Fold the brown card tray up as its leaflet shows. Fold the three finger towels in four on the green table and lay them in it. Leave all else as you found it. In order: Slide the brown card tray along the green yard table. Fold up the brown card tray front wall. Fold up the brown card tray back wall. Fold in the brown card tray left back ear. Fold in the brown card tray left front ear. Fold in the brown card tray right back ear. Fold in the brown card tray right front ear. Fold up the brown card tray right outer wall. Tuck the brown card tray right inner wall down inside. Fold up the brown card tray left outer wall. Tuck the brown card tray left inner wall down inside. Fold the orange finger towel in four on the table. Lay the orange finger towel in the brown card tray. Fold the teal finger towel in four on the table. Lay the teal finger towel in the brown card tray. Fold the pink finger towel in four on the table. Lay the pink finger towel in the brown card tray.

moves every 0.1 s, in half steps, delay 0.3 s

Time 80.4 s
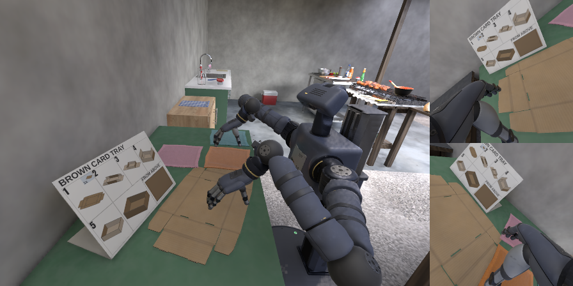C526 R523611478500600500400500500096t515488623i521606624m504606625r487607622l472604602e553577558 L520616382500600500600500500096t515512623i521394624m504394625r487393622l472396602e580604319

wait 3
Re499496501 Le504494499
hold
R500502500e499492501 L500502500e509488497
Re497488503 Le510484496
Re497486503 Le511482494
Re497486503 Le511480494
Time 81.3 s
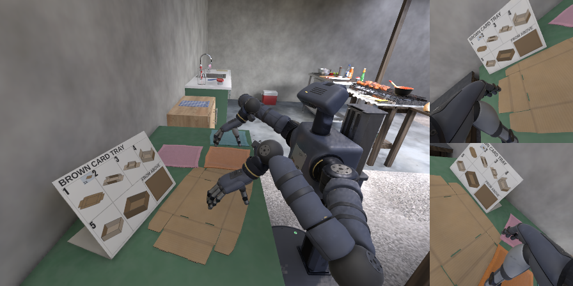C526 R523611478500600500400500500096t515488623i521606624m504606625r487607622l472604602e553577558 L519616382500600500600500500096t515512623i521394624m504394625r487393622l472396602e581603319

Re497486503 Le513478496
Re497484503 Le513476496
Re496484501 Le513476496
Re494482503 Le513474496
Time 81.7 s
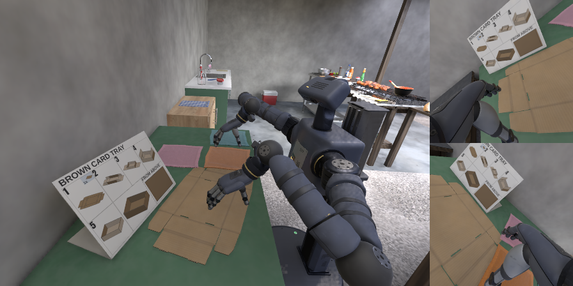C526 R523611478500600500400500500096t515488623i521606624m504606625r487607622l472604602e552574558 L519616382500600500600500500096t515512623i521394624m504394625r487393622l472396602e583599318

Re494480503 Le514468494
R501502501e494480503 Le516466496
Re496478501 Le514466494
Re496478501 Le513466496
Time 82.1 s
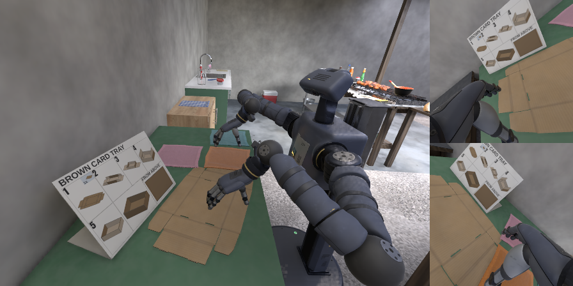C526 R523611478500600500400500500096t515488623i521606624m504606625r487607622l472604602e551570559 L519616382500600500600500500096t515512623i521394624m504394625r487393622l472396602e586594317

Re496480501 Le511466497
Re494480500 Le511466497
Re494480500 Le510466499
Re494480500 Le509464497
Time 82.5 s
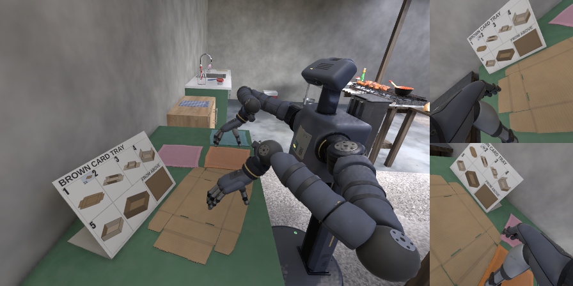C526 R523611478500600500400500500096t515488623i521606624m504606625r487607622l472604602e550565559 L519616382500600500600500500096t515512623i521394624m504394625r487393622l472396602e588586316

Re496480499 Le507462499
Re496480499 Le507466499
Re496480499 Le506466500
Re496480499 Le504464499
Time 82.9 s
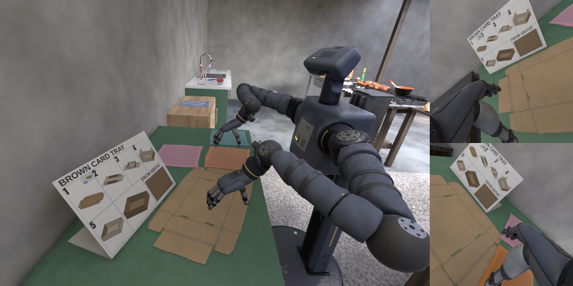C526 R523611478500600500400500500096t515488623i521606624m504606625r487607622l472604602e549561559 L519616382500600500600500500096t515512623i521394624m504394625r487393622l472396602e590579316

Re496482499 Le503466500
Re497482497 Le503468500
Re499482499 Le501472501
Re499486499 Le501476501
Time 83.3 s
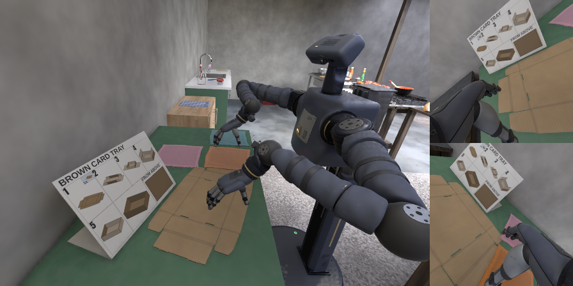C526 R523611478500600500400500500096t515488623i521606624m504606625r487607622l472604602e548557559 L519616382500600500600500500096t515512623i521394624m504394625r487393622l472396602e591571316

R500498500e499488499 Le500478500
Re499488499 Le500482500
Re499490499 Le500484500
Re499490499 Le500486500
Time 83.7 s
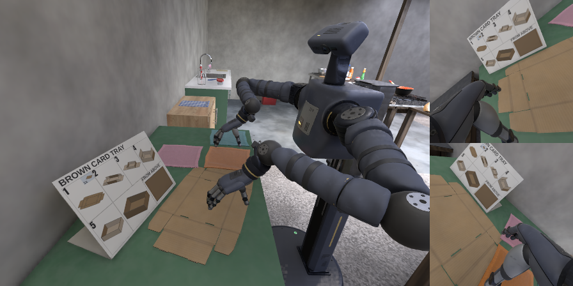C526 R523611478500600500400500500096t515488623i521606624m504606625r487607622l472604602e548553559 L520616382500600500600500500096t515512623i521394624m504394625r487393622l472396602e592565316

Re500494500 L501498501e500488500
R500498500 Le500490500
L500498500
hold
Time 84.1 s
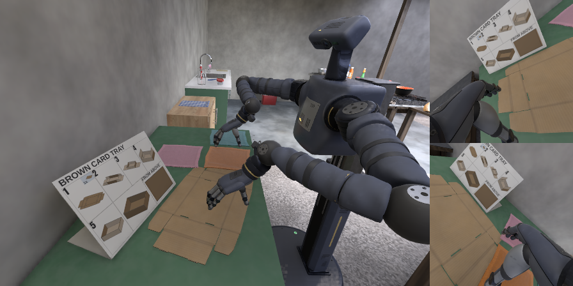C526 R524611478500600500400500500096t515488623i521606624m504606625r487607622l472604602e548551558 L519616382500600500600500500096t515512623i521394624m504394625r487393622l472396602e592561316

hold
hold
R496506490500494500500
R490516482500486500500
R483528469500476500500
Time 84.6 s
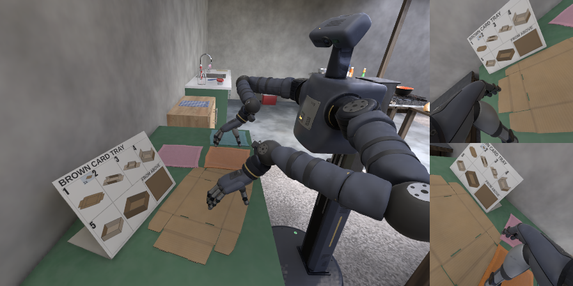C526 R523611478500600500400500500096t515488623i521606624m504606625r487607622l472604602e548550558 L519616382500600500600500500096t515512623i521394624m504394625r487393622l472396602e592560316

R479536462499470501500
R476540459499470501500e487510482
R478540457499470501500e486512477
R478538457500468503500
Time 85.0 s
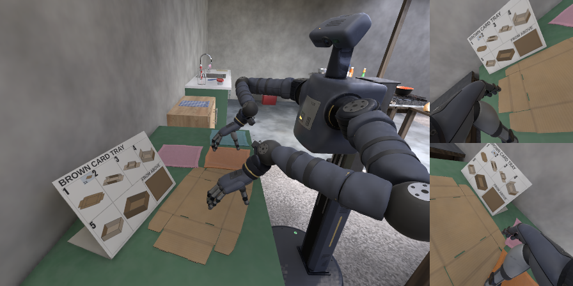C526 R521615473500600500401500486096t515488623i521606624m504606625r487607622l472604602e547552557 L520616382500600500600500500096t515512623i521394624m504394625r487393622l472396602e592560316

R478538457499468501500
R476538459499468501500
R476540459499468501500
R478540457499468501500
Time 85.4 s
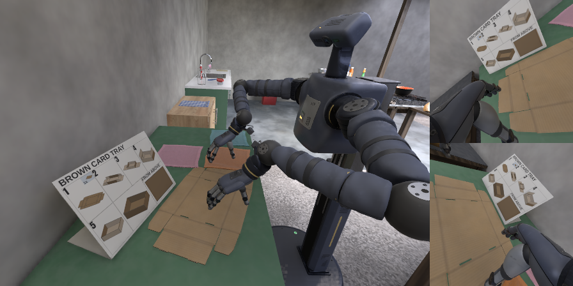C526 R516624463499600500407499464096t515488623i521606624m504606625r487607622l472604602e544555552 L520616382500600500600500500096t515512623i521394624m504394625r487393622l472396602e592560316

R478540457500470500500
R478544460499470501500e483508463
R481550463499472501500
R487560476499482501500
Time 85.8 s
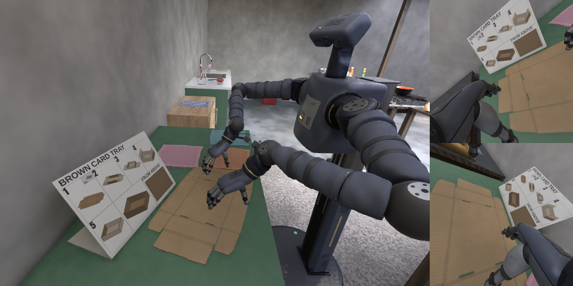C526 R511633454499600499418499442096t515488623i521606624m504606625r487607622l472604602e541559546 L520616382500600500600500500096t515512623i521394624m504394625r487393622l472396602e592560316

R494566489500492500500
R497558497
R500540500
R501520501499500501500
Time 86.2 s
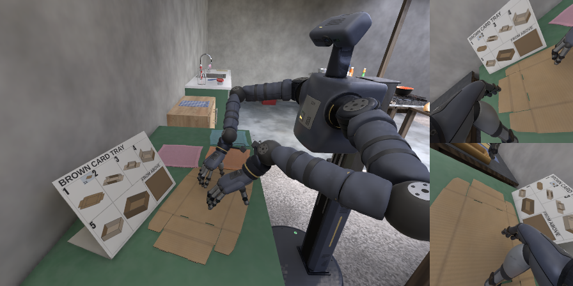C526 R507645447499600499429498429096t515488623i521606624m504606625r487607622l472604602e538562538 L519616382500600500600500500096t515512623i521394624m504394625r487393622l472396602e592559316

R500506500
hold
hold
hold
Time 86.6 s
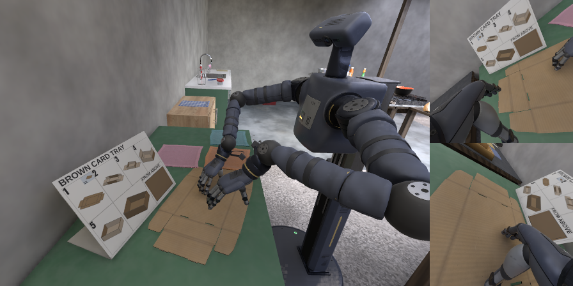C526 R507653447499600499430498429096t515488623i521606624m504606625r487607622l472604602e539569536 L520616382500600500600500500096t515512623i521394624m504394625r487393622l472396602e592559316

R501502501
R501504501
R500506500
R500506500
R500506500
R500506500
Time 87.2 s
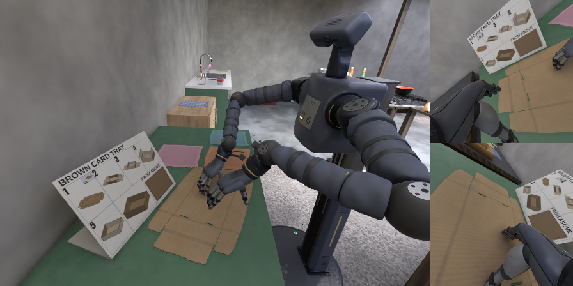C526 R507653447499600499430498429096t515488623i521606624m504606625r487607622l472604602e539570536 L520616382500600500600500500096t515512623i521394624m504394625r487393622l472396602e592559316

hold
R500506500
hold
hold
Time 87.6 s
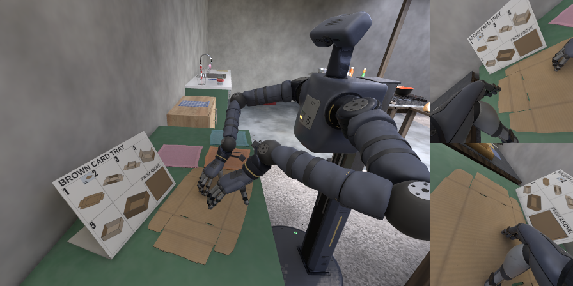C526 R507654447498600498430497429096t515488623i521606624m504606625r487607622l472604602e539570536 L520616382500600500600500500096t515512623i521394624m504394625r487393622l472396602e592559316

hold
R501506499
R501506493501498499500m500501500
R502506484501494499500
R502506479501492499500t501502501m501502501
R502506473500492497500
R503506472500492497500
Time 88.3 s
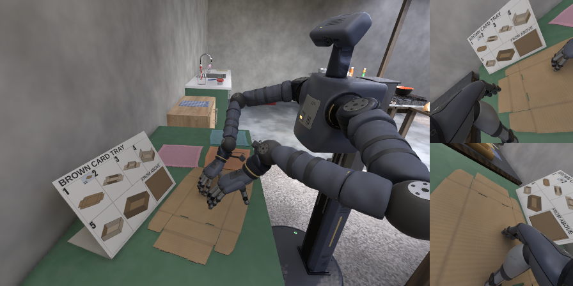C526 R507654446498600498430497428096t514486623i521606624m503606625r487607622l472604602e539571536 L520616382500600500600500500096t515512623i521394624m504394625r487393622l472396602e592559316

R503508472501492499500m502501500
R504508473501492499500t502502501m502500500
R506508472501492499500
R505508470500492497500t502503501
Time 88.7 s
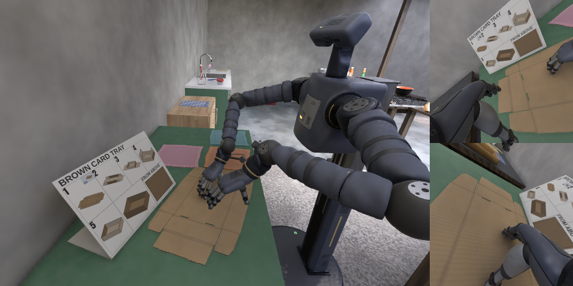C526 R507654441498600498435497424096t515487623i521606624m503607625r487607622l472604602e537570532 L520616382500600500600500500096t515512623i521394624m504394625r487393622l472396602e592559316

R505508470500490497500
R503506472501490499500
R504508473501492499500t501504502m502499501
R503508472500492497500
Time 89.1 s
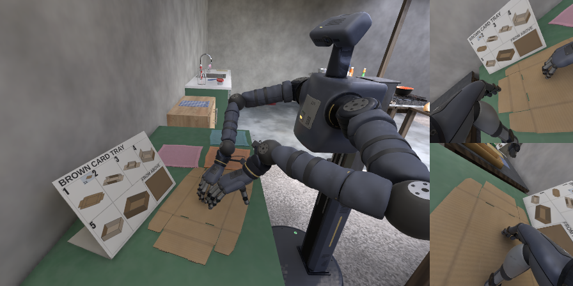C526 R507654435498600498439497421096t515486623i521606624m504607625r487607622l472604602e536570527 L520616382500600500600500500096t515512623i521394624m504394625r487393622l472396602e592559316

R503508472501492499500
R506508472501492499500t502505502
R506508472501492499500
R503508472501490496500
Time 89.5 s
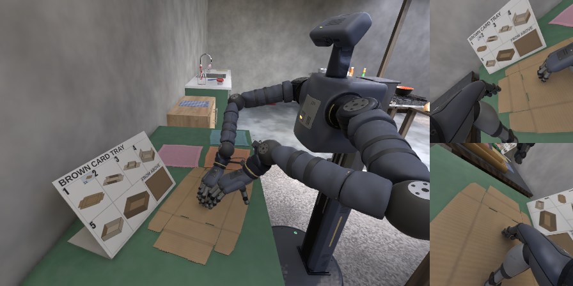C526 R507654430498600498444497418096t515487623i521606624m504606625r487607622l472604602e535569522 L520616382500600500600500500096t515512623i521394624m504394625r487393622l472396602e592559316

R503508475501492496500
R503508480501494499500t501503501m501501500
R504508487m501502500
hold
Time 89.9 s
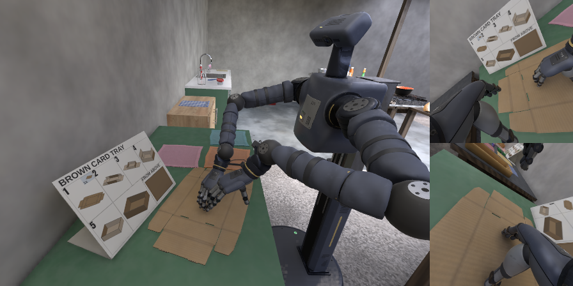C526 R508654424499600498448497414096t516489623i521606624m504605626r487607622l472604602e533568516 L520616382500600500600500500096t515512623i521394624m504394625r487393622l472396602e592559316

R503508497m501502500
Rt500502501
hold
hold
hold
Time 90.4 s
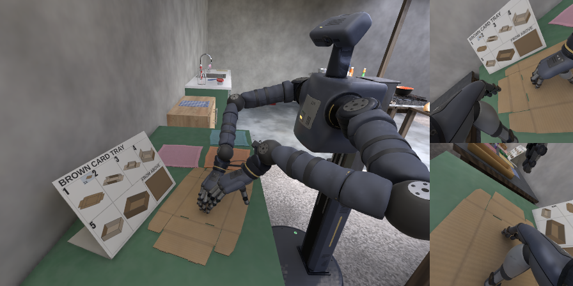C526 R508654422498600498450497414096t516488623i521606624m504606625r487607622l472604602e533568513 L520616382500600500600500500096t515512623i521394624m504394625r487393622l472396602e592559316

Rt500499500i500502500m500501500
Rt499493497i500508496m500505498r500502499
Rt500485492i500516491m500511493r500509495l500505497
Rt503480488i500520487m500520487r500513492l499509494
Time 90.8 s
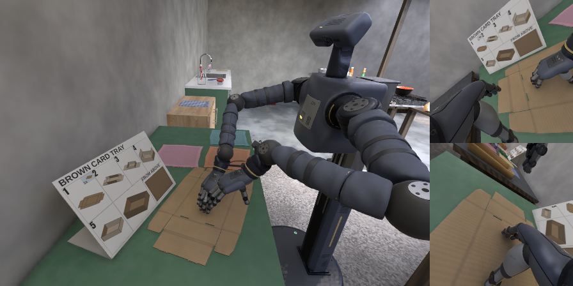C526 R508654422498600498450497414096t515488623i521606624m504606625r487607622l472604602e533568513 L520616382500600500600500500096t515512623i521394624m504394625r487393622l472396602e592559316

Rt503482487i500519485m500519486r500520486l498516486
Rt498490491m500513490l498516484
Rt498496495r500510492
Rt499498497m500502498r500504496
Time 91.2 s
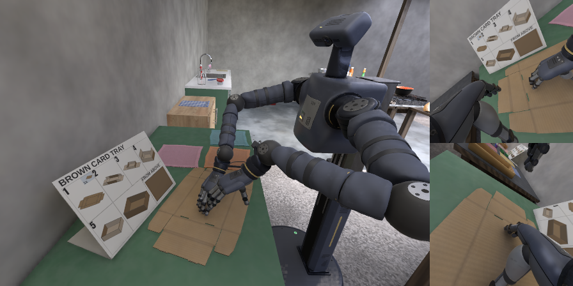C526 R508655422499600498450498413096t517468612i521624613m504624614r487620613l471613596e533568513 L519616382500600500600500501096t515512623i521394624m504394625r487393622l472396602e592559316

Rt500499498
R499498507l499503496
R496498521500504500500l499503496
R493496538500510500500
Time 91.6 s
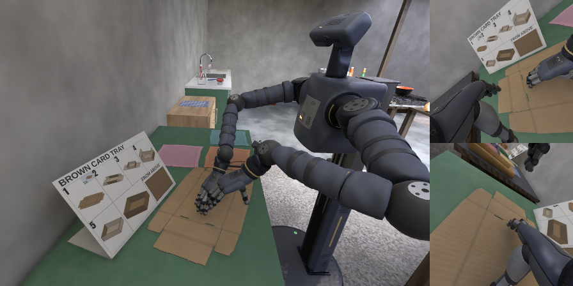C526 R508655422499600498450498413096t515464607i521630607m504630609r487630605l470622587e533568513 L520616382500600500600500500096t515512623i521394624m504394625r487393622l472396602e592559316

R490496555501516499500
R490496566501518499500
R491498568500518500500
R498498566500518500500e515502558
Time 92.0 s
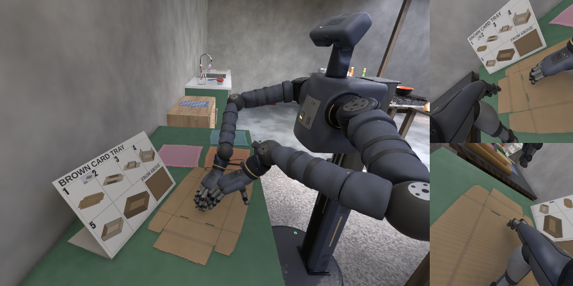C526 R507654427499600499446498416096t515464606i521630607m504630608r487631605l470623586e534568517 L519616382500600500600500500096t515512623i521394624m504394625r487393622l472396602e592559316

R508500565501518499500
R514508554501516499500
R512518535500510500500
R508520517500504500500
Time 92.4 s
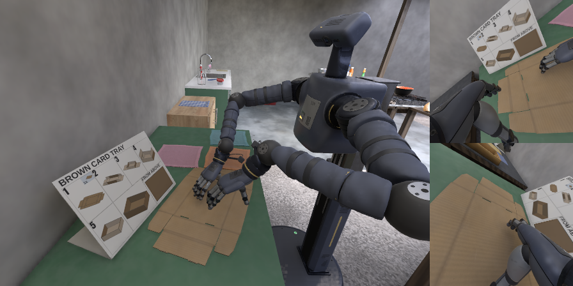C526 R506654444499600499433499425096t515464606i521630607m504630608r487631605l470623586e538569533 L519616382500600500600500500096t515512623i521394624m504394625r487393622l472396602e592560316

hold
hold
hold
hold
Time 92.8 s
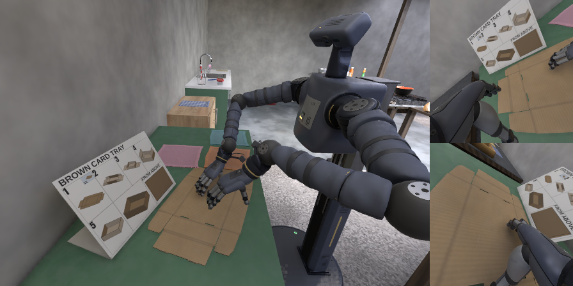C526 R508657449499600499430499429096t515464606i521630607m504630608r487631605l470623586e540573537 L520616382500600500600500500096t515512623i521394624m504394625r487393622l472396602e592560316

R499502501
hold
R500504500
R501506499
R501506501
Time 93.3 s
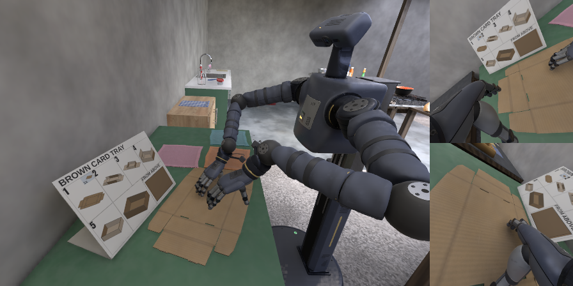C526 R508657449499600499430499429096t515464606i521630607m504630608r487631605l470623586e540573537 L520616382500600500600500500096t515512623i521394624m504394625r487393622l472396602e592560316

R500504500
R500504500
hold
R500504500
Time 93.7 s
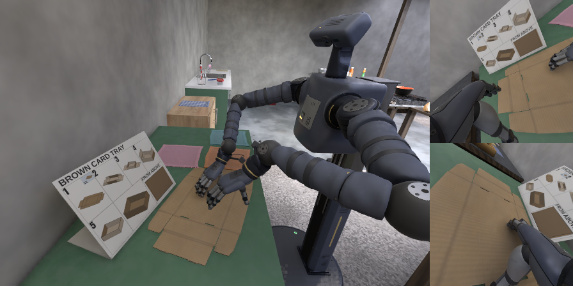C526 R508658449499600499430499429096t515464606i521630607m504630608r487631605l470623586e540573537 L520616382500600500600500500096t515512623i521394624m504394625r487393622l472396602e592560316

hold
R501504501t500500501
hold
R500504500
Rt500501501m499499501
hold
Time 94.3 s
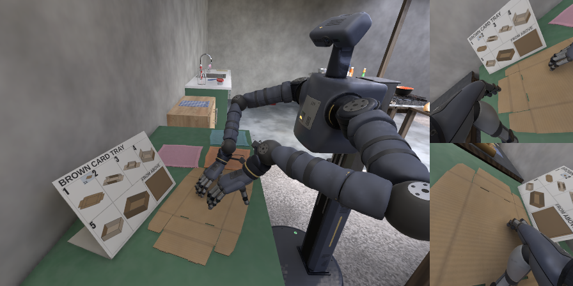C526 R508658449499600499430499429096t515463606i521630607m504631608r487631605l470623586e541574537 L520616382500600500600500500096t515512623i521394624m504394625r487393622l472396602e592560316

R501506499
R500506494500498500500
R499506487500496500500
R500506480501494499500t501501500m501499501
R502506476500494497500
R502506476499492499500
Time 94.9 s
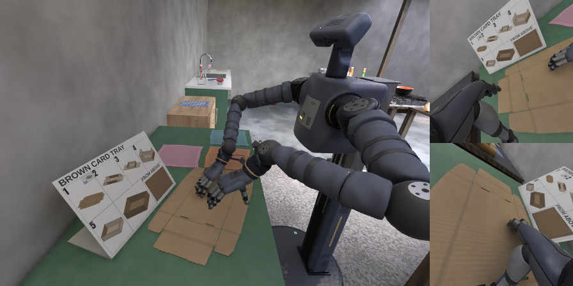C526 R508658448499600499431499428096t515463606i521630607m503631608r487631605l470623586e540574537 L520616382500600500600500500096t515512623i521394624m504394625r487393622l472396602e592560316

R502506479500492500500m502498502
R503504483
R502504487t501502502m503498502
R501506493501498499500
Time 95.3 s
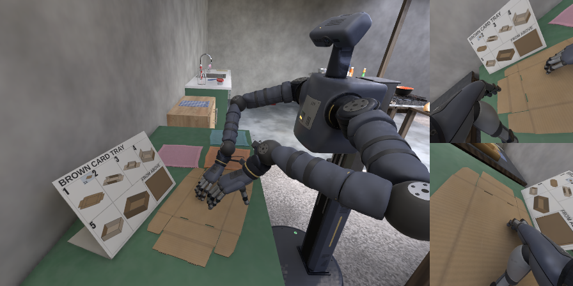C526 R508658443499600499434498425096t515463605i521630607m503631607r487631605l470623586e539574533 L520616382500600500600500500096t515512623i521394624m504394625r487393622l472396602e592560316

Rt501502502
Rt501502502
hold
Rt500500499i504504498m500512492r497498504l491502496
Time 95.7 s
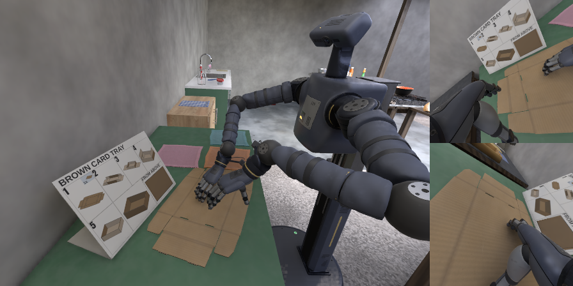C526 R508658441499600499435498424096t515463605i521630607m504631608r487631605l470623586e538574531 L520616382500600500600500500096t515512623i521394624m504394625r487393622l472396602e592560316

Rt500500499m500506498
Ri504504498m500503500r497499503
R500502500t501500501i502504498m500500504r498502501
Rr498501501
Ri500504497m500503500r497502500
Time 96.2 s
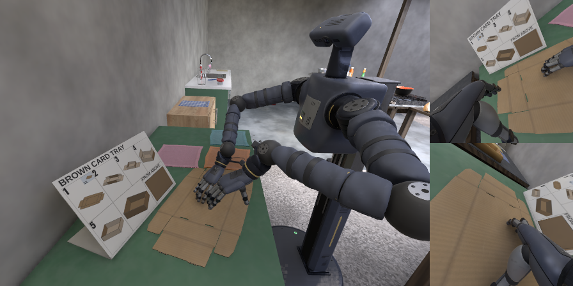C526 R508659441499600499436499423096t514463605i525634605m504638605r485630608l462623585e538574531 L520616382500600500600500500096t515512623i521394624m504394625r487393622l472396602e592560316

Ri500504497m500504500r497504498
Rm500504499r498506496
Rm500504499r500508493
hold
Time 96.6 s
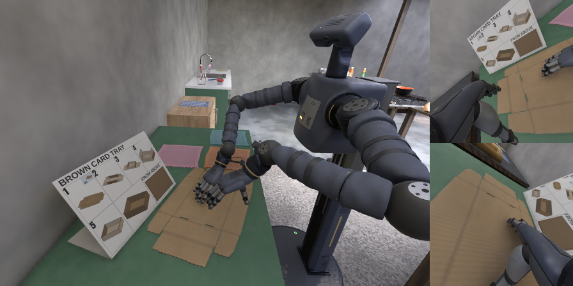C526 R508659441499600499436499423096t515463605i526638603m504640607r483632608l462623585e538573531 L520616382500600500600500500096t515512623i521394624m504394625r487393622l472396602e592560316

hold
R500504500501500499500m500506496r501501499
R500504500503500497500r501501500
R500504500503500497500m500506495
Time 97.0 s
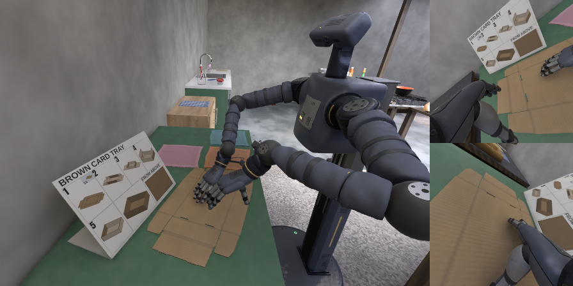C526 R508659441500600500436500423096t515463605i526641601m504645606r482641601l462623585e538573530 L520616382500600500600500500096t515512623i521394624m504394625r487393622l472396602e592560316

Rm500502498
R500502497
R500502494500498500500m500498501
R502504490500496500500m500498502
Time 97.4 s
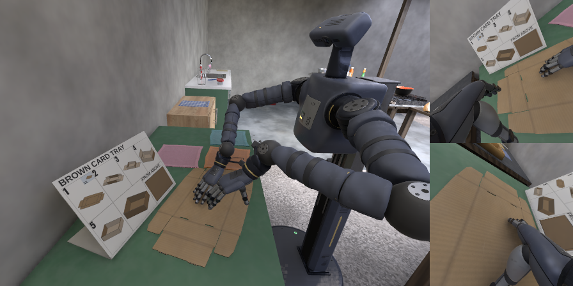C526 R508659441501600502436502423096t515463605i526641601m504651601r483642600l462624585e537572529 L520616382500600500600500500096t515512623i521394624m504394625r487393622l472396602e592560316

R503504483500496500500m500497503
R503504480500494500500i501502497m501496504
R502504479500494500500i502504494m502495505
R503504480500494500500i501501498m504495505
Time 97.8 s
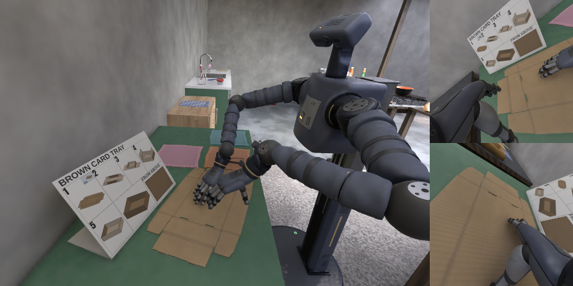C526 R508659440501600502437503422096t515463605i526641601m503651601r483642601l462624585e537572528 L520616382500600500600500500096t515512623i521394624m504394625r487393622l472396602e592560316

R504504479500492500500i500499501m506495505
R504506479501492499500i499497504m507496505
R503506480501492499500
R504506482
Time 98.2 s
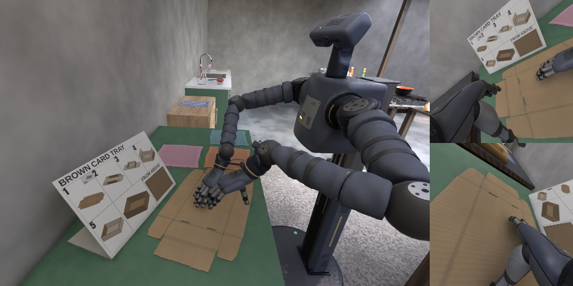C526 R508659435501600502441502419096t516462605i527642598m504649603r483642601l462624585e536572524 L520616382500600500600500500096t515512623i521394624m504394625r487393622l472396602e592560316

R504506487501494499500
R503506492
hold
hold
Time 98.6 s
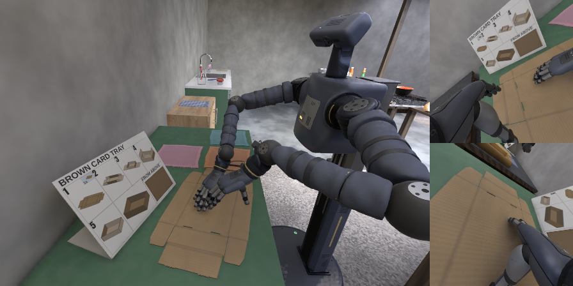C526 R509659432501600502443502418096t515463605i526640601m507650603r483642601l462624585e535572521 L520616382500600500600500500096t515512623i521394624m504394625r487393622l472396602e592560316

hold
R503506497501498499500
R504506493501496499500
R506506486501494499500
R504506482501492499500
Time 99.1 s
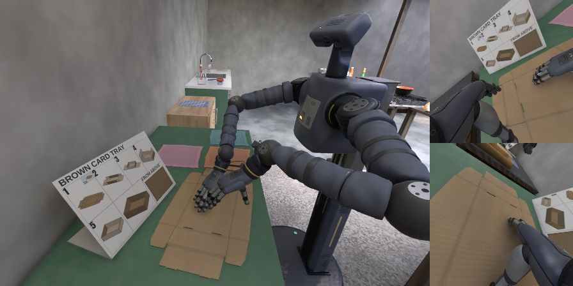C526 R509659431500600501444501417096t516462605i526640601m507649604r483642601l462624584e535572520 L520616382500600500600500500096t515512623i521394624m504394625r487393622l472396602e592560316

R504506479501492499500
R504506476501492499500
R504508479501490499500
R504508479501490499500
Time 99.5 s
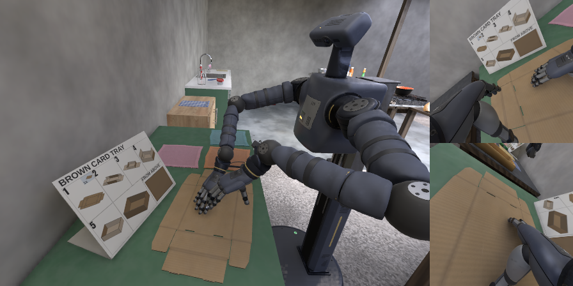C526 R509659428500600501447501415096t516462605i526640601m508649604r483642601l462624584e535571518 L520616382500600500600500500096t515512623i521394624m504394625r487393622l472396602e592560316

R504506479501492499500
R504506479503492497500
R504508476501492499500
R506508477501492499500
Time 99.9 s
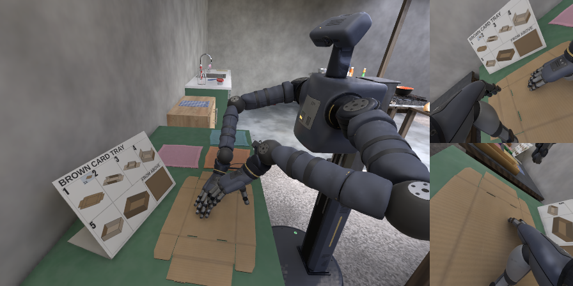C526 R510659424500600501452501412096t516462605i526640601m508649604r483642601l462624584e534570513 L520616382500600500600500500096t515512623i521394624m504394625r487393622l472396602e592560316

R506506480501492499500m493501497
R504506484501494499500m490502495
R504506490501496499500m488503493
R501506496m492501496
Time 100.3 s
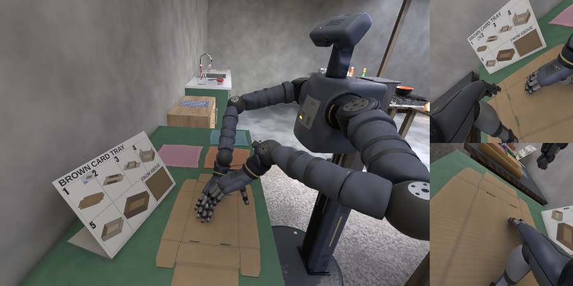C526 R510659419501600501457501410096t516462605i526640601m508649604r483642601l461624584e533570508 L520616382500600500600500500096t515512623i521394624m504394625r487393622l472396602e592560316

R499504499500498500500m501500501
Rm507498504r500499501
Rm508498504
R501504499r501498501
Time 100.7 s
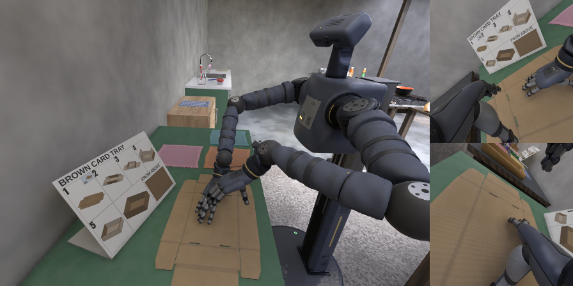C526 R511659418501600502459503409096t515462605i526640600m495651598r483642600l461625584e533569506 L520616382500600500600500500096t515512623i521394624m504394625r487393622l472396602e592560316

Rm506498504r501498501
Rm507497505
Rm507496506 Lm500501500
Li498500500m500515500r500508501l500501501
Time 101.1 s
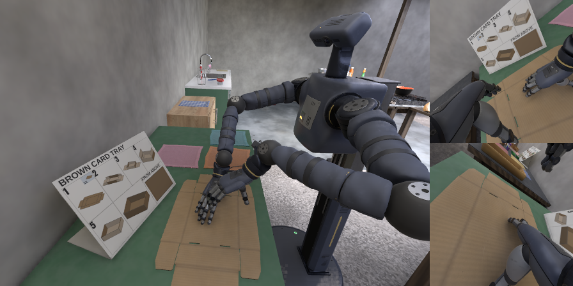C526 R511659418501600502459502409096t516462605i526640600m503650601r483641601l461625584e533569506 L520616382500600500600500500096t515512623i521394624m504394625r487393622l472396602e592560316

Rm497498500r499501500 Li496500500m500547485r500538496l502520507
Rm494501496 Li495500500m501555465r502563471l505552498
Rm492502494 Lm502542453r502554450l507563471
Rm493500497 Li498500500m502518464r502527451l505542452
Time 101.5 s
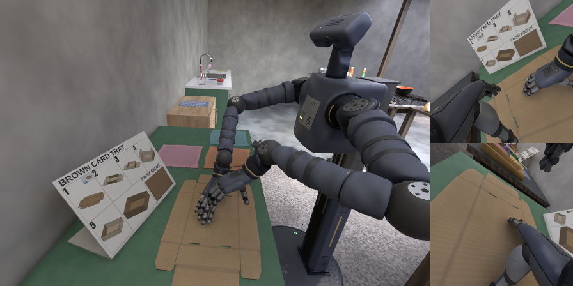C526 R510659417501600501459502409096t516462605i526640600m507651603r484640602l461625583e533569506 L520616382500600500600500500096t515512623i520394624m504403625r488398622l472397603e592560316

Rm499499502 Lr501505473l502513461
Rm504498504r501500500 Ll500500485
Lr500499497l501501497
Rm506498503 L492502500t500492501i500508501l501500497
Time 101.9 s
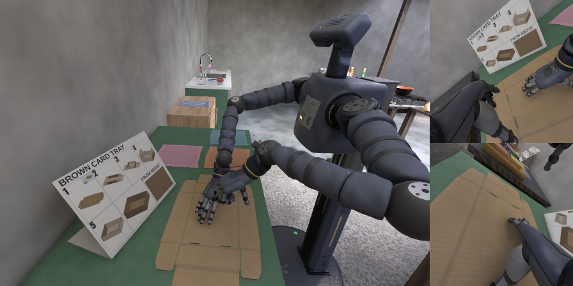C526 R511659417501600502459503409096t515462605i526641600m498651599r483642601l461625583e533569506 L520616382500600500600500501071t515512623i516395624m506456576r490460569l478462565e592560316

R500506500m507497504 L480504500500502497500t500488501i500511501
Rm508496505 L463508500t500487501i500513501
L446512502500502494500t500489497i500513491
R503508500 L438514502499502493500t500489491i500514486
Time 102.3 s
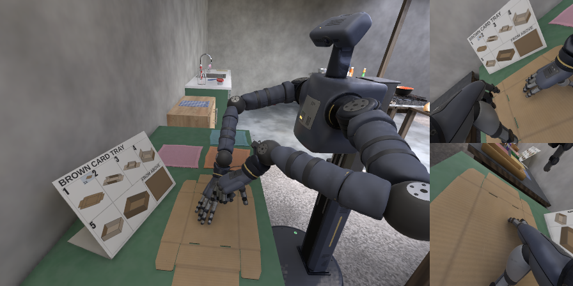C526 R510659417501600502459502409096t516462605i526641600m504651601r483642601l461625583e533569506 L518616382501600500600499500060t515505624i516402625m506457575r490459566l479462560e590560317

Rm496499500r499500500 L434514501500504494500t500487483i500512484
Rm493498500 L435514499500504494500t501491485i501509490
Rm491497501 L436514501500502494500t500494491i500503496
R500506500m493496502 L436514501500502494500t500496497i500502499
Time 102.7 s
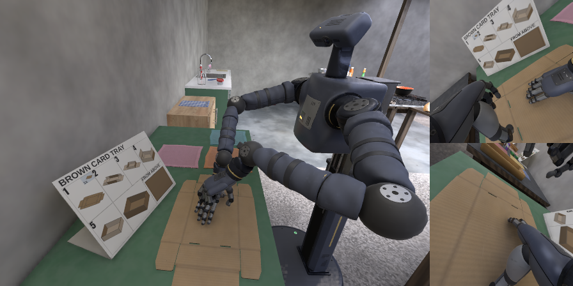C526 R510659418501600502459502409096t516462605i526640600m507650602r484642601l461625583e533569506 L507619382505600500600495498038t516491619i516419614m506457575r490459566l479461559e583563320

Rm497496504r501499500 L435514502500504494500t499499500i500502499
Rm502496505r501499501 L435514502500504494500t500496499i501506498m500500498r500500498l500499499
L436516501500502494500t500498500i500501500m500500499r500501500l500499500
L438518499499502496500i500499501
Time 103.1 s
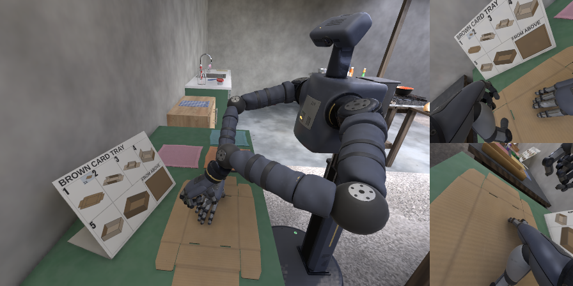C526 R511659417501600502460502409096t515462605i526640600m499649601r482642601l461625583e533569505 L494622382510600500599490496027t516483607i516425608m506457575r490459566l479461559e574567325

L439522501499502496500m500500501r500500501l500500501
Rm506501500 L443532502499502496500
Rm509501500 L448540501500502497500
Rm511501500 L453546501500502497500
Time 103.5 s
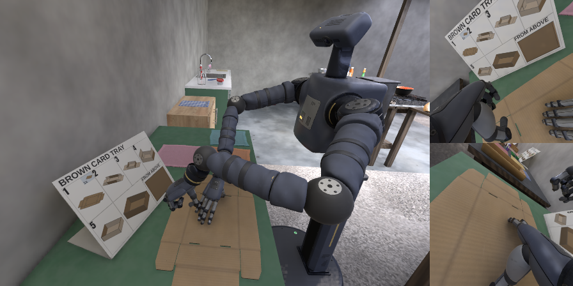C526 R510659417501600502459502409096t516462605i526640600m501649602r483641601l461625583e533569506 L480625382514599499599486494024t516481607i517427608m506457574r490460566l479461559e564570333

Rm508499501r499501499 L462550501e476514535
Rm503497503 L469554503e478514532
Rm495495504r498501499 L472558503
L476554501
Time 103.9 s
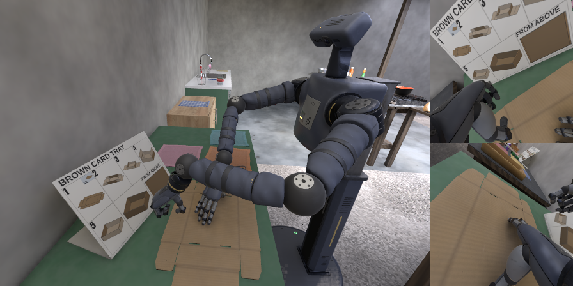C526 R510659417501600502459502409096t516462605i526640600m510652601r483642601l461625583e533569506 L469634383518598499598482492024t516481607i517426608m506457574r490460566l478461560e556574342

Rm489497502r500499501 L482540501
Rm487496503r501499501 L489524500
Rm487495503
Rm491494504
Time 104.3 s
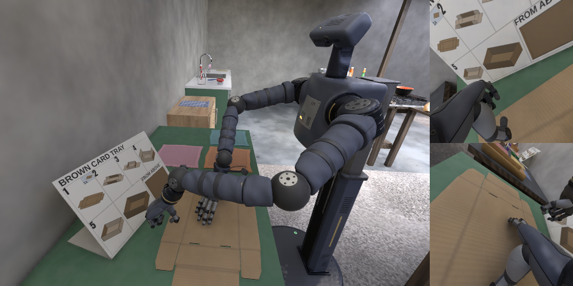C526 R511659417501600502459502409096t515462605i526640600m508650601r482643600l461625583e533569505 L464646383518598499598482492024t516481607i517426608m506457574r490460566l478461560e552578349

Rm499495505
Rm508496505
hold
hold
L500506500
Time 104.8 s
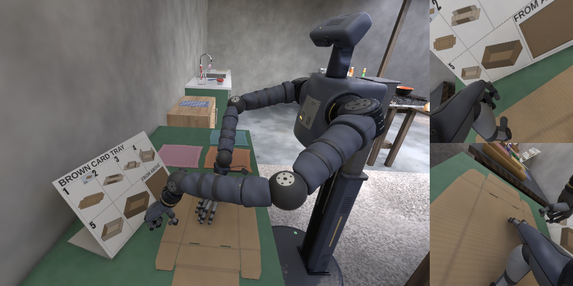C526 R511659417501600502460502408096t515462605i526640600m496649602r483642601l461625583e533569505 L463648383517599499598483492024t516481607i517426608m506457574r490460566l478461560e551579351

L501512499
L503520500500500503500
L503524500
L504524499500500503500
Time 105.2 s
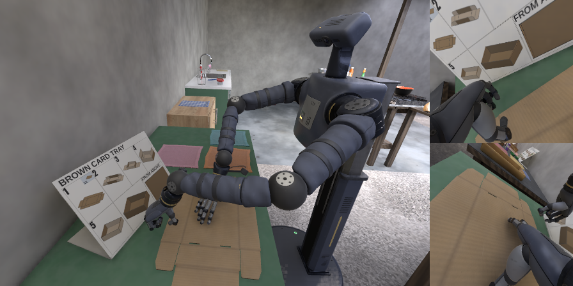C526 R510659417501600502459502409096t516462605i526640600m501649603r483642601l461625583e533569506 L463648383517599499598483492024t516481607i517426608m506457574r490460566l478461560e551579351

L504522499500500503500
L504520499500500503500
L501514499
L500508500
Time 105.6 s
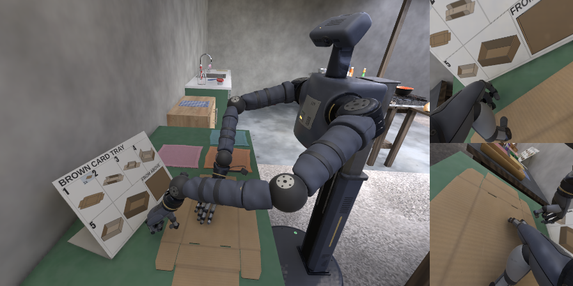C526 R510659417501600501459502409096t516462605i526640600m501649603r483642601l461625583e533569506 L464653383515599499599485492024t516481607i517426608m506457574r490460566l478461560e552581351

hold
L500502500
hold
hold
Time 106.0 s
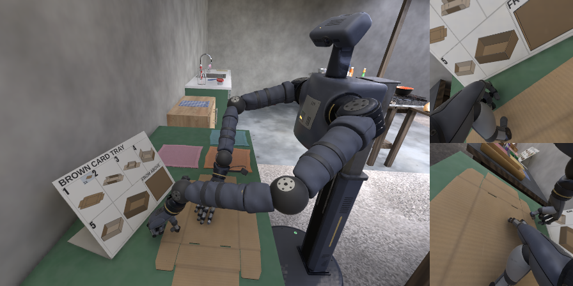C526 R510659417501600501459502409096t516462605i526640600m501649603r483642601l461625583e533569506 L464656383514599499599486492024t516481607i517426608m506457574r490460566l478461560e553583352

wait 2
L500502500
L500504500
L500506500
hold
L500504500
L500504500
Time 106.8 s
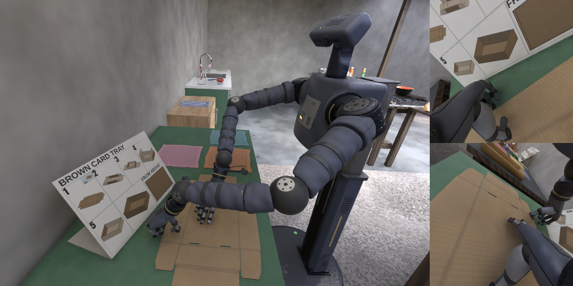C526 R510659417501600502459502409096t516462605i526640600m501649603r483642601l461625583e533569506 L464656383514599499599486492024t516481607i517426608m506457574r490460566l478461560e553583352

L500504500
L500504500
hold
hold
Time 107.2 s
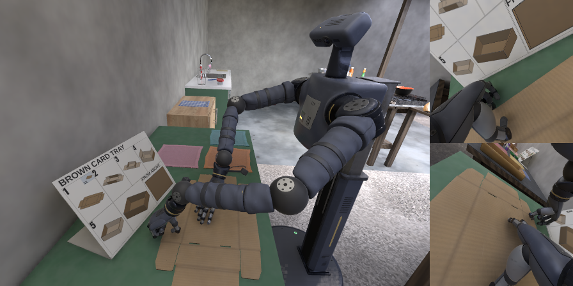C526 R510659417501600501459502409096t516462605i526640600m501649603r483642601l461625583e533569506 L464657383514599499599486492024t516481607i517426608m506457574r490460566l478461560e553583352

L499502499
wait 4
L501502499
L501504499
L500504500
L500504500
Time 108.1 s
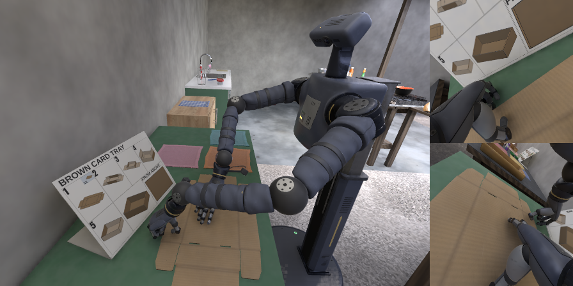C526 R510659417501600501459502409096t516462605i526640600m501649603r483642601l461625583e533569506 L464658383514599499599486492024t516481607i517426608m506457574r490460566l478461560e553584352

L500506500i500499500
hold
L500504500500500500500
hold
Li499498501
Lt500500499
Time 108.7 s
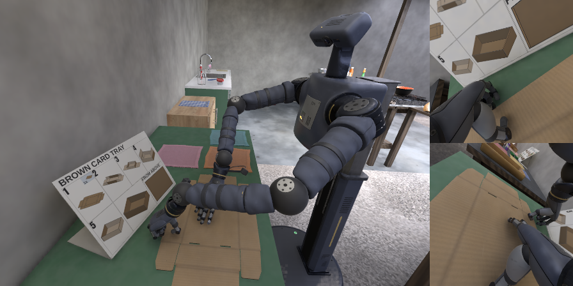C526 R510659417501600502459502409096t516462605i526640600m501649603r483642601l461625583e533569506 L465658383513599499599487492024t516481607i517426607m506457574r490460566l478461560e553584352

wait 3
L501504499
hold
L504504499
L507504499
L507504499i499499501
L506504497
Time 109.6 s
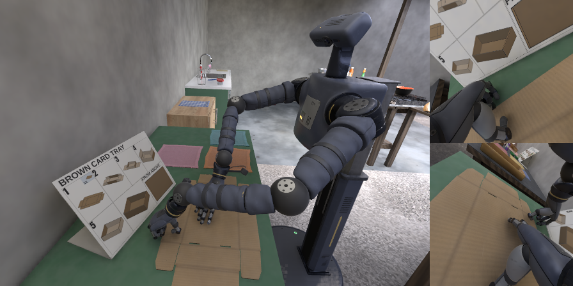C526 R510659417501600501459502409096t516462605i526640600m501649603r483642601l461625583e533569506 L465658383513599499599487492024t516480606i516425607m506457574r490460566l478461560e553584352

L506504497
L507504499i499501501
L507504499i500501501
L506504497
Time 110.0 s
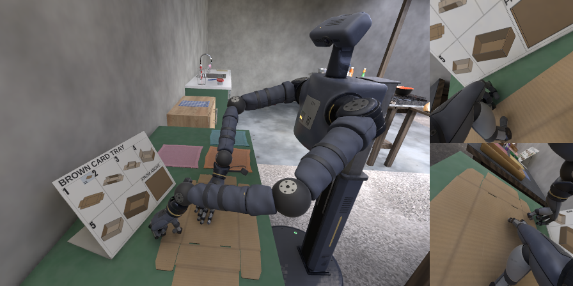C526 R510659417501600501459502409096t516462605i526640600m501649603r483642601l461625583e533569506 L466658383513599499599487492025t516480606i516424608m506457574r490460566l478461560e554584350

L506504497i500501501
L507504499
L506504497
hold
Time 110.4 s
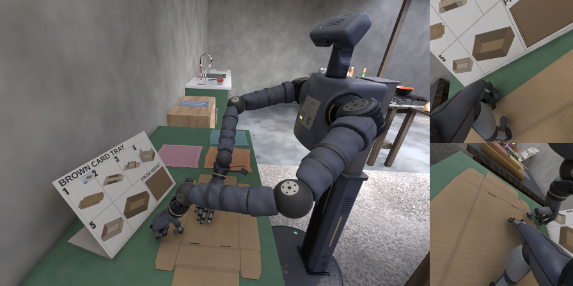C526 R510659417501600501459502409096t516462605i526640600m501649603r483642601l461625583e533569506 L467658383513599499599487492024t516480606i516425608m506457574r490460566l478461560e555584349

L503504497
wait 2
Li500501500
hold
Li500500499
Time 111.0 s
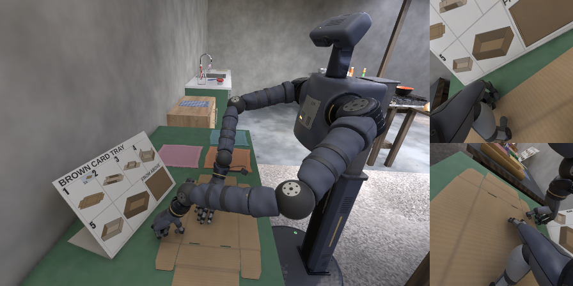C526 R510659417501600501459502409096t516462605i526640600m501649603r483642601l461625583e533569506 L468658383513599499599487492024t516480606i516426608m506457574r490460566l478461560e555584349

hold
L501504499
L504504499
hold
L504504499
Li500502501
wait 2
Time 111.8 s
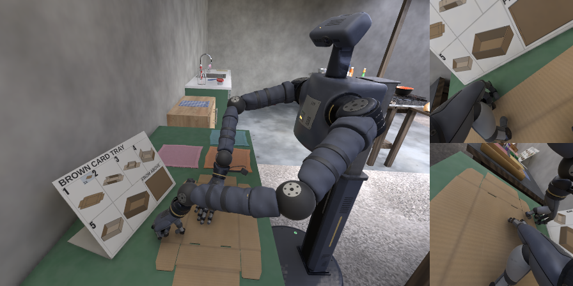C526 R510659417501600501459502409096t516462605i526640600m502649603r483642601l461625583e533569506 L469658383513599499599487492025t516480606i516424607m506457574r490460566l478461560e556584348

L500500500
L503500500i500503500
L503496500
L503494500
L501490501
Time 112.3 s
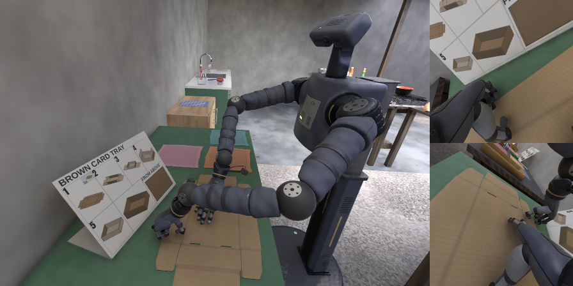C526 R510659417501600501459502409096t516462605i526640600m502649603r483642601l461625583e533569506 L469658383513599499599486492025t516480606i516425608m506457574r490460566l478461560e556584348

L500490500
L500492500
L500496500i500499500
hold
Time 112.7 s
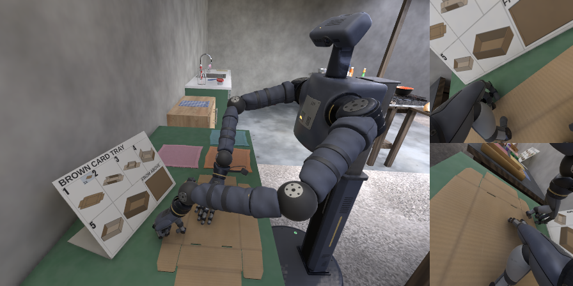C526 R510659417501600501459502409096t516462605i526640600m503649603r483642601l461625583e533569506 L469656383514599499599486492023t516480606i516427608m506457574r490460566l478461560e556583347

hold
L499500499i500499500
hold
hold
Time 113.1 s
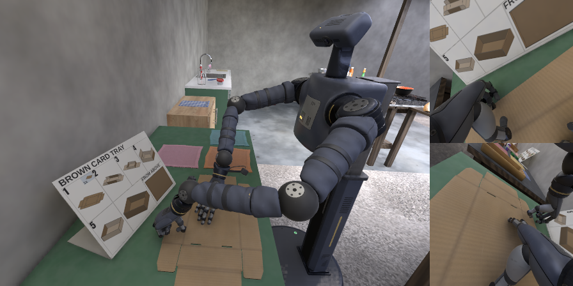C526 R510659417501600501459502409096t516462605i526640600m503649603r483642601l461625583e533569506 L469655383514599499599486492024t516480606i516426608m506457574r490460566l478461560e557583347

hold
R501508501
R501512501
R501516501
R503516503
R503518503m502501500
Rm503501500 L497502500
Rm504500500
Rm504499501
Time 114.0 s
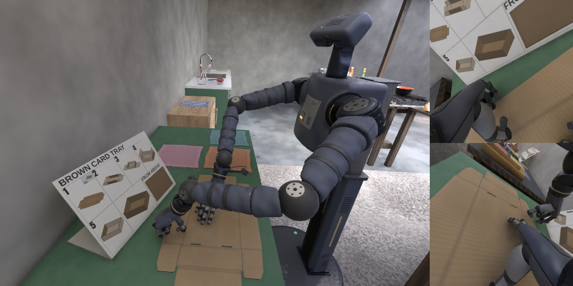C526 R510660417501600502459502409096t516462605i526641600m504651601r483642601l461625583e533569505 L470655383514599499599486492024t516480606i516426608m506457574r490460566l478461560e556583347

Rm504497503
Rm503495505r500499501
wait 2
R501518501
Rm499498502
Rm498497503
Ri499499501m497496504r499499501
Rm498495505
Rm499494507 Lt506506509
Rm501493507r501498502 Lt505508509
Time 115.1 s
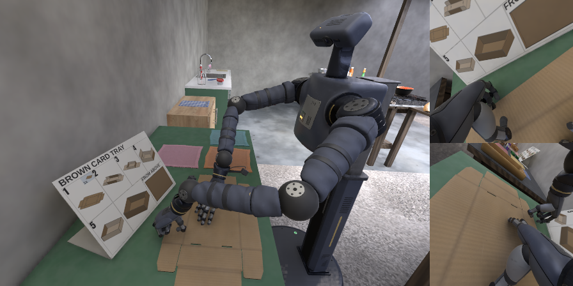C526 R510660417501600502459502409096t516462605i526641600m503651601r482642601l461625583e533569505 L470655383514599499599486492024t516480606i516426608m506457574r490460566l478461560e556583347

Lt505510508
Ri501500500m502499501r501500500 Lt504511506
Rr501501499 Lt504510505
Rm503498501 Lt505509505
Ri501500500m503497502r501501499 Lt504507503
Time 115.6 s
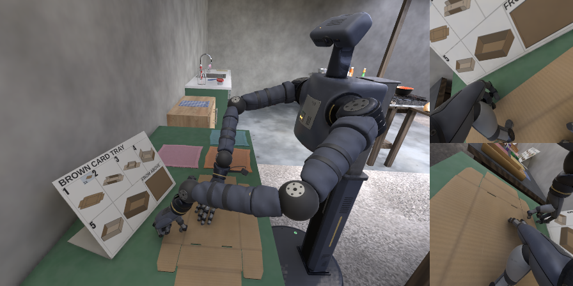C526 R510659417501600502459502409096t517462605i525640601m503650602r483641601l461625583e533569505 L470655383514599499599486492033t521489616i516426608m506457574r490460566l478461560e556583347

Rm503495504 Lt504507502
Rm502494505r500499501 Lt504508502
Lt504508501
Lt504508500
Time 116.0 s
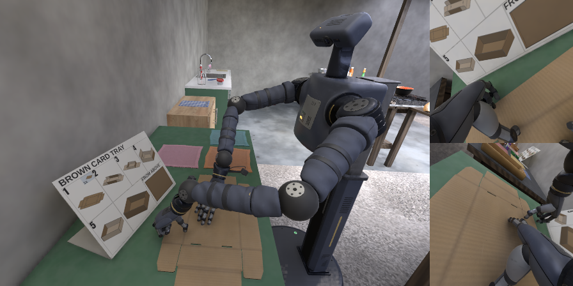C526 R510660417501600502459502409096t517462605i527641600m505651600r484643600l461625583e533569505 L470655383514599499599486492045t527501621i516426608m506457574r490460566l478461560e556583347

Lt507508498
Lt509508497
Lt512506496
Lt516503495
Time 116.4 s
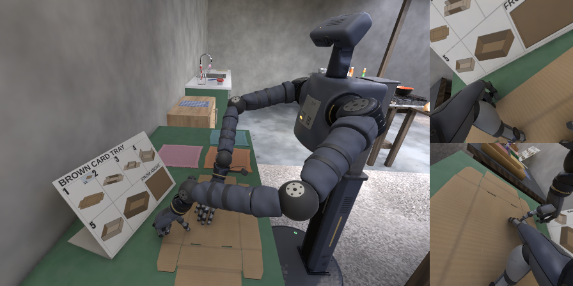C526 R510660417501600502459502409096t517462605i527641600m505650601r484642600l461625583e533569505 L470655383514599499599486492055t532511623i516426608m506457574r490460566l478461560e556583347

L496504499t518500495
Lt518499494
Lt518498493
Lt518498492
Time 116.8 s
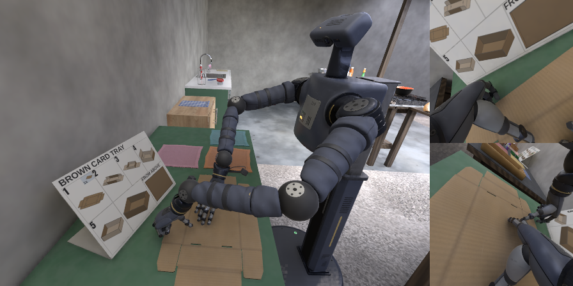C526 R510660417501600502459502409096t517462605i527641600m505650601r484642600l461625583e533569505 L469655383514599499599486492062t549518617i516426608m506457574r490460566l478461560e556583347

Lt517497491
Lt509502494
Lt514508484
Lt513510482
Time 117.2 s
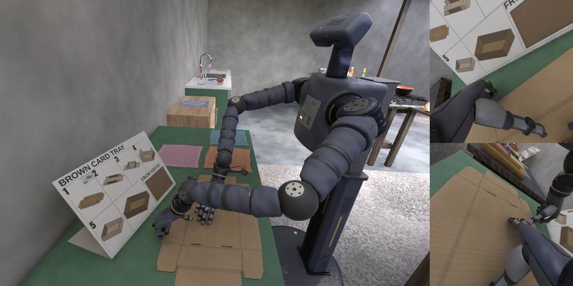C526 R510660417501600502459502409096t517462605i527641600m505650601r484642600l461625583e533569505 L469655383514599499599486492060t572516608i516426608m506457574r490460566l478461560e556583347

Lt513506483
Lt512500485
Lt512497487
Lt510496489
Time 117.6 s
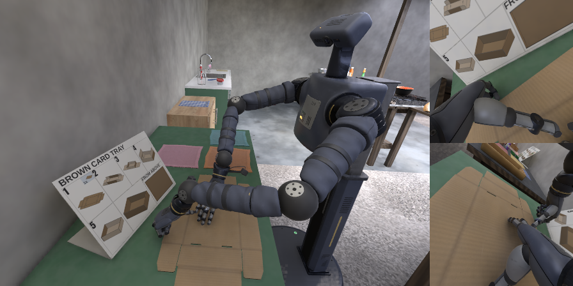C526 R510660417501600502459502409096t517462605i527641600m505650601r484642600l461625583e533569505 L469655383514599499599486492067t589523591i516426608m506457574r490460566l478461560e556583347

Lt508497488
Lt509499484
Lt508497486
Lt506498489
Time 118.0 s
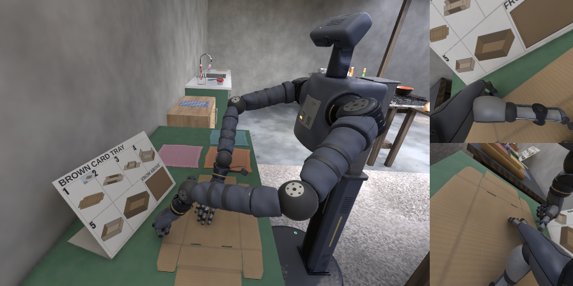C526 R510660417501600502459502409096t517462605i527641600m505650601r484642600l461625583e533569505 L469655383514599499599486492060t603516577i516426608m506457574r490460566l478461560e556583347

Lt506498485
Lt506496483
Lt506496481
L497504497501500504500t504495484
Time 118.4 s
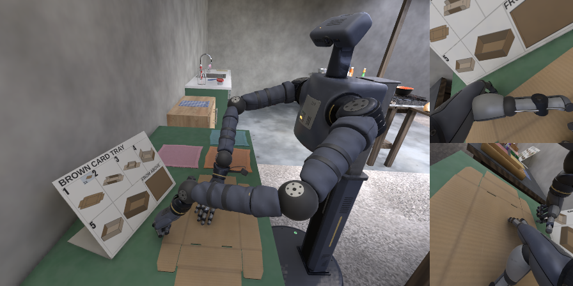C526 R510660417501600502459502409096t517462605i527641600m505650601r484642600l461625583e533569505 L469655383514599499599486492053t613510562i516426608m506457574r490460566l478461560e556583347

L494504497501500507500t503495486
L494506494501498513500t502496488
L493506493501498516500
L493506493503498517500
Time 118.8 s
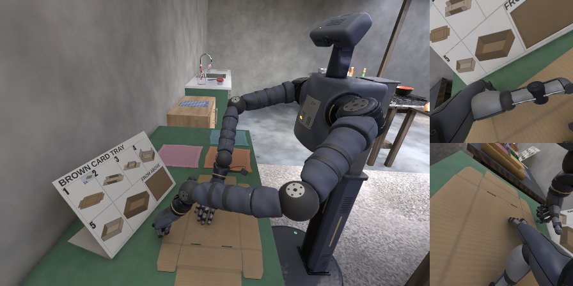C526 R510660417501600502459502409096t517462605i527641600m505650601r484642600l461625583e533569505 L469655383512599499599488492046t620502541i516426608m506457574r490460566l479461560e557583347

L490508496503498517500
L492510494501500516500
L493512496500500511500
L494512497
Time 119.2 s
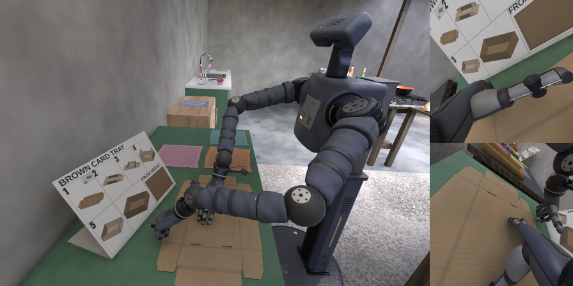C526 R510660417501600502459502409096t517462605i527641600m505650601r484642600l461625583e533569505 L467656382500600500600500494043t622499532i516426608m506457574r490460566l479461560e560585345

L497512500
L497508500
hold
hold
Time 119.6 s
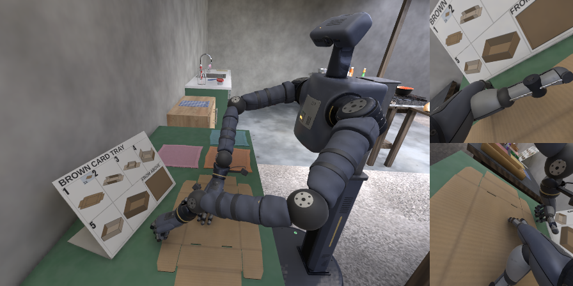C526 R510660417501600502459502409096t517462605i527641600m505650601r484642600l461625583e533569505 L466658381493600500600507494043t622499531i516426608m506457574r490460566l479461560e562587344

hold
L499504499
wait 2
L497504500
hold
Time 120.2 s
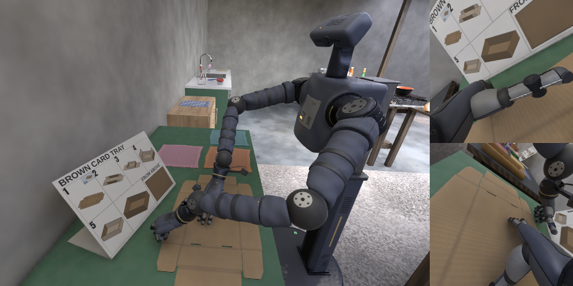C526 R510660417501600502459502409096t517462605i527641600m505650601r484642600l461625583e533569505 L466659381493600500600507494043t622499531i516426608m506457574r490460566l479461560e562588345

hold
L499504499
L499506499
hold
hold
R503518503
L499506499
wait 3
L500506500
L503506500
L504506499
L504506499
L504506499
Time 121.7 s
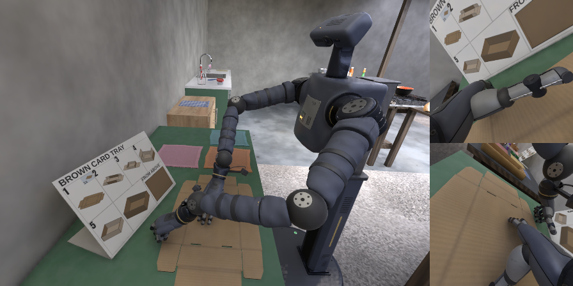C526 R510660417501600502459502409096t517462605i527641600m505650601r483642600l461625583e533569505 L466659381493600500600507494043t622499531i516426607m506457574r490460566l479461560e562588345

L506506497
L507506499
hold
L504508499
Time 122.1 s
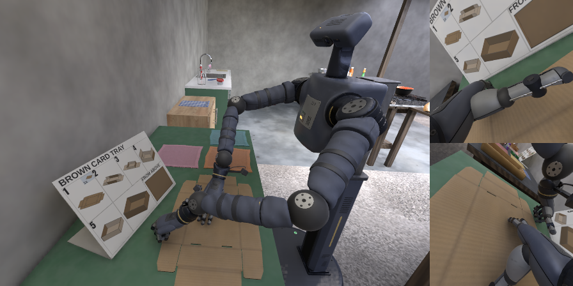C526 R510660417501600502459502409096t517462605i527641600m505650601r483642600l461625583e533569505 L467659381493600500600507494043t622499531i516425607m506457574r490460566l479461560e562588344

L504508499
L504506499
L504508499
R503520503
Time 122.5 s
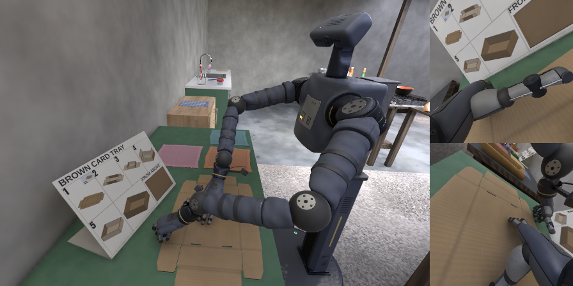C526 R510660417501600502459502409096t517462605i527641600m505650601r483642600l461625583e533569505 L468659381493600501600507494043t622499531i516425607m506457574r490460566l479461560e563588343

hold
hold
hold
L503508500
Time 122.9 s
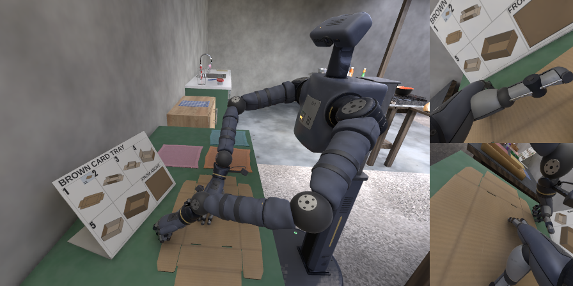C526 R510660417501600502459502409096t517462605i527641600m505650601r483642600l461625583e533569505 L469659381493600500600507494043t622499531i516425607m506457574r490460566l479461560e564588343

hold
L504508499
hold
L504510499
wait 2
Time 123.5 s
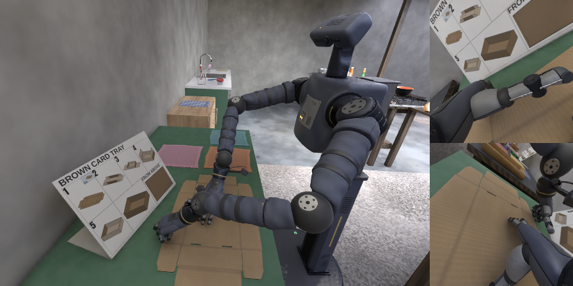C526 R510660417501600502459502409096t517462605i527641600m505650601r483642600l461625583e533569505 L469659381493600501600507494043t622499531i516424607m506457574r490460566l479461560e564588343

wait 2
L501504499
L503506497
L503504497
L503502497
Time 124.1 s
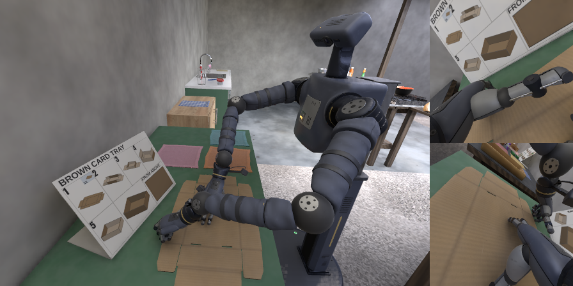C526 R510660417501600502459502409096t517462605i527641600m505650601r483642600l461625583e533569505 L469659381493600501600508494044t622499531i516423607m506457574r490460566l479461560e564588343

L501500499
L501498499
L501496499
L501494499
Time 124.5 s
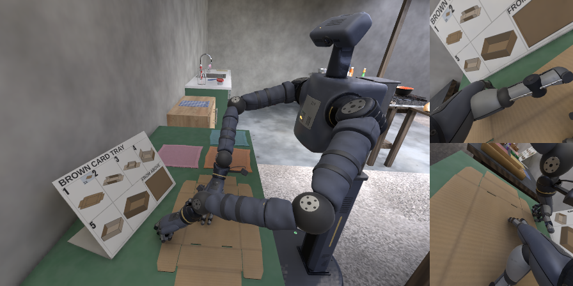C526 R510660417501600502459502409096t517462605i527641600m505650601r483642600l461625583e533569505 L470659381493600500600507494044t622499531i516422608m506457574r490460566l479461560e565588342

R503518503 L500494500
hold
hold
hold
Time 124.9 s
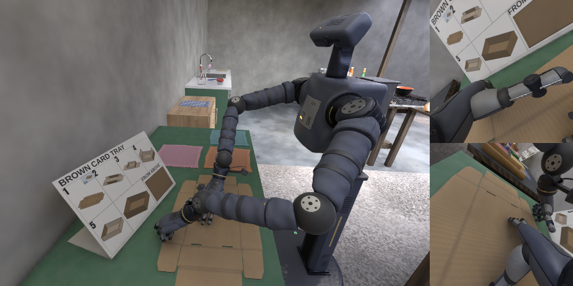C526 R510660417501600502459502409096t517462605i527641600m505650601r484642600l461625583e533569505 L470658381493600500600507494044t622499531i516422609m506457574r490460566l479461560e565587341

hold
R503520503501500499500
R503524503
R501526504503500497500
R501526504506500497500 L499502499
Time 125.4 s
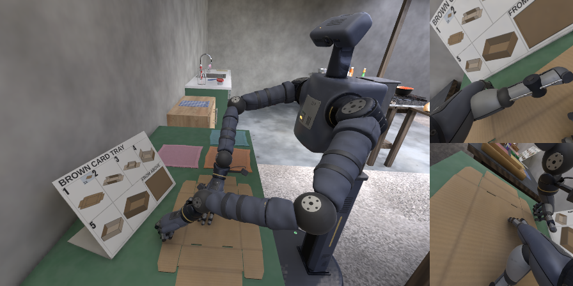C526 R510660417501600502459503409096t516462605i527641600m505650600r484642600l461625583e533569505 L470657381493600500600507494043t622499531i516425608m506457574r490460566l479461560e565587341

Ri499499502m498499504r499499502
R501528504507500496500i498498503m497496507r498497503
Ri497496504m496496507r497496505
Ri497497503m496492510r497496504
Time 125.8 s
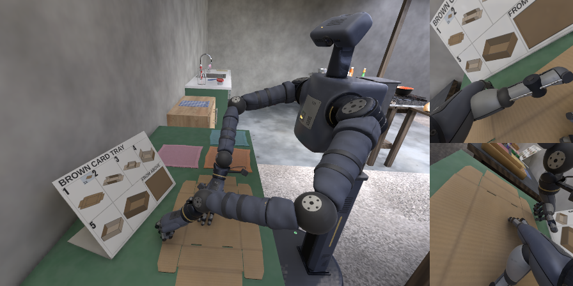C526 R510660417501600503459503409096t516462605i527642599m505651599r484643599l461625583e533569504 L471657381493600500600507494043t622499531i516425608m506457574r490460566l479461560e565587341

Ri498500499m497489510
Ri499499500m499490510r498505494
R501530507
Ri502500501m503499500r502505494
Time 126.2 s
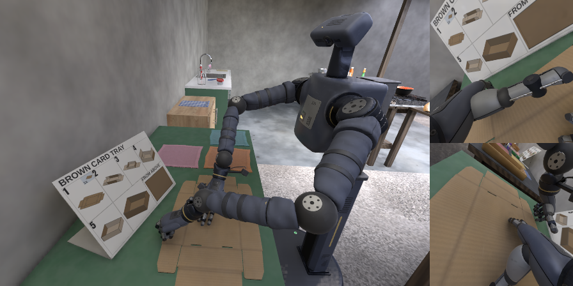C526 R510660417500600502460502409096t516462605i525641600m502652602r481641602l461625583e533569504 L471657381493600500600507494043t622499531i516425608m506457574r490460566l479461560e565587341

Ri504498504m504500498r503504495
Ri505496505m505501497r502500500
Ri504494506m503497502r500499501
Rm501492507r500497504
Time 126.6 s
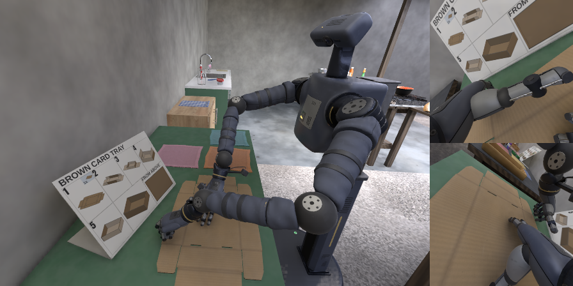C526 R510660417501600503459503409096t516462605i525642599m504653599r482646596l461625583e533569504 L471657381493600500600507494043t622499531i516425608m506457574r490460566l479461560e565587341

Ri501496505m498488512r500496504
L494502494501498499500
L492500489500496497500
Ri497499501m497495507r500495505 L487496479500494494500
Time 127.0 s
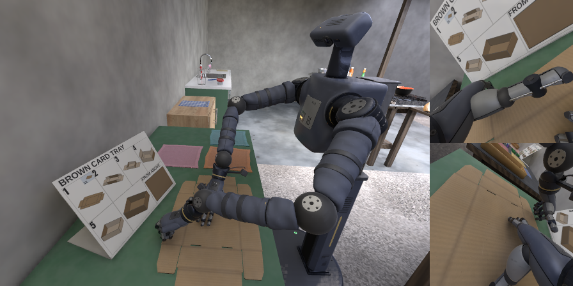C526 R510660417502600504458504409096t516462605i528642599m506653598r483646597l461625583e533569503 L471657381493600500600507494043t622499531i516425608m506457574r490460566l479461560e565587341

R504530507i496501499m496493509r500493507 L485494467500490492500
Ri496502497m495492509r501491509 L483494460500490492500
Ri497502497m495489511r502489510 L485496459500494494500
Ri500504494m496486513r503488511 L489502457
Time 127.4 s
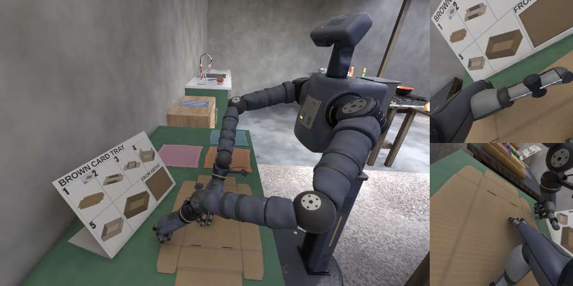C526 R510660417501600503459503409096t516462605i526642599m505653599r482644599l461625583e533569503 L469656377496600500600504497043t622499531i516425608m506457574r490460566l479461560e564586341

Ri503505494r504487511 L492504455500498497500
Ri504501499m501496503r502500500 L492504455
Ri502499502m502496503r502501500 L493504456500500500500
Ri500497504m503495503r503501499 L493508456
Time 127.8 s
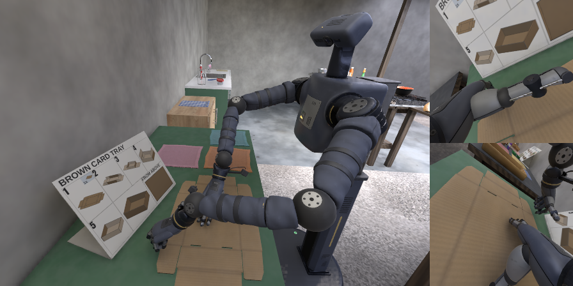C526 R510660416500600503460503409096t516462605i524644596m503652601r482641601l461625583e533569503 L467655367500600500600500502043t622499531i516425608m506457574r490460566l479461560e563584340

Ri500497503m502491508r503498503 L493510459
Rm501487512r502500499 L493514467
Ri499497503m499488512r500505494 L494520483
L497520494
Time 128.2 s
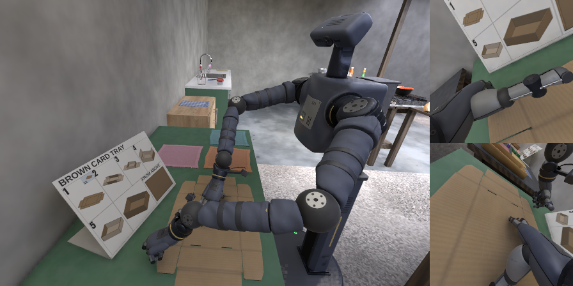C526 R510660417501600504459504409096t516462605i527644597m505653598r483644599l461625583e533569503 L467655359500600500600500502043t622499531i516425608m506457574r490460566l479461560e564583339

hold
Ri499495505m498494507r498499501 L497506500
Ri499493508m498493509r499498503
Ri499491510m497493509
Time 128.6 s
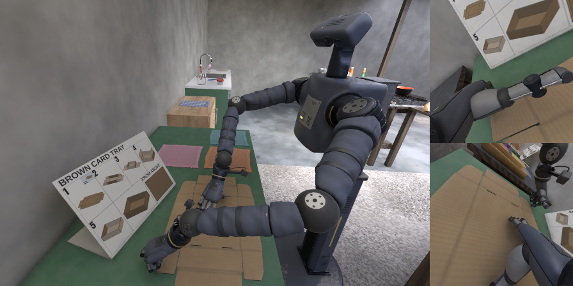C526 R510660416501600504459504409096t516462605i526643597m505653598r484648595l461625583e533569503 L467658356500600500600500502043t622499531i516425608m506457574r490460566l479461560e564584339

Ri500490511m498492510r499501499
Ri501492509m498488512r500500499
Ri502497504m499486513r500499501 L494506500
hold
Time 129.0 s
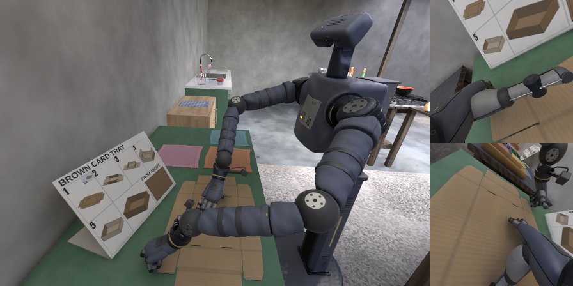C526 R510660416501600503459503409096t516462605i525642600m503653599r483646597l461625583e533569503 L467658356500600500600500502043t622499531i516425608m506457574r490460566l479461560e564584339

hold
Ri500500499m500496503r500504495
Ri500501498m501496503r499505494
Rm501495504r499505494
Ri500496504m501490509
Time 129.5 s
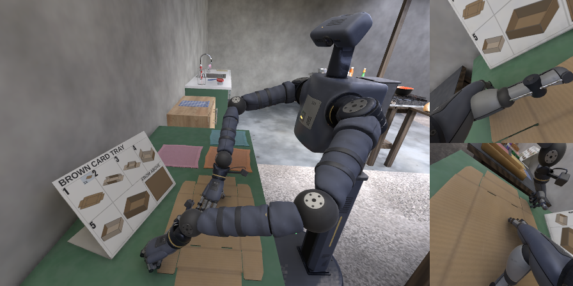C526 R510660416501600503459503409096t516462605i526642600m504652600r483644599l461625583e533569503 L466658356500600500600500502043t622499531i516425608m506457574r490460566l479461560e564584340

Ri500493508m500486513r500498503 L496506499
Ri500492509m500487512
L497506500
hold
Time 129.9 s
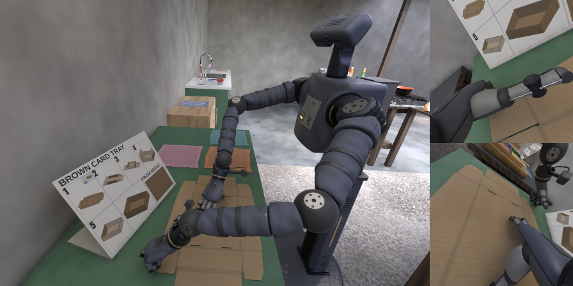C526 R510660417502600504459505409096t516462605i526644596m504654597r482648593l461625583e533569503 L466658356500600500600500502043t622499531i516425608m506457574r490460566l479461560e564584340

Ri500498503m499496506r500499502 L497508500
Ri499496504m499495508
Rm499495508 L499506499
Ri500496504m499492510r501498502
Ri500494506m499487513
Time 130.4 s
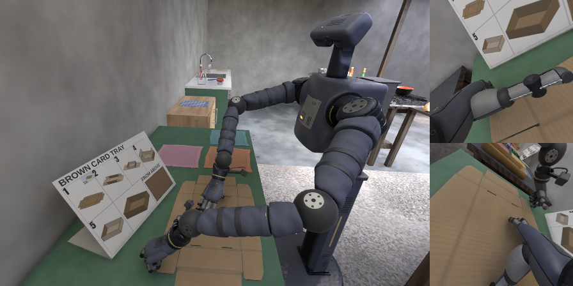C526 R510660416501600503459504409096t516462605i526642598m504653598r482646597l461625583e533569503 L466659356499600500600501502043t622499531i517426607m506457574r490460566l479461560e564584340

Ri500492508
hold
Ri500499502m500496503r500496504
Ri500498502m500497502r500497503
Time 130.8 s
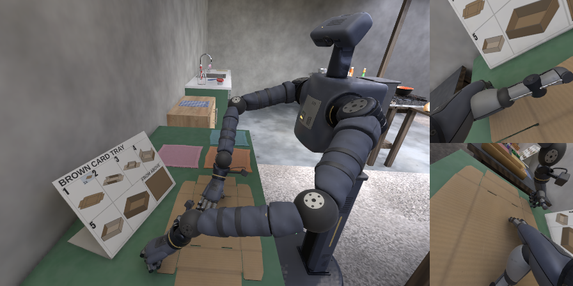C526 R510660416501600503459503409096t516462605i526642599m504654599r483645598l461625583e533569503 L466659356499600500600501502043t622499531i516425607m506457574r490460566l479461560e564584340

Rm501497502r500497503
Ri501501499m501493506r500495505
Ri502505494m501490509r500492507 L499506499
Rm500487512r500491509 L501506499
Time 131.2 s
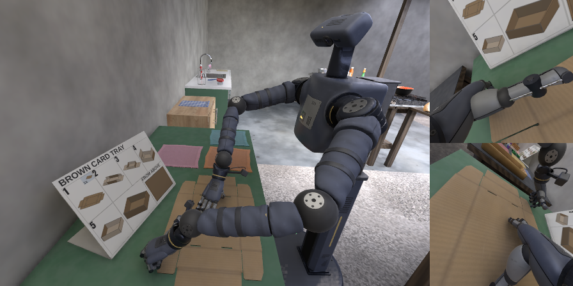C526 R510660416501600503459504409096t516462605i526642599m504654598r483644598l461625583e533569503 L466659356499600500600501502043t622499531i516425607m506457574r490460566l479461560e564584340

L504506499
Ri499496505m500494507r500497504 L504506499
Rm500492510r500496504 L504506499
Rr500495505 L503508500
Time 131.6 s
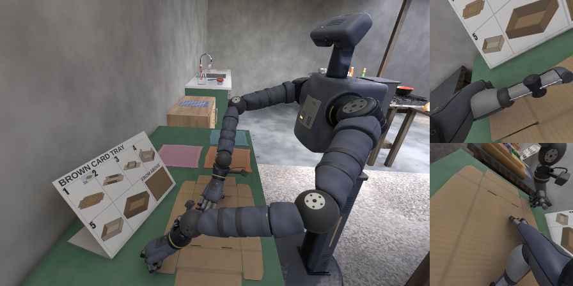C526 R510660416501600504459504409096t516462605i528646594m504652599r483643599l461625583e533569503 L467659356499600500600501502043t622499531i516425607m506457574r490460566l479461560e564584340

Ri499498502m499490511r500492507 L501506499
Ri499499501m500486513r500491508 L503506497
Ri499500500r500491508 L503508497
L503508497
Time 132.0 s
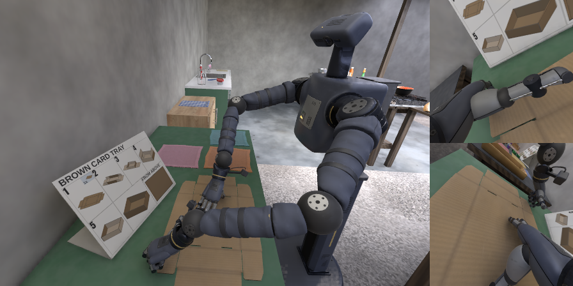C526 R510660416501600503459503409096t516462605i527643598m504653599r483643599l461625583e533569503 L468659356499600500600501502043t622499531i516425607m506457574r490460566l479461560e566584339

Ri500498503m500496503r500500501 L501506499
Rm500495504
Ri500498502r501499502 L499508499
Ri501502497m501490509r501496504
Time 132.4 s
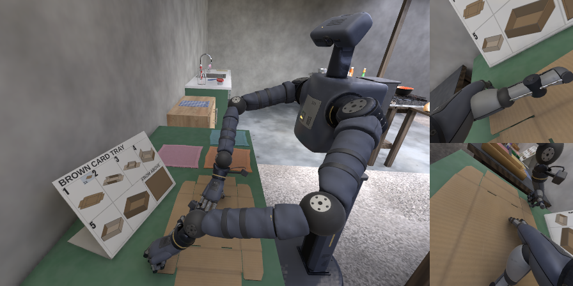C526 R510660416500600503459503409096t516462605i526643598m504652600r483642600l461625583e533569503 L469659356499600500600501502043t622499531i516424607m506457574r490460566l479461560e567584338

Ri502505494m501487512r500498502
Rm500486513r499501498
hold
Ri499497504m499494507r499496503 L496504499
Rm499491510r500493507 L499502499499500499500
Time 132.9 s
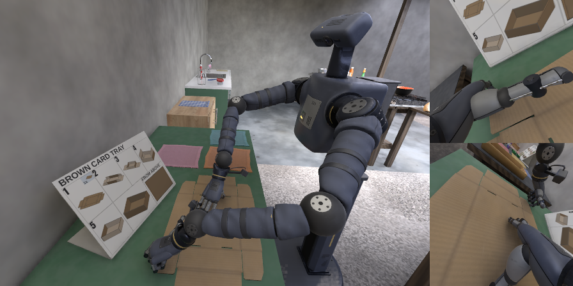C526 R510660416501600504459504409096t516462605i527643598m505653599r483644599l461625583e533569503 L469659356499600500600501502043t622499531i516424607m506457574r490460566l479461560e567584337

Rm499490511r500490510 L499502499496500499500
Rm499488512r501489511 L499498499493500499500
Ri499500500m499486513 L499494499492500500500
Ri499502497r501489510 L497494500492500500500
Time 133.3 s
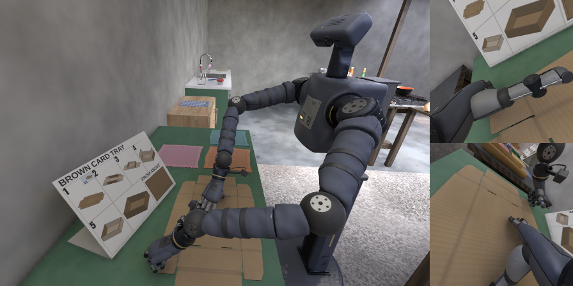C526 R510660416501600504459504409096t516462605i527644597m504653598r483644598l461625583e533569503 L470659356499600499600501502044t622499531i516424608m506457574r490460566l479461560e567584337

L497496500492500500500
Ri500499501m500496504r501499501 L499496501490500498500
Ri501500500m501494505 L499496501490500498500
Ri501502498m501492507 L496498501492500500500
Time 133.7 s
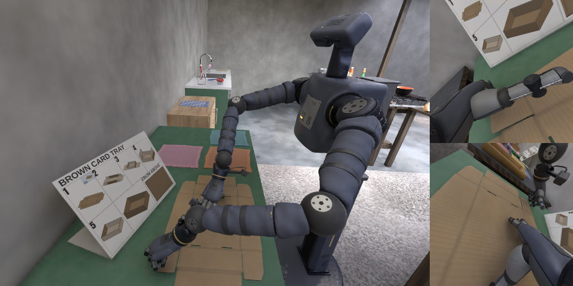C526 R510660416500600503459503409096t516462605i526643598m504652600r483642601l461625583e533569503 L470657356500600494600501502044t622499531i516423608m506457574r490460566l479461560e567583337

Ri502504494m500489510r501496504 L496498501492500500500
Ri502504494m499486512r501494506 L499498501493500499500
Ri501501498r500492508 L497500500496500499500
L496502499497500500500
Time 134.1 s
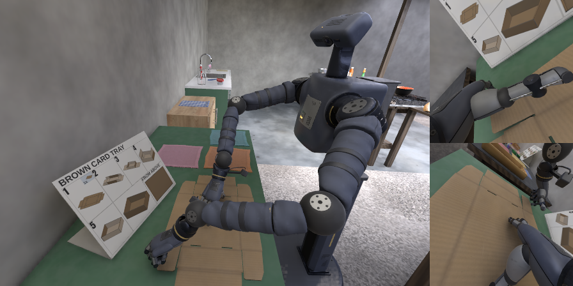C526 R510660416501600504459504409096t516462605i526644597m505653598r483644598l461625583e533569503 L470656356500599486600500502043t622499531i516424608m506457574r490460566l479461560e566583338

hold
hold
L497504500
hold
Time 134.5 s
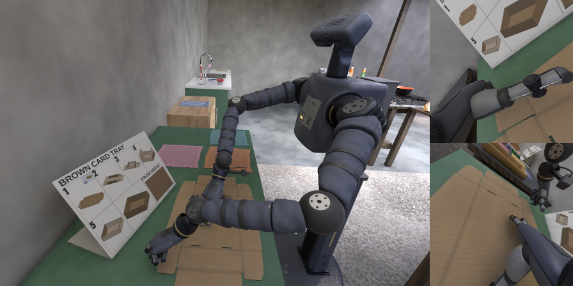C526 R510660416501600503459503409096t516462605i528646593m504652599r483643600l461625583e533569503 L470655356500599483600500502043t622499531i516425608m506457574r490460566l479461560e566583338

R506524509
R506518509504500496500
R504516510
R504516510i498495507m501497505r501499501
R504516510503502497500m501496506
R504514507m502496507r502498502
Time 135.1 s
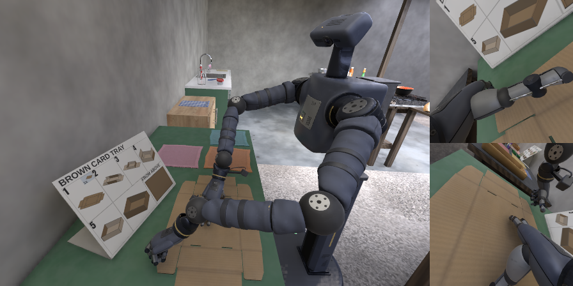C526 R510660416500600503460503409096t516462605i528646594m504651600r482642600l461625583e533569504 L470655356500599483600500502043t622499531i516425608m506457574r490460566l479461560e566583338

Ri500499502m501493509r502497504
R503514506i500503497m501490511r502496504
Ri501505494m501490509r501495504
R504514507504500496500i500500499m499499499r499500500
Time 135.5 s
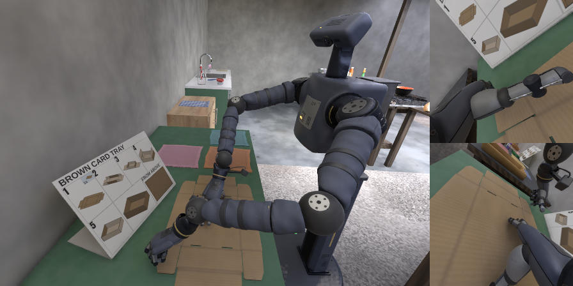C526 R510660417501600503459503409096t515462605i526642599m504653600r483643600l461625583e533569504 L470655356500599483600500502043t622499531i516425608m506457574r490460566l479461560e566583338

R504514507i500497503m498502495r497501499
Rm498502495r497501498
Ri500498503m499498500r497499500
Ri500496504m500493505r498497502
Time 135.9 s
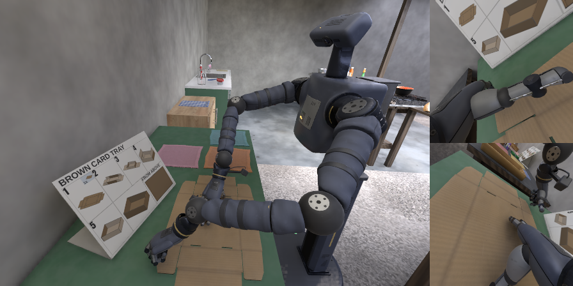C526 R510659417501600502459503409096t516462605i527645596m504652601r484641601l461625583e533569505 L470655356500599483600500502043t622499531i516425608m506457574r490460566l479461560e566583338

Ri500494506m501493507r499496505 B499500500
B492500500
B478500500
Ri501499501m502498504r502499501 B463500500
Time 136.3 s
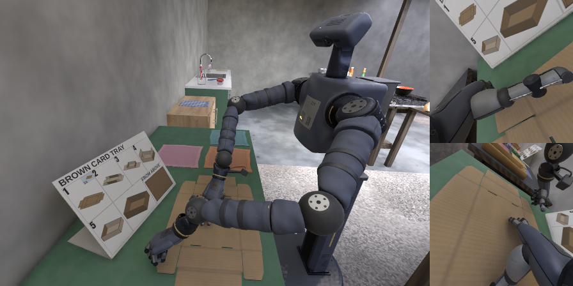C526 R511660417502600504459504409096t515463605i526642599m503652598r482643599l461625583e533569504 L470655356500599483600500502043t622499531i516425608m506457574r490460566l479461560e566583338

Rm503496507r504498502 B452500500
Ri503498502m504496507r506497503 B445500500
Ri503497503m505495507r506495504 B442500500
Ri502497503m505492509r505495504 B445500500
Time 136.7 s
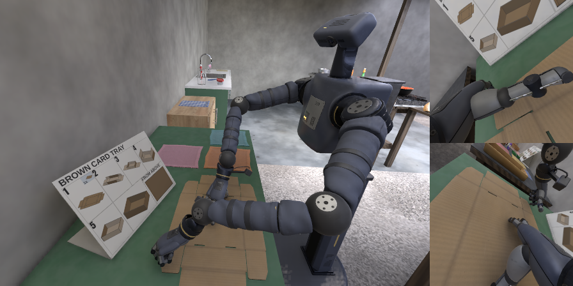C526 R517660417502600503459503409096t513463605i525641600m503651599r481643600l461625583e542568505 L477656356501599483600499502043t622499531i516425608m506457574r490460566l479461560e574583338

Ri500497503m505489509r501496504 B453500500
B465500500
B479500500
hold
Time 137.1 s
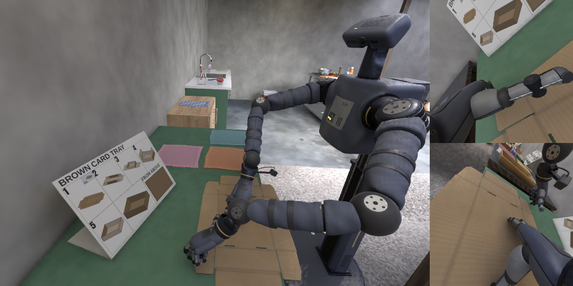C526 R543659417501600503458503409096t514463605i528640601m505652602r487640602l461625583e566569505 L503655356500599483600500502043t622499531i516425608m506457574r490460566l479461560e599583338

Ri498503497m498500498r495503497
Ri496504496m497501498r491505494
Ri494505494m495501497r488507492
Ri495503496m493500500r489504494
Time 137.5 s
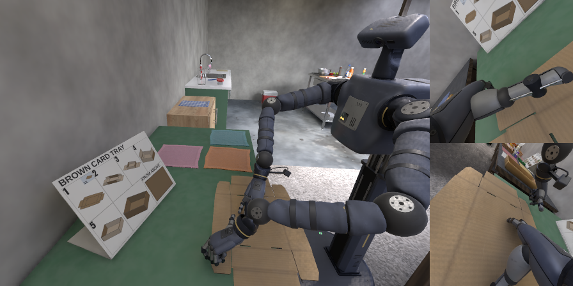C526 R553659417501600502458502409096t515463605i528638602m506649603r487639603l461625583e576569505 L513655356500599483600501502043t622499531i516425608m506457574r490460566l479461560e609583338

Ri499500500m494498504r499500500
Ri503498503m496495507r506496505
hold
hold
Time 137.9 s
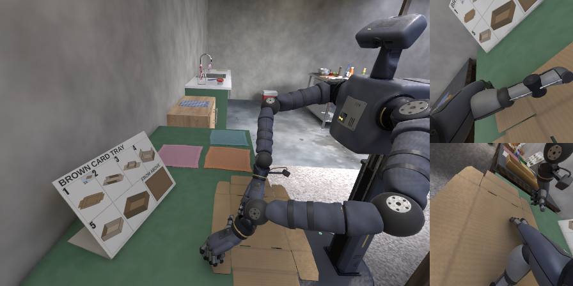C526 R554660417502600504459504409096t515463605i522644596m502652599r474646595l461625583e576569504 L513655356500599483600500502043t622499531i516425608m506457574r490460566l479461560e609583338

hold
R499502499500500500500 L507490501501502501500t493509527
L517476506504504504500t474514557
Ri501499501m504499501r502499501 L528462509506506506500t447512574
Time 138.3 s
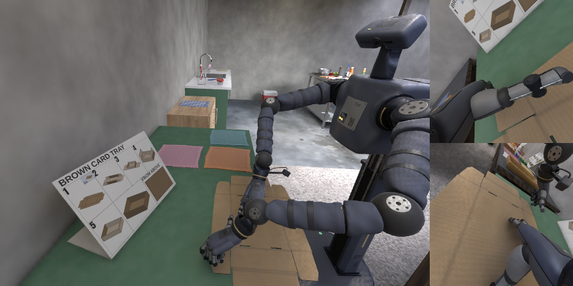C526 R553660417501600503460503409096t515463605i525642599m501652601r480643599l461625583e576569505 L512655356500599483600500502043t622499531i516425608m506457574r490460566l479461560e609583338

R501504501m508499500 L537452512508506509500t420500564
Rm510498500 L544450513510508510500t417488538
Rm510497501 L551458515508508509500t444487515
Rm505496502 L558470516508508509500t474486502
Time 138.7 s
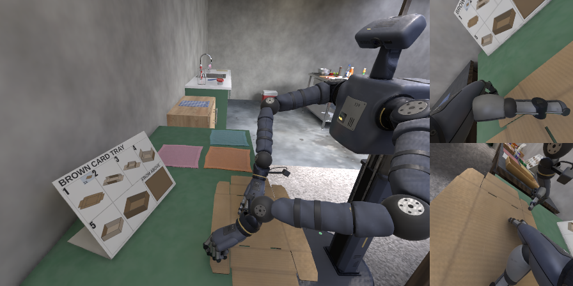C526 R553659417501600502460502408096t516463605i526641600m502650602r482642600l461625583e576569505 L517649358496599486600504498058t585514599i516425608m506457574r490460566l479461560e615580331

Rm499496504 L562480518508508511500t493488494
L566490516506508511500t499490492
L568498518506508511500t501487484
L568502518506506511500t501488487
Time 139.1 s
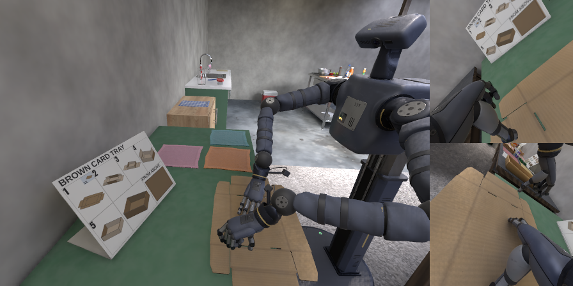C526 R553659417501600502459503409096t516463605i526641600m511649601r483642601l461625583e576569505 L526641361489599492599511494045t516501624i516425608m506457574r490460566l478461560e624576325

L566502516506506511500t500493500i501506499m500500499r500500499l500500499
L566502516506506511500t499504503i500501500m500499500r501500500
L566502516506506511500t499501499i500501500m500499500l501500500
L568502518506508511500t500492494i501505498m500500498r500500499l501500499
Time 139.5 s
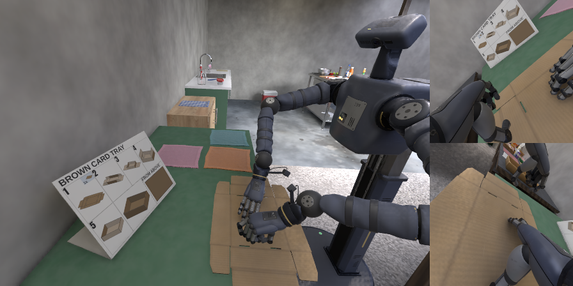C526 R553659417501600502460502409096t515463605i526641600m509649602r483642601l461625583e576569505 L542640366478597497597522489026t516482608i516426608m506457574r490460566l478461560e639571318

L568502518504508510500t500500495i499498500m500501500r499500500l501500500
L568502518504506510500t501500497
L565504518506506511500t501501498i499495501m500500501r500500501l500500501
L565506518504506513500
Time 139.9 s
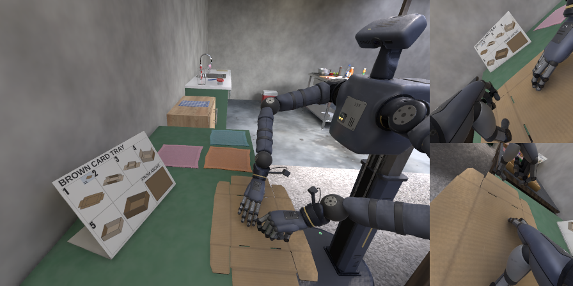C526 R553659417501600502460502409096t515463605i526641600m509649602r483642601l461625583e576569505 L557640370469595502594531484021t516480608i517431606m506456573r490460565l479461559e649565315

L565506518504506513500t500499500
L565512518506506511500
L563520519504504510500
L561526522504504510500
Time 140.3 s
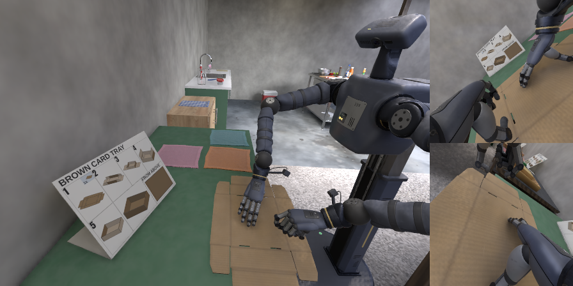C526 R553659417501600502460502409096t515463605i526641600m509649602r483642601l461625583e576569505 L569640373462592506591538482024t517481606i516426607m506457574r490460566l479461560e653561314

L556528520503502511500e506522503
L545528515e504524504
L528520512501500504500
L517512506
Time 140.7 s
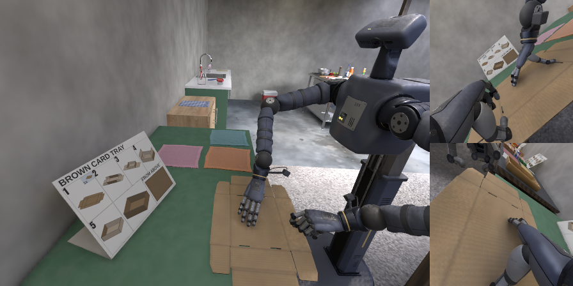C526 R553659417501600502460502409096t515463605i526641600m509649602r483642601l461625583e576569505 L583644378455589511587546480024t516481607i516426607m506456574r490460566l479461560e655561313

hold
L500502500
hold
hold
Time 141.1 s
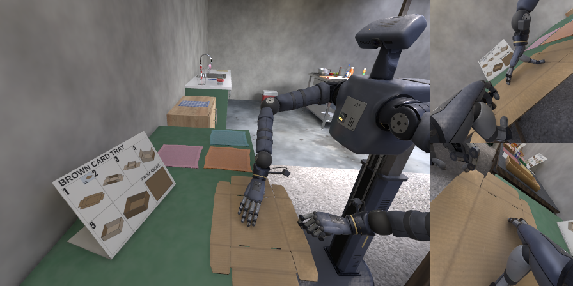C526 R553659417501600502460502409096t515463605i526641600m509649602r483642601l461625583e576569505 L590648380451587512584550481024t516481607i516426607m506456574r490460566l479461560e656565314

hold
hold
hold
L501498499
L501496499
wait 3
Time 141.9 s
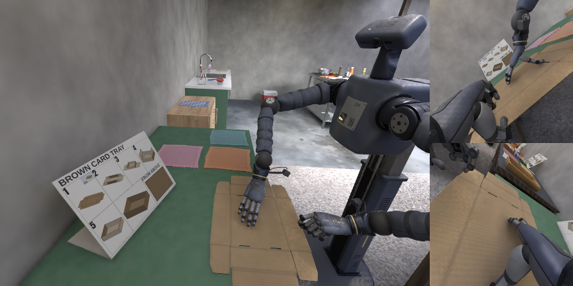C526 R553659417501600502460502409096t515463605i526641600m509649602r483642601l461625583e576569505 L590648380452587512585550481024t516481607i516426607m506456574r490460566l479461560e656564314

R501508501
R501512501
R501514501m494501501
R500516503m489500501
R500516503m487499503
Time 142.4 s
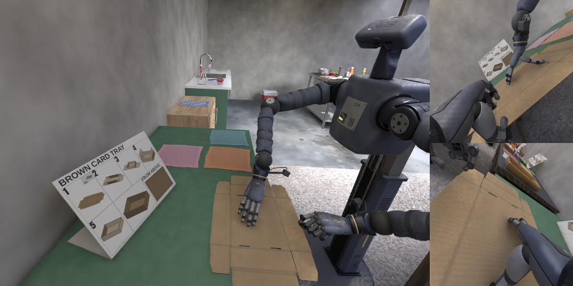C526 R553659417501600502460502409096t515462605i526641600m509649602r483642601l461625583e576569505 L591647380452587511585550481024t516481607i516426607m506456574r490460566l479461560e656564314

R500516503i500499501m487497504
Ri500499500m492494506r501499502
Ri501500499m498491507r502498502
hold
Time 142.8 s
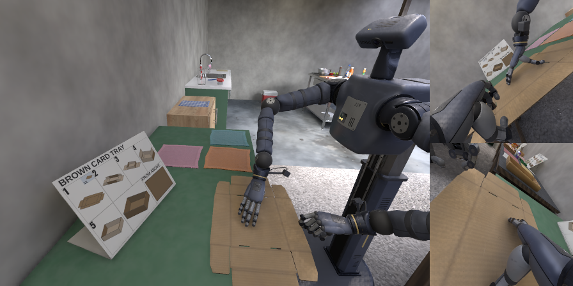C526 R553660417501600502460503408096t515462605i526641600m500652600r482642600l461625583e576569505 L591647380452587511585550481024t516481607i516426607m506456574r490460566l479461560e656564314

Ri501500501m509497502r501499500
Rm513496502
R501518504m513495504 L497506500
Ri499498502m513492506r499499502 L497514500
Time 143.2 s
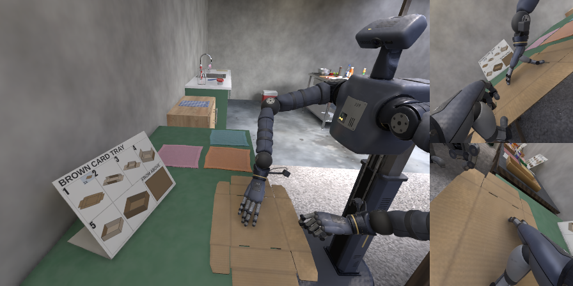C526 R553660417501600502460502408096t515462605i526641599m498651601r483642601l461625583e576569505 L591648380452587511585550481024t516481607i516426607m506456574r490460566l479461560e656564314

Ri498500500m508491509r498498503 L497522500
Ri497502498m503491510r497497504 L497528500
L497532500
Ri500498502m488499502r499500499 L497532500500500500500
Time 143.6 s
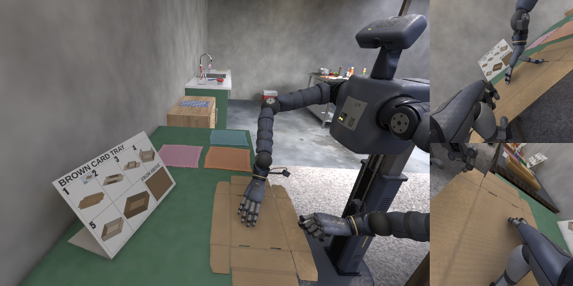C526 R553660417501600503459503409096t516462605i527641600m510650600r484643600l461625583e576569505 L591649380452587511585550481024t516481607i516426607m506456574r490460566l479461560e657565314

Ri502498502m487498502r499504494 L494530500
Rm487497502r500505494 L490528498
Ri501499501m487495503r501502497 L480518500
Ri501498502m490494504r501498503 L472506500
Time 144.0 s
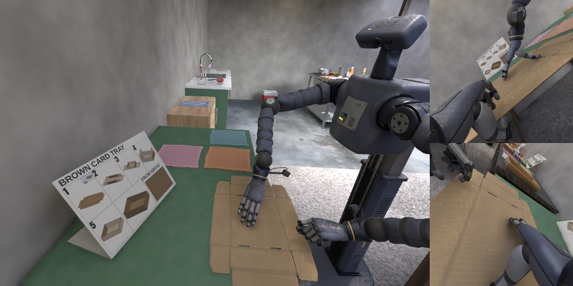C526 R553660417501600502460502408096t514462605i525641600m505651601r482643600l461625583e576570505 L590657380451587511584550480024t516481607i516426607m506456574r490460566l479461560e657572316

Ri501497503m495492506r501496504 L469498500
L470490501500500497500
L480480503499500493500
L490472501497500491500
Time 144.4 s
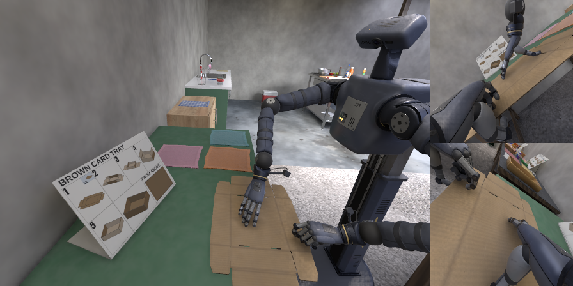C526 R554660417501600503461503408096t514462605i526641600m497651600r483644598l461625583e576569504 L586659380451587511584550480024t516481607i516426607m506456574r490460566l479461560e657575317

L492468500497500489500
L489468500496500487500t500499499
L484466501496500487500t500498498
L482468501499500487500
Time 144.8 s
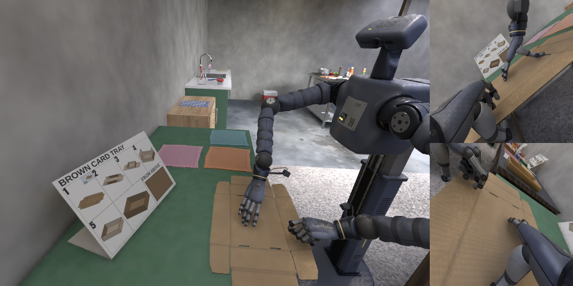C526 R553660416501600502460503408096t515462605i526641600m497650600r483643599l461625583e576569504 L583654380457590510587544480026t516482608i516426607m506456574r490460566l479461560e655571316

L483474503497500489500t500497497
L486480503497500491500t501497497
L490488501
L496494501500500497500
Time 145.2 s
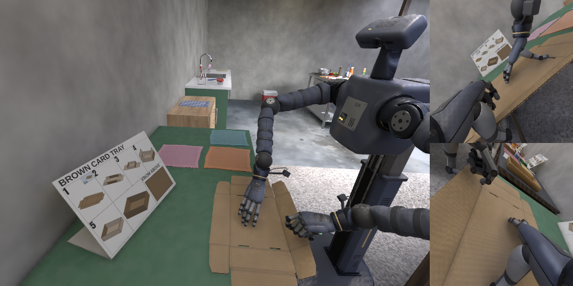C526 R553660416501600502460502408096t515462605i526641600m497650600r483643599l461625583e576569504 L580648380465593508591536479026t516482608i516426607m506456574r490460566l479461560e653566315

Lt501498497
hold
hold
hold
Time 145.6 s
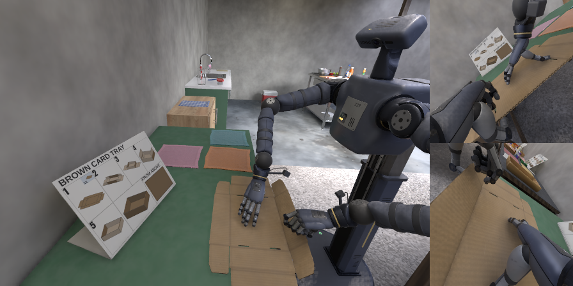C526 R553660416501600502460503408096t515462605i526641600m497650600r483643599l461625583e576569504 L579647381466594508591534479025t517481607i516426607m506456574r490460566l479461560e653565314

hold
R500520506
R500526506503502497500
R500528506 Lt501500499
R501528507i500499501m510499503r500499502
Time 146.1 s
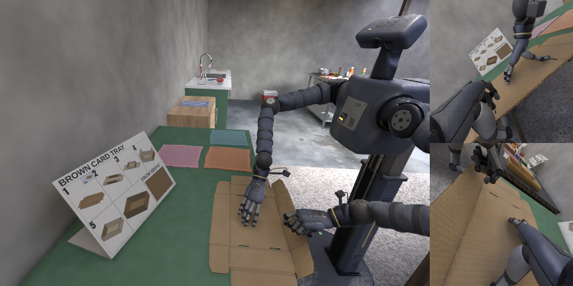C526 R553660416501600502460503408096t515462605i526641600m497650600r483643599l461625583e576569504 L579647381466594508591534479024t518480605i516426607m506456574r490460566l479461560e653565314

R500530506504502496500m513497505r500497504 Lt502500499
Ri500498503m513495508r499495506
R503530506i498496505m513493509r498494507 Lt502500499
R504532504i496495505m513490510r496493507
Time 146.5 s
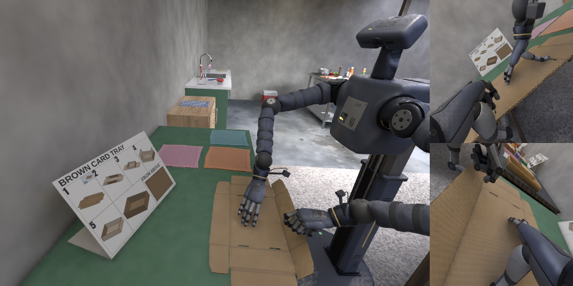C526 R553660417501600503460503408096t515462605i527642599m499652599r484643599l461625583e576569504 L579647381466594508591535478024t518480606i516426607m506456574r490460566l479461560e653565314

Ri495498502m512488510r494493506 Lt501501499
hold
hold
L490500498500500497500
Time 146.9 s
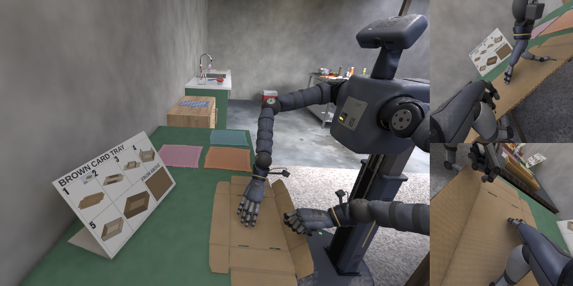C526 R552660416501600502459502409096t516462605i526640601m506652602r484642602l461625583e576570504 L579647381466594508591535478024t520480606i516426607m506456574r490460566l479461560e653565314

L484498496499502496500t501500499
L476494496499502493500
L470492495497500491500
Ri503500500m495498501r500501498 L468490495499500490500
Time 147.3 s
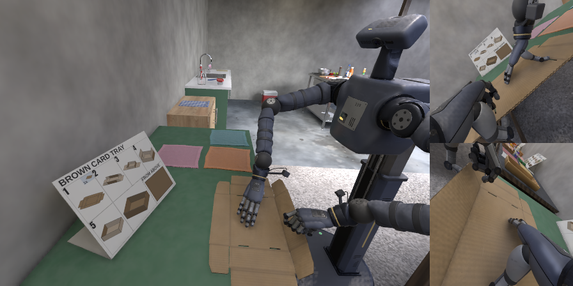C526 R552660416501600502459502409096t517462605i524641601m507651602r483641602l461625583e576570504 L579646381467594508591534478025t520481606i516426607m506456574r490460566l479461560e653565314

Ri505501498m493499499 L467492498497500489500
Ri507502496m492498499r500501498 L465494498497500489500t499500499
Ri508501497m494495503r501499501 L466496500497500489500t498499499
Ri505497502m496490509r502497504 L466500500497500489500
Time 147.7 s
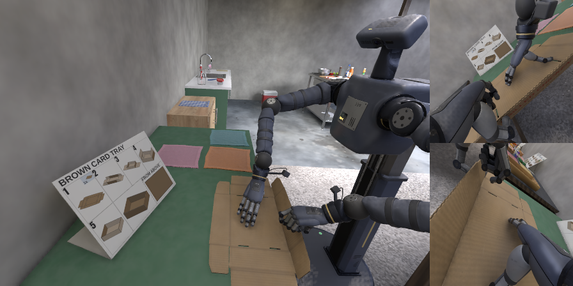C526 R553660417501600502459503409096t516462605i525642599m504653600r483643600l461625583e576570504 L575644381472596507593528477025t522481606i516426607m506456574r490460566l479461560e651565314

R503530506501500499500i500494507m499490511r503496506 L466502500497500489500
L465504498497500489500t498499499
L465506498497500489500
Ri493498503m503496505r502499500 L470508498497500491500
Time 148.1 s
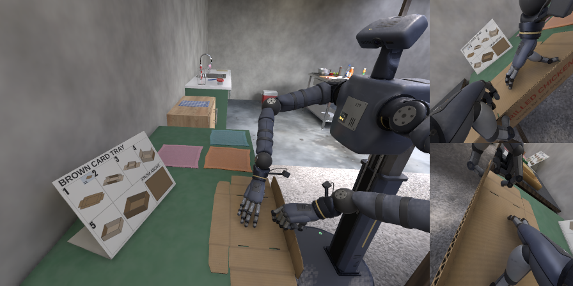C526 R553660416501600504459504409096t515462605i532642597m501652598r482644599l461625583e576569503 L568643381481598505595520476025t521481606i516426607m506456574r490460566l479461560e647567315

Ri489497504m505494507r502503496 L476506498
Ri487496505m506492509r503504494 L486506497500500497500t498499499
R503532506i487493506m507491510r504500498
Ri491491508m508489511r501497503
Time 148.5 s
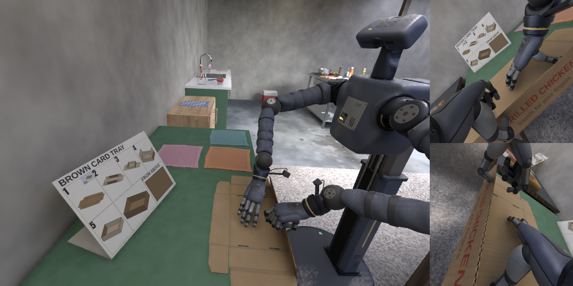C526 R553660416500600503459503409096t515462605i529642599m503653599r482643599l461625583e576570504 L564643382486599503596514476025t520481606i516426607m506456574r490460566l479461560e643570316

Ri497493507m508487512r499496505
hold
L497504494
L503504494500500500500
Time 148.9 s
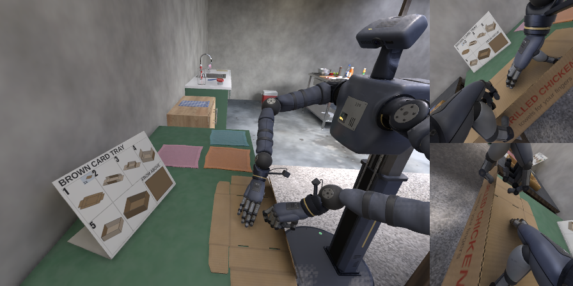C526 R553660416501600503459503409096t516462605i519641600m504652600r485644598l461625583e576570504 L564643382487599504596514476025t520481606i516426607m506456574r490460566l479461560e643570317

L509504494500500503500
L516504493
L518504493500500503500
L517506494
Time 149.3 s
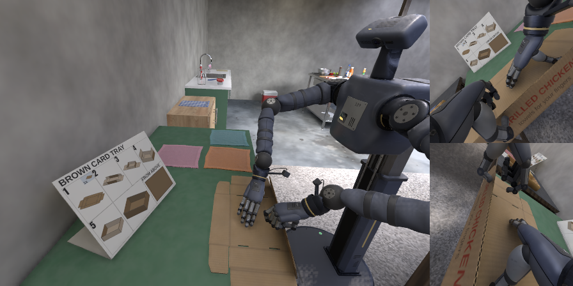C526 R553660416501600502459502409096t516462605i520641600m505652601r484643600l461625583e576570504 L565643381486599504596515475025t519481606i516426607m506456574r490460566l479461560e643569316

L514508494501500501500
L510508496t499500500
Lt500501500
hold
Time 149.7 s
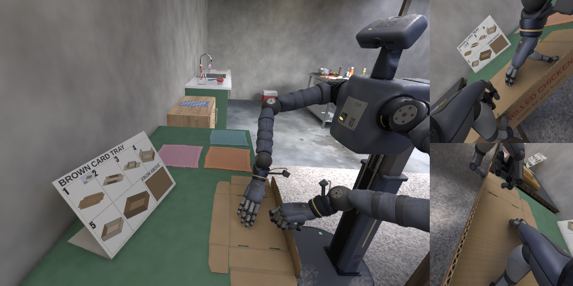C526 R553660416501600502459502409096t516462605i520641600m505652601r484643600l461625583e576570504 L569643381483599504595517476024t519480605i516426607m506456574r490460566l479461560e646567315

Lt501500500
hold
hold
L490504498
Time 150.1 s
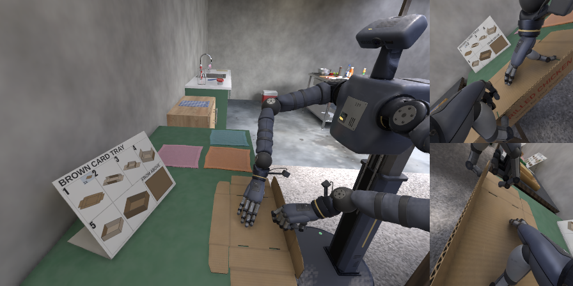C526 R553660416501600502459502409096t516462605i520641600m505652601r484643600l461625583e576570504 L570643381483598504595518476025t520481606i516426607m506456574r490460566l479461560e647566315

L484506501
R506534506 L477506503499498499500
L472508505500498497500
L469508505
L469506503500500497500
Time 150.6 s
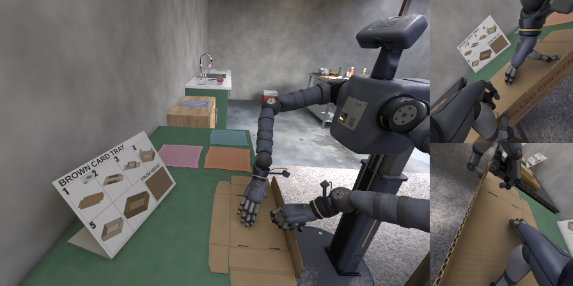C526 R553660416501600502459502409096t516462605i520641601m505652601r484643600l461625583e576570504 L569643381483598504595517476025t520481606i516426607m506456574r490460566l479461560e647567315

L469508503499500496500
L467510501499500496500t500499500
L467512501499500496500
L467512501499500496500e477510508
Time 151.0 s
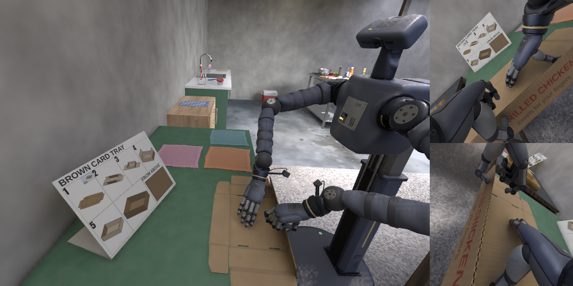C526 R553660416500600502459502409096t516462605i520641601m505652601r484643600l461625583e576570504 L564644382485599504596515476026t520482606i516426607m506456574r490460566l479461560e644570317

L469514503501500496500
L472516503501500496500t499498499
L479518501500500497500
L483514500499500499500t499498499
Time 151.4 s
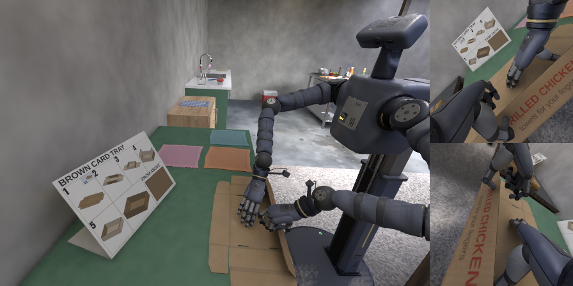C526 R553660416501600502459502409096t516462605i520641601m505652601r484643600l461625583e576570504 L559646382488599502596512476026t521482607i516426607m506456574r490460566l479461560e640573318

L484510498t498498499
Lt498497499
Lt497497499
hold
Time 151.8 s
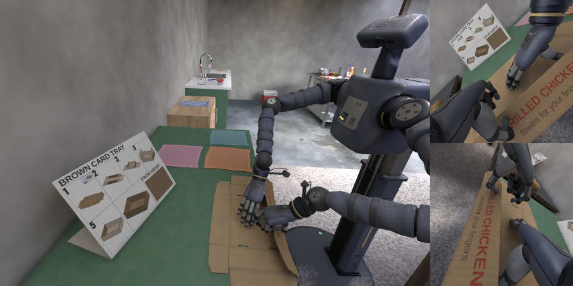C526 R553660416500600502459502409096t516462605i520641601m505652601r484643600l461625583e576570504 L557648382490599502597510477026t521482606i516426607m506456574r490460566l479461560e637575320

hold
Lt497496499
hold
hold
Lt497496499
Lt496496499
hold
Lt496495498
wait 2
Lt497496499
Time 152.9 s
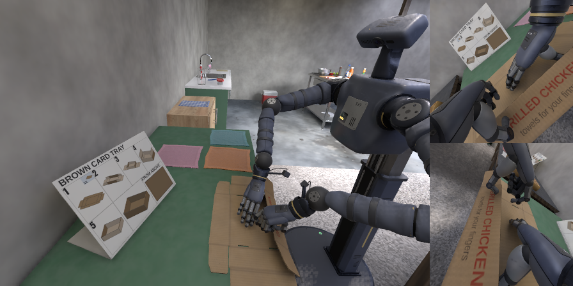C526 R553660416500600502459502409096t516462605i520641600m505652601r484643600l461625583e576570504 L557648382490599502597510477026t520482606i516426607m506456574r490460566l479461560e636575320

hold
R506536506
hold
hold
Lt498497499
Lt498497500
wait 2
Lt498497500
hold
L494506497
L499502496
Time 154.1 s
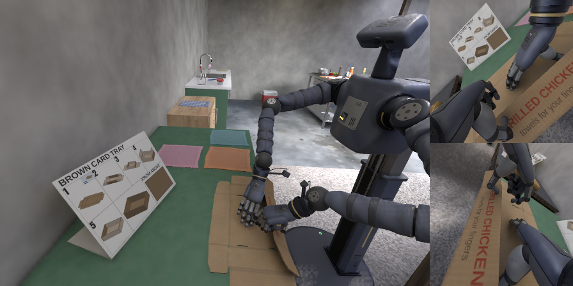C526 R553660416500600502459502409096t516462605i520641600m505652601r484643600l461625583e576570504 L556648383490599502597510477025t518481606i516426607m506456574r490460566l479461560e636576320

L507496496501500501500t498497500
L513492496501500504500
Ri509502498m498497503r499499502 L518492496501500504500
Ri513504495m497495504r498498503 L520494495501500504500t499499500
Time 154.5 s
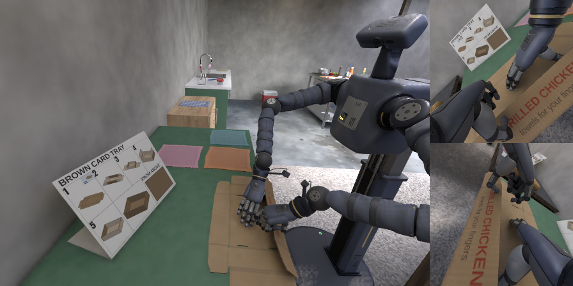C526 R553660416501600502459502409096t516462605i520641600m505652601r484643600l461625583e576570504 L557647382490599502597511477024t518480606i516426607m506456574r490460566l479461560e637575320

Ri513504494m496493505r497497504 L521496496t499500500
Ri512503494m497491508r497494506 L523498497501502501500t499501500
Ri502502497m499487512r498496503 L521502496501502504500
Ri495501500m502488512r499501498 L521504496501500504500t500501501
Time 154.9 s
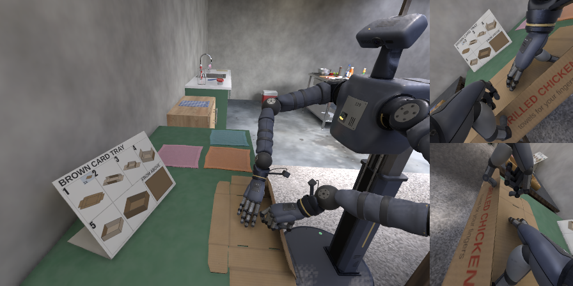C526 R553660416501600503459503409096t515462605i529644597m503653599r483644599l461625583e576570503 L562644382486599503596514477022t516478606i516426607m506456574r490460566l479461560e641572318

L517504497t501501501
Ri493498503m503497505r503498503 L510504499501500501500
Ri496496504m505494508r505495506 L503504497t501501500
Ri497496504m506491510r506491509 L499504499t501501500
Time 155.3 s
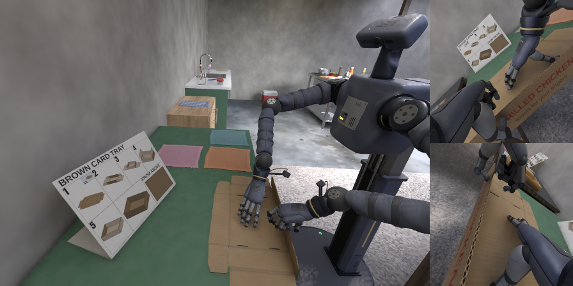C526 R553660416500600504459503409096t515462605i530644596m502652599r481644598l461625583e576569503 L568644381483598504596517477024t516480606i516426607m506456574r490460566l479461560e646568316

Ri496496505m506488512
R506534506i495493507m506486512
Ri495491508m504486512r502492507
Lt501500499
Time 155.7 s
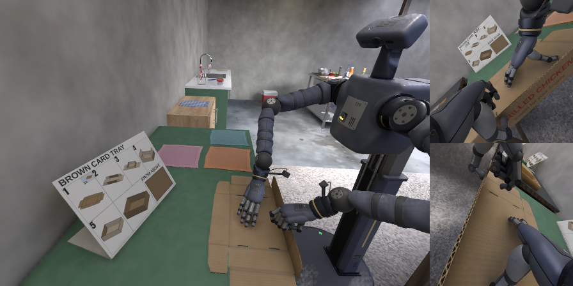C526 R552660416500600503459503409096t516462605i527642598m505653600r484643600l461625583e576570503 L569644382482598504596518477025t517481607i516426607m506456574r490460566l479461560e646568316

L494504497
Ri503502499m498498502r496501499 L492506497t501500499
Ri504502498m497498502r494502498 Lt501500500
Ri506502498m496496503r493502498 Lt501500500
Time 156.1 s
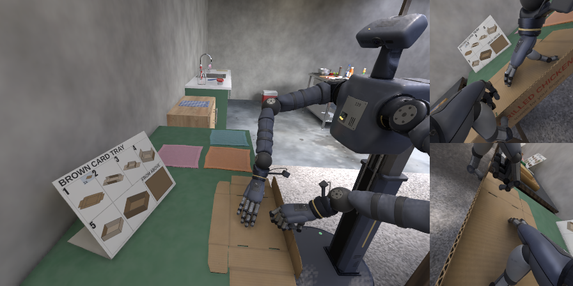C526 R552660416500600502459502409096t517462605i524639601m505650602r485641602l461625583e576570504 L569644381482598504596518477025t518481606i516426607m506456574r490460566l479461560e646568316

Ri506500499m498492507r494499500 Lt502500500
Ri507504494m500489511r497497503
R503532506i506504494m501488512r502494506 L500502497
R504528507 L509492497
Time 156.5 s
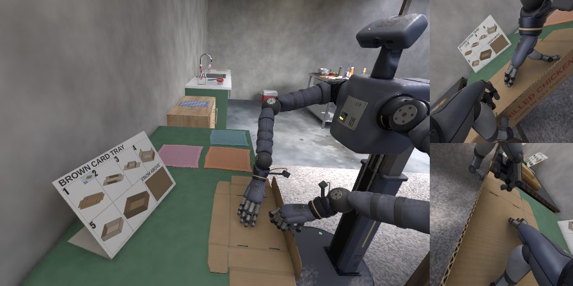C526 R553660416501600503459503409096t515462605i527643598m502653598r479644598l461625583e576569503 L569644381482598504596518477025t519481606i516426607m506456574r490460566l479461560e646568316

R504524507i494501499m503495506r507496504e507524507 L511478497t499499500
R506518506503502497500i494499502m505492508r509495505e507526510 L513462499t497499500
R506510506503504497500m506490511r511494506e506518509 L507450499t496500500
R506506503501506499500i499498502m505488512r509493507 L496446499
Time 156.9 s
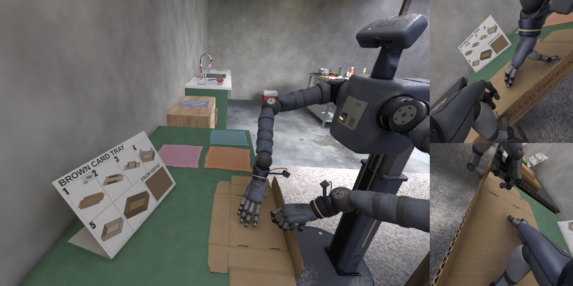C526 R553660416501600503459503409096t516462605i531645596m503652599r481643599l461625583e577570504 L571642381482598504596518477025t520481606i516426607m506456574r490460566l479461560e647565315

R507502501503506500500m502487512r504494506 L480452497500498497500
R507502501503508500500i500498502m499488510r496496504 L460468497499496496500
R506504500503508500500m494501497r490504496l500500499 L446484497499494496500
R501506501503508500500i500499501m491505493r487508491 L439496495500492494500
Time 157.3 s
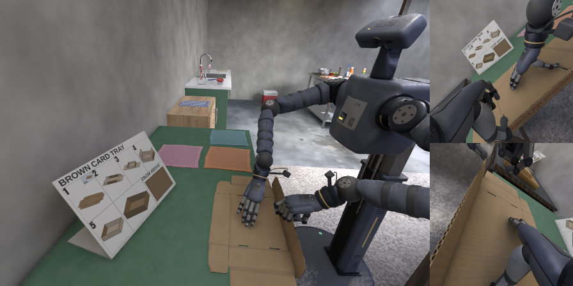C526 R553659416500600503456502410096t515463605i526642599m508650603r490640603l461625583e577572506 L571632381483598504596518477025t517481606i516426607m506456574r490460566l479461560e649559314

R501504501503508500500m488507490r488507491 L445500495
Rm492505493r498502498l499502497 L470500498
Rm502500501r505498502 L493498499500498500500
Rm507497505r507497504
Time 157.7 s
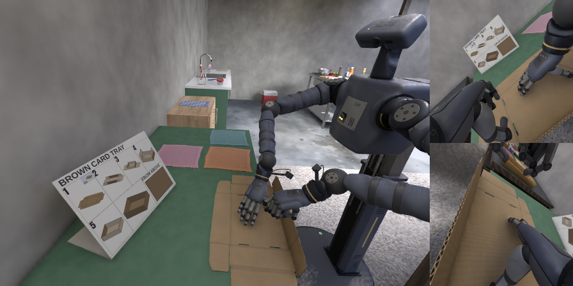C526 R554659416499600504450503413096t515463606i526641600m499651599r477644598l462623586e578574507 L558629380487599503597514481025t516481606i516426607m506456574r490460566l479461560e642565316

L501500501
Rm504498503
Rm502499504 L500500500t501500500
Rm501499504 Lt511493503i500492504m500500506r500500501
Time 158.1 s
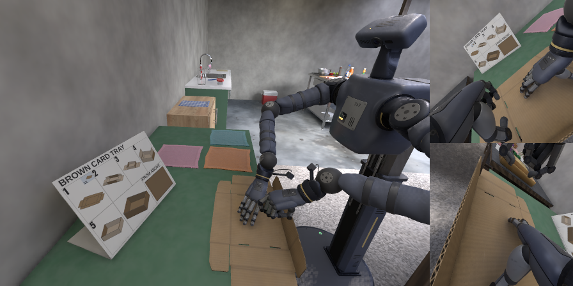C526 R554659416499600504450503413096t515463606i526641600m502651600r482642600l462624584e578574507 L557628379487599503597514482025t516481606i516426607m506456574r490460566l479461560e642566316

Rm501496506 Lt535477502i501467508m498490532r500502514l500501504
Rm501496505 Lt548457492i503449501m497447551r496477546l497493529
Rm501496505 Lt540442477i508445486m498403529r493426548l488459544
Rm501496504 Lt512439466i508466485m500402494r492396513l479424524
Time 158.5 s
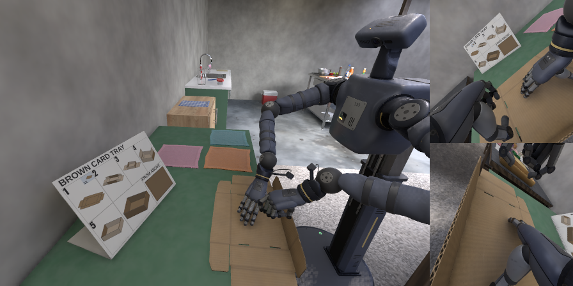C526 R554659416499600504450503413096t515463606i526641600m504651604r483642601l462624584e578574507 L557628379487599503597514482024t523478608i516421610m506457578r490460567l479461560e642566316

Rm501496502 Lt490454473i507484488l483429500
Rm501501498 Lt488476484i504497497m501484488r500469485l493464489
Rm501502496 Lt493493496i501508505m500504503r501496497l499491493
Rm501501497 Lt500501502i499529513m500523513r502512508l501500500
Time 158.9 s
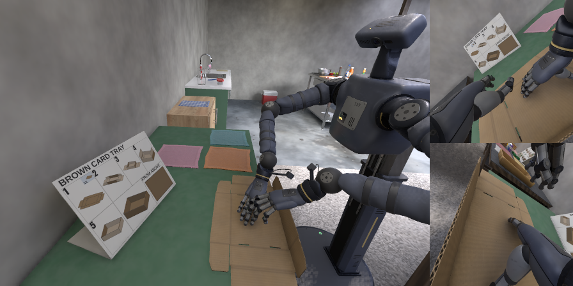C526 R554659416499600503450502413096t515463606i526641600m504649606r483642601l461624584e578575507 L557628379487599503597514482034t567405578i525360601m504352607r482365606l460394598e642566316

Rm500499499 Lt502504504i497548509m500545512r502532512l504513506
Rm500498502 Lt501504505i498543500m501553501r503550506l507532506
Rm499498504 Lt502503503i499528495m501541493r503546496l507540498
Rm499495507 Lt504503501r502527493l505528494
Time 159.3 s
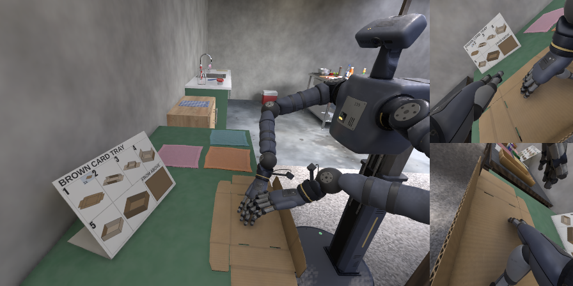C526 R554659416499600504450503413096t515463606i526641600m505651602r483642601l461624584e578575507 L557629379487599503597514482012t561399575i525379610m504365615r484367608l460386593e642566316

Rm499495507 Lt503503501i500507497m500507497
Rm499495507 Lr500504497l501505497
Rm500496505 Lt500501501r500502498l499505503
Rm500496504 Ll501505503
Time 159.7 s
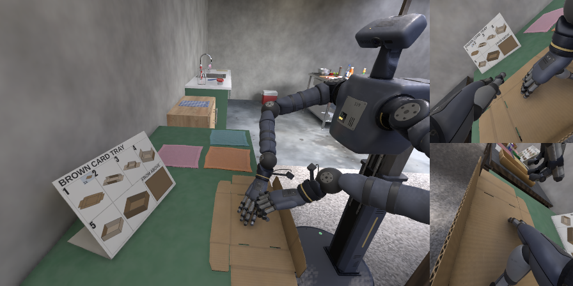C526 R554659416499600503450502413096t515463606i526641600m504650604r483642601l461625584e578574507 L557628379487599503597514482000t564403579i523417607m505415612r487419608l468428594e642566316

Rm501500499 Ll503505503
Rm501504493 Ll502495502
Rm501505493 Ll499489502
Rm501504493 Ll498488502
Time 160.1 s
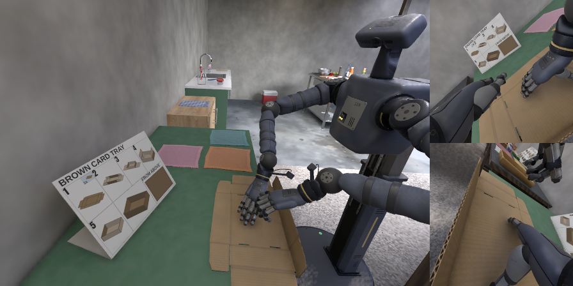C526 R554658416498600503450502413096t515463606i526641600m504649606r483642601l461625584e578575507 L557629379487599503597514482000t564404580i523420605m505416611r487422606l469434596e642566316

Rm500499500 Ll499492501
Rm499497504 Ll499494502
Rm499497505
Ll499496502
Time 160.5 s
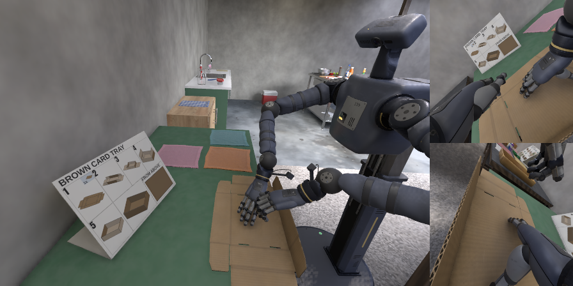C526 R554659416499600504450503413096t515463606i526641600m505654599r483642601l461625583e578575507 L557629379487599503597514482000t564404580i523420605m505416611r487422606l469423598e642566316

Rm500496504 Ll500496501
Rm500495506l500500499 Ll500496501
Rm499493507 Ll500495501
Rm499493507 Ll499496501
Rm499493506l499502497 Ll499496501
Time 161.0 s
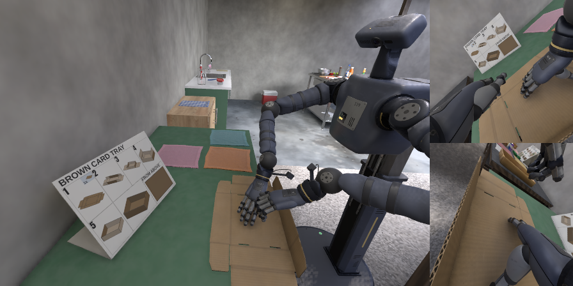C526 R554659416499600504450503413096t515463606i526641600m504651603r483642601l461625584e578574507 L557629379487599503597514482000t564404580i523420605m505416611r487422606l468415601e642566316

Ll499496500
Rm500495504 L503498503l500495500
Rm501496502 L503496503l500495500
Rm501498501 Ll500496500
Rm502499500 Ll499496500
Rm501501500 Ll499496500
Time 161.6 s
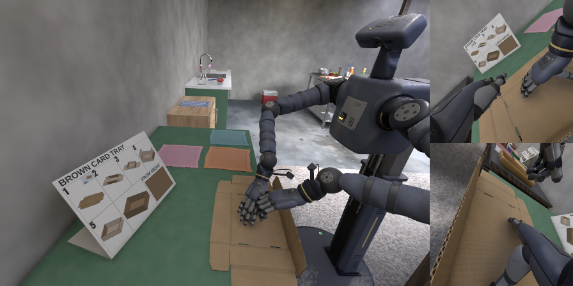C526 R554659416499600503450502413096t515463606i526641600m504648605r483642601l462624584e578575507 L558628380487599503597514482000t564404580i523420605m505416611r487422606l467406602e642566316

Rm501501500 Ll499496499
R503498500m500500501 L490500501l499495499
R501494499500502500500 L475502503500498497500l499495499
R500488497501504501500m499499503 L459502504500496494500l499496499
R501486499501506501500m499499501 L446502502499494493500l499495498
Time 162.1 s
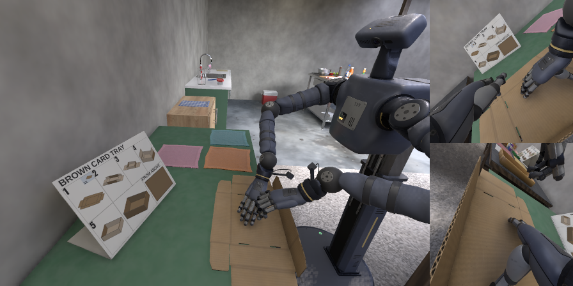C526 R554659416499600503450502413096t515463606i526641600m505650603r483642601l461624584e578575507 L558628380487599503597514482000t564404580i523420605m505416611r487422606l466400601e642565316

R501486499500506503500 L442502504499494493500l499495497
R503490500499508501500 L442502507499494493500l500495497
R501494499499508501500m500501500 L442502507497496494500l500496498
R503496497499508504500 L441502505497496494500
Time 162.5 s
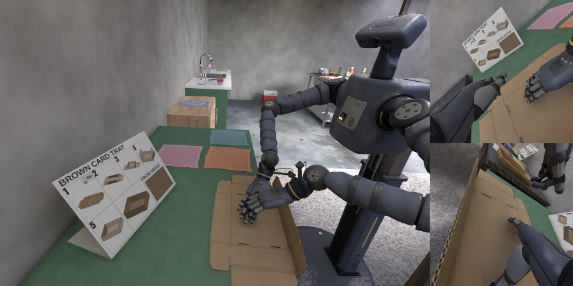C526 R554656416498600504447502415096t515463606i526641600m504649606r483642601l461624584e578574507 L548629380491600502598509485000t564404580i523420605m505416611r487422606l465393599e636571319

R503498497499508504500 L442502504499494493500l499497498
R503498500500508503500 L442504504499494493500
R503498500500508503500 L445510507499496493500
R501498499500508503500 L446516511497496494500
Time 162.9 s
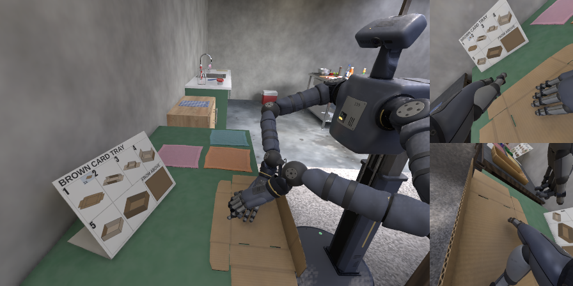C526 R555655415496600503442500419096t515463606i526641600m504650605r483642601l461624584e578576508 L535629381496600501599504489000t564404580i523420605m505416611r487422606l465388597e625577325

R501498499500508503500 L450526512499498493500
R504498499500508503500 L455534514499500493500
R504498499499508504500 L457536514500500494500e461510538
R503498497499508504500 L459536515500500494500
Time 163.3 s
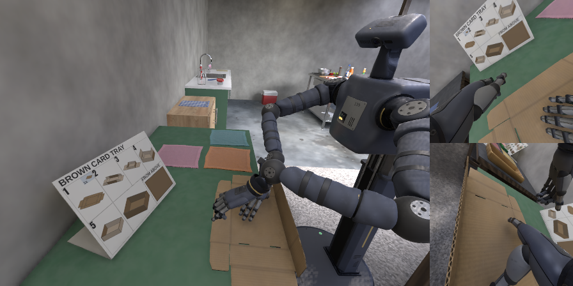C526 R555655415494600503437499422096t515463606i526641600m504650606r483642601l461625584e579578508 L524632383502600500600498492000t564404580i523420605m505416611r487422606l464386595e614581333

R501500499500508503500 L462538515499500493500
R503502497500508503500 L466544514
R506506497500508503500 L473548510500500497500
R507508496500506503500 L486552506
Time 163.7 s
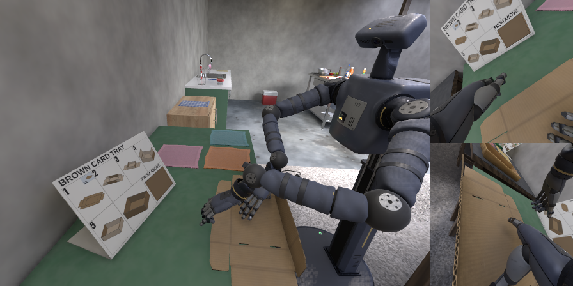C526 R555654415492600503432496427096t515463606i526641600m504650606r483642601l461625583e580580508 L514641386509600499599491492000t564404580i523420605m505416611r487422606l464386595e603585344

R504508496500506503500 L494546503
R501508499 L499534499
L499518499
R501502501 L500506500
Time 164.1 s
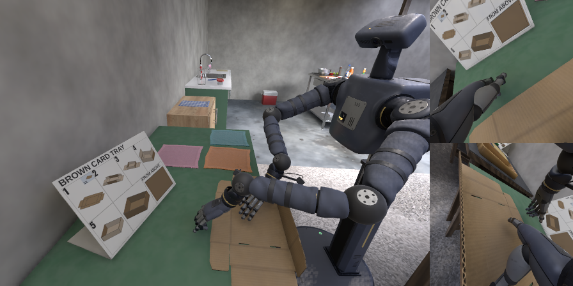C526 R556656414490599503428495431096t515463606i526641600m504650606r483642601l461625583e581583506 L510652388511599500599489492000t564404580i523420605m505416611r487422606l464386595e600588351

Rl500500499
R500500500
hold
R500502500l499502497
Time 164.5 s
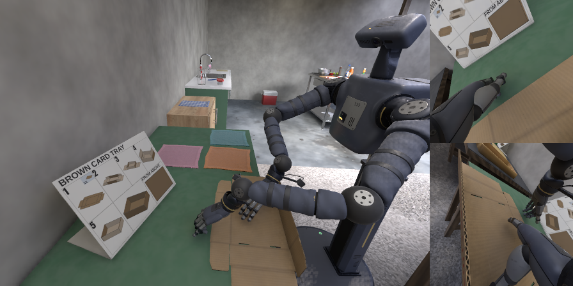C526 R556657414490599503428495431096t515463606i526641600m504650606r483642601l461625584e582583506 L509654388510599500599490492000t564404580i523420605m505416611r487422606l464386595e600589352

R500502500500500503500
R500502500
R503502500500500503500
R501504501500500506500
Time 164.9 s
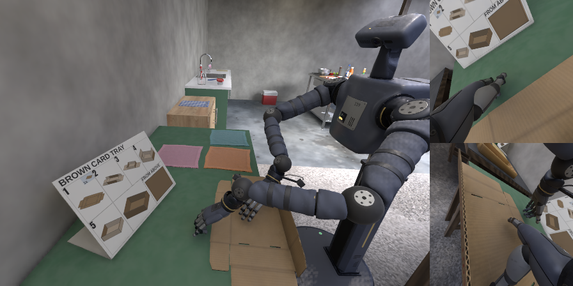C526 R556657414489599503428495431096t515463606i526641600m504650606r483642601l462623585e582583506 L509654388510599499599490492000t564404580i523420605m505416611r487422606l464386595e600589351

R500504500500500506500
R500504500
R500504500500500503500
hold
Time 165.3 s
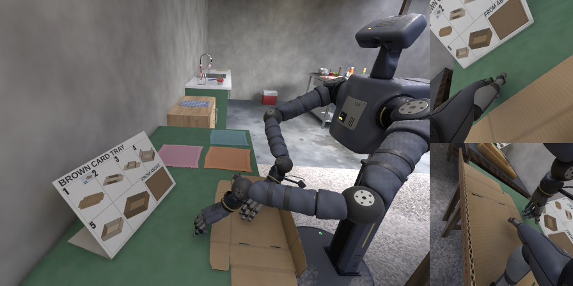C526 R556657414486599504428492431096t515463605i526641600m504650606r483642601l461624584e582584506 L510654388510599499599490492000t564404580i523420605m505416611r487422606l464386595e600589351

hold
hold
hold
hold
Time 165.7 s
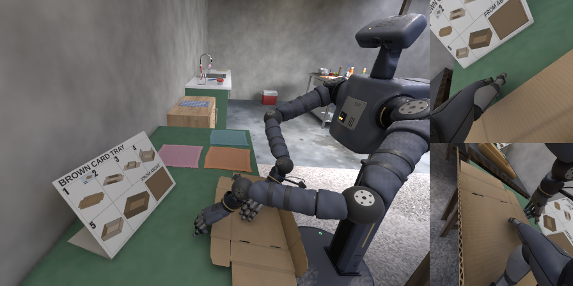C526 R556658414485599504428492431096t515463605i526641600m504650606r483642601l461624584e582585506 L510654388510599499599490492000t564404580i523420605m505416611r487422606l464386595e600589351

L503504500
L507508499
L514508497
R500502500 L520506497
L523502497
L521502499
L518500499
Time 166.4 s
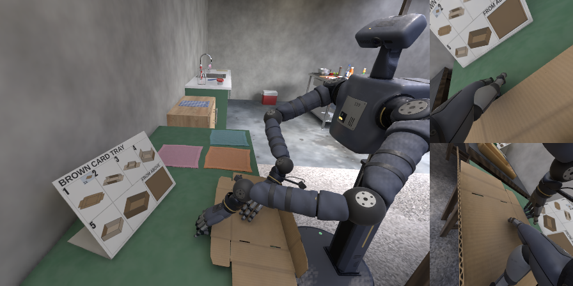C526 R556658414485599504428492431096t515463605i526641600m504650606r483642601l461624584e582585506 L512656387510599499599490492000t564404580i523420605m505416611r487422606l464386595e602590350

L513500499
L507500499
Rl500501499 L503500500
hold
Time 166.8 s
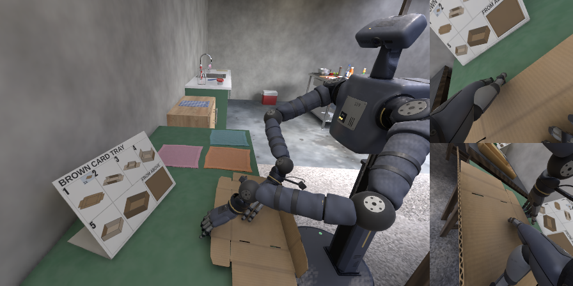C526 R556658414485599504428492431096t515463605i526641600m504650606r483642601l461625584e582585506 L516656387510599499599490492000t564404580i523420605m505416611r487422606l464386595e605590347

hold
R499506501
R499512501499500499500l500499501
R499518501499500496500
R499522501499502493500m501498501l500499501
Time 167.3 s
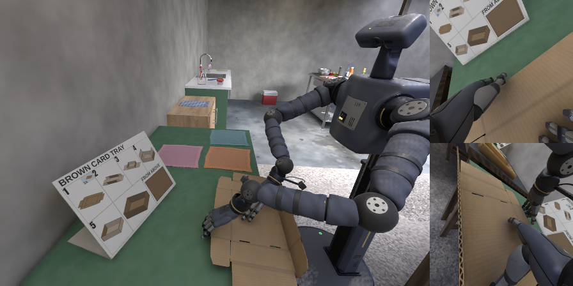C526 R556658414485599504428492431096t515463605i526641600m504650606r483642601l461625583e582585506 L517656387510599499599490492000t564404580i523420605m505416611r487422606l464386595e605590347

R497524503499502490500m502497503l500499501
R497524503499500490500m503494506
R497524503499500490500m503492509
R497526503499500490500m504492509
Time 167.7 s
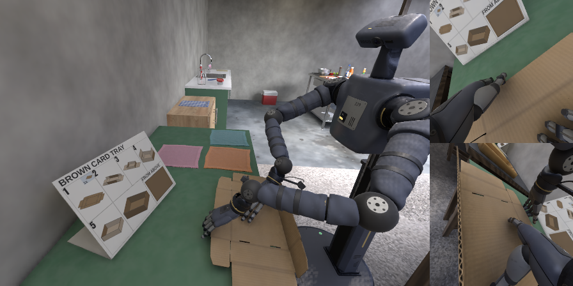C526 R556658414488599504428494431096t514462605i526641600m503652603r483642601l461624584e582585505 L517656387510599499599490492000t564404580i523420605m505416611r487422606l464386595e605590347

R499526504500500489500
R499526504502500487500
R499526504503500489500
R500526503502500490500 L496496501499500501500
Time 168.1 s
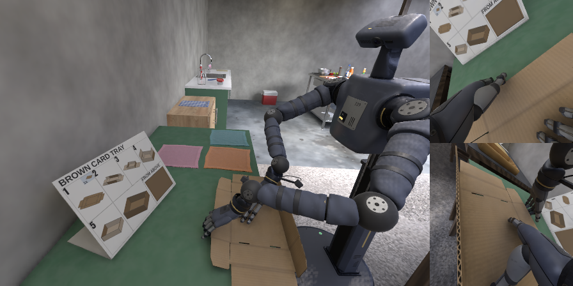C526 R556659414496600503427499431096t514462605i526641600m504652604r483642601l461623585e582584505 L517656387511599499599489492000t564404580i523419606m505416611r487421606l464386595e605591347

hold
Rm498497503
R500524503504500493500m497497502
Rm496497502 L496498499
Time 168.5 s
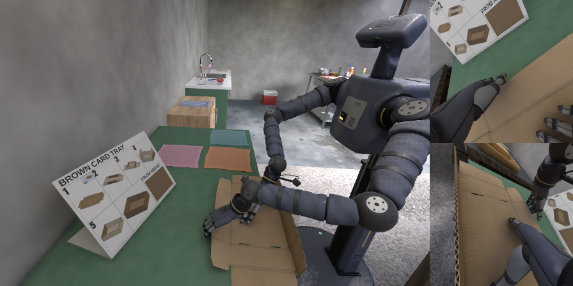C526 R556659414500600502427502432096t515462605i526641600m505652603r483642601l461623585e582584506 L517656387511599499599489492000t564404580i523419606m505416611r487421607l464386595e605591347

R500524503m497494505
R500524503i500499501m498490510
R499526504m500490511r501499501
hold
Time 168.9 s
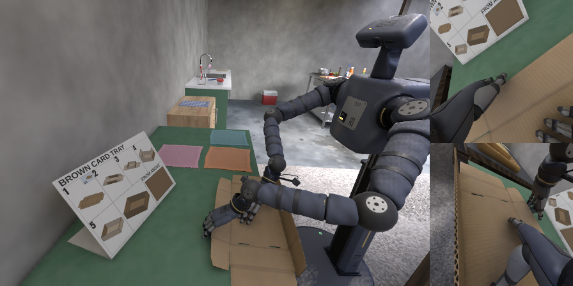C526 R556660414501600502427502432096t514462605i526641600m503653601r482642600l461623585e582584506 L517656387511599499599489492000t564404580i523419606m505416611r487421607l464386595e605591347

Rm502496505 L496500499
Rm503494507
Rm503491509
Rm503487512
Rr499500500
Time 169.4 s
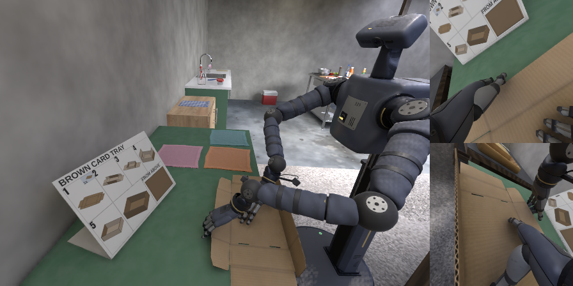C526 R556660414501600502427502432096t515462605i526640600m504653603r483642601l461623585e582584506 L517656387511599499599489492000t564404580i523419606m505416611r487421607l464386595e605591347

Rm503486513 L497496500
L499492501
L500486503500500503500r500501499
L504480501501500504500
L507478499
L510478499500502503500e509486480
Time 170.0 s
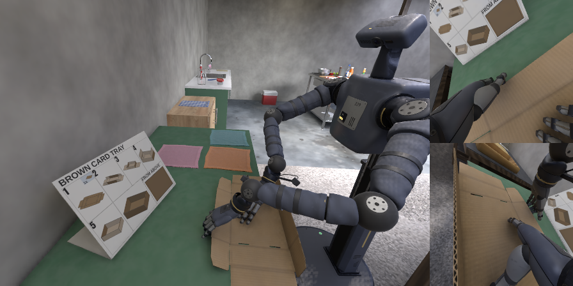C526 R556659414501600501427501432096t515462605i526640601m505652604r482642601l461623585e582584506 L517655387511599499599489492000t564404580i523419606m505416611r487421607l464386595e605590347

L513478499500500503500
L513480499500500503500
L514484497500500503500
L518486496499500504500
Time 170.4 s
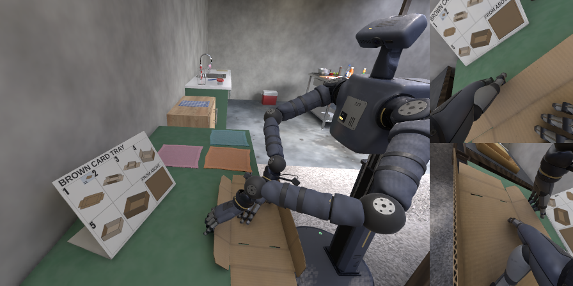C526 R556659414501600501427501432096t515462605i526640601m505652604r482642601l461623585e582584506 L519651387509600499599491492000t564404580i523419606m505416611r487420607l464386595e607589344

L520488497i500501499
L521488496500500503500
L521492496501500504500
L521494496
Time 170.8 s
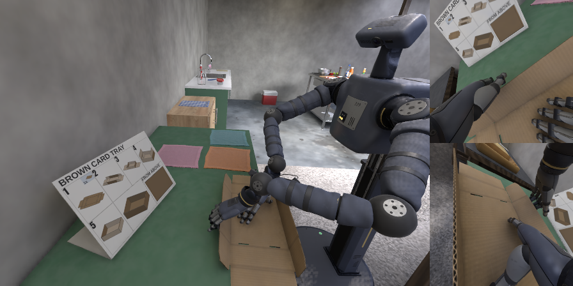C526 R556659414501600501427501432096t515462605i526640601m506652604r482642601l461623585e582584506 L523647387507600499599493492000t564404580i523419606m505416611r487420607l464386595e610587340

L523496495500500503500
L523500495i500501500
L526504495500500503500
R503528503 L526506495
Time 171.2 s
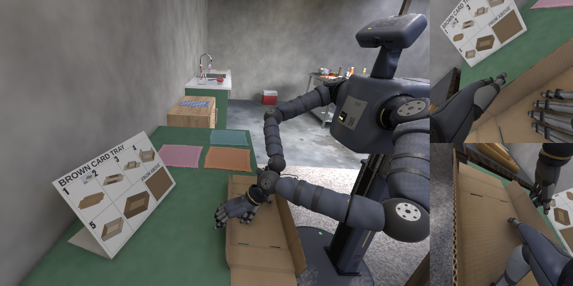C526 R556659414501600501427501432096t515462605i526640601m506652604r482642601l461623585e582584506 L528645387505600500600495492000t564404580i523418605m505416611r487419607l464386595e614587336

L526510495
L524512493499500501500
L523514495500500503500
L523516495
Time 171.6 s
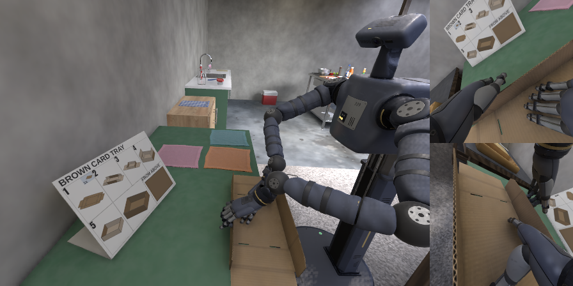C526 R556659414501600501427501432096t515462605i526640601m506652604r482642601l461623585e582584506 L533644387502600500600498492000t564404580i523418606m505416611r487419607l464386595e618586333

L523518495
L517518494
L510516496i499500500
Lm500502500
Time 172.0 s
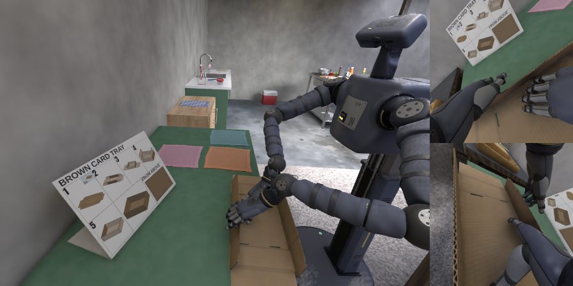C526 R556659414501600501427501432096t515462605i526640601m506652604r482642601l461623585e582584506 L537646386500600500600500491000t564404580i523418606m505415611r487418607l464386595e622586331

Li500501499
Lr500503500
hold
Lm500502499r500502500
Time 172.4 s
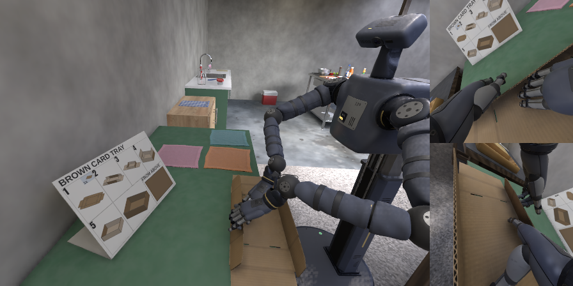C526 R556659414501600501427501432096t515462605i526640601m506652604r482642601l461623585e582584506 L539647386500600500600500491000t564404580i523418605m505415611r487419606l464386595e623586330

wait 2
L504514496
L507516496
L507518496
Rm498496504 L507520496
Rm497495504l500501498 L507520496500498497500
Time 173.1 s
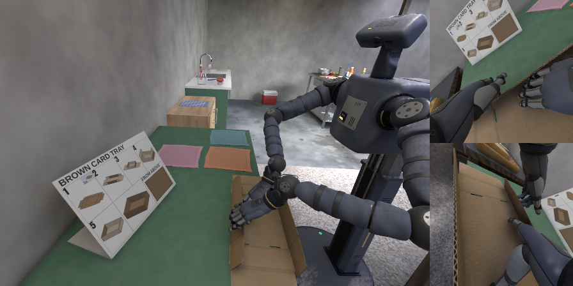C526 R556659414501600501427501432096t515462605i526640601m505652604r482642601l462623585e582584506 L540647386499600500600501491000t564404580i523419605m505415611r487419606l464386595e624586330

Rl500502498
Rm499491509r501500500l499503497 Lr500502500
Ri501500500m500488512r502499501l499503496
Rm501489511r503499501l498502496
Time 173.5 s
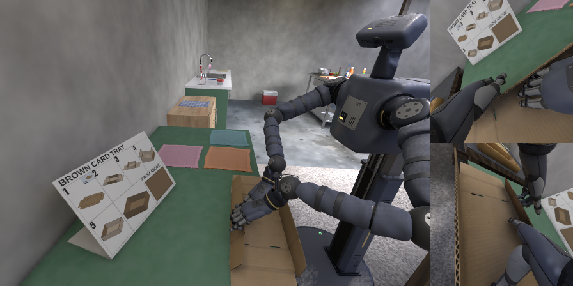C526 R557660414502600502427502432096t514463605i526640600m503653601r482642600l462623585e582584505 L540647386498600500600502492000t564404580i523419604m505415610r487418606l464386595e624587330

hold
Rm502496505r499500500 Lr500501501
Rm503493508l497503495
Ri500500501m504491510r497500501l496503495
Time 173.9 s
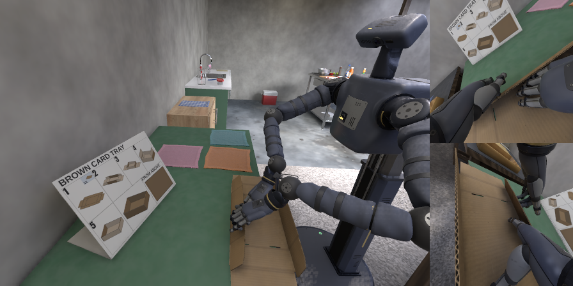C526 R556660414501600502427502431096t514462605i526641600m503653602r484642601l463623585e582584505 L540648386499600500600501492000t564404580i523419604m505415610r487419606l464386595e624587330

Rm504489511 Lm500503500
Ri500499502m505486513r498498502l495503496
R499528504i500498502m506486513r500501499l495503496
hold
hold
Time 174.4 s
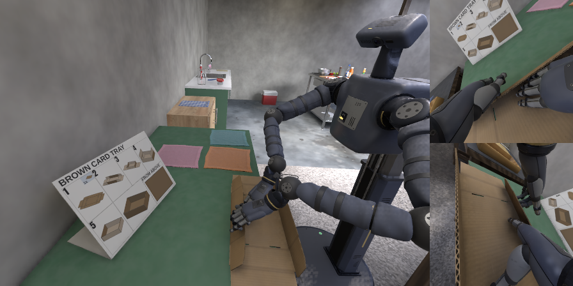C526 R557660414501600502427502431096t514463605i526641600m503653602r481643601l462623585e582584505 L541648386499600500600501492000t564404580i523419604m505415610r487419606l464386595e624587330

R499528504506500494500i500505494m501495505r501500499l499503495
Rm501493507r501501499
Rm502491508r501502498
R499528504i501505494m503488511r501505494l498503495
Ri501503497m503486513l497503495 L501514496
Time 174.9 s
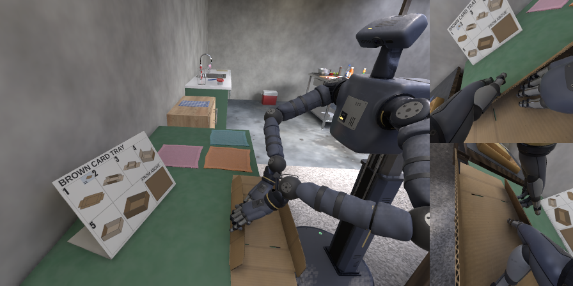C526 R556659414501600501427502431096t514462605i526640602m504653603r482643600l462623585e582584505 L540648386498600500600502492000t564404580i523419604m505415610r486419606l464386595e624587330

Ri501500500m504487512r500501499l496503495 L496508496r501500500
L489502497
Ri499496504m500496505r500498503l498503495 L476496498500500494500
Rm500493508l499503495 L465492498m500500501r500503499
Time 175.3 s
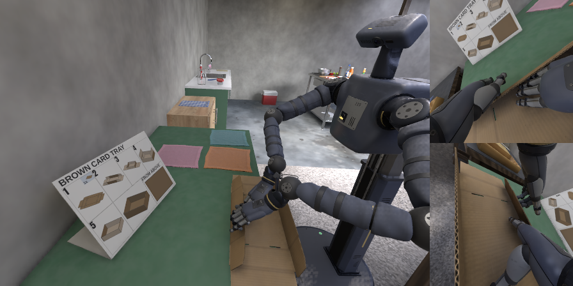C526 R556660414501600502427502432096t514462605i527645596m504653602r483647595l463623585e582584505 L541648386499600500600501492000t564404580i523419604m505415610r486419607l464386595e624587330

Rm499494508l500502497 L458494500500500494500m500500501
Ri500499501m499492509r500498501 L455498500500500494500
Rm500487512r500498501l500501499 L452504500500500494500e463498522
Rm500491509r500497502 L452508500500498494500
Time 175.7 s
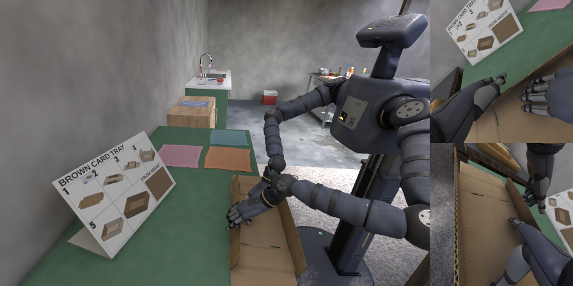C526 R556660414501600502427502432096t515462605i526641600m504653602r483645597l461625583e582584505 L536645386501600500600499492000t564404580i523419604m505417610r487419606l464386595e621586332

L463496494
L476478490500500497500
L486466486
L493464484
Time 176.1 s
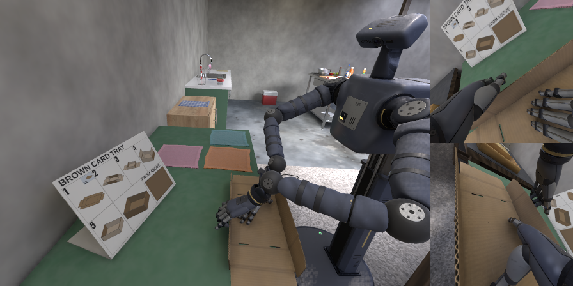C526 R556659414501600502427502431096t515462605i526640600m503653603r483643599l461625583e582584505 L527645387505600500600495492000t564404580i523419604m505416611r487421606l464386595e613586337

L494470486
L494480489
L494490494
hold
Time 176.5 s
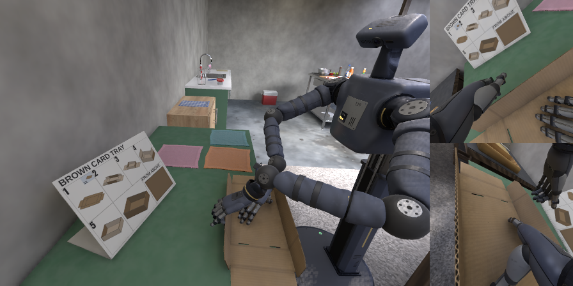C526 R556660414501600502427502431096t515462605i526640600m503653602r483642600l461626582e582584505 L525638384506600499600494492000t564404580i523419604m505416611r487421606l464386595e612584336

hold
hold
hold
hold
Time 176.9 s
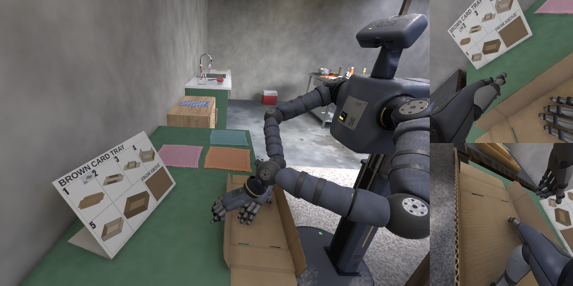C526 R556660414501600502427502431096t515462605i526640600m503653603r483642600l461626582e582584505 L524635383506600499600494492000t564404580i523419604m505416611r487421606l464386595e612582335

L494508497
L492510494
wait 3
Lt503502501i500499503
Lt512520513i499494512m500497503r500499502
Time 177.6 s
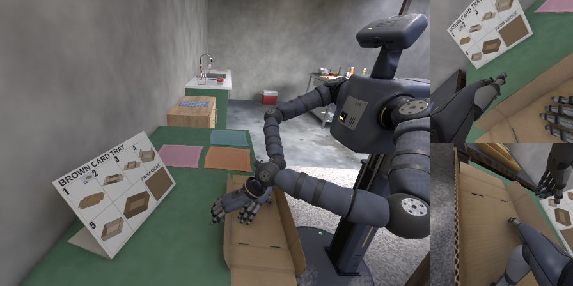C526 R556660414501600502427502431096t515462605i526640600m503653603r483642600l461626582e582584505 L524635383506600499600494492000t564404580i523419604m505416611r487421606l464386595e612582335

Lt507551532i498485519m500491509r500492508l501501501
Lt480579542i498479516m499485512r500482514l504504503
Lt443586530i499483506m499485509r500479513l506505504
Lt449560513r500484507l506507506
Lt465533499m500493502
Li500497499r500495500l502504503
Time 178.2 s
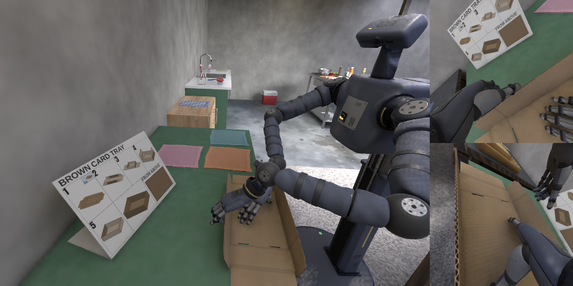C526 R556660414501600502427502431096t515462605i526640600m503653603r483642600l461626582e582584505 L524635383506600499600494492049t564465618i521398625m504403622r487408618l467389597e612582335

Lt493505499
hold
hold
L493502496501504501500
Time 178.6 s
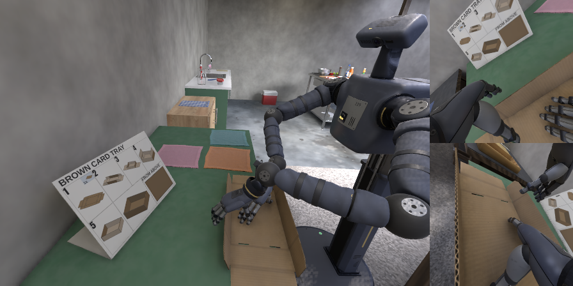C526 R556660414501600502427502431096t515462605i526640600m503653603r483642600l461626582e582584505 L524635383506600499600494492096t518511624i521398625m504394625r487396622l471397603e612582335

L490496493503508506500
L485490487504514510500
L482486481506522514500
L480484480507526516500
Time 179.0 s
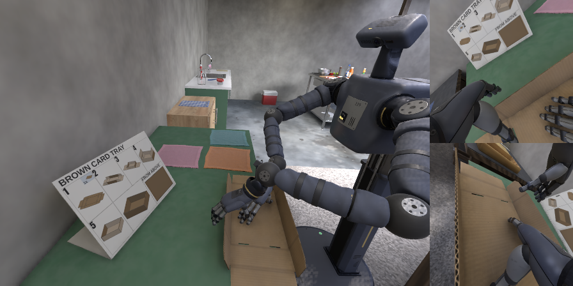C526 R556660414501600502427502431096t515462605i526640600m503653603r483642600l461626582e582584505 L523635383504600500599496490096t515512623i521396625m504394625r487394621l472395602e612582334

L479482479507526518500
L476482479507526518500
L478482477507526516500
L479482479507526516500
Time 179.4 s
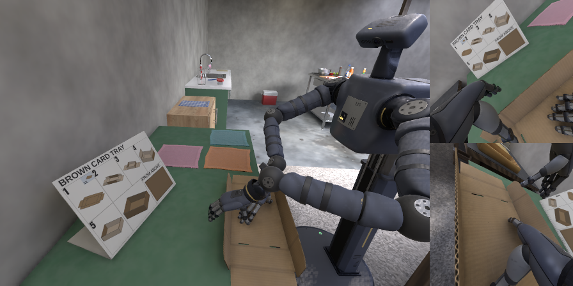C526 R556660414501600502427502431096t515462605i526640600m503653603r483642600l461626582e582584505 L521631380495600503597505476096t515512623i521395625m504394625r487394621l472395602e615580332

L479482479507526518500
L476486479508526517500
L473488476508526517500
L469496474510526516500
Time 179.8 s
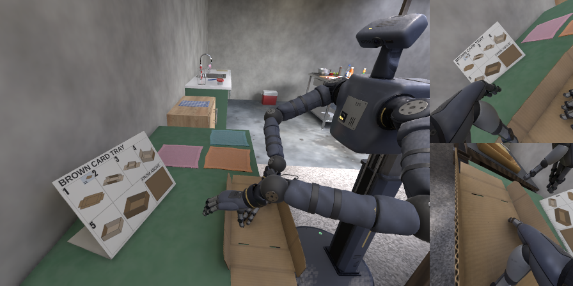C526 R556660414501600502427502431096t515462605i526640600m503653603r483642600l461626582e582584505 L516626376484598510589519458096t515512623i521395625m504394625r487394621l472395602e618577329

L463506474511524514500
L459512473513524516500
L459514473513526516500
L465524476513524513500
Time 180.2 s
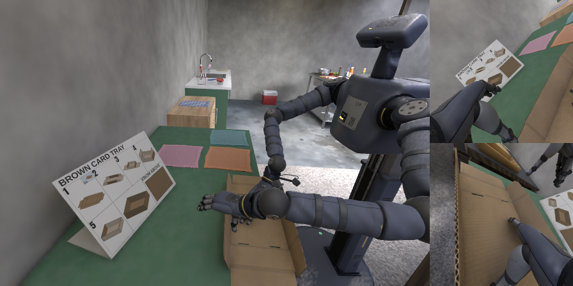C526 R556660414501600502427502431096t515462605i526640600m503653603r483642600l461626582e582584505 L510623371473594522574535443096t515512623i521395625m504394625r487394621l472395602e616581332

L469540480510518510500
L480556486506510506500
L490562493
L496558496
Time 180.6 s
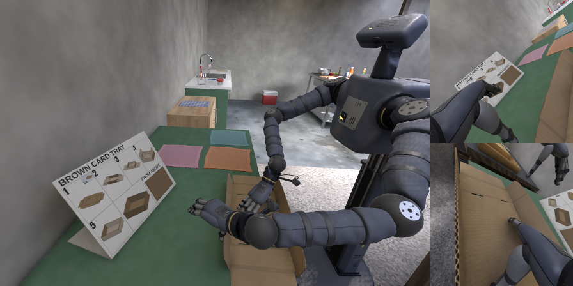C526 R556660414501600502427502431096t515462605i526640600m503653603r483642600l461626582e582584505 L504625367469588535560547436096t515512623i521395625m504394625r487394621l472395602e608586340

L494546497
L494530497
hold
hold
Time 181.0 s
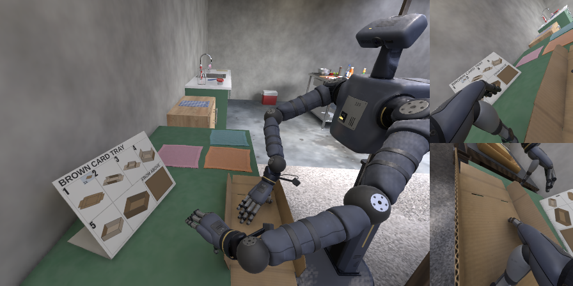C526 R556660414501600502427502431096t515462605i526640600m503653603r483642600l461626582e582584505 L502636366468586539556550434096t515512623i521395625m504394625r487394621l472395602e600587350

L496504496500500500500
hold
L497506497
L503504497
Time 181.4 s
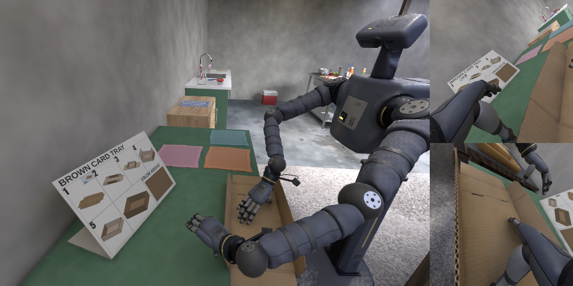C526 R556660414501600502427502431096t515462605i526640600m503653603r483642600l461626582e582584505 L502639366468587538556550434096t515512623i521395625m504394625r487394621l472395602e599587352

L510504496
L520504495e537512466
L526502495
L528500495
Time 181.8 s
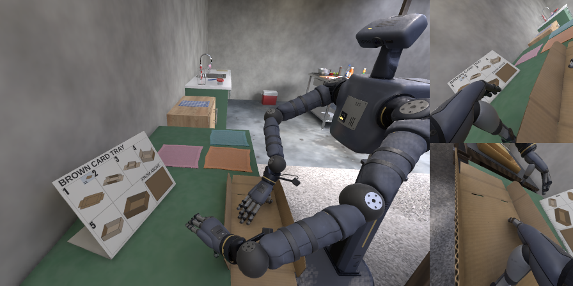C526 R556660414501600502427502431096t515462605i526640600m504653603r483642600l461626582e582584505 L502639366467586538556550434096t515512623i521395625m504394625r487394621l472395602e600588351

L528500497
L528500497
L527498499t501501500
L527500502
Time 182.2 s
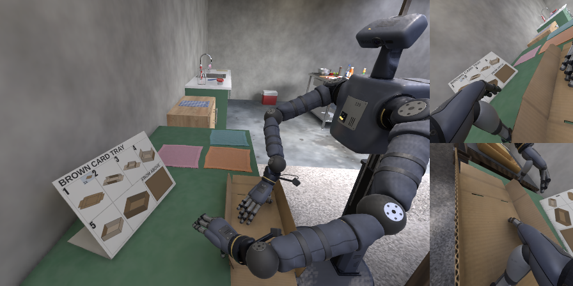C526 R556660414501600502427502431096t515462605i526640600m503653603r483642600l461626582e582584505 L508638365467587538556550434096t514512623i521395625m504394625r487394621l472395602e609591343

L528500503
L527500507
L524498510t502501499
L522498514
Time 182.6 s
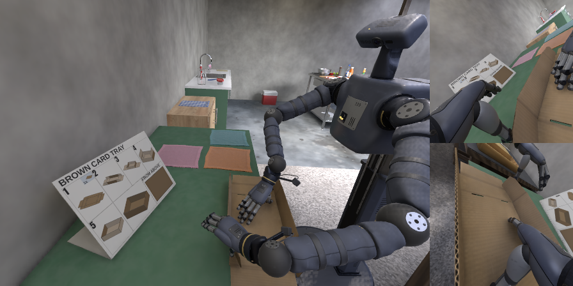C526 R556660414501600502427502431096t515462605i526640600m503653603r483642600l461626582e582584505 L515637365467587538556550434096t514511623i521395625m504394625r487394621l472395602e617592338

L520498517
L518498519t503501500
L515496521t503501500
L513496524e516490487
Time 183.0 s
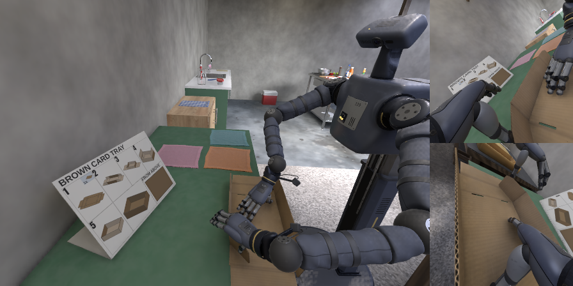C526 R556660414501600502427502431096t515462605i526640600m503653603r483642600l461626582e582584505 L522636368467586538556550434096t515512623i521395625m504394625r487394621l472395602e625592333

L510498527e511490489
L508498528
L504500530t500500501
L501500530
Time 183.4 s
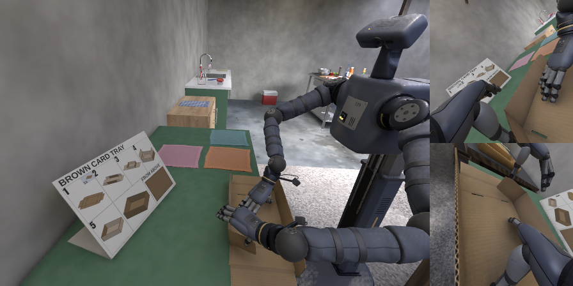C526 R556660414501600502427502431096t515462605i526640600m503653603r483642600l461626582e582584505 L526634373467586538556550434096t517513622i521395625m504394625r487394621l472395602e629591331

L498500530t499499500
L495500530
L491502531
L488504531t501499500
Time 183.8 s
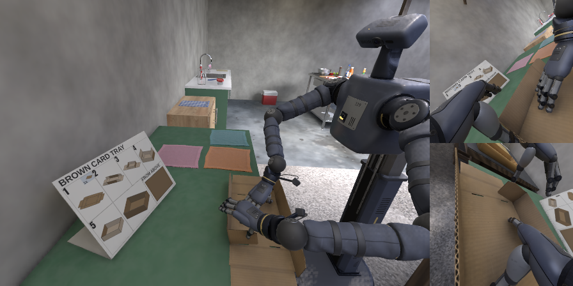C526 R556660414501600502427502431096t515462605i526640600m503653603r483642600l461626582e582584505 L528633380467586538556550434096t516514622i521395625m504394625r487394621l472395602e630590330

L487504530t501498500
L486504528t501498500
L484504527t501497501
L484506521t501496501
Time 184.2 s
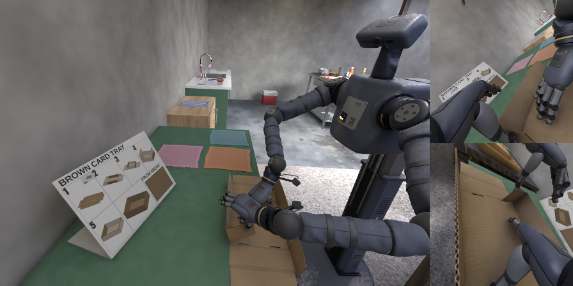C526 R556660414501600502427502431096t515462605i526640600m503653603r483642600l461626582e582584505 L527632387468586538556550434096t515512622i521395625m504394625r487394621l472395602e628591331

L487508513t502495501
L490506504
Lt501499500
L496504499
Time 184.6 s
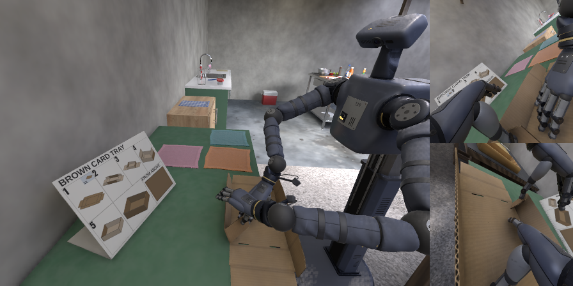C526 R556660414501600502427502431096t515462605i526640600m503653603r483642600l461626582e582584505 L525633392468587538556550434096t515510623i521395625m504394625r487394621l472395602e626592333

hold
L496504499
hold
hold
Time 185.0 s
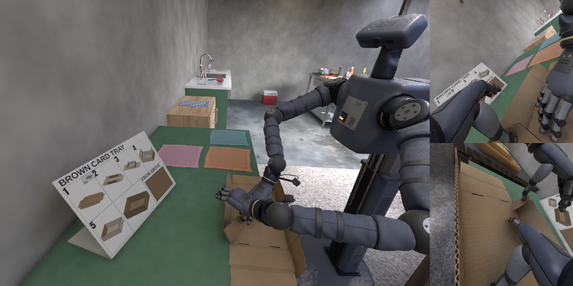C526 R556660414501600502427502431096t515462605i526640600m503653603r483642600l461626582e582584505 L524633393467586538556550434096t516508623i521395625m504394625r487394621l472395602e625592334

hold
hold
hold
hold
hold
hold
hold
hold
hold
hold
Lt500499500
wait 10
L500500486
L506494472
L510484456e519478476
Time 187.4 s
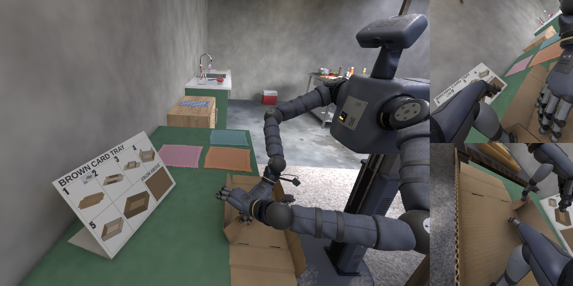C526 R556660414501600502427502431096t515462605i526640600m503653603r483642600l461626582e582584505 L524633393467586538556550434096t516508622i521395625m504394625r487394621l472395602e625592333

L510476445t499501501
L505466445t499503501
L502460451t499504500
L516468456t500502500
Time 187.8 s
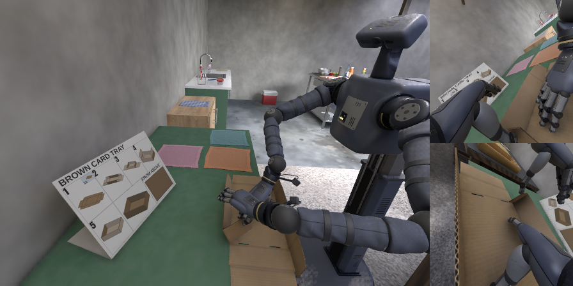C526 R556660414501600502427502431096t515462605i526640600m503653603r483642600l461626582e582584505 L527630387467586538556550434096t516508623i521395625m504394625r487394621l472395602e628590331

L534482458
L548496461
L553502462
L554504464e554462472
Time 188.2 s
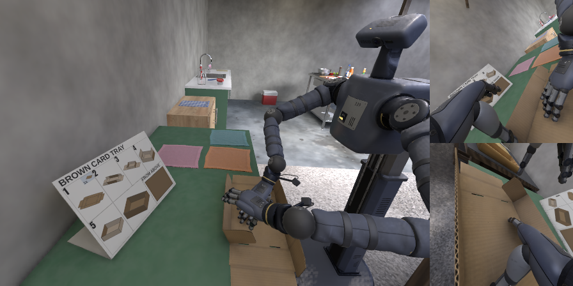C526 R556660414501600502427502431096t515462605i526640600m503653603r483642600l461626582e582584505 L531622377467586538556550434096t515512623i521395625m504394625r487394621l472395602e632584325

L555504465
L555504465
L555506468e554470486
L557508475e558486493
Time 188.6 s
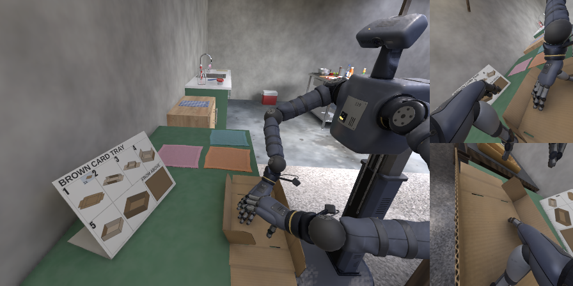C526 R556660414501600502427502431096t515462605i526640600m503653603r483642600l461626582e582584505 L543621369467586538556550434096t515512623i521395625m504394625r487394621l472395602e644577319

L560514481e562500501
L561516482e568516509
L560518481e572528516
L554528484e563530519
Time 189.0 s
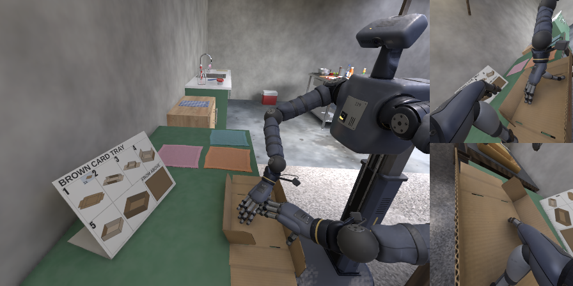C526 R556660414501600502427502431096t515462605i526640600m503653603r483642600l461626582e582584505 L557621363467586538556551434096t515512623i521395625m504394625r487394621l472395602e656571316

L544540488
L523556492
L504566496
L496556499
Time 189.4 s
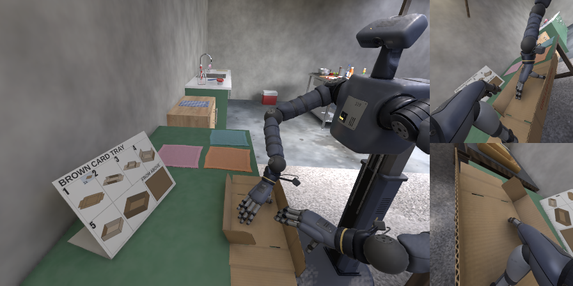C526 R556660414501600502427502431096t515462605i526640600m503653602r483642600l461626582e582584505 L570625360467586538556551434096t515512623i521395625m504394625r487394621l472395602e671576319

L496542499e493518507
L496524499
hold
hold
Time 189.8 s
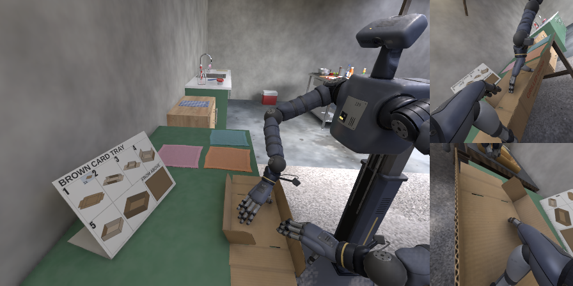C526 R556660414501600502427502431096t515462605i526640600m503653603r483642600l461626582e582584505 L572637360467586539556550434096t515512623i521395625m504394625r487394621l472395602e673583323

hold
hold
hold
L494502497
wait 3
L487502498
L480502500
L472500500
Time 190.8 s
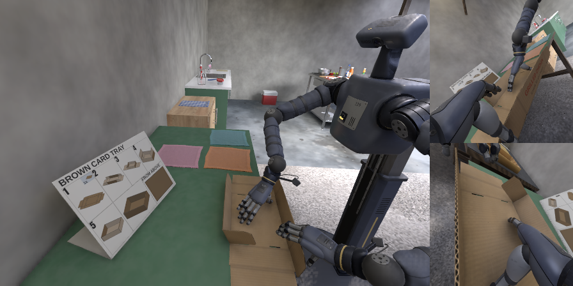C526 R556660414501600502427502431096t515462605i526640600m503653602r483642600l461626582e582584505 L572638360467586538556550434096t515512623i521395625m504394625r487394621l472395602e672584323

L466500500
L460500500
L460500502
L462500504
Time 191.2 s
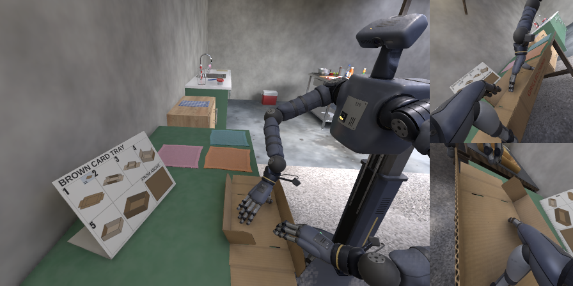C526 R556660414501600502427502431096t515462605i526640600m503653602r483642600l461626582e582584505 L568638360467586538556550434096t515512623i521395625m504394625r487394621l472395602e668585323

L462500507e472504500
L462500510t499500500e472504500
L465500512
L467498515
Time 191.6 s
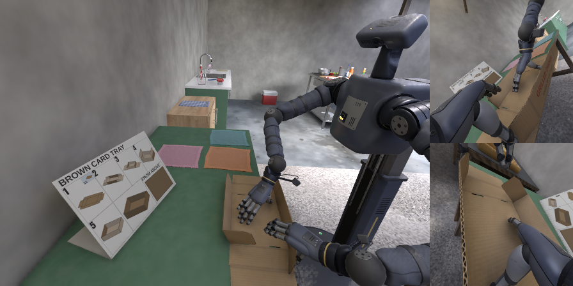C526 R556660414501600502427502431096t515462605i526640600m503653602r483642600l461626582e582584505 L562637361468587538556550434096t516512623i521395625m504394625r487394621l472395602e663586323

L469498520
L472498522t498499500
L476496524
L480496528
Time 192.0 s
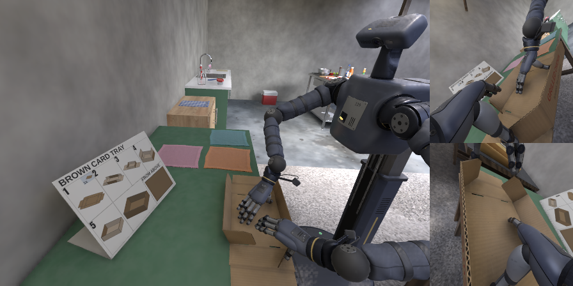C526 R556660414501600502427502431096t515462605i526640600m503653602r483642600l461626582e582584505 L555636364468587538556550434096t516513623i521395625m504394625r487394621l472395602e657587323

L483496531t499498501
L486498531
L490498530t500497501
L493498530t501497501
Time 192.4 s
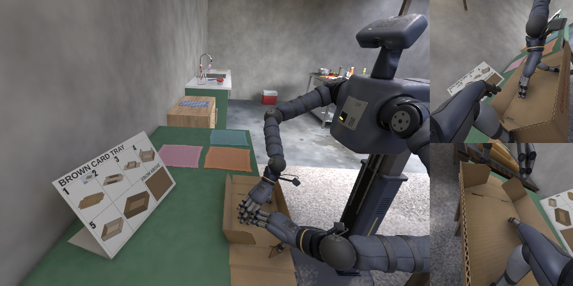C526 R556660414501600502427502431096t515462605i526640600m503653602r483642600l461626582e582584505 L551635370468587538556550434096t514514622i521395625m504394625r487394621l472395602e653589324

L495500532e493494499
L500500534
L503500531t501498501
L507502530
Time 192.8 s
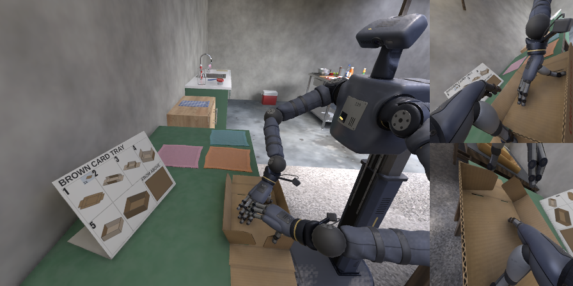C526 R556660414501600502427502431096t515462605i526640600m503653602r483642600l461626582e582584505 L549634376468587538556550434096t514512623i521395625m504394625r487394621l472395602e651589324

L507502530t502499500
L511504528
L511504526
L511506520
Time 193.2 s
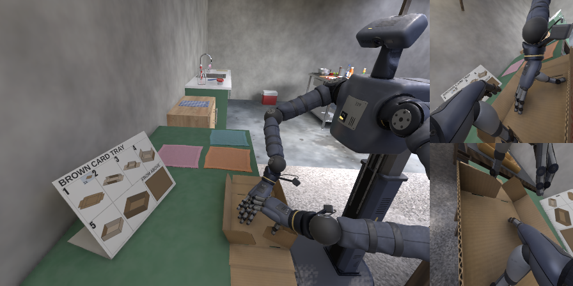C526 R556660414501600502427502431096t515462605i526640600m503653602r483642600l461626582e582584505 L551633384467586538556550434096t514511623i521395625m504394625r487394621l472395602e650588324

L508506514
L503504506
hold
hold
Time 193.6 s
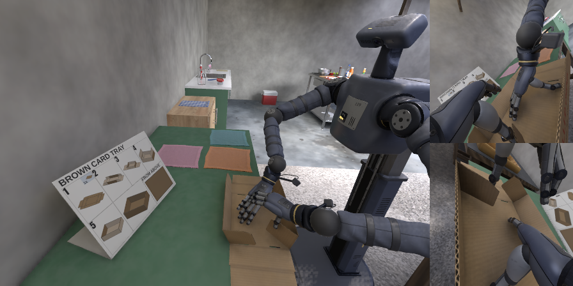C526 R556660414501600502427502431096t515462605i526640600m503653602r483642600l461626582e582584505 L554633390467586538556550434096t515512623i521395625m504394625r487394621l472395602e651587323

hold
hold
L504506507t500501499
L511508514t500503498
L515510516t500504498
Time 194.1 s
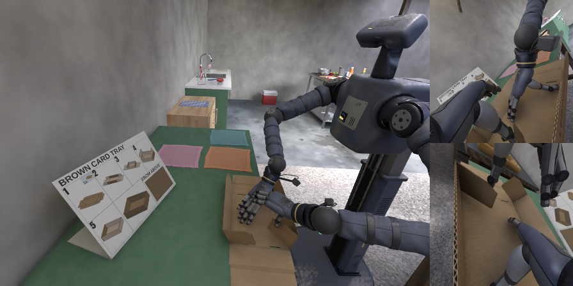C526 R556660414501600502427502431096t515462605i526640600m503653602r483642600l461626582e582584505 L555633391467586538556550434096t516511623i521395625m504394625r487394621l472395602e652587323

L514510514
L508508509
hold
hold
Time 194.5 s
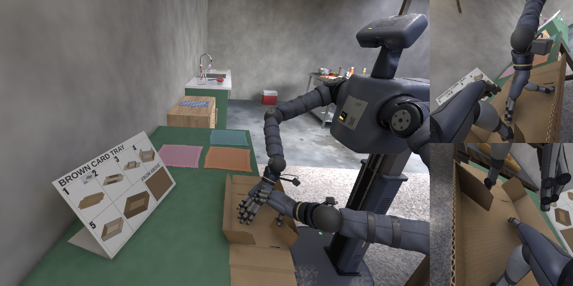C526 R556660414501600502427502431096t515462605i526640600m503653602r483642600l461626582e582584505 L558634393467586538556550434096t515514621i521395625m504394625r487394621l472395602e653587323

hold
hold
R500516503m501498502l500500501 L487500490t500486503i500509501m500509500r500509500l500506503
R500500503m500500501 L480496483t500482503i500512501m500512500r500513500l501509505
R499476501i500501499m500501499r500501498 L473490476i500513500m500512500r500512500
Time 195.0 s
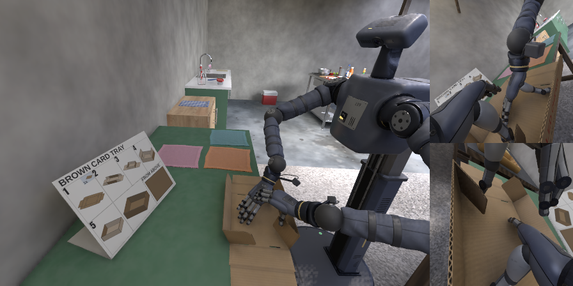C526 R556660414501600502427502431096t515462605i526640600m503653602r483642600l461626582e582584505 L559635395468587538556550434096t515515621i521395625m504394625r487394621l472395602e653586323

R497452503t500500499i500503496m500502497r500503497l500501499 L471482470i500510499m500512500r500512500l500506503e486492497
R497438506t499500500i499502497m500498499r501503494l502501500 L476474470t501490501i500509500m500512500r500511500l500508503
R496436510499500501500i497495503m500491502r503498500l505500501 L482468470t501495499i500505500m500505500r500505500l500510502
R491442517496500504500t500501501i496491507m500490502r503492504l506499501e487466530 L486464472t500499498i500504500m500505500r500504500l500505501
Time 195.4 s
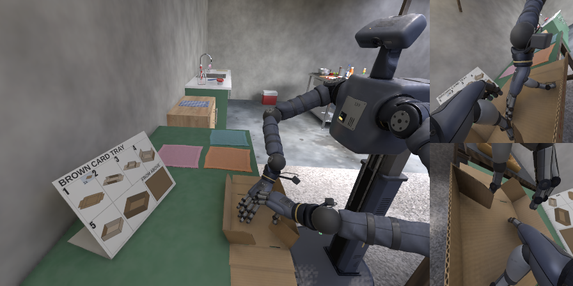C526 R556656414503600503427504432096t515463606i526641600m504654602r483642599l461625583e581582506 L555633390468586539556550434076t514499624i521409626m504406625r487407621l472404606e653587323

R488446525496502504500i497491507m500489503r503493505l505500501 L488462473499500499500i500503500m500502500l500504500
R486446528494502506500i498494504m500488503r502493505l504500500 L486468477493500496500t500488499i500509499m500507499l500501500
R486446531493502504500i499496502m500489503r501494503 L486476483487500490500t500498500i500500501m500501500
R483450534493502507500i499498501m500492502 L486490491483500486500t500492500i500502500m500502500
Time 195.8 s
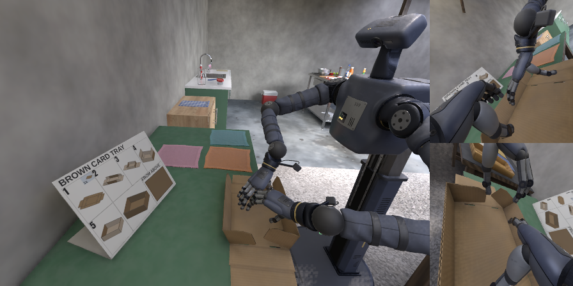C526 R555643417501600501427502432096t515463606i523635603m504644604r486638600l466625583e578575511 L551626384468587538556550434062t515493625i521417625m504416625r487415621l472413609e651583321

R478454535491502508500i499499501r500497501 L487502498482500484500t500503500i500496500m500498500
R474466539490502510500m500498501e505482551 L487508501480500483500
R467474544490502513500 L487510504480500483500i500497500m500498500
R463480545489502514500 L489514508479500484500
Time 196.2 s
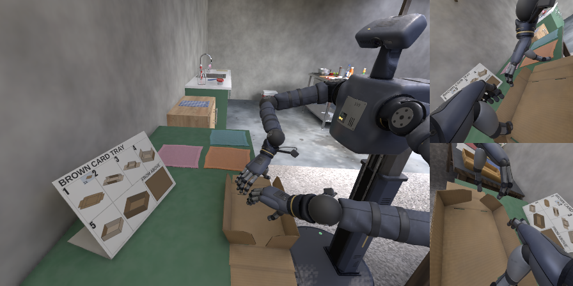C526 R551631423496600496426494433096t515464606i521630606m504632607r487631604l469625583e577570520 L548622381475592530560539430052t515486624i521420626m504419625r487416621l472414609e646576318

R461484546487502513500 L490522515479500484500
R461484546487502513500 L490530521479500481500
R463484545489502514500 L491534525480500483500
R471488537491502511500 L494530523485500487500
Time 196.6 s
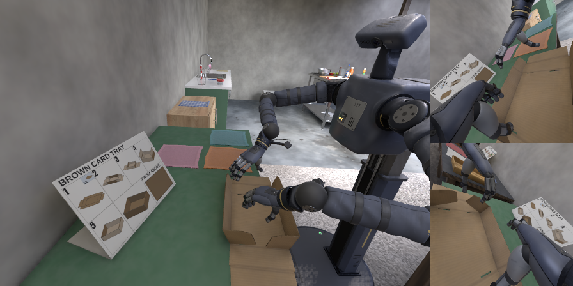C526 R543626432487598488426482435096t515464606i521630607m504630608r487631604l469625583e579568532 L546625381487598515563520425057t515489624i521417625m504417625r487416621l472414609e638576320

R480490525494502508500 L497520517489500491500
R490494513496502504500 L499510507493500496500
hold
L500500500
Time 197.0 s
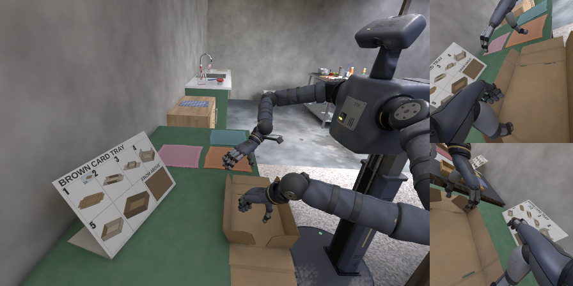C526 R535622441477595480427470438096t515464606i521630607m504630608r487631604l469625583e585569543 L545632386500600501565501424057t515489624i521417625m504417625r487416621l472414609e628582326

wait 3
L501500501
L504498501
L504498501
hold
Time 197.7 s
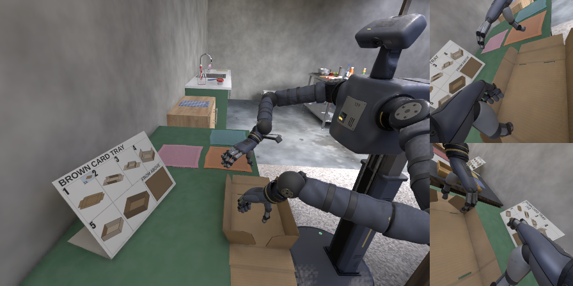C526 R535622442477595480427469439096t515464606i521630607m504630608r487631604l469625583e585570544 L545632386500600500565500424057t515489624i521417625m504417625r487416621l472414609e627582326

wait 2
Rt500501502i500498503m500499501
Rt501507507i500491508m500495505r500497503l500499501
Rt501514512i500483513m500489510r500494506l501496505
Rt502519513i501483512m500480514r500485513l502488513
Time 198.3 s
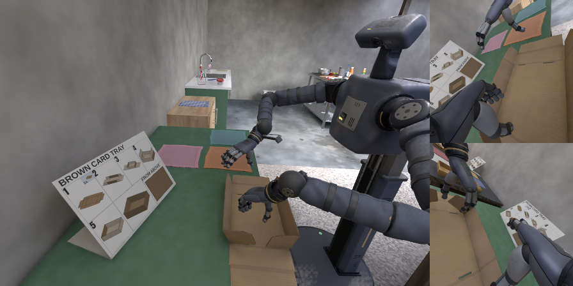C526 R535622442477595480427469439096t515464606i521630607m504630608r487631604l469625583e585570544 L545632386500600500565500424057t515489624i521417625m504417625r487416621l472414609e627582326

Rt500517510i500485509m500485511r500483513l502485515
Ri500490505m500488507l501488511
Rt500506503i500494503m500494504r500490505
Rt499502501m500496502r500494503l501494504
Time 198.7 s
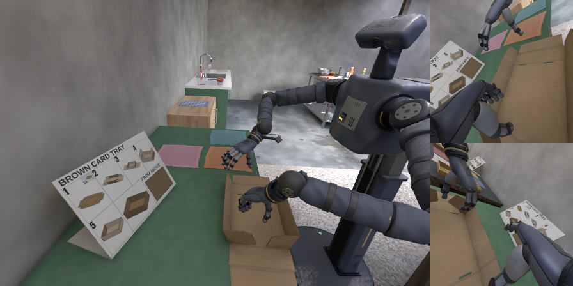C526 R535622442477595480427469439096t516476617i521616619m504620618r487624611l470621588e585570544 L545632386500600500565500424057t515489624i521417625m504417625r487416621l472414609e627582326

R499500501
R490500504499500501500 L501504501
R482502510499500504500 L500510500
R467504515496500507500 L500518500
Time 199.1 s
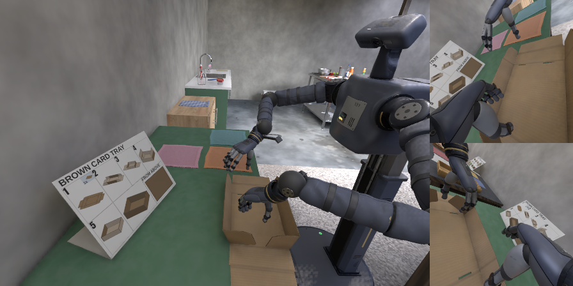C526 R535622442477595480427469439096t515487623i521606624m504607625r487608621l472607601e585570544 L545632386500600500565500424057t515489624i521417625m504417625r487416621l472414609e627582326

R456504521491500508500e507502510 L501524499
R450504524491500508500e506502509 L501526499
R449504522493498510500 L500526500
R449504522493500510500 L500528500
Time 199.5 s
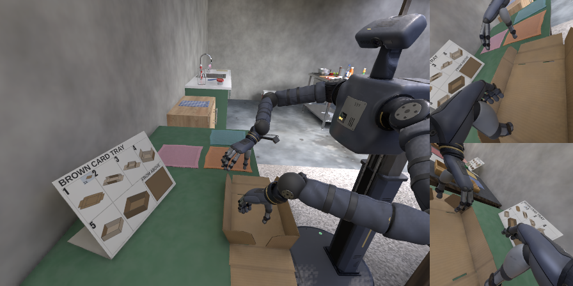C526 R531622443474594478428466439096t515487623i521606624m504607625r487607622l472605602e586571545 L545634386500600500565500424057t515489624i521417625m504417625r487416621l472414609e627583326

R449504525493500510500 L501526499
R450508524493500510500 L501526499
R452508522493500510500 L500526500
R465524515494500506500 L500526500
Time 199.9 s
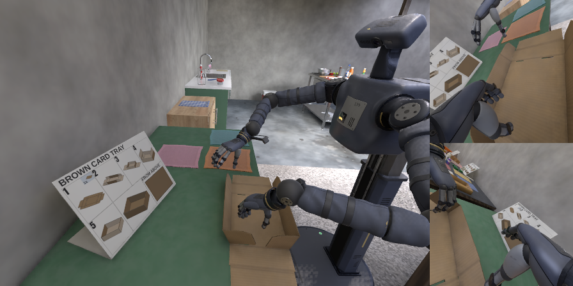C526 R519623448468591473431458441096t515487623i521606624m504607625r487607622l472605602e587572546 L545640386500600500565500424057t515489624i521417625m504417625r487416621l472414609e628585327

R479542510496500504500 L500526500
R494554503 L501528499
R500554500 L501526499
R500546500 L500520500
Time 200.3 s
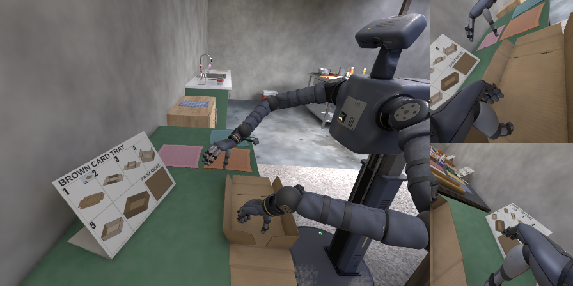C526 R509627453462587468434450444096t515487623i521606624m504607625r487607622l472605602e589578544 L545646386500600500565500424057t515489624i521417625m504417625r487416621l472414609e628588329

R500536500 L500516500
R500520500 L500510500
hold
hold
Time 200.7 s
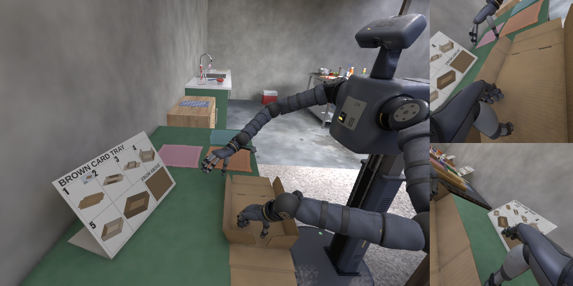C526 R508638453462586467434450444096t515487623i521606624m504607626r487607622l472605602e591586541 L545652386500600500565500424057t515489624i521417625m504417625r487416621l472414609e628590330

hold
L500502500
L500506500
L500508500
L500508500
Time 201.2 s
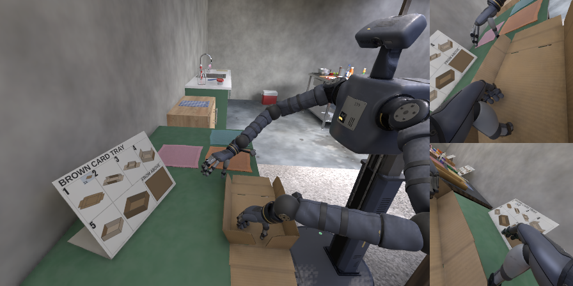C526 R508639453462586467434450444096t515487623i521606624m504607626r487607622l472605602e592587541 L545652386500600500565500424057t515489624i521417625m504417625r487416621l472414609e628590330

L501508499
L501512499
hold
L501514499
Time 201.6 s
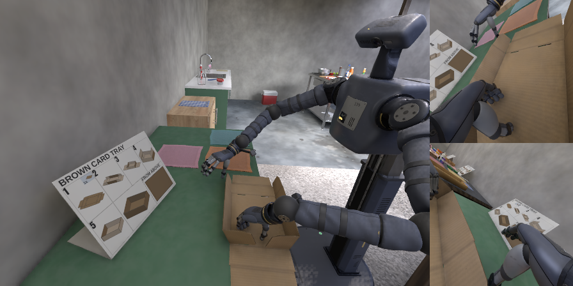C526 R508639453462586467434450444096t515487623i521606624m504607626r487607622l472605602e592587541 L545653386500600500565500424057t515489624i521417625m504417625r487416621l472414609e628590331

hold
L501516499i500499500
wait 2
R504500499 Li500498500m499500501
R514498497 Lt500498501
R523496497
R528494497 L503516497
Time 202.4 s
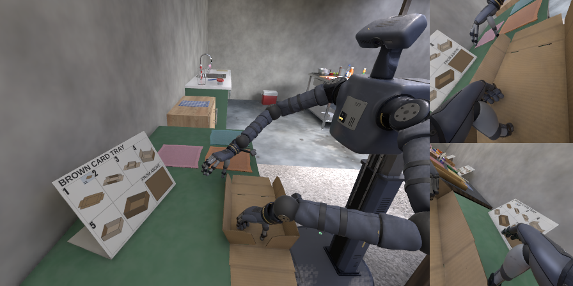C526 R509639453462586467434450444096t515487623i521606624m504607626r487607622l472605602e592587541 L545653386500600500565500424057t515490624i521418625m504417625r487416621l472414609e628590331

R533496496
R533496496t501500500 Lt500497500i500501500m500499501
R530494493e511502514 Li500502500m501500500
R531494489 Lt501493500i500504500m500501500
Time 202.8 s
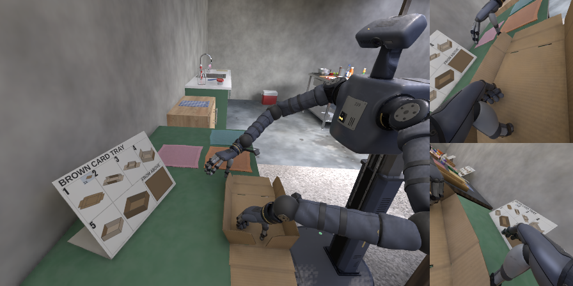C526 R513638453461586467434449444096t514488623i521606624m504607626r487607622l472605602e594588544 L545653386500600500565500424058t515490625i521416625m504418625r487416621l472414609e628590331

R530494488 Lt501490499i500505500m500502500
R530494485 Lt500491499
R527494482 Lt500493499i500502500m500502500
R524492479t502499500 Lt500495500i499500500m500501500
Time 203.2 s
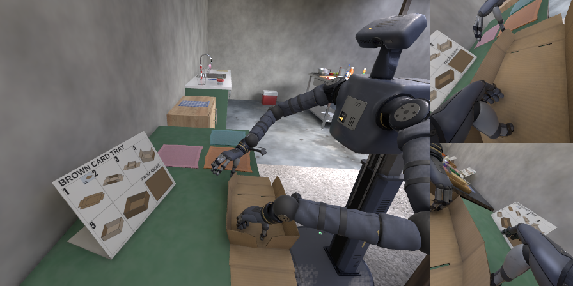C526 R521637451461586467434449444096t515489623i521606624m504607626r487607622l472605602e597590547 L545653386500600500565500424057t515490625i521418625m504418625r487416621l472414609e628590331

R521492473 Lt500498500i500499500
R519492470 Lt500499500
R514492469t501500500
R510492468 Lt500500501i500498500m500500501
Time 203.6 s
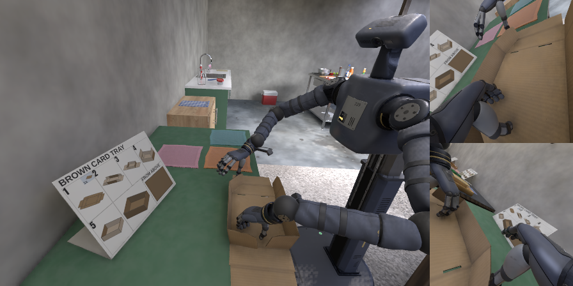C526 R527635448461586467434450444096t515488623i521606624m504607626r487607622l472605602e599592547 L545653386499600500565501424053t515487624i521420625m504418625r487416621l472414609e628590331

R509492466
R505494465 Lt500501500
R500496463e483498474 Lm500499500
R498496463t501501500e482498473
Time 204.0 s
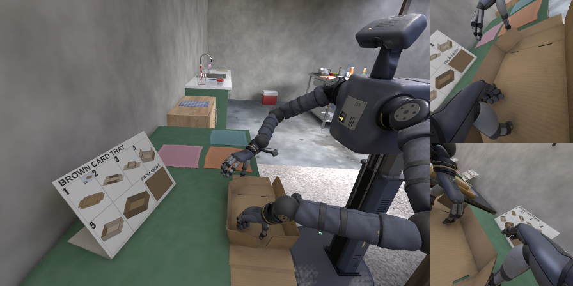C526 R531633442462586467434449444096t515487623i521606624m504607626r487607622l472605602e598593544 L545653386499600500565501424053t515487624i521420625m504418625r487416621l472414609e628590331

R493496465
R492498466
R489498466t501501500
R485502467t501502501
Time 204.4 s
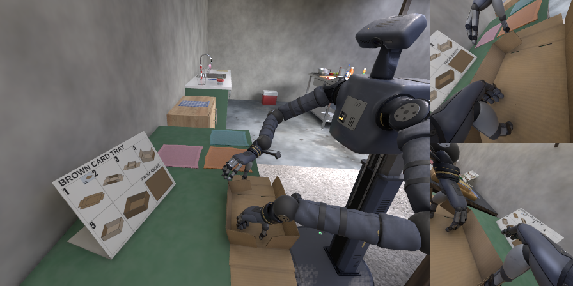C526 R532632434462586467434449444096t515487623i521606624m504607626r487607622l472605602e595594538 L545653386499600500565501424054t515488624i521418625m504418625r487416621l472414609e628591331

R482504467t501503501
R482504470t501504501 L503518497
R483504477
R486504483
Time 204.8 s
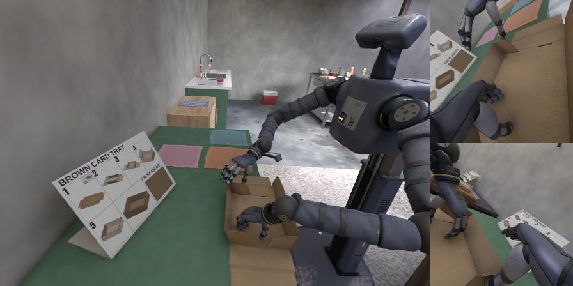C526 R529631427462586467434450444096t515487622i521606624m504607626r487607622l472605602e593595532 L545653386499600500565501424054t515487624i521418625m504418625r487416621l472414609e628591331

Rt501502500
R494502497
hold
hold
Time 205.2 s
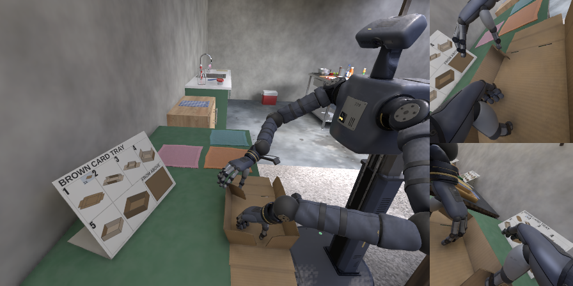C526 R526632422462586467434450444096t515490623i521606624m504607626r487607622l472605602e591595526 L545653386499600500565501424054t515488624i521418625m504418625r487416621l472414609e628591331

hold
hold
hold
R497504497t501502501
hold
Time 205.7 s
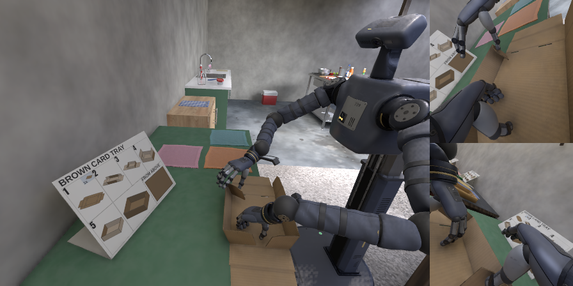C526 R526632422462586467434450444096t516491623i521606624m504607626r487607622l472605602e591595526 L545653386499600500565501424054t515488624i521418625m504418625r487416621l472414609e628591331

hold
Rt500501500
Rt500500499
hold
hold
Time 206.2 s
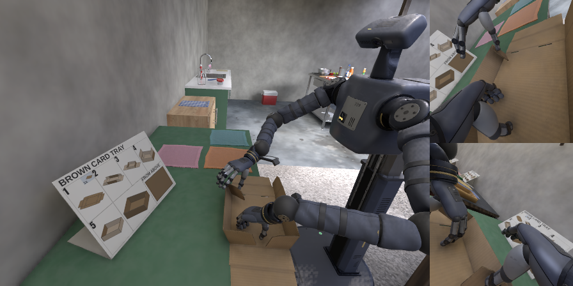C526 R526632422462586467434450444096t516492624i521606624m504607626r487607622l472605602e591595525 L545653386499600500565501424054t515488624i521418625m504418625r487416621l472414609e628591331

Rt500501501
hold
hold
hold
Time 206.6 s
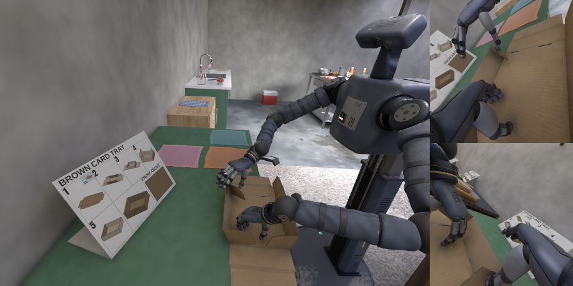C526 R526632422462586467434450444096t516492623i521606624m504607626r487607622l472605602e591595525 L545653386499600500565501424054t515488624i521418625m504418625r487416621l472414609e628591331

hold
Rt500500499
hold
hold
hold
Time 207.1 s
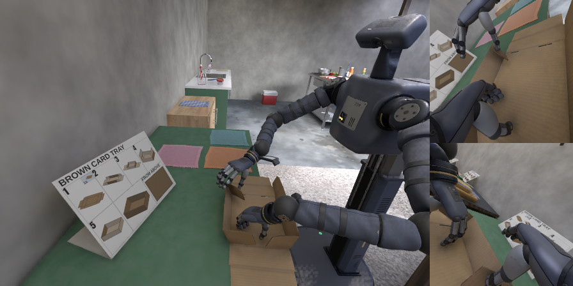C526 R526632422462586467434450444096t516493624i521606624m504607626r487607622l472605602e591595525 L545653386499600500565501424054t515488624i521418625m504418625r487416621l472414609e628591331

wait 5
Rt501500501
hold
hold
hold
R497502500
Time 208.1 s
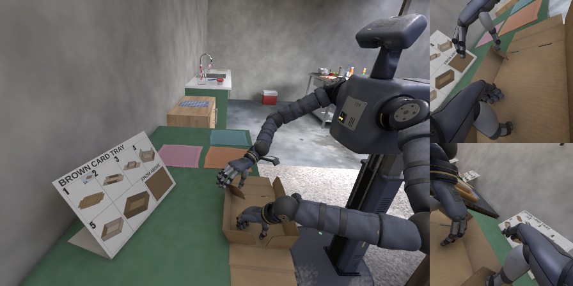C526 R526632422462586467434450444096t515492623i521606624m504607626r487607622l472605602e591595525 L545653386499600500565501424054t515488624i521418625m504418625r487416621l472414609e628591331

R504498510
R513492521
R517482534 L503518497499500499500
R518474544t499499500
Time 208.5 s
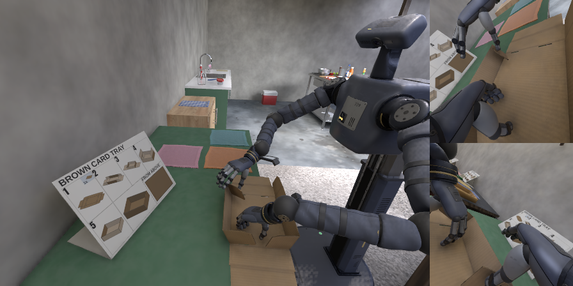C526 R526632423462586467434450444096t516492623i521606624m504607626r487607622l472605602e591595526 L545653386499600500565501424054t515488624i521418625m504418625r487416621l472414609e628591331

R512464547t499497500e501470552
R508460543t499497500 L504518496
R519466537
R538478533t500499500
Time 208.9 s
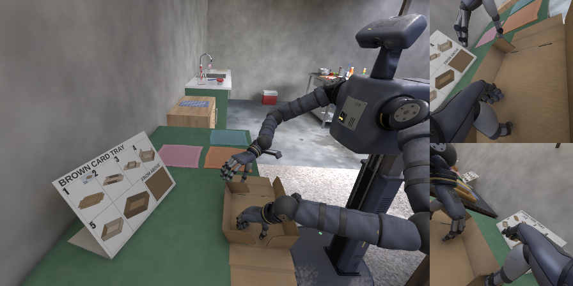C526 R530627430461586467434449444096t516491623i521606624m504607626r487607622l472605602e593593534 L545653386499600500565501424054t515488624i521418625m504418625r487416621l472414609e628591331

R551488526
R556496520
R558502519
R558502519e527506527
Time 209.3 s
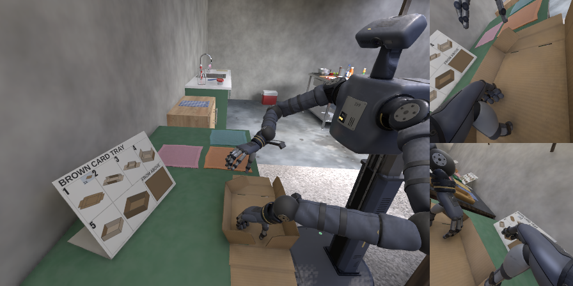C526 R536620438461586467434449444096t515488623i521606624m504607626r487607622l472605602e594589544 L545653386499600500565501424054t515488624i521418625m504418625r487416621l472414609e628591331

R558502519e527504527
R559502518e528508526
R559504515e530512521
R559508512e531514517
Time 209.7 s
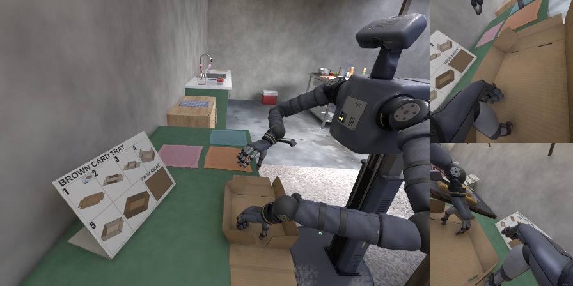C526 R550620443461586467434449444096t515488623i521606624m504607626r487607622l472605602e601591551 L545653386499600500565501424054t515488624i521418625m504418625r487416621l472414609e628591331

R559510506e530516513
R561512502
R559514501
R557518501
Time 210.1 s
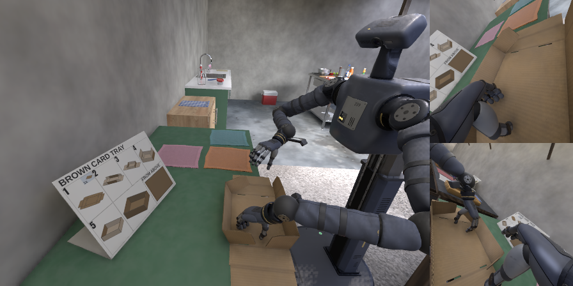C526 R563621446461586467434449444096t515488623i521606624m504607626r487607622l472605602e607593556 L545653386499600500565501424054t515488624i521418625m504418625r487416621l472414609e628591331

R550530499
R538542499
R521554499e525518500
R506560500
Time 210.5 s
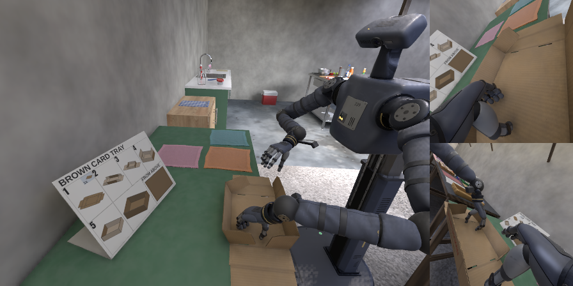C526 R576624447461586467434449444096t515488623i521606624m504607626r487607622l472605602e614598557 L545653386499600500565501424054t515487624i521418625m504418625r487416621l472414609e628591331

R497552500
R496538499
R499520499
R499508499
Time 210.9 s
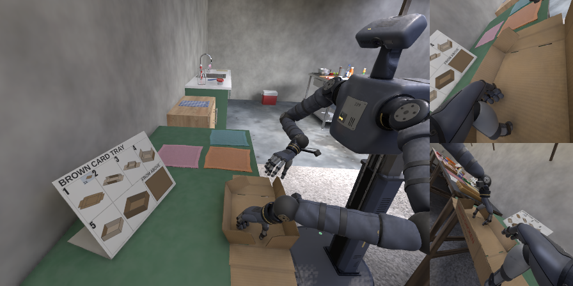C526 R580635447461586467434450444096t515488623i521606624m504607626r487607622l472605602e621603557 L545653386499600500565501424054t515488624i521418625m504418625r487416621l472414609e628591331

hold
hold
hold
hold
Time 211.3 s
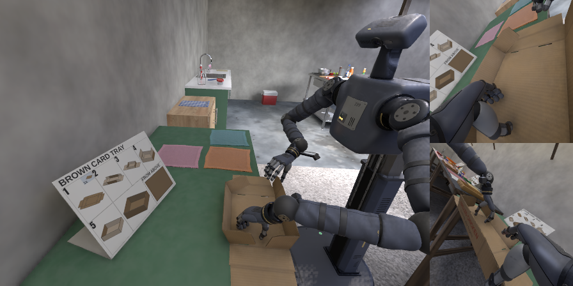C526 R580639447462586467434449444096t515488623i521606624m504607626r487607622l472605602e623604557 L545653386499600500565501424054t515487624i521418625m504418625r487416621l472414609e628591331

hold
R497498500
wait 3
R490500498
R482500498
R473498501
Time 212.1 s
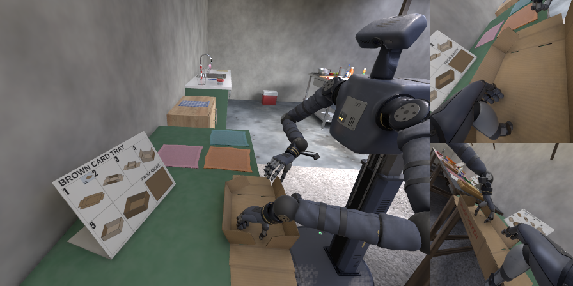C526 R580639447462586467434449444096t515488623i521606624m504607626r487607622l472605602e623604557 L545653386499600500565501424054t515487624i521418625m504418625r487416621l472414609e628591331

R466496503
R463496502
R462494501e476484498
R462494498
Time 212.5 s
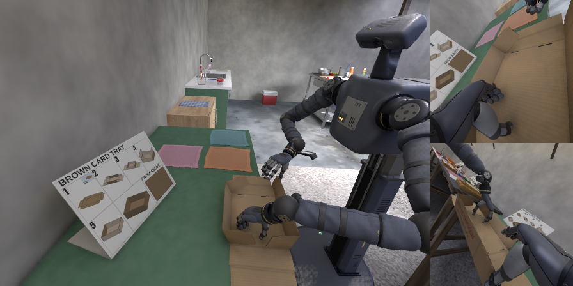C526 R575638447462586467434450444096t515488623i521606624m504607626r487607622l472605602e620603557 L545653386499600500565501424054t515487624i521418625m504418625r487416621l472414609e628591331

R463494494
R465494493t499501500
R466494488
R468494484t498501500
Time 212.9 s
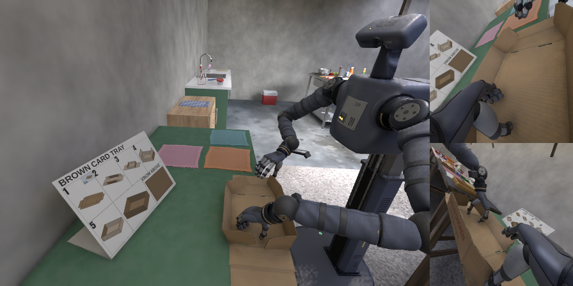C526 R569637447462586467434450444096t516487623i521606624m504607626r487607622l472605602e617600557 L545653386499600500565501424054t515487624i521418625m504418625r487416621l472414609e628591331

R469492480
R472492477t498502501
R475492474
R478494472t499503501
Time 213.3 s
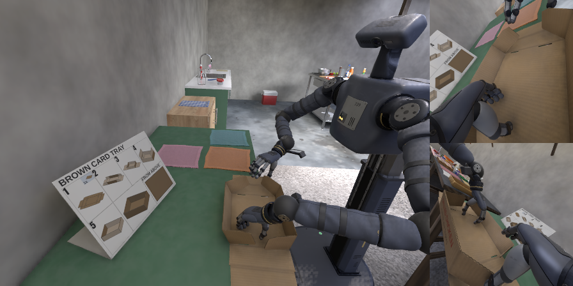C526 R562635445462586467434450444096t516487622i521606624m504607626r487607622l472605602e612600554 L545653386499600500565501424054t515487624i521418625m504418625r487416621l472414609e628591331

R480492469
R485494467e475498471
R489494466
R492496466t501502501
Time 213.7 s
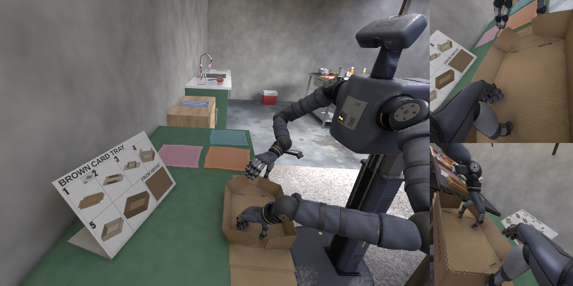C526 R557634439462586467434450444096t514487623i521606624m504607626r487607622l472605602e608600549 L545653386499600500565501424054t515487624i521418625m504418625r487416621l472414609e628591331

R495496463
R498498463t502502500
R500498463
R505500465
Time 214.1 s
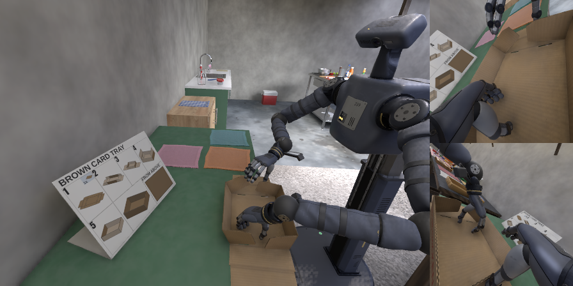C526 R555632432462586467434450444096t514488623i521606624m504607626r487607622l472605602e603600543 L545653386499600500565501424054t515487624i521418625m504418625r487416621l472414609e628591331

R507502465
R512504466t501502501
R513506468e496508473
R512506475t502501501
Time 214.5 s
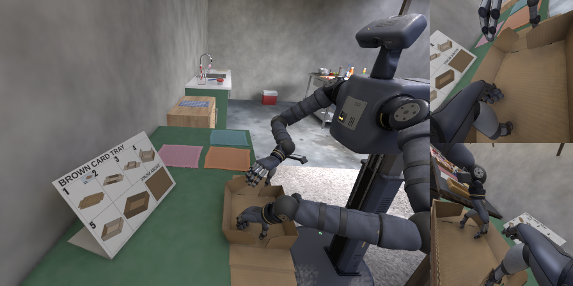C526 R556632425462586467434450444096t515488622i521606624m504607626r487607622l472605602e601602535 L545653386499600500565501424054t515487624i521418625m504418625r487416621l472414609e628591331

R507504482
R504504490t501499500
Rt501499500
hold
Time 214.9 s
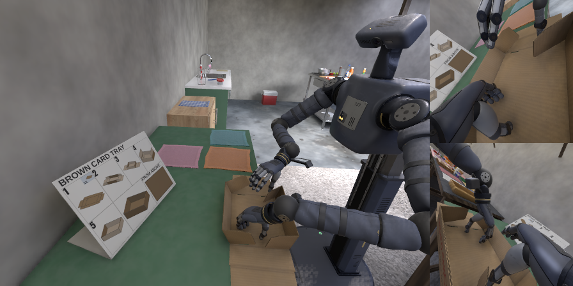C526 R559632419461586467434450444096t515490623i521606624m504607626r487607622l472605602e600604529 L545653386499600500565501424054t515487624i521418625m504418625r487416621l472414609e628591331

hold
Rt500498499
hold
Rt500498499
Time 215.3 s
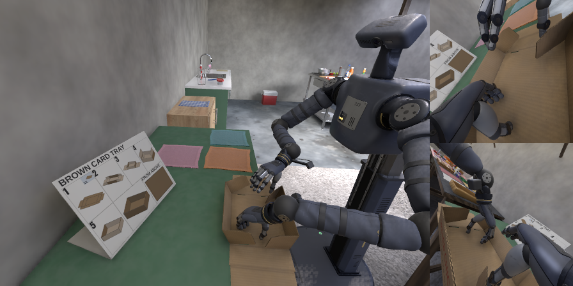C526 R559633418462586467434450444096t516489623i521606624m504607626r487607622l472605602e601605528 L545653386499600500565501424054t515487624i521418625m504418625r487416621l472414609e628591331

hold
hold
hold
hold
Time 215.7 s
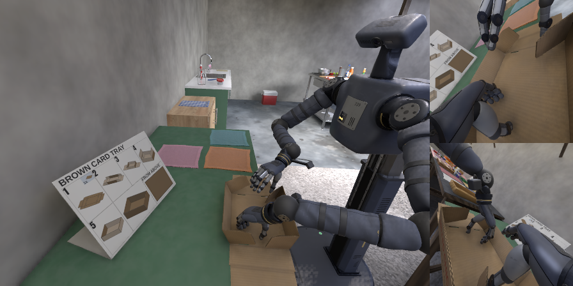C526 R559633418462586467434450444096t515487622i521606624m504607626r487607622l472605602e601605528 L545653386499600500565501424054t515487624i521418625m504418625r487416621l472414609e628591331

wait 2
Rt501501500
hold
Rt501502501
hold
Rt501503501
Rt501503501
Rt501503501
hold
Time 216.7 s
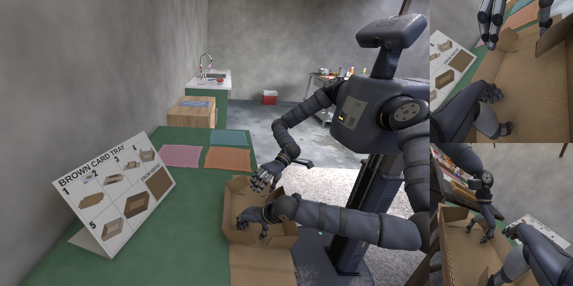C526 R559633418462586467434450444096t515488623i521606624m504607626r487607622l472605602e601605528 L545653386499600500565501424054t515487624i521418625m504418625r487416621l472414609e628591331

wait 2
R493498507
R489494517t500500499
R483490531t500499499
R481484538
R486476539t500497500
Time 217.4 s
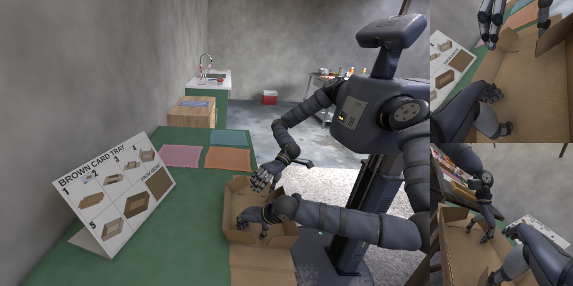C526 R559632419462586467434450444096t516492624i521606624m504607626r487607622l472605602e601604529 L545653386499600500565501424054t515487624i521418625m504418625r487416621l472414609e628591331

R491470537t500497500
R495466532e491470534
R500464531
R501468535501496499500
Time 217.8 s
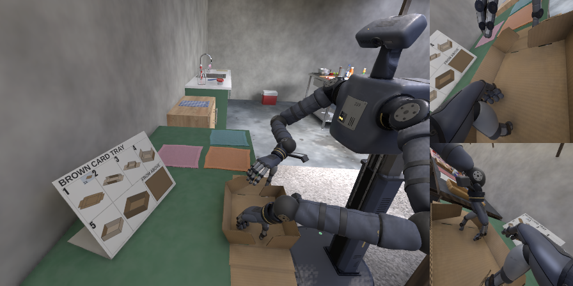C526 R556628426461586467434449444096t515490623i521606624m504607626r487607622l472605602e600601536 L545653386499600500565501424054t515488624i521418625m504418625r487416621l472414609e628591331

R504476541501490499500
R505484545500484500500
R507492547500480500500
R505496537500482500500
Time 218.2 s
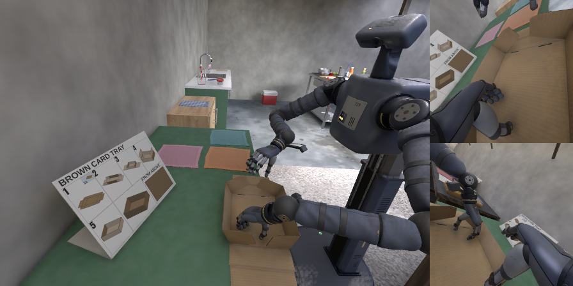C526 R556621434462586467435450443096t515488623i521606624m504607626r487607622l472605602e599595544 L545653386499600500565501424054t515487624i521418625m504418625r487416621l472414609e628590331

R503498525500486500500
R501500513
hold
hold
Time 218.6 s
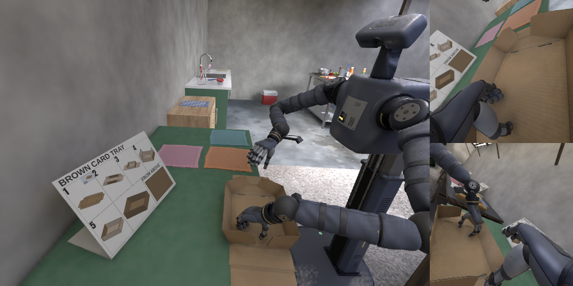C526 R558618443466586463443449435096t515488623i521606624m504607626r487607622l472605602e602586557 L545653386499600500565501424054t515487624i521418625m504418625r487416621l472414609e628590331

hold
Rm500498500
Ri498500500m500482499r500492501l500498501
Ri496500500m500456487r500461496l501482506
Ri495500500m501444463r502437470l505450500
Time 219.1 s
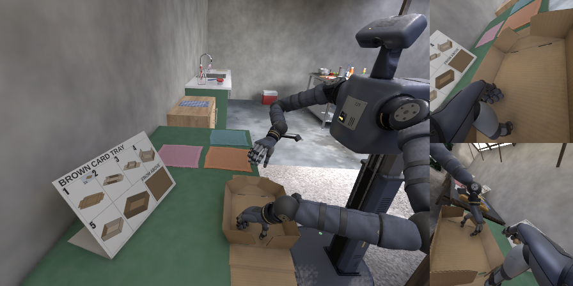C526 R559618445467586461445449434096t515488623i521606624m504607626r487607622l472605602e603584559 L545653386499600500565501424054t515487624i521418625m504418625r487416621l472414609e628590331

Rm502459455r503446450l507437473
Ri498500500m502481468r502474451l505457455
Rm501496487r501495473
Rm500498493r500500491l500500480
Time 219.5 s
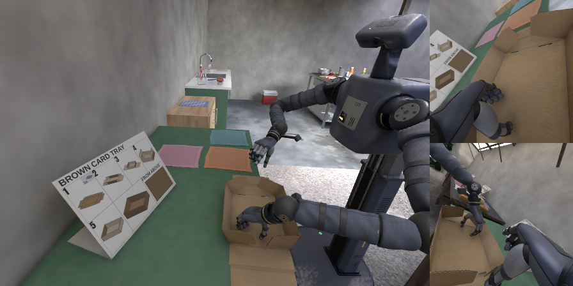C526 R559618445467586462445449434076t515488623i517605624m505553601r488553606l475569607e603584559 L545653386499600500565501424054t515487624i521418625m504418625r487416621l472414609e628590331

Rm500500495l501500496
R500502503501496499500t500508501i500492501m500500496r500500499l501500496
R504504507501494499500t500511501i500489501
R507508516500490500500t500513501i500488501l500500498
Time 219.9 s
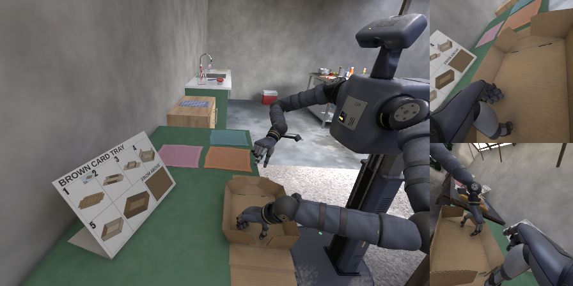C526 R559618445467586461445449434071t515488623i516605624m506544577r490540567l478539562e603584559 L545653386499600500565501424054t515487624i521418625m504418625r487416621l472414609e628590331

R513512521499484499500t500511497i500487492
R512514527499480499500t500511491i500486486
R512514527500478500500t500513483i500488484 L503516497
R514514526500478500500i501491489
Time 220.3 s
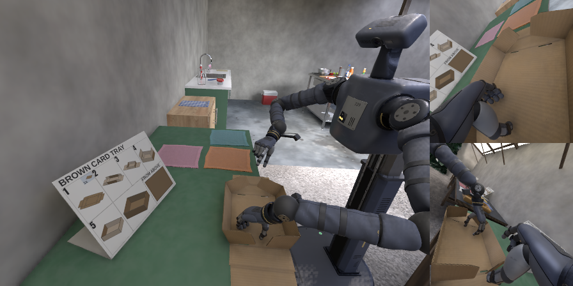C526 R560619447470586460449450430053t515501624i516593625m506544574r490540566l479539560e604582561 L545653386499600500565501424054t515487624i521418625m504418625r487416621l472414609e628590331

R514514526501480499500t500506491i500497495 L503518497
R512514527501480499500t500504497i500497499
R512512527500480500500t500501500i500499500
R512514527500480500500t500503499i501495499m500500499r500501499l500500499
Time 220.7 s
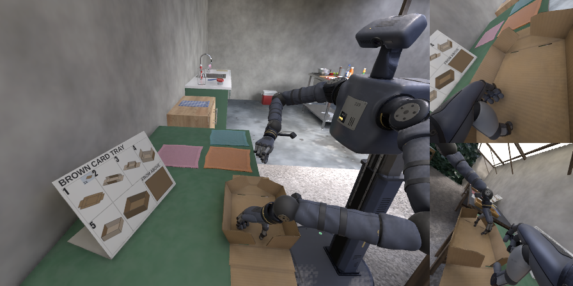C526 R564622453477586455461450423030t516515609i516576608m506544574r490540566l479539560e606575567 L545653386499600500565501424054t515488624i521418625m504418625r487416621l472414609e628590331

R514514526501480499500t500501499i500499500m500499500r500501500l501500500
R514514526501480499500t501502499i500501500m500499500
R514514526501480499500m500500501
R515516527500480500500
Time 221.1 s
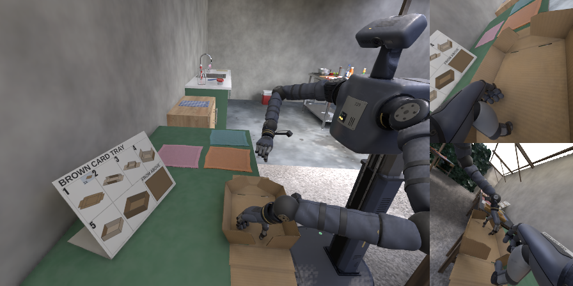C526 R568624459483586452473450418025t516518607i517573607m506544574r490540566l479539559e606566571 L545653386499600500565501424054t515488624i521418625m504418625r487416621l472414609e628591331

R514520528500480500500
R512524527500482497500
R508528523500486497500
R505534520501492499500
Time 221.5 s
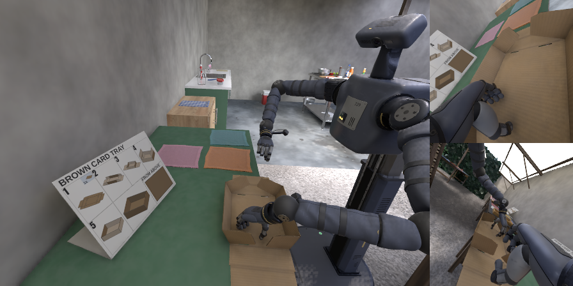C526 R572628465490586451485450415024t517520606i516575607m506543575r490540566l479539560e604557571 L545653386499600500565501424054t515488624i521418625m504418625r487416621l472414609e628591331

R506536517500496500500
R504538516500498500500
R500538514
R500532511
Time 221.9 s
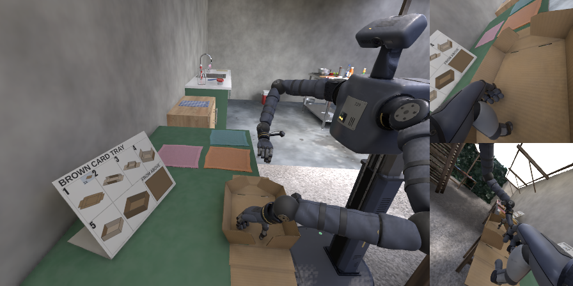C526 R574634471495586450492450414024t517520606i516575607m506544575r490540566l479539560e603556571 L545653386499600500565501424054t515488624i521418625m504418625r487416621l472414609e628591331

R500526508
R499516504 L504516496
R499508501
hold
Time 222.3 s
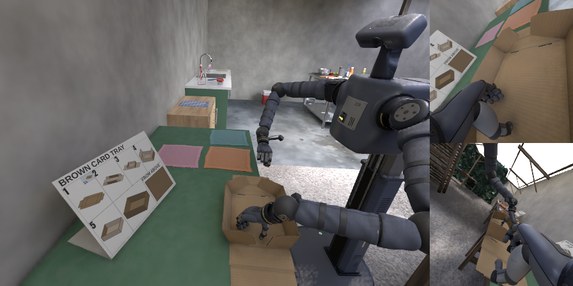C526 R575642474496586450493450414024t517520606i516575607m506544575r490540566l479539560e605561571 L545653386499600500565501424054t515488624i521418625m504418625r487416621l472414609e628591331

hold
Ri504494503 L503518497
hold
Ri504493503
Ri501493502
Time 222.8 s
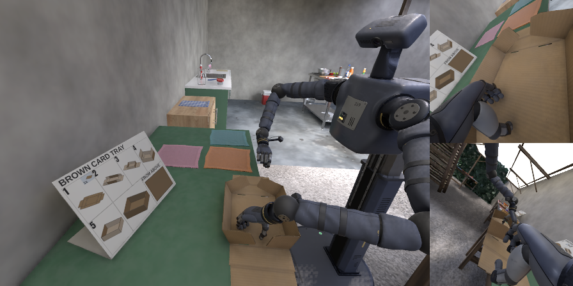C526 R575643474495586450493450414024t517520606i516575607m506544575r490540566l479539560e605562571 L545653386499600500565501424054t515487624i521418625m504418625r487416621l472414609e628590331

Ri500494502
Ri500497503
Ri500500503
Ri500502503
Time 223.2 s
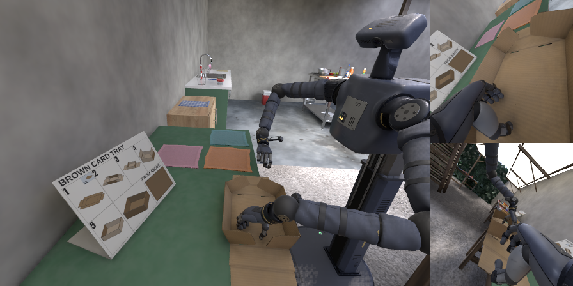C526 R575643474495586450493450414021t517520606i521567611m506544575r490540566l479539560e605562571 L545653386499600500565501424054t515488624i521418625m504418625r487416621l472414609e628591331

Ri500503503
Ri500503503
Ri500504503
Ri500504503
Ri500504503
R499508499i500504503
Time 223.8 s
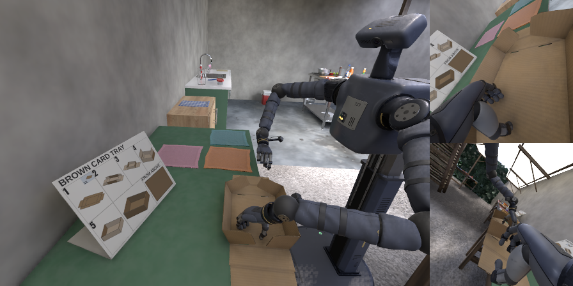C526 R575642474495586450493450414021t517520606i521568617m506544575r490540566l479539560e605562571 L545653386499600500565501424054t515488624i521418625m504418625r487416621l472414609e628591331

R499514499i500504502
R499522499i500504502
R500528497i500504502
R500530497i500504502
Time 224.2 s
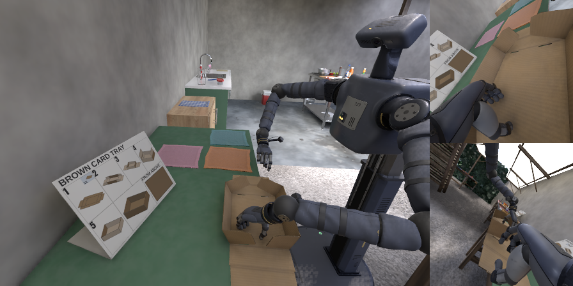C526 R575643474496586450493450414024t517520606i521573621m506544575r490540566l479539560e605562571 L545653386499600500565501424054t515488624i521418625m504418625r487416621l472414609e628591331

R500530497501498499500i500504502
R500532497i500505502
R499532499i500505501
R499530499i500505501
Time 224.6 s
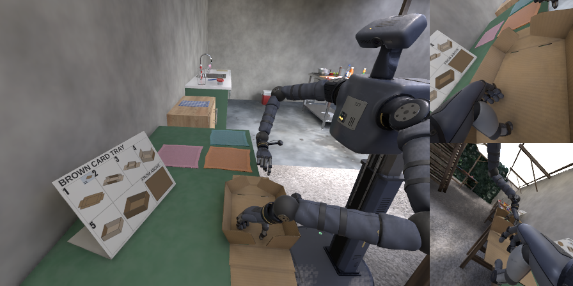C526 R576649474496586450493450414026t517520606i521578624m506544575r490540566l479539560e604566569 L545653386499600500565501424054t515488624i521418625m504418625r487416621l472414609e628591331

R497528497i500505501
R499526493i500505501
R497524486i500505500
R496514479i500505500
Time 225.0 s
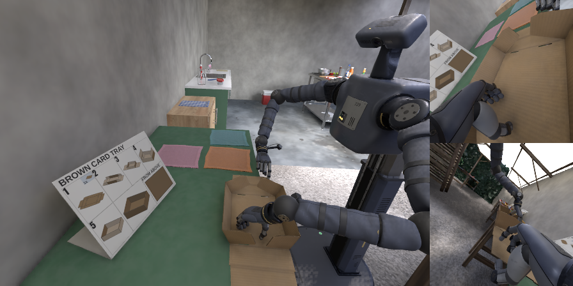C526 R576656474497587450493450414030t517520606i521585626m506544575r490540566l479539560e604570567 L545653386499600500565501424054t515488624i521418625m504418625r487416621l472414609e628591331

R496504473i500505500
R496498470
R496492473i499502500
R496484484i500503500
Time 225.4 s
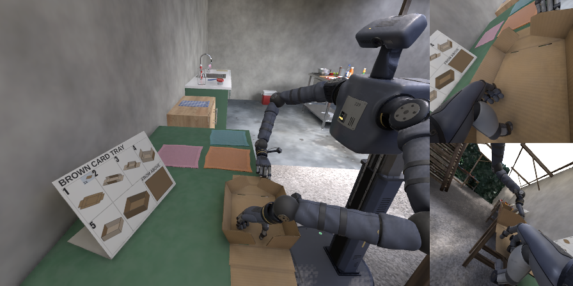C526 R575659471496587450493450414033t517519606i521592626m506544575r490540566l479539560e603574564 L545653386499600500565501424054t515488624i521418625m504418625r487416621l472414609e628591331

R497476494i500504500
R497472497i500504500
R496472499i500505499
R496476499i500507498
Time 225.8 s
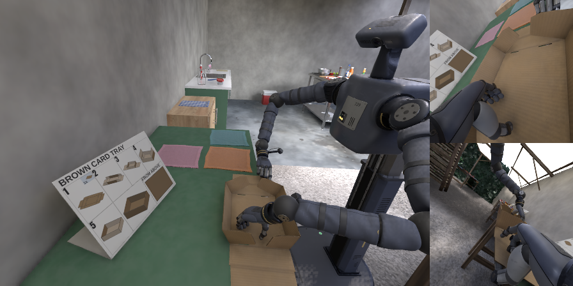C526 R575657466496587450493450414035t517519606i520596626m506544575r490541566l479539560e601575563 L545653386499600500565501424054t515488624i521418625m504418625r487416621l472414609e628591331

R496482499
R497492497500500500500
hold
hold
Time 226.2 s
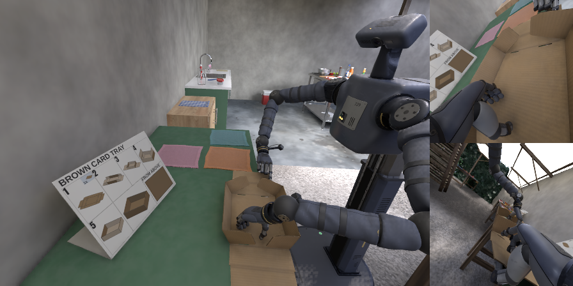C526 R575651466496587450493450414039t517519607i521602625m506544575r490540566l479539560e601571564 L545653386499600500565501424054t515488624i521418625m504418625r487416621l472414609e628591331

R492496497503500500500
R483494497 L504516496
R475490494507500499500t499500500
R469488494511500497500 L503518497
R466484494513500499500
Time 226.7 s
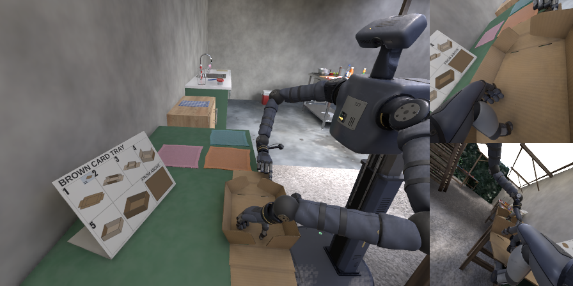C526 R574650466496587451493451413040t517519607i521606624m506544575r490540566l479539560e600570564 L545653386499600500565501424054t515488624i521418625m504418625r487416621l472414609e628591331

R466486494514500500500
R466486494516500499500
R468486493516500499500
R470486490520500497500
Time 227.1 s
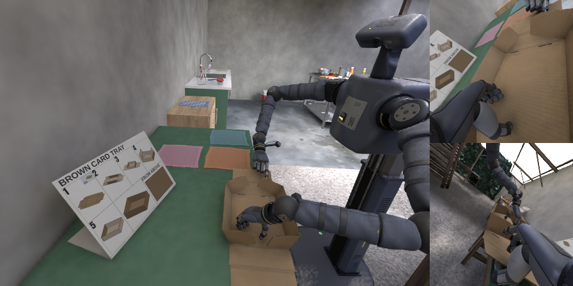C526 R569648465497590457493457410041t517519607i521606624m506544575r490540566l479539560e595564561 L545653386499600500565501424054t515488624i521418625m504418625r487416621l472414609e628591331

R475488488523500497500
R477488488525500497500
R482488490528500497500
R483488489527500499500
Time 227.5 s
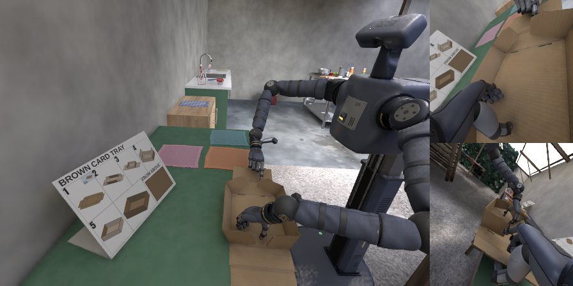C526 R562645464498595470492470405041t517519607i521606624m506544575r490540566l479539560e586550551 L545653386499600500565500424054t515488624i521418625m504418625r487416621l472414609e628591331

R486490489525500497500
R490492490525498497500e481448429
R493492490525500497500e489460446
R496494490525500497500e492470452
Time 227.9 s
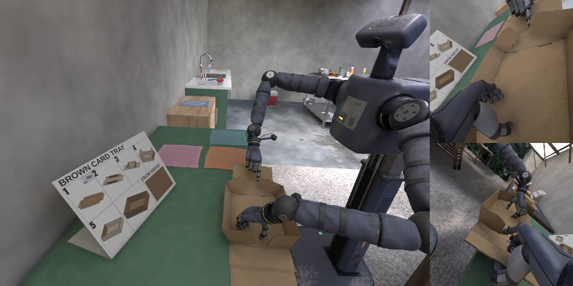C526 R558642463499599489492489401041t517519607i521606624m506544575r490540566l479539560e579536536 L545653386499600500565501424054t515488624i521418625m504418625r487416621l472414609e628591331

R497494489527500496500e493472450
R497496491528500497500e493480450
R496498493527502499500e495482452
R497504497525502497500i501500500e496486450
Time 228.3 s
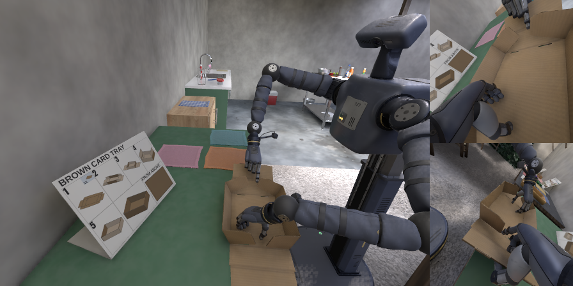C526 R557641462500600505492505400041t517519607i521606624m506544575r490541566l479539560e577530528 L545653386499600500565500424054t515488624i521418625m504418625r487416621l472414609e628591331

R499506499525500497500e498488452
R499506499523500497500i502501500e498496460
R497504497517500497500i503503499 L504516496
R499504499510500499500i503504499
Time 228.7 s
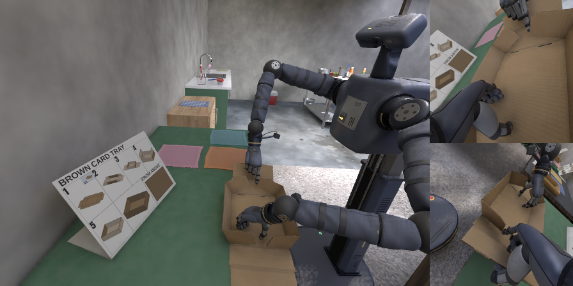C526 R557640461502597524492524403041t517519607i520605624m506544575r490541566l479539560e576526518 L545653386499600500565501424054t515488624i521418625m504418625r487416621l472414609e628591331

hold
Ri502504499
hold
hold
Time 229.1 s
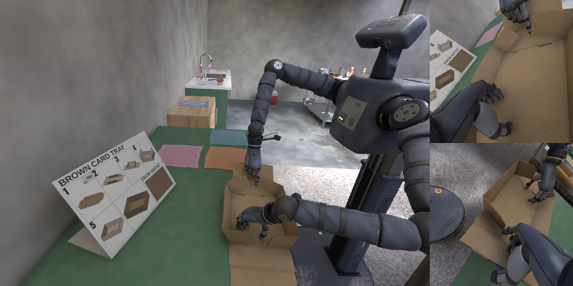C526 R557641462503593536492536407041t517519607i522606624m506544575r490541566l479539560e576525511 L545653386499600500565500424054t515488624i521418625m504418625r487416621l472414609e628591331

hold
hold
hold
R496500499i497498501e498506510
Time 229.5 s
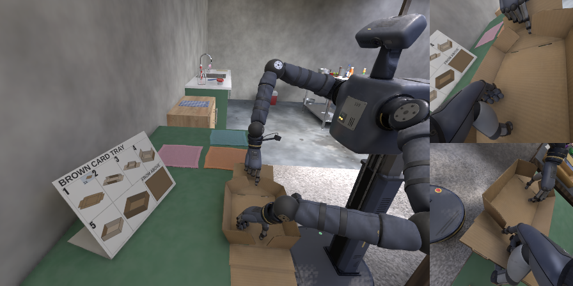C526 R557641462503593536492537407042t517519607i522607624m506544575r490541566l479539560e576525510 L545653386499600500565501424054t515488624i521418625m504418625r487416621l472414609e628591331

R493500499i496496501e497514514
R487502498i497497501e497516514
R486502500501500499500i500501500e497514511
R487502498503500500500e497512506
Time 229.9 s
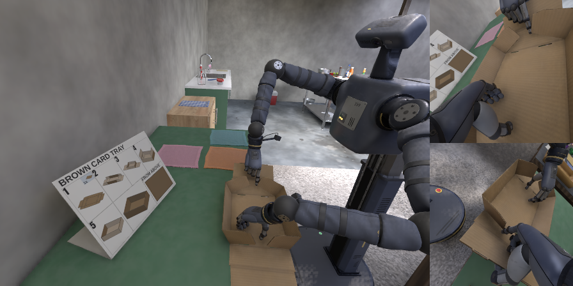C526 R557641462503593537492537407042t516519607i522607624m506544575r490541566l479539560e576525511 L545653386499600500565501424054t515487624i521418625m504418625r487416621l472414609e628591331

Re499508504
R497502500i501501500
hold
hold
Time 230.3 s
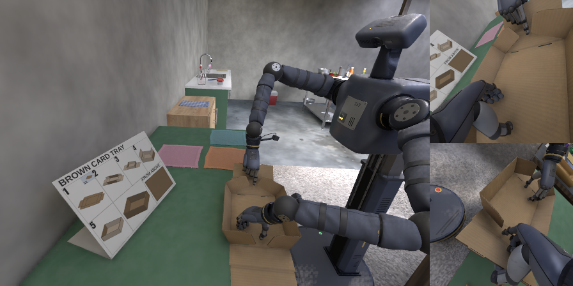C526 R555641462503593537492537408040t517519607i520605624m506544575r490541566l479539560e575528514 L545653386499600500565501424054t515487624i521418625m504418625r487416621l472414609e628590331

R496502499
R494506500503500500500e499510504
R494510500504500499500e497516503
R493514499506500497500e496520499
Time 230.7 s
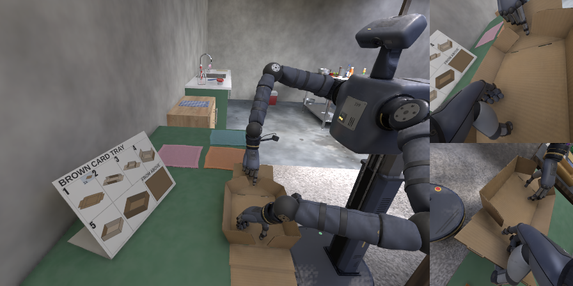C526 R554642462503593538492538408041t517519607i521606624m506544575r490541566l479539560e575529514 L545653386499600500565501424054t515487624i521418625m504418625r487416621l472414609e628591331

R494516497506500497500e496520496
R496516496i499499500e496522496
R496518493i499499500e497520497 L503518497
R496518490501500501500i498498500e497518497
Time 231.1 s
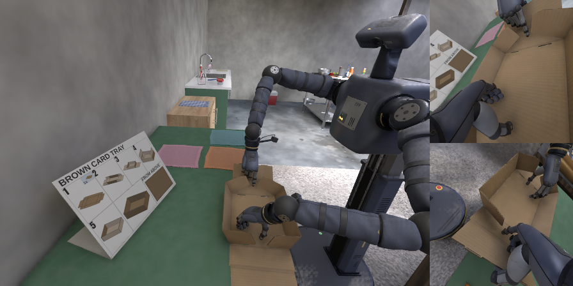C526 R554644462504592540493540409041t517518607i522605625m506544575r490541566l479539560e574533515 L545653386499600500565501424054t515487624i521418625m504418625r487416621l472414609e628590331

R496518490499500501500i498495501e497522503
R496518490497500500500e499522507
R497516491497502500500e499522507
R496514493499502501500e499518504
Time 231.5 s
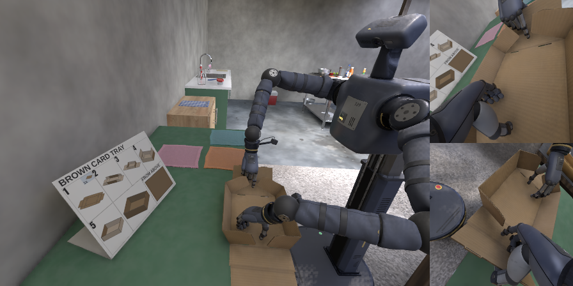C526 R554646461503592539493540408039t517518607i521600626m506544575r490541566l479539560e574536515 L545653386499600500565501424054t515487624i521418625m504418625r487416621l472414609e628591331

R497510494500500500500
hold
R497506497
hold
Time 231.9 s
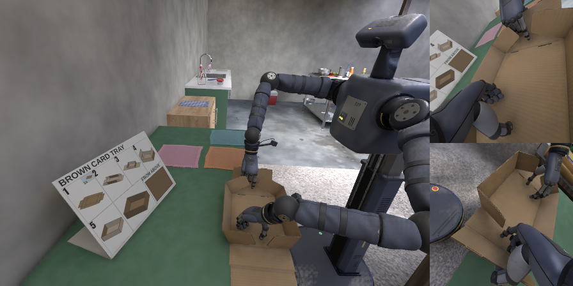C526 R554648460503593536492536407036t517518607i520595627m506544575r490541566l479539560e574541519 L545653386499600500565501424054t515488624i521418625m504418625r487416621l472414609e628590331

hold
R497506494
R496506490e499508493
R496508484e499514493
R496508482e497516489
R497506480504500499500e497514486
R497504480i502508498e497516486
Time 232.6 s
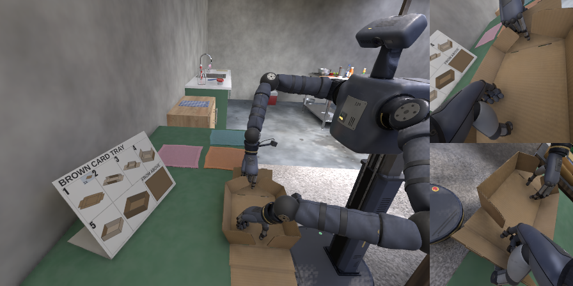C526 R553648459503593536492536407036t517518607i520594627m506544575r490540566l479539560e574541519 L545653386499600500565501424054t515488624i521418625m504418625r487416621l472414609e628591331

R497504480i503510498e499516493
R497504480500500500500i504509498e499518496
R497502480497500500500e499514499
R499500482496500501500i500502499e501516504 Le500506503
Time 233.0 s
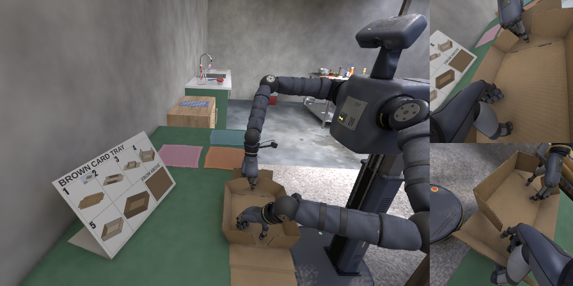C526 R553648456503593537492537408036t517518607i520595626m506544575r490540566l479539560e574544518 L545653386499600500565501424054t515488624i521418625m504418625r487416621l472414609e628591331

R499502484496500501500i498501500e501514507
Ri498500501e501508504
hold
R499502496i500501500
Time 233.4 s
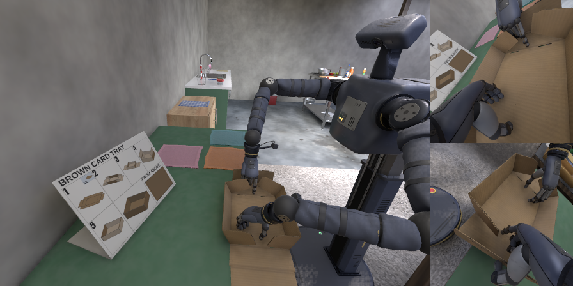C526 R553648453503594535492535407041t516518607i523604624m506544575r490541566l479539560e574548519 L545653386499600500565501424054t515488624i521418625m504418625r487416621l472414609e628591331

Ri500502500
R499502499
hold
R497502497
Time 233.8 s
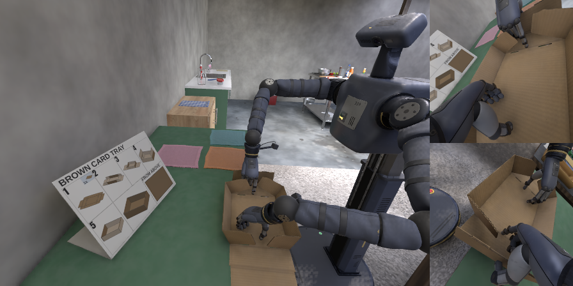C526 R553648452503594534492535407041t516518607i522604625m506544575r490541566l479539560e574549519 L545653386499600500565501424054t515488624i521418625m504418625r487416621l472414609e628590331

hold
hold
R500502494497500500500
R500500492492500500500e504516518
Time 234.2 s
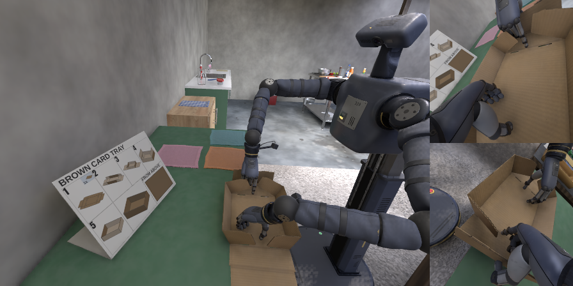C526 R552648453503594534492535407040t517518607i521604625m506544575r490540566l479539560e574548519 L545653386499600500565501424054t515488624i521418625m504418625r487416621l472414609e628590331

R500500489486500500500
R500500489483500500500
R500502486483498500500
R499504484482498501500
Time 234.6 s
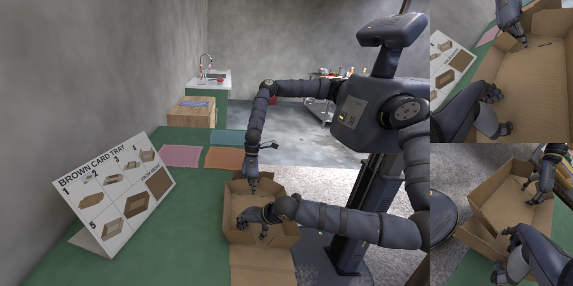C526 R553647452502595531491531405040t516518607i521604625m506544575r490541566l479539560e574550521 L545653386499600500565501424054t515488624i521418625m504418625r487416621l472414609e628590331

R499506484482500501500
R499508484482500501500
R499506482482500501500
R497508480480500500500
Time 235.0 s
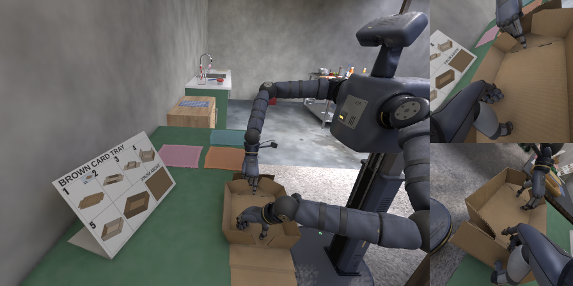C526 R552647449501598518492518402041t516518607i521604625m506544575r490541566l479539560e576553526 L545653386499600500565501424054t515488624i521418625m504418625r487416621l472414609e628590331

R499508479479500501500
R497510480480502503500t499506497
R499508482484500501500 L504518501
R497506483487500501500t498507497
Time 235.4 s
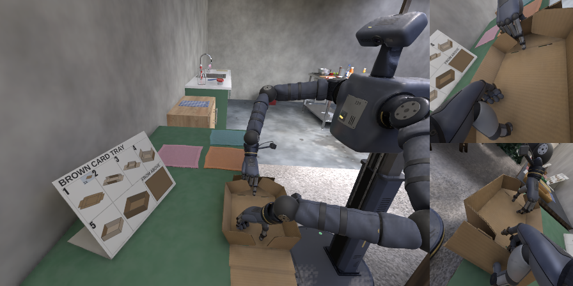C526 R552649446500600504492504400045t517514609i521604625m506544575r490541567l479539560e578560532 L545653386499600500565501424056t513490624i521419625m504419625r487416621l472414609e628590331

hold
R499502487494502500500
hold
hold
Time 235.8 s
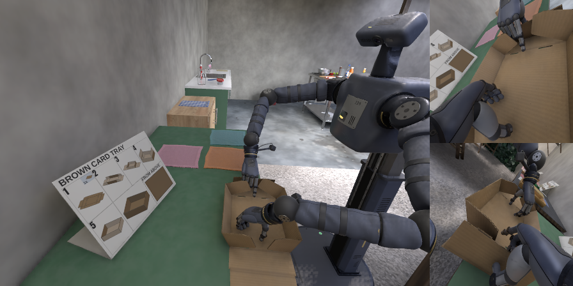C526 R552649445499600497492497400046t518513610i521604625m506544575r490541567l479539560e579564534 L545653386499600500565501424056t513491624i520420625m504419625r487416621l472414609e628590331

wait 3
R497502491
R499502496
R500500503
R500498508
R500494506494500500500
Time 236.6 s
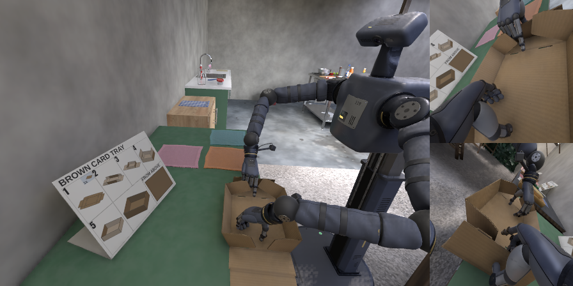C526 R552649445499600497492497400045t518514610i521604625m506544575r490541567l479539560e580564534 L545653386499600500565501424056t513491624i520420625m504419625r487416621l472414609e628590331

R499490501493500499500
R499486496493500499500
R497484491492500500500t499503498
R497482489492500500500
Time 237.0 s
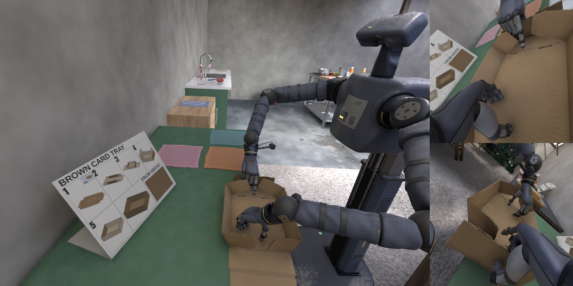C526 R552648447499600494492494400042t517517608i521604625m506544575r490541566l479539560e581564537 L545653386499600500565501424056t513490624i520420625m504418625r487416621l472414609e628590331

R499482487492500500500
R497484486492500500500
R497486483489502500500
R497492477484502501500
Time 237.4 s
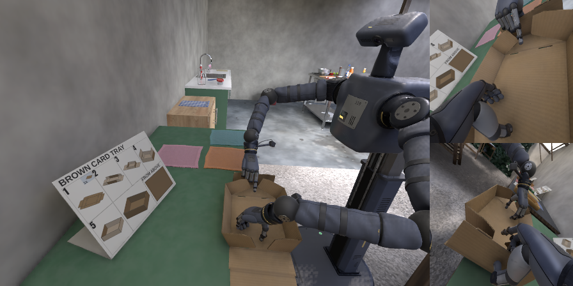C526 R552644447499599490492490401042t517517608i521604625m506544575r490541567l479539560e582564539 L545653386499600500565501424056t513491624i520420625m504419625r487416621l472414609e628590331

R497498475482500501500
R497504472483500500500
R497508472483500500500
R497512472483500500500
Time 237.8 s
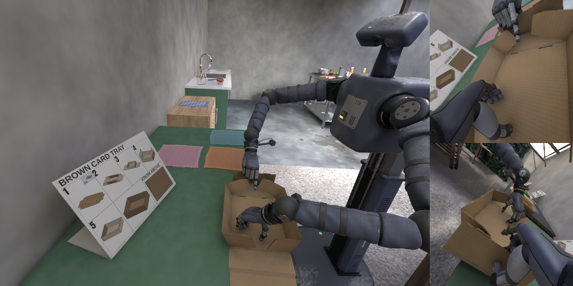C526 R552642444498599483492483402046t517514609i521604625m506544577r490541567l479539560e583566541 L545653386499600500565501424056t513491624i520420625m504419625r487416621l472414609e628590331

R497514475483502500500t498507497
R497516475484502501500
R497516475487502501500
R499514476489500500500
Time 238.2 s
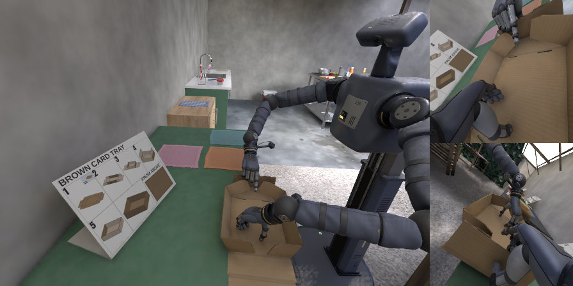C526 R552643440498596473492473404046t518514609i521604625m506545577r490541567l479539560e586575541 L545653386499600500565501424056t512491624i520420625m504419625r487416621l472414609e628590331

R499510479
R500508483
hold
hold
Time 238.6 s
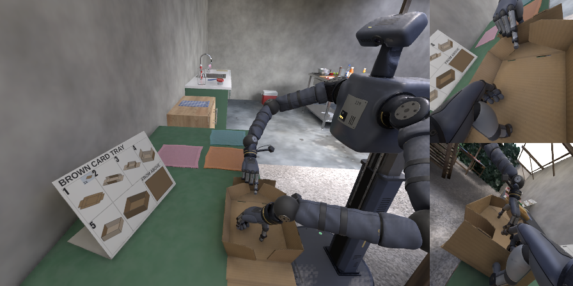C526 R551645438497595468493468406046t518514609i521604625m506545577r490541567l479539560e588579540 L545654386499600500565501424056t512491624i520420625m504419625r487416621l472414609e628590331

hold
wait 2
R500504489501502499500
R500506494506502497500
R501508499511502497500
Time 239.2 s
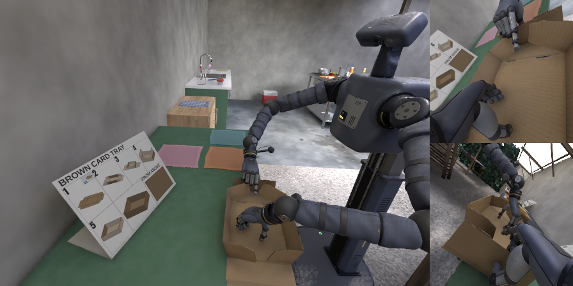C526 R551645438497595468493468406046t518514609i521604625m506545577r490541567l479539560e588580540 L545654386499600500565501424056t512491624i520420625m504419625r487416621l472414609e628590331

R503512506517502497500
R501512510520502497500
R501514513521502496500t499502498
R500510514523502495500t501500500
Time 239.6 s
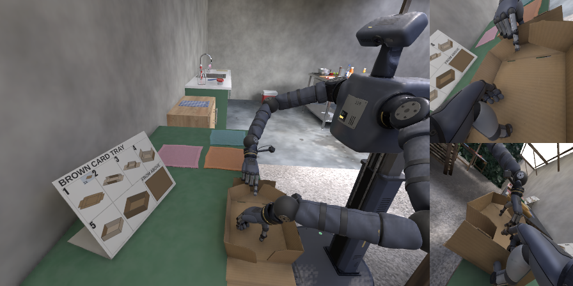C526 R552646439497597477492477403041t517518608i521604625m506544575r490541566l479539559e584573538 L545654386499600500565501424056t512491624i520420625m504418625r487416621l472414609e628590331

R500506514523502495500t501499500
R498500513520500497500t500501500
R500492514517500497500
R500484511
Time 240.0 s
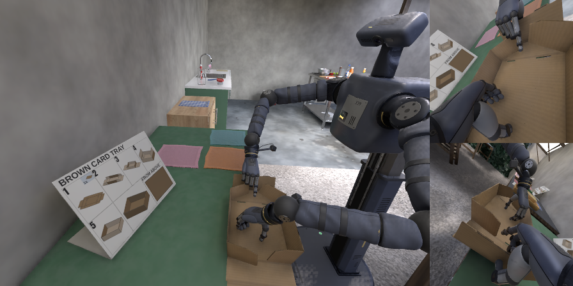C526 R552648442499600491490490401039t516519607i521604625m506544575r490540566l479539560e580565535 L545654386499600500565501424056t512491624i520420625m504418625r487416621l472414609e628590331

R499478507
R499480504
L504516501
hold
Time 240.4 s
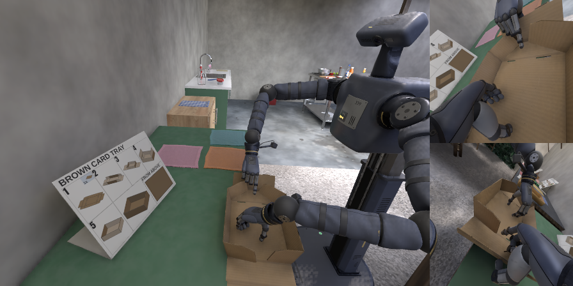C526 R552645445500600500490500401038t516520606i521604625m506544575r490541566l479539560e578558533 L545654385499600500565501424056t513491624i520420625m504418625r487416621l472414609e628590331

hold
R499496501
R499490504
R497484506
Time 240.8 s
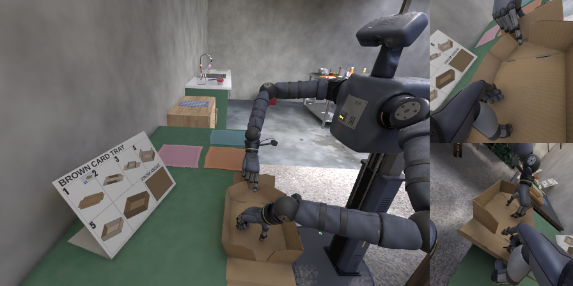C526 R552643446500600500490500401038t516521606i521604625m506544575r490541566l479539560e578556534 L545654386499600500565501424056t513491624i520420625m504418625r487416621l472414609e628590331

R499482507
R499478507497500500500
R497478506493500501500
R499478504490500501500
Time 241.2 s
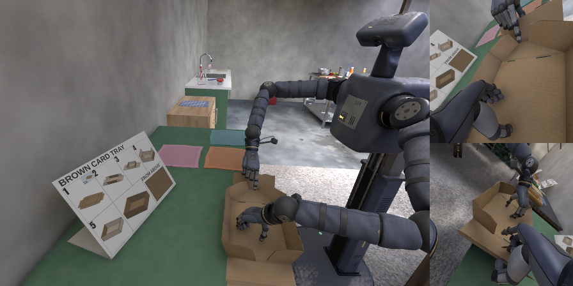C526 R552640446500600500490500401038t516521606i521604625m506544575r490541566l479539560e578554535 L545654386499600500565501424056t513491624i520420625m504418625r487416621l472414609e628590331

R499478504489500500500
R499478504489500500500
R499478504490500501500
R499478504492500500500
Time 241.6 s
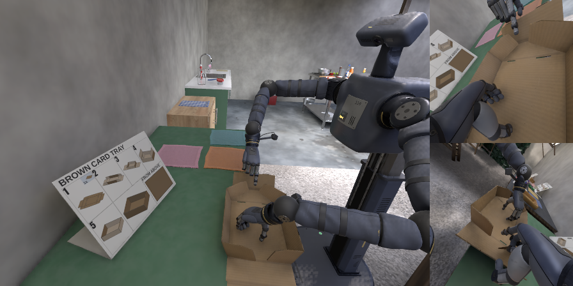C526 R552635447499600494490494401038t516521606i521604625m506544575r490541566l479539560e580553539 L545653386499600500565501424056t513491624i520420625m504418625r487416621l472414609e628590331

R499478504492500500500
R500478506489500500500
R499480504489500500500
R499484504492500500500
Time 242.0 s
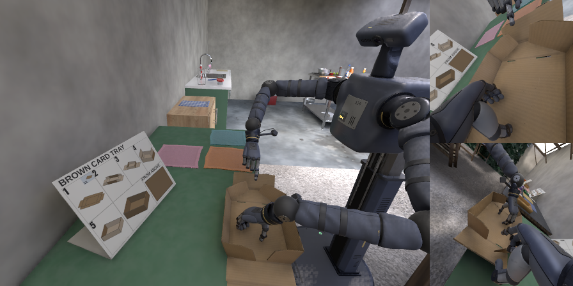C526 R552629448498599486490486402038t516521606i521604625m506544575r490541566l479539560e583554545 L545654386499600500565501424056t513491624i520420625m504418625r487416621l472414609e628590331

R499488501494500500500
hold
R497500500
hold
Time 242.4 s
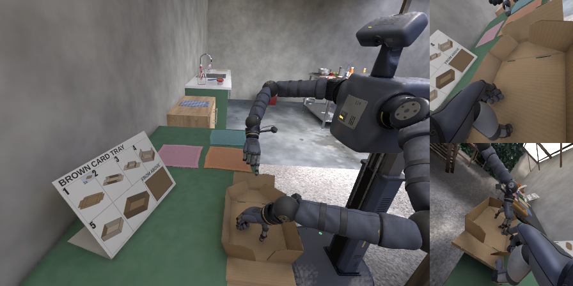C526 R553625449498598480490480403038t516521606i521604625m506544575r490541566l479539560e585555549 L545653386499600500565501424056t513491624i520420625m504418625r487416621l472414609e628590331

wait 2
Rt501498504m500500504r500500501
Rt503491512m499502520r500498512l501499504
Rt499480516m498522541r498508537l500500525
Rt498472512m498555544r496541553l496524546
Rt499478505m499553528r496564541l491557540
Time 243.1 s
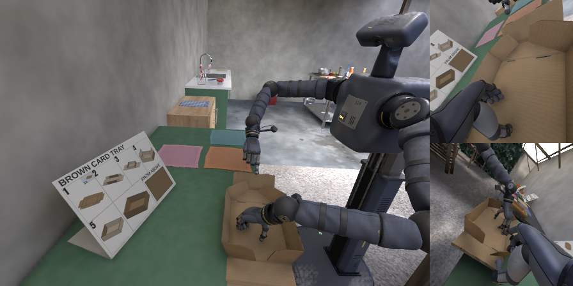C526 R553625449498598479490479403039t517519609i521604625m506543578r490540567l479539560e585556550 L545653386499600500565501424056t513491624i520420625m504418625r487416621l472414609e628590331

Rt499487500m500536508r499556517l492563516
Rt499495499m500518500r502526501l495541497
Rr501511498l500517494
hold
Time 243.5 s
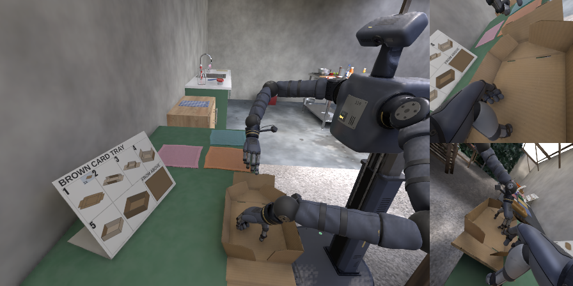C526 R553625449498598479490479403093t516491624i521604625m504594626r486588624l473576610e585556549 L545653386499600500565501424056t513491624i520420625m504418625r487416621l472414609e628590331

R500500500497500500500r500504499l501502499
R503500503490500501500
R504500507482500501500
R506500511475500503500
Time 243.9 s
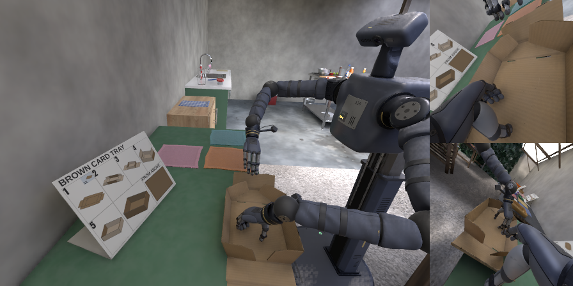C526 R553625449498598479490479403096t515488623i521604625m504606625r487606622l472603603e585556550 L545654386499600500565501424056t513491624i520420625m504418625r487416621l472414609e628590331

R508498511470500504500
R510498513467500504500
R510500513467500504500
R507502513469500503500
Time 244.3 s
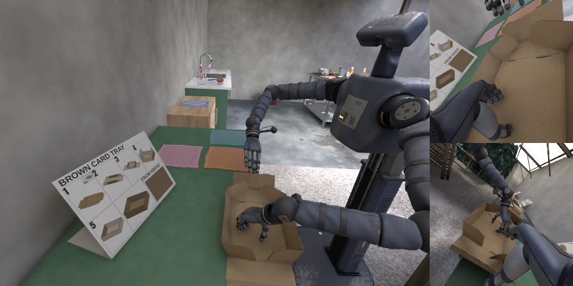C526 R554625450497594467490467406096t515488623i521604625m504606625r487607622l472604602e590564555 L545654386499600500565501424056t513491624i520420625m504418625r487416621l472414609e628590331

R506504511469498503500
R506510506467498504500
R503522503467500504500
R500532497469500503500
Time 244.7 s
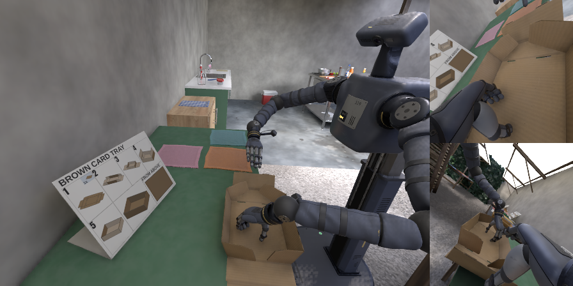C526 R556624452494584446491446416096t515488623i521604625m504606625r487607622l472604602e602580561 L545653386499600500565501424056t513491624i520420625m504418625r487416621l472414609e628590331

R497538494469500503500
R496542493467500504500
R497542489472500503500
R497542477482500501500
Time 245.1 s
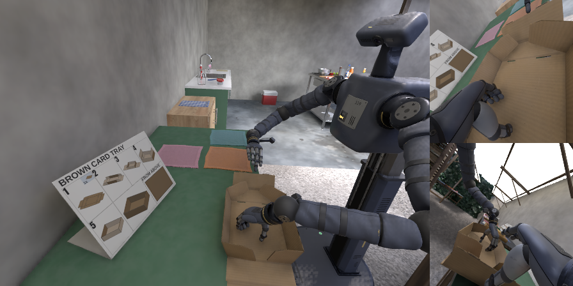C526 R557628452493566426494425434096t515488623i521604625m504606625r487607622l472604602e615599555 L545653386499600500565501424056t513491624i520420625m504418625r487416621l472414609e628590331

R495540469490500501500
R495538463
R495530466497500500500
R496518470
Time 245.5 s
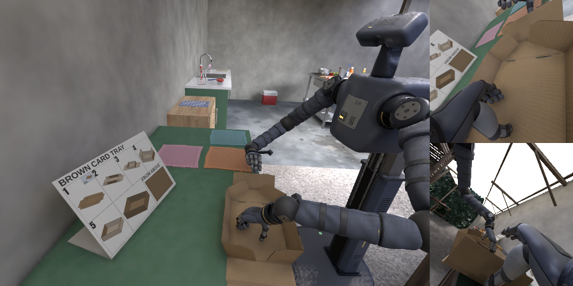C526 R557635449492552415495415448096t515488623i521604625m504606625r487607622l472604602e618608547 L545653386499600500565501424056t513491624i520420625m504418625r487416621l472414609e628590331

R496508479
hold
hold
hold
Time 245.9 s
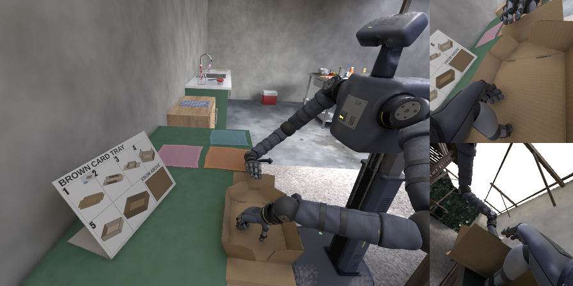C526 R556641441491550414495413451096t515488623i521604625m504606625r487607622l472604602e617612537 L545653386499600500565501424056t513491624i520420625m504418625r487416621l472414609e628590331

R497502500
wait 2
R497500494
R497500489
R496496484
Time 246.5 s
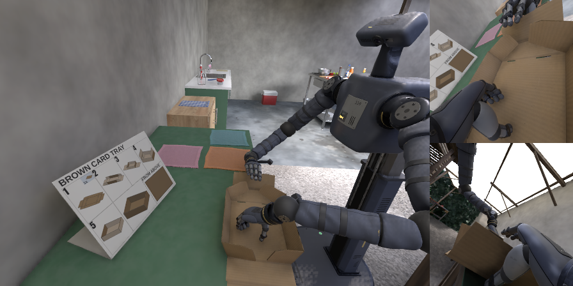C526 R556641440491550414495413450096t515488623i521604625m504606625r487607622l472604602e617612537 L545653386499600500565501424056t513491624i520420625m504418625r487416621l472414609e628590331

R496490482
R497486480
R497484483t501503501
R497482483
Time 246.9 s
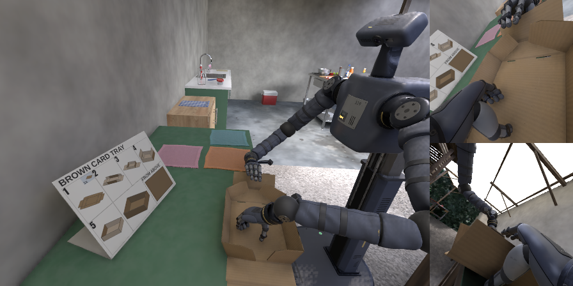C526 R555640438491550414495413450096t515486622i521604625m504606625r487607622l472604602e616612536 L545653386499600500565501424056t513491624i520420625m504418625r487416621l472414609e628590331

R497482483t501505502
R497482483
R497482483t501507502
R499486484
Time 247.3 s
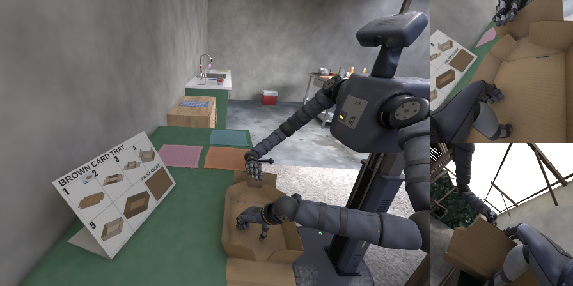C526 R555637435491550414495414450096t515485622i521604625m504606625r487607622l472604602e615611536 L545653386499600500565501424056t513491624i520420625m504419625r487416621l472414609e628590331

R499490487t500507502
hold
Rt501506501
Rt501507501
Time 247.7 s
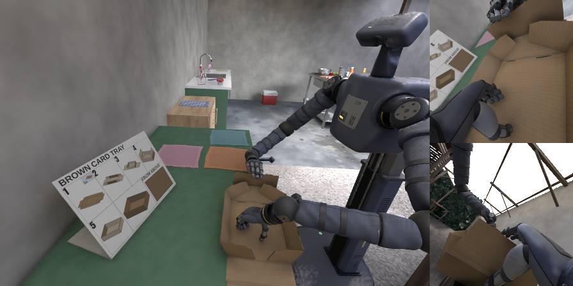C526 R555633432491550414495414450096t515487622i521604625m504606625r487607622l472604602e613611536 L545653386499600500565501424056t513491624i520420625m504419625r487416621l472414609e628590331

hold
Rt501504501
hold
hold
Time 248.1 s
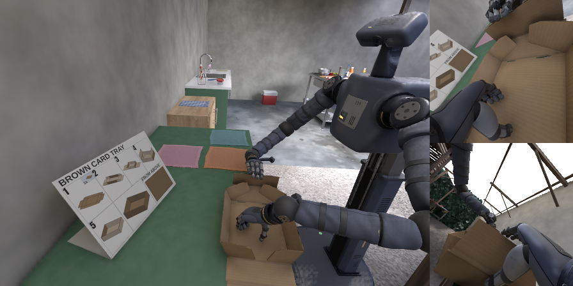C526 R555633432491550414495413450096t515490623i521604625m504606625r487607622l472604602e613611536 L545653386499600500565501424056t513491624i520420625m504419625r487416621l472414609e628590331

hold
hold
hold
hold
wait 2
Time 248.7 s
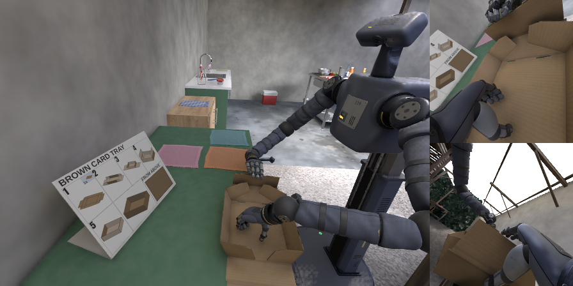C526 R555633432491550414495413450096t515490623i521604625m504606625r487607622l472604602e613611535 L545653386499600500565501424056t513491624i520420625m504419625r487416621l472414609e628590331

hold
hold
Rt500502500
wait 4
Rt501503501
hold
hold
hold
Rt500503501
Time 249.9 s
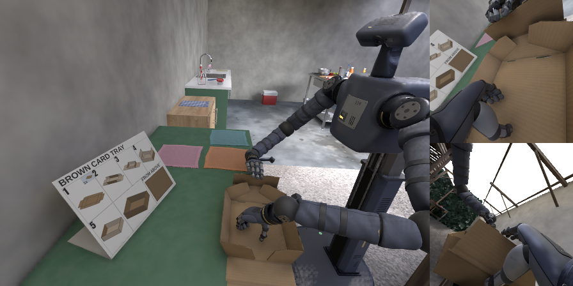C526 R555633432491550414495413450096t515489622i521604625m504606625r487607622l472604602e613611536 L545653386499600500565501424056t513491624i520420625m504419625r487416621l472414609e628590331

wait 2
R497498497
R497498494
R497496491
R497496489
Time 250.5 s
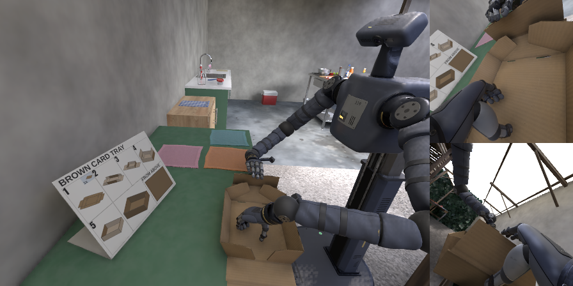C526 R555633432491550414495413450096t515488623i521604625m504606625r487607622l472604602e613611536 L545653386499600500565501424056t513491624i520420625m504419625r487416621l472414609e628590331

R497494489
R497494489
R497496489500500500500
R497496489
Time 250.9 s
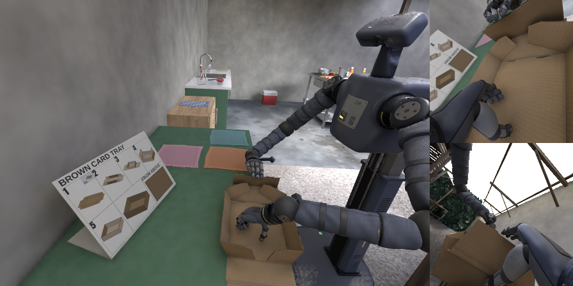C526 R555632431491550414495413450096t515488623i521604625m504606625r487607622l472604602e613611535 L545653386499600500565501424056t513491624i520420625m504419625r487416621l472414609e628590331

R496498487501500499500
R497498486
R497498486503500500500
R499500487
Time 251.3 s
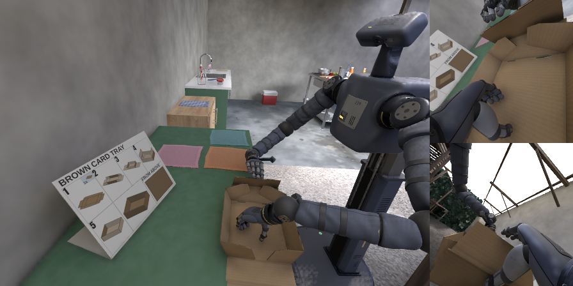C526 R555631429491551414495414450096t515488623i521604625m504606625r487607622l472604602e612610534 L545653386499600500565501424056t513491624i520420625m504419625r487416621l472414609e628590331

R497500489503500500500
R497502486503500500500
R497502486503500500500
R497502486504500499500
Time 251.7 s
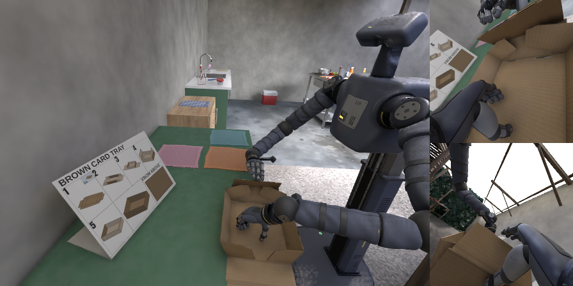C526 R554630427491552415495415448096t515488623i521604625m504606625r487607622l472604602e611610534 L545653386499600500565501424056t513491624i520420625m504419625r487416621l472414609e628590331

R497504486504500499500
R496504487504500499500
R497504489
R499504490503500500500
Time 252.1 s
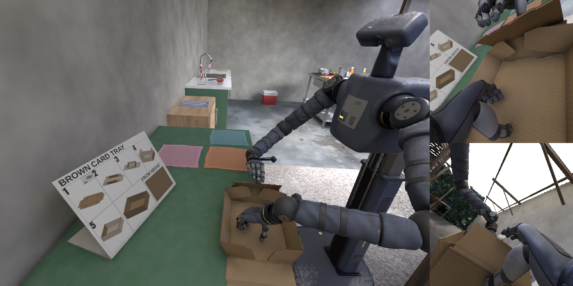C526 R554630424491555417495417445096t515489623i521604625m504606625r487607622l472604602e609609533 L545653386499600500565501424056t513491624i520420625m504418625r487416621l472414609e628590331

hold
Rt500503500
hold
hold
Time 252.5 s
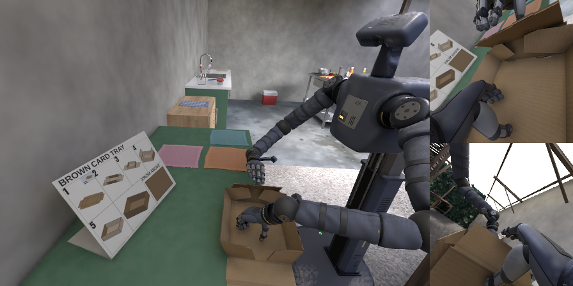C526 R554631423492558419494418443096t515489623i521604625m504606625r487607622l472604602e607608533 L545653386499600500565501424056t513491624i520420625m504419625r487416621l472414609e628590331

hold
R497500500492500500500
R499500504486500500500
R500500506484500501500
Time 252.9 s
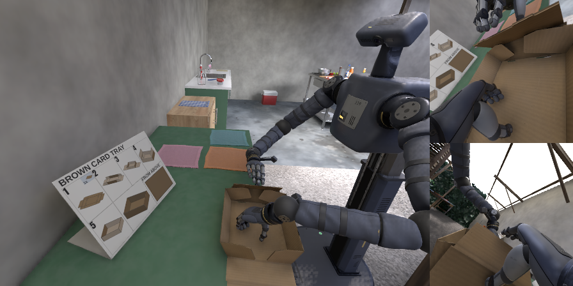C526 R554631423491558419495419442096t515490622i521604625m504606625r487607622l472604602e607607533 L545653386499600500565501424056t513491624i520420625m504419625r487416621l472414609e628590331

R499500504487500501500
R499500501492500500500
hold
hold
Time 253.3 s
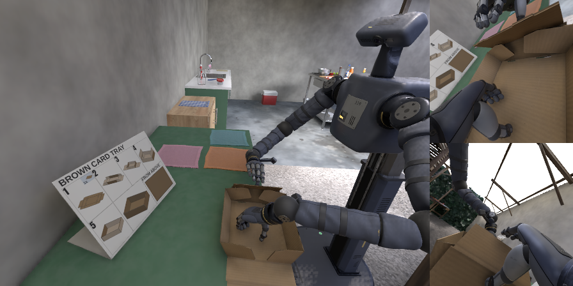C526 R554630424491551414495414449096t515490622i521604625m504606625r487607622l472604602e611611531 L545653386499600500565501424056t513491624i520420625m504419625r487416621l472414609e628590331

Rm500495500r500495500l500496502
Ri500499500m500483501r500488502l500487506
Ri500483504m500483501r499483503l496485507
Ri502483504m499488502r497483502l496485505
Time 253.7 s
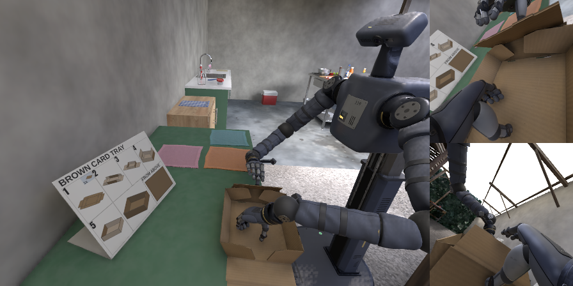C526 R554630424491549413495413451096t515490622i521604625m504606625r487606622l472604602e611611530 L545653386499600500565501424056t513491624i520420625m504419625r487416621l472414609e628590331

Ri501483503m499490502r498483500l498484504
Ri500482501m499490502r499483499l499484503
Ri499482500m500488501r501485499l501485501
Ri499486500m500488500r501488499l502488500
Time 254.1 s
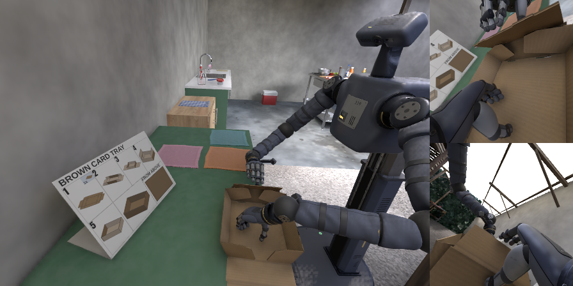C526 R554630424491549413495413451084t515490622i522588629m503589627r485587624l468586610e611611530 L545653386499600500565501424056t513491624i520420625m504419625r487416621l472414609e628590331

Ri500491499m501487499r502488499
Ri500494499m501487498r501489499l502493499
Ri501505501m501487498r501491499
Ri501512501m500489498l502495499
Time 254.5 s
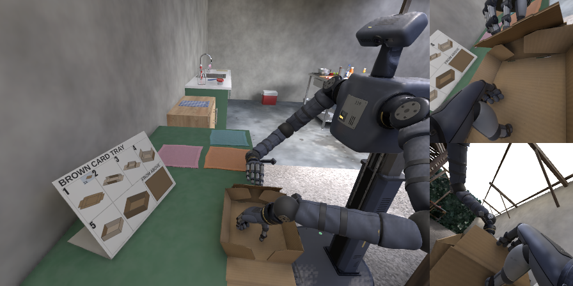C526 R554630424491549413495413451065t515490622i522567629m503572628r486567623l470567612e611611530 L545653386499600500565501424056t513491624i520420625m504419625r487416621l472414609e628590331

Ri501510501l502497498
R499502496503500500500m500492497l501497498
R499502496506500500500m500493497
R497504494508500500500m501494497
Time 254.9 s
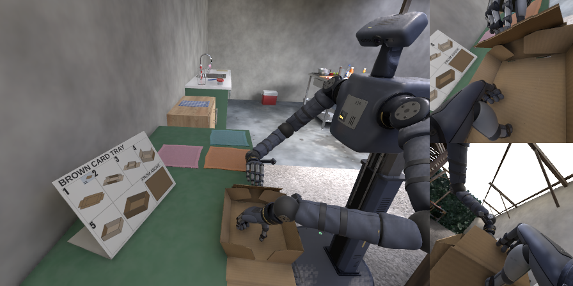C526 R554630424491549413495413451060t515490622i522570629m504559626r487558622l471562611e611611530 L545653386499600500565501424056t513491624i520420625m504419625r487416621l472414609e628590331

R496504493510500499500
R497504491513500499500
R497504491514500497500
R497504491514500497500
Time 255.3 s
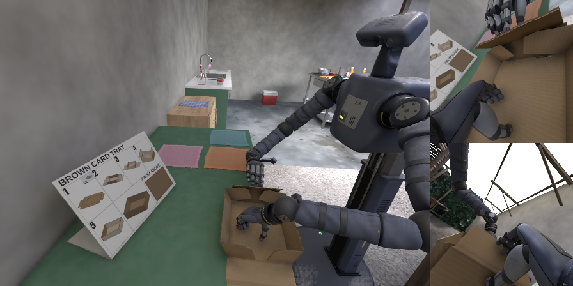C526 R554630423491553416495415447056t515490622i522571629m504552623r487558622l472559609e610610531 L545653386499600500565501424056t513491624i520420625m504418625r487416621l472414609e628590331

R497504491513500499500m499508504
R497506491513500499500m498514506
R497506491513500499500m497516506
R499506493513500499500m497516505
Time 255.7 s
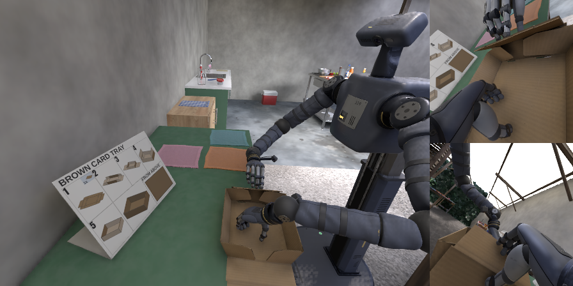C526 R554631422492562422494422438055t515491622i522571629m505552623r487558622l472559609e605605534 L545653386499600500565501424056t513491624i520420625m504418625r487416621l472414609e628590331

R497506494513500499500m499508502
Rm500501500
hold
hold
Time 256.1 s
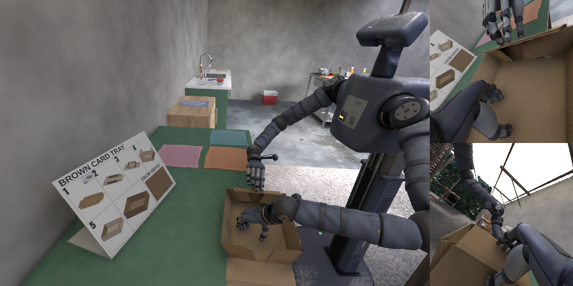C526 R554632421492569428494427432063t515492623i522571629m502568629r487558622l472559609e602602534 L545653386499600500565501424056t513491624i520420625m504418625r487416621l472414609e628590331

R499502499503500500500
R497504497506500500500
R497504494509500497500
R497506491511500497500
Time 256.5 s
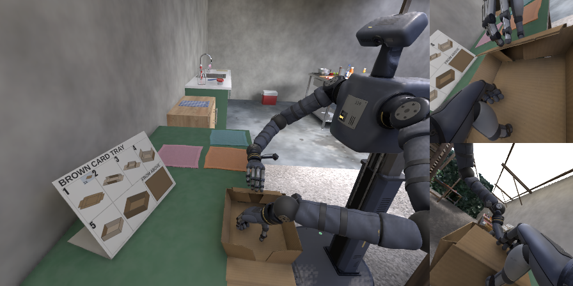C526 R554632420492570429493429430062t515492623i522571629m502568628r487558622l472559609e600600535 L545653386499600500565501424056t513491624i520420625m504418625r487416621l472414609e628590331

R496508493511500497500
R497508494511500497500
R497508494513500499500
R497508494513500499500
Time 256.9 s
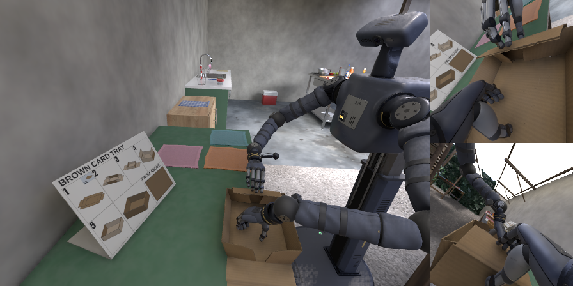C526 R554633420493575434493434426062t515492623i522571629m502568628r487558622l472559609e597597535 L545653386499600500565501424056t513491624i520420625m504418625r487416621l472414609e628590331

R496510493514500497500
R496510493514500497500
R497510494513500499500
R497510494511500497500
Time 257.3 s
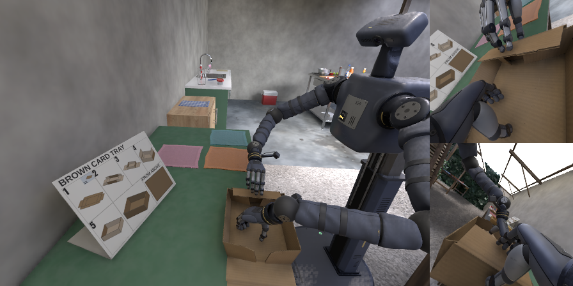C526 R554634419494580441492440420063t515492623i522571629m502569629r487558622l472559609e592591534 L545653386499600500565501424056t513491624i520420625m504418625r487416621l472414609e628590331

R497510494510500499500
R497508497507500499500
R499508499504500499500
hold
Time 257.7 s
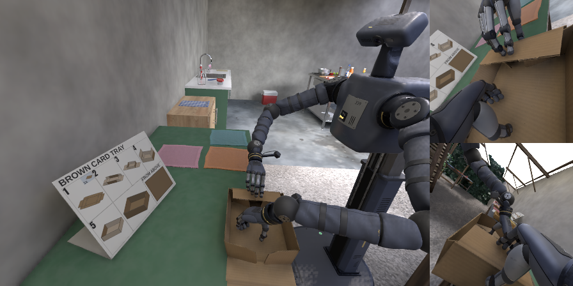C526 R553636418495585448491447415063t515492623i522571629m502569628r487558622l472559609e586583532 L545653386499600500565501424056t513491624i520420625m504418625r487416621l472414609e628590331

hold
R497504497501500499500
hold
hold
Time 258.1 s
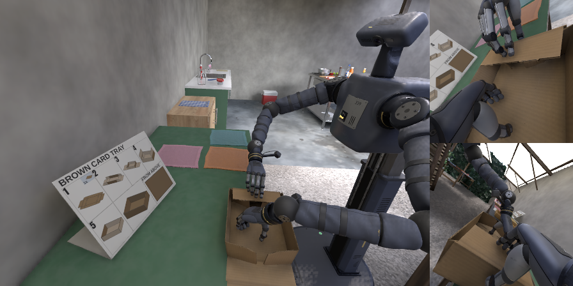C526 R553636418494586450491449414063t515492623i522571629m502569628r487558622l472559609e585581531 L545653386499600500565501424056t513491624i520420625m504418625r487416621l472414609e628590331

R497506500 L500498500
L501490501
L496470501t501500500i500498500
L494452500
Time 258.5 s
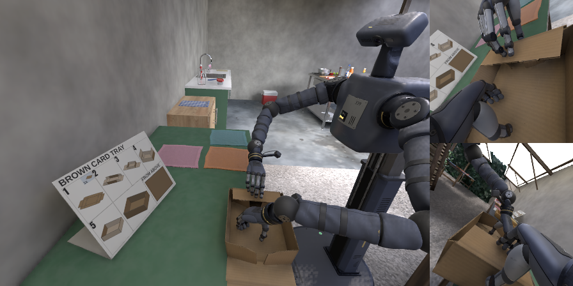C526 R553636418495586450491450414063t515492623i522571629m502568628r487558622l472559609e585580531 L545653386499600500565500424056t513490624i521420625m504418625r487416621l472414609e628590331

L492442500
L490444504
L483450514
L476456524
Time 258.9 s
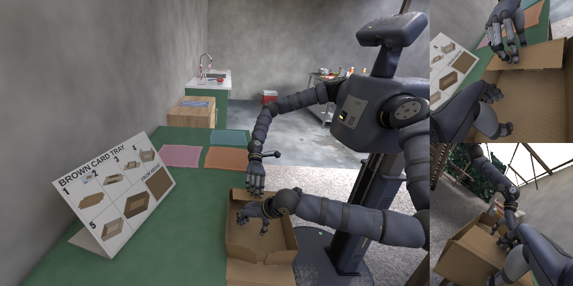C526 R553636418495586450491450414063t515492623i522571629m502568628r487558622l472559609e585581531 L545646386500600500565500424057t515489624i521417625m504417625r487416621l472414609e628588330

L470464532
L467472535
L461482535
L456490532
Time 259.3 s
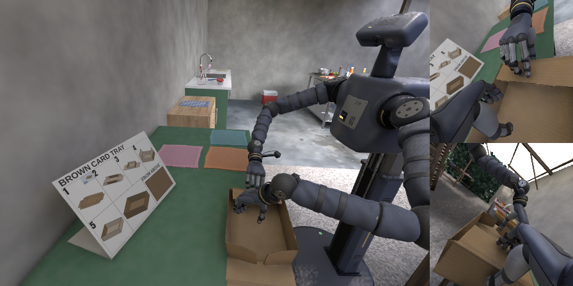C526 R553636418495586450491450414063t515492623i522571629m502568628r487558622l472559609e585581531 L541635389500600500565500424057t515489624i521417625m504417625r487416621l472414609e624585330

L450496529
L449504525
L453516521
L459526518
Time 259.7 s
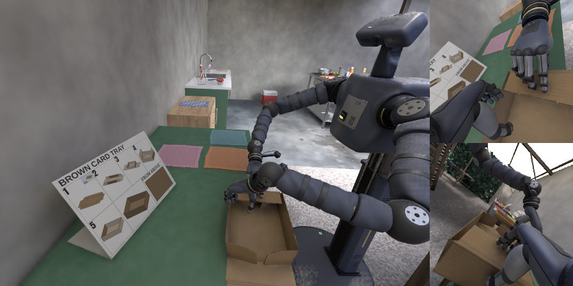C526 R553636418495586450491450414063t515492623i522571629m502568628r487558622l472559609e585581531 L532631397500600500565500424057t515489624i521417625m504417625r487416621l472414609e615587336

L473530510500500500500
L489528503
L497518500
hold
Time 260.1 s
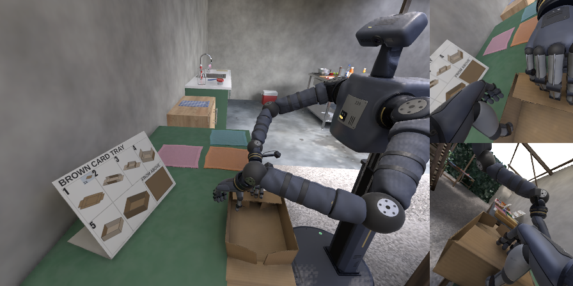C526 R553636418495586450491450414063t515492623i522571629m502568628r487558622l472559609e585581531 L522635401501600500565500424057t515489624i521417625m504417625r487416621l472414609e607589345

hold
hold
L500502500
L501504499
L504508499
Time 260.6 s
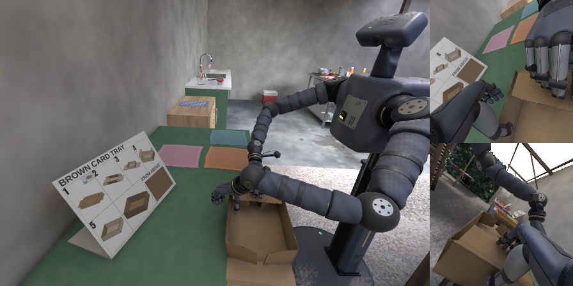C526 R553636418495586450491450414063t515492623i522571629m502569628r487558622l472559609e585581531 L522638401500600500565500424057t515489624i521417625m504417625r487416621l472414609e606590347

L506510500
L506510500
L507508499
L509506497
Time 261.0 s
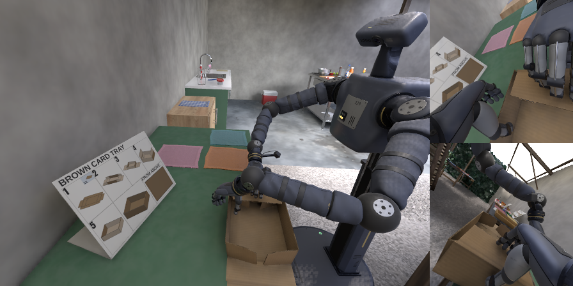C526 R553636418495586450491450414063t515492623i522571629m502569628r487558622l472559609e585581531 L522639401500600500565500424057t515489624i521417625m504417625r487416621l472414609e607590347

L509502497
L510500499
L510500499
L508500500
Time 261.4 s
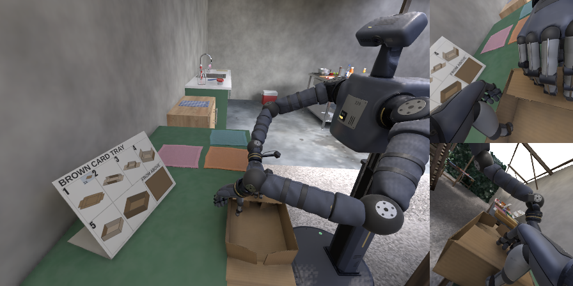C526 R553636418495586450491450414063t515492623i522571629m502569628r487558622l472559609e585581531 L524641401500600500565500424057t515489624i521417625m504417625r487416621l472414609e608591346

L507500499
Li501502501
hold
Rm500500501
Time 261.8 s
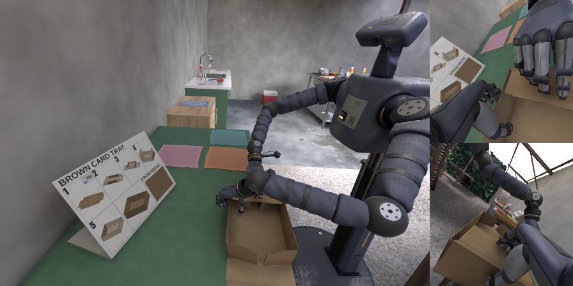C526 R553637418495587450491450414062t515492623i522571629m502568628r487558622l472559609e585581531 L526641401500600500565500424057t515489624i520416625m504417625r487416621l472414609e609591344

hold
Li501503500
hold
Li500503499
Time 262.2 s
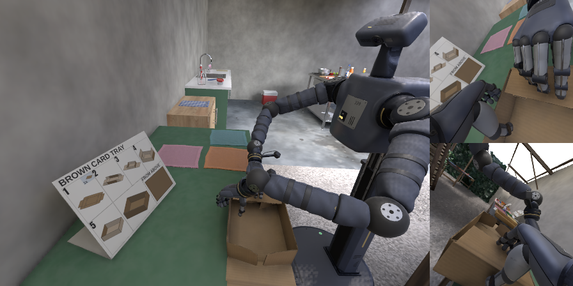C526 R553637418495587450491450414062t515492623i522571629m502566628r487558622l472559609e585581531 L526641401500600500565500424057t515489624i521416626m504417625r487416621l472414609e610591344

Rm500501500
hold
hold
L493492499
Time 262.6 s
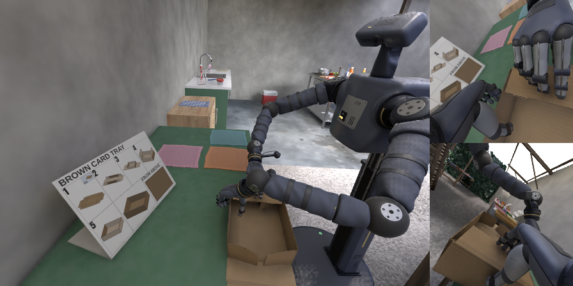C526 R553637418495587450491450414062t515492623i522571629m502567629r487558622l472559609e585581531 L526641401500600500565500424056t515489624i521418625m504417625r487416621l472414609e610591344

Rm500501501 L484482496i500501500
Rm500502501 L485466493500500503500i500499500
L494458489
L511458483501494501500
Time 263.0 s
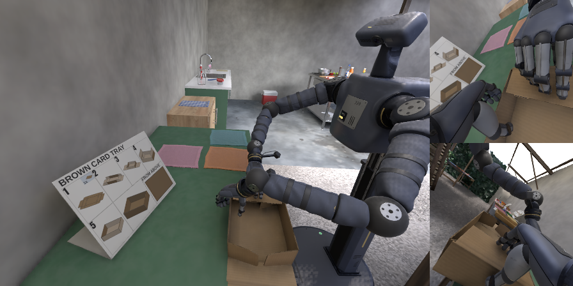C526 R553637418495587450491450414062t515492623i522571629m502567629r487558622l472559609e585581531 L525640400501600500565499424056t515489624i521419625m504417625r487416621l472414609e609591344

R501500499m500502500 L527466479501490501500
L541482479501488501500
Rm500502501 L547492479501486501500
Rm500502501 L550496479501484501500e548486458
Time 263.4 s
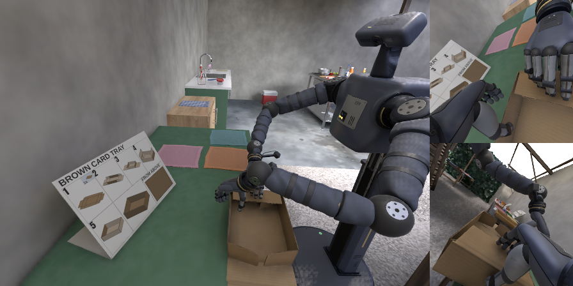C526 R553637418495587450491450414063t515492623i522571629m502569629r487558622l472559609e585581531 L527631397499600500567501426057t515489624i521418625m504417625r487416621l472414609e611588340

Rm500502501 L550498479504484501500
Rm500502500 L551498481504484501500
Rm500502500 L551498481501484501500
Rm500502500 L550498485501484501500
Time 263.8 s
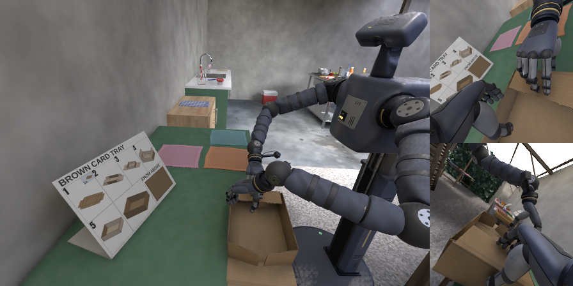C526 R553637418495587450491450414064t515492623i522571629m502571630r487558622l472559609e585581531 L536629393497600501574503433057t515489624i521418625m504417625r487416621l472414609e619586333

Rm500502501 L552498491503484503500
Rm500502501r500499500 L554500500503482506500
L554502509503480506500
Rr501498499 L552502513503478506500
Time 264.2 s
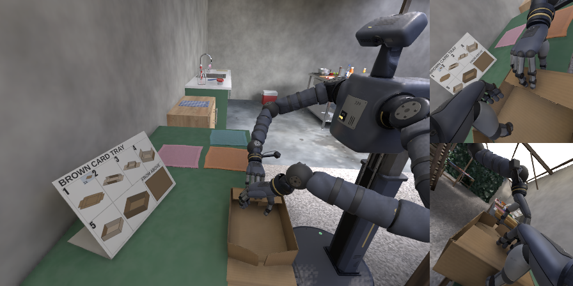C526 R553637418495587450491450414065t515492623i522571629m502573630r487558622l472559609e585581531 L547629389495600503582505443057t515489624i521418625m504417625r487416621l472414609e630582326

L552502516503478506500
L552502516504478507500
L552504516504478507500
Rr499499500 L551508515503480506500
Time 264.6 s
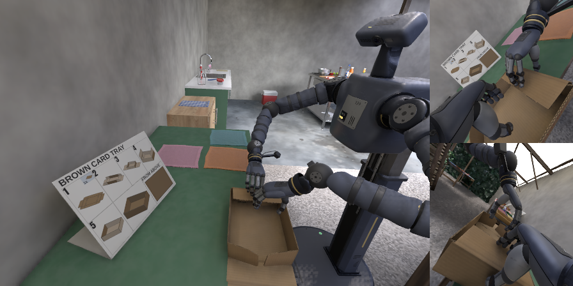C526 R553637418495587450491450414066t515492623i522571629m502575631r488557622l472559609e585581531 L558629391490599504589511456057t515489624i521418625m504417625r487416621l472414609e640580322

Rr499500500 L547516516503480506500
Rr498500501 L531530514501484504500
Rr499501501 L514542514500488500500
L504540510500492500500
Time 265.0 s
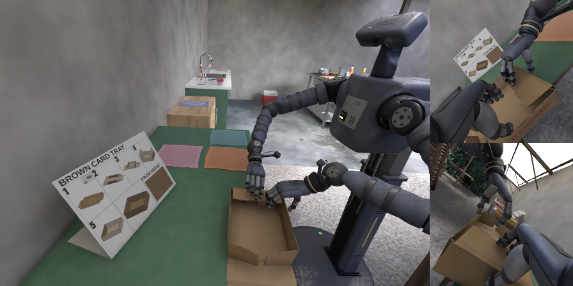C526 R553637418495587450491450414066t515491623i522571629m502575631r487557621l472559609e585581531 L570631395483599504595517473057t515489624i521418625m504417625r487416621l472414609e650583322

Rr501502501 L501530507500496500500
Rr502502500 L501516504
hold
Rr502500499
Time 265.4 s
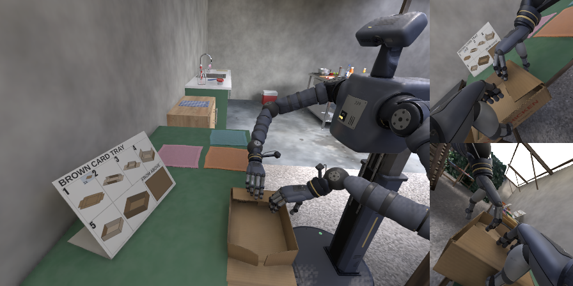C526 R553637418495587450491450414066t515491623i522571629m502575631r487557622l472559609e585581531 L572638397482598504596518480057t515489624i521418625m504417625r487416621l472414609e653590325

Rm500501500r500499499
Rm500502500r499499500
L497500500
Ri500503500m500502500 L494500500
Ri501504500r499499500 L493500501
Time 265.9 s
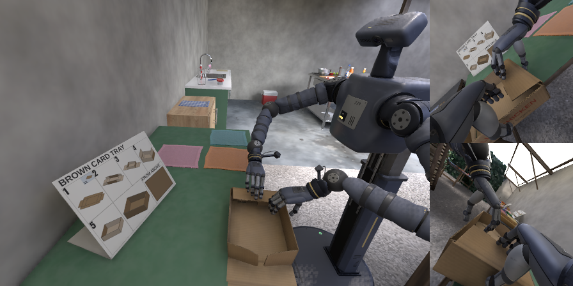C526 R553637418495587450491450414067t515491623i522571629m502576631r488558621l472559609e585581531 L572639398483598504596518480057t515489624i521418625m504417625r487416621l472414609e653592326

L492500500
Rr499498500 L492502500
Ri500504500 L490502501
Rr501498500 L490500501
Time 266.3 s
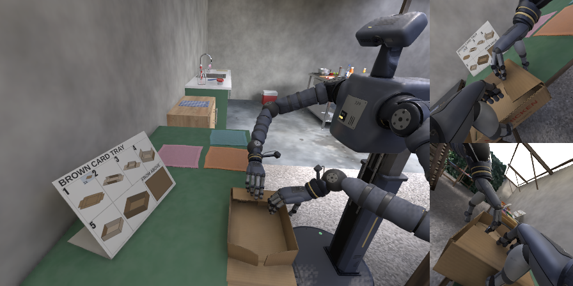C526 R553637418495587450491450414068t515491623i523571629m502578631r487558622l472559609e585581531 L571639398483598504596518480057t515489624i521418625m504417625r487416621l472414609e653592327

L490500501
Rr502499499 L492500500t500499501
Rr502499499 L494500500
Rr501500499
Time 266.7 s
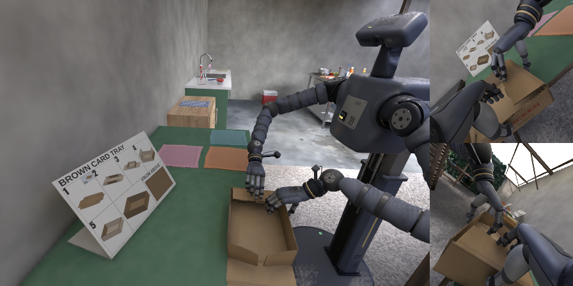C526 R553637418495587450491450414068t515491623i523572629m502578631r487557622l472559609e585581531 L569639398483598504596518480058t515490624i521418625m504417625r487416621l472414609e652593327

Rr500501500 Lt500497500
Rr498502500
Rr497502501
Rr497502501 Lt501497500
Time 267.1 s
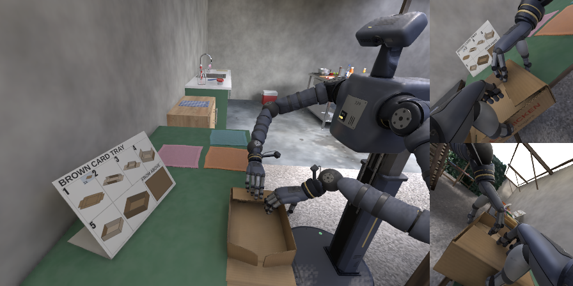C526 R553637418495587450491450414068t515491623i523572629m502578631r489557621l472559609e585581531 L568639398483598504596518480059t515491625i521418625m504417625r487416621l472414609e651593328

Rr498501502
hold
Rr502499501
Rr504498500 L500498500
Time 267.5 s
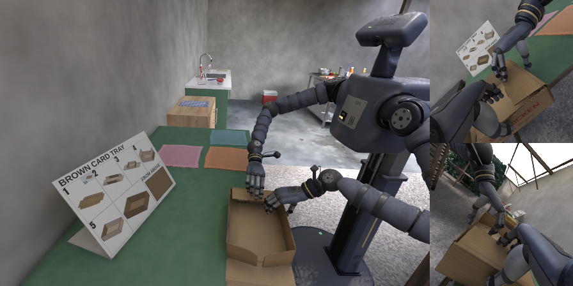C526 R553637418495587450491450414068t515492623i523572629m502578631r486559622l472559609e585581531 L568639398483598504596518480057t515489625i521418625m504417625r487416621l472414609e651593328

Rr504496498 L504490496499500499500
Rr503496497 L509480492499502496500
Rr501497497 L502468487499506493500t500500499
Rr499499497 L489460480499510490500t500501500
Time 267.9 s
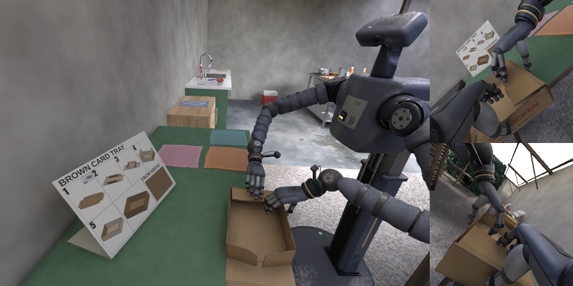C526 R553637418495587450491450414068t515492623i523572629m502578631r489558623l472559609e585581531 L569639398483599503596517480056t515488625i521418625m504417625r487416621l472414609e651593327

Rr497501499 L473470476497514489500
Rr497503501 L459488476496518490500
Rr497503503 L451502476497520491500
Rr499502503 L449506474499520493500
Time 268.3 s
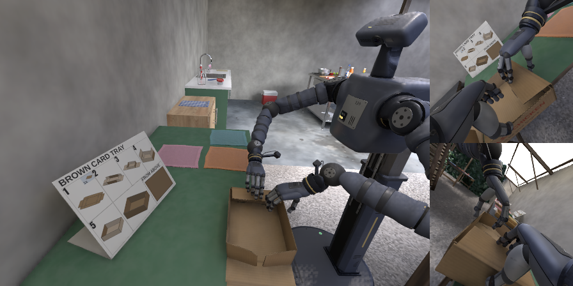C526 R553637418495587450491450414069t515491623i523572629m502578631r489555619l472559609e585581531 L568632394489599503596512474056t515489624i521418625m504417625r487416621l472414609e648587324

Ri501504500 L451510476499520496500
Rr502500502 L454516478499520496500
Rr503500502 L459528484499518496500
Ri500503500r503500501 L465538487497516497500
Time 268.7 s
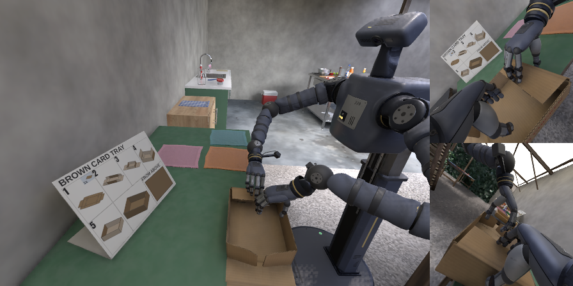C526 R553637418495587450491450414069t515491623i523573629m502578631r486558622l472559609e585581531 L558633389495600502592505460057t515489625i521418625m504417625r487416621l472414609e641582322

Rr502499499 L469544488497514497500
Rr500500498 L475546491497514497500
Rr497502498 L483550494
Rr496502498 L493552496500504500500
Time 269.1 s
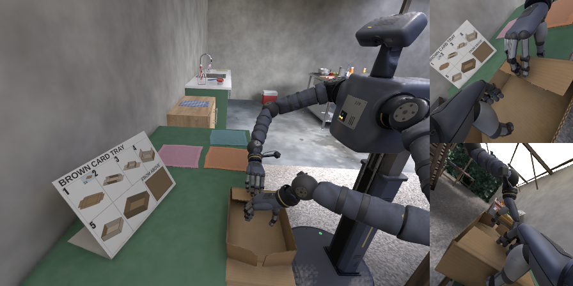C526 R553637418495587450491450414069t515491623i523574630m502578631r489558624l472559609e585581531 L549639385499600501585502448057t515489625i521418625m504417625r487416621l472414609e635583325

Rr497501498 L499542499500502500500
Rr497498499 L500530500
Rm500501500r500498501 L500518500
Rm500502500r502498501
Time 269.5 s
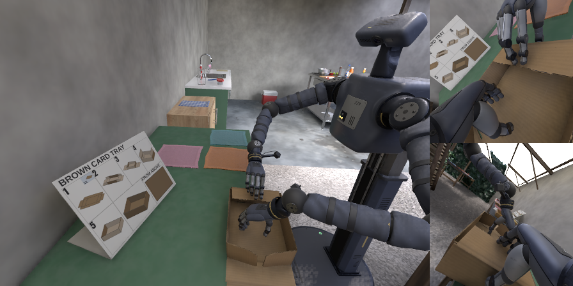C526 R553637418495587450491450414070t515491623i523574630m502578631r486560621l472559609e585581531 L546650384500600500582500443057t515489625i521418625m504417625r487416621l472414609e632588328

Rr503499501
Rr503498501
Rr503498501
Rr503498501
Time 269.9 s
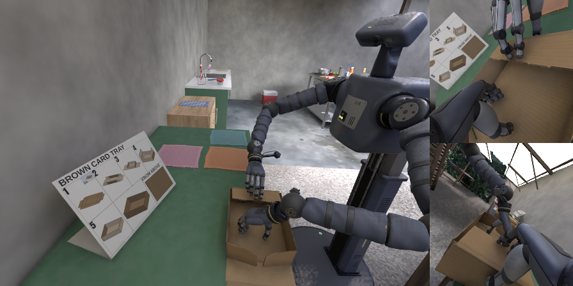C526 R553637418495587450491450414070t515491623i523574630m502579631r486558621l472559609e585581531 L546653384500600500582500443057t515489625i521418625m504417625r487416621l472414609e632589329

Rr501499500 L500500500
Rr499500499 L500504500
Rr497501498 L500508500
Rr497502498 L500510500
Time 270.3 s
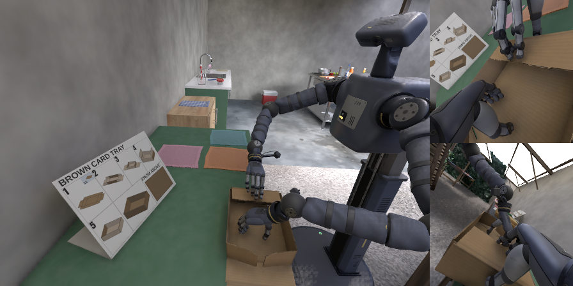C526 R553637418495587450491450414071t515491623i523574630m502580631r490557623l472559609e585581531 L546653384500600500582500443057t515489625i521418625m504417625r487416621l472414609e632589329

Rr497501498 L500512500
Rr497500499
Ri500502500r498499501
Rr501499502 Lt499499500
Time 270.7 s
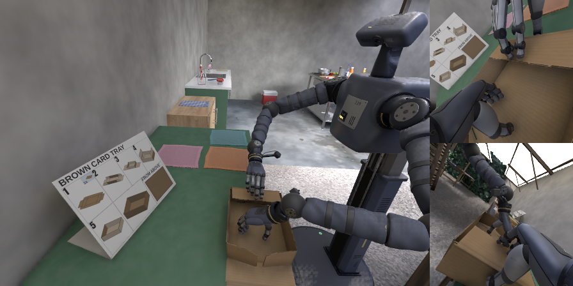C526 R553637418495587450491450414071t515491623i523575630m502580631r487558620l472559609e585581531 L546653384500600500582500443057t515490624i521418625m504418625r487416621l472414609e632590330

Ri500503500r503498502 L499502499m500498501
Rr503497502
Rr503498501
Rr503500501
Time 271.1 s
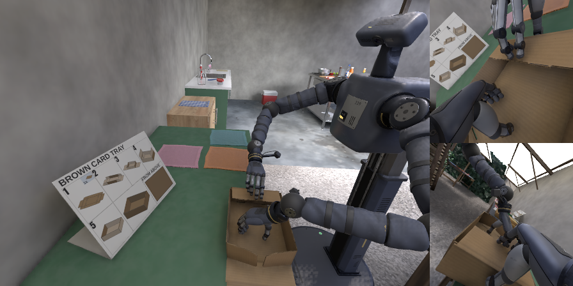C526 R553637418495587450491450414071t515491623i523576630m502580631r486557622l472559609e585581531 L546653384500600500582500443057t515490624i521418625m504418625r487416621l472414609e632590330

Rr502502499 L500502500m499497500
Rr500504499 Lt501500500
Rr497507499 L500506500
Rr496506499 L500508500
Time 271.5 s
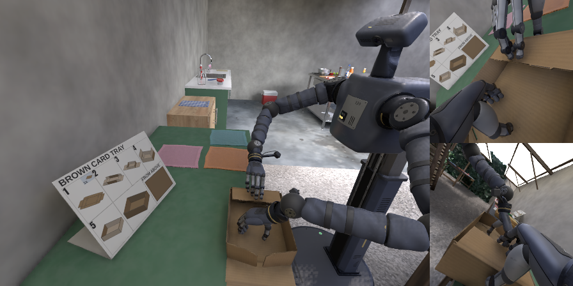C526 R553637418495587450491450414072t515491623i523577630m502580631r490556623l472559609e585581531 L546653384500600500582500443056t515489624i521418625m504418625r487416621l472414609e632590329

Rr496503499 L500510500
Rm500501500r498498500 Lt501499500
Rr501496501 L501512499
Rm500502500r502496501
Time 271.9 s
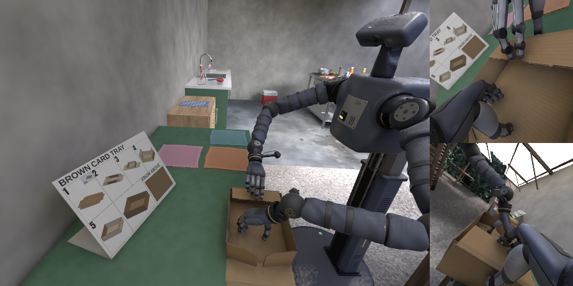C526 R553637418495587450491450414072t515492623i523577630m502580631r486563621l472559609e585581531 L545653384500600500582500443058t515490624i521418625m504417625r487416621l472414609e632590330

Rr503494500
Rr503493499 Lm500499501
Rr502492499 Lt501498500i500499501
Rr501493498
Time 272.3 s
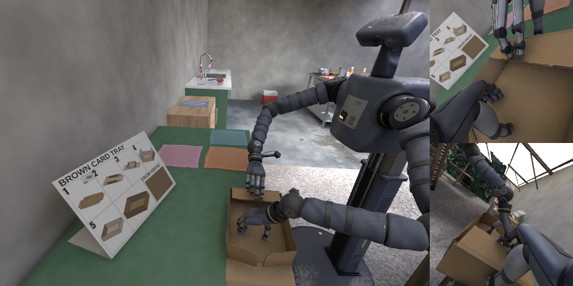C526 R553637418495587450491450414073t515491623i523577630m502581631r487560622l472559609e585581531 L545653384500600500582500443058t515490624i521417625m504417625r487416621l472414609e632590330

Rr499496498
Rr498500498 Lm500499501
Rr499503500
R497504503r500501501
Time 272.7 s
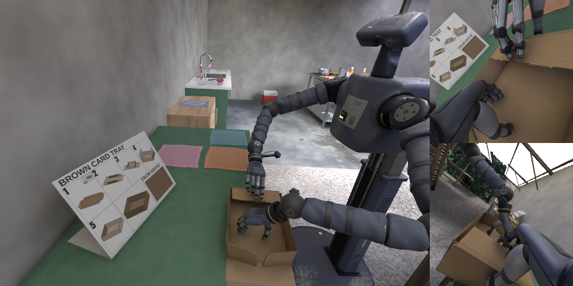C526 R553637418495587450491450414073t515491623i523577630m502582631r489553621l472559609e585581531 L546653384499600500582501443058t515490624i521417626m504417625r487416621l472414609e632590330

R497504506t500499500m500501500l500501500
R499506507t500497500i500502500m500503500r501501501l500503500
R497510508i499504500m500504500r501502500l500504500 Lt500497500
R497512511t501500500m500503499 Li500499499m501500500
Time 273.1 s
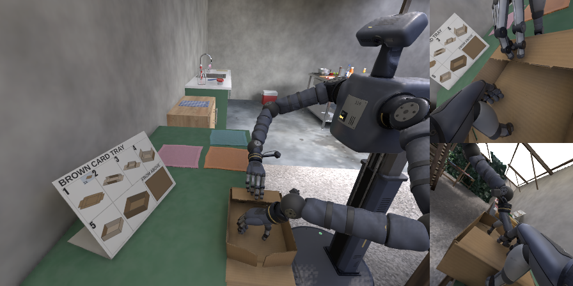C526 R553637418495587450491450414073t515492623i523577630m502582631r488555621l472559609e585581531 L546653384499600500582501443058t515490624i521417626m504417626r487416621l472414609e632590330

R498512513t500504500l500501500
R498510513t500506500r501498499
R497510511501500499500t499506500r501496499 L501512501
R497512508504500499500t500506500r501495498 Lt500497501i500501501
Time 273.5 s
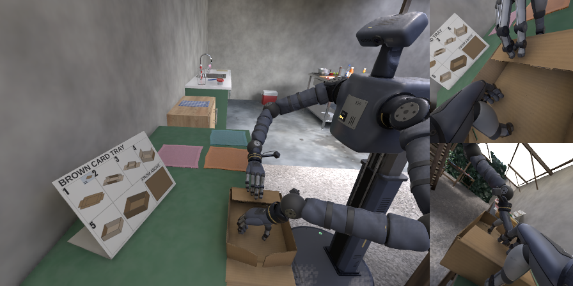C526 R553638420494586450491450414079t515490623i522581629m502586630r489559622l472563609e586582532 L546653384499600500582501443058t515490624i521417625m504416625r487416621l472414609e632590330

R497512506509500497500t500506501r500494498 Lm500501501
R499512501511500497500t500506501r500492497 L501514501i500501500
R499512499511500497500t500507501r500491497
R499512499511500497500t500507500r500490497
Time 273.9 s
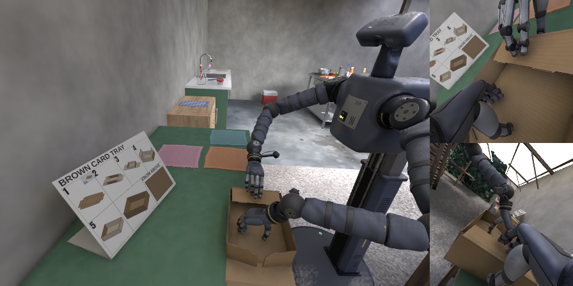C526 R553639422495587451492451413071t515497623i522581629m502586630r490562623l472563609e586582534 L545653384499600500582500443058t515490625i521417625m505416625r487416621l472414609e632590330

R497512500513502496500r500490497
R499514499513502496500r500489496 Lt500496500m499500500
R499514499514500497500
R497514500514500497500r500490496 Lt500496499
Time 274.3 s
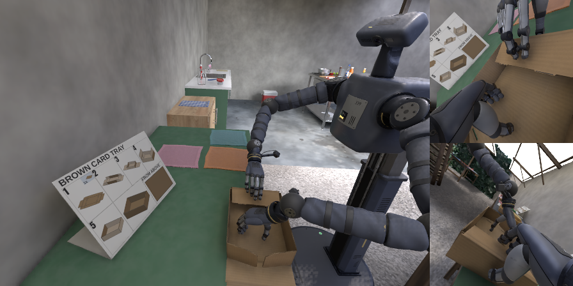C526 R553640421495591458491458410063t515506624i522581629m502586630r490561622l472563609e582576531 L545653384499600500582500443057t515490625i521418625m504417626r487416621l472414609e632590330

R497512500513500496500r499490496
R499512501513502496500
R497512503511502497500r500491497
R496512504510502499500
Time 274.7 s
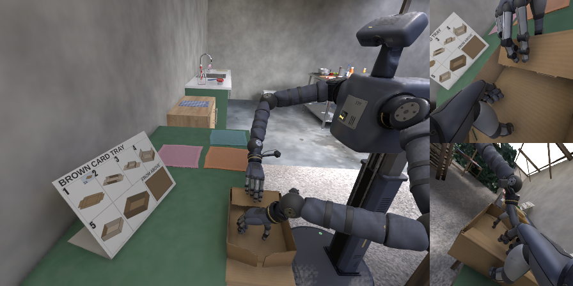C526 R553641421496594466491466406061t515507624i522581629m502586630r490557621l472563609e578568526 L545653384500600500582500443058t515490624i521418625m504417625r487416621l472414609e631590330

R496510504509502497500 Lm500501500
hold
Rr500493497 Lt500495500
R497508503501500499500r500494498
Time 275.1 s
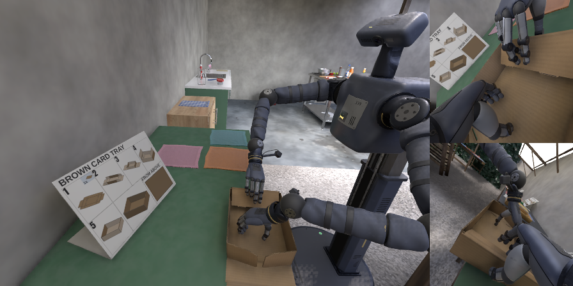C526 R553642421496596473491472404061t515507624i522581629m502586630r489555621l472563609e576562521 L545653384499600500582501443058t515490624i521417625m504417625r487416621l472414609e632590330

hold
Rr500495498 Li500499501
Lt500495501
Rr500496498 Lm501501501
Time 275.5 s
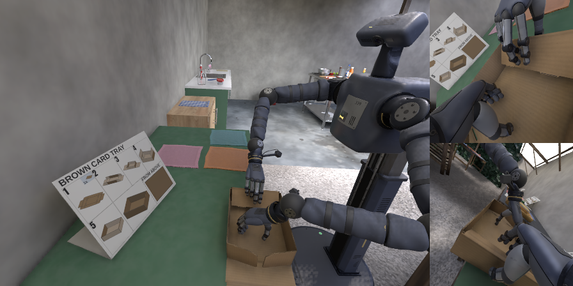C526 R553642421497596474491474404061t515507624i522581629m502586630r489555621l472563609e575560520 L545653384499600500582500443058t515490624i521417625m504417625r487416621l472414609e632590330

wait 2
Rr500497499
L501514501m500499500
Li500499499
R496506504r500498499 Lt500496499
hold
Rr500498500 L500512500m499499500
Lt501496500
L500514500i500501500
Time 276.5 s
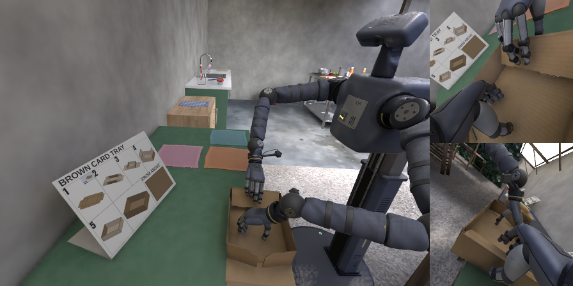C526 R553642421497597474491474404061t515507624i522581629m502586630r489556621l472563609e575560520 L546653384500600500582500443057t515489624i521417625m504417625r487416621l472414609e632590330

hold
hold
Rr500498499
Li500501501
hold
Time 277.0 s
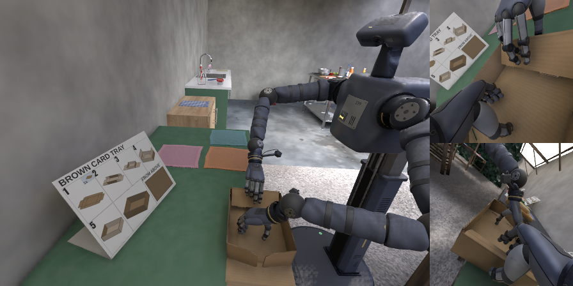C526 R553642421497597474491474404061t515507624i522581629m502586630r489556621l472563609e575560520 L546653384500600500582500443057t515489624i521417625m504417625r487416621l472414609e632590330

hold
Lt501497500
Rr501498500 Li499500500
hold
Rt500506501i500513498m502486496r499500500l501498500 Lm501500500
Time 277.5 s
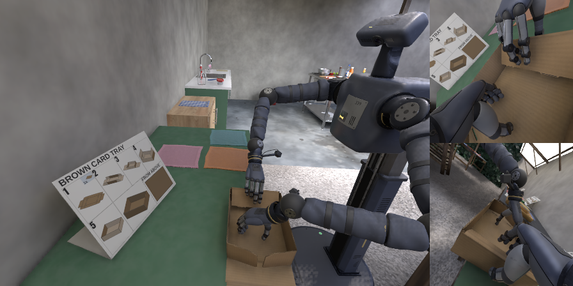C526 R553642421497597474491474404061t515507624i522581629m502586630r489557621l472563609e575560520 L545653384499600500582501443057t515489624i521417626m503417625r487416621l472414609e632590330

R497508497504500499500t500509501i499518496m502481495r498501500l501495500 Lt501497501
R497512494509500497500i499516496 L501514499
R497512494509500497500t500507500i499510497m500491498l500496500
R499512496510502499500t500501500i500506498m500495500r499500500l500496500
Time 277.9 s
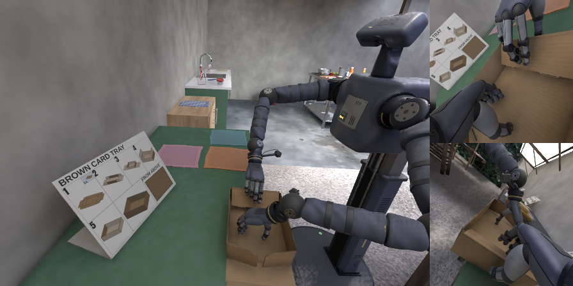C526 R553643421497597474490474404057t515510624i522586629m503578628r489557622l472562609e575560520 L545653384499600500582501443057t515489624i521418626m504417625r487416621l472414609e632590330

R499514499510502499500i500505498m500495500l500496500
R497512500510500499500i500509498m500495500l500496500
R497514503511500497500m500495500 Lt502498500
R499514504511500497500t500503500m501500500r500502500l500501501
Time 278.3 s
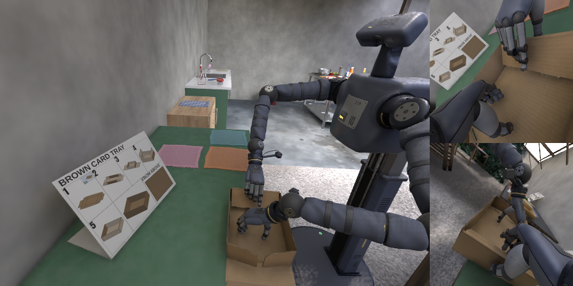C526 R553644421497598481490481402050t515514625i521595627m504565625r488559622l472556609e574556515 L545653384500600500582500443056t515489625i521418626m504417625r487416621l472414609e631590330

R500516506509500497500t500510499i500501500m500499499r500519500l500526500 Li500500499
R499516507509500497500t500510499i500499500l500527500 Lt501499499
R500516508511500497500t500508499i500498501m500497500r500513500l501520499
R499514507511500497500t500506499i500497500m500495499r500503500l501505499 Li500499500
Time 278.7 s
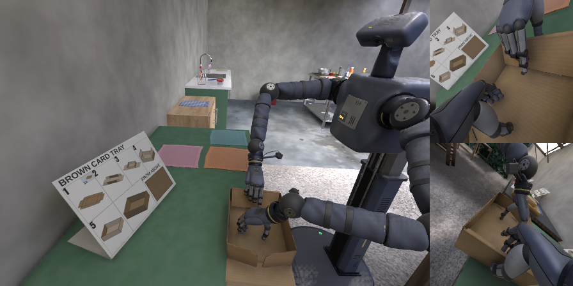C526 R553646421498599488490487401051t515516625i521601626m504562625r487560622l472555610e573552510 L545653384500600500582500443056t515489625i521417626m504417625r487416621l472414609e631590330

R499512507510500499500t500506499i500496501m500494499r500498500l500499500 Lm499500501
R499510507510500499500t500506499m500494499l500498500
R500508508510500499500t500506499i500497501m500495499 Li501500501
R498508510507500499500i500497500m500493498r500498499 Lt501499501
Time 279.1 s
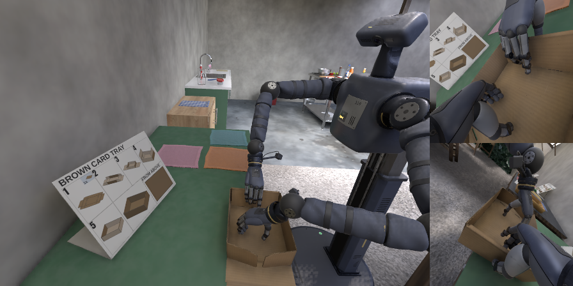C526 R553648423500600494490494401040t515524624i521598626m504561625r487577622l472578609e573550506 L545654384499600500582500443057t515489624i521417625m504417625r487416621l472414609e632590330

R500510511t501506499i500497500
Ri500498500m501491497
Rt501506499i500498501m501490497
R498510510t501506498m501489496
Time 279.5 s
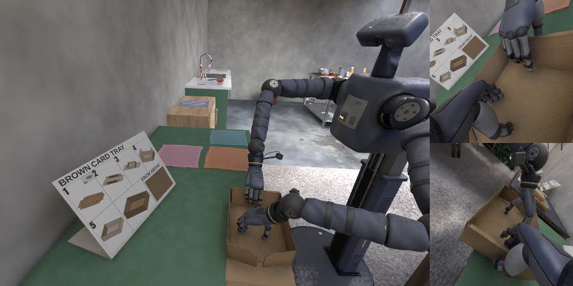C526 R553648423500600499490499400035t515527623i520594627m504562625r487574621l472577609e573547503 L545653384499600500582501443057t515489624i521417626m504417625r487416621l472414609e632590330

Rt500507498i500497500m500488496r500499500 Li499500499
Rt500508498i500497500
Rt500508498i500498500m501487495
Rt501509497i500498500
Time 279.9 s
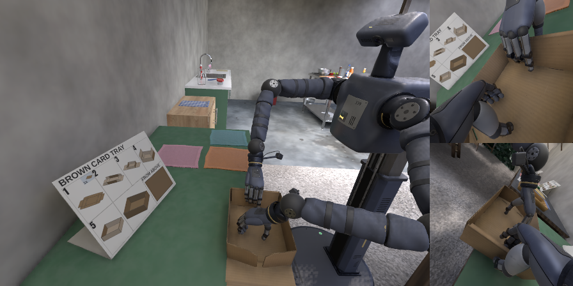C526 R553648424499600498490498400033t516529623i520591628m504563626r487573621l472577609e573546503 L545653384499600500582501443056t516489624i521417626m504417625r487416621l472414609e632590330

Rt501510497m501486494r500501500 Lt500501500
Rt501511497i500498500
Rt500512497i500498500m500485494
Rr500499500
hold
Lt499500500
R499510507504502499500r500501500
Lm500499500
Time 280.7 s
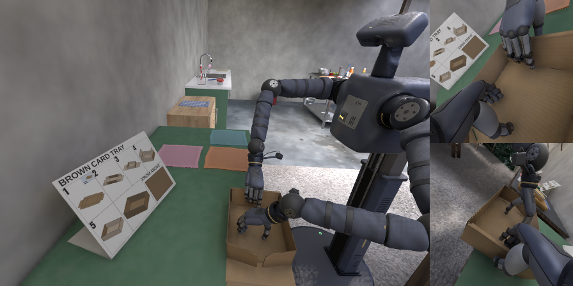C526 R553648424499600498490498400029t515531623i520586628m504564625r487573621l472577609e573547503 L545653384499600500582501443057t515489624i520417625m504417625r487416621l472414609e632590330

Lt499501500
Rt501513496i500498501m501483494r500499500
Rt502518494i500495501m501482493r501498500
R499506507t502520493i500494500m501479492r501497500l500499500 Li501500501
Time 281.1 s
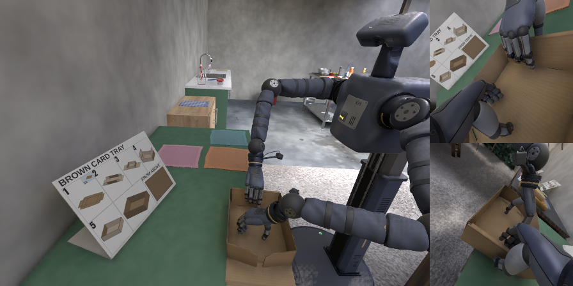C526 R553648424499600499490499400029t515531623i520586628m504564625r487573621l472577609e573546503 L545653384499600500582501443057t515489624i520417625m504417625r487416621l472414609e632590330

R499504507i500494499r500497500l500498500 Lm501499501
R499504507r500497500 Lt499501501
R499502507r500499500
R497500506r500503501
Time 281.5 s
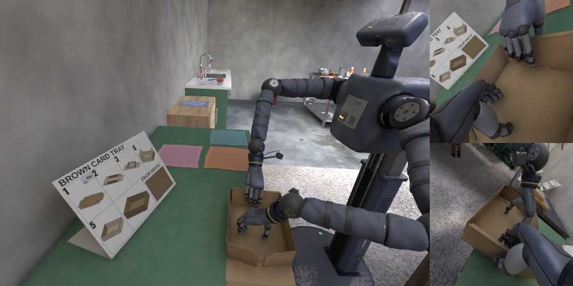C526 R553648424499600499490499400026t515532623i520580628m504564626r488571621l472576609e573546503 L545653384500600500582500443057t515489624i521417625m504417625r487416621l472414609e631590330

R497500506m502478490
Lm500499500
Rt502528490i500491496m501468488r500496499l500493500 L503514500
Rl500489500 Li499500499m499499500
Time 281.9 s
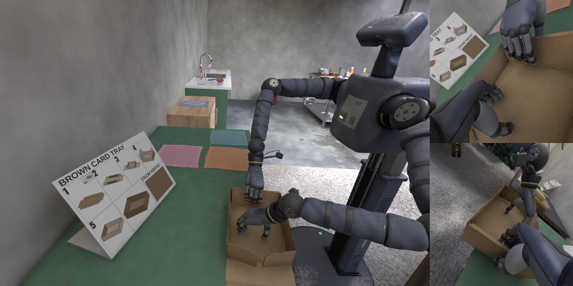C526 R553648424500600499490499400024t515532623i520578628m503565627r488571621l472575609e573545503 L545653384500600500583500444056t516489625i521417626m505417625r487416621l472414609e632590330

Ri500494498 Lt498501499
Rt501529489m501472488r500497500
Rt502530488
Li500500501
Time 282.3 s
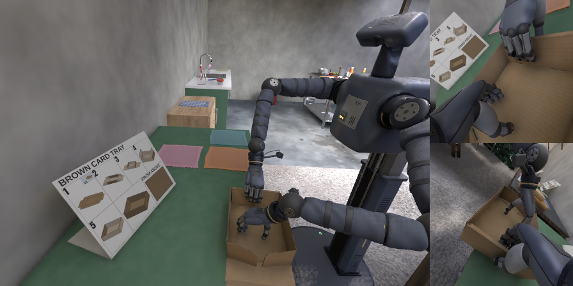C526 R554647424499600499490499400020t516531624i520569624m504563629r488568621l472566609e573545503 L545653384500600500582500443057t516489625i521418625m504417625r487416621l472414609e631590330

Rm503472487r500497500 Lt498501500
L501514499
L501516499
Rt502529488m502471486r500497499
Rt501525491m501475489 Li501499500
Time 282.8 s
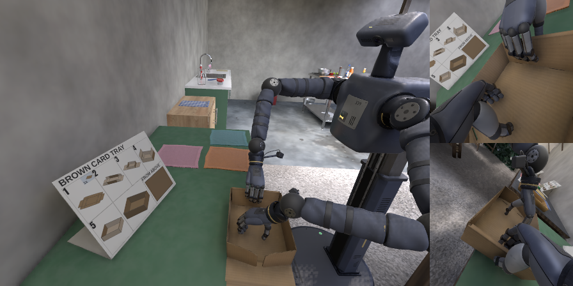C526 R554647424499600499491499400020t514531625i520570625m502563629r488566621l472564609e573545503 L545653384499600500582501443057t515489624i521417625m504417625r487416621l472414609e632590330

R496506504504502499500t500511497m500489497r500499500
R494508503507502499500t501500500m501500500r500502501l500501500 Lt497501501
R494508500509502497500t501498500i500502500m501502500r500504501l500502500
R496510499511502497500t500497499i500504500m501503499r500505500l500504500e502496476
R497510494511502497500t500496499i500505500m501503499r500505500l500505500
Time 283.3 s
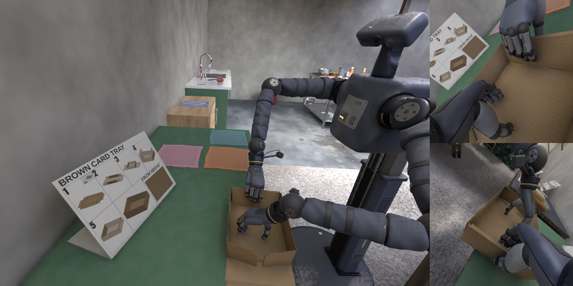C526 R554647424499600499490499400021t515531625i520570625m503563630r488562621l472564609e573544502 L545653384499600500582501443057t515489624i521418626m504417625r487416621l472414609e632590330

R499508493511502497500t500494499i500506500m501508497r500505500l500506500 L503516497
R499506493513502499500t500496500i500502500m500507496r500502500
R499506493511500500500i500499500 L503514497
R499504496510500499500i500496500m499500497e503498477 Lt498501499i500499499
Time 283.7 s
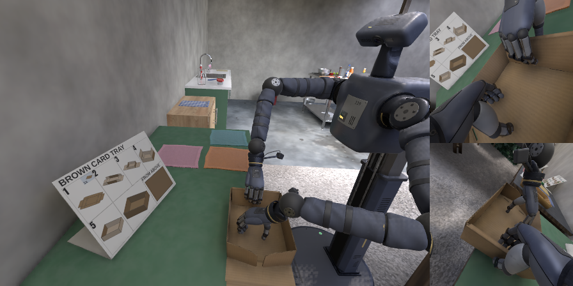C526 R553648424501600506489506401029t515527624i521574625m504568629r488568621l472569609e574543497 L545653385500600500583500444057t515490625i521418626m504417625r487416621l472414609e631590330

R499506499511500497500t500501500i500494500m500498498r500500501
R499508499513500499500m500496500e503506483
R500506497513500499500i501496500e504502482 Lt498500500i500500501
R499506499511500497500i501497500
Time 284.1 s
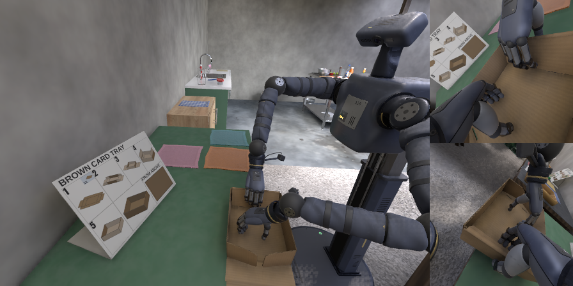C526 R554649423501599513489513402035t515524624i521574625m504574625r488570621l472572609e575542492 L545653385500600500582500443057t515489625i521417625m504417625r487416621l472414609e631590330

R497506497511500497500i500500501m500501501r500499500l501499500
R499508499510500499500t500507499i500498500m499500500r500497500l501497500e503508486 L503514497
R499506499508500500500e503506497 Lm501499501
Rt500508499i500496499m500498500r500497500l500497500 Li499501500
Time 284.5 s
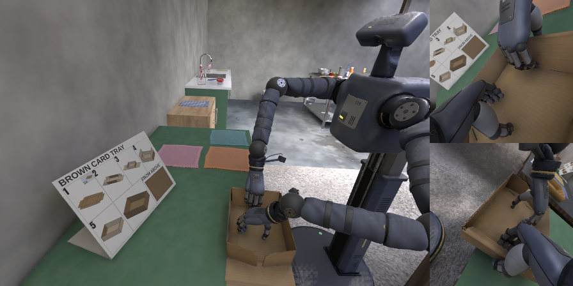C526 R554650423503598522489522403031t515524624i521570625m504571625r488570622l472572609e575542488 L545653385499600500582501443058t515490624i521416625m504417625r487416621l472414609e632590330

Rt500508498i500495499m501498500l500498500
Ri500496499r500498499l500498500
Rt500505499i500497500r500498499 Li500501499
hold
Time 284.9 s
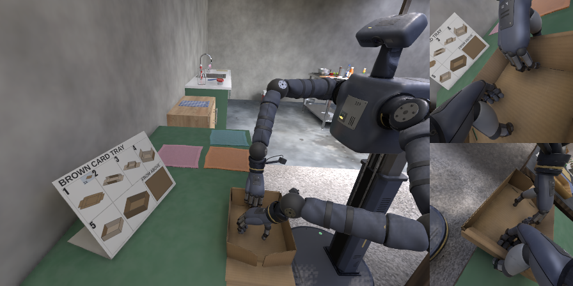C526 R554650423503596528489528404028t515527624i521569625m503571625r488568622l473569609e576544486 L545653385499600500582501443058t515490624i521416626m504417625r487416621l472414609e632590330

Rt501513497i499493498m500497499
Rt501514496
R497502500500500500500t502516496i500492498m500496499l500499500 Lt497499500
R499500501497500500500t502516496r500498499 Lm500500501
R500500503497500500500t502517495i500491498e496504518
R499498504497500500500t502518495i499490498m500495499 Lm499500500
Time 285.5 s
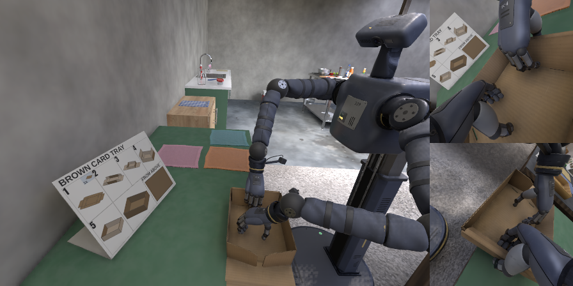C526 R554650423503596527489527404026t515528624i521568625m504569625r488567621l473567609e576544486 L545653385499600500583501444057t515490624i521418625m504417625r487416621l472414609e632590330

R499498504497500500500t502518494i499488497m500493498l500499500
R499498504496500501500e496504518 L503516497
R499498507494500500500t502519494i500486496m500491497e494508525 Li500499501
R499496507e496504524 L501514496
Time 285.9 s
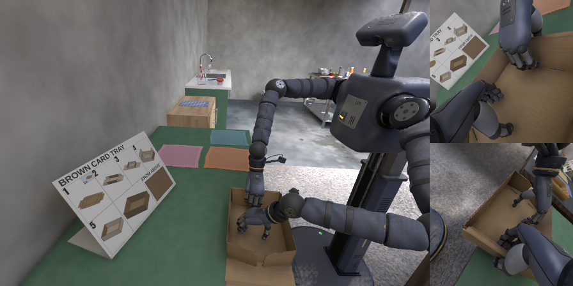C526 R554650424503597524490524404024t516530624i521569625m504570626r487567621l473566609e575544489 L545653385499600500583501443057t515490624i521418625m504417625r487416621l472414609e632590330

R499496507497502500500t502520494i499484496m500490497r501496499e496502518
R499496504496502501500t502519493i499483495l500499500e496500516 Lt498499501
Rt502520493i499482495m500490497 L503512497
R497498503500500500500t503521492i499482495m500490497r500496499l500498500
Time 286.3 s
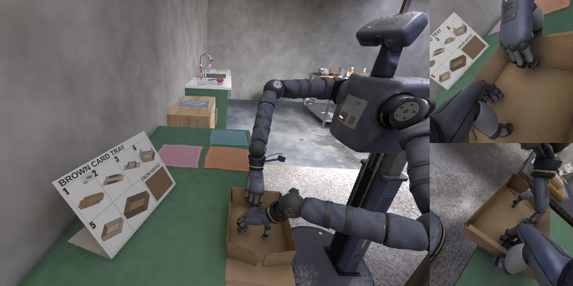C526 R554650425503598521490521403021t516533623i521569625m504569625r487567621l472566609e574546494 L545653385500600500582500443057t515490624i521417625m504417625r487416621l472414609e632590330

Rt503522491i499482494m500490496r500496499 Lt498499500
Rt503523491i499482494m501490497r500496499l500498500
Rt503524490i500482493m501490496
hold
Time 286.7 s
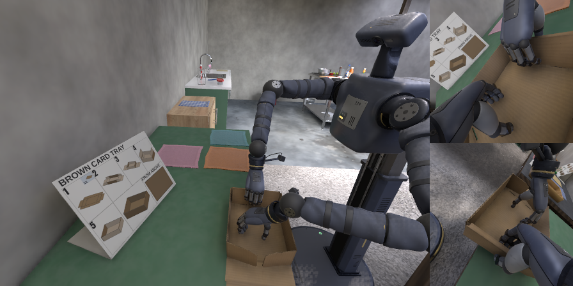C526 R554650425502598519489519402015t516535623i521566625m504566625r488565621l472564609e574546496 L545653385500600500582500443057t515489625i521417626m504417625r487416621l472414609e632590330

Rt503525489i500482494m500491497r500497500l500499500 Lm501500500
Rt503525488i499483494m500492497r500499500 Lt499499499i501500499
Rt503524488i499484494m500493497r500499500l500498500
Rt503526487i499483493m500492497r500498500l500498500 L501514499
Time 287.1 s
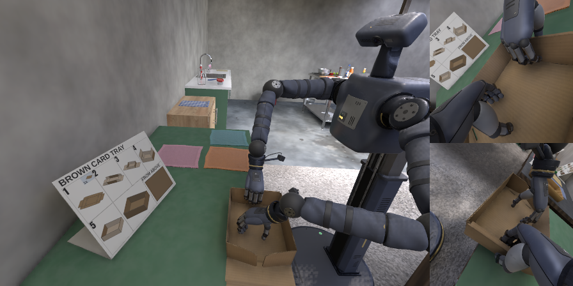C526 R554650426502598519489519402007t516539622i521561624m504562624r488562620l472563609e574546496 L545653385500600500582500443057t514489625i521417626m503417625r487416621l472414609e632590330

Rt504527486i499482493l500498500 Lt500499500
Rt504529486m501491497 Li499500501m500500501
Rt504530484i499480492r500497499l500498500 L504514499t500498500
Rt504531483m501490496
Lt501498500m500500501
Lt501497501
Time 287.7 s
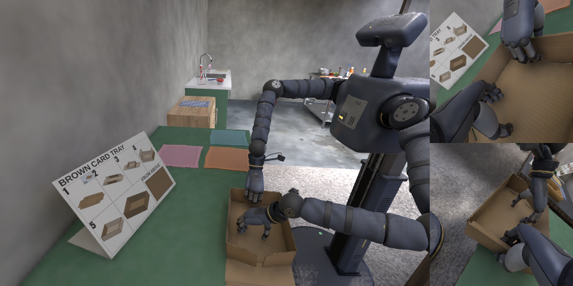C526 R554650426502598519489519402004t516540623i521559624m504560624r488560621l472560609e574546496 L545653384499600500582500443058t514490624i521417625m504417625r487416621l472414609e632590330

R501500499503500500500e500506500 Lt502497501e499504504
R501502499504500499500
R500502500506500497500 Lm500499501
R500504500507498499500e500510494
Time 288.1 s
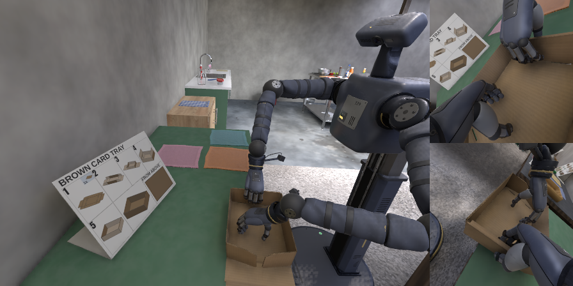C526 R554650425502598519489519402004t518539623i526558625m505559624r488559620l472558609e574546496 L545653384499600500582501443058t514490624i521418626m504417625r487416621l472414609e632590330

R500506500507498499500 Lt503497500
R499506501507500499500e500514497
R499508501t502532483i494480491e500516500 Lt503497500m500499500
R500510503504500499500e500516500
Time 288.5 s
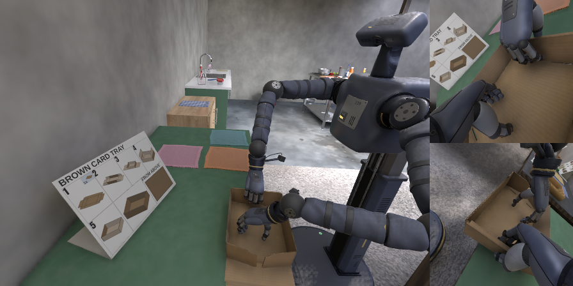C526 R554650425502597522489522403004t518539623i526558625m505558624r488559620l472558609e574548496 L545653384499600500582501443058t514490625i521417626m504417626r487416621l472414609e632590330

R500512503506500497500e501514499 Lm499499500
R503512503507498499500e501514499 Lt503497500
R503514503507498499500t500534482i491480490m500493497e501518499
R503516503e501520501 Lt504497500
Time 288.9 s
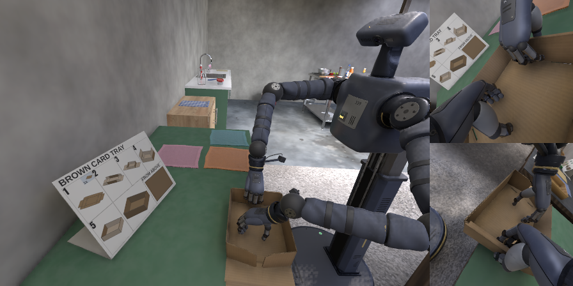C526 R554650425503597525489525404004t519539623i528557624m505558623r488558620l472558609e574550496 L545653384499600500582501443058t514490624i521417626m505417625r487416621l472414609e632590330

Re500520500 Li501500499
Ri497481491r500498500 Lt504497500i501501499
R496516504504500499500
L500516500m500501500
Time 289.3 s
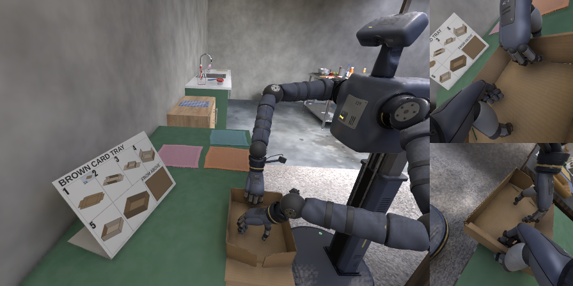C526 R554650425503596528489528405004t517539623i523557624m504558623r488558620l472558609e574552496 L546653384499600500582501443058t514489624i521417626m504416625r487416621l472414609e632590330

Rt505533482i502482493r501497499 Li500500501
hold
hold
L500518500t503498501m500501501
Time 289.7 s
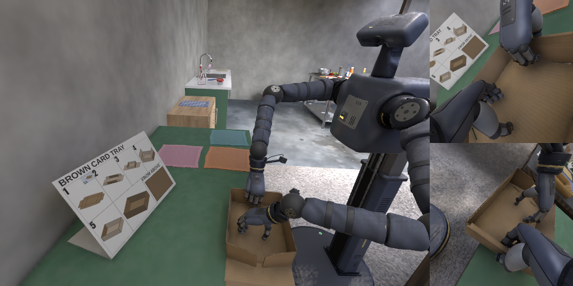C526 R555650425503596528490529405004t515539623i517558624m504558623r488557620l472558609e574553496 L546653384499600500582500443057t515489624i521417625m504416625r487416621l472414609e632590330

Li499499500
hold
Lt503498500
Rt504532483i503484493r500498499
R494514503t503526488i503487495m500495498r500499500 L503518500t503498500
Rt502521491i502490496m500496499e501514504
Rt501518493i501491497m500498499r499500500
Rt500516494i500493498m500498500
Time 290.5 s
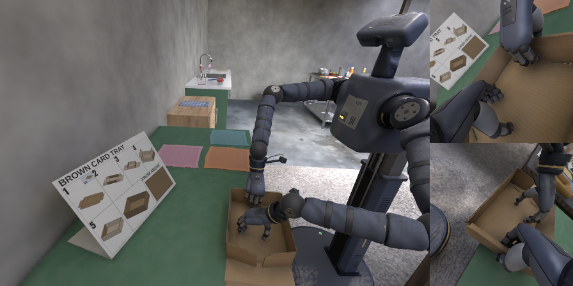C526 R554650425503596528490529405004t515539623i518558624m504558623r488557620l472558609e574553496 L545653384499600500582501443057t515489625i520417625m504417625r487416621l472414609e631590330

Rt500514495m500499500 L501516501
Rt499513496r500499500
Rt499512496i500493498 Lt502499500
Ri500494498 Lm501500500
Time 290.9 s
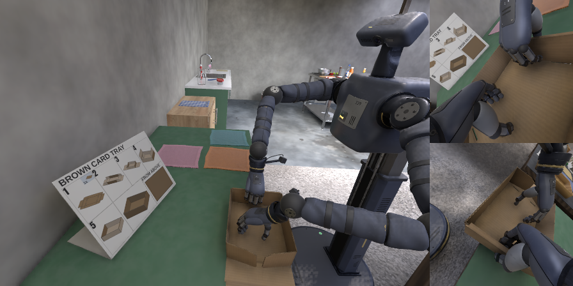C526 R554650425503596529489529405005t516538623i521558624m504558624r488558620l472558609e574554497 L545653384499600500582501443057t515489624i520417625m504417625r487416621l472414609e632590330

Ri500495498 L503516500
Rm500500501 Lt502498500i501500500m500499500
Rt500512496
hold
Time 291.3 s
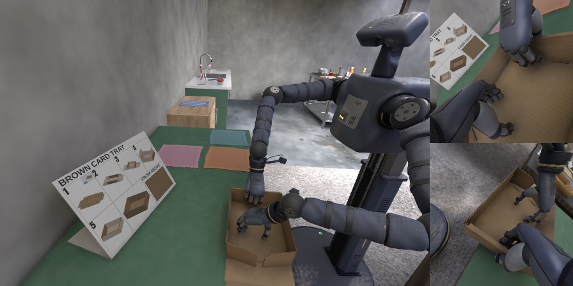C526 R554650425503596529489529405006t515537624i521557624m504558624r488557620l472558609e574554496 L545653384499600500582501443057t515489624i521417625m504417625r487416621l472414609e632590330

Ri500496499m500499499 Li500501500
hold
L497502500
L499496499i500502500
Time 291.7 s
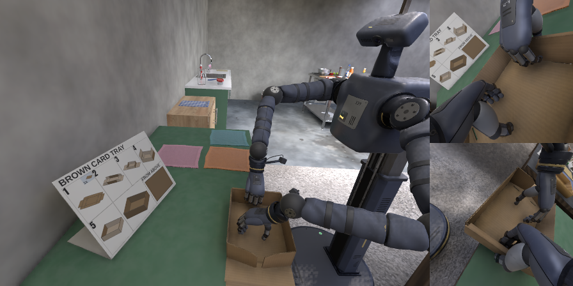C526 R554651425503596529489529405006t515537624i521558624m504559625r488557620l472558609e574554496 L545653384499600500582501443057t515489624i521416625m504417625r487416621l472414609e632590330

L500490500t500500501
L501470501t498501500i501500500
L501450501i500499500
L500438500500502500500
L501438499501504501500
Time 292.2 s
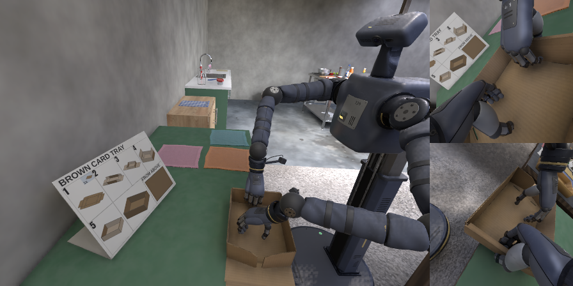C526 R554651425504596529489529405006t515537624i521558624m504559624r488557620l472558609e574554496 L546652384500600500582500443056t517488625i521418625m504417625r487416621l472414609e632589329

L504438496503510503500
L509442494504514504500
L510440493506516506500
L510440493507516504500
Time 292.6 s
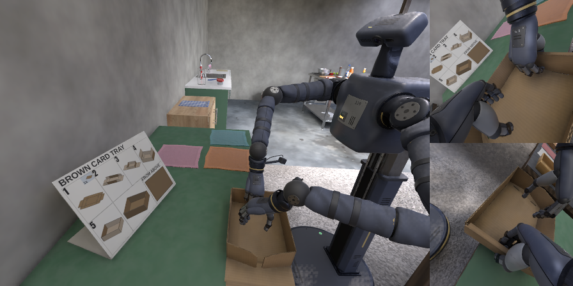C526 R554651425503596529489529405006t515537624i521558624m504559624r488558620l472558609e574554496 L546640384499600500582501442057t515489624i521417625m504417625r487416621l472414609e632584326

L509450494506514503500
L506464494503510503500
L503482497501506501500
hold
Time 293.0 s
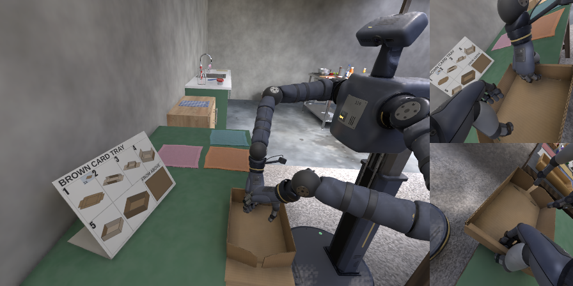C526 R554651425503596529489529405006t515537624i521558624m504559624r488558620l472558609e574554496 L549625383495600505574507433057t515489624i521417625m504417625r487416621l472414609e635576321

hold
hold
hold
Rt499511496i500497499m500500501
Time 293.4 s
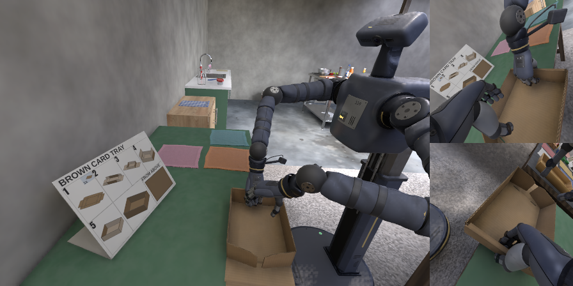C526 R554651425503596529489529405006t515537624i521558624m504559624r488558620l472558609e574554496 L549621382494600506571508430057t515489624i521417625m504417625r487416621l472414609e636574320

L497504500
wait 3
Lt500501500m500501500
R497508503 Lt500505501i499495501m500510497r500504499l500501500
Lt500512501i497487501m500523485r501519492l502513500
Lt500518499i495483499m502536463r502539472l505536490
Lt500518498i495484497m502528457r503538457l507545466
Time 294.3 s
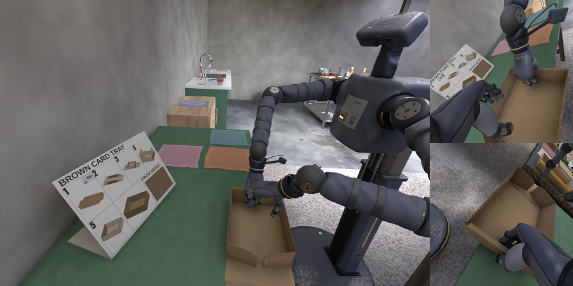C526 R554651425503596529489529405006t515537624i521558624m504559625r488558620l472558609e574554496 L549622382494600506571508430057t515489624i521417625m504417625r487417621l472414609e635574320

Lm502515470r502522458l504531454
Li499495499l502511465
Lm500501494l500500486
Ll501500496
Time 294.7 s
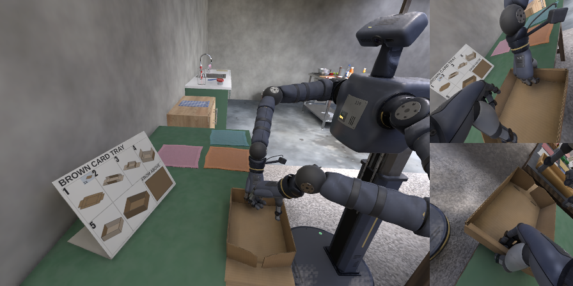C526 R554651425503596529489529405007t515537624i521558624m504559625r488558620l472558609e574554496 L549622382494600506571508430068t515509624i516398624m506455584r490459586l479459587e635574320

R497508506 L499500499t500491502i500511502r500499496l500499496
R494506514500498500500i500497500m500499499 L503502497503502500500t500484501m500500499
R490504524500496500500e498514527 L509504494504506501500t500485499i500513500
R487504535500494500500e498518538 L514506492506510503500t500489495i500511492
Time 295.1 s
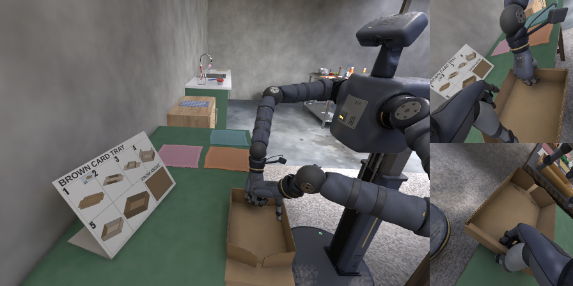C526 R554651425503596529489529405006t515537624i521558624m504559625r488558620l472558609e574554496 L549622382494600506571508430071t515512623i515395624m506457575r490461569l479462563e635574320

R484502544500492500500e498514541 L517504492508512506500t500491490i500511488
R483502548501492499500 L518506490510514504500t501489485i501511484
R484502547501492499500 L518506487510514504500t501490487i501510489
R484504547500492500500t499510497i500495498m500497499l500499500 L518506487510514504500t500496497i500503499m500500499
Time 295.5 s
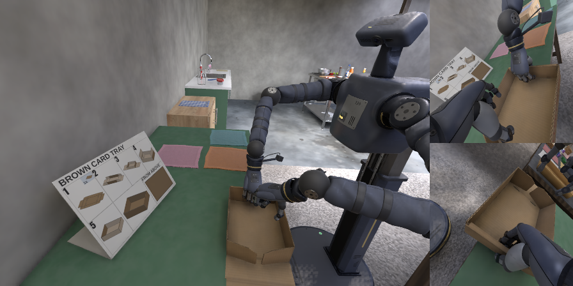C526 R552651429502596529493529404007t515538623i521559625m504560625r488558621l472558609e574556501 L551623381493599510567512426043t515494621i515414621m506457575r490460566l479461560e638573319

R483502545500492500500 L520506489510514504500t500489496i501511495m500500497r500500498l500500498
R483502545501492501500 L518506490510512504500t500496498i500503498m500500499r500500499l501500500
R483502545501492501500 L518506490508512506500t501488494i502510494m500500498r500500498l500500499
R483502545501492499500 L518506490508514506500t500503499i499496501m500500502r500500501l500500501
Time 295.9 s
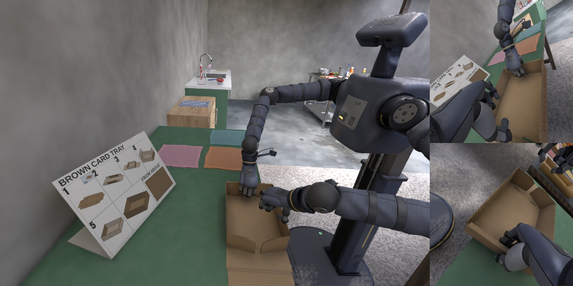C526 R548651439501596529499529404007t515538623i521559625m504560625r488558621l472558609e574557509 L556624379491598518558520421028t516483610i516424610m506457574r490460566l479461559e642570317

R483502545501492499500 L518506490510514504500l500500501
R484502544500492500500 L518508490510514504500i499494502
R484502544500492500500 L518508490510514504500e510498499
R483502542500492500500 L518506490510514504500
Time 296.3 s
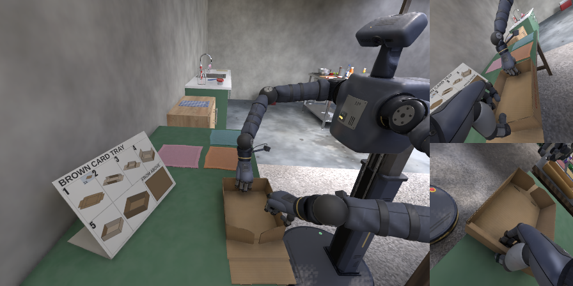C526 R544651450499596529505529405006t515538624i521559625m504560625r488558621l472557609e575558518 L560625377489596527548529417020t516478606i517428607m506457574r490460565l478461559e647569316

R483502542500492500500 L518506490508514506500
R481502544500492500500 L518506490508512506500
R483502545500492500500 L518506490510512504500
R483502545503492500500 L518506490510514504500
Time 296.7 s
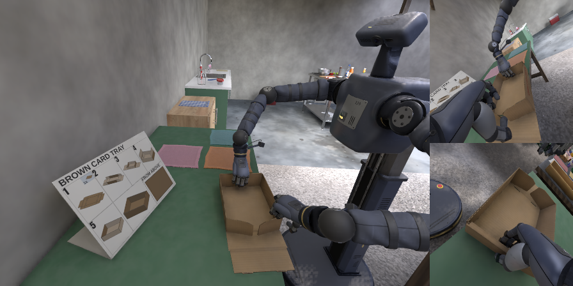C526 R541651458497596528511529405006t515538624i521559625m504560625r488558621l472557609e576559524 L564626375488593535538537415024t516480606i516426607m506457575r490460566l479461560e649570316

R483502542503492500500 L518508490510514504500
R483502542500492500500 L517506489508514506500
R484502541500492500500 L517506489507514504500
R487502535500494500500 L514504492507510504500
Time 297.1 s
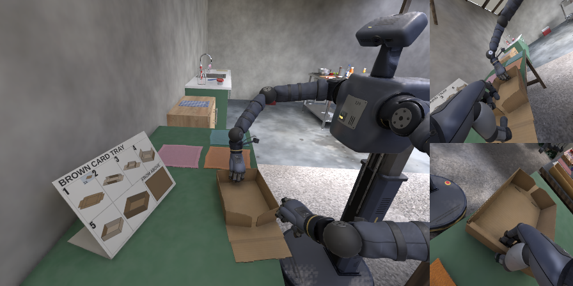C526 R537651467495596529516529406006t515538624i521559625m504560625r488558621l472557609e577560528 L568627373488590542529544415024t516480606i516426608m506457575r490460566l479461560e650571317

R490502524500496500500 L510504496506506503500
R494502511 L506502497503504500500
hold
R499502501
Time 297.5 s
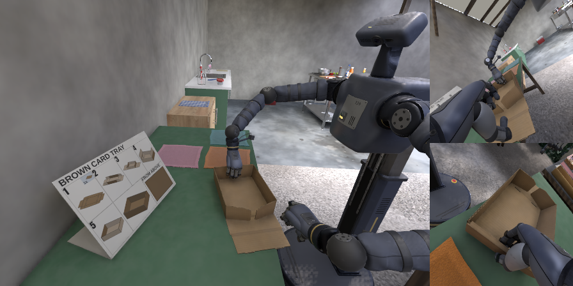C526 R534651474494596528521529407006t515538624i521560625m504560625r488558621l472557609e578561531 L571628371488587548520550416024t516480606i516426607m506457575r490460566l479461560e651574317

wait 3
L501500501
hold
Rt500510497m500497499r501498499
L499498501
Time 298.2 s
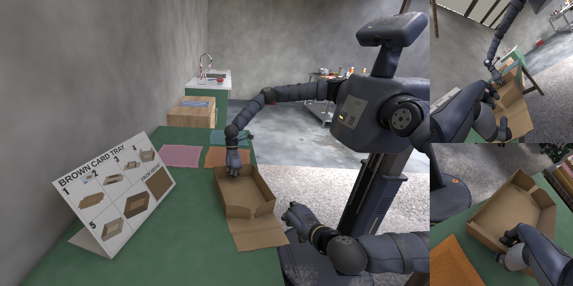C526 R534651475494596528522529407006t515538624i521559625m504560625r488558621l472557609e578561532 L572628371489587549519550416024t516480606i516426608m506457575r490460566l479461560e651574318

hold
Li501501501
Li504506503
hold
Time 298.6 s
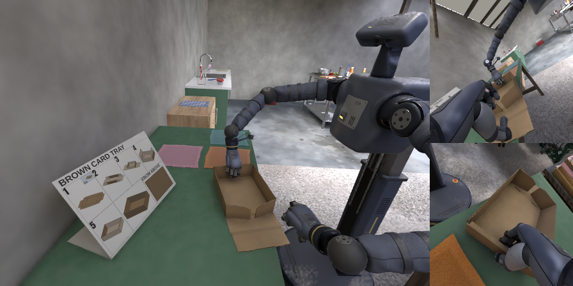C526 R534651475494596528522529407006t515538624i521559625m504560625r488558620l472557609e578561532 L572628371489587549519550416024t516480606i516426607m506457575r490460566l479461560e652574318

Li503507503
Li501507502
Li500505502
Li500502503
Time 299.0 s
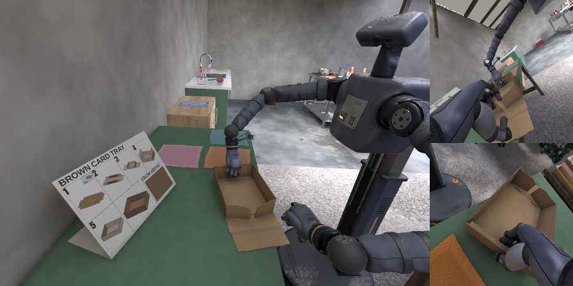C526 R534651475494596528522529407006t515538624i522559625m504560625r488558620l472557609e578561532 L572628371489587549519550416021t516480606i520431610m506457575r490460566l479461560e652574318

Li500499503
Li500497503
Li500496503
Li500496503
Li500497503
Li500497503
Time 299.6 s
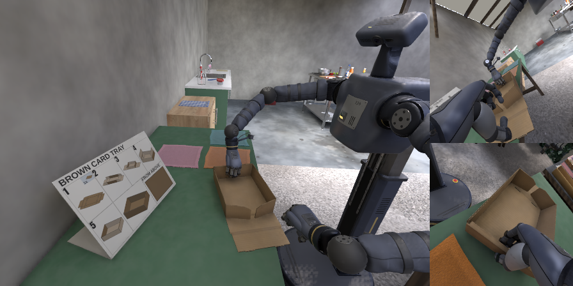C526 R534651475494596528522529407006t515538624i522559625m504560625r488558620l472557609e578561532 L572628371489587549519550416020t516480606i521434616m506457575r490460566l479461560e652574318

Rt501509497r500499499 Li500497503
Rt500504499i500497500m500499500r500499500 Li500496503
Rt499500500i500501500m500501500r500501500 Li500495502
Rt500498500i500502500m500502500r500502500l500502500 Li500495502
Rt500497500i500503500m500503500r500503500l500504500 Li500495502
Rt500496500i500504500m500504500r500504500l500505500 Li500496502
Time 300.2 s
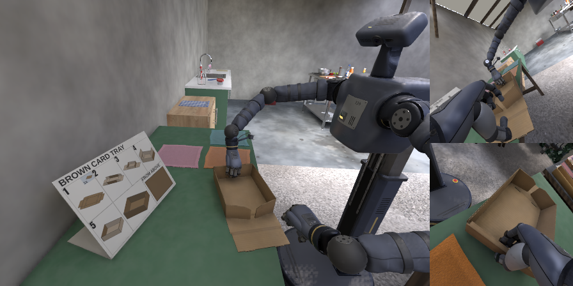C526 R534651475494596528522529407007t516538624i522560625m504560625r488558620l472557609e578561532 L572628371489587549519550416023t516480606i520427621m506457575r490460566l479461560e652574318

Rt500490500i500509500m500508500r500509501l500511500 Li500496502
Rt500482500i500517500m500516500r500515501l500517500 Li500495501
Rt500480500i500517500m500516500r499518501l500516500 Li500495501
Rm500512500l500515500 Li500495501
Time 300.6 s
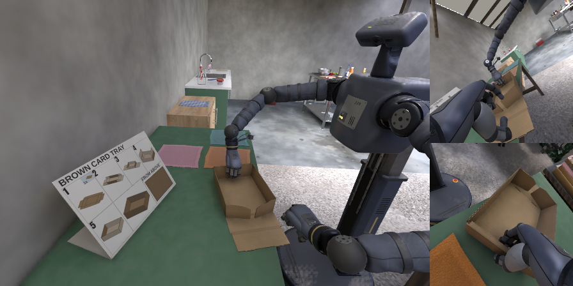C526 R534651475494596528521529407015t515534624i522564625m503564625r488562620l472562609e578561532 L572628371489587549519550416027t516480606i521420624m506457575r490460566l479461560e652574318

Rt500492500r500507500l501509500 Li500496501
Rr500503500 Li500496501
Ri499500500 Li500495500
Li500495500
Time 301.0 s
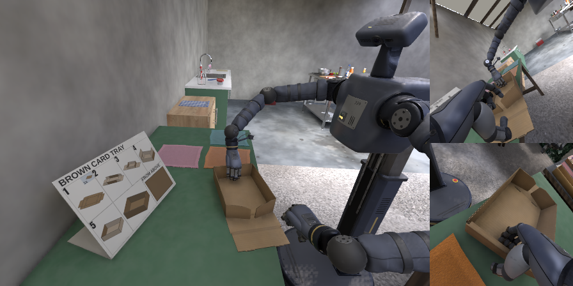C526 R534651475494596528521529407050t515515624i522581625m503580625r488579622l472580610e578561532 L572628371489587549519550416030t516480606i521415626m506457575r490460566l479461560e652574318

Li500495500
Rm501500500 Li500496500
R500498500 Li500496500
Li500495500
Li500495499
Li500494498
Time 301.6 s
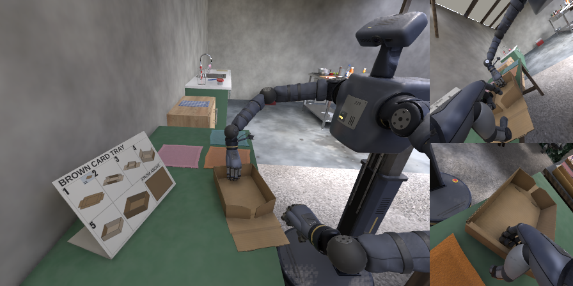C526 R534651475494596528521529407055t515512624i521582625m504582625r488582622l473585610e578561532 L572628371489587549519550416034t516481606i521406626m506457575r490460566l479461560e652574318

Li500494498
hold
hold
hold
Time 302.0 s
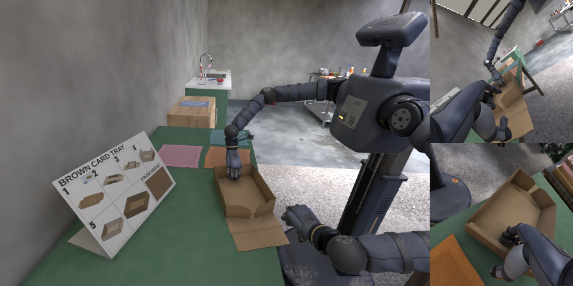C526 R534651475494596528521529407055t515512624i521582625m504582625r488582622l473585610e578561532 L572628371489587549519550416036t516481606i521402626m506457575r490460566l479461560e652574318

R503500503
hold
hold
hold
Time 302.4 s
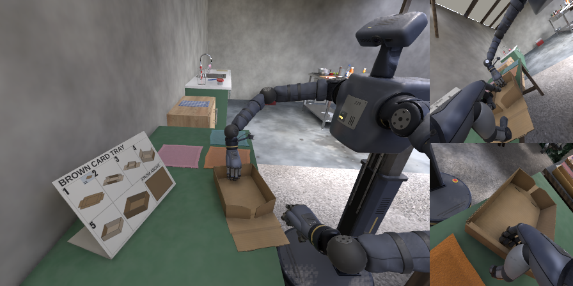C526 R534651475494596528521529407055t515512624i521582625m504582625r488582622l473585610e578561532 L572628371489587549519550416039t516481606i521395625m506457575r490460566l479461560e652574318

hold
Re506520506
R501500499500498500500e513540510
Re517548511 L501500501
R500500500e517546509
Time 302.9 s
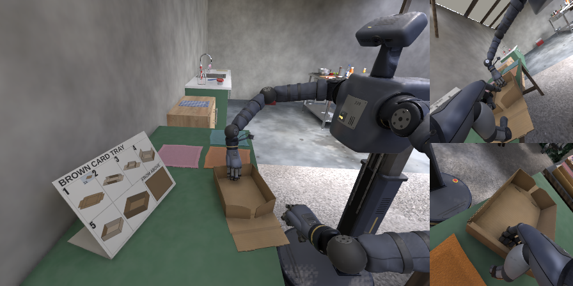C526 R534651476494596528521529407055t515512624i521582625m504582625r488582622l473585610e578561532 L572628371489587549519550416039t516481606i521395625m506457575r490460566l479461560e652574318

Re517546506
Re518548502
Re520550497
Re520546495
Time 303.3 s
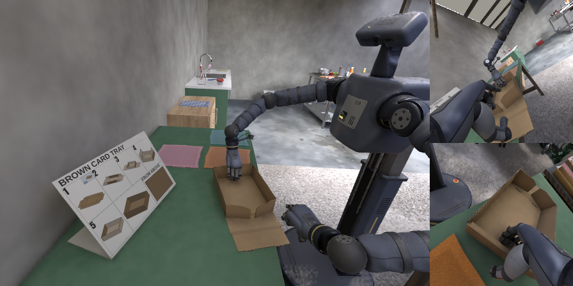C526 R534651475494596528522529407055t515512624i521582625m504582625r488582622l473585610e581570534 L572628371489587549519550416039t516481606i521395625m506457575r490460566l479461560e652574318

Re520546492
Re521546487
R500500500e520546483
Re520544480
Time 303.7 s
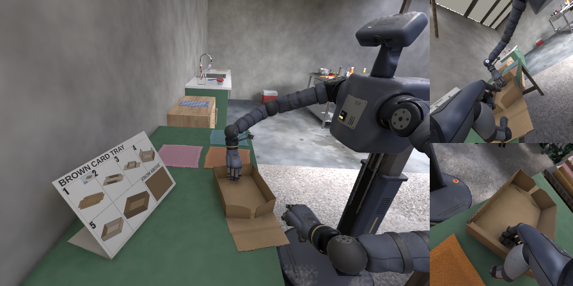C526 R534651475494596528522529407055t515512624i521582625m504582625r488582622l473585610e586580534 L572628371489587549519550416039t516481606i521395625m506457575r490460566l479461560e652574318

Re521542476
Re520540472
R500494500497502500500e519530482
R501482499493506499500
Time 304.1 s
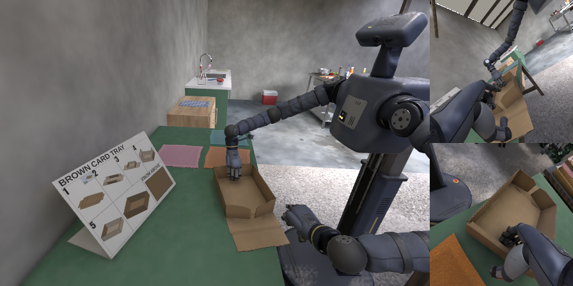C526 R534651475494596528522529407055t515512624i521582625m504582625r488582622l473585610e590590531 L572628371489587549519550416039t516481606i521395625m506457575r490460566l479461560e652574318

R501466499486510497500
R501454499479514498500
R503446497479516498500
R503446492482518498500
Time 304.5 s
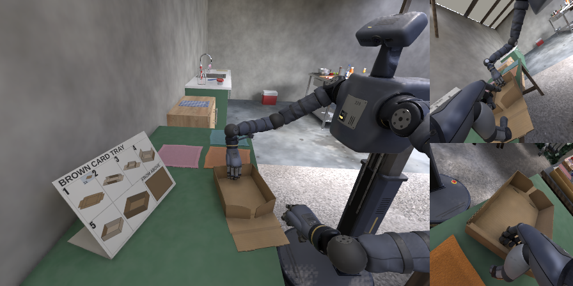C526 R534649475495597526520526406055t515512624i521582625m504582625r488582622l473585610e594596527 L572628371489587549519550416039t516481606i521395625m506457575r490460566l479461560e652574318

R502450487484522498500
R502452482486526500500
R502464473489528500500
R503482463492530500500
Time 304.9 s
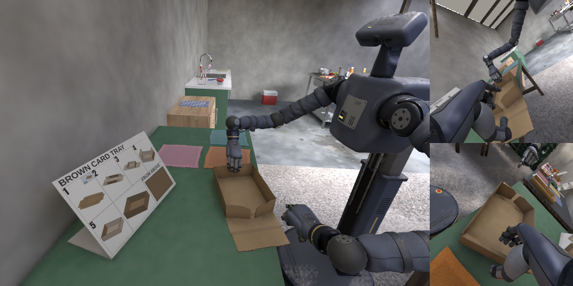C526 R535638474498599512509512401055t515512624i521582625m504582625r488582622l473585610e596597532 L572628371489587549519550416039t516481606i521395625m506457575r490460566l479461560e652574318

R505496456494532500500
R505504453497532500500
R505510453497532500500
R505514453496532501500
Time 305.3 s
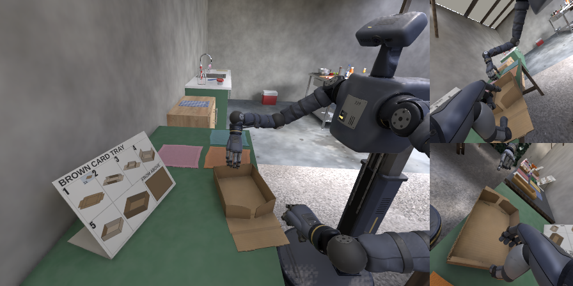C526 R535631468500600503488503401055t515512624i521582625m504582625r488582622l473585610e598599534 L572628371489587549519550416039t516481606i521395625m506457575r490460566l479461560e652574318

R505526462499530501500
R505540470499524501500
R502548479500518500500e526532472
R500552486500516500500e527532471
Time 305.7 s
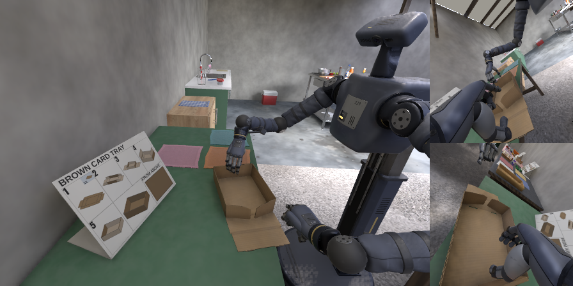C526 R536632457500600501464501407055t515512624i521582625m504582625r488582622l473585610e601603530 L572628371489587549519550416039t516481606i521395625m506457575r490460566l479461560e652574318

R502554490500512500500
R500554494
R499546499501502501500
R500536500
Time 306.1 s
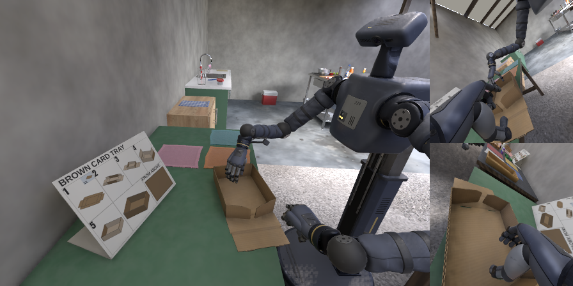C526 R536644452500600500449500414055t515512624i521582625m504582625r488582622l473585610e607610523 L572628371489587549519550416039t516481606i521395625m506457575r490460566l479461560e652574318

R501520499
R500508500
hold
R501500501
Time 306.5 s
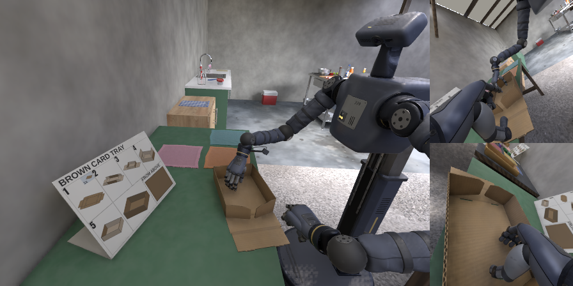C526 R536652452500600501448501415055t515512624i521582625m504582625r488582622l473585610e608612522 L572628371489587549519550416039t516481606i521395625m506457575r490460566l479461560e652574318

hold
R500504500
R500508500
R500510500
R501512501
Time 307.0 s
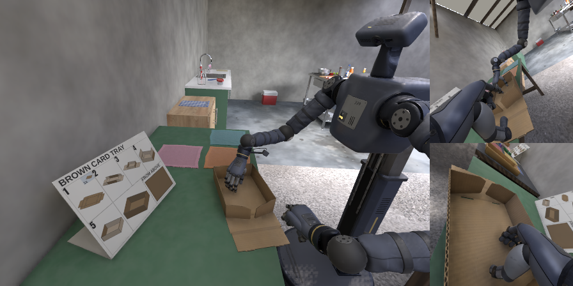C526 R536653452500600501448501415055t515512624i521582625m504582625r488582622l473585610e609612522 L572628371489587549519550416039t516481606i521395625m506457575r490460566l479461560e652574318

R501514501m499501501
Ri501501501
Rt500501500i501502501
R501516501
R501516501
hold
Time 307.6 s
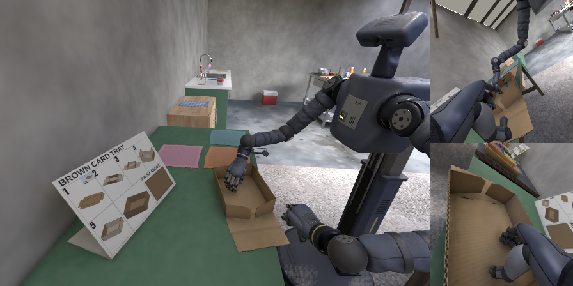C526 R536653451499600500448500415055t515511624i521581625m504581625r488582622l473585610e609612522 L572628371489587549519550416039t516481606i521395625m506457575r490460566l479461560e652574318

Rt499502500i501503500
Rm500502500
Ri501504500
R501516501501500499500 L497504500
Rt499502501m500502501 L496512501
L496520504
L497526506
Rt499502500i499502500 L496530507500502500500
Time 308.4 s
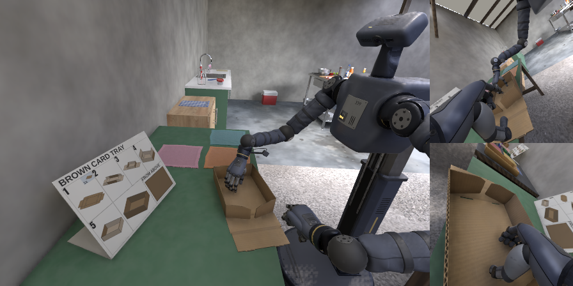C526 R536653451499600500448499415055t515511624i521581625m504582625r488582622l473585610e609612522 L572629371489587549519550416039t516481606i521395625m506457575r490460566l479461560e652574318

Ri499500500m500501500 L494532506
Rt500506499i499497500m500499500 L494530506
Rt500510499i500494500m500497500 L496532507
Rt500511499 L496530507499502499500
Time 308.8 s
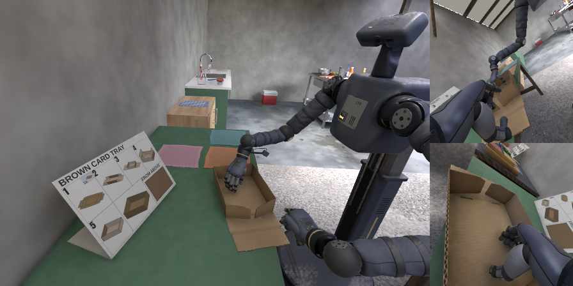C526 R536653451499600501448500415057t515511625i521584625m504582625r488582622l473585610e609612522 L572634372489586549518550416039t516481606i521395625m506457575r490460566l479461560e651579319

Ri500494500 L494530506
Rt500506500i500495500m501500500 L494530506500502500500e490516510
Rt500502500i500496500m500501500 L496532507
Rt501500500i500497500 L496530507
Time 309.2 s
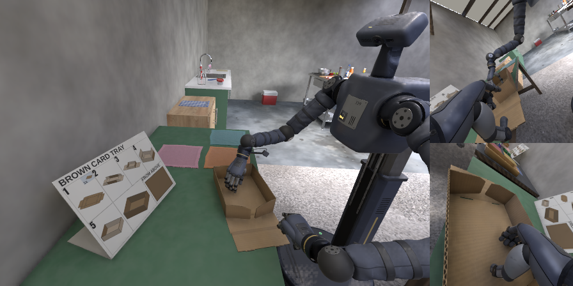C526 R536653451499600500448500415051t515515624i521583625m504580625r488582622l473585610e609612522 L571641374490587549518550415039t516481606i521395625m506457575r490460566l479461560e649584322

Rt500499500i500498500m500501500 L497530506
Rt500498500m500501500 L496530504
Ri500499500 L497532506
Rm500501500 L499532504
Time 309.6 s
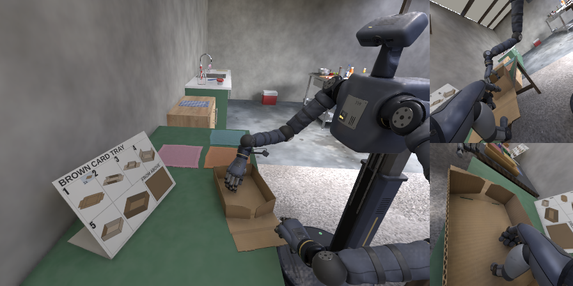C526 R536653451499600500448499415050t515516624i521582625m504580625r488582622l473585610e609612522 L570648375490587549517550415039t516481606i521395625m506457575r490460566l479461560e647589325

Rt500498500 L499530504
L497530506
L497528508
Rt500497501m500501500 L496520516
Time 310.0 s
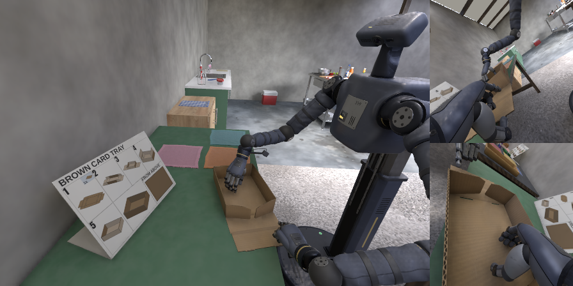C526 R536653451499600500448499415050t515516624i521582625m504581625r488582622l473585610e609612522 L570654376490587549517550415039t516481606i521395625m506457575r490460566l479461560e646592327

L496510524
R503518506 L494502528
L493498530
L493488524e494494497
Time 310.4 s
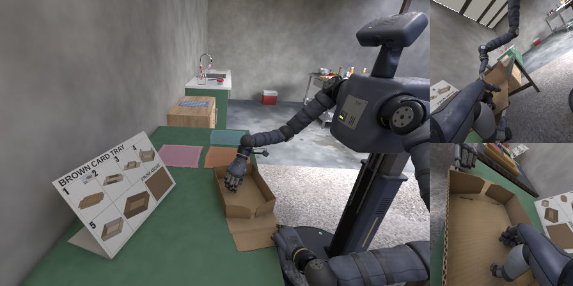C526 R536653451499600500448499415051t515516624i521582625m504581625r488582622l473585610e609612522 L570659379490587549517550415039t516481606i521395625m506457575r490460566l479461560e645596330

L496478513500502500500
L497470503
L499468501
L497472503
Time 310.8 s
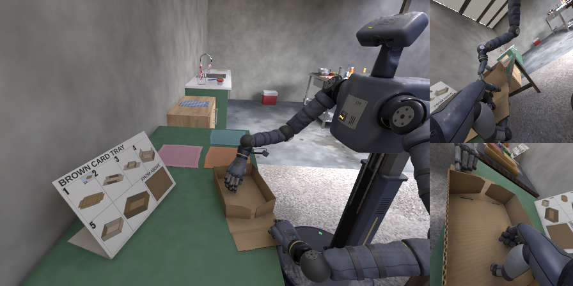C526 R536653451499600500448500415051t515516624i521582625m504581625r488582622l473585610e609612521 L569657384491587549517550415040t516481606i521395625m506457575r490460566l479461560e644595330

L497480503
L499488501
hold
hold
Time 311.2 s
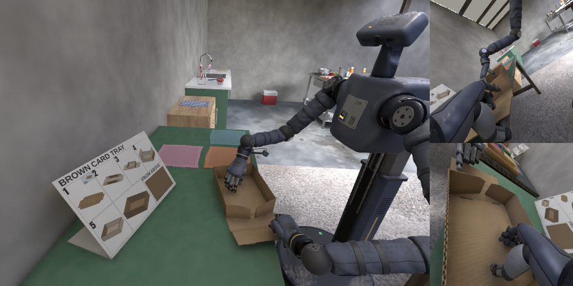C526 R536653451499600500448500415051t515516624i521582625m504581625r488582622l473585610e609612521 L569651384491587549516550415040t516481607i521395625m506457575r490460566l479461560e645593329

hold
hold
L497500500
hold
L497500500
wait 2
L493498501499500499500
L487496501497500500500
L483492503494500500500
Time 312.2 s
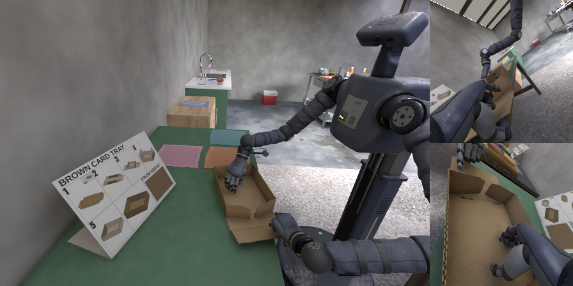C526 R536653451499600500448500415051t515516624i521582625m504581625r488582622l473585610e609612521 L569650384491587549517550415040t516481607i521395625m506457575r490460566l479461560e645593328

L480490503493500499500
L479490501492500497500
L479490501492500497500
L476490501490500498500
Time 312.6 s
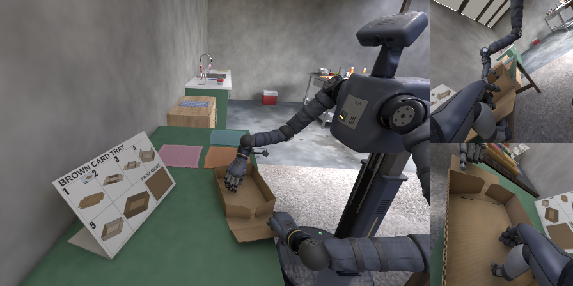C526 R536653451499600500448500415051t515516624i521582625m504581625r488582622l473585610e609612521 L566649384491588547517548414040t516481607i521395625m506457575r490460566l479461560e644592328

L476490501490500498500
L477490503490500498500
L477490503490500498500
L477490503490500498500
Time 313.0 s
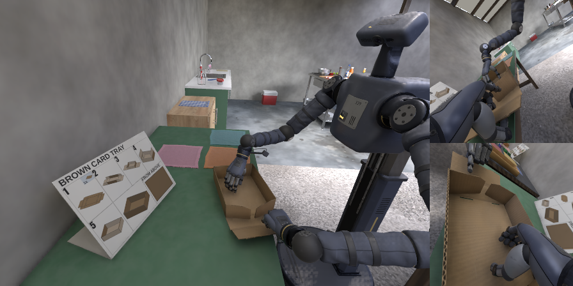C526 R536653451499600500448500415051t515516624i521582625m504581625r488582622l473585610e609612521 L562647384492591541518542411040t517481607i521395625m506457575r490460566l479461560e640591328

L477492503489500497500
L477490503486500497500
L477490503483500497500
L477492505483500497500
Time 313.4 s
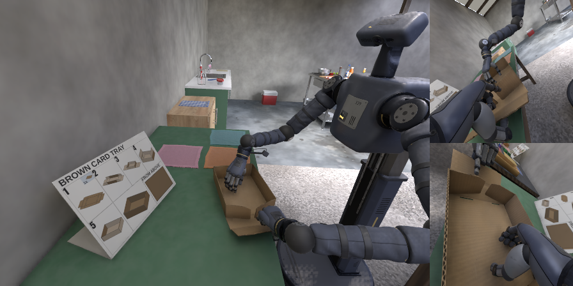C526 R536653451499600500448500415051t515516624i521582625m504581625r488582622l473585610e609612521 L557645384494594533518534408040t517481607i521395625m506457575r490460566l479461560e635590329

L477492505482500496500e470486501
L477492505482500496500e469484503
L477490505483500497500
R504518504 L480492505483500497500
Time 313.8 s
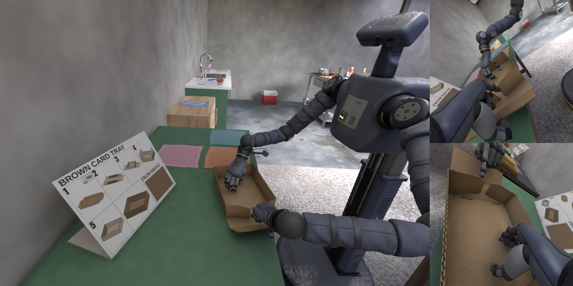C526 R536653451499600500448500415051t515516624i521582625m504581625r488582622l473585610e609612521 L553644384496597523519523405040t517481607i521395625m506457575r490460566l479461560e631588329

L483492506482500496500
L489492508482500496500
L494494508482500496500
L496496507482502496500
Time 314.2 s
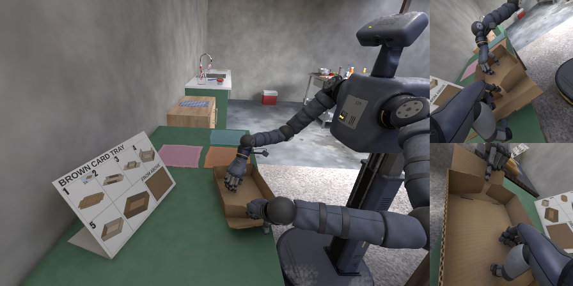C526 R536653451499600500448500415051t515516624i521582625m504581625r488582622l473585610e609612521 L549642385498599510519510402040t517481607i521395625m506457575r490460566l479461560e625586330

L496494507483502497500
L497494508482500498500
L497494508480500497500
L497496508482500496500
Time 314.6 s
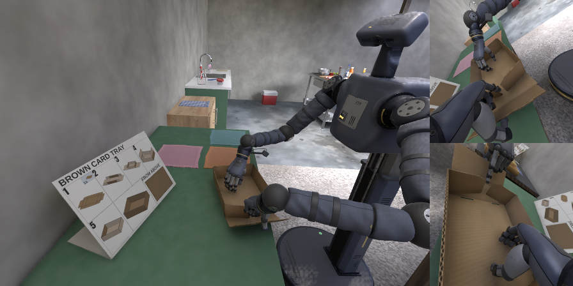C526 R536653451499600500448500415051t515516624i521581625m504581625r488582622l473585610e609612521 L548641386502600497519496402040t517482607i521395625m506457575r490460566l479461560e620584331

L497498506482500496500
L497500503482500496500
L499502501482500496500
L499504501483500497500
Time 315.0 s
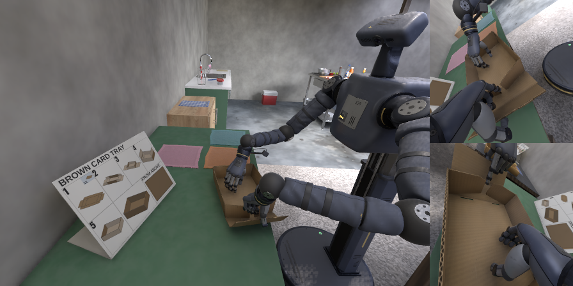C526 R536653451499600500448500415051t515516624i521581625m504581625r488582622l473585610e609612521 L548640386504598482519481404040t517481607i521395625m506457575r490460566l479461560e616583333

L499504501483500497500
L499502501486500497500
L499502501489500497500
hold
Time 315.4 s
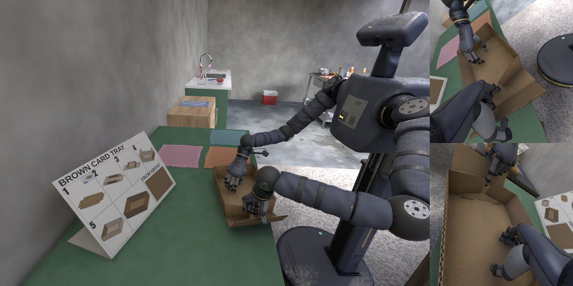C526 R536653451499600500448500415051t515516624i521581625m504581625r488582622l473585610e609612521 L548641386506595471519470406040t517481607i521395625m506457575r490460566l479461560e613583335

hold
hold
L497502500497500500500
L496504501496500499500
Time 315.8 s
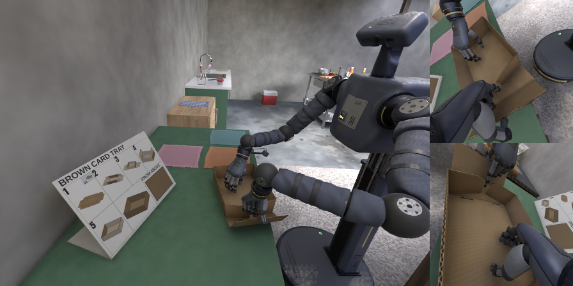C526 R536653451499600500448500415051t515516624i521581625m504581625r488582622l473585610e609612521 L548641385508593465518464409040t516481607i521395625m506457575r490460566l479461560e611582337

L496508501494500497500
L496512501493502499500
L497516503494502500500
L497516506496500499500
L497516506
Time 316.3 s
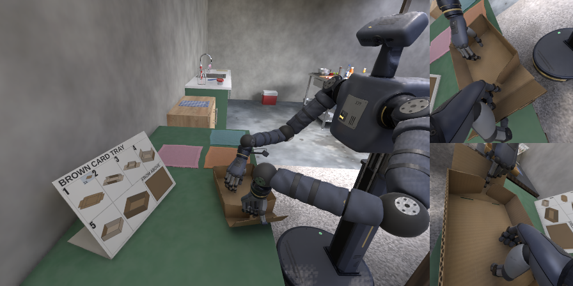C526 R536653451499600500448500415051t514516624i521581625m504581625r488582622l473585610e609612521 L548642385508592462518462409040t517481607i521395625m506457575r490460566l479461560e610583337

L497514506
L499514507500500500500i501498499
L498514510503500500500i501495498
L497514511504500501500i501492497
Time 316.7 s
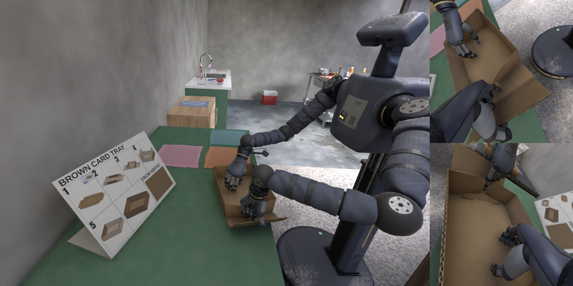C526 R536653451499600500448500415051t514516624i521581625m504581625r488582622l473585610e609612521 L547645385508591460517459411040t517482607i521396625m506457575r490460566l479461560e609584339

L497514514504500501500i501492497
L497512514503500500500i500493497
L497510517i499493497
L497506517
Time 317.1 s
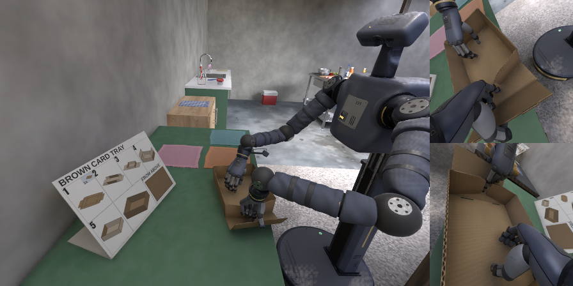C526 R536653451499600500448500415051t514515624i521581625m504581625r488582622l473585610e609612521 L547647386508592462518461410040t517482607i521397625m506457575r490460566l479461560e609585339

L497506514i499500500
Li500504501
Li501507502
Li501507502
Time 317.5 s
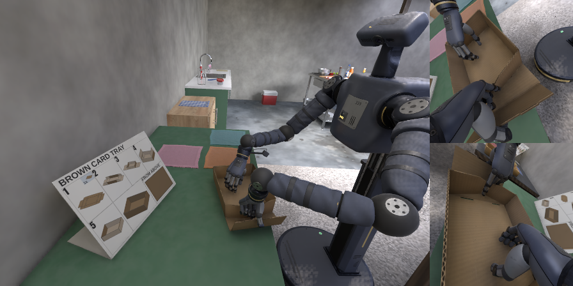C526 R536653451499600500448500415051t514515624i521581625m504581625r488582622l473585610e609612521 L547648389507593464518463409043t516482607i521391623m506457575r490460566l479461560e609586341

Li501499500
Li501493497
L500504506
L498504510i499490496
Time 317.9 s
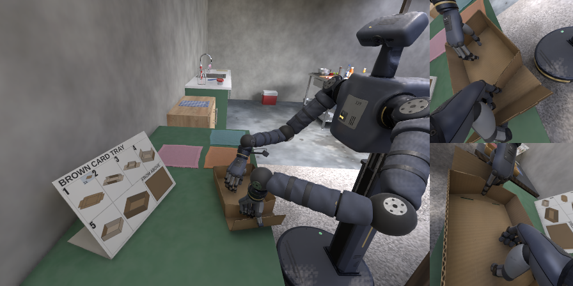C526 R536653451499600500448500415051t514516624i521581625m504581625r488582622l473585610e609612521 L546648390507593464518463409038t516482607i521402626m506457575r490460566l479461560e609586341

L497502514i498492497
L496502516
L496502516i498493497
L496502516500500500500i498493497
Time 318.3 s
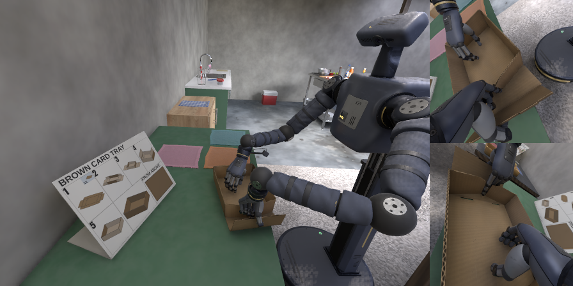C526 R536653451499600500448500415051t514515624i521581625m504581625r488582622l473585610e609612521 L546648390507593464518463409039t516482607i522398625m506457575r490460566l479461560e608586341

L494502514503500500500i497494497
L494502514
L494502517503500500500i501509504
L494500517i502514505
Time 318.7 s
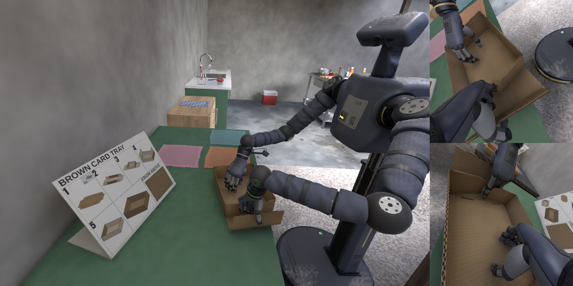C526 R536653451499600500448500415051t514516624i521581625m504581625r488582622l473585610e609612521 L546648393507593464517463409044t516482607i521390622m506457575r490460566l479461560e607587343

L496500513503498500500i503515505
L497502508i501501500
L497502506501500501500i499493498
Li499490497
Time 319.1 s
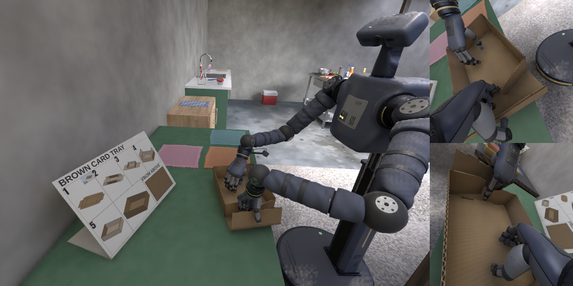C526 R536653451499600500448500415051t514516624i521581625m504581625r488582622l473585610e609612521 L545648395507594465517465408038t517482607i521401626m506457575r490460566l479461560e606587344

hold
Li499495498
L499502501i499497499
hold
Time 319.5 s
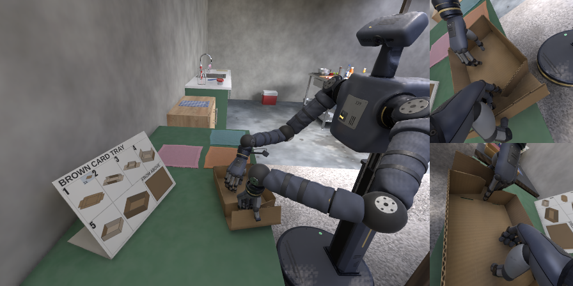C526 R536653451499600500448500415051t514516624i521581625m504581625r488582622l473585610e609612521 L545648396507594466518466408040t517482607i522396625m506457575r490460566l479461560e606587344

hold
hold
Li500501500
hold
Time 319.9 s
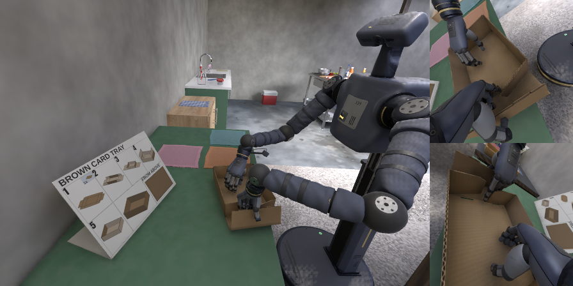C526 R536653451499600500448500415051t514516624i521581625m504581625r488582622l473585610e609612521 L545648396507594466518466408041t517482607i521394624m506457575r490460566l479461560e607587344

L496502504
L497504506i500502501
L497504506i500506502
Li500503501
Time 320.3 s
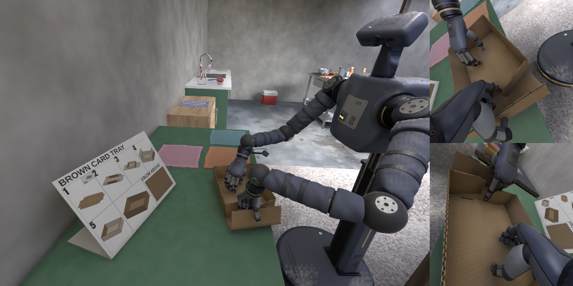C526 R536653451499600500448500415051t514516624i521581625m504581625r488582622l473585610e609612521 L545648396507594466518466408041t517482607i521395624m506457575r490460566l479461560e607587344

Li500497499
Li500495499
hold
hold
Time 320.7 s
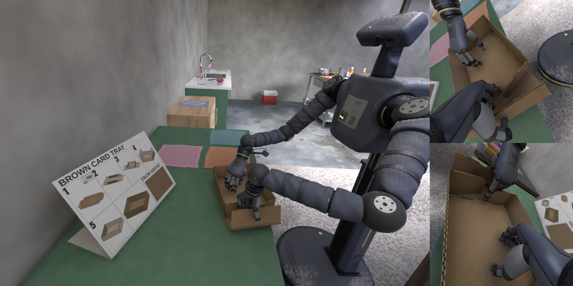C526 R536653451499600500448500415051t514516624i521581625m504581625r488582622l473585610e609612521 L545648397507594466518466408039t517482607i521399626m506457575r490460566l479461560e606588344

L497502506i500498499
L496504507503500500500i500496499
L496504507i500495498
L497502506i500494498
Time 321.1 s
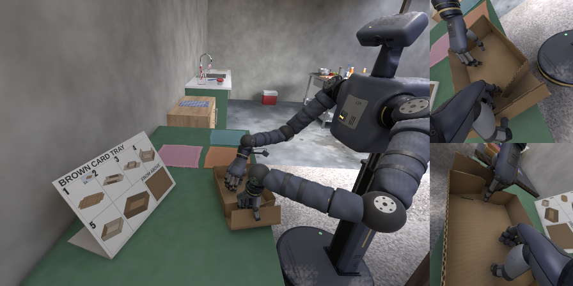C526 R536653451499600500448500415051t514516624i521581625m504581625r488582622l473585610e609612521 L545648397507594466518466408040t517482607i521396625m506457575r490460566l479461560e606588344

L497502506i500499500
Li500501501
Li500503501
hold
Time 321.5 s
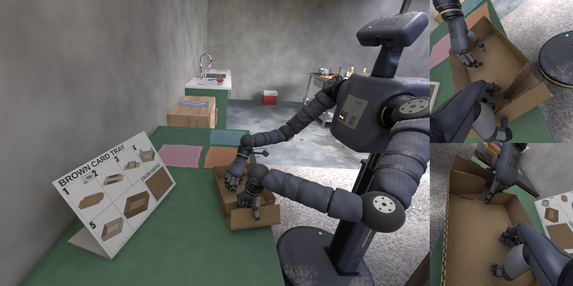C526 R536653451499600500448500415051t514516624i521581625m504581625r488582622l473585610e609612521 L545648398506594468518467407043t517482607i521391623m506457575r490460566l479461560e606588345

L497502500
L500502494
L502502487499500499500
L503502480496500499500
L503502475
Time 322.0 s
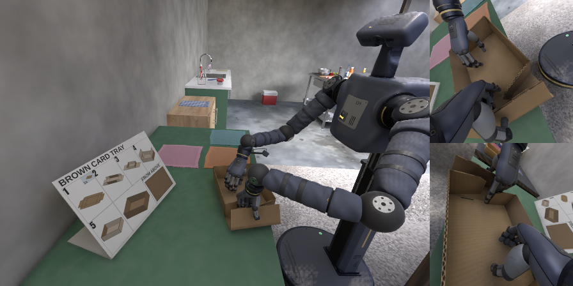C526 R536653451499600500448500415051t514516624i521581625m504581625r488582622l473585610e609612521 L545648398506594468518467407041t517482607i521394624m506457575r490460566l479461560e606588345

L503502472i499501501
L503500472501500499500i499503501
L503500472506500500500i499500500
L503498472510500502500i500498500
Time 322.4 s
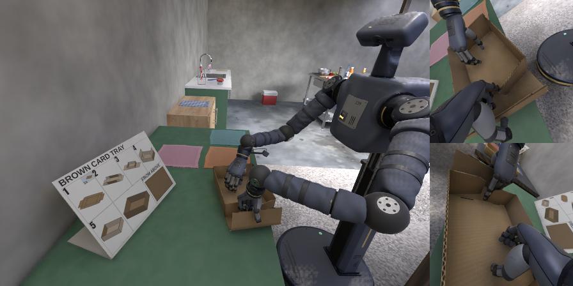C526 R536653451499600500448500415051t514516624i521581625m504581625r488582622l473585610e609612521 L546648394507594466518465408041t517481607i521394624m506457575r490460566l479461560e607587343

L505494470511500503500
L504490473514500503500
L502484479514500503500
L500478483513500502500i500501501
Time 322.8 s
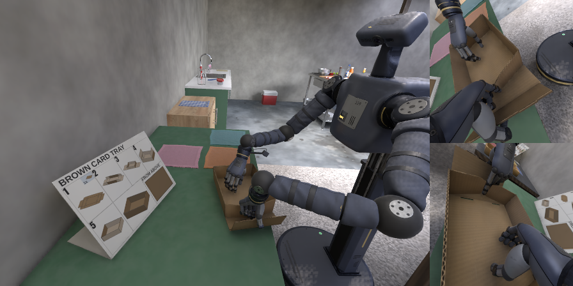C526 R536653451499600500448500415051t514516624i521581625m504581625r488582622l473585610e609612521 L547648388506595470518469407039t516481606i520396625m506457575r490460566l479461560e611586339

L502474487510500502500
L502474487510500502500i501500500
L500474489510500502500i500499500
L500472489510500502500
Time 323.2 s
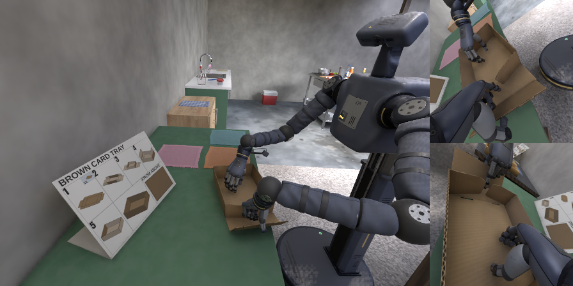C526 R536653451499600500448500415051t514516624i521581625m504581625r488582622l473585610e609612521 L548644383504598480519479404040t516481606i521394624m506457575r490460566l479461560e616584334

L501472493510500502500
L500472494508500500500
L499472499508500500500
L499472499510500502500
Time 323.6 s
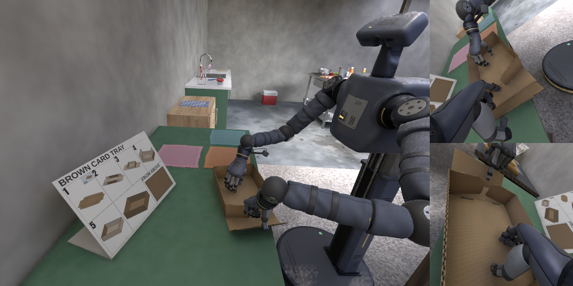C526 R536653451499600500448500415051t514516624i521581625m504581625r488582622l473585610e609612521 L548638381502599487519487403040t516481606i521394624m506457575r490460566l479461560e619582331

L499472496510500502500
L499474496510500502500
L499478499507500501500
L499484499506500500500
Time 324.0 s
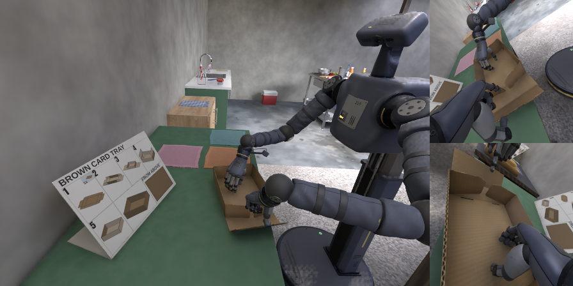C526 R536653451499600500448500415051t514516624i521581625m504581625r488582622l473585610e609612521 L548632380501600494519494402040t516481606i521394624m506457575r490460566l479461560e621580329

hold
hold
hold
Lt500501501m500500501
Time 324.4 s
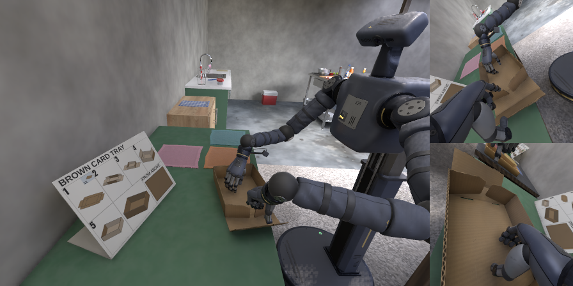C526 R536653451499600500448500415051t514516624i521581625m504581625r488582622l473585610e609612521 L548627380500600500519500402040t516481606i521394624m506457575r490460566l479461560e622579327

Lt501506509m499498513r500500503l500501502
Lt502516516m499488534r499497528l502504514
Lt498525515m498458546r497470552l499488540
Lt498523508m499445535r495442550l494454546
Lt500515501m499455516r499444528l492433526
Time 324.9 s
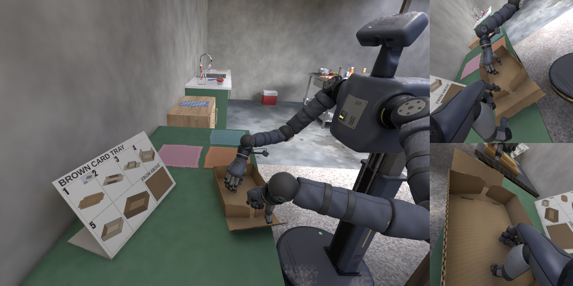C526 R536653451499600500448500415051t514516624i521581625m504581625r488582622l473585610e609612521 L548627380500600500519500402042t516482609i521394624m506457578r490460567l479461560e622579327

Lt500507499m500474502r500461504l492447502
Lm500488500r501482498l498475493
Ll500492496
L499500501500496500500t499495502i500505502m500501500r500504499l501502501
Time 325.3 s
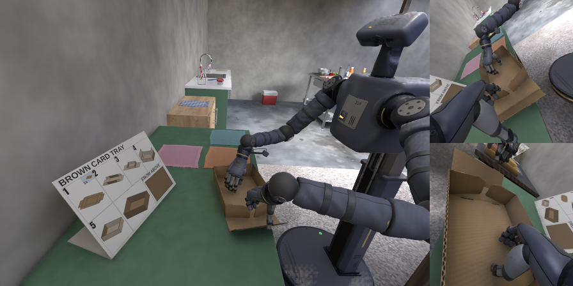C526 R536653451499600500448500415051t514516624i521581625m504581625r488582622l473585610e609612521 L548627380500600500519500402094t516509624i521394624m504405626r486411624l474422610e622579327

L499500504500490500500t500484504i500509503m500506500l501504502
L497500508500482500500t499496501i500506501m500504500r500504500
L498500513500474500500t500498500i500502500m499500500r500501500
L500500514500466500500t500488501i500506501m500503500
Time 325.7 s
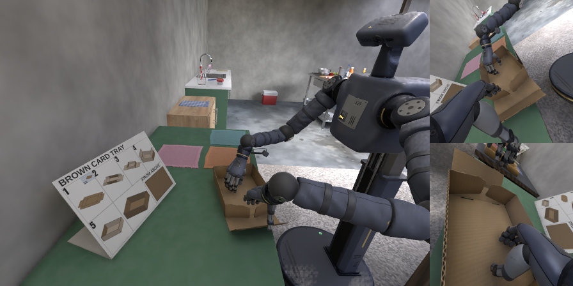C526 R536653451499600500448500415051t514516624i521581625m504581625r488582622l473585610e609612521 L548627380500600500520500402096t516511623i521395624m504394626r487395622l472397603e623579327

L500498514500464500500t500501500i500499500m500501500
L498498516500464500500t500491501i500506501m500505500e514488489
L498500516500464500500t500505499i500497499m500501500
L498500516500466500500t500493500i500502500m500502500
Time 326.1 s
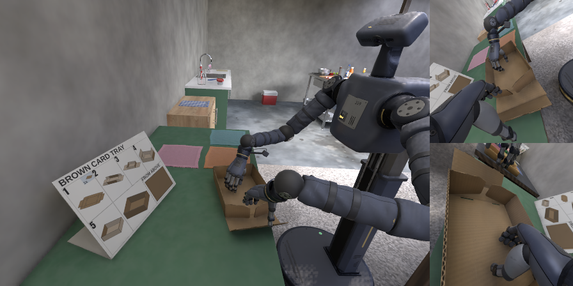C526 R536653451499600500448500415051t514516624i521581625m504581625r488582622l473585610e609612521 L548626382500600500538500408086t515502626i521402626m504398625r487400622l473403606e626578325

L498500516500466500500t500509498i500495499m500499500
L498498516500464500500
L498498516500464500500
L498500516500464500500
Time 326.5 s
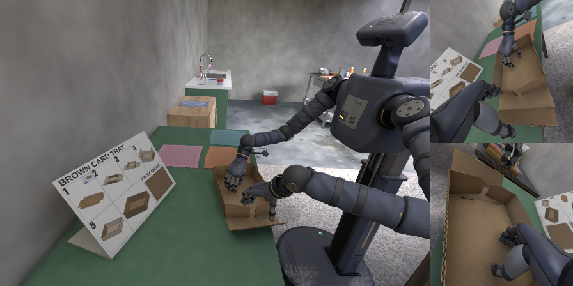C526 R536653451499600500448500415051t514516624i521581625m504581625r488582622l473585610e609612521 L548626385500600500561500421080t515498626i521404626m504402625r487400622l473402606e628576324

L498502516500464500500
L496504516500464500500
L496506516500466500500
L496506516499466499500
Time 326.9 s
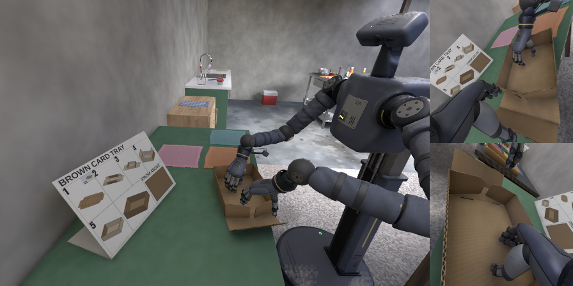C526 R536653451499600500448500415051t514516624i521581625m504581625r488582622l473585610e609612521 L548626389500600500582500443090t515506624i521401626m504401625r487400622l473402606e629578324

L496506516499464499500
L496506516500464500500
L494506514500464500500
L494506514500464500500
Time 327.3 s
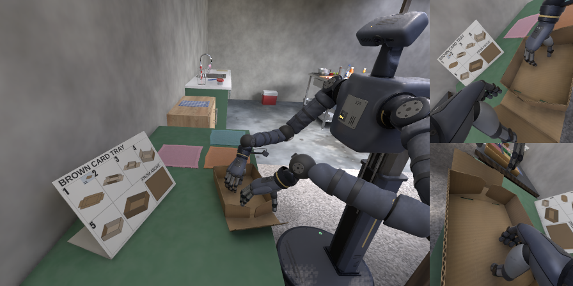C526 R536653451499600500448500415051t514516624i521581625m504581625r488582622l473585610e609612521 L548626392500600500593500463090t515506624i521401626m504401625r487400622l472402606e628582327

L497506514500464500500
L497506514500466500500
L496506516500466500500e477524531
L494512514500468500500
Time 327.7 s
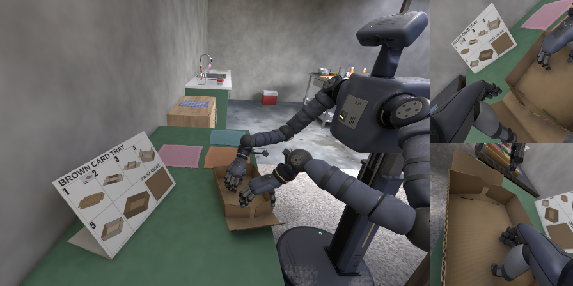C526 R536653451499600500448500415051t514516624i521581625m504581625r488582622l473585610e609612521 L547627395500600500599500489090t515506624i521401626m504401625r487400622l472402606e625588332

L496526510499476499500
L499542507499482499500
L499546504500488500500
L497544506500492500500
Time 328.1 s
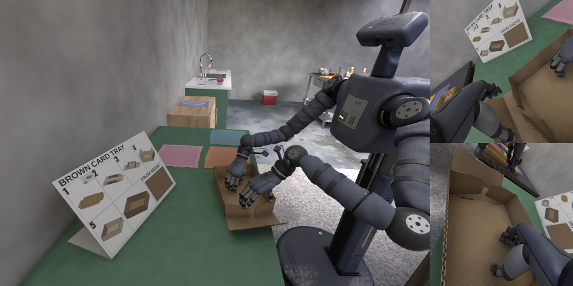C526 R536653451499600500448500415051t514516624i521581625m504581625r488582622l473585610e609612521 L546629398499600500599501515090t515506624i521401626m504401625r487400622l472402606e621594338

L497542511500494500500
L494534520500494500500
L493518532
L491506540
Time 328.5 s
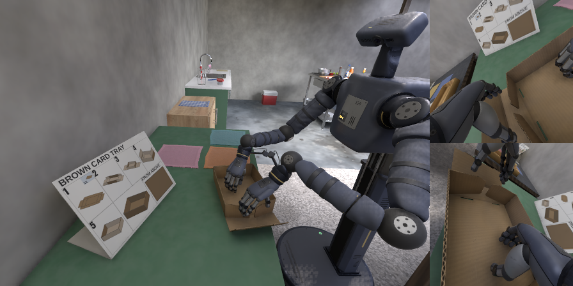C526 R536653451499600500448500415051t514516624i521581625m504581625r488582622l473585610e609612521 L546638399500600500597500525090t515506624i521401626m504401625r487400622l472402606e621599343

L490502544
L490502544
L490500547e476508532
L491502542i501500499
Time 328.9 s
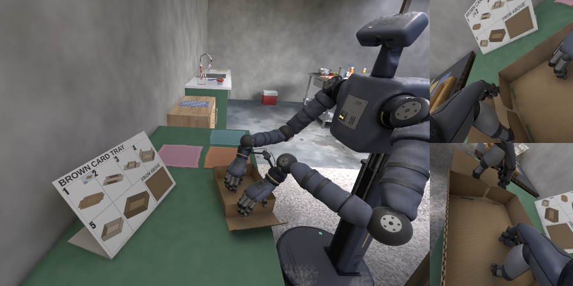C526 R536653451499600500448500415051t514516624i521581625m504581625r488582622l473585610e609612521 L545642405500600500596500528090t515506624i521401626m504401625r487400622l473402606e619603349

L493500532
L496500521
L496502510t501500500
L497502503
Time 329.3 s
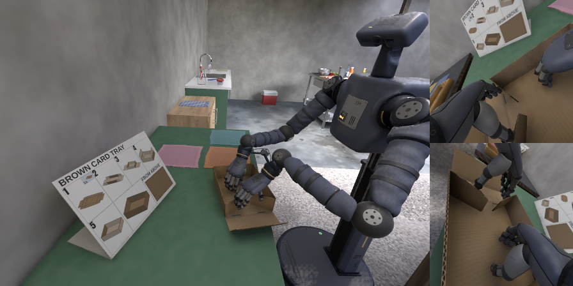C526 R536653451499600500448500415051t514516624i521581625m504581625r488582622l473585610e609612521 L543642415500600500596500528090t515506624i521401625m504401625r487400622l472402606e614606357

hold
hold
L500498492t501507499i500494500m500494500r500494500l499494497
L503494480t501509498i500492499m500493500r500493500
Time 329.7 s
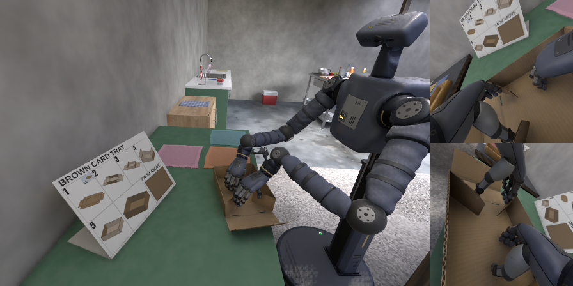C526 R536653451499600500448500415051t514515624i521581625m504581625r488582622l473585610e609612521 L543642417500600500596500528089t515505624i521401625m504401625r487400622l472402606e613606358

L505488468t501509497i500493498
L506484460500502500500t501506498l500498499
L505474462500508500500
L505466468500514500500t500501500i500498499
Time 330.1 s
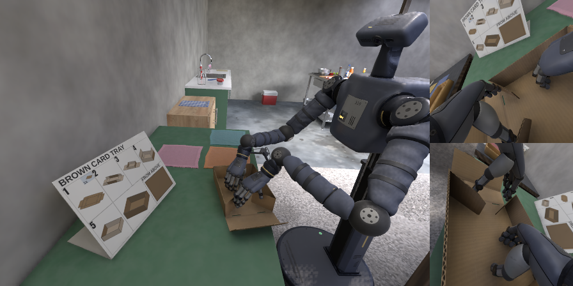C526 R536653451499600500448500415051t514516624i521581625m504581625r488582622l473585610e609612521 L543641414500600500596500528096t515512623i521395624m504395626r487394622l472397603e614605357

L503462472500518500500t499498501
L503462475500520500500t499497501
L503466477500524503500t499497501i500497499
L506472477501530504500e522462451
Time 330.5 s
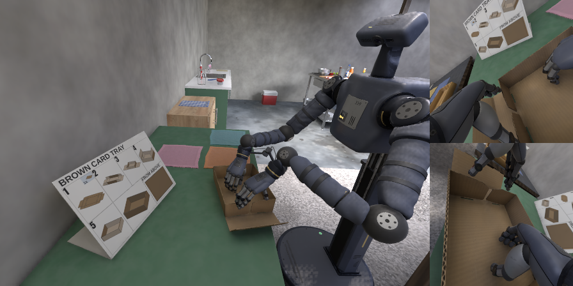C526 R536653451499600500448500415051t514516624i521581625m504581625r488582622l473585610e609612521 L545635406499600500598501521096t516516622i521397625m504394626r487393622l472396602e617602348

L507482479503532509500e532460447
L506488480504532510500
L506492483506534511500
L504492482506534511500
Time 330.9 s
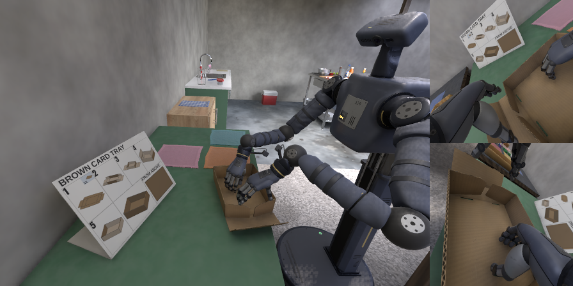C526 R536653451499600500448500415051t514516624i521581625m504581625r488582622l473585610e609612521 L546628401497600501600503501096t515513623i521396625m504394626r487393622l472396602e620595339

L504492482504534510500
L504492482506534511500
L504492482506532511500
L506492480504532513500
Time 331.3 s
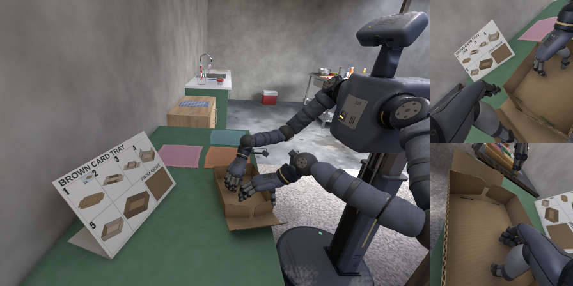C526 R536653451499600500448500415051t514516624i521581625m504581625r488582622l473585610e609612521 L547626397489599506596512476096t515512623i521396625m504394626r487393622l472396602e628586329

L506494480503534511500
L504494482504534510500
L504492482506534511500
L504492482506534511500
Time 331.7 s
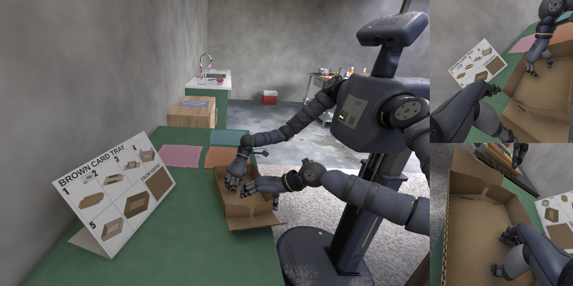C526 R536653451499600500448500415051t514516624i521581625m504581625r488582622l473585610e609612521 L549624393482598512586522453096t515512623i521396625m504394626r487393622l472396602e635577322

L504496482508530509500
L503500483511528509500e513504499
L502504484514530509500e514522503
L503506486517532509500
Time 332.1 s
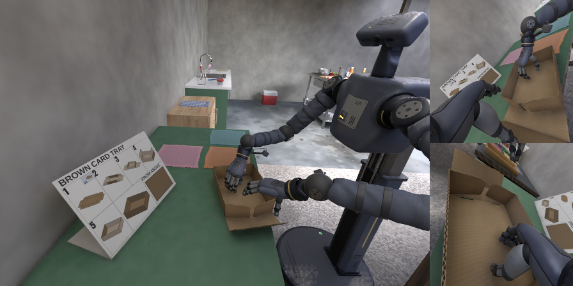C526 R536653451499600500448500415051t514516624i521581625m504581625r488582622l473585610e609612521 L550622390478595521569530435096t515512623i521396625m504394626r487393622l472396602e638568317

L503502486518530510500
L504504487518530510500
L503504486518530510500
L502504484517532509500
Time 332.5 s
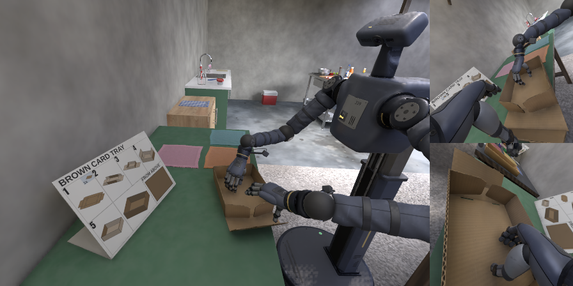C526 R536653451499600500448500415051t514515624i521581625m504581625r488582622l473585610e609612521 L551622386478591536552542425096t515512623i521396625m504394626r487393622l472396602e641570318

L502506484517532509500
L500506486517530509500
L500514492523524509500
L500524497528516509500
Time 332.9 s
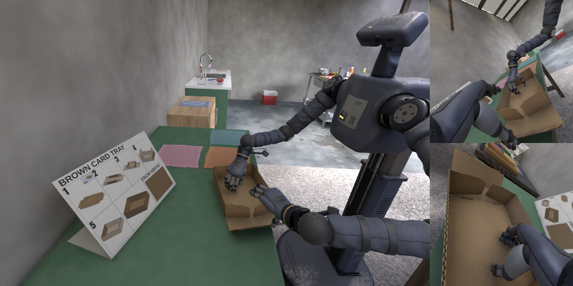C526 R536653451499600500448500415051t514515624i521581625m504581625r488582622l473585610e609612521 L552623384482583552530555422096t515512623i521396625m504394626r487393622l472396602e640579321

L499534501530508507500
L497540506531504506500
L496544513531502506500e482564559
L494546517527500504500e481562566
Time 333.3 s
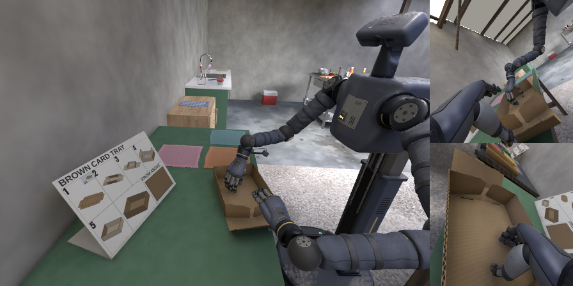C526 R536653451499600500448500415051t514515624i521581625m504581625r488582622l473585610e609612521 L553626382485571569514571431096t515512623i521396625m504394626r487393622l472396602e635589328

L496546524517500503500e482550559
L494540528510500502500e484536549
L493534527e487524535
L494524520501500499500
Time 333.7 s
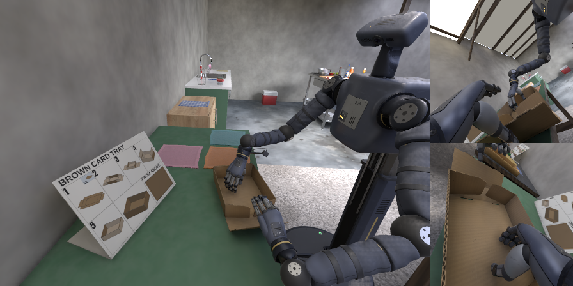C526 R536653451499600500448500415051t514515624i521581625m504581625r488582622l473585610e609612521 L552636386483552584510585449096t515512623i521396625m504394626r487393622l472396602e630604343

L496514510
L499506504500500500500
hold
hold
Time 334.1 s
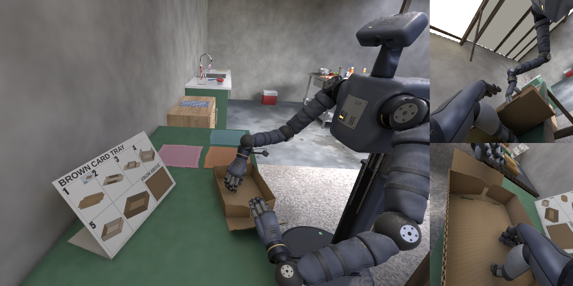C526 R536653451499600500448500415051t514515624i521581625m504581625r488582622l473585610e609612521 L551641391483550585510586451096t515512623i521396625m504394626r487393622l472396602e628608348

hold
L497500503
hold
L496502507
L496502510
L497502511
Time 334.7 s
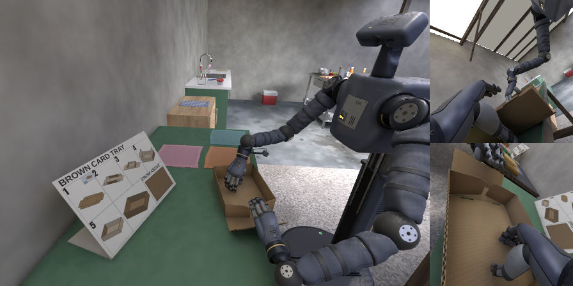C526 R536653451499600500448500415051t514515624i521581625m504581625r488582622l473585610e609612521 L551641391483550585510586451096t515512623i521396625m504394626r487393622l472396602e628608349

L497502511
L497502511
L497502511
L497502511
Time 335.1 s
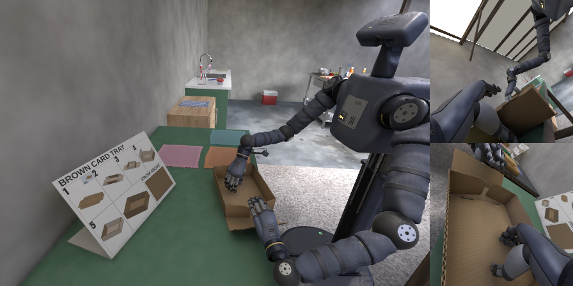C526 R536653451499600500448500415051t514515624i521581625m504581625r488582622l473585610e609612521 L551641393483550585510586451096t515512623i521396625m504394626r487393622l472396602e628608350

L496502513
L496502513
L496500513t501498501
L496500513
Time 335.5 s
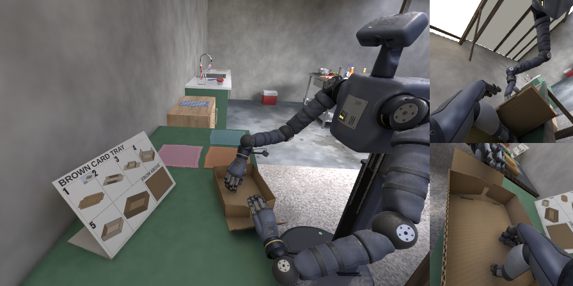C526 R536653451499600500448500415051t514515624i521581625m504581625r488582622l473585610e609612521 L550641395483550585510586451096t515513623i521396625m504394626r487393622l472396602e628609350

L496500513
L497500514t500495502
L497498514t500494502
L497496511t500493502
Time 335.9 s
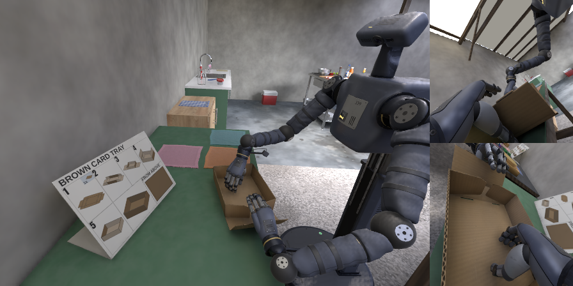C526 R536653451499600500448500415051t514515624i521581625m504581625r488582622l473585610e609612521 L550641397483551585510586450096t515515622i521396625m504394626r487393622l472396602e628609351

L496492510
L497490508t501492503
L497490508
L497488508t500491503
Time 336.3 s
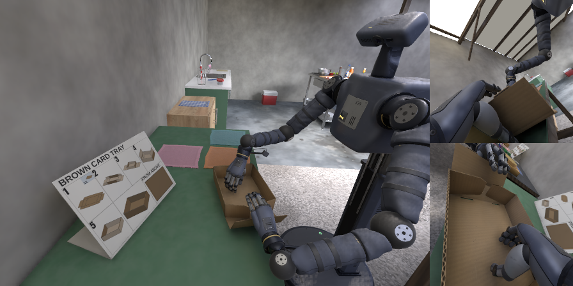C526 R536653451499600500448500415051t514515624i521581625m504581625r488582622l473585610e609612521 L549641399483551584510586450096t515515622i521396625m504394626r487393622l472396602e628610351

L496486507t500490503
L496490507
L496492507t500489503
hold
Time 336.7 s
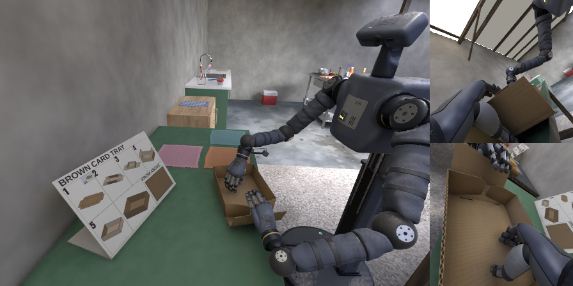C526 R536653451499600500448500415052t514514624i521580625m504581625r488582622l473585610e609612521 L549639400483551584510586450096t516516622i521396625m504394626r487393622l472396602e629610351

hold
R504518504 Lt499489503
Lt499488503
hold
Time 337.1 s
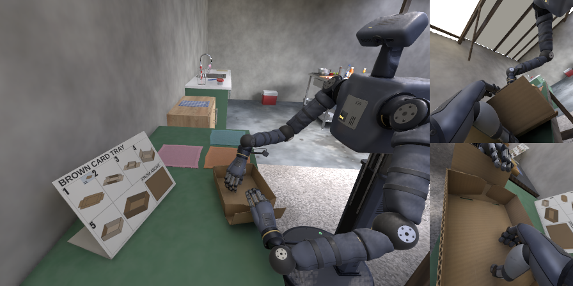C526 R536653451499600500448500415052t514513624i521579625m504581625r488582622l473585610e609612522 L549638400483551584510586450096t516514622i521396625m504394626r487393622l472396602e629610350

hold
Lt499488503
hold
hold
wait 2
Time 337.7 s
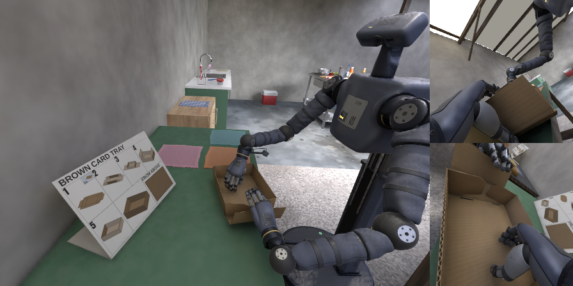C526 R536653451499600500448499415052t514513624i521579625m504581625r488582622l473585610e609612522 L549638400483551584510586450096t515512623i521396625m504394626r487393622l472396602e629610350

hold
Lt499490502
Lt499491502
hold
Lt499492502
Lt498493501
Lt498494501
Lt498494501
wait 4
Lt499496501
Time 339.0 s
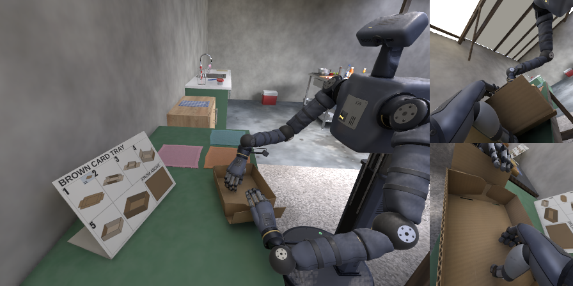C526 R536653451499600500448499415052t514513624i521579625m504582625r488582622l473585610e609612522 L549638400483551585510586450096t515512623i521396625m504394626r487393622l472396602e629610350

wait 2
R503522503 Lt499495501
R503526503
R504528504
hold
Lt500495501
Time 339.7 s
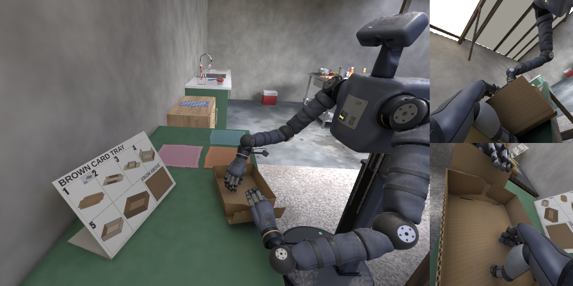C526 R536653451499600500448500415052t514513624i521579625m504581625r488582622l473585610e609612521 L549638400483551585510586450096t515513622i521396625m504394626r487393622l472396602e629610350

R504530504
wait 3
L496494504
L496492504
L494492506
R506530506 L494490508
L494490508t500495501
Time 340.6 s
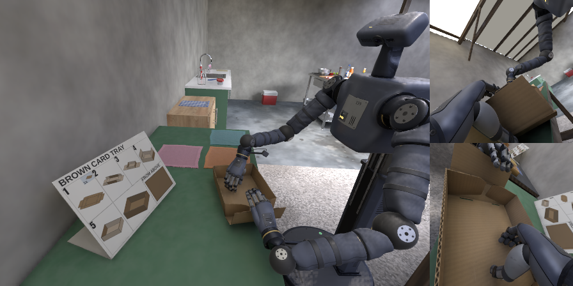C526 R536653451499600500448500415053t514512624i521578625m504581625r488582622l473585610e608612521 L549638400483551585510586450096t515513622i521396625m504394626r487393622l472396602e629610351

L494490508
L494490508
L496490510
L494492511
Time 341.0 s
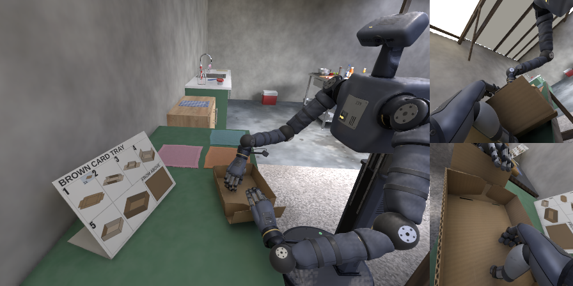C526 R536653451499600500448499415053t514511624i521577625m504581625r488582622l473585610e609612521 L549637401483551584510586450096t515513622i521396625m504394626r487393622l472396602e629610350

L493492510t500494501
R506532506
hold
hold
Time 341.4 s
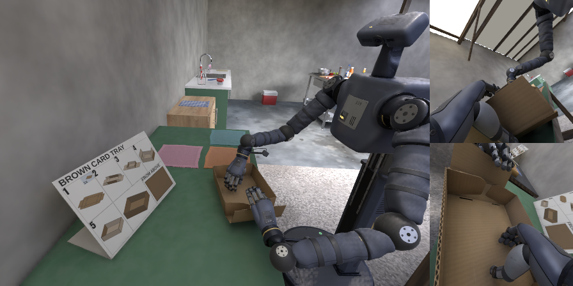C526 R536653451498600500448499415053t514511624i521577625m504581625r488582622l473585610e609612521 L549636401483551584510586450096t515514622i521396625m504394626r487393622l472396602e630610350

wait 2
Lt499493501
hold
Lt498493502
hold
L496494507t498493502
R506530506
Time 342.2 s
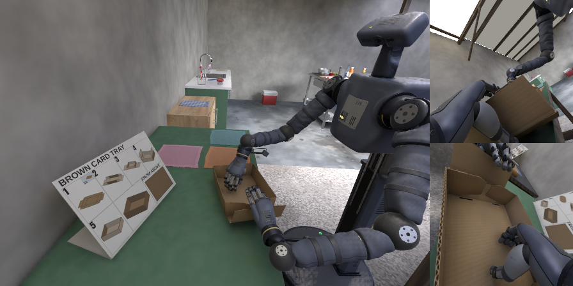C526 R536653451498600499448499415053t514511624i521577625m504581625r488582622l473585610e609612521 L549636401483551584510586450096t516514622i521396625m504394626r487393622l472396602e630610350

hold
hold
hold
hold
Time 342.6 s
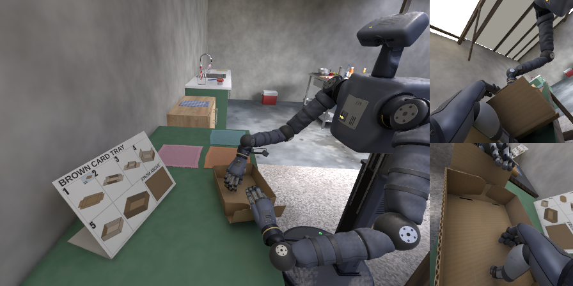C526 R536653451498600500448499415053t514511624i521577625m504581625r488582622l473585610e609612521 L549636401483551584510586450096t515516621i521396625m504394626r487393622l472396602e630610350

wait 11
L494504503
L496514496
L499522484
L502524470
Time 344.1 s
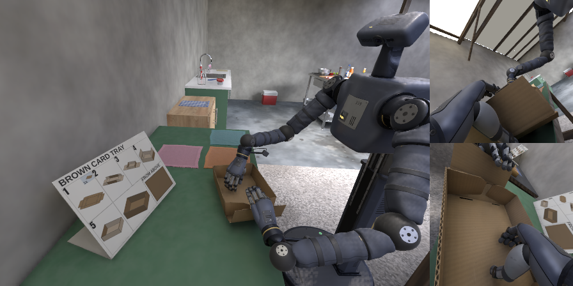C526 R536653451498600499448499415053t514511624i521577625m504581625r488582622l473585610e609612521 L549636401483551584510586450096t515515622i521396625m504394626r487393622l472396602e630610350

L505516459e492488489
L507502453
L506486455496500499500t500501500
R504528504 L505476462493500499500t501504500
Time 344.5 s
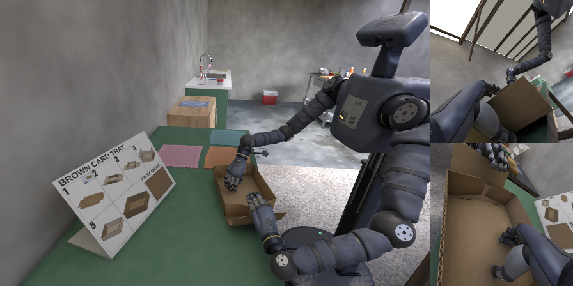C526 R536653451499600500448500415053t514513624i521579625m504582625r488582622l473585610e608612521 L550641395483550585509587451096t514508623i521396625m504394626r487393622l472396602e628609350

L503466466492500497500
L502462470489500497500
L500458480480500497500
L500454489472500494500
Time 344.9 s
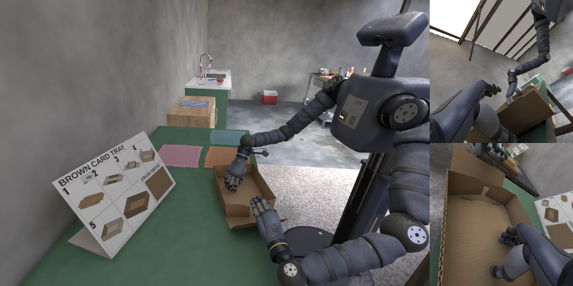C526 R536653451499600500448500415053t514512624i521579625m504582625r488582622l473585610e608612521 L552637387483553583510585448096t514511623i521396625m504394626r487393622l472396602e630606346

L499450493466500491500
L497454497466498491500e513444448
L496470504472488491500
L493486510476476490500
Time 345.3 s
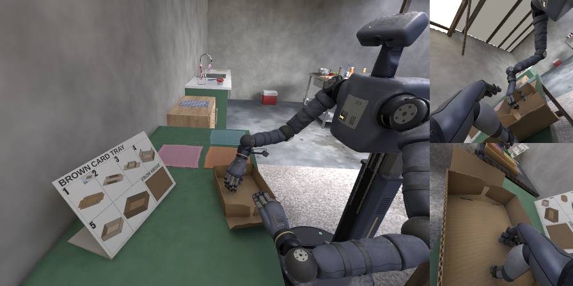C526 R536653451499600500448500415053t514512624i521578625m504581625r488582622l473585610e608612521 L553627383485567573513574434096t515512623i521396625m504394626r487393622l472396602e634600337

L494496514482470490500
L493498515483470491500
L493498515483470491500
L493498515482470490500
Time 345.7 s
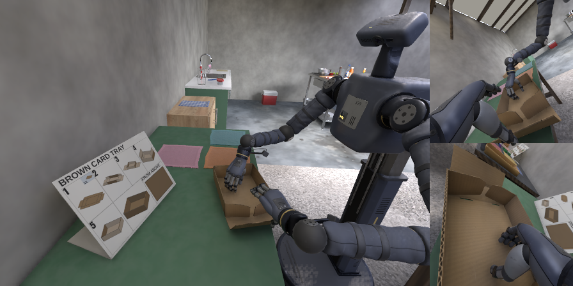C526 R536653451499600500448500415053t514512624i521578625m504581625r488582622l473585610e608612521 L552622384484582555526557423096t515512623i521396625m504394626r487393622l472396602e639590327

L493500515482470490500
L490500515483468491500
L491500517483468491500
L493498515485470490500
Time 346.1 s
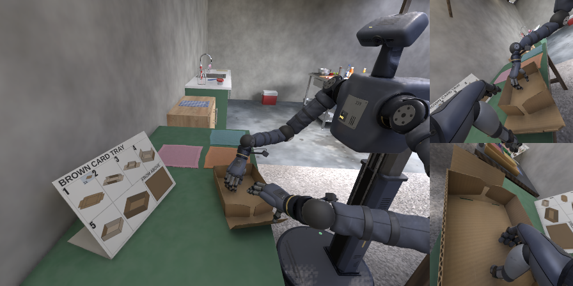C526 R536653451499600500448500415053t514512624i521578625m504581625r488582622l473585610e608612521 L551622386479590539548544424096t515512623i521396625m504394626r487393622l472396602e643582322

L491502514489468489500
L491506514493466490500
L491508514496464490500
L490510513496464487500
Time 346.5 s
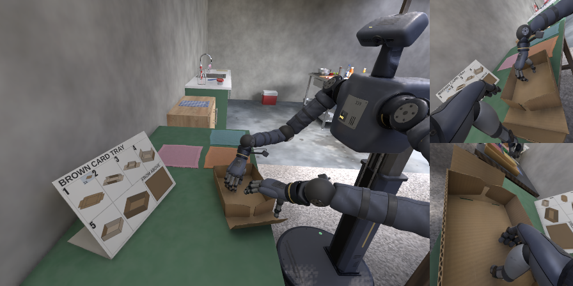C526 R536653451499600500448500415053t514512624i521578625m504581625r488582622l473585610e608612521 L550622389479595521569530434096t515512623i521396625m504394626r487393622l472396602e641573319

L490510513496464487500
L490510513496464490500
L490510513496464490500
L491510511496466487500
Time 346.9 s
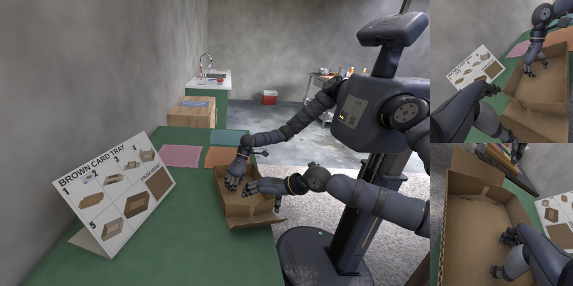C526 R536653451499600500448500415053t514512624i521578625m504581625r488582622l473585610e608612521 L549623392482598513586522454096t515512623i521396625m504394626r487393622l472396602e639580322

L491510511497466489500
L490510513496464490500
L491510514496464487500e466534539
L491510514496466487500
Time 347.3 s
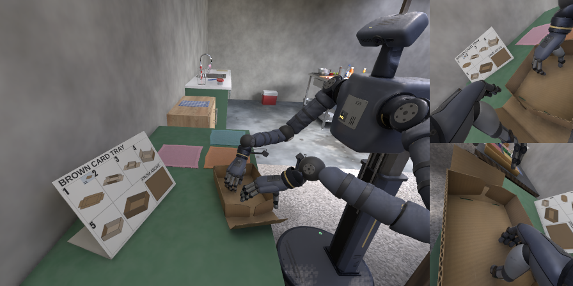C526 R536653451499600500448500415053t514512624i521578625m504581625r488582622l473585610e608612521 L548625395488599507597514478096t515512623i521396625m504394626r487393622l472396602e634590329

L490512513494466489500
L493512513496468490500
L493508510497474491500
L493506507499480493500
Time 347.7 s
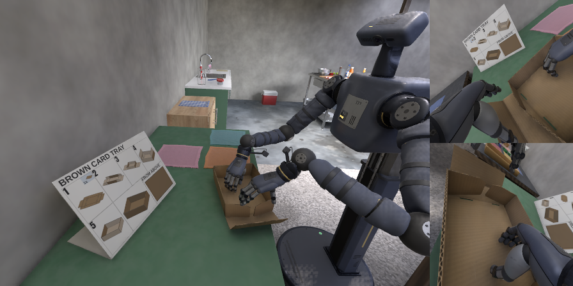C526 R536653451499600500448500415053t514512624i521578625m504581625r488582622l473585610e608612521 L547627397494600502600506501096t515512623i521396625m504394626r487393622l472396602e629596336

L494504503499490496500
L496504501
hold
hold
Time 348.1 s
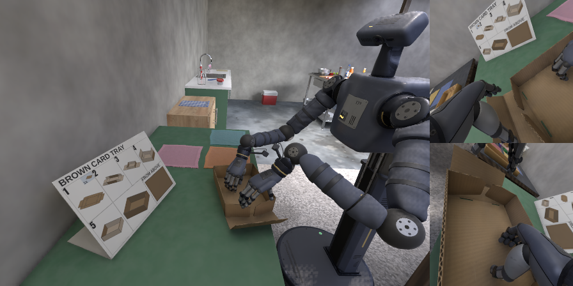C526 R536653451499600500448500415053t514512624i521578625m504581625r488582622l473585610e608612521 L547628399499600500598501519096t515512623i521396625m504394626r487393622l472396602e622601344

hold
hold
hold
L496504499
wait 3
L496510501501498499500
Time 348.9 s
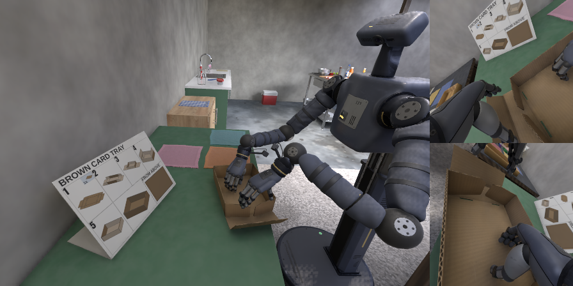C526 R536653451499600500448500415053t514512624i521578625m504581625r488582622l473585610e608612521 L547628399499600500598501519096t515512623i521396625m504394626r487393622l472396602e622601344

L496520501
L496530504503498500500
L497538506504496501500
L497542506504496501500
L494542506504496499500
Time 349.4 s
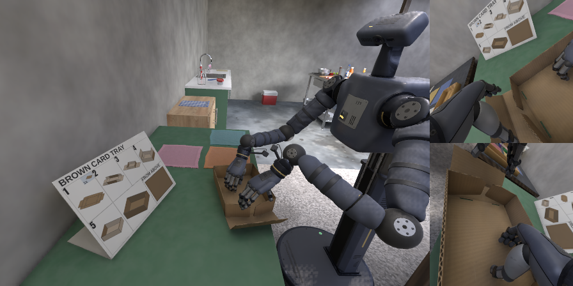C526 R536653451499600500448500415053t514512624i521578625m504581625r488582622l473585610e608612521 L546631399500600500598500520096t515512623i521396625m504394626r487393622l472396602e623602345

L493538510506496500500
L494534517506496500500
L493524527507496501500
L490512532507496501500
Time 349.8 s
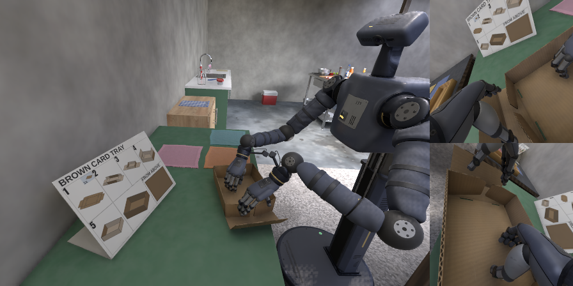C526 R536653451499600500448500415053t514512624i521578625m504581625r488582622l473585610e608612521 L546638400499600503597500523096t515512623i521396625m504394626r487393622l472396602e626605346

L490506538507498501500
L490504538506498503500
L490502538504500501500e484508521
L488502539504500501500t501500500i501497499
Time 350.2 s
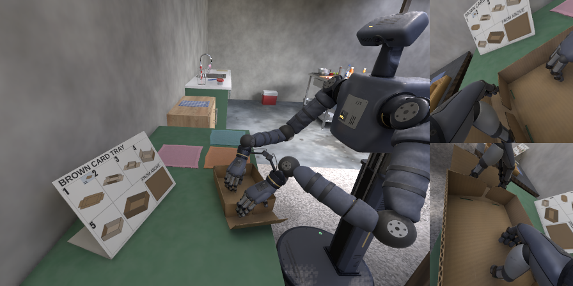C526 R536653451499600500448500415053t514512624i521578625m504581625r488582622l473585610e608612521 L545643407498600509597499526096t515512623i521396625m504394626r487393622l472396602e625609352

L488502539506500500500
L490502541506500500500t502501500
L490502538504500501500
L490502538504500501500
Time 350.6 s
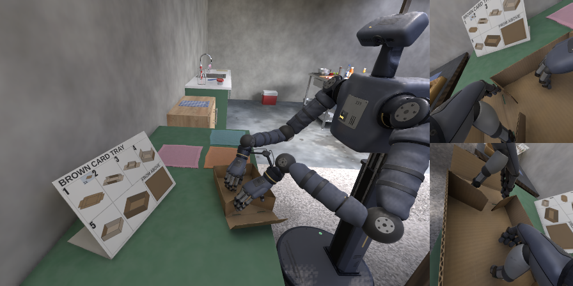C526 R536653451499600500448500415053t514512624i521578625m504581625r488582622l473585610e608612521 L543643415497599513597500526096t514512623i520395624m504394626r487393622l472396602e622611357

L491502531
L493504521503500500500
L494502511
L497502503
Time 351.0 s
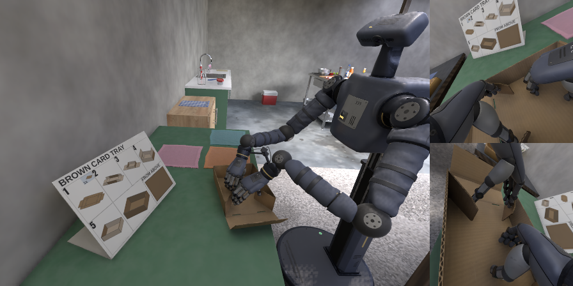C526 R536653451499600500448500415053t514512624i521578625m504581625r488582622l473585610e608612521 L542643422496599516597500526096t515512623i521394624m504394626r487393622l472396602e621612362

hold
Li501500500
hold
L499502490499500499500
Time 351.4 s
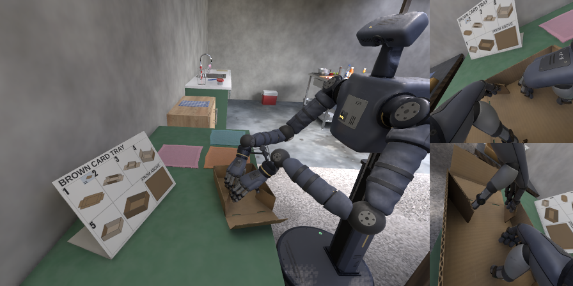C526 R536653451499600500448500415053t514512624i521578625m504581625r488582622l473585610e608612521 L541643426496598517597500526096t515512623i521394624m504394626r487393622l472396602e620613364

L500500480496500499500
L502500467496502499500
L505498459494502497500i500498499
L506498455493502499500i499497499
L506496458493502499500e507484465
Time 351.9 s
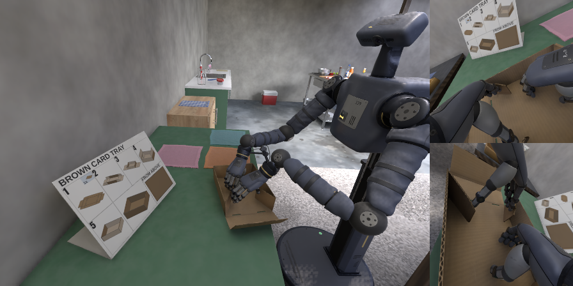C526 R536653451499600500448500415053t514512624i521578625m504582625r488582622l473585610e608612521 L542643423496599515597500526096t516512623i522396625m504394626r487393622l472396602e620613363

L505492459492504497500t499501500
L503482463492508497500i500497499
L502472470492512497500i501500500
L502466476493514499500i500501500
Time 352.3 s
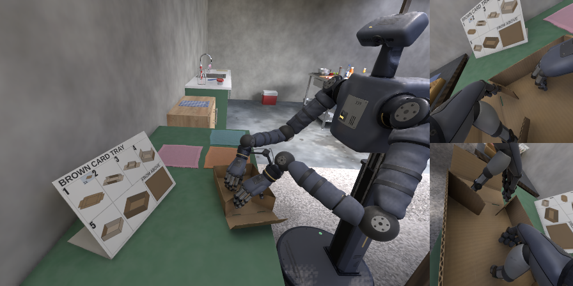C526 R536653451499600500448500415053t514512624i521578625m504582625r488582622l473585610e608612521 L544642414497599511597500525096t516512623i521394624m504394626r487393622l472396602e623610356

L502462479493516499500
L502462482493518499500t500499500i500501500
L500470486493514499500
L499480490496510499500
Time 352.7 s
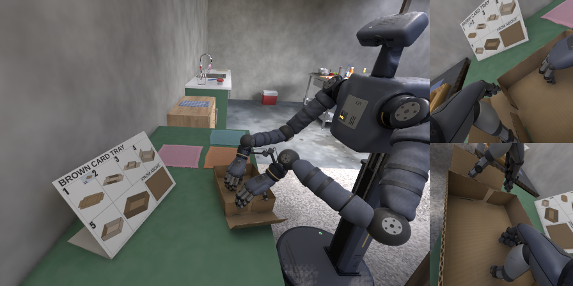C526 R536653451499600500448500415053t514512624i521578625m504581625r488582622l473585610e608612521 L545636407499600505599500517096t515513623i521394624m504394626r487393622l472396602e622606350

L497490494
L497498497499502499500
hold
hold
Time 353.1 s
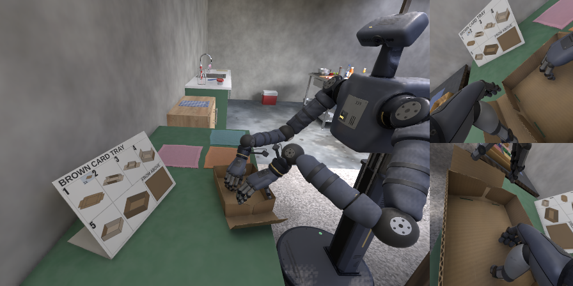C526 R536653451499600500448500415053t514512624i521578625m504582625r488582622l473585610e608612521 L546629404500600500600500506096t515512623i521395624m504394626r487393622l472396602e621601345

hold
L496512499503496500500
L496524499503492500500
L497534497506488500500
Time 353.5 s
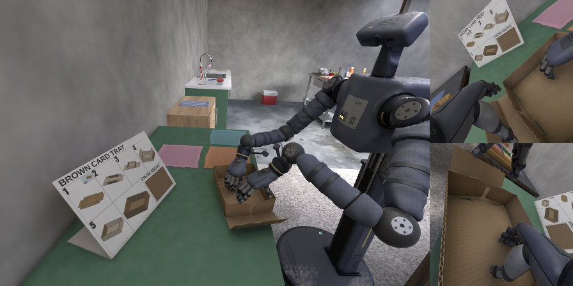C526 R536653451499600500448500415053t514512624i521578625m504581625r488582622l473585610e608612521 L546628403500600500600500505096t515512623i521395624m504394626r487393622l472396602e621601345

L496542496506486500500
L496546496506484500500
L494544500507484501500
L489536511510486502500
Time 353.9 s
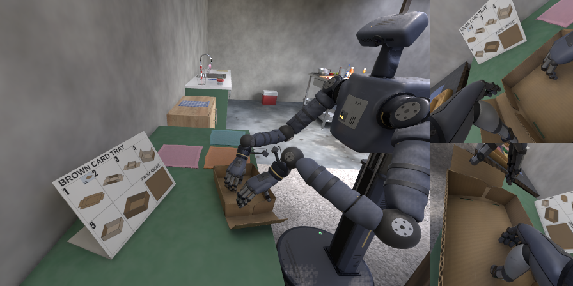C526 R536653451499600500448500415053t514512624i521578625m504582625r488582622l473585610e608612521 L546635403500600503599500513096t515512623i521395624m504394626r487393622l472396602e624604346

L484524524511490503500e498512518
L480514534511494503500
L478508538511498503500
L478506538510500502500
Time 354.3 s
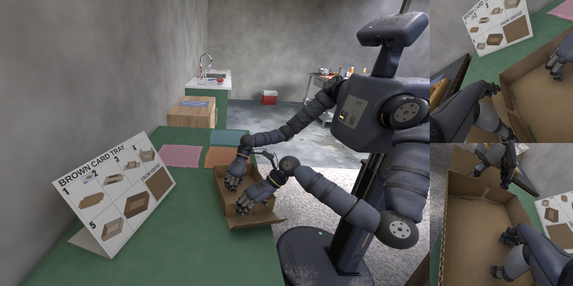C526 R536653451499600500448500415053t514512624i521578625m504581625r488582622l473585610e608612521 L545642405498600509597499523096t515512623i521395624m504394626r487393622l472396602e626607349

L477504539
L478504541
L478502541t501500500
L481502532i501499500
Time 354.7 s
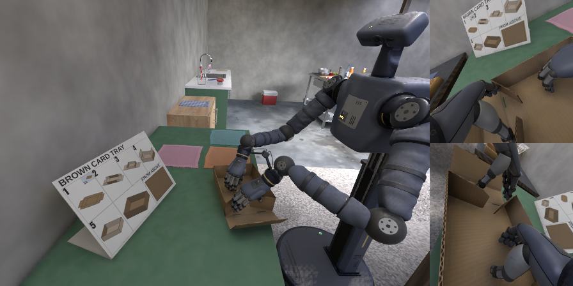C526 R536653451499600500448500415053t514512624i521578625m504581625r488582622l473585610e608612521 L541643413496599516597500524096t514512623i521395624m504394626r487393622l472396602e624609354

L486502522i501499499
L491502511i501500500
L494502503
Lt501502499i500500501
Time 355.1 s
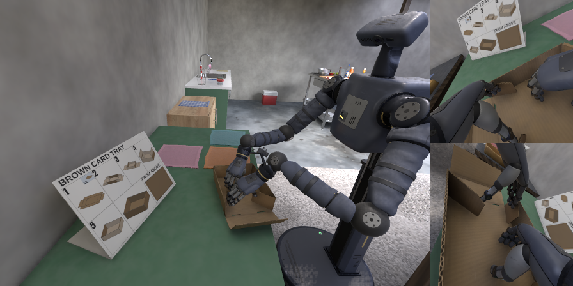C526 R536653451499600500448500415053t514512624i521578625m504581625r488582622l473585610e608612521 L537643420496599516597500524096t515512623i521395624m504394626r487393622l472396602e619611361

Li499500500m501499499
L497502500t500501500
L503502500m501498500
L507502501i500499500m501498500
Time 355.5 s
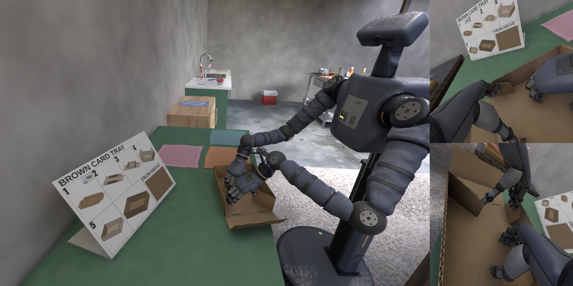C526 R536653451499600500448500415053t514512624i521578625m504581625r488582622l473585610e608612521 L537643421496599516597500524096t515513622i521395624m504395626r487393622l472396602e618611362

L513504502t500501499
L518502502t500502499
L523502503t500503498m499500500
L523504503t500503498
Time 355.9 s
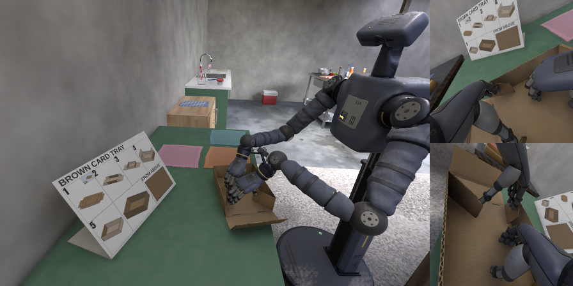C526 R536653451499600500448500415053t514512624i521578625m504581625r488582622l473585610e608612521 L538643421496599516597500524096t515512623i521394624m505393625r487393622l472396602e619611362

L523504503
L523502503m500501500
L520502503
L513502504
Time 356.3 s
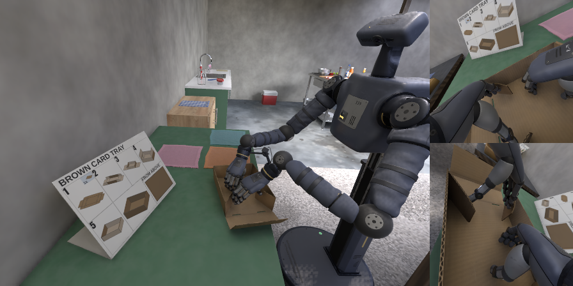C526 R536653451499600500448500415053t514512624i521578625m504581625r488582622l473585610e608612521 L543643422496599516597500524096t515515621i521394624m504393625r487393622l472396602e622612361

L506502503
hold
hold
L496502490
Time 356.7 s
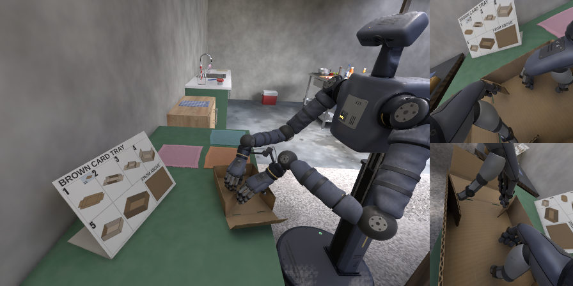C526 R536653451499600500448500415053t514512624i521578625m504581625r488582622l473585610e608612521 L547643423496599516597500524096t515515621i521394624m504394625r487393622l472396602e625613360

L495500477496500499500e497490483
L492498466493500499500e496486476
L489496457492500497500
L491494453492500497500
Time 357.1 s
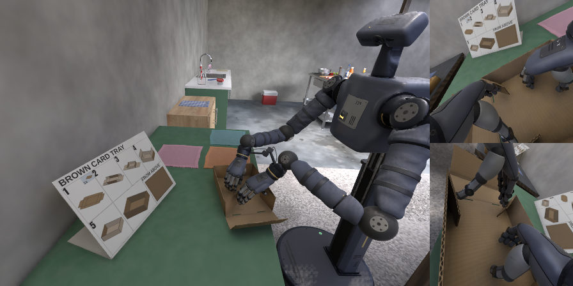C526 R536653451499600500448500415053t514512624i521578625m504582625r488582622l473585610e608612521 L548643421496599516597500524096t515515621i521394624m504394625r487393622l472396602e625613360

L490488456492502497500
L493478465492508497500t500500501
L495466472492514497500t500498502
L495460477490518498500t500497502
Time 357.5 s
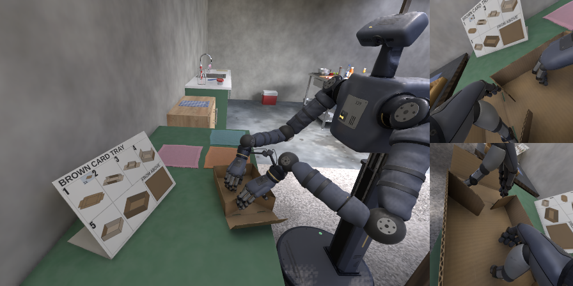C526 R536653451499600500448500415053t514512624i521578625m504582625r488582622l473585610e608612521 L547642412498599510597500524096t515515621i521394624m504394625r487393622l472396602e624610354

L495458480492520500500
L497462480494522500500
L499466479497524503500
L500476480499528507500
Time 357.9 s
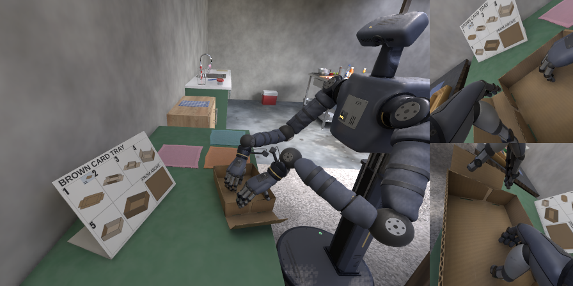C526 R536653451499600500448500415053t514512624i521578625m504582625r488582622l473585610e608612521 L546634406500600503599500513096t515513622i521394624m504394625r487393622l472396602e623605349

L503486480503532511500
L504492482506534511500
L503492480506534511500
L503492480506534511500e533454451
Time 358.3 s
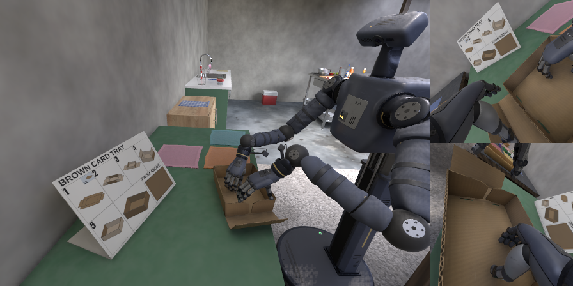C526 R536653451499600500448500415053t514512624i521578625m504582625r488582622l473585610e608612521 L546627402496600501600504494096t515513623i521394624m504394625r487393622l472396602e624599341

L503492480506532511500
L503492480506532511500
L503492480506534511500
L503492480506534511500
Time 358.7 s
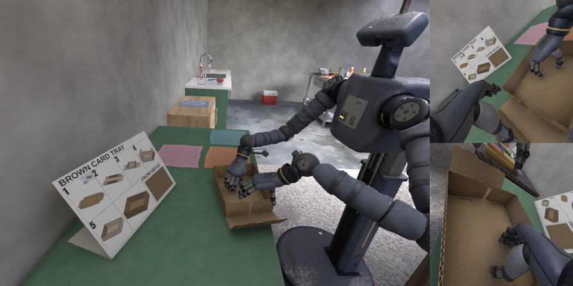C526 R536653451499600500448500415053t514512624i521578625m504582625r488582622l473585610e608612521 L548625398488599507594514469096t515513623i521394624m504394625r487393622l472396602e632591331

L503492480506532511500
L503492480506532511500
L503492480506534511500
L502496482510532510500
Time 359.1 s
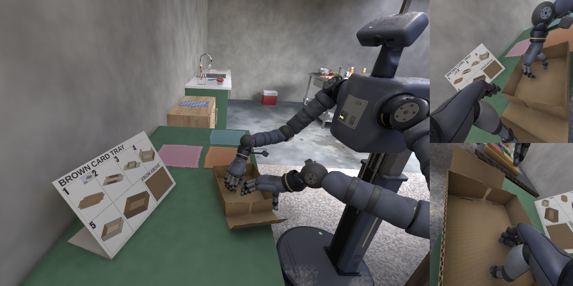C526 R536653451499600500448500415053t514512624i521578625m504582625r488582622l473585610e608612521 L549622394482597515582523447096t515513623i521394624m504394625r487393622l472396602e637580323

L502500484514530509500
L502504484517530509500
L500504486517530509500
L502504487518532510500
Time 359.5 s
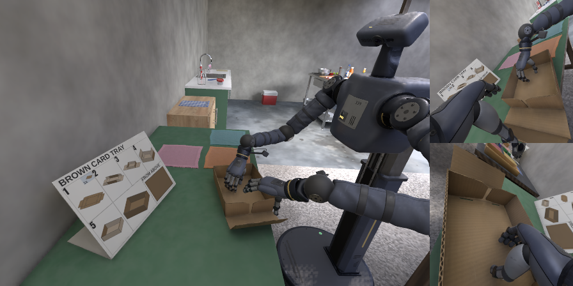C526 R536653451499600500448500415053t514512624i521578625m504582625r488582622l473585610e608612521 L550620390478594525565533431096t515513623i521394624m504394625r487393622l472396602e640572318

L502504487518532510500
L502506487517530509500
L500506486517530509500
L499504487517530509500
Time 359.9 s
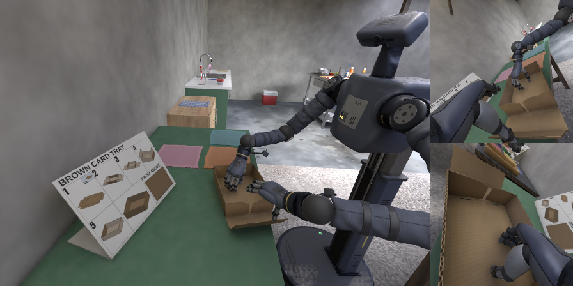C526 R536653451499600500448500415053t514512624i521578625m504582625r488582622l473585610e608612521 L551621387479588542545547424096t515513623i521394624m504394625r487393622l472396602e642577320

L499506487520528509500
L499518493524522507500
L497532497527514507500
L497542503530508507500e483544539
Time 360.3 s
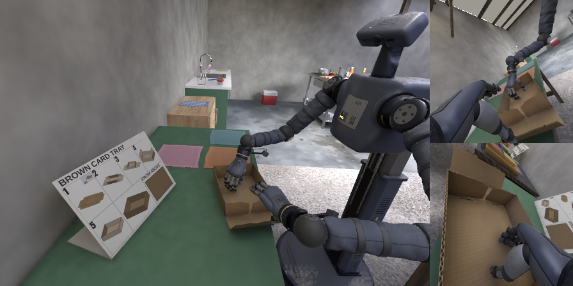C526 R536653451499600500448500415053t514512624i521578625m504582625r488582622l473585610e608612521 L552621384485579559521561424096t515513623i521394624m504394625r487393622l472396602e638588327

L496548504532502507500
L494550511531500506500
L494550517525500503500e481550558
L491544525516500502500
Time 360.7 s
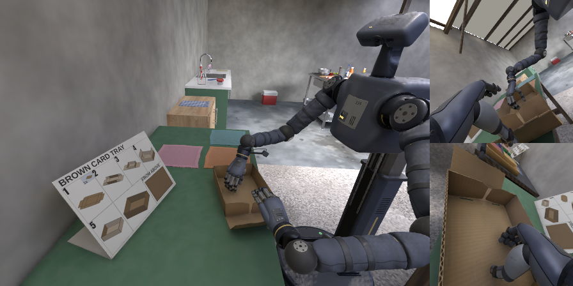C526 R536653451499600500448500415053t514512624i521578625m504582625r488582622l473585610e608612521 L552627385485565575512576436096t515513623i521394624m504394625r487393622l472396602e634596333

L491540531
L490534535503500500500
L490530535
L490520532
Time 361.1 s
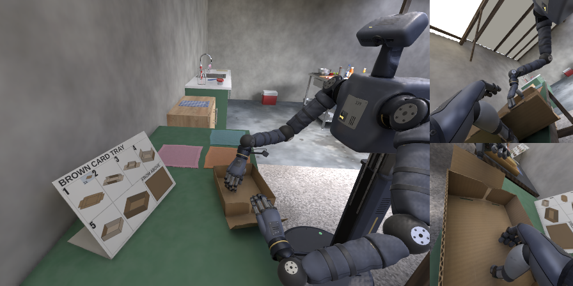C526 R536653451499600500448500415053t514512624i521578625m504582625r488582622l473585610e608612521 L551636390483551584510586450096t515513623i521394624m504394625r487393622l472396602e630606344

L491510525500500500500
L494504514
hold
Lt500498501
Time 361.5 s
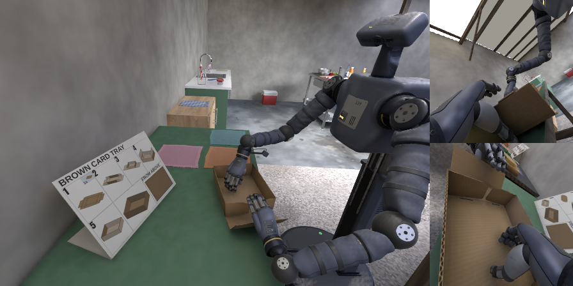C526 R536653451499600500448500415053t514512624i521578625m504582625r488582622l473585610e608612521 L550641397483550585510586451096t515513622i521394624m504394625r487393622l472396602e628609350

Lt500497501
hold
L497502503
L496502507
L496502510t501498501
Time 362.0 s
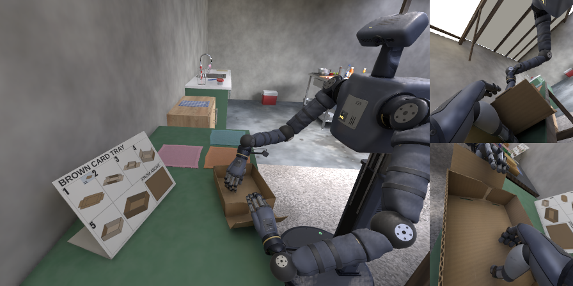C526 R536653451499600500448500415053t514512624i521578625m504581625r488582622l473585610e608612521 L550641398483550585510587451096t515513623i521394624m504394625r487393622l472396602e627609351

L494500511
L494498511
L496496510t501496501
L496494510t500495502
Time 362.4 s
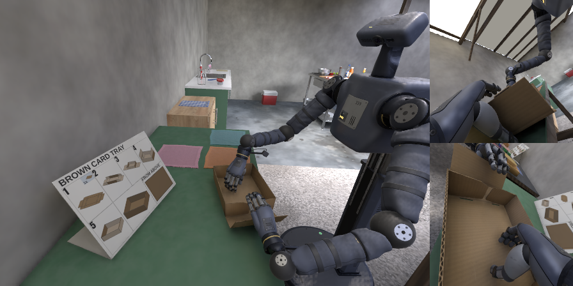C526 R536653451499600500448500415053t514512624i521578625m504581625r488582622l473585610e608612521 L550641399483550585510587451096t515514622i521394624m504394625r487393622l472396602e628609351

L496492507
L496490507t500495502
L496490507
L496490507
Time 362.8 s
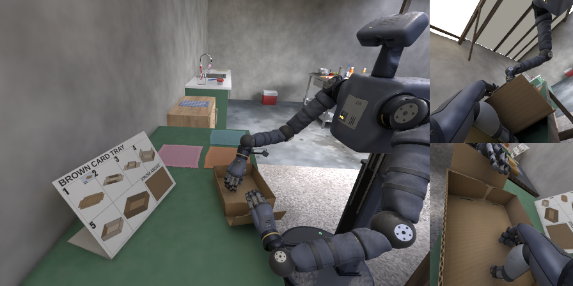C526 R536653451499600500448500415053t514512624i521578625m504581625r488582622l473585610e608612521 L549640401483550585510586451096t515514622i521394624m504394625r487393622l472396602e628610351

L496490507t500494502
L496490507
L494492508t501494502
L494492508
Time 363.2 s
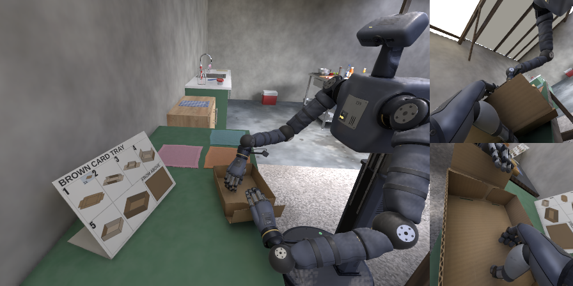C526 R536653451499600500448500415053t514512624i521578625m504581625r488582622l473585610e608612521 L549638401483550585510586451096t515514622i521394624m504394625r487393622l472396602e629609350

L496490510
L496492510t500496501
L494492508
L494492508t500497501
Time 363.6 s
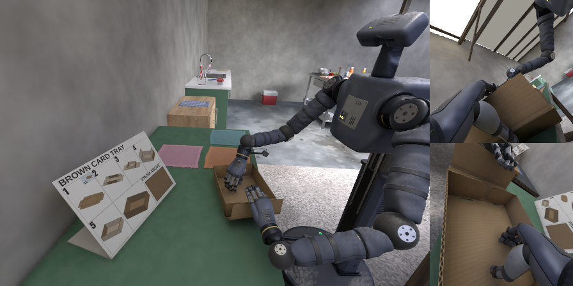C526 R536653451499600500448500415053t514512624i521578625m504581625r488582622l473585610e608612521 L549636403483550585510586451096t516511623i521394624m504394625r487393622l472396602e629609350

L494492508
L496494510
L496494510
L496494510t499495501
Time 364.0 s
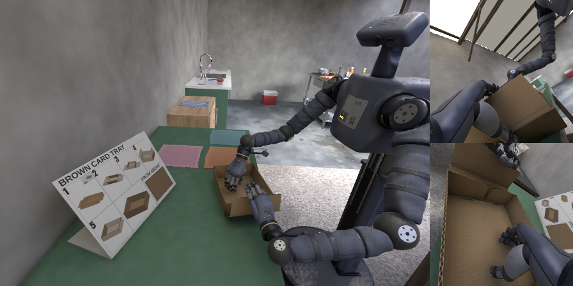C526 R536653451499600500448500415053t514512624i521578625m504581625r488582622l473585610e608612521 L548633404483550585510587451096t516512623i521394624m504394625r487393622l472396602e629610350

L496494510e499496496
L496496510
hold
L496498504
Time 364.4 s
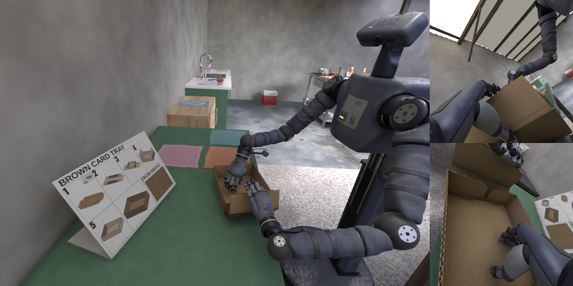C526 R536653451499600500448500415053t514512624i521578625m504581625r488582622l473585610e608612521 L548632406483550585510587451096t516513623i521394624m504394625r487393622l472396602e630610350

L496500501
Lt500494502
hold
Lt499494502
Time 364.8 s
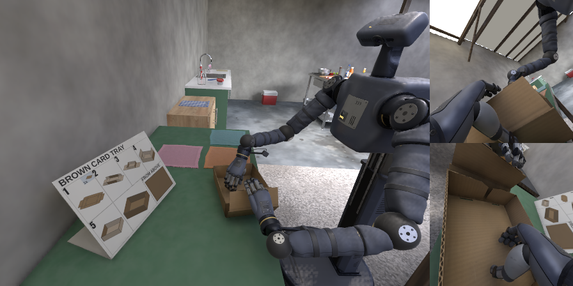C526 R536653451499600500448500415053t514512624i521578625m504581625r488582622l473585610e608612521 L548631407483550585510587451096t515513622i521394624m504394625r487393622l472396602e630609350

hold
L496500504
L496498507
L496498510t499494501
L496498513501500499500
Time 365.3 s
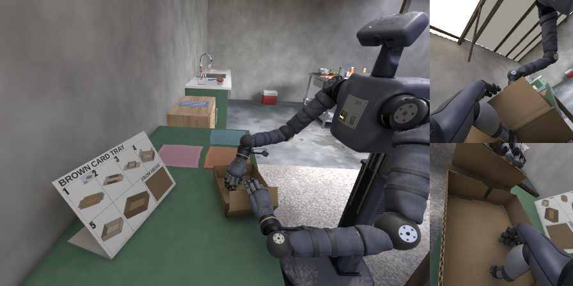C526 R536653451499600500448500415053t514512624i521578625m504581625r488582622l473585610e608612521 L548631407483550585510587451096t515512623i521394624m504394625r487393622l472396602e629609350

L494498514503502500500
L494498514
L493498513
L493500513t500494502
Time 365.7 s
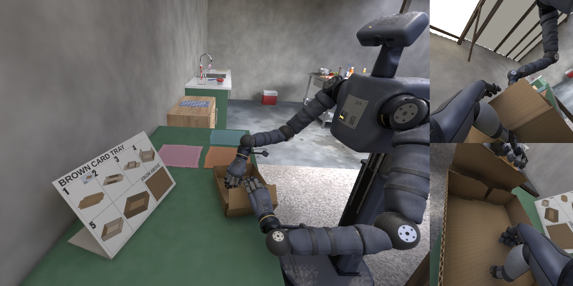C526 R536653451499600500448500415053t514512624i521578625m504581625r488582622l473585610e608612521 L548630409483550585510587451096t515512623i521394624m504394625r487393622l472396602e629609350

L494502511
L497502508
Lt500495501
hold
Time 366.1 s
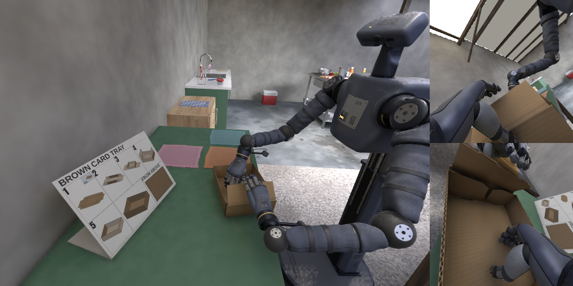C526 R536653451499600500448500415053t514512624i521578625m504581625r488582622l473585610e608612521 L547630412484549586509587452096t515511623i521394624m504394625r487393622l472396602e628610352

L496502501t500496500
Lt500497500
Lt500498500m500509500r500506500l501506503
Li501507502m500517501r500515503l499511505
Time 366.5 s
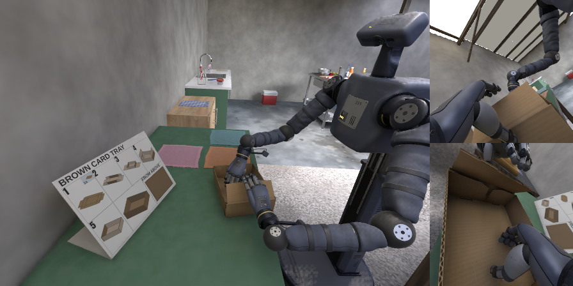C526 R536653451499600500448500415053t514512624i521578625m504581625r488582622l473585610e608612521 L547630413484549585509587452096t515510624i521394624m504394625r487393622l472396602e628610352

Li501517504m499517501r498517503l496515507
Li502517504m499511502r497517501l497515505
Li501517502m499510502r498517500l498516504
Li500518501m500510502r500517499l498515503
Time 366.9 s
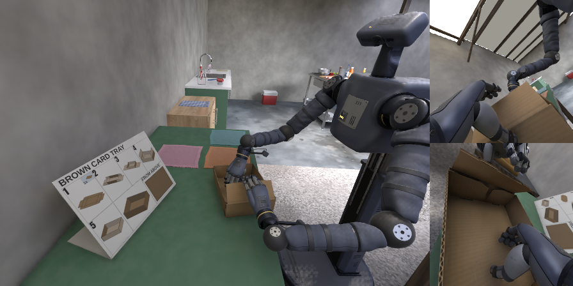C526 R536653451499600500448500415053t514512624i521578625m504581625r488582622l473585610e608612521 L547630413484549586509587452092t515509623i521398625m504406626r487403624l471404606e628610352

Li499517500m500511501r501514499l497506501
Li499517499m500512500r502513499
Li499517497m500513499r502512499
Li499513497m501513498r502512498
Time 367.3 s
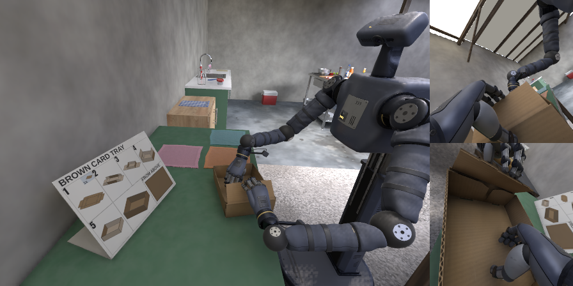C526 R536653451499600500448500415053t514512624i521578625m504581625r488582622l473585610e608612521 L547630413484549586509587452074t515510623i522422629m503419628r485425624l468427613e628610352

Lm501513498
Li500503499m501512497
Lm501512497
Lm501512496
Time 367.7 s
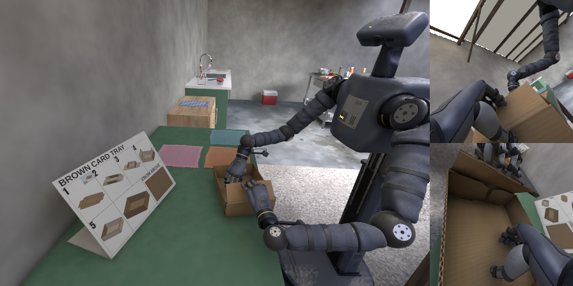C526 R536653451499600500448500415053t514512624i521578625m504581625r488582622l473585610e608612521 L547630413484549586509587452056t515509623i521441626m504435627r488440622l467427613e628610352

L497502503499500499500m500503499l499498500
L496502504496500499500m499496501
Lm499493502l499499500
hold
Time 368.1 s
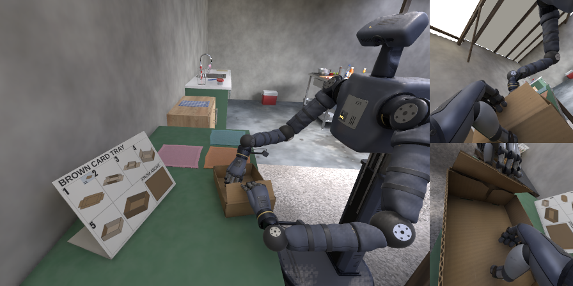C526 R536653451499600500448500415053t514512624i521578625m504581625r488582622l473585610e608612521 L547630413484549585509587452048t515509623i521443625m505450623r488442621l467426613e628610352

Lm500496501l500501500
L496502501499500499500m500496501
L497504503496500499500m500498501l501501500
L496504504493500499500m500500501l502503500
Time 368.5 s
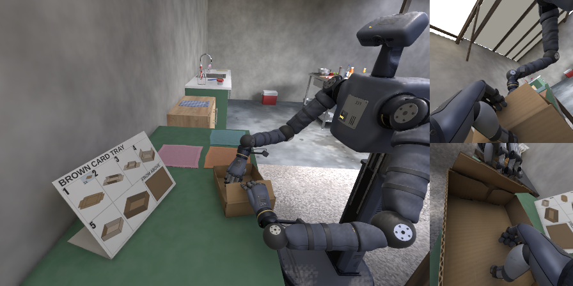C526 R536653451499600500448500415053t514512624i521578625m504581625r488582622l473585610e608612521 L547630413484551585510586450051t515509623i521443625m504444625r488442621l466425613e628610351

L497504506489500497500m500502500
L496504507486500497500m500504500l501503500
L496506507487500498500m501505499l501503500
L496508507487500498500m501504498
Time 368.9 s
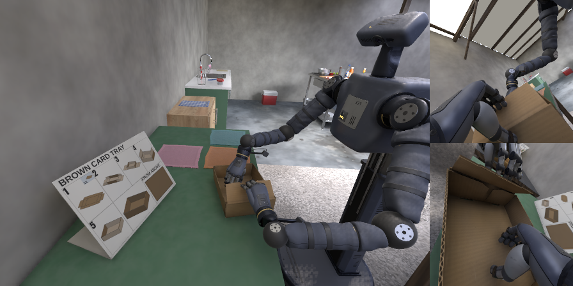C526 R536653451499600500448500415053t514512624i521578625m504581625r488582622l473585610e608612521 L547630413485554582510584447051t515509623i521443625m504442626r488442621l467428613e628609351

L496508507486500497500l501502499
L496508507486500497500m500499498
L496508507487500496500
L496508507487500496500
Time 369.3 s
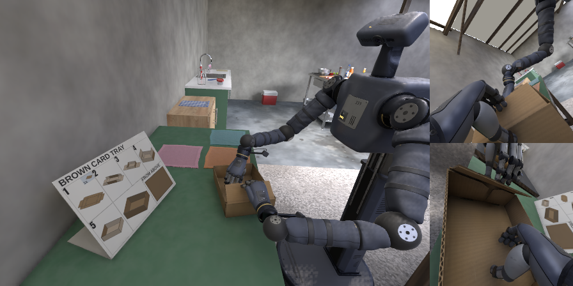C526 R536653451499600500448500415053t514512624i521578625m504581625r488582622l473585610e608612521 L547631415485563576511578438049t515508623i521443625m505446625r488442621l469431613e628608349

L494508506487498498500m499498502l502506499
L494506506487500498500
L494508506486500497500i499501500l502505499
L496508507486500497500m500498502l502504498
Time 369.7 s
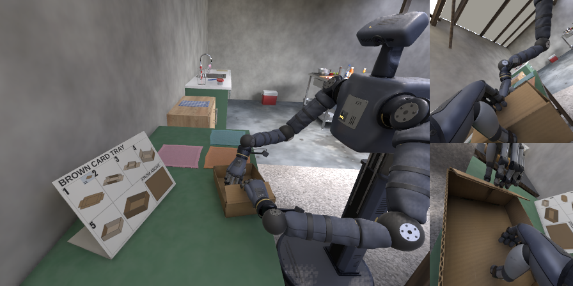C526 R536653451499600500448500415053t514512624i521578625m504581625r488582622l473585610e608612521 L546633416487571570513571431049t515508623i521443625m505445623r488442621l469432612e627606347

L496508507489500497500
L496506504493500499500
Li501500500
hold
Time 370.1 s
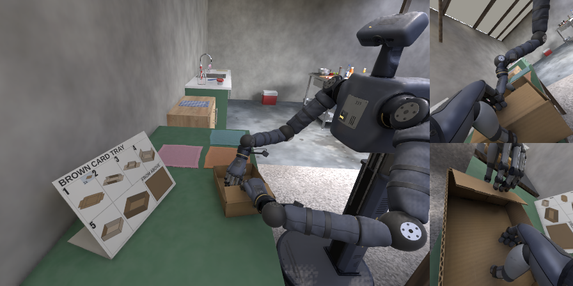C526 R536653451499600500448500415053t514512624i521578625m504582625r488582622l473585610e608612521 L546634417488577562515563424049t515508623i520444625m504443626r488442621l472440610e626604345

Lm500499500
L496504501496500499500m500499499
L497506503493500499500m500500498
L496508504490500498500
L496508504489500497500i499499500m500501500
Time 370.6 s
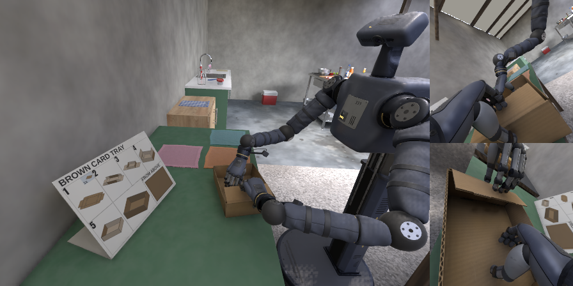C526 R536653451499600500448500415053t514512624i521578625m504582625r488582622l473585610e608612521 L546634417488579560515562423050t515508623i521444625m504443626r488442621l472441609e626603344

L496508504487500496500
L496508504487500496500i499498500
L496510504489500497500i500499500m500500501
L496510504489500497500i501500500m500500502
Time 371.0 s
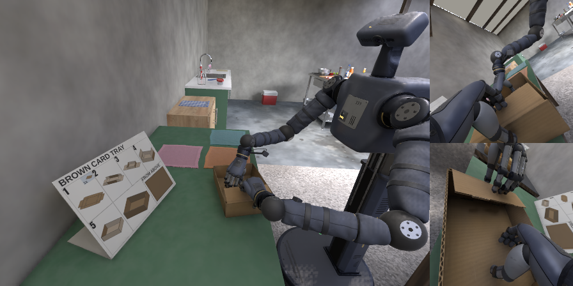C526 R536653451499600500448500415053t514512624i521578625m504582625r488582622l473585610e608612521 L546635417489583555515556419049t515508623i521444625m504443624r488442621l472441609e624602344

L496508504490500498500
L496506504493500499500i500501500m500499503
Lm500498502
Lm500497501
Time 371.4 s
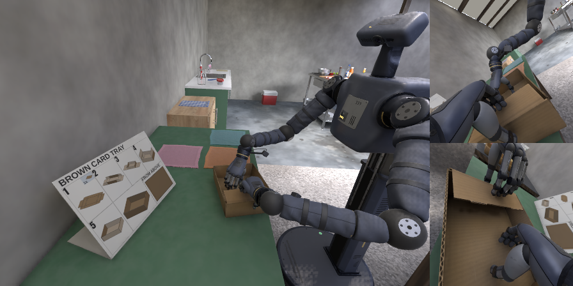C526 R536653451499600500448500415053t514512624i521578625m504582625r488582622l473585610e608612521 L546637418491588547517548414050t515508623i521442625m504444625r488442621l472441609e622600343

Lm500497499
Lm499496498
Lm499497498
Lm499500498
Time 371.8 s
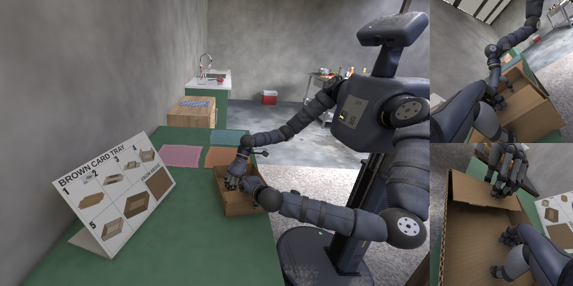C526 R536653451499600500448500415053t514512624i521578625m504582625r488582622l473585610e608612521 L546637418491589544517545412050t515508623i521443625m504443627r488442621l472441609e622599343

Lm500502499
L497506500499500499500t500488501m501491501r500488500l500487500
L496510499492500497500t500484501
L496512499487500496500t500485501
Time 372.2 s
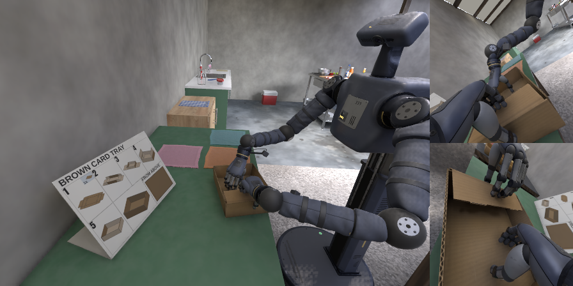C526 R536653451499600500448500415053t514512624i521578625m504582625r488582622l473585610e608612521 L546637418491589545517545413051t515508623i521443625m503440624r488442621l472441609e622599343

L497512500487500498500t500495501i500506498m500505500r500503500l500504500
L496514501487500498500t500496501i500508497r500514500l500515500
L497514500486500497500t500494500i500510497m500509499r500515500l500516500
L496514499486500497500t500494500r500511500l501511500
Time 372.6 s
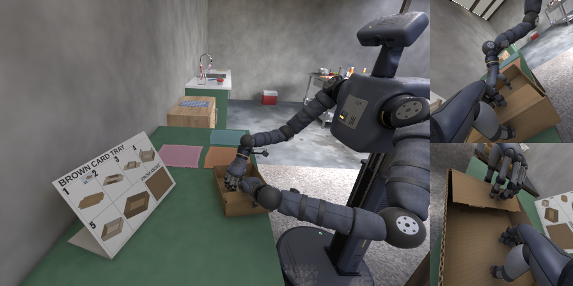C526 R536653451499600501448500415053t514512624i521578625m504582625r488582622l473585610e608612521 L546639417493592539518540410047t515498624i521441626m504431625r488431621l472428609e620598342

L497516497487500496500
L497516497486500497500
L497518497486500497500t500493500i499509498m500503500r500502499l500504500
L499520496484500496500t500492500i499510498m500504500l500505500
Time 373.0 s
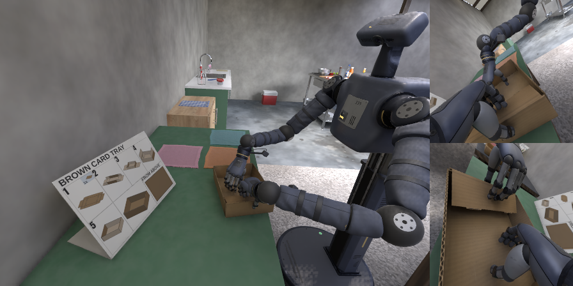C526 R536653451499600500448500415053t514512624i521579625m504582625r488582622l473585610e608612521 L546641417494595530518530406038t515496624i521445625m504441624r488446622l472445609e618596342

L499520496482500496500i499508499
L497518497482500496500t501496500
L497518497482500496500t501497500
L499518496482500496500t501499500i500503499
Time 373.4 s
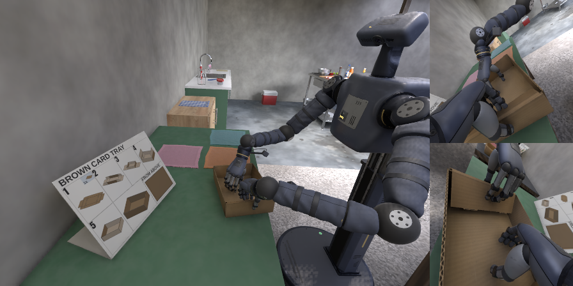C526 R536653451499600500448500415053t514512624i521579625m504582625r488582622l473585610e608612521 L546643417496598519519519404030t515492624i521449625m504444624r488448621l472450610e616595342

L499518496482502496500t500501500i500501499r500499500e482488504
L497518494482502496500
L499518493482500496500t499486500i501481501m500486501r500483501l499487501
L499516493482500496500i501474499l499477501
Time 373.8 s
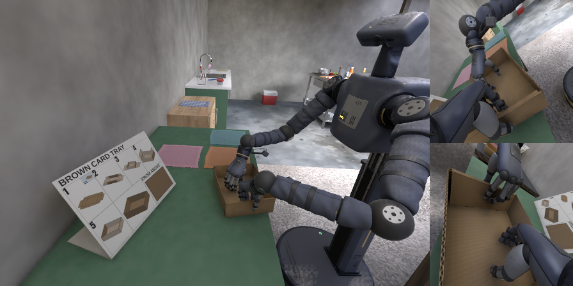C526 R536653451499600500448500415053t514512624i521579625m504582625r488582622l473585610e608612521 L546646416499600504519504402026t516489624i521452625m504445624r488448621l473451609e611593344

L497512494482500496500t500488500i500476498
L497512497482500496500t500494500i499484497m500496500r500495500l501492499
L497512497483500497500t500495499i500498500m500499500l501497499
L497512497483500497500i500505502
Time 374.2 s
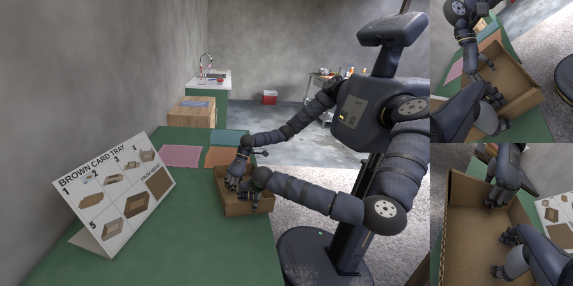C526 R536653451499600500448500415053t514512624i521578625m504581625r488582622l473585610e608612521 L547648414502600491519490402034t515479625i521429624m504432625r488432622l471431611e608591346

L497512497482500496500t500496499i500508502
L497510497486500497500
L497506497493500499500
hold
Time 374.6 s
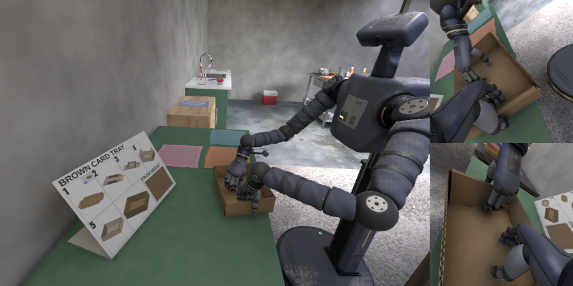C526 R536653451499600500448500415053t514512624i521578625m504581625r488582622l473585610e608612521 L547650413505597478518477404031t515476624i521428625m504430625r487430622l472429610e604590348

Lt500498500
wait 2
L497504500499500499500t501499500
L496506499496500499500i500502500m500502500
L497506497t500500501
hold
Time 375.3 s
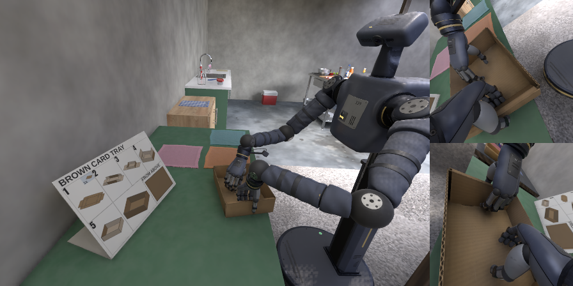C526 R536653451499600500448500415053t514512624i521579625m504582625r488582622l473585610e608612521 L547650413505597475518474405029t515474624i521430625m504430625r487430622l472428610e604590349

L497504494501500499500
L499502493503500500500
L499502490504500501500
L499502490506500500500t500501499m500503499
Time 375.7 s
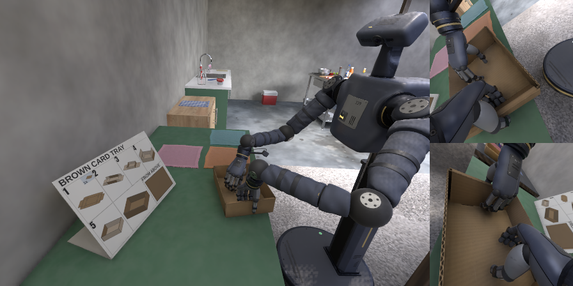C526 R536653451499600500448500415053t514512624i521579625m504582625r488582622l473585610e608612521 L547650413505596473518473406030t515475625i521431625m504430625r487430622l472428610e603590349

L499500490506498500500
L499500490506498500500i501504500m500505499
L497500491506500500500
L497500491506500500500
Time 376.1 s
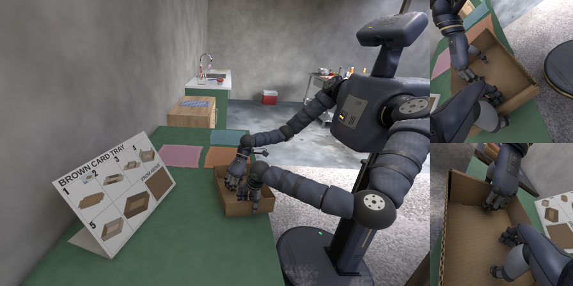C526 R536653451499600500448500415053t514512624i521579625m504582625r488582622l473585610e608612521 L547650412505597477518476405031t515475625i521429626m504428626r487430622l472428610e605590348

Li500506499m501506498r500501499
Li499506499m501507498
L497502494500500500500
Li499507498m500508497
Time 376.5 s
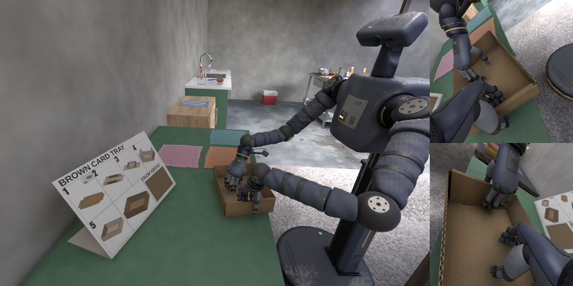C526 R536653451499600500448500415053t514512624i521579625m504582625r488582622l473585610e608612521 L547650411504598481519481404032t515476624i522428626m504428626r487430622l472428610e606590346

hold
Li499507498m500508497
hold
Li500507498
Lm500508497
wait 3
Li500506499
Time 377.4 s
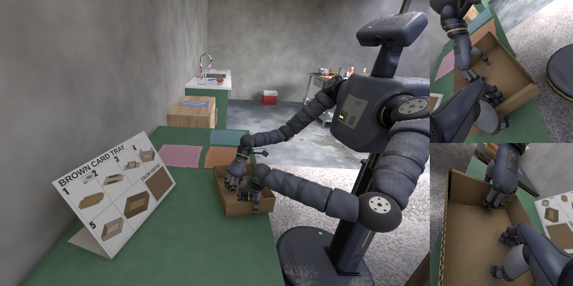C526 R536653451499600500448500415052t514513624i521579625m504582625r488582622l473585610e608612521 L547650412504598482518481404030t515476624i521431625m504431625r487430621l472428610e607590346

hold
hold
hold
Lm500507498
Li499505499
hold
hold
hold
Li500505500m500507499
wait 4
Lm501506498
hold
Li500504498
Lm500506497
hold
Li500504499
L497504494496500499500
L496506499490500498500
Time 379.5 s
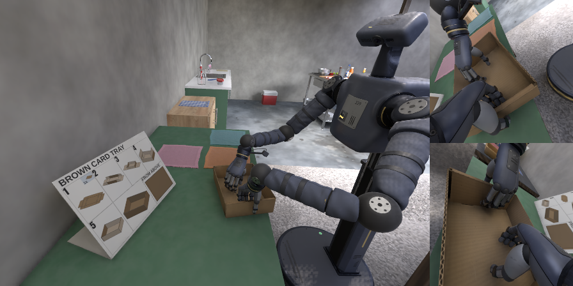C526 R536653451499600500448500415052t514513624i521579625m504582625r488582622l473585610e608612521 L547649412504598482518481404029t515476624i521431625m504431625r487430621l472428610e607590346

L497506500490500498500
Li500503500
Lm500505499
Li501501500m500504499
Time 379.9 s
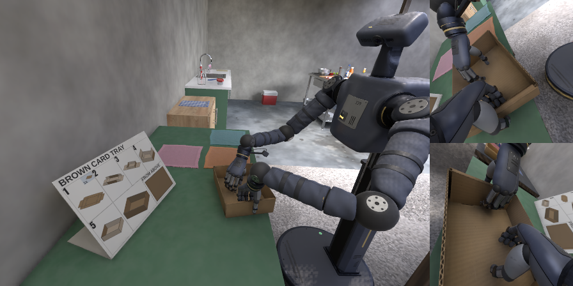C526 R536653451499600500448500415052t514513624i521579625m504582625r488582622l473585610e608612521 L547650412504597478518478404028t515476624i521432625m504432624r487430621l472428610e606590347

hold
Lm500504500
Li500501500
Lm500503500
Li499500500
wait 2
Lm500502499
L496506496
Li501500500
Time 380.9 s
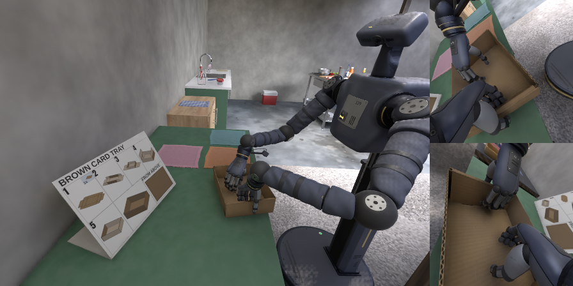C526 R536653451499600500448500415052t514513624i521579625m504582625r488582622l473585610e608612521 L547650412505597477518477404029t515476624i521431625m504431625r487430621l472428610e605590348

hold
Lm500502500
hold
Li499500500
hold
hold
hold
Lm500502500
hold
hold
hold
L497506497
Lm500501500
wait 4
L497506500499500499500t500499500i500499500r500502500l500502500
L496506501496500499500t500496500m500501500r500504500l500504500
L496508504m500500501
L496506504t500501500m500501500r500504500l500504500
L496504504499498499500t501494498i500504499m500502499
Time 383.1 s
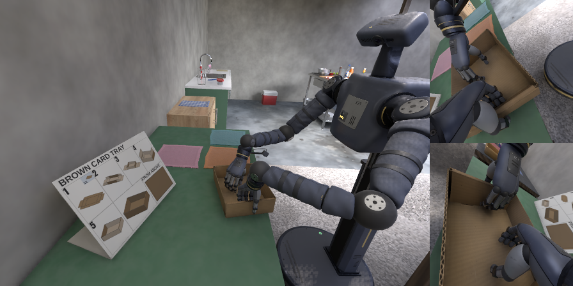C526 R536653451499600500448500415052t514513624i521579625m504582625r488582622l473585610e608612521 L547650412505597476518476405029t515475624i521430625m504431625r487431621l472429610e605590348

Lt501491498i500506499m500504499r500499500
Lt501489498m500503499r500499500
Lt501489498
Lt501488497i500504499m500503499r500501500
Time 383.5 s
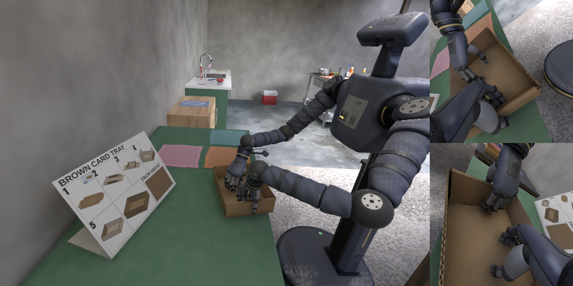C526 R536653451499600500448500415052t514513624i521579625m504582625r488582622l473585610e608612521 L547650413505597475519474405027t515474624i521432625m504432625r487435621l472434610e604590349

Lt501487497i500505499m500504499
Lt501486497i500506499l500501499
Lt501484496m500505499
Lt501483496i500506499r500501500
Lt501482495i500507498
L497504500t501481495i500508498m500506498r500502500
Lt502480494
L497504500i499509498m500507498
L497502497500500500500t502479493i499509497r500503499
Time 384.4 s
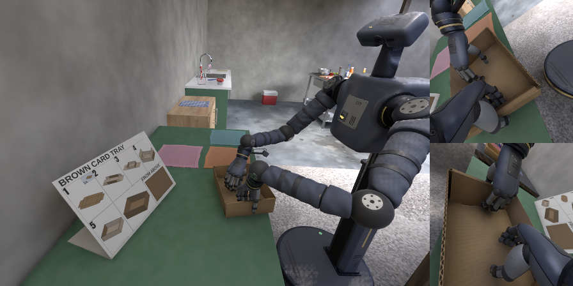C526 R536653451499600500448500415052t514513624i521579625m504582625r488582622l473585610e608612521 L547650412505597475519475405025t515473624i521434625m504432625r487435621l472435609e604590349

L499500496503500500500t502478492i499510497
L497500494503500500500t502476492i500512497m501509497l500501500
L497500494503500500500
L497498494503500500500t502476492i500514496m501510497r501504499
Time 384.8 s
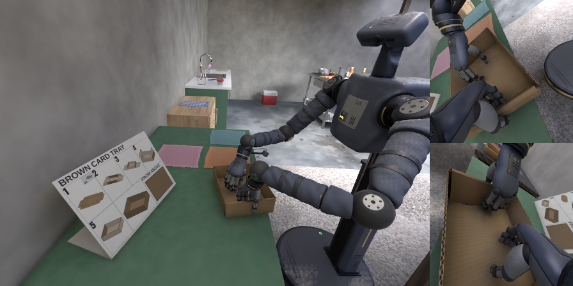C526 R536653451499600500448500415052t514513624i521579625m504582625r488582622l473585610e608612521 L547650412505597476518476405024t515472624i521434625m504432626r487435622l472435609e604590349

L499498496504500501500t502476491i499515495m500511496l501502500
L499498496504500501500t502476491i499517495m500511496r501505499
L497498497503500500500t503476490m500511496
L496498499503498500500t503476490i500517494r500505498
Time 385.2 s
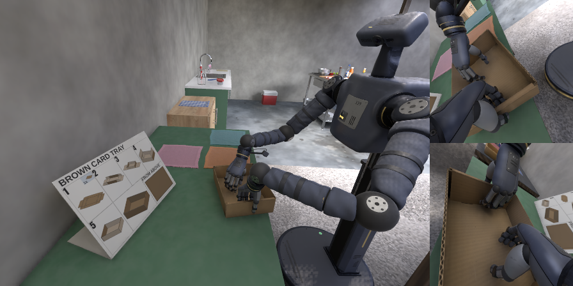C526 R536653451499600500448500415053t514513624i521579625m504582625r488582622l473585610e608612521 L547650411504598479518479404018t515467623i521435625m504434625r488435621l472436609e606590347

L497498500t503475490i500517494m500510497r500505498l500502500
L497498503500500500500t503475490
L497498503t503474489i499516494m500509497
Lt503474488i499516494m500509497r500503500l500502500
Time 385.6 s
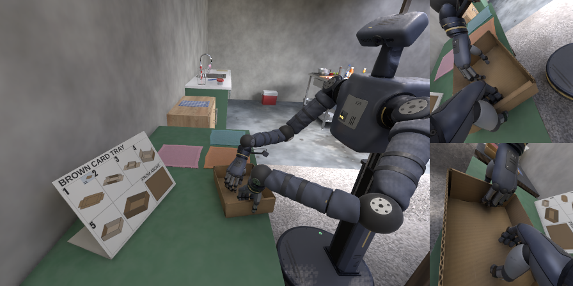C526 R536653451499600500448500415053t514513624i521579625m504581625r488582622l473585610e608612521 L547650410504598481519481404011t515464622i521438625m504437624r488438621l473438609e607590346

Lt503473487i499516494r500501500l500503500
Lt504471486i498517493m501509497
Lt504469484i498518492m501510496r500502500
Lt504468484i498519492l500502500
Lt504468483m500511495
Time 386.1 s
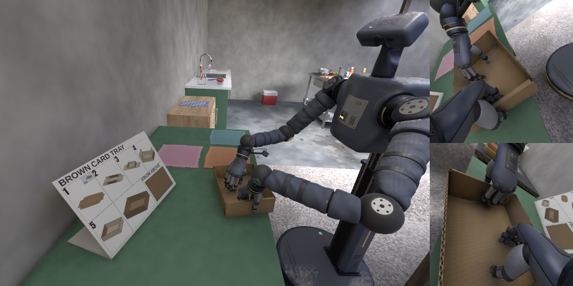C526 R536653451499600500448500415053t514512624i521579625m504581625r488582622l473585610e608612521 L547650410504598481519481404004t516461622i522442624m504441624r488441620l473442609e607590346

Lr501503499
hold
Lt505470485i503517493m501509496
Lt504476489i504513495m501507497r500501500
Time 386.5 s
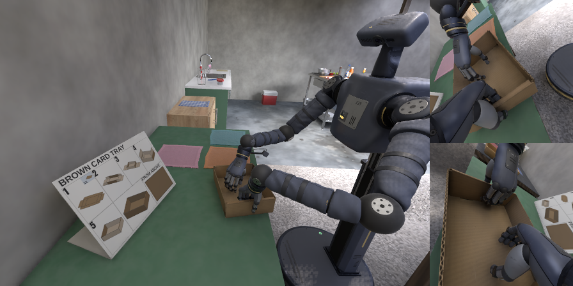C526 R536653451499600500448500415053t514513624i521579625m504582625r488582622l473585610e608612521 L548650410504598481519481404004t514461623i516443624m503442625r488442621l472444609e607590346

L496502504497500500500t503480492i503511496m501506497
L496504504496500499500t502483494i502509497
L496506504493500499500t501485495i500508497m501505498
L497506503493500499500t501486495i500507497m501504498
L497508503493500499500t501487496i500506498
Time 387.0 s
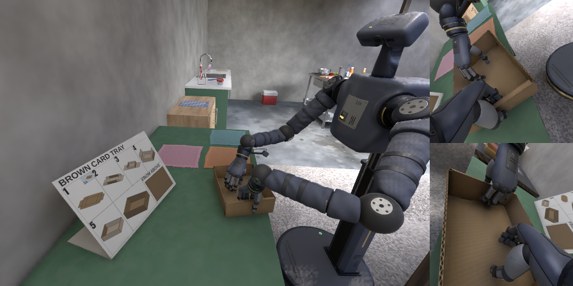C526 R536653451499600500448500415053t514512624i521579625m504582625r488582622l473585610e608612521 L547650410504598480518480404005t515462623i520443624m504442625r488442621l473444609e607590346

L497510503494500497500t500488496m500503499
L497512503494500497500i500505499
L499512501494500497500i500504499r500499500
L499514501494500497500t500488496
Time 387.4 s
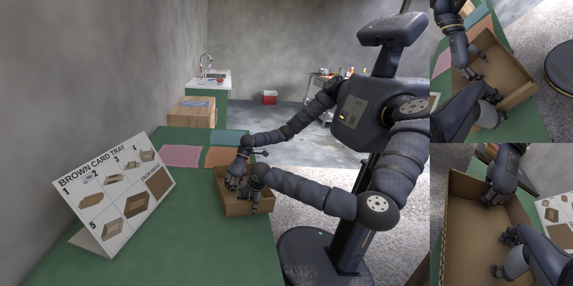C526 R536653451499600500448500415052t514513624i521579625m504582625r488582622l473585610e608612521 L547650410505597476518475405006t516463624i521443624m504442624r488443621l473444609e605590347

R503530506 L499514501496500499500
L499514501496500499500
Li500503499m500502499
hold
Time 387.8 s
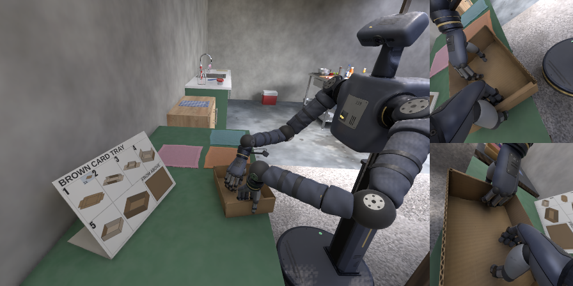C526 R536653451499600500448500415052t514513624i521579625m504582625r488582622l473585610e608612521 L547650410505596473518472406006t515464624i521443624m504443624r488442621l473444609e604590348

hold
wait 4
R500500503
R503492506
R500466503t501499500i500501500
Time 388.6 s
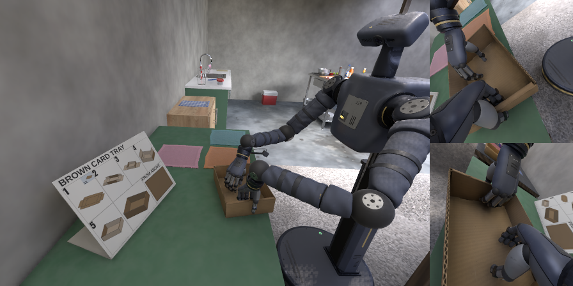C526 R536653451499600500448500415052t514513624i521579625m504582625r488582622l473585610e608612521 L547650411505596472519471406006t515464624i521444624m504443624r488442621l473444609e604590349

R501440501i500501500
R499424501
R497424503
R500426508499502499500
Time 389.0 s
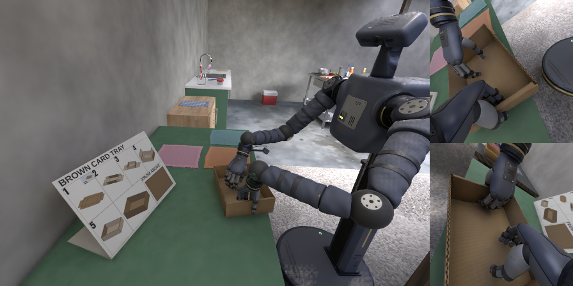C526 R536648452500600501448500415054t515512625i521581625m504582625r488582622l473585610e608612522 L547651411506596472518471406006t515465624i521444624m504443624r488442621l473444609e604590349

R507428518
R512438533501504499500
R517444545501506499500
R519450551499508499500
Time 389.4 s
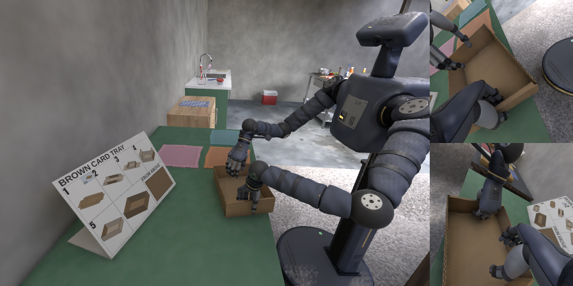C526 R537632453500600500447500415055t515512625i521582625m504582625r488582622l473585610e604608524 L547651411506596472518471406006t515464624i521444624m504443624r488442621l473444609e604590349

R521452553499508499500e512500530
R522454554500508497500e515504519
R521456553500506497500e511500520
R515464544501506499500
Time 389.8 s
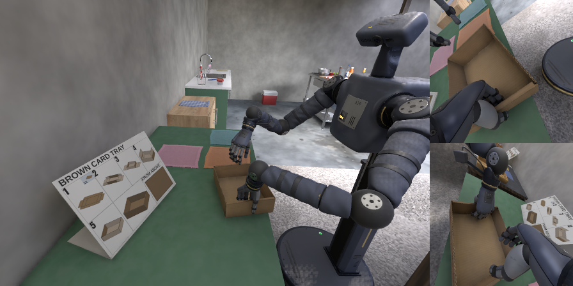C526 R541619463500600500443500418055t515512625i521582625m504582625r488582622l473585610e605606531 L547651411506596472518471406006t515465624i521444624m504443624r488442621l473444609e604590349

R510474533501504499500
R504488516
R500498503
hold
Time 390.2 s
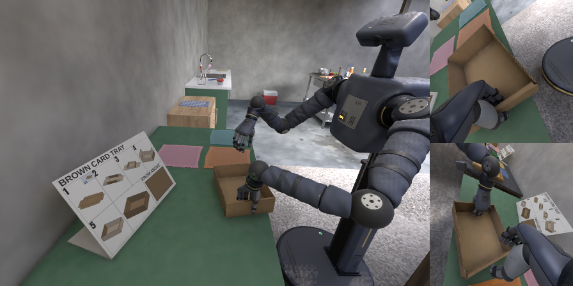C526 R545610473500600500439500421055t515512625i521582625m504582625r488582622l473585610e607606536 L547651411506596472518471406006t515465624i521444624m504443624r488442621l473444609e604590349

hold
hold
hold
R497502500
hold
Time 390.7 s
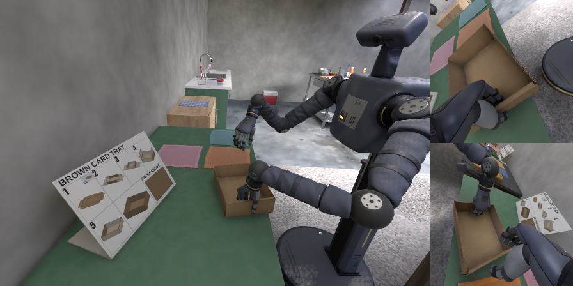C526 R546609474501600500439501421055t515512625i521582625m504582625r488582622l473585610e607606537 L547651411506596472518471406006t515465624i521444624m504443624r488442621l473444609e604590349

R497502500
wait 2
L494508497499502499500
L489508494500504500500
L480506491500506500500
L475504488500506500500
L473504487499508499500
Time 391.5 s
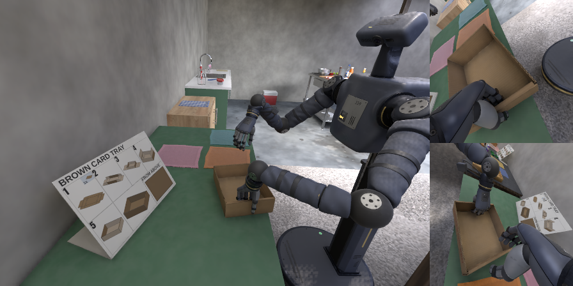C526 R546609474501600500439501421055t515512625i521582625m504582625r488582622l473585610e607606537 L546651410506596472517471406006t515464624i521443624m504443624r488442621l473444609e604590349

L473504487499508499500
L473504487500508500500
L472504488500508500500
L473504490499508499500
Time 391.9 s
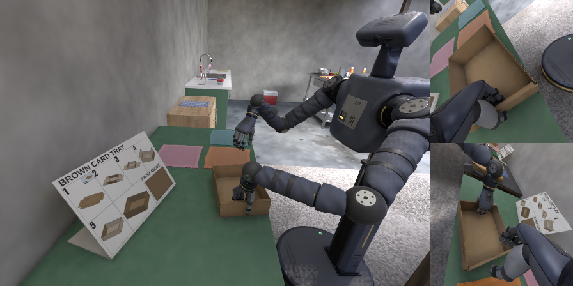C526 R545610474501600500439501421055t515512625i521582625m504582625r488582622l473585610e607606537 L541651409504596472512472405006t515464624i521443624m504442624r488442621l473444609e601589351

L472504488497510500500
L472504488499510501500
L475504488500508500500
L479504490500506500500
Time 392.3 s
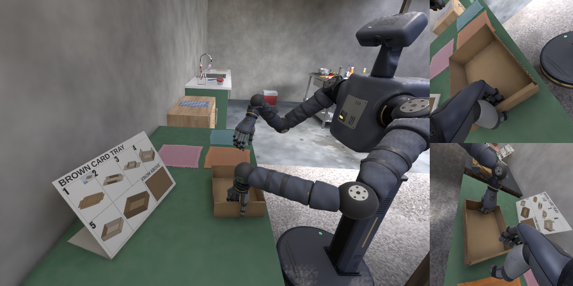C526 R545610474501600500439501421055t515512625i521582625m504582625r488582622l473585610e607606537 L535651406503596472507472404006t515464624i521443625m504442624r488442621l473444609e598588354

L485504493497504500500
L492504494
L497504497500502500500
hold
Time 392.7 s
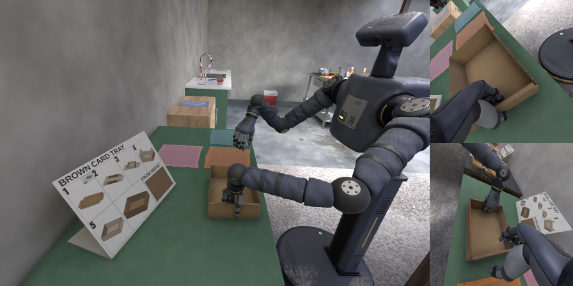C526 R545610474501600500439501421055t515512625i521582625m504582625r488582622l473585610e607606537 L530651405501596472501472404006t515464624i521443625m504442624r488441621l473444609e595587358

hold
Lt501491497i499502499
L501502499t500497499i500501500m500501500
Lt500501500i500499500m500499500r500499500l500499500
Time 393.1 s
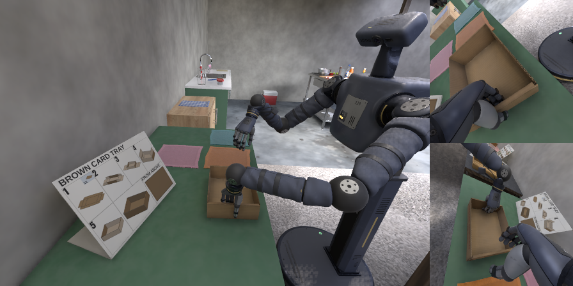C526 R545610474501600500439501421055t515512625i521582625m504582625r488582622l473585610e607606537 L529651404500596472500472404006t515464624i521443625m504442624r488441621l473444609e594586359

Lt500502500i501498500m500498500r500498500l500498500
Lt500503500i500497500m500496500r500496500l500496500
Lt500504500i500496500m500495500r500495500l500495500
Lt500512500i500487500m500487500r500489501l498486501
Li500489501m500490501r500490501l498486501
Lm500493501l500489500
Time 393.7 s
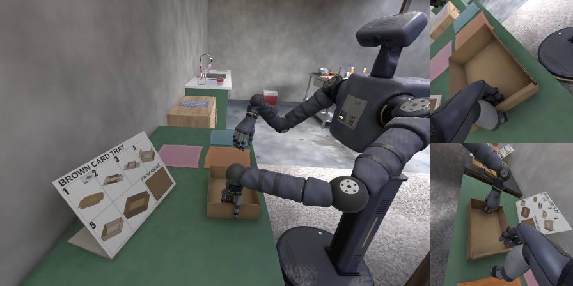C526 R545610474501600500439501421055t515512625i521582625m504582625r488582622l473585610e607606537 L529651404500596472500472404013t515467624i521439625m504438624r488438621l473440609e594586358

L503498500t500504500
Li500499500m500499500r500498500l501498500
Ll501499500
hold
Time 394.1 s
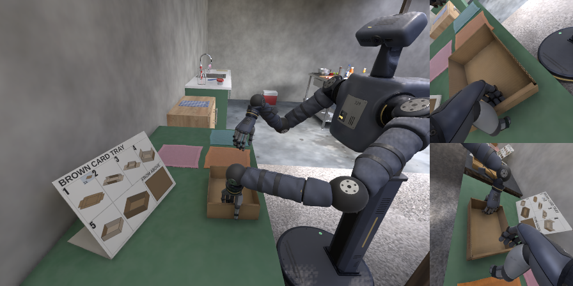C526 R545610474501600500439501421055t515512625i521582625m504582625r488582622l473585610e607606537 L529651404500596472500472404034t515478624i521429626m504428625r488428622l471427609e594586358

hold
L500486500506498500500
L500468500514496500500
L500452497520492500500
L501442496523490500500
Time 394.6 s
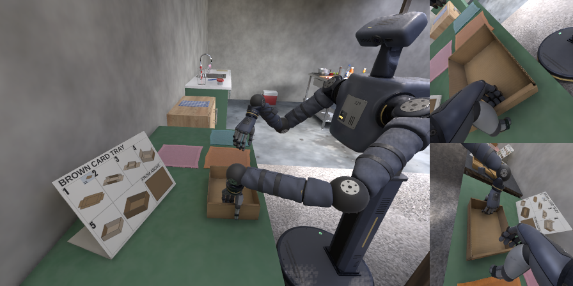C526 R545610474501600500439501421055t515512625i521582625m504582625r488582622l473585610e607606537 L530650404501596472501472404036t515479624i521428625m504428625r488427622l473425609e595586358

L501434496520486500500
L503434497516482502500
L507442496513476502500
L513452493510470502500e529488458
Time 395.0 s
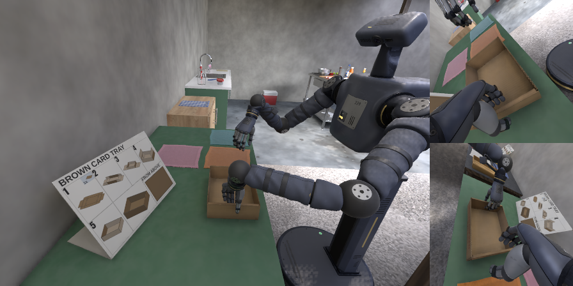C526 R545610474501600500439501421055t515512625i521582625m504582625r488582622l473585610e607606537 L530640404501599487507486401036t515479624i521428625m504428625r488427622l473425609e597585353

L518466493504466501500
L523480495501464501500
L524488496501462501500
L523488495501462501500
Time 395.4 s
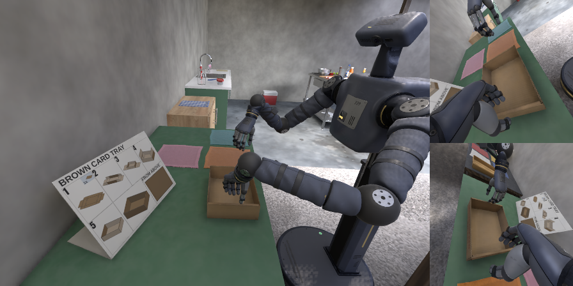C526 R545610474501600500439501421055t515512625i521582625m504582625r488582622l473585610e607606537 L532628403501600495526495404036t515479624i521428625m504428625r488427622l473425609e602583345

L524488496501464501500
L524488496501464501500
L523488495503464500500
L523488495501464499500
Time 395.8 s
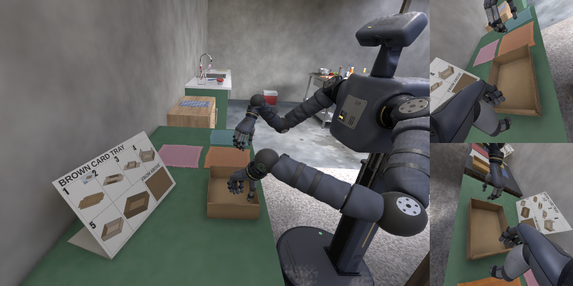C526 R545610474501600500439501421055t515512625i521582625m504582625r488582622l473585610e607606537 L537625402501600496552496415036t515479624i521428625m504428625r488427622l473425609e610582337

L523486495500462500500
L526488495500462500500
L524488496501464501500
L523488495501464501500
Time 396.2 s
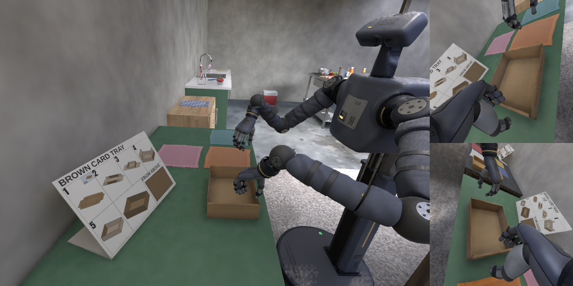C526 R545610474501600500439501421055t515512625i521582625m504582625r488582622l473585610e607606537 L542622401502600498576497435036t515479624i521428625m504428625r488427622l473425609e617581332

L523488495501464501500
L524488496500464500500
L524488496500462500500
L524488496500462500500e501500499
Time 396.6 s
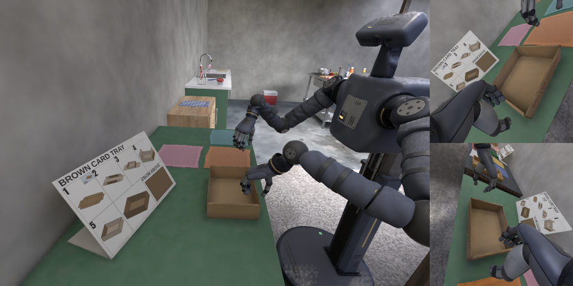C526 R545610474501600500439501421055t515512625i521582625m504582625r488582622l473585610e607606537 L547619400501600499589499455036t515479624i521428625m504428625r488427622l473425609e620581330

L523488495500464500500e500502500
L523488495500466500500
L520490497500472500500
L514492497500478500500
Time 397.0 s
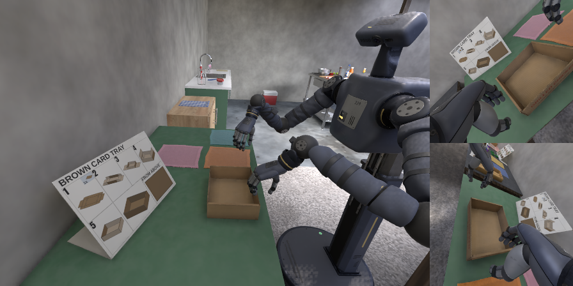C526 R545610474501600500439501421055t515512625i521582625m504582625r488582622l473585610e607606537 L552617399501600499598499481036t515479624i521428625m504428625r488427622l473425609e622582329

hold
hold
L500500500500500500500
hold
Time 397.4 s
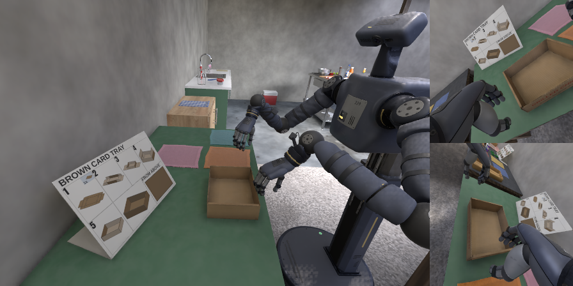C526 R545610474501600500439501421055t515512625i521582625m504582625r488582622l473585610e607606537 L556615398500600500600500501036t515479624i521428625m504428625r488427622l473425609e621584330

hold
R500500497499500501500
R500498494496498501500
R502496487494494503500
R504496479491492506500e503500506
R506494472487488507500e504498510
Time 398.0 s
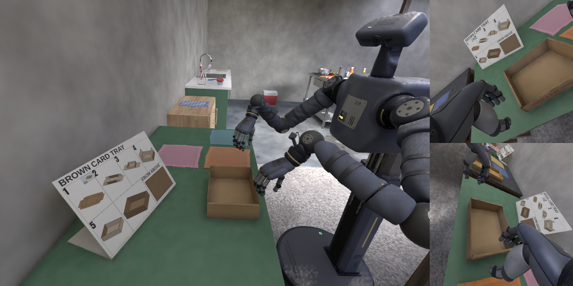C526 R545610474501600500439500421055t515512625i521582625m504582625r488582622l473585610e607606537 L556615398500600500600500501036t515479624i521428625m504428625r488427622l473425609e621584330

R506490466483486508500e506500509
R510488459479484510500e507502507
R513484453474482511500e508502509
R516480448472482511500e510502510
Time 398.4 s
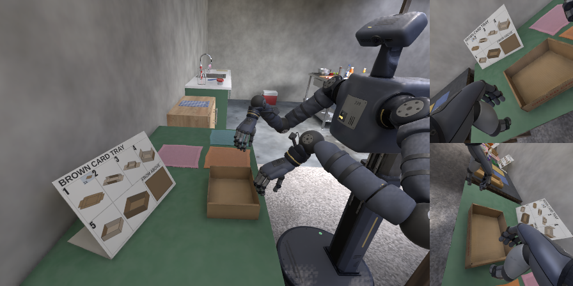C526 R546609469497600493444493417055t515512625i521582625m504582625r488582622l473585610e608606537 L556615398500600500600500501036t515479624i521428625m504428625r488427622l473425609e621584330

R519474448467482512500e510502510
R522468448465484512500e513504513
R523462446462486512500e513502513
R525456448457488511500e513502513
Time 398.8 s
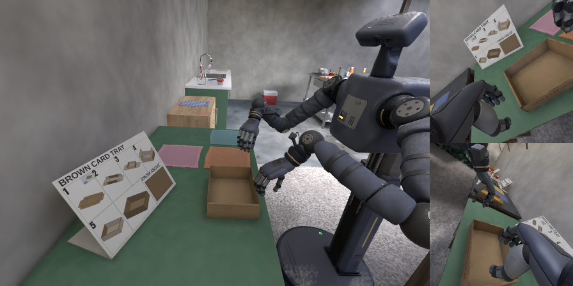C526 R548605458492596475456474414055t515512625i521582625m504582625r488582622l473585610e609606539 L556615398500600500600500501036t515479624i521428625m504428625r488427622l473425609e621584330

R524452454453490509500e514502514
R522448462452494508500e517502514
R516444470450500507500e517502514
R510444479449506502500e517502517
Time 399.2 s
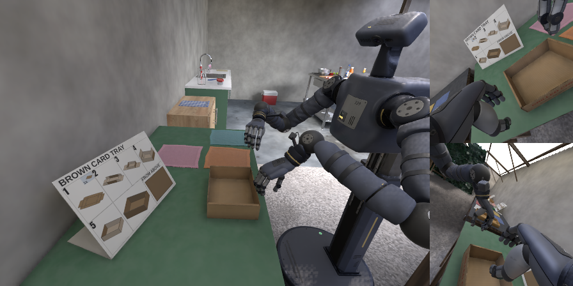C526 R553596446487584448469446421055t515512625i521582625m504582625r488582622l473585610e612606542 L556615398500600500600500501036t515479624i521428625m504428625r488427622l473425609e621584330

R503446489449512500500e517502517
R493448501451518495500e517502514
R482454513455524491500e515502513
R472462522456530487500e514500511
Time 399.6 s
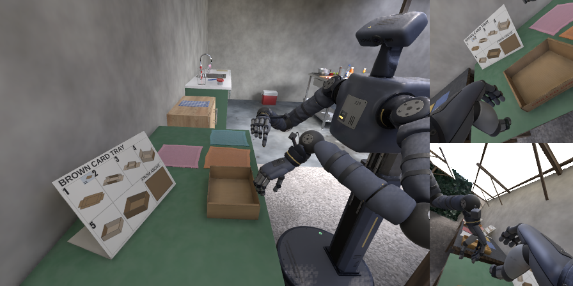C526 R556584438484559421473420446055t515512625i521582625m504582625r488582622l473585610e615607545 L556615398500600500600500501036t515479624i521428625m504428625r488427622l473425609e621584330

R463474531461536483500
R453486538466540480500e508498509
R449492542472542477500e503500503
R446498545479544473500e494498500
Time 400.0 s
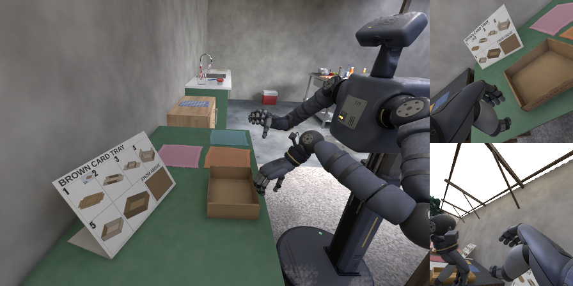C526 R552572440472530409461410482055t515512625i521582625m504582625r488582622l473585610e618606549 L556615398500600500600500501036t515479624i521428625m504428625r488427622l473425609e621584330

R447504543486546472500e486494497
R450512538495544469500e479492493
R457522531502538465500e472490488
R470534524509534460500e470488487
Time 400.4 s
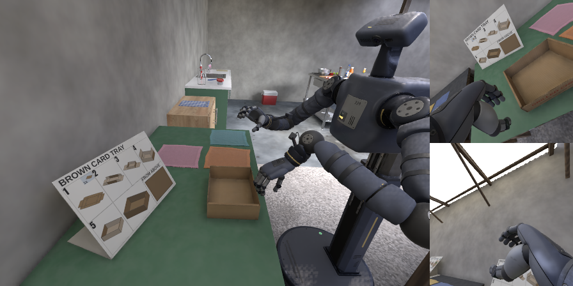C526 R541570449449519416445418515055t515512625i521582625m504582625r488582622l473585610e619606550 L556615398500600500600500501036t515479624i521428625m504428625r488427622l473425609e621584330

R484546518515528458500e470488487
R497556514522522456500e473488487
R511562509529516455500
R524564507533510454500
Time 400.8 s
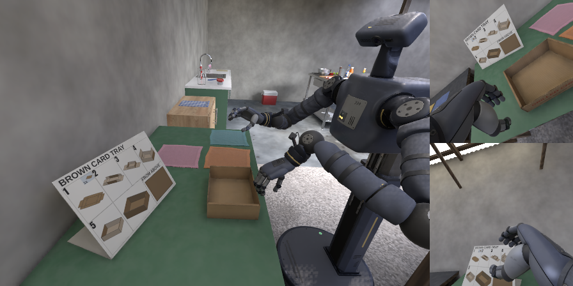C526 R531576457433535434433433533055t515512625i521582625m504582625r488582622l473585610e613604548 L556615398500600500600500501036t515479624i521428625m504428625r488427622l473425609e621584330

R535564507533504454500
R544558507533498456500
R548552509536494459500
R552548510536492462500
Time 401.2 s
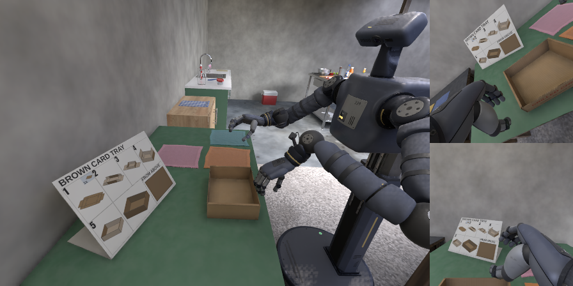C526 R533590460443567452418452531055t515512625i521582625m504582625r488582622l473585610e608601545 L556615398500600500600500501036t515479624i521428625m504428625r488427622l473425609e621584330

R552540510533490465500
R551532512531488469500
R547524513529488472500
R542518515524488476500
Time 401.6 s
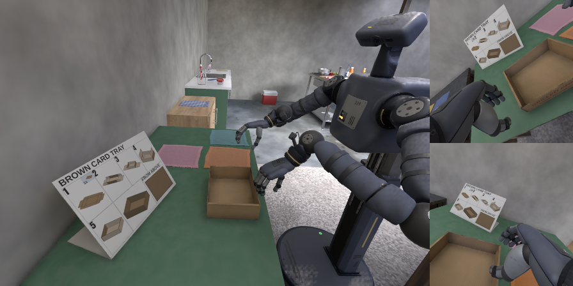C526 R546604463472592474404475516055t515512625i521582625m504582625r488582622l473585610e603598543 L556615398500600500600500501036t515479624i521428625m504428625r488427622l473425609e621584330

R535514513520490480500
R528510512516492485500
R523506509513494487500
R514504506509496492500
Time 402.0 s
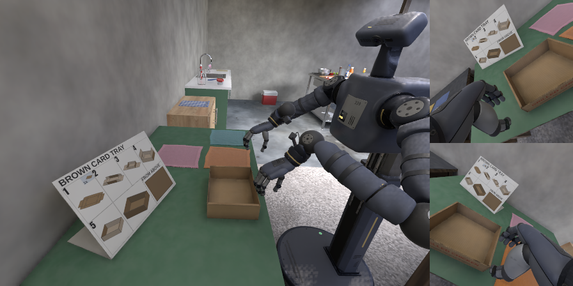C526 R556609466490599490401491505055t515512625i521582625m504582625r488582622l473585610e600596542 L556615398500600500600500501036t515479624i521428625m504428625r488427622l473425609e621584330

hold
hold
R500500500
hold
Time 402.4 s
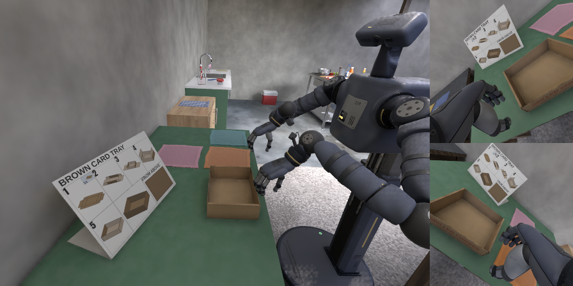C526 R561611468500600500400500500055t515512625i521582625m504582625r488582622l473585610e599595542 L556615398500600500600500501036t515479624i521428625m504428625r488427622l473425609e621584330

hold
hold
hold
R503498500
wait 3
B500500498
B500500494
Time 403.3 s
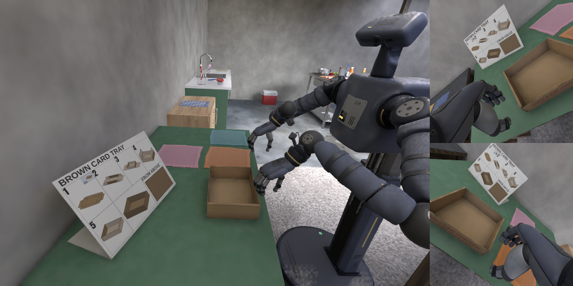C526 R562611468500600500400500500055t515512625i521582625m504582625r488582622l473585610e599595541 L556615398500600500600500501036t515479624i521428625m504428625r488427622l473425609e621584330

B500500487
B500500479
R500500503 L500500503 B500500472
B500500465
B500500459
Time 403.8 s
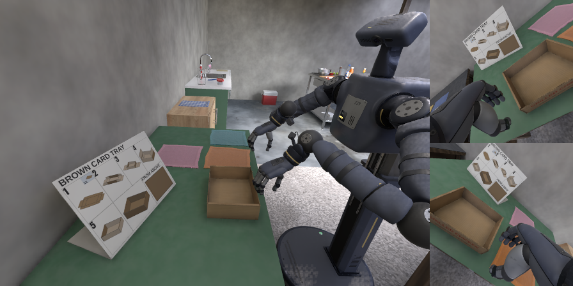C526 R562611470500600500400500502055t515512625i521582625m504582625r488582622l473585610e601595543 L555615400500600500600500499036t515479624i521428625m504428625r488427622l473425609e619584331

R501500501 B500500453
B500500448
L500498503 B500500442
B500500437
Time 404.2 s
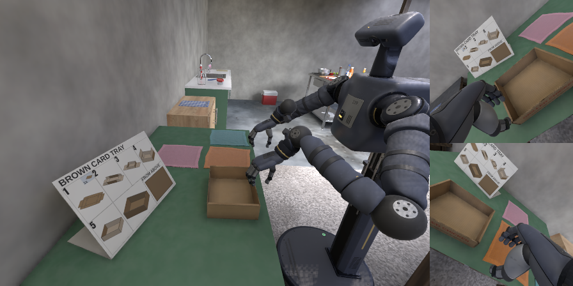C526 R564611481500600500401500512055t515512625i521582625m504582625r488582622l473585610e610595550 L550615413500600500599500489036t515479624i521428625m504428625r488427622l473425609e607584338

R501500501 B500500433
R501500501 B500500429
R501500501 L500500500 B500500425
B500500422
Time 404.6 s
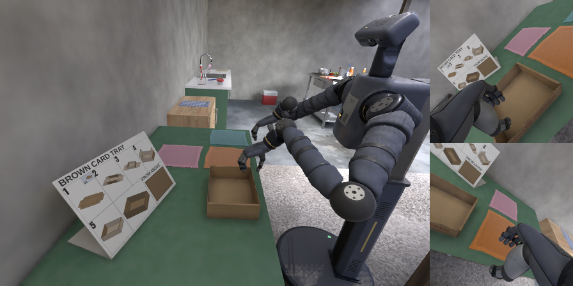C526 R571611500500600500404500529055t515512625i521582625m504582625r488582622l473585610e628595559 L545615435500600500596500472036t515479624i521428625m504428625r488427622l473425609e589584351

B500500420
B500500418
B500500416
B500500415
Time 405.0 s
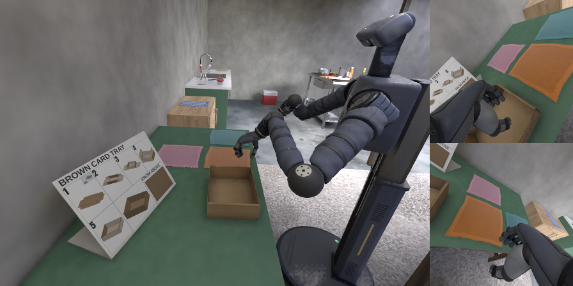C526 R585611521500600500413500549055t515512625i521582625m504582625r488582622l473585610e654595567 L545615464500600500587500451036t515479624i521428625m504428625r488427622l473425609e568584372

B500500415
B500500416
B500500417
B500500418
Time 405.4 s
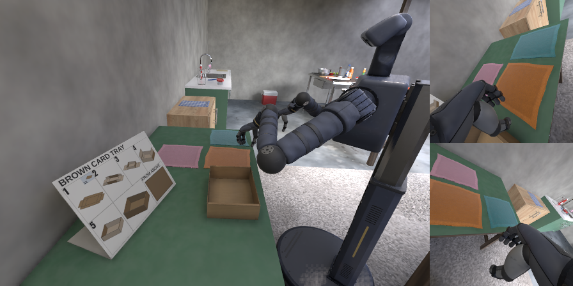C526 R608611544500600500430500572055t515512625i521582625m504582625r488582622l473585610e691595567 L553615499500600500570499429036t515479624i521428625m504428625r488427622l473425609e549584409

B500500420
B500500423
B500500427
B500500431
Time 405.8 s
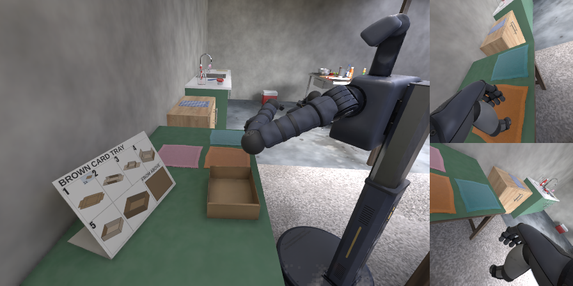C526 R630611556500600500448500585055t515512625i521582625m504582625r488582622l473585610e712595562 L567615524500600500553499415036t515479624i521428625m504428625r488427622l473425609e543584433

B500500436
B500500441
B500500446
B500500451
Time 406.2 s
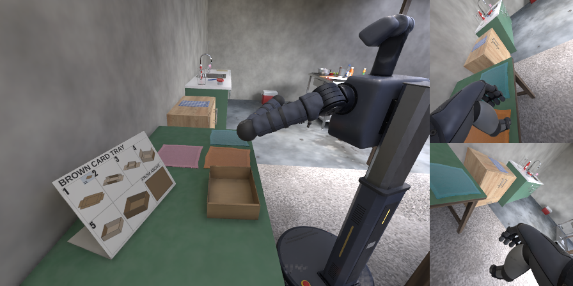C526 R657611563500600500470500596055t515512625i521582625m504582625r488582622l473585610e740595547 L588615548500600500530500405036t515479624i521428625m504428625r488427622l473425609e543584469

L499500499 B500500457
B500500463
R497500500 B500500470
B500500477
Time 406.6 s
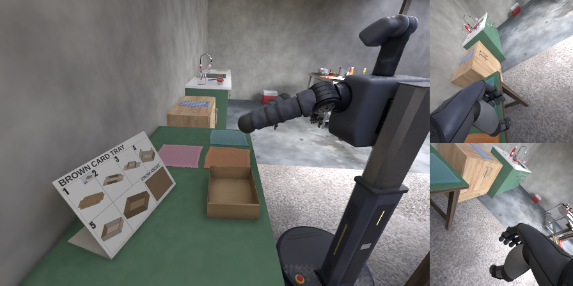C526 R673611564500600500484500599055t515512625i521582625m504582625r488582622l473585610e751595539 L603615559500600500516500401036t515479624i521428625m504428625r488427622l473425609e546584484

L499500499 B500500484
B500500491
L499500499 B502500497
B508500500
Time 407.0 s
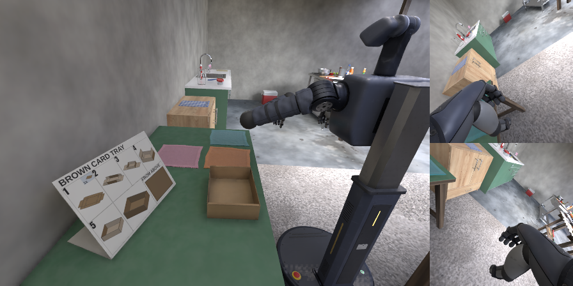C526 R684611564500600500494500600055t515512625i521582625m504582625r488582622l473585610e759595531 L613615566500600500507500400036t515479624i521428625m504428625r488427622l473425609e550584496

R499500501 B517500500
B527500500
B537500500
B546500500
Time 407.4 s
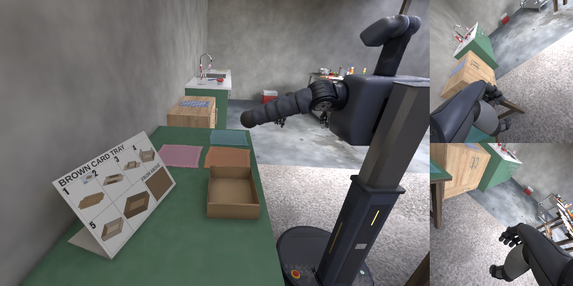C526 R685611564500600500495500600055t515512625i521582625m504582625r488582622l473585610e760595531 L615614567500600500505500400036t515479624i521428625m504428625r488427622l473425609e550584499

B553500500
B559500500
B563500500
B567500500
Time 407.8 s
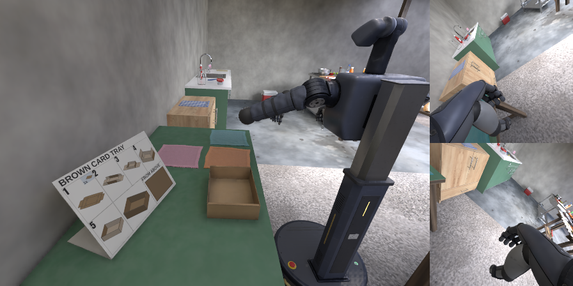C526 R685611580500600500495500600055t515512625i521582625m504582625r488582622l473585610e759595546 L614615582500600500505500400036t515479624i521428625m504428625r488427622l473425609e550584514

B568500500
B568500500
B566500500
B562500500
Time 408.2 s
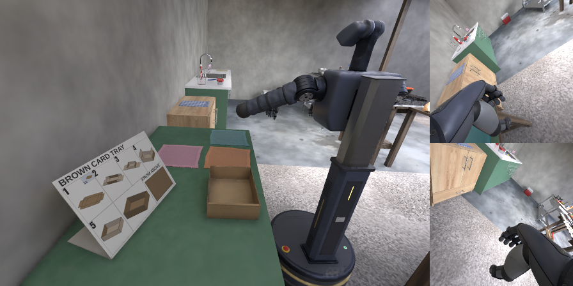C526 R683611607500600500495500600055t515512625i521582625m504582625r488582622l473585610e758595573 L613615610500600500505500400036t515479624i521428625m504428625r488427622l473425609e548584541

B557500500
L500498497 B551500500
B544500500
B535500500
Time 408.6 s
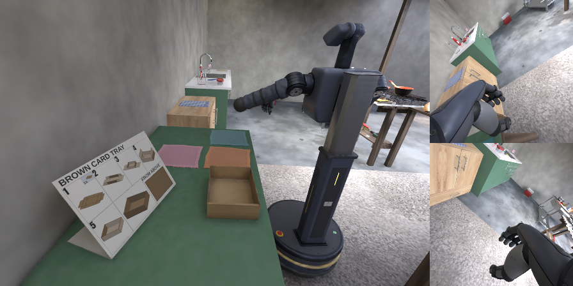C526 R682611636500600500495500600055t515512625i521582625m504582625r488582622l473585610e757595602 L611615639500600499505499400036t515479624i521428625m504428625r488427622l473425609e547584570

B526500500
B516500500
B506500501
B500500504
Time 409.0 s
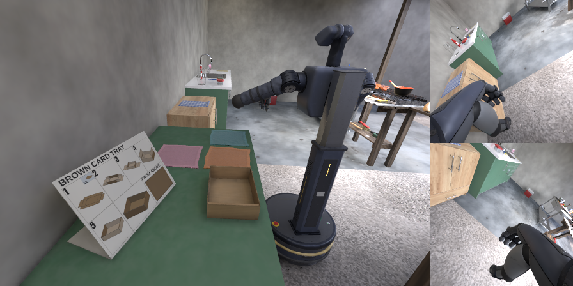C526 R681611656500600500495500600055t515512625i521582625m504582625r488582622l473585610e756595621 L611615659500600499505499400036t515479624i521428625m504428625r488427622l473425609e546584589

B499500511
B500500519
B500500526
R497502503 B500500532
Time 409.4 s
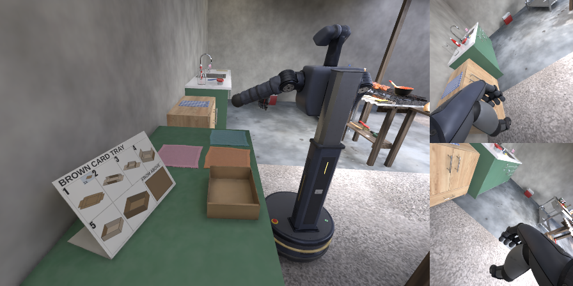C526 R680611660500600500495500600055t515512625i521582625m504582625r488582622l473585610e755595625 L610615662500600499506499400036t515479624i521428625m504428625r488427622l473425609e545584593

R499500499500498500500 L499500499 B500500538
R499498496 L499498496 B500500545
R499498499 B500500551
B500500556
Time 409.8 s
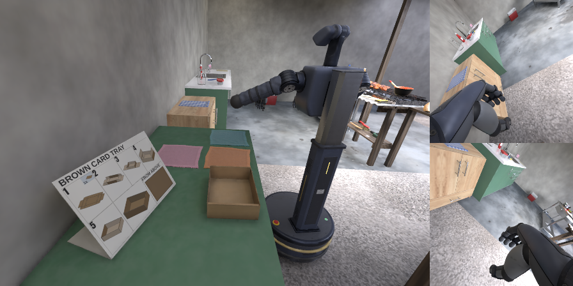C526 R672611660500600500488500599055t515512625i521582625m504582625r488582622l473585610e749595631 L602615657500600499513499401036t515479624i521428625m504428625r488427622l473425609e542584584

B500500561
L499500499 B500500566
B500500570
B500500574
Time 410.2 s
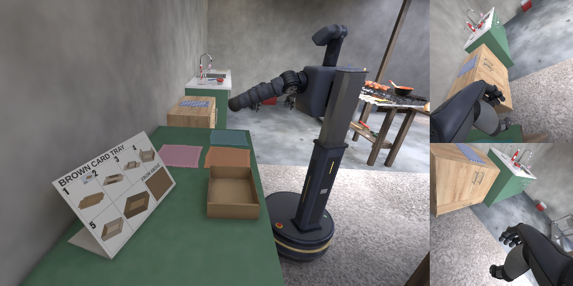C526 R652611659500600500470500595055t515512625i521582625m504582625r488582622l473585610e731595646 L584615644500600500530500404036t515479624i521428625m504428625r488427622l473425609e538584558

B500500577
R499500499 B500500580
B500500582
B500500584
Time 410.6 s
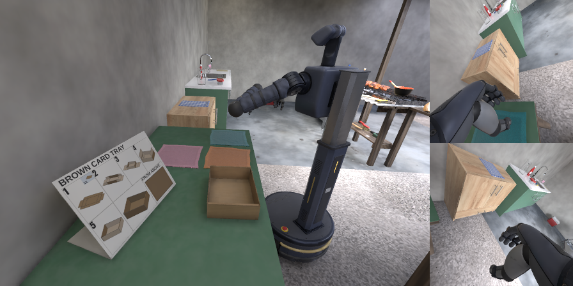C526 R632611654500600500453500588055t515512625i521582625m504582625r488582622l473585610e714595654 L567615626500600500547500412036t515479624i521428625m504428625r488427622l473425609e537583536

B500500584
B500500585
B500500584
B500500584
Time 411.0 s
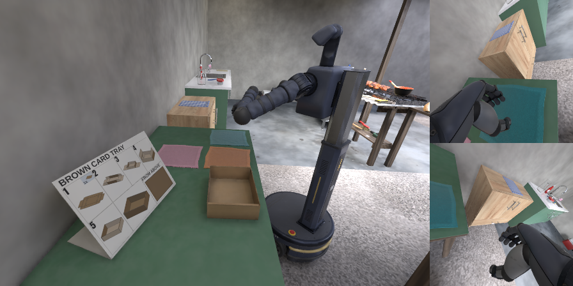C526 R606611641500600500433500574055t515512625i521582625m504582625r488582622l473585610e686595662 L551615599500600500567500426036t515479624i521428625m504428625r488427622l473425609e544583504

B500500582
B500500580
B500500576
B500500573
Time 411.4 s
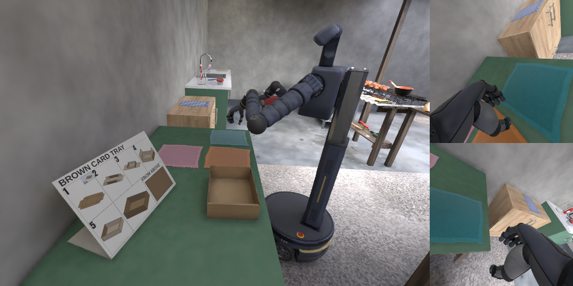C526 R582611620500600500415500552055t515512625i521582625m504582625r488582622l473585610e649595662 L541615563500600500585500448036t515479624i521428625m504428625r488427622l473425609e563583468

R501500501 B500500569
B500500565
B500500560
B500500555
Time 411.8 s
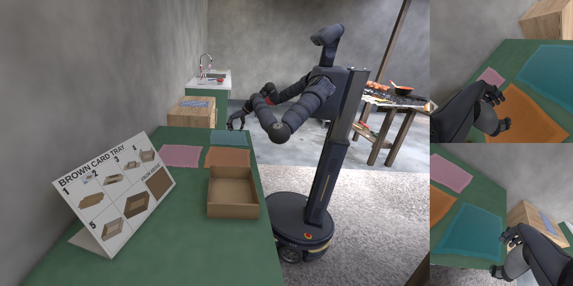C526 R569611601500600500406500534055t515512625i521582625m504582625r488582622l473585610e630595657 L540615537500600500594500466036t515479624i521428625m504428625r488427622l473425609e579583451

B500500550
B500500544
L500500503 B500500537
R500500503 B500500530
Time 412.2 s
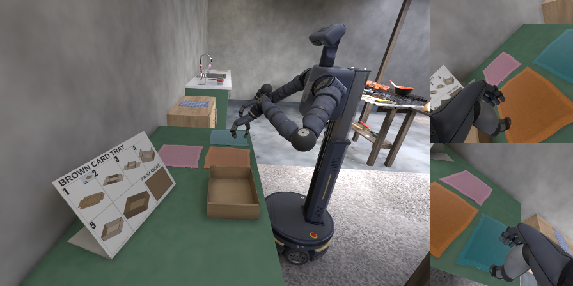C526 R561611582500600500401500516055t515512625i521582625m504582625r488582622l473585610e610595648 L544615514500600500599500484036t515479624i521428625m504428625r488427622l473425609e598583436

B500500523
B500500516
R501500501 L499500501 B500500509
hold
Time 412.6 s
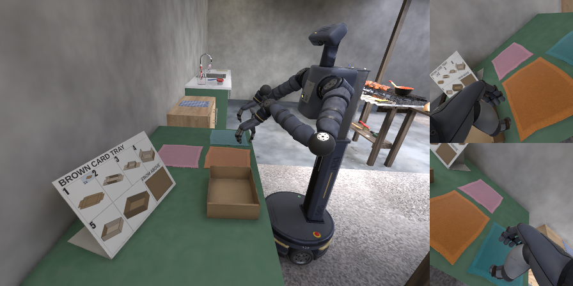C526 R558611569500600500400500504055t515512625i521582625m504582625r488582622l473585610e599595641 L549615499500600500600500496036t515479624i521428625m504428625r488427622l473425609e611584429

hold
hold
R500502500 L500502500
R500514500e500514500 L500514500e500514500
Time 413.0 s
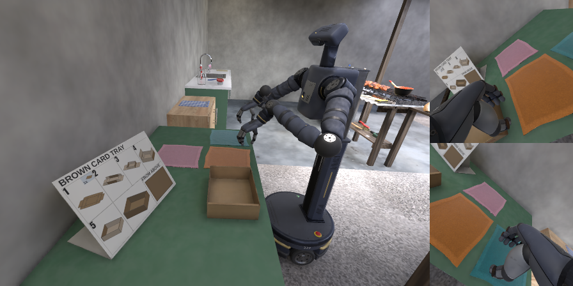C526 R557611565500600500400500501055t515512625i521582625m504582625r488582622l473585610e596595638 L550615496500600500600500499036t515479624i521428625m504428625r488427622l473425609e615584427

R500530500e500532500 L500530500e500532500
R500544500e501542501 L500544500e501542499
R500552500e504546501 L500552500e504544499
R500548500e504544501 L500550500e503544500
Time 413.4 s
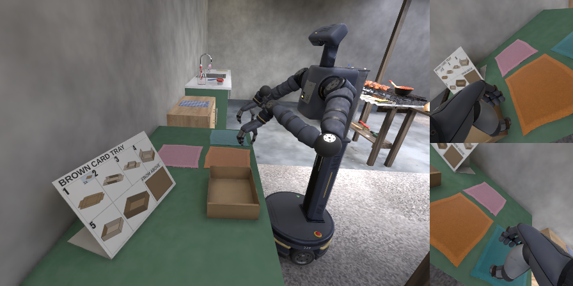C526 R557612566500600500400500501055t515512625i521582625m504582625r488582622l473585610e596596639 L550616496500600500600500499036t515479624i521428625m504428625r488427622l473425609e615585427

R500540500e500540500 L500540500e500542500
R500538500e499540499 L501538499e501540499
R500536500e496540499 L501534499e499538499
R500520500e493530496 L500522500e496530499
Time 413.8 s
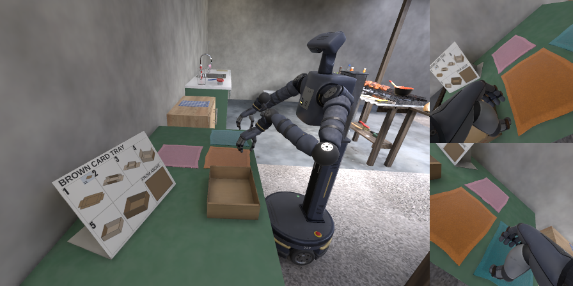C526 R557623566500600500400500501055t515512625i521582625m504582625r488582622l473585610e597606639 L550627496501600500600499499036t515479624i521428625m504428625r488427622l473425609e615594427

hold
R501500499
hold
hold
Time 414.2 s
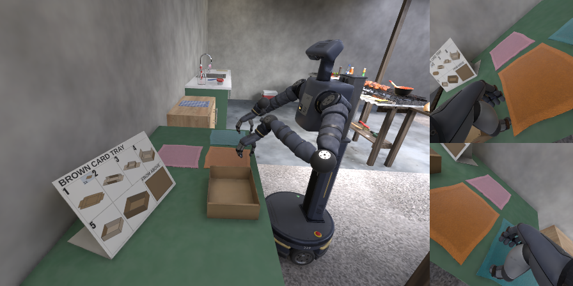C526 R557630566500600500400500501055t515512625i521582625m504582625r488582622l473585610e596614638 L550634496500600500600500499036t515479624i521428625m504428625r488427622l473425609e615602427

L500500500
R500504497t500503500i500498500r500498500l500497500 L500502500t500507500i500493500m500493500r499494500l500493500
R499508490t500511499i500495500m500498500 L500508500500502500500
R499514482500502500500t500504500i500498500m500499500r500498500 L501516499500504500500r500495500
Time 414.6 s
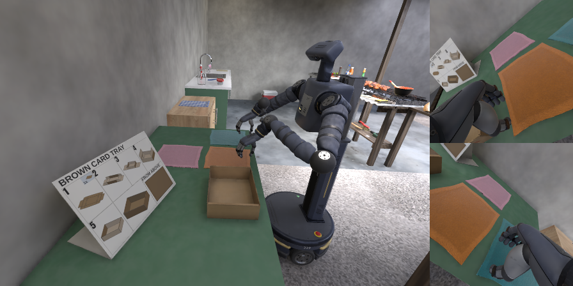C526 R557630565500600500400500501055t515512625i521582625m504582625r488582622l473585610e596614638 L550633496500600500600500499036t515479624i521428625m504428625r488427622l473425609e615602427

R499522473500504500500t500511499i500493500m500495500 L501522499500504500500r500498500
R499526470500506500500t500496500i500501500m500499500 L503524500500506500500
R499526470500506500500t500495500 L503526500500506500500
R499526470500506500500 L503526500500506500500
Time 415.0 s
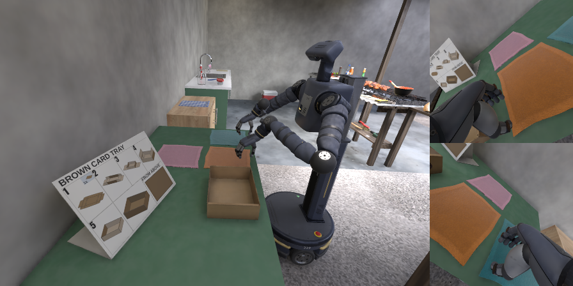C526 R557632563500600500400500502046t515518624i521578625m504580625r488580622l473582610e596616635 L550636496500600500600500497049t515485624i521421625m504421625r487421622l473418609e616603426

R499528467500504500500 L501524501500506500500
R499526467501504501500 L500524500500506500500
R499526470501506501500 L501526499
R499528470 L501526499501502501500
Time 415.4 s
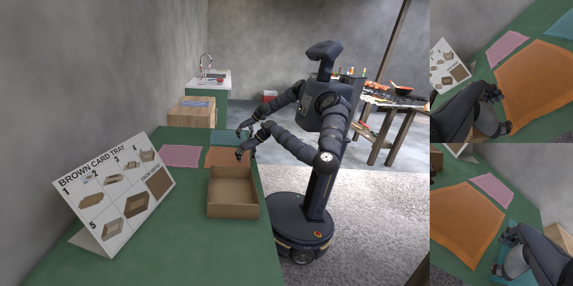C526 R557637557500600500400501506049t515515624i521579625m504579625r488580622l473582610e595618630 L551641496501600500600499493050t515486624i521421625m504421625r487420622l473418609e618604426

R499530473500504500500 L501524501
R499534482e503508486 L501524501500502500500
R500538489e507508496 L500526500
R499534496e510508502 L500524500
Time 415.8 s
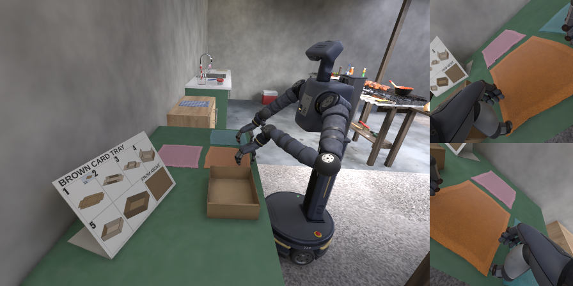C526 R557643550500600501400500509050t515515624i521579625m504579625r488580622l473582610e595621623 L551646496500600500600500490050t515486624i521421625m504421625r487420622l473418609e620605425

R500528500e510506504 L500516500
R501518501 L500508500
L500504500
hold
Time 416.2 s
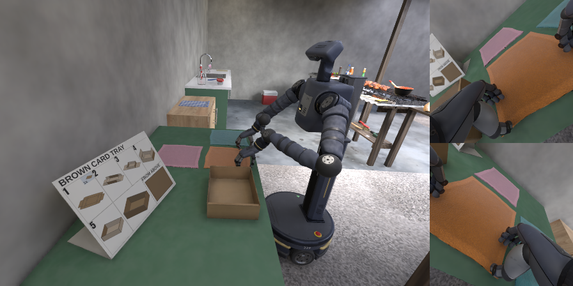C526 R556651547500600501401500510050t515514624i521579625m504579625r488580622l473582610e597623621 L551652496501600500599499489050t515486624i521421625m504421625r487420622l473418609e621606426

hold
hold
R500502500 L500502500
L500506500
R500502500 L500508500
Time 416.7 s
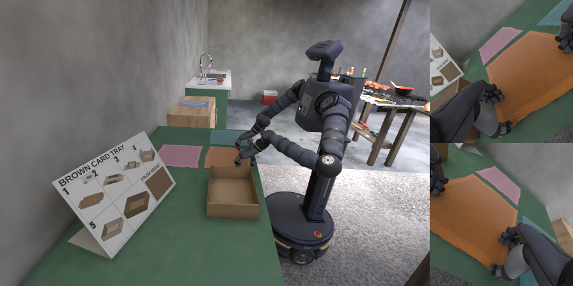C526 R556653547500600500401500510050t515514624i521579625m504579625r488580622l473582610e598623622 L551653496500600500599500489050t515486624i521421625m504421625r487420622l473418609e622606426

R500502500 L501506501
R500504500 L501508501
Li499499500
hold
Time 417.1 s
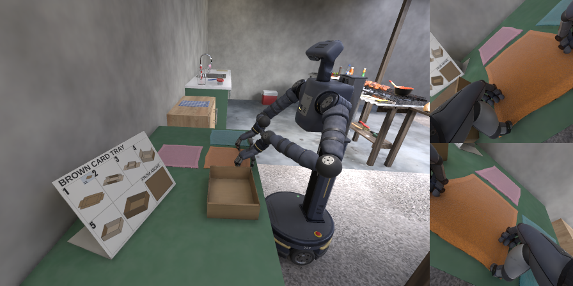C526 R556653547500600500401500510050t515514624i521579625m504579625r488580622l473582610e598624622 L551653496500600500599500489050t515486624i521421625m504421625r487420622l473418609e622607426

Lm500499501
hold
R500502500 Lt501499501
Rt500504500i500496500m500496500r500496500l500498500 Lt501495500i500504500m500504500r500504500l500504500
Rt500505500i500495500r500495500l500497500 Li500505500m500505500r500505500
R500504500t500505500i500495500m500495500r500495500l500497500 Lt501495500r500505500l500504500
Rt500504500i500495500m500496500r500495500l500497500 Lt500496500i500505500m500505500r500505500l500504500
Rt500504500i500495500m500496500r500495500l500497500 L501508499t500496500i500505500m500505500r500505500l500504500
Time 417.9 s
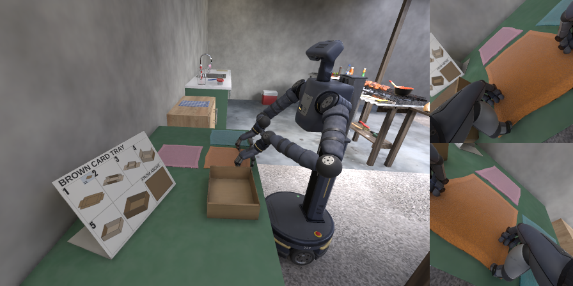C526 R557653547500600500401500510049t515515624i521579625m504579625r488579622l473581610e598624622 L551654496500600500599500489049t514485625i521421625m504422625r487421622l473419609e622607426

Rt500504500i500495500m500496500r500495500l500497500 Lt500496500i500505500r500505500l500504500
Rt500504500i500494500m500496500r500495500l500496500 Lt500496500i500505500m500504500r500505500l500504500
Rt500504500i500494500m500496500r500495500 Lt500495500i500505500m500504500r500505500l500505500
Rt500504500i500494500m500496500r500495500l500496500 Lt500495500i500505500m500504500r500505500l500505500
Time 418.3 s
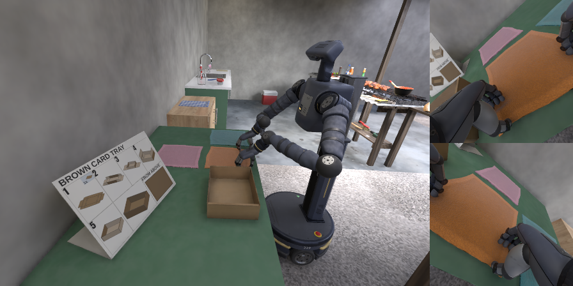C526 R557653547500600500401500510039t515520624i521573626m504574625r488573622l473577610e598624622 L551654496500600500599500489039t515481624i521427625m504427625r487428622l473425609e622607426

Rt500504500i500494500m500496501r500495500l500496500 Lt500495500i500505500m500504501r500505500l500505500
R500506500t500505500i500493500m500496501r500495500l500496500 Lt500495500i500506500m500504501r500505500l500505500
Rt500505500i500493500m500495500r500495500l500495500 Lt500494500i500506500m500505500r500505500l500505500
R500504500t500505500i500493500m500494500r500495500l500495500 Lt500494500i500506500m500505500r500505500l500505500
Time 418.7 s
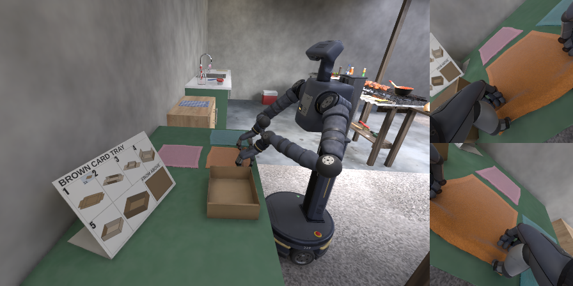C526 R557653547500600500401500510030t515523624i521568626m504569625r488566622l472573610e598624622 L551654496500600500599500489031t515478625i521432626m504432625r487434622l473430609e622607426

Rt500505500i500492499m500495500r500495500l500494500 Lt500494500i500506500m500505500r500505500l500505500
Rt500505500i500492499m500495500r500495500l500494500 Lt500494499i500507499m500505500r500505500l500505500
Rt499505500i500492499m500495500r500495500l500494500 Lt500494499i500507499m500505500r500505500l500506500
R500506500t499506500m500495500r500495500l500494500 Lt500494500i500506500m500505500r500505500l500506500
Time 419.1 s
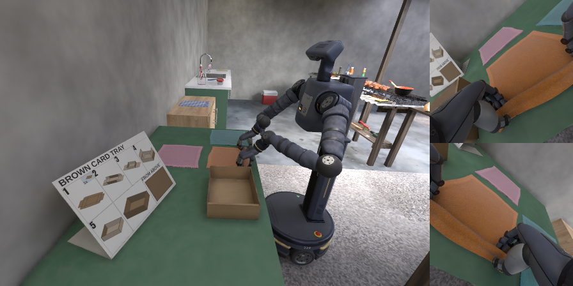C526 R557653547500600500401500510019t515528625i521561626m504563625r488560622l472567610e598624622 L551653496500600500599500489020t515473625i521438626m504437625r487440622l472437609e622607426

Rt500506499i500494499m500495500r500495500l500494500 Li500505500m500505500r500505500l500506500
Rt500507499i500494499m500495500r500495500l500494500 Lt500499500i500507499m500505500r500506500l500506500
Rt500506499m500495500r500494500l501494500 Li500503499m500506500r500505500l500506500
Rt500503499i499499499m500495500l501494499 Lm500506500
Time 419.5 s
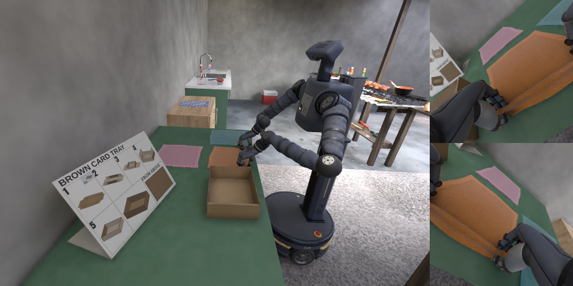C526 R557653547500600500401500510007t515533625i521553626m504556625r488554622l472560610e598624622 L551653496500600500599500489010t515468625i521443626m504443625r487447622l472444609e622607426

Rm500494500l500495499 Lm500506499
R500506500t500512497i499494498m500498499 L503508500t501481494i499511496m501504497
Rt503528490i499486494m500495496 Lt503466487i499518493m501507495
Rt505542480i498479490m501492494 Lt505456478i498523489m501511493
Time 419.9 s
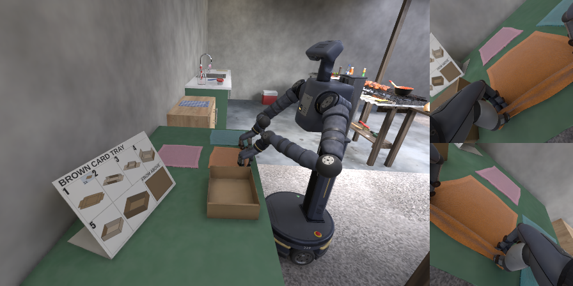C526 R557653547500600500401500510003t515533625i521551626m504552626r488548622l473552610e598624622 L550653496499600500599501489009t515470625i521445626m504447626r487453622l472451610e622607426

Rt506544477i496477488m501489494 Lt504460479m501511494
Lm502511494
Lt503462479i496522489
Lm501512494
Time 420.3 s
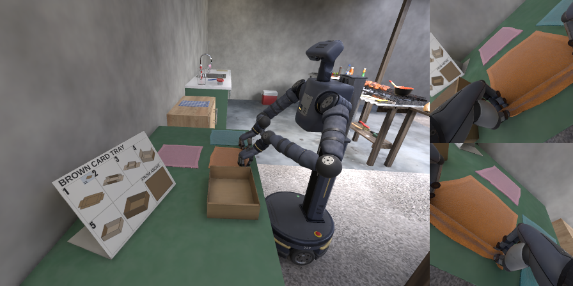C526 R557653547500600500401500510000t516535625i524549625m504550625r488547622l472549609e598624622 L551653496500600500599500489000t518464624i525449625m503448625r487453622l472451609e622607426

hold
Li497523489
Lt504461479
Li497524489
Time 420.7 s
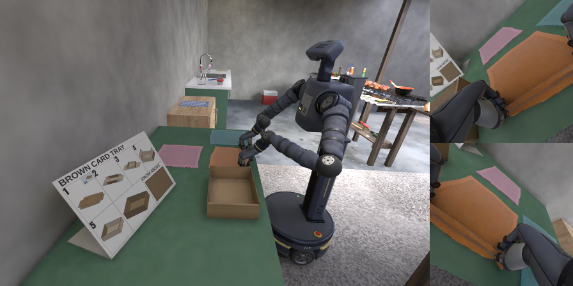C526 R557653547500600500401500510000t515536625i522550626m504550625r488547622l472549609e598624622 L551653496500600500599500489000t517463624i522448626m504448625r487453622l472451609e622607426

Lm504512494
Lt504460478i497524488
Lt504459478
Lm504512494
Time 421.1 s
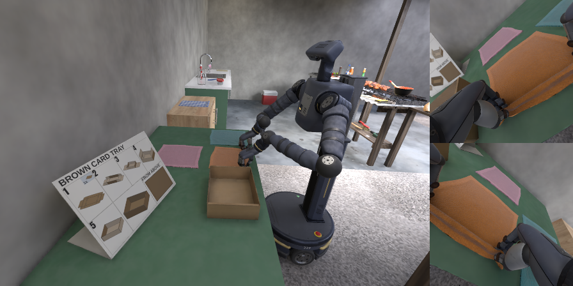C526 R557653547500600500401500510000t515536625i522550626m504550625r488547622l472549609e598624622 L551653496500600501599500489000t516463624i521449626m501449625r487453622l472451609e622607426

hold
hold
hold
Lt504459478
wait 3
R496500501500502497500 L500502497
R494492503 L499494499499500496500
R493480501500502494500 L496484499499500493500i496524488
R490472501499500493500 L492474500499500493500
R487470501499500493500 L489470500497500491500
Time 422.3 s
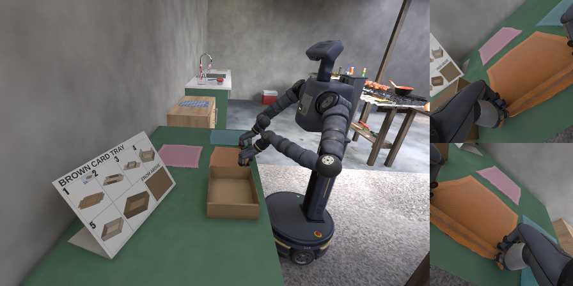C526 R557653547501600500401501511000t515536625i522550626m504550625r488547622l472549609e598624621 L551653496500600500599500489000t517463624i522449626m501450625r487453622l472451609e622607426

R484470501499500490500 L486470503499500490500m503512494
R480474503497500489500 L480474503500500489500
R477478503499500487500 L477478503499500487500t504459477m502513493
R475480503500500489500 L475478503499500487500
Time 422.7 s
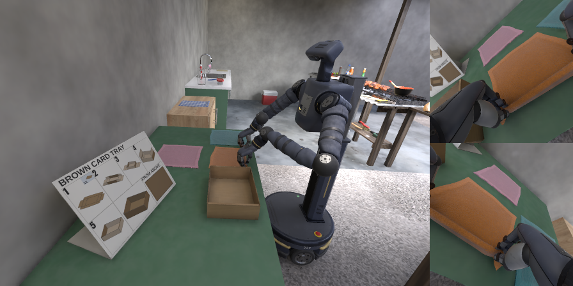C526 R554647547506600499401506511000t515536625i522550626m504550625r488547622l472549609e595621620 L549648496506600499599493489000t517463625i522449626m502451625r487453622l472451609e616605428

R473480504499500487500 L472480503499500487500
R470484504499500487500e475470500 L470484504499500487500i496525487
R470486504499500487500e469462505 L470488504497500489500
R469488505497500489500e475468503 L469490503497500489500
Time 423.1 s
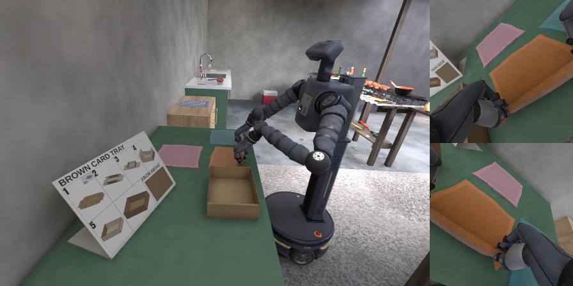C526 R550643548514599499402514511000t515536625i522550626m504550625r488547622l472549609e592619618 L545643496514599499598485489000t518463625i522449626m505450626r487453622l472451609e611605431

R469492505499500487500e477470500 L467492504499500487500
R467494504499500487500e476464501 L467494504497500486500
R467498504499500487500e479468498 L467500504497500486500
R466504505499500487500e483472497 L467506504499500487500
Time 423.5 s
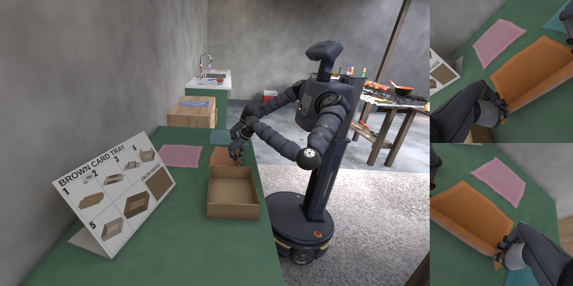C526 R543640549525597497404525511000t515537625i522550626m504550625r488547622l472549609e585611618 L538640497525597497596475489000t517463624i521449626m504450626r487453622l472451609e601604437

R467510504497500486500e483472497 L469510503499500487500
R470512504499500487500e486478494 L469512503497500489500
R470514504497500489500 L470514504497500489500
R470516504499500490500 L472514503499500490500
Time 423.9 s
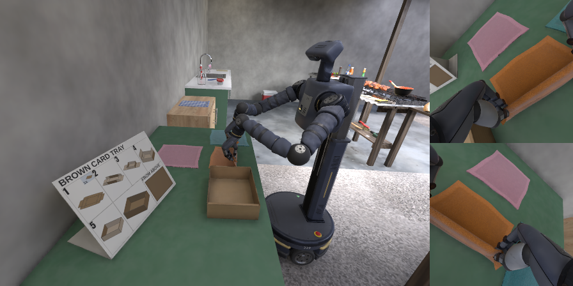C526 R536640549535594496407535511000t515537625i522550626m504550625r488547622l472549609e581604617 L531640498535594496593465490000t517463624i521449626m504451626r487453622l472451609e594602444

R472516505499500490500 L475518503499500490500
R475518503499500493500 L475520503500500492500
R476522504499502493500 L476522501499500493500
R476524504499500493500 L476522501499498493500
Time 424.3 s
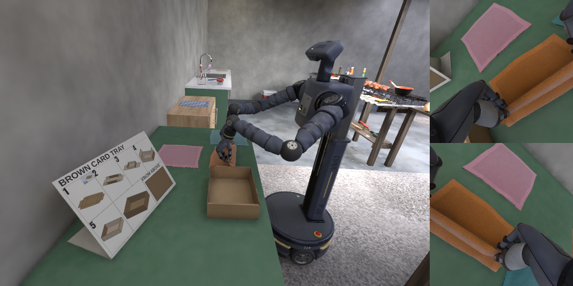C526 R531642550542591495410542510000t515537625i522550626m504550625r488547622l472549609e579602615 L526643499542591495590458490000t517463625i521449626m504451626r487453622l472451609e590602449

R479522504500500494500 L477520503
R483518503500500497500 L483518503499500496500
R487512501500500497500 L489514500
L494506500
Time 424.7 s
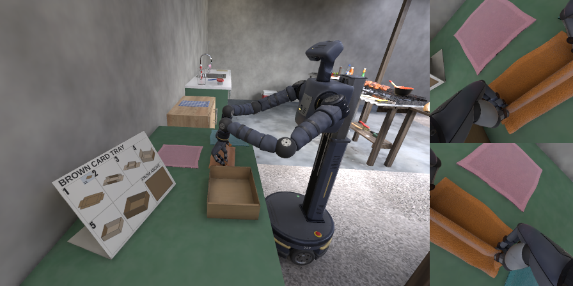C526 R526647550548588494413548510000t515537625i522550626m505550625r488547622l472549609e578601611 L521647499548588495587452491000t517463625i521449626m504451626r487453622l472451609e585601456

R499500501 L497500500500500500500
hold
hold
R494502500 L493500501
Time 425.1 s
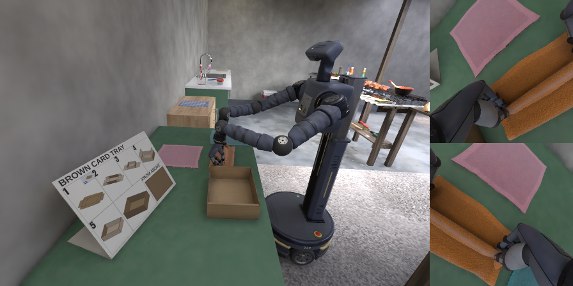C526 R523650551550586494414550510000t515537625i522550626m505550625r488547622l472549609e578600608 L518650499550586494586450491000t517463625i521449626m504451626r487453622l472451609e583601459

R490504498 L487498501
R492502500 L490498501501500501500
R497500500
hold
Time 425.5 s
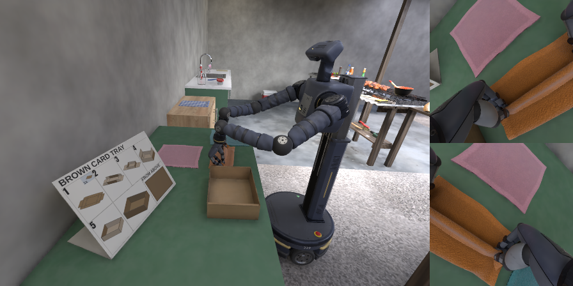C526 R522650551550587494414550510000t515537625i522550626m505550625r488547622l472549609e578600608 L517650500550586494586450491000t517463625i521449626m504451626r487453622l472451609e583601460

hold
R499500501499498501500t505541478r500501500 L499500501t504460478l500499500
Rt503529486i498487493m500498497r499507501l499506501 Lt502471487i498514493m501504496r499494501l499494501
R497498500500500503500t501504497i499506500m499512500r499516501l498514502 L496498501500500503500t499496497i500495499m500488500r499482502l498484501
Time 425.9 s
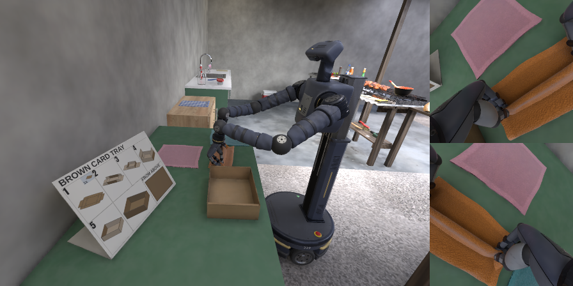C526 R521650551550587494414550510000t515537625i522550626m505550625r488547622l472549609e577600607 L516650500549587495586450491000t517463625i521449626m504451626r487453622l472451609e583600460

R494498500t500486500i500519500m500521501r499526502l500521501 L496498501t498515500i501481499m500480500r500480500l500477500
R494498500500500503500t499482500i497520499m500517500r500518500l502520499 L494498500500500503500t498519501i502481500r500482499l501483499
R494498500501500504500t500481501i498518499m500513501r501508498 L494498500501500504500t498520501i501482499m500485500r501490498
R496498501501500504500t500492500i499508499m500505500r501503498l501506499 L496498501500500506500t500508500i500493500m500493500r501494499l501495499
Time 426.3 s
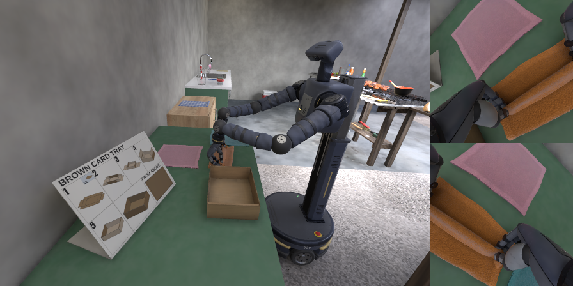C526 R521650551549587494413549509000t516538624i524553626m504553624r487554623l471555610e577600607 L515650500549587495587451491000t517461624i519446626m504447625r486446623l471445610e582600461

R496498501500500503500t500498500i500501500 L496498501t500501500i500499500m500497500
R496498501500500503500t500501500 L496498501500500503500i500502500
R494498500500500506500 L496498501501500504500m500501500
R494498500 L497498500
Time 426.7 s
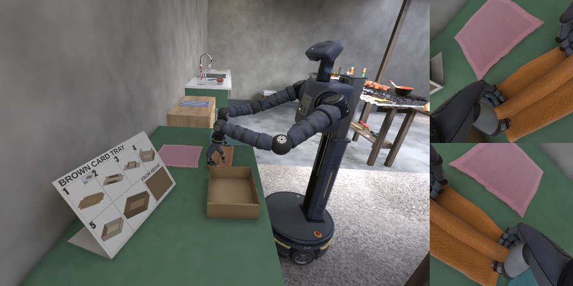C526 R519650551547588495412547510038t515520624i521574625m504572625r487571622l473575609e577600607 L514650500546589495588454491040t515481624i521425625m504427626r487429621l472428609e583601460

L497498500500500503500
hold
hold
hold
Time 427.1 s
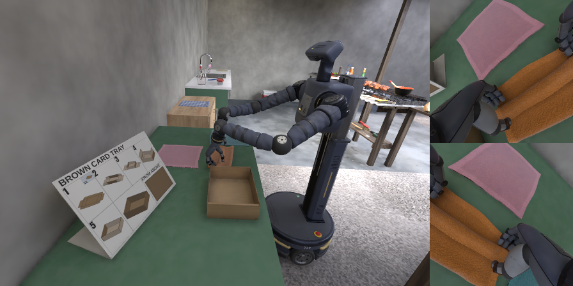C526 R518649551544590495411544510037t515521624i521572625m504573625r487573622l472575609e577600608 L513649500544590495589456490037t515479625i521427625m504427626r488427621l472425609e583601460

R503500500501500507500 L503500500500500506500
R504500499501500513500 L506500500501500513500
R509500497501500518500 L508500500503500520500
R510498496504500524500 L511500500503500523500
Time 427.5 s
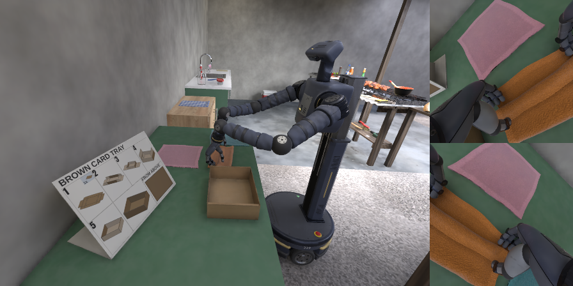C526 R518649551542591495410542510037t515521624i521572625m504573625r487573622l472575609e578600608 L513649500542591495590458490037t515479625i521427625m504427626r488427621l472425609e583601459

R511500494504500527500 L513500502503500525500
R510500496503500525500 L513500502504500527500
R511502497503500525500e511510526 L513500502504500527500e536512462
R511502497503500525500 L514502500503500525500
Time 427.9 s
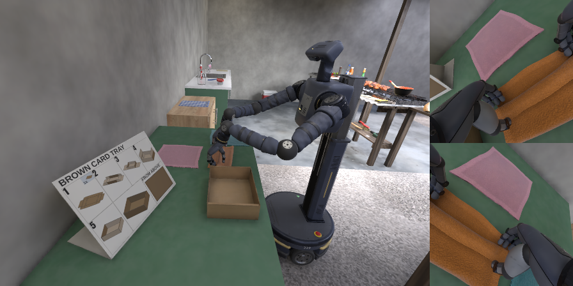C526 R519649550529596497405529510037t515521624i521572625m504573625r487573622l472575609e579602612 L514650500529596496595471490037t515479625i521427625m504427626r488427621l472425609e588604454

R514504497503500525500 L514504500503500525500
R516506499504500527500 L514506500503500525500
R516506499504500527500 L514506497504500527500
R513506499503500525500 L513506499504500524500
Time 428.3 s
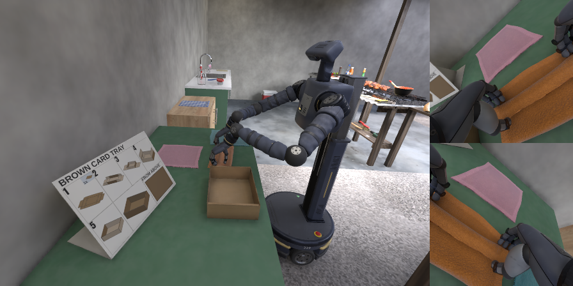C526 R521650550510600499401510511037t515521624i521572625m504573625r487573622l472575609e582605617 L516650501509600499599491489037t515479625i521427625m504427626r488427621l472425609e595607446

R504506499501500518500 L504506499503500520500
R493506501500500511500 L494506500501500513500
R484504504500500506500 L486506503
R480504503 L482504504
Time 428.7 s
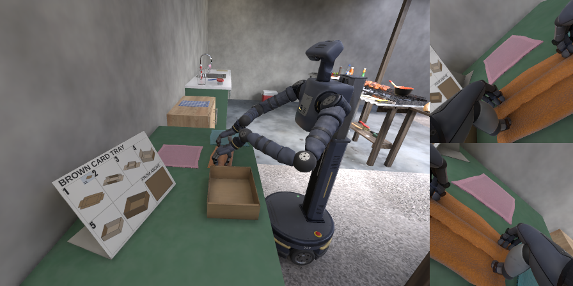C526 R523651549490600501401490511037t515521624i521572625m504573625r487573622l472575609e585609621 L518651501490600501599510489037t515479625i521427625m504427626r488427621l472425609e604611441

R479502501t500501500 L480502503500500500500
R480502503 L479500501
R480502503 L479500501t501499500
R479500501 L480502503
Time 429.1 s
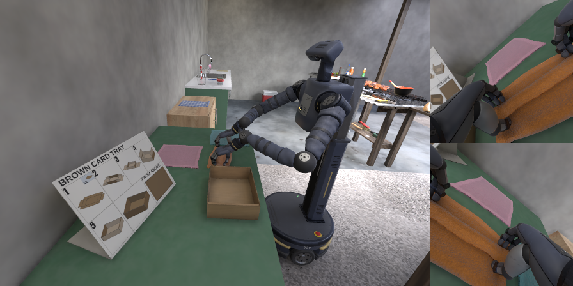C526 R520652550486599501402486511037t515520624i521572625m504573625r487573622l472575609e585610621 L515652501486599501598514489037t515480625i521427625m504427626r488427621l472425609e604612441

R477500503 L480502503
R480502503 L480500503
R484502501 L483500503t500498499
R489502503t500501500e494492497 L487502501
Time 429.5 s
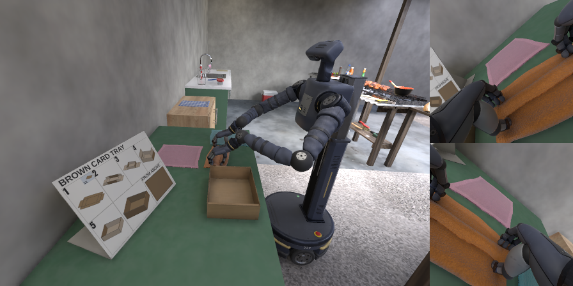C526 R515652550487599501401487511037t515521624i521572625m504573625r487573622l472575609e584609619 L511652501486599502598514489037t515480625i521427625m504427626r488427621l472425609e602612444

hold
hold
hold
R500498500t500501500 L500496500
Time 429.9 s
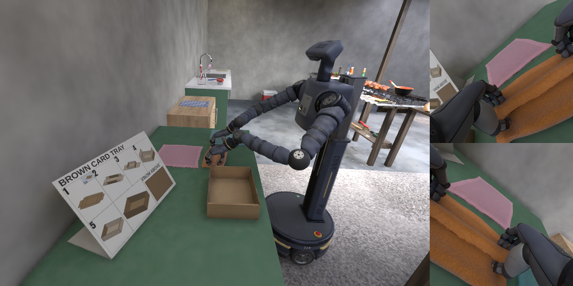C526 R512652551487599501401487511037t515521624i521572625m504573625r487573622l472575609e583608618 L507652502486599502599514489036t515478624i521427625m504427626r488427621l472425609e600611446

R500494500 L500494500t500500501
R496490501 L494492500
R492490500 L490492501t500501500
R487494501 L486494503
R484498501 L483498503
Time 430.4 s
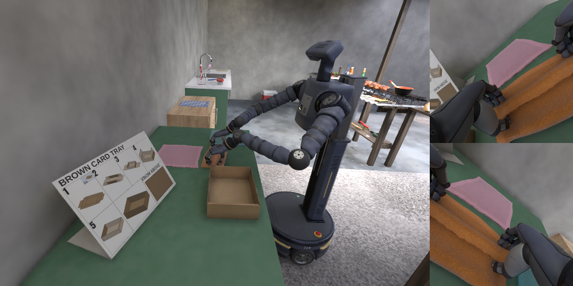C526 R512651551487599501401487511036t515521624i521572625m504573625r487573622l472575609e583607619 L507651502486599502598514489036t515478624i521427625m504427626r488427621l472425609e599611446

R482500501t500499500 L483500503
R482500501 L483500503
R482500501 L483498503
R483498503 L482498501
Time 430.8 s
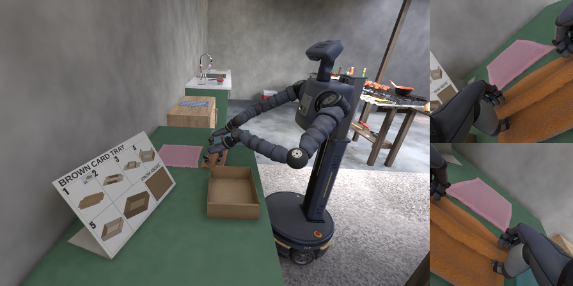C526 R510650551487599501402487511036t515522624i521572625m504573625r487573622l472575609e582606618 L504650502486599501598514489036t515479624i521427625m504427626r488427621l472425609e598611447

R483500503 L482500501
R483500503 L484500501
R486500503 L487500501
R490498501 L490500501
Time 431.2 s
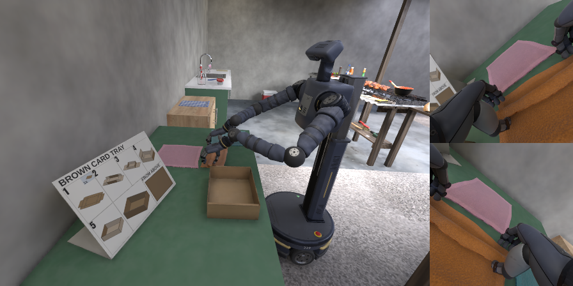C526 R506650551487599501401487511037t515521624i521572625m504573625r487573622l472575609e582605616 L501650503486599502598514489036t515479624i521427625m504427626r488427621l472425609e595610450

L494500500
R499500499
hold
hold
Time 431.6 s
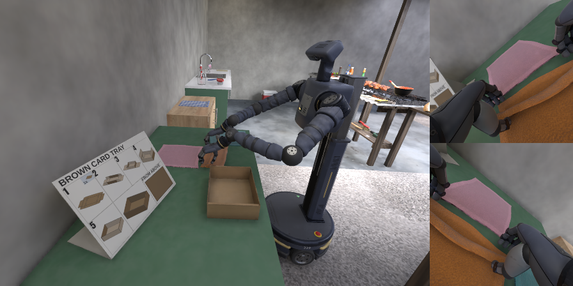C526 R503650552487599501401487511037t515521624i521572625m504573625r487573622l472575609e581605615 L498650503486599502598514489036t515479624i521427625m504427626r488427621l472425609e594610452

R496500501 L496500501
R490500501 L490500501
R483500503 L483500503
R479500504 L479500504
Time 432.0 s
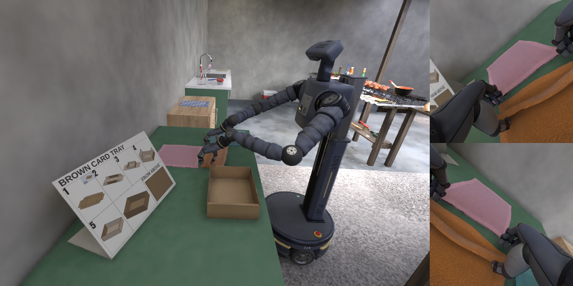C526 R502650552487599501402486511037t515521624i521572625m504573625r487573622l472575609e581604615 L497650503486599502598514489036t515479624i521427625m504427626r488427621l472425609e593610452

R476500504 L476498504
R477498503 L477498503
R477498503 L477500503e484488513
R477498503 L477500503
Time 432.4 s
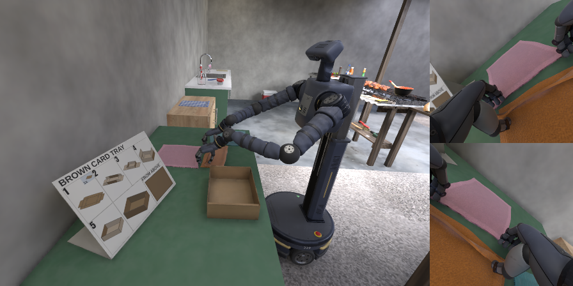C526 R498650552487599501401487511037t515521624i521572625m504573625r487573622l472575609e580604613 L493650503486599502598514489036t515479624i521427625m504427626r488427621l472425609e591609454

R477498503 L476496501
R477494503 L479494504
R483488503 L483486503500500500500
R490482501500500497500t500501500 L490482501
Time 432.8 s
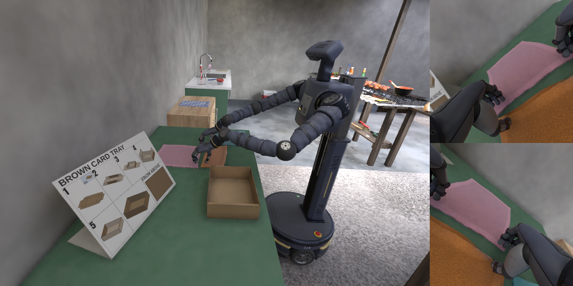C526 R493650553487599501401487511037t515521624i521572625m504573625r487573622l472575609e579602610 L488650504486599501598514489036t515479624i521427625m504427626r488427621l472425609e588607458

R497478500e492484500 L497478500500500497500
R500476500500500497500e491482503 L500476500500500494500
R501476501499500496500 L503476500499500496500
R503476500499500496500 L503476500499500496500
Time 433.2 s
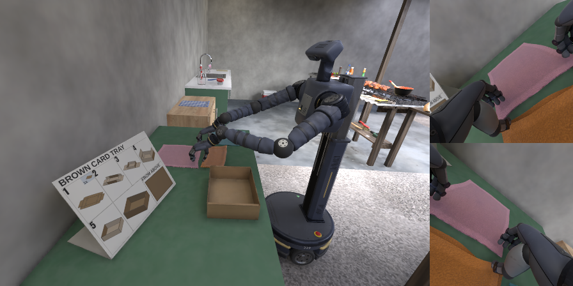C526 R490647553488599501401488511036t515521624i521572625m504573625r487573622l472575609e578600608 L485647504487599502599513489036t515479624i521427625m504427626r488427621l472425609e585605460

R503476500500500494500 L503476500499500496500
R503476500 L503476500499500496500
R503480500500500497500 L503482500500500497500
R501488501 L501486499500500497500
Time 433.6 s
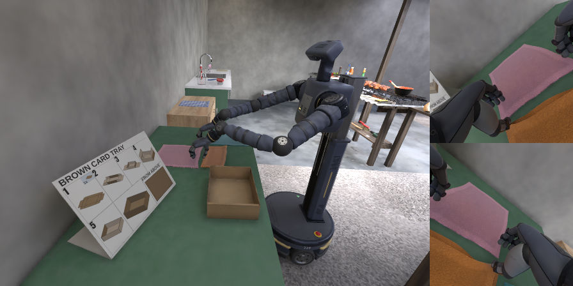C526 R491642553491600501401491511036t515521624i521572625m504573625r487573622l472575609e576597609 L486642504490600501599510489036t515479624i521427625m504427626r488427621l472425609e584602460

R500494500 L500492500
R501498499499500499500
hold
hold
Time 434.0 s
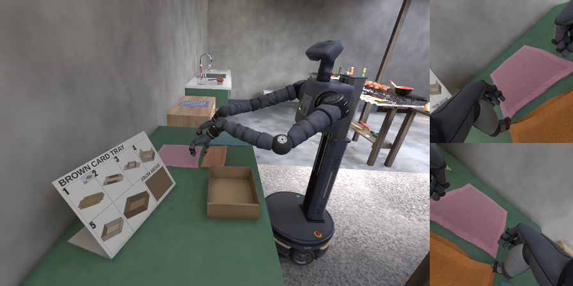C526 R491638553493600501401493511036t515521624i521572625m504573625r487573622l472575609e575595609 L486638504493600501599507489036t515479624i521427625m504427626r488427621l472425609e583600460

R504498513t500495500i500505500m500504500r500505500l500505500 L506500506500508500500t500505500i500495500m500495499r500495500l500495500
R508494526t500493500i500507500m500507500r500507500l500507500 L511500511500516500500t500513500i500487500m500487499r500487500l500487500
R515490541501500499500m500506500 L515500519501522499500m500488500
R519488551501498499500 L521500524500528497500r500492500
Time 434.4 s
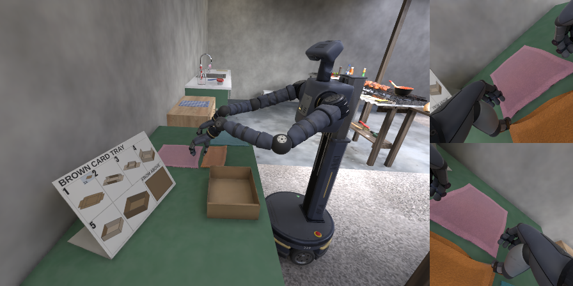C526 R491638554493600500401493511037t515521624i521573625m504573625r487574622l472576609e576595610 L486638505493600501599507487038t515480624i521426625m504427625r488426621l472424609e583600460

R521486555 L522500526499532499500
R521486555500498497500e514496560 L521502527499534499500
R519486554e514494557 L521502527500532497500
R519486554500498497500e515496552 L522500526500532497500
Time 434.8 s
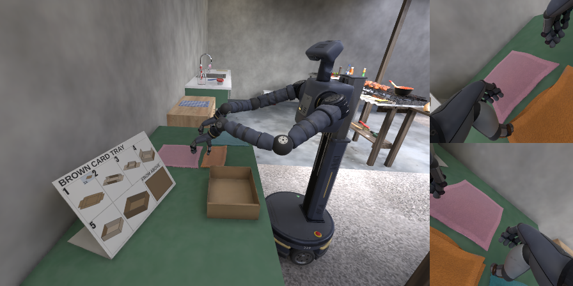C526 R495636563494600501401494510049t515515624i521579625m504579625r487580622l472582609e577596618 L490638509494600502595506470061t515491624i521415625m504415625r488415621l472412609e583600459

R521488555e519498554 L521500524500532497500
R521486555499498499500e521496553 L518500521500532497500
R521486555500498497500e522494551 L518504519499534499500
R521488555501498499500 L517504514500534500500
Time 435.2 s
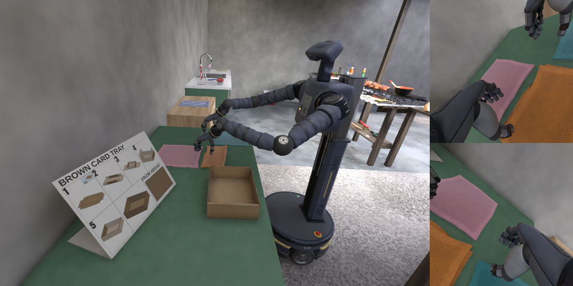C526 R499633574495600501401495509049t515515624i521579625m504579625r487580622l472582609e580595630 L495639514496600502585504448062t515492624i521415625m504415625r488414621l472412609e584600458

R524490553501498499500 L517506511500532500500
R526492553500498497500 L517504511499532499500
R531494551 L517504511499532499500
R532498550499498499500 L515504513499532499500
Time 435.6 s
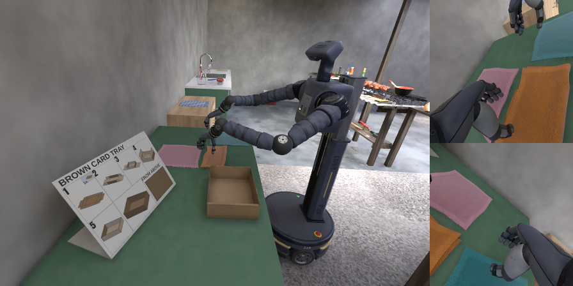C526 R504630588496600501400496507049t515515624i521579625m504579625r487580622l472582609e587594644 L499640519498600502568503426062t515492624i521415625m504415625r488414621l472412609e583600459

R535500547 L517504511499532499500
R538500547501498499500 L517504511499532499500
R538502547 L517504511499532499500
R538502547500498497500 L515504513500532500500
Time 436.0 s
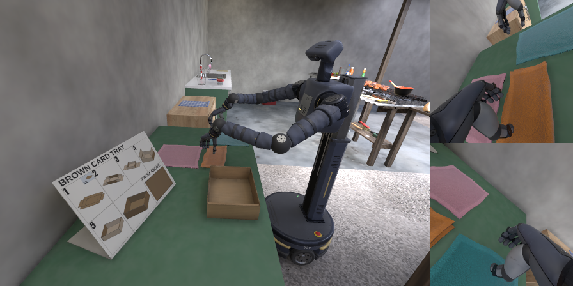C526 R510630597497600500400497506049t515515624i521579625m504579625r487580622l472582609e592594652 L502641521499600502550502414062t515492624i521415625m504415625r488414621l472412609e582600461

R538502547e542486543 L514506511500532500500
R538500547e543484541 L514508509499532499500
R536500546500498497500e543484539 L514512509499534499500
R538502547e545482537 L513516507500534500500
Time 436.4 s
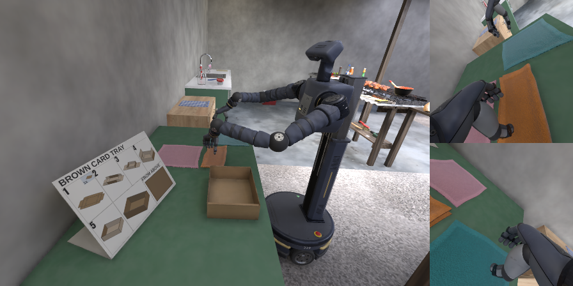C526 R519630608498600501400498505050t515515624i521579625m504579625r487580622l472582609e601593661 L505642523500600501528501404062t515492624i521415625m504415625r488414621l472412609e580599464

R538502547 L513520507500532500500
R536500546499498499500 L511526506499530501500
R528500537 L508530503499522501500
R520500526 L504530501500512500500
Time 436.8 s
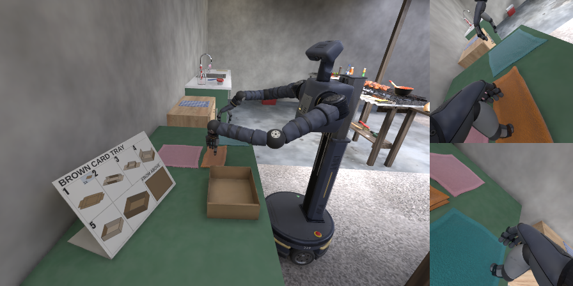C526 R527630618499600501400499504050t515515624i521579625m504579625r487580622l472582609e610589670 L508645525500600501503501400062t515492624i521414625m504415625r488414621l472412609e578598470

R510500513501500499500 L501520499
hold
hold
hold
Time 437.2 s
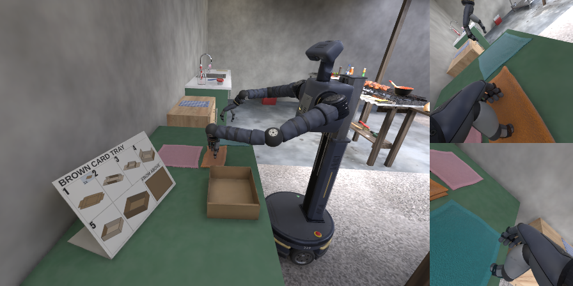C526 R532630625499600500400499503050t515515624i521579625m504579625r487580622l472582609e619586676 L510651526500600501489501401062t515492624i521414625m504415625r488414621l472412609e577598475

L501500501
L501506501
L500510500
L500510500
L500506500
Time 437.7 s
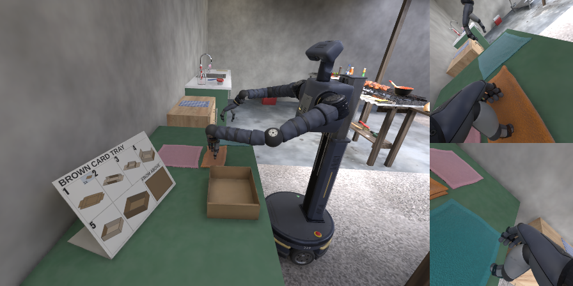C526 R532630625500600501400500503050t515515624i521579625m504579625r487580622l472582609e619585676 L510651526500600501489501401062t515492624i521414625m504415625r488414621l472412609e577598475

hold
L500504500t500500501
hold
L500506500
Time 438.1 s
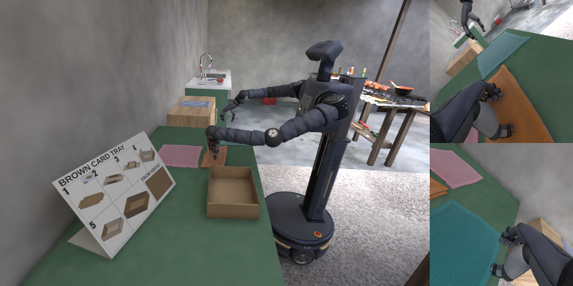C526 R532630625500600501400500503050t515515624i521579625m504579625r487580622l472582609e619585676 L510653526500600501489501401062t515492624i521414625m504415625r488414621l472412609e577599476

hold
Lm501499500
Li499500501
Lt500499500
Lt500497499i500505500m500504500r500504500l500505500
Li500503499m500505500r500505500l500506500
Lt500496500r500505500l500505500
R500500500 L500506497t500495500i500505500m500505500r500505500l500505500
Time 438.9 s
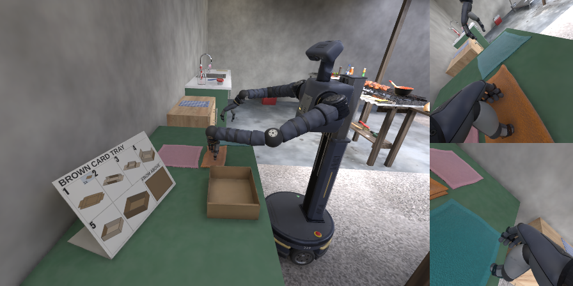C526 R532630625500600501400500503050t515515624i521579625m504579625r487580622l472582609e619586676 L510653526500600501489501401062t515492625i521416626m504415625r488415621l472413609e577599476

L500508497t500494500r500505500l500506500
Li500505500m500505500r500505500
Lt500495500i500505500m500504500r500505500l500505500
Lt500495500i500505500m500504500r500505500l500505500
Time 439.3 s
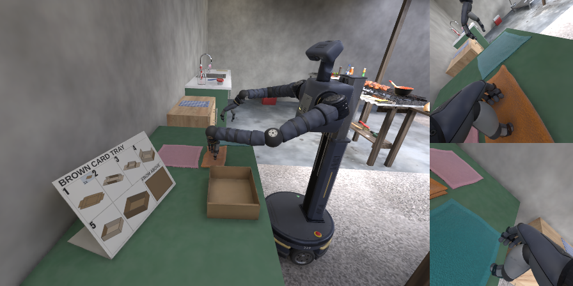C526 R532630625500600501400500503050t515515624i521579625m504579625r487580622l472582609e619585676 L510653526500600501489501401055t515489624i521419625m504420625r488421621l472420609e577599476

Lt500495500i500505500m500504500r500505500l500505500
Lt500495500i500505500m500504500r500505500l500505500
Lt500495500i500505500m500504500r500505500l500505500
Lt500495500i500505500m500504500r500505500l500505500
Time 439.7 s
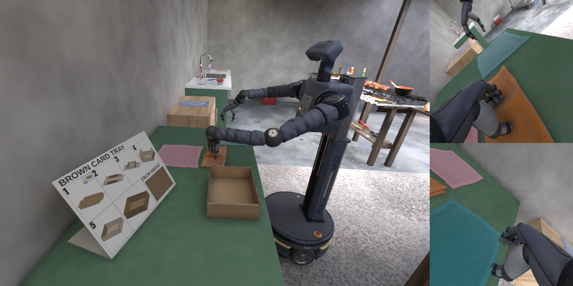C526 R532630625500600501400500503050t515515624i521579625m504579625r487580622l472582609e619585676 L510653526500600501489501401047t515486624i521424625m504424625r488427621l472427609e577599476

L500506497t500495500i500505500m500504500r500505500l500505500
Lt500494500i500505500m500504501r500505500l500505500
Lt500494500i500505500m500504501r500505500l500505500
Lt500494500i500506500m500504500r500505500l500505500
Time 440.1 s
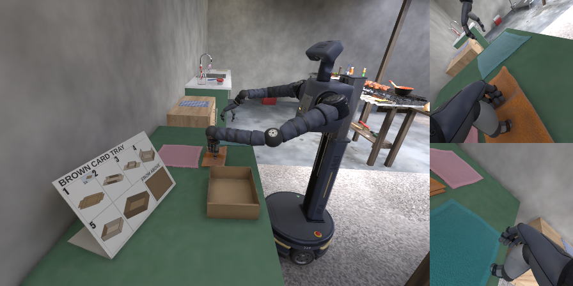C526 R532630625500600501400500503050t515515624i521579625m504579625r487580622l472582609e619585676 L510653526500600501489501401038t515482624i521429626m504429625r488434622l472434609e577599476

Lt500494500i500506500m500505500r500505500l500505500
Lt500493500i500506500m500505500r500505500l500505500
Lt500493500i500507500m500505500r500505500l500505500
Lt500492500i500507500m500505500r500505500l501505500
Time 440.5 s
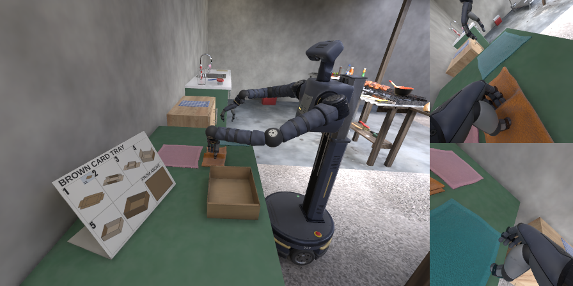C526 R532630625500600501400500503050t515515624i521579625m504579625r487580622l472582609e619585676 L510653526500600501489501401031t515479625i521433626m504433625r488439622l472439609e577599476

Lt501492499i500508499m500506499r500505500l501505500
Lt501491499i500509499m500505500r500505500l500505500
Lt500492499i500509499m500505500r500506500l500505500
Lt500493500i500508499m500505500r500506500
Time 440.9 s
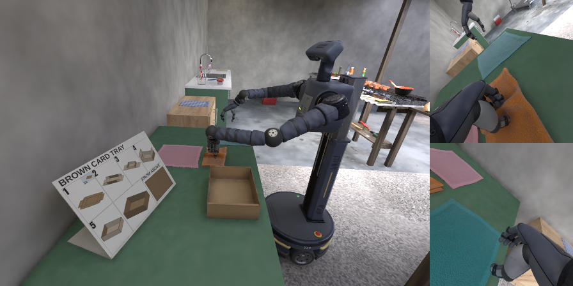C526 R533630625500600501400500503050t515515624i521579625m504579625r487580622l472582609e619585676 L510653526500600501489501401020t514473625i521438627m504438626r488445622l472446609e577599476

Lt500493500i500502499m500505500
Lt500497500m500506500
Lt500497499m500506500
Lt501487496i499507498m500503498r500500499l500498500
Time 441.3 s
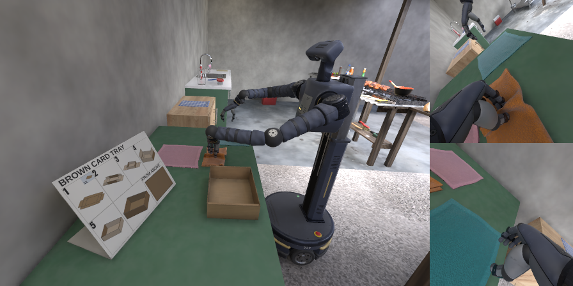C526 R533630625500600501400500503050t515515624i521579625m504579625r487580622l472582609e619585676 L510653527500600501489501401010t515469625i522444627m504443626r487451622l472451609e577599476

Lt503471490i499515495m500506496
L500508494t505458481i498522491m500510494
Lt506456477i498523489m501512494
Li497523489l500501500
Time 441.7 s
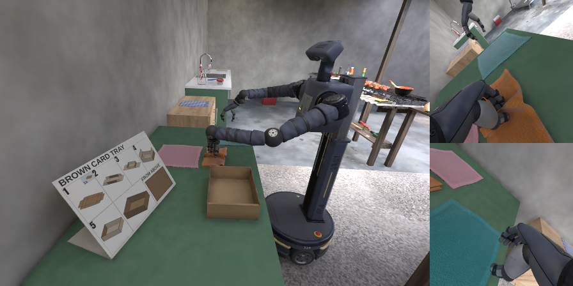C526 R533630625500600501400500503050t515515624i521579625m504579625r487580622l472582609e619585676 L510652526499600501489501401008t515468625i521444626m504445626r487452622l473450609e577599476

Li498524488m501513494
hold
hold
Lr500502500
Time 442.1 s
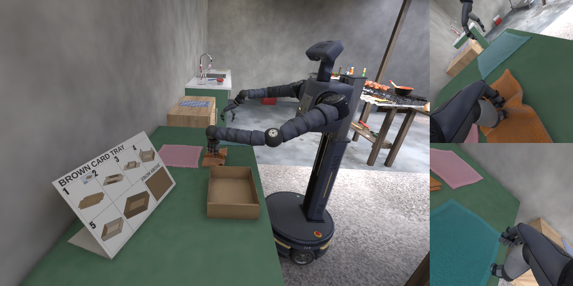C526 R532630625500600501400500503050t515515624i521579625m504579625r487580622l472582609e619585676 L510652526500600501489501401003t515463625i521445626m505444626r487451622l472450609e577599476

R499502501 L499510499
hold
L499508499
hold
L499508499
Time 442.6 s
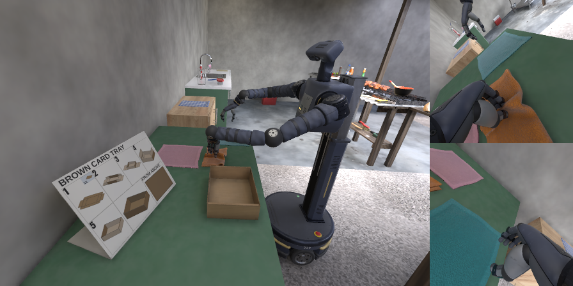C526 R533630625500600501400500503050t515515624i521579625m504579625r487580622l472582609e619585676 L510653526500600501489501401003t514463625i521445626m502445626r487452622l472450609e577599476

hold
hold
R499500499
L500506497
hold
L499508499
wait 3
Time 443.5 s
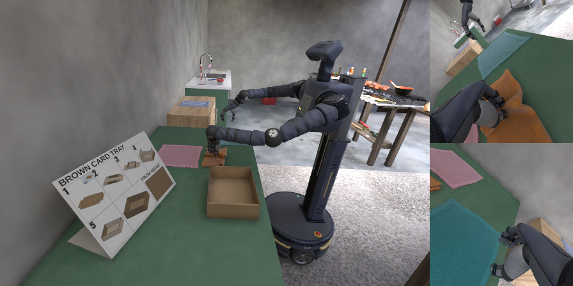C526 R533630625500600501400500503050t515515624i521579625m504579625r487580622l472582609e619585676 L510652526500600501489501401003t514463625i521445626m502445626r487452622l472450609e577599476

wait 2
L499496499
L500490497
L499480496t507459477
L500470497499500499500
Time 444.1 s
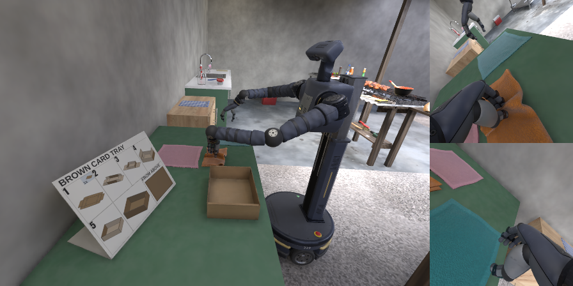C526 R533630625500600501400500503050t515515624i521579625m504579625r487580622l472582609e619585676 L510652526500600501489501401003t514463625i521445626m502445626r487452622l472450609e577599476

L501462499
L504462499
L503462497
L503464497
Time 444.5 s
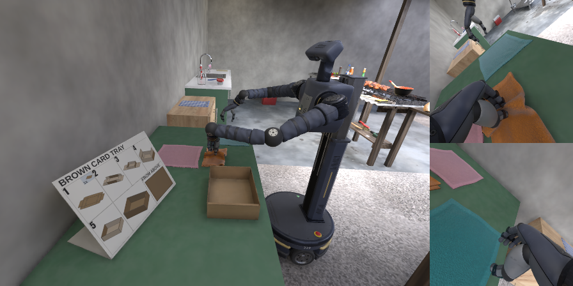C526 R532630625500600501400500503050t515515624i521579625m504579625r487580622l472582609e619585676 L510647526500600500489500401003t514463625i521445626m502445626r487452622l472450609e576598474

L504464499
L504464499
L504464499
L506464497
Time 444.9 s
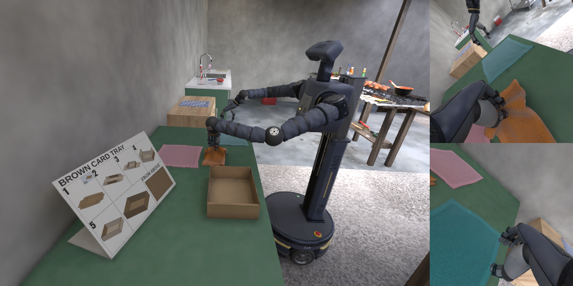C526 R532630625500600501400500503050t515515624i521579625m504579625r487580622l472582609e619585676 L511639525500600500489500401003t514463625i521445626m502445626r487452622l472450609e576595472

L506462497
L504464499
L504472499
L504480499
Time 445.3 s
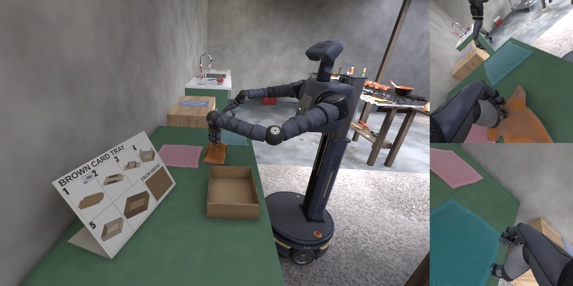C526 R532630625500600501400500503050t515515624i521579625m504579625r487580622l472582609e619585676 L512631525500600500489500401003t514463625i521446626m502445626r487452622l472450609e576593470

hold
hold
hold
hold
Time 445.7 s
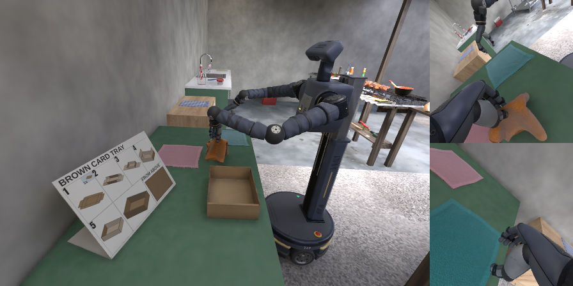C526 R532630625500600501400500503050t515515624i521579625m504579625r487580622l472582609e619585676 L512626525500600500489500401003t514463625i521446626m502445626r487452622l472450609e576591468

hold
hold
L500498500499500501500
hold
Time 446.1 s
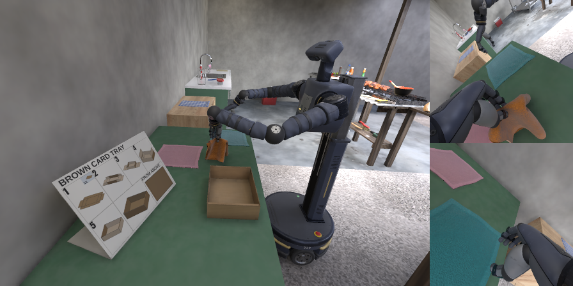C526 R532630625500600501400500503050t515515624i521579625m504579625r487580622l472582609e619585676 L512626525501600500489500401003t514463625i521446626m502445626r487452622l472450609e576591468

hold
hold
hold
L501500499
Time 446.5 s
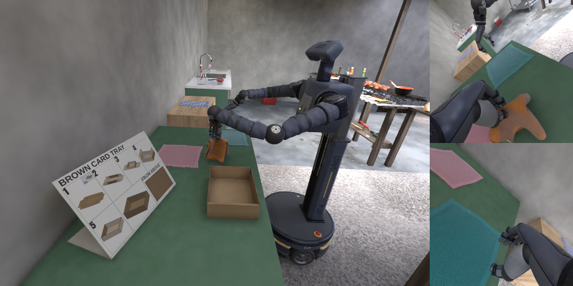C526 R532630625500600501400500503050t515515624i521579625m504579625r487580622l472582609e619585676 L512626525500600499489499401003t514463625i521446626m502445626r487452622l472450609e576591468

L506498497500494500500
L511496494499484499500
L520496492497476500500e519512459
L526494489497470500500e524514451
L527492488497468500500e526512452
L527492488497466500500
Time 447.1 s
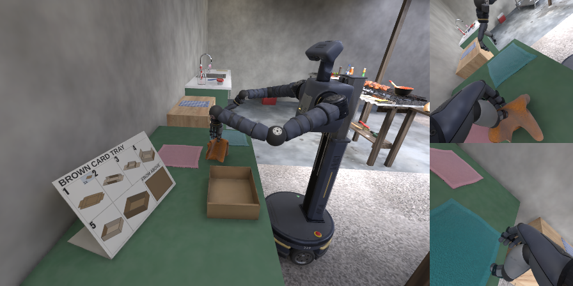C526 R532630625500600501400500503050t515515624i521579625m504579625r487580622l472582609e619585676 L514625524500600499497499400003t514463625i521446626m502445626r487452622l472450609e577592466

L527492488496466499500
L527494488497466497500
L526494489496468499500
L524496490496468499500
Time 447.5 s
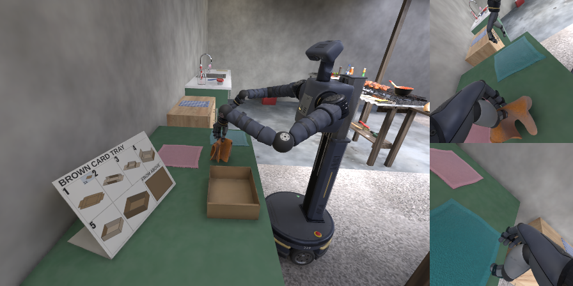C526 R532630625500600501400500503050t515515624i521579625m504579625r487580622l472582609e619585676 L520624521501600496524496403003t513463624i521446626m502445626r487452622l472450609e584595453

L523496492496466496500
L523498492496466496500
L523500492496468496500
L523500492496468496500
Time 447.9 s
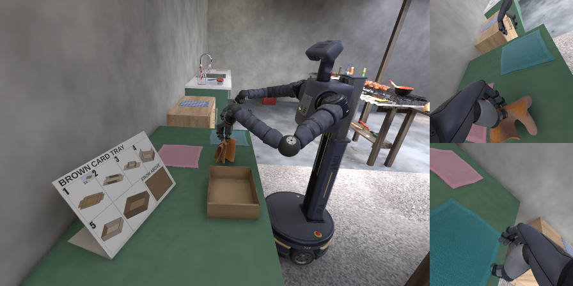C526 R532630625500600501400500503050t515515624i521579625m504579625r487580622l472582609e619585676 L526623518504600494547493412003t512463624i521446626m502444626r487452623l472450609e588596447

L523498492496466496500
L523498492494466497500
L524500493493466496500
L521500493494468494500
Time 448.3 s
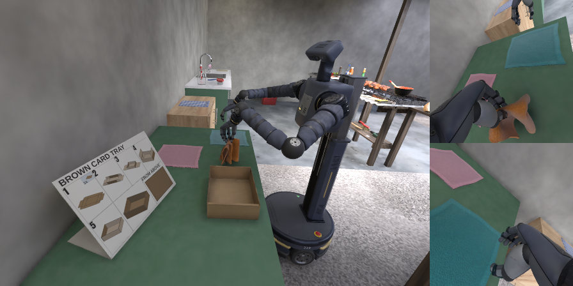C526 R532630625500600501400500503050t515515624i521579625m504579625r487580622l472582609e619585676 L530623517508599492565489425002t512463624i521446626m502444626r487451623l472450609e590597445

L520500492496468496500
L518500493497466494500
L516504493494468491500
L511506494494468489500
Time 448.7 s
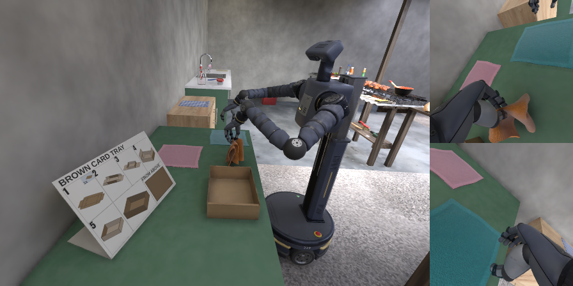C526 R532630625500600501400500503050t515515624i521579625m504579625r487580622l472582609e619585676 L535622515513599491581484443002t511463624i521447626m502444626r487451623l472450609e591597443

L507506496496468487500
L504508499496470487500
L503510497496470487500e489496511
L501510496496470487500
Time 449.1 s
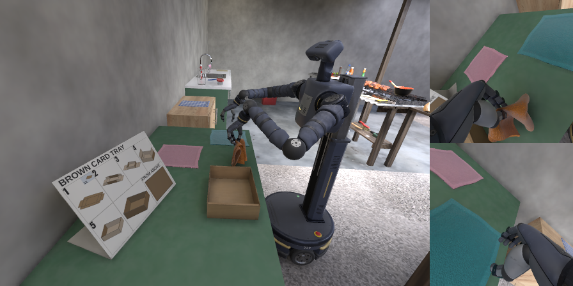C526 R532630625500600501400500503050t515515624i521579625m504579625r487580622l472582609e619585676 L539623514521597492591477466002t511463624i521447625m502444626r487451623l472450609e591597444

L490516496496472484500
L477524497496476482500
L467530498497482483500
L462530501499488484500
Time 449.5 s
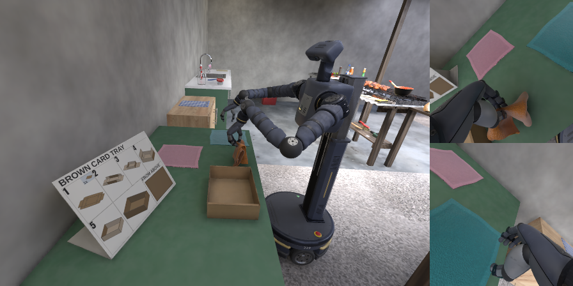C526 R532630625500600501400500503050t515515624i521579625m504579625r487580622l472582609e619585676 L539626513534594497593466490002t510463624i521447625m502444626r487451623l472450609e588597448

L460530500500492486500
L460532500499496487500
L462532498499498490500
L462532498500498492500
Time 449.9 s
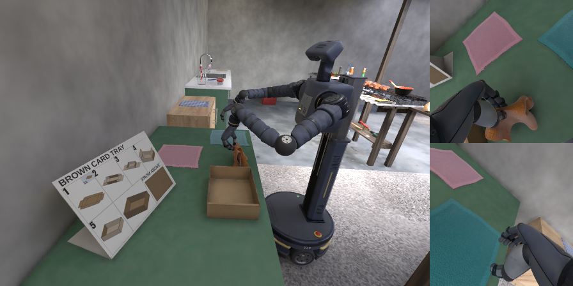C526 R532630625500600501400500503050t515515624i521579625m504579625r487580622l472582609e619585676 L533632513545589499589455499002t510463624i521448625m502444626r487451623l472450609e585598453

L462532501500498492500
L462530501499500493500
L462530498499500496500
L462532498500500497500
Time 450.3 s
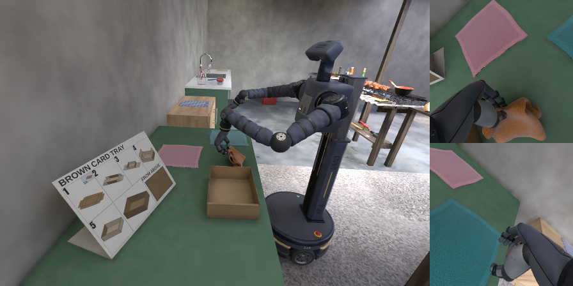C526 R532630625500600501400500503050t515515624i521579625m504579625r487580622l472582609e619585676 L524639513552585500585448501002t510463624i521448625m502444626r487451623l472450609e581598460

L462532501501500496500
L462528501500500497500
L470524501500500497500
L480518500
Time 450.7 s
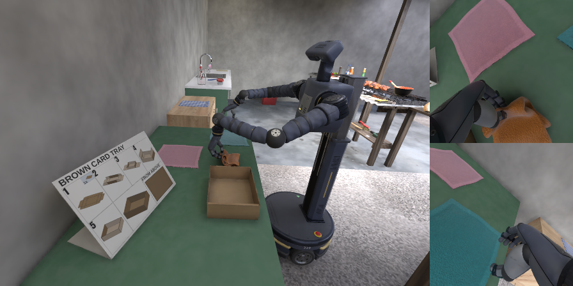C526 R532630625500600501400500503050t515515624i521579625m504579625r487580622l472582609e619585676 L516645513556583500583444501002t510463624i521448625m502444626r487451623l472450609e578596468

L490508498
hold
hold
hold
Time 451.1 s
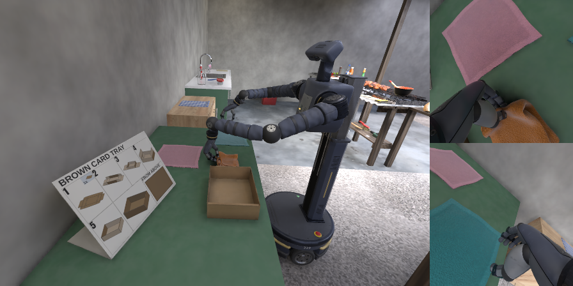C526 R532630625500600501400500503050t515515624i521579625m504579625r487580622l472582609e619585676 L510650513558582500582442500002t510463624i521448625m502444626r487451623l472450609e575594477

L500498500499500501500t510459478
L499496499499500504500t508470486i499513494m502505496r500495500l498494502
L499494499500500506500t505499499i500490501m501487500r499479501l497480503
L497492500501500507500t505524501i501470501m501478500r500466500l498468501
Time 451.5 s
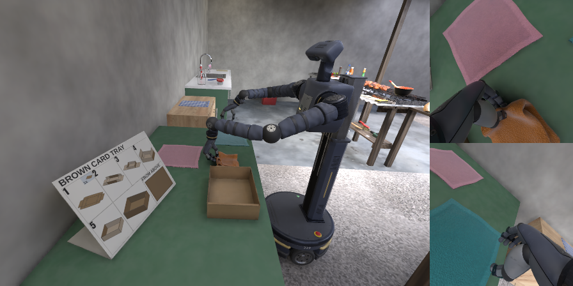C526 R532630625500600501400500503050t515515624i521579625m504579625r487580622l472582609e619585676 L510650513557582500582443500002t510463624i521448625m502444626r487451623l472450609e575594477

L499490501500500508500t505533500i500472500m501474499r501470499l502470499
L499490501500500508500t503531500i500475499m501480499r502483498l503483498
L497492500500500508500t501514499i500489499r501493498l502490498
L497492500500500508500t500503500m500497500
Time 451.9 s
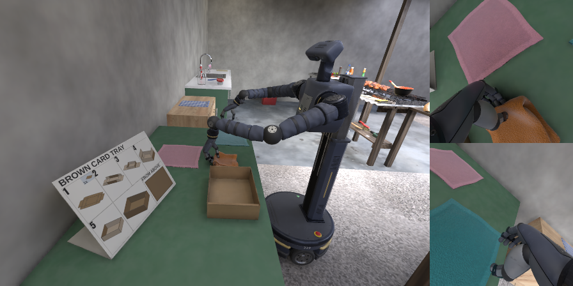C526 R532630625500600501400500503050t515515624i521579625m504579625r487580622l472582609e619585676 L509648513552585500585448500042t515480625i521424627m503423626r486420623l470420611e576595474

L497492500500500508500
L497492500500498508500r500499500
L497492500500500508500
L497492500500500508500
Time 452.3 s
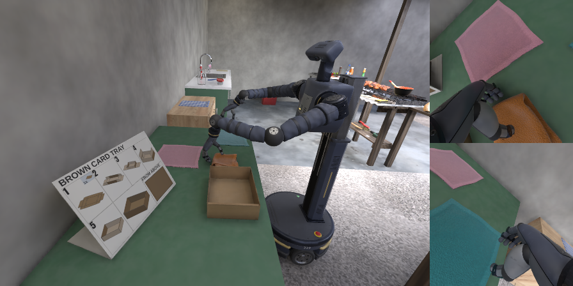C526 R532630625500600501400500503050t515515624i521579625m504579625r487580622l472582609e619585676 L509647513547588500588453500066t515494624i521413626m504413625r487413622l472412610e576596472

L496492499500500508500
L496494499500500508500
L497494500500500506500
L497496500500500503500
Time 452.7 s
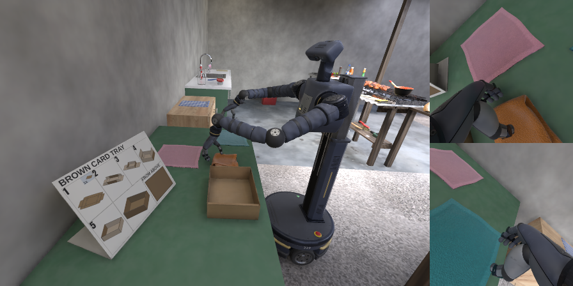C526 R532630625500600501400500503050t515515624i521579625m504579625r487580622l472582609e619585676 L508645513542591500591458501065t515493625i521413626m504413625r487413622l472412610e577596469

L499498501500500503500
hold
hold
L501500499
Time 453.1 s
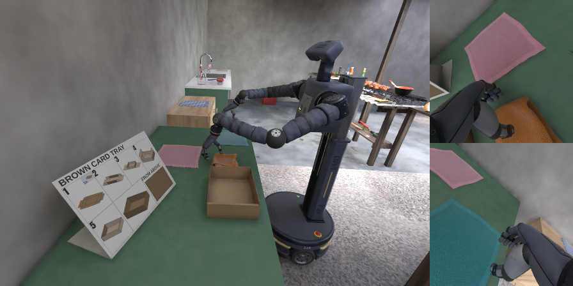C526 R532630625500600501400500503050t515515624i521579625m504579625r487580622l472582609e619585676 L507644513538593500593462501065t515493625i521413626m504413625r487413622l472412610e578597468

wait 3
L500502500500502503500t500492500i500508500m500508500r500508500l500506500
L500504500501502504500t500489500i500511500m500512500r500512500l500509500
L500506497501502507500t500489500i500511500l500509499
L500506497500504508500t500497500i500505500l500502499
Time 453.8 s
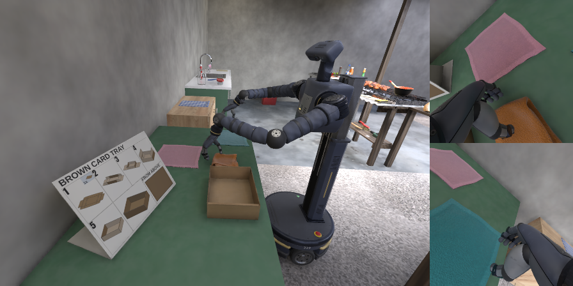C526 R532630625500600501400500503050t515515624i521579625m504579625r487580622l472582609e619585676 L507645513537593500593463501065t515493625i521413626m504414625r487413622l472412610e578597467

L500508497500506511500t500497500i500503500l500502500
L501510499500506511500t500496499i500504499m500502499
L503514497500504511500t500498500i500501500m500501500l500502500e511506480
L500516497500502511500m500499500
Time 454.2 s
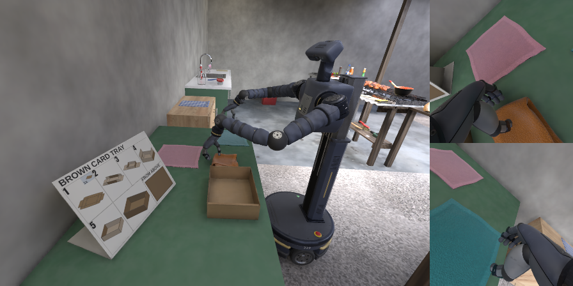C526 R532630625500600501400500503050t515515624i521579625m504579625r487580622l472582609e619585676 L507646512532595499595468498043t515483625i521424626m504425625r487424622l472421609e580599465

L500516497500502511500m500499500
L503518497501502510500
L503516497501502510500
L501510499501502507500
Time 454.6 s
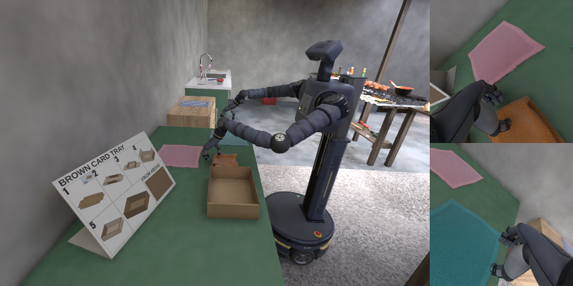C526 R532630625500600501400500503050t515515624i521579625m504579625r487580622l472582609e619585676 L506649512524597498597476495040t515481625i521426626m504425625r487425622l472423609e583601461

L501506499
hold
hold
hold
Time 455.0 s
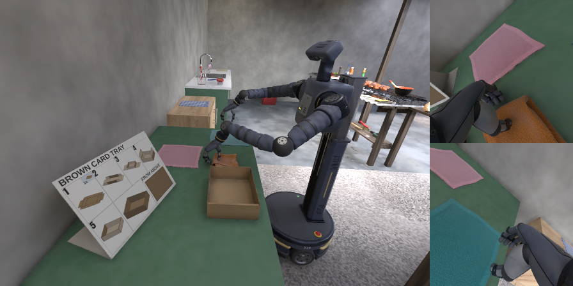C526 R532630625500600501400500503050t515515624i521579625m504579625r487580622l472582609e619585676 L507652512518598498598482494040t515481625i521426626m504425625r487425622l472423609e584603459

L500500500
hold
L500502500t499500499
L500504500
L501506499
hold
L501504499
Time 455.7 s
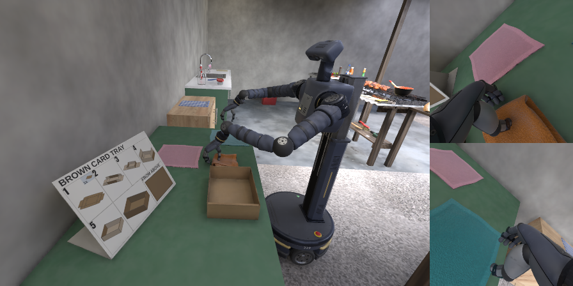C526 R532630625500600501400500503050t515515624i521579625m504579625r487580622l472582609e619585676 L507652512518598498598482494040t515481625i521426626m504425625r487425622l472423609e585603459

hold
L500506500t499500501
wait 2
Lt499500500
Li500499500
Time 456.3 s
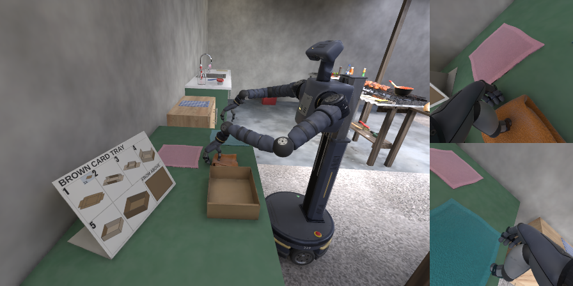C526 R532630625500600501400500503050t515515624i521579625m504579625r487580622l472582609e619585676 L507653512518598499598482494040t515481624i521426625m504425625r487425622l472423609e585603459

hold
Lt499496500i500504500m500504500r500504500l500504500
Lt500495500i500505500r500505500l500505500
Li500505500m500504500r500505500l500505500
Lt500495500i500505500m500504500r500505500l500505500
Lt500495500i500505500m500504500r500505500l500505500
Lt500494500i500505500m500504501r500505500l500505500
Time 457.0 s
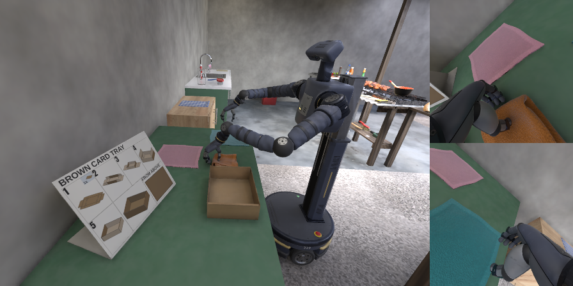C526 R533630625500600501400500503050t515515624i521579625m504579625r487580622l472582609e619585676 L507653512518598498598482494035t515480625i521431625m504429625r487429622l472428609e585603459

Lt500498500i500506500m500504501r500505500l500505500
Li500505500m500505500r500505500l500505500
Li500506500m500506500r500505500l500505500
L501506499i500506500m500506500r500505500l500505500
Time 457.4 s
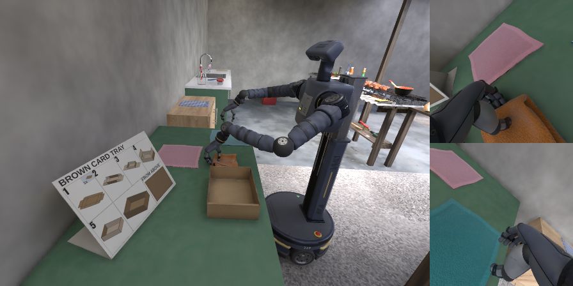C526 R533630625500600501400500503050t515515624i521579625m504579625r487580622l472582609e619585676 L507653512518598498598482494028t515479625i521437626m504434626r487435622l472434609e585603459

L501506499i500506500m500506500r500505500l500505500
Li500506500m500506500r500505500l500505500
Li500506499m500506499r500505500l500505500
L500508500i500507499m500506499r500506500l501505500
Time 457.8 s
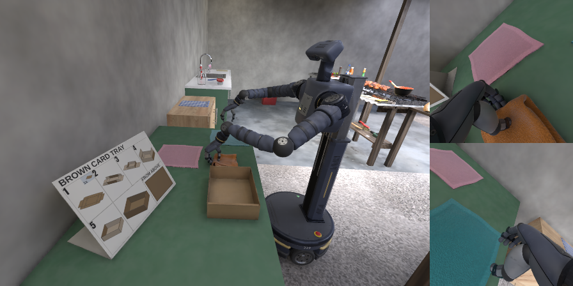C526 R532630625500600501400500503050t515515624i521579625m504579625r487580622l472582609e619585676 L507653512518598498598482494022t515479625i521443626m504440626r487441622l472439609e585603459

Li500506499m500506500r500506500l501506500
Li500505499m500505500r500506500l500506500
L501508499m500505500r500505500l500505500
Lt501485497i499505498m500502498
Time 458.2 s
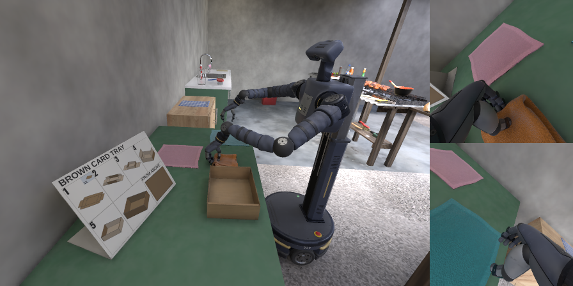C526 R533630625500600501400500503050t515515624i521579625m504579625r487580622l472582609e619585676 L507653512518598498598482494015t515479625i521450625m504448625r487448622l473446609e585603459

Lt503469492i498512495m501505497
L500506497t505456483i497519490m501508495
Lt505456481i499521489m501510495
L499508499
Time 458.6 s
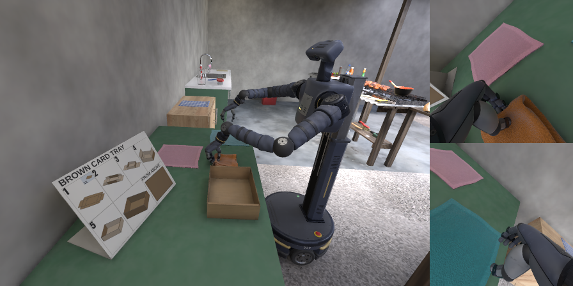C526 R533630625500600501400500503050t515515624i521579625m504579625r487580622l472582609e619585676 L507653512518598498598482494009t515477625i520453624m504452624r487453622l472451609e585603459

Lt505458480m501511494
Lt505457480m502511495
hold
hold
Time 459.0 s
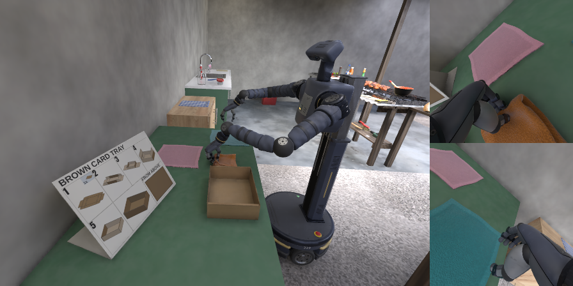C526 R533630625500600501400500503050t515515624i521579625m504579625r487580622l472582609e619585676 L507653512518598498598482494003t515472624i521454624m503453624r487453622l472451609e585603459

Lt505456479
hold
hold
Lm501511493
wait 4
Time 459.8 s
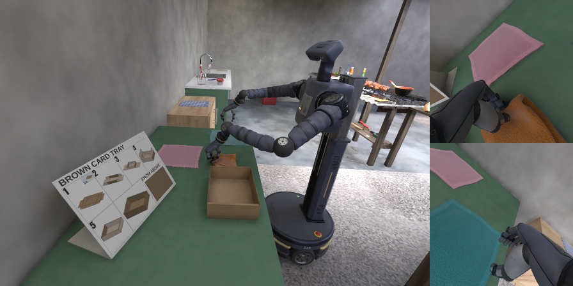C526 R533630625500600501400500503050t515515624i521579625m504579625r487580622l472582609e619585676 L507653512518598498598482494003t515471624i521453624m505453625r487453622l472451609e585603459

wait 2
L503494500
L506486500
L510474499501498501500
L514460500
L518454499501498501500i497522488
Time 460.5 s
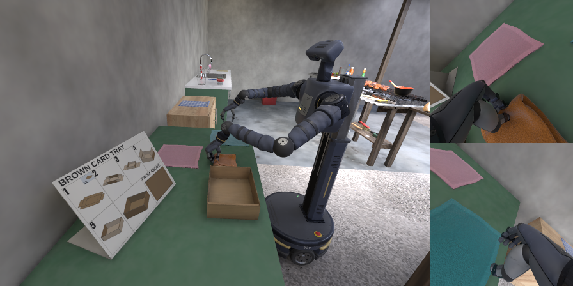C526 R532630625500600501400500503050t515515624i521579625m504579625r487580622l472582609e619585676 L507652511518598498598482494002t515470624i521453625m505453625r487453622l472451609e585603459

L518454499
L520456497499498501500
L521458499
L524458499501498501500
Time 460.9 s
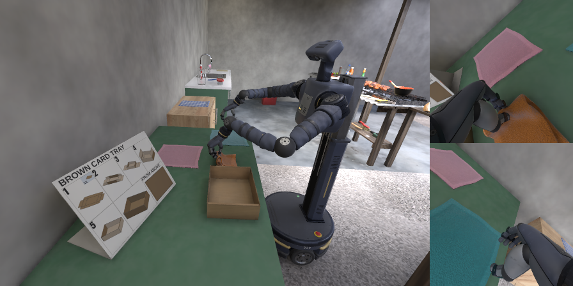C526 R532630625500600501400500503050t515515624i521579625m504579625r487580622l472582609e619585676 L511644511517599499598483495002t515470624i521452625m505453625r487453622l472451609e585601456

L525458497501498501500
L525460497499498501500
L524458496499498501500
L524458496501498501500
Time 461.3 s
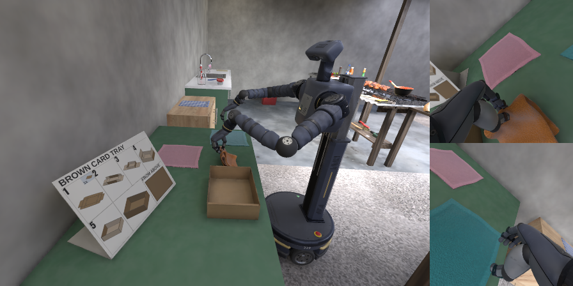C526 R532630625500600501400500503050t515515624i521579625m504579625r487580622l472582609e619585676 L516634511515599500599485497002t515469624i521452625m505452626r487453622l472451609e587599451

L524460493501498501500
L521460487e503480480
L519458485500498503500
L516460479
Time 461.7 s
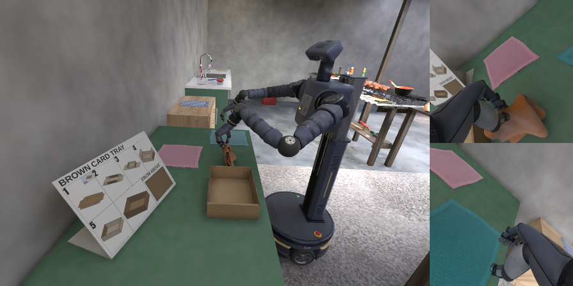C526 R532630625500600501400500503050t515515624i521579625m504579625r487580622l472582609e619585676 L521626510514599500599486498002t515469624i521452625m505452626r487453622l472451609e587597449

L516462476500500503500
L514462475500500503500
L514462475500498503500
L514462475
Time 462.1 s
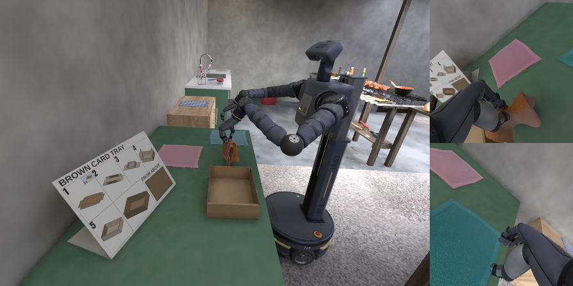C526 R532630625500600501400500503050t515515624i521579625m504579625r487580622l472582609e619585676 L525617506512599500599488499002t515469624i521452625m505452626r487453622l472451609e588593445

L514462478500500503500
L510468479
L509478486
L504490493
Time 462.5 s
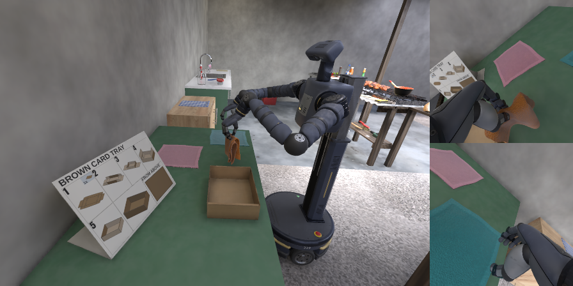C526 R532630625500600501400500503050t515515624i521579625m504579625r487580622l472582609e619585676 L528609501510600500600490500002t515469624i521452625m505452626r487453622l472451609e590590440

hold
L500500500
hold
hold
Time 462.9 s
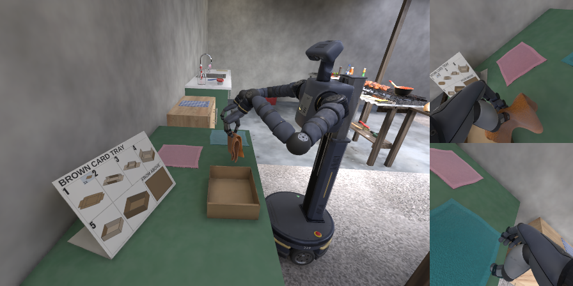C526 R532630625500600501400500503050t515515624i521579625m504579625r487580622l472582609e619585676 L529605498509600500600491500002t515469624i521452625m505452626r487453622l472451609e592588438

hold
hold
hold
hold
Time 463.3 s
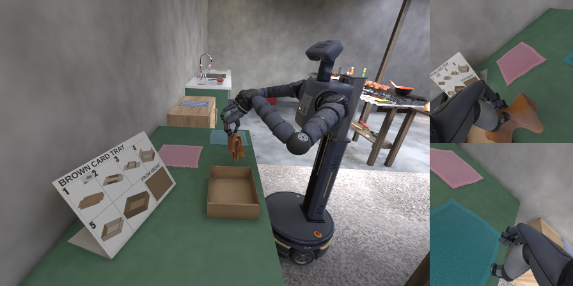C526 R532630625500600501400500503050t515515624i521579625m504579625r487580622l472582609e619585676 L529605498509600500600491500002t515469624i521452625m505452626r487453622l472451609e592588438

hold
hold
hold
hold
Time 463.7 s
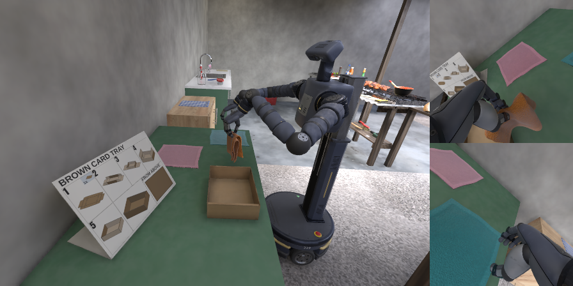C526 R532630625500600501400500503050t515515624i521579625m504579625r487580622l472582609e619585676 L529605498509600500600491500002t515469624i521452625m505452626r487453622l472451609e592588438

hold
hold
hold
hold
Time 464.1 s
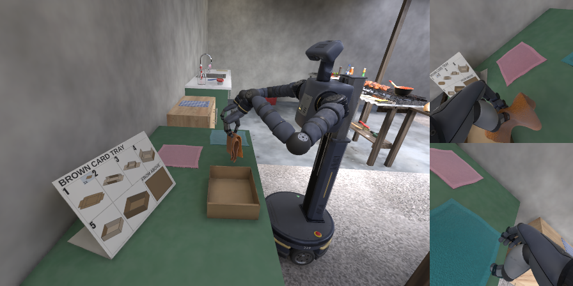C526 R532630625500600501400500503050t515515624i521579625m504579625r487580622l472582609e619585676 L529605498509600500600491500002t515469624i521452625m505452626r487453622l472451609e592588438

hold
hold
hold
hold
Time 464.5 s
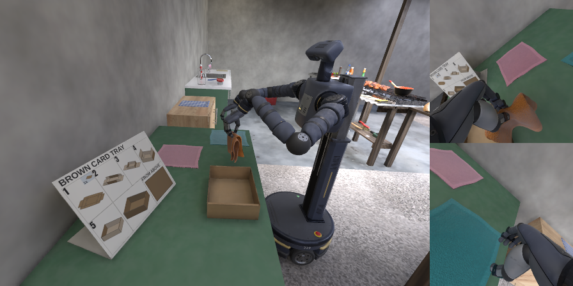C526 R532630625500600501400500503050t515515624i521579625m504579625r487580622l472582609e619585676 L529605498509600500600491500002t515469624i521452625m505452626r487453622l472451609e592588438

hold
hold
hold
hold
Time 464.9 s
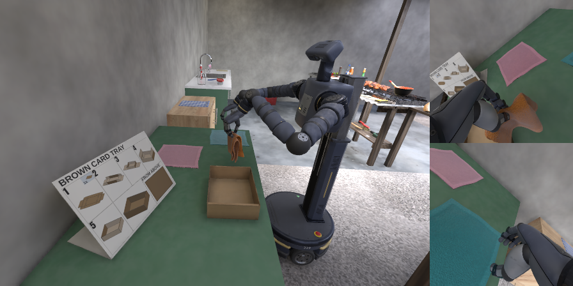C526 R532630625500600501400500503050t515515624i521579625m504579625r487580622l472582609e619585676 L529605498509600500600491500002t515469624i521452625m505452626r487453622l472451609e592588438

hold
hold
hold
hold
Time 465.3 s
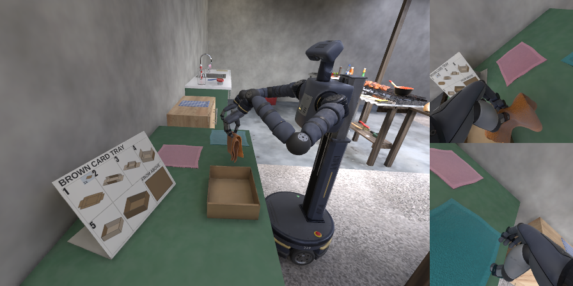C526 R532630625500600501400500503050t515515624i521579625m504579625r487580622l472582609e619585676 L529605498509600500600491500002t515469624i521452625m505452626r487453622l472451609e592588438

hold
hold
hold
hold
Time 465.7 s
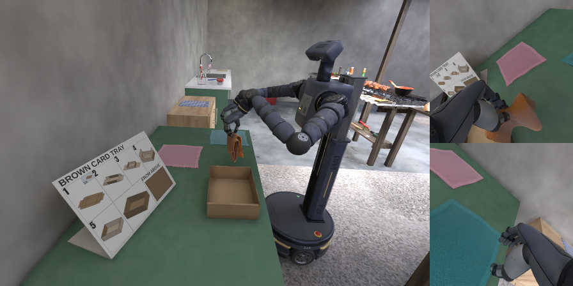C526 R532630625500600501400500503050t515515624i521579625m504579625r487580622l472582609e619585676 L529605498509600500600491500002t515469624i521452625m505452626r487453622l472451609e592588438

hold
hold
hold
hold
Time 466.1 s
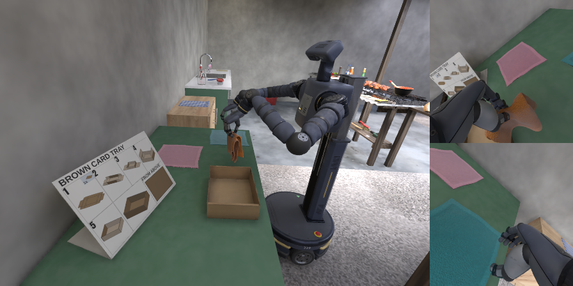C526 R532630625500600501400500503050t515515624i521579625m504579625r487580622l472582609e619585676 L529605498509600500600491500002t515469624i521452625m505452626r487453622l472451609e592588438

hold
L502494490
L500488477500500503500
L503484463
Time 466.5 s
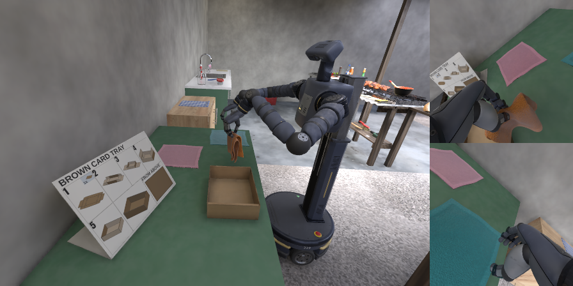C526 R532630625500600501400500503050t515515624i521579625m504579625r487580622l472582609e619585676 L529605498509600500600491500002t515469624i521452625m505452626r487453622l472451609e592588438

L505482453
L503480449500502503500
L505482448
L505488448
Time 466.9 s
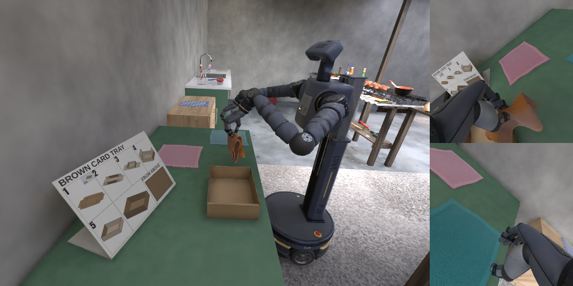C526 R532630625500600501400500503050t515515624i521579625m504579625r487580622l472582609e619585676 L529602493508600500600492500002t515469624i521452625m505452626r487453622l472451609e594587435

L505496448
L505500445
L505500445
L505498445e538486471
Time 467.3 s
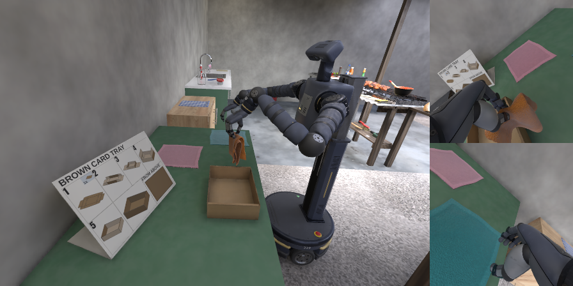C526 R532630625500600501400500503050t515515624i521579625m504579625r487580622l472582609e619585676 L530599481506600500600494499002t515469624i521452625m505452626r487453622l472451609e600585428

L506500446e536482473
L506500446
L506500446
L506504446
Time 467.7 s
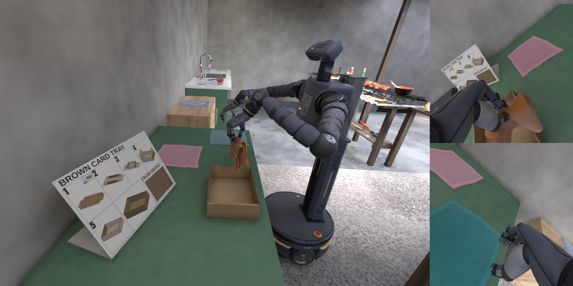C526 R532630625500600501400500503050t515515624i521579625m504579625r487580622l472582609e619585676 L531599469506600500600494499002t515469624i521452625m505452626r487453622l472451609e608583422

L508512448499500499500
L509524458499500496500
L510536468500500494500
L512546477500500492500
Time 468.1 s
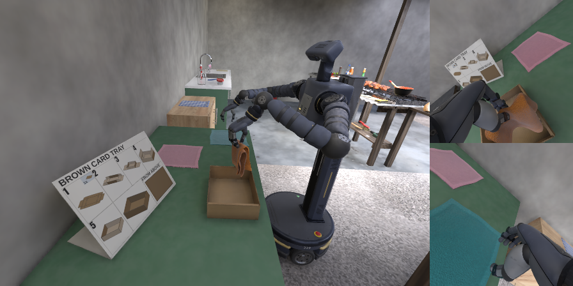C526 R532630625500600501400500503050t515515624i521579625m504579625r487580622l472582609e619585676 L533601456507600500600493499002t515469624i521452625m505452626r487453622l472451609e618580416

L514550486499500490500
L516550493500500489500
L518550499500500486500
L524548502500500486500
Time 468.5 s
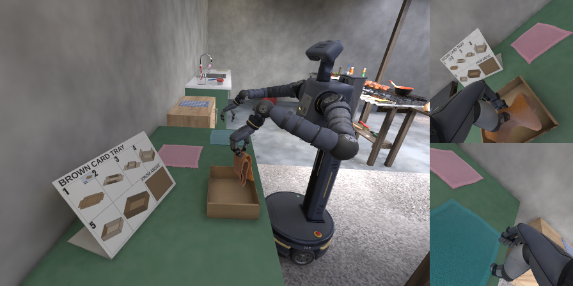C526 R532630625500600501400500503050t515515624i521579625m504579625r487580622l472582609e619585676 L536610451513599499599487499002t515469624i521452625m505452626r487453622l472451609e622580415

L524546502500500486500
L508544500500500489500
L490546501500500492500
L475546500
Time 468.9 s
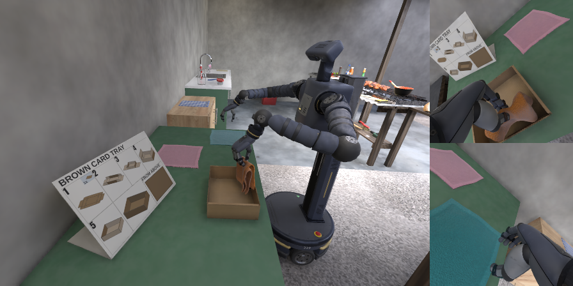C526 R532630625500600501400500503050t515515624i521579625m504579625r487580622l472582609e619585676 L540619451521598500598478499002t515469624i521452625m505452626r487453622l472451609e624581414

L466542500
L465540501499500501500
L463540500499500504500
L463540500500500506500
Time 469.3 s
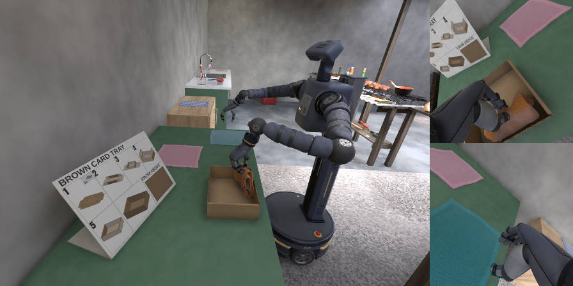C526 R532630625500600501400500503050t515515624i521579625m504579625r487580622l472582609e619585676 L537629451527596500596473499002t515470624i521452625m505452625r487453622l472451609e621585416

L463538500501500507500
L466538500500500508500
L466538500498498510500
L463538500500500511500
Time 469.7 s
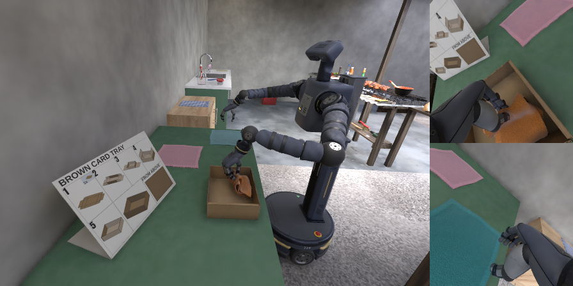C526 R532630625500600501400500503050t515515624i521579625m504579625r487580622l472582609e619585676 L529638451524597500597476499002t515470624i521452625m505452625r487453622l472451609e616590420

L465536501501500513500
L472530500500500511500
L480520500500500508500
L489510500
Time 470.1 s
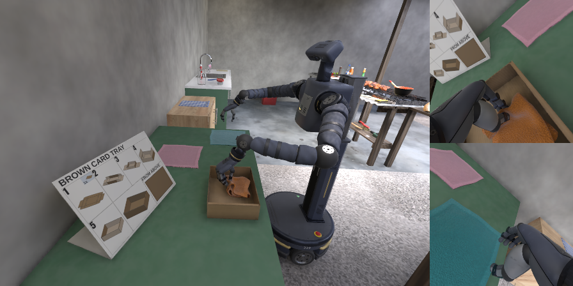C526 R532630625500600501400500503050t515515624i521579625m504579625r487580622l472582609e619585676 L520647451516599500599484499002t515469624i521452625m505452626r487453622l472451609e613596424

hold
hold
hold
L500500500500500503500t504462482i497519490m500509494r500497500l499498500
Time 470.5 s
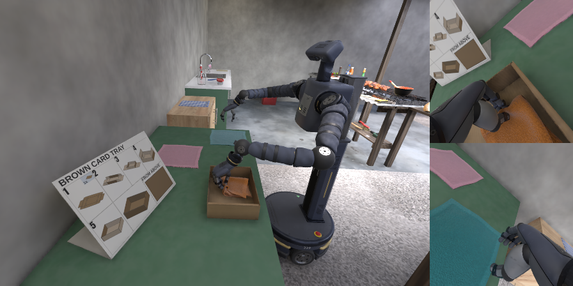C526 R532630625500600501400500503050t515515624i521579625m504579625r487580622l472582609e619585676 L517650450512599500599488499002t515469624i521452625m505452626r487453622l472451609e612597426

L499498501499500504500t502480493i499498500m499495499r500492500l498490501
L497498500499500504500t500503499i500481501m498483500r499477500l498477501
L497500500500500506500t499512500i499481500m498481500r499476500l500477500
Lt499516501i499479499m499485499r501483500
Lt499515501i500487499m500488500r501492500l501492499
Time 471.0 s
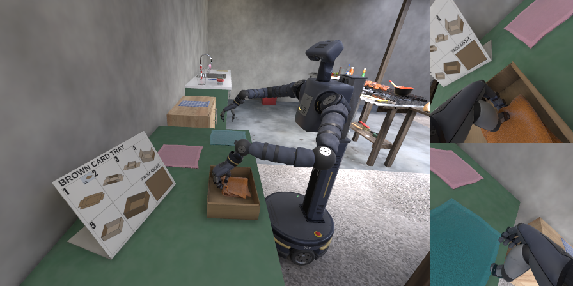C526 R532630625500600501400500503050t515515624i521579625m504579625r487580622l472582609e619585676 L517650451510599499599490499005t516467624i521447626m506447626r487448622l471445610e612597425

Lt500510500i500494500m500492500l501496499
Lt500507500i501500500m500493500
hold
Lt500501500i500501500
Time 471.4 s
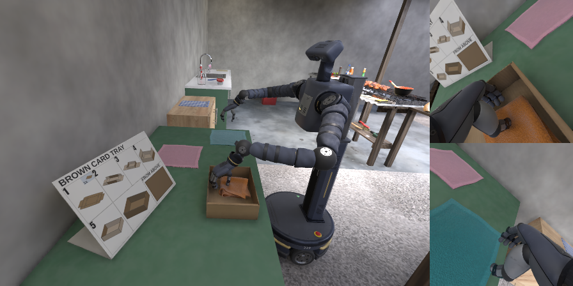C526 R532630625500600501400500503050t515515624i521579625m504579625r487580622l472582609e619585676 L517650451508600500600492499042t515483624i521425625m504427625r487426622l472424609e613598425

Lt501499500
Lt501498500
Lt500496500
Lt500496500m500501500
Lt500496500
Lm500502500
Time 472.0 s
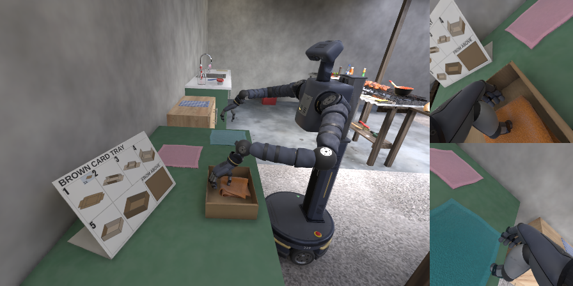C526 R532630625500600501400500503050t515515624i521579625m504579625r487580622l472582609e619585676 L517650451508600500600492499044t515484624i521426625m504424625r487426622l472423609e613598425

Lt500497500
hold
L500498500t500504500i500495500m500495500r500494500l500495500
L500490500t500506500
L500478500500500503500
L500464500500500506500e504484490
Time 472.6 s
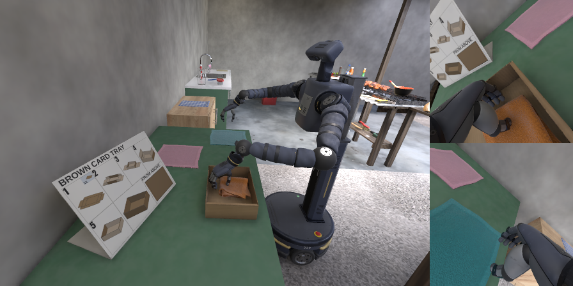C526 R532630625500600501400500503050t515515624i521579625m504579625r487580622l472582609e619585676 L517650451508600500600492499039t515480624i521426625m504426625r487426622l472423609e613598425

L501454501500500506500t500501500e504478487
L503452500500500506500
L503452503
L504452507501500504500
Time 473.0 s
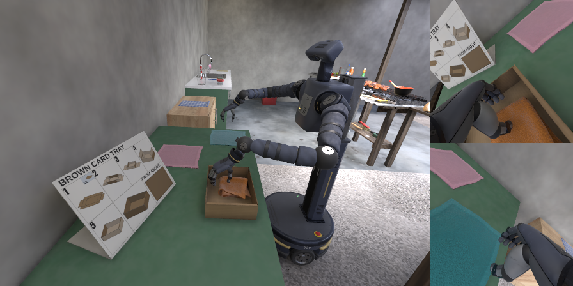C526 R532630625500600501400500503050t515515624i521579625m504579625r487580622l472582609e619585676 L516644451506600499600494499050t515486624i521421625m504421625r487420622l472418609e614596424

L504452513501500504500
L504454518500500503500
L505458523500500503500
L507468521500500503500
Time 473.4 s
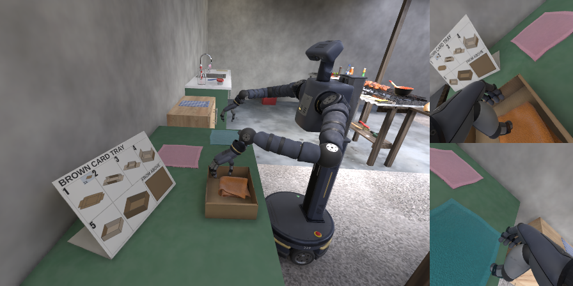C526 R532630625500600501400500503050t515515624i521579625m504579625r487580622l472582609e619585676 L517634452502600500600498499050t515486624i521421625m504421625r487420622l472418609e615592422

L504478516
L503490509
L500498503
L500500500
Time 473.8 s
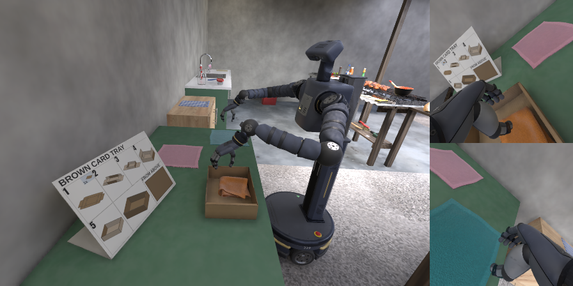C526 R532630625500600501400500503050t515515624i521579625m504579625r487580622l472582609e619585676 L518626456500600500600500499050t515486624i521421625m504421625r487420622l472418609e614590421

hold
L500500503
R501502501 L503500517
R501506501 L504500535
R501510504 L507500558
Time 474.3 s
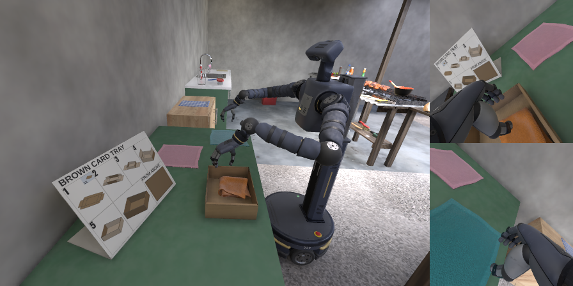C526 R532630625500600501400500503050t515515624i521579625m504579625r487580622l472582609e619585676 L518625457500600500600500499050t515486624i521421625m504421625r487420622l472418609e614590421

R503512506 L508500574
R503512506 L509500581
R503512506 L509500581
R503514506 L511500579
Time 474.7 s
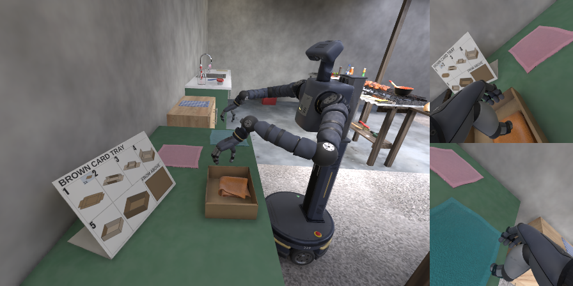C526 R533632626500600501400500503050t515515624i521579625m504579625r487580622l472582609e620586676 L519625466500600500600500499050t515486624i521421625m504421625r487420622l472418609e612592423

R503514503 L511500579e467512532
R503512503497500500500 L509500581500502500500
R503512503 L508500579
R503514506 L511504579
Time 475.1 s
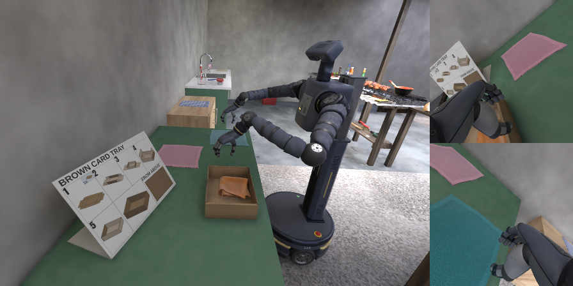C526 R533635627500600501400500503050t515515624i521579625m504579625r487580622l472582609e621586677 L521625484500600500600500499050t515486624i521421625m504421625r487420622l472418609e605596430

R501514504 L511508579
R503514503 L511512579
R503512500 L512514578
R501512501 L512516578
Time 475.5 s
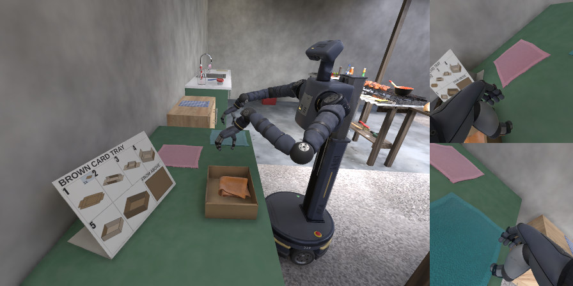C526 R534638628500600499400500503050t515515624i521579625m504579625r487580622l472582609e622586677 L523626501500600500600500498050t515486624i521421625m504421625r487420622l472418609e597599438

R501514501 L511514576e471512551
R503514503 L511514576
R503514500 L509514578
R501514501 L511514579
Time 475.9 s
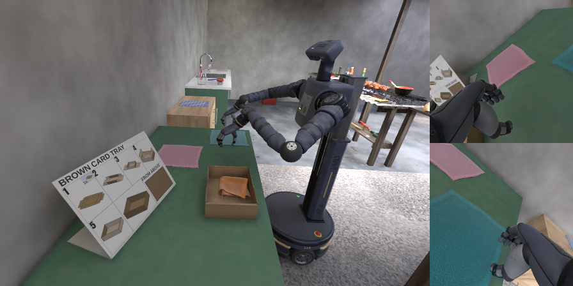C526 R534640628500600499400500503050t515515624i521579625m504579625r487580622l472582609e623587677 L526629518500600500600500498050t515486624i521421625m504421625r487420622l472418609e591604449

R501514501 L512514578
R500512500 L512514578
R501514499 L512514578
R501514499 L512514578e487504564
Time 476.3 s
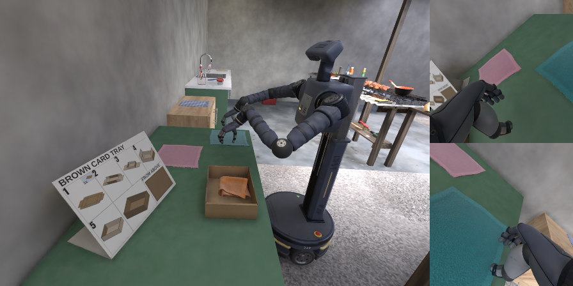C526 R534644629500600500400500503050t515515624i521579625m504579625r487580622l472582609e623588677 L528632535500600500600500498050t515486624i521421625m504421625r487420622l472418609e585606462

R501514499 L512514578e488500562
R500512500 L512514578
R500514500 L512516578
R500514500 L509522575
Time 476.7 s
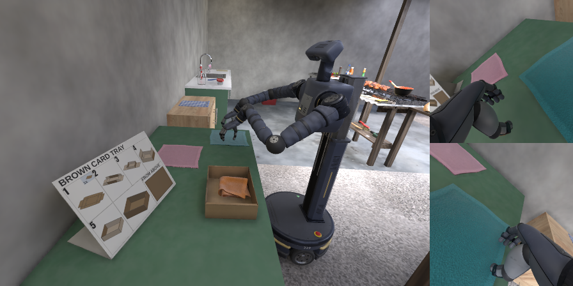C526 R535647628500600500400500503050t515515624i521579625m504579625r487580622l472582609e623589677 L530635552500600500600500498050t515486624i521421625m504421625r487420622l472418609e582608476

R501514499500498500500 L509532569
R501514499 L507548555
R500512500 L507560541
R500510500 L503556523e513514516
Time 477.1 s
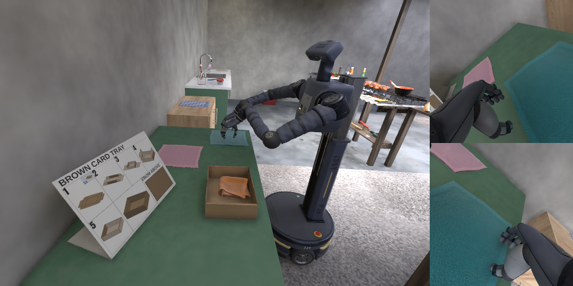C526 R535650628500600499400500503050t515515624i521579625m504579625r487580622l472582609e623590676 L532639569500600499600500498050t515486624i521421625m504421625r487420622l472418609e581609491

R500508500 L500544508e508510503
L501524501
hold
hold
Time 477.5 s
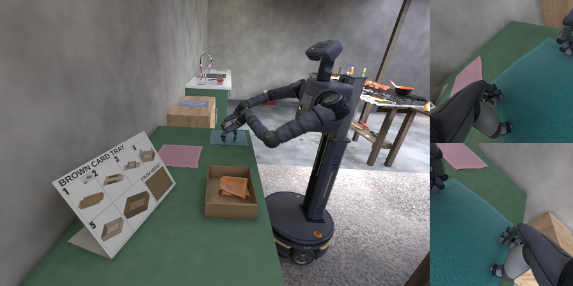C526 R535652628500600499400500502050t515515624i521579625m504579625r487580622l472582609e624591676 L533651576500600499600500498050t515486624i521421625m504421625r487420622l472418609e584612499

L499498499
hold
hold
hold
L499500499
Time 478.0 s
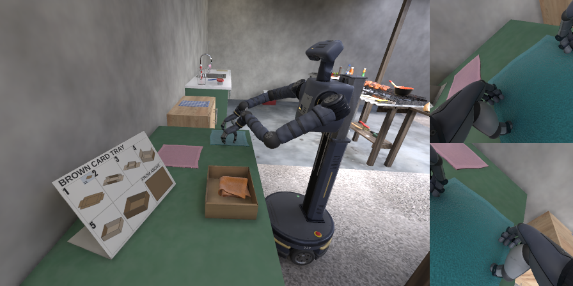C526 R535653628500600499400500502050t515515624i521579625m504579625r487580622l472582609e624591676 L533653577500600500600500498050t515486624i521421625m504420625r487420622l472418609e584613499

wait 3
R500502500
R500504500 L503506500
R501504499 L503508500
R501504499 L503510500
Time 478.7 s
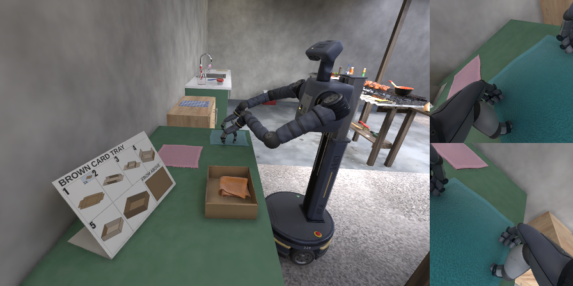C526 R535653629500600499400500502049t515515624i521579625m504579625r487580622l472582609e624591676 L533653576500600500600500498050t515486624i521421625m504420625r487420622l472418609e584613499

L501510499
R500504500
hold
Lm500501501
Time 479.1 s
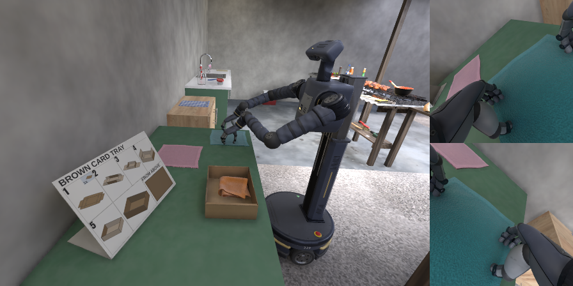C526 R535653628500600500400500502050t515515624i521579625m504579625r487580622l472582609e624592676 L533654576499600500600501498050t515486624i521421625m504420625r487420622l472418609e585613499

Rt500499500
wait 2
R500504500t500505500i500495500m500495500r500495500l500495500 L501508499t500495500i500505500m500505500r500505500l500506500
hold
Rm500495500r500495500l500495500 Li500505500m500505500r500506500l500506500
R500506500t500504500i500495500m500495500r500495500l500495500 Lt500496500i500505500m500505500r500506500l500506500
Rt500504500m500495500r500495500l500495500 L500508500t500496500i500505500m500505500r500506500l500506500
Ri500496500r500495500l500495500 Lt500496500i500506500m500505500r500506500l500506500
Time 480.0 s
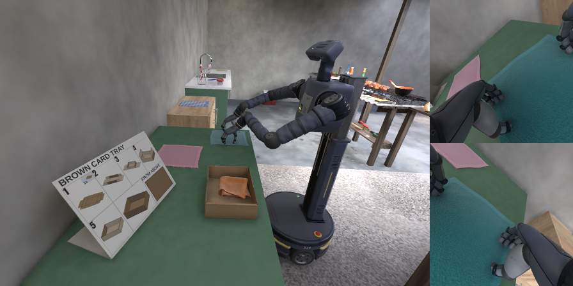C526 R535653628500600500400500502044t515517624i521576625m504576625r487576622l472578609e624592676 L533654576499600500600501498045t515484624i521423626m504423625r487424622l472423609e585613499

Rt500504500i500496500m500496500r500495500l500495500 Lt500496500i500506500m500505500r500506500l500505500
Rt500505500i500496500m500496500r500495500l500495500 Lt500495500i500506500m500505500r500506500l501505500
Ri500496500m500496500r500495500l500495500 Li500506500m500505500r500506500l501505500
Rt500505500i500495500m500496500r500495500l500495500 Lt501495500i500506500m500505500r500506499l500505500
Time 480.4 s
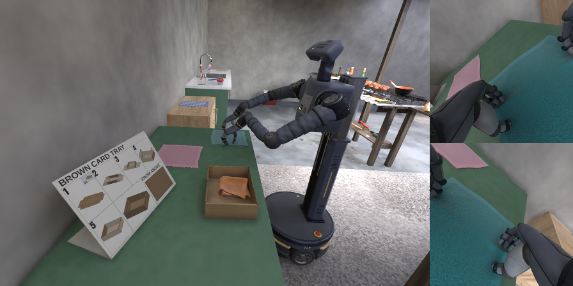C526 R535654628500600500400500502036t515520624i521572625m504571625r487570622l472572609e624592676 L533654576499600500600501498037t515481624i521428626m504428625r487431622l472430609e585613499

Rt500505500m500496500r500495500l500495500 Lt501495500i500507500m500505500r500506499l500504500
Rt500506500i500495500m500496500r500495500l501495500 Lt500494500i500507499m500505500r500506500l500504500
Rt500506500i500495500m500496501r500495500l501495500 Lt500494500i500507499m500504500l500505500
R500508500t500506500i500495500m500496501r500495500l500495500 Lt500494500i500507500m500504501r500505500l500505500
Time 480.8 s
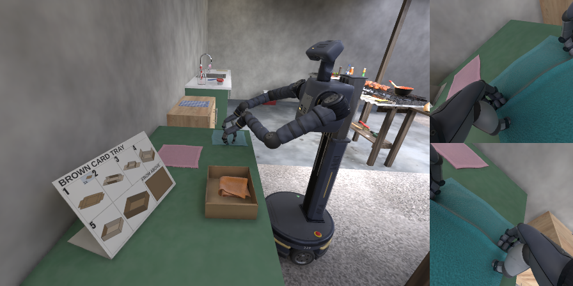C526 R535653628500600500400500502029t515523625i521567625m504567625r487564622l472566609e624592676 L533654576499600500600501498028t515477624i521434626m504434625r487438622l473436609e585613499

Rt500506500i500495500m500495500r500495500l500495500 Lt500494500i500505500m500504500r500506500l500505500
Rt500507500i500495500m500495500r500494500l500495500 Lt500493500i500506500m500505500r500506500l500505500
R499506501t500507500i500495500m500495500r500494500l500495500 Lt500493500i500507500m500505500r500505500l500505500
Rt500508499i500494500m500495500r500494500l500495500 Lt500493499i500507499m500504500r500505500l500505500
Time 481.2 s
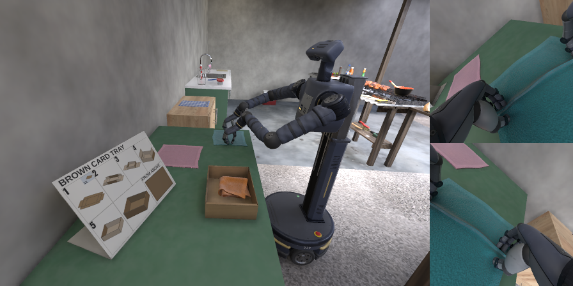C526 R535653628500600500400500502017t515529625i521561625m504561626r487557622l472559609e623592676 L533653577499600500600501498015t515471625i521442626m504440625r487445622l472443609e585613499

Rt500508499i500494500m500494500r500494500l500495500 L500508500t500492499i500507498m500505500l500505500
Rt500508499i500493499m500494499l500495500 Lt500496499i500503499m500505500
R501508501t500503499i500492498m500493499 Lm500505500
R501510501m500498499 Lm500506500
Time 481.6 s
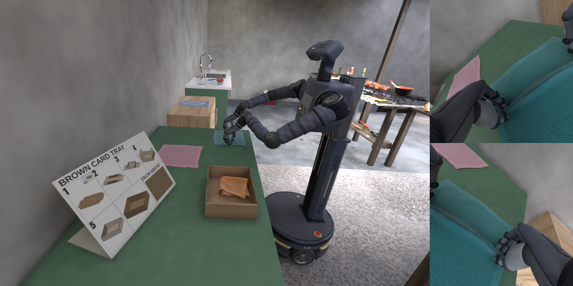C526 R535653628500600499400500502008t515534625i521557626m504557626r487551622l472553609e623592676 L533653577499600500600501498007t515468625i521447626m504445625r487451622l472448609e585613499

Rt502520493i499489496m500494497 Lt501488497i499506498m500503499
Rt504535485i498482492m501491495 L501508499t503472490i498514494m500506496
R501508501t506545476i497476488m501487493 Lt505459480i498521490m501509493
Lt506456476i498524488m501512493
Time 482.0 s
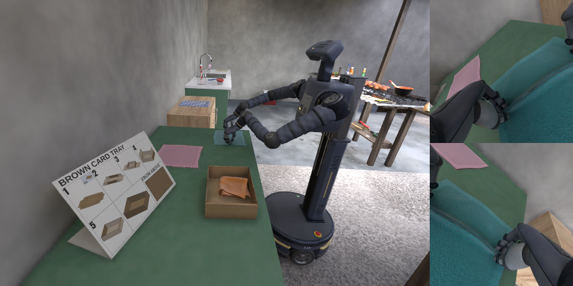C526 R534653628499600499400499502005t515534625i522553626m504554626r487547622l472549609e623592676 L533653577499600500600501498005t514468625i521448626m504449626r487453622l472452609e585613499

Lt507457477
hold
L499510499
hold
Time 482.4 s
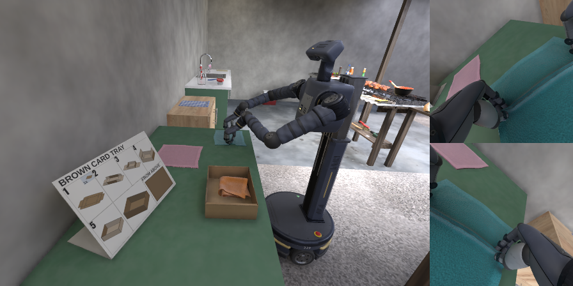C526 R535653628500600499400500502002t515537625i522553626m504555626r487547622l472549609e623592676 L534653577499600500600501498002t514465625i521448626m503448625r487453622l472452609e585613499

hold
R500508500
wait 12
R500500500 L499500499
R501490501 L499490499
R501474501 L499476499t506458477
R501460501 L501462499
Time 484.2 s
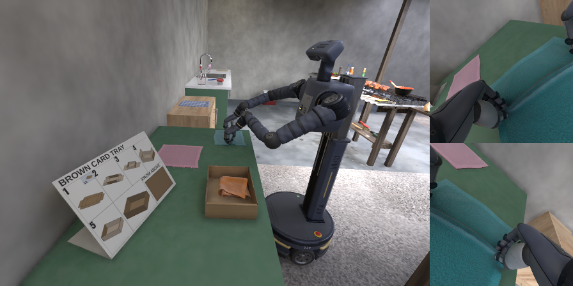C526 R535653628500600500400500502002t515538625i522554626m504555626r487547622l472549609e624592676 L534653577500600500600500498001t514464625i521448626m502449625r487453622l472452609e585613499

R501456499 L503456497
R503456497 L501456496
R503458497501502499500 L501458493
R503458494 L503460492
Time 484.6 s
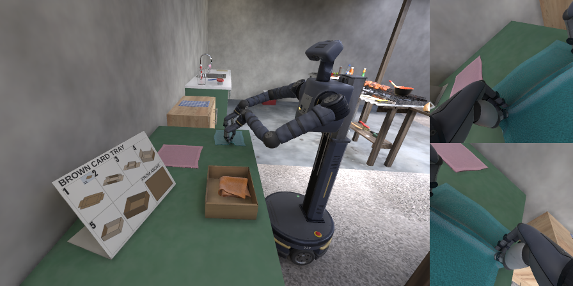C526 R535649628500600499400500502001t515538625i522554626m504555626r487547622l472549609e624590677 L533649576500600500600500498001t515464625i521447626m502449625r487453622l472452609e584612499

R503458492500500500500 L503460492
R503458492 L504458490e487482493
R503460489 L504460487501502499500e486482489
R504464484 L503462483
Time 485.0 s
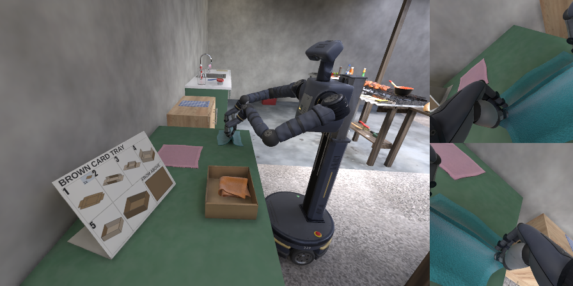C526 R536639627500600500400500503001t515538625i522554626m504555626r487547622l472548609e623587677 L534640575500600500600500498001t515464625i521447626m502449625r487453622l472452609e582609499

R504468476 L503466475499500499500
R506474469500500497500 L506474469
R506480463 L506482463500500497500
R506488460500500497500 L505488459e495490460
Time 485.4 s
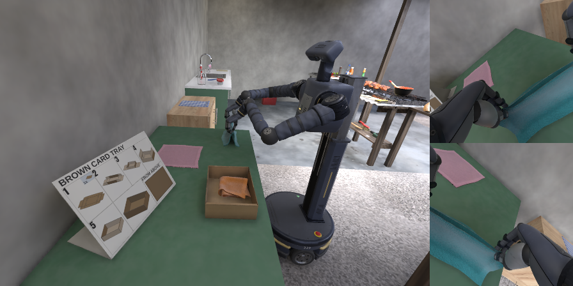C526 R536631625500600500400500503001t515538625i522554626m504555626r487547622l472548609e622585678 L535631573500600501600500497001t515464625i521447626m502449625r487453622l472452609e579606496

R505492459 L506492458500500497500e489478452
R505494459500500497500 L506492458500500497500e488472450
R506494460 L507494459499500496500e492474452
R506492460500500497500 L507494459e498482458
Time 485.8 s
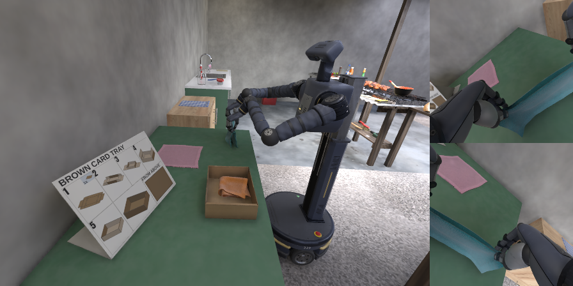C526 R538626618502600500400502503001t515538625i522554626m504555626r487547622l472548609e618586675 L536626565502600500600498497001t515464625i521447626m502449625r487453622l472452609e578605490

R506492458 L506494458500500497500e503494460
R506494460500500497500 L505492459500500497500
R505496468i497475488 L503494466500500497500
R503496477 L503496477
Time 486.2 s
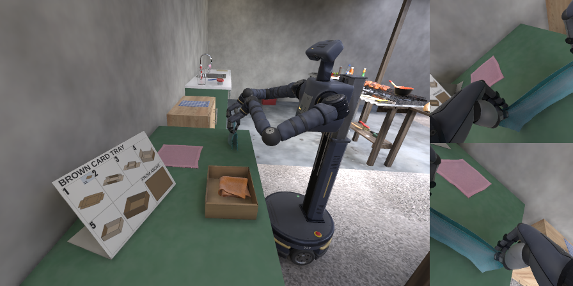C526 R539625609504600500400504503001t515538625i522554626m504555626r487547622l472548609e612589671 L538625556503600500600497497000t515464625i521447626m502449625r487453622l472452609e577600480

R503498489 L503498489
Rt506543476m501486493
hold
hold
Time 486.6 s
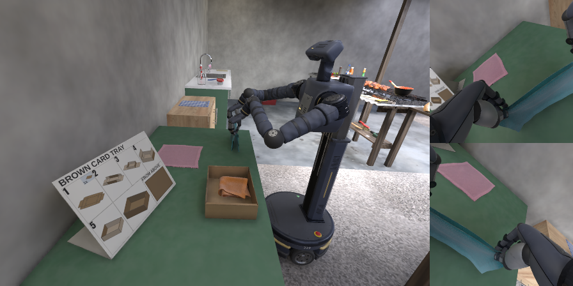C526 R540623601505600500400505503001t515538625i521553626m504555626r487547622l472548609e606591667 L539624549505600500600495497000t515464625i521447626m502449625r487453622l472452609e578600473

hold
hold
hold
hold
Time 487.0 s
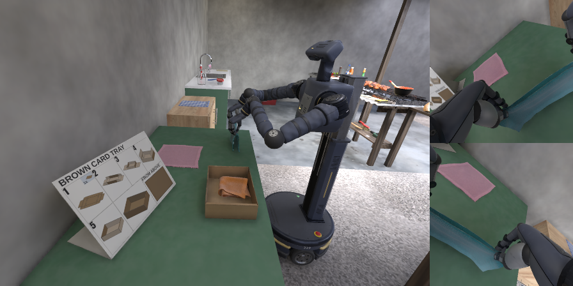C526 R540624601505600500400505503001t516538625i521554626m507555626r487547622l472548609e606591667 L539624549505600500600495497000t515464625i521447626m502449625r487453622l472452609e578600473

hold
hold
hold
hold
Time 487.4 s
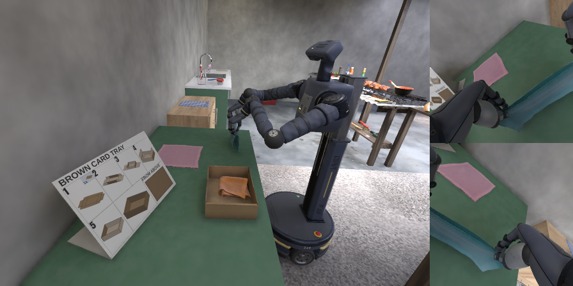C526 R540624601505600500400505503001t516538625i521554626m507555626r487547622l472548609e606591667 L539624549505600500600495497000t515464625i521447626m502449625r487453622l472452609e578600473

hold
hold
hold
hold
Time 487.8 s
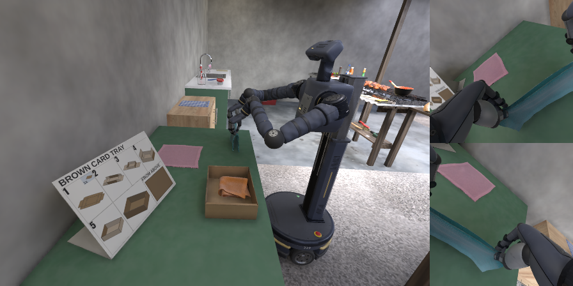C526 R540624601505600500400505503001t516538625i521554626m507555626r487547622l472548609e606591667 L539624549505600500600495497000t515464625i521447626m502449625r487453622l472452609e578600473

hold
hold
hold
hold
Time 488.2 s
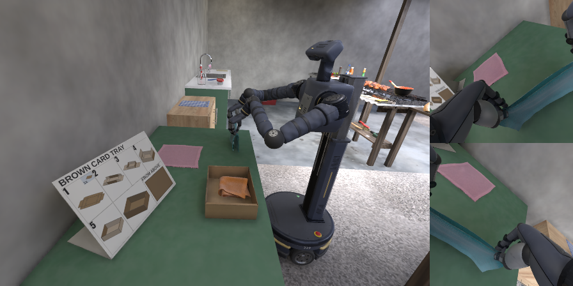C526 R540624601505600500400505503001t516538625i521554626m507555626r487547622l472548609e606591667 L539624549505600500600495497000t515464625i521447626m502449625r487453622l472452609e578600473

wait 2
R500498489500498497500 L502500487500500497500
R503498475 L503500475
R505500459500500497500 L503500458
R506500449500500497500e465504470 L505500448500500497500
R506500446500500497500 L508500445
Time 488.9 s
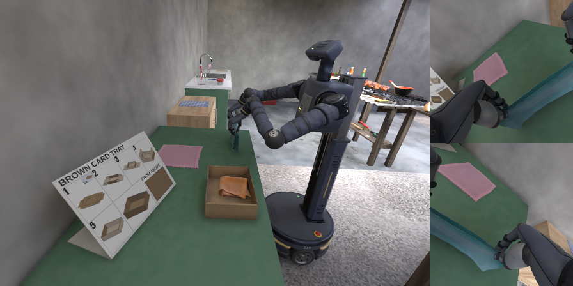C526 R540623599506600500400506502001t516538625i521554626m507555626r487547622l472548609e606591666 L539623547506600500600494497000t515464625i521447626m502449625r487453622l472452609e578600472

R506500446501500496500 L508500445499498496500
R506500446 L506500446499498496500
R506498446500500497500 L506500446500500494500e520490449
R506498446499500496500 L508500445
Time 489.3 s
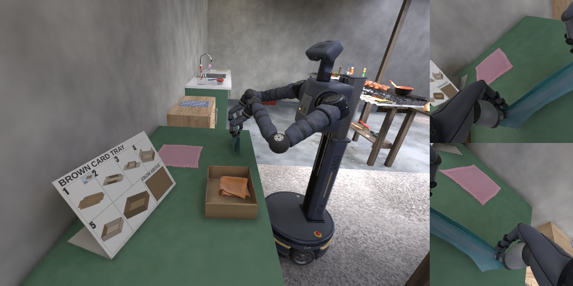C526 R542624589508600500400508503001t516538625i521554626m507555626r487547622l472548609e599592660 L540624537507600500600493497000t515464625i521447626m502449625r487453622l472452609e581600463

R506500446499498496500 L506498443500500497500
R508500448501498496500 L508500445499500496500
R506500446501500496500 L506498446499500496500
R506500446 L506500446500500494500
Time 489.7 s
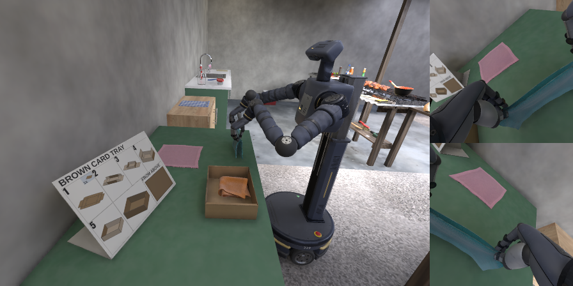C526 R543623575511599500401511502001t516538625i521554626m507555626r487547622l472548609e590595648 L542624523511599500599489497000t515463625i521447626m502449625r487453622l472452609e587599450

R506500446500500494500 L505500445500498494500
R506502446499500490500 L503502446499500490500
R502506448499500484500 L502506448500500483500
R493514453499500476500 L495516452499500476500
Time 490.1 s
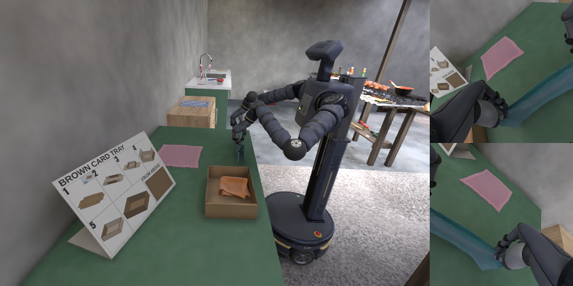C526 R545623564514599500401514502001t516538625i521553626m507555626r487547622l472548609e584596638 L543624512514599500599486498000t515463625i521447626m502449625r487453622l472452609e593597441

R486522460499500470500 L486524460499500470500
R475532477499498470500 L473530476499500470500
R462536493499498473500e490494473 L460534491499500473500
R455536502499500476500 L456534501500500477500
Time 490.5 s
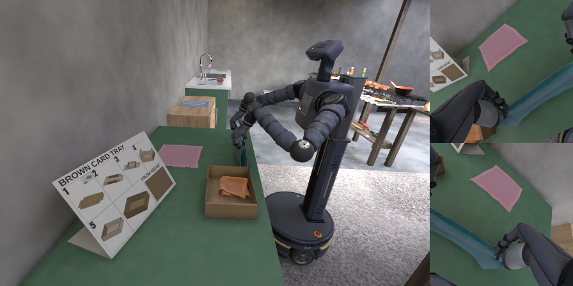C526 R545626554528596500404528503001t516537625i521553626m507554626r487547622l472548609e580597629 L544626502528596499596472498000t515463625i521448626m502449625r487453622l472452609e596596437

R453534504499500482500 L455534502499500482500
R455534502499500487500 L456534501499500487500
R455532502499500490500 L456532501499500490500
R455534502500500492500 L456534501500500492500
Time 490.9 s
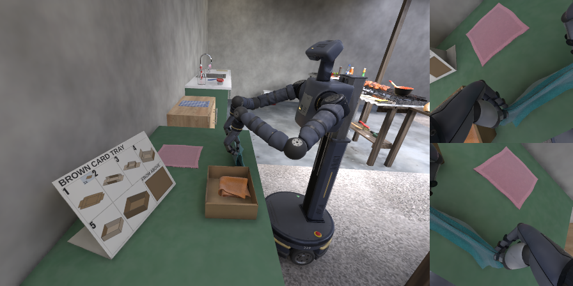C526 R537633552546589499411546502001t516537625i521553626m507554626r487547622l472548609e578596621 L536633500546589499589454498000t515464625i521448626m502449625r487453622l472452609e592596443

R455534502501500493500 L456534501499500493500
R456534501500500494500 L456532501500500494500
R456532501499500496500 L456532501500500494500
R456532501499500496500 L456534501
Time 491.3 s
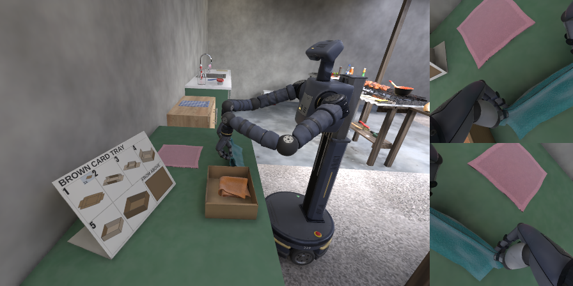C526 R528640552553585499415553502001t516537625i521553626m507554625r487547622l472548609e576595614 L526640500553585499585447498000t515464625i521448626m502449625r487453622l472452609e586597451

R458530502500500497500 L456530501499498499500
R466526503500500497500 L465524501499498499500
R476518501 L476518501500500497500
R487508501 L489508500
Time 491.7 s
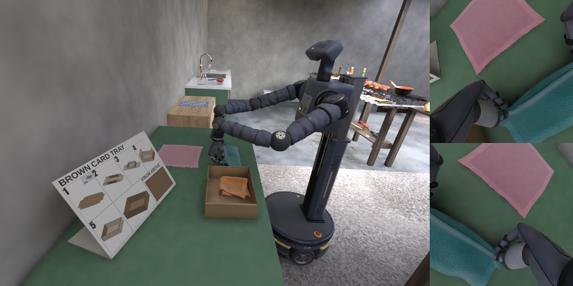C526 R517648552557582499418557501001t516537625i521552626m507553625r487547622l472548609e574592601 L516648501557582499582443498000t515464625i521448626m502450625r487453622l472452609e579596463

R496502501
L500500500
hold
hold
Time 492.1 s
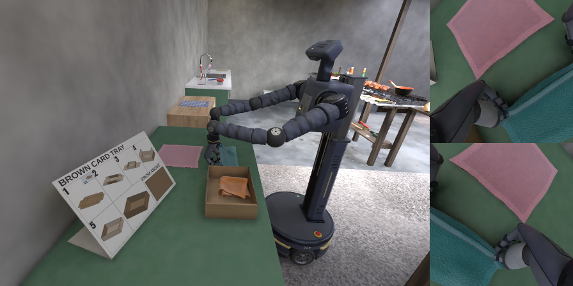C526 R514650553558582499418558501001t516537625i521552626m507553625r487547622l472548609e574590596 L512650501558581499581442498000t515464625i521448626m502450625r487453622l472452609e577595468

hold
hold
L503500500
hold
L501500499
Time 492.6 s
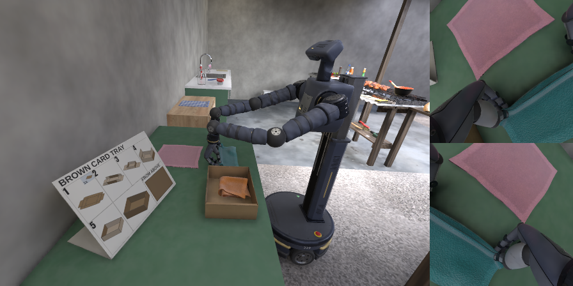C526 R514651553558582499418558501001t516537625i521552626m507553625r487547622l472548609e574590596 L512651501558582499582442498000t515464625i521448626m502450625r487453622l472452609e577595468

hold
hold
R506492500e497494514 L507492499499500501500
R514482500501500501500 L516482499500500503500
R525472500501500504500 L524474499500500503500
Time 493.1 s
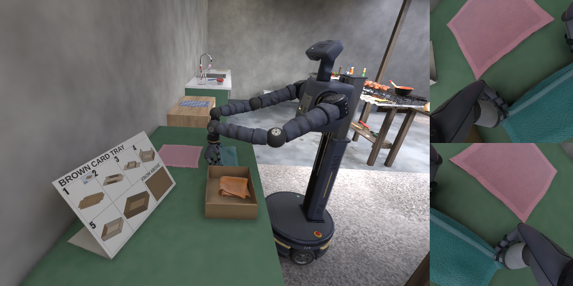C526 R514651553558582499418558501001t516537625i521552626m507553625r487547622l472548609e574590596 L513651501558582499582442498000t515464625i521448626m502450625r487453622l472452609e578595467

R533468499499500504500 L531466500501500504500e516498459
R534466500499500504500 L534464500500500506500e517494455
R534464500500500506500 L535466499500500506500e519498459
R537466500501500507500 L537466498500500506500
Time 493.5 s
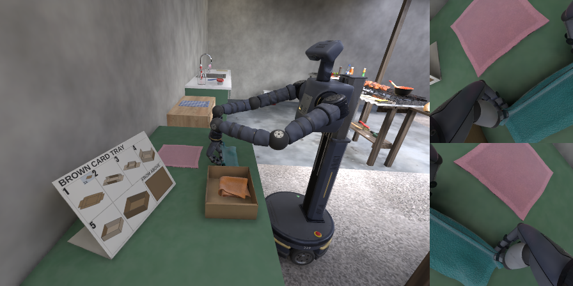C526 R518646552556583499417556502001t516537625i521552626m507554625r487547622l472548609e574590602 L516647501556583499583444498000t515464625i521448626m502450625r487453622l472452609e579596463

R537466500500500508500 L537466498500500508500
R537468500500500508500 L537468498501500510500
R537468500500500508500 L537468498501500510500
R538470499501500510500 L538468499501500510500
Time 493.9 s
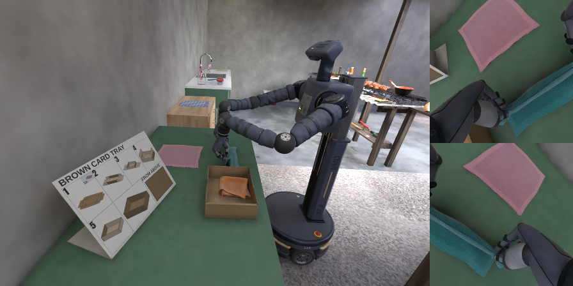C526 R525639552551586499414551502001t516537625i521553626m507554626r487547622l472548609e575592612 L524639500551586499586449498000t515464625i521448626m502449625r487453622l472452609e584595454

R538470499500500511500 L538470499498500510500
R541472499500500508500 L538472499498500510500
R542474500500500508500 L541474499500500508500
R542476500500498508500 L544476499501500507500
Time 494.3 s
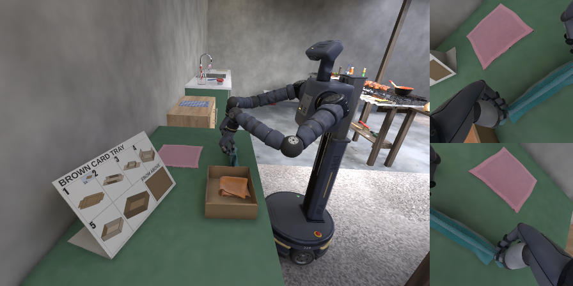C526 R533632552544590499410544502001t516537625i521553626m507554626r487547622l472548609e576593619 L532632500544590499590456498000t515463625i521448626m502449625r487453622l472452609e589595446

R541478499501498507500 L542480498501500507500
R533484499500500506500e500490514 L534484497500500506500
R525490500500500503500e498486513 L524488499500500503500
R513494502e499490507 L513494502
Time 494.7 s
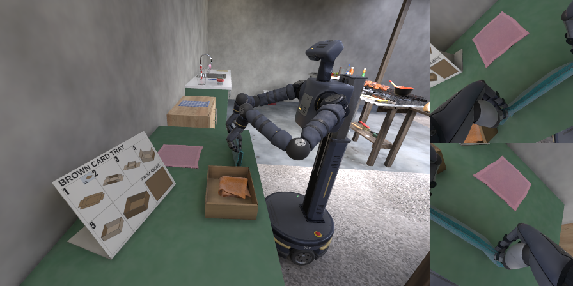C526 R542627552537593499407537502001t516537625i521553626m507554626r487547622l472548609e578593624 L541627500537593499593463498000t515463625i521448626m502449625r487453622l472452609e593595440

L503498500500500500500
R500500500500500500500
hold
hold
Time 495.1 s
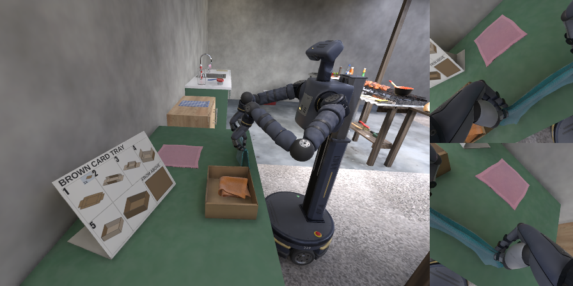C526 R546625552535594499406535502001t516537625i521553626m507554626r487547622l472548609e578592626 L545625500535594499594465498000t515463625i521448626m502449625r487453622l472452609e596595437

hold
hold
hold
hold
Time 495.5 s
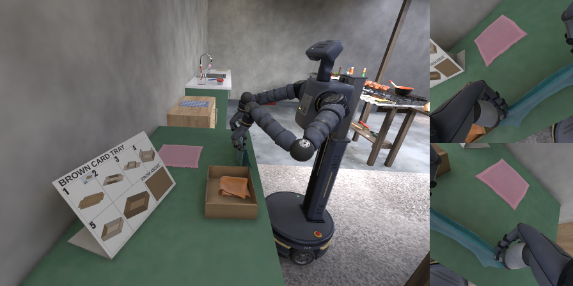C526 R546625552535594499406535502001t516537625i521553626m507554626r487547622l472548609e578591626 L545625500535594499594465498000t515463625i521448626m502449625r487453622l472452609e596595437

hold
hold
hold
hold
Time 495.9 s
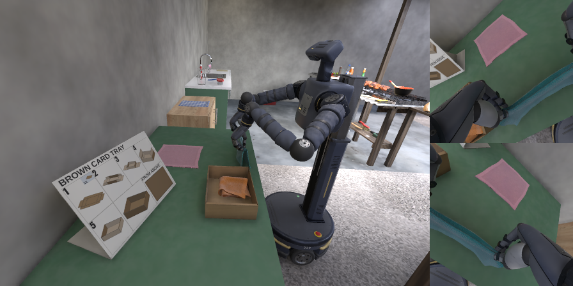C526 R546625552535594499406535502001t516537625i521553626m507554626r487547622l472548609e578592626 L545625500535594499594465498000t515463625i521448626m502449625r487453622l472452609e596595437

hold
hold
hold
hold
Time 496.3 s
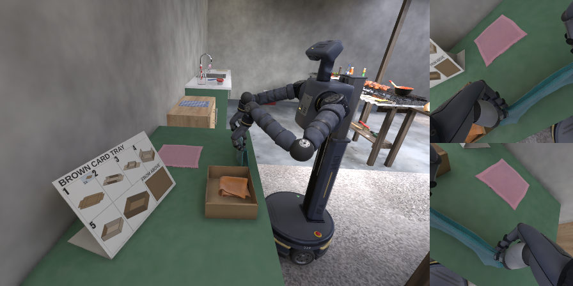C526 R546625552535594499406535502001t516537625i521553626m507554626r487547622l472548609e578592626 L545625500535594499594465498000t515463625i521448626m502449625r487453622l472452609e596595437

hold
hold
hold
hold
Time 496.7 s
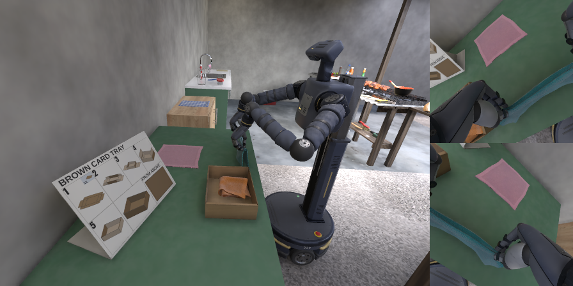C526 R546625552535594499406535502001t516537625i521553626m507554626r487547622l472548609e578592626 L545625500535594499594465498000t515463625i521448626m502449625r487453622l472452609e596595437

hold
hold
hold
hold
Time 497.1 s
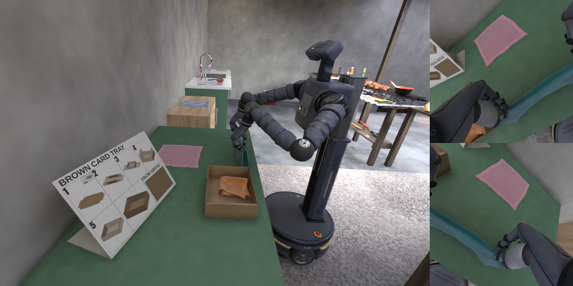C526 R546625552535594499406535502001t516537625i521553626m507554626r487547622l472548609e578592626 L545625500535594499594465498000t515463625i521448626m502449625r487453622l472452609e596595437

hold
hold
hold
hold
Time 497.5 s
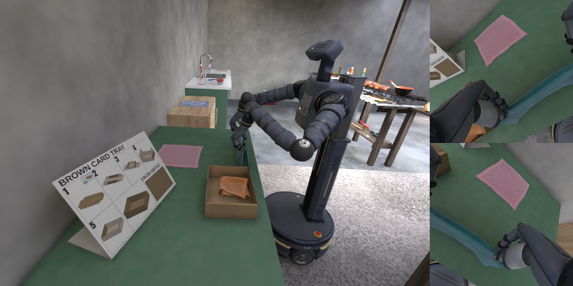C526 R546625552535594499406535502001t516537625i521553626m507554626r487547622l472548609e578592626 L545625500535594499594465498000t515463625i521448626m502449625r487453622l472452609e596595437

hold
hold
hold
hold
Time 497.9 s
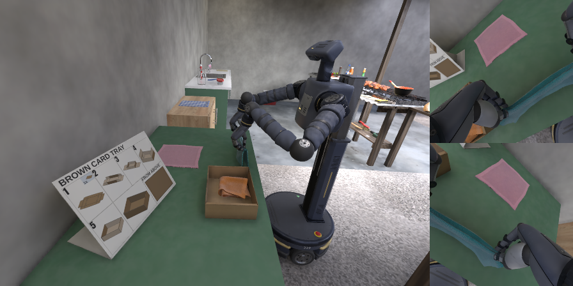C526 R546625552535594499406535502001t516537625i521553626m507554626r487547622l472548609e578592626 L545625500535594499594465498000t515463625i521448626m502449625r487453622l472452609e596595437

R492502500500500497500 L492502500500500497500
R482504501500500494500 L482506501500500494500
R469508503500500492500 L470508501499500493500
R462512501499500490500 L462510501500500492500
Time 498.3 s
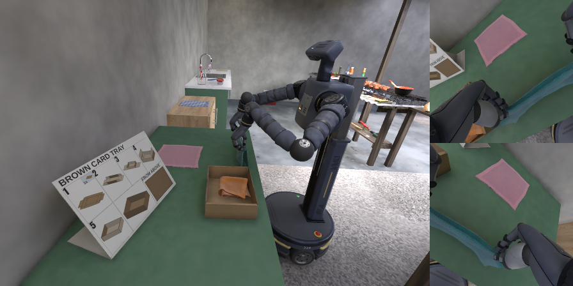C526 R545625552535594499407535502001t516537625i521553626m507554626r487547622l472548609e577591626 L544625500536593499593464498000t515463625i521448626m502449625r487453622l472452609e596595437

R459512501499500490500 L459512501500500492500
R459510501500500492500 L459512501500500492500
R459510501501500493500 L459512501500500492500
R460510502500500494500 L462510501499500493500
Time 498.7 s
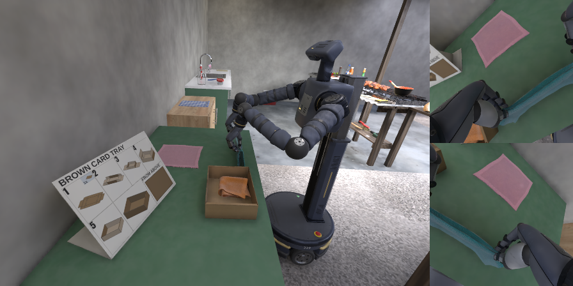C526 R539627552541591499409541502001t516537625i521553626m507554626r487547622l472548609e577591624 L538627500541591499591459498000t515463625i521448626m502449625r487453622l472452609e592595441

R467508501499500496500 L469508500499500496500
R477506503499500496500 L477506500500500497500
R490502501 L489502500
R497500500
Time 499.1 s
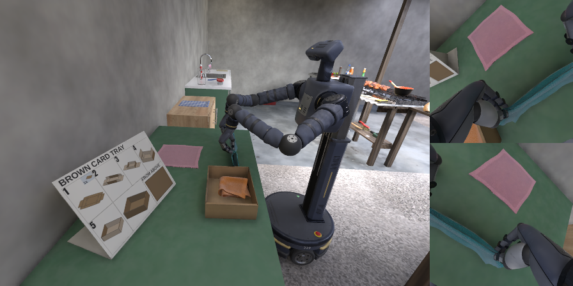C526 R531629552546589499411546502001t516537625i521553626m507554626r487547622l472548609e575590619 L529629500546589499589454498000t515463625i521448626m502449625r487453622l472452609e587594447

hold
hold
hold
hold
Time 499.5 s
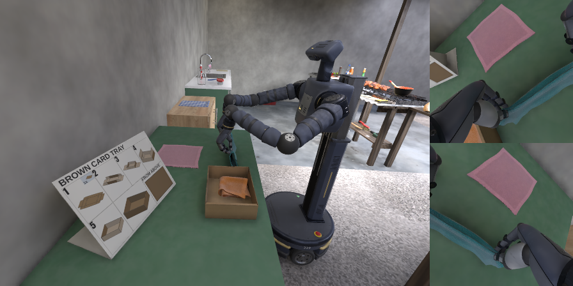C526 R528630552548588499412548502001t516537625i521553626m507554626r487547622l472548609e574589617 L527630500547588499588453498000t515463625i521448626m502449625r487453622l472452609e586594449

R493506501 L492504500500500497500
R482512501500500497500 L483510500
R472518503 L472518500500498497500
R465522501501500496500 L465524501499498496500
R463526500 L463526502499500496500
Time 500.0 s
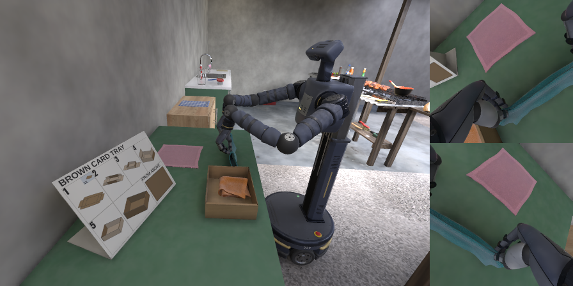C526 R527631552548588499412548502001t516537625i521553626m507554626r487547622l472548609e574589617 L526631500548588499588452498000t515463625i521448626m502449625r487453622l472452609e585594449

R465528501500500497500 L465528501
R467530501 L466530500500500497500
R470530501499500499500 L469532500
R470532501 L470534501
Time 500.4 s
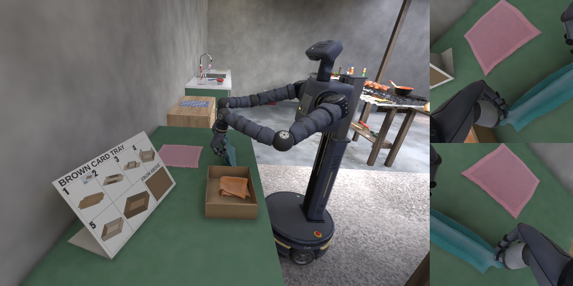C526 R520636553550586499414550502001t516537625i521553626m507554626r487547622l472548609e573588611 L519636501551586499586449498000t515463625i521448626m502449625r487453622l472452609e582593455

R470534501501500499500 L472536500500500500500
R473536501 L475536500
R477536500500500500500e499490462 L477536500
R482532501e499488467 L483530500
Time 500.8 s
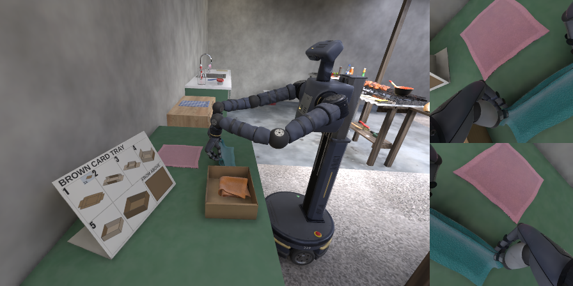C526 R513643553552586499414552502001t516537625i521553626m507554626r487547622l472548609e573588604 L512643501552586499586448498000t515463625i521448626m502449625r487453622l472452609e579594462

R487520501e499490473 L487520501
R493510501 L493510501
hold
hold
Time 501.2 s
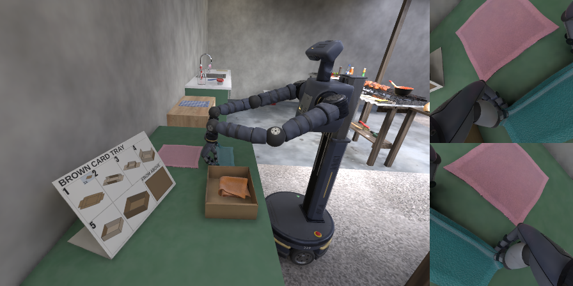C526 R508650553552585499415552502001t516537625i521553626m507554626r487547622l472548609e573586595 L507650501552585499585448498000t515463625i521448626m502449625r487453622l472452609e577594468

hold
R500498500500500503500t505543477l500501500 L500498500499500501500t506460479m503511495r500499500l500499500
R500496500499500504500t503529487i499487494m497495497r499508501l498507501 L499496499500500503500t503474489i499512495m502502498r499491501l498492502
R499492501500500506500t500500498i500511501m498512500r499520501l498520502e498498524 L500492500500500506500t501502498i500487501m502483501r498477502l497479503
R499490501500500508500t499480499i500523500m498522500r499529501l500527501e495494530 L500490500500500508500t500523500i499476500m501472501r499468501l501472501
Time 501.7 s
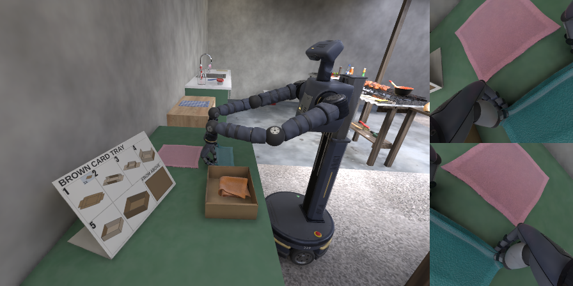C526 R508651553552586499414552502001t516537625i521553626m507554626r487547622l472549609e573586594 L507651501552586499586448498000t515463625i521448626m502449625r487453622l472452609e577594469

R500490500501500510500t500475499i499522499r500520499e497496531 L500490500500500511500t500529500i499474499m501472500r500477499l501476499
R501492499500500508500t500477500i499520498m499517500r502509498l502512499 L499490501501500510500i499479498m501482499r502490498
R499490499500500508500t500491500i500509499m499508500r501507499l502508498 L499490501501500510500t500510500i500489499r502493498l501491498
R499490501500500511500i500503500m500503500 L499490501501500510500i500496500l501494499e507498479
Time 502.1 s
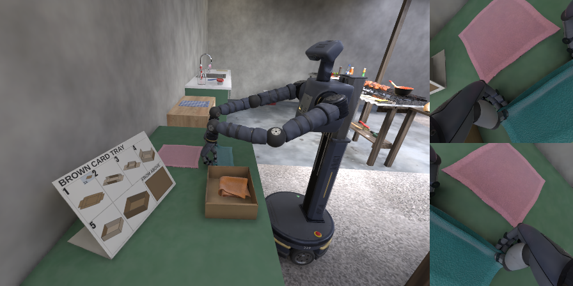C526 R507649553548588499412548502013t515535624i521562627m505564626r486565623l470567611e572585598 L506650501548588499588452498016t515467624i521437627m503435626r486432624l470432612e578595467

R500492500500500511500 L500492500500500508500t500499500
R500492500500500508500l500501500 L500492500500500508500r500498500
R500492500500498508500 L500492500500500511500
R500492500500500508500 L499492499500500511500
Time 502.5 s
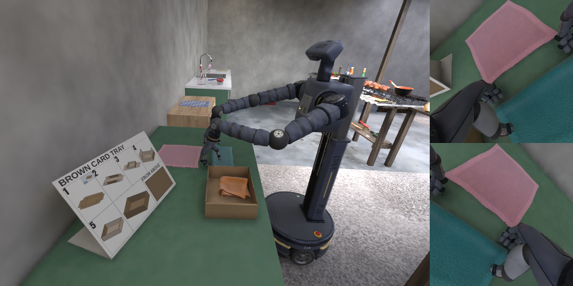C526 R507648553541591499409541502052t515514624i521580625m504580626r487578622l473581609e572586604 L506648501541591499591459498058t515490625i521417625m504417625r488418621l472416610e579595463

R500492500501500510500 L500492500501500510500
R500492500500500511500 L500492500500500508500
R499494501500500508500 L500494500499500507500
R500496500 L499496501500500506500
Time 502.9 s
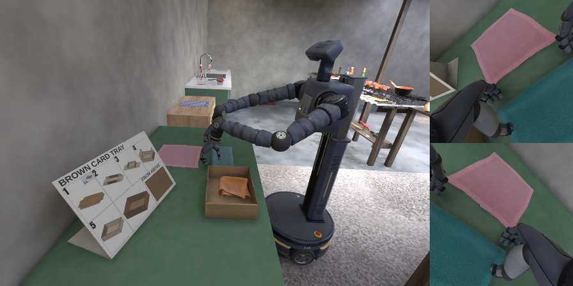C526 R507646553534594499406534502051t515514625i521580626m504579626r487580622l473582609e572586609 L505646501533594499594467498057t515489624i521417626m504417625r488416621l472414610e582596458

R500498500500500503500
R500498500
hold
hold
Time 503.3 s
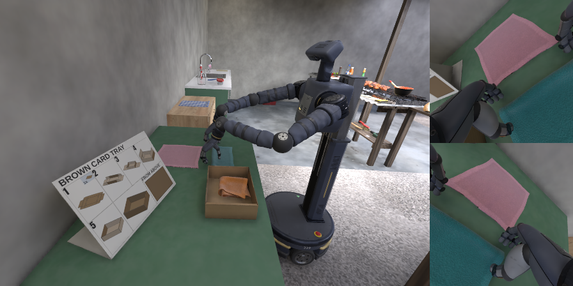C526 R506645553529596500404529502051t515514625i521580626m504579626r487580622l473582609e573586611 L505645501528596499596472498057t515489624i521417626m504417625r488416621l472414610e582597457

R500496506 L503496503500506503500
R500492511500500503500 L506492506501514504500
R501488518500498506500 L508490509503522509500
R503486523500498506500 L511488514503528511500
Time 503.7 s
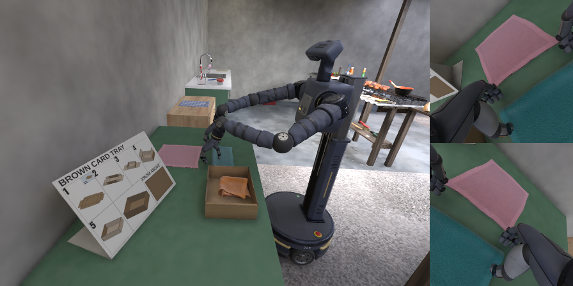C526 R506645553528596500404528502051t515514625i521580626m504579626r487580622l473582609e573586611 L505645501528596499596472497057t515489624i521417626m504417625r488416621l472414610e583597456

R501486524500500506500 L511486517503532511500
R501486524500500506500 L510486516503532511500
R501486524499498507500 L511490514504532510500
R501484524499498507500 L513492516504532510500
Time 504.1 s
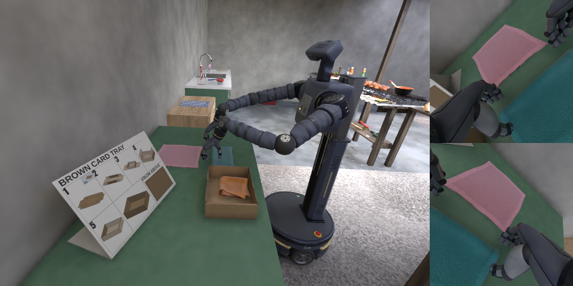C526 R506642557524597500403524501051t515514625i521580626m504579626r487580622l473582609e573585617 L507643503521598496596479480057t515489624i521417626m504417625r488416621l472414610e585597453

R501486524500498506500 L513494518504532507500
R500486525500500506500e505488528 L514498520504532504500
R501486527501500507500 L514500517504532504500
R501488527501498507500 L515502519506532506500
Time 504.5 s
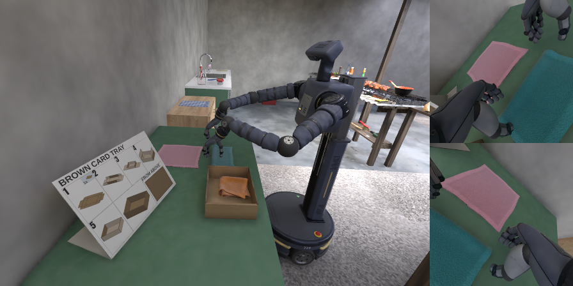C526 R506639562520598499402520500051t515514625i521580626m504579626r487580622l473582609e574585623 L508641506513599495590486460057t515489624i521417626m504417625r488416621l472414610e587598450

R501490527500498506500 L515502521504532504500
R501490527499500504500 L515502521504534504500
R498492527500500506500 L514500520506534503500
R498494527500500506500 L514500517506532503500
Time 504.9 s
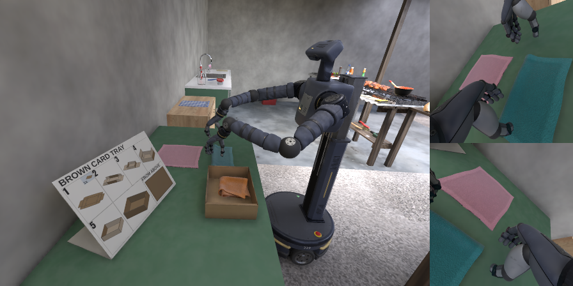C526 R506637567515599500401515500051t515514625i521580626m504579626r487580622l473582609e576583629 L511641510508600495578491438057t515489624i521417626m504417625r488416621l472414610e588599449

R501494527500500506500 L514500520504532504500
R500494528 L514502520504532504500
R500494528499500504500 L514504520504532504500
R500496528500500506500 L514506517503534503500
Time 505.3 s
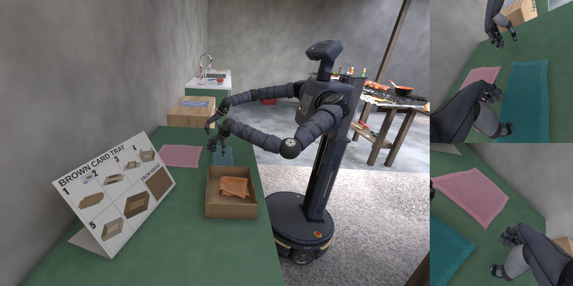C526 R506635573511599500401511499051t515514625i521580626m504579626r487580622l473582609e578583635 L514641515504600497561495421057t515489624i521417626m504417625r488416621l472414610e589600449

R500496528500500506500 L515508516501534501500
R500496528500500506500 L514508514503532500500e490498513
R500496528 L513512513503532500500e489496514
R500496528501500504500 L513514513500534500500
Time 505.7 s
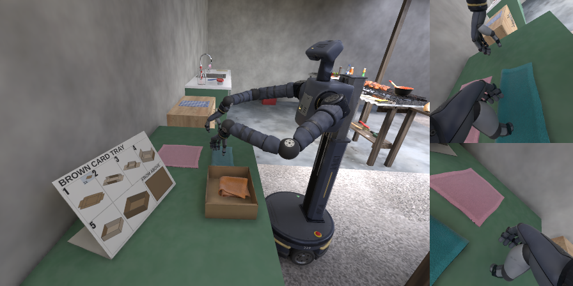C526 R505634579507600500400507500051t515514625i521580626m504579626r487580622l473582609e581583641 L517642519500600499539499408057t515489624i521417626m504417625r488416621l472414610e588601451

R498494527500500506500 L511520514500534500500
R498496527500500506500 L511526511500532500500
R500496523 L508530509500522500500
R500496517500500503500 L504530504500510500500
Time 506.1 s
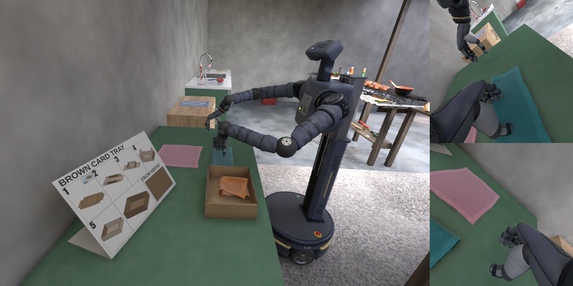C526 R505633586503600500400503499051t515514625i521580626m504579626r487580622l473582609e584583647 L520645522500600500512500401057t515489624i521417626m504417625r488416621l472414610e585601456

L501520501500504500500
L501508499
hold
hold
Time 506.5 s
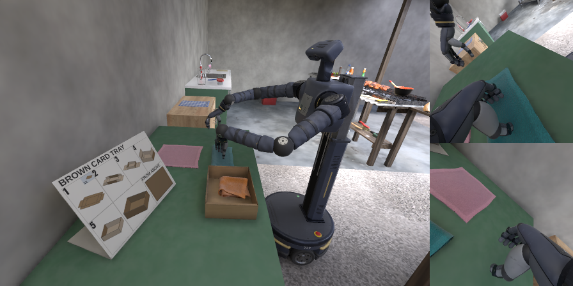C526 R505632591500600500400500500051t515514625i521580626m504579626r487580622l473582609e586583649 L521651524500600501498501400057t515489624i521417626m504417625r488416621l472414610e585603459

hold
L499504501
L500508503
L500510503
L501508501
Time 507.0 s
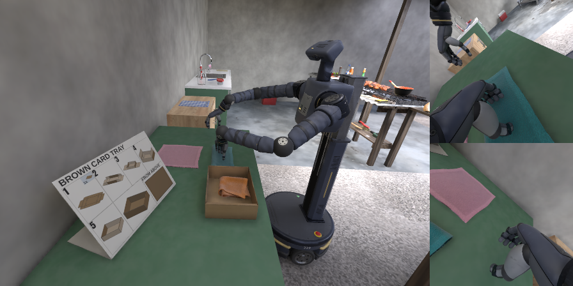C526 R505632591500600500400500500051t515514625i521580626m504579626r487580622l473582609e586583649 L521652524500600501498501400057t515489624i521417626m504417625r488416621l472414610e585603459

L501506501
L500506500m500500501
hold
hold
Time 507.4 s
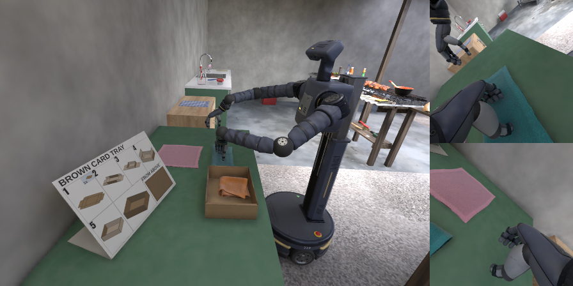C526 R505632590500600500400500500051t515514625i521580626m504579626r487580622l473582609e586583649 L521653524500600501498501400057t515490624i521418626m504417625r488416621l472414610e585603460

hold
Lt500495500i500505500m500505500r500505500l500504500
hold
L501508499m500505500r500505500
L501508499t500495500i500505500m500505500r500505500l500503500
R500500500 Li500505500m500505500r500505500l500503500
Li500506500m500505500r500505500l500504500
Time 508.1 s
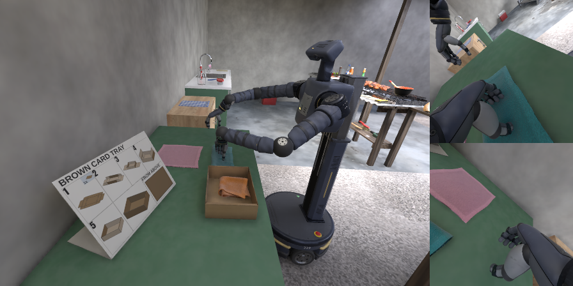C526 R505632591500600500400500500051t515514625i521580626m504579626r487580622l473582609e586583649 L521653525500600501498501400053t515488624i521420626m504420625r488420622l472418610e585603460

Lt500495500i500506500m500505500r500505500l500503500
Li500506500m500505500r500505500l500504500
Lt500495500i500506500m500505500r500505500l500504500
Lt500495500i500507500m500505500r500505500l500504500
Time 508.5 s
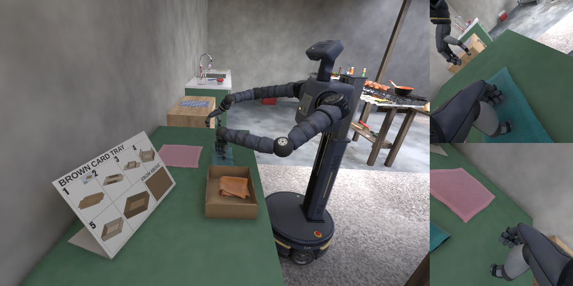C526 R505632591500600500400500500051t515514625i521580626m504579626r487580622l473582609e586583649 L521653525500600501498501400045t515485625i521425626m504425625r488426622l472421610e585603460

Lt500494500i500507500m500505500r500505500l500504500
Lt500494500i500507500m500505500r500505500l500505500
L501510499t500494499i500508499m500505500r500505500l500505500
Lt500493499i500508499m500505500r500505500l501505500
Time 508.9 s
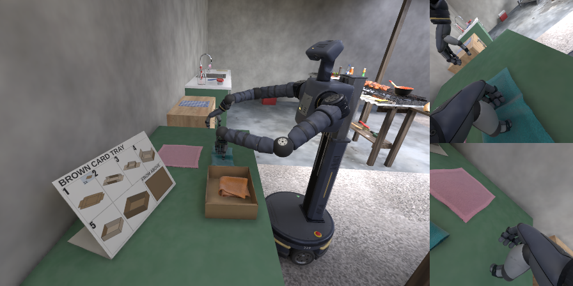C526 R505632591500600500400500500051t515514625i521580626m504579626r487580622l473582609e586583649 L521653525500600501498501400036t515482625i521431626m504431625r488432622l472426610e585603460

L500508497i500507499m500505500r500505500l501506500
Lt501495500i500506500m500505500r500505500l500506500
Lt501495500i500505500m500505500r500505500l500506500
Lt500495500i500506500m500505500r500505500l500506500
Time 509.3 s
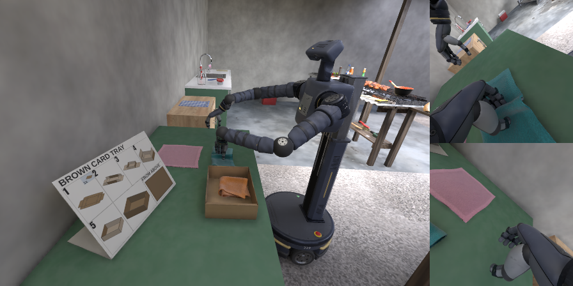C526 R505632591500600500400500500051t515514625i521580626m504579626r487580622l473582609e586583649 L522653525500600501498501400024t514477624i521439626m504437625r488438622l472432610e585604460

Lt500494500i500507499m500505500r500505500l500506500
Lt500493500i500507499m500505500r500505500l500506500
Lt500492500i500507499m500505500r500505500l500506500
L501508499t500497499i500507498m500505500r500506500l500506499
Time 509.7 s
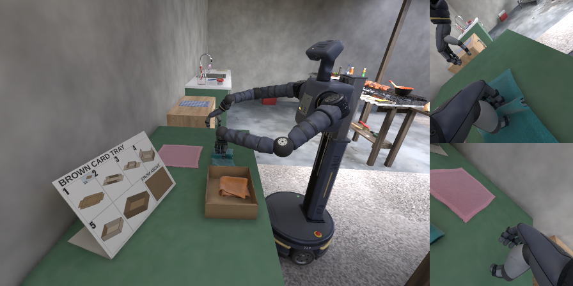C526 R505632591500600500400500500051t515514625i521580626m504579626r487580622l473582609e586583649 L521653525500600501498501400015t515473624i521444626m504442625r488444622l472439610e585603460

Li500502499m500506500l500506499
L500508497m500506500
Lt501485497i499505498m500502498
Lt503469491i498513495m500505496
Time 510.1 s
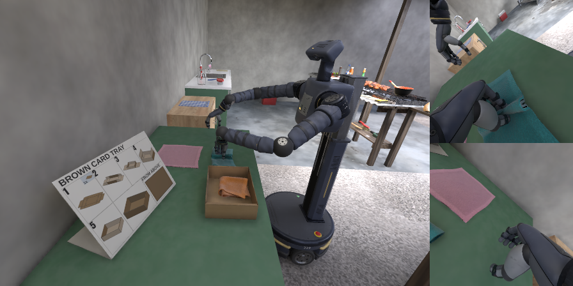C526 R505632591500600500400500500051t515514625i521580626m504579626r487580622l473582609e586583649 L521653525500600501498501400010t515473626i521449626m504447626r488450622l472447610e585603460

Lt505456482i498520490m501508494
Lt506454478i498523488m501510494
Lm501511494
hold
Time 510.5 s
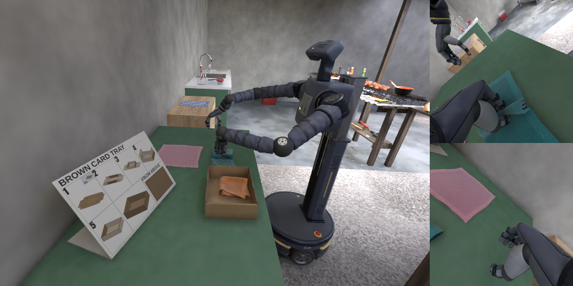C526 R505632591500600500400500500051t515514625i521580626m504579626r487580622l473582609e586583649 L521653525500600501497501400007t514472625i519451625m504449625r488452622l472451609e585603460

L503508500t506456478m500512494
hold
L501508499m502512494
hold
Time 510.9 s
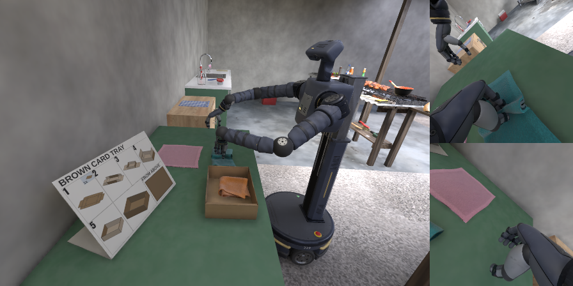C526 R505632591500600500400500500051t515514625i521580626m504579626r487580622l473582609e586583649 L521653524500600501498501400005t515469625i522450626m504449625r488452622l472451609e585603460

hold
Lm503512494
hold
hold
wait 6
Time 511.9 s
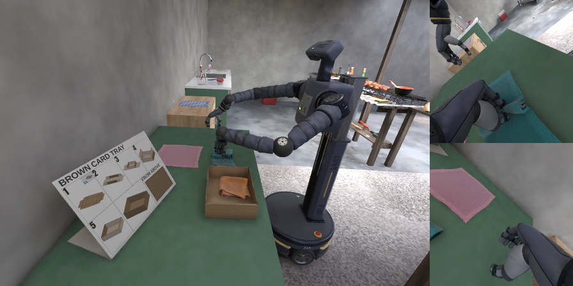C526 R505632591500600500400500500051t515514625i521580626m504579626r487580622l473582609e586583649 L521653524500600501498501400004t515469625i522450626m503450625r488452622l472451609e585603460

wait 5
L501496499
L503490500
L503480500499500499500i496525487
L501466499
L501458499
L503460500t505456478
L503460500499498499500
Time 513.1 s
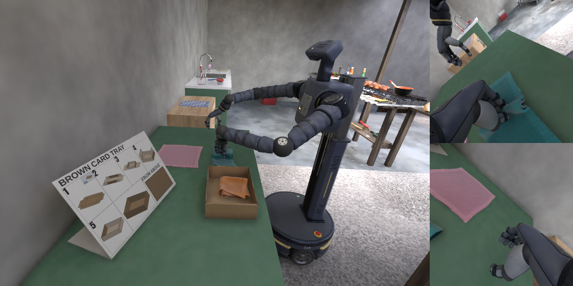C526 R505632591500600500400500500051t515514625i521580626m504579626r487580622l473582609e586583649 L522651524500600500497500400004t515469625i522450626m503450626r488452622l472451609e584603460

L501460499
L504460499
L504460499500498500500
L504460499
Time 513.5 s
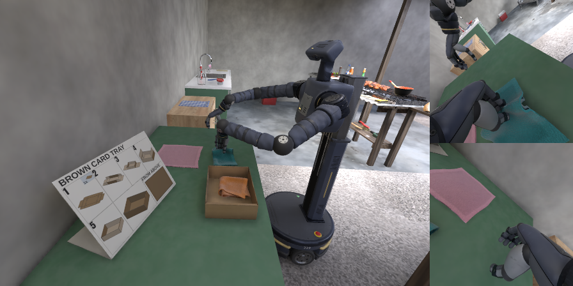C526 R505632591500600500400500500051t515514625i521580626m504579626r487580622l473582609e586583649 L522642524501600500498500400004t515469625i522450626m503450626r488452622l472451609e584600458

L503460497500498500500
L506460497500496500500
L509462497499492499500
L513468496499484499500
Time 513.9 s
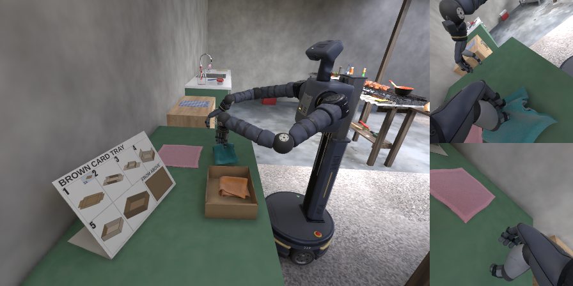C526 R505632591500600500400500500051t515514625i521580626m504579626r487580622l473582609e586583649 L523633524501600499499499400004t515469625i522450626m503450626r488452622l472451609e583597456

L517474494497476500500e514492469
L520484492496470499500e519494465
L523490492496468499500e519494468
L523494492496466499500
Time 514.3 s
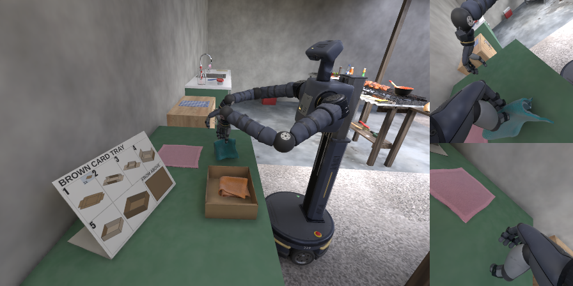C526 R505632591500600500400500500051t515514625i521580626m504579626r487580622l473582609e586583649 L524625523501600499506499400004t515469625i522450626m503450626r488452622l472451609e583594453

L521494493496466499500
L521494493496468499500
L520494492496468499500t507455478m502513493
L520494492496468499500
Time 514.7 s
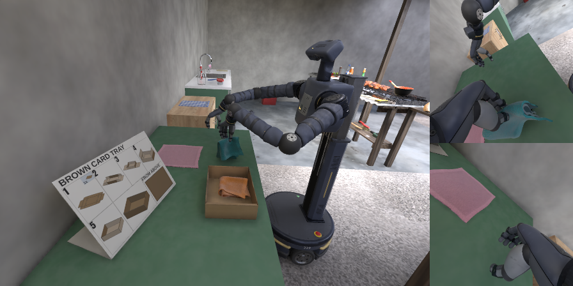C526 R505632591500600500400500500051t515514625i521580626m504579626r487580622l473582609e586583649 L530622521503600496533495406004t514469625i522450626m503450626r488451623l472451609e588593445

L518496493494466497500
L518498496496466496500
L517498494496468496500
L518500493494468494500
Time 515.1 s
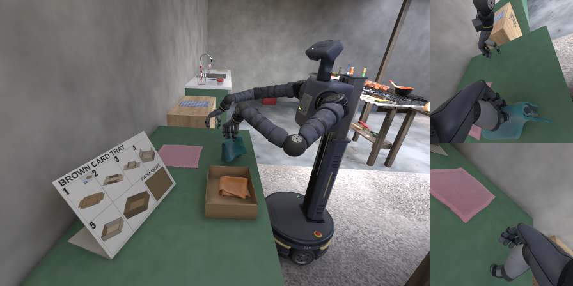C526 R505632591500600500400500500051t515514625i521580626m504579626r487580622l473582609e586583649 L534621520504600494552493415004t513469625i522450626m503449626r487451623l472451609e590592442

L517500494494468494500
L517500494496468496500
L518498496496468496500
L518500496494468494500
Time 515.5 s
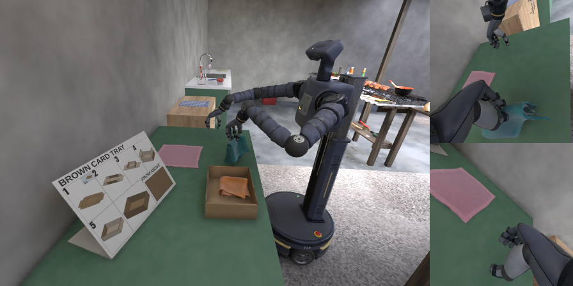C526 R505632591500600500400500500051t515514625i521580626m504579626r487580622l473582609e586583649 L538621518509599492571488430004t513469625i522450626m503449626r487451623l472451609e592592440

L516500496496468493500
L514500494496466493500
L513500496496468493500
L510500496497468491500
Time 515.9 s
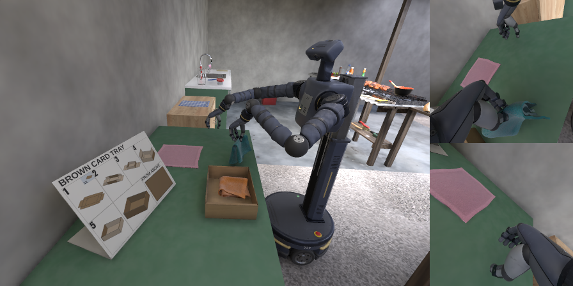C526 R505632591500600500400500500051t515514625i521580626m504579626r487580622l473582609e586583649 L542621517515599492585483450004t512469625i522450626m503449626r487451623l472451609e591592441

L506500497496468490500
L506500497496468490500e486494514
L507502499497470489500
L504502499497476491500
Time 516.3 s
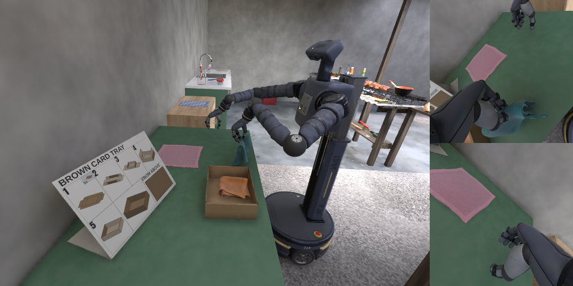C526 R505632591500600500400500500051t515514625i521580626m504579626r487580622l473582609e586583649 L545621516522597494593477472004t511469625i522450625m503449626r487451623l472451609e590592442

L503500500497482494500
L501500499
L501500499
hold
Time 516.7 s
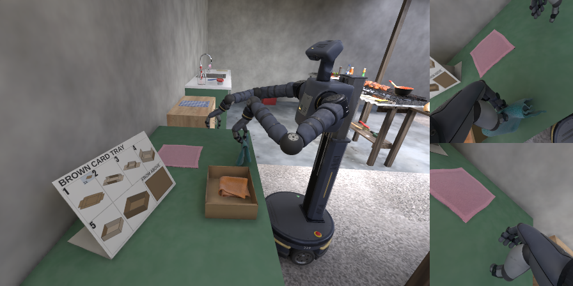C526 R505632591500600500400500500051t515514625i521580626m504579626r487580622l473582609e586583649 L546621516530595497595470493004t511469625i522451625m503449626r487450623l472451609e588592445

hold
hold
hold
hold
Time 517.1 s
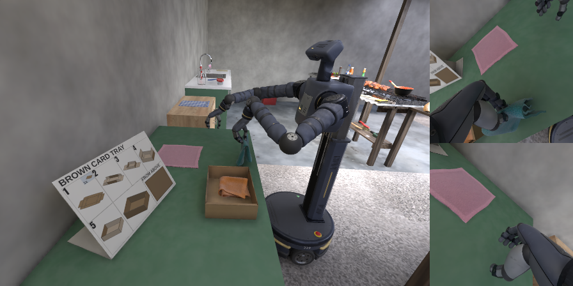C526 R505632591500600500400500500051t515514625i521580626m504579626r487580622l473582609e586583649 L546621516531595498595469497004t511469625i522451625m503449626r487450623l472451609e587592446

L492504500501498496500
L480510500501498493500
L469514500502500490500
L462518501502500487500
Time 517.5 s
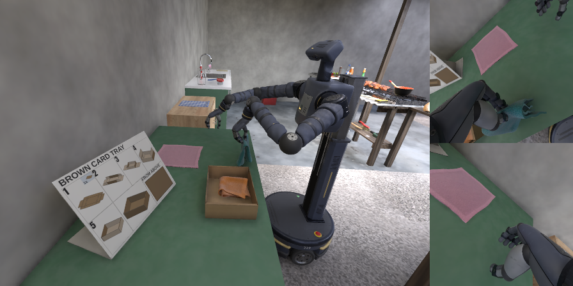C526 R505632591500600500400500500051t515514625i521580626m504579626r487580622l473582609e586583649 L546621516531595498595469497004t511469625i522451625m503449626r487450623l472451609e587592446

L459518501500500486500
L458518500500500489500
L458518500499500490500
L458520500499500490500
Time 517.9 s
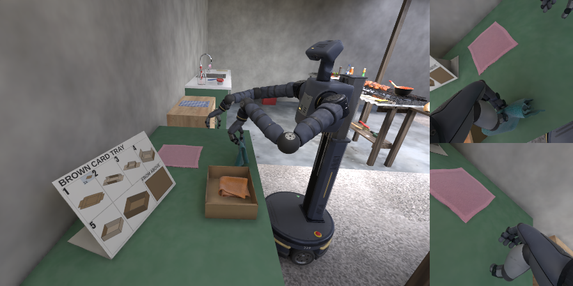C526 R505632591500600500400500500051t515514625i521580626m504579626r487580622l473582609e586583649 L540624516538592499592462497004t511469625i522451625m503449626r487450623l472451609e585592449

L459520501500500492500m502514492
L460522500500500492500t509454477
L462524501499500493500
L463526500499498493500m502514493
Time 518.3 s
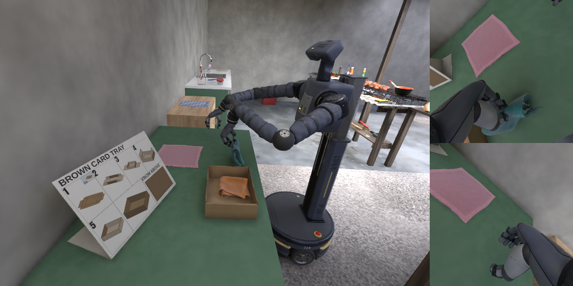C526 R505632591500600500400500500051t515514625i521580626m504579626r487580622l473582609e586583649 L531628516546589499589454497004t511469625i522451625m503449626r487450623l472451609e581592455

L463528500500498494500
L466530500500500494500
L467530501t509454477
L467530501500500497500
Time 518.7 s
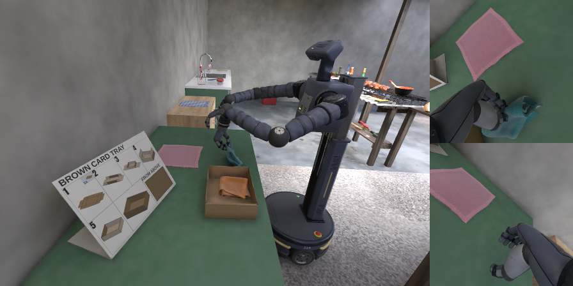C526 R505632591500600500400500500051t515514625i521580626m504579626r487580622l473582609e586583649 L523633516552585499585448498004t511469625i522451625m503449626r487450623l472451609e578592462

L469532500499500496500
L470534498500500497500
L472534500500500497500
L473534501
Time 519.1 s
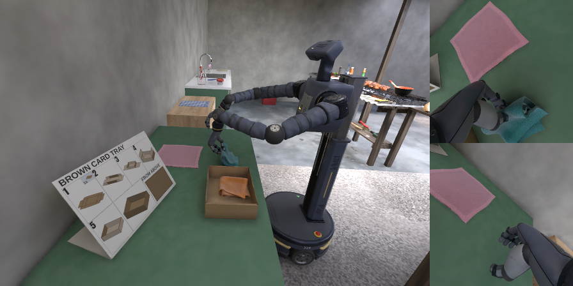C526 R505632591500600500400500500051t515514625i521580626m504579626r487580622l473582609e586583649 L516640516555583499583445497004t511469625i522451625m506449626r487450623l472451609e575591469

L479528501499500499500
L486520500
L492510500500500500500
hold
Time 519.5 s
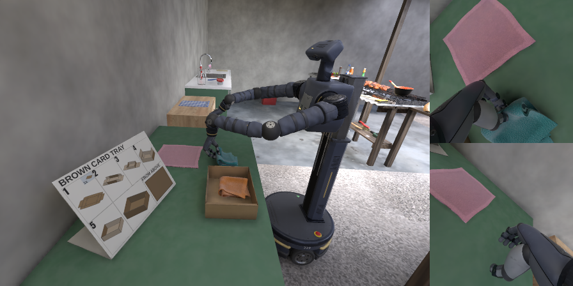C526 R505632591500600500400500500051t515514625i521580626m504579626r487580622l473582609e586583649 L510647516557582499582443497004t511469625i522451625m506449626r487450623l472451609e573591479

hold
hold
L500498500500500503500t509455478i496523488
L500496500t507467487i498511495m499504496r499494500l498493502
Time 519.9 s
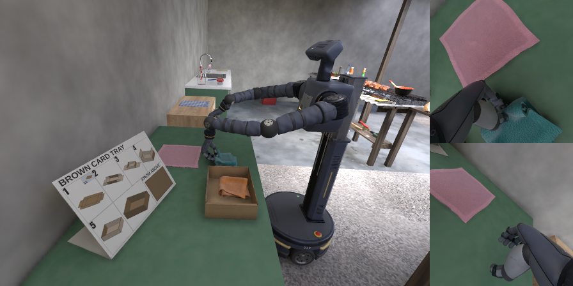C526 R505632591500600500400500500051t515514625i521580626m504579626r487580622l473582609e586583649 L507650516558582499582442497004t511469625i522451625m506449626r487450623l472451609e572590483

L499494499500500506500t504494497i500488501m498485499r499484500l497481503
L499490499500500508500t503516500i500472501m498474500r499474500l500469500
L499490499501500510500t503522500i499474500m499478499r500475498
L499492499501500510500t502523500i498477498m500483499r502484498
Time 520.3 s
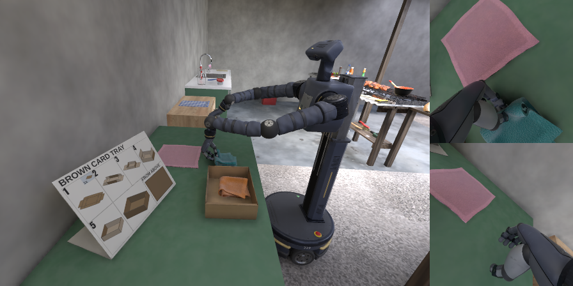C526 R505632591500600500400500500051t515514625i521580626m504579626r487580622l473582609e586583649 L507650516556583499583444497004t511469625i522451625m506449626r487449623l472450609e573590482

L499492501501500510500t501509499i499490498m500492499r501493499l502494499
L497492500500500508500t500501500i500497499m500497500
L497492500500500508500t500498500e504498482
L497494500500500511500e504500479
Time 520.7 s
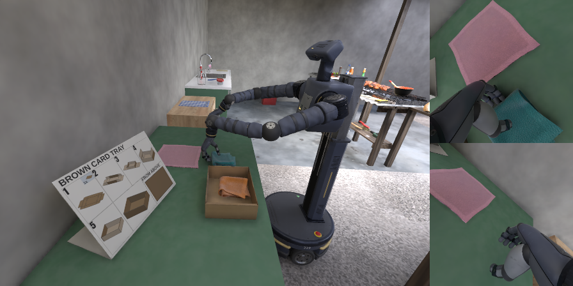C526 R505632591500600500400500500051t515514625i521580626m504579626r487580622l473582609e586583649 L507648516550586499586450497049t515486625i521422626m504423625r487421622l472420609e574592477

L497492500500498511500i500501500
L497494500501500510500
L499494499500500508500
L497494500500500508500
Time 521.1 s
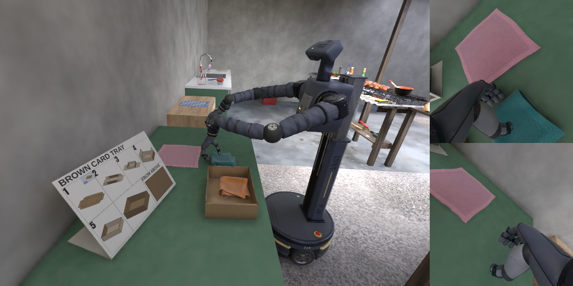C526 R505632591500600500400500500051t515514625i521580626m504579626r487580622l473582609e586583649 L506647516544590499590456497053t515487624i521419625m504420625r487419622l473417609e575592472

L499496501501500507500
L499498499500500506500
L499498499
hold
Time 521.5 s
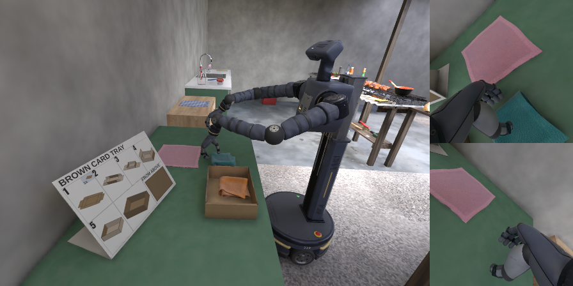C526 R505632591500600500400500500051t515514625i521580626m504579626r487580622l473582609e586583649 L505645516537593499593463497052t515487624i521419625m504420625r487419622l473417609e576593469

hold
hold
L501502499500498503500t500495500i500505500m500505500r500505500l500505500
L501506499500498506500
L500510497501498507500t500495500m500505500r500505500l500505500
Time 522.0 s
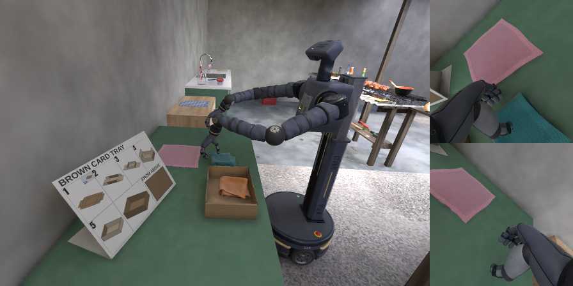C526 R505632591500600500400500500051t515514625i521580626m504579626r487580622l473582609e586583649 L504645516535594499594465497052t515487624i521420625m504420625r487419622l473417609e576593468

L500510497501496510500t500497500m500501500
L501512496500496511500t501488498i500506499m500503499
L501516496500496511500t500498500i500501500m500501500
L503518497500496511500t500491499i500505500m500503500
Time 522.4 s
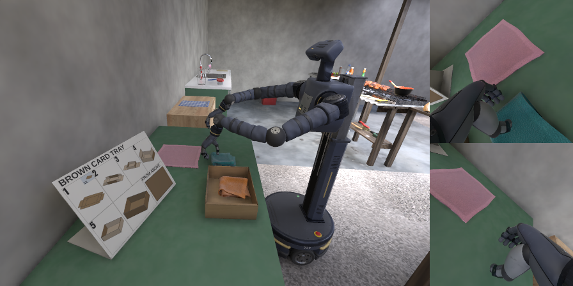C526 R505632591500600500400500500051t515514625i521580626m504579626r487580622l473582609e586583649 L504646515532595500595468498043t515483624i521424625m504424625r487424622l473422609e577594467

L503520497500496511500t499505501i500498501m500499500
L503518497501498510500m500499500
L501512499501500507500
Lt500504500
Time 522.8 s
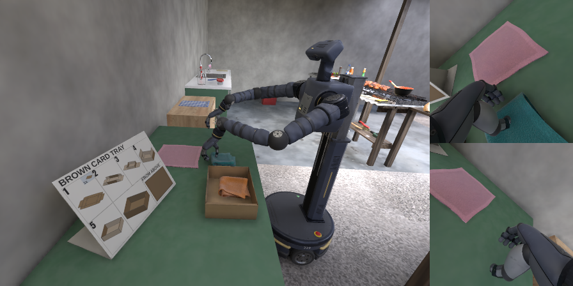C526 R505632591500600500400500500051t515514625i521580626m504579626r487580622l473582609e586583649 L504650515523597501597477501034t516476624i521427625m504427625r487425622l473423609e580597464

hold
L500502500t500503500
Lt500503501
hold
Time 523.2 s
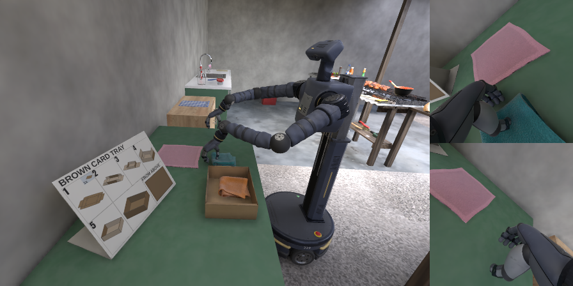C526 R505632591500600500400500500051t515514625i521580626m504579626r487580622l473582609e586583649 L504652514518598501598482502039t515480624i521426625m504426625r487425622l473423609e582599462

hold
L503504500
hold
L500504500
L500504500t500501500
hold
L501506499
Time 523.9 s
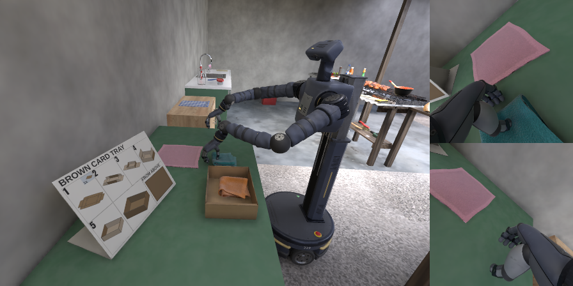C526 R505632591500600500400500500051t515514625i521580626m504579626r487580622l473582609e586583649 L504653514518598501598482502041t515482625i521426625m504426625r487425622l473423609e582600462

Lt501500500
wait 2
Lt500495500i500505500m500505500r500506500l500505500
hold
Lt500495500i500505500r500506500l500505500
L500504500t500494500i500505500m500505500r500506500l500505500
Li500505500r500506500l500505500
L499504499499500501500t500493500i500505500m500505500r500506500l500505500
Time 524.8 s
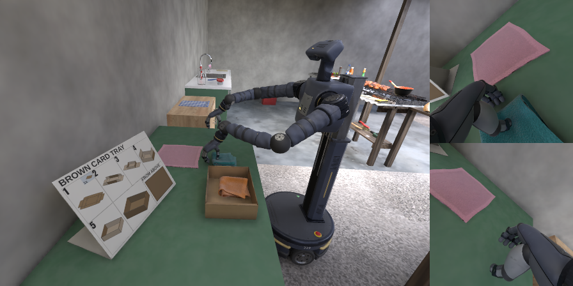C526 R505632591500600500400500500051t515514625i521580626m504579626r487580622l473582609e586583649 L505653514518598501598482502036t515481625i521429625m504429625r487429622l473427609e582600462

Lt501498499i500505500m500505500r500506500l500505500
Li500505500m500505500r500506500l500505500
Li500505500m500505500r500506500l500505500
Li500505500m500505500r500506500l500505500
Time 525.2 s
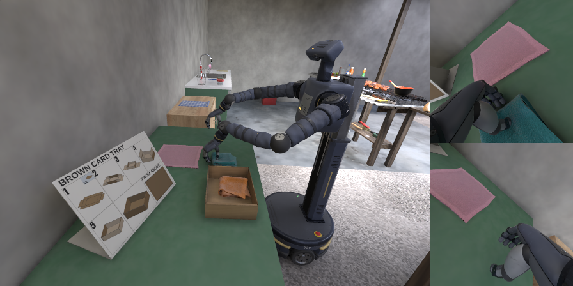C526 R505632591500600500400500500051t515514625i521580626m504579626r487580622l473582609e586583649 L505653515518598501598482502029t514479625i521435625m504434625r487436622l473433609e582600462

Li500506500m500505500r500506500l500505500
L500504500t500498500i500506500m500505500r500506500l500505500
L500506500i500506500m500505500r500506500l500505500
Li500506499m500505500r500506499l500505500
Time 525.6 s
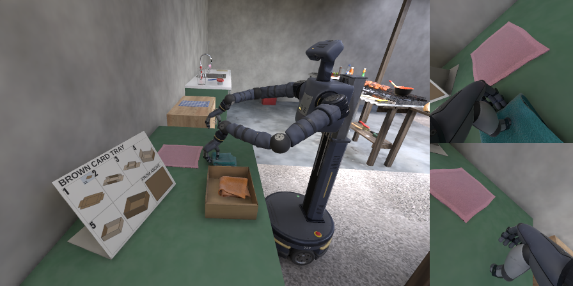C526 R505632591500600500400500500051t515514625i521580626m504579626r487580622l473582609e586583649 L505653514518598501598482502023t515480624i521442626m504441625r487445622l472440609e582600462

Li500506499m500505500l500505500
Li500505499m500505500l500506500
Lm500505500
Lt502480497i499507497m500504498
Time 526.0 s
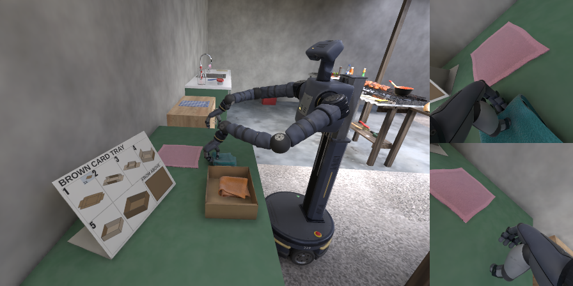C526 R505632591500600500400500500051t515514625i521580626m504579626r487580622l473582609e586583649 L505653515518598501598482502016t514480624i521449625m504447625r487452622l472446609e582600462

Lt504465489i498515493m501507495
Lt506454481i498520489m501510494
Lt505457481i497520489
Lm500511495
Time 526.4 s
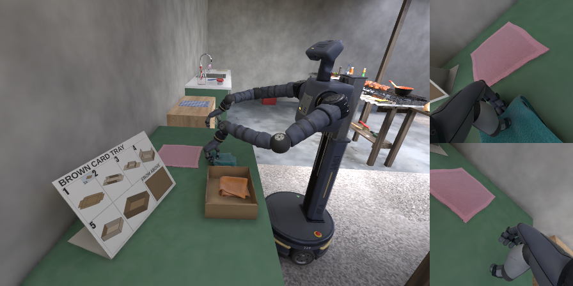C526 R505632591500600500400500500051t515514625i521580626m504579626r487580622l473582609e586583649 L505653515518598501598482502009t514477624i521454624m504452625r487453621l472451609e582600462

Lt505458481i497521489m501512494
L499508499t505458481
Lt505457480
hold
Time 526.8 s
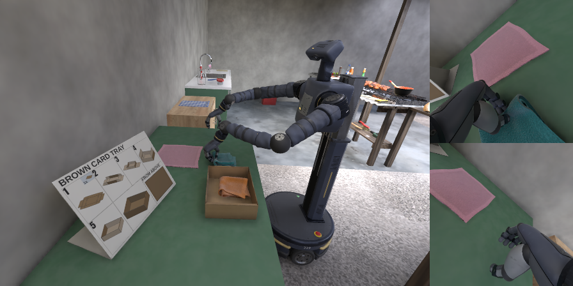C526 R505632591500600500400500500051t515514625i521580626m504579626r487580622l473582609e586583649 L505653515518598501598482502005t515472624i521453625m505452625r487453621l472451609e582600462

Lt506456480
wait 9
L503494497
L509484497
L513468496
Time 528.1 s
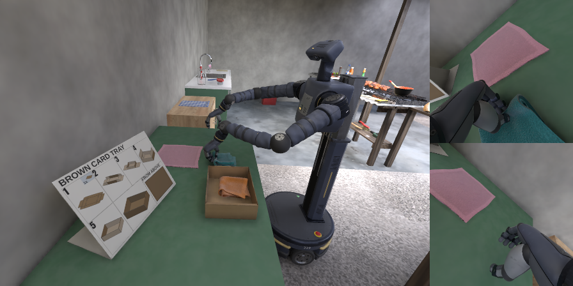C526 R505632591500600500400500500051t515514625i521580626m504579626r487580622l473582609e586583649 L505653515518598501598482502004t515472624i521453625m503452626r487453621l472451609e582600462

L518452496500498503500
L523444497t506457479
L525446497
L525448497499502501500
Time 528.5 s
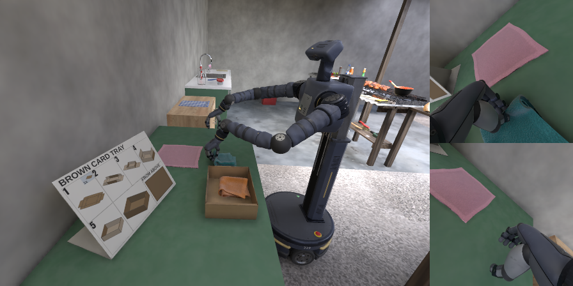C526 R505632591500600500400500500051t515514625i521580626m504579626r487580622l473582609e586583649 L506650514518598501598482502004t515471624i521452625m503452626r487453621l472451609e582599460

L527450496500502503500
L527448496
L527448496
L527448496499502501500e502476479
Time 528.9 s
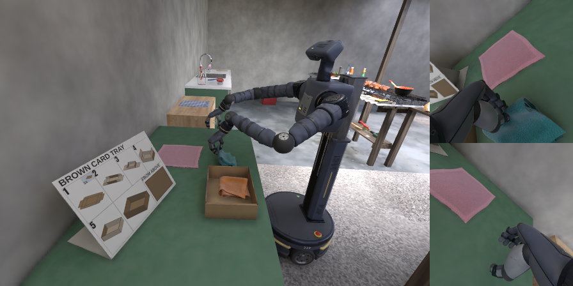C526 R505632591500600500400500500051t515514625i521580626m504579626r487580622l473582609e586583649 L511638513516599500599484502004t515471624i521452625m503452626r487453621l472451609e583596455

L527450493500502503500
L526450489500502503500
L523450483
L519450479500502503500
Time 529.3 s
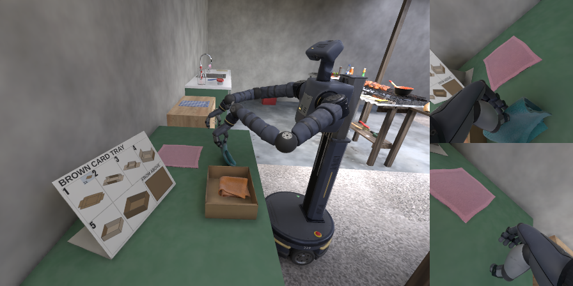C526 R505632591500600500400500500051t515514625i521580626m504579626r487580622l473582609e586583649 L517627513514599500599486501004t515471624i521452625m503452626r487453621l472451609e584592450

L517450478
L519452476500500503500
L519450473500500503500
L517452469500502503500
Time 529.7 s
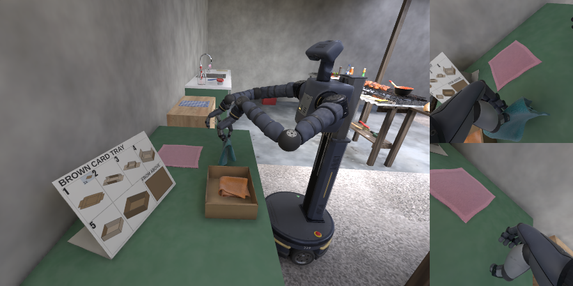C526 R505632591500600500400500500051t515514625i521580626m504579626r487580622l473582609e586583649 L523615509511599500599489500004t515471624i521452625m503452626r487453621l472451609e586587444

L516456468500502503500
L513466459
L510476451500500503500
L509484446
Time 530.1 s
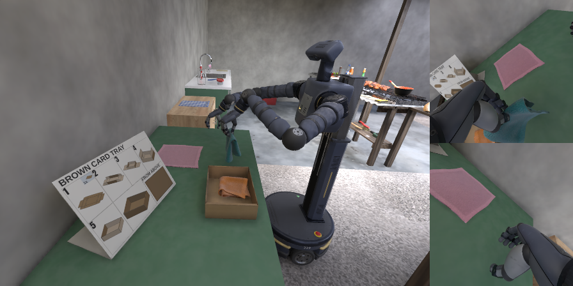C526 R505632591500600500400500500051t515514625i521580626m504579626r487580622l473582609e586583649 L526605503509600500600491499004t515471624i521452625m503452626r487453621l472451609e588584440

L509488444
L508490442e536488465
L508490445e536484465
L508492445
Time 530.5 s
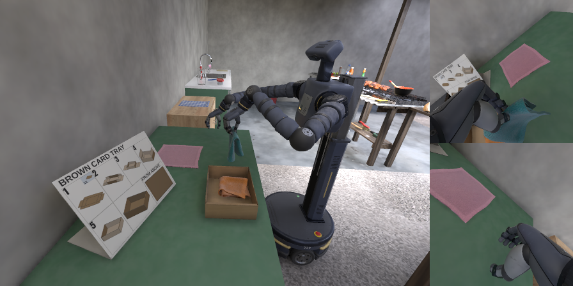C526 R505632591500600500400500500051t515514625i521580626m504579626r487580622l473582609e586583649 L528600493507600500600493499004t515471624i521452625m503452626r487453621l472451609e594582433

L506494443
L503496443
L502500442
L502500442
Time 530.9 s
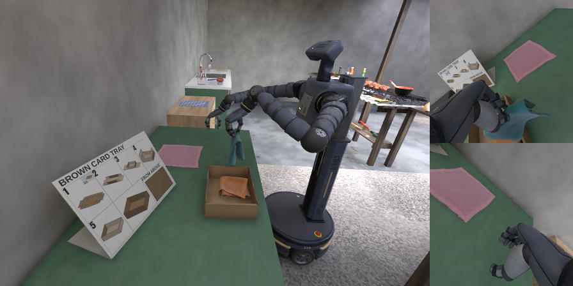C526 R505632591500600500400500500051t515514625i521580626m504579626r487580622l473582609e586583649 L530598481507600500600493499004t515471624i521452625m503452626r487453621l472451609e601579426

L503500443499500501500
L503500443
L503498441
L503498441
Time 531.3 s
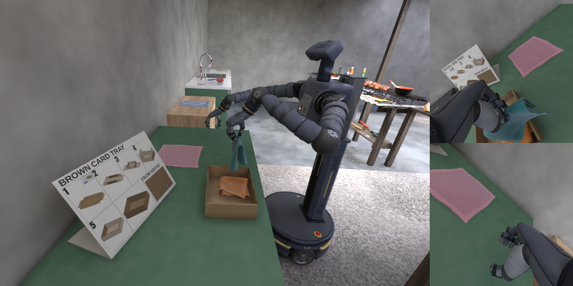C526 R505632591500600500400500500051t515514625i521580626m504579626r487580622l473582609e586583649 L531597468507600500600493499004t515471624i521452625m503452626r487453621l472451609e609577420

L503500443
L503500443
L503500443
L503500443
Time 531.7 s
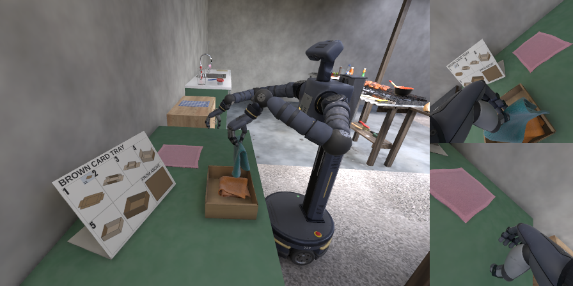C526 R505632591500600500400500500051t515514625i521580626m504579626r487580622l473582609e586583649 L531597456507600500600493499004t515471624i521452625m503452626r487453621l472451609e617576416

L503500443
L503500443
L505504442
L506508443501500499500
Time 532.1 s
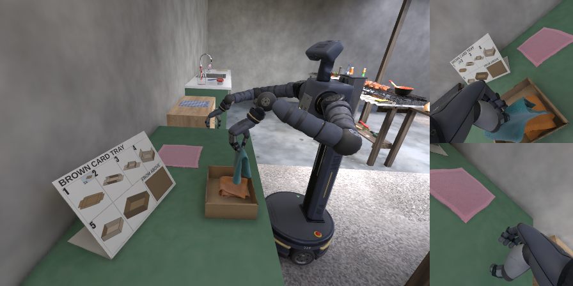C526 R505632591500600500400500500051t515514625i521580626m504579626r487580622l473582609e586583649 L532597442507600500600493499004t515471624i521452625m503452626r487453621l472451609e624573413

L508510445
L506512458499500499500
L505510470499500499500
L503504486
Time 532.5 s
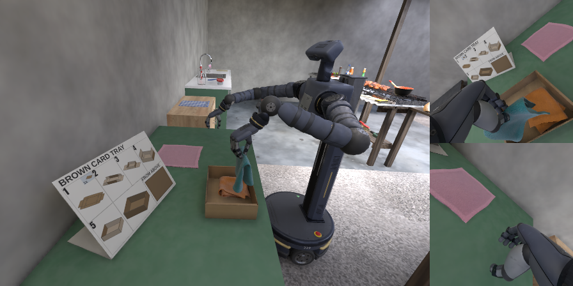C526 R505632591500600500400500500051t515514625i521580626m504579626r487580622l473582609e586583649 L533598431507600500600493499004t515471624i521452625m503452626r487453621l472451609e628572412

L501500496
hold
hold
hold
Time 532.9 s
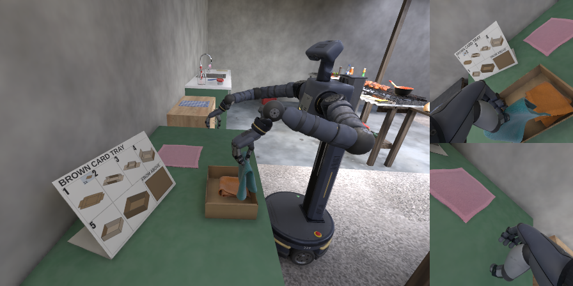C526 R505632590500600500400500500051t515514625i521580626m504579626r487580622l473582609e586583649 L534600424508600500600492499004t515471624i521452625m503452626r487453621l472451609e630571411

hold
hold
hold
hold
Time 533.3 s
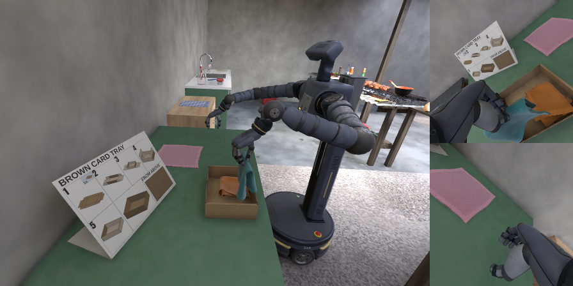C526 R505632591500600500400500500051t515514625i521580626m504579626r487580622l473582609e586583649 L534600424508600500600492499004t515471624i521452625m503452626r487453621l472451609e630571411

hold
hold
hold
hold
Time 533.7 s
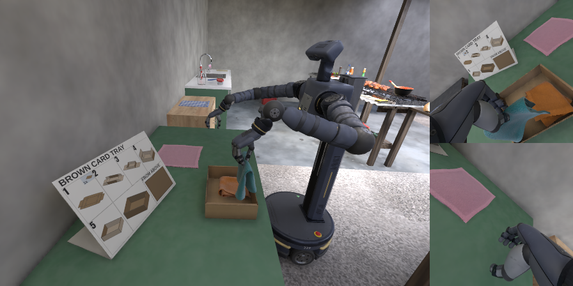C526 R505632591500600500400500500051t515514625i521580626m504579626r487580622l473582609e586583649 L534600424508600500600492499004t515471624i521452625m503452626r487453621l472451609e630571411

hold
hold
hold
hold
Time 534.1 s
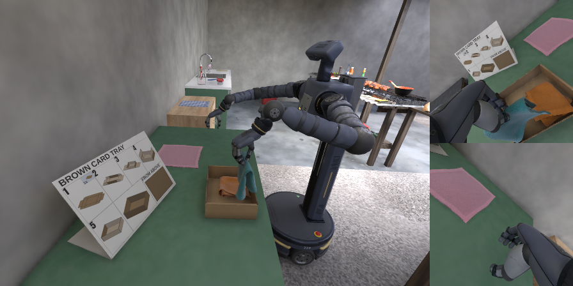C526 R505632591500600500400500500051t515514625i521580626m504579626r487580622l473582609e586583649 L534600424508600500600492499004t515471624i521452625m503452626r487453621l472451609e630571411

hold
hold
hold
hold
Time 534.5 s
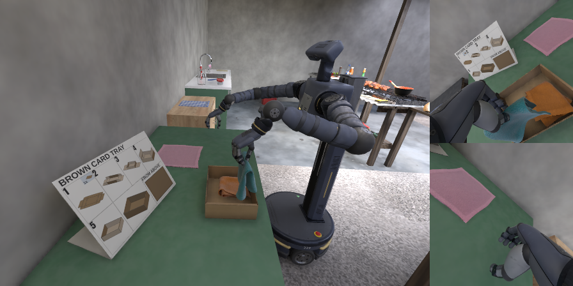C526 R505632591500600500400500500051t515514625i521580626m504579626r487580622l473582609e586583649 L534600424508600500600492499004t515471624i521452625m503452626r487453621l472451609e630571411

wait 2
L500508500500500497500
L500520500
L501532501500500494500
L503538500500500492500
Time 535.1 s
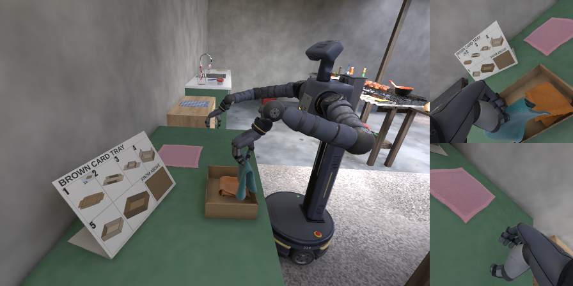C526 R505632591500600500400500500051t515514625i521580626m504579626r487580622l473582609e586583649 L534601424509600500600491499004t515471624i521452625m503452626r487453621l472451609e630572411

L510538502499500490500
L518536502500500489500
L525532500500500489500
L531526500500500489500
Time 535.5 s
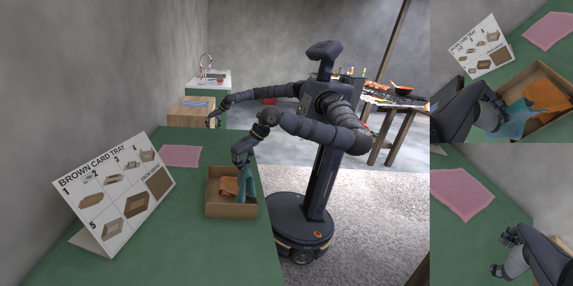C526 R505632591500600500400500500051t515514625i521580626m504579626r487580622l473582609e586583649 L535607424513599500599487499004t515471624i521452625m503452626r487453621l472451609e629573411

L535522502500500489500
L534522500500500492500
L517528500500500492500
L499532499500500492500
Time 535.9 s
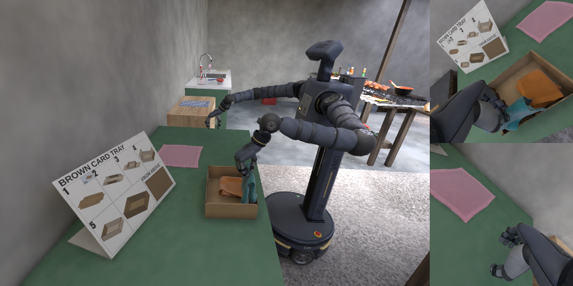C526 R505632591500600500400500500051t515514625i521580626m504579626r487580622l473582609e586583649 L542615424523597500597477499004t515471624i521452625m503452626r487453621l472451609e633572411

L482534501e476512507
L473532501
L472530500
L473530501500500503500
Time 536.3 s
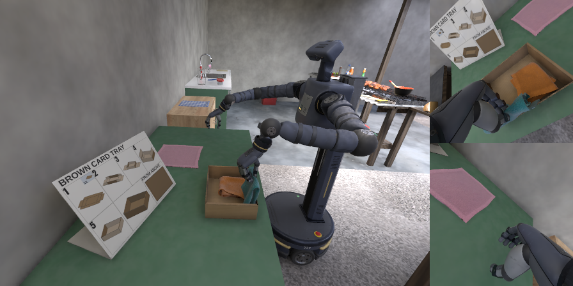C526 R505632591500600500400500500051t515514625i521580626m504579626r487580622l473582609e586583649 L543620424527596500596473499004t515471624i521452625m503452626r487453621l472451609e633573411

L472530500
L470532501500500503500
L472532500499500504500
L473532498499500504500
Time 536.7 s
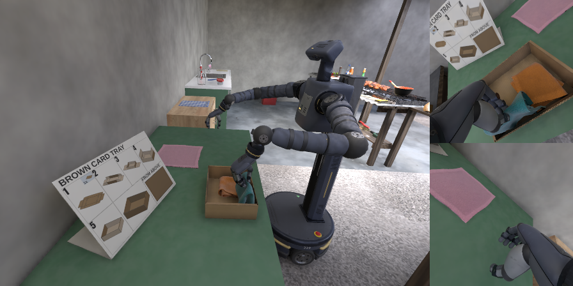C526 R505632591500600500400500500051t515514625i521580626m504579626r487580622l473582609e586583649 L537627424527596500596473499004t515471624i521452625m503452626r487453621l472451609e627576412

L473532501500500506500
L473532501500500506500
L472530500500500506500
L472530500500500508500
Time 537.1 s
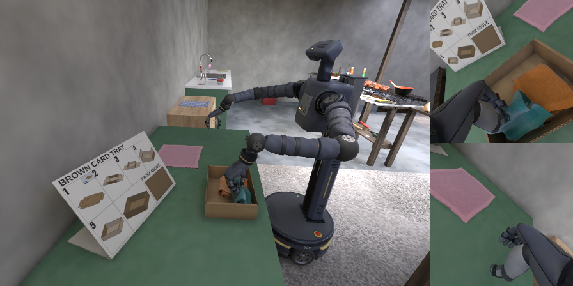C526 R505632591500600500400500500051t515514625i521580626m504579626r487580622l473582609e586583649 L530635424524597500597476499004t515471624i521452625m503452626r487453621l472451609e621581415

L472530500500500508500
L473530501499500507500
L473530501499500507500
L473530501500500508500
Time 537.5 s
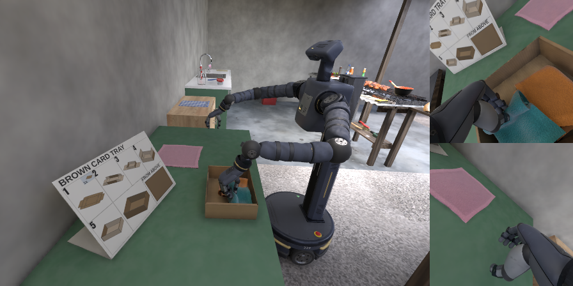C526 R505632591500600500400500500051t515514625i521580626m504579626r487580622l473582609e586583649 L524642424519598500598481499004t515471624i521452625m503452626r487453621l472451609e618585418

L477524500501500507500
L484516498500500506500
L492508500
hold
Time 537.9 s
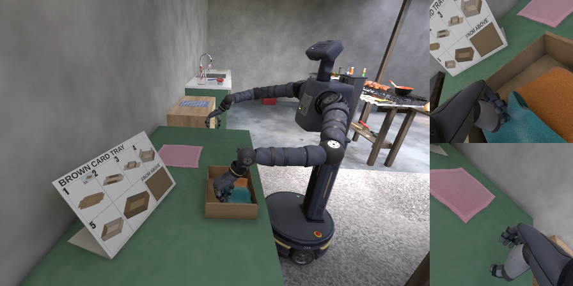C526 R505632591500600500400500500051t515514625i521580626m504579626r487580622l473582609e586583649 L518648424514599500599486499004t515470624i521452625m503452626r487453621l472451609e615588420

hold
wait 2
L500500500500498503500t505461482i497519490m502510494r500498501l500498500
L501498499501498504500t502478492i499504497m501497498r500491501l499493501
L503498500500500506500t501499499i500486501m500485500r500482501l499482501
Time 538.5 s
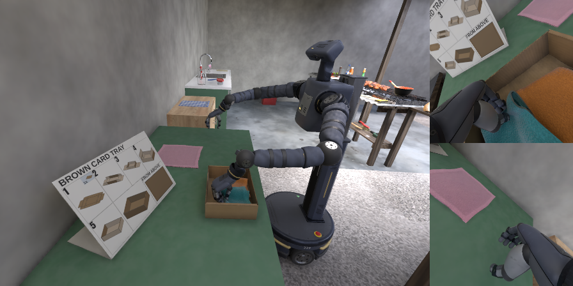C526 R505632591500600500400500500051t515514625i521580626m504579626r487580622l473582609e586583649 L517649424513599500599487499004t515470624i521452625m503452626r487453621l472451609e614590421

L501500501500500506500t500507500i499482501m502481500r499480500l500481500
L500500500t500511501i499481499m502485499r501486500
Lt500511501m502489499r501492499l501493499
Lt500508500i500495499m501496499l501496499
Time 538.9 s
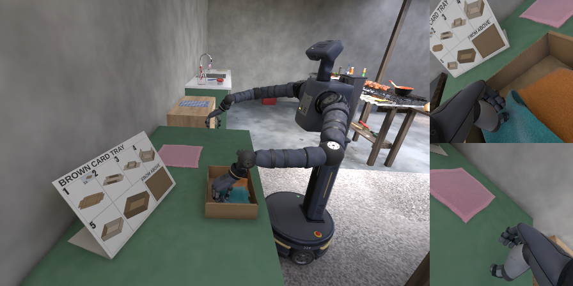C526 R505632591500600500400500500051t515514625i521580626m504579626r487580622l473582609e586583649 L517649424509600500600491499011t515468623i521443626m502442626r487441622l471439611e615590421

Li501500500m500499500
Ll500498500
Lt501501500i500501500
Lt501500500
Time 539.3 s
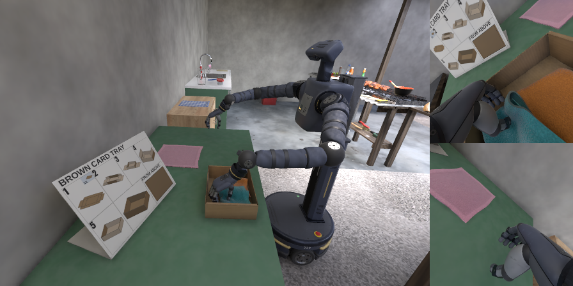C526 R505632591500600500400500500051t515514625i521580626m504579626r487580622l473582609e586583649 L517649424509600500600491499036t515479624i521428625m504429625r488430621l473428609e616590420

Lt501499500
Lt500498501
Lt500498501
Lt500498501
Lt500498500
L501498501t500498500
L501490501t500498500
L500482500500500503500t500498500
L500470500500500506500
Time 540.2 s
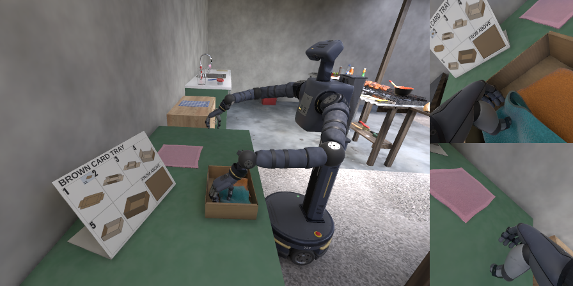C526 R505632591500600500400500500051t515514625i521580626m504579626r487580622l473582609e586583649 L517649424509600500600491499034t515478625i521429625m504429625r488429621l472427609e616590420

L501460501500500506500t500500499
L501456501
L501456501501500504500t500501500
L501458504500502506500
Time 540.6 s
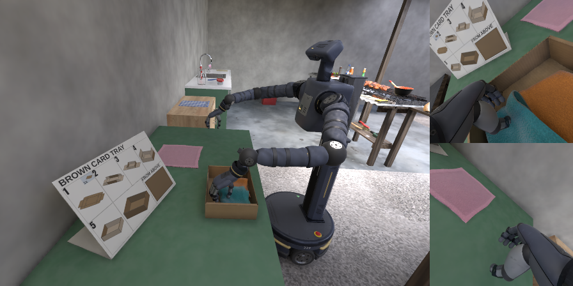C526 R505632591500600500400500500051t515514625i521580626m504579626r487580622l473582609e586583649 L517645424507600500600493499032t515476625i521429625m504429625r488429621l472427609e617588419

L503458509
L503458514500500503500
L501462521501500504500
L504468527
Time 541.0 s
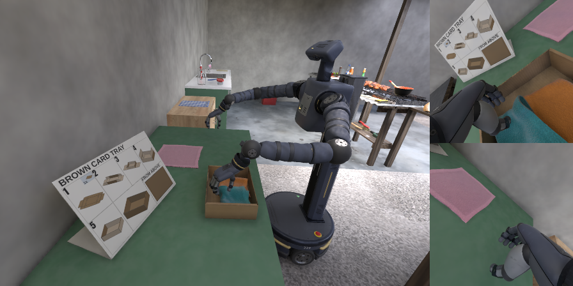C526 R505632591500600500400500500051t515514625i521580626m504579626r487580622l473582609e586583649 L517636425503600500600497499033t515477624i521429625m504429625r488429621l472427609e619585417

L504472530500500503500
L503478525
L503484520
hold
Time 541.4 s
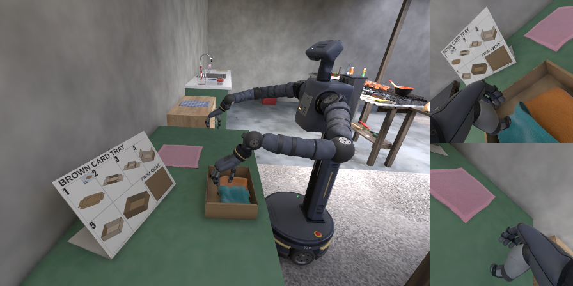C526 R505632591500600500400500500051t515514625i521580626m504579626r487580622l473582609e586583649 L518627429501600500600499499033t515477625i521429625m504429625r488429621l472427609e620583416

L500498503
hold
hold
R496500493 L497498517t500509500i500492500m500491500r500491500l500492500e493494501
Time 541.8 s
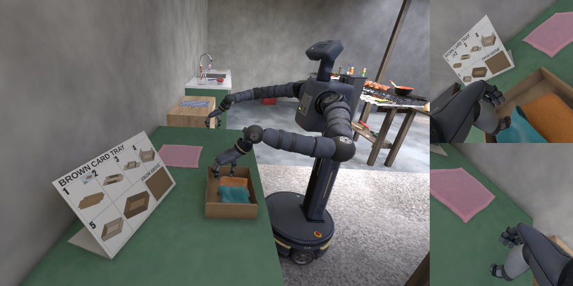C526 R505632591500600500400500500051t515514625i521580626m504579626r487580622l473582609e586583649 L518624433500600500600500499033t515477625i521429625m504429625r488429621l472427609e621582416

R492500486 L494498534
R486500474 L488498551t500507500l500493500
R482502470500502500500 L485500565
R481502466 L484498572
R481500466500502500500 L485498573500502500500
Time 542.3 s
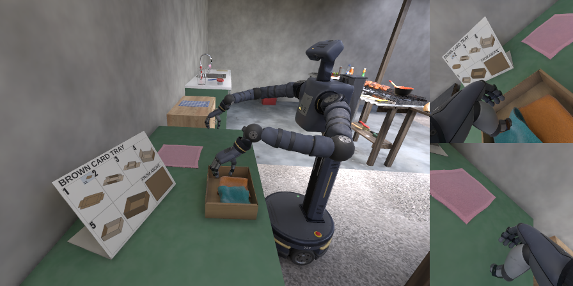C526 R504632589500600500400500499051t515514625i521580626m504579626r487580622l473582609e585583648 L517624436500600500600500499045t515483625i521423625m504423625r488423621l472421609e619582416

R481500466 L485498573
R481500466500502500500 L484498572
R482502464 L481500572
R482502464 L477502571500502500500
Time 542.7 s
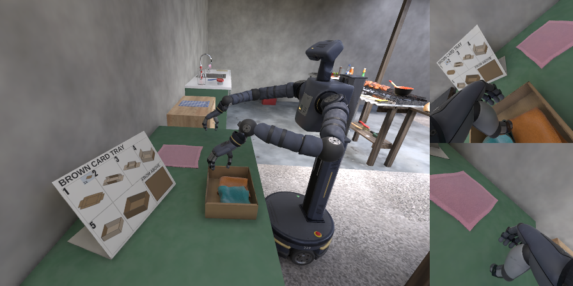C526 R500632582500600500400500501051t515514625i521580626m504579626r487580622l473582609e581584641 L514623451500600500600500498050t515486625i521421625m504421625r488420621l472418609e613585421

R481502466 L470506566
R481500466501502501500 L461512560
R481500466 L457516556
R481500466500502500500 L453516555
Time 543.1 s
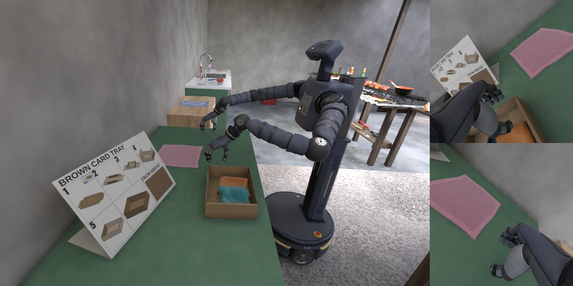C526 R496633574501600500400501502051t515514625i521580626m504579626r487580622l473582609e577584632 L510624467500600500600500497050t515486625i521421625m504421625r488420621l472418609e604589427

R481500466 L453516555500502500500
R481500466e489490457 L454516556e456500552
R481500466500502500500 L456516555
R482500464 L454514553
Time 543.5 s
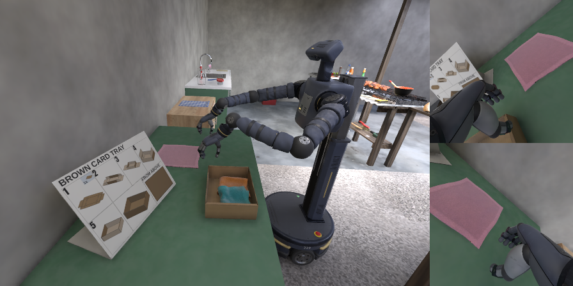C526 R491633567500600500400500503051t515514625i521580626m504579626r487580622l473582609e574584623 L500627479500600500600500497050t515486625i521421625m504420625r488420621l472418609e593592438

R482502464 L453516555
R482502467500502503500 L454516553
R486500474 L464512544
R490500482 L474506531
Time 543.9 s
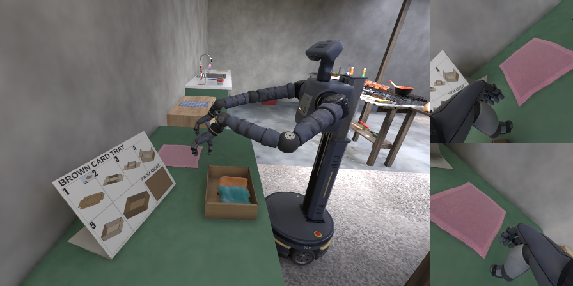C526 R487633559501600500400501504051t515514625i521580626m504579626r487580622l473582609e572582613 L490630491501600500600499496050t515486625i521421625m504420625r488420621l472418609e584592450

R496498490500500500500 L487504515
R499498496
hold
L501500501500502500500
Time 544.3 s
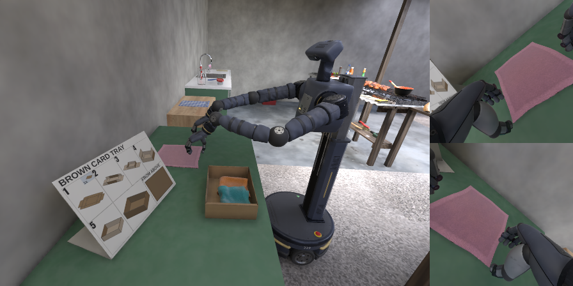C526 R484633554500600500400500505051t515514625i521580626m504579626r487580622l473582609e571581604 L482633501501600500600499496050t515486625i521421625m504420625r488420621l472418609e578591462

hold
hold
B501500500
B509500500
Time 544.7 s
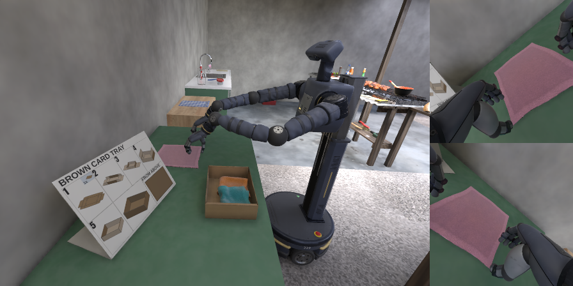C526 R484633553500600500400500505051t515514625i521580626m504579626r487580622l473582609e571581603 L482633501500600500600500495050t515486625i521421625m504420625r488420621l472418609e577591463

B523500500
B537500500
L490508498 B546500500
B549500500
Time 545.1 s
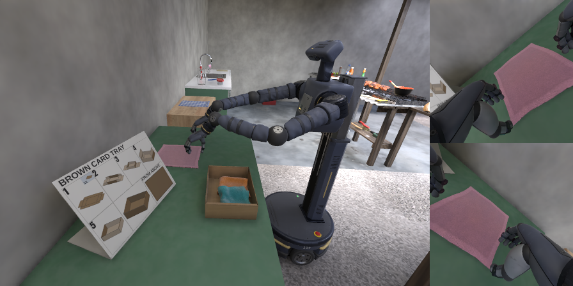C526 R483633553500600500400500505051t515514625i521580626m504579626r487580622l473582609e570581603 L481633502500600500600500495050t515486625i521421625m504420625r488420621l472418609e576591463

B544500500
B533500500
L507494501 B518500500
hold
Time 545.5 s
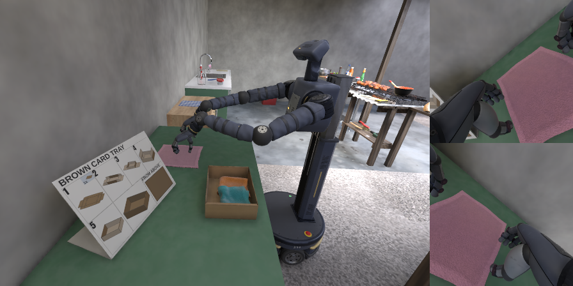C526 R464634553500600500400500505050t515514625i521580626m504579626r487580622l473582609e552581603 L462634502501600500600499495050t515486625i521421625m504420625r488420621l472418609e558591463

hold
hold
hold
hold
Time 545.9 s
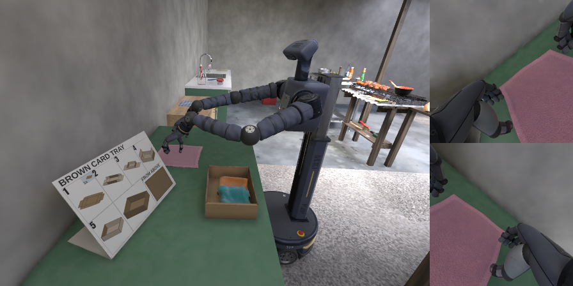C526 R453634553501600500400501505050t515514625i521580626m504579626r487580622l473582609e542581604 L452634502501600500600499495050t515486625i521421625m504420625r488420621l472418609e548591463

hold
hold
hold
hold
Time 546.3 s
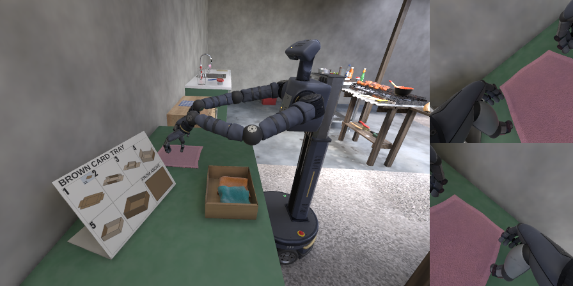C526 R455634553500600500400500505050t515514625i521580626m504579626r487580622l473582609e542581604 L453634502501600500600499495050t515486625i521421625m504420625r488420621l472418609e549591464

R499502501 L499502501
R499510501 L499510501
R500520503 L500520503
R501532504 L501532504
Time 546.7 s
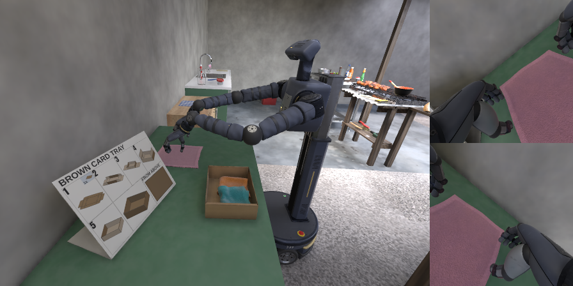C526 R455633553500600500400500505050t515514625i521580626m504579626r487580622l473582609e542581604 L453633502500600500600500495050t515486625i521421625m504420625r488420621l472418609e549591464

R501540507 L500540506
R501546507 L500546506
R500546506 L499546504
R500544503 L500546503
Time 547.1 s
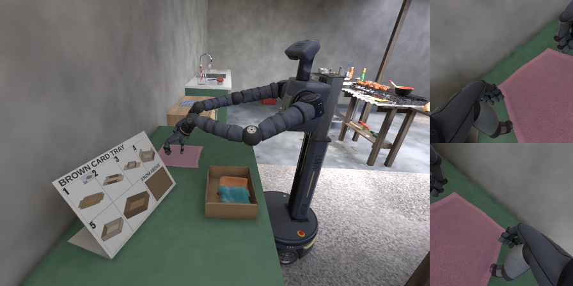C526 R455637554500600500400500505050t515514625i521580626m504579626r487580622l473582609e543583603 L453637502500600500600500495050t515486625i521421625m504420625r488420621l472418609e549593465

R500542503 L501542501
R501534501 L501534501
R501526501 L501524501
R500512500 L500512500
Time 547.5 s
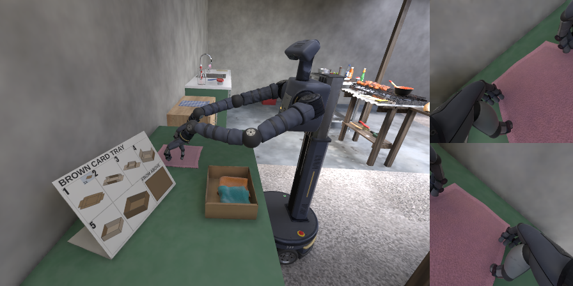C526 R455648555500600500400500505050t515514625i521580626m504579626r487580622l473582609e544589601 L453648503500600500600500495050t515486625i521421625m504420625r488420621l472418609e550597468

R500504500 L500504500
hold
hold
hold
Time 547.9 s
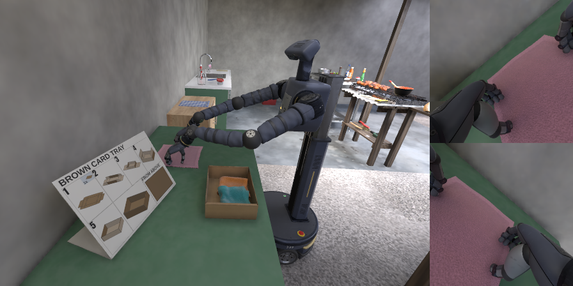C526 R455653556500600500400500505050t515514625i521580626m504579626r487580622l473582609e545590600 L453653503500600500600500495050t515486625i521421625m504420625r488420621l472418609e550599469

R500502500 L500502500
R501504501 L500506500
R501504501 L500508500
R500504500 L501508499
R500506500 L501508499
hold
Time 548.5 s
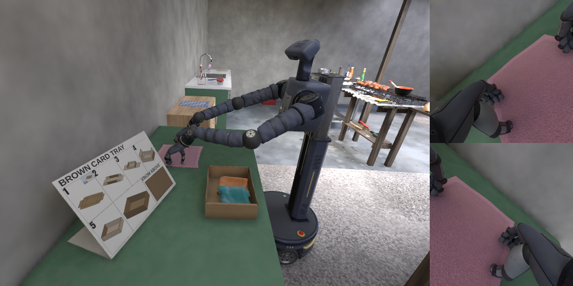C526 R455653556500600500400500505050t515514625i521580626m504579626r487580622l473582609e545591600 L453653504500600500600500495050t515486625i521421625m504421625r488420621l472418609e550599469

Ri500499500 L500508500i500499501
hold
Rt500501500m500500499
Lm500500501
Rt500504500i500495500m500496500r500495500l500496500 Lt500496500i500505500m500504501r500504500l500503500
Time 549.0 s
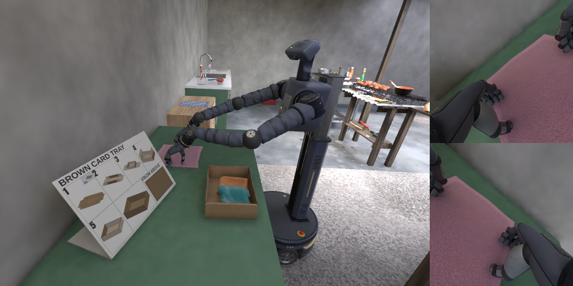C526 R455653556500600500400500505050t515514624i521579626m504579626r487580622l473582609e545591600 L453654504500600500600500495050t515486625i521421626m504421625r488420621l472418609e550599469

Rt500505500 Lt500495500i500506500r500505500l500504500
R500506500i500494500m500496501r500494500l500496500 Lt500495500m500505500l500504500
Rt500505500i500494500m500495500r500494500l500496500 Lt500495500i500507500m500506500r500505500l500504500
Ri500494500m500495500r500494500l500495500 Lt500495500i500507500m500506500r500504500l500504500
Rt500505500i500494500m500495500r500494500 L501510499t500495500i500507500m500506500r500504500l500504500
Rt500505500i500494500m500495500r500494500l500495500 Lt500495500i500508500m500506500r500504500l500504500
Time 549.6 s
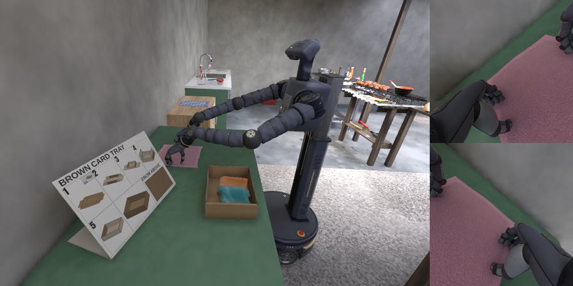C526 R455653555500600500400500505043t515517625i521575626m504576625r487575622l473578609e545591600 L453653504500600500600500495043t515483625i521426626m504424626r488425621l472422609e550599469

R499508501t500505500i500493500m500495500r500494500l500495500 Lt500495500i500508500m500506500r500504500l500504500
Rt500506500i500493500m500495500r500494500l500495500 Lt500494500i500508499m500506500r500504500l500505500
Rt500506499i500493499m500495500r500494500l500495500 Lt500494500i500509499m500506500r500504500l500505500
Rt500506499i500493499m500495500r500494500l500495500 Lt500493500i500508500m500505500r500504500l500505500
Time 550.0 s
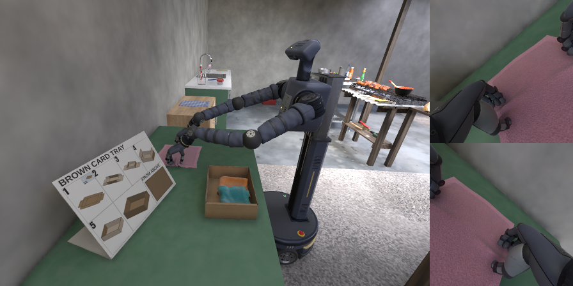C526 R455653555500600500400500505032t515522625i521568626m504569625r487566622l472572609e545591599 L453653504500600500600500495030t515478625i521434626m504432626r488430621l472427609e550599469

Rt500506500i500493500m500495500r500494499l500495500 Lt500493500i500506500m500505500r500504500l500506500
R500506500i500495500m500495500r500494499l500495500 Lt500493499i500507499m500505500r500504500l500506500
Rt500505500i500494500m500495500r500494500l500495500 Lt500492500i500509499m500505500r500504500l501506500
Rt500507499i500493499m500495500r500495500l500495500 Lt500492499m500505499r500504500l501506500
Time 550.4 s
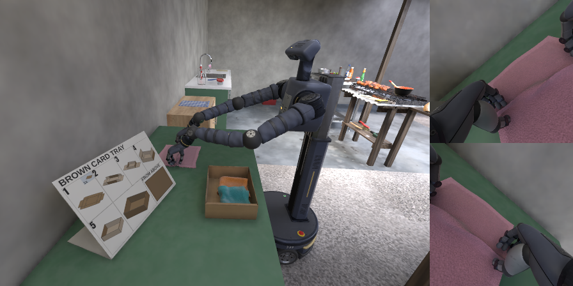C526 R455653555500600500400500505021t515526624i521561625m504564625r487560622l472566609e545591599 L453653504500600500600500495018t515473625i521442626m504439625r488435621l472433609e550599469

R500508503t500507499i500493499m500495500r500495500l500494500 L501508499t500498499i500503499m500506500r500504500l500506500
Rt500507500i500493499m500495500r500494500l500494500 Lm500506500r500504500l500506500
Rt500506500i500494499m500495500l500494500 L500510497m500505500r500504500l500506500
R500510503t500502500i500494499m500495500l501494500 Lm500506499r500504500l500506500
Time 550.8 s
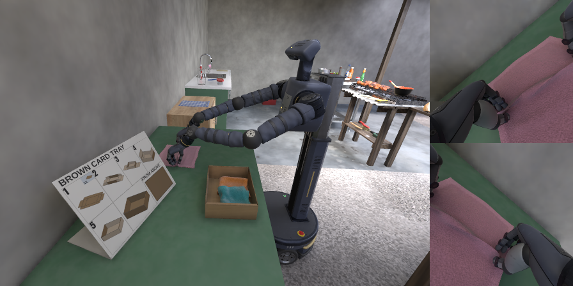C526 R455653555500600500400500505012t515530625i521556626m504558625r487553622l472560609e545591599 L453653504500600500600500495009t515469626i521446627m504443626r488440621l473440610e550599469

Rm500494499l501495500 Lt501490498i499506498m500503499r500509500l500505500
R501510501t501520494i499490496m500495497 Lt502475491i498514494m500506496r500508500
Rt503535485i498483492m500492495 Lt505462483i498521490m501510494
R500508503t505545477i497477489m501490494 Lt505461480i498523489m501511493
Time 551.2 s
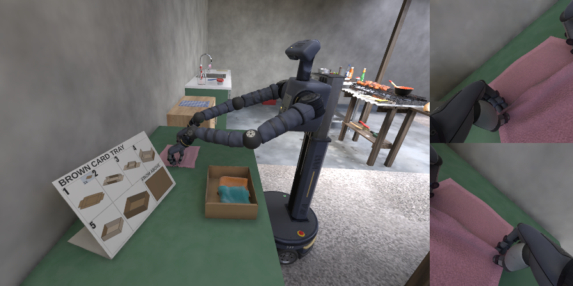C526 R455653555500600500400500504006t516532626i521551626m504555626r487547622l472552610e545591600 L453653504500600500600500495007t515470625i521446626m504449626r488445621l472448610e550599469

Ri497477488
Ri498476488 Li498523489m501513494
Rm500488494 Lt505462480i497524489m502513494
Li497524488
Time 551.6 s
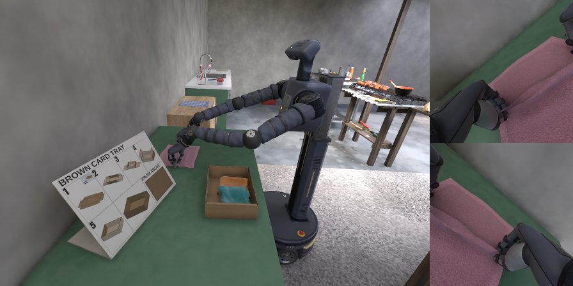C526 R455653555500600500400500504002t516535625i520550626m504553625r487547622l473549609e545591600 L453653504500600500600500495001t515464624i521448626m504448626r488452621l472451610e550599469

Lt505461479i497525488m503513494
Lt505460479
Lm503513493
Lt505458478i497524487m503513493
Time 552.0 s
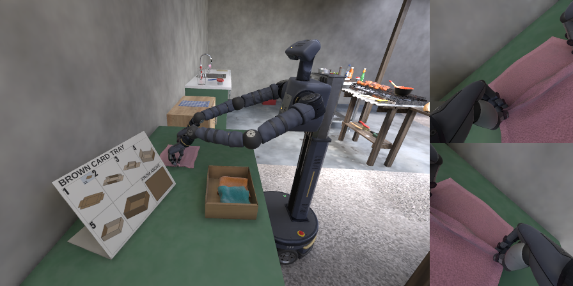C526 R455653555500600500400500504002t516535625i521550626m505553625r487547622l473549609e545591600 L453653504500600500600500495000t515465624i521449626m503450626r488453621l472451610e550599469

hold
hold
hold
R497510503
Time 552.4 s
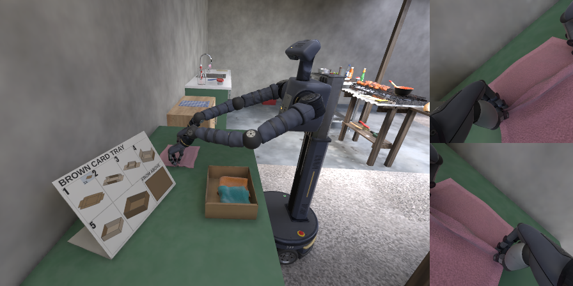C526 R455653555500600500400500504002t516535625i522550626m504553625r487547622l473549609e545591600 L453653504500600500600500495000t515465624i521450626m502451626r488453621l472451610e550599469

hold
R499508501
hold
hold
hold
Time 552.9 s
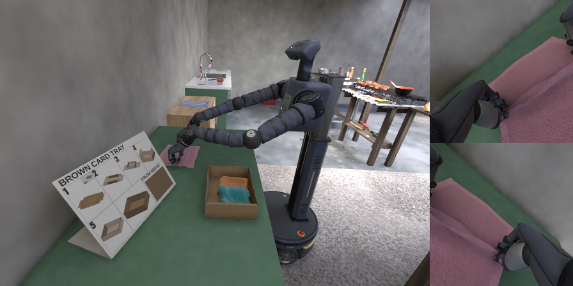C526 R455653555500600500400500504002t516535625i522550626m504553625r487547622l473549609e545591599 L453653504500600500600500495000t516464624i521449626m503451626r488453621l472451610e550599469

R500498503 L500500497
R500486503 L501488499
R500468503 L500472497m503514492
R501452504 L501454499
R504446504 L504446499
R506448503 L506448497
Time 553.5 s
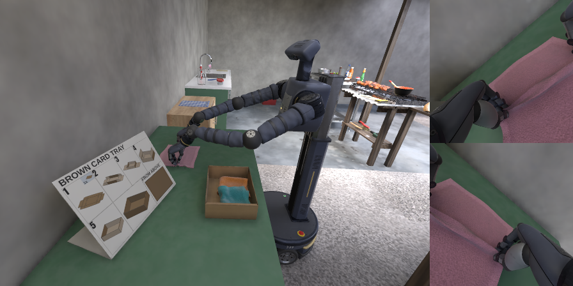C526 R455652555500600500400500505002t516535625i522550626m504553625r487547622l473549609e545590601 L453652504500600500600500495000t516464624i522449626m503450626r488453621l472451610e550599468

R507452501t504542477 L507452496
R508452500 L509452497
R510450502 L510450499
R513450502 L513450499
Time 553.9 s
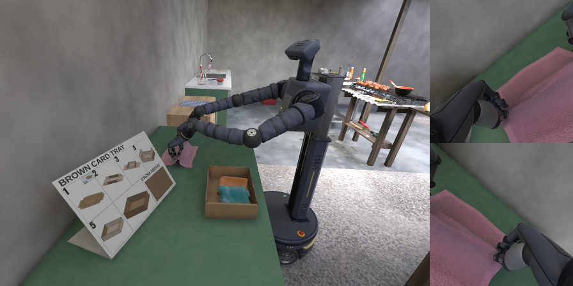C526 R456642556500600500400500505001t516535625i522550626m504553625r487547622l473549609e544587605 L454642504500600500600500495000t516464624i522448626m502451626r488453621l472451610e550596466

R518454502500502497500e497476520 L521454499
R525460500e497478523 L528460497499500499500
R534466497500500497500 L534468497499500496500
R541474499 L541474496
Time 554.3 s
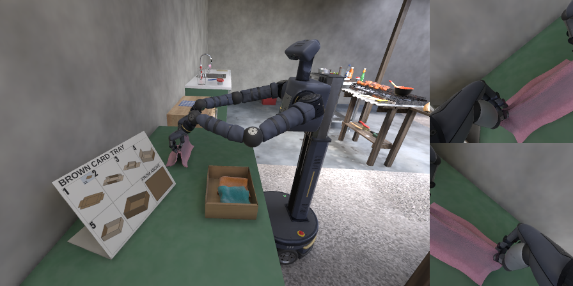C526 R458631555500600500400500505001t516535625i522550626m504553625r487547622l473549609e543583609 L456631503500600500600500495000t516464624i522448626m502451626r488453621l472451610e550593462

R545478500500500494500 L545478498500500494500e514496469
R547482499500500494500 L547482496e512490469
R548484498500500494500 L547484496500500494500e514496472
R548488498499500493500 L550488496500500494500e514500475
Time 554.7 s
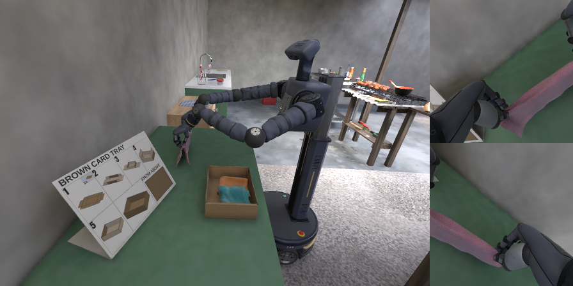C526 R465624555501600500400501505001t516535625i522550626m504553625r487547622l473549609e543580615 L463624503502600500600498495000t516464624i522448626m502451626r488453621l472451610e552591457

R548492498499500493500 L550492496499500493500
R550496499501500493500 L548496498499500493500
R550498499500500492500 L548500498500500492500
R550500499500500492500 L551502498500500492500
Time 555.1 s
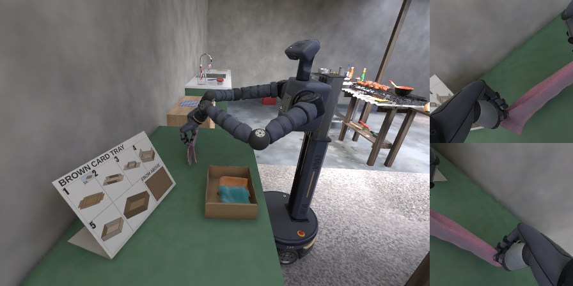C526 R477620555506600499400506505001t516535625i522550626m504553625r487547622l473549609e544580621 L475620502505600500600495495000t516464624i522449626m502451626r488453621l472451610e556591449

R551502498500500492500 L551502498500500492500
R550500496499498493500 L550500496500500492500
R548500498499498493500e504500516 L550500496499500493500
R550500499500500492500 L551500498499500493500
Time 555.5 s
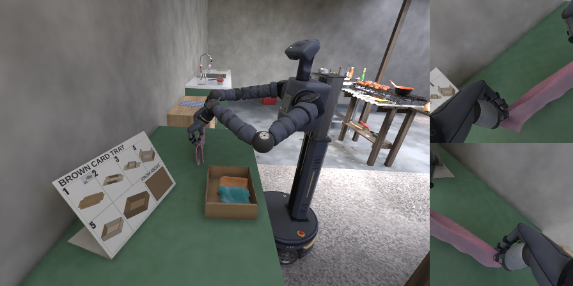C526 R486619554510599499401510506001t516535625i522550626m504553625r487547622l473549609e545581624 L484620502510600499599490496000t516464624i522449626m502451626r488453621l472451610e558591446

R550500499501500493500 L551502498500500492500
R550500496500500492500 L550502496500500492500m503513493
R548502498499500490500 L550504496500500489500
R548504498500500489500 L548504498499500487500
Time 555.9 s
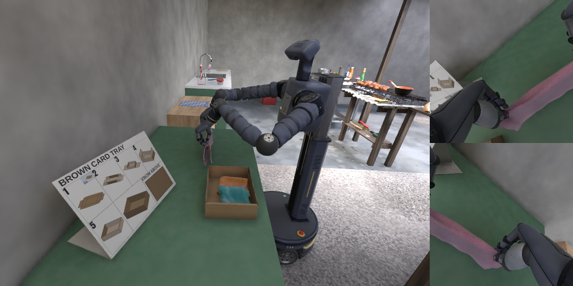C526 R497619554515599499401515505001t516535625i522550626m504553625r487547622l473549609e546581627 L495620502515599499599485496000t516464624i521449626m502451626r488453621l472451610e562592442

R548506498500500486500 L548504498500500486500
R545504498499500484500 L545506498500500486500m501514492
R538504499499500487500 L537506498499500487500
R527504499499500490500 L527504499499500490500
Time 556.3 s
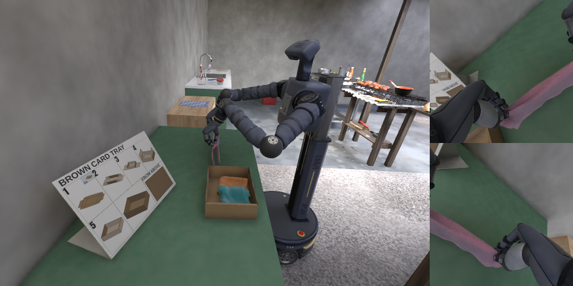C526 R508620553522598499402522505001t516535625i522550626m504553625r487547622l473549609e547583628 L506620501522598499598478496000t516464624i522449626m504451626r488453621l472451610e565593438

R514502500500500494500 L514502500
L504502499500500497500
R500500500
L500500500
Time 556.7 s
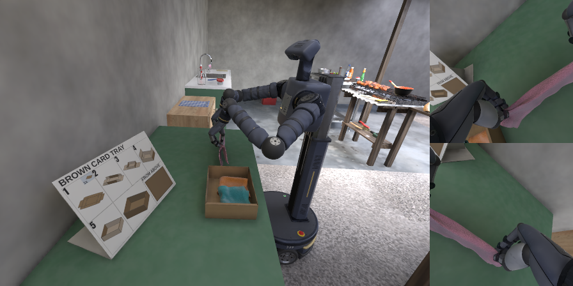C526 R517621553531595498405531505001t516535625i522550626m504553625r487547622l473549609e547585628 L515621501530595498595470496000t516464625i522449626m505450626r488453621l472451610e567593437

hold
hold
hold
hold
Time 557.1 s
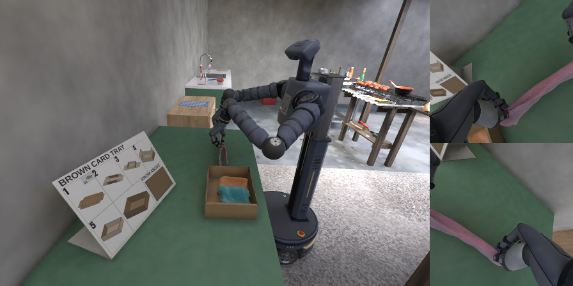C526 R517621552531595498405531505001t516535625i522550626m504553625r487547622l473549609e547585628 L515621501531595499595469496000t516464625i522449626m505450626r488453621l472451610e567593437

hold
hold
hold
hold
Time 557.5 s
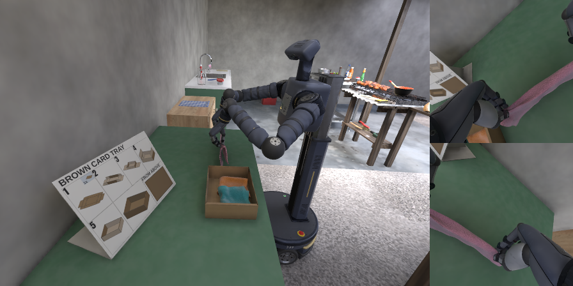C526 R517621553531595498405531505001t516535625i522550626m504553625r487547622l473549609e547585628 L515621501531595499595469496000t516464625i522449626m505450626r488453621l472451610e567593437

hold
hold
hold
hold
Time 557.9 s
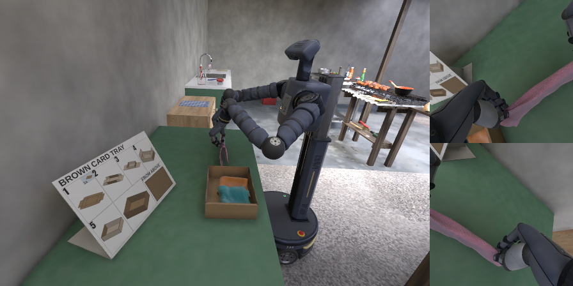C526 R517621553531595498405531505001t516535625i522550626m504552625r487547622l473549609e547585628 L515621501531595499595469496000t516464625i522449626m505450626r488453621l472451610e567593437

hold
hold
hold
hold
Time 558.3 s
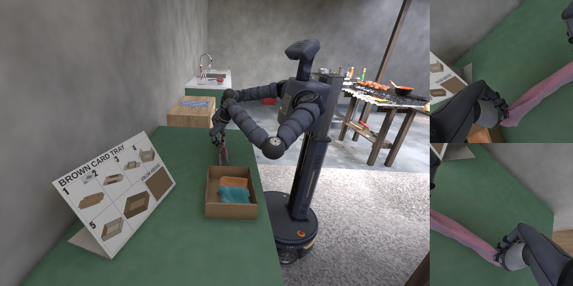C526 R517621553531595498405531505001t516535625i522550626m504552625r487547622l473549609e547585628 L515621501531595499595469496000t516464625i522449626m505450626r488453621l472451610e567593437

hold
hold
hold
hold
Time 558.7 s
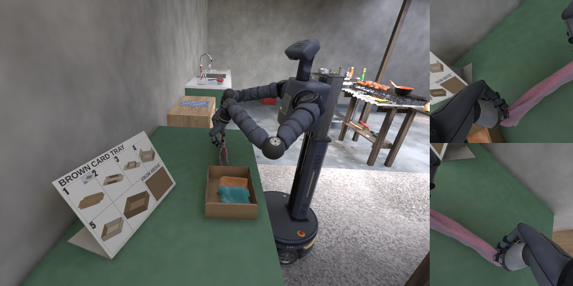C526 R517621553531595498405531505001t516535625i522550626m504552625r487547622l473549609e547585628 L515621501531595499595469496000t516464625i522449626m505450626r488453621l472451610e567593437

hold
hold
hold
hold
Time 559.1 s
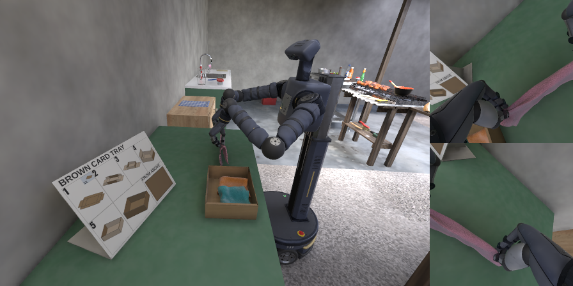C526 R517621553531595498405531505001t516535625i522550626m504552625r487547622l473549609e547585628 L515621501531595499595469496000t516464625i522449626m505450626r488453621l472451610e567593437

hold
hold
hold
R493504501500500497500 L492502500499502496500
R484510501500498492500e497494497 L482508501500502492500
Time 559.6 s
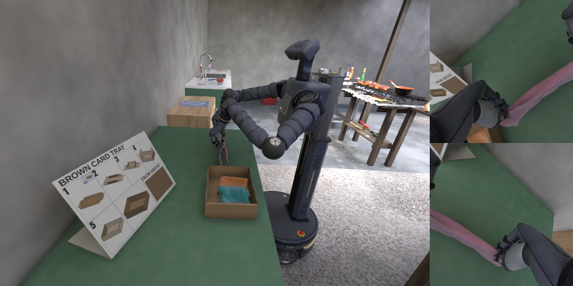C526 R517621553531595498405531505001t516535625i522550626m504553625r487547622l473549609e547585628 L515621501531595499595469496000t516464625i522449626m505450626r488453621l472451610e567593437

R472516503500498489500 L470512501500500489500e481492515
R463518502500500489500 L463516502500500489500i496525487e477492522
R460518502500500489500 L460514502500500489500
R460516502500500489500 L459514504499500490500
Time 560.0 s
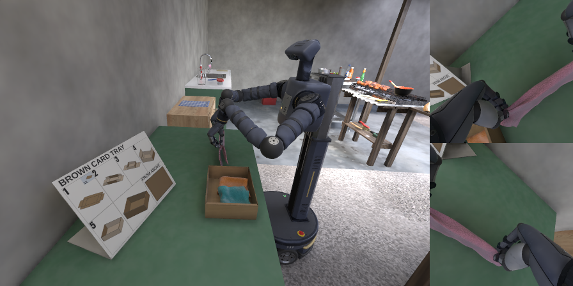C526 R514623553536593499407536504001t516535625i522550626m504552625r487547622l473549609e547584627 L511623501536593498593464496000t516464625i522449626m505451626r488453621l472451610e564593439

R460514502499500490500 L459514501499500490500
R459512504499500493500 L459514501499500490500
R460514502499500493500 L460514502499500493500
R460516502499500493500 L462516504500500494500
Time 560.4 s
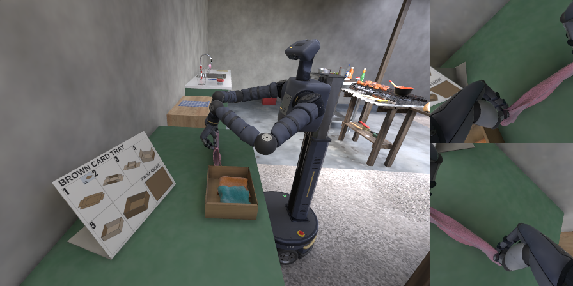C526 R505626553544590498410544504001t516535625i522550626m504552625r487547622l473549609e546584623 L503626501544590498590456496000t516465625i522450626m505451626r488453621l472451610e559592446

R462520501500500494500 L463518502500500494500
R463522502501500496500 L465522501
R466524503 L466524500499500499500
R469524503500500500500 L467526501
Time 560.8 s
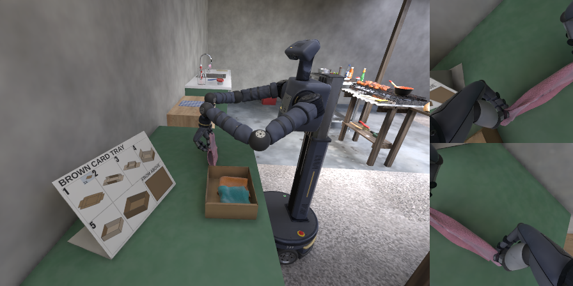C526 R498629553548588498412548504001t516535625i522550626m504552625r487547622l473549609e545584619 L495629502548588498588452496000t516465625i522450626m505451626r488453621l472451610e555592451

R470528501 L470526501500500500500
R472530503 L472528503
R473532501 L473530501
R475532503 L473532501
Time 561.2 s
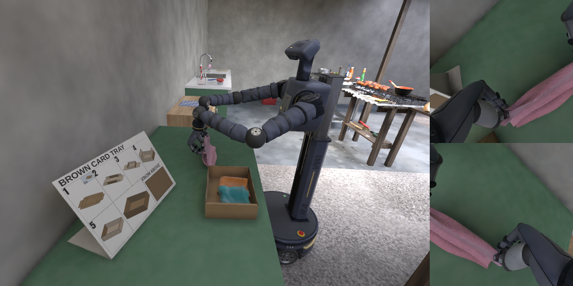C526 R491634554550587498413550504001t516535625i522550626m504552625r487547622l473549609e544584613 L488634502550587497587450496000t516465625i522450626m505451626r488453621l472451610e552592457

R476532501500500503500 L476532501500500503500
R476532501 L477534500
R479534501500500503500 L479536501500500503500
R482534501500500503500 L480534500500500503500
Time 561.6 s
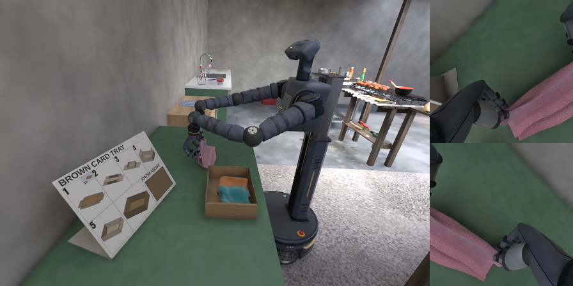C526 R485641554550587498413550504001t516535625i522550626m504552625r487547622l473549609e544586607 L482641502549587498587451496000t516465625i522450626m505451626r488453621l472451610e550592463

R484528501500500503500 L484528501
R489520500 L490520501
R494510503 L496510501
hold
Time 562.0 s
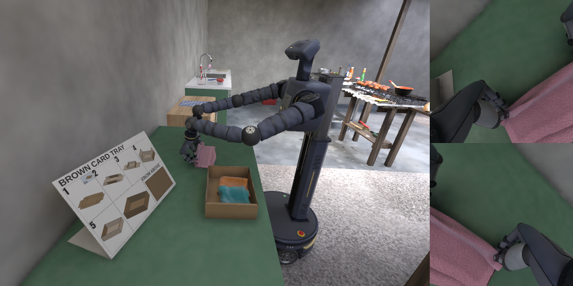C526 R480649554548588498412548504001t516535625i522550626m504552625r487547622l473549609e544587601 L477649502548588498588452496000t516465625i522450626m505451626r488453621l472451610e548594468

R500500500
hold
hold
hold
R500498500500500503500t504538481i497481491m500493496r500503501l499503501 L500498500500500503500t503463482i497520491m500510494r499497501l499497500
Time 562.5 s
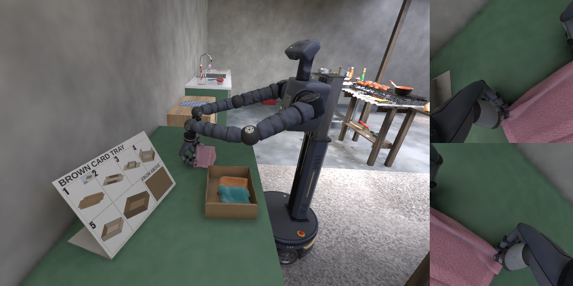C526 R479651554547588498412547504001t516535625i522550626m504552625r487547622l473549609e544588599 L477651503548588498588452496000t516465625i522450626m505451626r488453621l472451610e548594469

R499494501t501515493i499504500m500508500r499515502l496513502 L499494499500500506500t501485494i499500499m499492499r499487502l497488502
R499492501500500506500t499486500i500524501m500519501r497532502l497526502 L497492500500500506500t499514500i500476501m500477500r499471501l498474502
R497490500500500508500t499473500i500527500m500524501r499532499l501532499 L497492500500500506500t499526500i500472501m500469500r500468500l501468499
R499492501500500508500t499468500i499523498m500520500r501522498 L499490501501500507500t500532500i499472498m501476499r501479499l503477498
R499490501501500507500t499483499i499515498m500514499l502510498 L499490501501500507500t500517500m501486499r501490499
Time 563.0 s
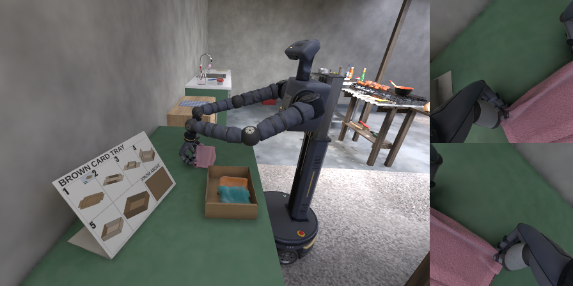C526 R479650554546589498411546504003t516538624i522555627m504557625r487555623l470557611e544588601 L476650502545589498589455496001t515463624i521447626m503446626r487445623l470443611e549594468

R499490499501500507500t500495499i499507499r502503499l501504499 L497490500500500508500t500504499i500493498l501496499
R499490499500500508500t500501500i500502500m500503500 L497492500500502508500t500499500i500499500m500498500r500498499
R497492500500500508500 L499492501500500508500
R499492501500500506500e500496514 L499490501501500507500
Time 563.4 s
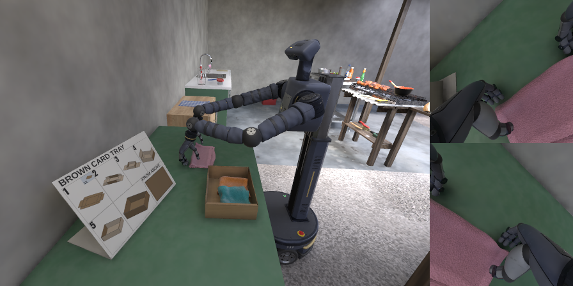C526 R478649555541591499409541504055t515510624i521581625m504580625r487583622l472584610e544588604 L476648503541591498591459496057t515491624i521418626m504419625r487419622l472416610e549595466

R499492501500500506500e498490516 L500490500501500507500
R499492499500500508500e500496514 L499492499501500507500
R499492499500500508500 L499492501500500508500
R500492500500500508500 L500494500500500508500
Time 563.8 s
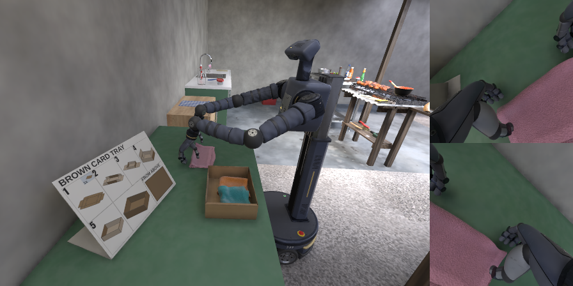C526 R477647554536593499407536504057t515511624i521583625m504583625r488584622l472586609e544588607 L475646503535593498593464495058t515490624i521417626m504417625r487417621l472414609e551595463

R499494501500500506500 L500496500500500506500
R500496500500500503500 L499496501501500504500
R500498500500500503500
R500500500
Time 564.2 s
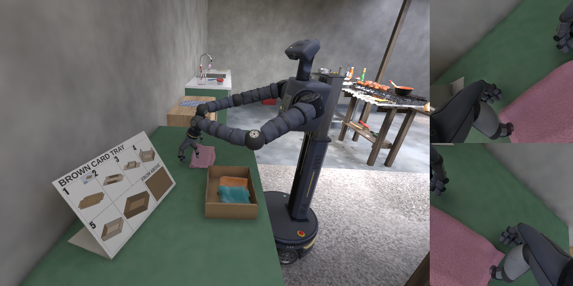C526 R477645555529596499404529504057t515511624i521583625m504583625r488584622l472586609e544588611 L474645503529596498595471495058t515490624i521417626m504417625r487417621l472414609e552596460

R500500500
hold
hold
R501496504 L503496503500506503500
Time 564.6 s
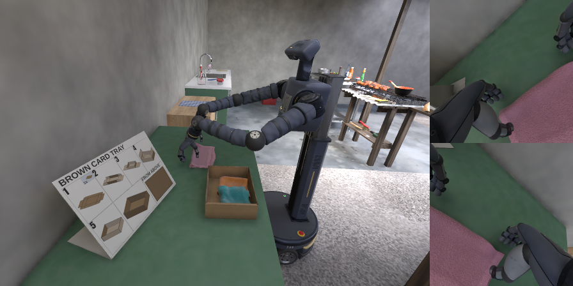C526 R476645554528596499404528504057t515511624i521583625m504583625r488584622l472586609e544588611 L474645503528596499596472495058t515490624i521417626m504417625r487417621l472414609e552596460

R503492511500500503500 L506492506500514506500
R505488520500498506500 L508490509503522509500e507498479
R507486524500498506500 L510488513503528511500
R508484526500498506500 L511488514503532511500
R508484526501498507500 L511488514504532510500
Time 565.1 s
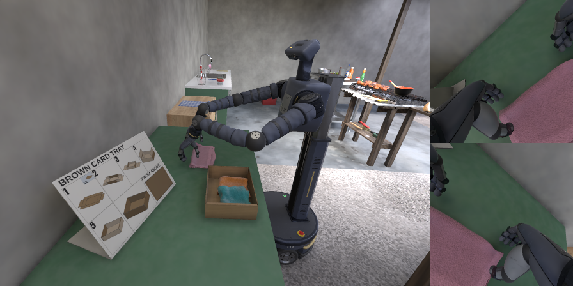C526 R477644556526596499404526504057t515511624i521583625m504583625r488584622l472586609e545588615 L475644504525597497596475488058t515490624i521417626m504417625r487417621l472414609e554596457

R508484526501498507500 L511490514504530510500
R507484524500500506500 L513492516503532509500
R505484526499500507500 L514496517504532507500
R507486527499498507500 L513498518506532506500
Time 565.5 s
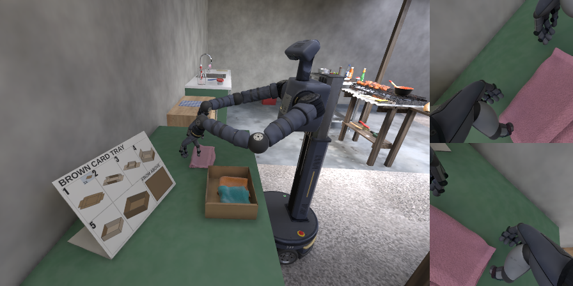C526 R478640562521598500402521503057t515511624i521583625m504583625r488584622l472586609e546587623 L476641506516599495592483466058t515490624i521417626m504417625r487417621l472414609e556597453

R507488527500498506500 L513500518504532504500
R507488527501498504500 L513502518504532504500
R507488527500500506500e510490533 L514502520506532503500
R507490527500500506500 L514502520506534503500
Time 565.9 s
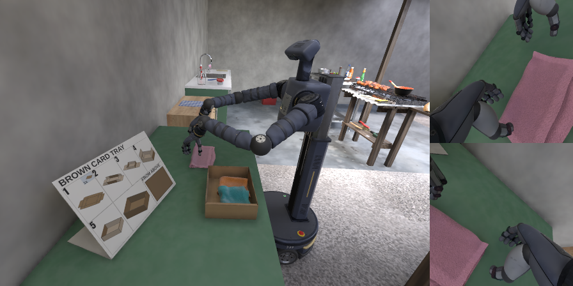C526 R479637567516599499401516502057t515511624i521583625m504583625r488584622l472586609e548587630 L479640510509599494582489444058t515490624i521417626m504417625r487417621l472414609e557598452

R508490528500498506500 L514502520504534504500
R508490528 L514502520504532504500
R508492528500500503500 L513500518504532504500
R507492527500500506500 L513500518504532504500
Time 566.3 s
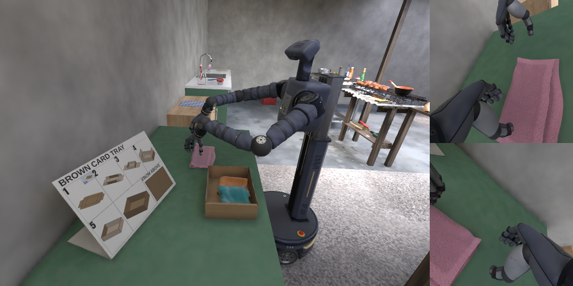C526 R480635572512599500401512501057t515511624i521583625m504583625r488584622l472586609e550586635 L481641514506600496568493427058t515490624i521417626m504417625r487417621l472414609e558599452

R505492528500500506500 L513504518506532503500
R507492530501500504500 L513506518504532501500
R507494530501498504500 L513508518501534501500
R505494528499498504500 L513510516501534501500
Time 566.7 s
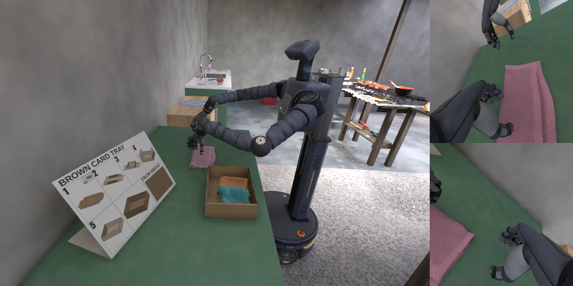C526 R482633579508600500400508501057t515511624i521583625m504583625r488584622l472586609e554586643 L484641519501600498546498411058t515490624i521417626m504417625r487417621l472414609e557600454

R507492527499500504500 L511512514500534500500
R508490528500500506500 L511514514500532500500
R508492528 L511520514500532500500
R507494527501500504500 L510526513500532500500
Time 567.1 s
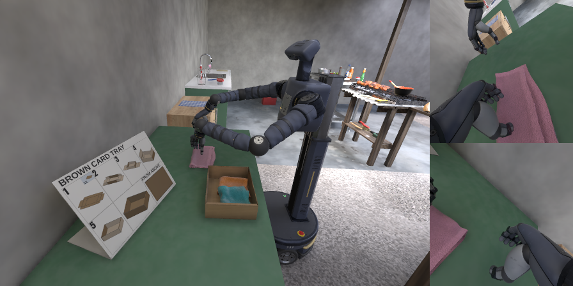C526 R483632585505600500400505500057t515511624i521583625m504583625r488584622l472586609e557586648 L487643522500600500525500403058t515490624i521417626m504417625r487417621l472414609e556601457

R504494521 L507530510500522500500e491500520
R503496517500500503500 L504530504500510500500
R503496509 L501518501500504500500
hold
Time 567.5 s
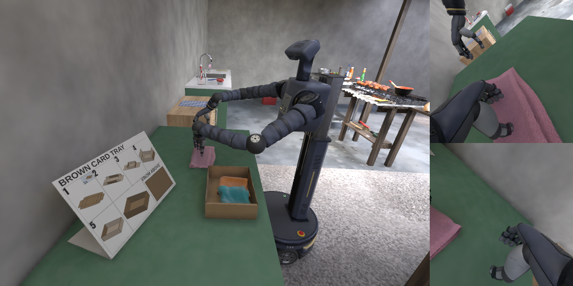C526 R484630591502600500400502500057t515511624i521583625m504583625r488584622l472586609e560585653 L489647525500600500500500400058t515490624i521417626m504417625r487417621l472414609e554601462

hold
hold
L500502497
L501508499
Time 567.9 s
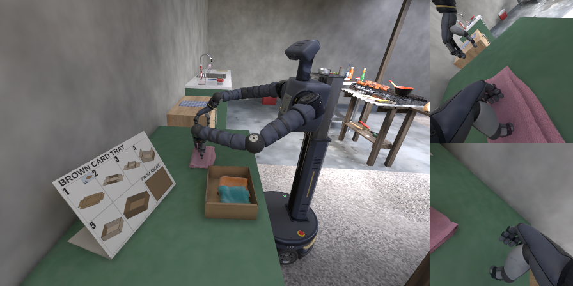C526 R485629593500600500400500500057t515511624i521583625m504583625r488584622l472586609e562585655 L489651526500600500495500400058t515490624i521417626m504417625r487417621l472414609e553602464

L500510500
L500508500
L500508500
hold
Lt499499500
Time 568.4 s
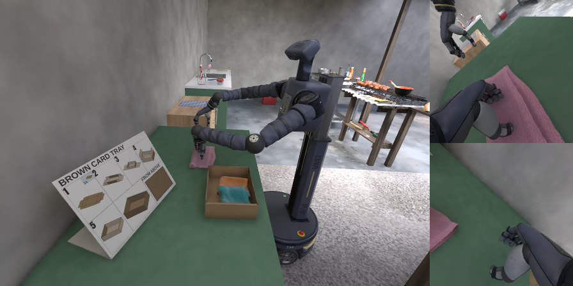C526 R485629593500600500400500500057t515511624i521583625m504583625r488584622l472586609e562585655 L489653526500600500495500400058t515490624i521417626m504417625r487417621l472414609e553602464

hold
Li500499499
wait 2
Lt500494500i500505500m500505500r500505500l500505500
hold
Lr500505500l500504500
Lt500495500i500505500m500505500r500505500l500504500
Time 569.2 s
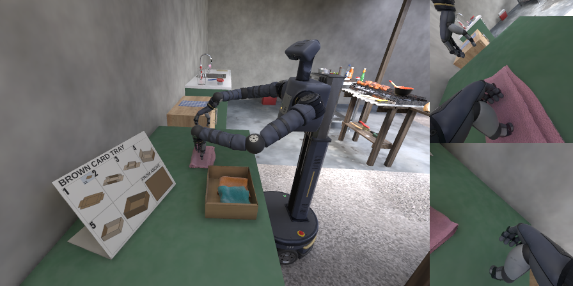C526 R485629593500600500400500500057t515511624i521583625m504583625r488584622l472586609e562585655 L489653526500600500495500400058t515490624i521417625m504417625r487417621l472414609e553602464

Lm500505500r500505500l500504500
L500508497t500496500i500504500m500505500r500505500l500504500
Lt500496500i500504500m500505500r500505500l500505500
L501506499t500495500i500504500m500505500r500505500l500505500
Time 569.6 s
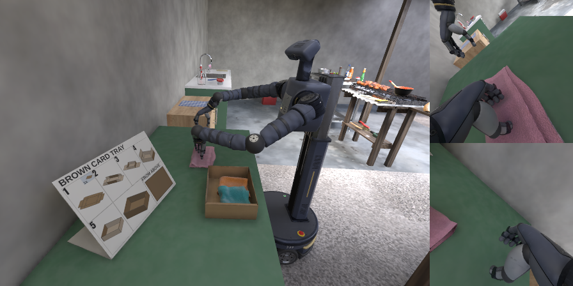C526 R485629593500600500400500500057t515511624i521583625m504583625r488584622l472586609e562585655 L489653526500600500495500400049t515486624i521422625m504422625r487422621l472420609e553602464

Li500504500m500505500r500505500l500505500
Lt500495500i500504500m500505500r500505500l500505500
Lt500495500m500505500r500505500l500505500
Lt500495500i500504500m500505500r500505500l500505500
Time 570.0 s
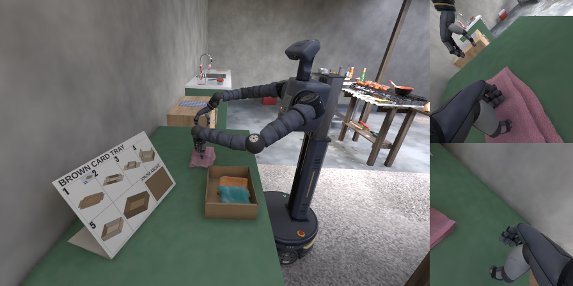C526 R485629593500600500400500500057t515511624i521583625m504583625r488584622l472586609e562585655 L489653526500600500495500400041t515483624i521426625m504427625r488429621l472426609e553602464

L500508497t500494500m500505500r500505500l500505500
Lt500494499i500504500m500505500r500505500l500505500
Lt500493499i500504500m500505500r500505500l500506500
Lt500494500m500505500r500505500l500506500
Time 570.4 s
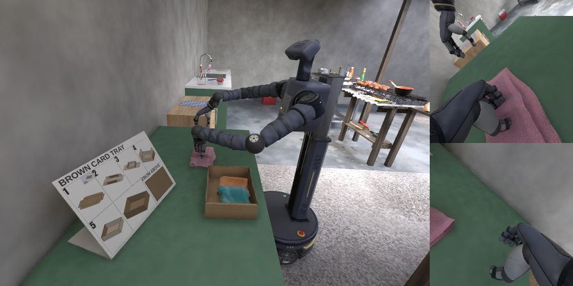C526 R485629593500600500400500500057t515511624i521583625m504583625r488584622l472586609e562585655 L489653526500600500495500400033t515479625i521430625m504433625r488435621l472432609e553602464

L500508500i500504500m500505500r500505500l500506500
Lt500495500m500505500r500505500l500506500
Lt500493500i500504501m500505500r500505500l500506500
Lt501493500i500504501m500505500r500505500l501506500
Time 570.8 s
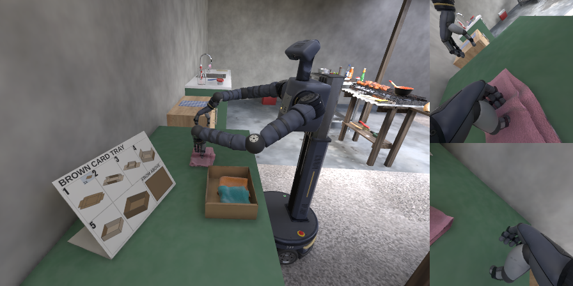C526 R485629593500600500400500500057t515511624i521583625m504583625r488584622l472586609e562585655 L489653526500600500495500400023t515474624i521434625m504438625r487441622l472440609e553602464

Lt501493500i500505500m500506500r500505500l501506500
Lt501491499i500507499m500506499r500506500
L500508497t501496499i500507499m500507499
Lm500507499
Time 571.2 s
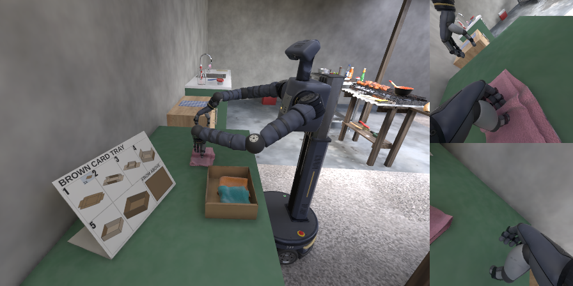C526 R485629593500600500400500500057t515511624i521583625m504583625r488584622l472586609e562585655 L489653526500600500495500400015t514471625i521438626m504442626r487447622l472447610e553602465

Li500506500m500502499
Li500506500
Li500507499
Lt501494499m500502499
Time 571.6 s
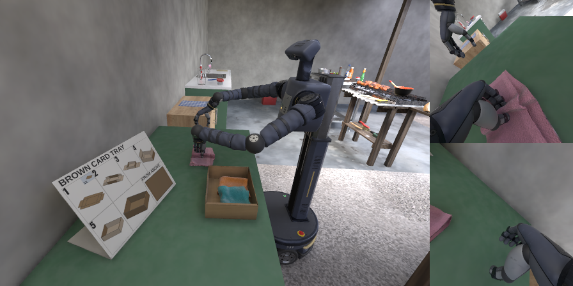C526 R485629593500600500400500500057t515511624i521583625m504583625r488584622l472586609e562585655 L489653526500600500495500400010t515470625i521444626m504447626r487452622l473451610e553602465

Lt502479494i499511496m501506498
Lt504465486i499519492m501510496
Lt506455478i498524488m501513494
Li499525488
hold
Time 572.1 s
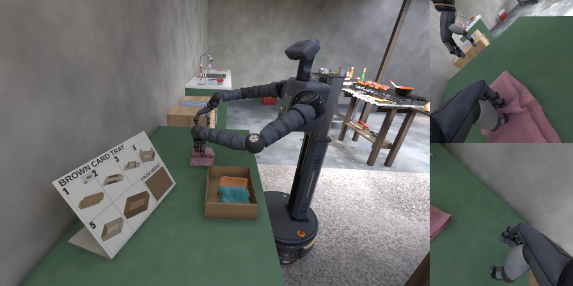C526 R485629593500600500400500500057t515511624i521583625m504583625r488584622l472586609e562585655 L489653526500600500495500400008t515470625i521447626m504447626r487452622l473451609e553602465

L501508499t506458478i498526487m502513493
Lt506458478
Lm503513493
Lt506457478i497527487
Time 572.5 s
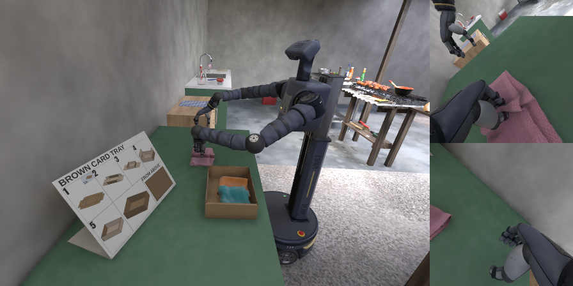C526 R485629593500600500400500500057t515511624i521583625m504583625r488584622l472586609e562585655 L489653526500600500495500400004t515466625i522447626m502448626r487452622l473451609e553602464

hold
L501510499
Lm504514494
Lt506457477
Lm504514493
L501508499t506456477
hold
L501510499
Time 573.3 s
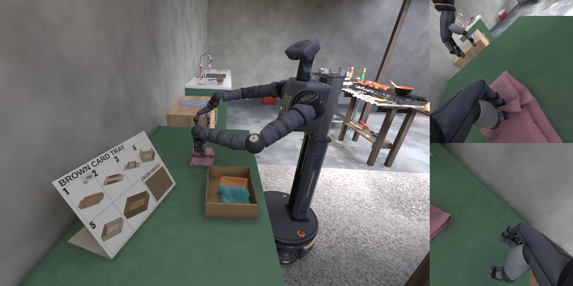C526 R485629593500600500400500500057t515511624i521583625m504583625r488584622l472586609e562585655 L489653526499600500495500400003t514466625i521447626m501449626r487452622l473451609e553602464

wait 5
L501508499
hold
hold
L500496500
L503490500
L503478500
L503466500499500499500
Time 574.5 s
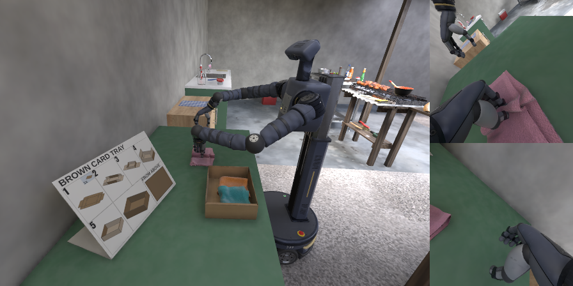C526 R485629593500600500400500500057t515511624i521583625m504583625r488584622l472586609e562585655 L489653526499600500495500400003t515466625i522447626m503449626r487452622l473451609e553602464

L503458500
L503460500
L501460499
L501458499
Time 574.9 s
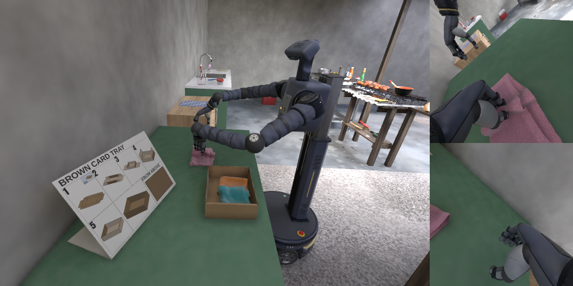C526 R485629593500600500400500500057t515511624i521583625m504583625r488584622l472586609e562585655 L490648526500600500495500400003t515466625i522447626m503449626r487452622l473451609e553601463

L504458499500498500500
L504460499
L503460497500498500500
L504460499501496499500
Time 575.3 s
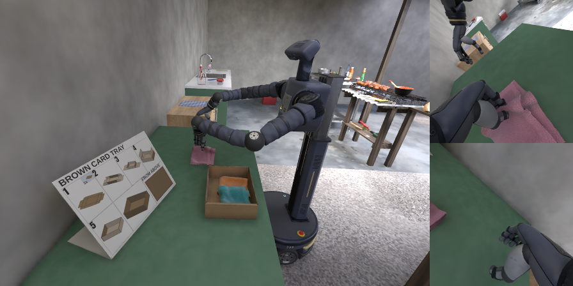C526 R485629593500600500400500500057t515511624i521583625m504583625r488584622l472586609e562585655 L490639526500600499495499400003t515466625i522447626m503449626r487452622l473451609e552598462

L507460499501494499500
L507462496499492499500
L514468494497484500500
L521476493497476500500e514492463
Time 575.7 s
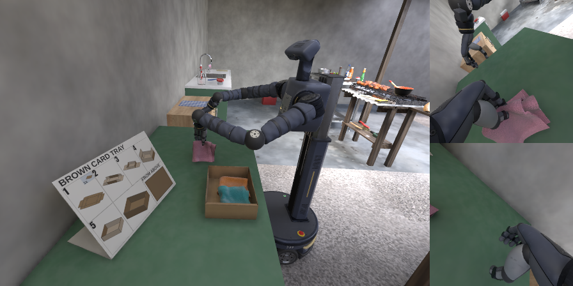C526 R485629593500600500400500500057t515511624i521583625m504583625r488584622l472586609e562585655 L491630525501600500498500400003t515466625i522447626m503449626r487452622l473451609e552595460

L524484490496470499500
L524488490496468499500
R500500500 L526494492496466499500
L524494493496466499500
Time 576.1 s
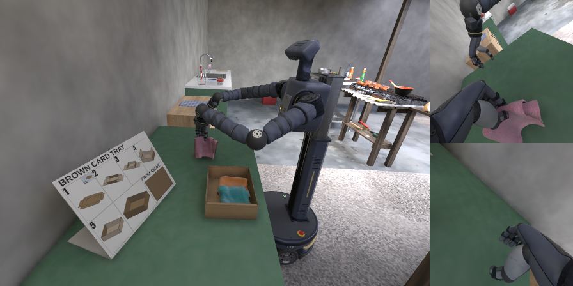C526 R485629593500600500400500500057t515511624i521583625m504583625r488584622l472586609e562585655 L494623524501600498512498401003t514466625i522447626m503449626r487452622l473451609e554592452

L526494492496466499500
L526494492496466499500
L524494493496468499500
L523496492497468497500
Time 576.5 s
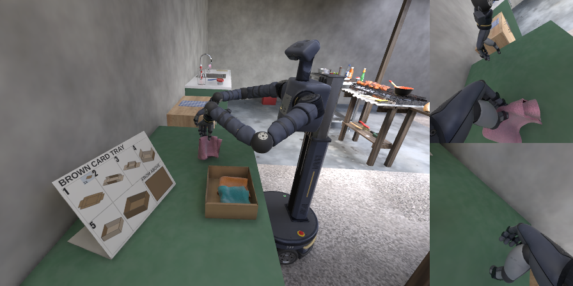C526 R485629593500600500400500500057t515511624i521583625m504583625r488584622l472586609e562585655 L499622522502600495534495406003t514466625i522447626m503449626r487452622l473451609e558593447

L520498492496466496500
L518498493494466494500
L518498493494468494500
L518498493496468496500
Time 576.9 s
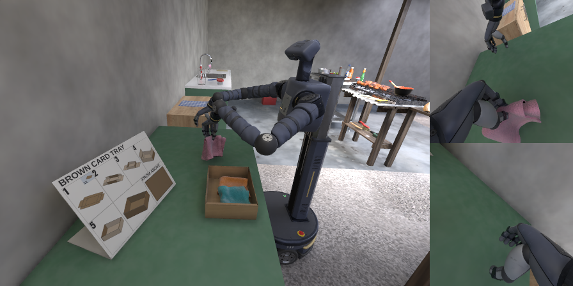C526 R485629593500600500400500500057t515511624i521583625m504583625r488584622l472586609e562585655 L504621520505600494556492417003t513466625i522447626m503449626r487452622l473451609e561592443

L520500492496466496500
L520500492494466494500
L518500493494466494500
L517500494494468494500
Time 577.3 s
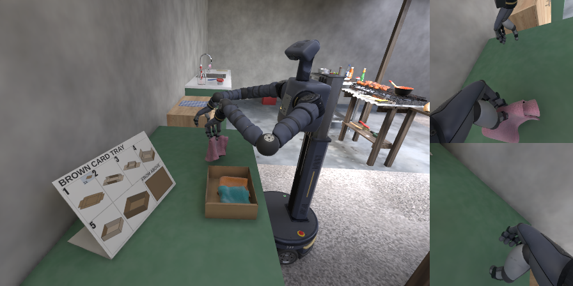C526 R485629593500600500400500500057t515511624i521583625m504583625r488584622l472586609e562585655 L509620519510599492574487434003t512466625i522448626m503448626r487452622l473451609e562592441

L517500494496468493500m502515492
L514500494496468493500
L511500494497468491500
L510500496496468490500e490494510
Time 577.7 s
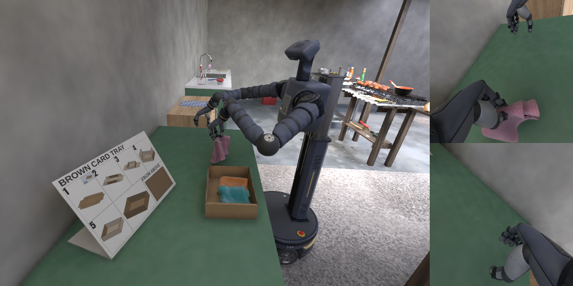C526 R485629593500600500400500500057t515511624i521583625m504583625r488584622l472586609e562585655 L513620517516598492587482455003t512466625i522448626m503448627r487452622l473451609e562592441

L509502497497468489500
L507502499497470489500
L506502497497476491500
L504500499497482494500
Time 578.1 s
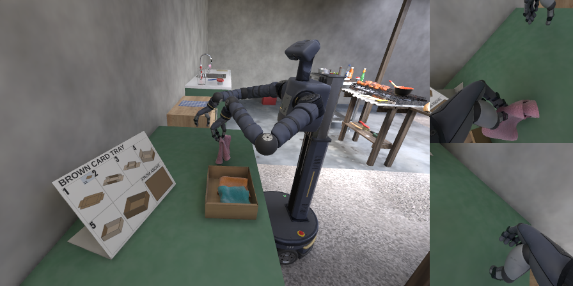C526 R485629593500600500400500500057t515511624i521583625m504583625r488584622l472586609e562585655 L516620516525597495595475481003t512466625i522448626m505448627r487451622l473451609e560591444

L504500499499490496500
L501500499
hold
hold
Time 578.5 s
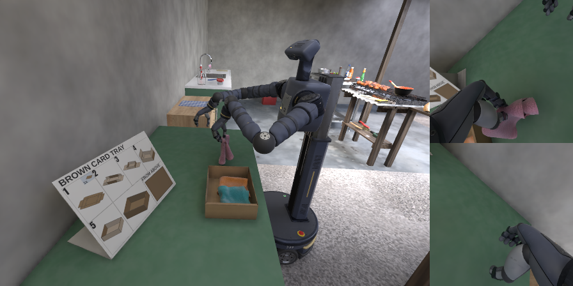C526 R485629593500600500400500500057t515511624i521583625m504583625r488584622l472586609e562585655 L518621516531595498595469497003t511466625i522449626m505448627r487451623l473451609e559592446

hold
hold
hold
L492504500500500497500
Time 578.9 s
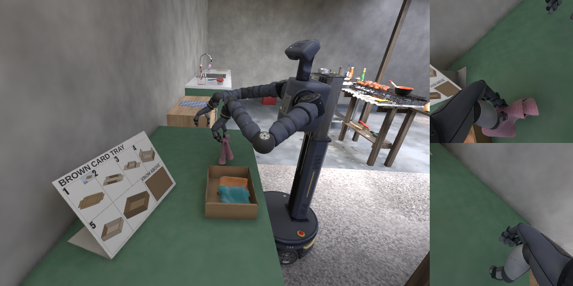C526 R485629593500600500400500500057t515511624i521583625m504583625r488584622l472586609e562585655 L518621516532595498595468497003t511466625i522449626m505448627r487451623l473451609e559592446

L480510500500500494500
L470516501502498490500
L462518501502498487500
L459518501500500489500
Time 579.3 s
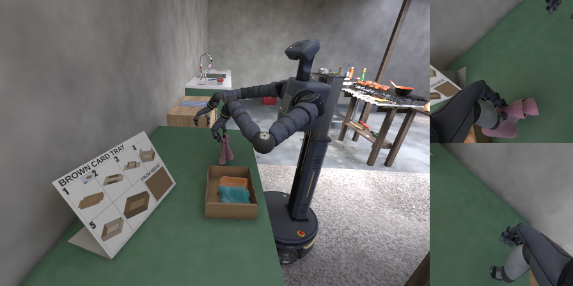C526 R485629593500600500400500500057t515511624i521583625m504583625r488584622l472586609e562585655 L517621515532595498595468497003t511466625i522449626m505448627r487451623l473451609e558592446

L458518500499500490500
L458518500499500490500
L459520501499500490500
L460522500500500492500
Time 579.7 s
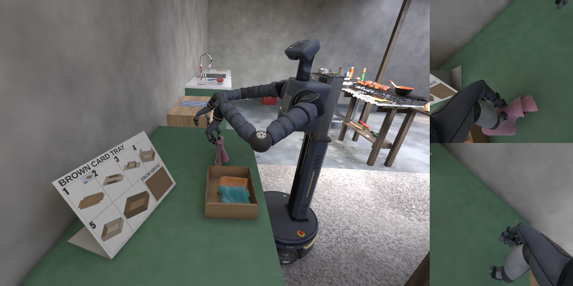C526 R485629593500600500400500500057t515511624i521583625m504583625r488584622l472586609e562585655 L510625516540592499592460497003t511467625i522449626m505448627r487451623l473451609e556592450

L460522500501500493500
L460524500500500494500
L463526500499500496500
L465526501499500496500
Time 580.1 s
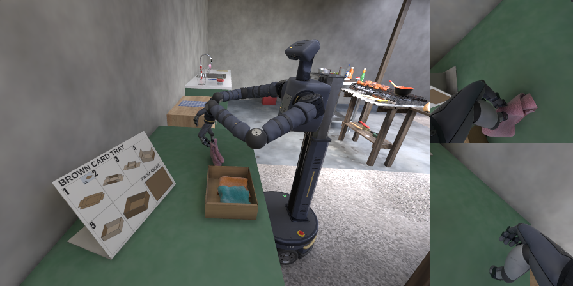C526 R485629593500600500400500500057t515511624i521583625m504583625r488584622l472586609e562585655 L501629516547588498588453497003t511467625i522449626m505448627r487451622l473451609e552592456

L466528500
L466530500500498497500
L469532500
L469532500
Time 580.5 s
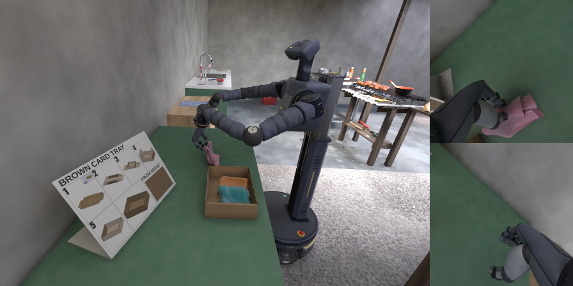C526 R485629593500600500400500500057t515511624i521583625m504583625r488584622l472586609e562585655 L493635516551586498586449497003t511467625i522449626m505448627r487451622l473451609e549592463

L470532498499500499500
L472534500
L473534501500500500500
L480528500
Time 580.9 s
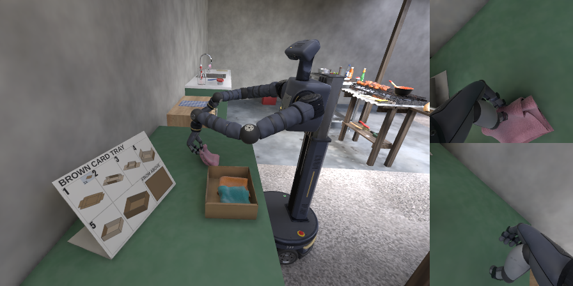C526 R485629593500600500400500500057t515511624i521583625m504583625r488584622l472586609e562585655 L486642515552585499585448498003t511467625i522449626m505448627r487451622l473451609e547592469

L486520500
L494510500
hold
L500500500
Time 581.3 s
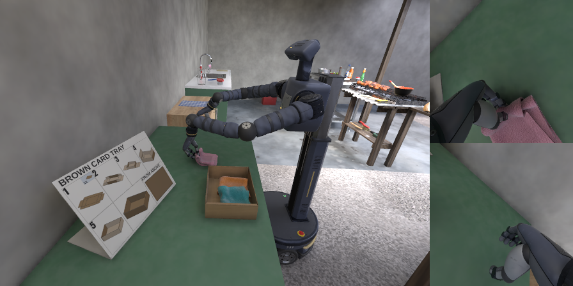C526 R485629593500600500400500500057t515511624i521583625m504583625r488584622l472586609e562585655 L480649515553585498585447498003t511467625i522449626m505448627r487451622l473451609e545592477

hold
hold
hold
hold
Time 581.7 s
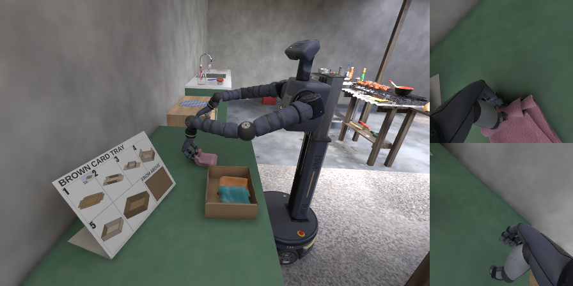C526 R485629593500600500400500500057t515511624i521583625m504583625r488584622l472586609e562585655 L479650515553585498585447498003t511467625i522449626m505448627r487451622l473451609e545592478

L500498500501500501500t508460481i497521490m500511494r500499500l499497500
L500496500501500504500t505482493i499502498m499495498r499486501l496487502
L499494499500500506500t504510500i500479501m499482500r499477501l498472501
L497492500499500507500t504522500i499474500m500473500r500476500l501471500
L496492501500500508500t504526500i499477498m501477498r502485499
L497492500500500508500t501516499i499485498m501487498r502491498l502492498
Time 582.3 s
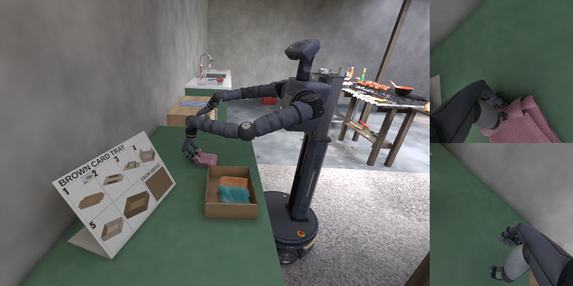C526 R485629593500600500400500500057t515511624i521583625m504583625r488584622l472586609e562585655 L479649515551586499586449497006t511465624i522446626m504444626r486444623l470443611e546593476

L499492499500500508500t500504499i500494499m500497499r501493499l501497499
L497492500500500508500i500499500r500495499e503496483
L497494500501500507500
L496492499503500509500
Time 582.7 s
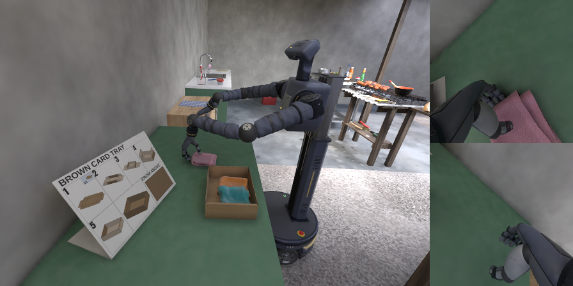C526 R485629593500600500400500500057t515511624i521583625m504583625r488584622l472586609e562585655 L478648516546589498589454497054t515489624i521419625m504419625r488423622l472419610e547593473

L497494500500500508500
L497494500500500508500
L496494499500500508500
L496494499500500508500
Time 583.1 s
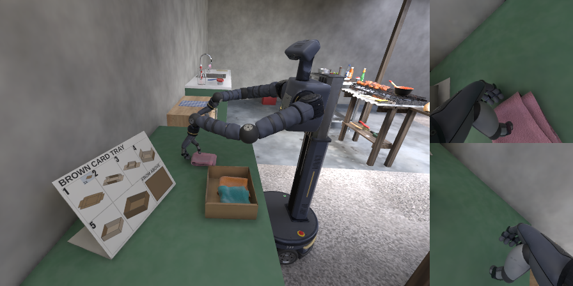C526 R485629593500600500400500500057t515511624i521583625m504583625r488584622l472586609e562585655 L477647515541591499591459497053t515488624i521420625m504420625r488419621l473417609e547593470

L497494500501500507500
L499496501501500504500
L499498501500500503500
hold
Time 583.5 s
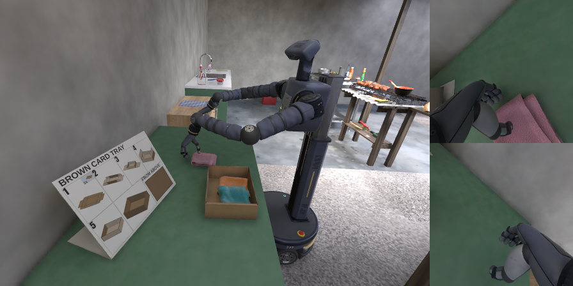C526 R485629593500600500400500500057t515511624i521583625m504583625r488584622l472586609e562585655 L476645515535594499594465497053t515488624i521420625m504420625r488419621l473417609e548593468

hold
hold
L500502497500500503500t500496500i500502500m500501500r500504500l500504500
L501504496500498506500t501484499i500508500m500504500
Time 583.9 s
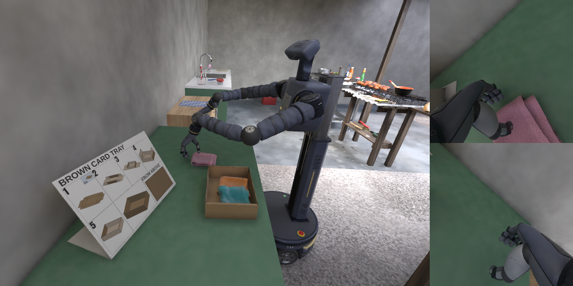C526 R485629593500600500400500500057t515511624i521583625m504583625r488584622l472586609e562585655 L475645516532595499595468497053t515488624i521420625m504420625r488419621l473417609e548594467

L503510494500498506500t500496500i500502500m500501500
L503512494500498508500t501485498i500508499m500505499
L503516494500498511500t499505501i500499500m500501500
L503516494500500511500
L504518496501500510500
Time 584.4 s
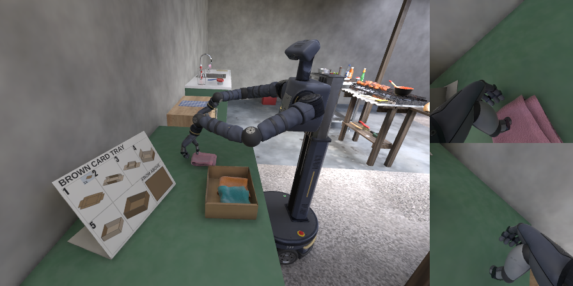C526 R485629593500600500400500500057t515511624i521583625m504583625r488584622l472586609e562585655 L475646515529596499596471498039t516478624i521425625m504422625r488423621l473421609e549595466

L503520497501498510500
L503516497500500508500
L504510499500500506500
L503506500
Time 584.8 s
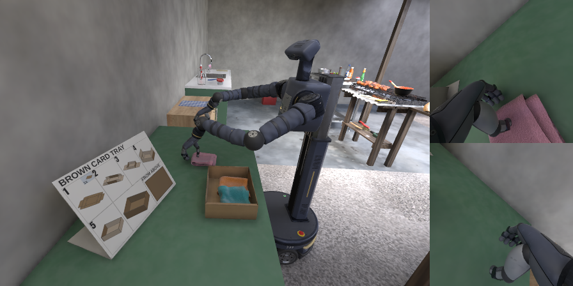C526 R485629593500600500400500500057t515511624i521583625m504583625r488584622l472586609e562585655 L476650514521598500598479499043t515482624i521424625m504423625r488423621l473421609e553599461

L500502500
hold
Lt500501500
hold
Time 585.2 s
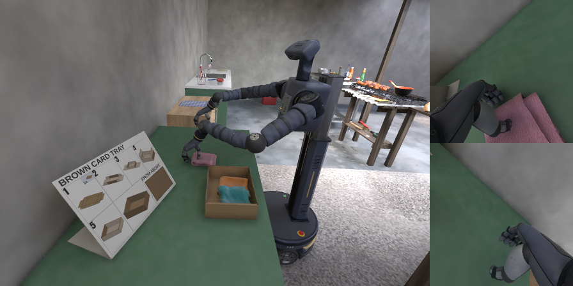C526 R485629593500600500400500500057t515511624i521583625m504583625r488584622l472586609e562585655 L476652513517599500599483499043t515482624i521424625m504423625r488423621l473421609e554600460

L500502500
L500504500
hold
L501504499
L503506500
hold
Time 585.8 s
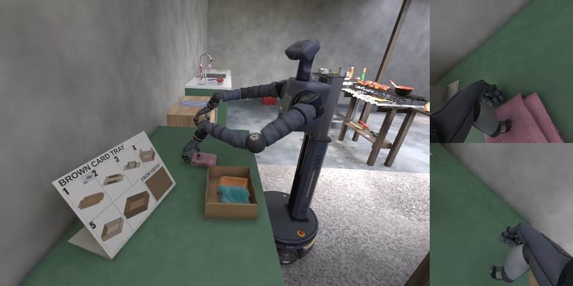C526 R485629593500600500400500500057t515511624i521583625m504583625r488584622l472586609e562585655 L476653514517598500598483499044t515483624i521424625m504423625r488423621l473421609e554600461

hold
Lt500496500i500504500m500504500r500504500l500503500
Lt500495500r500505500l500504500
Li500504500m500505500r500505500l500504500
Lt500495500i500504500m500504500r500505500l500504500
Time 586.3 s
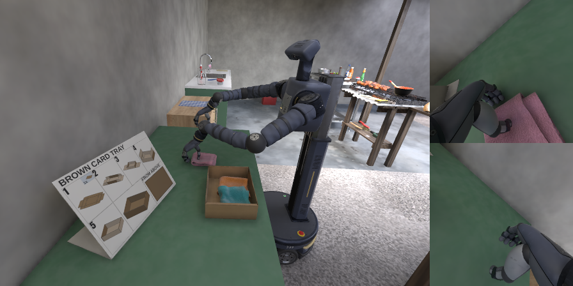C526 R485629593500600500400500500057t515511624i521583625m504583625r488584622l472586609e562585655 L476653514517599500598483499043t515482624i521424625m504423625r488423621l473421609e554600461

Li500504500m500504500r500505500l500504500
L499504499t500495500i500504500m500504500r500505500l500504500
Lt500494500i500504500m500504500r500505500l500504500
Lt500493499i500504500m500504500r500505500l500505500
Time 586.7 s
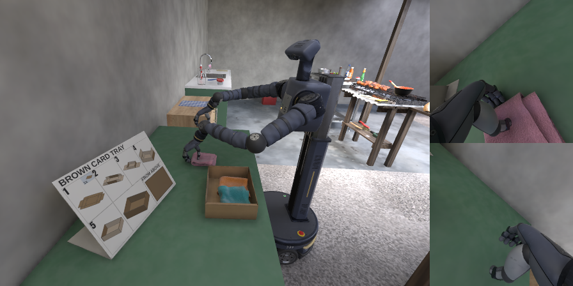C526 R485629593500600500400500500057t515511624i521583625m504583625r488584622l472586609e562585655 L476653514517598500598483499035t515480625i521430625m504430625r488431621l473427609e554600461

Lt500498499i500504500m500504500r500505500l500505500
Li500504500m500504500r500505500l500505500
Li500504500m500505500r500505500l500506500
L500506500i500504500m500505500r500505500l500506500
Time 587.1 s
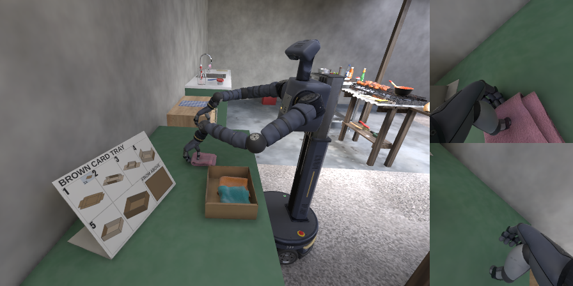C526 R485629593500600500400500500057t515511624i521583625m504583625r488584622l472586609e562585655 L476653514518598500598482499028t514479625i521435625m504435625r488437621l472433609e554600461

Li500505500m500505500r500505500l500506500
Lt501499500i500505500m500505500r500505500l500506500
L501506499i500505500m500505500r500505500l500506500
Li500505500m500505500r500505500l500506500
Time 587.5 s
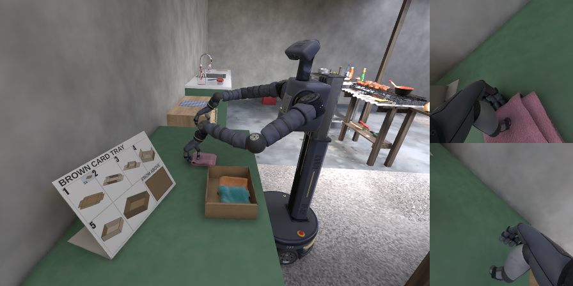C526 R485629593500600500400500500057t515511624i521583625m504583625r488584622l472586609e562585655 L476653514517598500598483499025t514480624i521439625m504440625r488442622l472439609e554600461

Li500506500m500505500r500505500l500506500
Li500506500m500506500r500505500l500506500
Li500507499m500506500r500505500
Lt500498500i500507498m500506499
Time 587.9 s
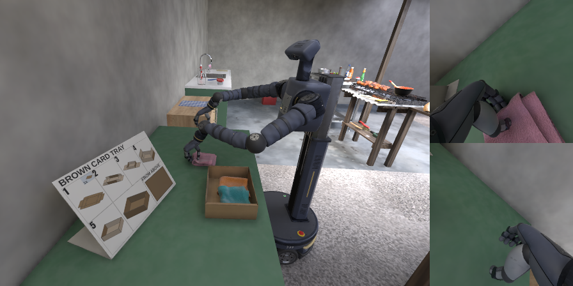C526 R485629593500600500400500500057t515511624i521583625m504583625r488584622l472586609e562585655 L476653514517599500599483499021t515480624i521444626m504445626r488448622l472446610e554600461

Lt501487498i500507497m500503498
Lt502470493i499513494m501506496
Lt504457485i498518491m501509495
Lt505456482i497519490m501510495
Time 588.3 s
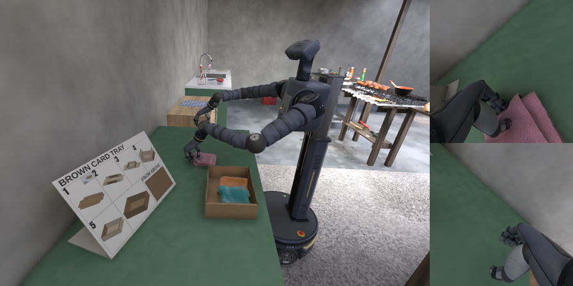C526 R485629593500600500400500500057t515511624i521583625m504583625r488584622l472586609e562585655 L476653514517599500599483499014t515481624i521451625m504451626r488453622l472451610e554600461

L499508499m501511495
Lt505458481i497521489m502511495
Lt505457481
Lm500511494
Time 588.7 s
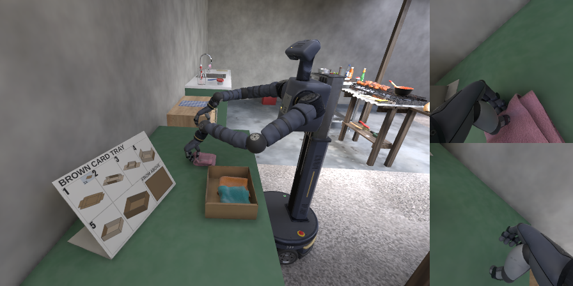C526 R485629593500600500400500500057t515511624i521583625m504583625r488584622l472586609e562585655 L477653514517599500598483499005t515473624i521453625m504453624r488453622l472452610e554600460

Lt506456480i497521488
hold
hold
L499506499
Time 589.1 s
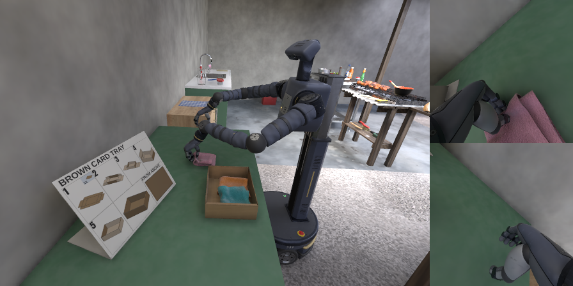C526 R485629593500600500400500500057t515511624i521583625m504583625r488584622l472586609e562585655 L476653514517599500599483499005t515473624i521453625m505454625r488453622l472452610e554600461

hold
L499508499
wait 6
L503494500
L509482497
L513470496
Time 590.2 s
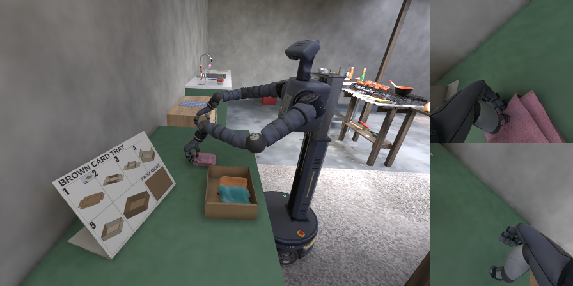C526 R485629593500600500400500500057t515511624i521583625m504583625r488584622l472586609e562585655 L476653514517598500598483499005t515473624i521452625m505453625r488453622l472452610e554600461

L517456497
L518448499
L520450497499500501500
L523452497
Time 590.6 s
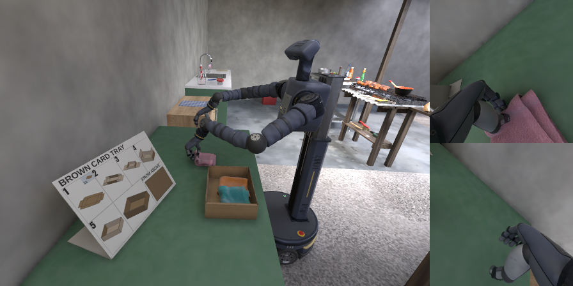C526 R485629593500600500400500500057t515511624i521583625m504583625r488584622l472586609e562585655 L478648513517599500599483499004t515472624i521452625m505453625r488453622l472452610e554599459

L524452496
L524452496501500501500
L525452497
L525452497500500503500
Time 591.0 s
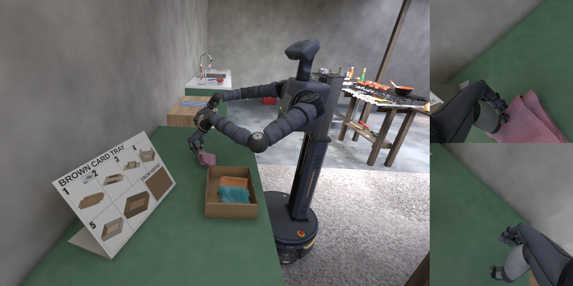C526 R485629593500600500400500500057t515511624i521583625m504583625r488584622l472586609e562585655 L484636512516599499599484499004t515472624i521452625m505453625r488453622l472452610e555595454

L524454496e502478482
L526454492
L524454487500500500500
L523456483
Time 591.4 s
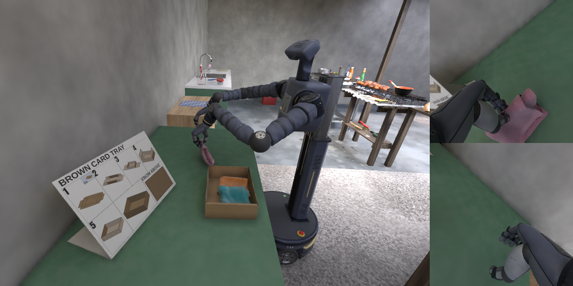C526 R485629593500600500400500500057t515511624i521583625m504583625r488584622l472586609e562585655 L488627512514599500599486499004t515472624i521452625m505453625r488453622l472452610e556593450

L521456482500500500500
L521456479
L521458476500500500500
L521456476
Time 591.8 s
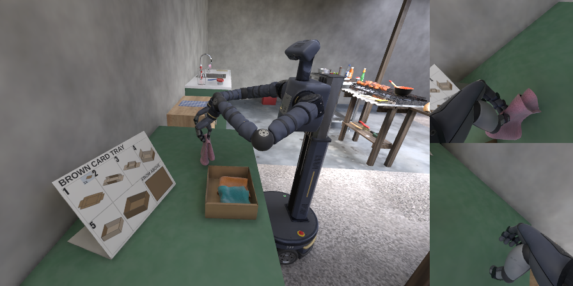C526 R485629593500600500400500500057t515511624i521583625m504583625r488584622l472586609e562585655 L494616509513599500599487499004t515472624i521452625m505453625r488453622l472452610e557588445

L521456476
L520456478500500500500
L520460478
L517466480
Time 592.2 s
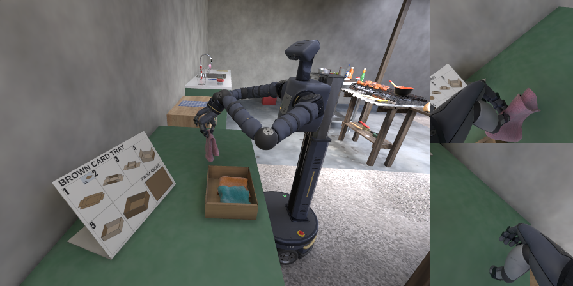C526 R485629593500600500400500500057t515511624i521583625m504583625r488584622l472586609e562585655 L498608504512599500599488499004t515472624i521452625m505453625r488453622l472452610e559585442

L513476487500500500500
L506488494
hold
hold
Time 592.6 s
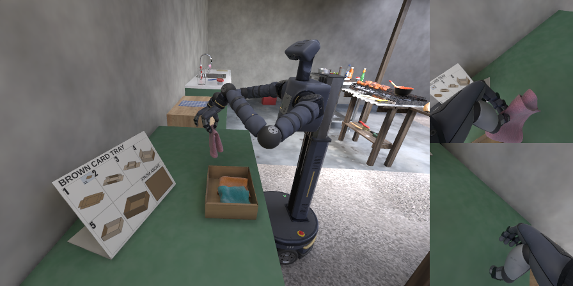C526 R485629593500600500400500500057t515511624i521583625m504583625r488584622l472586609e562585655 L502600500512599500599488499004t515472624i521452625m505453625r488453622l472452610e561582438

hold
hold
hold
hold
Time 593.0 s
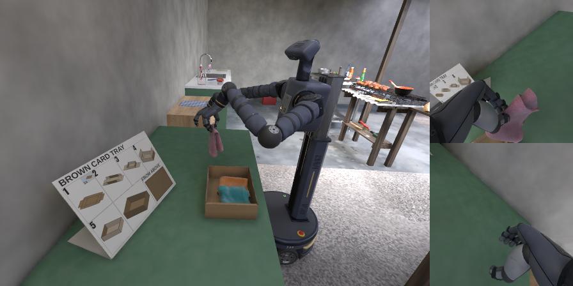C526 R485629593500600500400500500057t515511624i521583625m504583625r488584622l472586609e562585655 L502599499512599500599488499004t515472624i521452625m505453625r488453622l472452610e561581437

hold
hold
hold
hold
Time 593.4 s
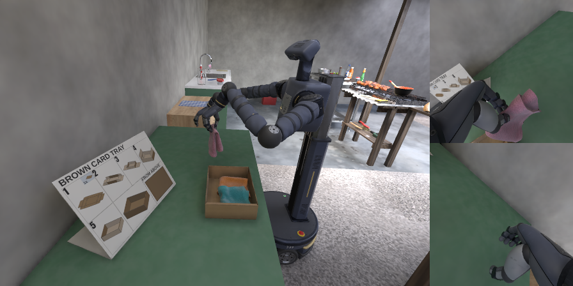C526 R485629593500600500400500500057t515511624i521583625m504583625r488584622l472586609e562585655 L502599499512599500599488499004t515472624i521452625m505453625r488453622l472452610e561581437

hold
hold
hold
hold
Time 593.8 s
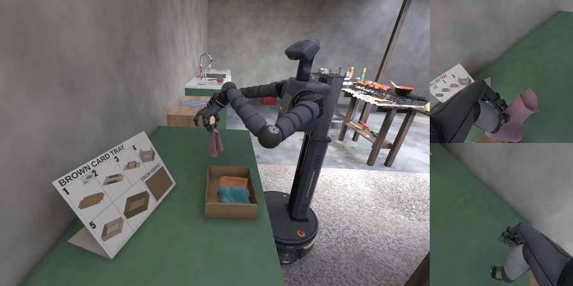C526 R485629593500600500400500500057t515511624i521583625m504583625r488584622l472586609e562585655 L502599499512599500599488499004t515472624i521452625m505453625r488453622l472452610e561581437

hold
hold
hold
hold
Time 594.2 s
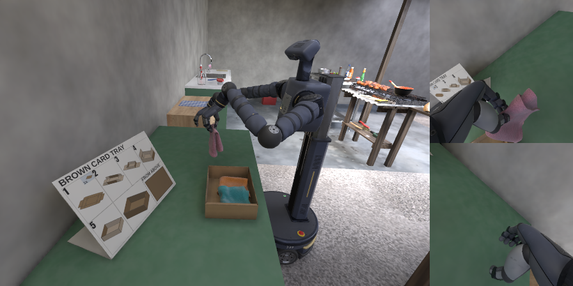C526 R485629593500600500400500500057t515511624i521583625m504583625r488584622l472586609e562585655 L502599499512599500599488499004t515472624i521452625m505453625r488453622l472452610e561581437

hold
L506496489
L512496475500502500500
L517494461500502497500
L522494451500502497500
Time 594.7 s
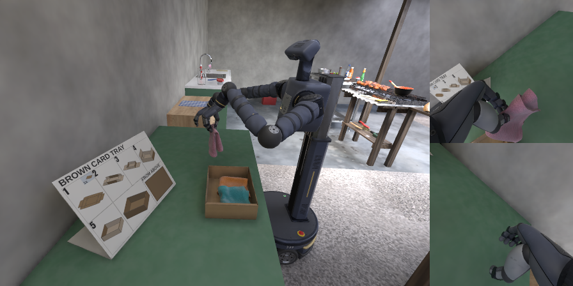C526 R485629593500600500400500500057t515511624i521583625m504583625r488584622l472586609e562585655 L502599499512599500599488499004t515472624i521452625m505453625r488453622l472452610e561581437

L523492446500502497500e540488461
L525492445500504497500e543484461
L525490448500504497500
L525492448500502497500
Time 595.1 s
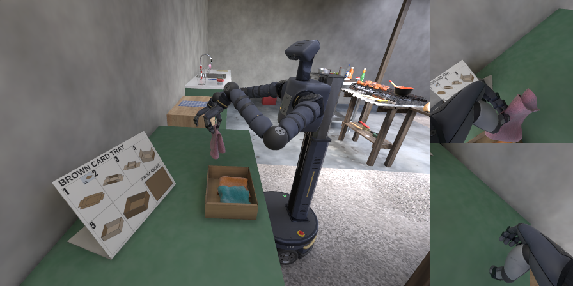C526 R485629593500600500400500500057t515511624i521583625m504583625r488584622l472586609e562585655 L506598491513599500599487498004t515472624i521452625m505453625r488453622l472452610e567580432

L523494446499502496500
L526496446499504496500
L527496448500504497500
L527498448500504497500
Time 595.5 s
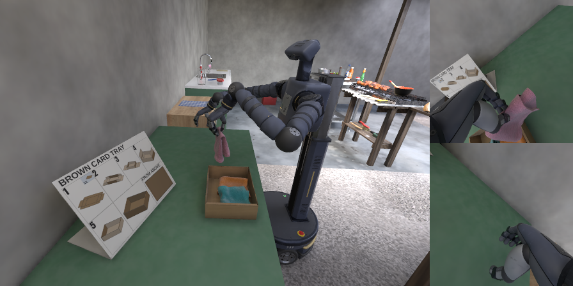C526 R485629593500600500400500500057t515511624i521583625m504583625r488584622l472586609e562585655 L511596480515599500599485496004t515472624i521452625m505453625r488453622l472452610e576578423

L527500448500506494500
L527500448500506494500
L527500448499504496500
L527500448499504496500
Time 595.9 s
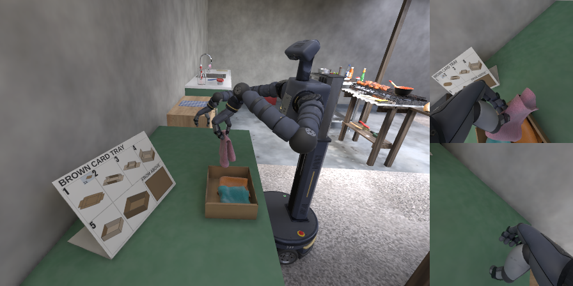C526 R485629593500600500400500500057t515511624i521583625m504583625r488584622l472586609e562585655 L517595467517599499598483492004t515472624i521452625m505453625r488453622l472452610e590574416

L529500449499506496500
L529498449500506497500
L530500451500506497500
L536502454500506494500
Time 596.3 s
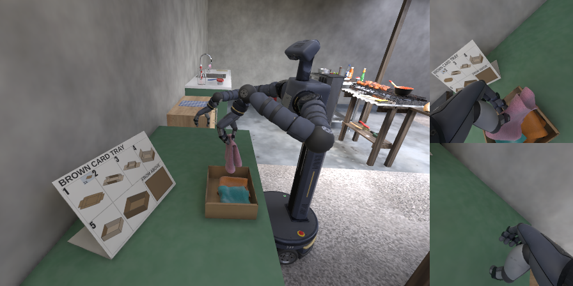C526 R485629593500600500400500500057t515511624i521583625m504583625r488584622l472586609e562585655 L524595456520598497597480489004t515472624i521452625m505453625r488453622l472452610e602570411

L543504461499506493500
L546504466499508493500
L548510472499508493500
L547516474500506494500
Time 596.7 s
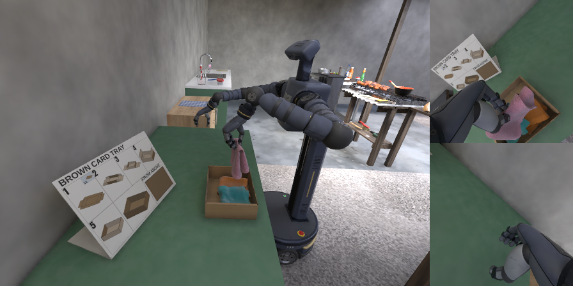C526 R485629593500600500400500500057t515511624i521583625m504583625r488584622l472586609e562585655 L530596446522597496596477485004t516472624i521452625m505453625r488453622l472452610e611565409

L537530481499506496500
L527544490499506496500
L514542497
L506532500500502497500
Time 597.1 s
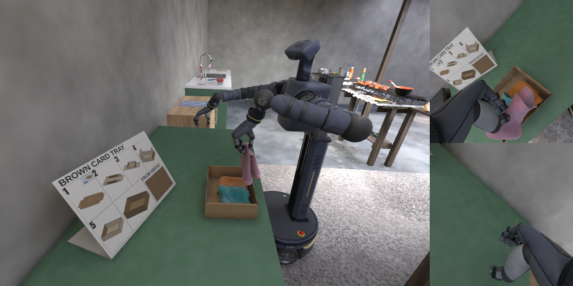C526 R485629593500600500400500500057t515511624i521583625m504583625r488584622l472586609e562585655 L540598440526596495594473480004t516472624i521452625m505453625r488453622l472452610e624558409

L503518500
hold
hold
hold
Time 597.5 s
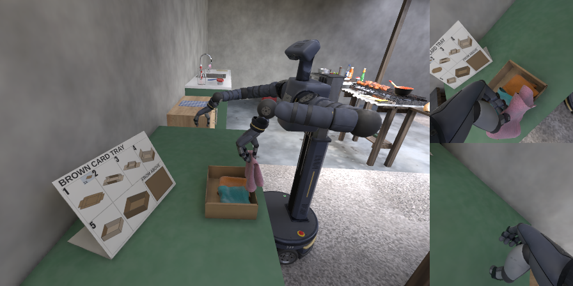C526 R485629593500600500400500500057t515511624i521583625m504583625r488584622l472586609e562585655 L544606438528596493593471477004t516472624i521452625m505453625r488453622l472452610e628554409

hold
hold
hold
hold
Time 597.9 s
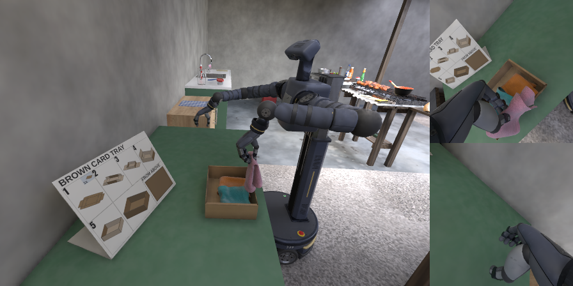C526 R485629593500600500400500500057t515511624i521583625m504583625r488584622l472586609e562585655 L544607438528596493593471477004t516472624i521452625m505453625r488453622l472452610e628554409

hold
hold
hold
hold
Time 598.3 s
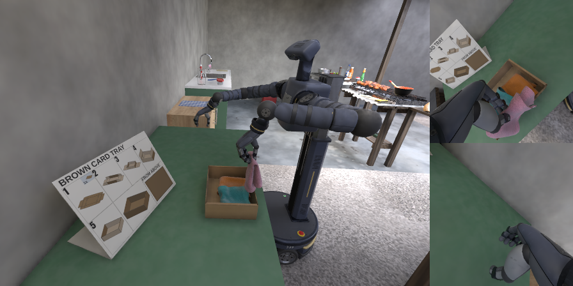C526 R485629593500600500400500500057t515511624i521583625m504583625r488584622l472586609e562585655 L544607438528596493593471477004t516472624i521452625m505453625r488453622l472452610e628554409

hold
hold
hold
hold
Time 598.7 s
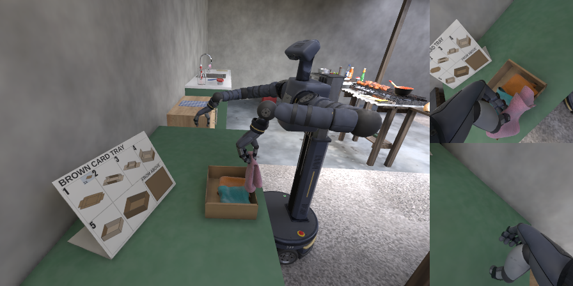C526 R485629593500600500400500500057t515511624i521583625m504583625r488584622l472586609e562585655 L544607438528596493593471477004t516472624i521452625m505453625r488453622l472452610e628554409

hold
hold
L492500500
L482502501499498499500
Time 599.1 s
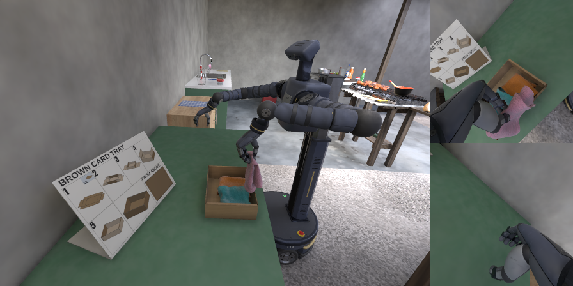C526 R485629593500600500400500500057t515511624i521583625m504583625r488584622l472586609e562585655 L544607438528596493593471477004t516472624i521452625m505453625r488453622l472452610e628554409

L472506500500494497500
L466512500499494496500
L475522500499494496500
L486532500499492496500
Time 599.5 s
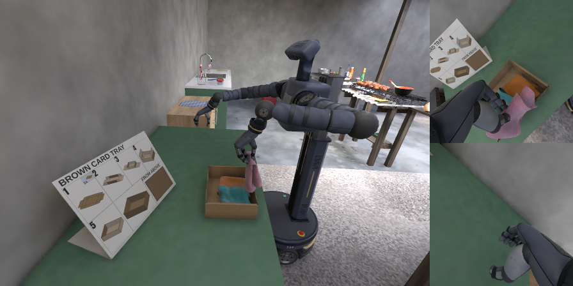C526 R485629593500600500400500500057t515511624i521583625m504583625r488584622l472586609e562585655 L542607438529595493593470478004t516472624i521452625m505453625r488453622l472452610e626556409

L486536500499492496500
L479534501499494496500
L473530501499494493500
L470528501499492493500
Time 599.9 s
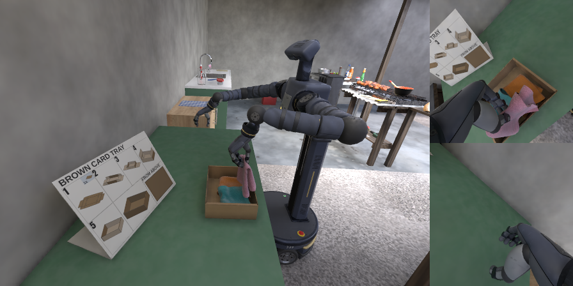C526 R485629593500600500400500500057t515511624i521583625m504583625r488584622l472586609e562585655 L537613438532594494593467484004t516472624i521452625m505453625r488453622l472452610e619561409

L469526503499492496500t505457480
L469524503499492496500
L469524500499492493500
L469524500499494493500
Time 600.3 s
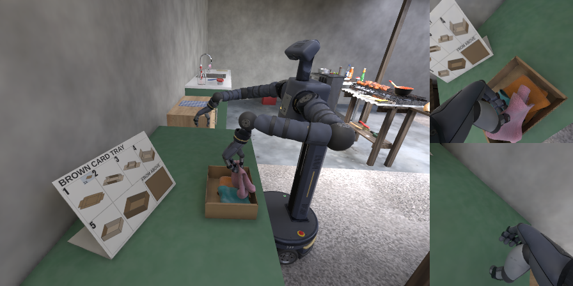C526 R485629593500600500400500500057t515511624i521583625m504583625r488584622l472586609e562585655 L531619438537593496592463489004t515472624i521452625m505453625r488453622l472452610e611567409

L467526501500494494500e463518511
L469526500500496494500e465518512
L469524500499496496500
L470526501497496494500
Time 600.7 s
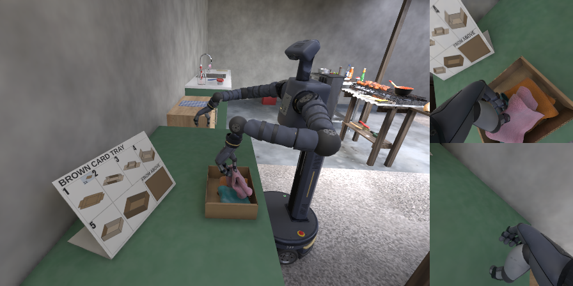C526 R485629593500600500400500500057t515511624i521583625m504583625r488584622l472586609e562585655 L524625439541591497591459494004t515472625i521452625m505453625r488453622l472452610e603574411

L467524501500496494500
L466524500500496494500
L466522500
L467520501499498499500
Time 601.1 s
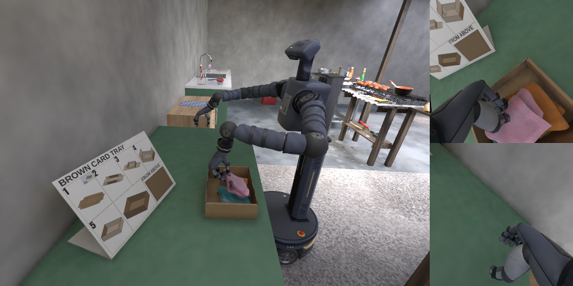C526 R485629593500600500400500500057t515511624i521583625m504583625r488584622l472586609e562585655 L517630439545589498589455497004t515472625i521452625m505453625r488453622l472452610e595579414

L475514500
L482510501
L490506498
L497502500
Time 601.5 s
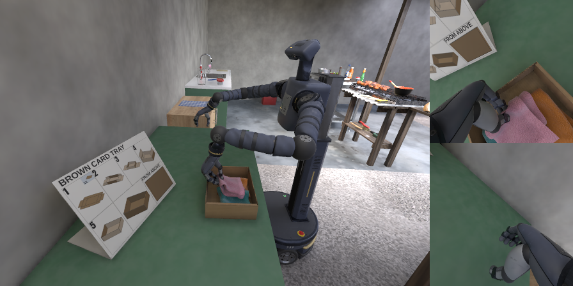C526 R485629593500600500400500500057t515511624i521583625m504583625r488584622l472586609e562585655 L510635439547588499588453499004t515472625i521452625m505453625r488453622l472452610e587583419

hold
hold
hold
hold
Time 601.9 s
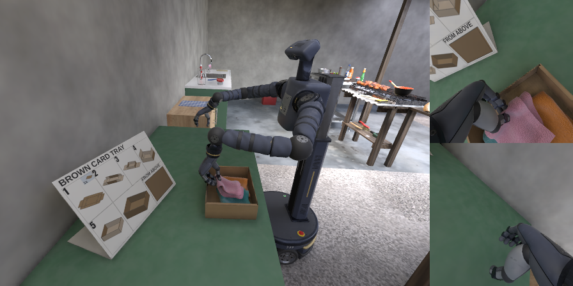C526 R485629593500600500400500500057t515511624i521583625m504583625r488584622l472586609e562585655 L508636438547588499588453499004t515472625i521452625m505453625r488453622l472452610e585584420

L500496500500500503500t505459481i497521489m500510494r500499500l500499500
L500494500500500506500t503472490i499507496m499498498r499492501l499493501
L501490499501500507500t501496498i500485501m499483500r499480502l498481501
L503486500501500510500t500511500i500475500m499473500r499471501l500474500
L501486501500498511500t500516501i499475500r500478500l501481499
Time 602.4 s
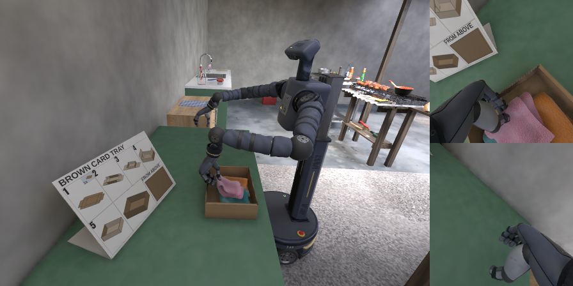C526 R485629593500600500400500500057t515511624i521583625m504583625r488584622l472586609e562585655 L508636439545589499589455499004t515472625i521452625m505453625r488452622l472451610e585584420

L501488501500500511500t500516501i499481499m500484500r501490498l501490499
L500488500500500511500t500505500i499493500m500494500r501497498l501494499
L501488501500500511500m500498500
L503488500501500513500i500502500m500501500
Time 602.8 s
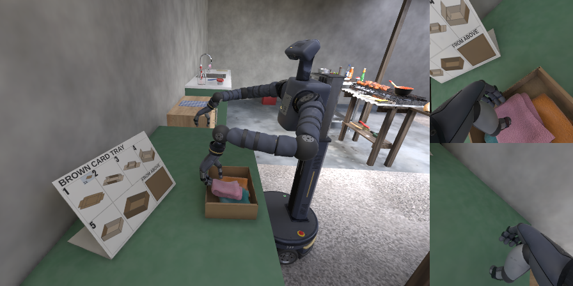C526 R485629593500600500400500500057t515511624i521583625m504583625r488584622l472586609e562585655 L508633439539592499592461499040t515481625i521426626m504427625r487424623l472426610e589583418

L503488500501500513500t500499500
L503488500500500511500
L501488501500500511500
L501486501500500511500
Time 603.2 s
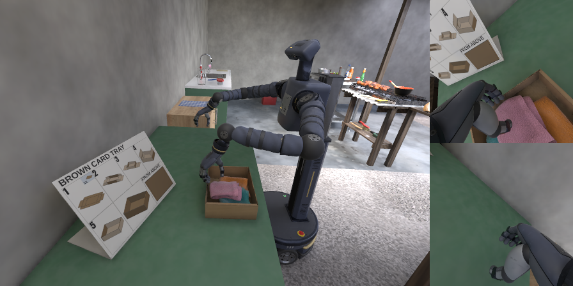C526 R485629593500600500400500500057t515511624i521583625m504583625r488584622l472586609e562585655 L508631439530595500595470499045t515483624i521423625m504423625r487423622l472421609e593581416

L503488500500500511500
L503490500501500510500
L501492501501500507500
L501494501
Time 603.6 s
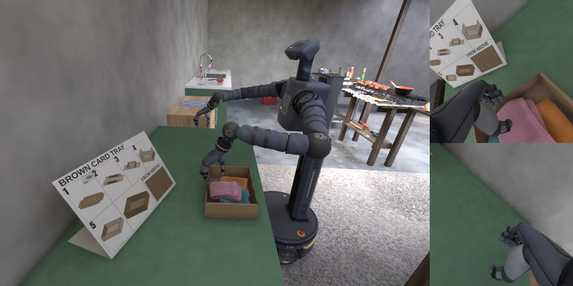C526 R485629593500600500400500500057t515511624i521583625m504583625r488584622l472586609e562585655 L508628439522598499598478499044t515483624i521423625m504424625r487423622l472421609e597579414

hold
hold
R506494500t500496500i500504500m500504500r500504500l500503500 L504488504500500503500t500504500i500496500m500496500r500496500l500495500
R514486500t500488500i500512500m500512500r500512500l500510497 L507474510t500513500i500487500m500487500r500487500l501490500
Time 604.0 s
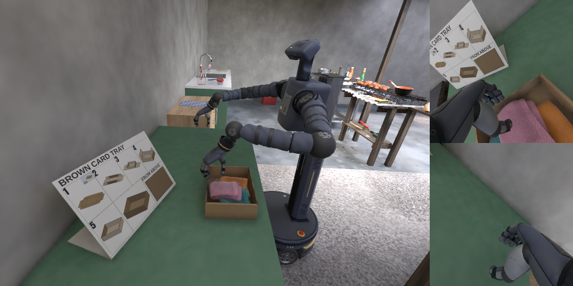C526 R485629593500600500400500500057t515511624i521583625m504583625r488584622l472586609e562585655 L508627439517598500598483499044t515483624i521423625m504424625r487423622l472421609e600577413

R523478500t500481500i500517501m500520500r500520500l500515494 L510458516500500506500t500520500i500480500m500479500r500481500l500484497
R525474500t500481499i500518499m500519500r500515500 L513446521500500508500t500524499i500479500m500475500r500477500l500482494
R528472500i500511498r500509500l500508496 L514446531500498508500t500518498i500486499r500485500
R528472500r500505500l499507496 L512456541500498508500i500493499r500491500l500492496
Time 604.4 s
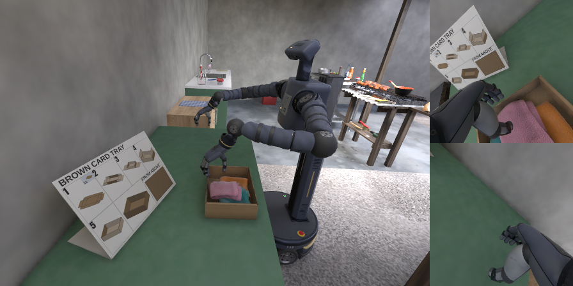C526 R487627593500600500400500500072t515503624i521591626m504591625r488592622l472592608e562584656 L509623440516599500599484499060t515491625i521415625m504415626r487415622l473413609e601576412

R528472500 L509466550500500506500i500496499r500495500l500496498
R528472500 L509470555501500504500
R528472500 L509474558500500503500
R528472500500498500500 L509474558500500503500
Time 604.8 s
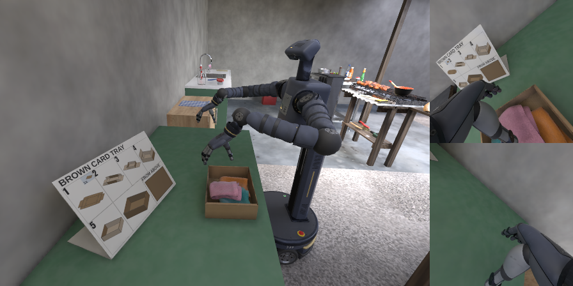C526 R494621593500600500400500500096t515488623i521603625m504606625r488606622l473601604e565582659 L512612449509600500600491499096t515512623i521396625m504394625r487394622l472397603e602573411

R528472500 L509474558500500503500
R528472500 L509476558500500503500e470504510
R528472500 L509474558501500504500
R528472500 L509474558501498504500
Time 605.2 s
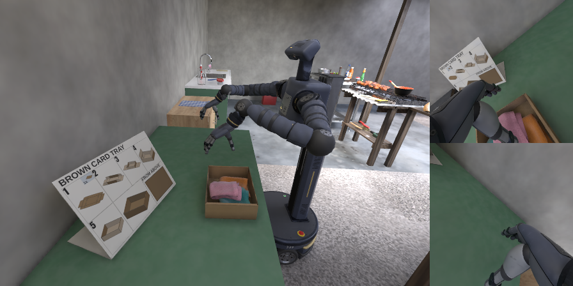C526 R499615593500600500400500499096t515488623i521603625m504606625r488607622l472601604e566580661 L514607460506600500600494500096t515512623i521394624m504394625r487393622l472396602e599575413

R528472500 L509474558500498503500
R527472499 L508474557500500503500
R527472502 L509476558500500503500
R527472502 L509476555500500503500
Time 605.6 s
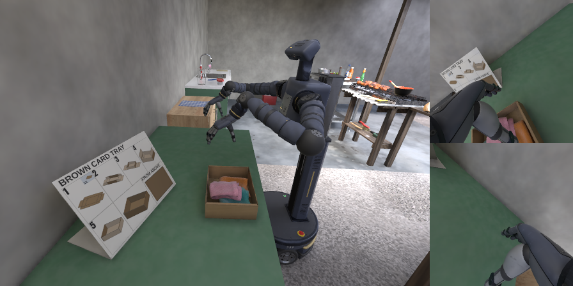C526 R505609593500600500400500499096t515488623i521603625m504606625r488607622l472601604e568578663 L515601473503600500600497501096t515512623i521394624m504394625r487393622l472396602e592576415

R523478500e504484507 L508480545500500503500
R516484499 L507486533500500503500
R508492500 L503494517
hold
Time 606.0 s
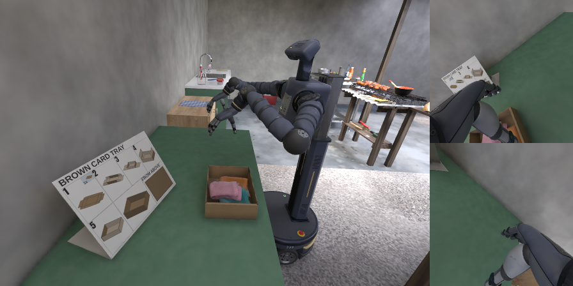C526 R511603593500600500400500499096t515488623i521603625m504606625r488607622l472601604e569575665 L517596485501600500600499501096t515512623i521394624m504394625r487393622l472396602e582578420

L500500500
hold
hold
hold
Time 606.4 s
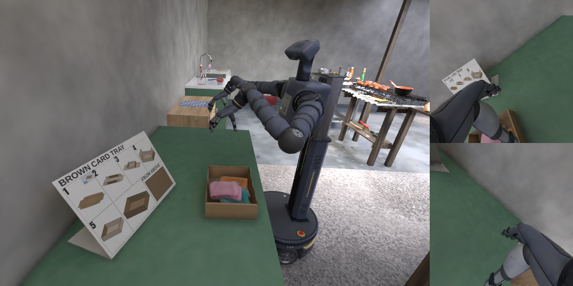C526 R513602593500600500400500499096t515488623i521603625m504606625r488607622l472601604e569573666 L518595488500600500600500501096t515512623i521394624m504394625r487393622l472396602e578579423

hold
hold
hold
hold
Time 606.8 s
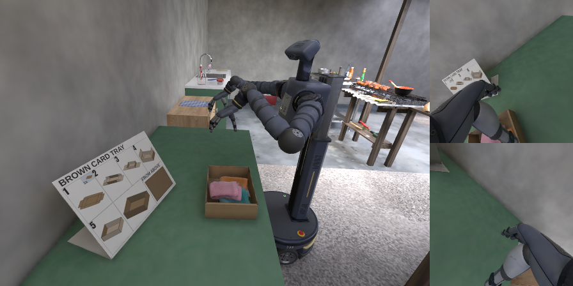C526 R512602593500600500400500499096t515488623i521603625m504606625r488607622l472601604e569573666 L518595488500600500600500501096t515512623i521394624m504394625r487393622l472396602e578579423

hold
hold
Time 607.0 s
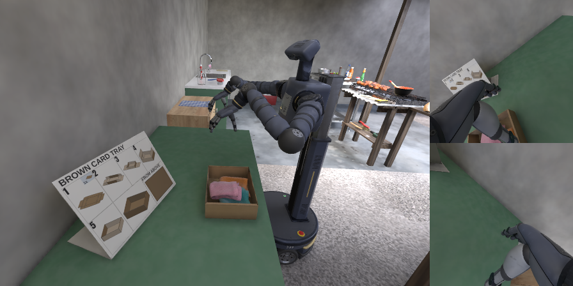C526 R512602593500600500400500499096t515488623i521603625m504606625r488607622l472601604e569574666 L518595488500600500600500501096t515512623i521394624m504394625r487393622l472396602e578579423

hold
hold
hold
hold
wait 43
done
